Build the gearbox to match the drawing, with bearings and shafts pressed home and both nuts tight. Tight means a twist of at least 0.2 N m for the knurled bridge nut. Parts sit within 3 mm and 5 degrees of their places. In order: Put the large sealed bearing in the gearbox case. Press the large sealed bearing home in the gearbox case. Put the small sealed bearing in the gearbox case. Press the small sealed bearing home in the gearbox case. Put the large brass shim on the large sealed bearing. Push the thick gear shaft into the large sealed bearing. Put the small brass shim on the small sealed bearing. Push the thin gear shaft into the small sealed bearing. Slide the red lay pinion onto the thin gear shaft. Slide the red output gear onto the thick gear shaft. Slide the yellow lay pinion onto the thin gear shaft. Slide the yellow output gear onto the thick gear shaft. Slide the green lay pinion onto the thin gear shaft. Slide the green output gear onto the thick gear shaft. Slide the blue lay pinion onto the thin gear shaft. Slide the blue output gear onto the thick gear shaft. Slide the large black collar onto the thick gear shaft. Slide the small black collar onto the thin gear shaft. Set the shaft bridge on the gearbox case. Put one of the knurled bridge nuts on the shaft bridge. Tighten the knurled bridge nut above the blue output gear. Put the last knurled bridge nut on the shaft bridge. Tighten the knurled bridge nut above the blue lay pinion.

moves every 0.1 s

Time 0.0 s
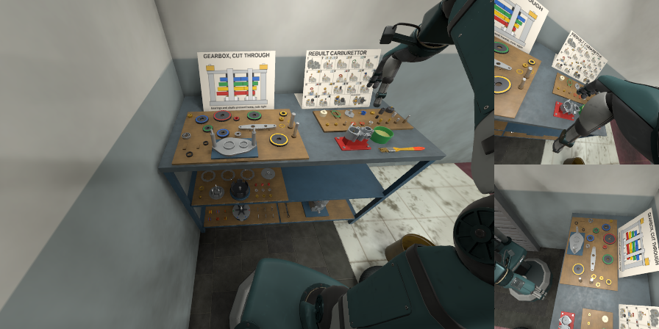C550 R588553363500600500534500594096t515488623i521606624m504606625e553530255 E520550

hold
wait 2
Re499495498
R500501500e499491497
Re499490497
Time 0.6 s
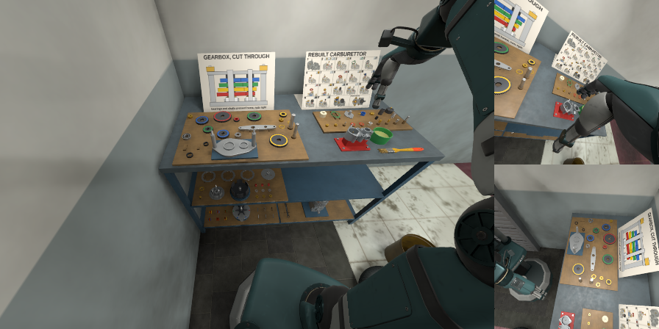C550 R588555363500600500534500594096t515488623i521606624m504606625e553530254 E520550

Re499489497
Re499486496
Re499484496
Re499483496
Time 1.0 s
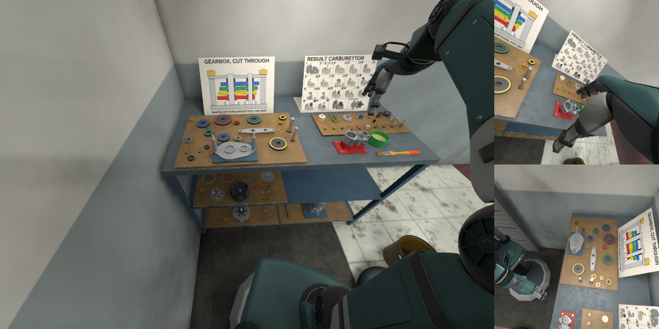C550 R588561363500600500534500594096t515488623i521606624m504606625e553530253 E520550

Re499482496
Re499481497
Re499480497
Re499479497
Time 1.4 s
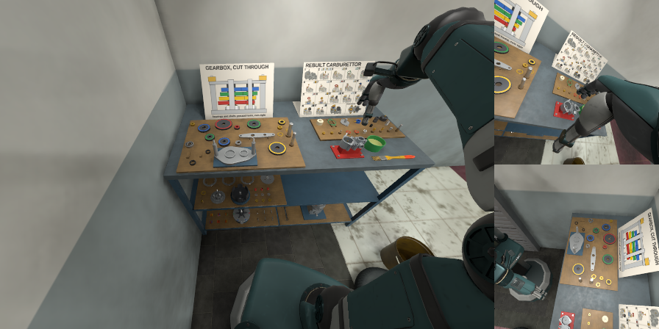C550 R588569363499600500534500594096t515488623i521606624m504606625e552529251 E520550

Re499479498
Re499479498
Re500479499
Re500479499
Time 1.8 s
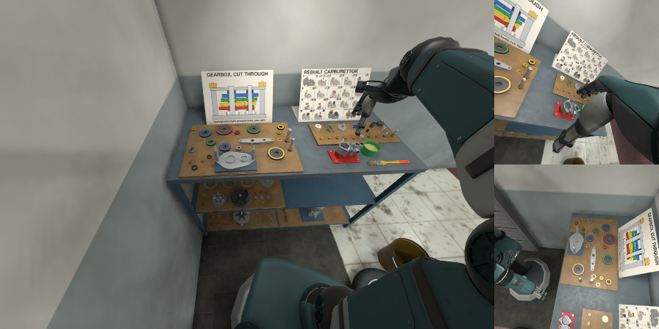C550 R588578363499600500534500594096t515488623i521606624m504606625e552529251 E520550

Re500479500
Re500479500
Re500479501
Re501479501
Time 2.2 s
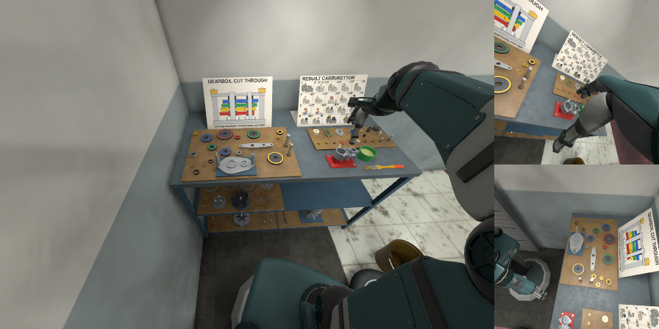C550 R588588363500600500534500594096t515488623i521606624m504606625e552529251 E520550

Re501479502
Re501480502
Re501483502
Re501486502
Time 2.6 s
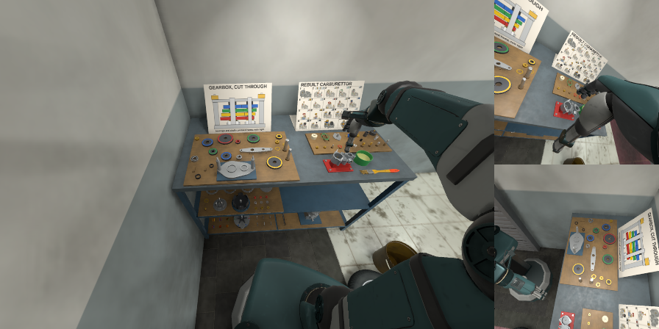C550 R588596363500600500534500594096t515488623i521606624m504606625e552529252 E520550

R500499500e501488502
Re501489502
hold
Re500494501
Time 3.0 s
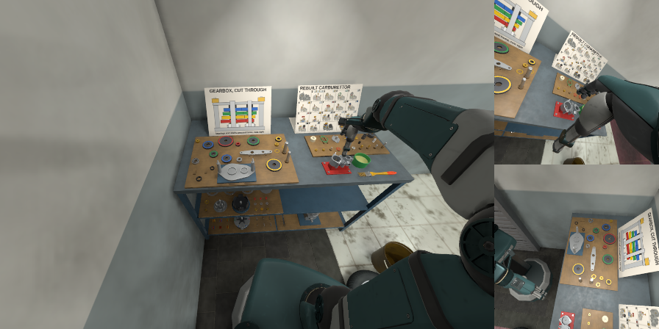C550 R588601363500600500534500594096t515488623i521606624m504606625e553530253 E520550

R500499500
hold
hold
hold
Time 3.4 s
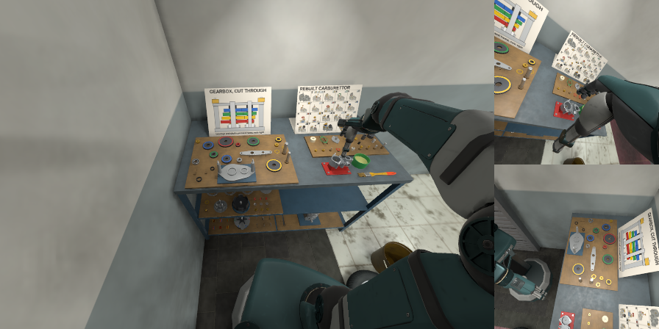C550 R588602363500600500534500594096t515488623i521606624m504606625e553530253 E520550

R499507496
R497516492
R495528488
R493539483500499500500
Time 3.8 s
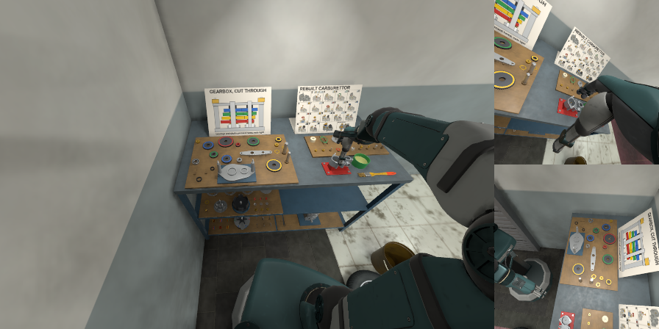C550 R586611358500600500534500594096t515488623i521606624m504606625e552529252 E520550

R492545480
R492545479
R492540482
R494534485500499500500
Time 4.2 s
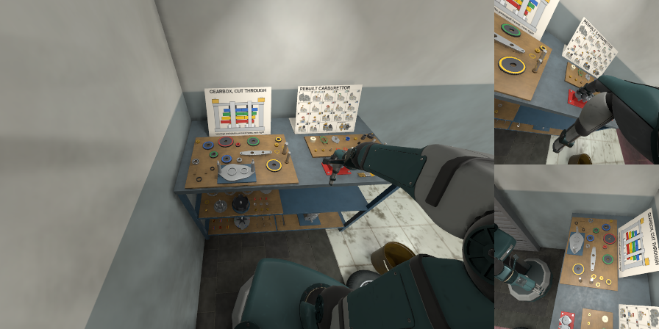C550 R582630350500600500533500594096t515488623i521606624m504606625e552529251 E520550

R496524489
R497514493
R499506497
hold
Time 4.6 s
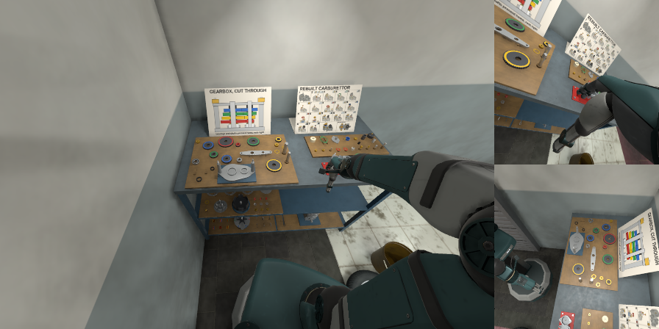C550 R582635348500600500533500594096t515488623i521606624m504606625e553530253 E520550

R500500500
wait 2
B500500507
B501500518
B502500531
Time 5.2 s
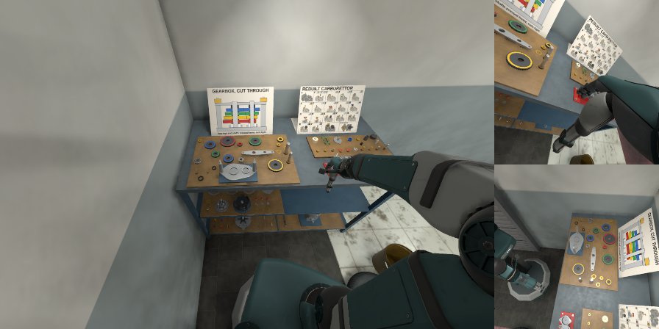C550 R581636348500600500533500594096t515488623i521606624m504606625e552530253 E520550

B503500543
R499500501 B504500553
B504500562
B504500568
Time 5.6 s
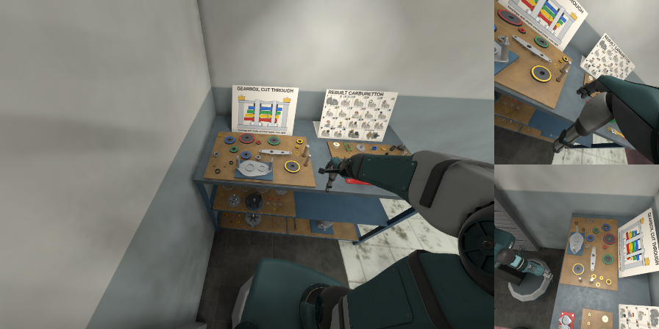C550 R581636348500600500533500594096t515488623i521606624m504606625e552530253 E520550

B504500572
B505500575
B505500575
B505500573
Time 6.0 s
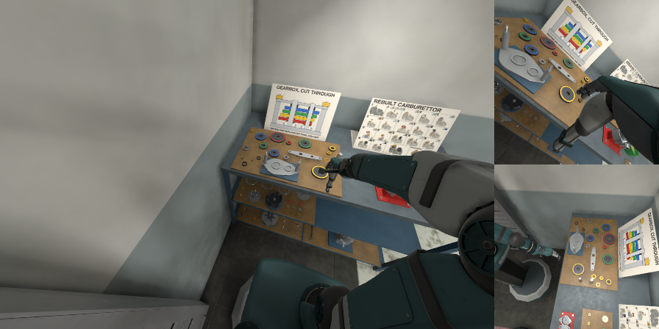C550 R581636348500600500533500594096t515488623i521606624m504606625e553530253 E520550

B504500568
B504500562
B504500554
B503500543
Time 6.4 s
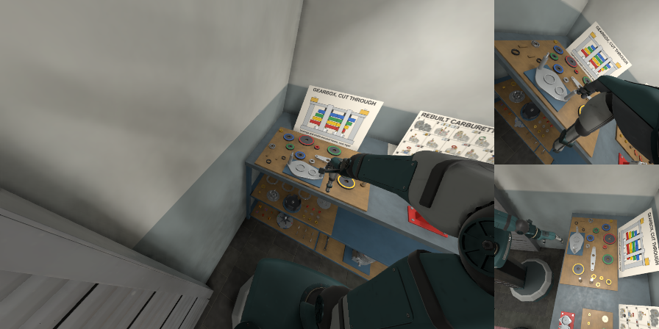C550 R581635348500600500533500594096t515488623i521606624m504606625e553530253 E520550

B502500532
R500499499 B501500519
B502500508
R501500500 B510500504
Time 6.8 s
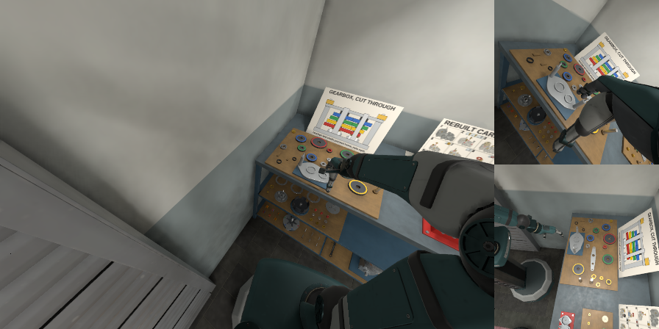C550 R581635348500600500533500594096t515488623i521606624m504606625e553530253 E520550

B524500509
B538501516
B549501522
B555501524
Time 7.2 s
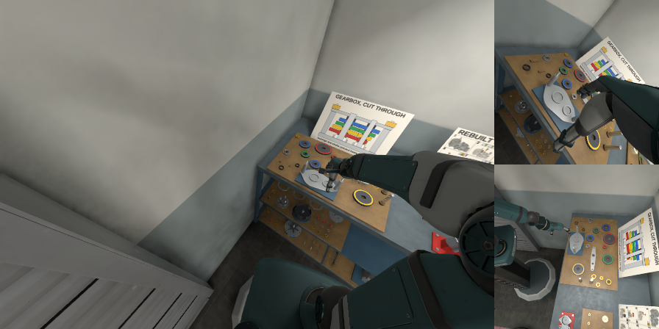C550 R581635348500600500533500594096t515488623i521606624m504606625e553530253 E520550

B555501524
B550501522
B541501518
B528501512
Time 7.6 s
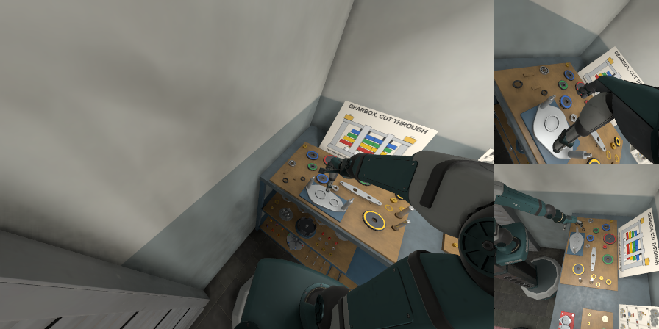C550 R581636347500600500533500594096t515488623i521606624m504606625e552530252 E520550

B512500505
hold
hold
hold
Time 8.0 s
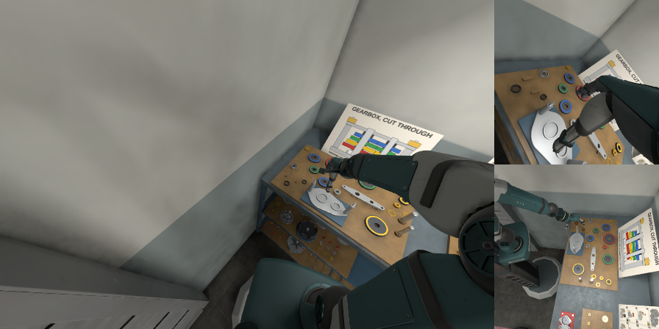C549 R582635348500600500533500594096t515488623i521606624m504606625e553530253 E520550

hold
E494500
E472500
E440499
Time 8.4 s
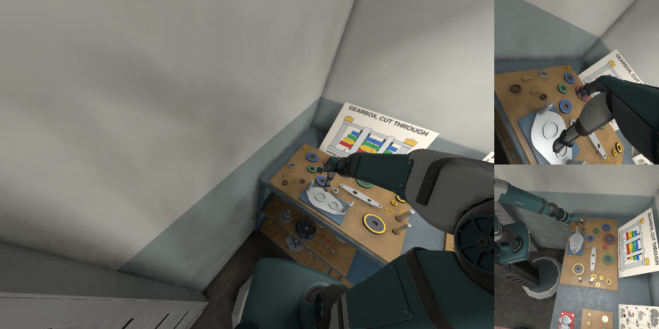C550 R577635350500600500530500596096t515488623i521606624m504606625e552530255 E518550

E408499
E384498
E374498
E381498
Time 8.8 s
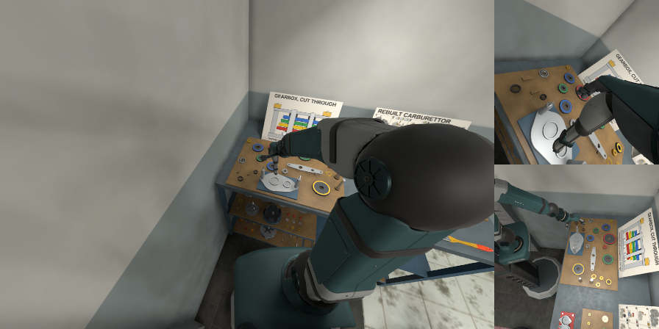C549 R517636373500600500485500599096t515488623i521606624m504606625e535530275 E493549

E404499
E438499
hold
hold
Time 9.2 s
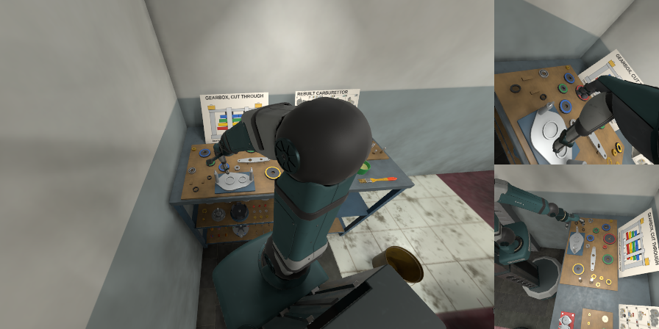C549 R468636371500600500453500588096t515488623i521606624m504606625e518530285 E473549

hold
hold
hold
hold
R498495501t500503501i500497501m500496500
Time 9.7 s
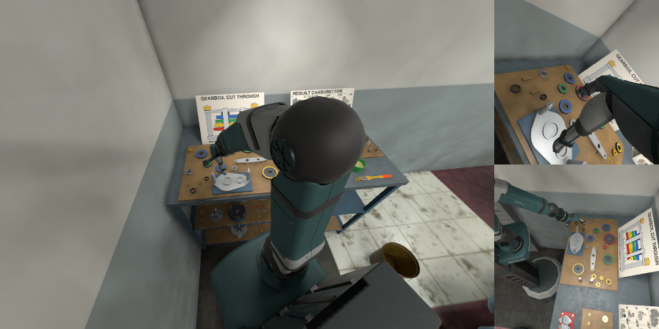C549 R466635370500600500452500588096t515488623i521606624m504606625e517530285 E473549

R495491502500499500500t500512501i500488501m500488500
R488496505500498500500m500488500
R480505508500496500500t500512500i500488500m500488500
R470515513500495500500t500511500i500490500m500488500
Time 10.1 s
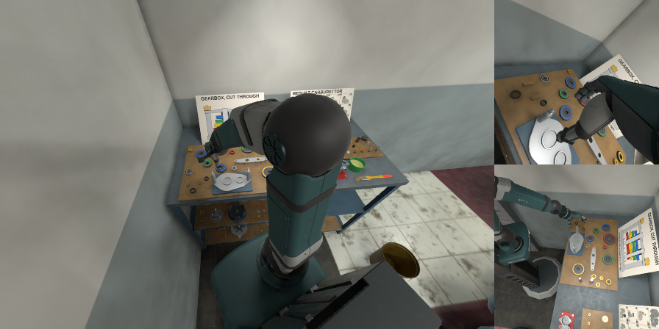C549 R459635373500600500448500586074t515502624i521591626m504592625e515530288 E473549

R463522515500495500500t500512500i500489500m500488500
R460526516500494500500t500510500i500495500m500497500
R458526516500494500500t500504500i500497500m500496500
R458527516500495501500t500508500i500494500m500496500
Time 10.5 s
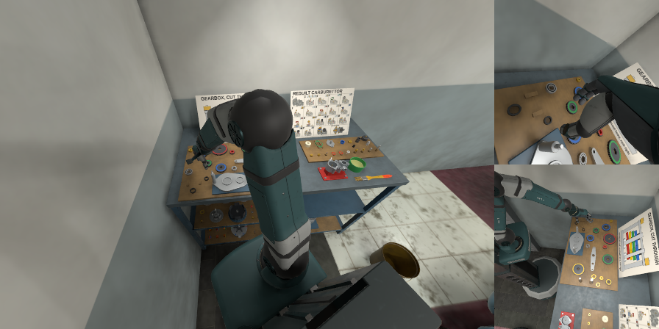C549 R442647381501600499441501581056t515512624i521583626m504584625e503536303 E473549

R458527515501496501500t501519498i500486499m500491499
R459526515501496501500t500504500i500497500m500498500
R460525515501496501500t500494500i500504500m500502500
R464524514501496501500
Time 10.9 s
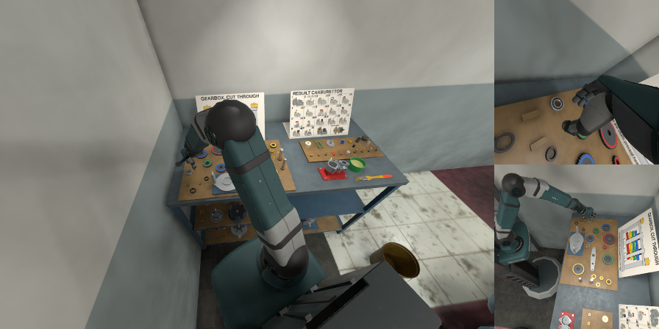C549 R425658387501600500436501577047t515517624i521579626m504581625e490546315 E473549

R469523512m500502500
R478521508500498501500t500497500
R487519505
R493514502
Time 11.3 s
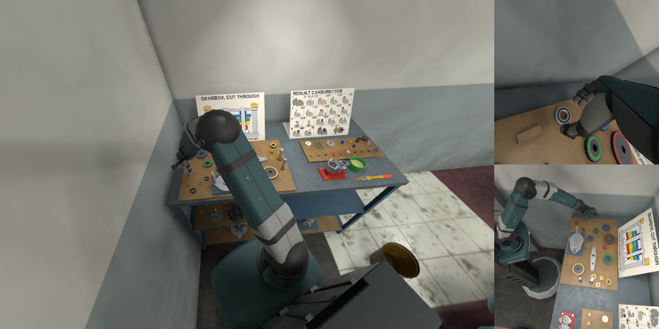C549 R417667391500600499434501575053t515513624i521581625m504582625e482555322 E473549

R497509501
R499504500
R500501500
hold
hold
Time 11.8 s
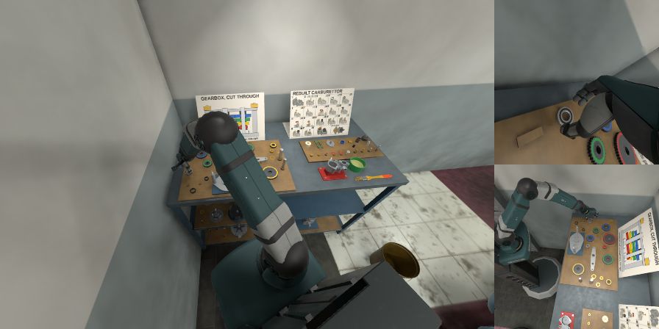C549 R416669391500600500434500575053t515513624i521581625m504582625e481557323 E473549

R500505500
R500511501
R500515501
R500515500
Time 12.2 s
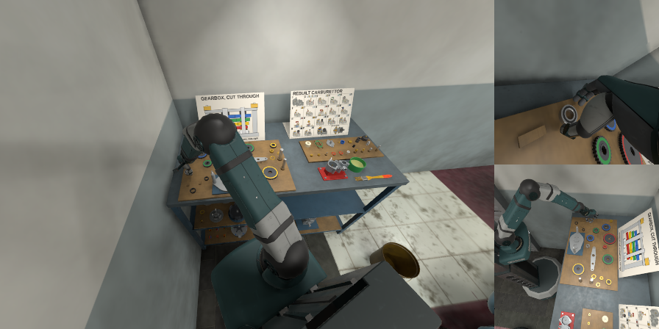C549 R416674391500600500434500575053t515513624i521581625m504582625e480559324 E473549

R500510500
R500506500
R500503500
hold
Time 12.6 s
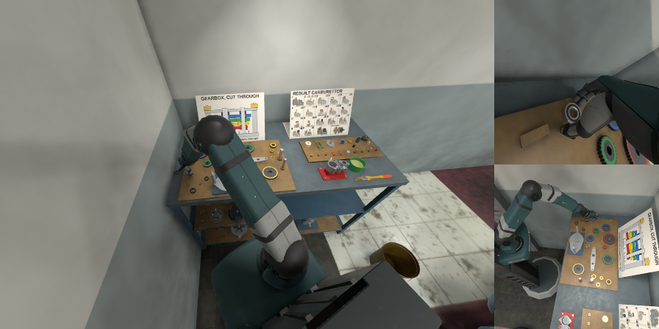C549 R416676391500600500434500575053t515513624i521581625m504582625e479561326 E473549

hold
Rt500506500i500495500m500495500
R500500500
Ri500495500m500495500
Rt500504500i500495500m500495500
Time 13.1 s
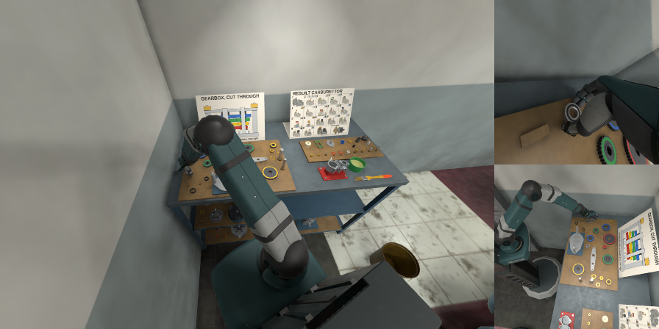C549 R416676391500600500434500575043t515518624i521576625m504576625e479561326 E473549

Rt500504500i500495500m500495500
Ri500495500m500495500
Rt499500500i500495500m500495500
Rt500501500i500499500m500499500
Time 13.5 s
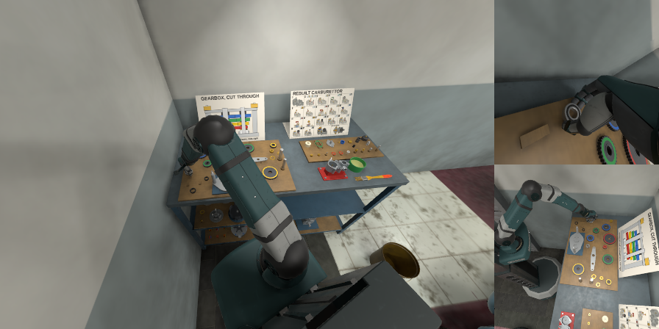C549 R416676391500600500434500575037t515519625i521571626m504571625e479561326 E473549

Rt500506499i500497499
Rt501512498i500495499m500499499
Rt501513498i500493499m500497499
hold
Rt501512498i499491498m500495499
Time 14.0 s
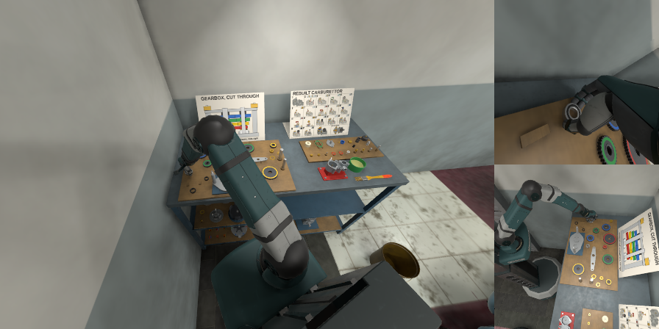C549 R416676391500600500434500575035t515521624i521571626m504572625e479561326 E473549

hold
hold
R501495500
R503488499
R509480497
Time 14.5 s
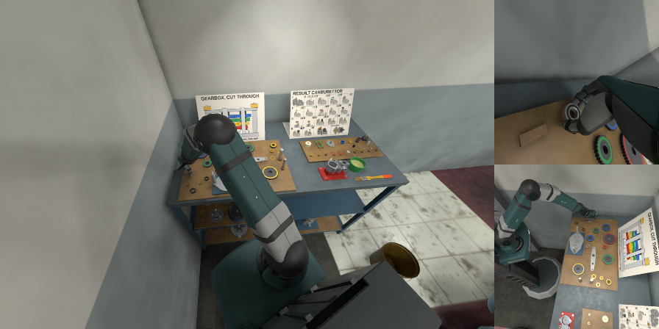C549 R417673391500600500434500575034t515521624i521570625m504571625e480559325 E473549

R516474494500501500500
R527471491500503500500
R536471488500504500500
R541472487500504500500
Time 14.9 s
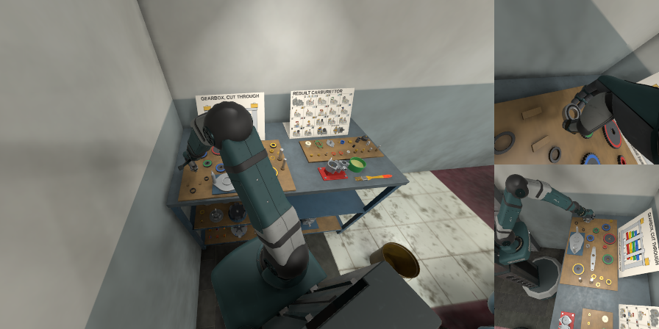C549 R429660386499600501438499578034t515521624i521570625m504571625e489548318 E473549

R542472487500505499500
R542471487499505499500
R543472487499506499500
R542477487499506499500
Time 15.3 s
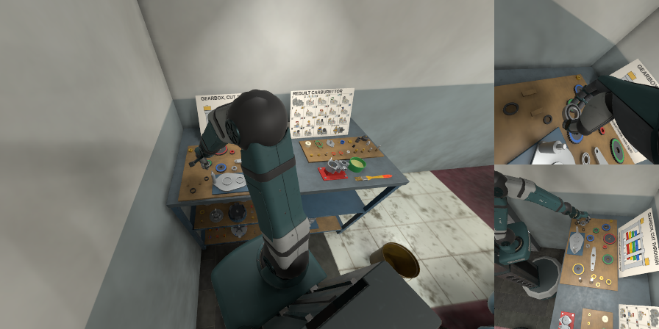C549 R448648380500600500444500583034t515521624i521570625m504571625e502537306 E473549

R540484488500506499500
R536495490500505500500
R532507491500505499500
R527520492499505499500
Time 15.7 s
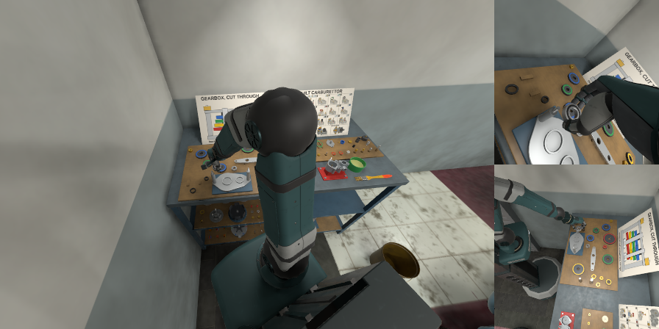C549 R462648376500600501451499587034t515521624i521570625m504571625e510533298 E473549

R524529494499504500500
R519531496500503500500
R515528497500502500500
R511523497500502500500
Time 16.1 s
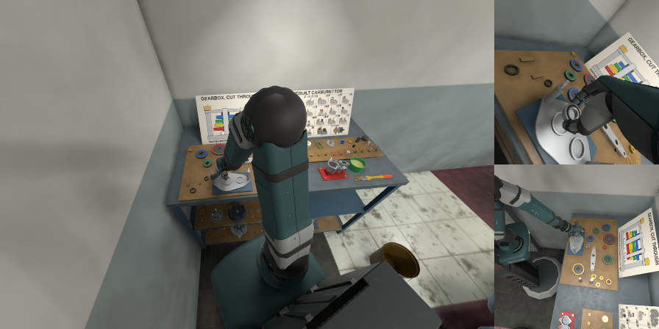C549 R469661373500600500455500589034t515521624i521570625m504571625e508535304 E473549

R508518498
R504512500
R502507500
R501503500500500500500
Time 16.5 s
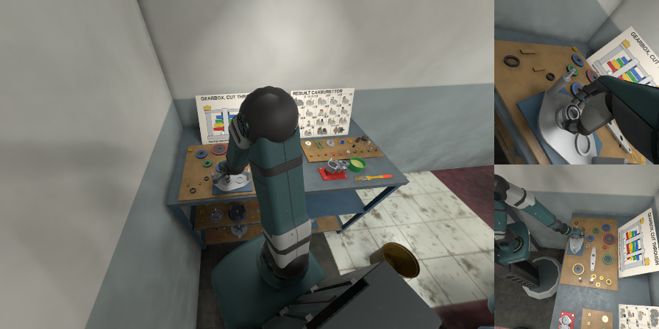C549 R471666373500600500456500590034t515521624i521570625m504571625e507537308 E473549

hold
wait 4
R500502499
R500505499500499499500
R500505500
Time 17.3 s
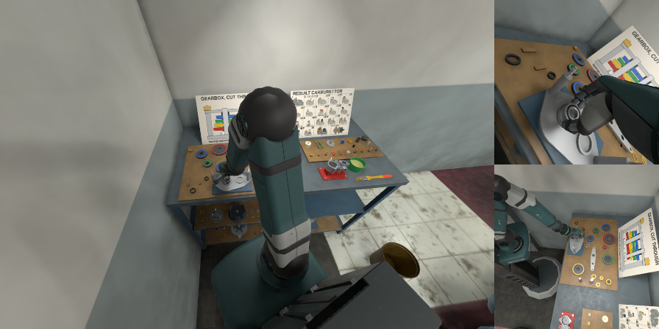C549 R471667373501600500455500590034t515521624i521570625m504571625e506538310 E473549

R499504500
R500503500
R500502500
hold
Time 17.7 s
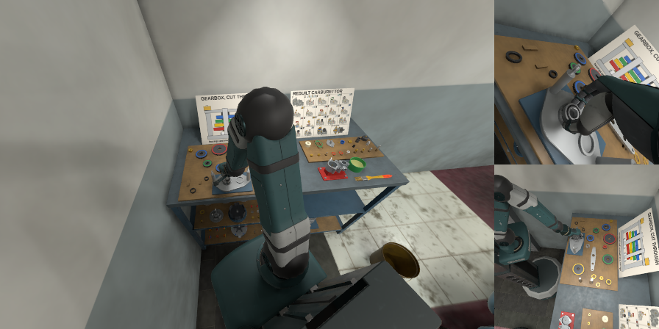C549 R471669373501600500455500589034t515521624i521570625m504571625e505539311 E473549

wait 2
R500500500t500506499i500496499m500498499
R500501500t500501500i500499500m500499500
Rt500498500i500502500m500502500
Rt500496500i500505500m500505500
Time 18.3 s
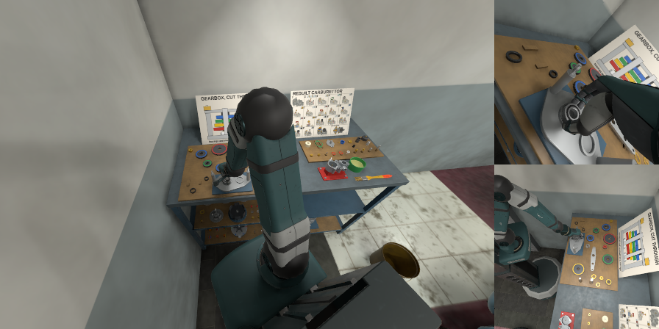C549 R471669373501600500455500589037t515519625i521571626m504571625e505539311 E473549

Rt500495500i500507500m500507500
Rm500507500
Rt500498500m500503500
hold
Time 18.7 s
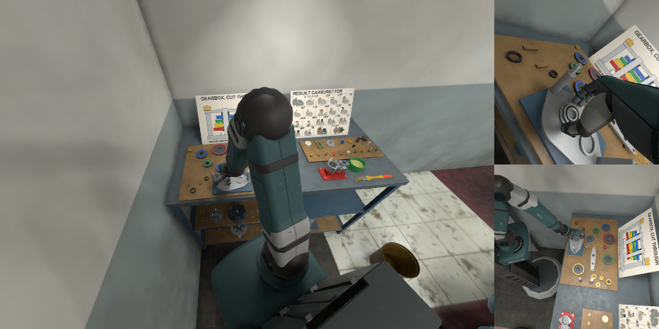C549 R471669373501600500455500589048t515515625i521578626m504578625e505539311 E473549

Rt500501500m500499500
hold
R500499500t500507500i500494500m500494500
R500495500t500502500i500499500m500499500
R501492500500501501500t500506499i500496499m500499500
R501494500t500505500i500494500m500495500
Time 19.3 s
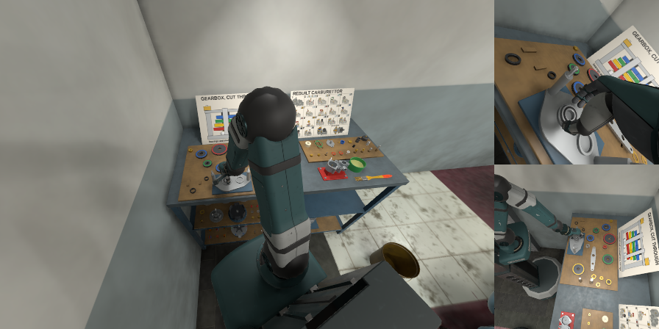C549 R471667373500600500456500590039t515520624i521574625m504576625e506538310 E473549

R501498500i500495500m500495500
Rt500503500i500496500m500495500
Rt500504500i500496500m500495500
Rt500503499i500497500m500499500
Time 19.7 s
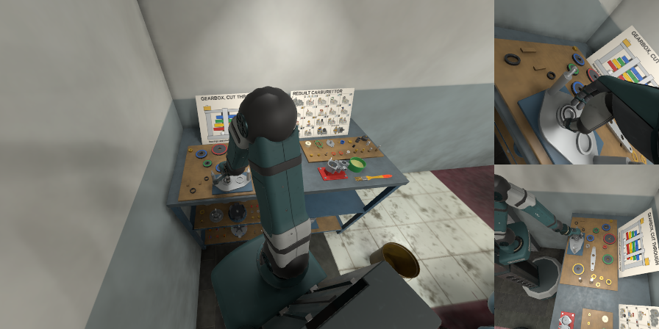C549 R471667373500600500456500590028t515525624i521568625m504569625e506538309 E473549

Rt500502500m500497500
Rt500504499i500498499
Rt500499500i501500500m501500500
Rt500503500i500497500m500499500
R500502500t500500501i500501500
R500505500t500505499i500497499m500497499
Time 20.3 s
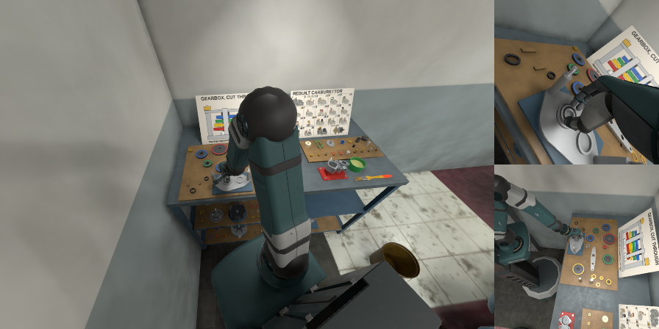C549 R471667373500600500456500590023t515528624i521565625m504567625e506538310 E473549

R500506500t500499500i500501500m500499500
R500505500t500498500
Ri500502501m500501501
R501504500t500496501
Rm500502501
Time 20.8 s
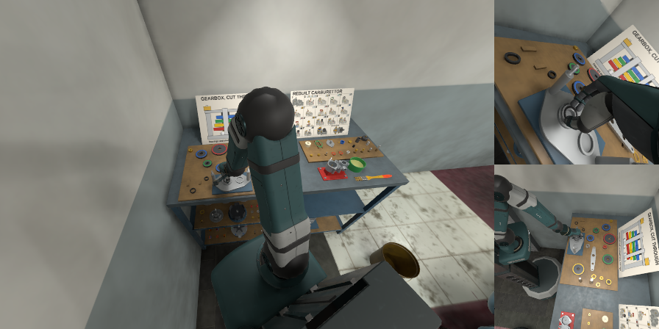C549 R471668373500600501456499590021t515529624i521565625m504565625e505538311 E473549

Ri500502501
R501503500t499489501i500509501m500509501
R501497500t499487501i500511501m500511501
R502490502499501500500i500511500m500511500
R503485508t500498500i500502500m500504500
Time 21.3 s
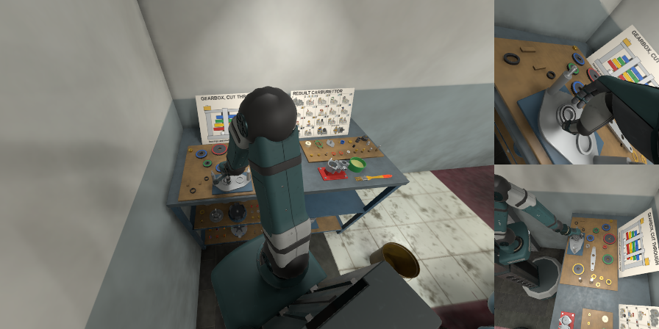C549 R471666373500600500457500590042t514518625i521575626m504575626e507537309 E473549

R505485516500502499500t501502500m500499500
R508492528501503499500i500498500m500497500
R511499539501504499500
R512503540501504499500
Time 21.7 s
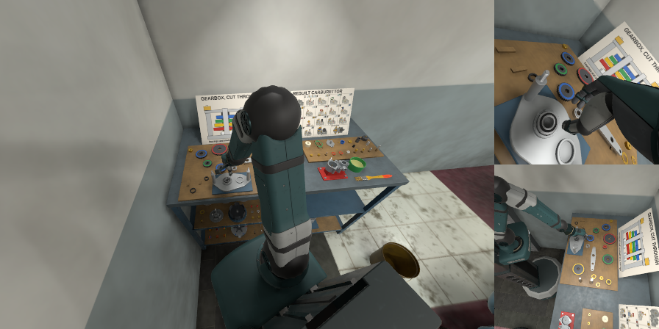C549 R474663385501600500461500592039t515520625i521574626m504574626e508538312 E473549

R512505536501504499500
R510509528501503499500
R507512519
R505511510
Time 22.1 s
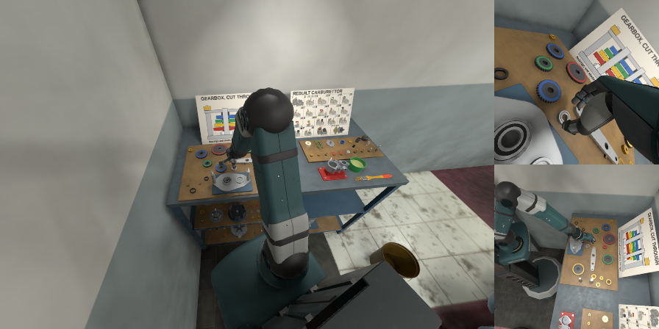C549 R478666397503600501465500594039t515520625i521574626m504574625e507543320 E473549

R503508504
R502505501500500500500
hold
hold
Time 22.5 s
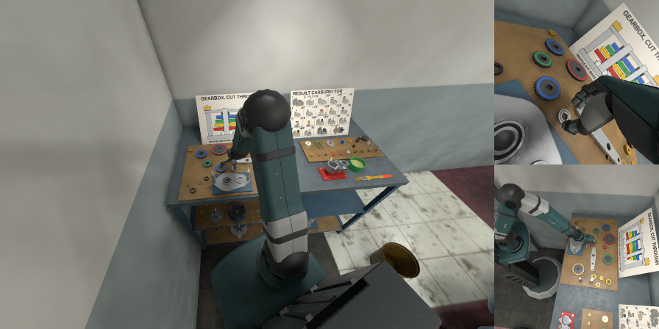C549 R479669398503600501465500594039t515520625i521574626m504574625e507545323 E473549

hold
hold
R499500500
hold
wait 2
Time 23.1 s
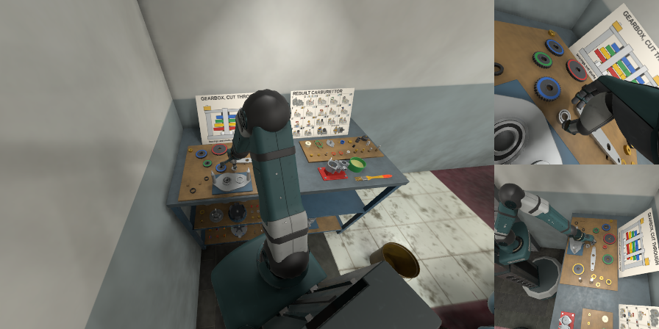C549 R479669398503600501465500594039t515520625i521574626m504574625e507545323 E473549

R500505501500502502500t500497500i500503500m500503500
R499511501499504503500
R499515501499503502500
R499514501
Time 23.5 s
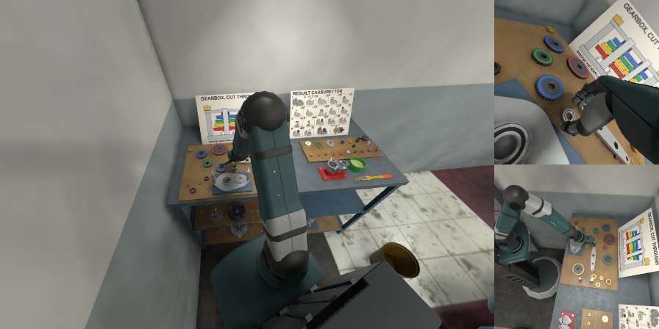C549 R478674399500600500468500595044t515517625i521576626m504576625e506547325 E473549

R500511500
R500506500
R500503500
hold
hold
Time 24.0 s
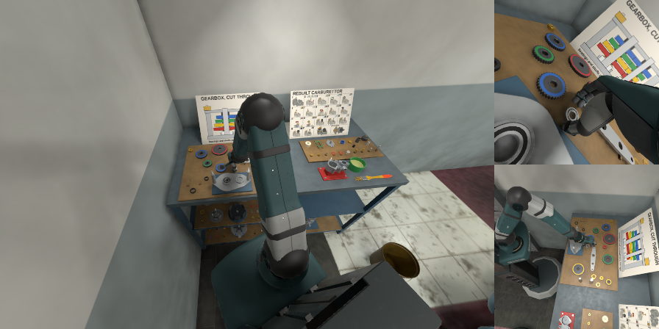C549 R478676399500600500468500595043t515518625i521577626m504576625e505549328 E473549

Rt500506500i500494500m500495500
hold
Rt500506500i500494500m500495500
Rt500500499i500494500m500495500
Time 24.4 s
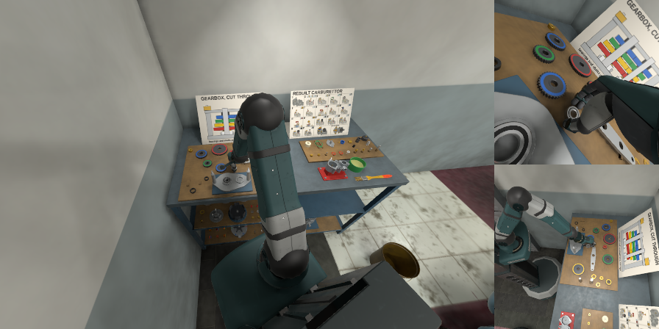C549 R478676399500600500468500595032t515523625i521570626m504571625e505549328 E473549

Rt500499500i500494500m500495500
Ri500493500m500495500
R501500500i500493500m500495500
Ri500498500m500495500
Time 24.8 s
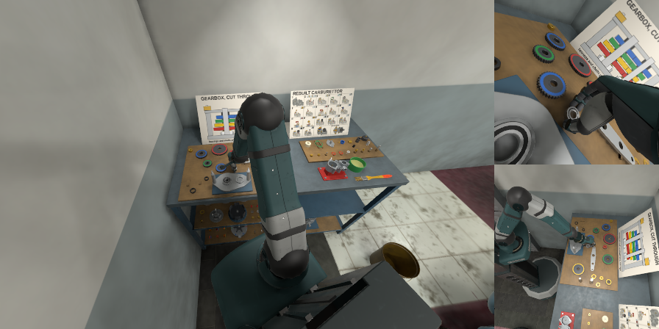C549 R478676399500600500468500595027t515521625i521563626m504565626e506549328 E473549

Rm500494500
Rt500503499i500497499m500499499
Rt500508499i500493499m500499499
Rt501513498i499491498m500498499
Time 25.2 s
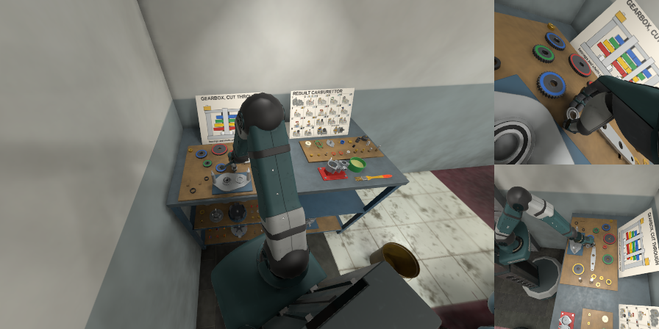C549 R478676399500600500468500595025t515522625i521561626m504564625e506549328 E473549

Rt501513498m500497499
Ri499491497m500495498
hold
hold
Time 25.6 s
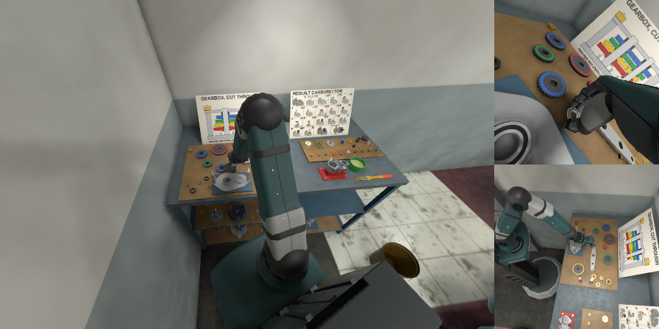C549 R478676399500600500468500595024t515523625i521561626m504563625e506549328 E473549

R500495499t501513497m500496499
R501489497
R504484491
R506481484
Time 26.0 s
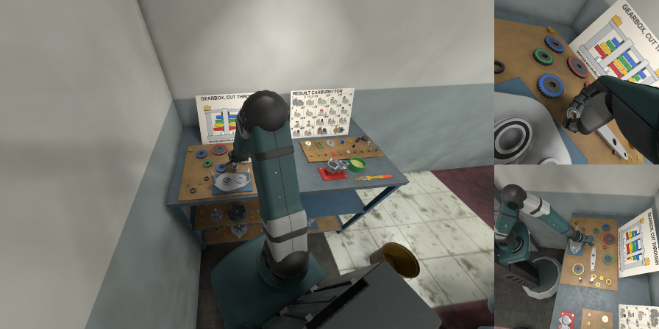C549 R479671396500600500469500595024t515523625i521561626m504563626e507546324 E473549

R509482475500501500500
R512486468
R513490468
R511493472t501514497i500490497
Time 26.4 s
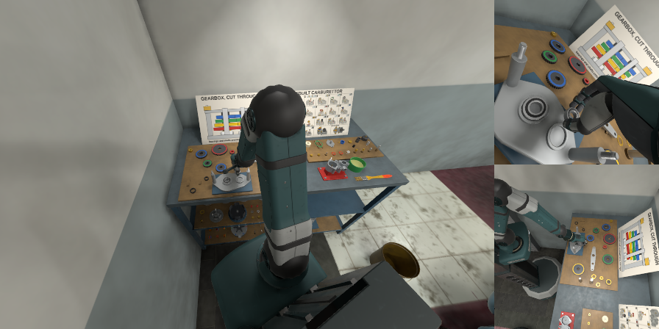C549 R484665383500600501469499595024t515523625i521561626m504563626e511539313 E473549

R509498477499501500500
R507501483
R505503489
R502503494
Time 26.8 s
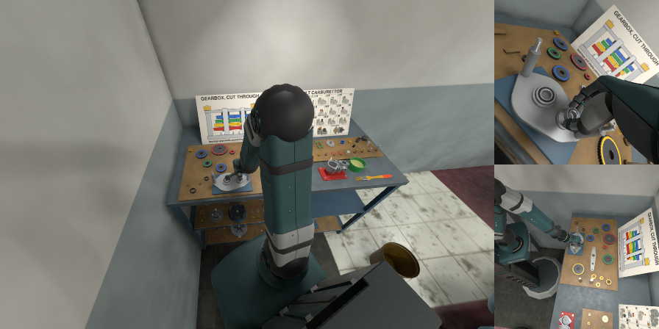C549 R487666376500600500470500595024t515523625i522561626m504563626e512536309 E473549

R501502498
R500501500
hold
hold
R500502499
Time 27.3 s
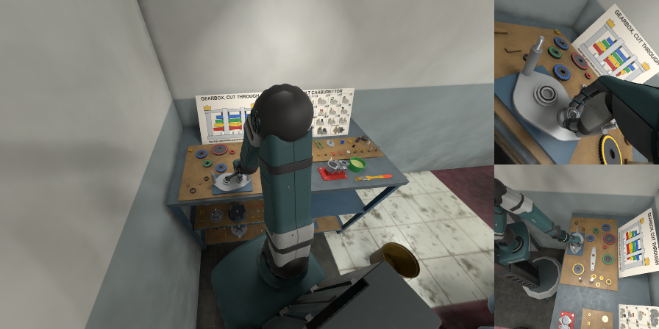C549 R487666376500600500470500595024t515523625i522561626m504563626e512536309 E473549

R499504499501500501500
R499505499
R500504500
R500503500
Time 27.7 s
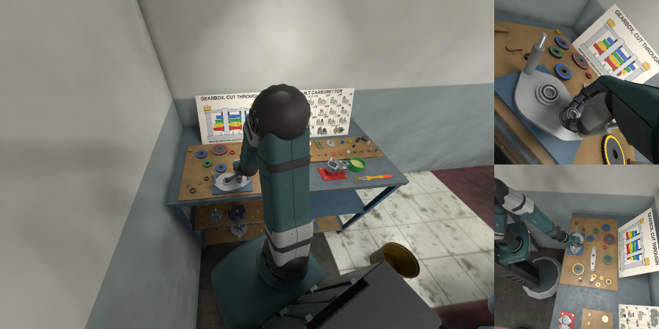C549 R487668375499600501470499595024t515523625i522561626m504563626e511537311 E473549

R500502500
R500501500
hold
hold
R500501500t501507499i499495499m500498499
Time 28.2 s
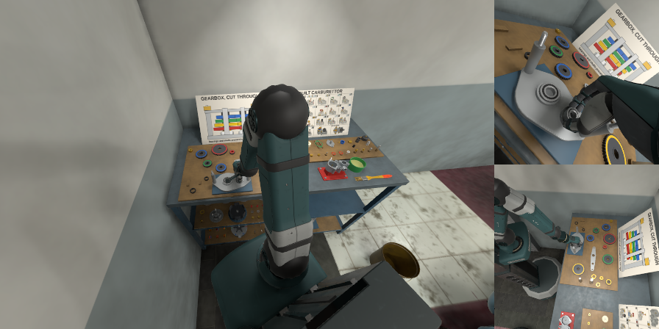C549 R487669375499600501470499595024t515523625i522561626m504563626e511538311 E473549

Rt500501500i500499500m500499500
Rt500498500i500502500m500502500
Rt500496500i500504500m500504500
Rt500491500i500516499m500512500
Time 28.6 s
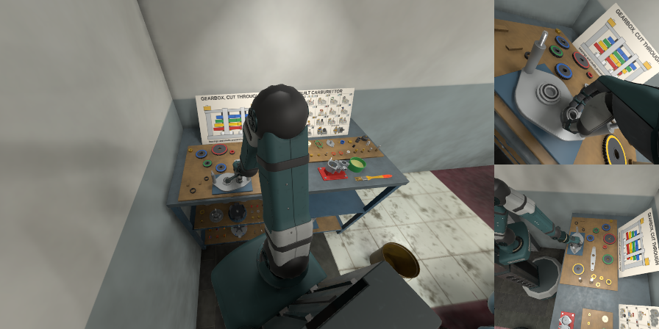C549 R487669375499600501470499595028t515520625i522563626m504565625e511538311 E473549

Rt500491499m500514499
Rt500498499i500510499m500511499
Rm500504500
Rt501503500m500500501
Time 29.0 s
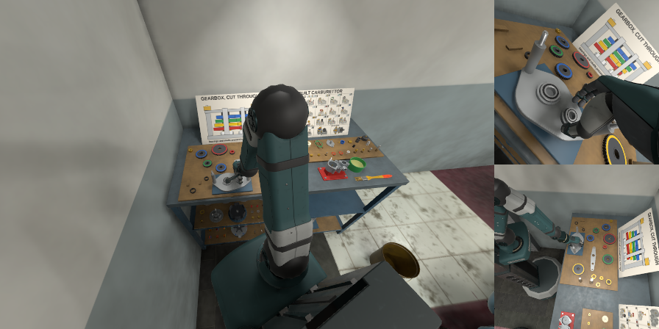C549 R487669375499600501470499595046t515516624i522577625m504578625e511538311 E473549

hold
Rt500507500i499494500m500494500
R500496500t500512500i500488500m500487499
R500492500499499499500t500511500m500487499
R502493498t500510500i500493500m500493500
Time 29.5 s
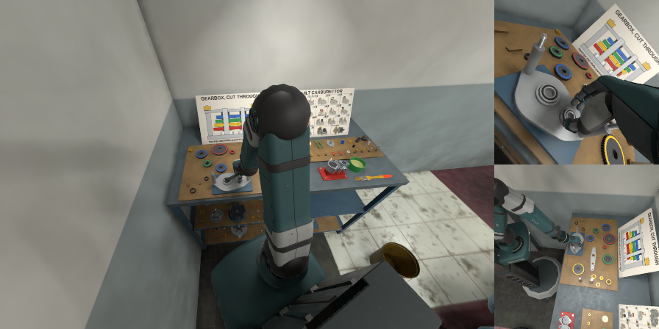C549 R487667375500600500470500595026t515526624i521567625m504567625e512537310 E473549

R503497497500500500500t500502500i500495500m500496500
Rt500502500m500497500
Rt500499500i500499500m501500500
Rt500504499i500498499m500499499
Rt500503500i500499500m500499500
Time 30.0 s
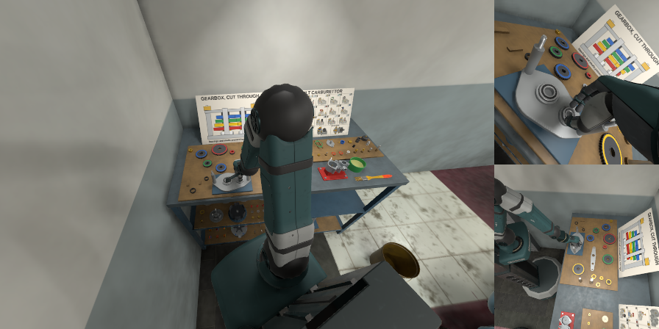C549 R487667375500600500470500595018t515529624i521562625m504563625e512536309 E473549

Rt500502500i500498500
Rt500505499i499496499m500498500
Rt500499500i500501500m500501500
Rt500503500i500499500m500499500
Rt500497501i500503501m500501501
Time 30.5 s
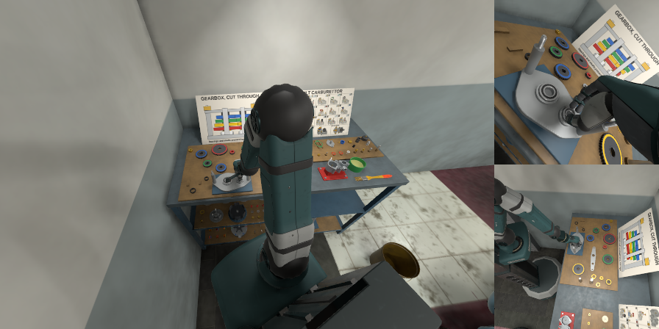C549 R487667375500600500470500595013t515533624i521560625m504562625e512536309 E473549

Rt500502500i500499500m500499500
R500501500t500499500i500501500m500501500
R500503500
R500505500
R500505500
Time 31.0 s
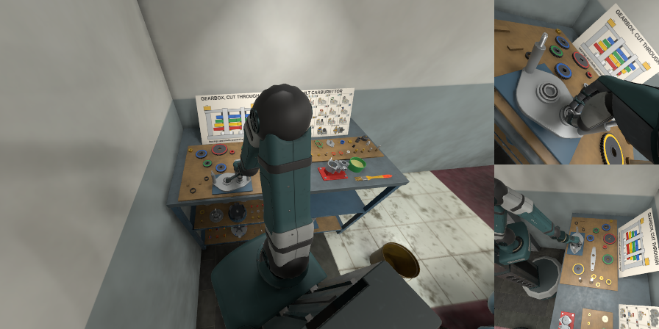C549 R487668375500600500470500595014t515532624i521561625m504562625e512537310 E473549

R501505500m500499500
hold
Ri500501501m500500501
R500500500t500502500
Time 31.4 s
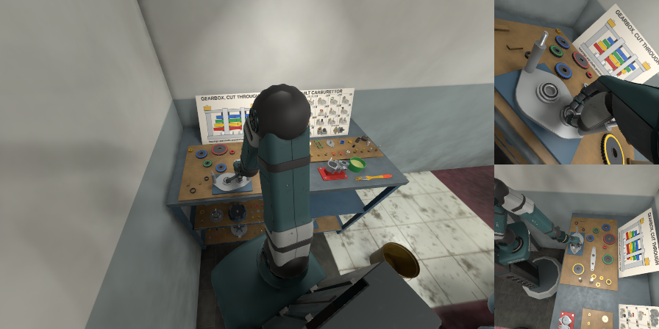C549 R487668375500600501470499595014t515532624i521560625m504561625e512537311 E473549

Rt500506499i500498500m500499500
Rt501508498i500496498m500498499
hold
Rt500504499i500498499
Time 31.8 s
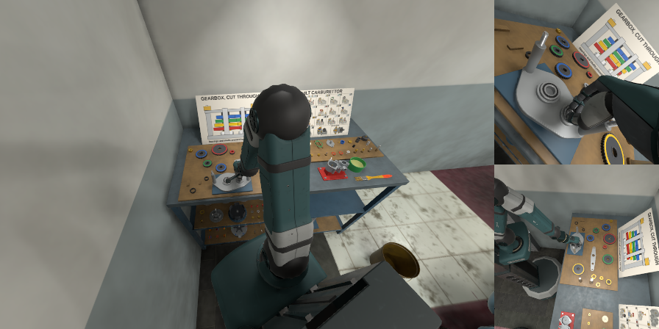C549 R487668375500600500470500595005t516538623i521557624m504560624e512537310 E473549

Rt500502500i500499500
R501498500t499493502i500505502m500502501
R501493499499500500500
R500492500i500504501
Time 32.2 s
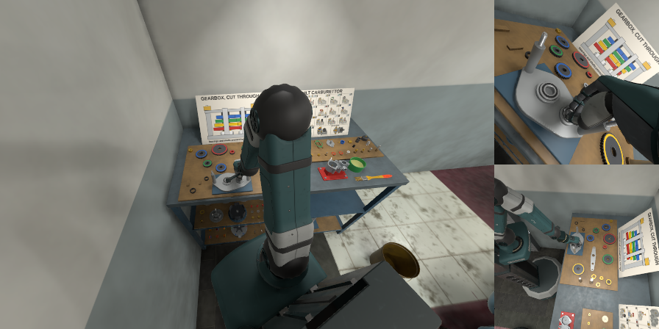C549 R488667375500600500470500595011t515535624i521561625m504561625e512537309 E473549

R500495500
hold
Rt500499500
hold
Rt500498501i500502501
Rt500489502i499513503m500493494
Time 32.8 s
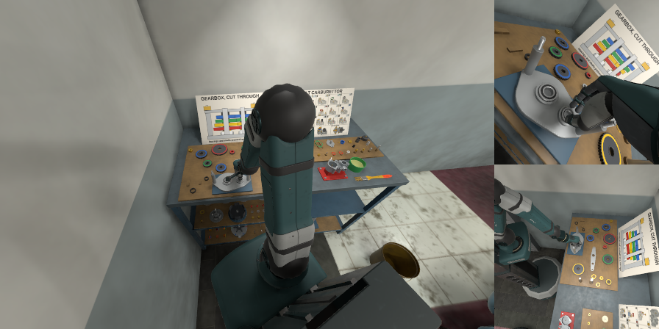C549 R488666375500600500470501595015t515532624i521562625m504561625e512536308 E473549

Rt500475502i497526502m501482476
Rt500467500i496534499m502482461
Rt500467497i495528496m502491463
Ri497517497m501500475
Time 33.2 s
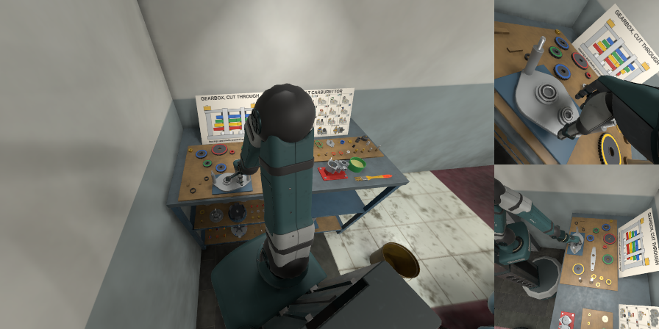C549 R488666375500600500470501595055t515499626i517597626m506542587e512536308 E473549

Rt500488497i498509497m500501488
Rm500500494
hold
hold
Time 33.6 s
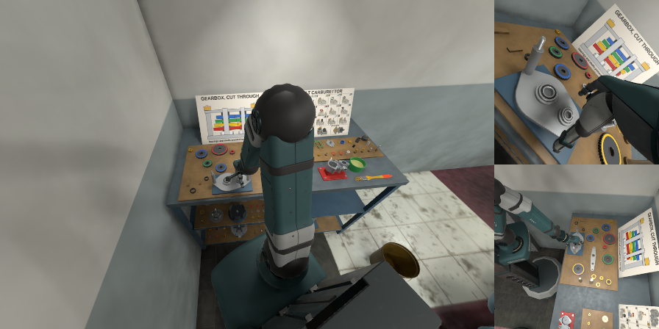C549 R488666375500600500470501595071t515488623i515606623m506543575e512536308 E473549

R501492501500501500500t500513501i500485502
R503482504t501516500i500481497
R510470509501501499500t500515498i500484495
R517462515501501498500t500510493i501486483
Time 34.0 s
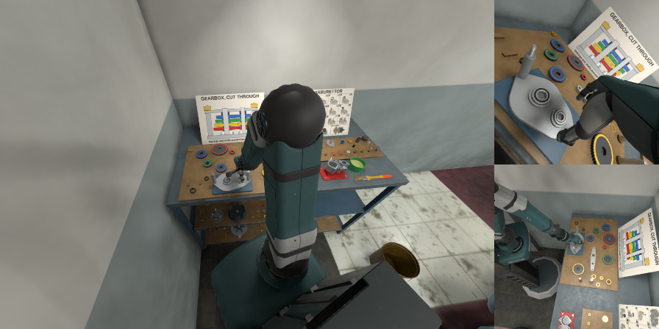C549 R490658377501600500471500596047t515503623i515587622m506543575e515533302 E473549

R521465518501502497500t501512486i501491486
R523475520501502496500t501510485i500497492
R527490524501502496500t500504491i500499497
R531504528501502495500t499500498i500499499
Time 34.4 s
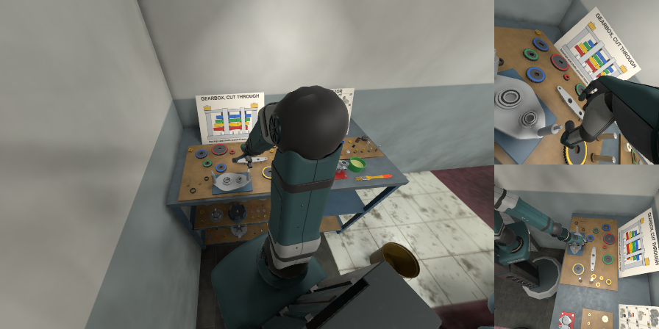C549 R499647386506600502474500597031t516515608i516579609m506543575e519532297 E473549

R535514531501501494500t499502501i500496498m500500498
R538520533502501494500t500502500i500499500m500500499
R539522534502501494500t500505498i500498499m500500499
R539523534502501494500t501501497i500501500m500500501
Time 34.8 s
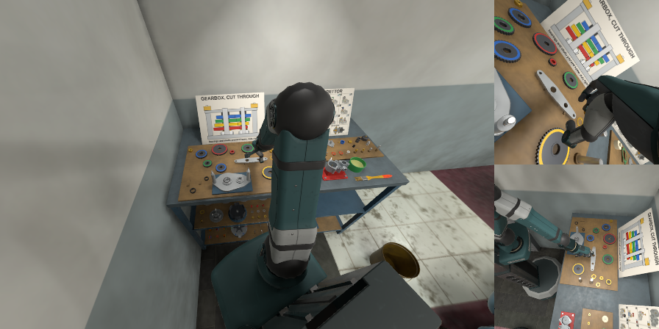C549 R515655400514599503476501597028t516517608i516576607m506543573e521537312 E473549

R539523534502500494500t500500498
R539523533502499493500
R536521530502499494500
R531520526503499495500
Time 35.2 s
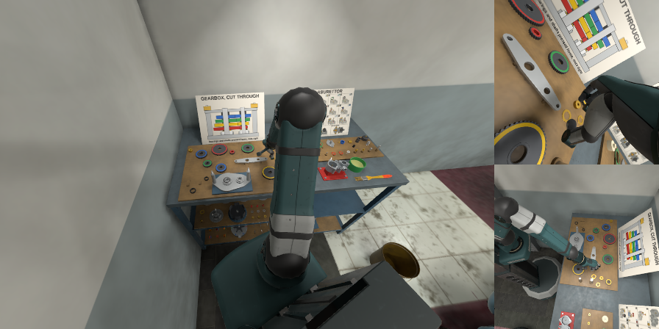C549 R531665414523597505475501597028t516517607i516577607m506543574e526546327 E473549

R523520519502499496500
R516520513501499497500
R509515507
R504510502501500499500
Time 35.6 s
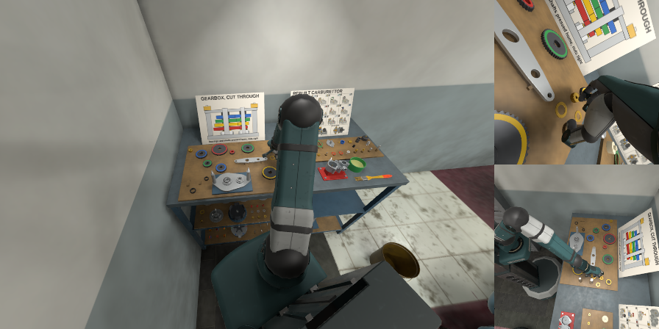C549 R538673421528596506474501597028t516517607i516577607m506543574e529553334 E473549

R502505500
hold
hold
hold
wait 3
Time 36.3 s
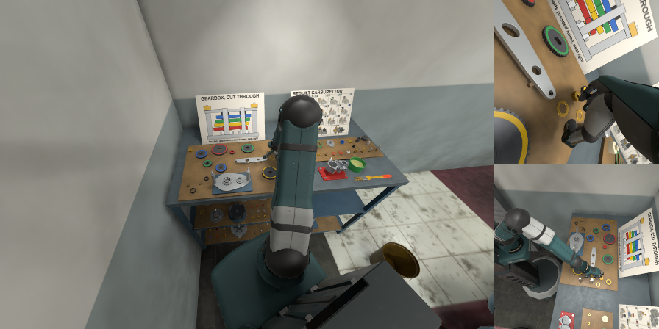C549 R539674421528596507474500597028t516517607i516577607m506543574e529554335 E473549

R497505500
R495510500501499500500
R496513500
R498514500
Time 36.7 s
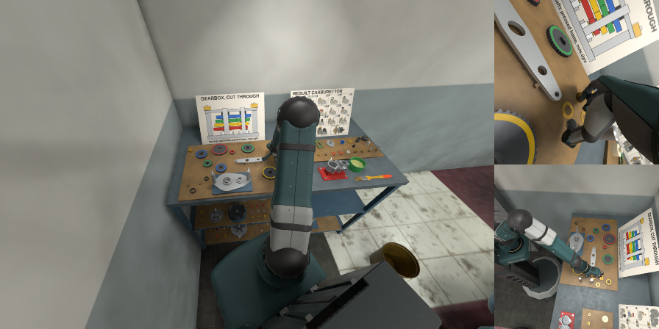C549 R537678421528596508474500596028t516517607i516577607m506543574e529556337 E473549

R499511500
R499506500
R500504500i500501501
hold
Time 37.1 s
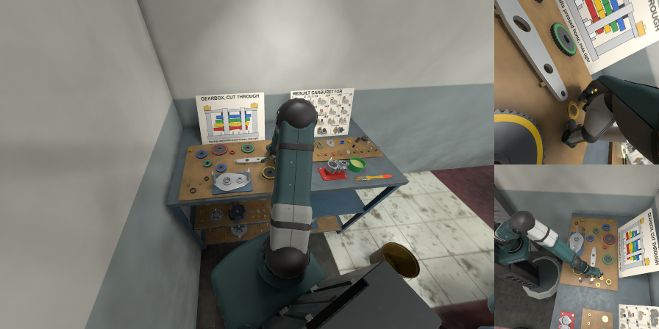C549 R537680421528596509473499596028t516517607i516577607m506543574e529557339 E473549

hold
R501502500
R501501500499500500500
Rt501505500i500495501
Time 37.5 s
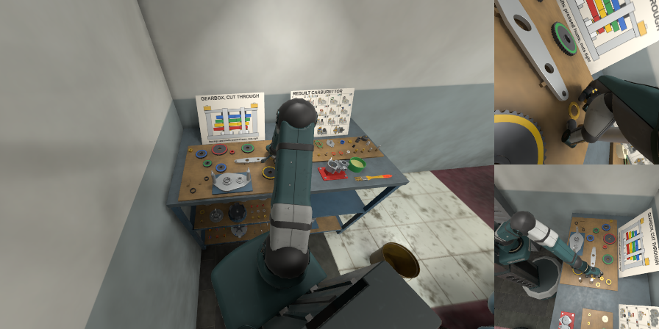C549 R537681421528596508473499596028t516517607i516577607m506543574e529558339 E473549

Ri500495500
R501501499
Rt501503500i501495500
Rt500502500i500495500
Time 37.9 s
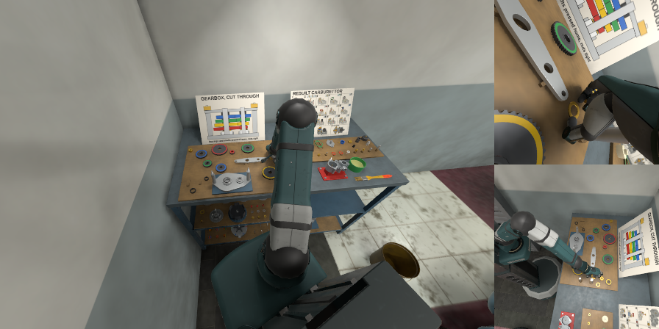C549 R537681421528596508473499596021t517522607i517573607m506543574e529558339 E473549

Ri501495500
Rt500501500i501495500
Rt500503500i500495500
Ri500495501
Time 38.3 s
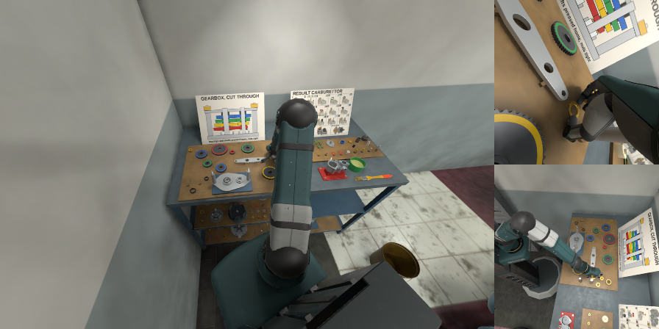C549 R537681421528596508473500596016t517524607i517568607m506543574e529558339 E473549

Rt500499500i500500501
Rt500501499i500498499m500500499
Rt501503498i501497498m500500497
Rt501504499i501496499
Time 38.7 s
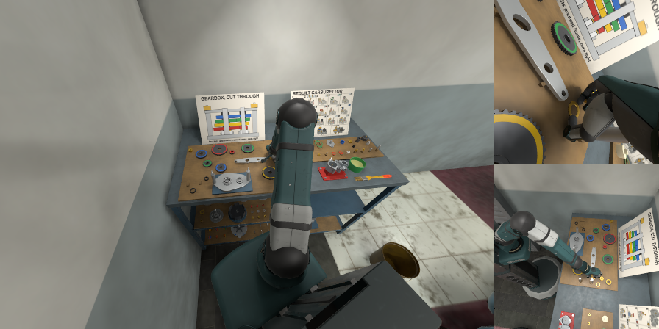C549 R537681421528596508473500596016t517524606i517568607m506543573e529558339 E473549

Rm500500497
R500501500t500503499m500500497
Rm500500497
Rm500500497
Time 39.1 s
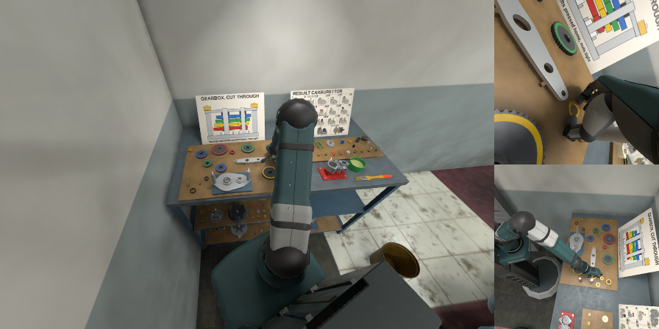C549 R537681421528596508473500596016t517525607i517568608m506543569e529558339 E473549

R500500500
R500496500m500500497
R498491498
R494483496500499500500t500502499m500501498
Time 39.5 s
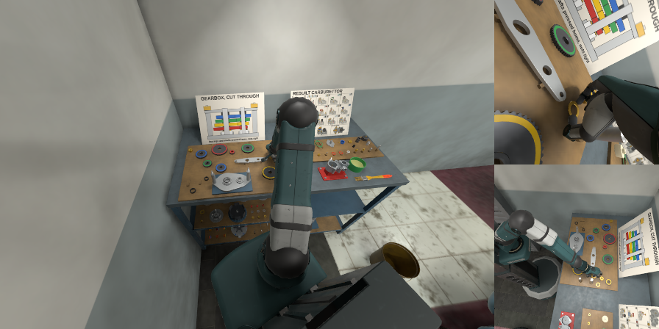C549 R536678420528596508473500596016t517525607i517568608m506543566e528556338 E473549

R488478491500497500500t500501499i500496498m500501500
R478478484500495500500m500500502
R469479478500494500500
R463479474500493500500
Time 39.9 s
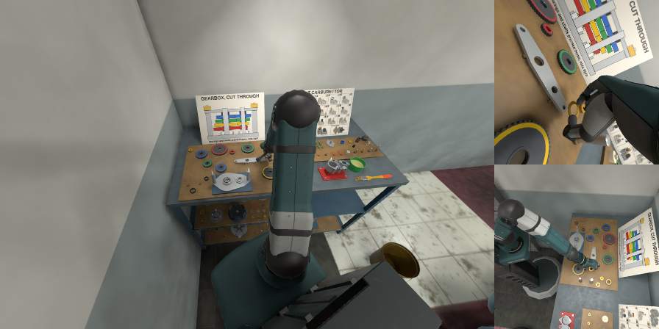C549 R526668412527596510466499594016t517524607i517568608m506544567e524548329 E473549

R460479472499492500500
R459479471499491500500t500502499
R458479470500490500500
R458478470500490500500t500503499i501496498m500500499
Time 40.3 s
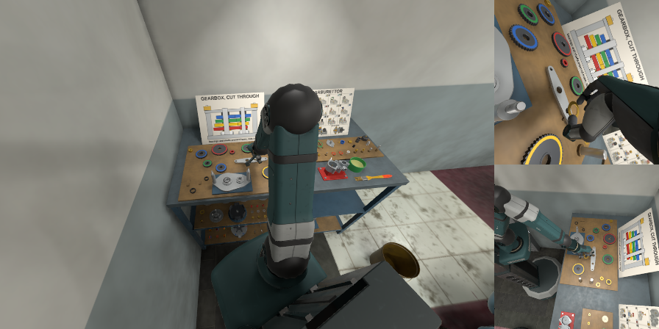C549 R508659400526595515453499588016t517524607i517568608m506544567e518539316 E473549

R458479471499490500500i501495498
R458482472499490501500m500501498
R459489473499490501500
R461501473499490500500
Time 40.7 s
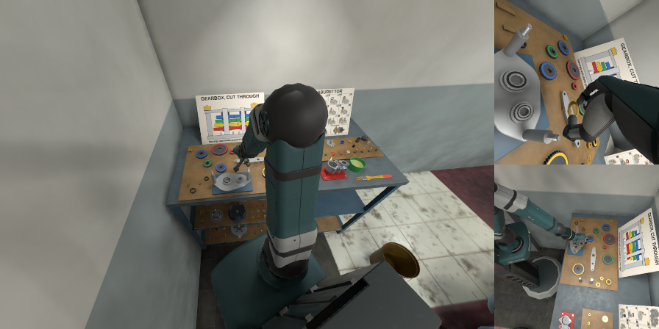C549 R491653388523596518440500580016t517524607i517568608m506545565e515534304 E473549

R462511474500489500500
R462518475500489501500
R465521476499491501500
R471522480499492501500
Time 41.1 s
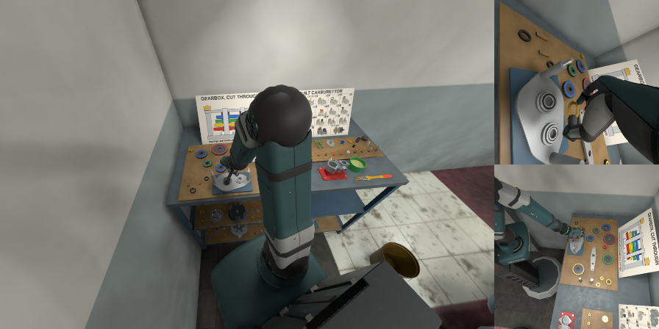C549 R477660378521596521429500570016t517524607i517568608m506545565e510535304 E473549

R479521486500494500500
R487520491
R493518495500498501500t499502499i500497499
R496513498m500500501
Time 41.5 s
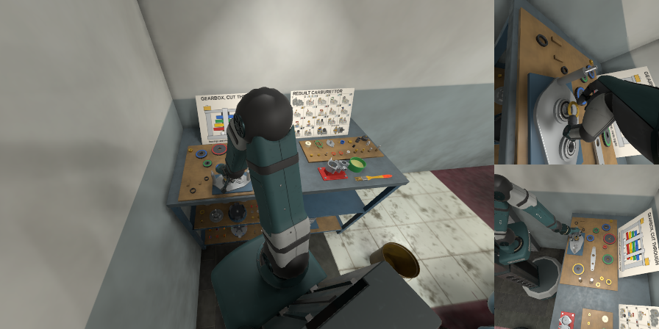C549 R473669374520596522425500566016t517524607i517568608m506545565e505538310 E473549

R498507499m500499502
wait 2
R500500500
hold
R500501500
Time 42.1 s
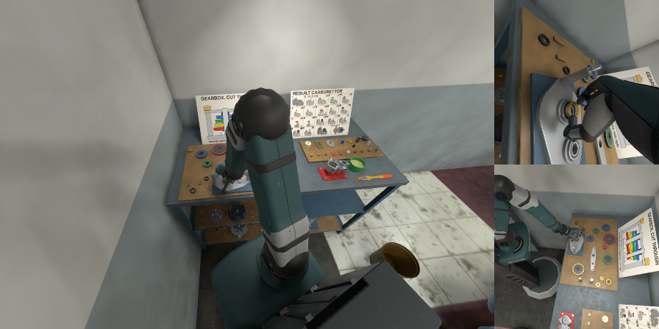C549 R472670374519596522425500566016t516525607i517568608m506544567e504539312 E473549

R500503500500501501500
R500504500
R500504500
R500503500
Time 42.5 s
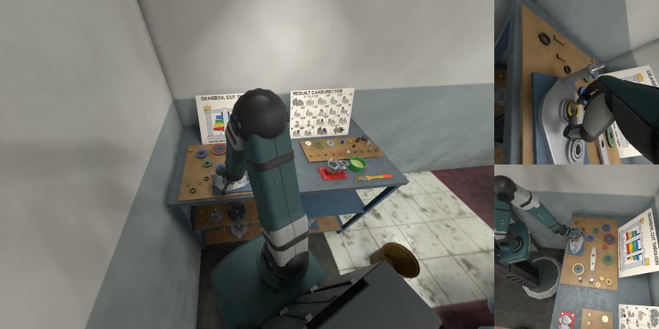C549 R472672374519596522426499567016t516525607i517568608m506544567e503540313 E473549

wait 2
Rm500500501
R500501500t500501500i500499500
Rt500499500i500501500m500500499
Rt500497500i500503500m500500499
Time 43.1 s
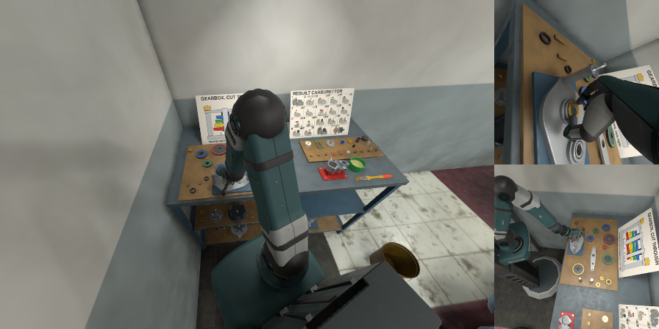C549 R472672374519596522426499567016t516524607i517568608m506544568e503541314 E473549

Rt499495500i499505500
Rt500495500i499507500m500500503
Ri499507500m500500505
Ri499503500m500500506
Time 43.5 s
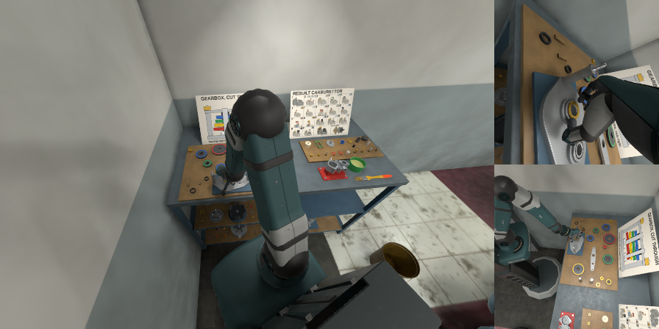C549 R472672374519596522426499567025t516519607i516575608m506543569e503541314 E473549

hold
Ri500499500
R500499500m500500501
R500494500m500500501
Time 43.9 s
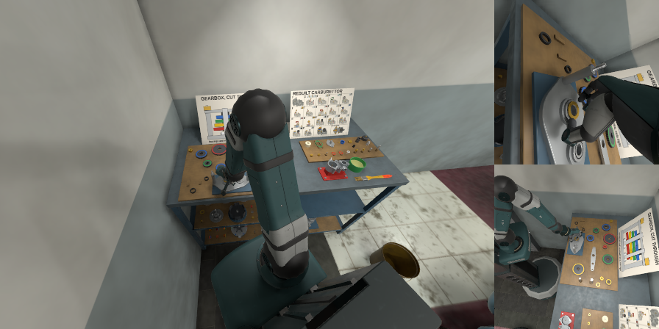C549 R472672374519596522426499567026t516518607i516575608m506544574e503541314 E473549

R501489499
R501486499
R500486500
R500491501
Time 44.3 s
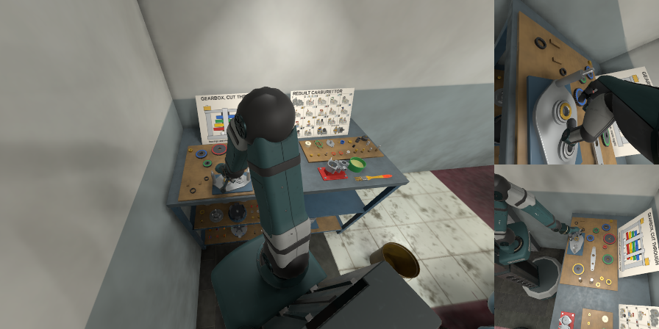C549 R472666374519596522426499567026t516518607i516575608m506544574e505538309 E473549

hold
R500500500
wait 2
Rt500499503i499503505
Rt502491512i498513514
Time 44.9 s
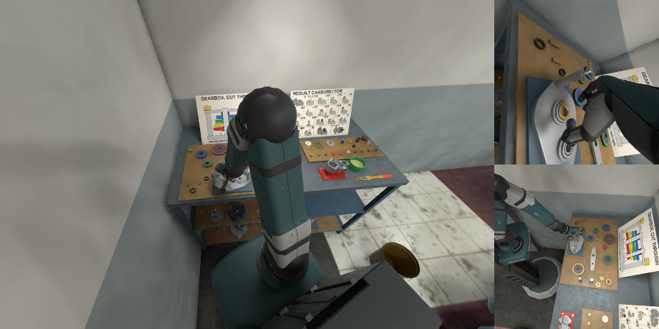C549 R472666374519596522426499567027t516518609i515577611m506544574e506537308 E473549

Rt502480516i499523515
Rt497473512i500525509
Rt498480505
Rt499489500
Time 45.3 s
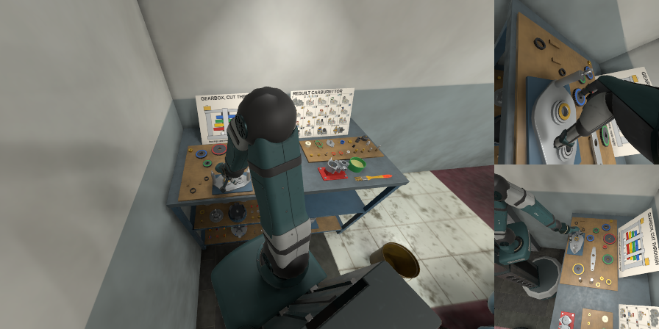C549 R472666374519596522426499567070t516490624i515605624m506544574e506537308 E473549

Rt500496499i501501500
hold
R500499500t499505501i500495502
R502493501500501500500t500511501i500489501
R505485503500502501500t500515501i500489501
R514476509499506501500t500512500i500488500
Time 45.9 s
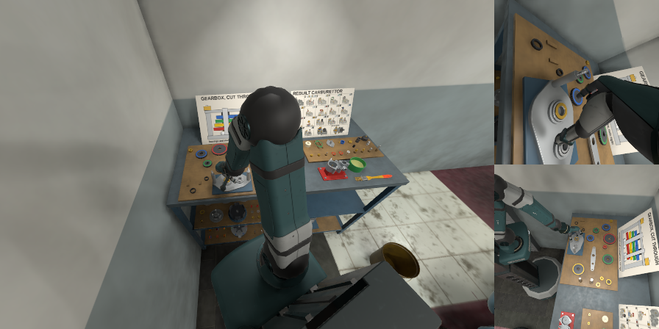C549 R473663375518596522427499568055t516499625i515595625m506544574e508536306 E473549

R524470515498511502500t500511500i500488500
R532469520497514503500t500512500i500487500
R537471522497516503500t500513500i500488500
R540477524497517503500t500511500i500489500
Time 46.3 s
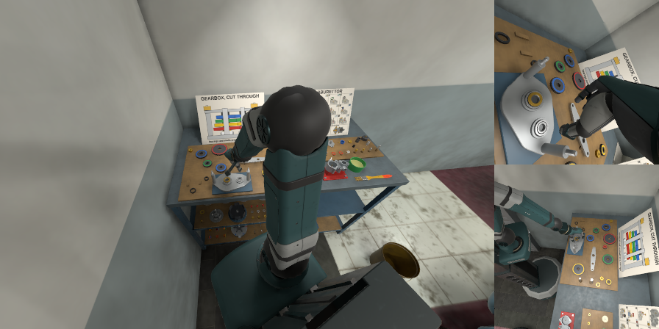C549 R485650382518597514442499581033t516513625i515580625m506544574e515532298 E473549

R541485524498516503500t500508500i500495500
R536493522498514502500t500501500i500495500
R530499518499511502500t500502500
R527501515499510502500i500496499
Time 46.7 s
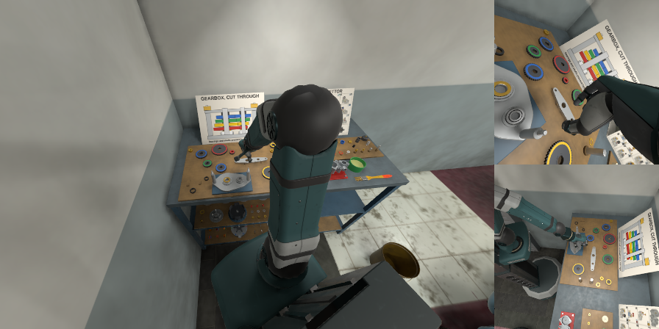C549 R499646391515599507460499592024t515519625i515573625m506544574e518533299 E473549

R528502515499510502500t500506499i500493499m500500497
R536502520499513503500t500501500i499500500m500500501
R544503525499516504500i500502501m500500501
R548504527499517504500
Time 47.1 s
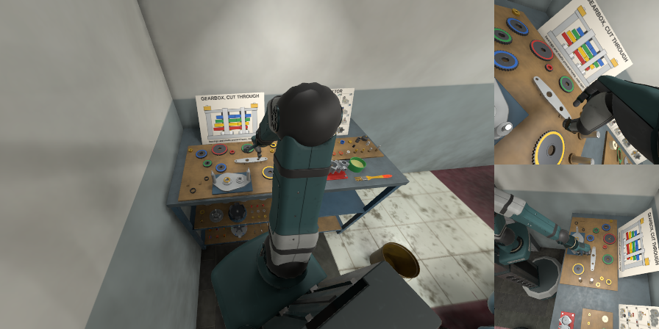C549 R514647399511599503479500598020t515522624i515571625m506543574e521534306 E473549

R549504527500517504500i500501500
R549503527500517504500
R548503526500516504500
R544503524501514504500
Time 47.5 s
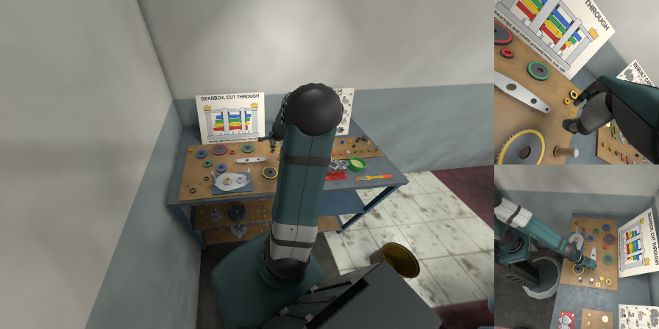C549 R534648411504600499505500600021t515521625i515572625m506543574e527539315 E473549

R538505520501512503500
R529509515501509502500
R520512510501506501500
R511511505
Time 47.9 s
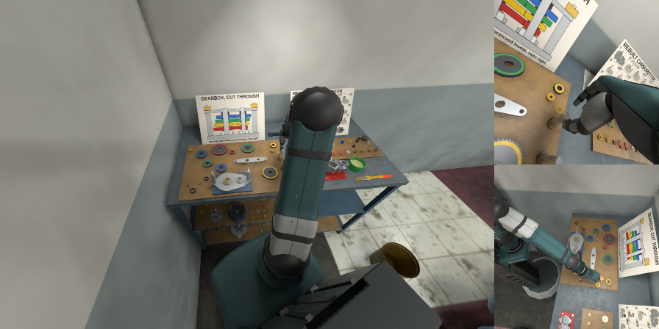C549 R546652418500600500519500598021t515521625i515572625m506543574e531543322 E473549

R505508502500501500500
R502505500
hold
R501500500
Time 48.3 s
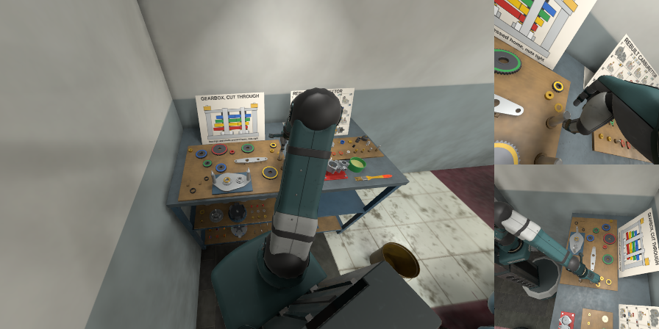C549 R547654419500600500519500598021t515521625i515572625m506543574e532545324 E473549

hold
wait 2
R499505498
R499510497
R499514498
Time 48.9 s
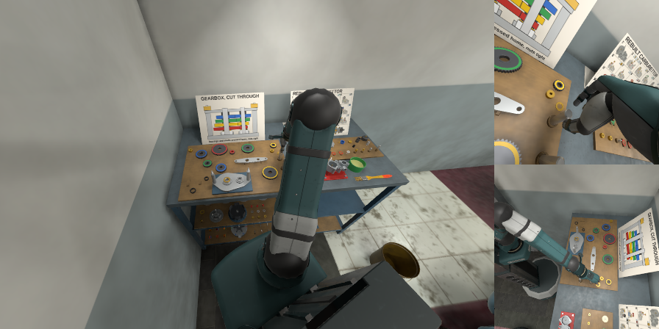C549 R547656418500600500519500598021t515521625i515572625m506543574e532545325 E473549

R499515499
R500511500
R500506500
hold
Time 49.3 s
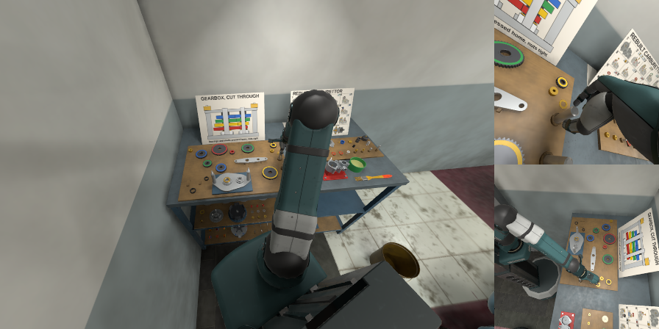C549 R547661418500600500519500598021t515521625i515572625m506543574e533547327 E473549

R500501500
hold
hold
Rt500506500i500495500
hold
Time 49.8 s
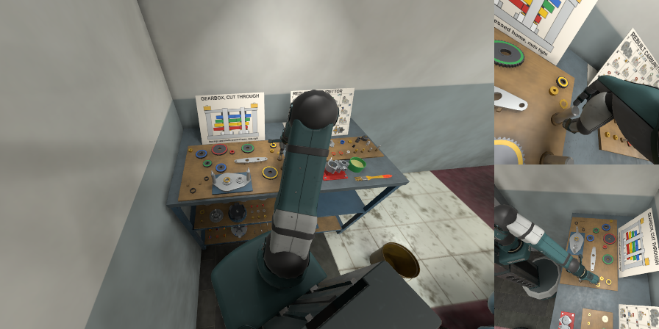C549 R547661418500600500519500598018t515524625i515570625m506543574e533547327 E473549

Ri500495500
Rt500505500i500495500
Rt500505500i500495500
Ri500495500
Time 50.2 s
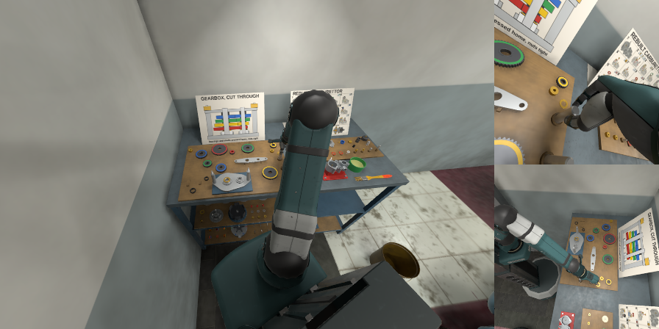C549 R547661418500600500519500598008t516530625i515564626m506543574e533547327 E473549

Rt499505500i500495500
Rt499500500i500495500
Rt500504499i500496499
Rt501510497i501491497m500500497
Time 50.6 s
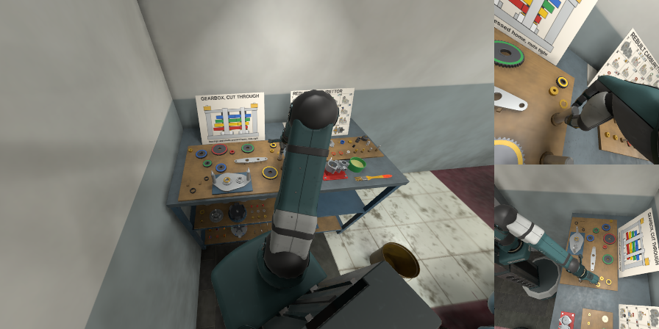C549 R547661418500600500519500598007t515531625i515561626m506543574e533547327 E473549

Rt502517495i503486495
Rt502517495m500500497
Rt502517495i503485495m500500497
Rm500500497
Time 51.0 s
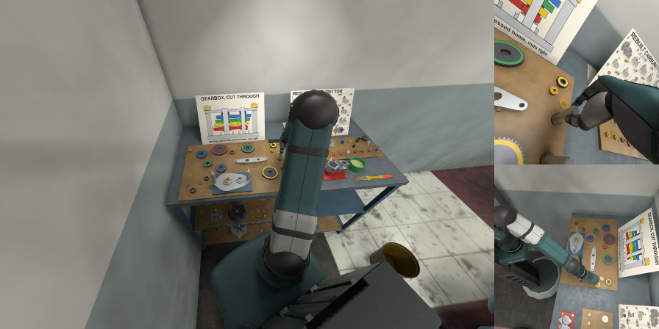C549 R547661418500600500519500598005t515532625i517561626m506544570e533547327 E473549

Rm500500497
Rm500500497
hold
R500499500m500500497
R500495500
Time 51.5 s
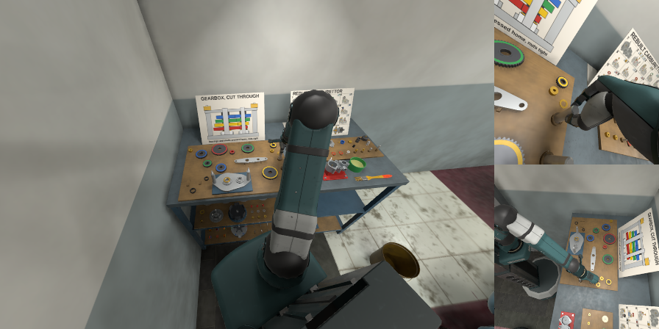C549 R547661418500600500519500598005t515532625i517561626m506544566e533547327 E473549

R499489499m500500497
R497481498
R493476496501499500500
R485480491500497500500m500501499
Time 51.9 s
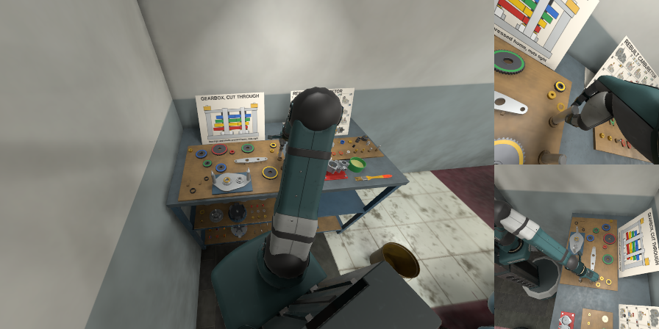C549 R545653417500600501518499598005t515532625i517561626m506544564e531544323 E473549

R476487486500495500500
R465492481500494500500
R458495476500492500500
R454497473500491500500
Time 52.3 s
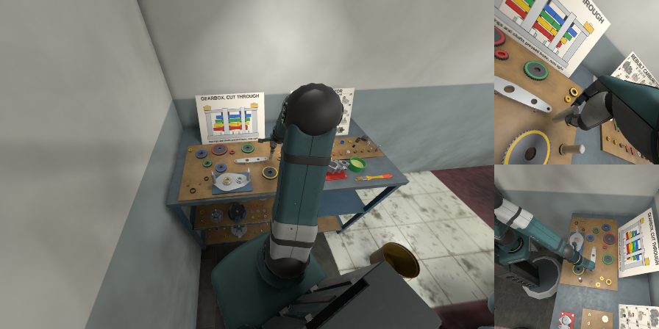C549 R529650407500600501508499600005t515532625i517561626m506545563e526538314 E473549

R453497473499490500500t503517494
R452497473499490500500
R452497474500490501500
R451497473500489501500
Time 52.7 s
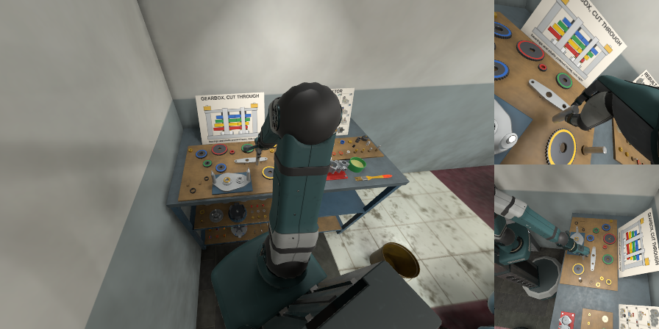C549 R510649395500600501492499600005t516533624i517562626m506545563e521535306 E473549

R451497473499488500500
R451497473499488500500
R451497473499488501500
R454496475500488501500
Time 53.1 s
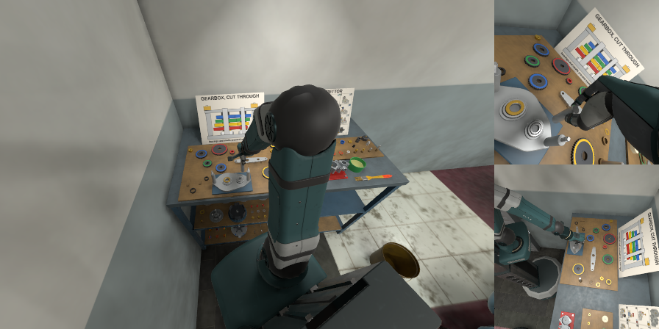C549 R490648384500600500474500597005t517533624i517562626m506545563e517532298 E473549

R458497477500489501500
R463498479499490501500
R468500482499491500500
R474502487500493501500
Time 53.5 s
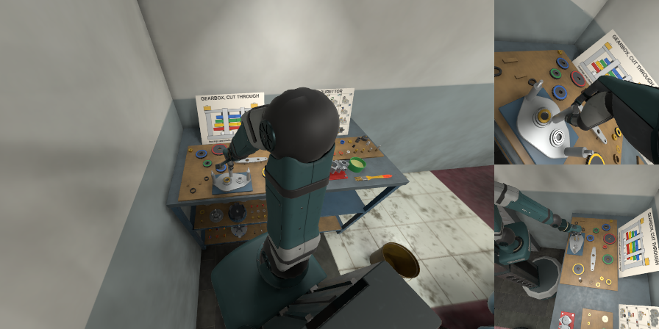C549 R476648376501600500460500592005t517533624i517562626m506545563e515532294 E473549

R480504490500495501500t502515495i501484494
R488505493
R493505496
R496502498500499500500
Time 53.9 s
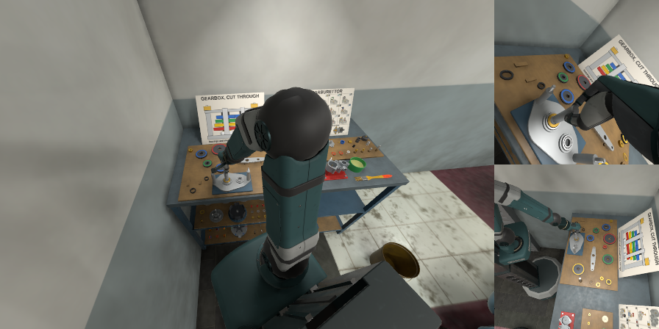C549 R472650373500600500457500590005t517533624i515561625m506545563e513532295 E473549

R498500499500499500500
hold
hold
hold
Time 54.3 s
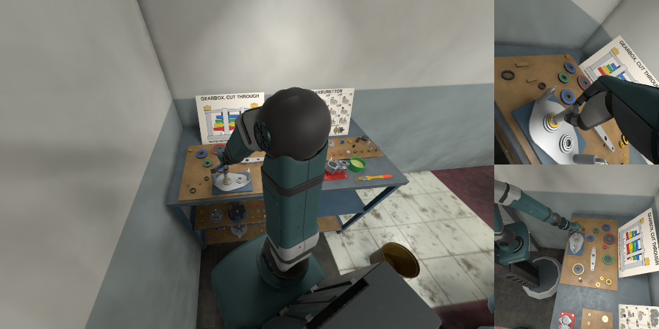C549 R472650373500600500457500590005t518533624i515561625m506545563e513532296 E473549

R501501499501499500500
R502504499502498499500
R501505500
R500505500
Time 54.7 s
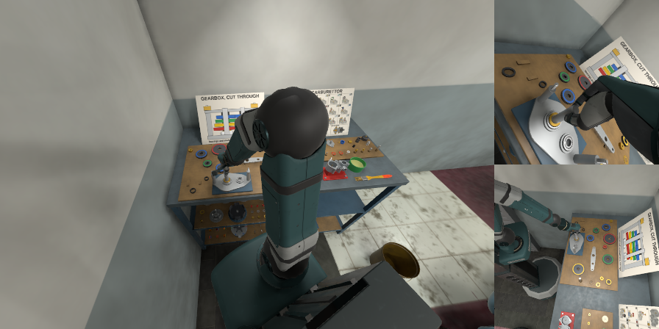C549 R472652373501600502455499589005t518533624i515561625m506545563e513532296 E473549

R500505500501500500500t500516495
R500505500
R500505500500500500500
R500505499
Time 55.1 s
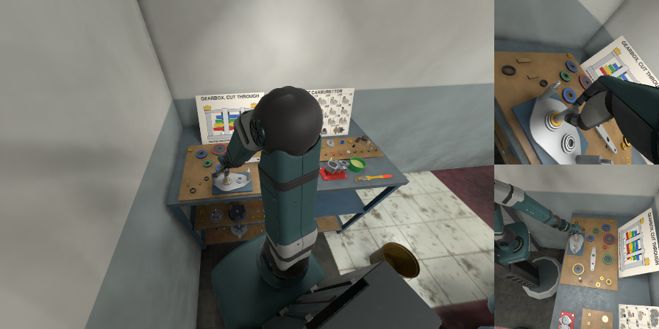C549 R472654373501600502455498589005t517533624i515561625m506545563e512533298 E473549

R500505499
R500505500
R500504500
R501503500
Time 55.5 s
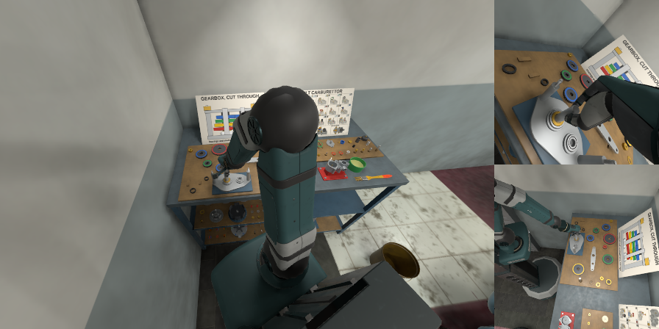C549 R472656373501600503455498589005t517533624i515561625m507545563e511533300 E473549

hold
hold
R500501499t500514496i503485495
R500500499t500506498i501493498
Rt500499500i500501500
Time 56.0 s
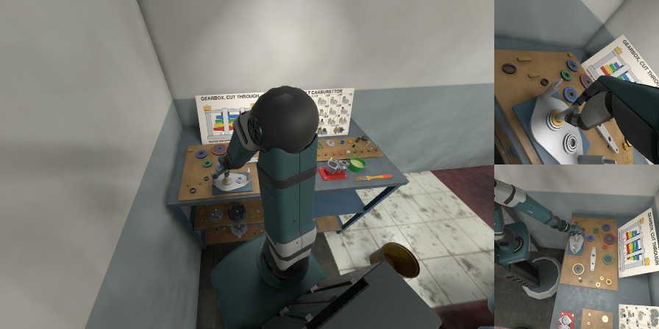C549 R472656373501600502455498589005t517533624i516562626m506545563e511533300 E473549

Rt500497500i499502500
Rt500495500i500504500
Rt500492500i500507500m500500502
Rt499494500m500500504
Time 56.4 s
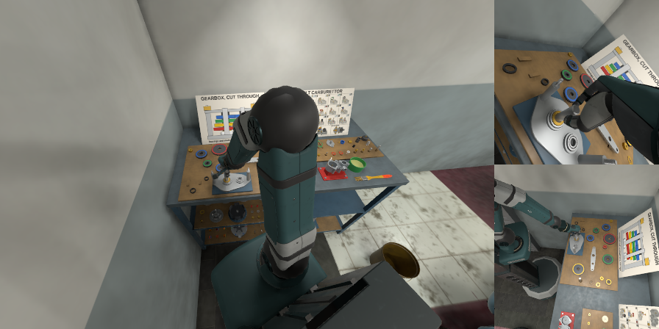C549 R472656373501600502455498589013t517527624i515566626m506545563e511533300 E473549

Ri500503500m500497506
Rt499499500m500498508
Rm500500506
R500499501
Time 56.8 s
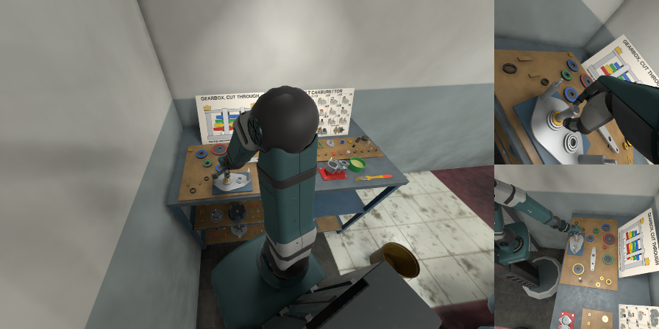C549 R472656373501600502455498589017t516524624i515570626m507543572e511533300 E473549

R500494500m500500502
R500486500m500500502
R500475500
R500468500
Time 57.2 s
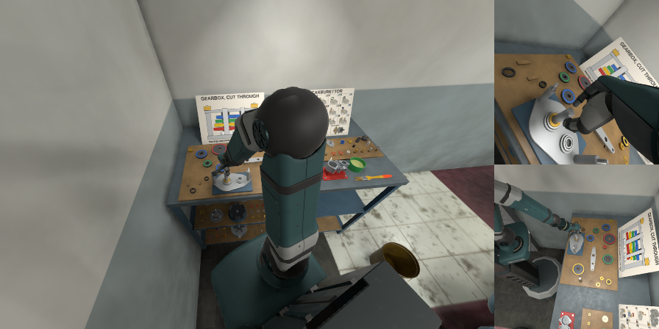C549 R472650373501600502455498589017t516524624i515570626m507543574e513532295 E473549

R500472500
R500481500
R500491500
hold
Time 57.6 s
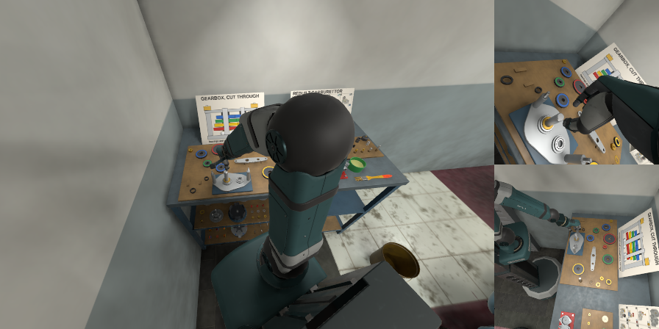C549 R472641373501600502455498589017t516524624i515570626m507543574e516530288 E473549

hold
hold
Rt504502500i500503500m500500501
Rt527514498i500522499m499501514
Rt546534486i504549491m497529546
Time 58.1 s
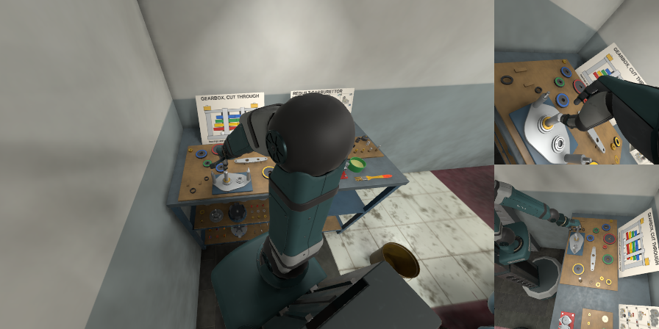C549 R472641373501600502455498589017t532530625i515583626m506543583e516530288 E473549

Rt546552469i508562477m495582544
Rt522560457i509545477m499601515
Rt497550461i508523483m501577486
Rt485531476i504508492
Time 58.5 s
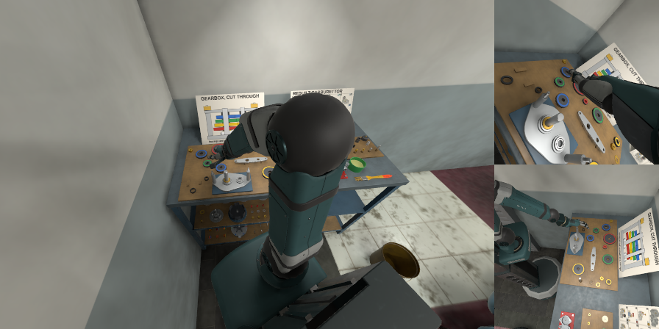C549 R472641373501600502455498589029t566596579i525638603m504644611e516530288 E473549

Rt493510492i501500501m501508494
Rt495495505i495480516m500479512
Rt494479512i491447527m499431514
Rt483465512i492421520m501403481
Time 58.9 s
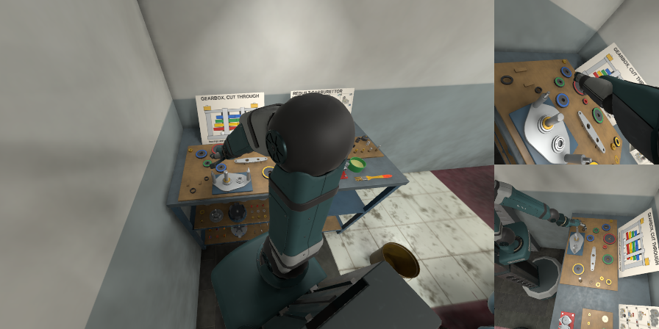C549 R472641373501600502455498589000t554590585i518605624m503600625e516530288 E473549

Rt472456502i497429506m502424455
Rt473462495i501457497m503465455
Rt481476496m501493478
Rt490490497i500497499m500499492
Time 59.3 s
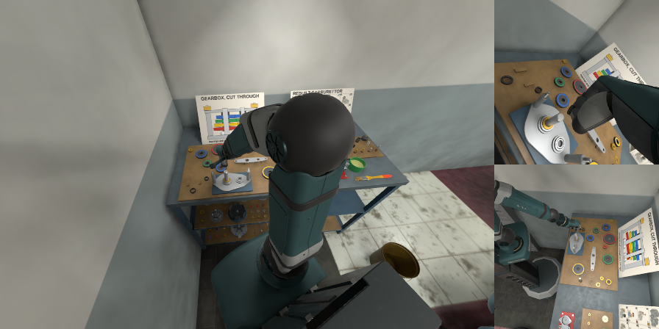C549 R472641373501600502455498589000t526547584i517551625m506544577e516530288 E473549

Rt496496497i500498499m500500497
R501496501t497498498i500498499
R502490502500501500500t497499498
R506488505500502500500
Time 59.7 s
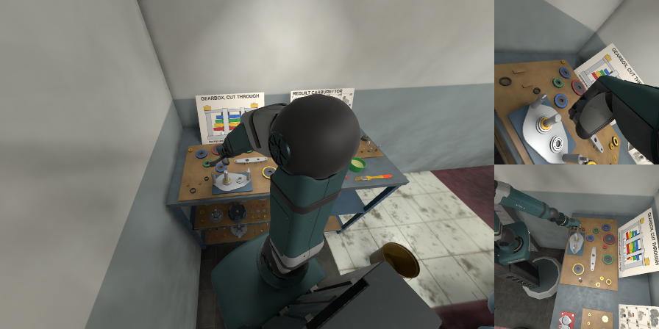C549 R473638374501600502456498590000t522543582i518546624m506544574e517530287 E473549

R513491509500504500500
R522499516500507500500t500501499i500502501
R532508523500510500500i500502501
R539514529500512500500
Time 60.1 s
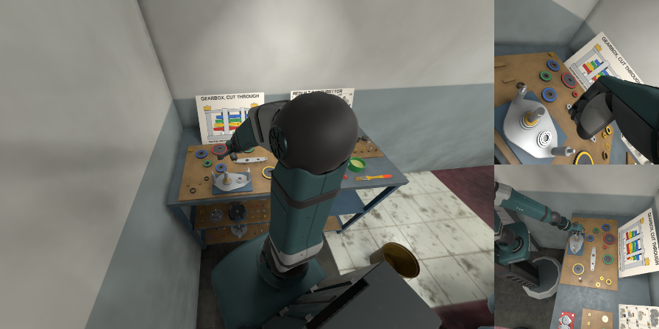C549 R483639381500600502467498594000t521544581i518547624m506544574e518530289 E473549

R542516531500512500500
R544516531500512500500
R544515531500512500500
R544516531500511500500
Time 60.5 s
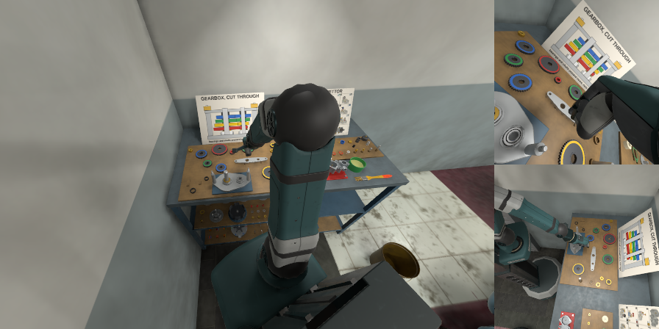C549 R500646395500600501484499599000t521544580i518548625m506544574e518533301 E473549

R545516531500511500500
R545516531500510500500
R545516530500510500500
R545516530500509500500
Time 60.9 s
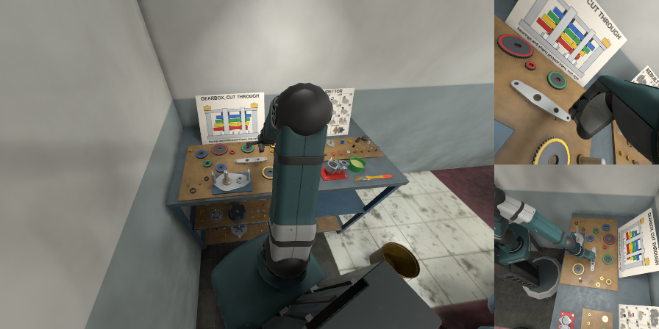C549 R519653408500600500500500600000t521544580i518548625m506544574e522538314 E473549

R544516530501509500500
R544516530501508500500
R544516530500508500500
R542515528500507500500
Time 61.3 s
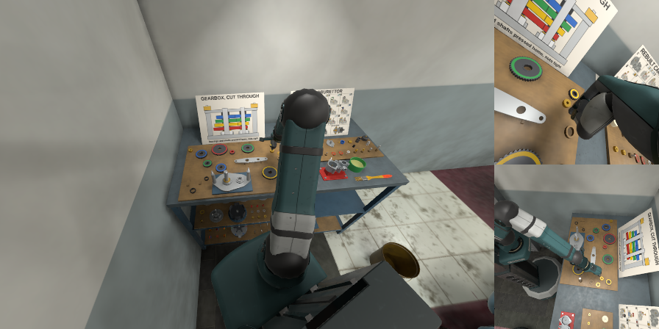C549 R537660421500600499512501599000t521544580i518548625m506544574e528546327 E473549

R538515525501506500500
R530515520501505500500
R521517514501503500500
R513516508
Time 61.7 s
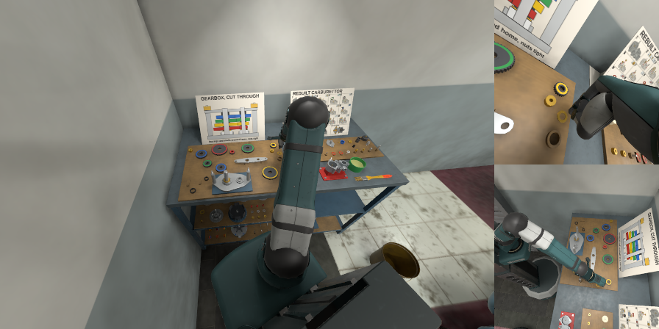C549 R547667429500600500519500598000t521544580i518548625m506544574e533555335 E473549

R507512504
R503506501500501500500
hold
R501500500
hold
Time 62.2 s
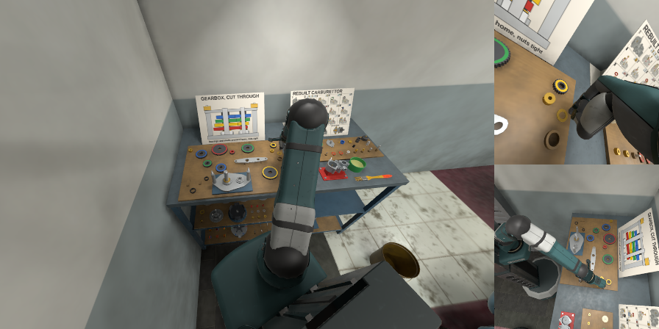C549 R549669430500600500520500598000t521544580i518548625m506544574e535557338 E473549

hold
R499506500
R498512499
R498515499
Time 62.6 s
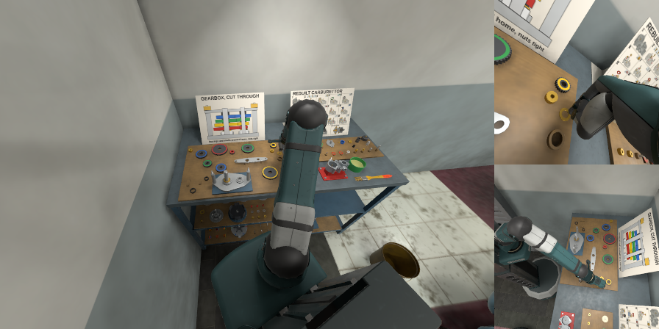C549 R548673430500600500519500598000t521544580i518548625m506544574e535558339 E473549

R499515499500499500500
R500510500
R500506500
R500503502
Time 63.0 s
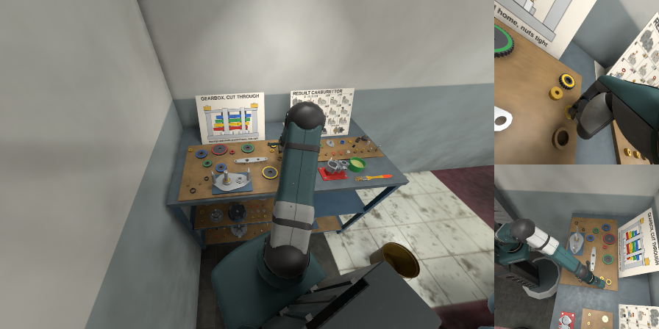C549 R548677430500600500519500598000t521544580i518547624m506544574e535561341 E473549

R501501506
R501501511
R502500515i499502501
R503500516i499503501
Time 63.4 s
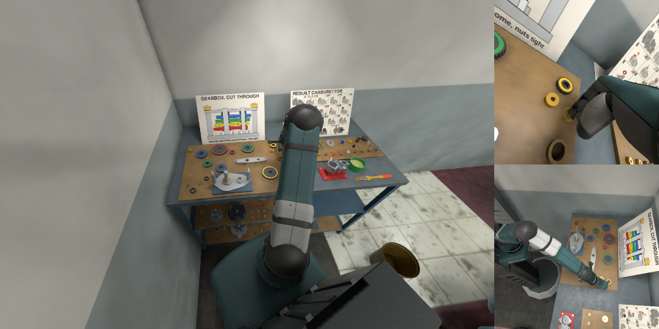C549 R549677435500600499519501598000t521544580i518546624m506544574e535563343 E473549

R502501516
R501501512
R501500508
R501498504i499504501
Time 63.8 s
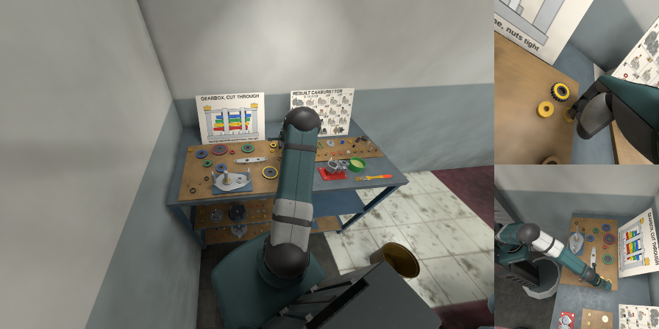C549 R549677440500600499519501598000t521544580i517547624m506544574e536566345 E473549

R501494501
R500488500i500501500
R500484500
R500483500
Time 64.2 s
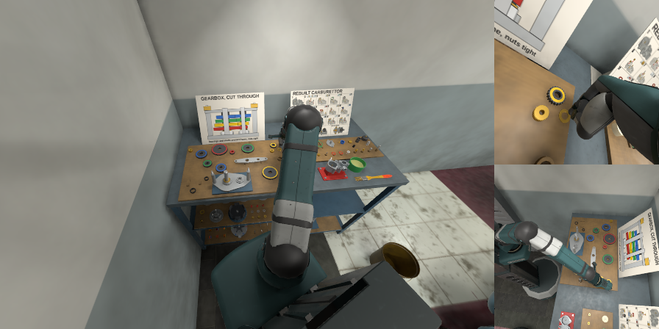C549 R550671440500600500519500598000t521544580i518546624m506544574e535564343 E473549

R500485500i500502501
R500491500i500502501
hold
hold
hold
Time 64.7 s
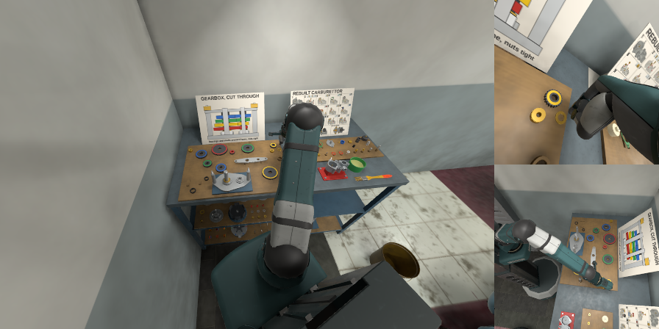C549 R550668440500600500519500598000t521544580i518548625m506544574e535562342 E473549

Rt499500508i498508502
Rt498491529i497527504
Rt495467543i497545502
Rt495449534i499545499
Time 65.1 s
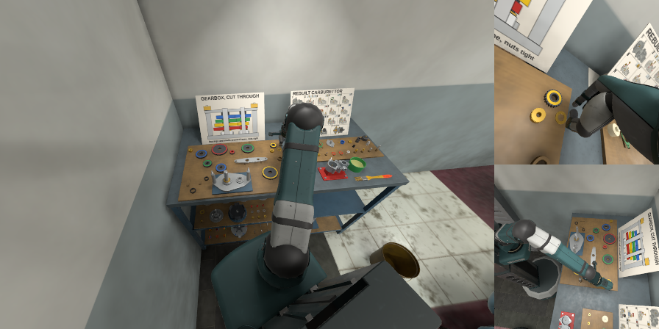C549 R550668440500600500519500598019t518527618i514580629m506544574e535562342 E473549

Rt497455515i501535495
Rt499472500
Rt499488498
Ri500502499
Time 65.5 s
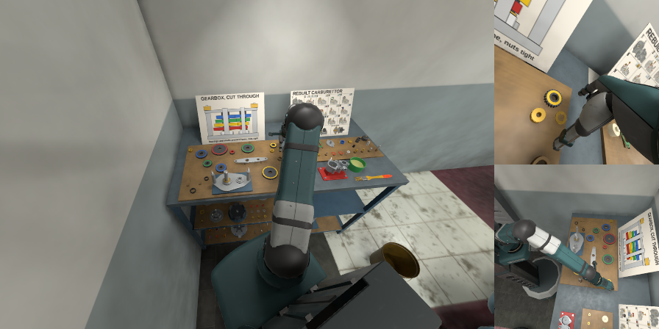C549 R550668440500600500519500598070t515490623i516605624m506544574e535562342 E473549

Rt499508501i499495502
R500497500t500515500i499489501
R500494499t500516497i500484498
R500493499t500512492i500487495
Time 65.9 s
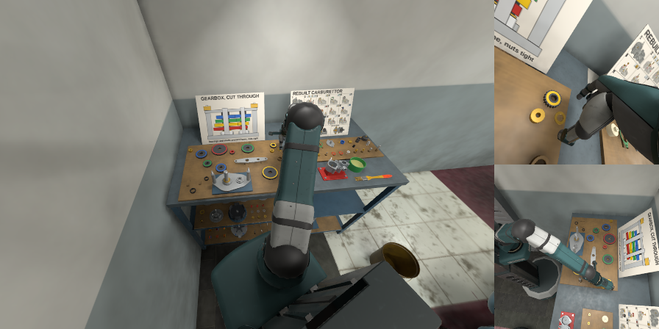C549 R550667439500600500519500598047t515505622i515590624m506544574e535561341 E473549

R500495499t501512484i501487485
R500499500t501509486i501488485
R500505500t500506493i501492492
R500511499t499503498i499499500m500500499
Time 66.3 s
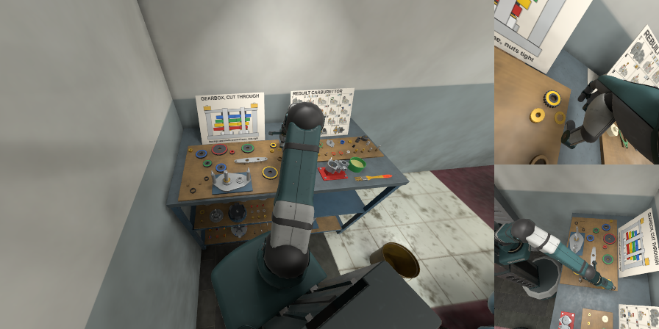C549 R550667439500600500519500598030t516515609i516577610m506544574e535561341 E473549

R500515499t500503498i500498498m500499500
R500514499t500501499i500500498
R500512499t500504499i500496498m500500498
R500507499t500501499i500499499m500501500
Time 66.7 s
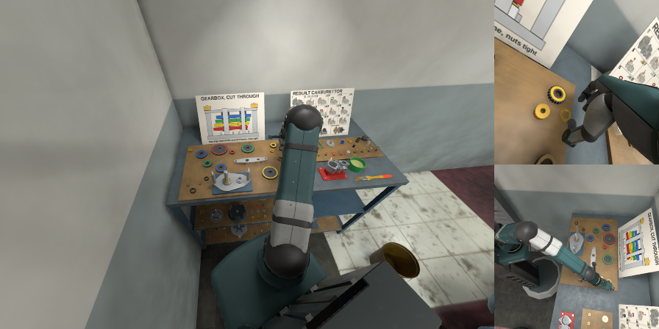C549 R549673439500600500519500598025t516519607i516575609m506543573e535564343 E473549

R500504500
R500502500m500500501
hold
hold
hold
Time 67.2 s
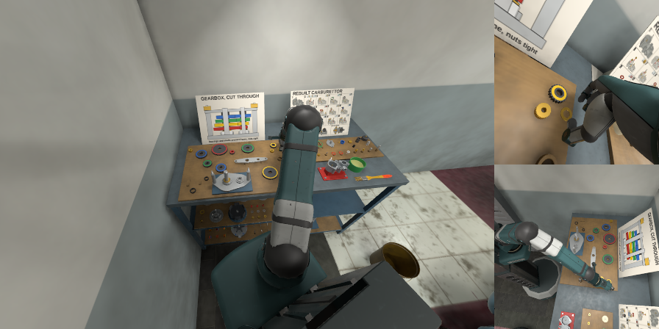C549 R549674439500600500519500598025t516519606i516575608m506544574e535564344 E473549

R500506500
R499512500
R499515501
R500514501
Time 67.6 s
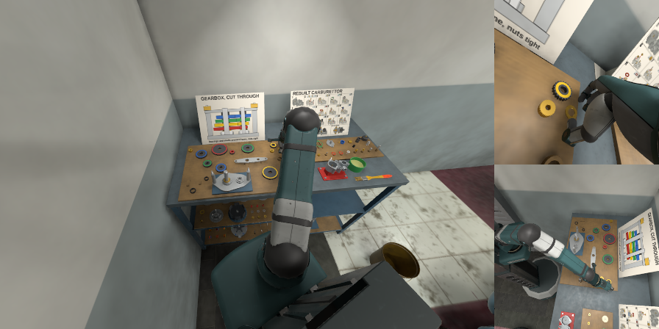C549 R549679439500600500519501598025t516519606i516575608m506544574e536567345 E473549

R500511500
R500506500
hold
hold
Rt501504500i501495500
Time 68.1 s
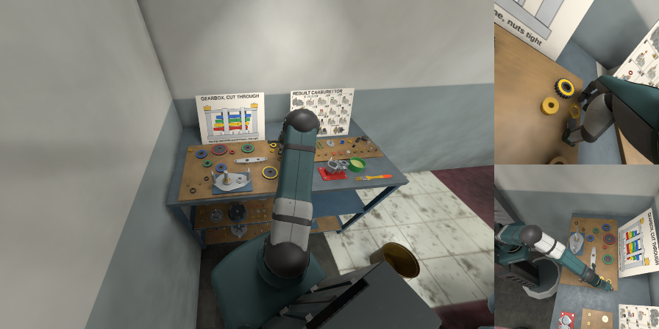C549 R549681439500600500519500598025t516519606i516575607m506544574e536569347 E473549

hold
Rt501504500
Ri500495500
Ri500495500
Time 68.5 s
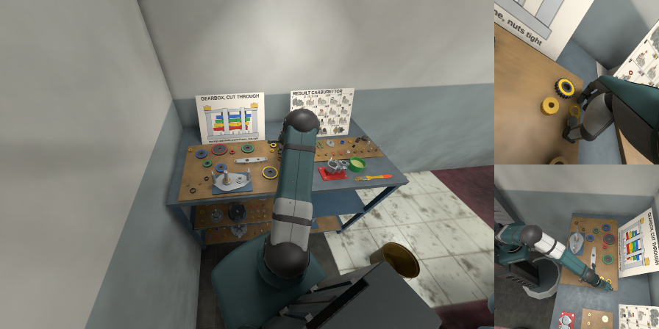C549 R549681439500600500519500598018t517523606i517569607m506544574e536569347 E473549

Rt500503500
Rt500503500i500495500
Rt500504500i500495500
Rt501504500
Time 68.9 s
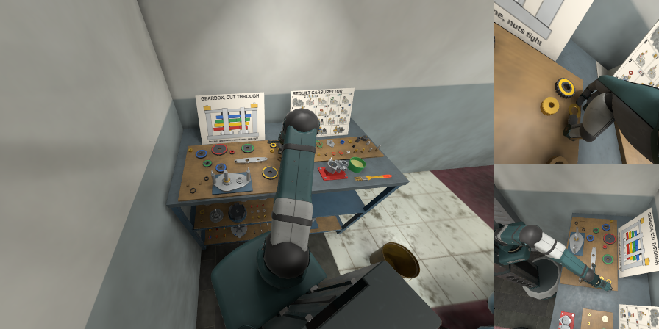C549 R549681439500600500519500598013t517526607i518564608m506544574e536569347 E473549

Rt500500499i500499500
R500501500t500502498i500497498m500500498
Rt500503498i501497498m500500497
Rt500504499i500496499m500500497
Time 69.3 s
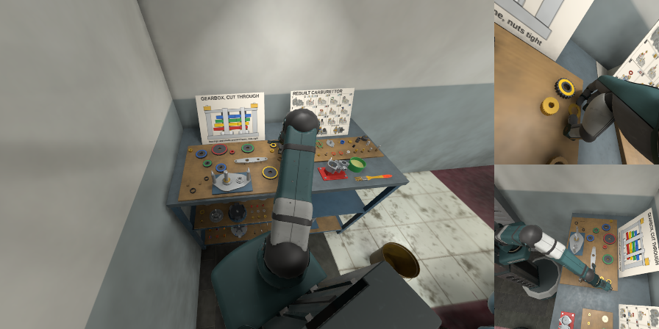C549 R549681439500600500519500598013t517526606i518565607m506544572e536569347 E473549

Ri501496499m500500497
Rm500500497
Rm500500497
hold
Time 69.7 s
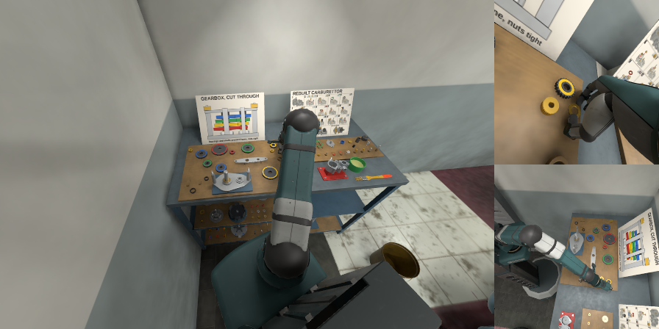C549 R549681439500600500519500598012t517527607i518565608m506544568e536569347 E473549

R500500500m500500497
R500497500
R499492499
R495485495501499500500m500501498
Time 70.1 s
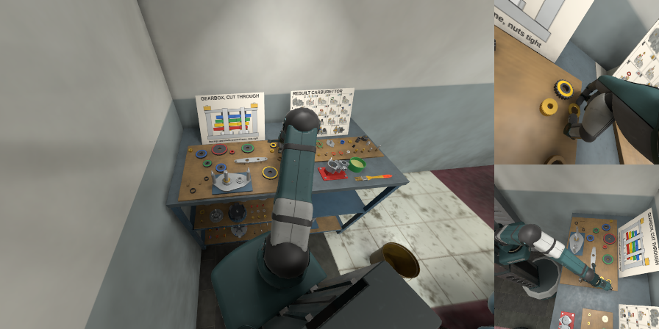C549 R549679439500600500519500598012t517527607i518565608m506544566e536568346 E473549

R490480490500498500500
R483481482500497500500
R475483474500496500500
R469483468500495500500
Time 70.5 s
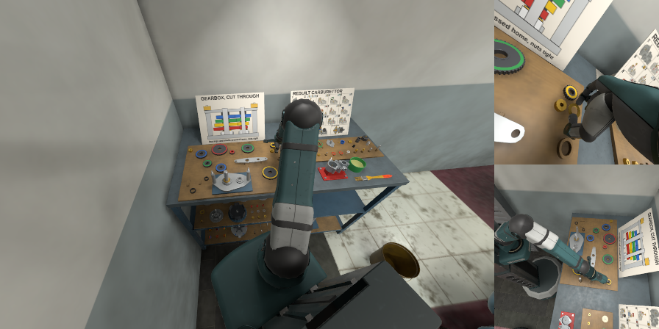C549 R540671429500600501514499599013t517527607i518565608m506545564e532558339 E473549

R465482464499494500500
R463483462499494500500
R462483462499494501500
R462482462499493501500
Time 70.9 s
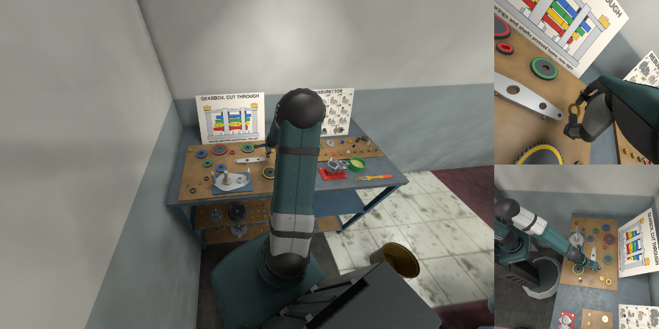C549 R525663413500600501504499600013t517527607i518565608m506545564e525546327 E473549

R462482462499492500500
R461483462499492500500
R461483463499492500500
R461483463499491500500
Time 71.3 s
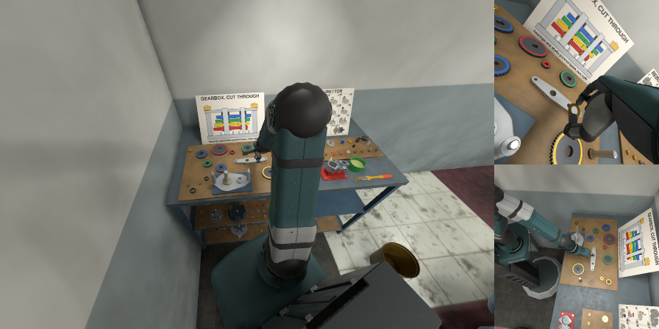C549 R509655396500600501491499600013t517527607i518565608m506545564e520537312 E473549

R462484464499491500500
R465490467499491500500
R469498470499492500500
R473511475499493501500
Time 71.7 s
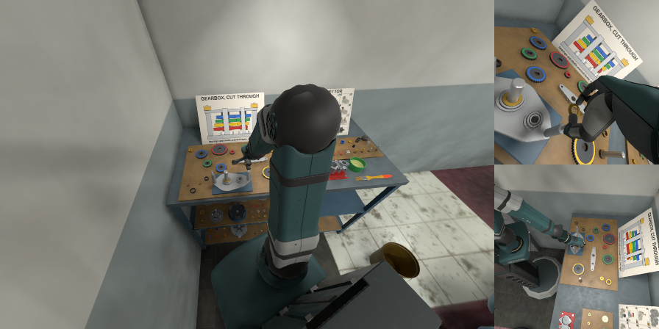C549 R496652382500600501478500598013t517527607i518565608m506545564e518533300 E473549

R478523481500494501500
R483530486500495500500
R487530489499496500500
R490526491
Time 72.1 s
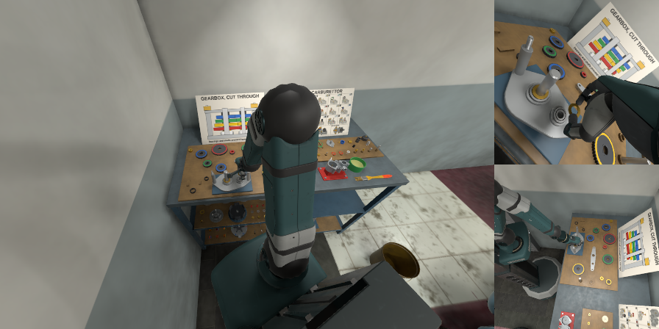C549 R490665376501600500472500596013t517527607i518565608m506545564e514535306 E473549

R494521495500499501500
R496514497
R498508498
R499504499
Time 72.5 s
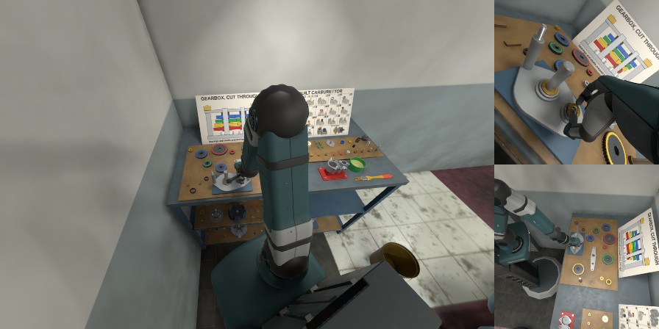C549 R488670375500600500471500596013t517527607i518565608m506545564e511538312 E473549

hold
hold
hold
R500501500501499500500
R501503500
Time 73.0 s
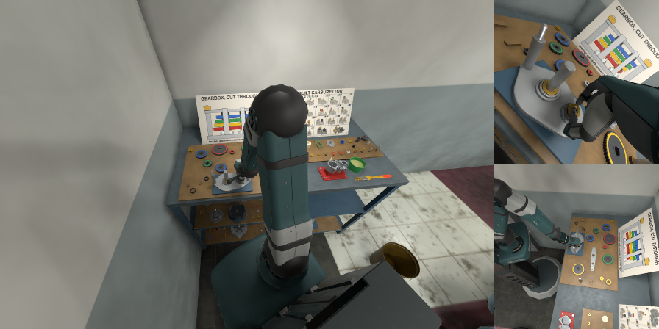C549 R488671375500600501471499596013t517527607i518565608m506545564e511538313 E473549

R501504500501500500500
R501504500
hold
hold
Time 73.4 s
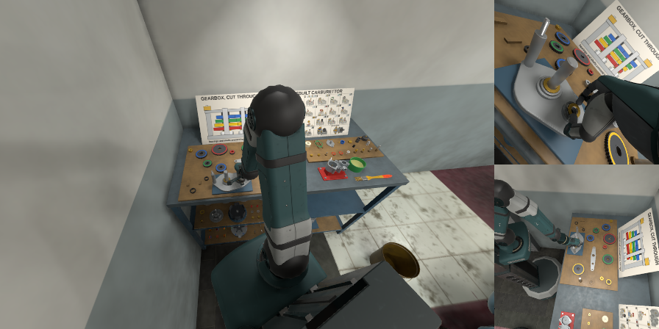C549 R489672375500600502471498596013t517527607i518565608m506545564e511539314 E473549

hold
Rt500501499i500497499
R500501500t499500500i500499500
Rt500498500i500502500
Rt500495501i500505500
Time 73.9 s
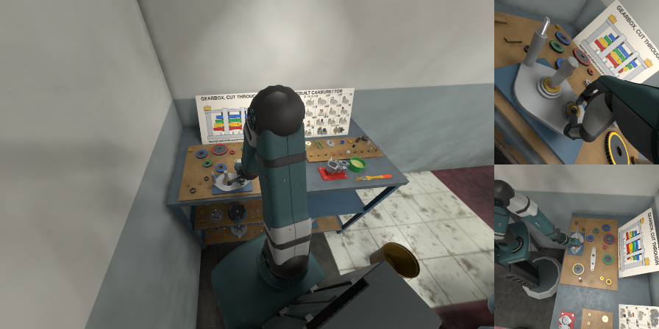C549 R489672375500600502471498596014t517526607i518566608m506545564e511539315 E473549

Rt499493501i499508500m500499503
Rt500496499m500499505
Ri499503499m500499507
Rm500500506
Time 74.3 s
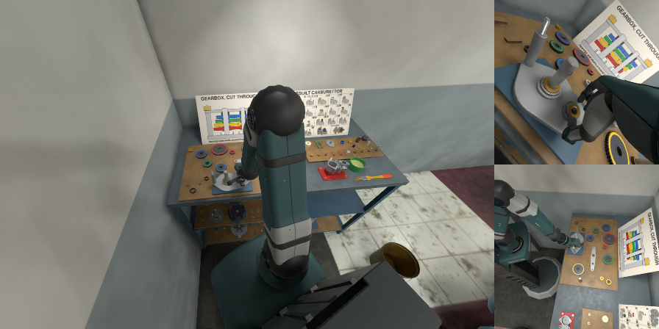C549 R489672375500600502471498596022t517521606i517573608m506543570e511539315 E473549

Rm500500505
hold
R500499500
R500494500
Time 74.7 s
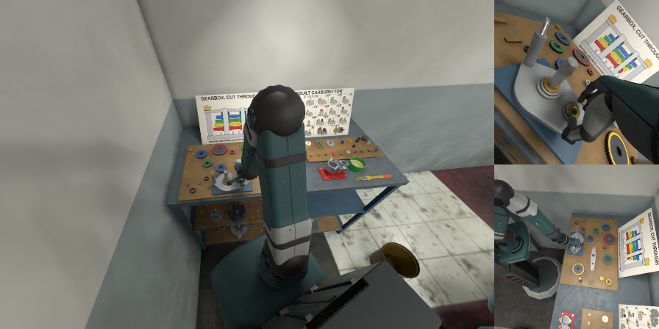C549 R489672375500600502471498596022t517521606i517573607m506543574e511539314 E473549

R500489500
R500486500
R500486500
R500491500
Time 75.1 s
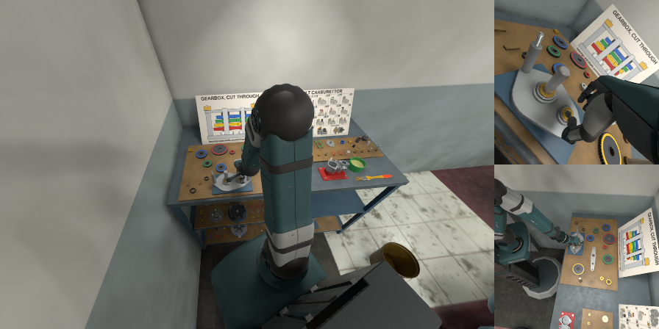C549 R488666375500600502471498596022t517521606i517573607m506543574e512537309 E473549

hold
hold
hold
Rt500500501i500501502
Rt500495509i498507511
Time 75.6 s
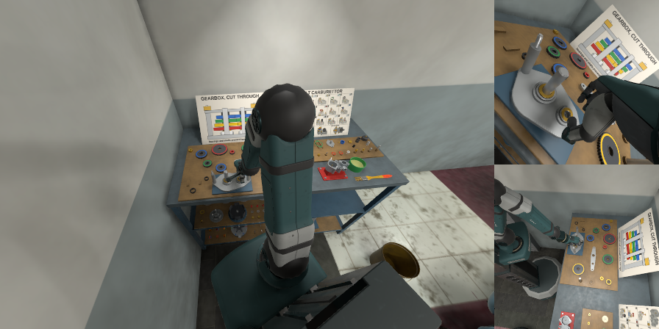C549 R488666375500600502471498596023t517521607i516574609m506543574e513536308 E473549

Rt500484516i498520516
Rt501474515i499526513
Rt501473508i501520506
Rt498482502
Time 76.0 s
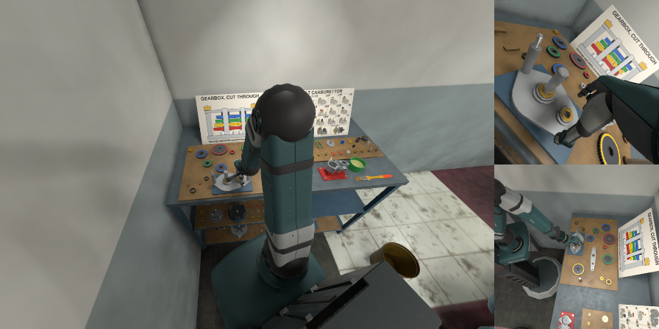C549 R488666375500600502471498596065t518493624i515602625m506543574e513536308 E473549

Ri501505499
Ri500503499
hold
R500496500t499512501i499487501
R501489500t500516501i500488501
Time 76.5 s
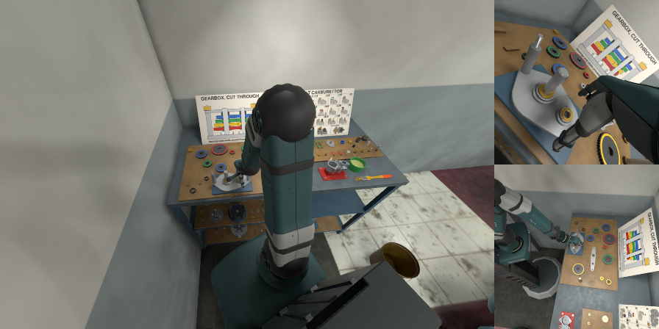C549 R488665375500600502471498596066t515491624i515601625m506543574e513536308 E473549

R505478502500501500500t500514501i500487501
R511466504500503500500t500512500i500490500
R516462506500505500500t499512500i500489500
R520466508500506500500t500513500i500490500
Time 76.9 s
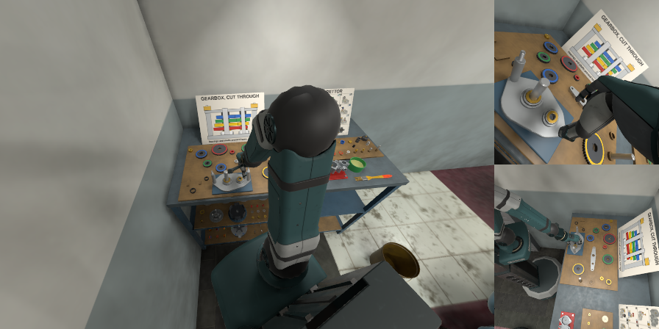C549 R493653377500600502475498597040t515509625i515584626m506543574e517532296 E473549

R526476511499507500500t500511500i500489500
R535488514499510500500t500509500i500488500
R542496517500511500500t500507500i500494500
R547501519500512499500t500502500i500495500
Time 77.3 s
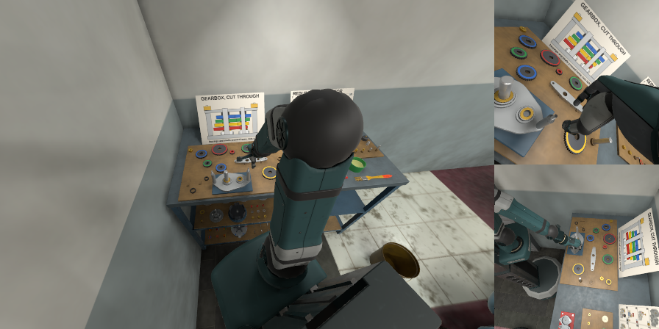C549 R506646383500600501489499599021t515521625i515572626m506543574e521531292 E473549

R550504519500513499500t500503500
R552504519500513500500t500502499i500494499
R552504519500512499500t500502500i500499500
R551504519500511499500
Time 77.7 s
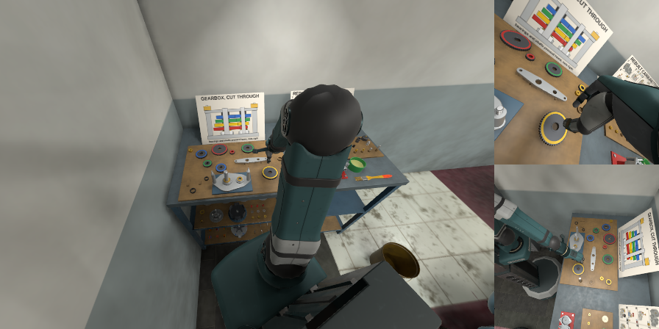C549 R527647391500600501508499600017t515524624i515568625m506543574e524532299 E473549

R548504518500510499500i500502500
R543505515500509500500
R535508511500507500500
R526512508500505499500
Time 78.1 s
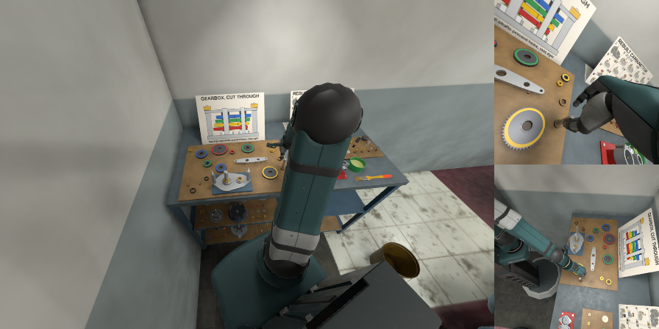C549 R544649398499600500521500598017t515524625i515570625m506543574e529535307 E473549

R517512505
R509510502
R504506501
R501503500500501500500
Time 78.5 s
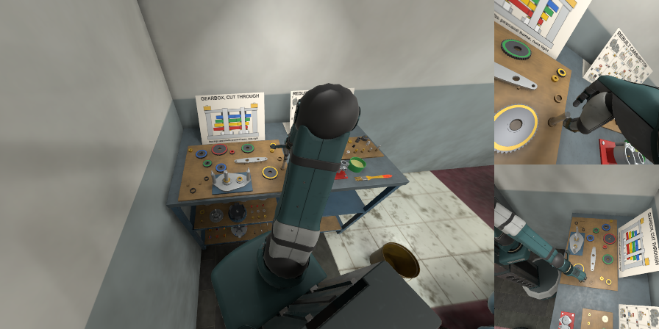C549 R548654399500600500523500597018t515524625i515570625m506543574e531537311 E473549

hold
hold
hold
R501505500
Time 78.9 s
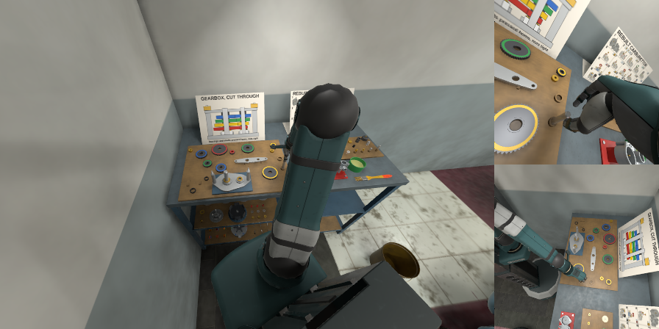C549 R548654399500600500524500597018t515524625i515570625m506543574e531537311 E473549

R502511500
R501514500
R500514500
R500511500
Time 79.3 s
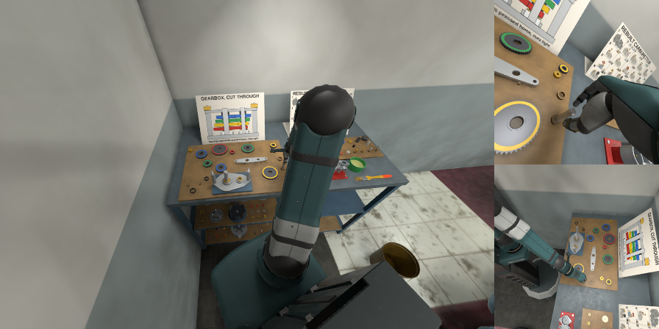C549 R549660399500600500524500597018t515524625i515570625m506543574e532539315 E473549

R500507500
hold
hold
hold
R500500500t500506500i500495500
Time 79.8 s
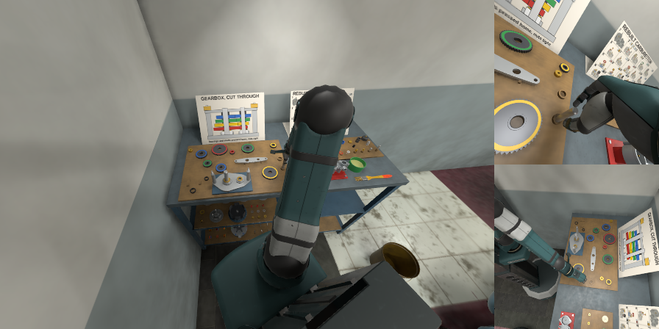C549 R549661399500600500524500597017t515524625i515570625m506543574e532540316 E473549

hold
Rt500506500i500495500
Rt500505500i500495500
Rt500505500i500495500
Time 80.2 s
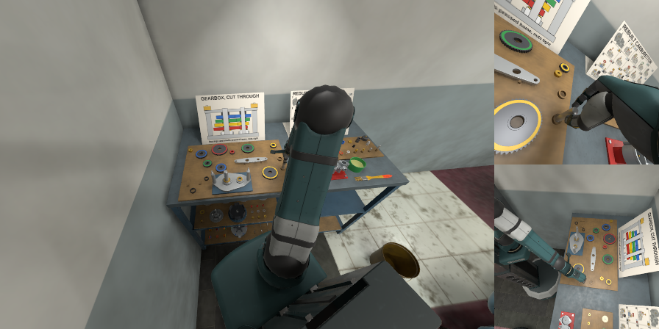C549 R549661399500600500524500597007t515531625i515563626m506543574e532540317 E473549

Rt500505500i500495500
Rt500505500i501495500
Rt500501499i500499499
Rt500505498i501495498
Rt500510497i501491497m500500497
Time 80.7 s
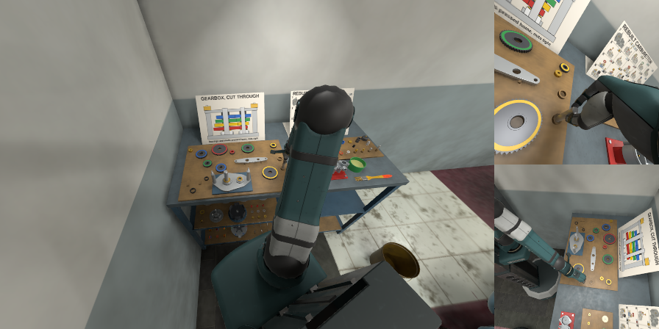C549 R549661399500600500524500597002t515534624i516560625m506544574e532540316 E473549

Rt501513496i502488496
Rt501512496m500500497
Rm500500497
Rm500500497
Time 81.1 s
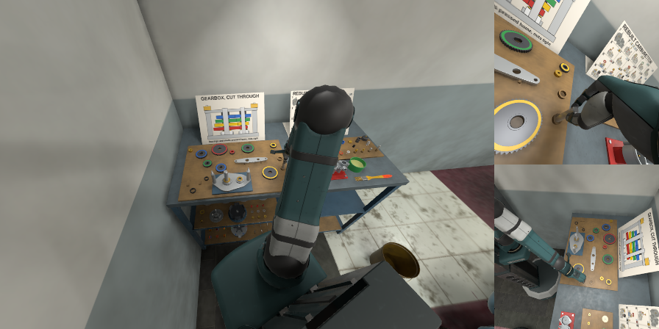C549 R549661399500600500524500597001t515535624i516560625m506544570e532540317 E473549

Rm500500497
hold
Rm500500497
R500497500
R500492500
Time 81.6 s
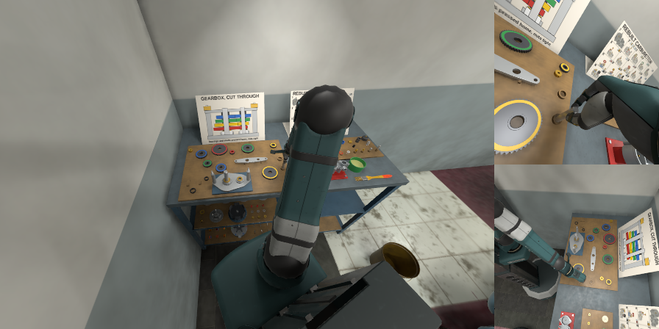C549 R549661399500600500524500597001t515535624i516560625m507544566e532540316 E473549

R498484499m500500497
R495475498500499500500
R487472494500497500500
R476474490500495500500t502511497m500501499
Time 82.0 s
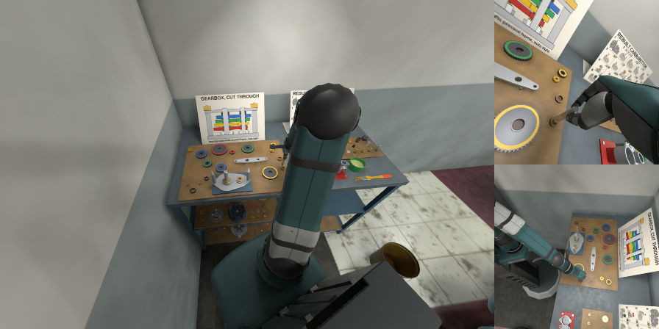C549 R546652398500600500522500598001t515535624i516560625m507544563e530536309 E473549

R465477487500493500500
R458478484500491500500
R454479482500490500500
R452478482500489500500
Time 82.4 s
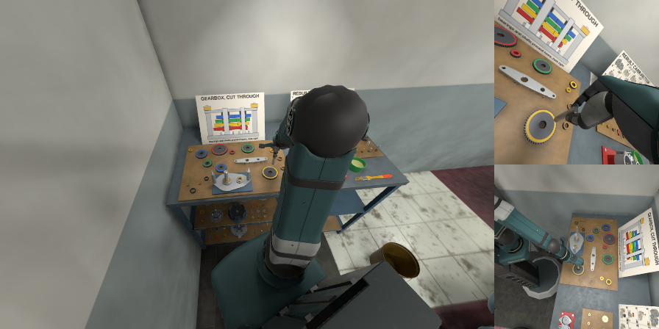C549 R530642391501600501509499600002t516535624i516559625m507545563e524531295 E473549

R451478482499488500500
R451478482499488501500
R453480483499489501500
R455482484500489501500
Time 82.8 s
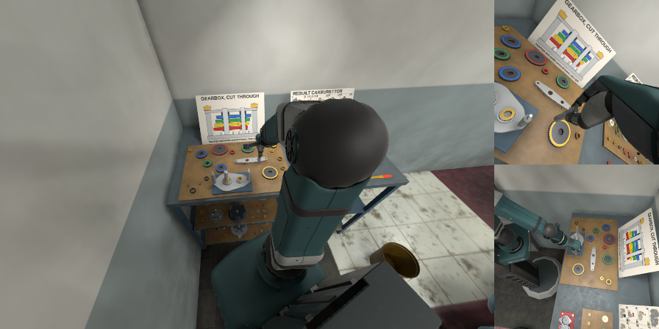C549 R510632383501600500491500600002t516535624i516559625m507545563e522529283 E473549

R459489485500490501500
R464498487499491501500
R469510489499492500500
R475523491500493500500
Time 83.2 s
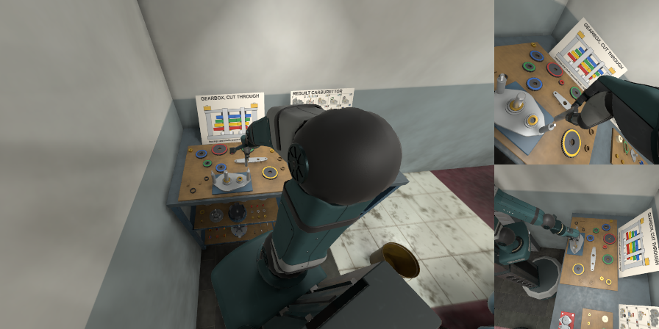C549 R496632378501600500477500597002t516535624i516559625m507545563e522529279 E473549

R480530493500495501500
R484531495500497501500
R489527496500497501500
R493523497
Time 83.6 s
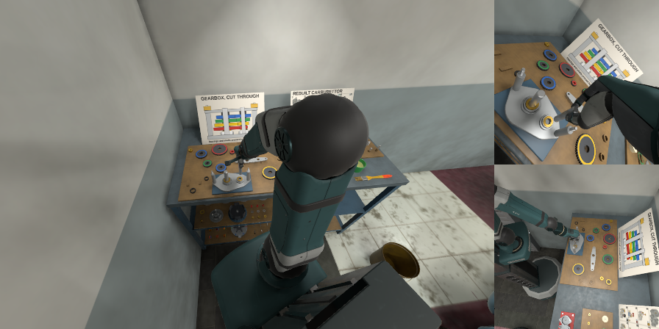C549 R490645375500600500472500596002t516535624i516559625m507545563e519530288 E473549

R495516498500499500500
R497510499
R499505499
hold
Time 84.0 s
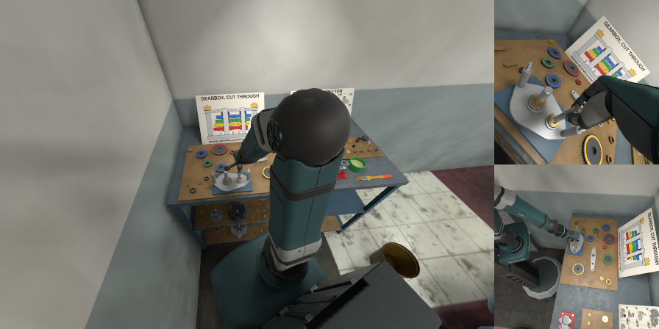C549 R488650375500600500471500596002t516535624i516559625m507545563e517531293 E473549

hold
R499500500
R499500500500500500500
R500501500
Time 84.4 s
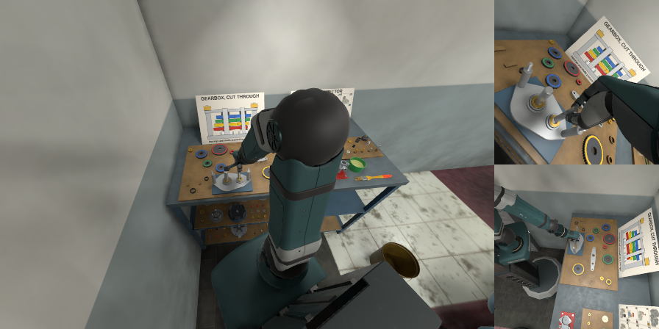C549 R488650375500600500470500596002t516535624i516559625m507545563e517531293 E473549

R501503500501500500500
R502505500
R501505500
R500505500
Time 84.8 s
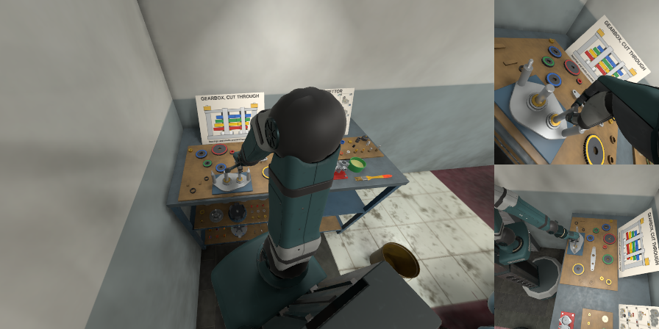C549 R488652375500600501470499596002t516535624i516559625m507545563e517531294 E473549

R500505500
R500505500
R500505500
R500506500
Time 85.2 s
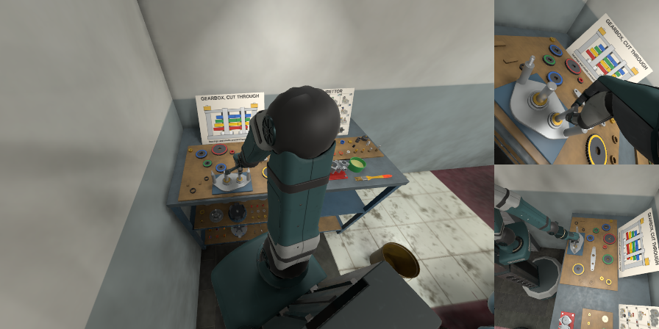C549 R488655375500600501470499596002t516535624i516559625m507545563e516532297 E473549

R500506500
R500505500
R500504499
hold
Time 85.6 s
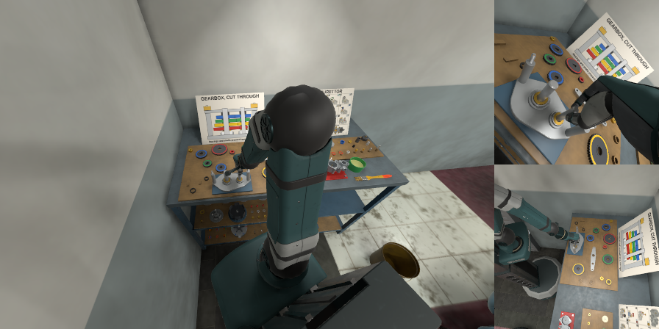C549 R488656375500600501470499596002t516535624i516559625m507545563e515532299 E473549

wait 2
R500501500t501509498i501492498
R500500500t500503499i500497499
Rt500499500i500501500
Rt500497500i500503500
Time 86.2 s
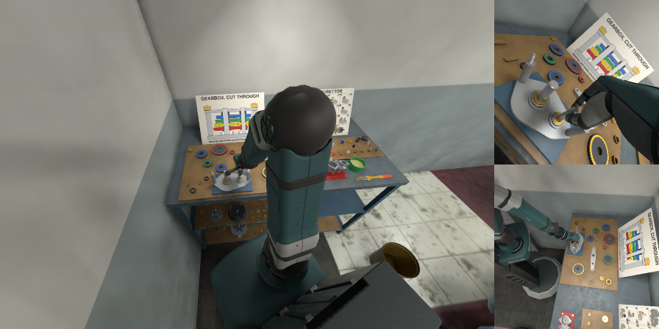C549 R488656375500600501470499596004t516534625i516561625m507545563e516532298 E473549

Rt500495500i500505500
Rt500492500i500507500m500499505
Rt500495500i500504500m500499504
Rm500498508
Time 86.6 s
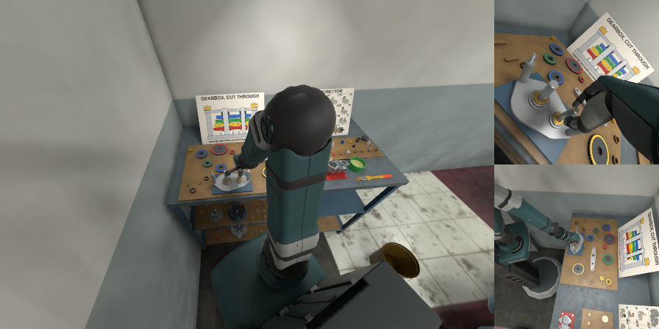C549 R488656375500600501470499596013t515527625i516567625m507544567e516532298 E473549

Ri499500500m500500506
Rm500500506
R500499500m500500502
R500494500m499500502
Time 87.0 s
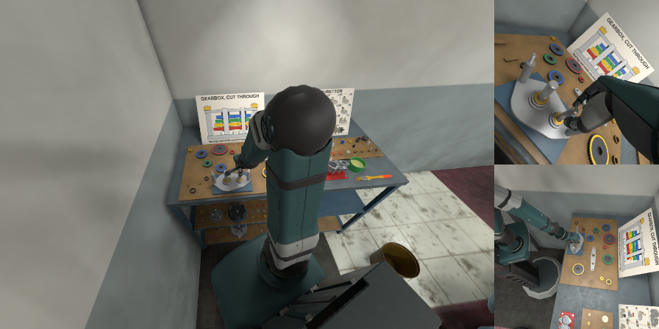C549 R488656375500600501470499596013t515527625i515567625m507543573e516532298 E473549

R500489500
R500486500
R500486500
R500491500
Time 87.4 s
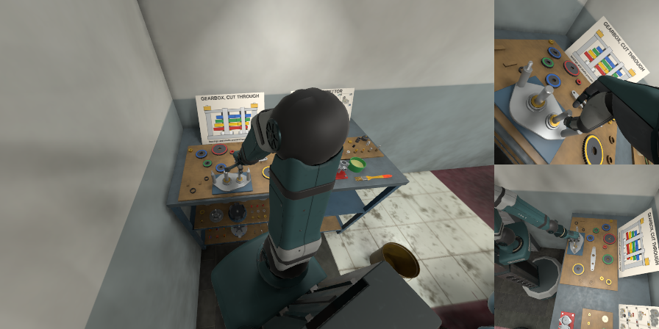C549 R488650375500600501470499596013t515527625i515567625m506543574e517531293 E473549

hold
hold
hold
Rt500498500i500503500m500501501
Rt499484502i500520500m500504511
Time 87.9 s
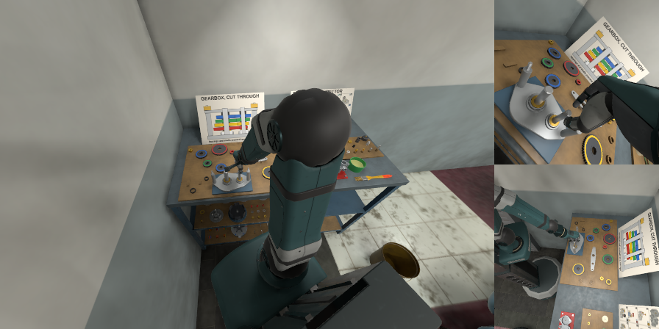C549 R488650375500600501470499596015t515526625i515569625m506544574e517531293 E473549

Rt499461498i499542494m498527535
Rt500447487i503550486m497564538
Rt500454481i505539484m496579521
Rt499472483m499558501
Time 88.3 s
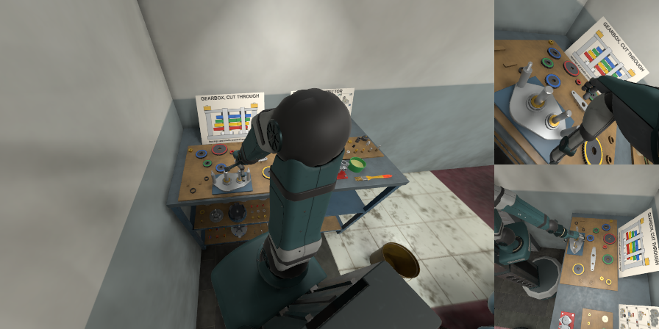C549 R488650375500600501470499596096t515470613i518622612m502612615e517531293 E473549

Rt500489491i504511493m501526494
Rt500496496i502506496m502511495
hold
R500496502t501507506i500488509m501491509
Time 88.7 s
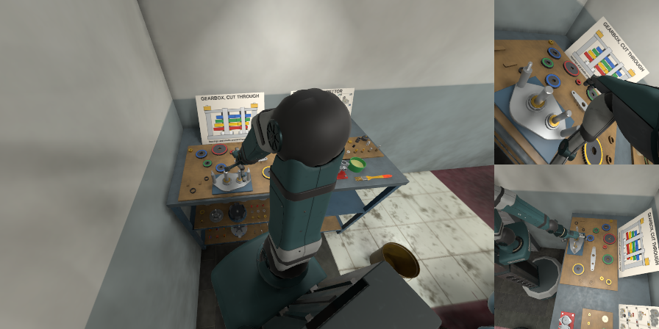C549 R488650375500600501470499596096t515464607i521629607m504630609e517531293 E473549

R499491505t500512509i500488510m500489510
R497490512t500511509i500488510m500488510
R494494524t500509506i500488508m500487508
R491502537500501500500i500487508m500487507
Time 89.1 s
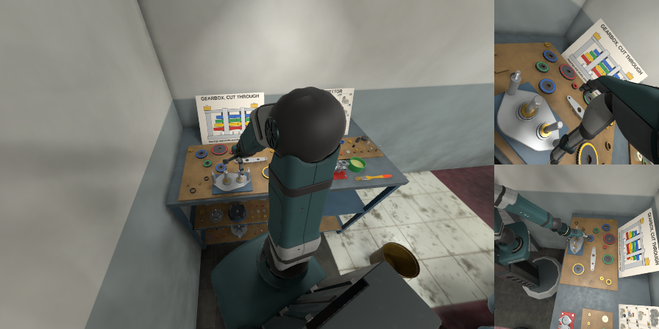C549 R486646383500600501471499596096t515477617i521613620m504613622e517531295 E473549

R489510546t500504502i500486506m500486504
R488515550t500504502i500486504m500487502
R487518551t500506503m500489500
R487520551t500508504i500488500m500487500
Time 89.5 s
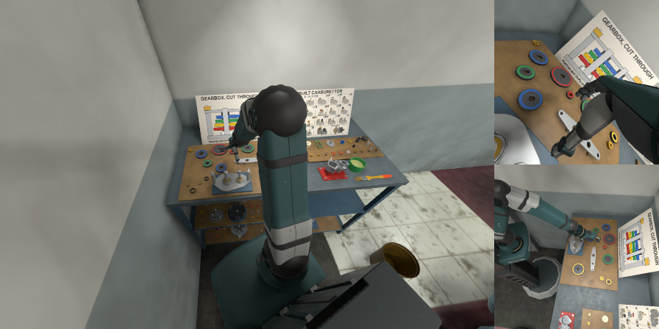C549 R481653405500600500471500596096t515483621i521597626m504597625e511539314 E473549

R488521550501501501500t500510504i500489500m500488500
R489520548t500511503i500489499m500487500
R490519544t500510502i500488500m500488500
R491519535t500510501i500488500m500489500
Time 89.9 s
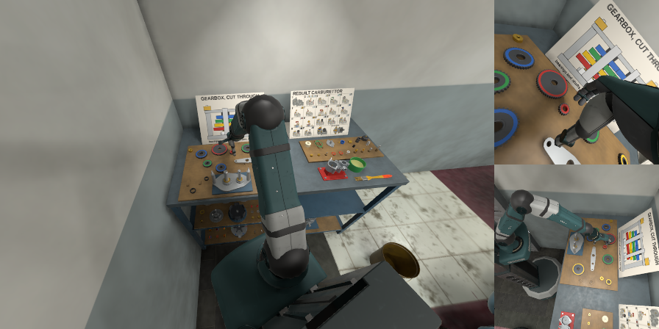C549 R476662425500600500472500596070t515496624i521582625m504581625e507552331 E473549

R494520525t500513500i501495500m500495500
R497518515t500512500i501496500m500497500
R499513507t500511500i500498500
R500507502t500511500
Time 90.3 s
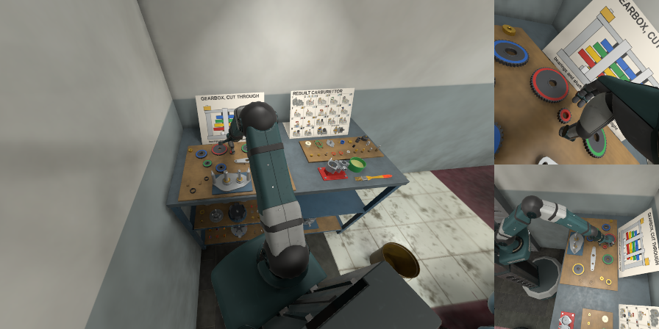C549 R474669430500600501472499596051t515510625i521576625m504577625e505559338 E473549

R500502501t500502500i500498500m500499500
Rt500505500i500496500m500497500
Rt500501500i500499500m500500501
Rt500506500i500498500m500499500
R500503500t500502500i500501500
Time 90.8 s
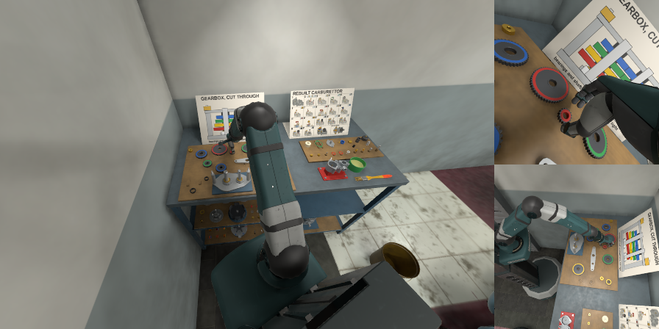C549 R474669431500600501472499596044t515515625i521573625m504575626e504560339 E473549

R499509501t500503500i500502500m500501500
R499513502t500501500m500501500
R499515501
R500513500i500501500
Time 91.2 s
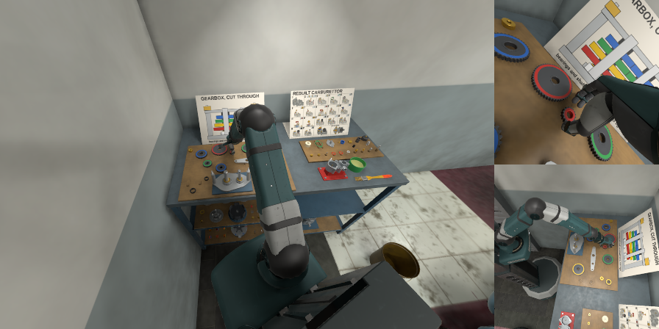C549 R474674431500600501472499596043t515518625i521575625m504576625e504563341 E473549

R500509500
R500504500
hold
hold
Rt500505500i500495500m500495500
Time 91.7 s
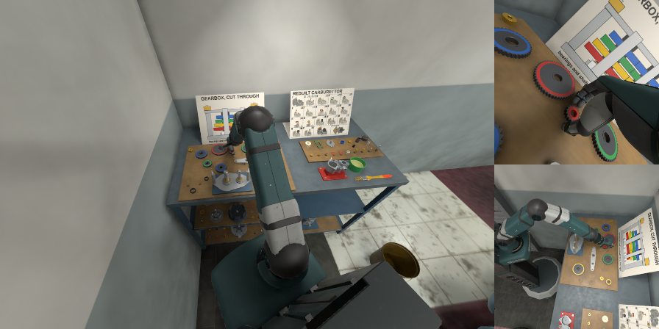C549 R474676431500600501472499596043t515518625i521576625m504576625e503564342 E473549

hold
Rt500505500i500495500m500495500
Rt500506500i500495500m500495500
Ri500495500m500495500
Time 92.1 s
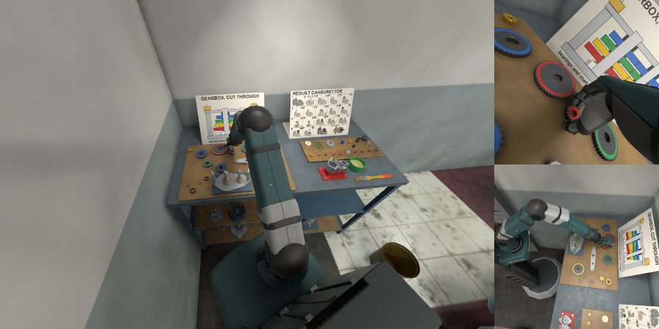C549 R474676431500600501472499596034t515521625i521570625m504570625e503564342 E473549

Rt500506499i500495500m500495500
Rt500507499i500495500m500495500
Ri500495500m500495500
Rt500502500i500499500m500499500
Rt501507499i500497499m500499499
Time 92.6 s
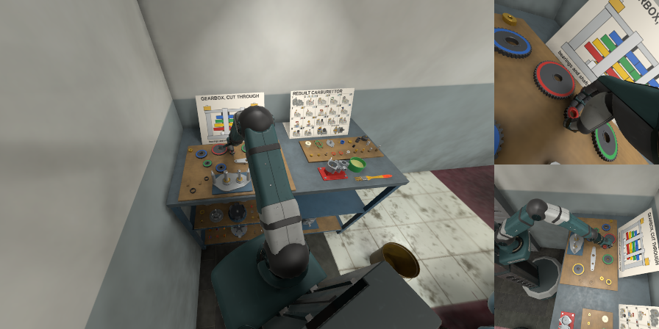C549 R474676431500600501472499596025t515524625i521565625m504565625e503564342 E473549

Rt501513497i500494498m500497498
Rt501516496i499492497m500496498
hold
Rt501516496i499491497m500494498
hold
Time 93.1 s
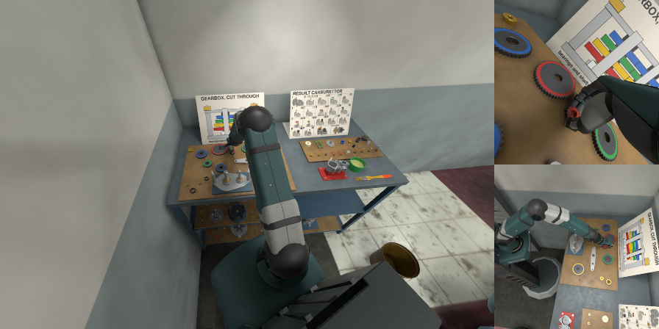C549 R474676431500600501472499596023t515526624i521564625m504564625e503564342 E473549

hold
R501496499
R501489497
R502482491
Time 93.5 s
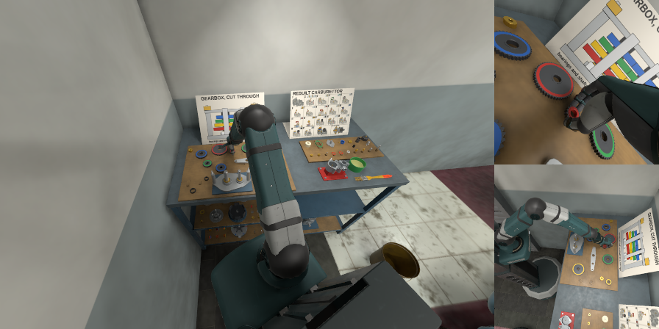C549 R474673430500600501472499596023t515526624i521564625m504564625e504562341 E473549

R504477482
R507476470
R510477460
R511477454500499500500
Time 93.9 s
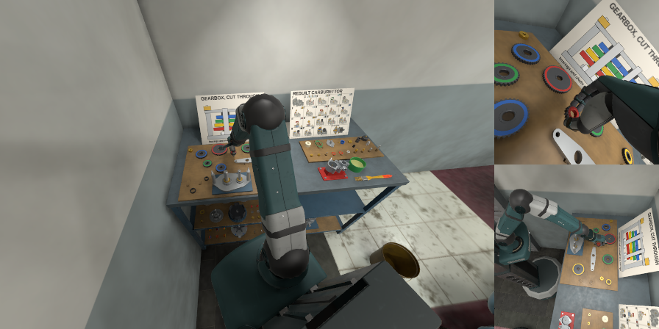C549 R478663415499600502472498596023t515526624i521564625m504564625e507551330 E473549

R511477452
R511478452
R511479453
R510480456
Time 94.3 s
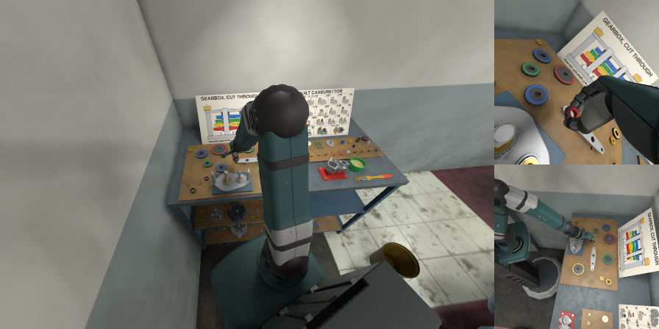C549 R483654395499600502472498596023t515526624i521564625m504564625e512538312 E473549

R509481460499499499500
R508484465
R507488470
R505493476499500500500
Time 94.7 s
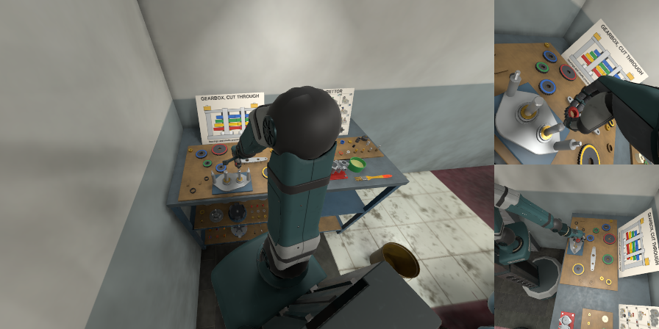C549 R486647380499600502470498596023t515526624i521564625m504564625e516532296 E473549

R504497481
R503501488
R501503493
hold
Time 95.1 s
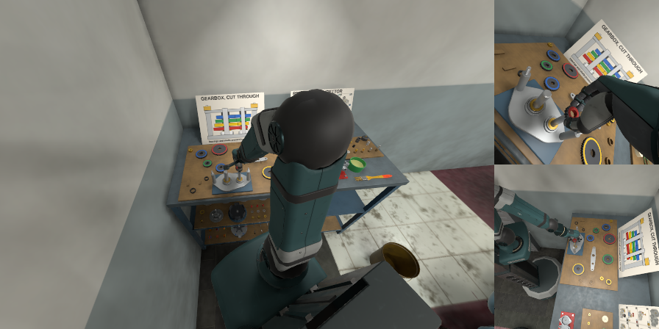C549 R487648375499600502470498595023t515526624i521564625m504564625e518531291 E473549

hold
hold
R500502499500499499500
R500505499500498498500t500515496
R500506499
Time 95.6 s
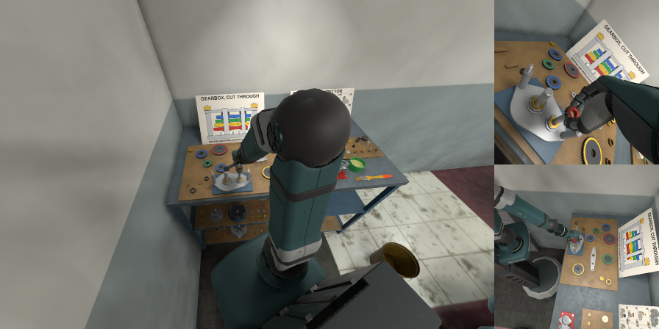C549 R487649375501600501468499595023t515526624i521564625m504564625e517531292 E473549

R500507500
R500509500500500500500
R500511500
R500517500
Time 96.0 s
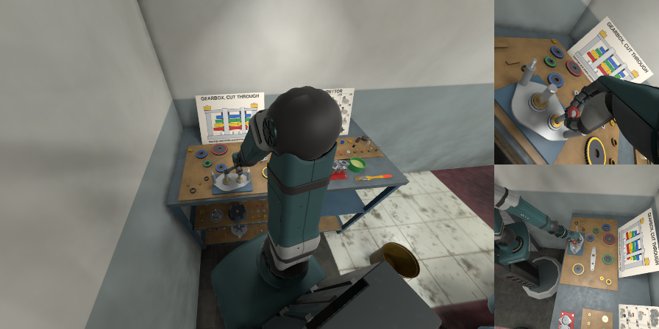C549 R487654375501600501468499595023t514526624i521564625m504564625e516532296 E473549

R500523500
R500523500
R500520500
R500516500
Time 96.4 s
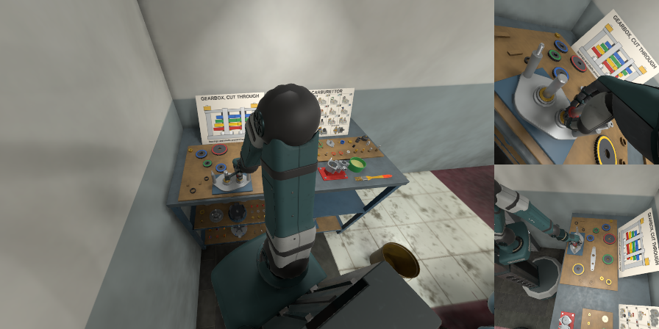C549 R487664375501600501468499595023t514526624i521564625m504564625e513535305 E473549

R500513500
R500509500
R501505500
R501502500
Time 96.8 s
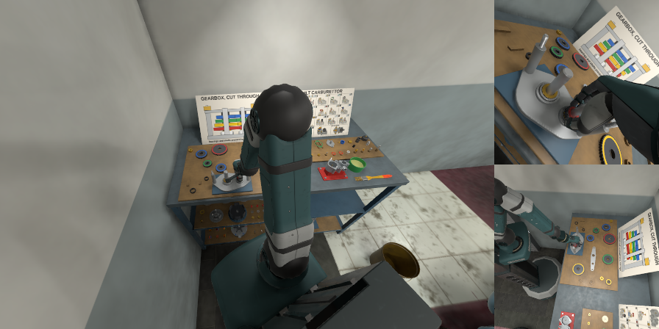C549 R487667375501600501468499595023t514526624i521564625m504564625e512537309 E473549

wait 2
R500500500t500508498i500495499m500497499
R500501500t500499500i500499500m500499500
Rt500498500i500502500m500502500
Rt500496500i500504500m500504500
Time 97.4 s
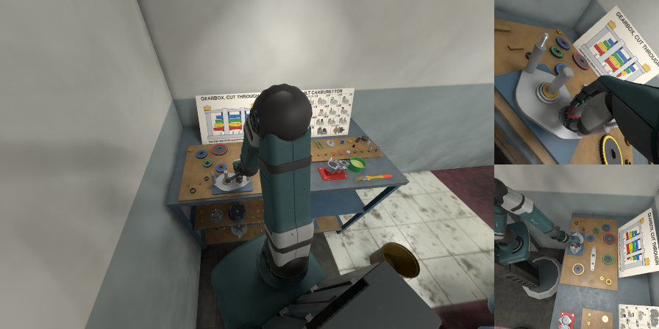C549 R487667375501600501468499595026t514524624i521565625m504565625e512537310 E473549

Rt500494500i500509500m500510500
Ri500508500
Rt501498500
hold
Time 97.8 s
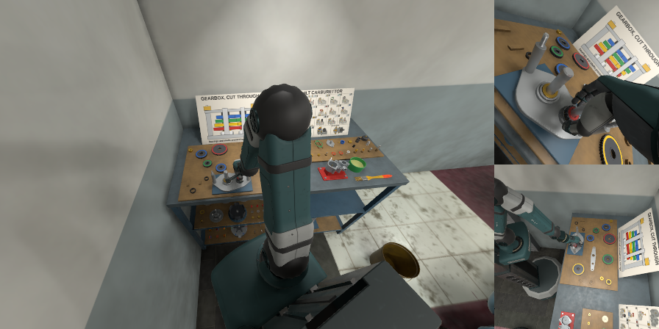C549 R487667375501600501468499595040t515519624i521574625m504575625e512537310 E473549

Rm501500500
hold
R500499500t500495500i500506500m500505500
R500492500t500483500i500518500m500517500
R500483500t500475500i500528500m500525501
R500471500t501471496i500530495m500527498
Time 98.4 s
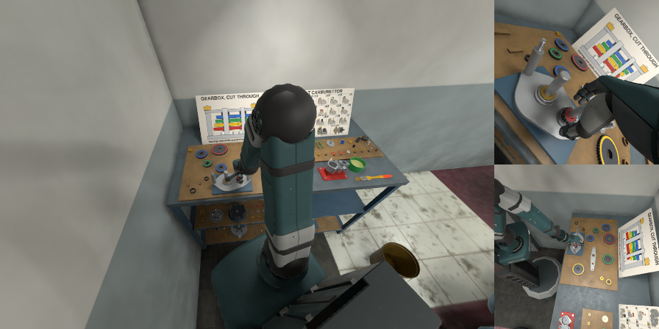C549 R487664375501600501468499595071t515505625i521592626m504590626e513535306 E473549

R499462501m500522496
R497465506t500487496i500508496
R493473512500499500500
R488485523
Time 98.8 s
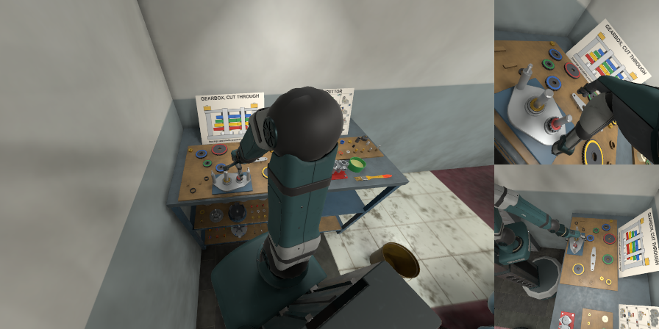C549 R486649378501600502468499595096t515483621i521607624m504612622e516531295 E473549

R483495532499499500500
R479505539499498500500
R476511543
R476514545500499500500
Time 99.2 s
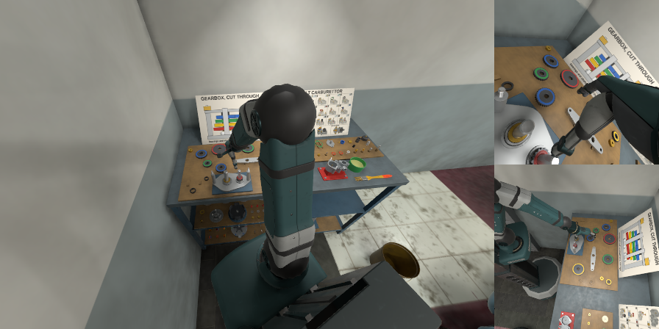C549 R477650394501600500466500594096t515482620i521607624m504612622e511536308 E473549

R476515545500499500500
R476516545
R476516544501499500500
R476516544501499500500
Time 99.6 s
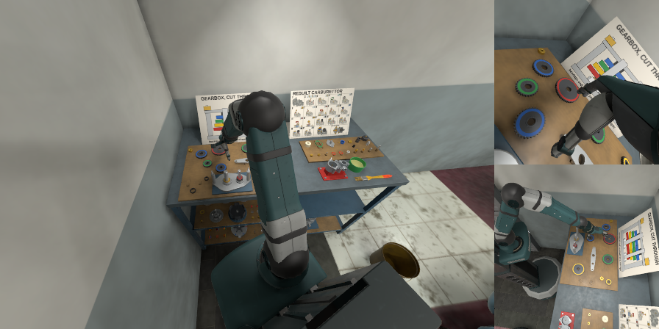C549 R467657413501600499464502593096t515482620i521607624m504612622e504547325 E473549

R476516543500499501500
R478515540
R482514535
R487515525
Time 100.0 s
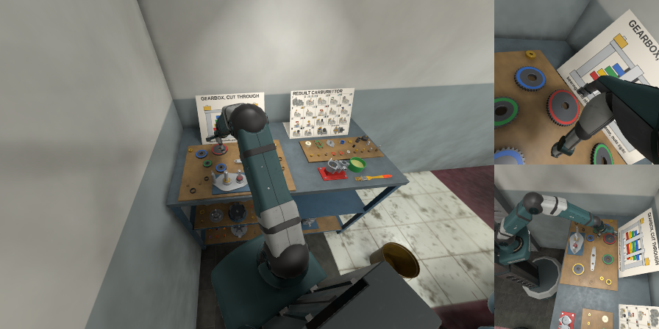C549 R457663431501600498463502593096t515482620i521607623m504612622e498562338 E473549

R491517516
R495514509
R498509504
R499504501
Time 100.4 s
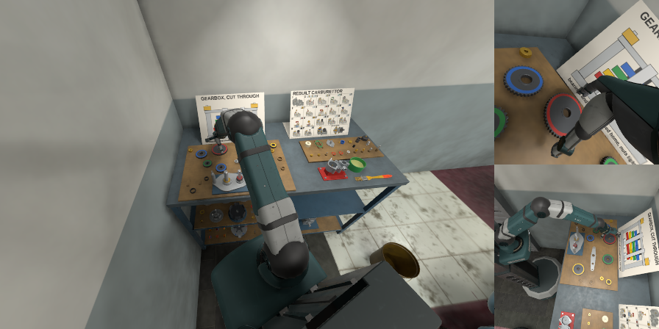C549 R455669436500600498463502593096t515482620i521607623m504612622e496568342 E473549

R500501500
hold
hold
R499506500
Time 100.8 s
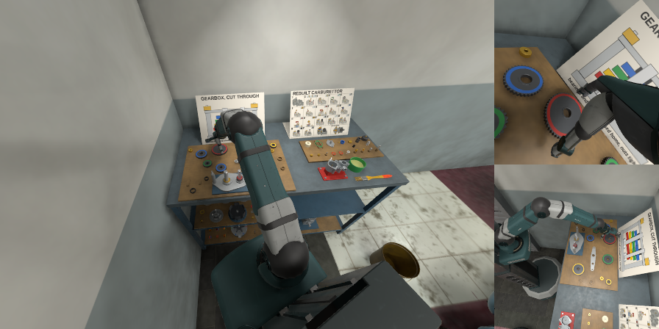C549 R454670436500600499463501593096t515482620i521607623m504612622e496568342 E473549

R498512500500499500500
R499515500
R500514500
R500510500500500500500
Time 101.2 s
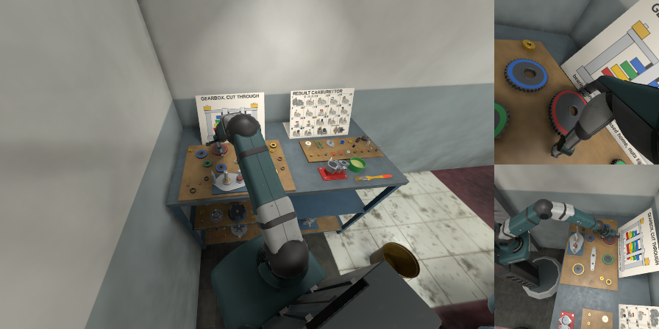C549 R454676436501600499463501593096t515482620i521608623m504612622e495572344 E473549

R500507500i500504497
Ri500504497
Ri500504496
Ri501505496
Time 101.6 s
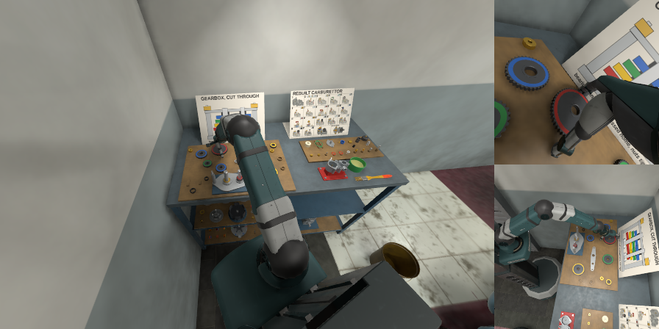C549 R454677436501600499463501593096t515482620i521611622m504613622e495573345 E473549

Ri501503497
Rt500504502i500497502m500495503
Rt500506503i500497502
Ri500496503m500494503
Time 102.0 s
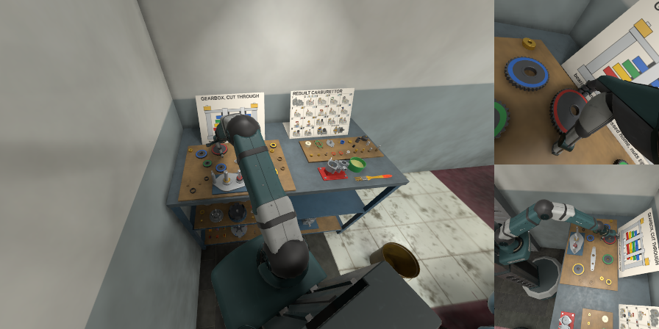C549 R454677436500600499463501593096t515486622i521610622m504612624e495572345 E473549

Rt500506502i500495503m500492502
R500502499t500505502i500495503
Ri500493502m500492501
Ri500499501
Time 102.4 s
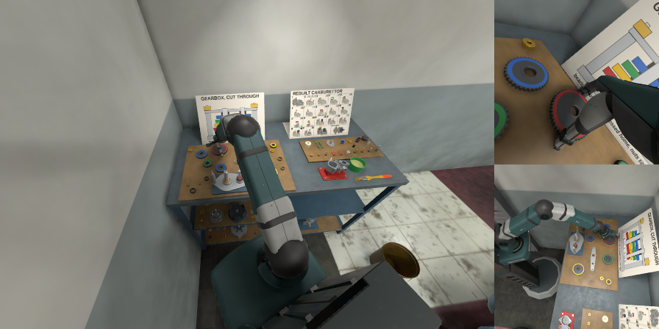C549 R454677436500600500463500593096t515491624i522606624m504609624e495572345 E473549

Rt500505500
Rt500505500i500501499m500495501
Rt500505500m500500501
Rt500505500
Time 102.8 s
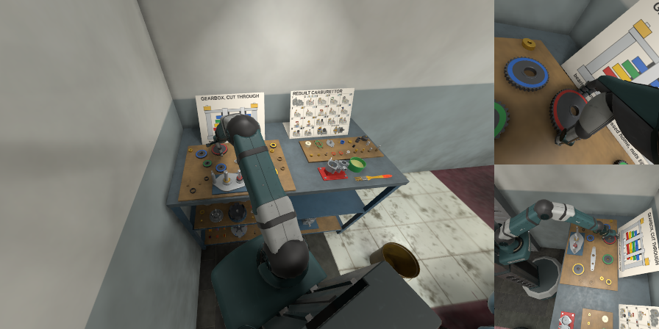C549 R454677436500600500462500593096t516497624i522608623m504609624e495572345 E473549

Rt500506501i499498501m500498500
Rt500519502i499488504m500491501
Rt501533500i499478505m500486502
Rt501538497i499475504m500484501
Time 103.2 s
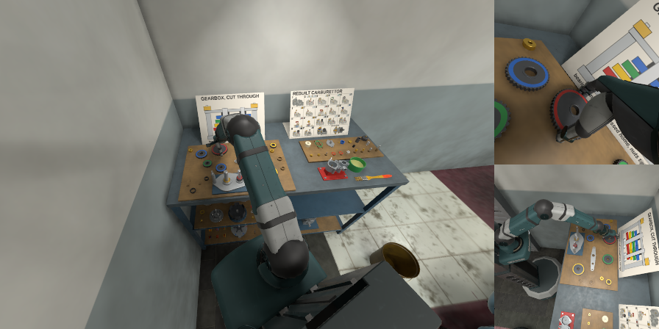C549 R454677436500600500462501593090t515500625i522606624m504606624e495572345 E473549

Rt501537497m500487501
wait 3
R501501500
R501500500
R500498500
R500497500
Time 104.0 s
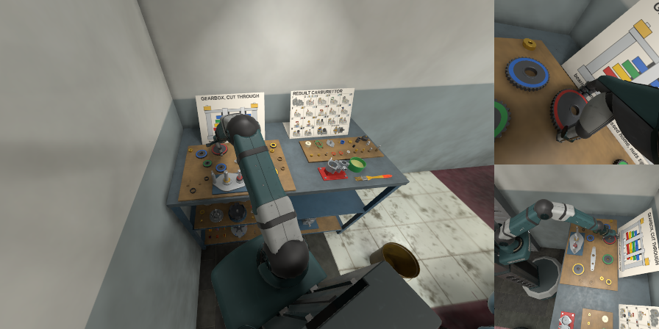C549 R454677436501600499462501593090t515501625i522606623m504606624e495572344 E473549

R500496500
R501494500
R501491500
R501488499
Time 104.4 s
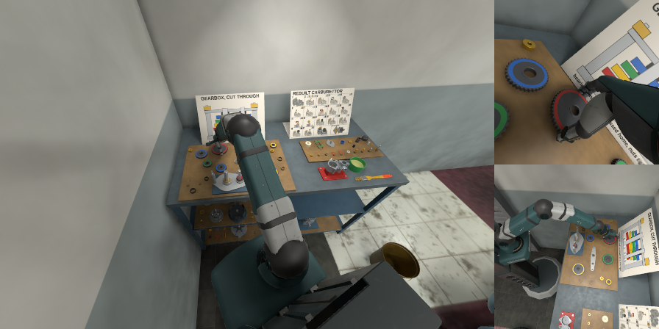C549 R454675435501600499463502593090t515500625i522606623m504606624e495571344 E473549

R501483494
R503476488
R506474477
R510477467500499500500
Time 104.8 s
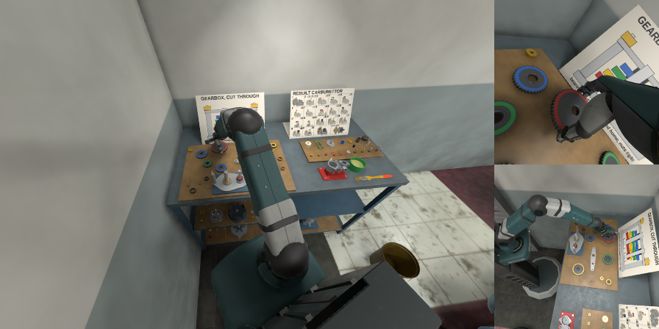C549 R456667430500600499462501593090t515500625i522606623m504606624e497563338 E473549

R512478458
R513477454
R513476452499499500500
R513477451499498499500
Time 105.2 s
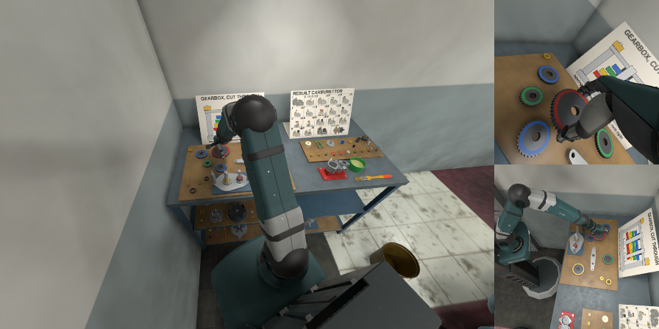C549 R461658411500600499461501592090t515500625i522606623m504606624e502547324 E473549

R514477451499498499500
R513478452
R512481454499498500500t503537497i498476504
R512485457
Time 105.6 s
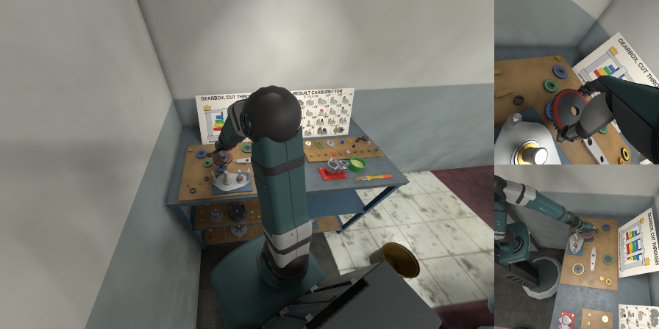C549 R467649390500600499459501591090t515501625i522606623m504606624e509536307 E473549

R510490462499498500500
R509493467
R507498474
R505502481500499500500
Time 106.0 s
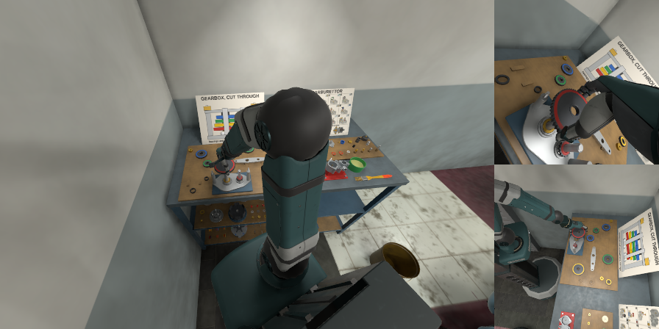C549 R471647375500600499457501590090t516500625i521606623m503606624e513532295 E473549

R503503488
R502502493
Rt500536497m502487501
hold
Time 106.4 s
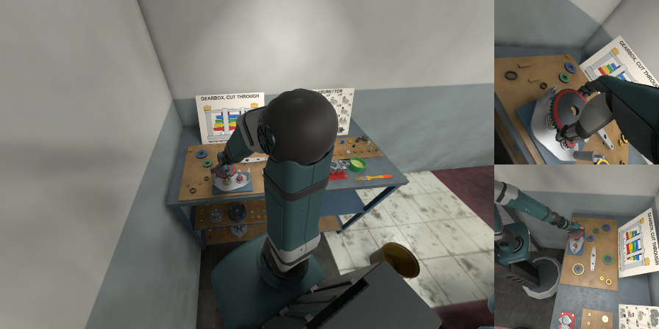C549 R472648371500600499456501590090t516500625i521606623m504606624e514531293 E473549

hold
R500500500500498499500
R499502499501497498500
R499504499501498499500
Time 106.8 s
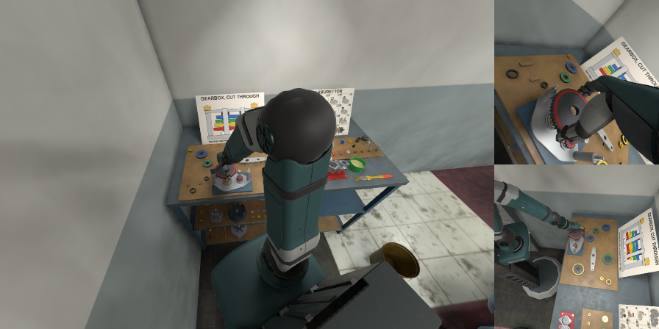C549 R472649371502600499454502589090t516500625i521606623m504606624e514532294 E473549

R500505500
R501507500
R501509500
R500515500
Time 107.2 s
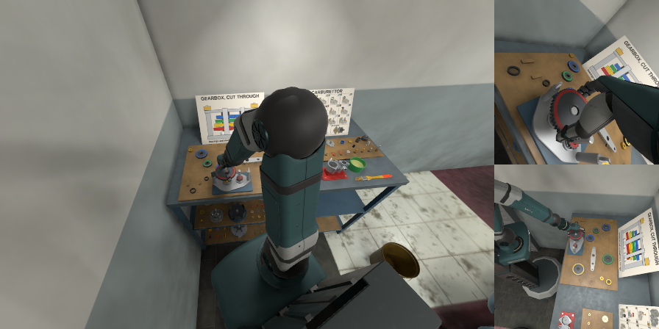C549 R472653371502600500454501589090t516500625i521606623m504606624e512532297 E473549

R500521499
R500522500
R501519500
R501515499
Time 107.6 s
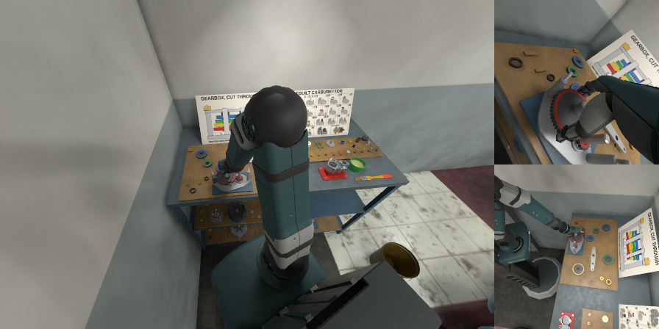C549 R472663371502600500454501589090t516500625i521606623m504606624e508536305 E473549

R501511499
R500507500
R500503500
hold
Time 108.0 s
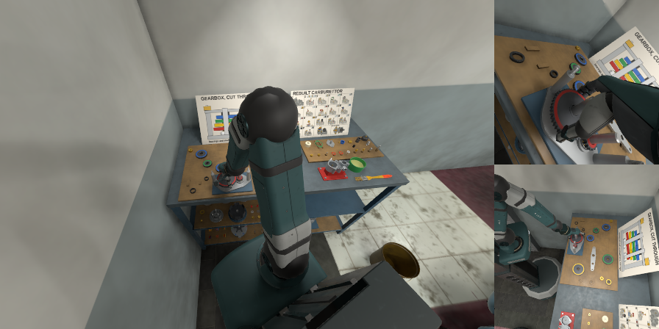C549 R472667371502600500454501589090t516500625i521606623m504606624e506537309 E473549

hold
hold
R501501500t500519501i499488503m500494501
Rt500501500i500499500m500500501
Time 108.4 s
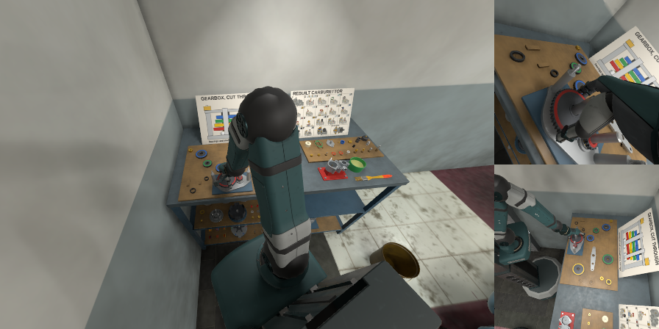C549 R472668371502600500454501589091t516500625i521606623m504606625e506538309 E473549

Rt500498500i500502499m500502500
R500500500t500496500i500504498m500504499
Rt500490498i500509494m500508495
Rt500484495i500510494m500505497
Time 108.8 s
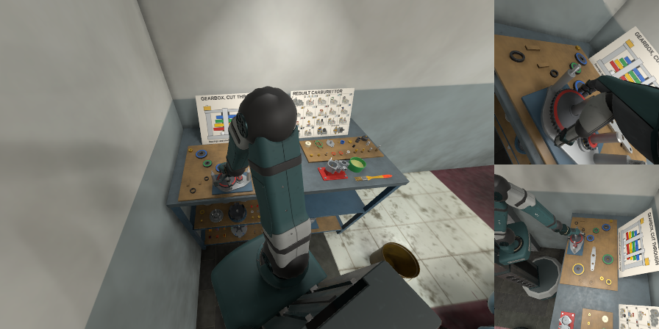C549 R472668371502600500454501589096t516492624i522613619m504612622e506538309 E473549

Rt500488496i500504498m500502499
Ri500497502
Ri499495504
Rm500499500
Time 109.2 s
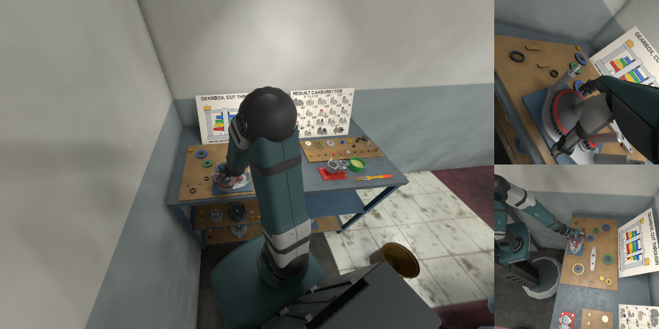C549 R472668371502600500454501589096t516482620i521613620m504613622e506538309 E473549

R500498500t500504502i500496503m500493503
R500492500t500512504i500486505m500487503
R501484501t500512504i500485504
R504475504500501500500t500511502i500488502m500490501
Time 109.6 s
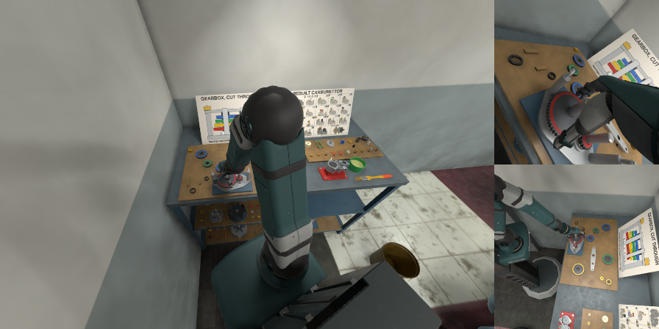C549 R472663372502600500454501589092t516493624i521599625m504601625e508536306 E473549

R509468509500503500500i500488500m500502500
R517468519500506500500i500488500m500504500
R525472528500509500500t499507500i500488500
R531481535500511500500t499512500i500495500
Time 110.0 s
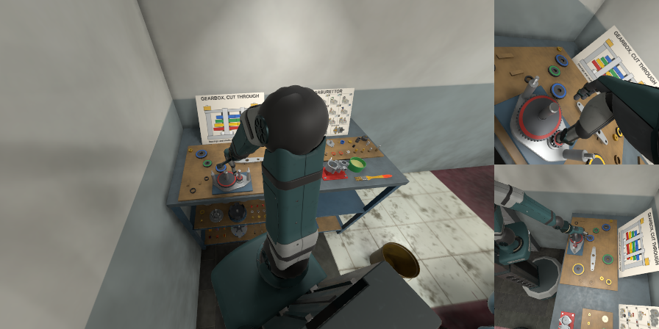C549 R480650381502600500464501593078t515500625i521585625m504603625e514533299 E473549

R535489538500511500500t500512500i500495500
R536496539501511500500t500507500i500499500m500499500
R537501539501510500500t500506500i500492499m500494500
R538506539501510500500t500503500i500498500m500495500
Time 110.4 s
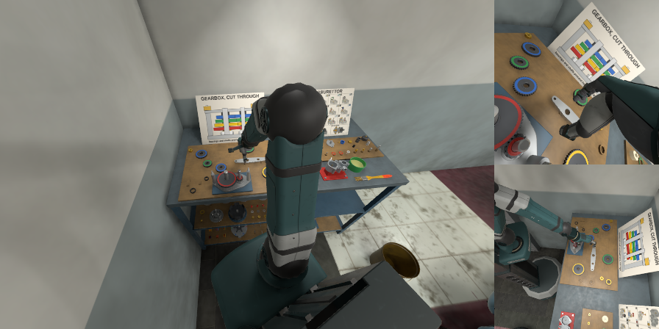C549 R495648398501600500479501598063t515511625i521579625m504600625e516535306 E473549

R538511539501510500500t500503500m500488500
R537513539501509500500m500488501
R537513539501508500500i500501500m500488500
R537513538501508500500i500499500m500497500
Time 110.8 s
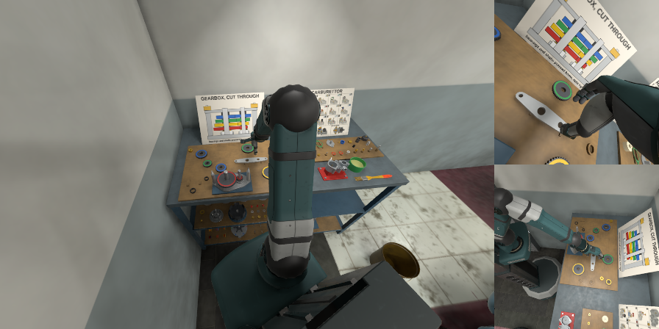C549 R510653415501600500493500600056t515513625i521580625m504587625e519541319 E473549

R537513538501508500500t501515498i500490499m500498499
R536513538501507500500t500500499i500501500m500495500
R536513538501507500500t500497500i500503500m500495500
R536513537501506500500m500495500
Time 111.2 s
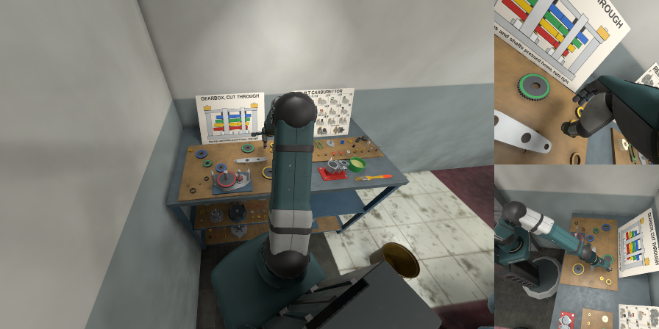C549 R525659432500600500504500600051t515515624i521580625m504582625e524550332 E473549

R535512537501506500500m500498500
R532512534501505500500
R527513529502504500500
R520515521502503500500
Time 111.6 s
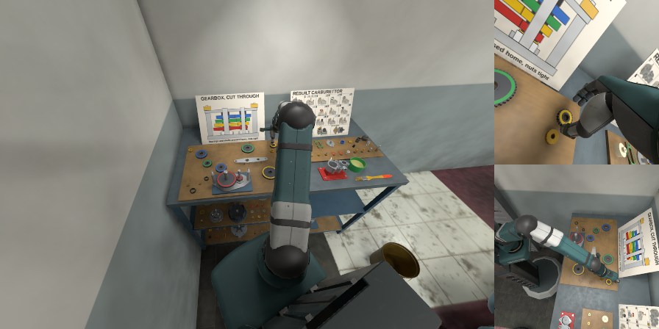C549 R537664445500600501511499599053t515513624i521581625m504581625e529561342 E473549

R514516514501502500500
R508514507
R503510503
hold
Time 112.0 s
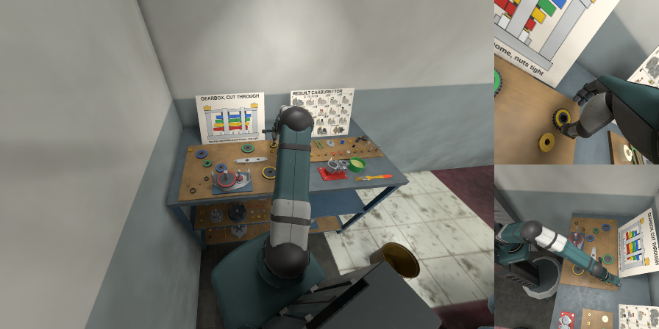C549 R540669448500600501512499599053t515513624i521581625m504581625e531567346 E473549

R501501500
hold
R500500500
hold
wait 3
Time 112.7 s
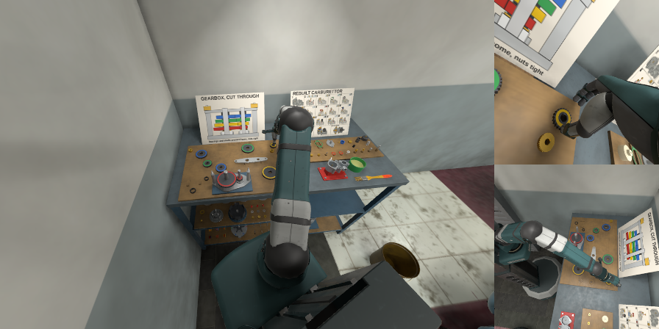C549 R540669448500600501512499599053t515513624i521581625m504581625e531567346 E473549

R498505499
R497511498
R498515499
R499515499
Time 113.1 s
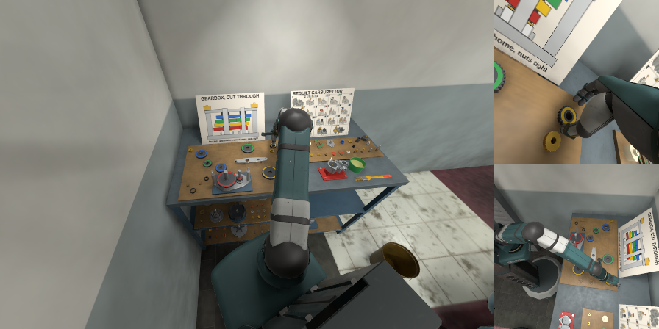C549 R539674448500600501512499599053t515513624i521581625m504581625e531569347 E473549

R499511499
R500506500
R500503500
hold
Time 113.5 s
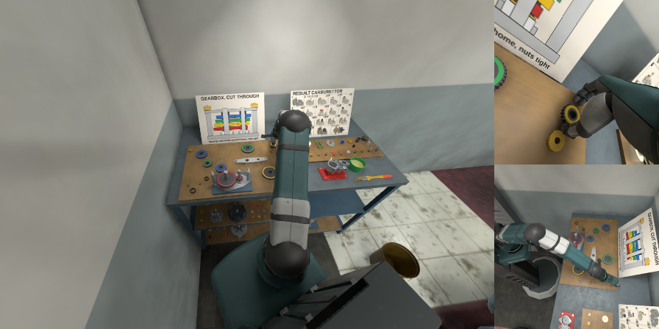C549 R539676448500600501512499599053t515513624i521581625m504581625e531571349 E473549

hold
Rt500505500i500495500m500495500
hold
Rt500505500i500495500m500495500
Rt500505500i500495500m500495500
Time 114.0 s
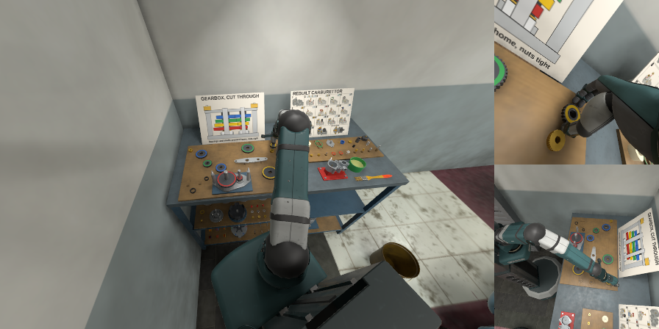C549 R539676448500600501512499599046t515515624i521576625m504576625e531571349 E473549

Ri500495500m500495500
Rt501500500i500495500m500495500
Rt500499500i500496500m500495500
Ri500496500m500495500
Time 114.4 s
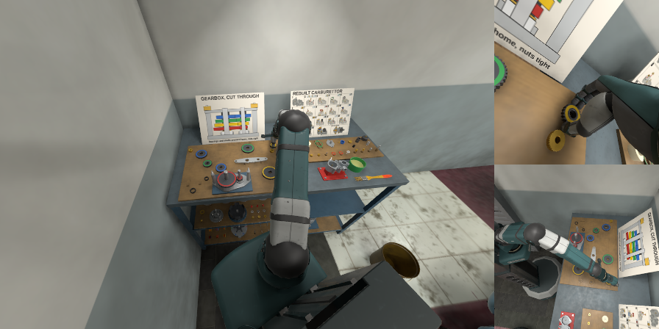C549 R539676448500600501512499599040t515515625i521570625m504570625e531571349 E473549

R500501500i500496500m500495500
Ri500496500m500495500
Ri500498500m500501500
Rt500508499i500498499m500499499
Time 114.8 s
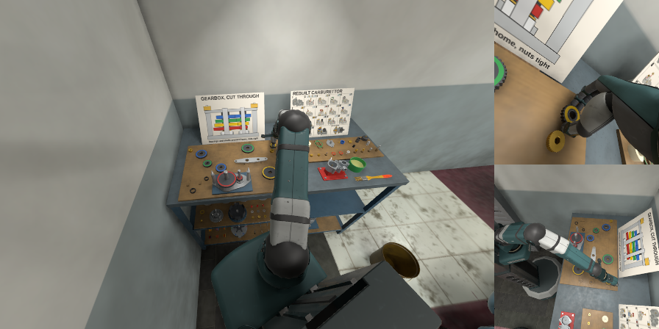C549 R539676448500600501512499599037t515515625i521567625m504567625e531571349 E473549

Rt501513498i500495498m500498498
Rt501517497i500492497m500495498
Ri500492498
Ri499492498m500495499
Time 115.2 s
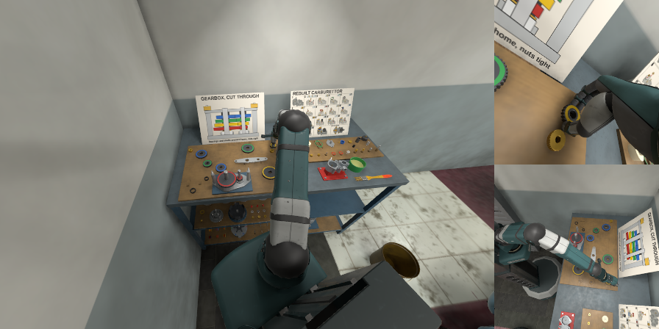C549 R539677448500600501512499599034t515517624i521566625m504566625e531571349 E473549

hold
hold
R500496500i500491498
R499490498
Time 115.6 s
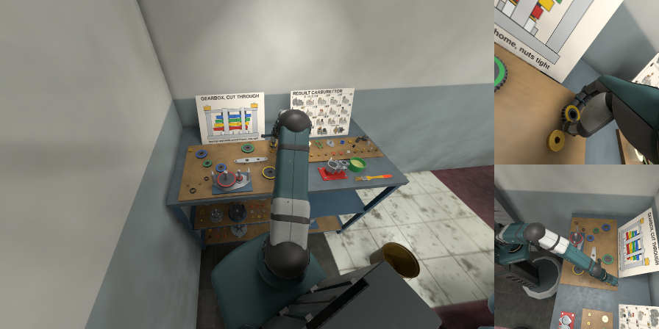C549 R539675447500600501512499599034t515518624i521567625m504566625e531570348 E473549

R495483493500499500500
R490479486500498500500
R482480476500497500500
R476483467500496500500
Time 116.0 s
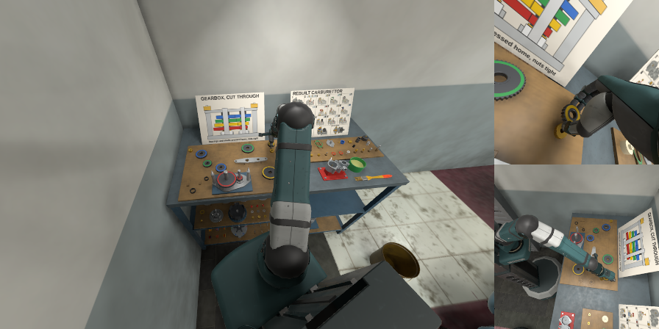C549 R533667439500600501509499600034t515518624i521566625m504566625e529562342 E473549

R473484463500496500500
R471485461499495500500
R470485460499495500500
R469485460499495500500
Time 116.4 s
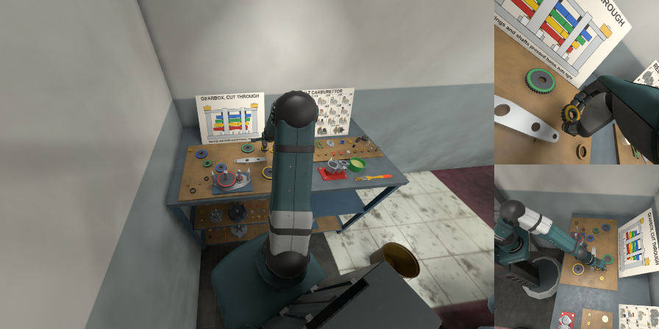C549 R521661422500600502501498600034t515518624i521566625m504566625e524549330 E473549

R469484459499494500500
R469485460499494500500
R469485460499494500500
R469485460499493500500
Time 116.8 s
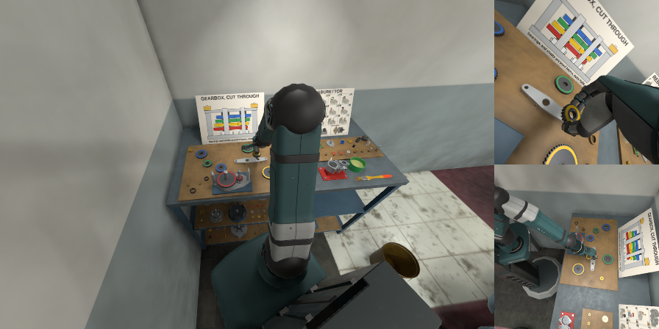C549 R508654404500600502492498600034t515518624i521566625m504566625e520539316 E473549

R469484460499492500500
R469485461499492500500
R471486463499493501500
R473488466499493501500
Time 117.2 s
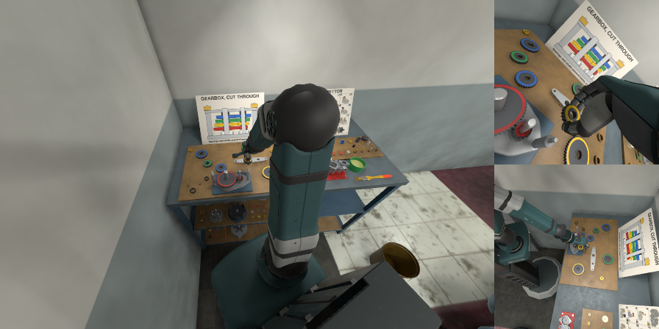C549 R497648388500600502480498598034t515518624i521566625m504566625e518533301 E473549

R476491471499493500500
R479495476499494500500
R483500481500495500500
R487503485500496500500
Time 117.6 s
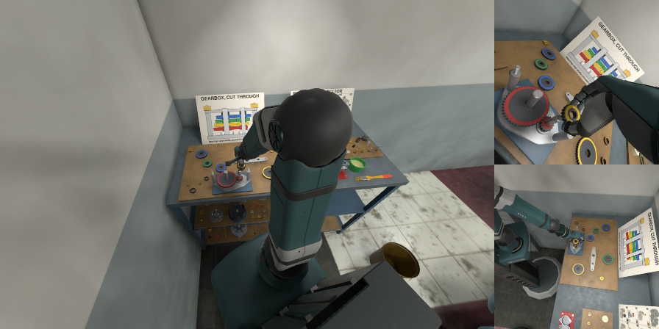C549 R489647378500600502472498596034t515518624i521566625m504566625e518531292 E473549

R491504490
R495504494499499500500
R497502498
hold
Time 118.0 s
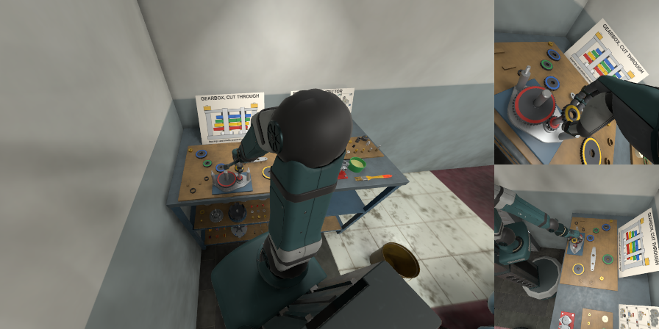C549 R487648376500600501470499595034t515518624i521566625m504566625e517531292 E473549

hold
hold
R500502500501499500500
R500505499502498499500
R500506499501498499500
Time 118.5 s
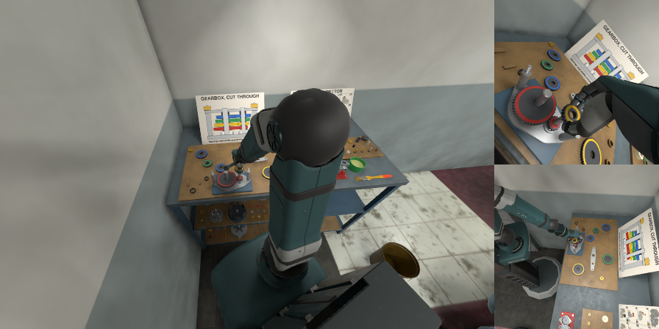C549 R487649376500600502469498595034t515518624i521566625m504566625e517531293 E473549

R500507500
R500510500
R500514500
R500519500
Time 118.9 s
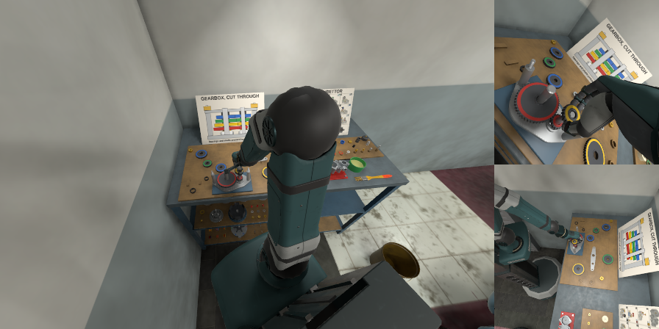C549 R487654376501600502468498595034t515518624i521566625m504566625e516532297 E473549

R500522500
R500520500
R500516500
R500511499
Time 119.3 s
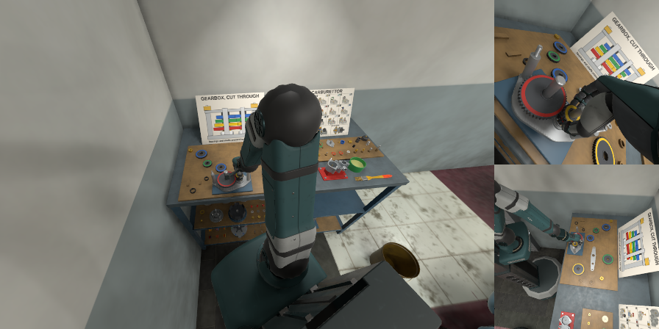C549 R487662376501600502468498595034t515518624i521566625m504566625e513535305 E473549

R500506500
R500503500
hold
hold
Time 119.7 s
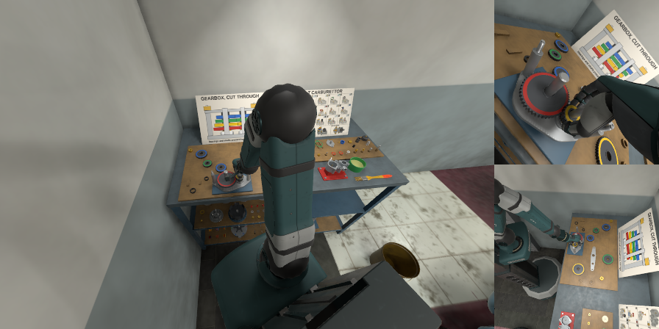C549 R487664376501600502468498595034t515518624i521566625m504566625e513536307 E473549

hold
R501500500t500507499i499495499m500497499
R501501500t500499500i500499500m500499500
Rt500498500i500502500m500502500
R500500500t500496500i500504500m500505500
Rt500491500i500514500m500516500
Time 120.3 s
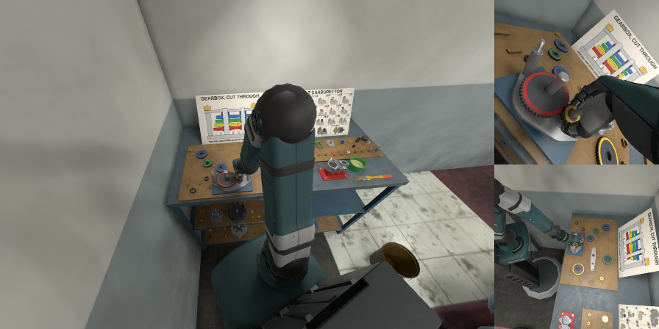C549 R487665376501600502468498595038t515515624i521569625m504569625e513536307 E473549

Rt500490500i500515500m500515500
Rt500496500i500511500
Rt500502500i500504500
hold
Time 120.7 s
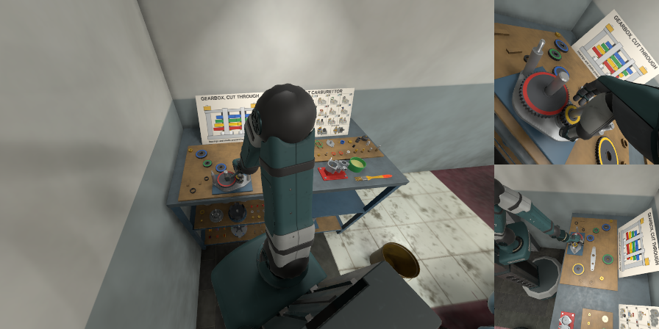C549 R487665376501600502468498595059t515509624i521583625m504583625e513536307 E473549

hold
R501492500t500489500i500512500m501511500
R503482501500501500500t500482500i500521499m501521500
R512473504500503500500t500482499m500519500
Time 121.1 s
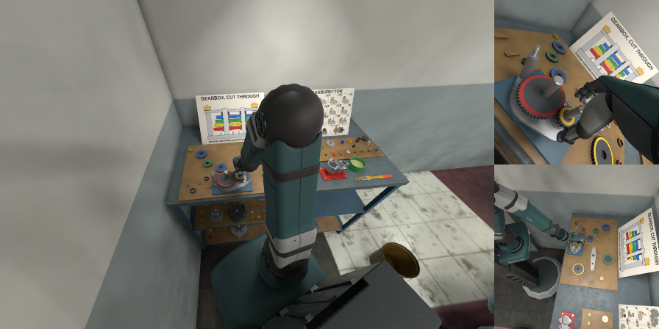C549 R488659376501600502469498595086t515497625i521599625m504598626e514534304 E473549

R520468507500506500500t500488499i500510499
R526472509500508500500
R531482511500509500500
R535498513500510500500
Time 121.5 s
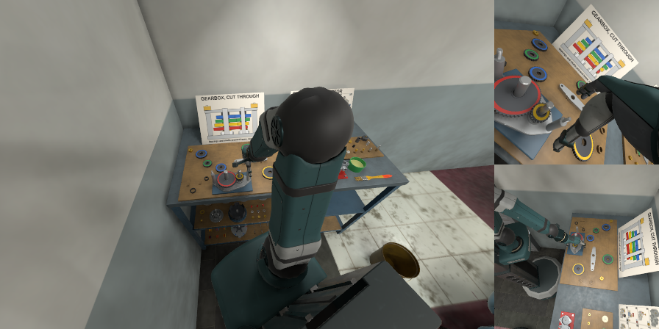C549 R500649380501600502481498598096t515489623i521604625m504604625e519531294 E473549

R540512514499511500500
R543520516499512500500
R545524516500512500500
R543525514500511500500
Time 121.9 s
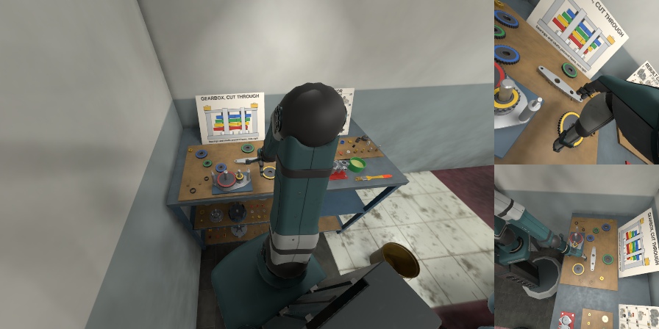C549 R517658387500600501499499600096t515489623i521604625m504604625e522534304 E473549

R538524512500510500500
R529523509501507500500
R519521506501504499500
R511516503500502499500
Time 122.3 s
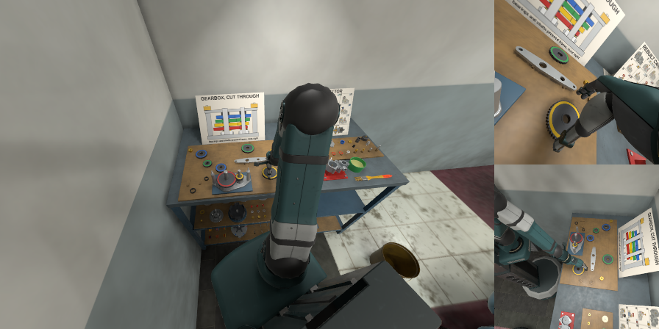C549 R527668390500600501508499600096t515489623i521604625m504604625e525539315 E473549

R506511500500501500500
hold
R501501500
hold
hold
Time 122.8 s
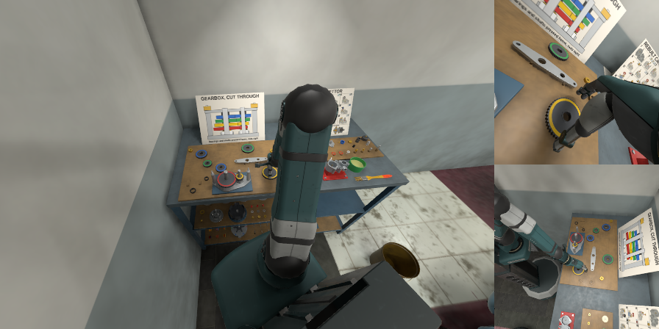C549 R528669391500600501508499600096t515489623i521604625m504604625e526540318 E473549

R501506500500500500500
R502512501
R502515501
R501514501
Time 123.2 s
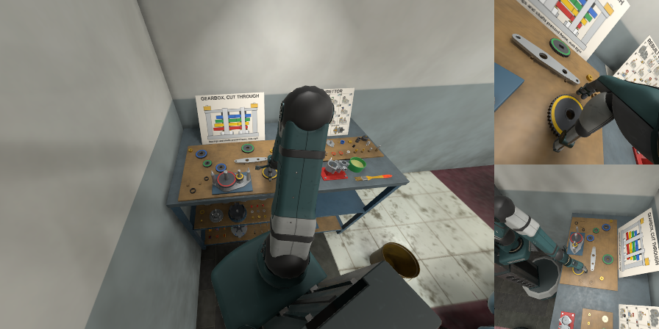C549 R529675391500600501509499600096t515489623i521604625m504604625e527543322 E473549

R501510500
R500506500
R500503500
R500501500
hold
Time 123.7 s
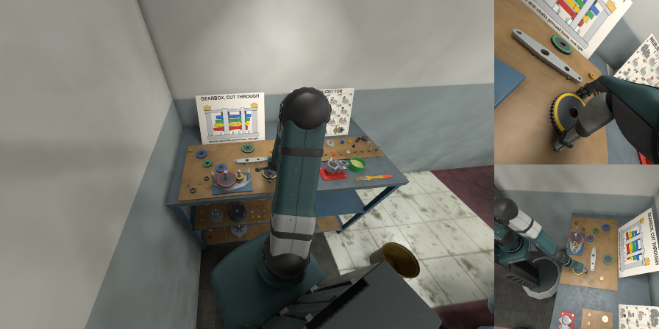C549 R529677391500600501509499600096t515489623i521604625m504604625e527545325 E473549

hold
Rt500503501i500493501m500495500
hold
Ri500494500
Rt500506501i500497500m500494501
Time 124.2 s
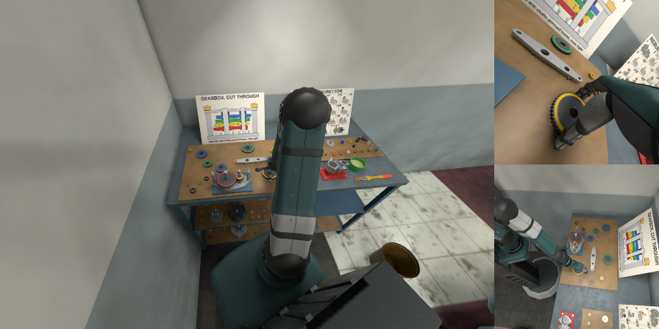C549 R529677391500600501509499600093t515491624i521597626m504602625e527545325 E473549

Ri500496500
Rt500505500i500498500m500494500
Rt500504500i500501500
Rt500499500m500495500
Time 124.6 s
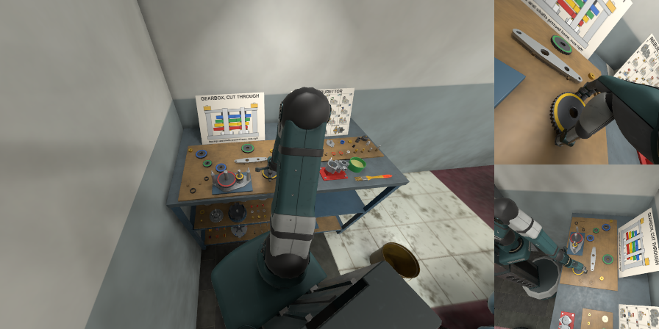C549 R529677391500600501509499600087t515496624i521597625m504599625e527545325 E473549

Rm500494500
hold
Rm500494500
Rm500499501
Rt501514502i500491501m500495501
Rt501529501i499482501m500490500
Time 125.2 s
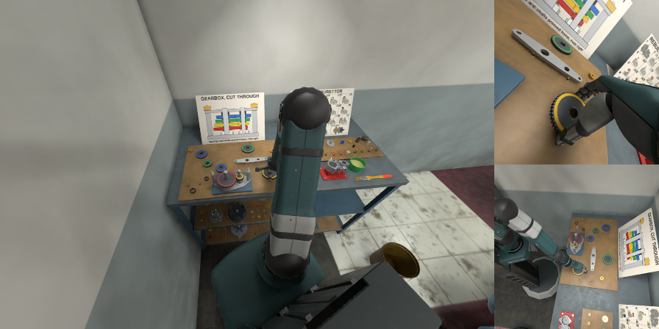C549 R529677391500600501509499600083t515497625i521595626m504596625e527545325 E473549

Rt502540499i499475500m500485499
hold
Rt502538498i499475500m501485499
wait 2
R500499500
R500497500
R500494500
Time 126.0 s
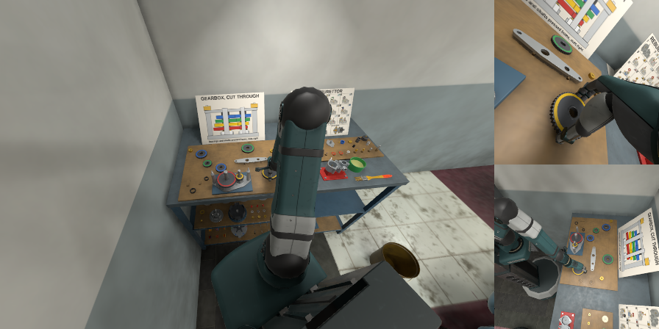C549 R529677390500600501509499600080t515499625i521594626m504594625e527544324 E473549

R499490500
R497484499
R495476499500499500500
R488470496500497500500
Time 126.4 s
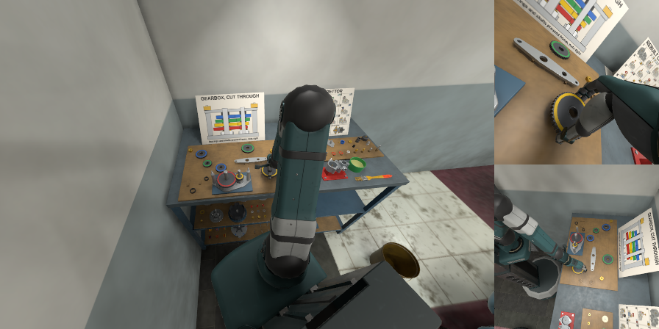C549 R528670390500600501508499600080t515499625i521594626m504594625e526541318 E473549

R480467494500495500500
R474464492500494500500
R470462491500493500500
R468463491500492500500
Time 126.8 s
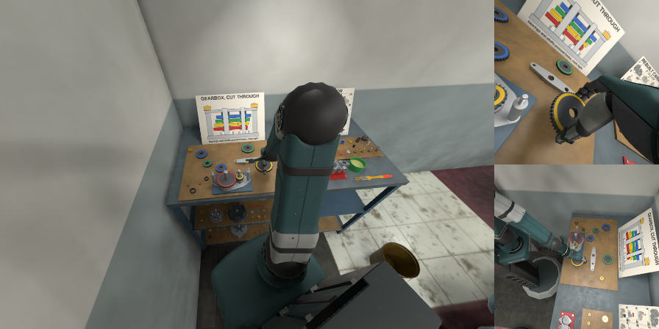C549 R518655387500600501499499600080t515499625i521594626m504594625e522534303 E473549

R467467491500492500500
R464478490500491500500
R460487488500489500500t500537498
R455494487499488500500
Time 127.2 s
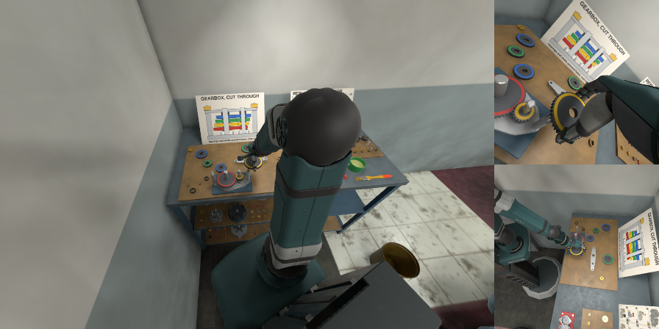C549 R503645382501600502484499599080t515499625i521594626m504594625e520531292 E473549

R451497486500488501500
R452499486500488501500
R455499487500488501500
R461500489500490501500
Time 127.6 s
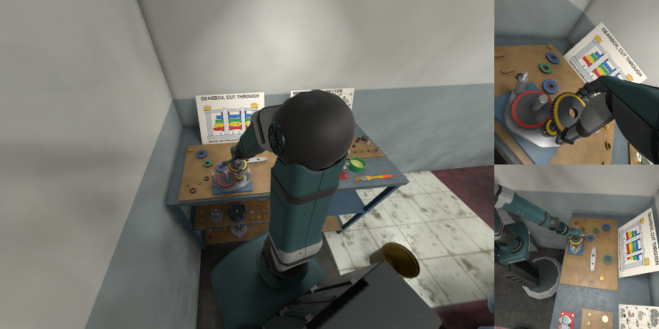C549 R484645377500600502467499594080t514499625i521594626m504594625e517531291 E473549

R467501490500492501500
R474503492499494500500
R480505494500495500500
R487505496
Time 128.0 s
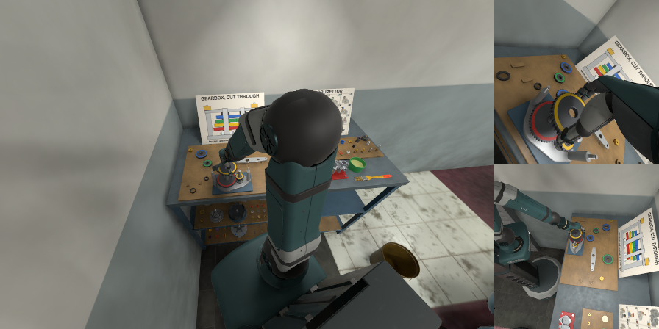C549 R473647374500600501457499590080t514499625i521594626m504594625e515531293 E473549

R493504497500499501500
hold
Rt503537498
hold
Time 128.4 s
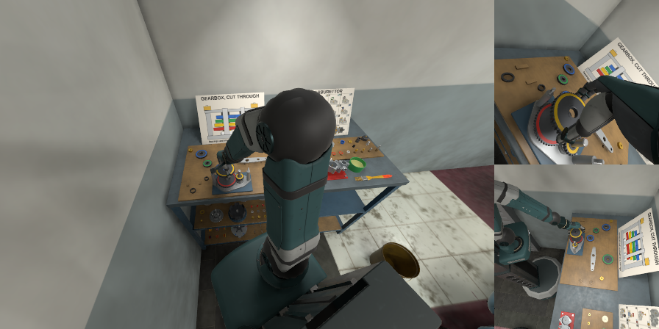C549 R471648373499600501457499590080t514499625i521594626m504594625e514532294 E473549

hold
R500501500
R501503500
R501504500
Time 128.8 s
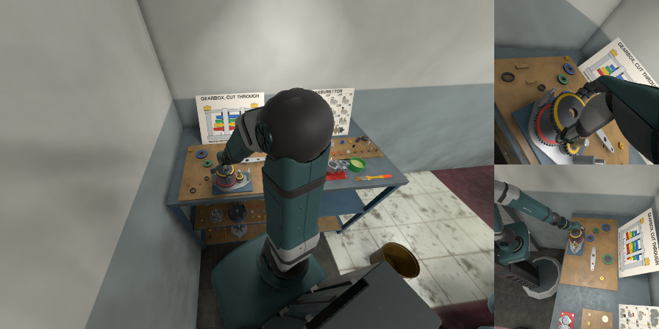C549 R471649373499600501457498590080t515499625i521594626m504594625e513532295 E473549

R500505500
R500509500
R500512500
R500518500
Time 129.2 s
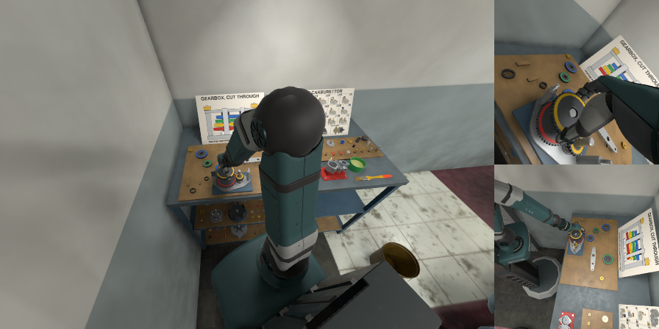C549 R471654373499600501457499590080t515498625i521594626m504594625e512533298 E473549

R500521499
R501520499
R501515500
R500510500
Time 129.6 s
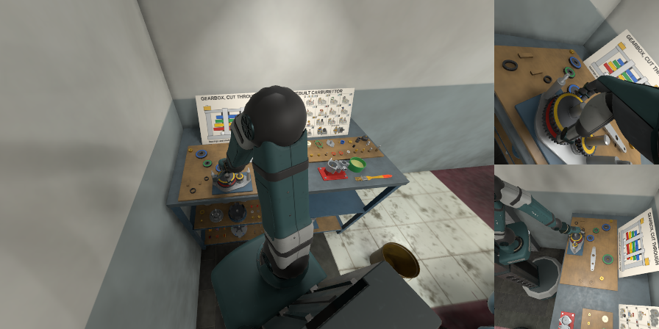C549 R471662373499600501457499590080t515498625i521594626m504594625e508536305 E473549

R500505500
hold
hold
hold
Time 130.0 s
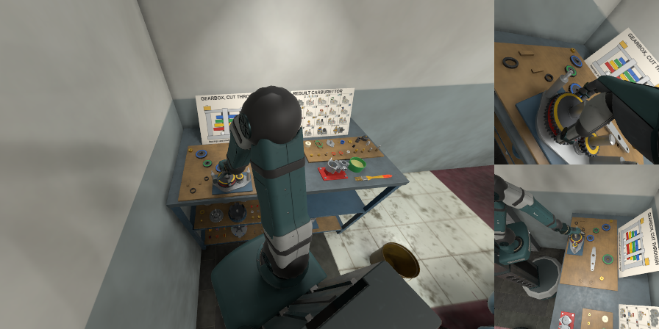C549 R471664373499600501457499590080t515498625i521594626m504594625e507537307 E473549

R500501499t500519501i500488501m500493500
Rt501500500i500500501m500499500
R500500500t500498500i500502500m500502500
Rt500496500i500504500m500504500
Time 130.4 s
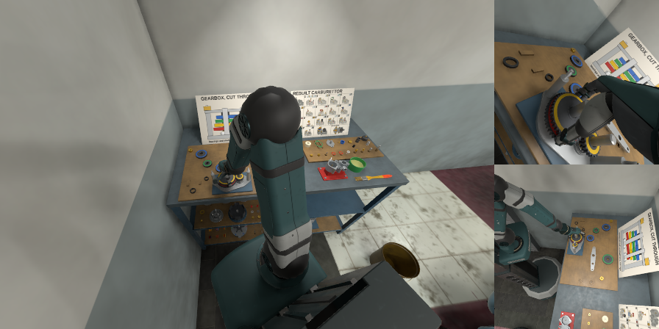C549 R471665373499600501457498590086t515495625i521596626m503596625e507537308 E473549

Rt500497500i500504500m500504500
hold
Ri500502500m500504500
Rt500499500
Ri500501500
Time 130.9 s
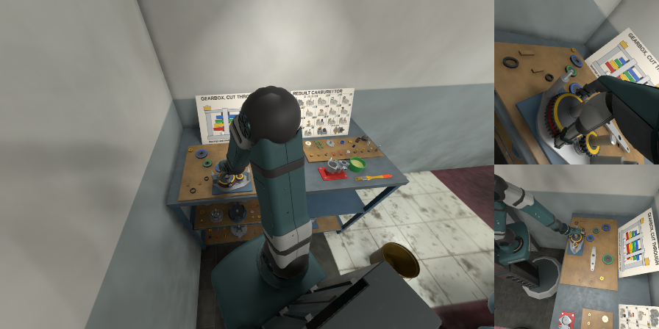C549 R471665373499600501457498590094t515492624i521601626m503602625e507537307 E473549

Rt500499500i500501500m501501500
R500499500t500505500i500498500m501494500
R500492500t500511500i500491500m500488500
R499484501m500488500
R497473503500499500500t500502500i500494499m500490500
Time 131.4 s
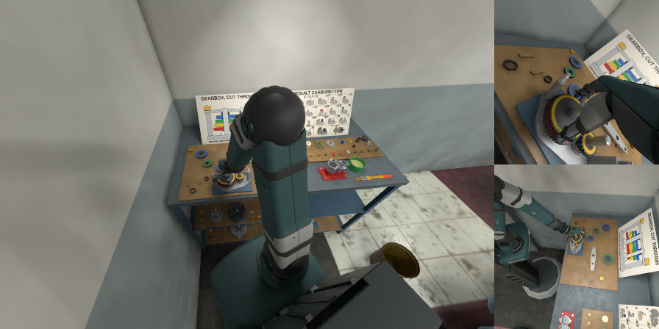C549 R471661373499600501456498590076t515501626i521593627m504592625e508535305 E473549

R494466507t500490499i500509499m500495500
R489469512500499500500t500503500i500499500m500498500
R485478516499498500500t501522500i499487500m500495499
R479491523499498500500t500509500i500491499m500499500
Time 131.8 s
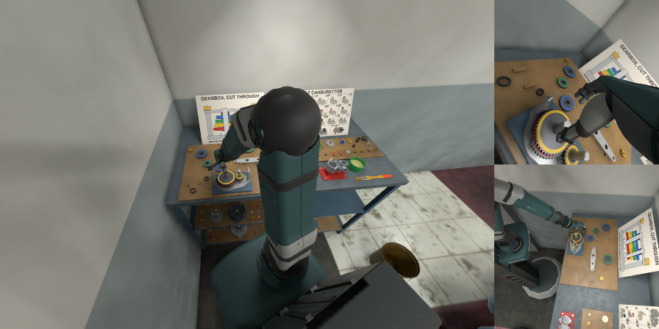C549 R466648378500600501455499589068t515505625i521590626m504586625e511533299 E473549

R474503528500498500500t500500499i500501499m500499500
R470513531500497500500t500509499i500495500m500496500
R469520533501497500500t500499499i500498499m500501500
R469523533501498501500t500508500i500493500m500498500
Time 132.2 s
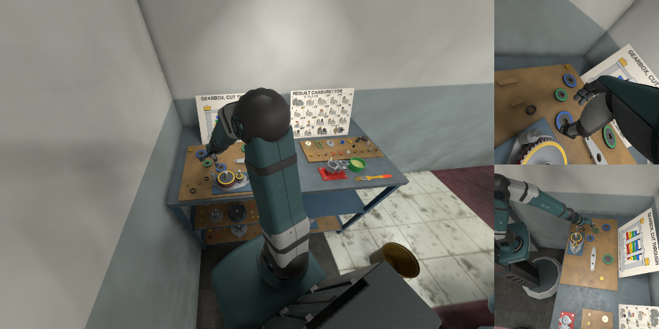C549 R454653391500600500451500587054t515514625i521584626m504583625e503540312 E473549

R470523531501498501500t500494500i500502500m500503501
R473522527i500502500m500502500
R477521523501499501500m500502500
R484520517501499500500
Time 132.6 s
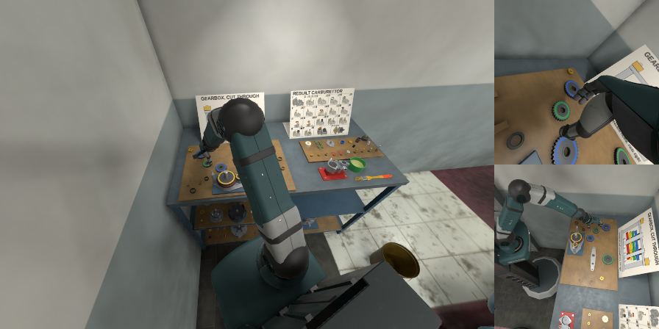C549 R442663403500600500449499586062t515509625i521585625m504586625e494551324 E473549

R490519511
R495514505
R498509502
hold
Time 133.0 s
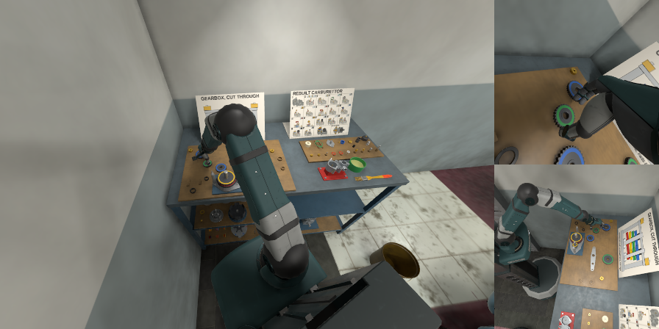C549 R440669407500600501448499586062t515508625i521586625m504586625e491556329 E473549

R500501500
R500500499500500500500
hold
R500501500
R500506501
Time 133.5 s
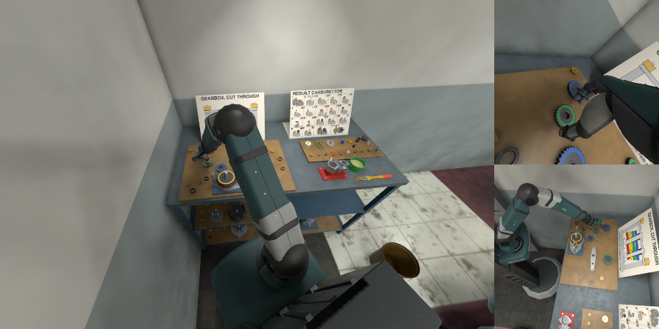C549 R439669407500600501448499586062t515508625i521586625m504586625e491556329 E473549

R499511501
R499514500
R500514500
R500511500
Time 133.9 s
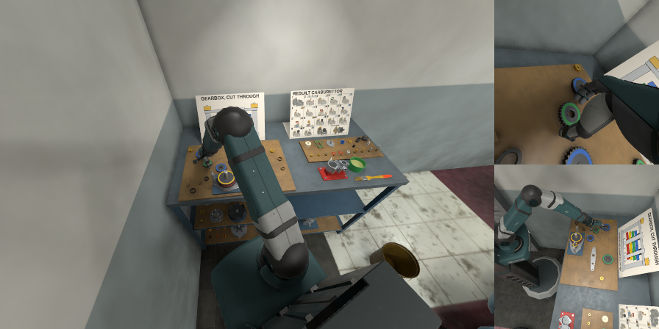C549 R439675407500600501448499586062t515508625i521586625m504586625e489559331 E473549

R500506500
R500503499
hold
R501501500
hold
Rt500504500i500495500m500495500
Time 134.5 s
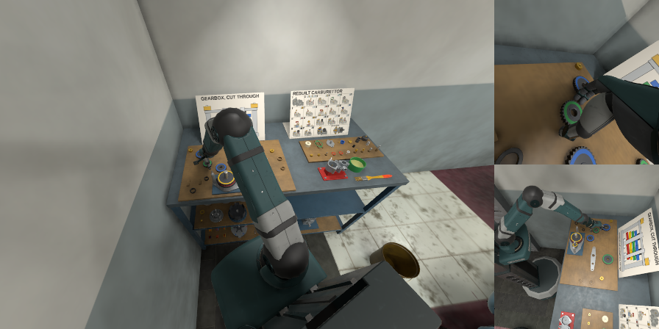C549 R439676407500600501448499586062t515508625i521585625m504586625e489560332 E473549

hold
Rt500504500i500495500m500495500
Rt500504500i500495500m500495500
Ri500495500m500495500
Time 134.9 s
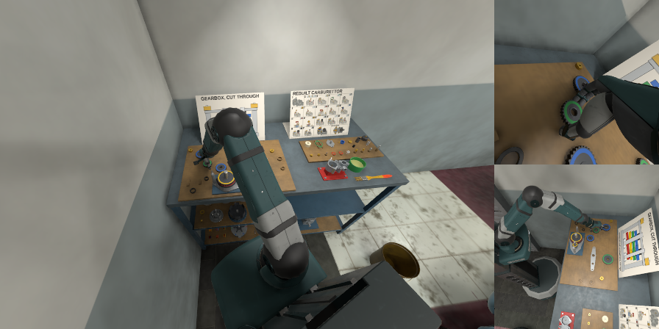C549 R439677407500600501448499586054t515509625i521579625m504579625e489560332 E473549

Ri500495500m500495500
Rt500499500i500501500m500495500
Rm500495500
Rt500501500i500499500m500499500
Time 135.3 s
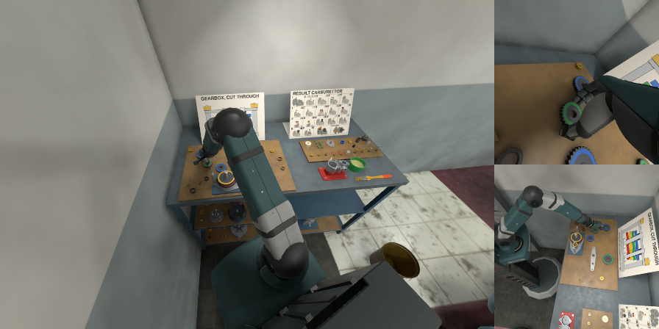C549 R439676407500600501448499586053t515509625i521578625m504575626e489560332 E473549

Rt500507499i500494499m500499499
Rt500513499i500491499m500497499
R500501500t501517498i500490498m500495498
Ri500492499m500496499
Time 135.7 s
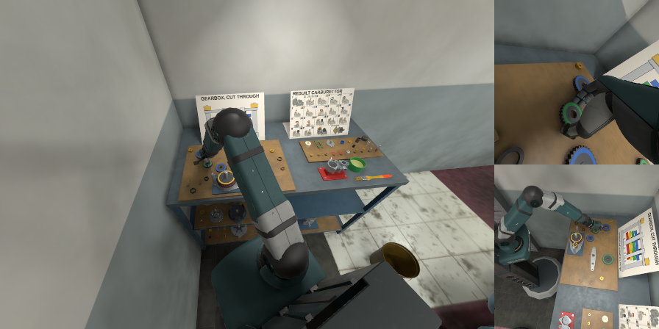C549 R439677407500600501448499586045t515513624i521573625m504573625e489560332 E473549

Rt501516498i500490499m500494499
Rt501516498
Rt501517498m500494499
Ri499491498
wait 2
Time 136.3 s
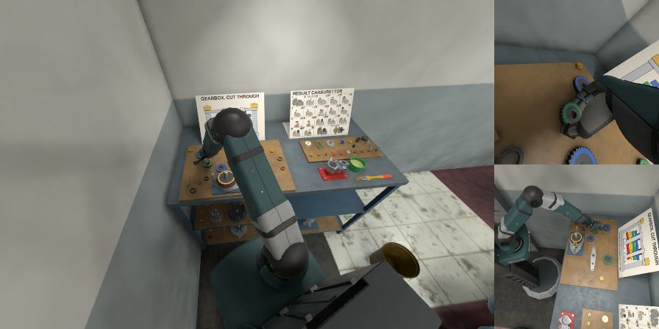C549 R439677407500600501448499586044t515513624i521572625m504572625e489560332 E473549

R501495500
R502489499
R508481495
R516474490500502500500
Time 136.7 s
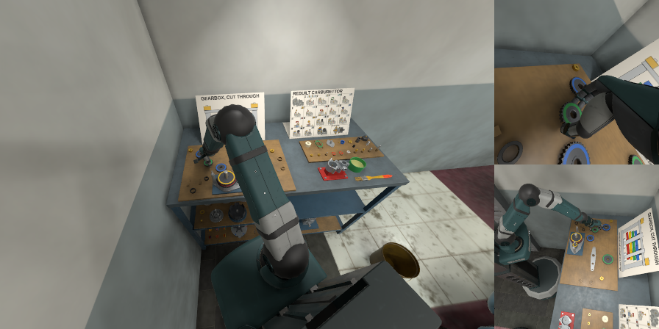C549 R442671405500600501449499586044t515513624i521572625m504573625e491557330 E473549

R526472483500503500500
R535473478500504500500
R539474475500505500500
R540474474500505500500
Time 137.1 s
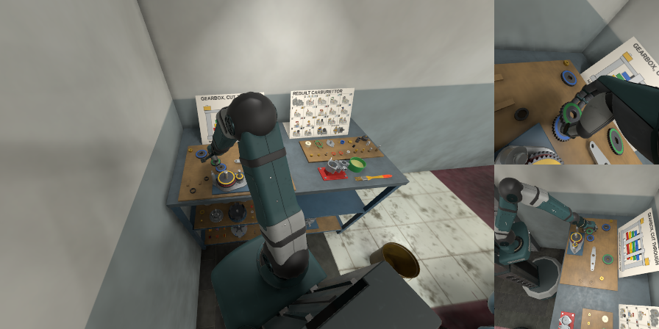C549 R457659395499600502455498589044t515513624i521572625m504573625e500544319 E473549

R541474475500505499500
R541475475499505499500
R539478476499506499500
R537482478499506500500
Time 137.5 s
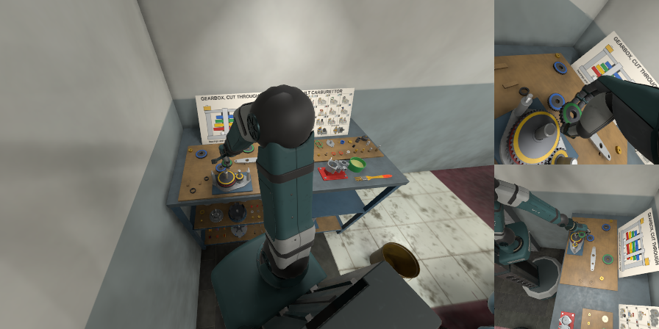C549 R473649384499600502462498592044t515513624i521572625m504573625e511535303 E473549

R533488480499505499500
R529493483499505499500
R524497487500504500500
R518501490500503500500
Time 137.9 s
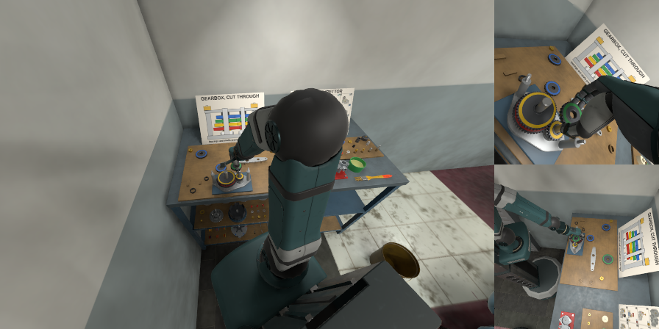C549 R484647377499600502468498595044t515513624i521572625m504573625e517531293 E473549

R512503494
R507503497499501499500
R504502499
hold
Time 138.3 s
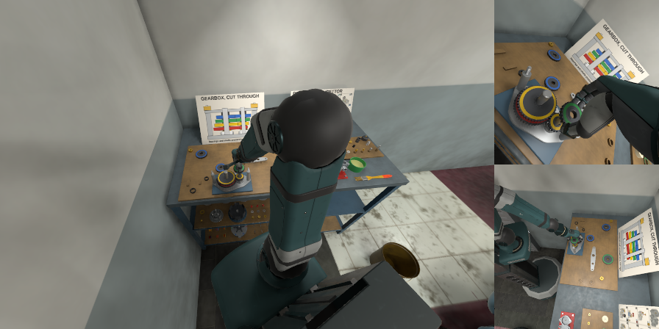C549 R487648376500600501470499595044t515513624i521572625m504573625e517531292 E473549

hold
hold
R500501500
R499504500
R499505499
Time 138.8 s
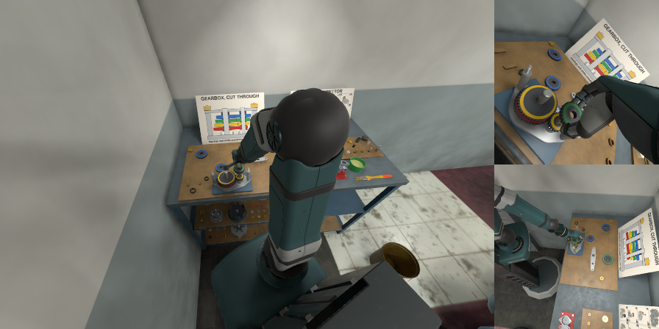C549 R487649376500600501470499595044t515513624i521572625m504573625e517531293 E473549

R500506499
R500508500
R500511500
R500515500
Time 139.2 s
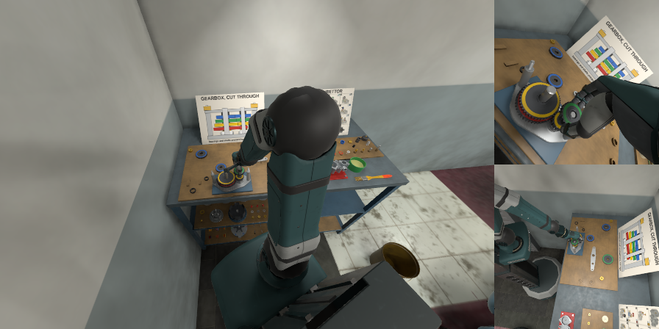C549 R487654375500600501470499595044t515513624i521572625m504573625e516532296 E473549

R500517500
R500516500
R500513500
R500508500
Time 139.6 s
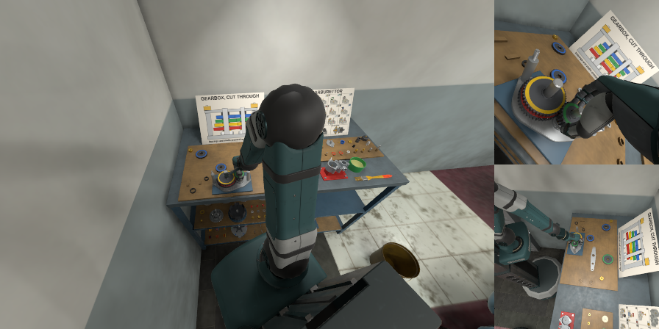C549 R487660375500600501470499595044t515513624i521572625m504573625e514534302 E473549

R500504500
hold
hold
hold
R500501500t501508499i500495499m500497499
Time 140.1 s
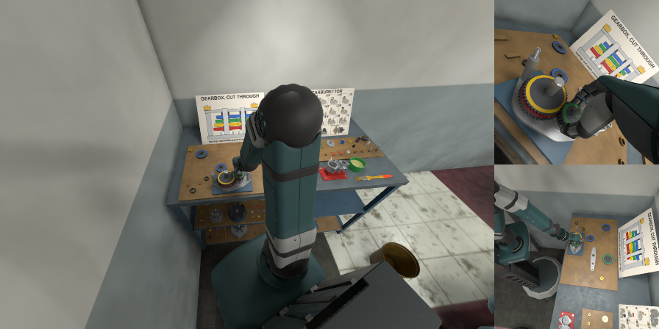C549 R487661376500600501470499595044t515513624i521572625m504573625e514534304 E473549

Rt500499500i500499500m500499500
Rt500498500i500502500m500502500
Rt500496500i500504500m500505500
Rt500491500i500514500m500514500
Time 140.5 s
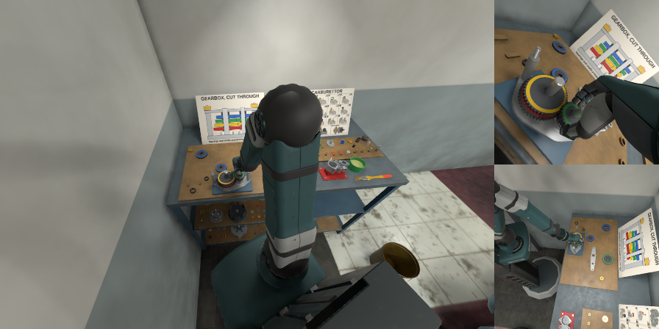C549 R487661376500600501470499595051t515510624i521575625m504576625e514534304 E473549

Ri500513500
Rt500498500i500509500
Rt500502500
hold
Rt500502500
R500499500t500495500i500506500m500506500
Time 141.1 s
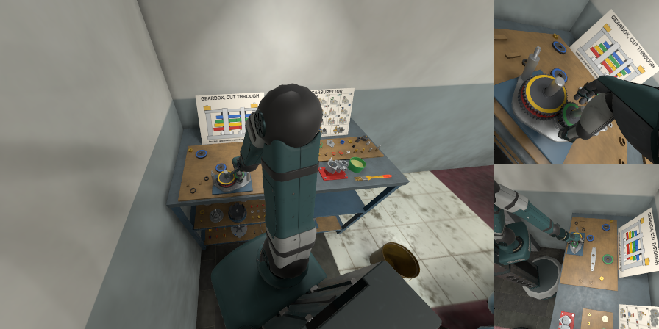C549 R487661376500600501470499595065t515506624i521587625m504587625e514534304 E473549

R501491501t500488500i500513500m500513500
R501482504t500488500
R502475511500502500500
R504472520500503500500
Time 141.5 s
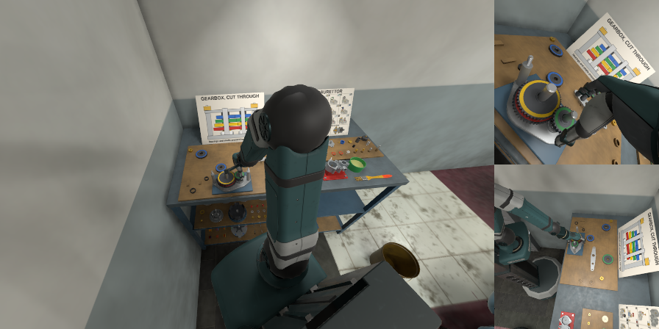C549 R487654378500600501471499596090t515494624i521599625m504599625e515533299 E473549

R506481531500503500500
R507495540500504500500
R509507548500505500500
R510513551500505500500
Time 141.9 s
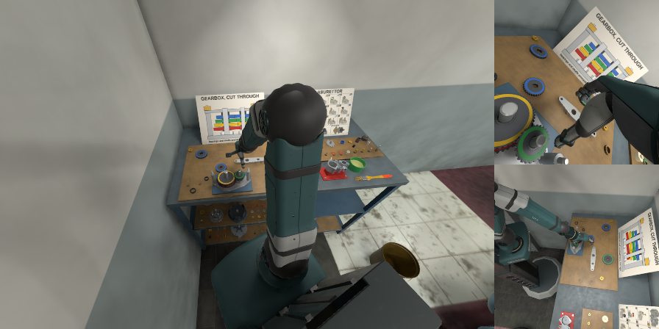C549 R490651395500600500477500597091t515493624i521600625m504600625e515535307 E473549

R511516552501504500500
R511516553501504500500
R511516553501504500500
R511517552501504500500
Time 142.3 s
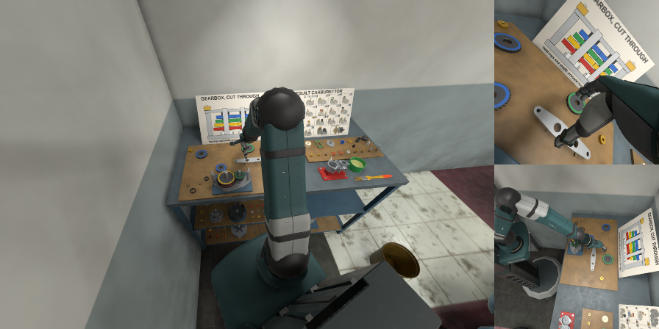C549 R494658417500600500483500599091t515493624i521600625m504600625e514546325 E473549

R510516549502503500500
R509515543502502500500
R507517532501502500500
R505518522
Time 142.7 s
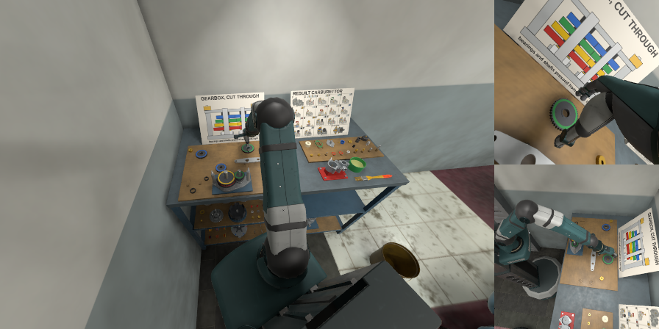C549 R498665436500600500487500599091t515493624i521600625m504600625e514558339 E473549

R503515512
R501510505
R500505502
hold
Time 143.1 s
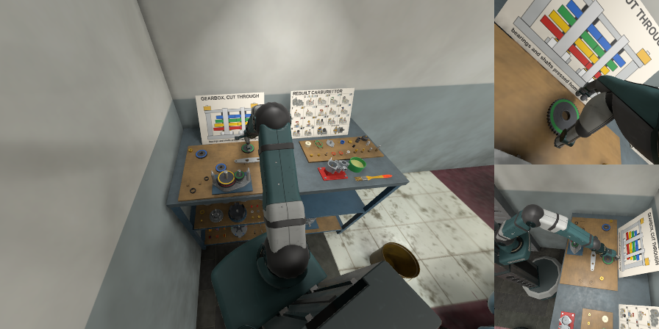C549 R498669440500600501487499599091t515493624i521600625m504600625e514562343 E473549

hold
hold
R500505500
R499511501
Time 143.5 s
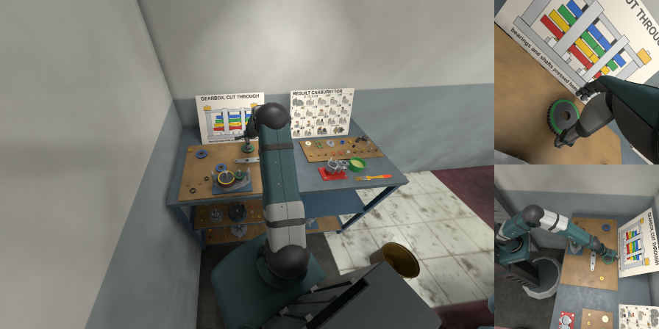C549 R498670440500600501487499599091t515493624i521600625m504600625e514563343 E473549

R499515501
R500514501
R500511500
R500506500
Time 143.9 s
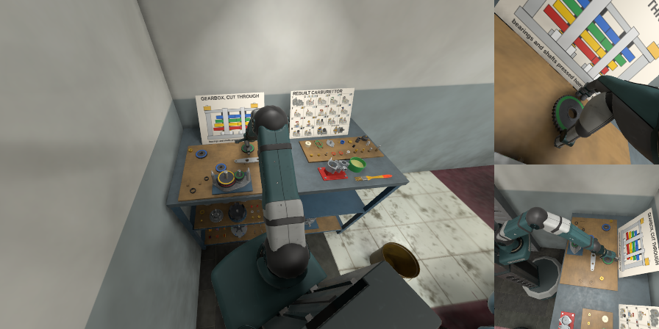C549 R498676440500600501487499599091t515493624i521600625m504600625e514566345 E473549

R500503500
hold
Rm501500500
hold
Rt500505500i500495500m500495500
hold
Rt500505500i500496500m500494500
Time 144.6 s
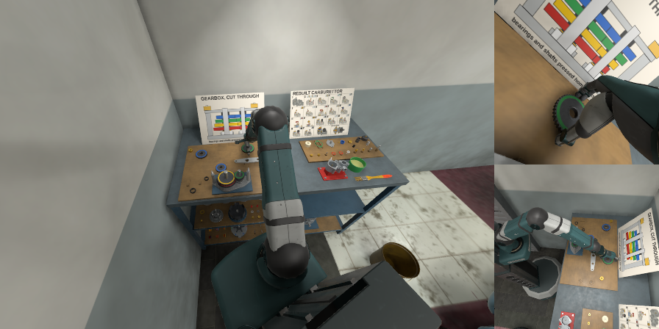C549 R498677440500600501487499599083t515498624i521595626m504597625e514566346 E473549

Rt500505500i500496500m500494500
Rt500505500i500495500
Rt500505500m500494501
Rt500506500i500496500m500494500
Rt500501500i500501500
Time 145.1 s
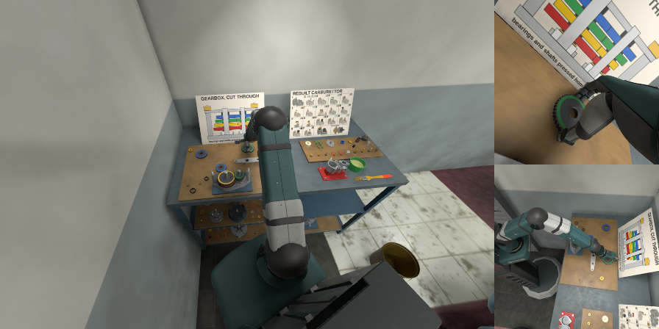C549 R498677440500600501487499599075t515501624i521590625m504592625e514566346 E473549

Ri500501500m500495500
Rm500499500
Rt500513500i500492500m500497500
Rt501525500i500485500m500493500
Rt502534497i500480499m500489499
R500501500
Ri499480499m500488499
hold
Ri499479499
hold
R500499500
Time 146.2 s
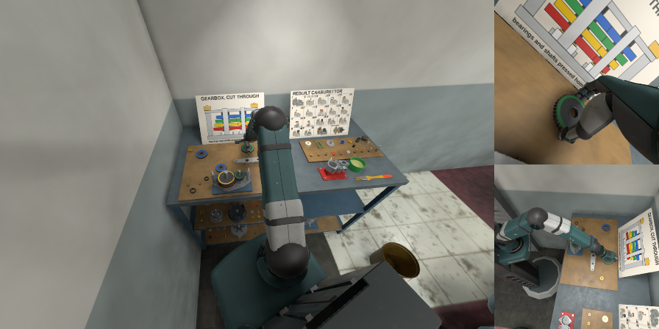C549 R498677440500600501487499599071t515503624i521589625m503590625e514566346 E473549

R500497500
R500494500
R500490499
R498484496
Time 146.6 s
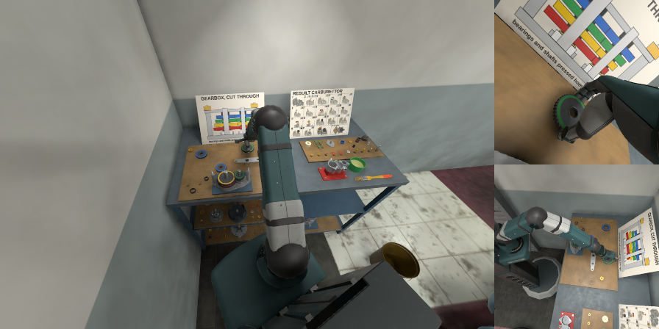C549 R498675439500600501487499599071t515503624i521589625m503590625e514565345 E473549

R496479491
R492478481501498500500
R489480471500497500500
R485481463500496500500
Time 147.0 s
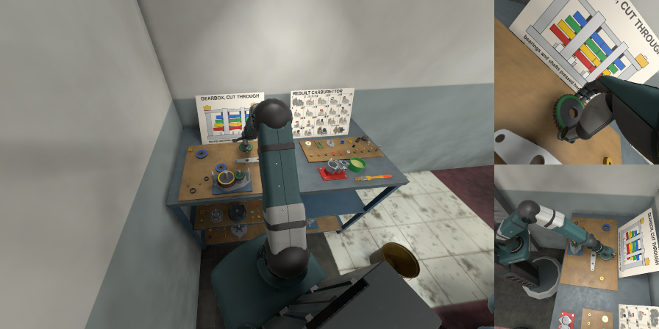C549 R495667432500600502485498599071t515503624i521589625m503590625e513556337 E473549

R483481458500496500500
R482481455499495500500
R481481455499495500500
R480481455499494500500
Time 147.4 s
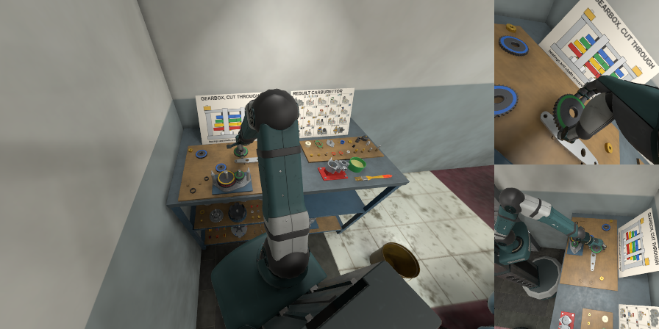C549 R487659413500600502478498597071t515503624i521589625m503589625e512545323 E473549

R480481455499494500500
R481481455499494500500
R481482455499493500500
R482484458499493500500
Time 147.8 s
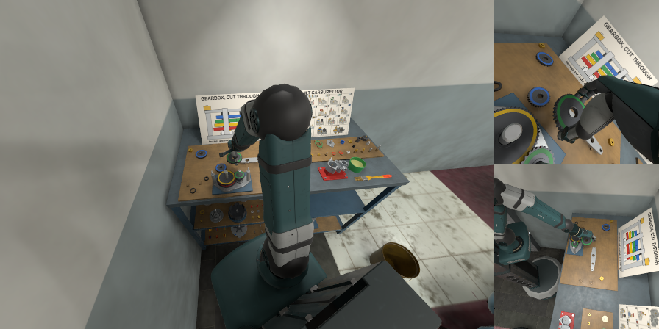C549 R480651393500600502468498595071t515503624i521589625m503589625e512536307 E473549

R483486462499493500500
R485489467499494500500
R486493472499495500500
R489497478500496500500
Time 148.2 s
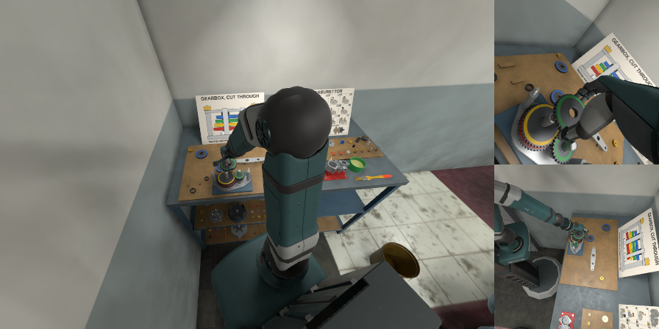C549 R474647378500600501460499592071t515503624i521589625m503589625e514532296 E473549

R491501483500497500500
R494503488499498500500
R496503494
R498501497500499500500
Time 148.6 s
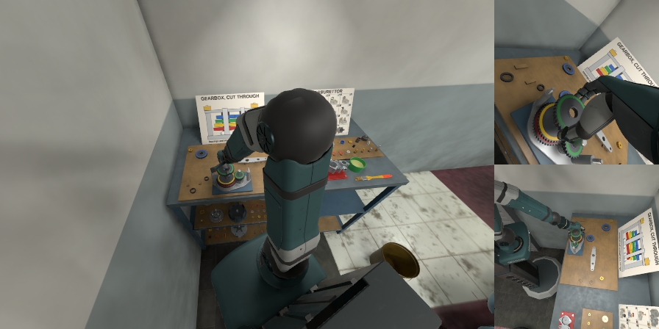C549 R471648373500600501457499590071t515503624i521589625m503589625e514532294 E473549

hold
hold
hold
R500501500500499499500
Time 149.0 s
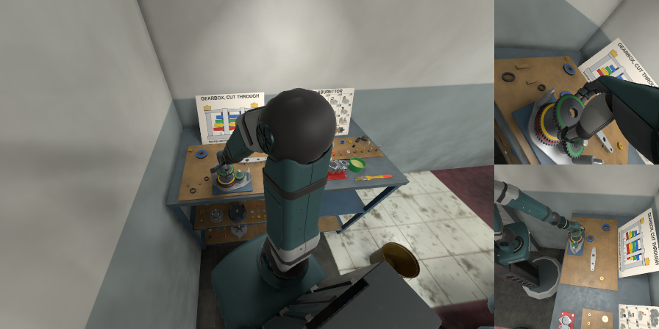C549 R471648373500600501456499590071t515503624i521589625m503589625e514531294 E473549

R500503500500498498500
R500504500500498499500
R500506500t500532497i499479499m502489499
R500508500
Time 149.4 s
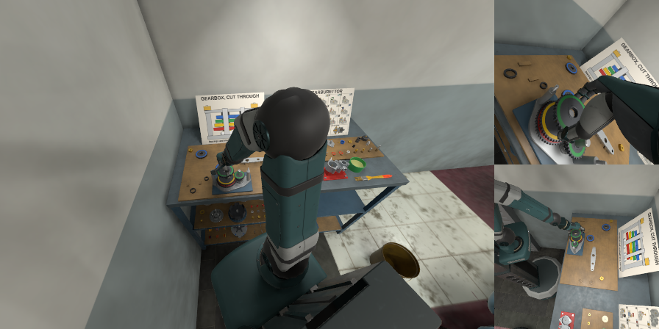C549 R471651373501600501454500589071t515503624i521589625m504590625e513532296 E473549

R500510500500500500500
R501513500
R501516500
R500515500
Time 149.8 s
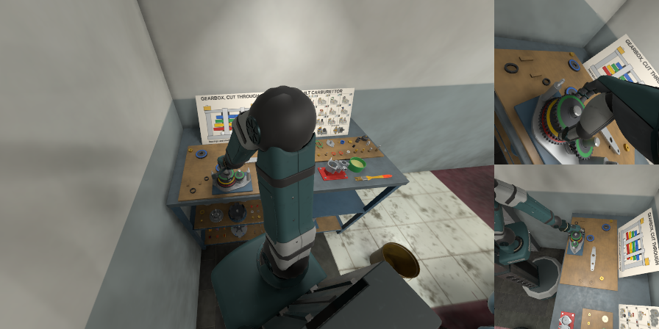C549 R471658373502600501454500589071t514503624i522589625m505590625e510534301 E473549

R500512499t503532497
R500508499
R500504500
hold
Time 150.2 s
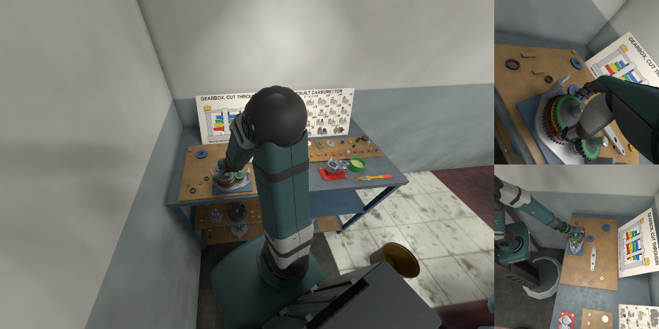C549 R471661373501600501454500589071t515503624i522589625m505590625e509535304 E473549

hold
hold
R501500500t501516500i499490500m500494500
R500501500t499500500i500499500m500499500
R500500500t500498500i500502500m500502500
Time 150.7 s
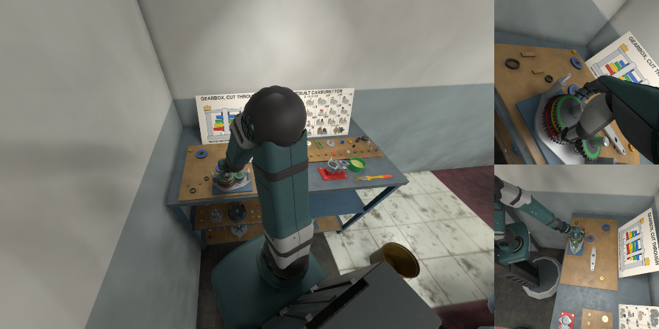C549 R471662373501600501454500589074t514501624i522590625m504590625e508535305 E473549

Rt500497500i500504500m500504500
Rt500494500i500507500m500508500
Ri500506500m500506500
Rt501497500
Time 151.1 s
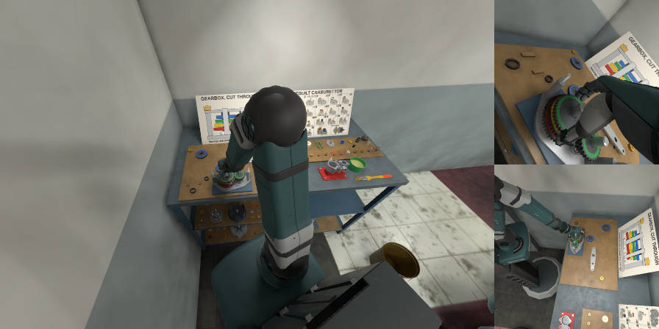C549 R471661373501600501454500589087t515496624i522598625m504597625e508535305 E473549

Rt501500500
hold
Rt500501500
R500499500t500505500i499495500m500495500
R500491500
R499482502t500505500i500495500m500495500
R497473508i500498500m500499500
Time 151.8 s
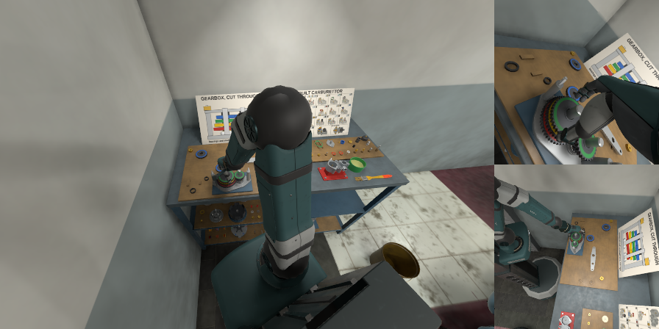C549 R471657373501600501454499589077t515501624i521593625m504593625e510534302 E473549

R493468516500499499500t500511501i500493501m500496500
R488475526t500504500i500497500m500498500
R485489534501499499500t500510500i500493500m500496500
R484506537t500496499i500503499m500501500
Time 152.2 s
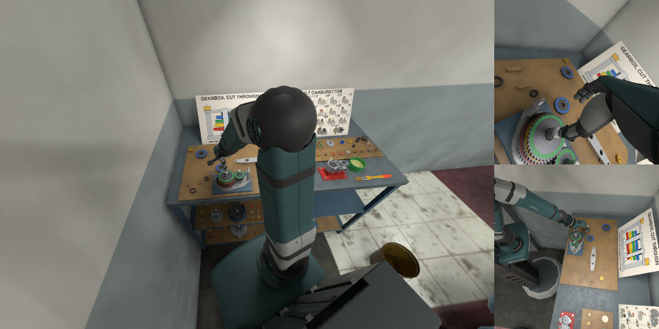C549 R466648384503600502453500588065t515508625i521587626m504590625e510534302 E473549

R484520535501499500500
R487531529501499500500i500504500
R490536523501499500500
R493534516501499500500
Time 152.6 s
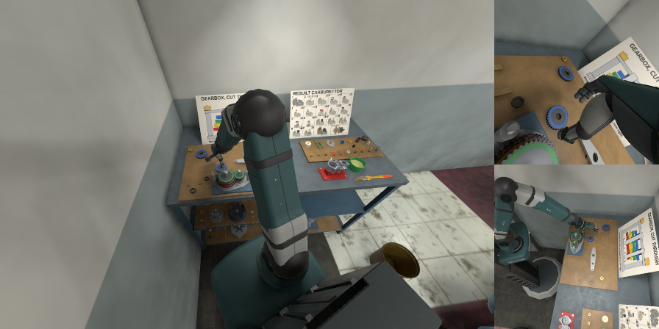C549 R460659397504600502452500588072t515504624i521591625m504591625e502543318 E473549

R496529509
R498520504
R499512501
R500506500
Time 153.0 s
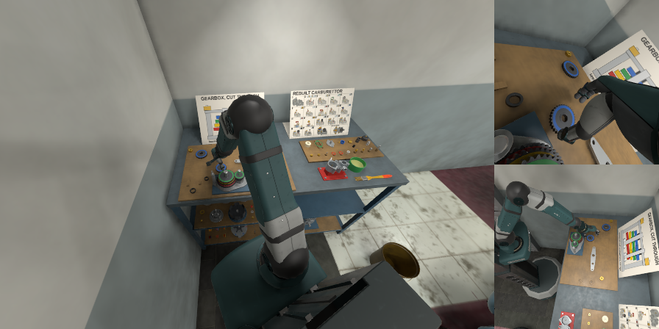C549 R459669400504600503451499587072t515503624i521591626m504591625e499548324 E473549

hold
hold
hold
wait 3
R501505500500501501500
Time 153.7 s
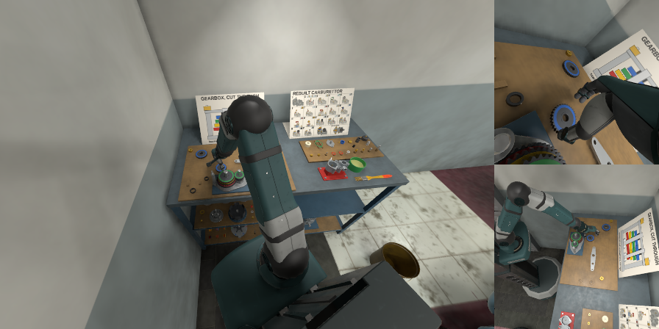C549 R459669400503600503451499587072t515503624i521591626m504591625e499549325 E473549

R502511500500502501500
R501515501500502501500
R500514501
R500510500500500500500
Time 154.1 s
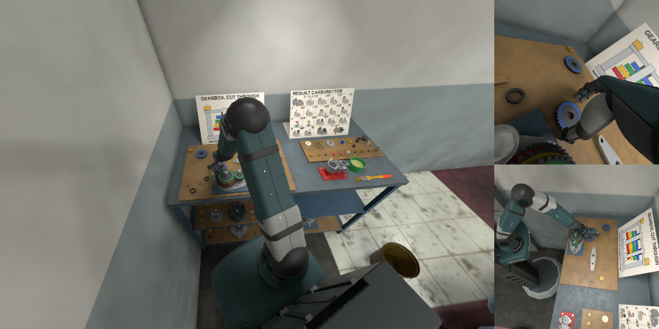C549 R459675400502600503453499588072t515503624i521591626m504591625e498552328 E473549

R500506500
R500503500
Rt500499500
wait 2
Rt500506500i500496500m500495500
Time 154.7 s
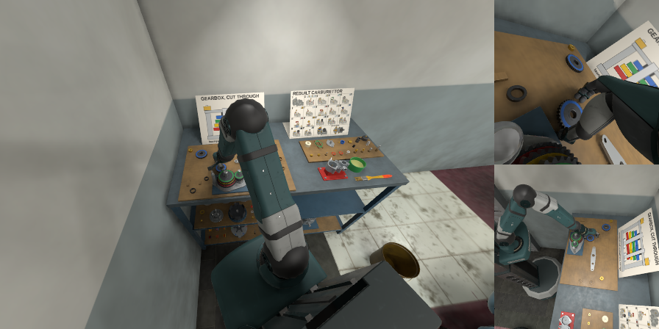C549 R459677400502600503453499588072t515503624i521591626m504591625e497552329 E473549

hold
Rt500506500i500496500m500495500
Rt500506500i500496500m500495500
Rt500501500i500496500m500495500
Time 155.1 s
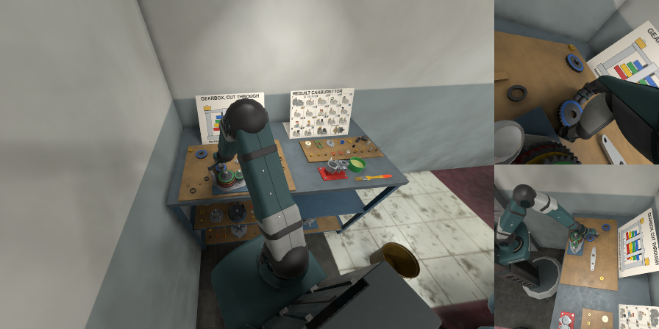C549 R459677400502600503453499588063t515507624i521586626m504585625e497552329 E473549

Ri500496500m500495500
Ri500495500m500495500
Ri500495500m500495500
Ri500495500m500495500
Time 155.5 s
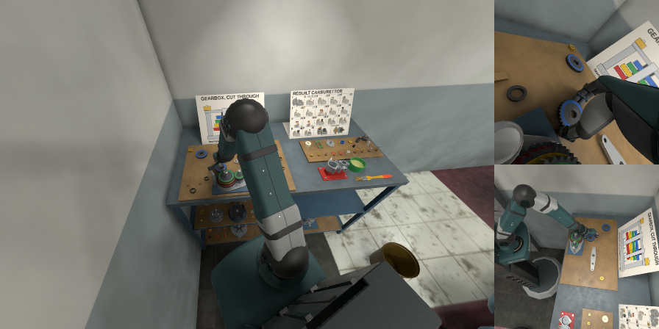C549 R459676400502600503453499588057t515507624i521580626m505579626e497552329 E473549

Ri500495500m499500500
Ri500498500
Rt500509500i500496499m500497499
Rt500516500i500492499m500494499
Rt501521498i500488498m500492498
hold
Rt501521498i499488498m500492498
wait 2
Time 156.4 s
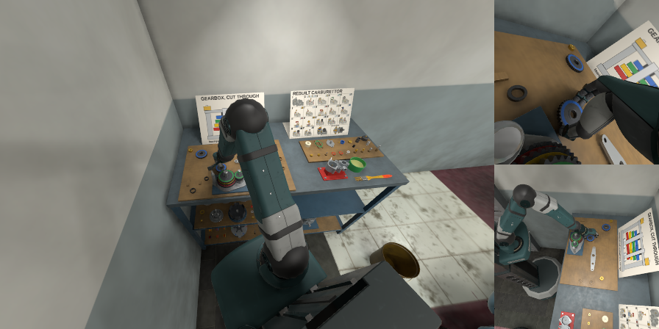C549 R459676400502600502453499588053t515509624i521577625m503578625e497552329 E473549

R501496500
R501489499
R504479496
R508470493500501500500
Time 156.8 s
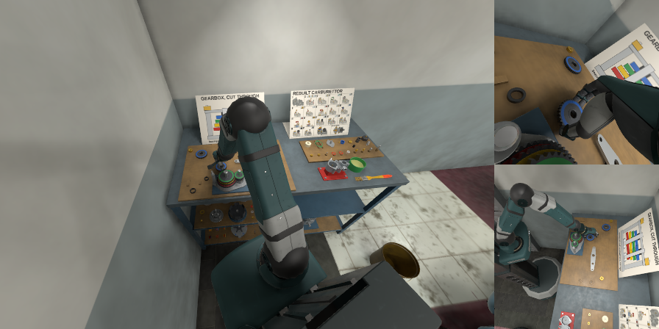C549 R460672399502600503453499588053t515509624i521577625m503578625e499549325 E473549

R515463488500502500500
R521460482500503500500
R526463477500503500500
R529469475499504500500
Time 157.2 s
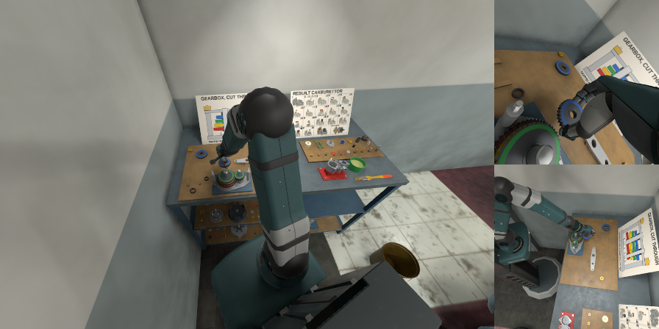C549 R469656392502600503457498590053t515509624i521577625m503578625e507538311 E473549

R529476475499504500500
R529481476500504499500
R526486479499504499500
R523491482499504500500
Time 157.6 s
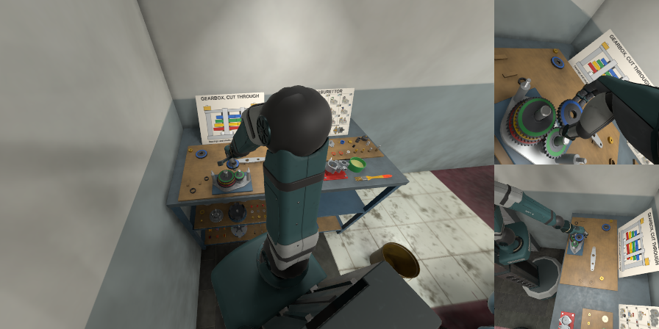C549 R480647381502600503462498593053t515509624i521577625m503578625e515532297 E473549

R518497486500503500500
R514501489500502499500
R510503493
R506503496499501500500
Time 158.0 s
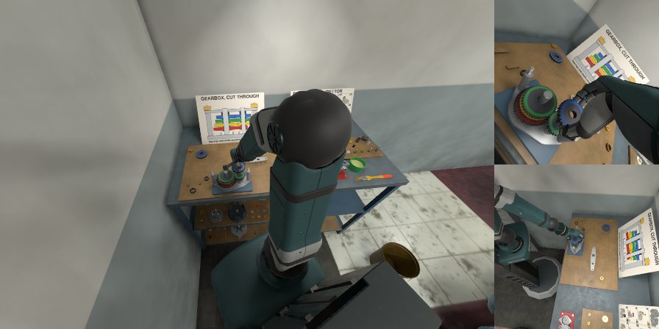C549 R486647376502600503465498594053t515509624i521577625m503578625e517531292 E473549

hold
R501500500500500500500
hold
hold
R500502500499500499500t500520498m501493499
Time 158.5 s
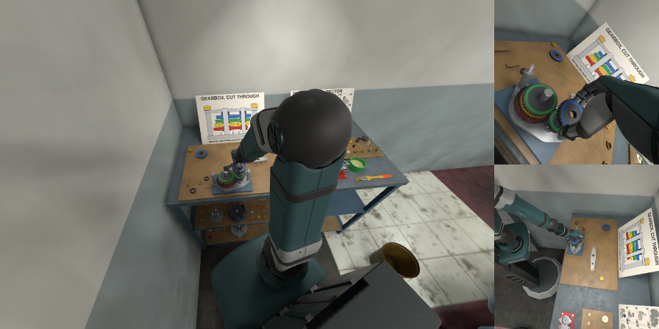C549 R487648375503600502466499594053t515509624i521577625m503578625e517531292 E473549

R500504500
R500505500
R500506500
R500509499
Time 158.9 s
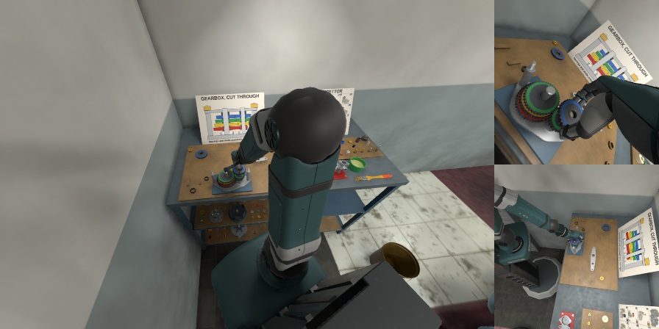C549 R487651375503600501466500594053t515509624i521577625m504578626e517531294 E473549

R500512499
R500513500500500500500
R500513500
R500510500
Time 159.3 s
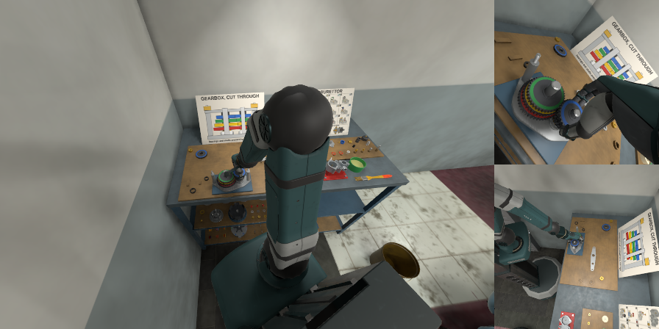C549 R487657375503600501466500594053t515509624i521577625m504578626e515533299 E473549

R500506500
R500502500
hold
hold
R500500500t500515499i500491499m500494499
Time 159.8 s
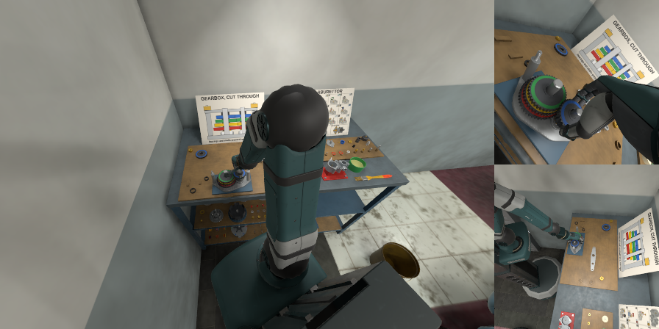C549 R487658375503600501466500594053t515509624i521578625m504578626e514533301 E473549

R500501500t500505500i500497500m500498500
Rt500499500i500501500m500501500
Rt500497500i500503500m500503500
Rt500495500i500505500m500505500
Rt500490500i500514500m500513500
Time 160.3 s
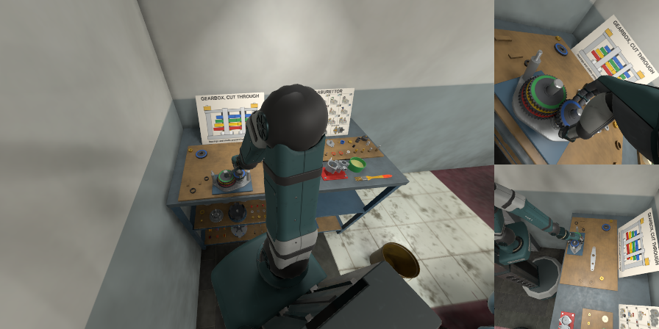C549 R487658375503600501465500594060t515506624i521581625m504581626e514533301 E473549

Rt500494500i500511500m500511500
Rt500499500
hold
hold
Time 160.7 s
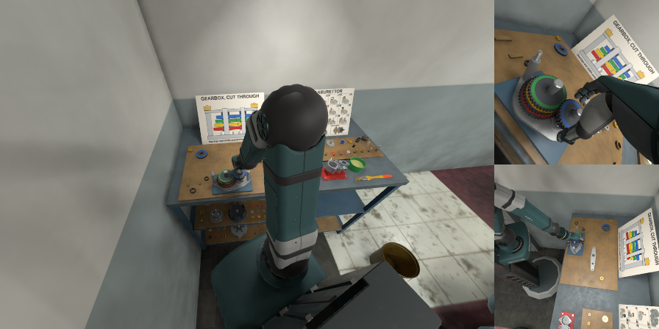C549 R487658375503600501466500594075t515501625i521592625m504592626e514533301 E473549

R499492501t500498500i500503500m500503500
R497484503500499500500
R490481508500498500500
R482483515500497500500
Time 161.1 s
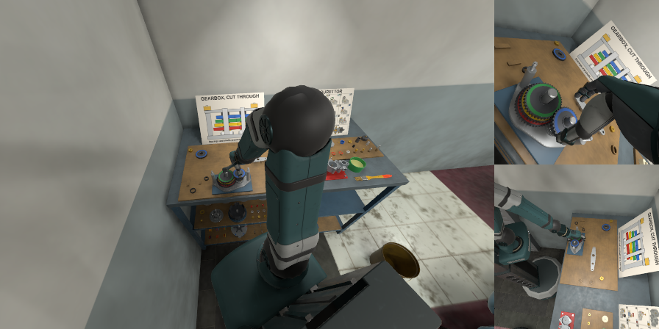C549 R484652378503600502464500593080t515499625i521594625m504595626e515532298 E473549

R472490524500496500500
R464499531500495501500
R460506534500495501500
R459510534500496501500
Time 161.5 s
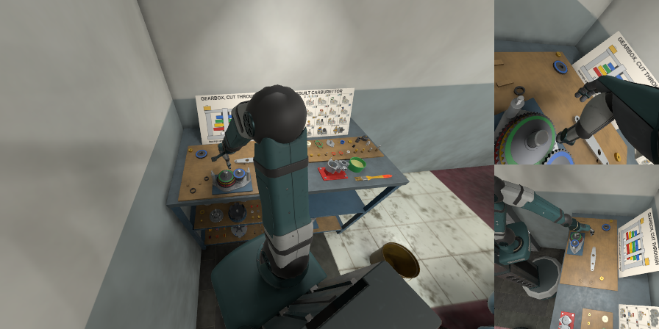C549 R469652392502600501457500590080t515499625i521594625m504595626e509536307 E473549

R459511534500496501500
R458512534501496501500
R459512534501497502500
R459512534501497502500
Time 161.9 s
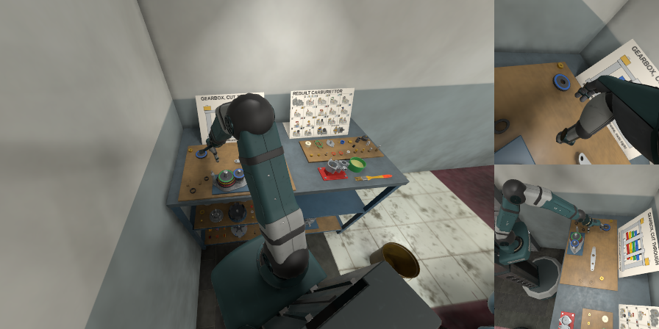C549 R451657407501600501452500588080t515499625i521594625m504595626e499546321 E473549

R459512534
R459513533500498501500
R463512531501498501500
R467512527501498501500
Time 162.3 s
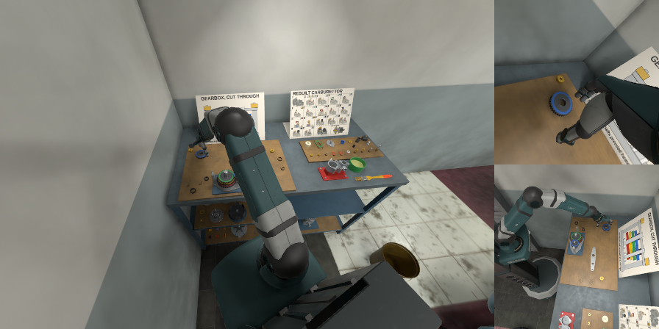C549 R434662421500600500449500586080t515499625i521594625m504595626e490560333 E473549

R476514520
R484516514
R491513508501500501500
R496509503
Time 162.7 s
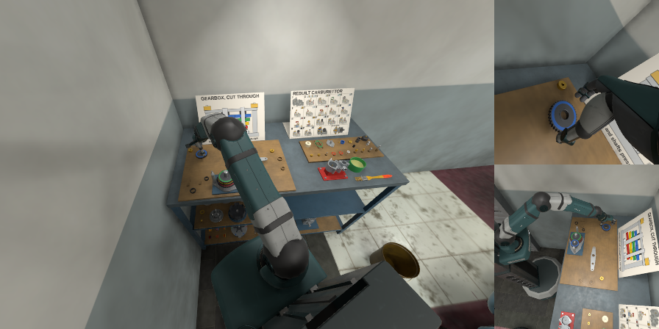C549 R428669426500600500449500586080t515499625i521594625m504595626e485570338 E473549

R499504501
R500502500
hold
hold
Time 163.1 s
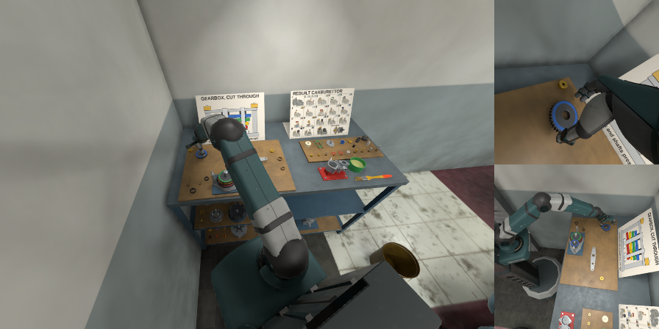C549 R428669426499600501449499586080t515499625i521594625m504595626e485571339 E473549

R499505500
R498511500
R498514500
R499514500
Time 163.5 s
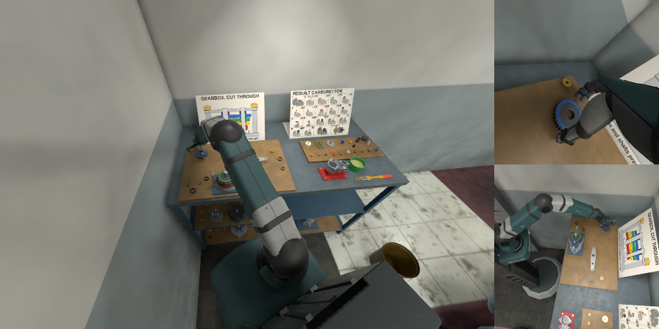C549 R427674426499600501448499586080t515499625i521594625m504595626e484573340 E473549

R500511500
R500507500
hold
hold
Rt500504500i500495500m501496500
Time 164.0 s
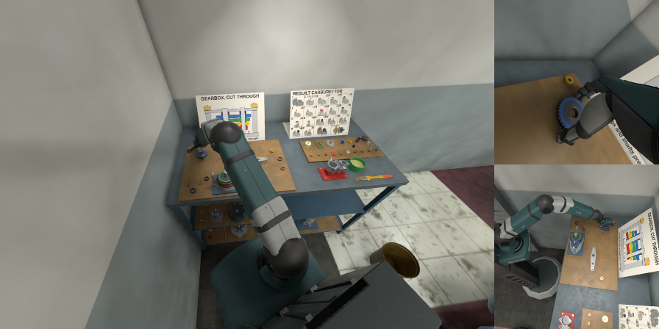C549 R427677426499600501448499586080t515499625i521594625m504595626e483575341 E473549

hold
Rt500504500i500495500m500496500
Rt500504500i500495500m500495500
Rt500504500i500495500
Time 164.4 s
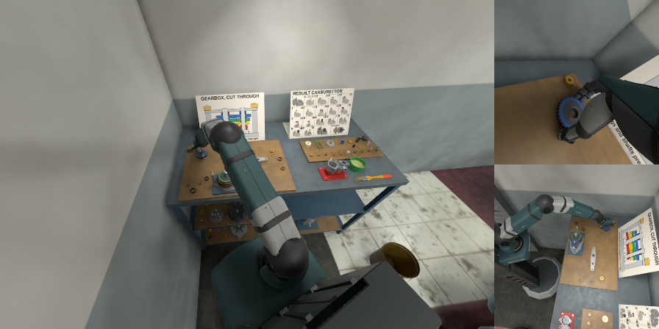C549 R427677426499600501448499586071t515504625i521588625m504592626e483575341 E473549

Rt500504500i500495500m500495500
Rt500504500i501500500m500495500
Rt500504500i500501500m500495500
Rt500504500m500495500
R500501500t500503500i500497500m500499500
Rt500511500i500492500m500496499
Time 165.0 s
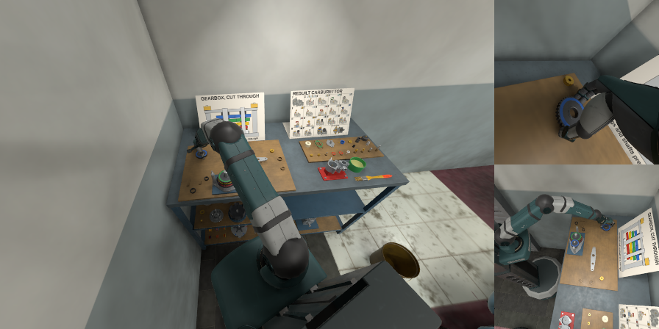C549 R427676426499600501448499586064t515507624i521587625m504587626e483575341 E473549

Rt501520499i500487500m500493499
Rt501523498i499486499m500492499
Rt501524497i499486499m500492499
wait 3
R501495500
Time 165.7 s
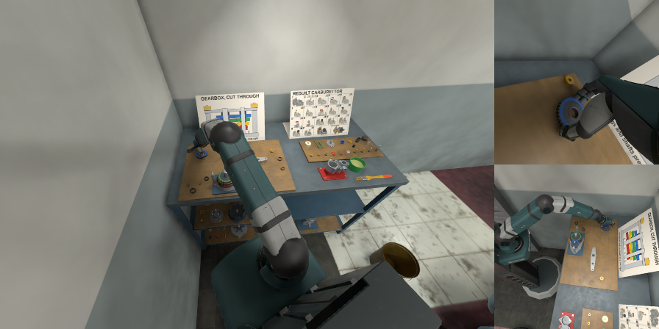C549 R427676426499600500448499586061t515509624i521584626m504585625e483575341 E473549

R502489498
R506481493
R512476486
R521475476
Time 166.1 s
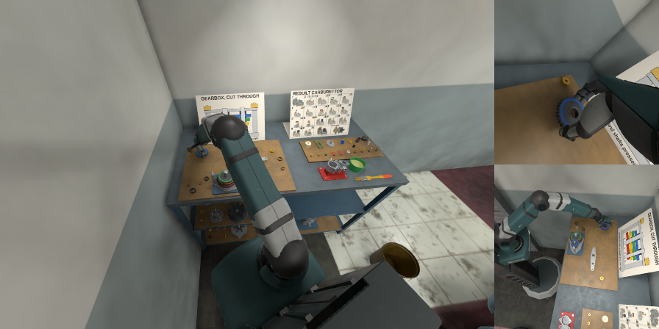C549 R431669421499600501449499586061t515509624i521584626m504585625e486568337 E473549

R527477468500501500500
R531479463
R532479462499502500500
R532479461
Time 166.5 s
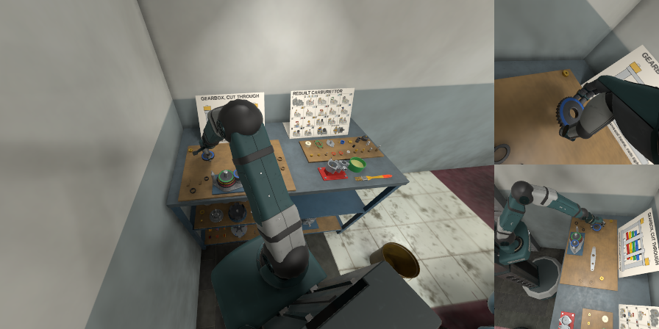C549 R444660405499600502451498587061t515509624i521584626m504585625e494551325 E473549

R532479461499501499500
R532479462500502499500
R532480463499502500500
R530482465499502500500
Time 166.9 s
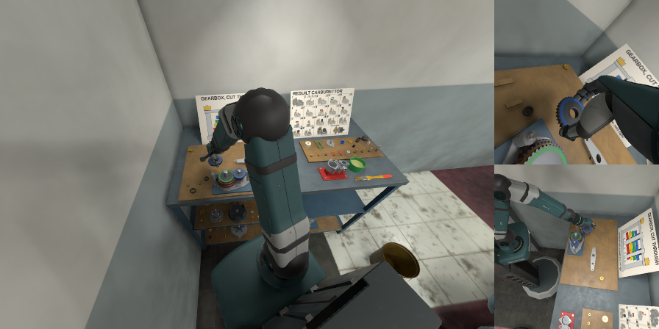C549 R458651389499600502453498588061t515509624i521584626m504585625e504539310 E473549

R528484467499502499500
R524487471499502499500
R521491476
R517496481499501500500
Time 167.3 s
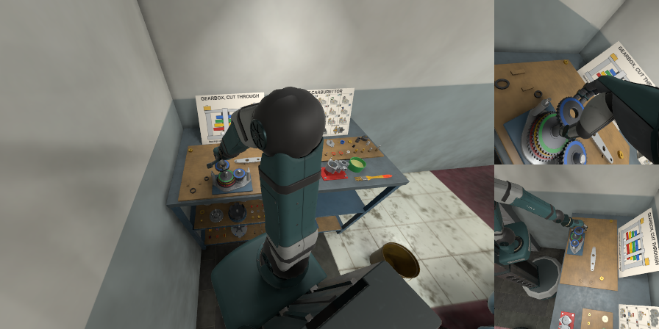C549 R468647377499600502455498589061t515509624i521584626m504585625e512532297 E473549

R513500486499501500500
R508503491500501500500
R505503495
hold
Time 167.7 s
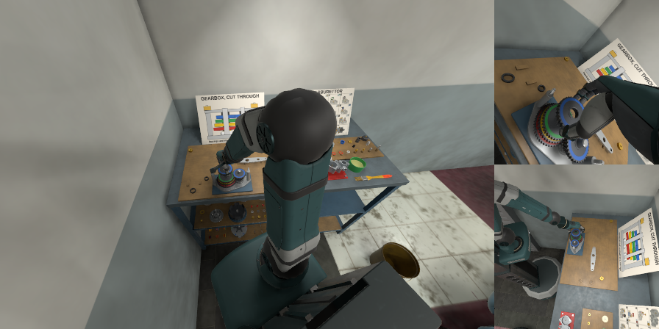C549 R471648373499600502456498590061t515509624i521584626m504585625e514531294 E473549

R501500500
hold
hold
R500501500
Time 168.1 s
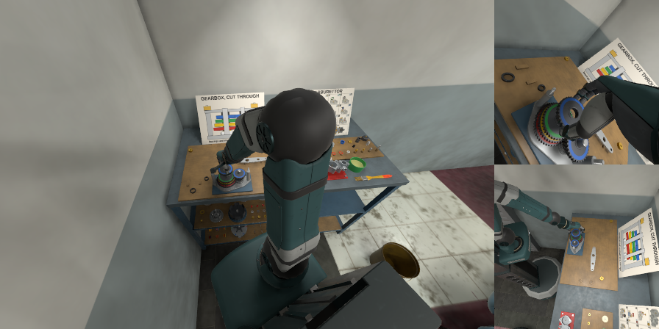C549 R471648373499600502456498590061t515509624i521584626m504585625e514531294 E473549

R499503499
R499505499
R500506500
R501509500
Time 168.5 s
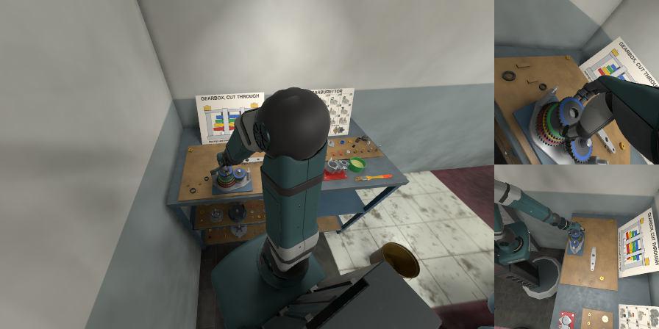C549 R471651373499600501456498590061t515509624i521584626m504585625e513532296 E473549

R501511500
R500513500
R500514500
R500510499
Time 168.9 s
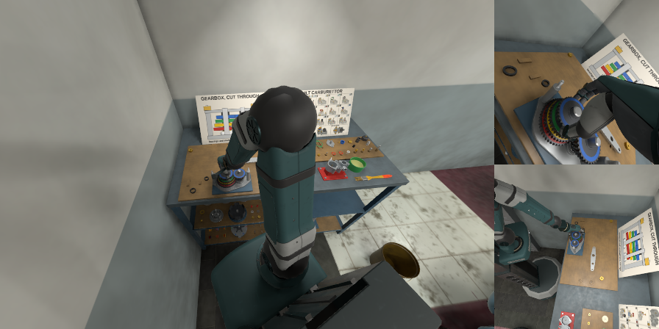C549 R471657373499600501456498590061t515509624i521584626m504585625e511534300 E473549

R500505499
R500502500
hold
hold
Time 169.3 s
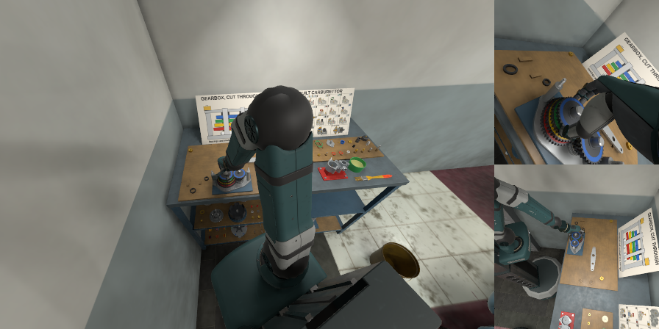C549 R471658373499600501456498590061t515509624i521584626m504585625e510534302 E473549

hold
R501500500t501511500i499493500m500496500
R501501500t500499500i500499500m500499500
Rt500498500i500502500m500502500
R500500499t500496500i500504500m500504500
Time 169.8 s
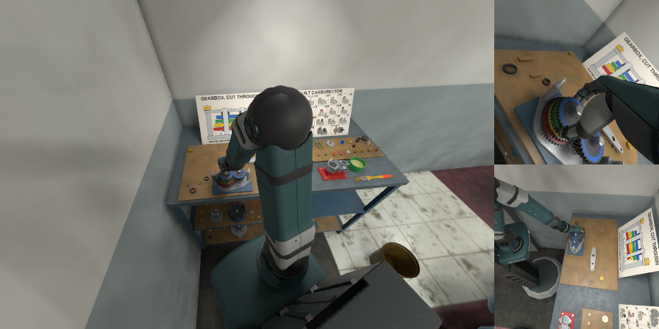C549 R471658373499600502456498590064t515506625i521586626m504586625e510534302 E473549

Rt500494500i500507500m500507500
Ri500506500
Rt500497500i500503500m500503500
hold
hold
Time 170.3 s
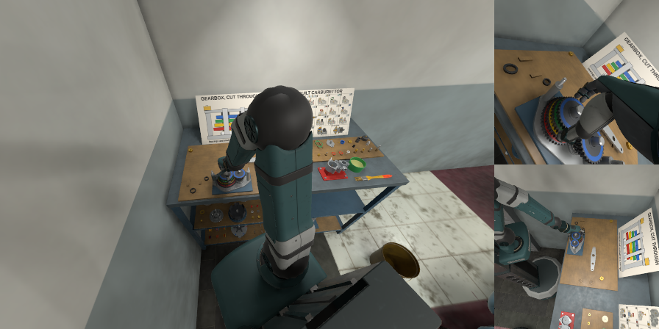C549 R471658373499600501456498590076t515501625i521592626m504593626e510534302 E473549

R500495500
R500491500
R500488500
R500489500
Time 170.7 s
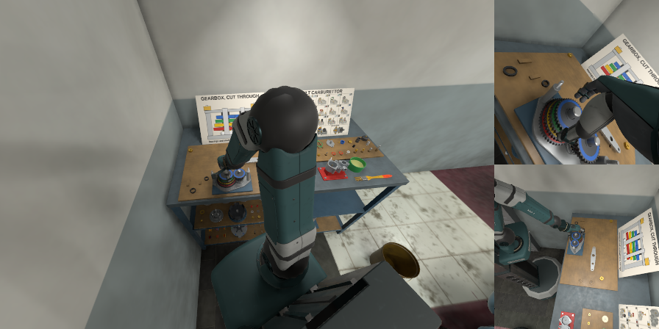C549 R471655373499600502456498590076t515501625i521592626m504593626e511533299 E473549

R500493500
hold
hold
hold
Ri499501500m501499500
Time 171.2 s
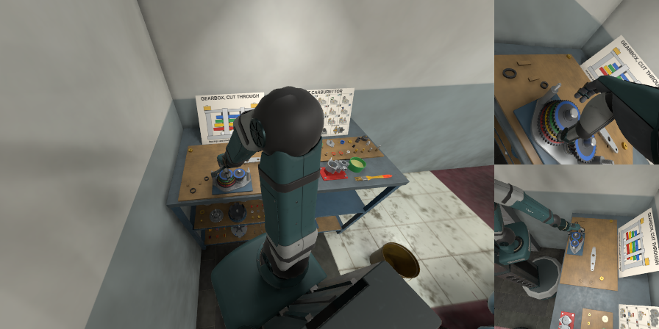C549 R471653373499600501456498590076t515501625i521592626m504593626e512533298 E473549

Rt500497500i498504500m500487497
Rt500492500i496509500m501464482
Rt500489499i495511498m501457463
Rt500490498i496508498m502467454
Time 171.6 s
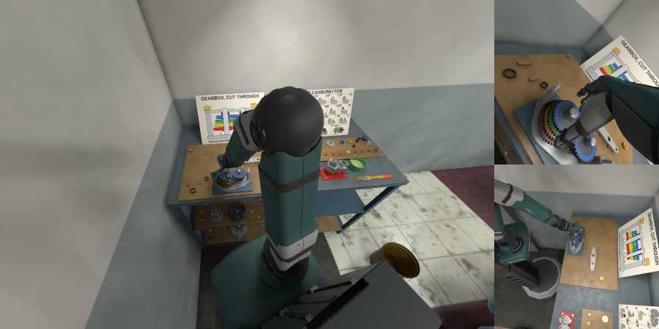C549 R471653373499600501456498590070t515492624i517603625m505551598e512533298 E473549

hold
hold
hold
hold
hold
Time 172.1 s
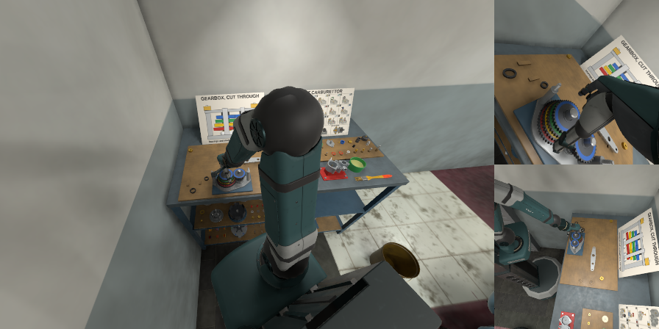C549 R471653373499600501456498590072t515488623i515605624m506543575e512533298 E473549

R497494500500498499500t501515502i500485502
R493489499500496499500t501517500i500483500
R488491497501494498500t500515497i500486496
R484497496501492498500t500510491i500489486
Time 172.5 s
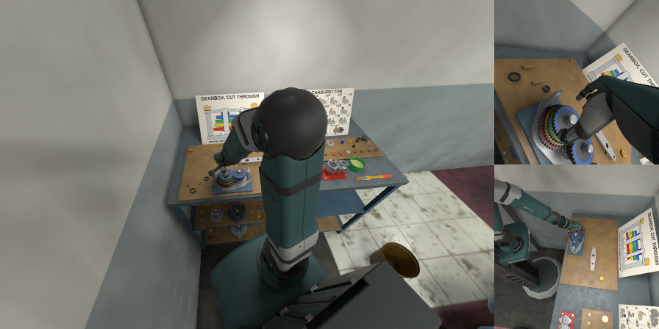C549 R467650372502600503450499586045t515505622i515587622m506543575e512532296 E473549

R482500495501491497500t501512484i501489484
R481501495502490497500t501511486i501490488
R478504494502489497500t499503498i500500501m500500499
R475509493502488497500t499505498i500496499m500500497
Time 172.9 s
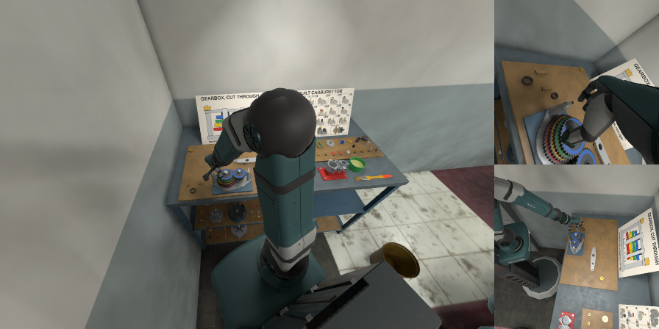C549 R459651370506600506437499577030t516515611i516578611m506543574e509533297 E473549

R473512493503488497500t499499500i500501499m500500499
R473512493503487497500t500505497i501495496m500500499
R474512493503488497500t500508497i501493497m500500497
R475513493503488497500t501501498i500500499m500500501
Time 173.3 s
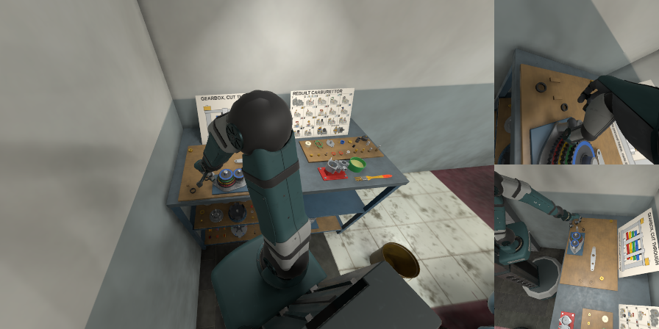C549 R448657368510599512423500564020t516522608i517571607m506543571e503536302 E473549

R475513493504488497500t500499499i500499499m500500501
R476514492504489498500t500496499i499504500m500500503
R477513492504490498500i500502500
R479512493503491498500
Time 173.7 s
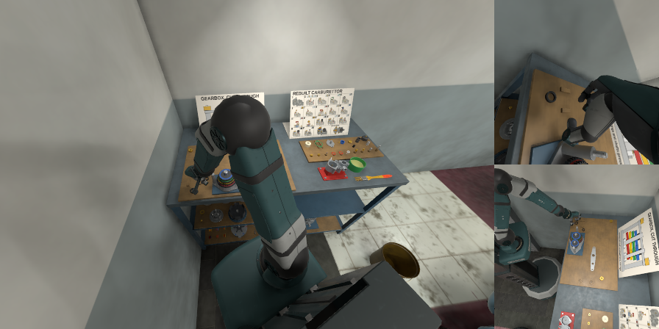C549 R438663365511597519414500550025t516518606i516575607m506543574e495539305 E473549

R480512494503491498500
R480513494504491498500
R482516494503492499500
R484519495503494499500
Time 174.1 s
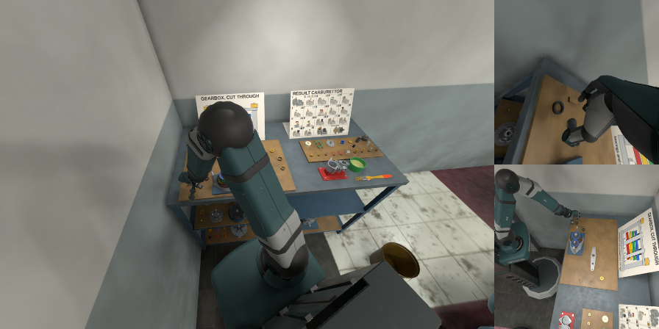C549 R430669363511596525408500539026t516518606i517575607m506543574e488543308 E473549

R490516497502496500500
R495511498501498500500
hold
R500501499
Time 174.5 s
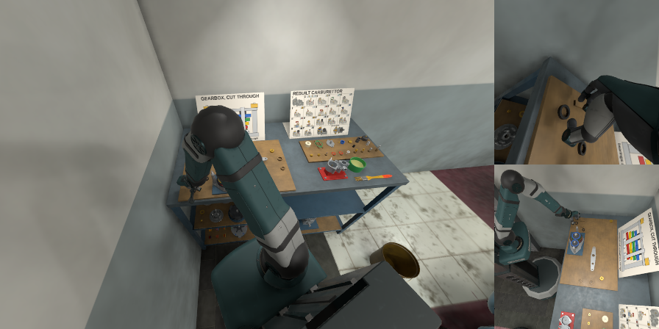C549 R428673363511596527407500536026t516518606i517575607m506543574e484547311 E473549

hold
hold
R501506500
R502511499
R501514500
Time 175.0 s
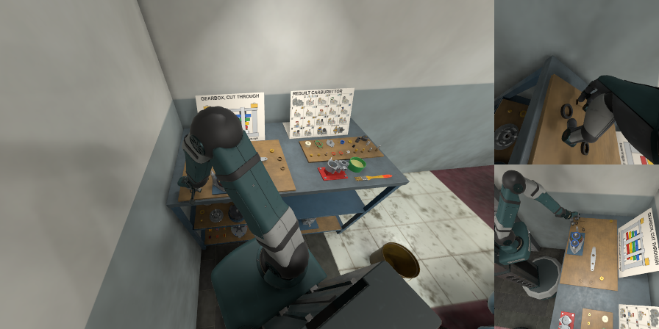C549 R429676362511596527407500536026t516518606i517575607m506543574e483548312 E473549

R501514500
R501511500
R500507500
hold
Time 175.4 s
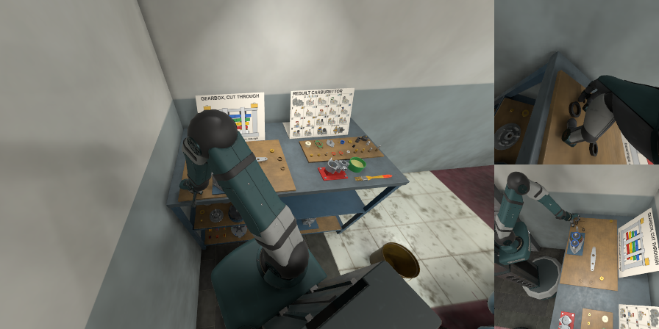C549 R429681362511596527407500537026t516518606i517575607m506543574e481551314 E473549

hold
hold
Rt501504500i500496501
hold
Ri501495500
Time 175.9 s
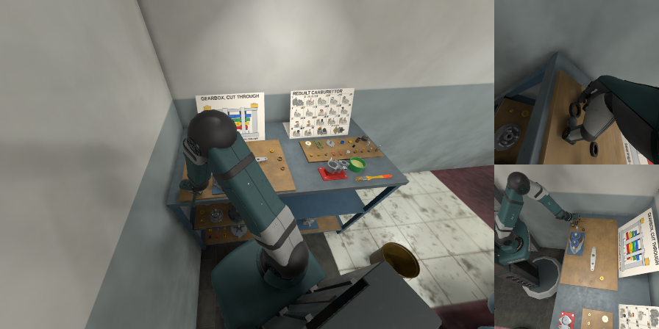C549 R429681362510596527407500537021t517521606i517573608m506543574e481551314 E473549

Rt500502500i500495500
Rt500502500i501495500
Rt500497500i501495500
Ri501495500
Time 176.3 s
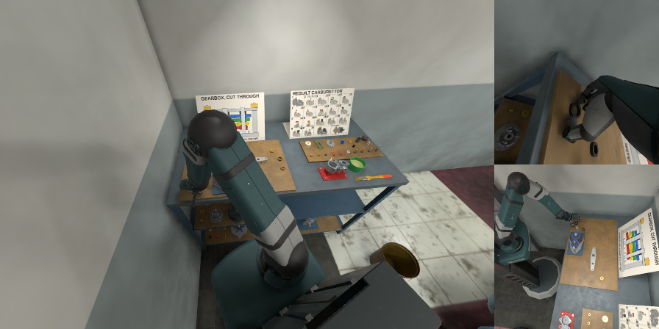C549 R429681362510596527407500537018t517522606i518567608m506543574e481551314 E473549

Ri501495500
Ri500495500
Ri500495500
Ri500495500
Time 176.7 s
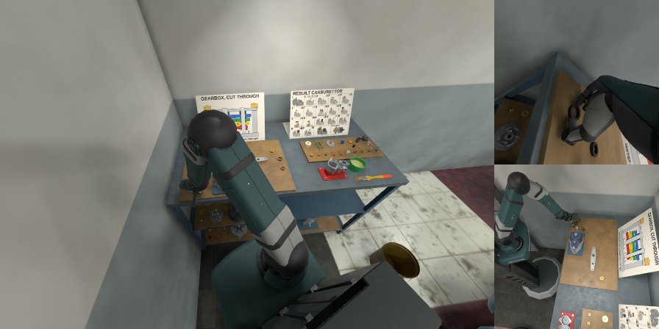C549 R429681362510596527407500537018t517519606i518562608m506543574e481551314 E473549

Ri501495500
Ri500499500
Rt500503500i500499499m500500499
Rt500504499i500498498m500500497
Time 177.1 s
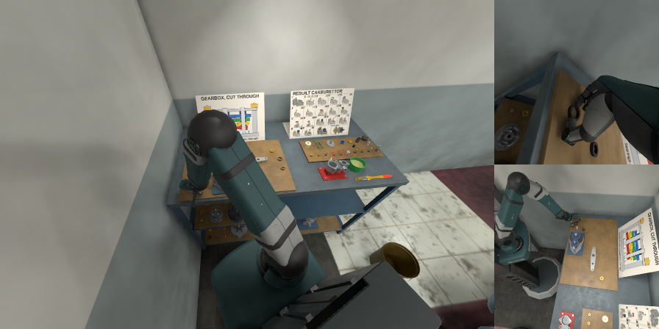C549 R429681362511596527407500537017t517520606i518561607m506543574e481551314 E473549

hold
Ri500497499m500500497
Rt500501500i500497500m500500497
Rm500500497
hold
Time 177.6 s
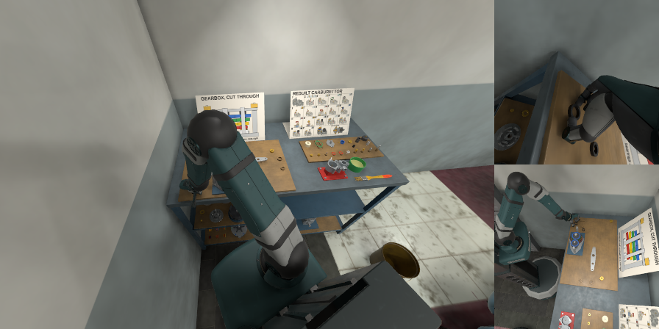C549 R429681362511596527407500536016t517521607i518561608m506543569e481551314 E473549

R500501500
R500499500t500502499m500501499
R501496500i501497499m500501498
R503489501
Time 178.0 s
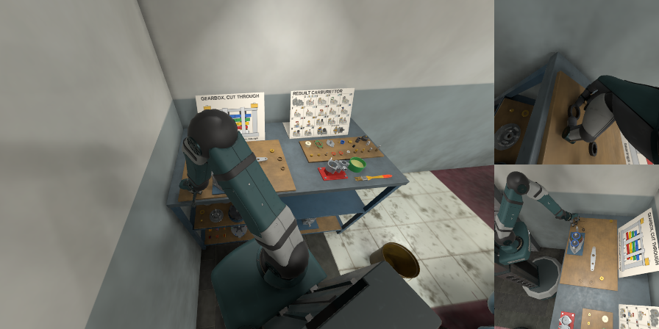C549 R429679362511596527407500537016t517522607i518562608m506544567e481550314 E473549

R505480502500501500500t500501499
R511474503500502500500m500500501
R519469506500504500500
R527465509500506500500
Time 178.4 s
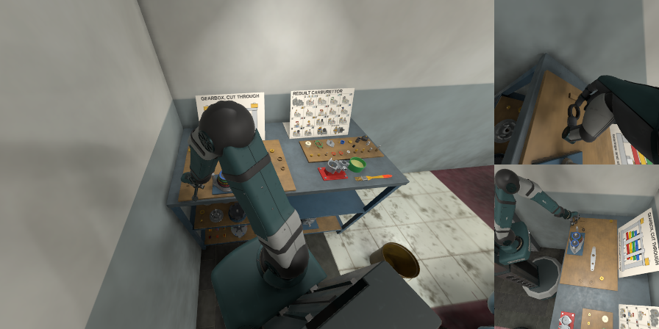C549 R435667364512596527409500541016t517522606i518562608m506544568e489543309 E473549

R532462510499507500500
R534463511499508499500
R535466511500508499500
R537474512500508500500t500502499i500496498m500500499
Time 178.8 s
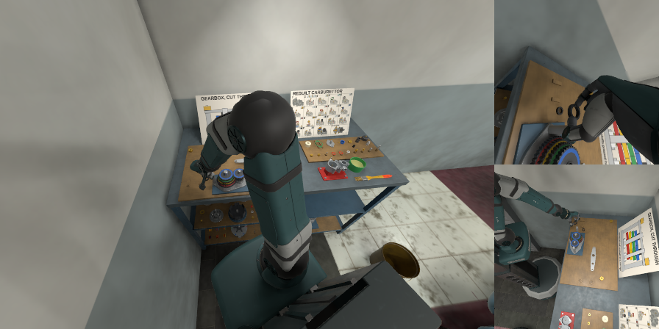C549 R449652368514596525414500551016t517522606i518562608m506544568e503535299 E473549

R539485513500509500500
R539494513500509499500m500500498
R537499513500509499500m500500498
R531503510500508499500
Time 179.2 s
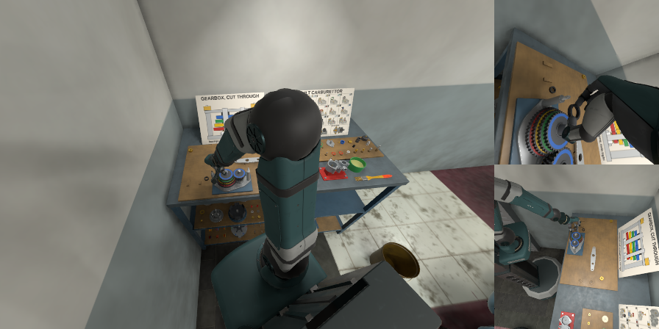C549 R465649373518596523422500562016t517522607i518562608m506544566e510532296 E473549

R524506508500506500500m500500499
R517506506500504499500
R511506504500502499500t499501500i500497499m500500501
R506504502m500500502
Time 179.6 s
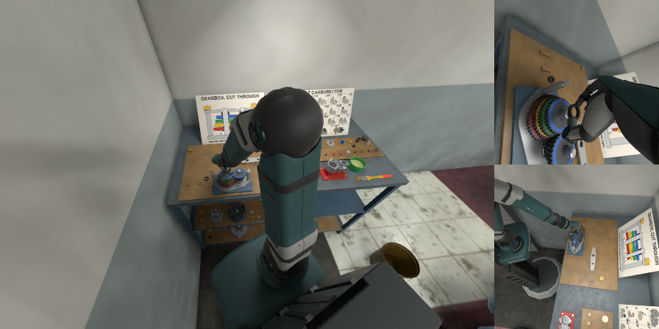C549 R471652375519596521425500566016t517522607i518562608m506544566e511533297 E473549

hold
R501500501t500501499i501497498m500500502
hold
hold
R500501500
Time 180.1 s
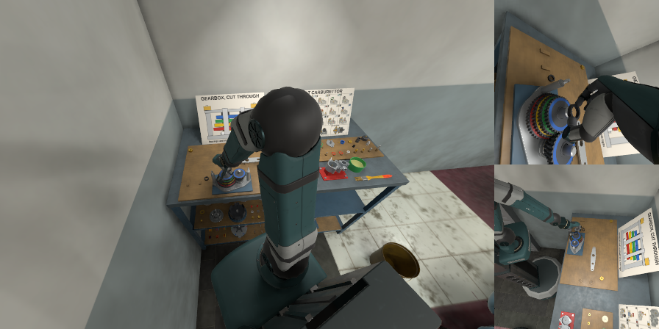C549 R471652375520596522425500566016t517522607i518562608m506544568e511533298 E473549

R499503499499500500500
R499505499
R499507500
R500508500
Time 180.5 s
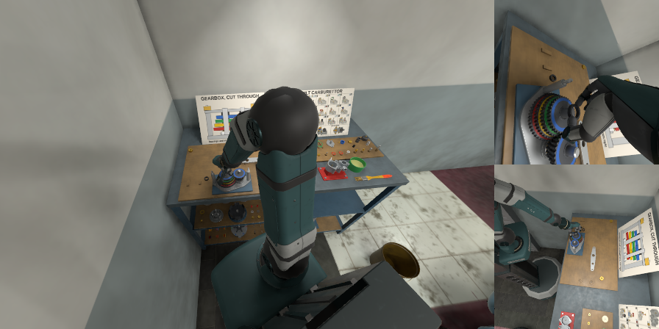C549 R471654375520596521425501566016t517522607i518562608m506544568e510533299 E473549

R500508500
R500508500
R500508499
R500506499
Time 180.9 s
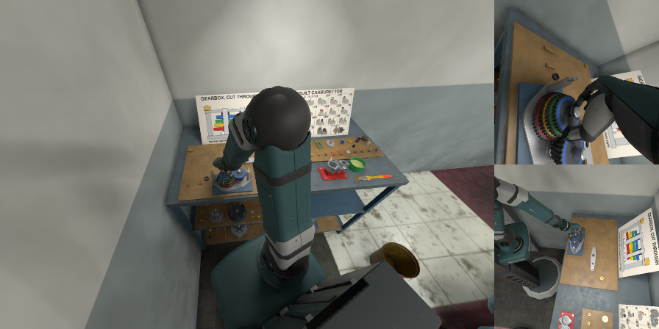C549 R471658374520596521425501566016t517522607i518562608m506544568e509534302 E473549

R500504500
hold
hold
hold
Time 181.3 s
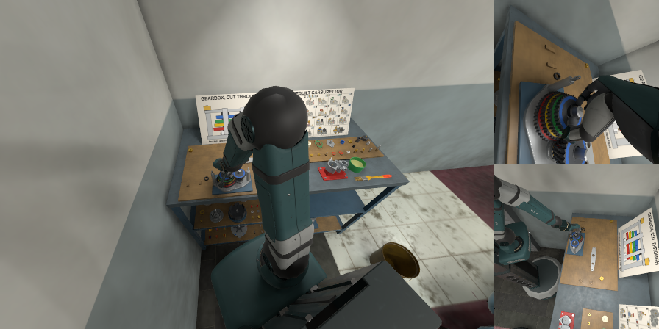C549 R471659375520596521425501566016t517522607i518562608m506544568e508535303 E473549

Ri500498500
R500501500t500499500i500499500
Rt500498500i500502500
Rt499496500i500504499
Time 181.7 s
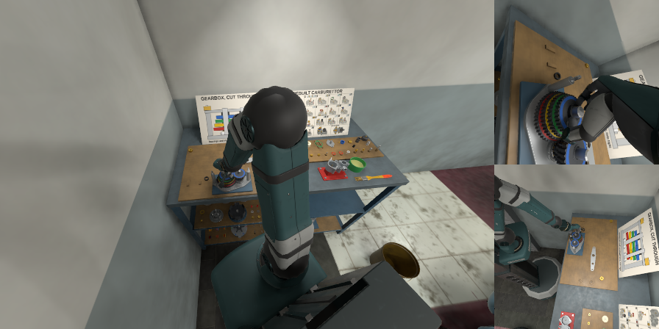C549 R471659375520596521425501566018t517520607i518563608m506544568e508535303 E473549

Rt497491504i498515499m500500502
Rt498493503m500499504
Rt500499499i498509500m500499505
Rt500504497
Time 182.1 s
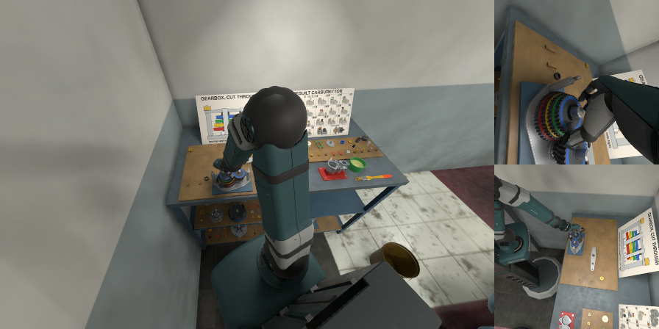C549 R471659375520596521425501566030t515514608i516576607m506543572e508535303 E473549

Rt501504497m500500502
Rm500500501
R501499500
R501493500m500500501
R500484500
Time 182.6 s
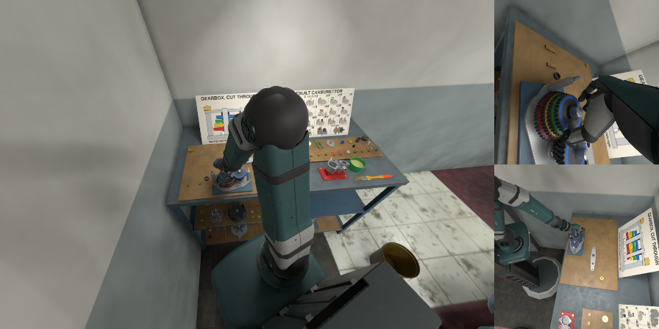C549 R471658374520596521425501566027t516517606i516576608m506543574e509534302 E473549

R500471500
R500463500
R500467500
R500478500
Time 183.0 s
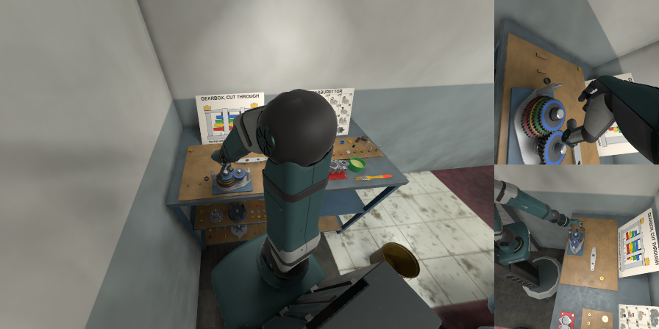C549 R471645375519596521425501566027t516517606i516576608m506543574e514531292 E473549

R500490501
R500497501
hold
hold
Rt504502501i500503502m500500501
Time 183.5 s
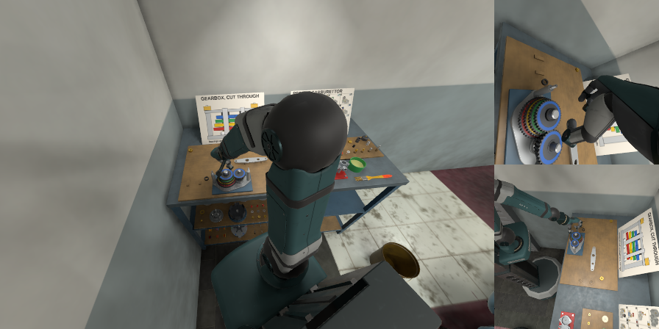C549 R471642375520596521425501566027t516518606i516576608m506543574e515531290 E473549

Rt526515504i500519507m499499515
Rt546535497i502539506m498529545
Rt548553483i508555492m498581544
Rt526562470i508544485m499602514
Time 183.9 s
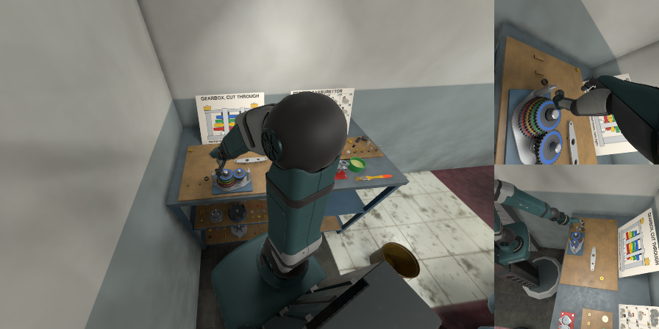C549 R471642375520596521425501566037t568557601i520626610m504593627e515531290 E473549

Rt497555469i508524486m500578487
Rt485535479i505508493
Rt492513491i501499501m500508494
Rt495496504i494478518m500479512
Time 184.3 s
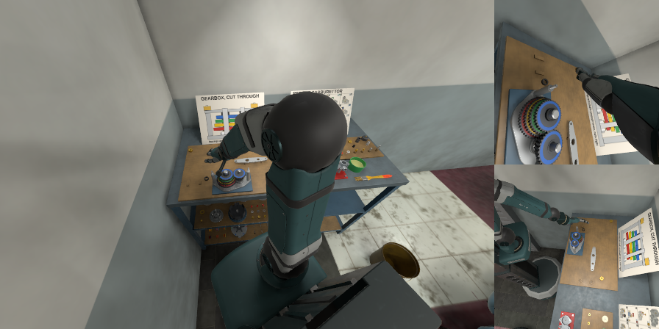C549 R471642375520596521425501566027t561600575i525638602m504647609e515531290 E473549

Rt493479512i491445528m500431514
Rt481465512i492421521m501403481
Rt470456502i497434508m502423455
Rt471463496i501461498m502465455
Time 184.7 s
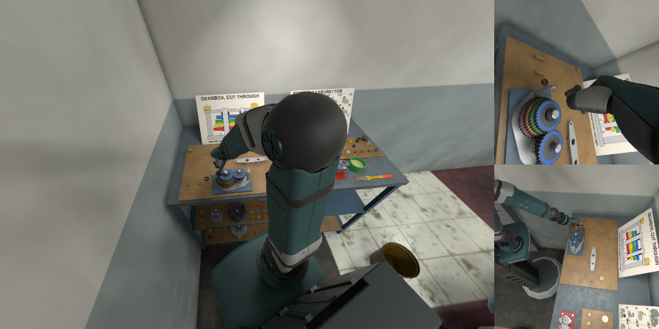C549 R471642375520596521425501566000t537562586i516559627m505546588e515531290 E473549

Rt480478495i501487498
Rt490490495m500499492
Rt496497497i500497499
R500497500499501500500t498498498i500496499m500500498
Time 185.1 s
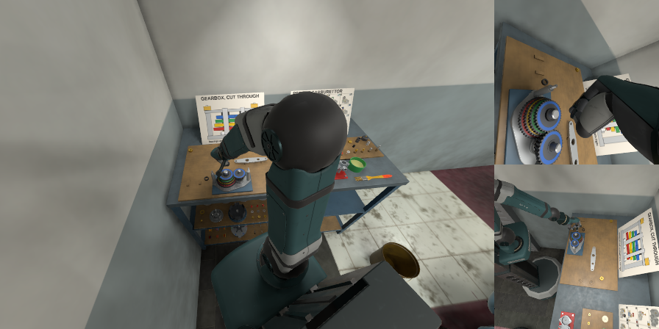C549 R471642374520596521425501566000t522545581i517550625m506544575e515531290 E473549

R499491500t499498499i500497499
R495491502498501501500t499499499
R489497503496502501500
R481509506493504502500
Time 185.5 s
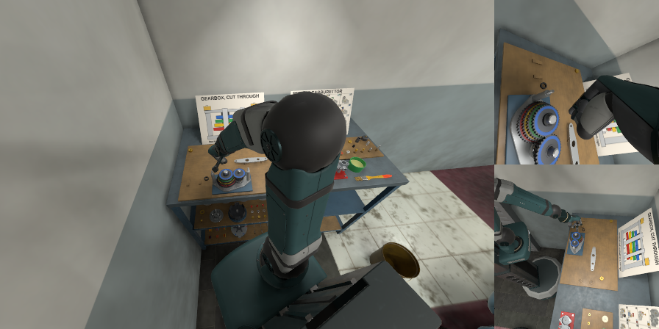C549 R468640375519597515427503568000t521544581i517548625m506544574e515531290 E473549

R472523508490506503500
R466533509488508503500
R463537509487509503500
R464536508489509503500
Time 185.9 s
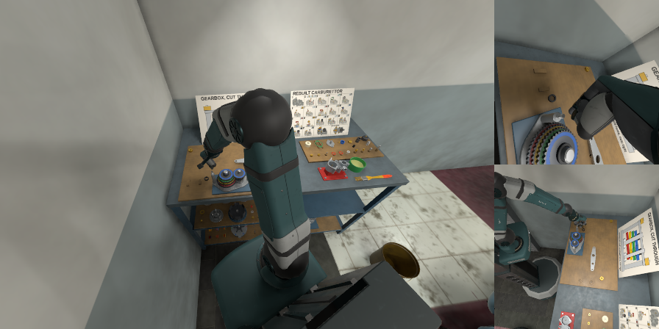C549 R453654379516599495435514575000t521544580i517548625m506544574e503537306 E473549

R468533507491509503500
R475530505493507502500
R483526503496505502500
R490520501
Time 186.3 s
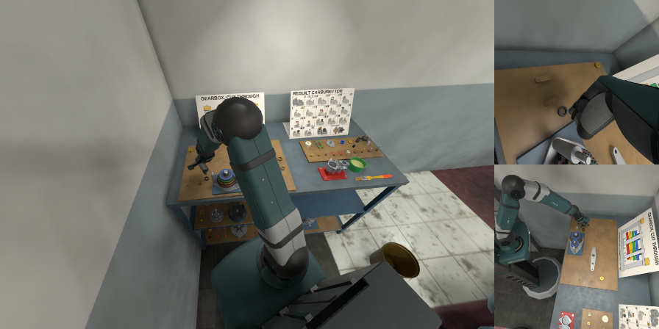C549 R444667380512598484442520579000t521544580i517548625m506544574e493546317 E473549

R495513500500501501500
R498507500
hold
R500500500500500500500
hold
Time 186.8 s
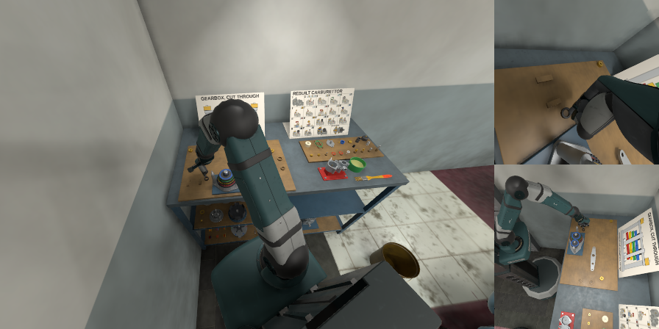C549 R443670380512598484443520580000t521544580i517548625m506544574e491548319 E473549

hold
R501506500
R501512500
R501515500
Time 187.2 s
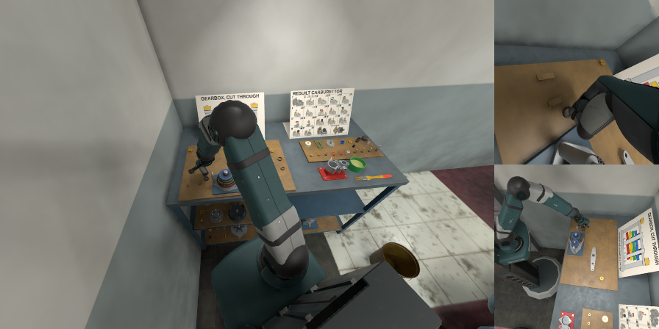C549 R443673380512598484443520579000t521544580i517548625m506544574e491549320 E473549

R501514500
R501510500
R500507500
R499503502
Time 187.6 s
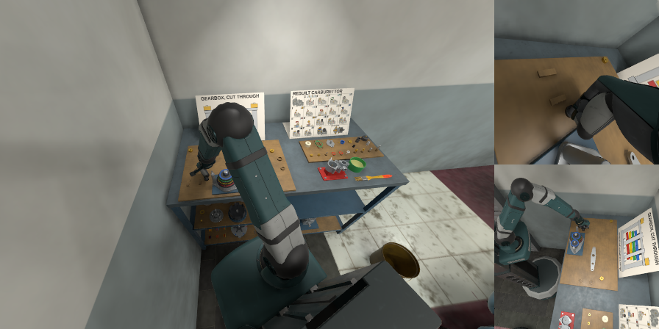C549 R443677381512598484443520580000t521544580i517547624m506544574e489551323 E473549

R498501503i500499500
R496501506
R494501509i500501501
R492500511i499503501
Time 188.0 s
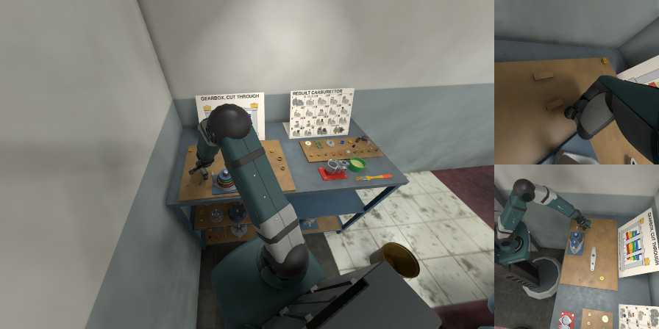C549 R441677384512598484443520580000t521544580i518544623m506544574e488553324 E473549

R491500512i499504501
R492500512i499503501
R494501510
R495500507
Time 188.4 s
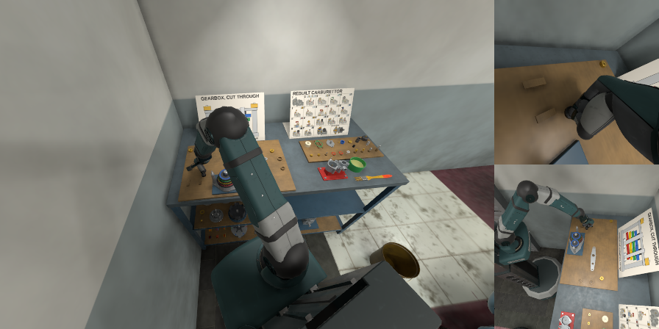C549 R437677388512598484443520580000t521544580i518545624m506544574e486556326 E473549

R497500504
R498498502
R500494501i499503501
R500488500
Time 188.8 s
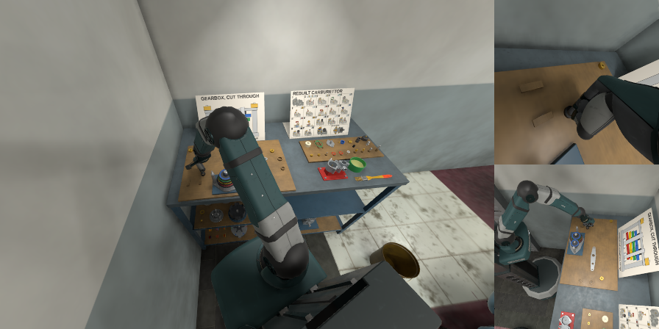C549 R437675389512598484443520580000t521544580i517548625m506544574e487556326 E473549

R500484500
R500483500i500499500
R501486500
R500492500
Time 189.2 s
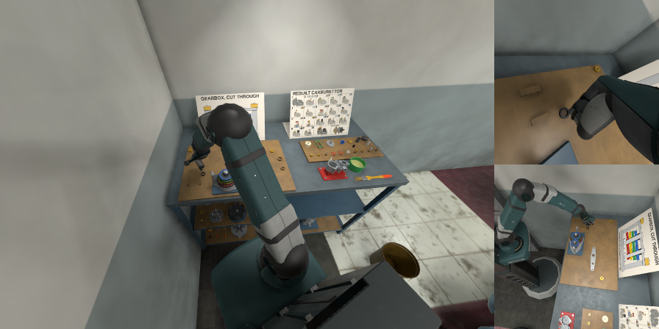C549 R437669389512598484443519580000t521544580i517547624m506544574e488552324 E473549

R500497500
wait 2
Ri500502501
Rt500500508i499510503
Rt498492529i497528505
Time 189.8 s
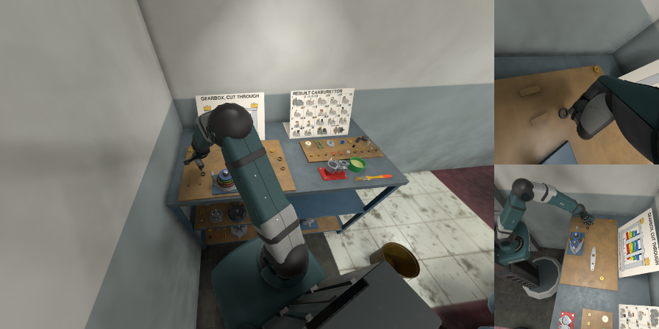C549 R437668389512598484443520580000t521544582i517550625m506544574e489552323 E473549

Rt496468542i498543502
Rt495451534i499542499
Rt496452515i500534495
Rt498472501
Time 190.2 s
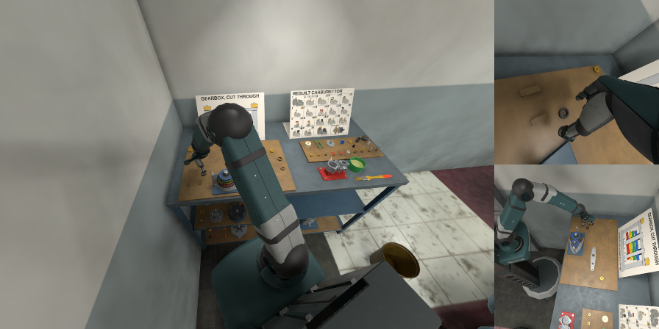C549 R437668389512598484443520580054t516500625i515596627m506544574e489552323 E473549

Rt499487498
hold
hold
R500497500501500501500t500509502i500492502
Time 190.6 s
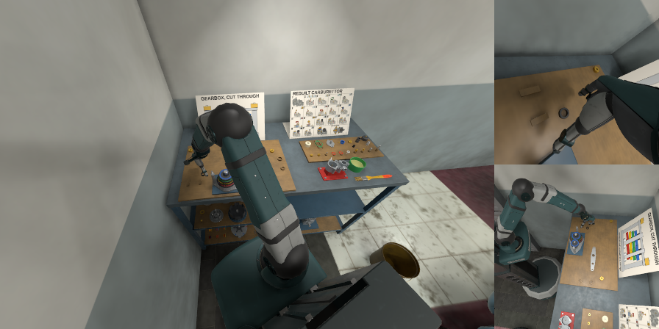C549 R437668389512598484443520580072t515487623i515605624m506544574e489552323 E473549

R501495500502500502500t500514502i500489502
R501494499503500502500t500514501i500487501
R500494499503500502500i500489495
R500496499503500502500i500490490
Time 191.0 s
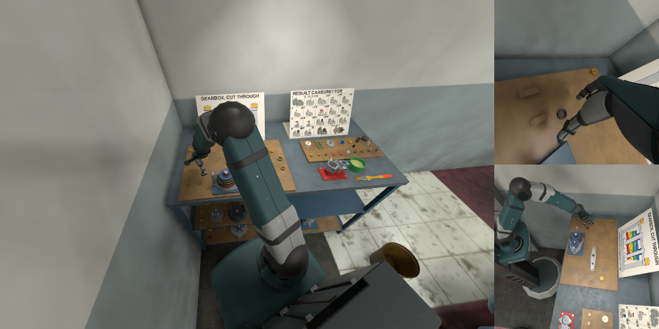C549 R437666389509599488442515580049t515502626i515590625m506544574e490550321 E473549

R500500500503500502500i501488483
R501505500503500502500t500500497i501490486
R501510499503500502500t500505493i501491492
R501512499503500503500t501511486i500497498
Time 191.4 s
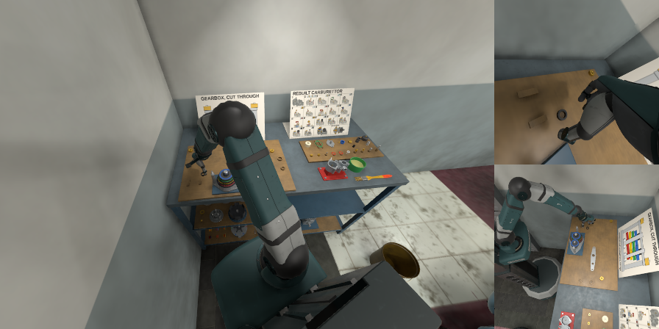C549 R437668389506600493442509581039t515506623i516576608m506544574e490550321 E473549

R501513499503500503500t501511484i501497500
R501511499503500502500t501509488i500499500
R500509499503500502500t499501500i500498500
R500505500503500502500t499500502i500496499m500500498
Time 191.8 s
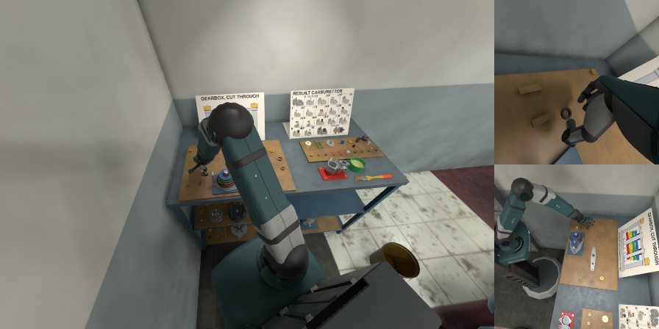C549 R437673389502600497442503581026t516517608i517573608m506544574e489552323 E473549

R501503500503500502500t500501498i500499500m500499500
R501502499t501504495i500498499m500500499
Rt501505496i500498499m500500497
Rt501502499i500502500m500500501
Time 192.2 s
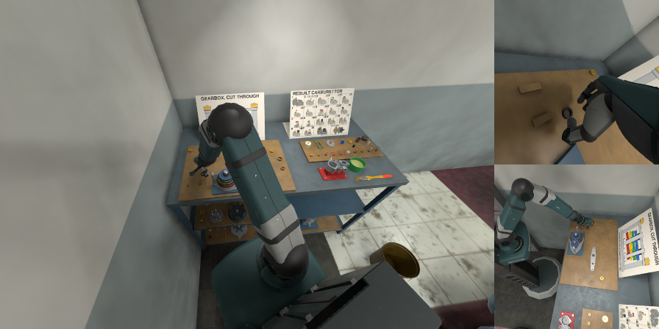C549 R437674389500600500442500581021t516520606i517570607m506544572e489552323 E473549

hold
R500501501
R499506500
R499511500
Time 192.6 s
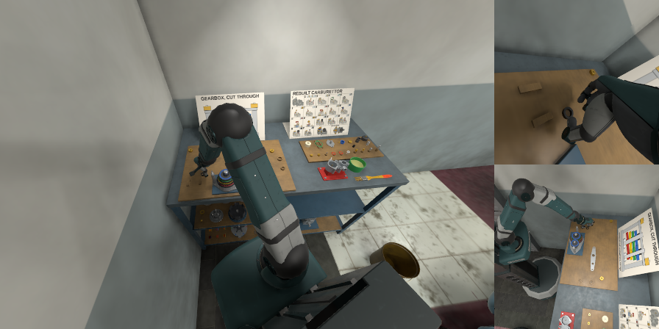C549 R437675389500600500442500581022t517521606i517573607m506543574e488553324 E473549

R499514500
R499514500
R500511500
R500506500
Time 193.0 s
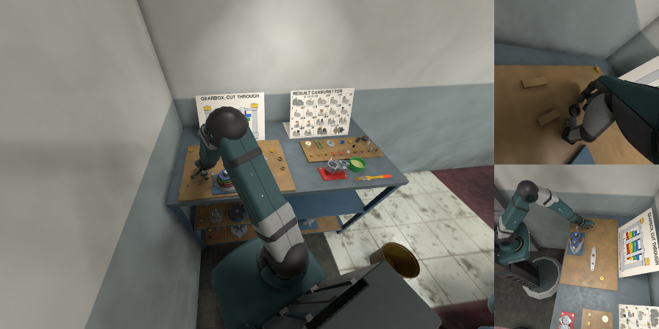C549 R437680389500600500442500581022t517521606i517573607m506543574e486556326 E473549

R500503499
hold
hold
Rt500505500i500496501
hold
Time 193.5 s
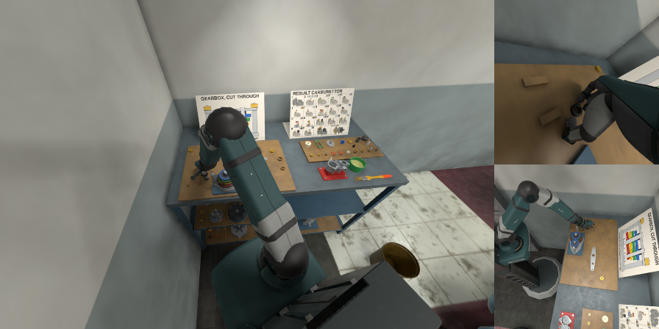C549 R437681389500600500442500581021t517521606i517572607m506543574e486556326 E473549

Ri500495500
R501501500500500500500t500502500i501495500
Ri501495500
R500500500t500502500i500495500
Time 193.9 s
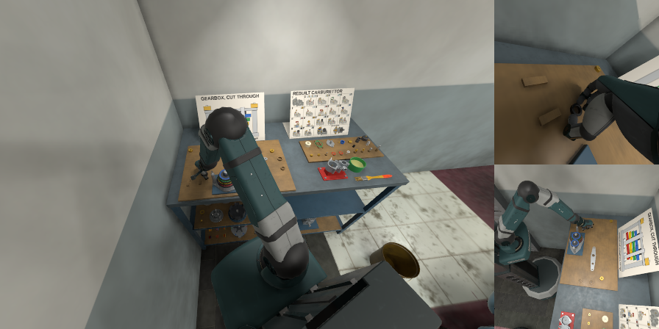C549 R437681389500600500442500581014t517526606i518567608m506543574e486556327 E473549

Rt500503500i500495500
Rt501503500i501495500
Rt500499499i500499499
Rt500501498i500498498m500500498
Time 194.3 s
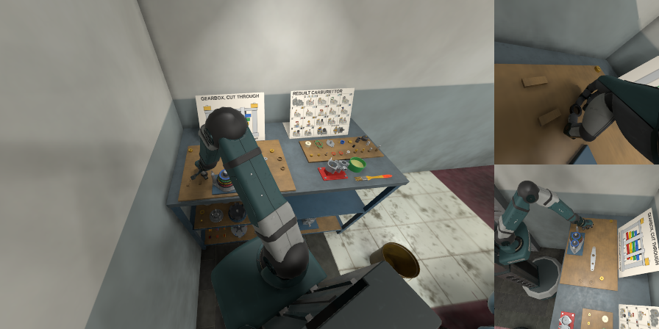C549 R437681389500600500442500581011t517527607i518564608m506543574e486556326 E473549

R500501500t500502498i500497498m500500497
Rt500504499m500500497
Rm500500497
Rm500500497
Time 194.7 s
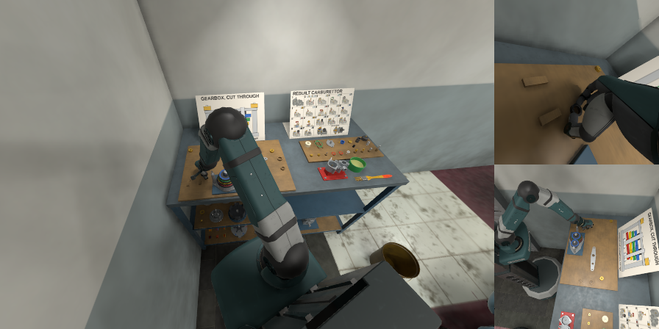C549 R437681389500600500442500581010t517528606i518564607m506543571e486556327 E473549

Rm500500497
Rt500501499m500500497
R501497500
R501492500i501496499m500500497
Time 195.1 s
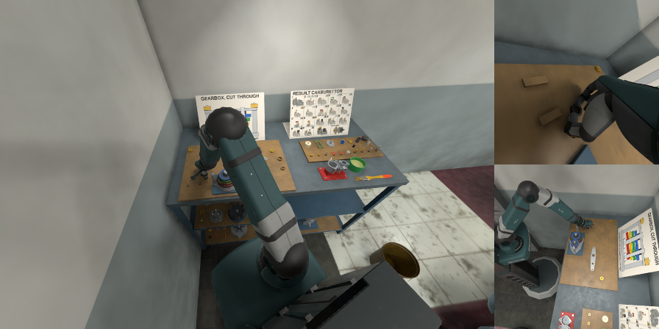C549 R437681389500600500442500581010t518529606i518564608m506543567e486556326 E473549

R503484499
R506476498500501500500
R512469497500502500500m500501499
R518465496500503500500
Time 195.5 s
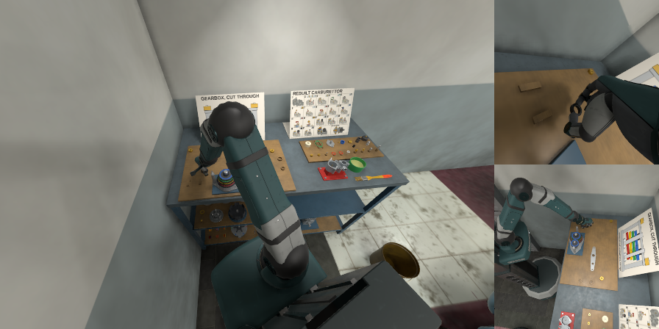C549 R440671388500600500443500582010t518529606i518564608m506544565e491549321 E473549

R522461494500503500500
R526461493500504500500
R530469493500504500500
R534478492499505499500
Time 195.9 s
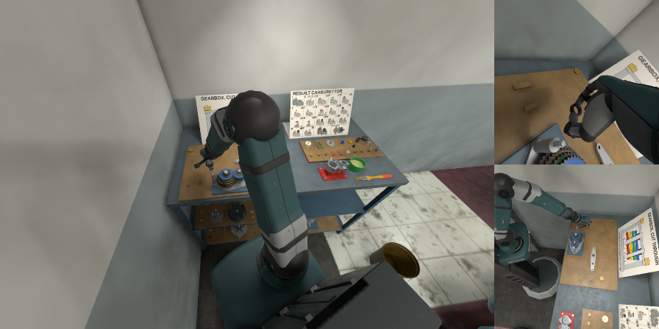C549 R450655385499600501448499585010t518529606i518564608m506544565e501539310 E473549

R542487490499507499500
R548493489500508500500
R548496489500509500500
R546497490499509499500
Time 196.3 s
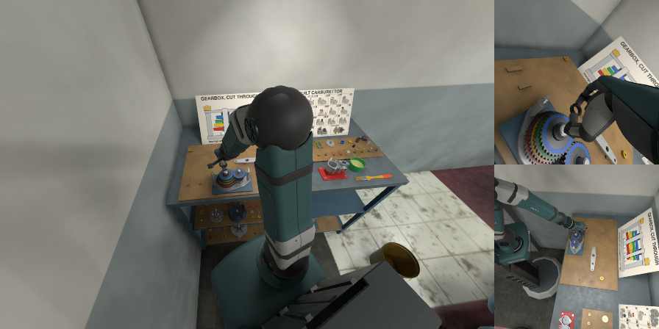C549 R469651380499600501458499591010t518529606i518564608m506544565e511534301 E473549

R541498491499508499500
R535499492500507499500
R528502495500506499500
R521505497500504499500
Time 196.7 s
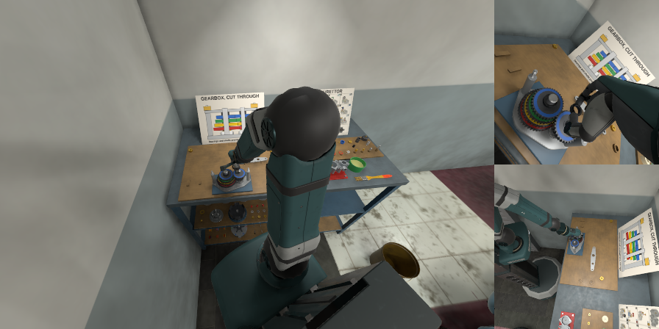C549 R484651376500600500468500595010t518529606i518564608m506544565e516532295 E473549

R514506498500503499500
R508504499
R505502499
R502501500
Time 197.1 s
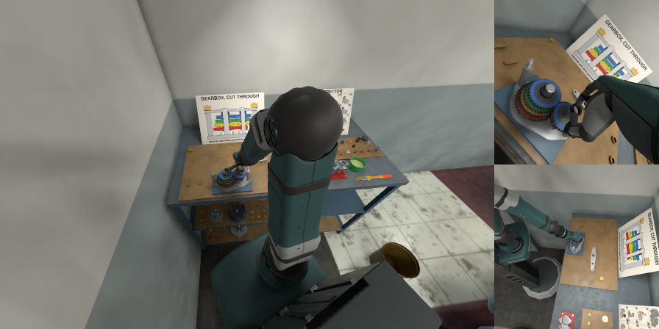C549 R488653375500600500471500596010t518529606i518564608m506544565e516532295 E473549

hold
hold
R500502499501498499500
R500504499503496498500
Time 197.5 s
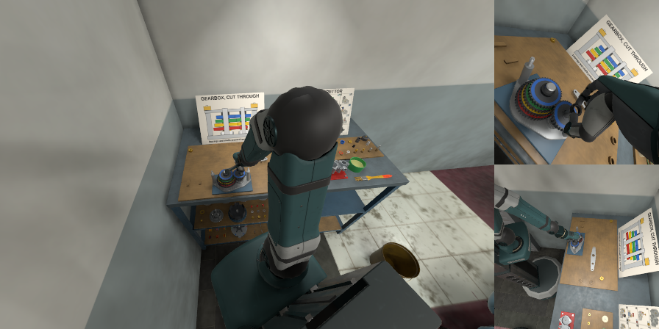C549 R488653375501600501469499595010t518529606i518564608m506544565e516532296 E473549

R500505499
R500506500
R500507500
R500508500
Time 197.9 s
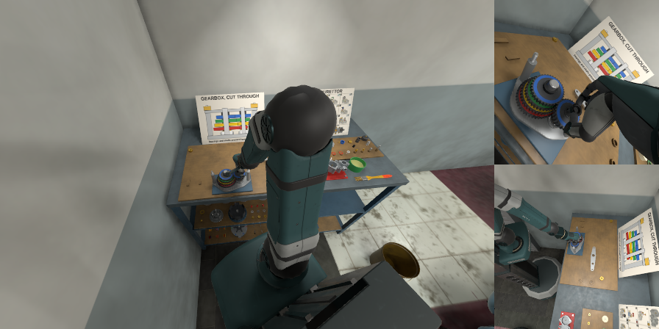C549 R488656375502600503467498594010t518529606i518564608m506544565e516532298 E473549

R500509500
R500509500t499501500i500495498
R500506500
R500503500
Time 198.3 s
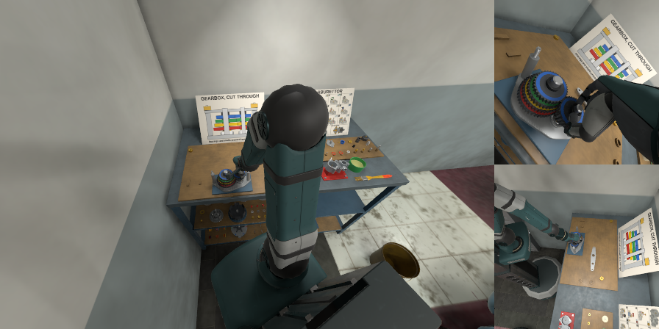C549 R488659375502600503467498594010t517529606i518564608m506544565e515533301 E473549

R500502499
hold
R500500500
hold
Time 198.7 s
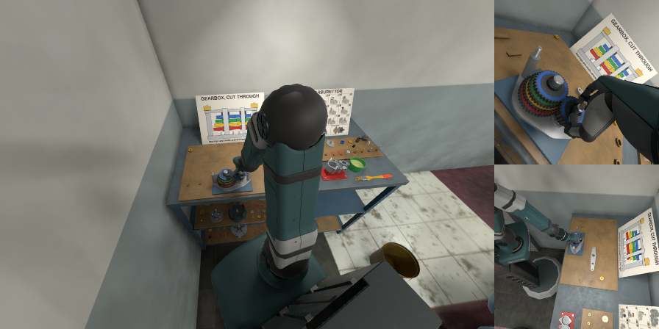C549 R488660375502600503467498594010t517529607i518564608m506544565e514534302 E473549

Ri501497498
R500500500t500501500i500499500
R500501500t500499500i500501500
Rt500496500i500503500
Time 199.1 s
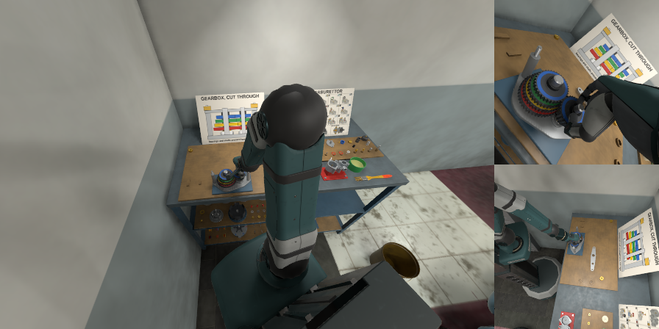C549 R488660375502600503467498594012t517528607i517565608m506544565e514534302 E473549

Rt500495501i500504500
Rt499497500
Ri499502500m500499504
Rt500501499m500500506
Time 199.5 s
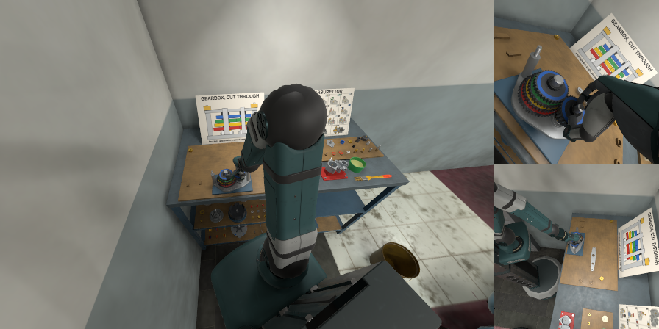C549 R488660375502600503467498594017t516524607i517569608m506544567e514534302 E473549

Rm500499507
Rm500500505
Rm500500504
hold
R500497500
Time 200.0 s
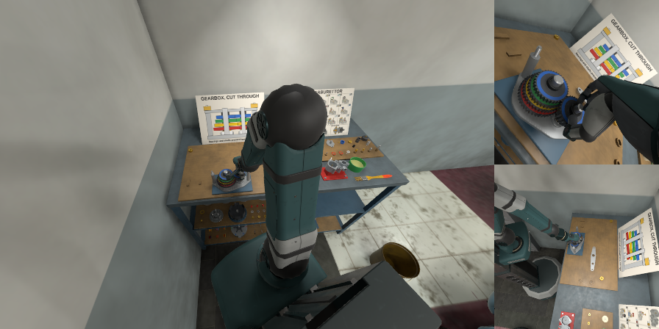C549 R488660375502600503467498594016t517525606i517569608m506543573e514534302 E473549

R500490500
R500483500
R500480500
R500483500
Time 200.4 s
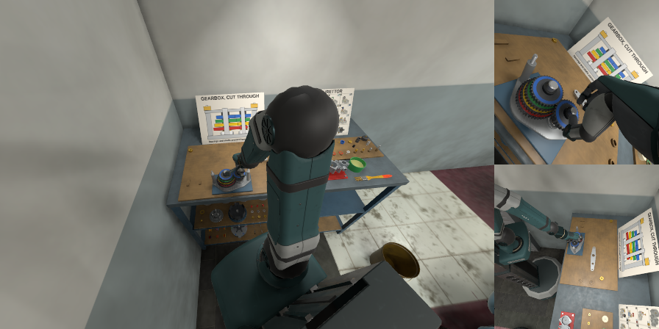C549 R488654375502600503467498594016t517525606i517569608m506544574e516532296 E473549

R500491500
hold
hold
hold
Rt500498503i499503504
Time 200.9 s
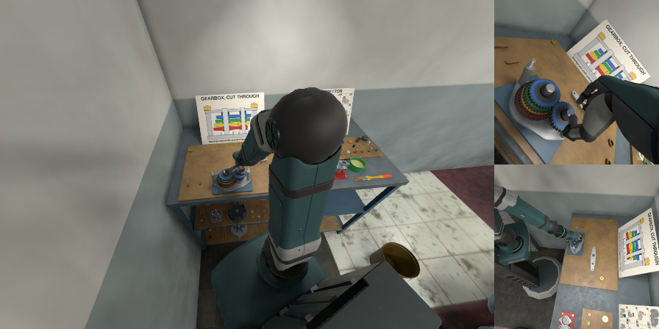C549 R488651375502600503467498594016t517525606i517569608m506544574e517531294 E473549

Rt501491512i498512513
Rt500479517i498526516
Rt500470514i500528511
Rt499472505i501522502
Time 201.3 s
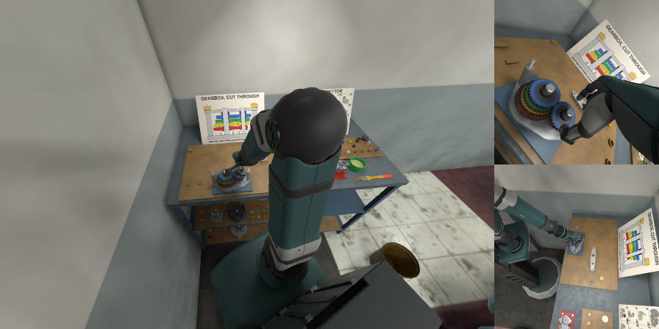C549 R488651375502600503467498594049t517505624i514595625m506544574e517531294 E473549

Rt498483499i501511498
hold
hold
hold
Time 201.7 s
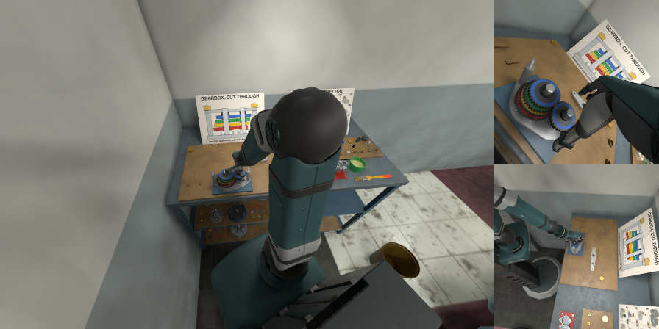C549 R488651375502600503467498594071t515488623i515606623m506544574e517531294 E473549

R501493503t500508501i500492502
R503486508500501500500t500517501i500481502
R508486519500504500500t500516501
R513490530500505500500t500513500i500487500
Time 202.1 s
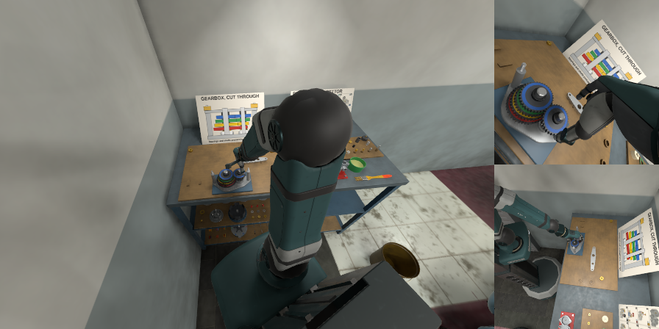C549 R490647379502600503470498595049t515502624i515590625m506544574e518531293 E473549

R516499539499506500500t500503500i500499500
R517508542499507500500t500507500i500494500m500500499
R518519542499507500500t500506500m500500501
R518528541500506500500m500500501
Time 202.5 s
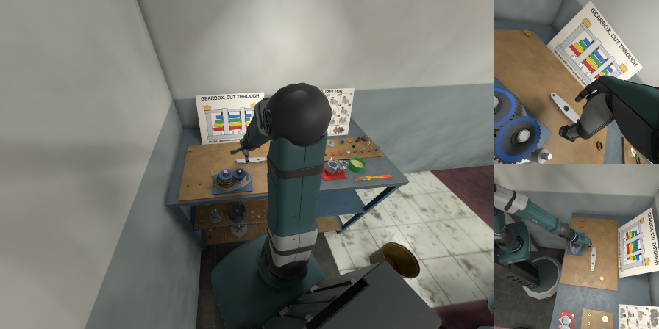C549 R496650397502600500479500598038t515510624i515583625m506544574e517535307 E473549

R517531538500505500500t500501500m500500501
R515530532500504500500t500505500i500495500m500500498
R511527522t500501500i500498500m500500499
R507524514501501500500t500505500i500494500m500500498
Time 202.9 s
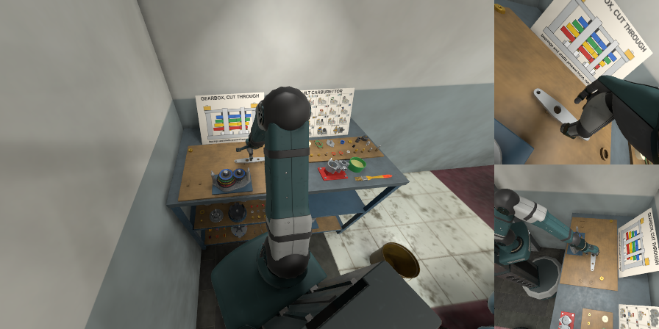C549 R502663410502600499485501599031t515514624i515578625m506544573e516544324 E473549

R504518507501501500500t500499500i500502500m500500501
R503511503
R502505501
hold
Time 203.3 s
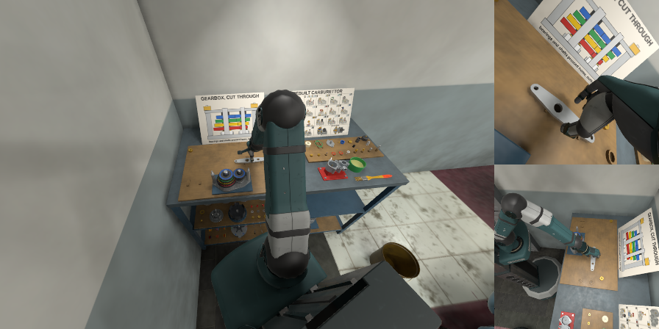C549 R503668413502600500486500599033t515514624i515580625m506544574e516548329 E473549

R500500500
hold
R500501500
R500506501500502501500
R501511501500503502500
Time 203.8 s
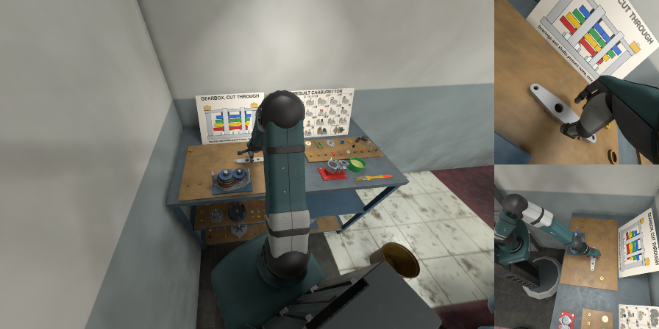C549 R503670413501600500488500599033t515513624i515580625m506544574e516548330 E473549

R501514501
R500514501500501501500
R500511500
R500507500
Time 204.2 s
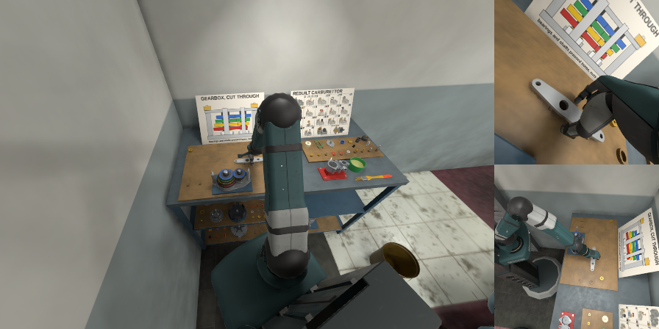C549 R503675413500600500489500599033t515513624i515580625m506544574e516551333 E473549

hold
hold
R500500499
hold
Rt500505500i500495500
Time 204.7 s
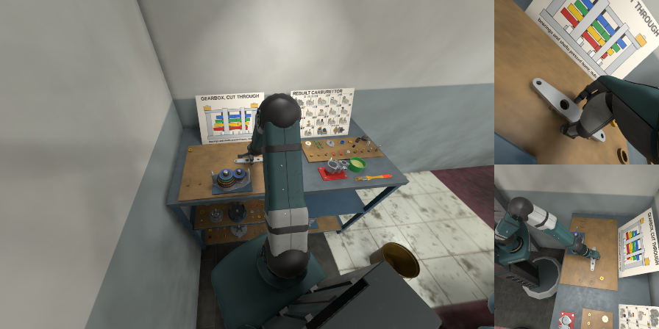C549 R503676413500600500489500599033t515513624i515580625m506544574e516552333 E473549

hold
Rt500505500i500495500
Rt500504500i500495500
Rt500504500i500495500
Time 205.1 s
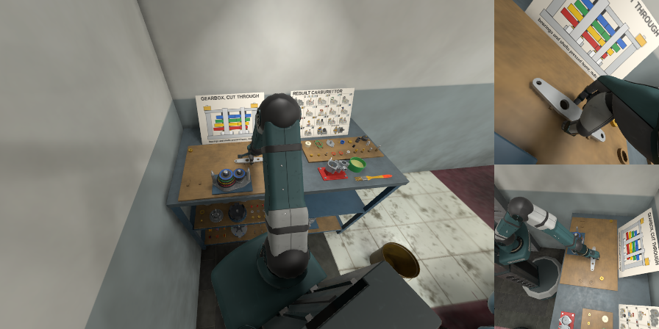C549 R503676413500600500489500599025t515519624i515574625m506544574e516552333 E473549

Ri500495500
Rt500504500i500495500
Rt500504500i499500500
Rt500501500
Rt500504499i501494499m500500499
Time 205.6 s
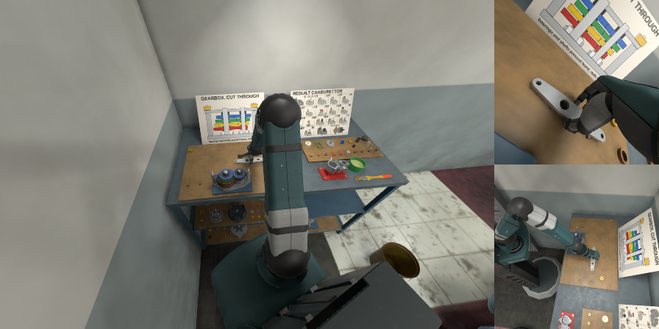C549 R503676413500600500489500599019t516523624i515570625m506544574e516552333 E473549

Rt501510498i502487497m500500497
Rt501515497i502483496
Rm500500497
Rt501516496m500500497
Rm500500497
Rm500500497
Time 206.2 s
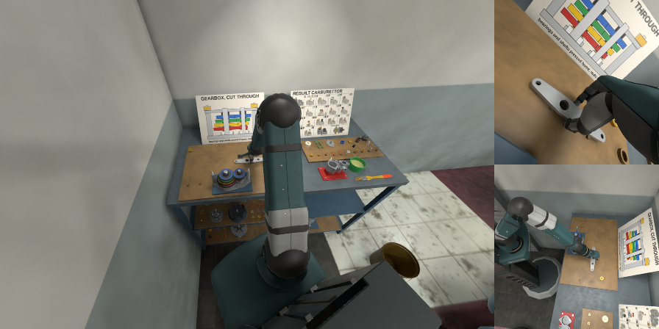C549 R503676413500600500489500599017t516524624i515569625m506544569e516552333 E473549

Rm500500497
hold
R500495500m500500497
R499488498
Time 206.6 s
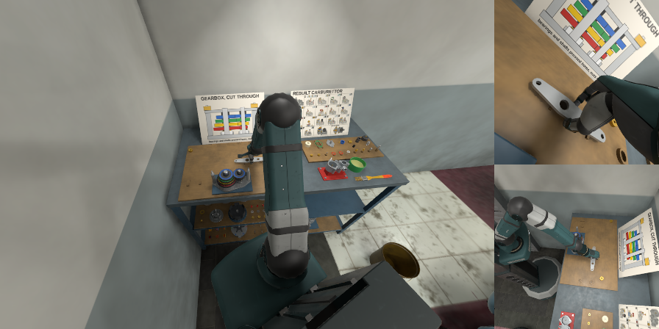C549 R503674413500600500489500599017t516524624i515569625m506544565e516551333 E473549

R495479492500500501500
R491472486500501502500m500501498
R485468478499501503500
R480468471499501504500
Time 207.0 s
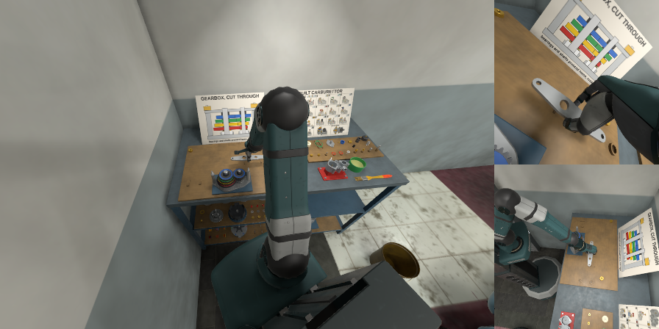C549 R498662405496600500490500599018t516524624i515569625m506545563e516544323 E473549

R478470468499501505500
R478472469499501505500
R480475472499500504500
R481476474499500504500
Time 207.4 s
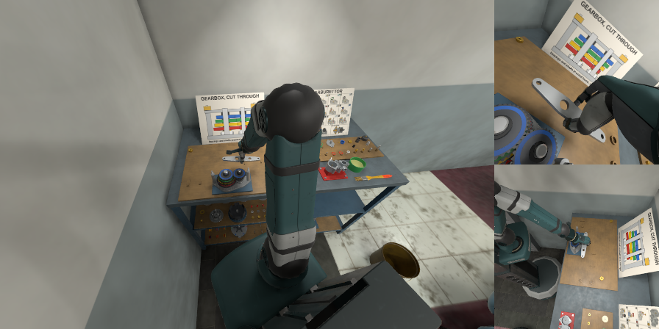C549 R490650392489599499491500600018t516524624i515569625m506545563e515535307 E473549

R482478476499500504500
R483480477499499503500
R485482480499499503500
R486484482499500503500
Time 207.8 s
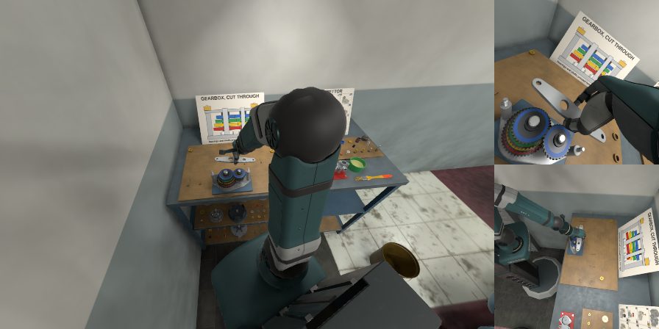C549 R483642383484599499490500600018t516524624i515569625m506545563e517531294 E473549

R487488483500499503500
R488493484500499502500
R490502487499499502500
R493510491
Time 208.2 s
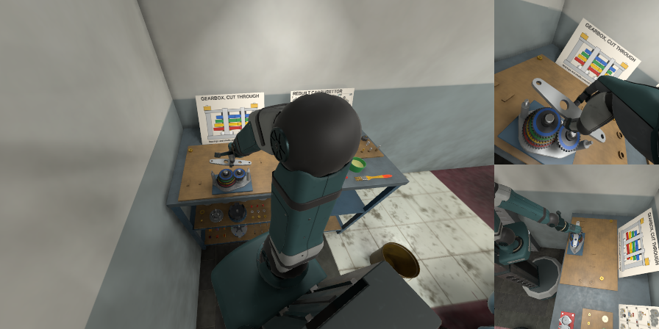C549 R479641377481598498489500599018t516524624i515569625m506545563e518530288 E473549

R496515495499500501500
R497515498500500501500
R499513499
R500510500
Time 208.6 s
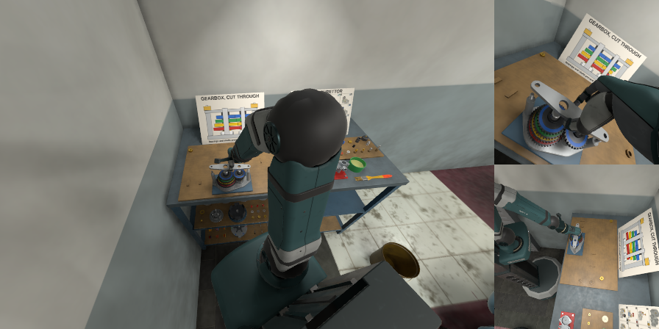C549 R478647376481598498489500599018t516524624i515569625m506545563e516531292 E473549

R500506500
R500504500
hold
hold
hold
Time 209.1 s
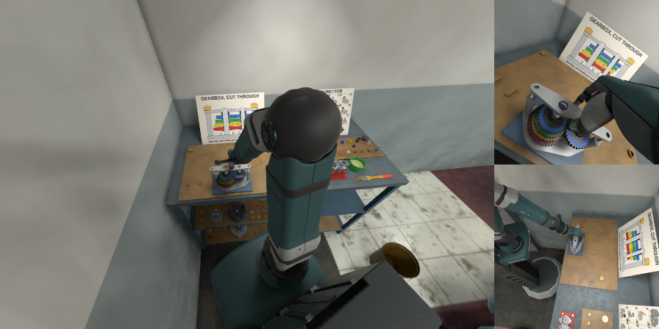C549 R478649376481598498489500599018t516524624i515569625m506545563e515531294 E473549

hold
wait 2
R500499496
R500498494500499500500
R500499495
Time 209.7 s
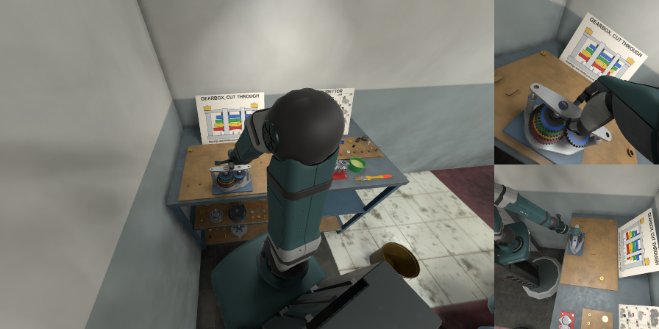C549 R478648374481598498488500599018t515524624i515569625m506545563e516531293 E473549

R500501498
R499503500
R499504500
R500506500
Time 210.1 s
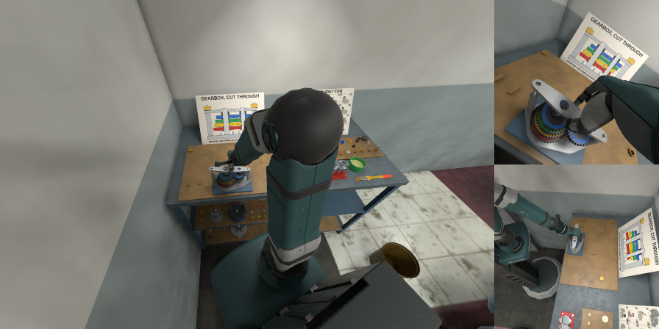C549 R478649374481598498488500599018t515524624i515569625m506545563e516531294 E473549

R500508500
R500508500
R500508499
R500506500
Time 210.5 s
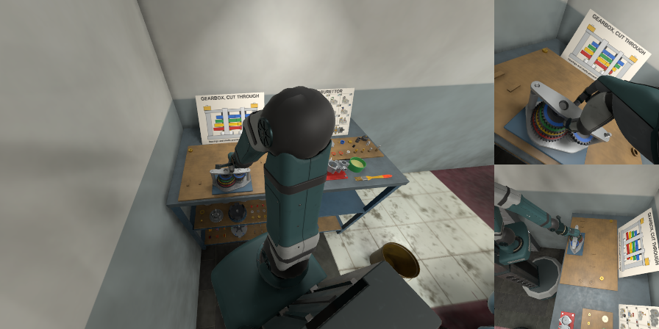C549 R478653374481598498488500599018t515524624i515569625m506545563e514532297 E473549

R500503500
hold
R500500500
hold
hold
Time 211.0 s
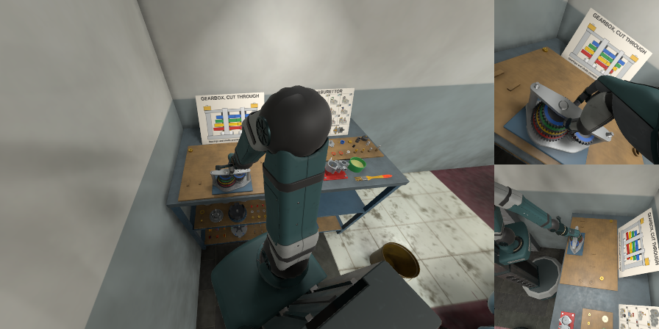C549 R478654374481598498488500599018t515524624i515569625m506545563e514532298 E473549

R500500500t501511497i502488497
R500501500t500504499i500496499
Rt500499500i500501500
Rt500497500i500503500
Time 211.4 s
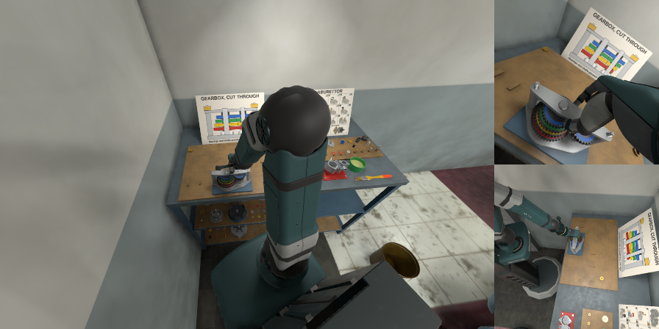C549 R478654374481598498488500599020t515522624i515571625m506545563e514533298 E473549

Rt500495500i500505500
Rt500495500i500506500m500499505
Rt500497500i500504500m500498507
Rm500498508
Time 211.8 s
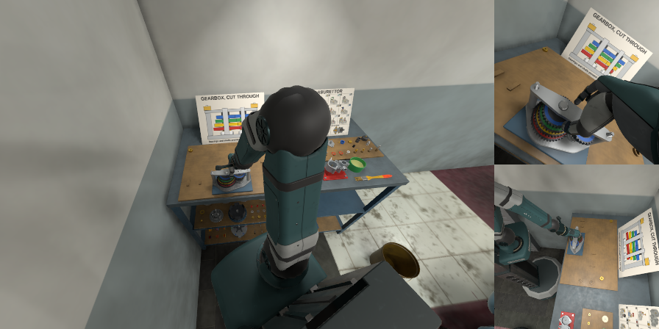C549 R478654374481598498488500599027t515518624i515576625m506543569e514533298 E473549

Rm500500506
Rm500501504
hold
R500497500
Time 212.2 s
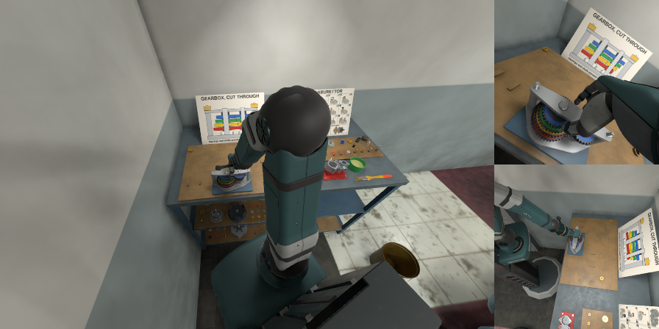C549 R478654374481598498488500599027t515517624i515576625m506544574e514533298 E473549

R500493500m500500501
R500491500
R500491500
hold
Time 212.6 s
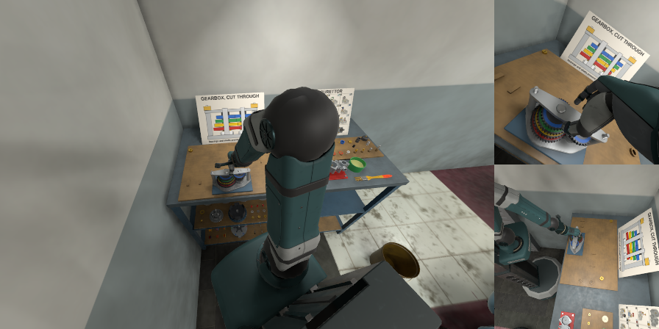C549 R478650374481598498488500599027t515517624i515576625m506544574e515532295 E473549

hold
R500500500
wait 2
Rt500497501i501504501m500500504
Rt500488502i503513502m499505522
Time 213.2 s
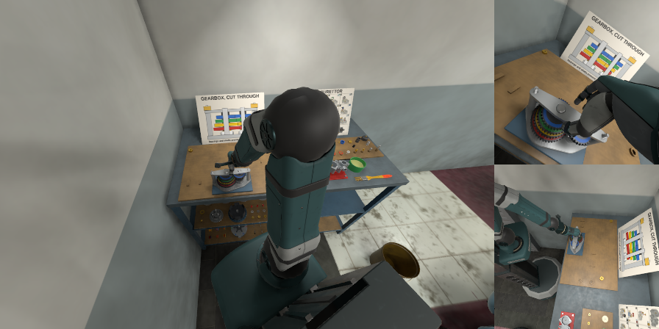C549 R478650374481598498488500599028t515517624i515577626m506543575e515532295 E473549

Rt500478501i506523500m498527543
Rt500476498i506523498m498552544
Rt500482497i506514498m498551527
Ri504508498m503537508
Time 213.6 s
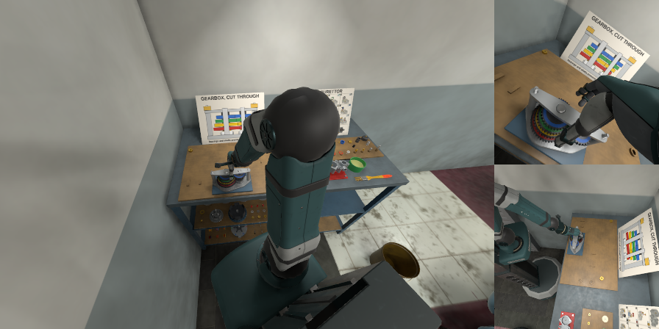C549 R478650374481598498488500599088t515492624i522603625m504588625e515532295 E473549

Ri502503499m503519500
Rm502509500
R500499500t500505502i500494501m501493500
R498494502t500512501i500488500m500488500
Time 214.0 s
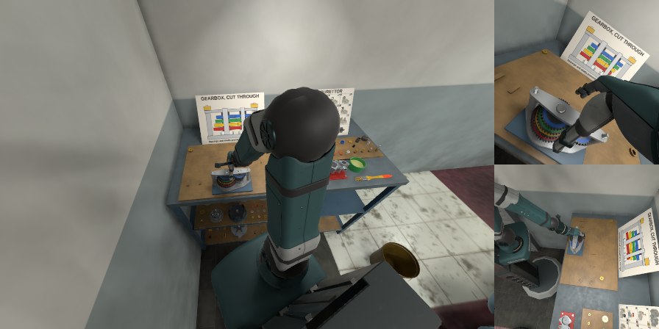C549 R478650374481598498488500599096t515489623i524602626m506604626e515532295 E473549

R495489505500499500500t500511501i500490500m500489500
R487490512500496499500t500512501m500488500
R478495520501494498500t500507499i500492499m500488500
R469502527501492497500t500505499i500489500m500488500
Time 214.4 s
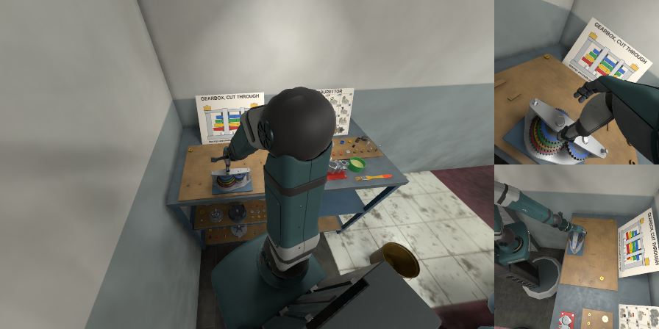C549 R472647379482598497483500599070t515503625i523590626m506587625e514532297 E473549

R462506532501491497500t500507499i500489500m500488500
R459508534501491497500t500510500i500488500m500490500
R460509535501491497500t500510500i500495500m500495500
R460511535502492498500t500511500i500495500m500497500
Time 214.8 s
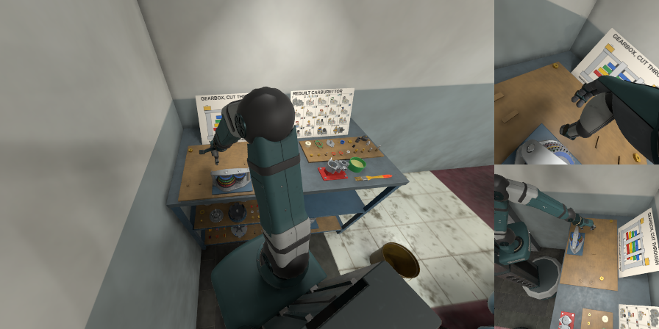C549 R456650394488599496469501595048t515513625i523576626m506575625e504539311 E473549

R459512534502492498500t500501500m500498500
R460512534502492498500t500505499i500494499m500495499
R460512534502493498500t500501500i500499500m500499500
R460512534502493498500t500508499i500497499m500497499
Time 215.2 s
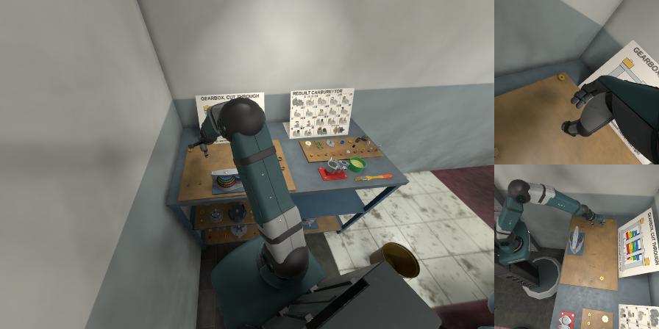C549 R438655409493600496459500591038t515518624i523572625m506571625e494551325 E473549

R460512534503493498500t500502500i500501500m500502500
R460512534503493498500
R462512534503493498500
R465512531502494498500
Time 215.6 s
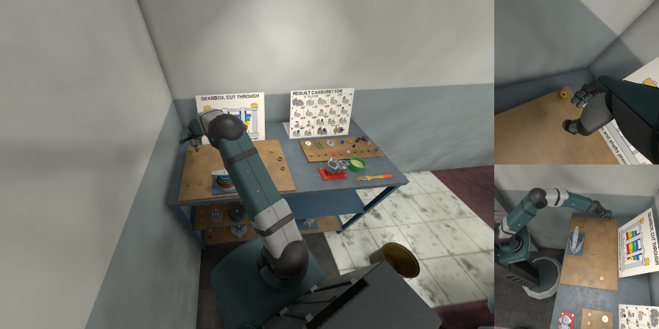C549 R421660424497600499449500586037t515521624i523572625m506573625e484568336 E473549

R468512527502495499500
R476513520502497500500
R485515513502498500500
R492513507
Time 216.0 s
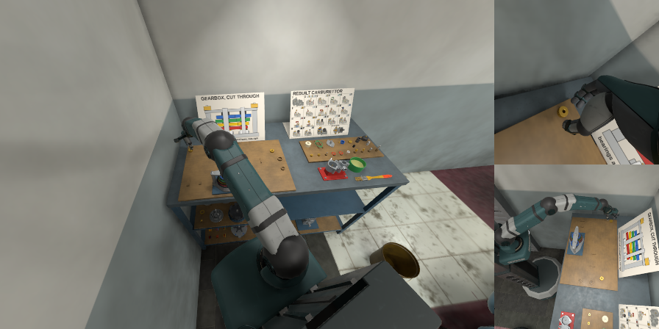C549 R411666433500600500444500583037t515521624i523573625m506573625e477585342 E473549

R496509503
R499505501
hold
hold
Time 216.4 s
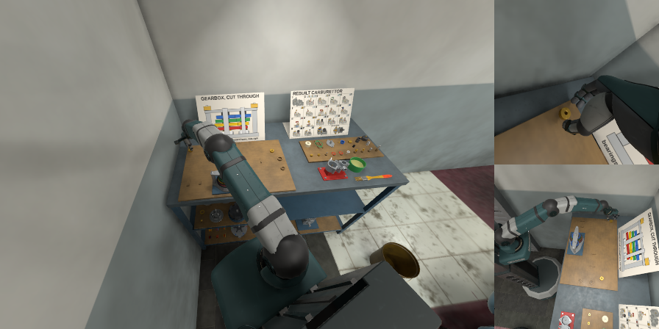C549 R410669434499600501444499583037t515521624i523573625m506573625e477588343 E473549

hold
R498505501
R497511502500499500500
R497515502
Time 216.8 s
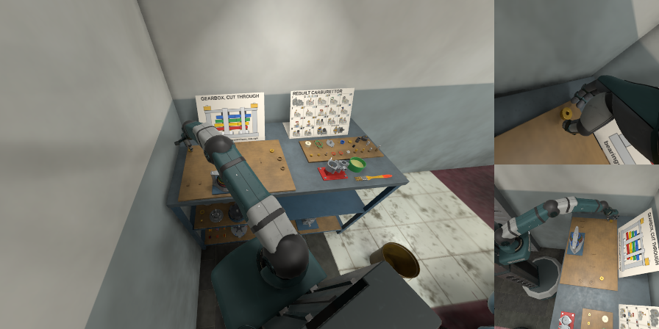C549 R409671434499600501444499583037t515521624i523573625m506573625e476590343 E473549

R498514502
R500511501
R500507500
R500503500
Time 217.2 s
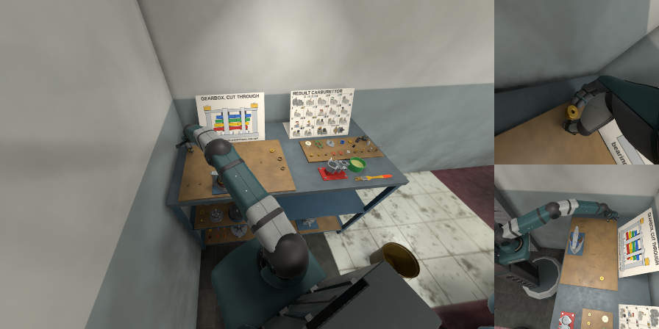C549 R409676435499600501443499582037t515520624i523573625m506573625e476594344 E473549

hold
R500500500500500500500
hold
Rt500505500i500496500m500496500
hold
Ri500496500m500496500
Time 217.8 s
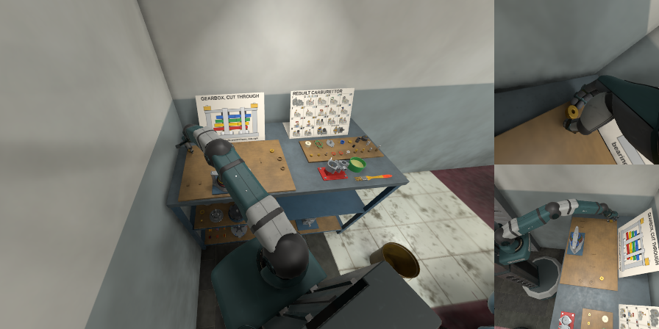C549 R409676435499600501443499582031t515524624i523569625m506570625e476594344 E473549

Rt500504500i500496500m500496500
Rt500504500i500496500m500496500
Rt500504500i500496500m500496500
Rt500505500i500496500m500496500
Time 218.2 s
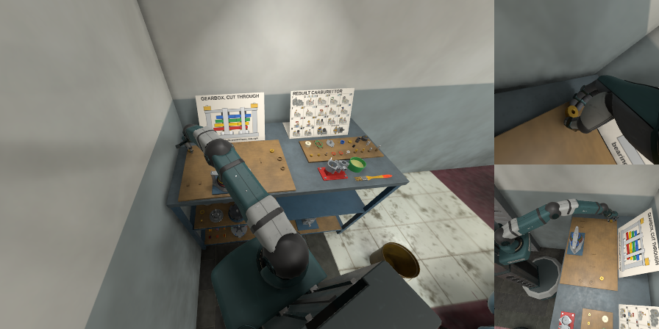C549 R409676435499600501443499582023t515527624i523565625m506565625e476594344 E473549

R500501500t500505500i500496500m500496500
Rt500502500i500501500m500496500
Rt500503499i500499500m500499500
Rt501508498i500497499m500498499
Rt501513496i499494498m500496497
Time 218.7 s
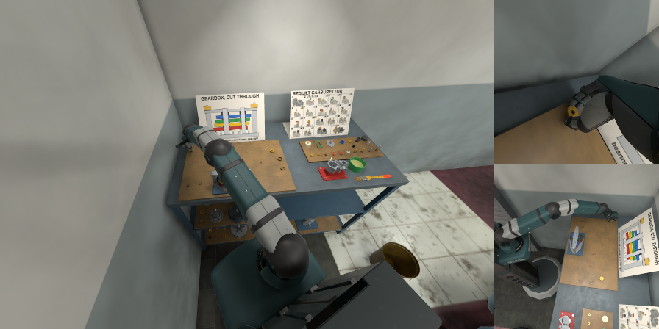C549 R409676435499600501443499582020t515528624i524563625m506563625e475594344 E473549

Rt501514496i499494498m500495497
Rt501514496m500494498
hold
Ri499494499
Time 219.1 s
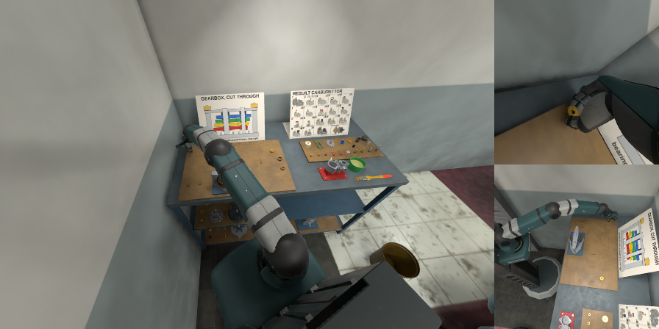C549 R409676435499600501443499582018t515529624i524563625m507563625e475594344 E473549

hold
R500500500
R501495500
R502489498
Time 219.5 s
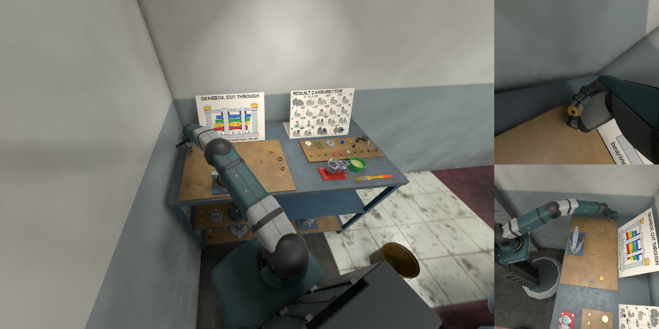C549 R409675435499600501443499582018t515530624i524563626m507563625e476593344 E473549

R506483493
R510479486
R518479475
R525481466
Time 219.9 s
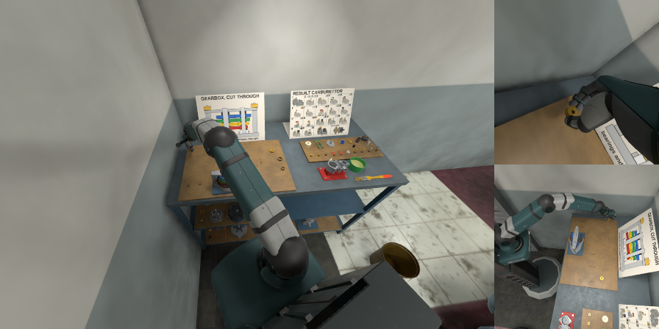C549 R415667426499600502443498582018t515530624i524563626m507563625e479579340 E473549

R528481462
R529482461
R530482460499501500500
R530482460
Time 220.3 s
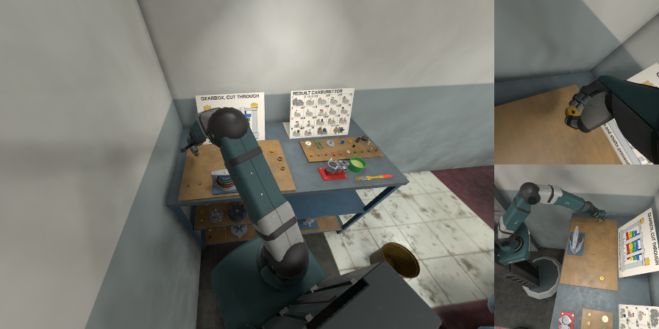C549 R428659409498600502444497583018t515530624i524563626m507563625e487558328 E473549

R530482460
R530483460
R529482461
R529482461499500499500
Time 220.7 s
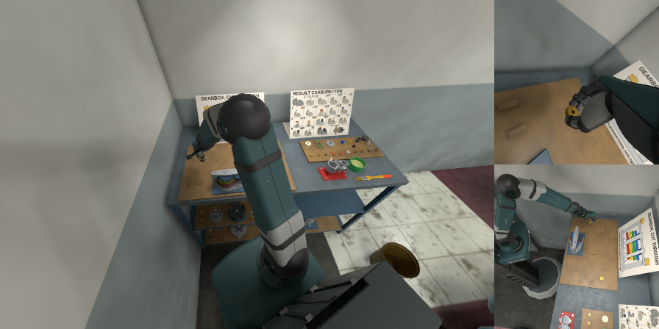C549 R441651391499600502444497583018t515530624i524563626m507563625e496543315 E473549

R527484464
R525486468499501499500
R521488472
R518490476
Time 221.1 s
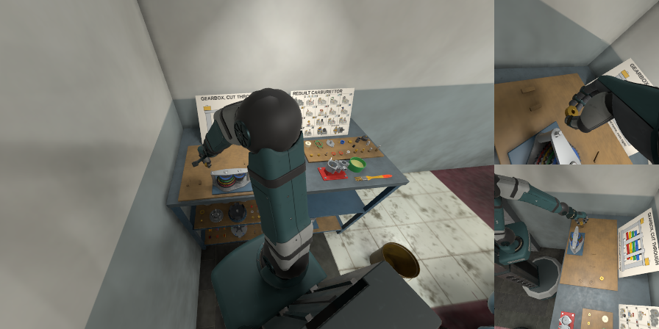C549 R451645378499600502445498583018t515530624i524563626m507563625e506535301 E473549

R514494481
R511499485
R507502490t501512497
R504503495
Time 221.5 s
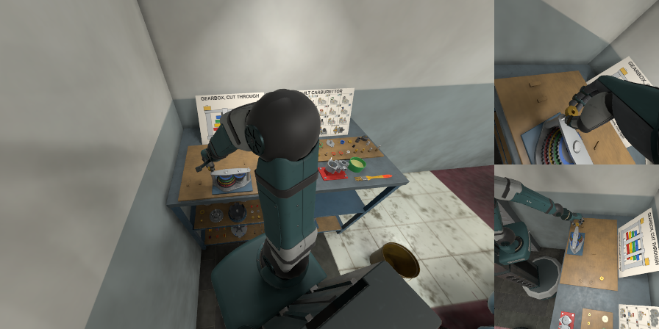C549 R455645372499600502445498583018t515530624i524563626m507563625e510532295 E473549

R502502498
hold
hold
R500502500499501501500
R501504499499502501500
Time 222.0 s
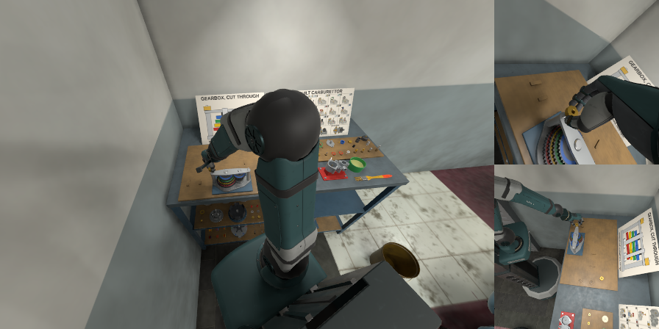C549 R456645371499600501446499584018t515530624i524563626m507563625e510532295 E473549

R501505499
R500506500
R500506500
R500505500
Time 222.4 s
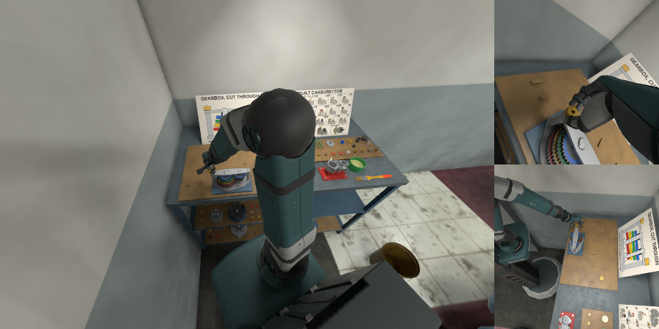C549 R456648371499600500446499584018t515530624i524563626m507563625e509533297 E473549

R500503500
R500502500
R500502500
hold
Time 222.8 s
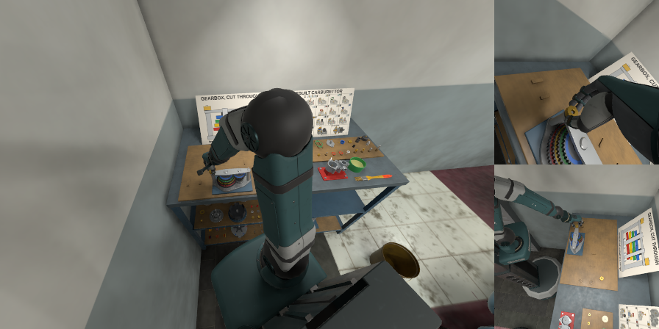C549 R456649371499600500446499584018t515530624i524563626m507563625e508533298 E473549

hold
hold
R500500500t500506499i500497499m500497499
R500501500t500499500i500499500m500499500
Rt500498500i500502500m500502500
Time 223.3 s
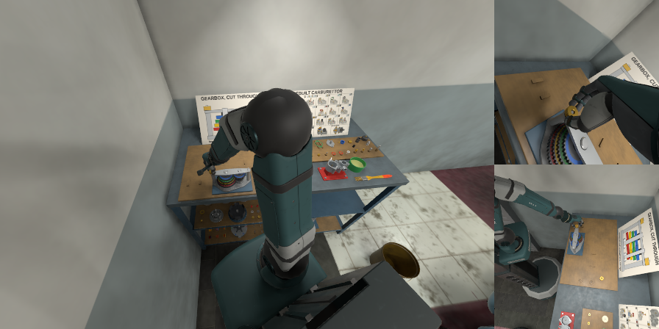C549 R456650371499600500446499584020t515529624i524563626m507563625e508533298 E473549

Rt500496500i500505500m500504500
R500500500500499499500t500496500i500507500m500506500
R500501500m500505500
Ri500502500
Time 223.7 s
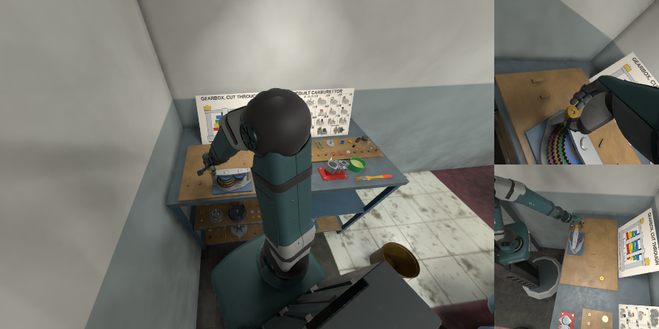C549 R456650371499600500446499584030t515524624i524570626m507569625e508533298 E473549

hold
hold
hold
R506501498
R513502496500502499500
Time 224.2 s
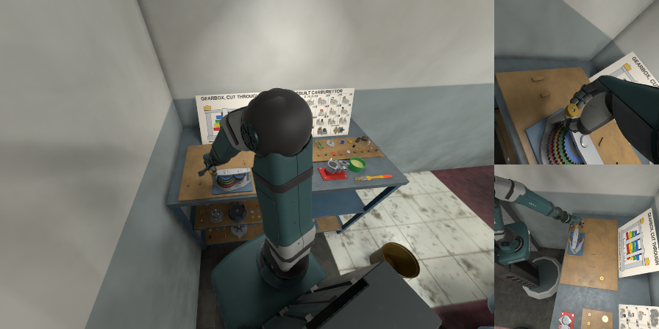C549 R458650371500600501446499584031t515524624i524571626m507570625e508533298 E473549

R517502498499503500500
R515501504499504500500
R501501516i499493499
R487500523500500500500i499492499
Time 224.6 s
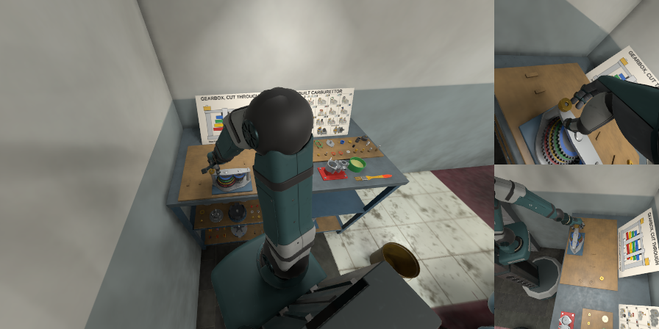C549 R459651375500600500450500586031t515524624i524570626m507570625e508534299 E473549

R485501513500498500500i500498499
R488500496500497500500
R488498488501496500500i500502500
R485499489501495500500t505502500
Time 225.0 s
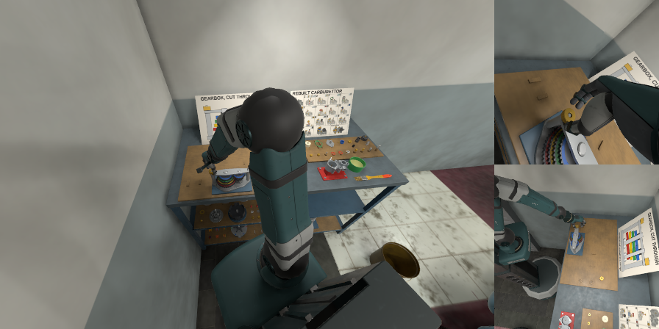C549 R454651374500600500445500583036t510519625i524569625m507570625e506535301 E473549

R482500493500496500500t507505500
R485500495500497501500
R498500486t505509499
R512500477t501505499
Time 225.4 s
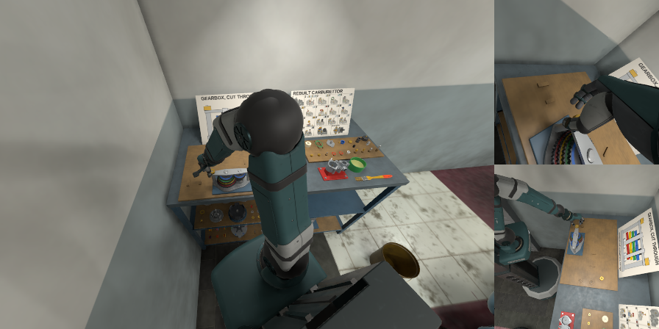C549 R451651368500600500442500581030t518525624i524570625m507570625e506534299 E473549

R516499485500501500500t499500500
R513500501500503500500t498498500
R513501510499504500500t498498500m499496499
R518500511499505499500m498493499
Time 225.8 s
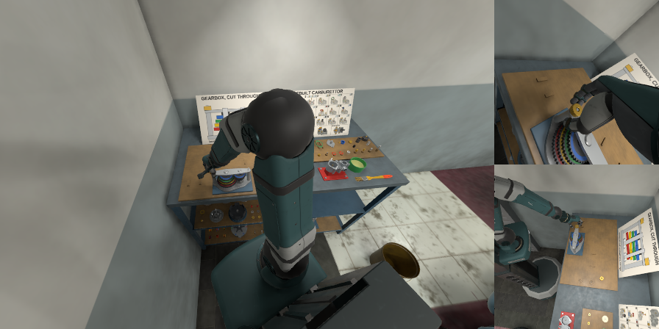C549 R457651369500600500445500584034t516524624i524571625m507575626e509533296 E473549

R520500508500505500500m499492498
R516500508500504500500i499496499
R503501517i498492499m500499500
R488500524i499491499m500502500
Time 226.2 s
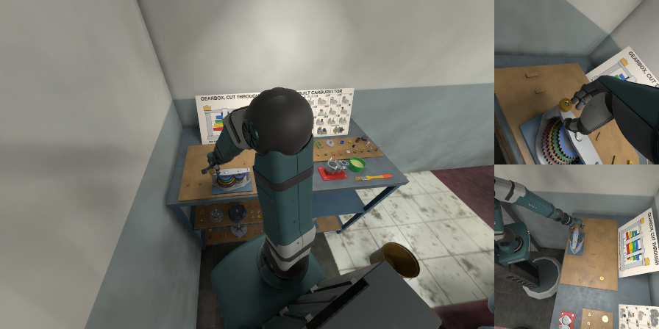C549 R459651375500600500449500586030t516524624i524570625m506568625e508533299 E473549

R485500513500498500500i500497500m500502501
R489500497500497500500i500501500
R489499489500496500500
R485500489500496500500
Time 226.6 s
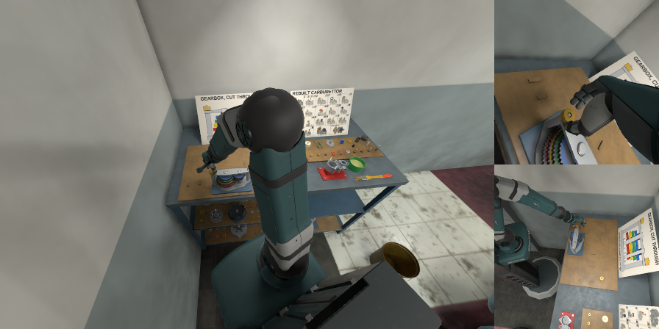C549 R454651374500600500445501584035t510519624i524570625m506570626e506535301 E473549

R482500493500496500500t506504501
R484500494500497501500t507507500
R498500486500498501500t505509500
R512500477t502505499
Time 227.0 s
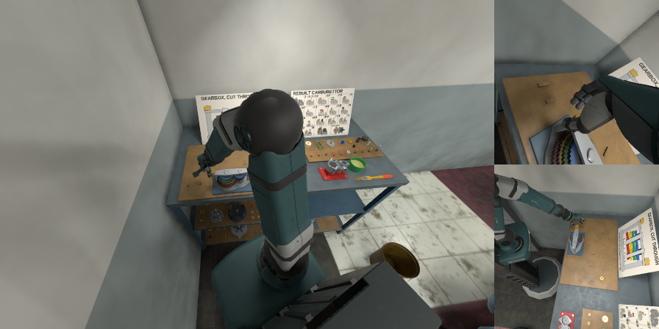C549 R452651368500600500442500581030t517525625i524570625m506570626e506534299 E473549

R516499486500501500500t499500500
R513500501500503500500
R514501510500504500500t498498500
R518500511500505500500m499494498
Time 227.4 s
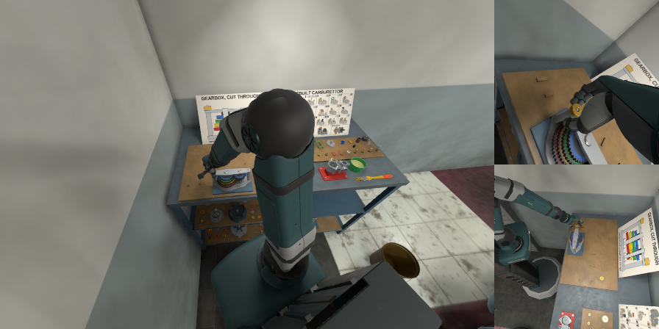C549 R457651369500600500445499584034t516524625i524572625m507574627e509533296 E473549

R519500508500505500500m499493498
R516500508499504500500i499496500m499494498
R503500517i499492500m500499500
R489500524500500500500i499492499m500501500
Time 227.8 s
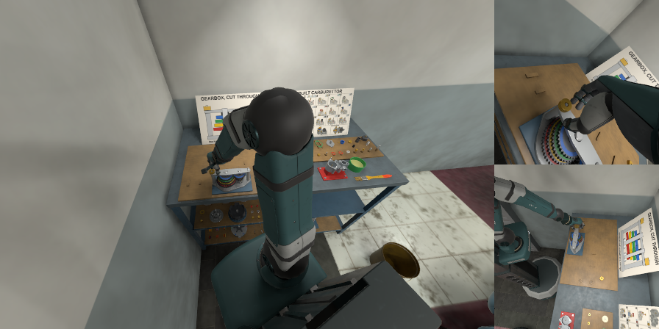C549 R459650375500600500449500586030t515524624i524570626m506568625e509533299 E473549

R485501513500498500500i500497500
R488501497500497500500i500501500
R489499489500496500500
R485499489500496500500t505502500
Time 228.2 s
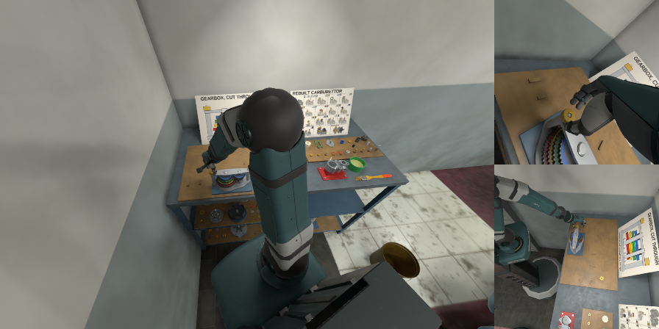C549 R454651374501600500445501583035t510519625i524569626m506569625e506535301 E473549

R482500493500496501500t507504500
R485500495501497501500t507508500
R498500486500498500500t505509499
R512500477t501505499
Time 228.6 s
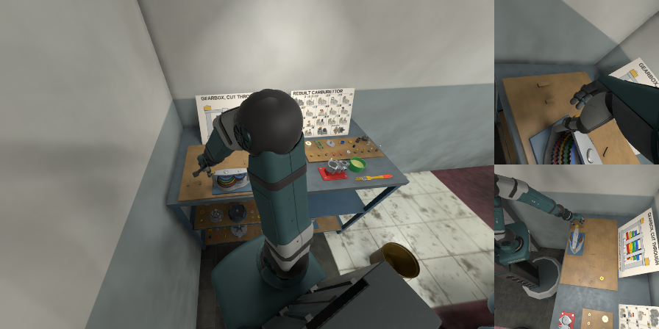C549 R451651368500600500442500581029t518525624i524570626m506569625e506534299 E473549

R516499485500501500500t499500500
R512499500500503500500t498498500
R507501505t498498500
Rm499494499
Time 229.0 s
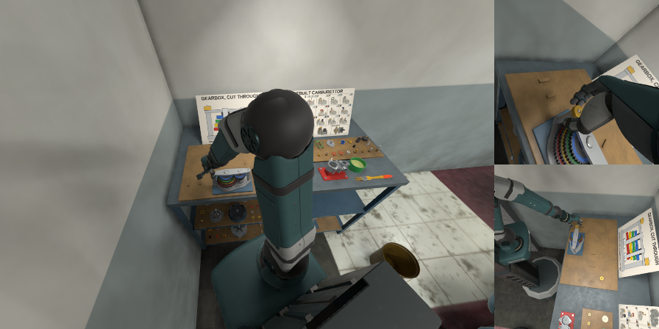C549 R455651367500600500443500582033t516524624i524570626m507575626e508533296 E473549

Rm499493499
Rm499491499
R503501501500501500500m499490498
R510501505500503500500m499489498
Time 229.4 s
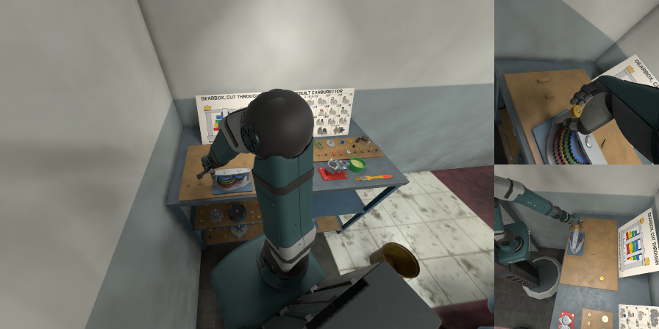C549 R456650368500600500444499583033t516524624i524570626m507574627e508533297 E473549

R516501508500504500500m499489497
R519501507499505500500m499489497
R517500507499504500500i499496499m500492497
R503500516i499492499m501500500
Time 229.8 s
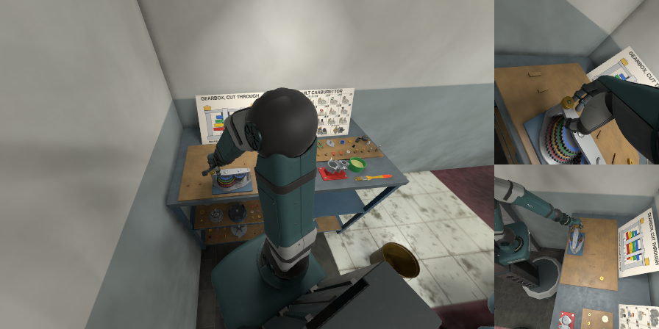C549 R461651372500600500449500586029t516524624i524573626m506563623e510533297 E473549

R488500524i499492498m501505501
R485501514500498500500i500498500m500506502
R488500497500497500500i500501500
R488499488500496500500
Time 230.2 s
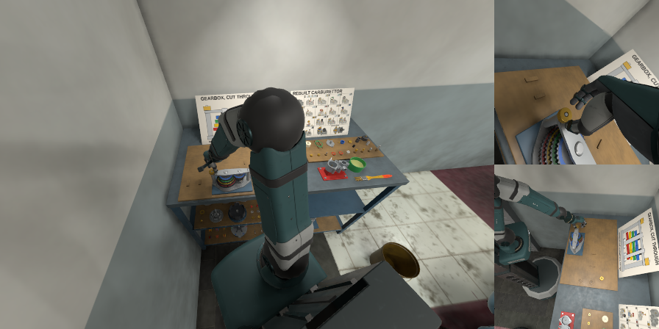C549 R455651375500600500447500585032t510522624i524569625m506569625e506535301 E473549

R485500489500496500500m500501500
R482500493500496500500t507504500
R485499495501497501500t508507500
R498499486501498501500t505509500
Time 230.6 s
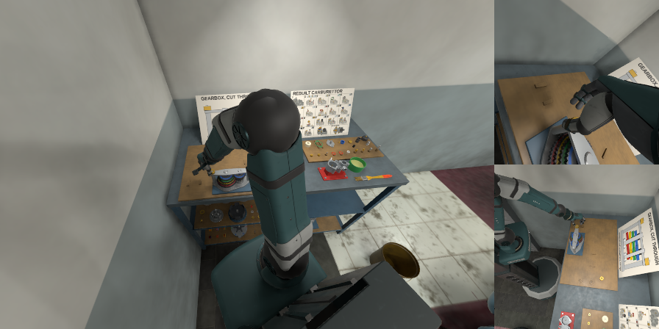C549 R450651371500600500442500581031t517523624i524570625m506570625e505535300 E473549

R512500477t501505500
R516500485500501500500t498500500
R513500501499503500500
R514501510499504500500
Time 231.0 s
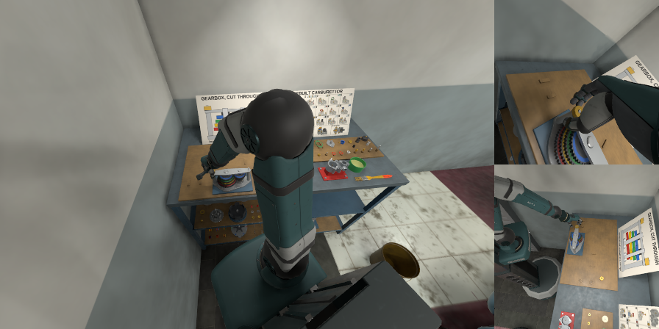C549 R456651368500600500444500583032t516525625i524570625m507575626e509533296 E473549

R518501511499505500500t499499500m499494499
R519500508500505500500m499492498
R516500508500504500500
R503501517i498492499m500499500
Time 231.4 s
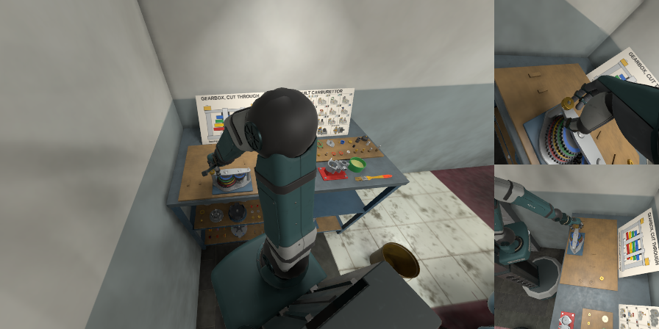C549 R461651372500600500449500586031t515524625i524573626m506568625e510533297 E473549

R489501524i499492499m500502501
R485500514500498499500i500498500
R488500497500497500500
R489499488500496500500
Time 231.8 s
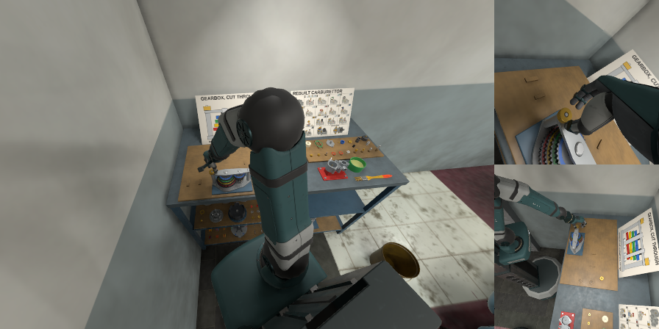C549 R455651375500600500446500584032t510522624i524569625m506570626e506535301 E473549

R485499489500496500500t505502500i500501500
R482500493500496501500t507504500
R485500494500497501500t508508499
R498500486t505509499
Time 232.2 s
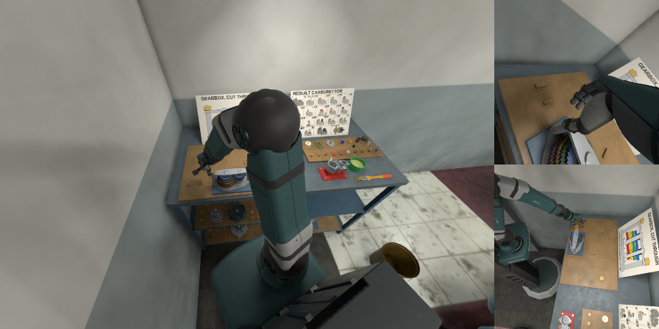C549 R450651371500600500442500582031t517524624i524570625m506570626e505535300 E473549

R512500477t501504499
R515499486500501500500t498500500
R513499501500502500500t497498500
R514501510500504500500
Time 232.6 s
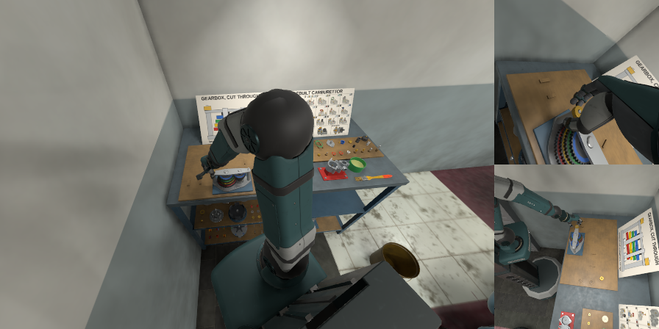C549 R456651368500600500444500583032t516525624i524570625m507575627e509533296 E473549

R518501511500505500500m499494498
R520500508499505500500m499492497
R517500508499504499500m500494498
R503501517i498492499m500499500
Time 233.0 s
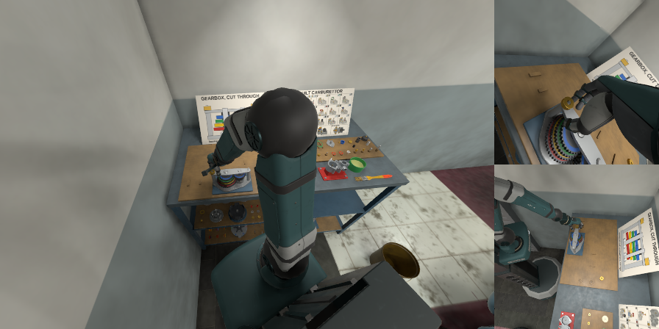C549 R461651372500600500449500586031t515524624i524573626m506568624e510533297 E473549

R488501524500500500500i499491499m500502501
R485501513500499500500i500497500
R489500497500497500500i500501500
R489498489501496500500
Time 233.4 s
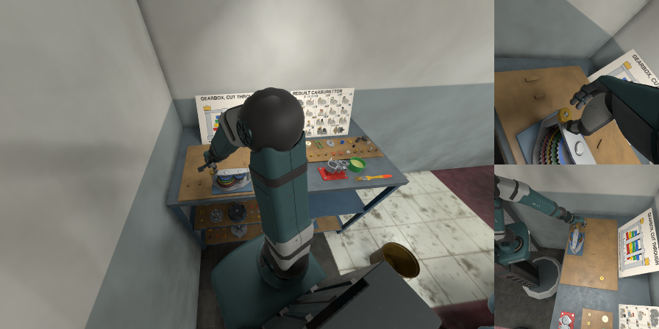C549 R455651375500600500446501584032t511522624i524569625m506570625e506535301 E473549

R485499489501496501500t505502500
R482500493500496500500
R484500495500497500500t507507500
R498500486500498501500t505509500
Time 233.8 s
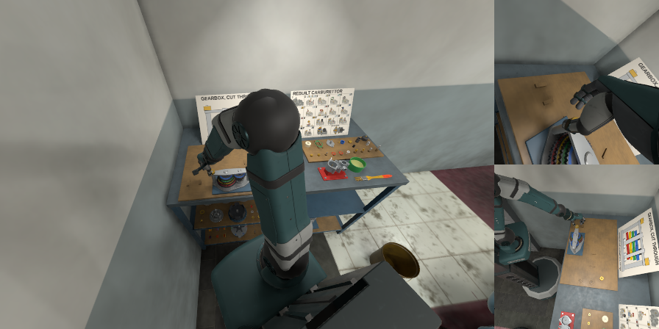C549 R450651371500600500442500581032t516523624i524570625m506570625e505535301 E473549

R512500477t502506500
R515499485500501500500t499501500
R511500500500503500500t498498500
R507501505t498498500m500496499
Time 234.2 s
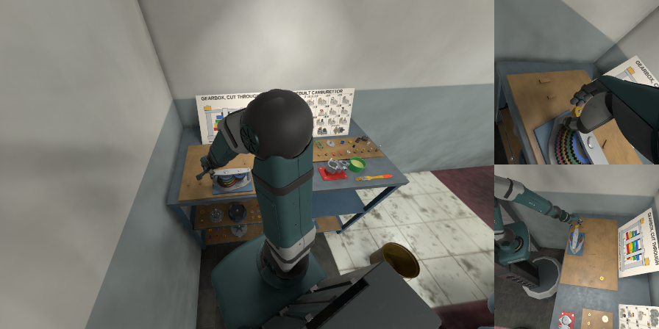C549 R455651367500600500443499582032t516525625i524570625m507574626e509533296 E473549

Rm500494499
Rt499499500m499493498
Rm499491498
R503501501
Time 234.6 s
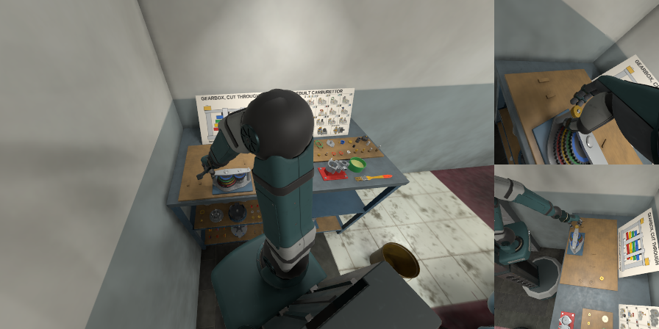C549 R455651367500600500444499583033t515524625i524570625m507575626e509533296 E473549

R510500505499502500500m499490497
R516500508499504500500m499489497
R519500508500505500500m499488497
R517500508500504500500
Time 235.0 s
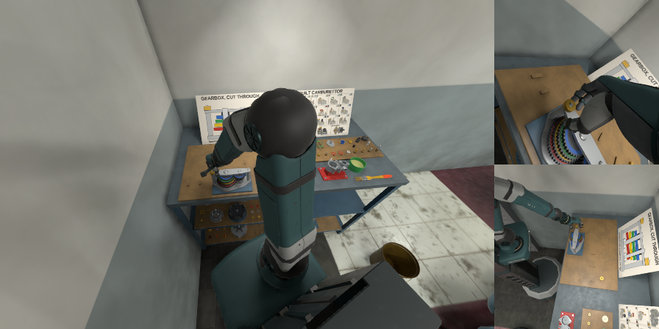C549 R460650371500600500448499586031t515524625i525576626m506565624e510533297 E473549

R503501516i499493499m500499500
R488501524i499492499m500505501
R485501514500498500500i500498500m500506502
R489500496500497500500
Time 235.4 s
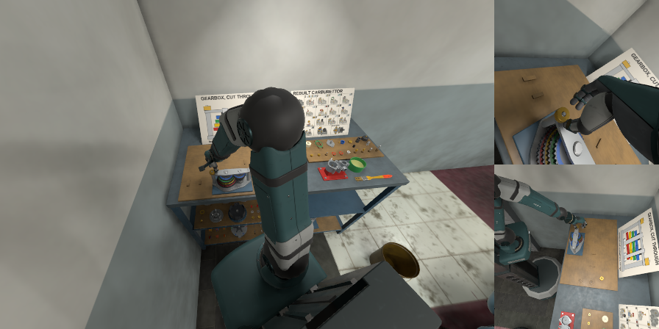C549 R457651376500600500448500585031t512523624i524569625m506568625e507535301 E473549

R489498488500496500500
R485499489500496500500t505502500i500501500
R482500494500496500500t506504500
R485500495500497501500t507507499
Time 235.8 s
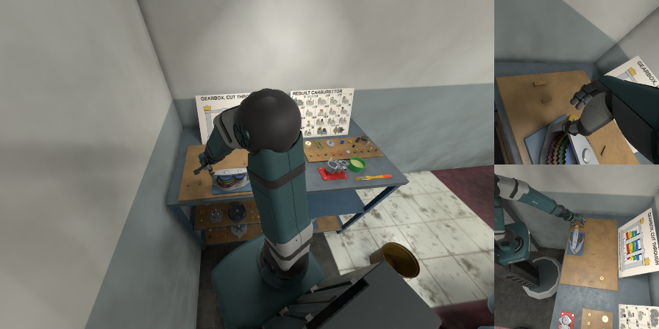C549 R451651373501600500443500582035t515519625i524570625m506569625e505535301 E473549

R498500486500498501500t504509499
R512500477t501505499
R515499485500501500500t499500500
R513500501500503500500t498498500
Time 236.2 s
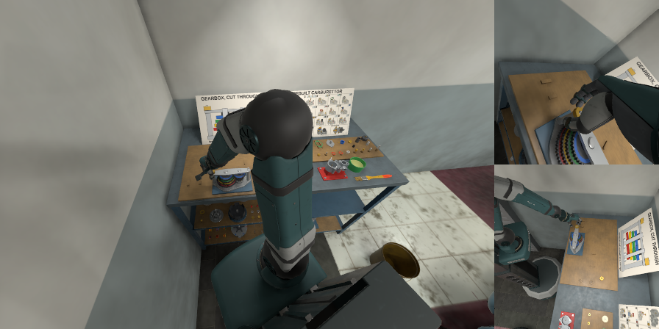C549 R454650367500600500443500582032t517525624i524570625m507575627e508533297 E472549

R514501510499504500500
R518501510499505500500m499494498
R520500508500505500500m500493497
R517500508500504500500m500494498
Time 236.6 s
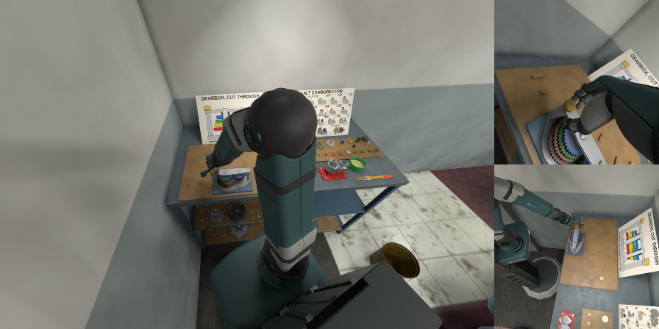C549 R460651370500600500448499586034t516524624i525576626m506569624e510533297 E473549

R503500517i498492499m500499500
R488500524i499491499m500501501
R485501514500498500500i500497500m500502501
R489501497500497500500i500501500
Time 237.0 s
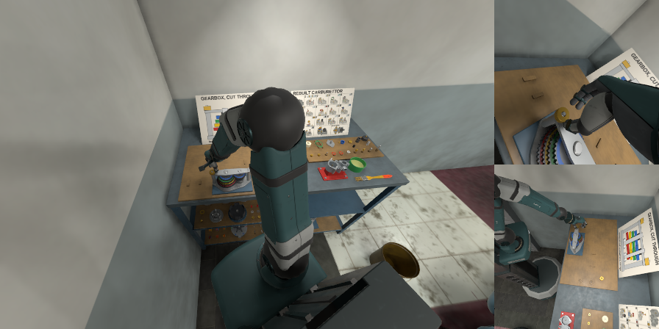C549 R457651376500600500448500585031t512522624i524568625m506569625e507535301 E473549

R489499489500496500500i500502500
R485499489500496500500t504503500
R482500493500496500500t506504500
R484500494500497501500t507508500
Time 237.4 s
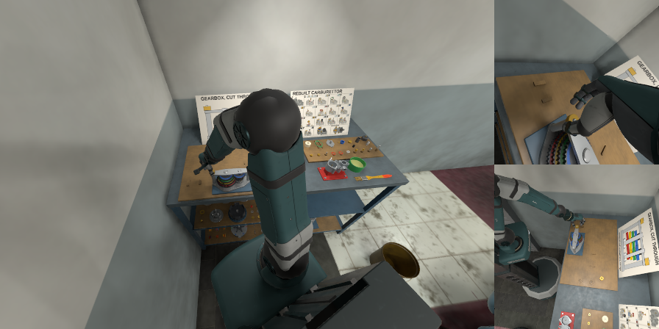C549 R451651372500600500443500582035t515519625i524570625m506570625e505535301 E473549

R498500486500498501500t505509500
R512500477t501504500
R516499486500501500500t498500500
R513499501500503500500t498498500
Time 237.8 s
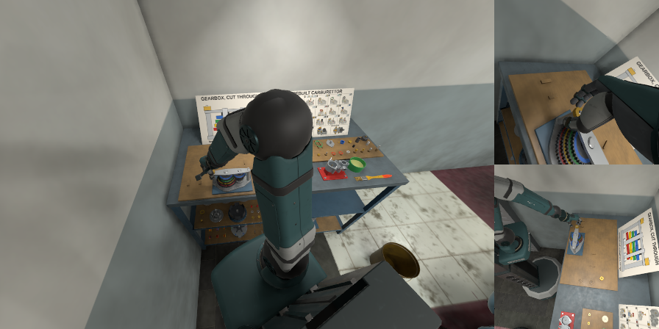C549 R454650367500600500443500582032t516525625i524570625m507575626e508533297 E472549

R514501510500504500500t498498500
R518501511500505500500m499493498
R519500508499505500500m499492498
R516500508499504499500
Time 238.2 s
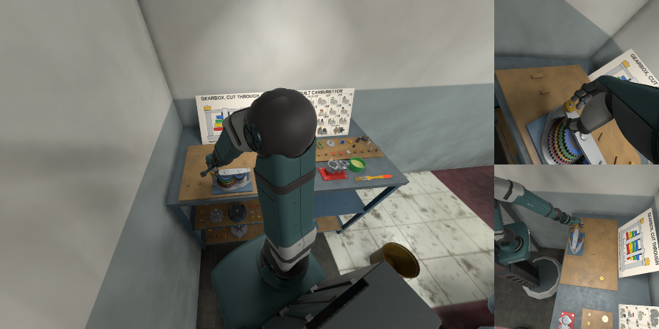C549 R460651370500600500448500586033t515524625i525576626m506568625e510533297 E473549

R504501517i498492499m500499500
R489500524500500500500i499492499m500502501
R485500513500499500500i500497500
R488500497500497500500i500501500
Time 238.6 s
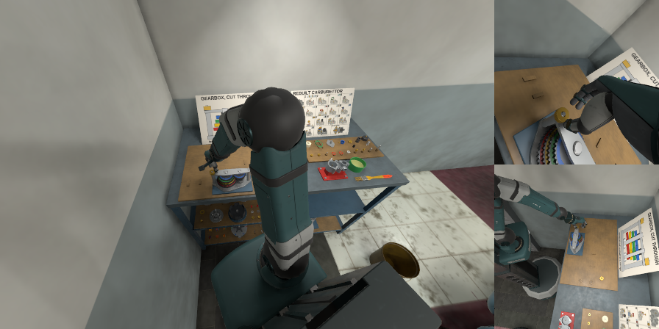C549 R457651376500600499448501585031t512523624i524568625m506570626e507535301 E473549

R489499489501496500500
R485500489501496501500t505501500
R482500493500496501500t507504500
R484500495500497500500t509508499
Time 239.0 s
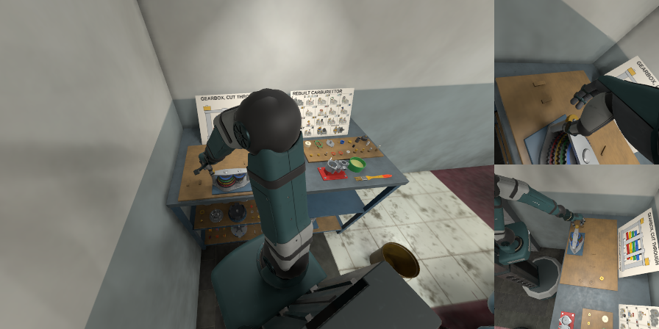C549 R451651373500600500443500582036t515519625i523570625m506570626e505535301 E473549

R495500493t506510499
R507500489t502505499
R514499495500502500500t499500500
R516500504500504500500t497498500
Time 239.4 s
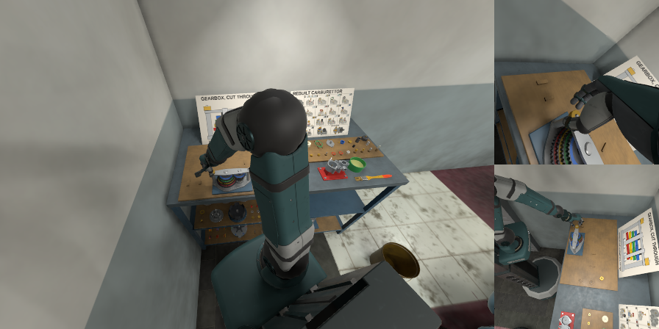C549 R454651370500600500444500583029t517526624i523570625m506570626e507534299 E473549

R511501506
R504500503500501500500
hold
hold
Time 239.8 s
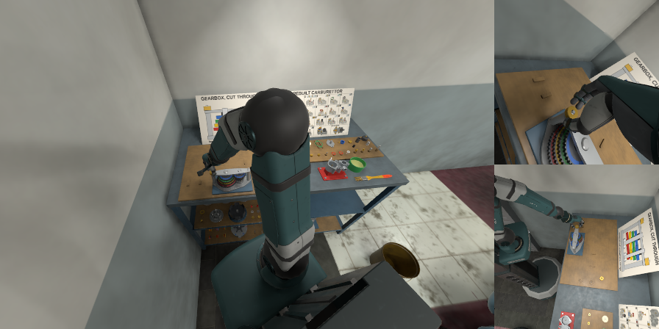C549 R456651371500600500445500584030t515524624i523570625m506570626e507534299 E473549

R500500500502494497500
R499500499505488493500
R498500498506486492500
R499500499506487493500
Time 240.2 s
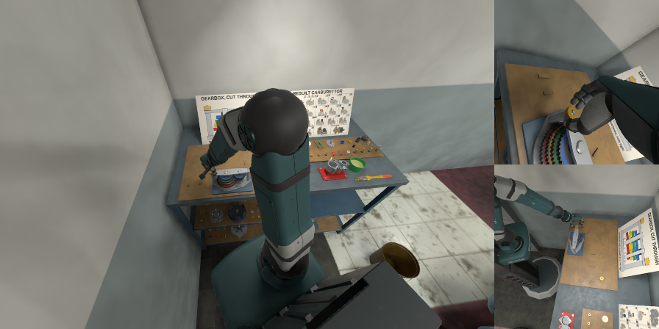C549 R456651371509599508432500573030t515524624i523570625m506570626e507534299 E473549

R500500499504492496500
hold
R499500500
hold
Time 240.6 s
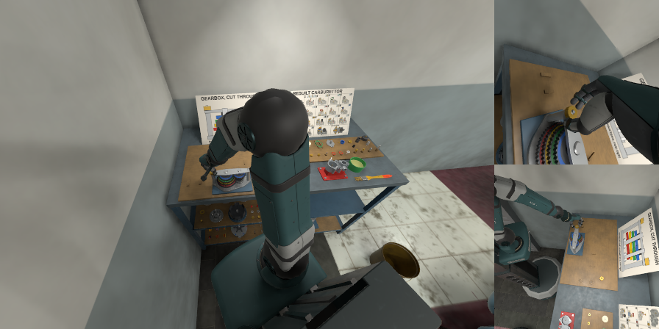C549 R455651371510599511429500570030t515524624i523570625m506570626e507534298 E473549

hold
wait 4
R500501499t500511500i500489500m500489499
hold
R500501499t500503500i500497500m500499499
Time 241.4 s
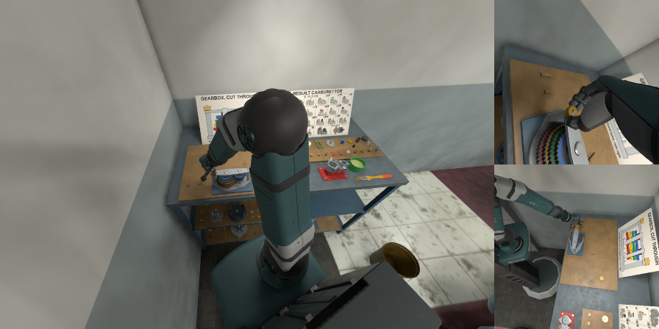C549 R455651371510599511429500570019t515529625i524563626m506564626e507534299 E473549

Rt501509497i499499499m500497498
R501500500497506503500t502522492i499493497m499490495
R501500501494512506500t504533485i498485494m499483492
R501500502494514508500t504531486
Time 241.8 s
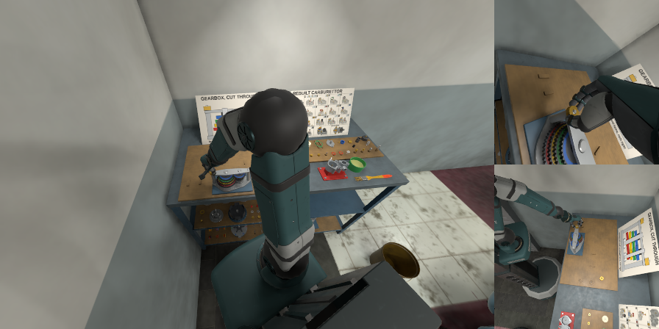C549 R455651371505600504437500578016t514532623i524563625m506564624e507534299 E473549

R501499502494515508500t505532486i498484494m500482492
R502499503494515508500i498485495
R502499503495515509500
R502499502496515509500i497487495
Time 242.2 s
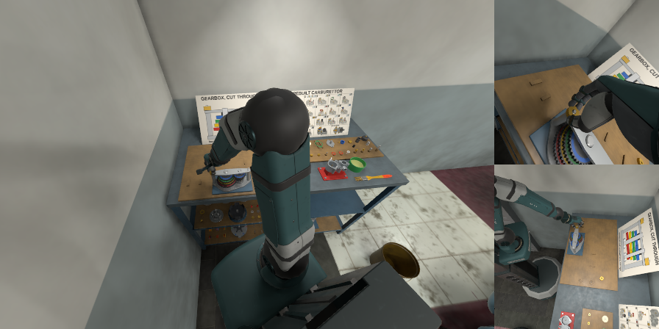C549 R456651371492600496456500590016t512531624i525561625m508564624e508534299 E473549

R503500501496515510500
R503500501496515510500t509533485
R503500501497514510500
R504500501498514511500
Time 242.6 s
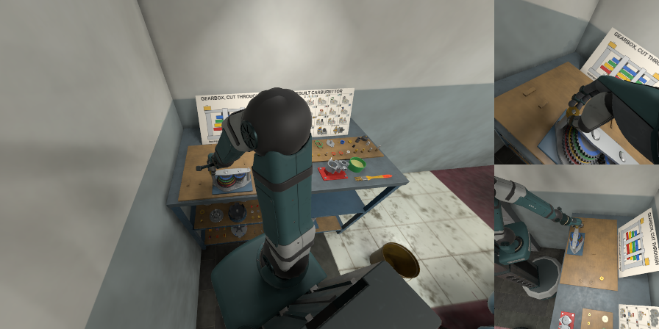C549 R456651371476597495477500597016t511532623i525561625m508564625e508534299 E473549

R504501501498514511500
R504501500498514512500t511532485
R504501500498513512500
R503501500499508507500
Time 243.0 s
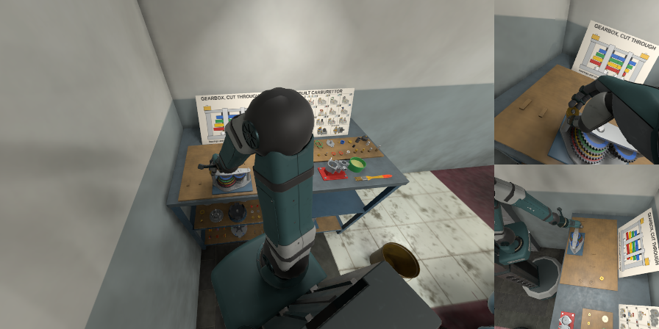C549 R456651371459591499496499600014t511532623i524558623m508565625e509533299 E473549

R502502501t513532486m497481492
R501502501499501500500i497492497m497480491
hold
hold
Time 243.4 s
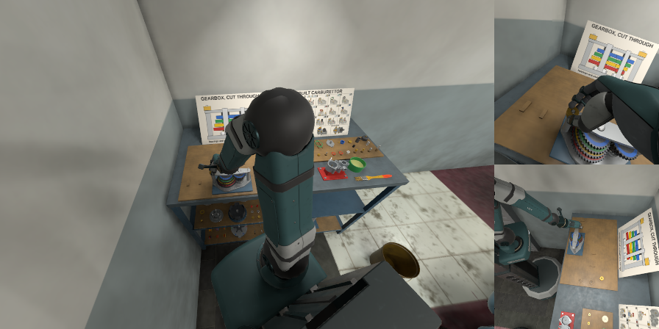C549 R456651371458591499497499600014t512532623i524558623m505564625e509533299 E473549

Rt510524491i498494498m500486494
R502501501t504508498i500498499m500495498
Rt500499500i500501500m500501500
R501501501499499498500t500497500i500503500m500503500
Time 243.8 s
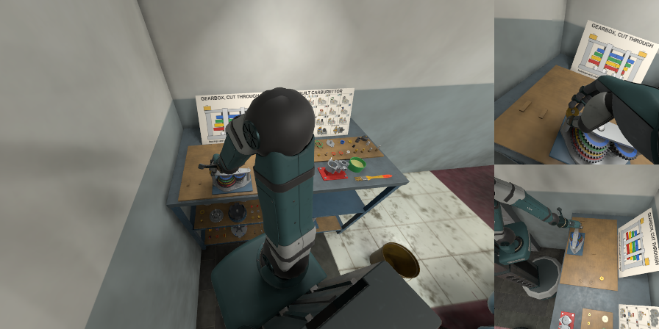C549 R456651371458591499497500600017t511530624i524558623m505566625e509533298 E473549

R500501502500495494500t500495500i500506501m500505500
R499501502501490490500t502491500i501512502m501508500
R499501501501487488500t503493500i501515502m501504500
R498501500501486488500t503496501i500515502m501501500
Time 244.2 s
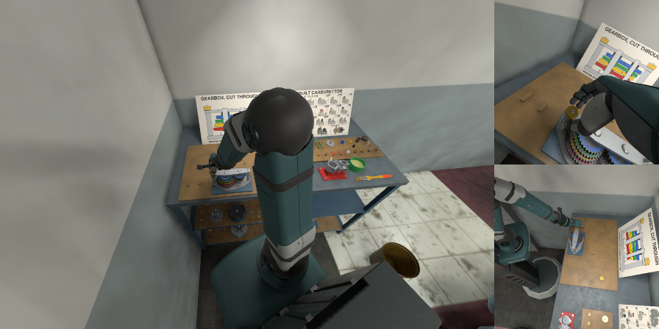C549 R456651371472596495481500598034t513522624i525571625m506572625e509533298 E473549

R497499500502486489500t502500501i499504501m501498500
R497499500503485489500i499498500
R498499500504485490500
R498499500504486491500
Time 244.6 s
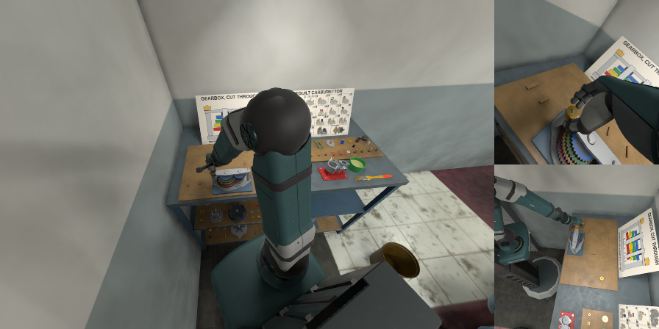C549 R456651371489599496460500592033t515523625i524571625m507571625e508534299 E473549

R498499499504486491500
R498500498505485491500
R497500498505485491500
R497500498506485492500
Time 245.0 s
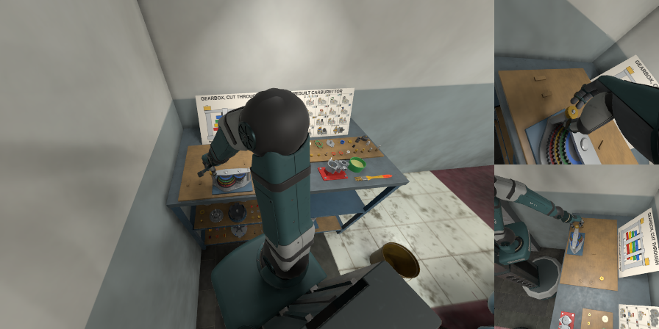C549 R456651371503600502440500580033t515523625i524571625m507571625e507534299 E473549

R498500499506485492500
R499500498506487493500
R499500499504492496500
hold
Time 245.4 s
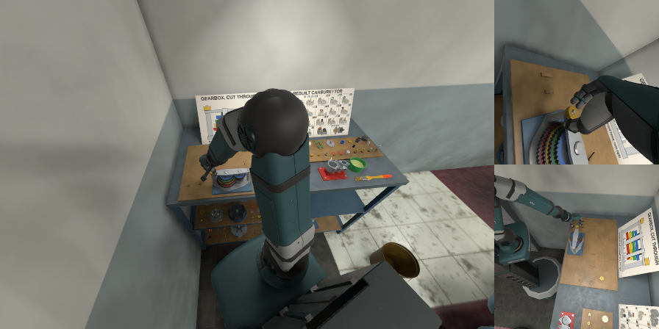C549 R455651371511599511428500570033t515523625i524571625m507571625e507534298 E473549

hold
R500501500t500507500i500495500m500494500
Rt500512500i500489500m500488500
Ri500489500
R500500500500501501500t501505499i500499500m500499499
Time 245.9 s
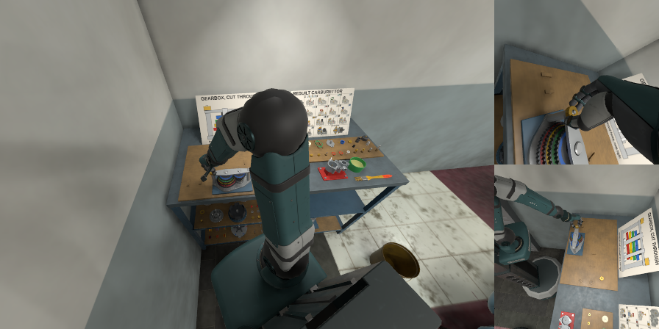C549 R455651371511599511428500570019t515529625i524563626m507564626e507534298 E473549

R501501500497506503500t502517494i499497498m499494496
R501501501494512506500t503528488i498492496m499489493
R501500502494514508500t503522492i499492497m499489495
R501499503494515508500t505525490i498490497m499487495
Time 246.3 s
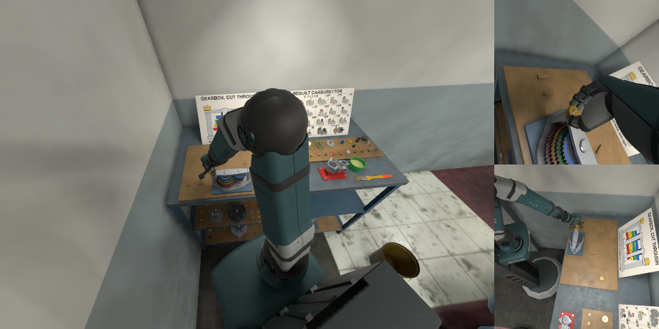C549 R455651371504600503439500579017t512532624i524563624m506565625e507534299 E473549

R502499503494515509500t507529488i498489496m499485494
R503499503495515509500t508532485i498488495m500483492
R503499503495515509500
R504499503496515510500i498489496
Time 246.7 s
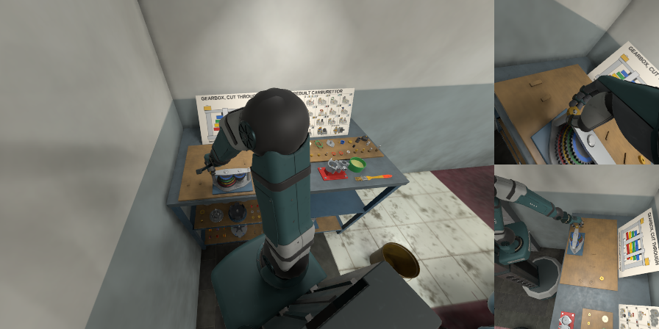C549 R455651371491599495458500591016t514532624i524561624m507565625e508534299 E473549

R504499502497515510500i498490496
R505500502497515510500
R505500502497515511500
R506500502497515512500
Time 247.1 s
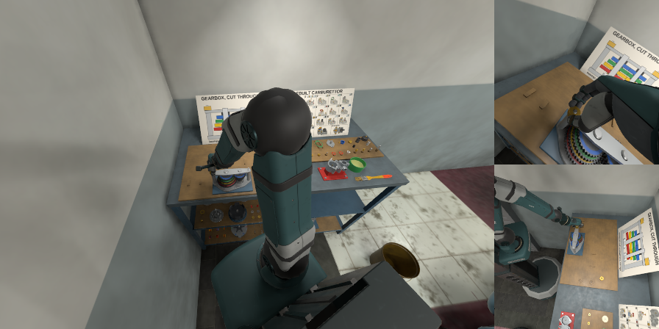C549 R456651371474596495479500598016t511533623i524561624m509567625e509533299 E473549

R506500502498515512500t511530486m497480491
R506501501499513512500
R504501501499509508500
hold
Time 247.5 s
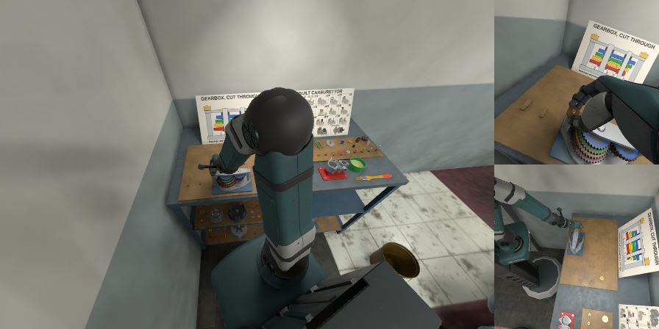C549 R456651371458591499496500600014t511533623i524559623m507565625e509533299 E473549

Rt512531486i498492498m498482492
hold
Rt510524491i498495498m498486494
R502501502t503509497i499498499m500495498
Rt500499500i500501500m501501500
Rt500497500i500504500m501503500
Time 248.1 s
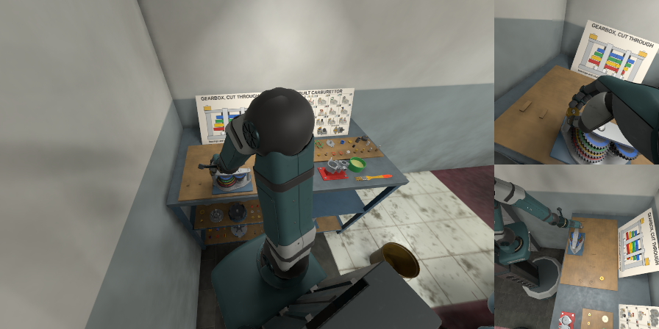C549 R456651371458591499497500600016t511531623i524559623m507566625e509533299 E473549

R502500501500499499500t500496500i501506501m501505500
R500500501500494494500t503492500i500512502m500506500
R499501501500489489500t504493501i500514503m499502501
R498500501501487488500t503496501i499511502
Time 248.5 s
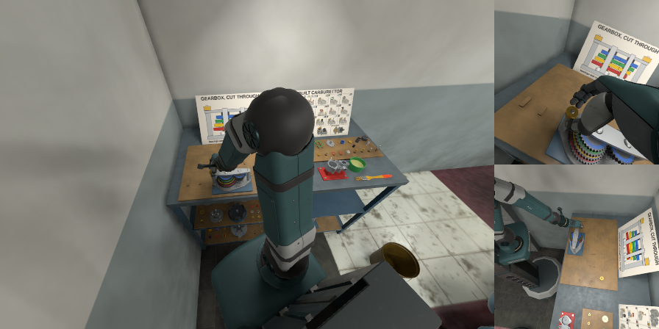C549 R456651371466594496488500599032t513524624i524570625m507572625e509533298 E473549

R497499500502486489500t502499501i500501501
R498499500503486489500i500497500
R498500500503486490500
R497500500503486490500
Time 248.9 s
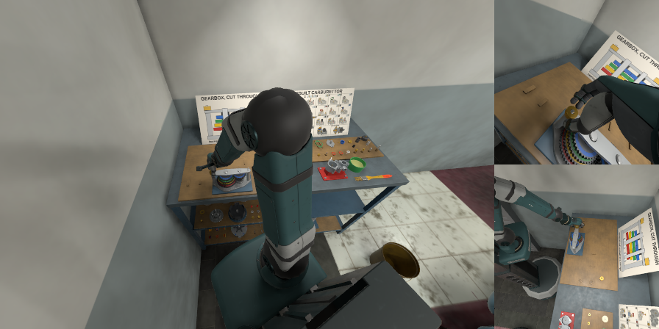C549 R456651371483598495468500595033t515523625i524571626m507571626e508533299 E473549

R497499499504486490500
R498499499504485491500
R498500499505485491500
R498500499505485492500
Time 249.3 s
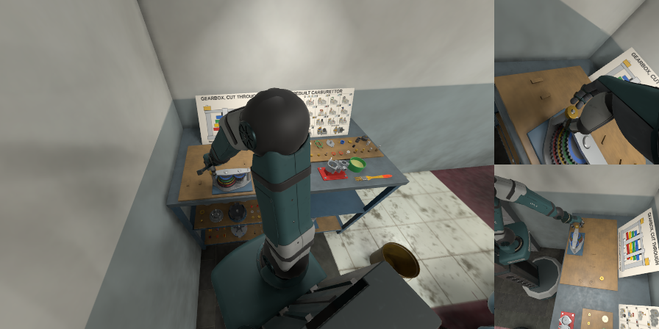C549 R456651371499600499447500585033t515523625i524571625m507571626e507534299 E473549

R498500498506486492500
R498500498506486492500
R498500498506486493500
R499500499504492496500
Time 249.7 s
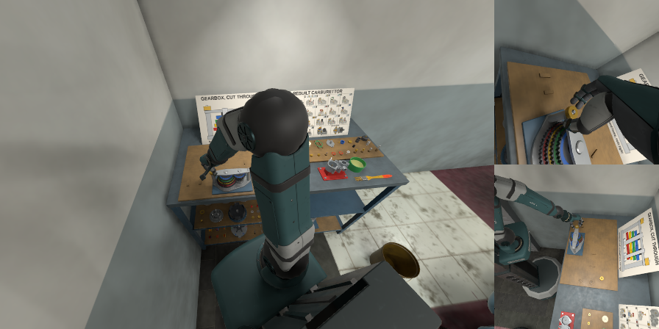C549 R455651371510599509430500571033t515523625i524571625m507571626e507534298 E473549

hold
hold
R499501500500500500500t500507500i500494500m500493500
Rt500512500i500488500m500488500
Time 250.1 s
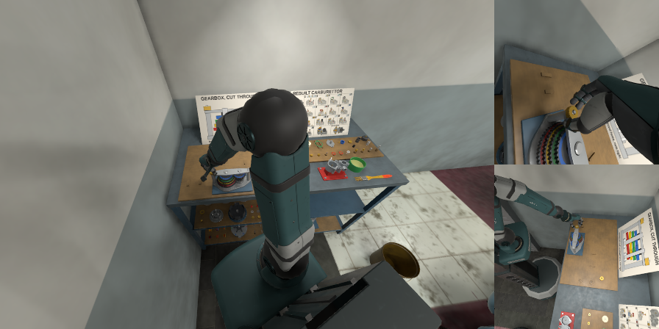C549 R455651371510599511428500570026t515526625i524568626m507567626e507534298 E473549

Rt500504499i500498500m500498499
Rt501514496i499494498m499494497
R501500500497506503500t503527490i498490496m499488494
R501500501494512506500t504534485i498484494m499483492
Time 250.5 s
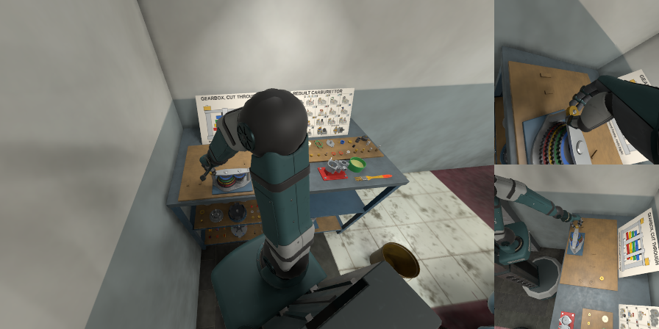C549 R455651371508599507433500574017t514531624i524562625m506565625e507534299 E473549

R501499502494515508500t504529487i498487495m500484493
R502499503494515508500t506531486i498486495m499482492
R502499503494515508500t507533485i497486495
R503499502495515509500
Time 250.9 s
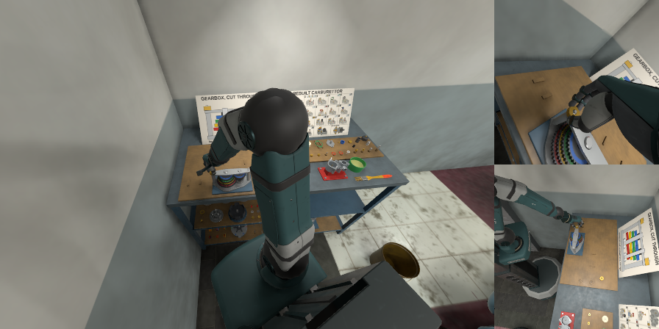C549 R455651371496600497451500587016t511531624i524560624m505565625e507534299 E473549

R503499502496515510500t509533485
R504499503496515510500
R505500502496515510500
R506500502496515510500
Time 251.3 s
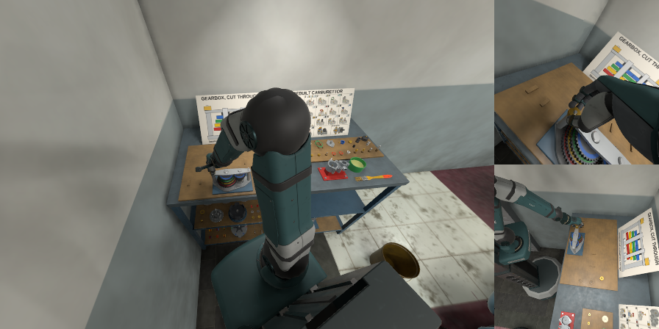C549 R455651371480598494471500596015t512532623i523559624m505565625e508534299 E473549

R506500502497515511500
R507501501498515512500
R507501501498515512500
R507502501498513511500
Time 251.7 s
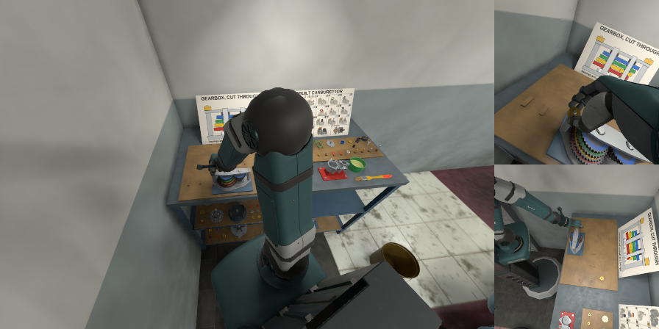C549 R456651371462593498492499600015t510532623i524559624m505565625e509533299 E473549

R506502501498509507500t511532486i497489496m501480492
Rt511532486i498492497
R503503501499501500500
Rt512531487i498493497
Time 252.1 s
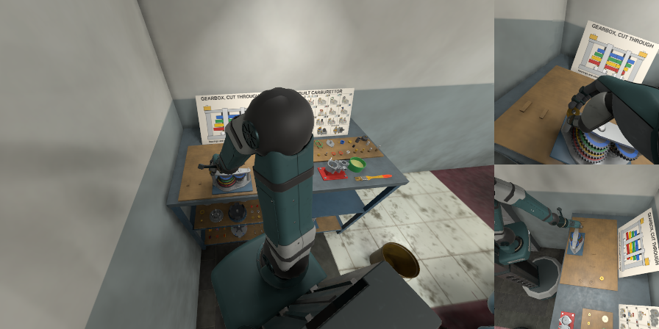C549 R456651371458591499497499600014t511532623i524557623m508565626e509533299 E473549

R503502501t511530487i498494497m497481491
Rt509523492i498495498m498485494
Rt503508498i499498499m500495498
R503501502t500499500i500501500m502501500
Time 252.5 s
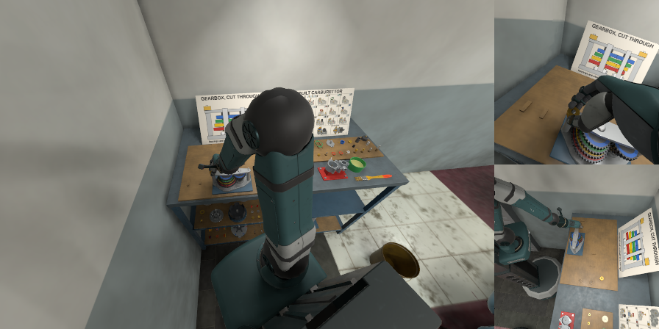C549 R456651371458591499497499600015t511531624i524557623m507566626e509533299 E473549

R503500501t500497500i500503500m501503500
R502501501499499499500t500496500i500506501m501505500
R501501501500495494500t502492500i501512502m500508500
R499501501501489490500t503493500i501515502m499503499
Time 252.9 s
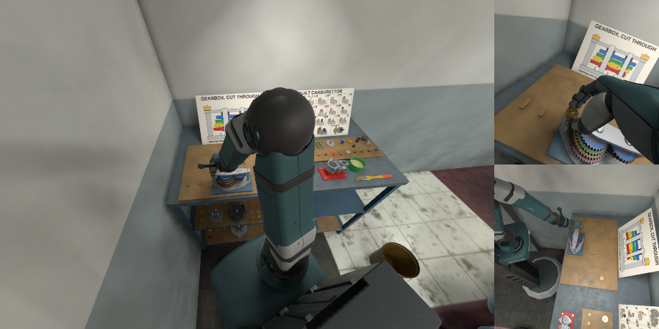C549 R456650371463593497491500600028t512525624i524564624m508572626e509533298 E473549

R498501501501487488500t503496500i500517502
R498500501502486488500i499506501m499498500
R498499500503486489500i499499500
R497499499503486489500
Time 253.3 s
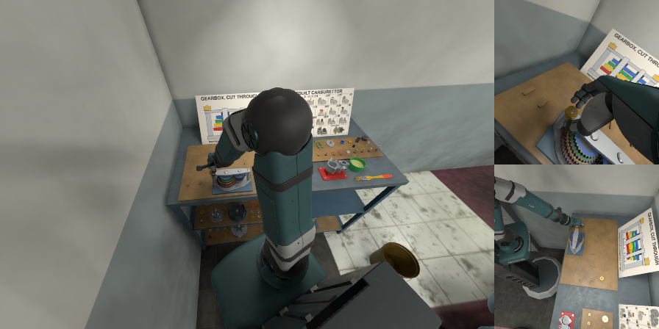C549 R456651371481598495470499596034t514522624i524573625m507571625e508533299 E473549

R497500499503486490500t501500501i500497500
R498500499504486490500
R498499499504485491500
R497500499505485491500
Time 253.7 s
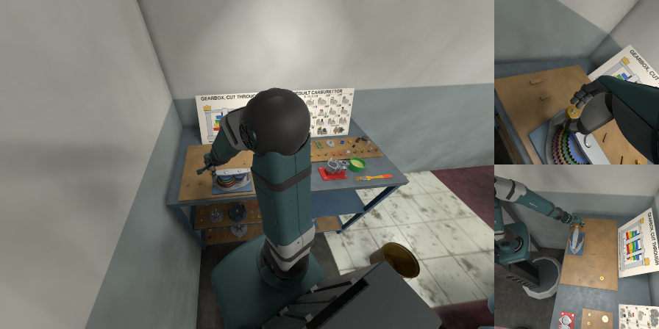C549 R456651371497600498450500586033t515522625i524571625m507571625e508534299 E473549

R497500499505485492500
R498500498506486492500
R499500498506485492500
R499500498506486493500
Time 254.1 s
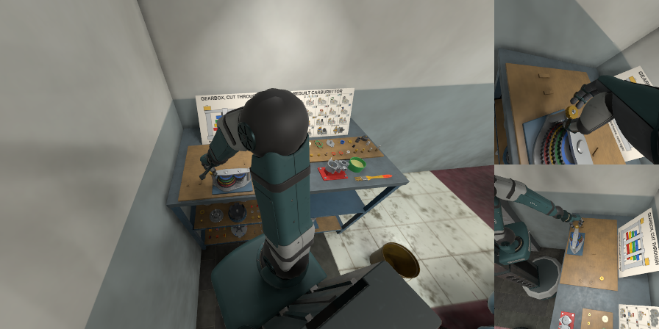C549 R456651371509599508432500573033t515522625i524571625m507571625e507534299 E473549

R499500499504492496500
hold
hold
R499501500500500500500t500507500i500494500m500494500
Rt500513500i500488500m500488500
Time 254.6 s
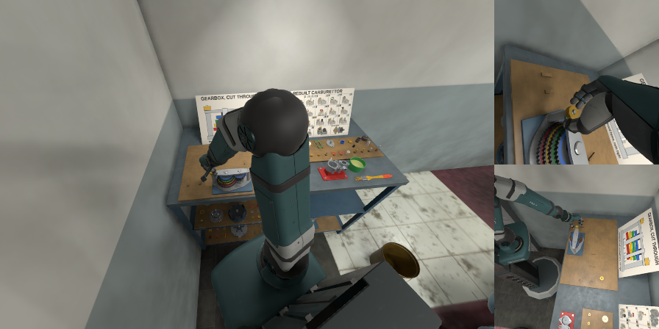C549 R455651371511599511428500570031t515524625i524570625m507570626e507534298 E473549

Rt500507500i500493500m500494500
R500500500499501501500t501509497i499496499m500496498
R501500501497506503500t502522492i498493497m499491495
R502500502495512506500t504532485i498487494m499484492
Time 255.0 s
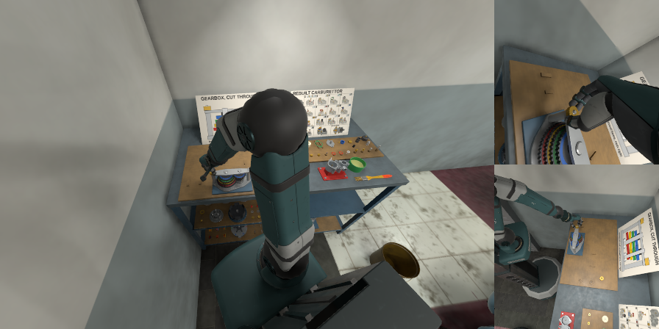C549 R455651371509599508431500572018t515530624i524563625m507565625e507534299 E473549

R501499502494515508500t503525490i498490496m499488494
R502499502494515508500t504525490i498490496m499487494
R502499503494515508500t506529488i498489496m499485493
R503499503495515509500t507532486i498487495m499483493
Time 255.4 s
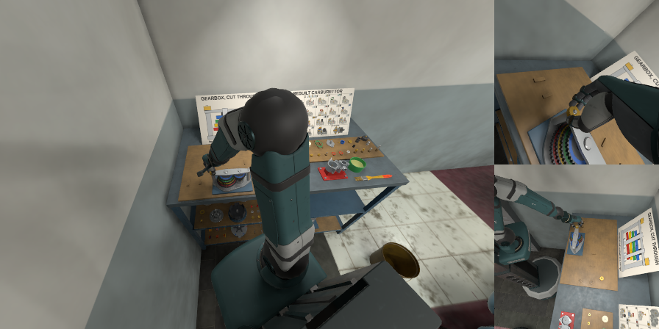C549 R455651371498600498449500586016t512531624i524561624m506565625e507534299 E473549

R504499502496515509500
R504499502496515510500i498489496
R505499502496515510500
R505499502497515510500
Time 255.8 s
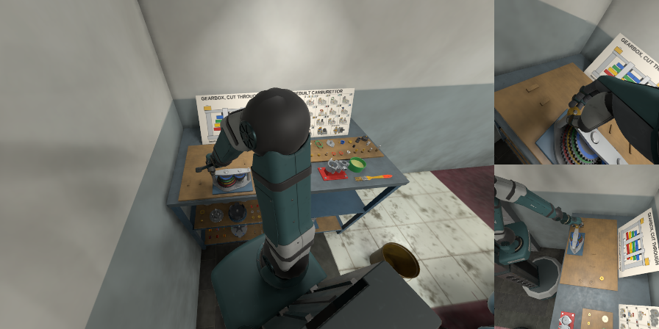C549 R455651371482598494469500595015t513532623i524560624m506566625e508534299 E473549

R506500502497515511500
R507500502497515511500
R507501501498515512500t510531486m499481491
R507502501499514512500
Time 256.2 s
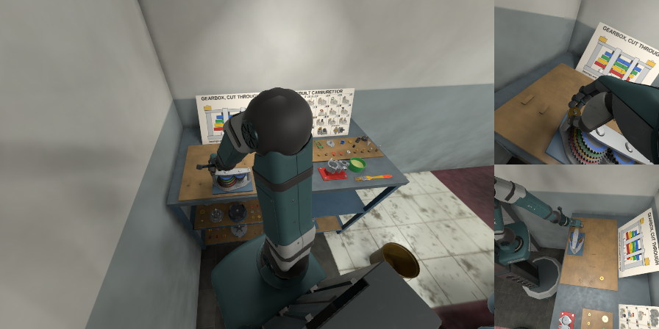C549 R456651371464593497489499599015t510532623i524559624m506566625e509533299 E473549

R506502501499508507500
R504502501499503502500t512532486i497492497
hold
hold
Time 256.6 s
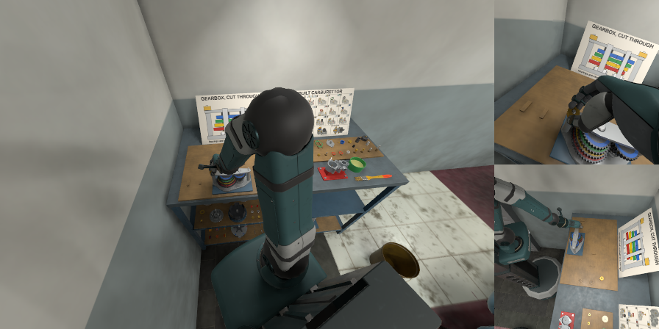C549 R456651371458591500496499600014t511532623i524557623m506565625e509533299 E473549

R503501502t506517495i499497499m499490497
Rt500500499i501500500m500499500
Rt500498500i500502500m500502500
R503500501t500496499i500505500m500504499
Rt502492500i501510501m500507499
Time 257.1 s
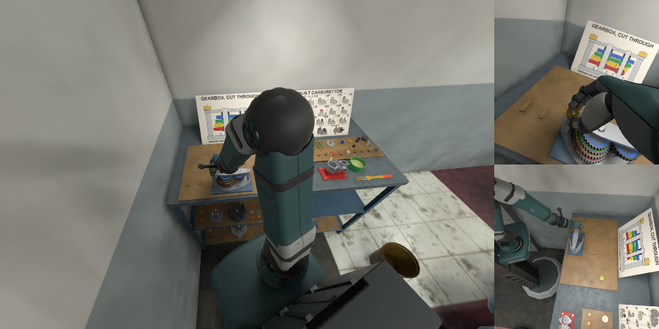C549 R456651371458591499497500600019t511529623i524558623m506567625e509533298 E473549

Rt503492501i501513502m500505500
Rt503495501i500514502m500501500
Rt502499501i499507502m500499501
R500499500t502498501i499503501m500501501
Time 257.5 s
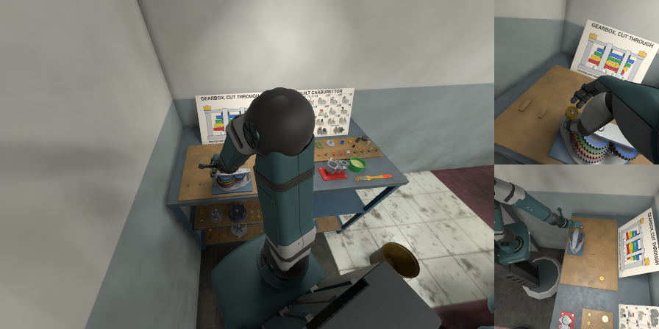C549 R457651371458591499497500600035t514522624i524573625m506571625e509533298 E473549

R501493501t501498500
R504487503500501499500m500502500
R511487508500502498500
R518492514500502497500
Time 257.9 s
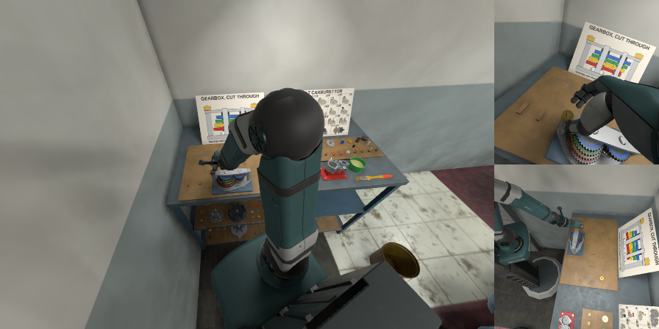C549 R459646373459591499498500600038t515520624i524573626m506573625e511532296 E473549

R528500523500503495500
R537506530500504493500
R541509533500505493500
R543510533500505493500
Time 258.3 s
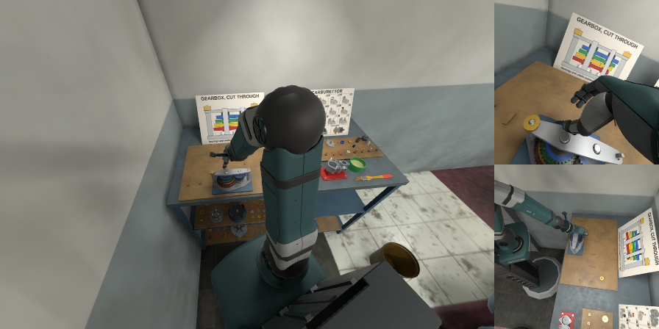C549 R473648385468595501504500600038t515520624i524573626m506573625e513533301 E473549

R544511533500504493500
R544511534500503493500
R545511534500503493500
R545511534500503493500
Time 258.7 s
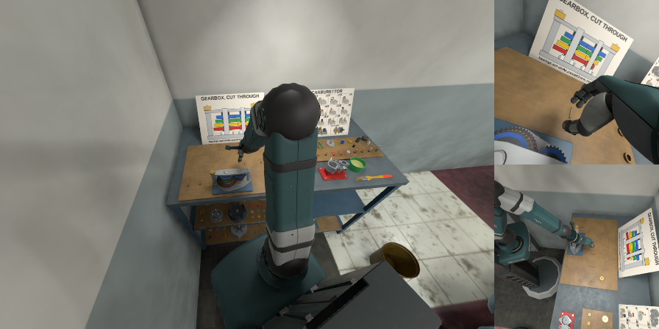C549 R491653399477597502509500600038t515520624i524573626m506573625e515537311 E473549

R545510534500502493500
R545510533500502493500
R545511533500501494500
R544511533500501494500
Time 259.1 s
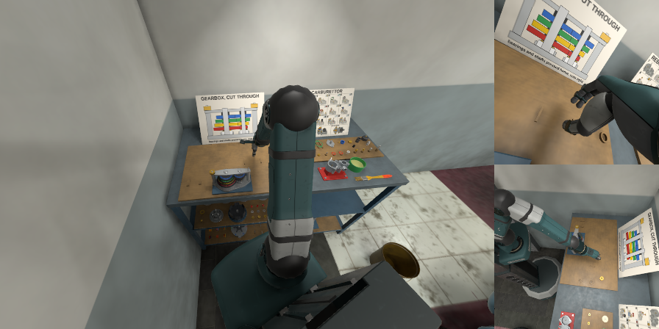C549 R510658414487599502512500599038t515520624i524573626m506573625e520543322 E473549

R544511533500500494500
R543511532500500494500
R540510530501500494500
R535510526501499495500
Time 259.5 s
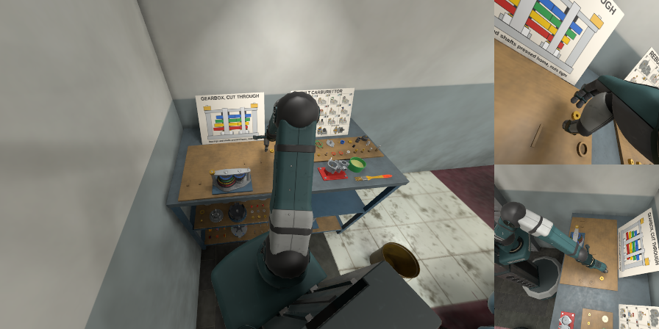C549 R527662428496600501512500599038t515520624i524573626m506573625e526551333 E473549

R526513519500499496500
R518515513
R511513507501500498500
R506509503
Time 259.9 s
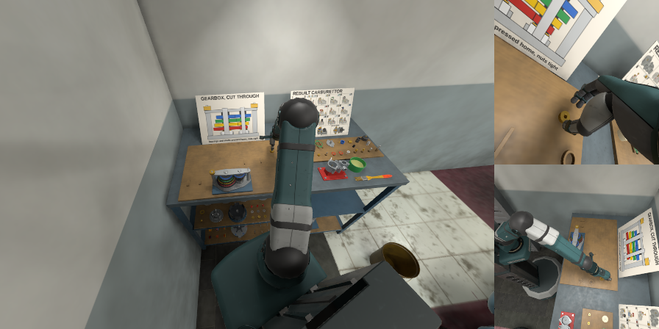C549 R536668434500600501511499599038t515520624i524573626m506573625e529557339 E473549

R502504500
R500502500500500500500
hold
R500500500
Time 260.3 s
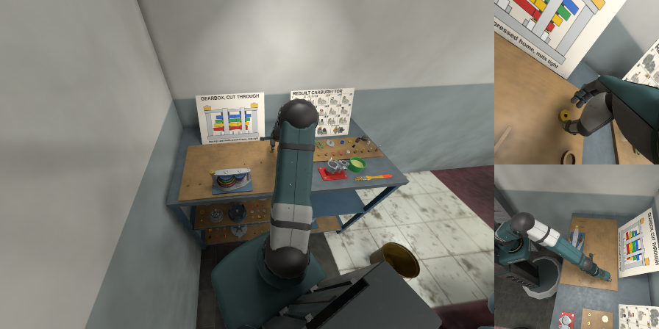C549 R536669434500600501511499599038t515520624i524573626m506573625e530558339 E473549

R500500499
R500505499
R500511500
R500514501
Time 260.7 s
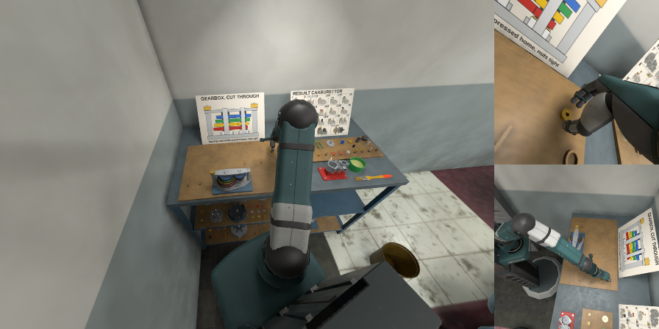C549 R536672434500600501511499599038t515520624i524573626m506573625e530559341 E473549

R500514500
R500511499
R500507500
hold
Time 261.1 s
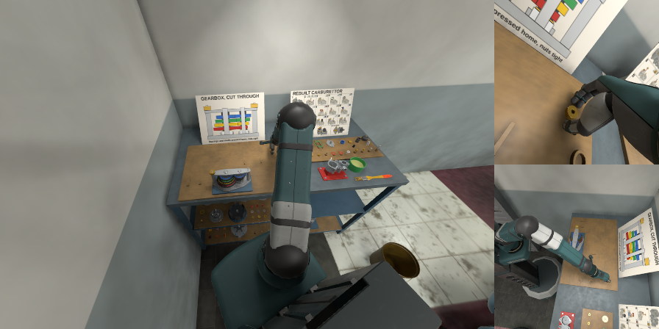C549 R536676434500600501511499599038t515520624i524573626m506573625e530562343 E473549

hold
Rt500505500i500494500m500495500
hold
Ri500494500m500495500
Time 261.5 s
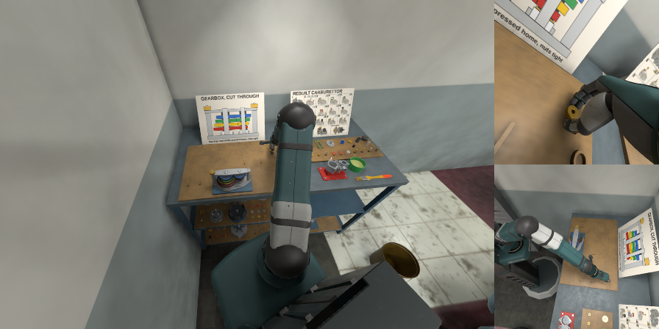C549 R536676434500600501511499599031t515523624i524568626m506569625e530562343 E473549

Rt500505500i500494500m500495500
Ri500494500m500495500
Rt500505500i500494500m500495500
Rt500505500i500493500m500495500
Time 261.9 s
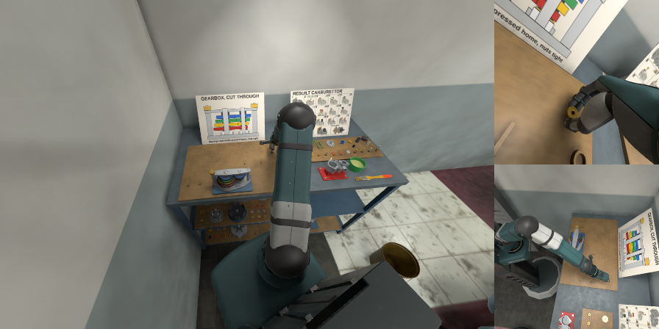C549 R536676434500600501511499599023t515525625i524562626m506564625e530562343 E473549

Rt501506500i500493500m500495500
Rt501507500i500498500m500495500
Rt501504499i499497499m500499499
Rt501509498i499495498m500498498
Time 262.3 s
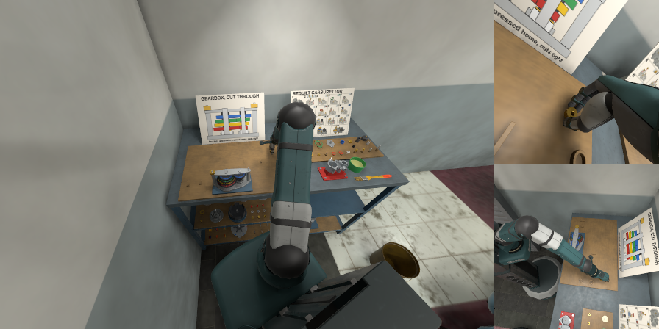C549 R536676434500600501511499599020t515525625i524559626m506561626e530562343 E473549

Rt501514496i498492497m500495497
Rt501517495i498491497m500494497
hold
Rt502516496
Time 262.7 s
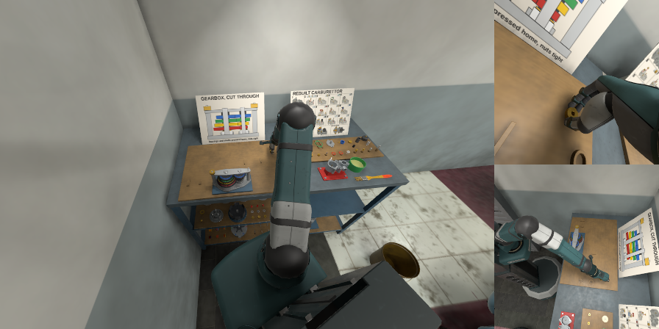C549 R536676434500600501511499599018t514526624i524558626m507560625e530562343 E473549

hold
hold
R500496499
R499489498
R495482492500499500500
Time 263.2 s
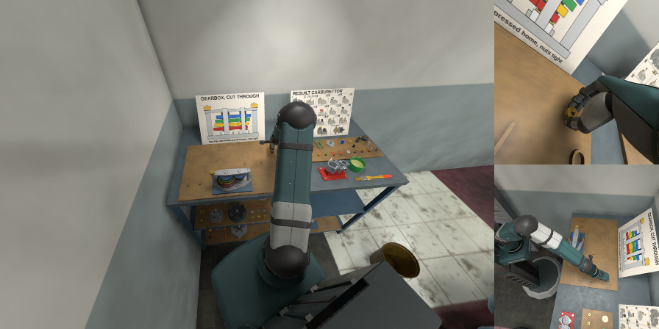C549 R536674433500600501511499599018t514527624i524559626m507561625e530560341 E473549

R490477485500498500500
R483477474500497500500
R477478465500496500500
R473479461500496500500
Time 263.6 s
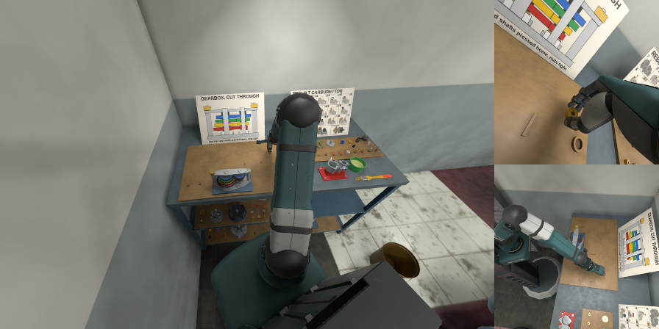C549 R529665423500600502507498600018t514527624i524559626m507561625e526550331 E473549

R472480460500495500500
R471480459499494500500
R471479459499494500500
R471479459499494500500
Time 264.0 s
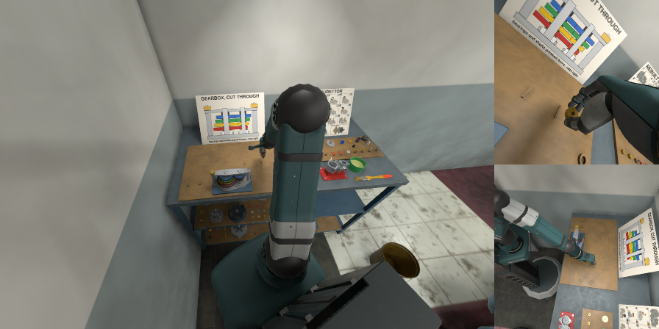C549 R518656405500600502499498600018t514527624i524559626m507561625e522539316 E473549

R471480459499494500500
R473482462499494500500
R475483465499494500500
R478485470499494500500
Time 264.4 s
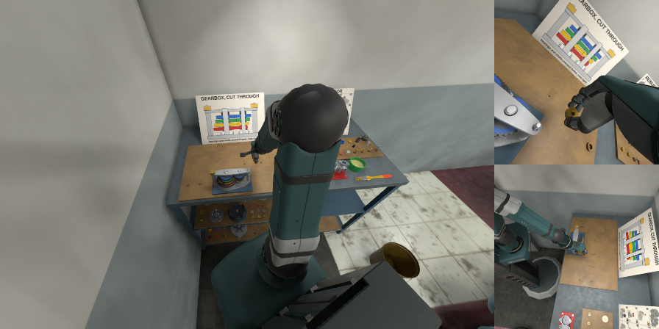C549 R507648388500600502489498599018t514527624i524559626m507561625e520532298 E473549

R481488475499495500500
R484493480499496501500
R486497484499496500500
R491501489
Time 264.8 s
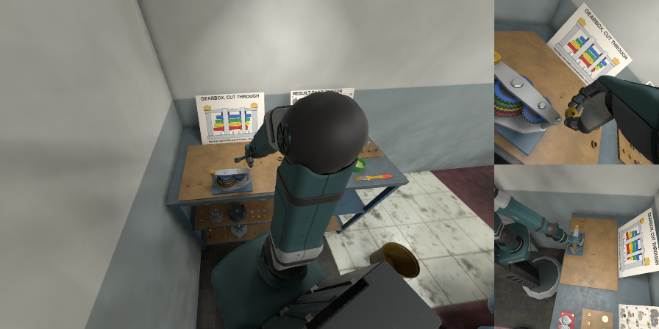C549 R500644379500600501482499598018t514527624i524559626m507561625e520530289 E473549

R495503494500499500500
R497502497
hold
R499500500500500500500
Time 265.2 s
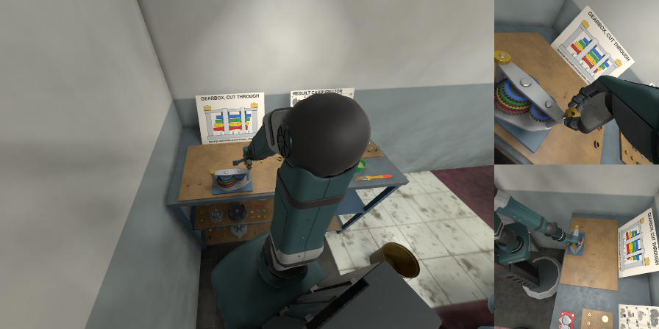C549 R499645377500600501481499598018t514527624i524559626m507561625e520530288 E473549

hold
hold
R500502500499503502500
R500504499498505503500
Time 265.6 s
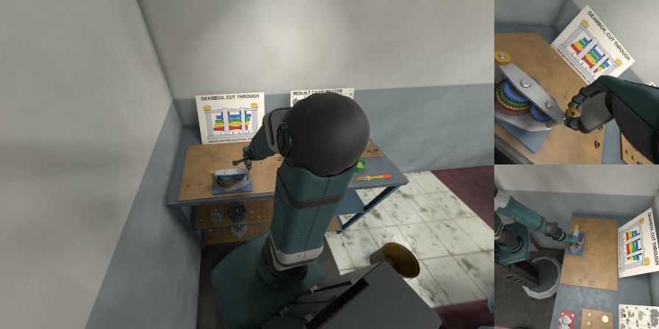C549 R499646377499600501483499598018t514527624i524559626m507561625e520530289 E473549

R500505499498504502500
R500506499
R500506500500500500500
R500505500
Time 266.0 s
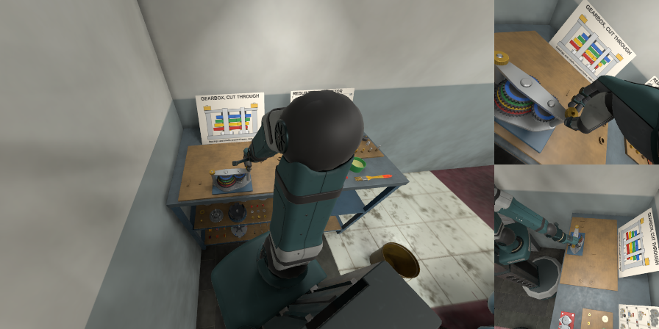C549 R499648377497600499486500599018t514527624i524559626m507561625e520530291 E473549

R500504500
R500503500
hold
hold
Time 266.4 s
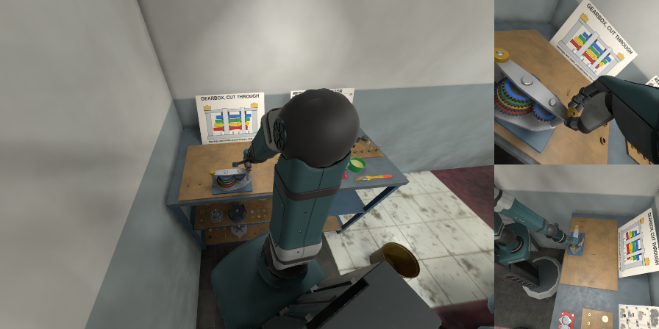C549 R499649377497600499486500599018t514527624i524559626m507561625e519531292 E473549

hold
R500500500t502508498i499495498m500497499
R500501500t500499500i500499500m500499500
Rt500498500i500502500m500502500
Rt500496500i500504500m500504500
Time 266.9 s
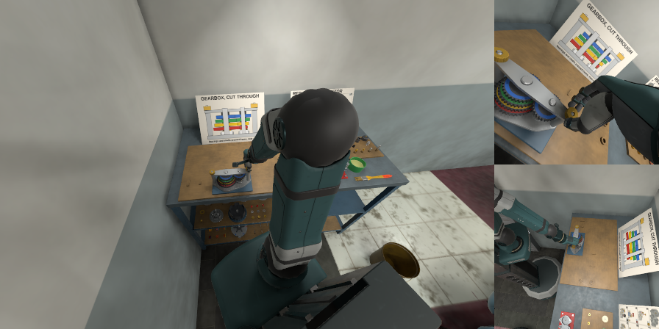C549 R499650377497600499486500599021t514524625i524560626m507562625e519531292 E473549

R500500498501497498500t500494500i501512500m500508500
R500501497501495497500t501496500i500511499m500508500
Rt501501500i500507499m500505500
R501500500500499499500i499501499
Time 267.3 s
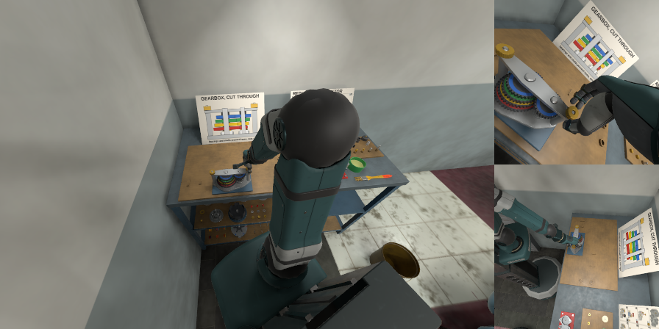C549 R499650376500600500481500598034t515522625i524571625m507570625e519531292 E473549

hold
R500500500i500499500
R500500499t500501500
R505501495500501500500
R510502491500503500500
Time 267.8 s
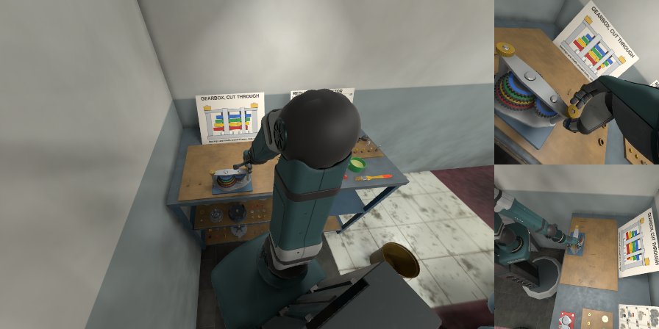C549 R500650375500600500482500598031t515524625i524570625m507570625e520531291 E473549

R514502492500504500500
R515502498500504500500
R508501514i498493499
R498500526i498492499
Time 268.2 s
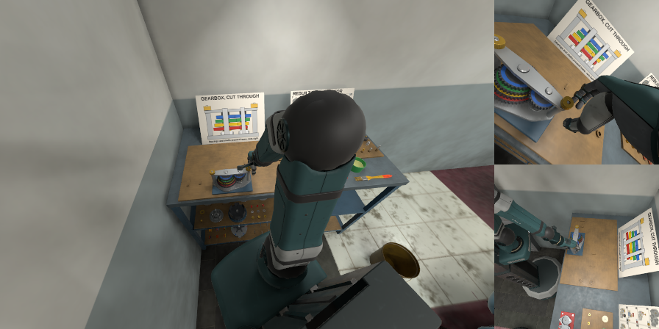C549 R504651376500600500486500599032t515524625i524571625m507570625e520531292 E473549

R491501518499498500500i499497500
R488500502500496500500i500500501
R485499494501495500500
R481500495501495500500t505502500i501501500
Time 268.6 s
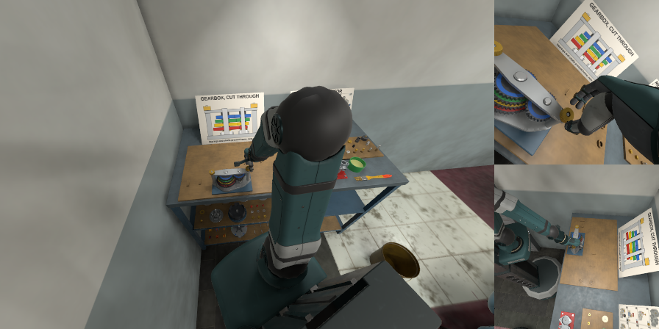C549 R499651379500600500481500598034t510521625i523569626m507570625e518531296 E473549

R481500500500496500500t507504500
R483499501500496500500t508507499
R493499488t505509499
R502500474t501505499
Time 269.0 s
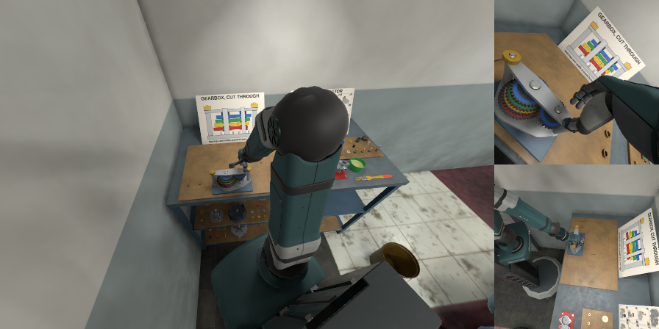C549 R494651377500600500476500597030t517524624i524569625m507570625e518531293 E473549

R508499481500502501500t498500500
R512500496500503500500
R516501504499504500500
R520501503499506500500m499494499
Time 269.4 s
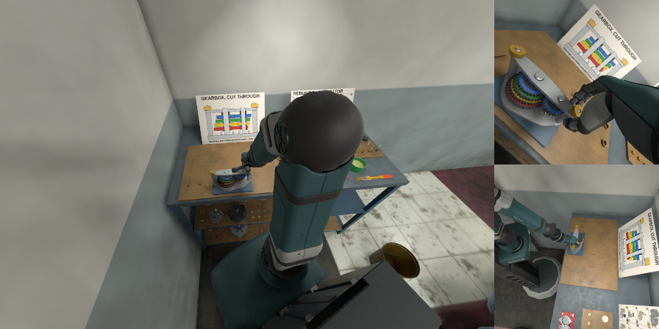C549 R499651373500600500480500598032t516525624i524569625m507575626e520530290 E473549

R521500500500506500500t499499500m499493499
R519500501500505500500m499493498
R510501514i498493499m499498500
R499501526500500499500i498492499m500501500
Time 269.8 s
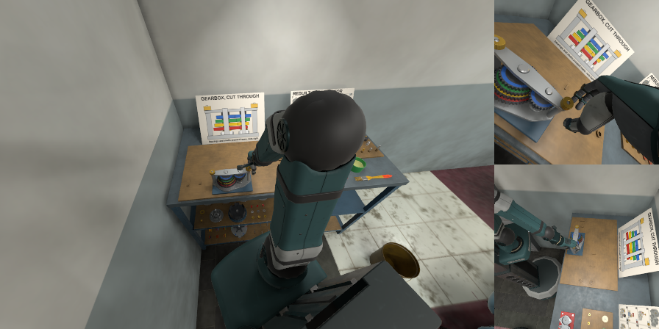C549 R504651376499600500486500599030t515524624i524571626m506567625e520531292 E473549

R491500519500498499500i499497500
R488500502500497500500i499500500
R485499494501496500500i500501500
R481499495500495500500t505502500
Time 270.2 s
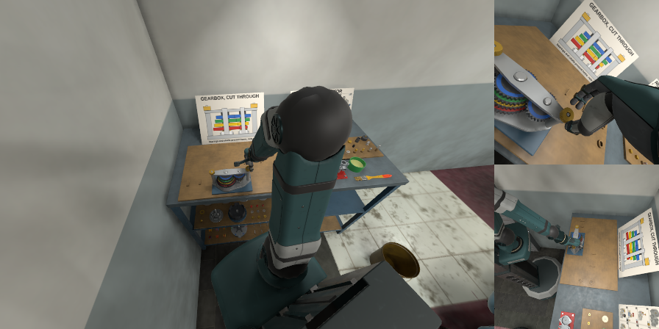C549 R499651380500600500482500598033t510520624i523569625m506569625e518531296 E473549

R481500500500495500500t507504500
R484500501500496500500t508507500
R493500488t505509499
R502500474t501505500
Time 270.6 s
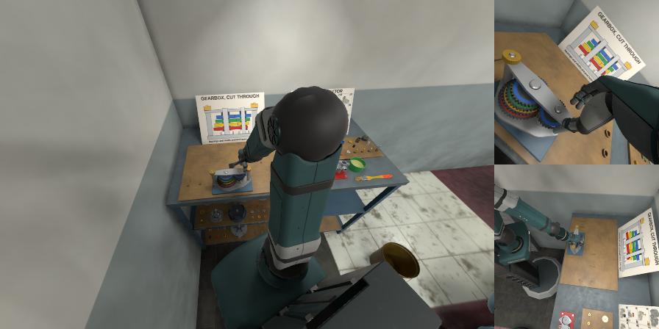C549 R494651377500600499476501597030t518524624i524569625m506569625e518531294 E473549

R508499481501501500500t498500500
R512499496500503500500
R516501504499505500500t498498500
R520501503500506500500m499494499
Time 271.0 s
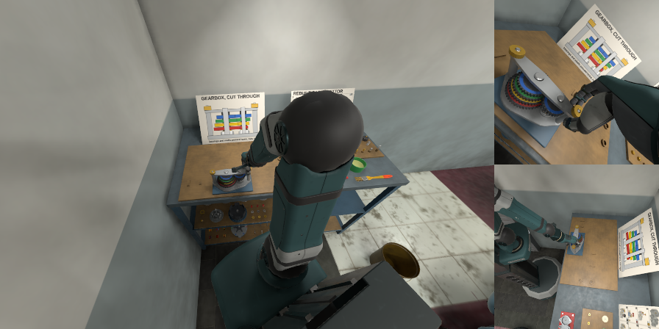C549 R499651373500600500480500598032t516525624i524569625m507575626e520530290 E473549

R521500500500506500500m499493499
R519500501499505500500m499494499
R510501514i499493499m500499500
R499501526500500500500i499492499m500501500
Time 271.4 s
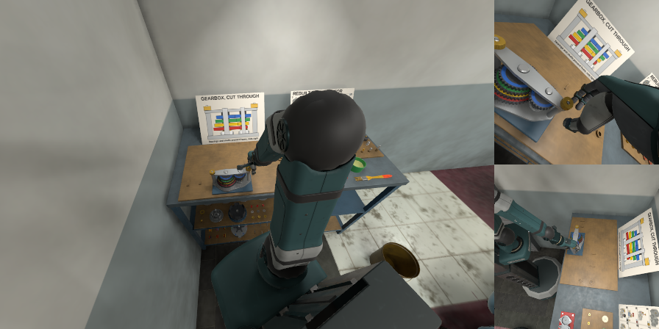C549 R504651376500600500486500599030t516524624i524571626m506568625e520531292 E473549

R491500518500498500500i500497500
R488500502500496500500i500501500
R485499494501495500500m500501500
R482499496501495500500
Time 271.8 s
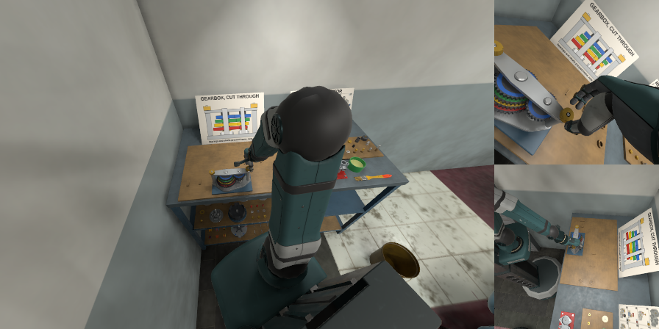C549 R499651379500600500481500598034t510520624i524569625m506569625e518531296 E473549

R481500501500496500500t506504500
R483500501500497501500t507508500
R493500488500498501500t505509499
R503500474500499500500
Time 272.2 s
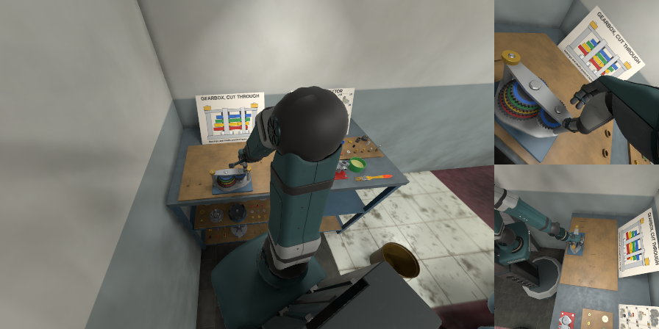C549 R494651377500600500476500597030t517524625i524570625m506570625e518531294 E473549

R509499480500501500500t499500500
R510499496500503500500t498498500
R508501502
Rm499494499
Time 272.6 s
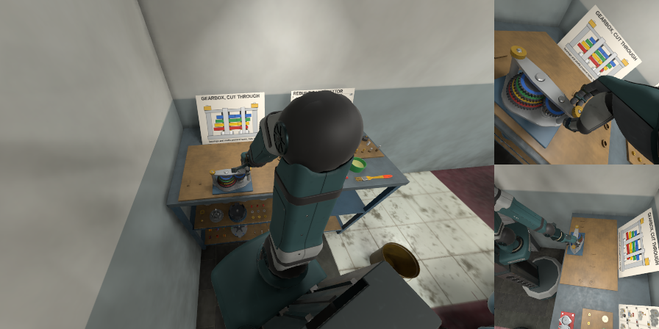C549 R497651373500600500478500598033t516524624i524570625m507575626e520530290 E473549

Rm499493498
Rt499500500m499491498
R503501500m499490497
R510500501500503500500m499490497
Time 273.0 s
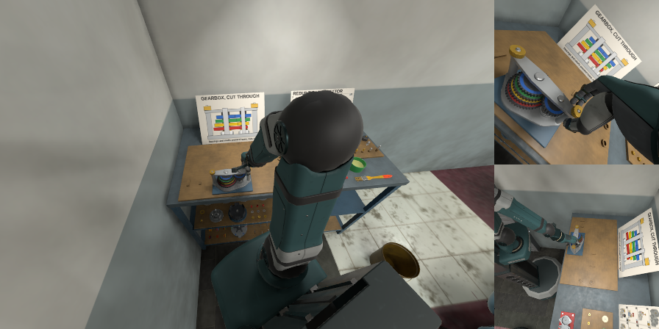C549 R497651373500600500478500598033t515524624i524570625m507574626e519530290 E473549

R518500501500505500500m499489497
R520501499499506500500m499489497
R518501500499505500500m500491497
R509500514i499492499m500499500
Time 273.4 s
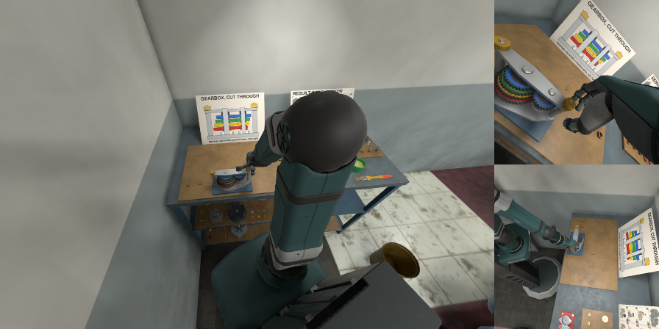C549 R504651374500600500486500599031t515524624i525576626m506564623e520530290 E473549

R499500527i499491499m500505502
R491501519500498500500i499497500m500506502
R488500501500496500500i500501500m500505501
R485499494501496500500t502501500
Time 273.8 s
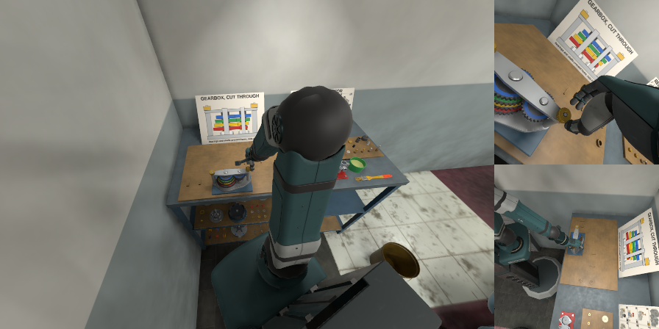C549 R501651380500600499483501599031t511522624i523569625m506569625e519532295 E473549

R481500496501495500500t505502500
R481500501500495500500t507504500
R484499501500496500500t508508500
R493499487t505509499
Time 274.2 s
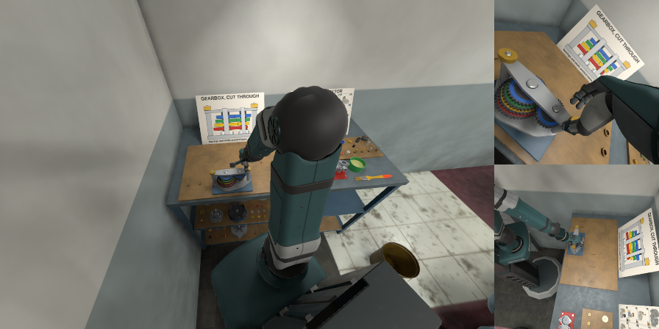C549 R494651379501600500476500597033t516521625i524570625m506570625e518532296 E473549

R502500474t502505499
R508500481500502501500t498500500
R512500496500503500500
R516501503499504500500
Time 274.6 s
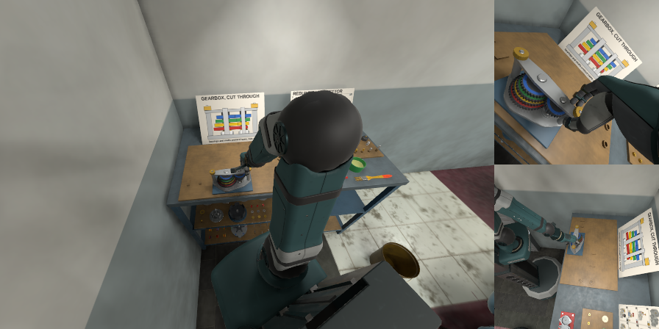C549 R497650373500600501478499598032t516525624i524570625m507575626e520530290 E473549

R520501503499506500500t499499500m500494499
R521500500500506500500m500492499
R519500501500505500500i499496500
R510501515i498492499m500498500
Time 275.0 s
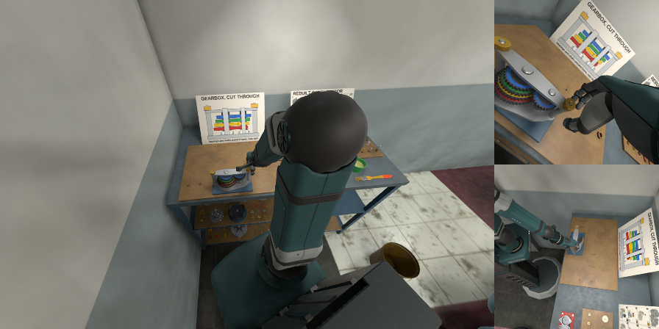C549 R504651374499600500486500599032t516524624i525576626m507568625e521530290 E473549

R499501527500500499500i498491499m500501500
R491500518500498499500i499497499m500502500
R488500501500497500500i500501500
R485499494500496500500
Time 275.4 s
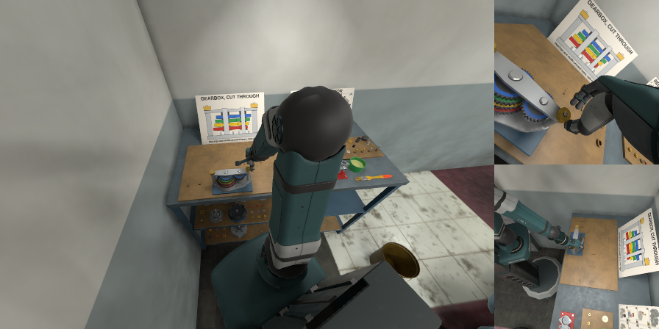C549 R501651380500600500484500599031t511522624i523568625m507569625e519531295 E473549

R481499496500495500500
R481500501500495500500t506504500
R484500501501496500500t507508499
R493499488t505509499
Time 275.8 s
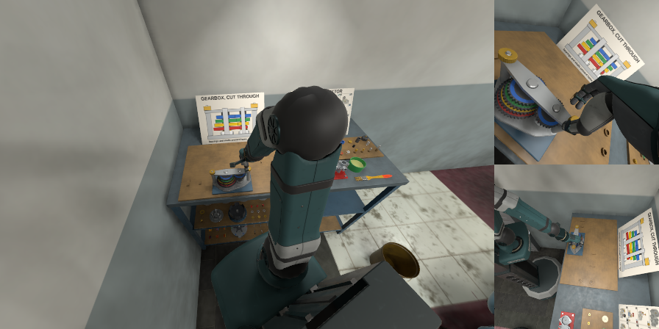C549 R494651379500600500477500597033t516521625i523569625m507569625e518532296 E473549

R502500474t502507499
R508499480500502500500t499500500
R512500496500503500500t498498500
R516501504499505500500
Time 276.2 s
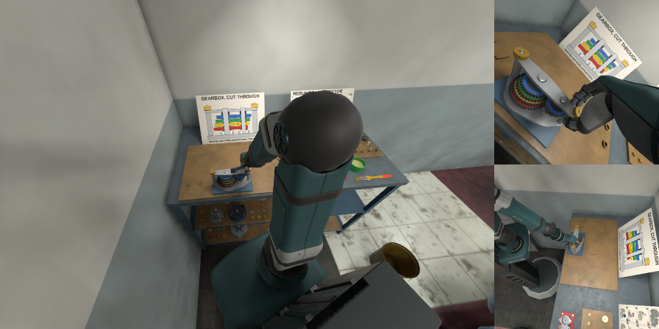C549 R497650373500600501478499598031t517525624i523569625m508575626e520530290 E473549

R520501503499506500500m498494499
R521500500500505500500m498493498
R518500501500505500500m499494499
R509501514i499493499m500499499
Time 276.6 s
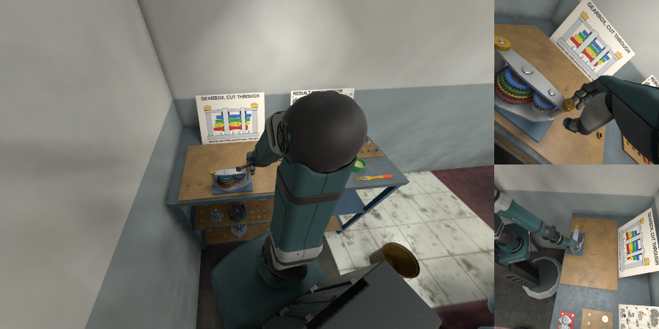C549 R504651374499600501486499599032t516524624i524575626m506568625e520530290 E473549

R499501526499500499500i499492499m501501500
R492501518499498499500i500497500
R488500502500497500500i500500501m500502501
R485498494501496500500i500502500
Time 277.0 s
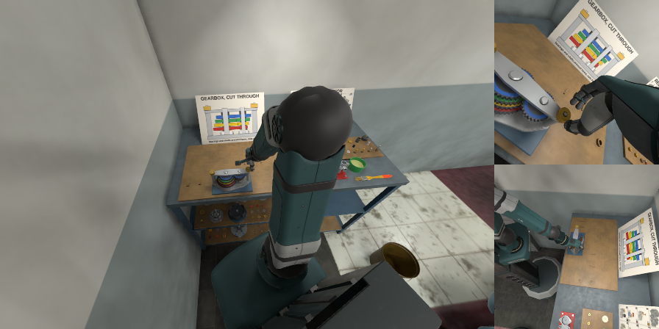C549 R501651380500600499484501599032t512522624i524568625m507569625e519532295 E473549

R481499496501495500500t504502501
R481500501501495500500t506504501
R484500501500496500500t507508500
R493500488t505510499
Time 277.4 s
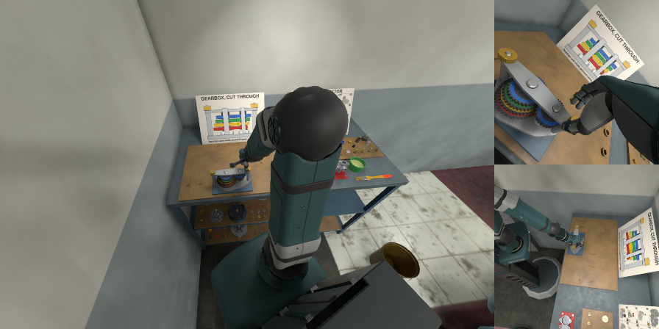C549 R494651379500600500477500597034t516521625i524570625m506570625e518532296 E473549

R502500474t501506499
R508499480501501500500t499500500
R510499496500503500500t498498500
R508501502m500496499
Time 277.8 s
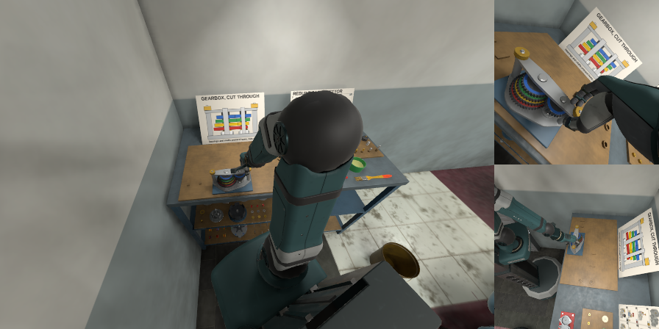C549 R497650373500600500478500598032t517525624i524570625m507575627e520530290 E473549

Rm499494498
Rt499499500m499493498
Rm499491498
R504501500500501500500m499490497
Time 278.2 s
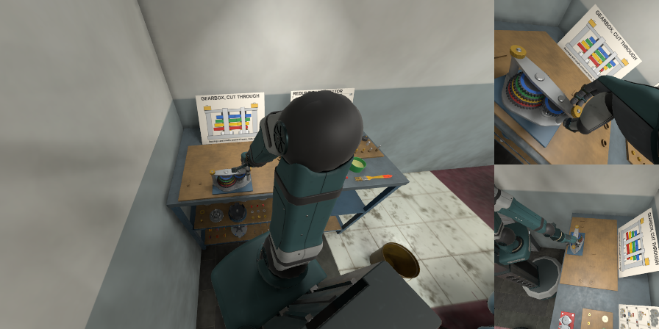C549 R497651373500600500478500598033t515524624i524570625m507575626e520530290 E473549

R511500501500503500500m499489497
R517500501500505500500m499489497
R520500500500505500500m499488497
R518501500499505500500i500496500
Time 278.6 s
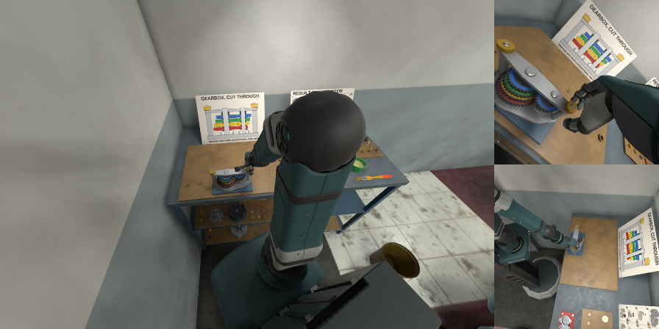C549 R502651374500600501484499599031t515524624i525576626m506566624e520530290 E473549

R509501514m500499500
R499500527500500500500i499492499m501505501
R492500519500498499500i499497500m501506502
R488500501500496500500i499500500m501505501
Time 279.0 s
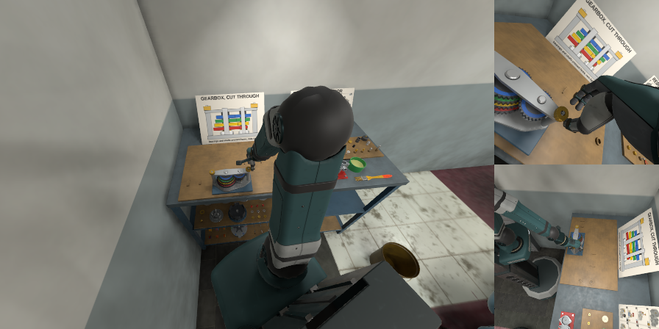C549 R503651380500600499485501599030t514523624i524568625m506567624e519532295 E473549

R484499493501496500500i500501500
R481500495501495500500t505501500m500501500
R481500501500496500500t507504500
R484500501500497500500t507507499
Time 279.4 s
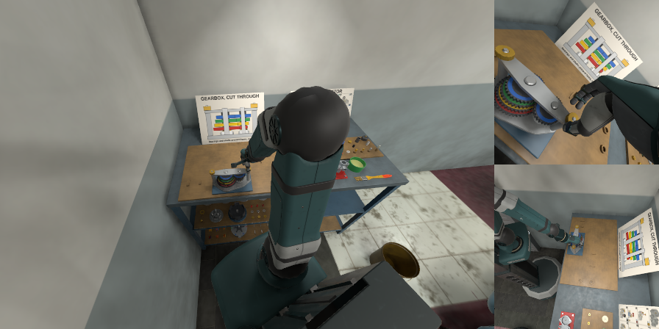C549 R496651379500600500478500598036t514518625i524569625m507570625e518532296 E473549

R493499488500498500500t505509499
R502500474t501505499
R508499481500501500500t498500500
R512500496500503500500
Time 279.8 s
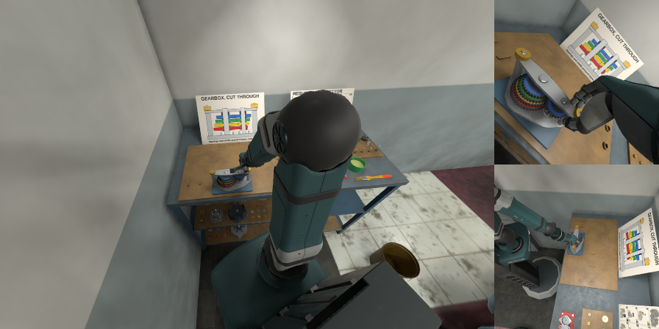C549 R496650373500600500477500597030t517526624i524569625m507573626e519530291 E473549

R516501504500505500500
R520501503500506500500m499494499
R521500500499506500500m499493498
R518500501499505500500m499494499
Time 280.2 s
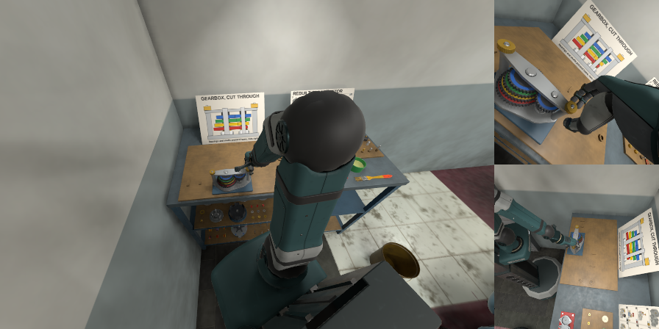C549 R502650374500600500484500599033t516524624i525576626m507570625e520530290 E473549

R509501514i498493499m499499500
R499501526500500500500i499492499m500501501
R492500519500498499500i500497499
R488500502500496500500i500501500
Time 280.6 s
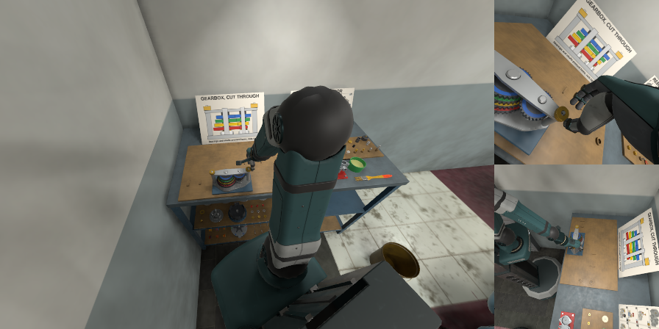C549 R502651380500600499485501599031t514522624i524568625m506569625e519532295 E473549

R485499494501496500500m500501500
R482500495501495500500
R481500500500496500500t507504500
R483499501500497501500t508507500
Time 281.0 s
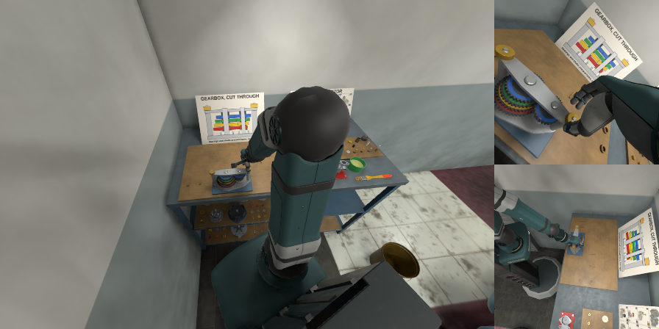C549 R496651379500600500478500598037t513518625i524570625m506570625e518532296 E473549

R493499488500498500500t505509500
R502500474500499500500t501505500
R508500481500501500500t498500500
R512500497500503500500
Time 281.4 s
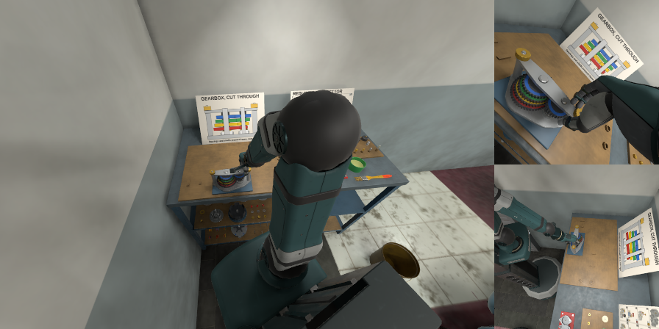C549 R495650373500600500477500597030t517526625i524570625m507573626e519530291 E473549

R516501504499505500500t498498500
R520500502500506500500m499494498
R521500500500506500500m499493498
R518501501500505500500i499496500m500494498
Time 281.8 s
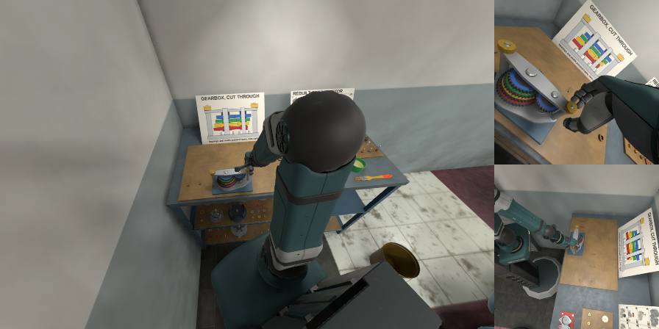C549 R502650374500600500484500599034t515524625i525576626m506570625e520530290 E473549

R510501515i499492499m500498500
R499500527499500499500i499492499m500501501
R491500518499498499500i500498500m500502501
R488500501500497500500i500501500
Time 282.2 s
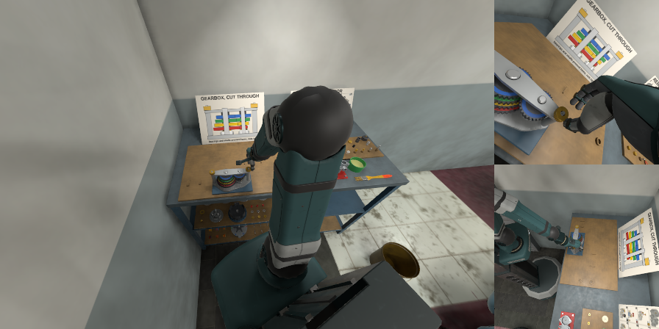C549 R502651380500600499485501599031t513523625i524568625m506569625e519532295 E473549

R485499494501496500500
R481500495501495500500t505502500
R481500500500496500500t509503500
R483499502500497500500t510507499
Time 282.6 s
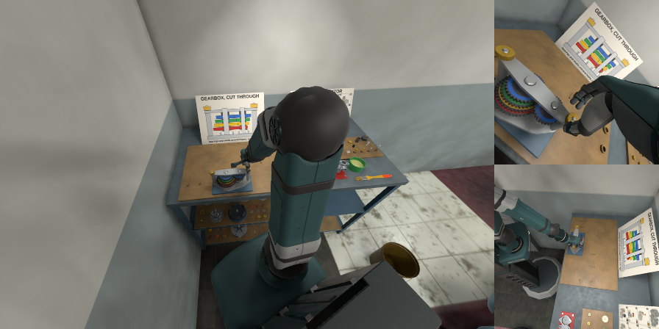C549 R496651379500600500478501598036t514518625i524570625m506570625e518532296 E473549

R492500495t505509499
R502500487t501504499
R511499490501503500500t498500500
R517500498500505500500t497498500
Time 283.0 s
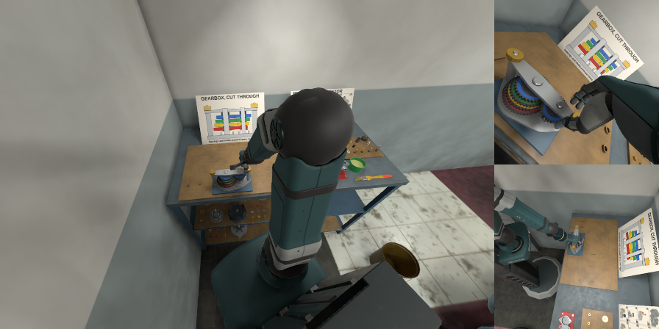C549 R496651376500600500478500598029t518525624i524570625m506570625e519531293 E473549

R512501502
R505500501
hold
hold
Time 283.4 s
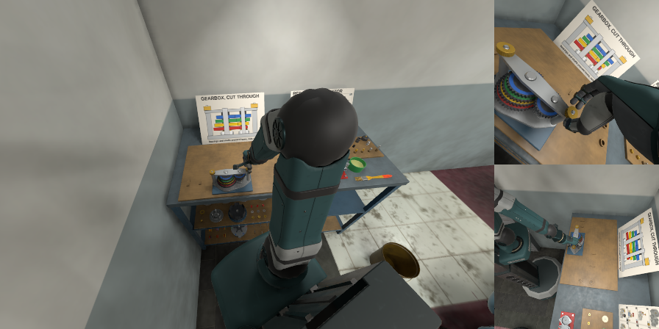C549 R499651376500600500481500598030t515524624i524570625m506570625e519531293 E473549

R500501500501494496500
R498501500502488492500
R498500499503485491500
R498500499503486491500
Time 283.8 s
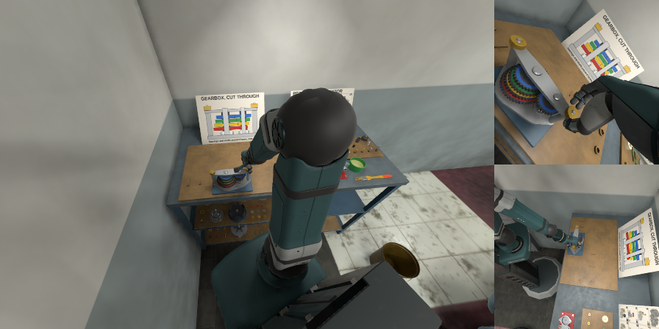C549 R499651376509599503467500594030t515524624i524570625m506570625e519531293 E473549

R499500499502492495500
hold
R500500500
R500500500500500500500
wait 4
R500501500t500511500i500489500m500489500
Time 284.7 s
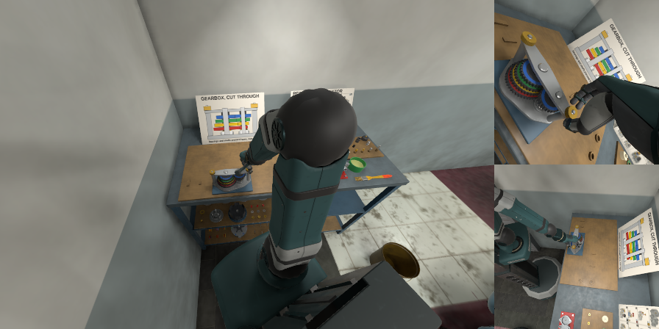C549 R499651376514599506460500592030t515524624i524570625m506570625e519531292 E473549

R499501499500499500500
Rt500503500i500497500m500498499
R500501499500501501500t501509497i499497498m500497497
R501501500498506504500t502522492i498491496m499491495
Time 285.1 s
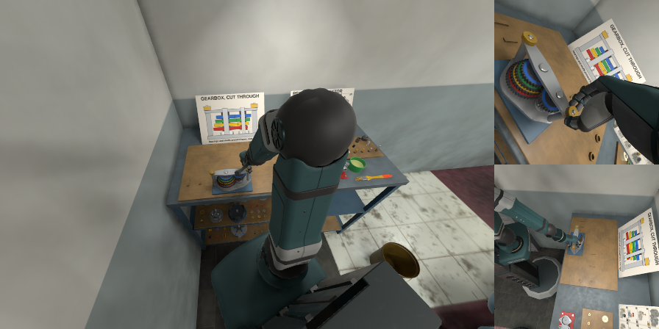C549 R499651376513599506460500592021t515529624i524565626m506565625e519531293 E473549

R501500501497512508500t504533486i498484494m499484493
R502499501497515510500i498484494m499484493
R502499501497515510500t504532486i498483494m500482492
R501499501498515510500i497483494
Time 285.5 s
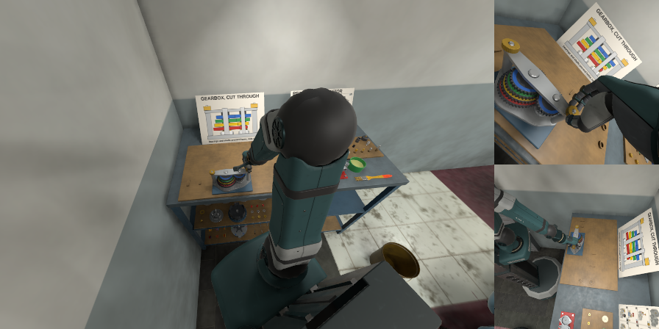C549 R499651376501600500480500598016t514532624i524562625m506564625e519531293 E473549

R502499501499515510500
R503499500499515510500i497486495
R503500500500515510500t508533485
R503500500501514510500
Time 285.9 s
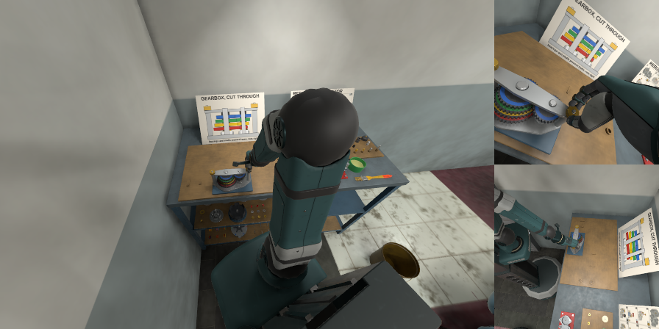C549 R499651376485599500502500600016t512531624i524561625m508564625e520531293 E473549

R503500499501514511500
R503500499501515511500
R503500499502514511500t510532486m497482492
R503501500503514511500
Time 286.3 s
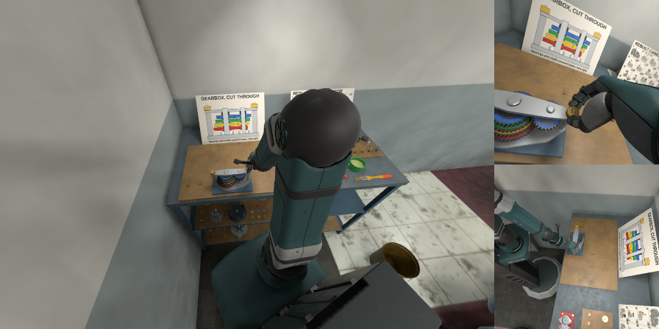C549 R500651376470595508523500597016t511532623i524562625m508564625e520531292 E473549

R502501501502510508500
R502500502
R502500502500501501500t511531486m499483493
hold
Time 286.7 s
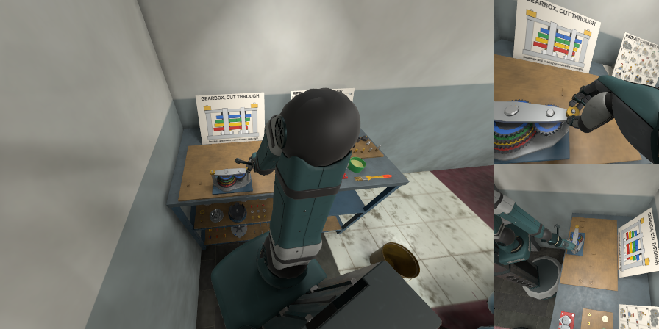C549 R500651376464592512532500595016t512531624i524562625m506564625e520531293 E473549

hold
R501499502t506517495i498493498m500492497
Rt499500500i500501500m501500500
Rt500498500i500502500m500502500
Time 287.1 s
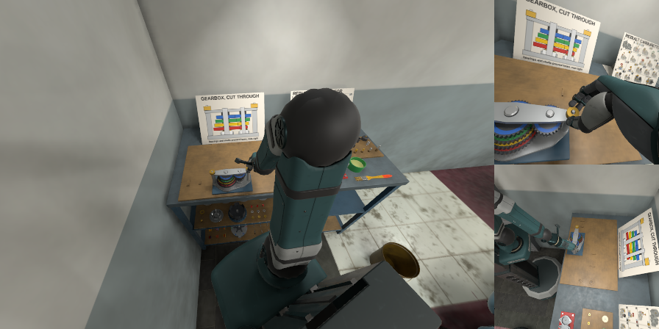C549 R499651376464592512532500595019t511529624i524562625m506564625e520531293 E473549

R501499501499500499500t500497500i500504500m500505500
R500499501498495495500t502494500i500508500m500508500
R499499502497489491500t503494500m500506500
R498500502497486489500t504495500m500502500
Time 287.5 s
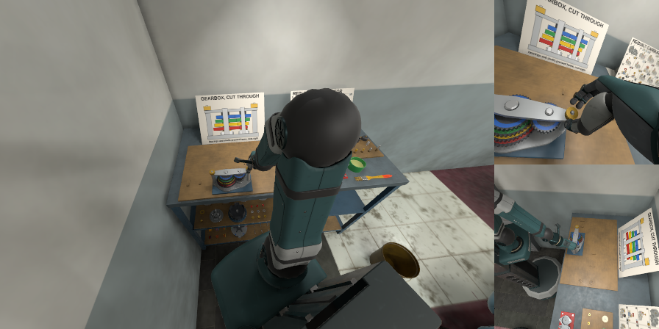C549 R500651377471596506522501598033t513523624i524570625m506571625e520531292 E473549

R498500501497486489500t503499500
R498499501498486489500
R497499501499485489500
R497500500499485490500
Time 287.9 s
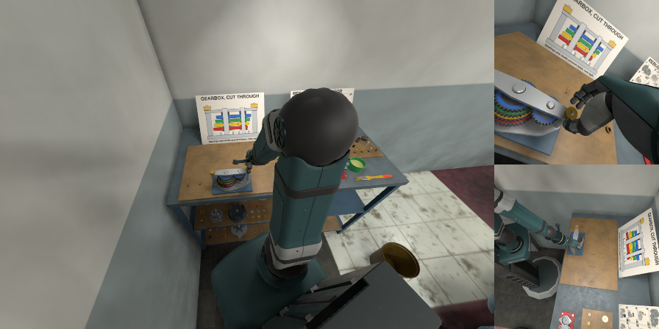C549 R499651377488599499499501600033t515522624i524571625m506570625e520531293 E473549

R497500500500485490500
R498500500501485490500
R498500499501485490500
R497500499501485491500
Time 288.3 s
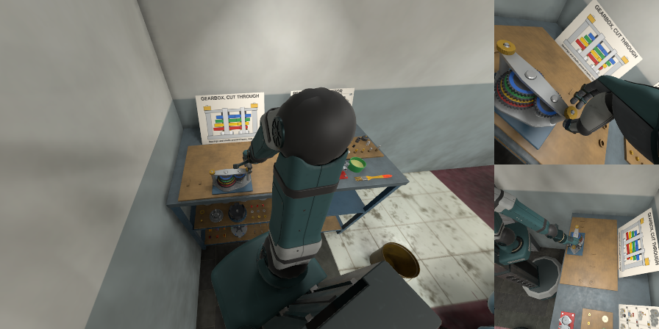C549 R499651376503600499477502597033t515522624i524571625m506570625e519531293 E473549

R497500500502485491500
R497500499503485491500
R498500499503486492500
R499500499502492495500
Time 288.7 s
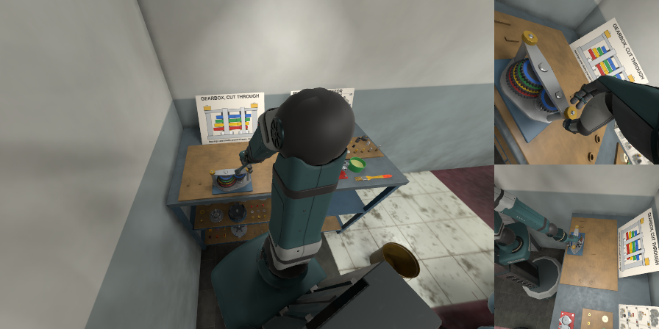C549 R499651376516599505457503590033t515522624i524571625m506570625e519531293 E473549

hold
hold
R499501500500500500500t500505500i500495500m500495500
Rt500511500i500489500m500489500
Rt500511500i500489500m500489500
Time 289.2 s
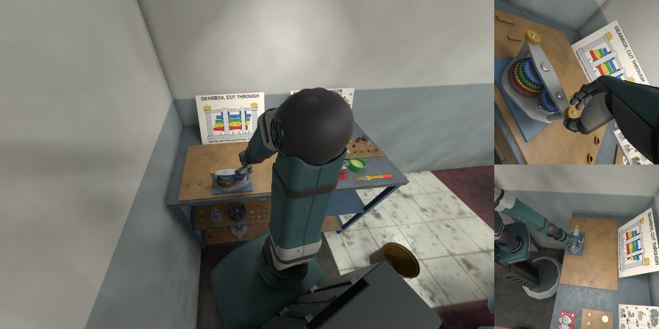C549 R499651376516598505456503590024t515526624i524566625m506566625e519531293 E473549

R500500500500501501500t500501500i499501500m500501500
R501500500498506504500t501512496i498497498m500499498
R502500501497512507500t503525490i498491496m500492495
R502500502497515509500t504532486i498486495m499486493
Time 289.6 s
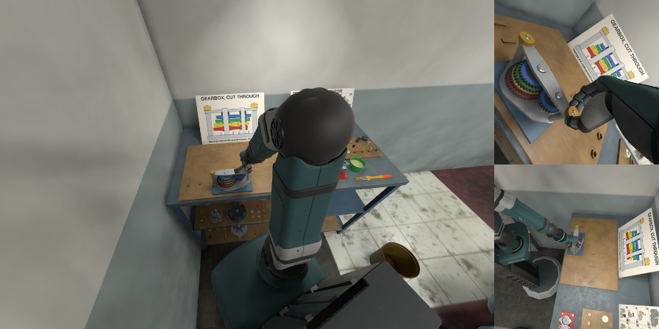C549 R499651376511599501465503594019t515530624i523564625m506564624e519531294 E473549

R502499502498516510500
R502499502499516510500t505531487i498483494m499484493
R502499503499515510500t506531487
R503499502499515510500i498486495
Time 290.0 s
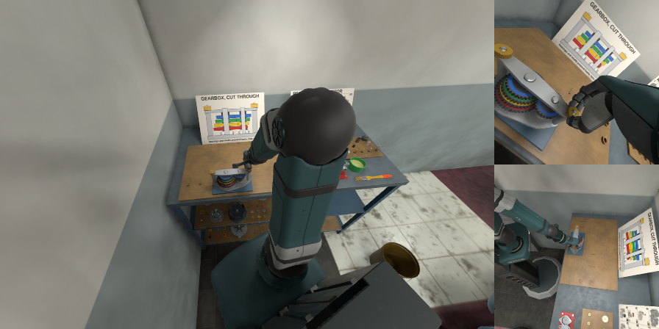C549 R499651376496600498487502599016t511530623i524560624m506563624e519531294 E473549

R504499501500515510500t509532486
R504500501501515510500
R504500501501516511500
R504500501501516511500t512532486m499483493
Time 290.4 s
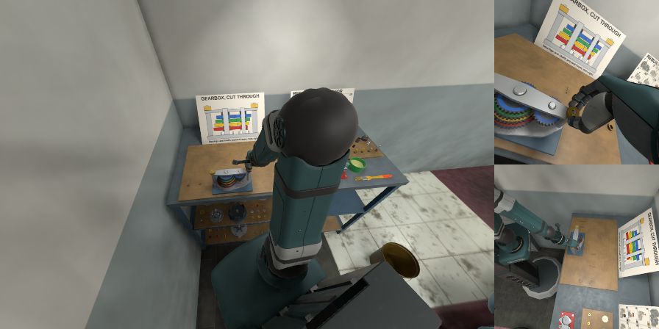C549 R499651376480598501509501600016t509531623i524560624m506564624e520531293 E473549

R504500500502515511500
R504501500503515512500t514533486
R504501500504514511500
R503502500502508507500t516533486
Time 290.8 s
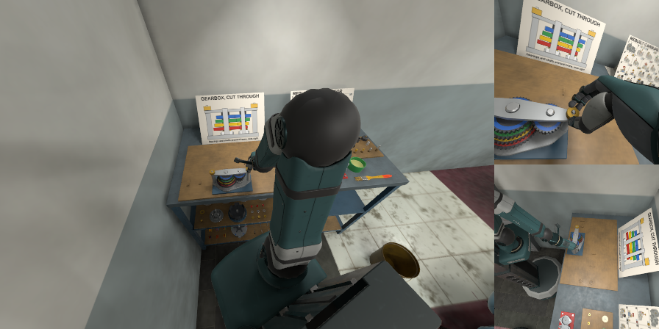C549 R499651376465593511529500596015t508531623i524560624m507563624e520531293 E473549

hold
R501502502500501501500
Rt517532486i497491497
hold
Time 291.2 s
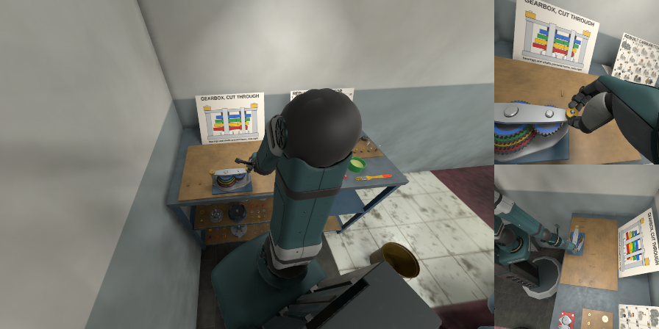C549 R499651376463592513532500595014t509531623i524557623m507563625e520531293 E473549

Rt513524491i498494497m499487494
R501502502t503509498i500498499m500495498
R501501502t492499500i501501500m500501500
R501501502t492496500i501503500m500503500
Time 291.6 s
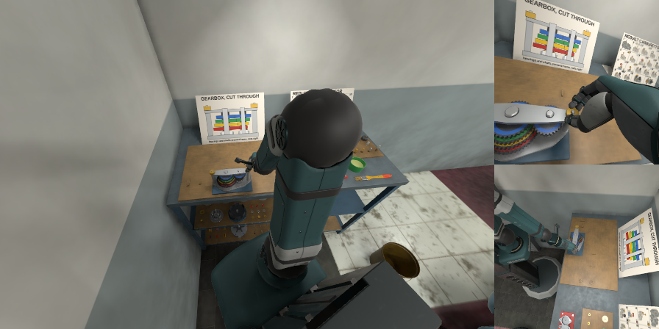C549 R499650376463592512532500595016t515530624i523558623m506564625e520531292 E473549

R501501501499499499500t494496499i501506500m500504500
R500501501498494495500t499493499i501512501m500508500
R499501502497489490500t503493500i500514502m500505500
R499500502497486489500t504496501i499508502m500502500
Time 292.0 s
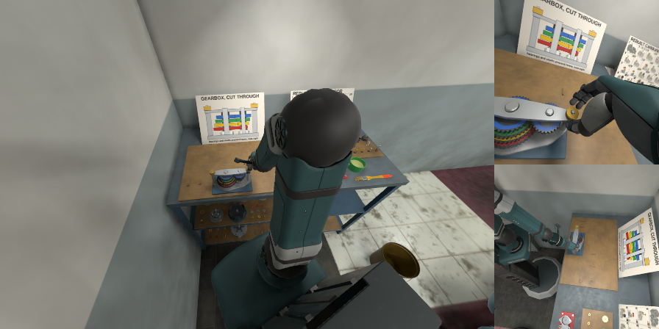C549 R499651376470595507524501597032t511523623i524569624m506571625e520531292 E473549

R498499501497486489500t503500501i499502501
R498499500498486489500
R497499501499485489500t502501500
R497500501500485490500
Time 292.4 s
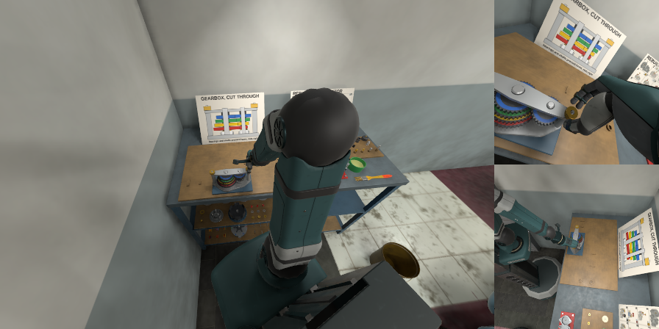C549 R499651377486599499502501600033t514522624i524571625m506571625e520531293 E473549

R497500500500485490500
R498500500500485490500
R498500500501485490500
R497500499502485491500
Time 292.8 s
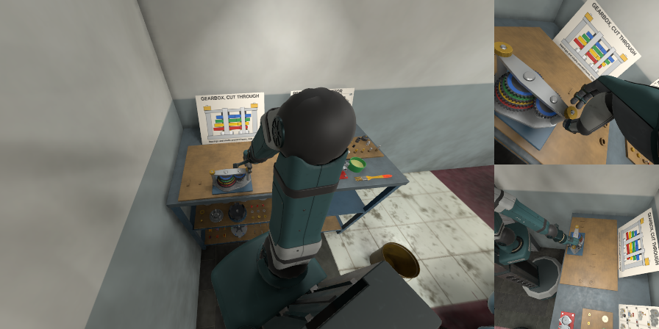C549 R499651377502600498479502598033t515522624i524571625m506571625e519531293 E473549

R497500499502485491500
R497500499503485491500
R498500499503486492500
R499500499502492495500
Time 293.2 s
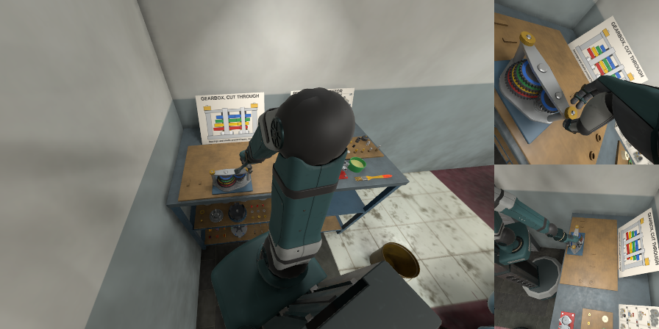C549 R499651376515599504458502591033t515522624i524571625m506571625e519531293 E473549

hold
hold
Rt500505500i500495500m500495500
R500501500t500511500i500489500m500489500
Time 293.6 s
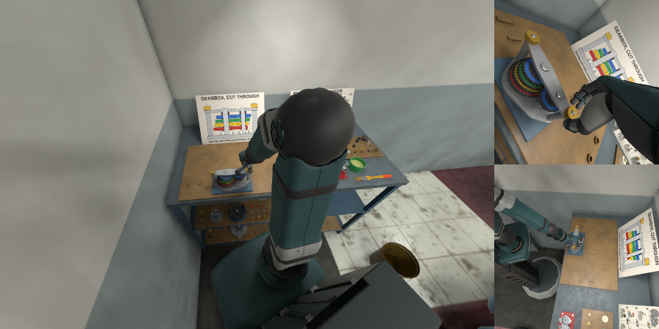C549 R499651376516599505456502590028t515525624i524568625m506568625e519531293 E473549

Rt500511500i500488500m500489500
R500501500500501501500t500501500i500500499m500500499
R500500500498506504500t501512496i499497498m500498498
R501500501497512507500t502526490i498491496m499492495
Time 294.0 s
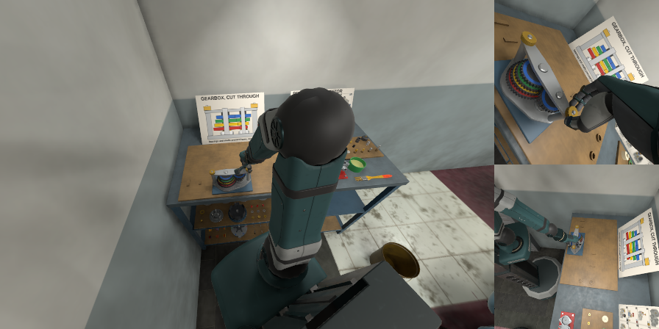C549 R499651376513599503462502593020t515529624i523564625m506564625e519531293 E473549

R502500502497515509500t504532486i498486495m499486494
R502499502498515510500i498486495m499486494
R502499502498515510500t505532486i498483494m500484493
R502499502499515510500
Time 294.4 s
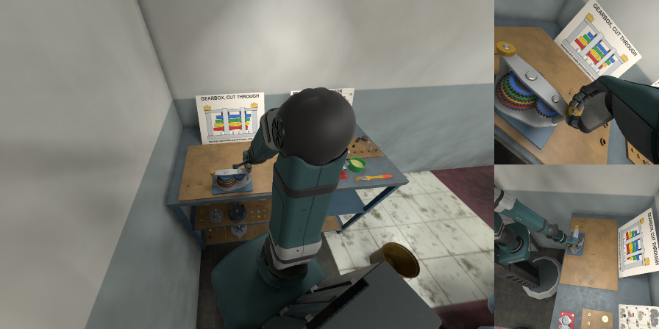C549 R499651376498600498484502599016t513531624i524561624m506563624e519531293 E473549

R503499502499515510500i498485495
R503499501500515510500
R503500501501515511500
R503500501501515511500t510532486i497487495m498483493
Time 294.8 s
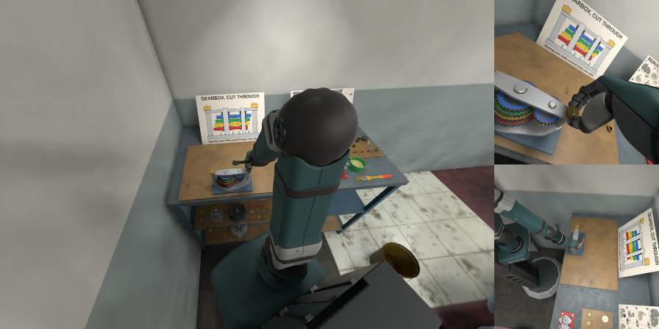C549 R499651376482598500507501600016t509531623i524560625m507564624e520531293 E473549

R504500500501515511500
R504500500502515511500t513532486
R504501500503515512500
R504501500503514511500t516531486i497486494
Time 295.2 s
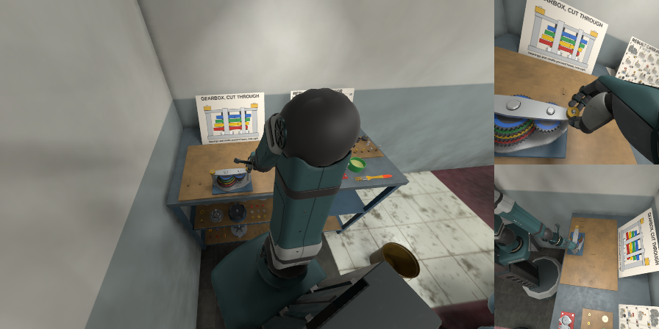C549 R499651376467594509528501596015t507532623i525561625m505563625e520531293 E473549

R503501501502508507500
hold
R501501501500501501500
Rt518530486
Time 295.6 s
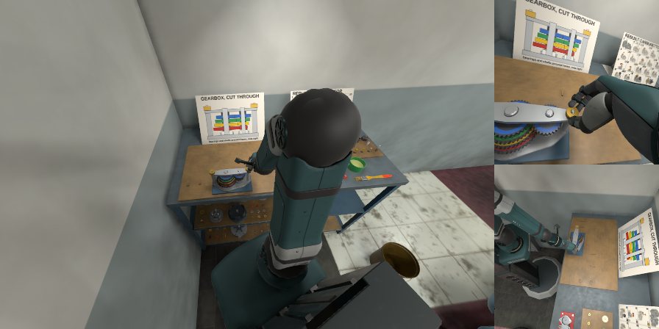C549 R499651376463592512532500595013t508533623i524558623m505563625e520531293 E473549

hold
Rt513523492i498492497m500487494
R500501502t505508498i499497499m500495498
R500500502t499499500i500501500m500501500
Rt500497500i500503500m500503500
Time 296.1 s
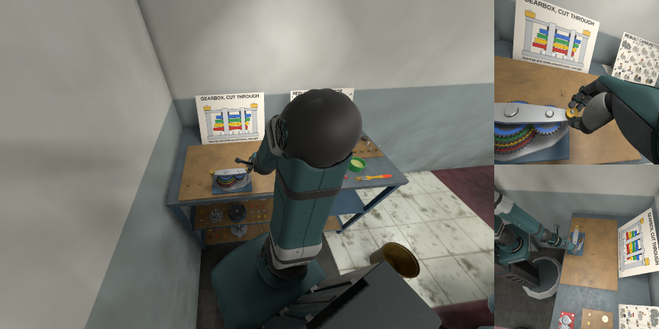C549 R499651376463592512532500595015t507530623i524557623m505564625e520531292 E473549

R500500502499499499500t501496500i500506501m500505500
R500500502498494495500t505492501i501513502m500508500
R499501501497489490500t508492501i501514502m501505500
R498500501497486489500t508493501i499508501
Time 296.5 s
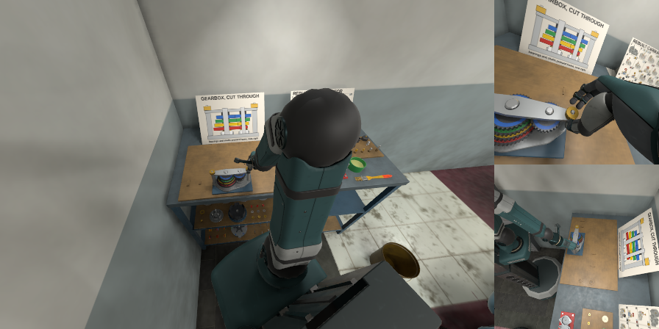C549 R500651376472596506521501598033t513522624i525571625m506571625e520531292 E473549

R498499501497486489500t504498501i499502501
R498499501498486489500t501501500
R497499501499485490500t500502500
R497500500499485490500
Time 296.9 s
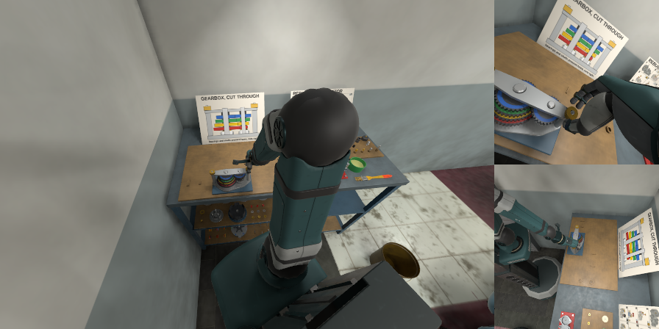C549 R499651376487599499499501600034t515522624i524571626m506571625e520531293 E473549

R497500500500485490500
R498500500501485490500
R498500500501485490500
R497500500501485491500
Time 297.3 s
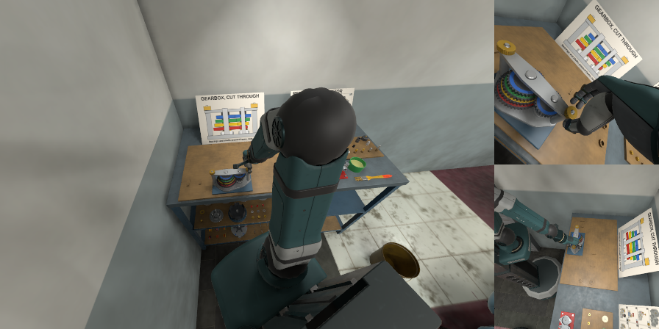C549 R499651376503600499477502597033t515522624i524571626m506571625e519531293 E473549

R497500499502485491500
R497500498503485491500
R498500499503486492500
R499500500502492495500
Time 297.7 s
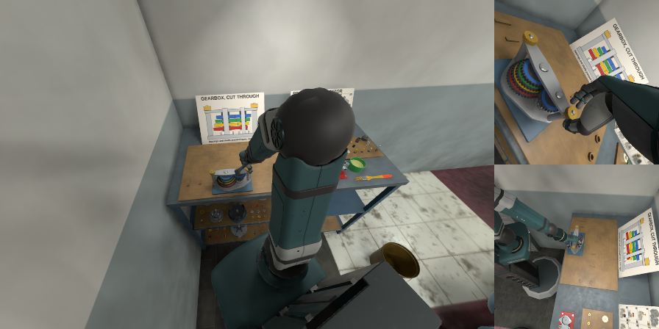C549 R499651376516599505457503590033t515522624i524571626m506571625e519531293 E473549

hold
hold
R500501499t500505500i500493500m500494500
Rt500511500i500487500m500488500
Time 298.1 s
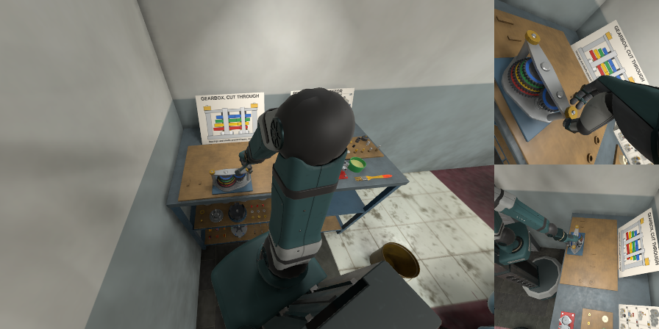C549 R499651376516599505457503590028t516525624i524567626m506568625e519531293 E473549

Rt500511500i500491500m500488500
R500500500500501501500t500506501i500493500m500495500
R501501500498506504500t500506498i499494498m500497498
R501501501497512507500t501519493i498488495m500491495
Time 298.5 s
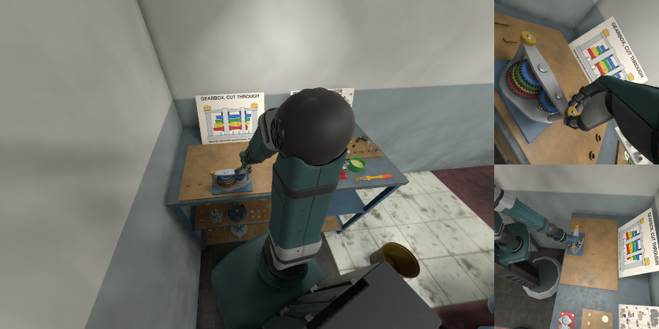C549 R499651376513599503462502593020t515528625i524563626m506563626e519531293 E473549

R502501501497515509500t503530487i497483493m499486492
R502500500498515510500m499487494
R502499500498515510500t505532486i497483493m499485493
R502499501498515510500t505532486i496482493
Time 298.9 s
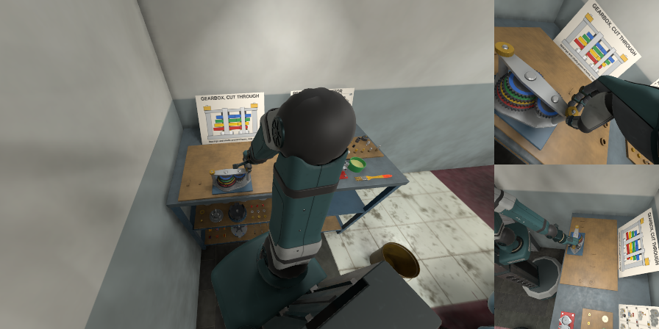C549 R499651376498600498485502599016t513530624i525560625m506562625e519531293 E473549

R502500501499515510500m500484492
R503500500500515510500t508532486i496485494
R503500500500515510500t510531487m499484493
R503500500501515510500t510529488i497486494m498484493
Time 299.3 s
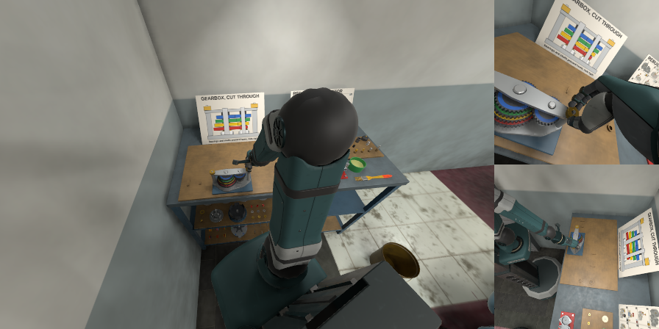C549 R499651376482598500507501600016t509531623i524560625m507563625e520531293 E473549

R503500500502514511500
R504501499502514511500t513527489i497487495m499485493
R504501499503514511500
R504501499503514511500t516527489
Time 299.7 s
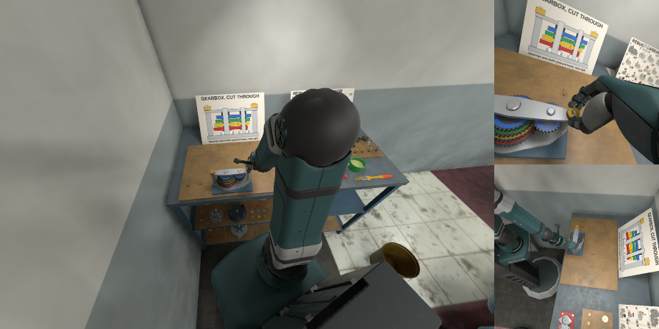C549 R499651376467594509527500596016t508531623i524560625m507564625e520531293 E473549

R504501500502509507500
Rt517527489
Rt517528489i497486495m499484493
hold
Rt513522493i498489496m499489496
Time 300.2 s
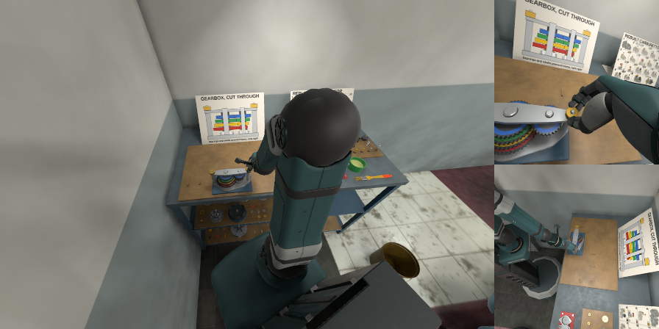C549 R499651376463592513532500595016t509530623i524561625m506562625e520531293 E473549

R500500501t505508499i499496499m499496499
Rt500499500i500501500m500501500
R500500501t500497500i500503500m500503500
Rt501496500i500505500m500505500
Rt504493500i500510499m500509500
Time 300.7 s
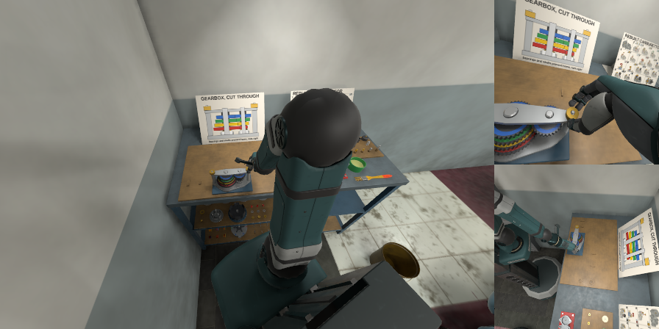C549 R500651376463592512532500595024t509526623i524565626m506566625e520531292 E473549

Rt507493501i499508500m500507500
Rt505497501m500503500
Ri500501500
hold
Rt501501500
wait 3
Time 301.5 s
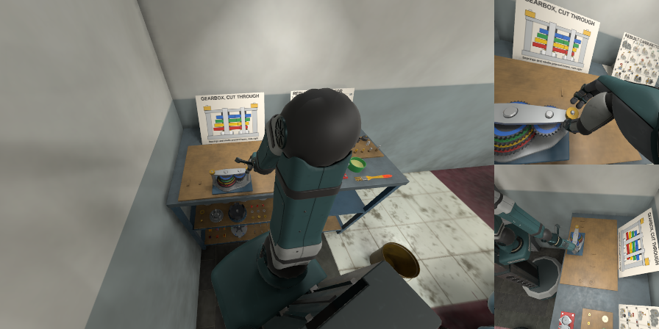C549 R500651376463592512532500595033t515522624i524571625m506571625e520531292 E473549

R500493499t500488500i500513500m500512500
R501484498t500476500i500524500m500524500
R504474496499497497500t500474500i499523500m500526500
R508469496497494493500i499515500
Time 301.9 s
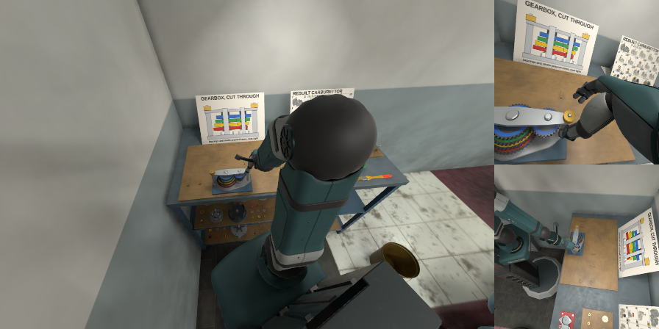C549 R500644376465593511531500595074t515502625i524592626m506592625e521530284 E473549

R511472495497492490500i500507500
R513479493497490489500
R514483492497489488500
R514484493497489488500
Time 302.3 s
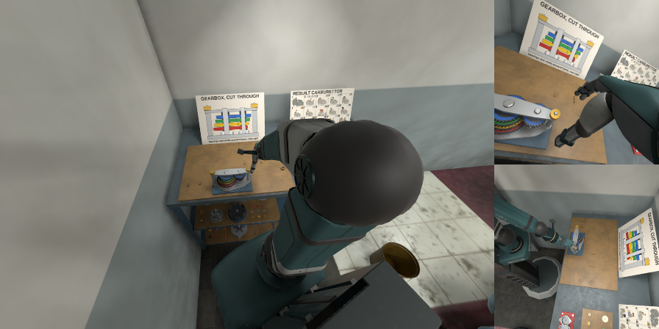C549 R506634372480598503517500599089t515494624i524599626m506599625e523529272 E473549

R513486494498490490500
R512488495499491491500
R511488495499491492500
R510489494499492492500
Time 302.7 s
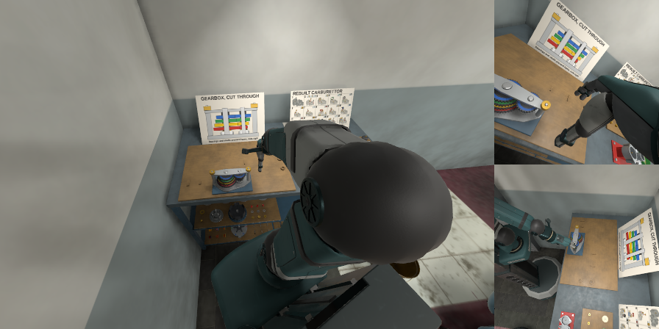C549 R512628369494600499502501600089t515494624i524599626m506599625e523530266 E473549

R509490495499493493500
R508493496500494494500
R505496498
hold
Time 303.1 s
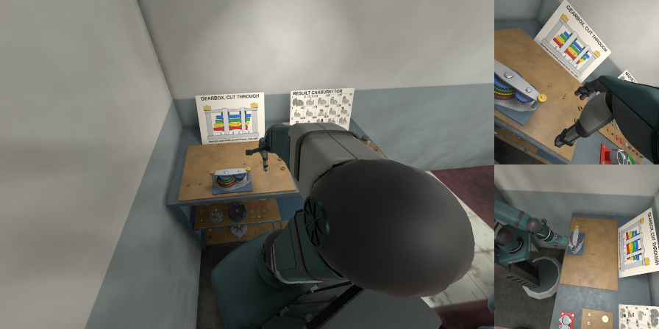C549 R515625368502600499494501600089t515494624i524599626m506599625e523530262 E473549

hold
hold
hold
hold
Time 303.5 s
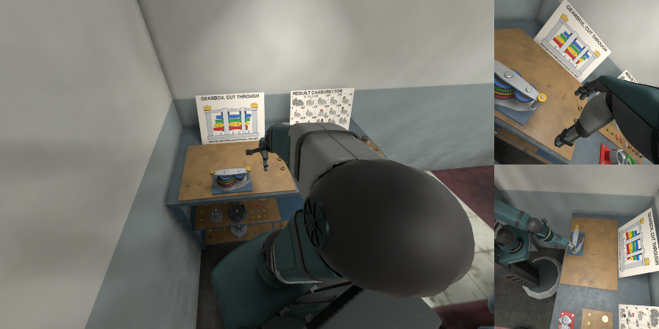C549 R516625368502600499494501600089t515494624i524599626m506599625e523530262 E473549

R499500500
hold
hold
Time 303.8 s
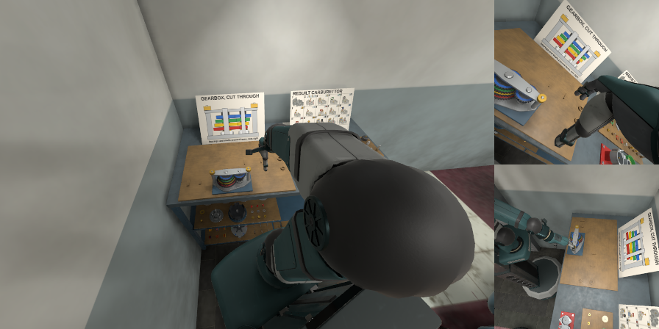C549 R515625368502600499494501600089t515494624i524599626m506599625e523530262 E473549

hold
hold
hold
hold
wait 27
done
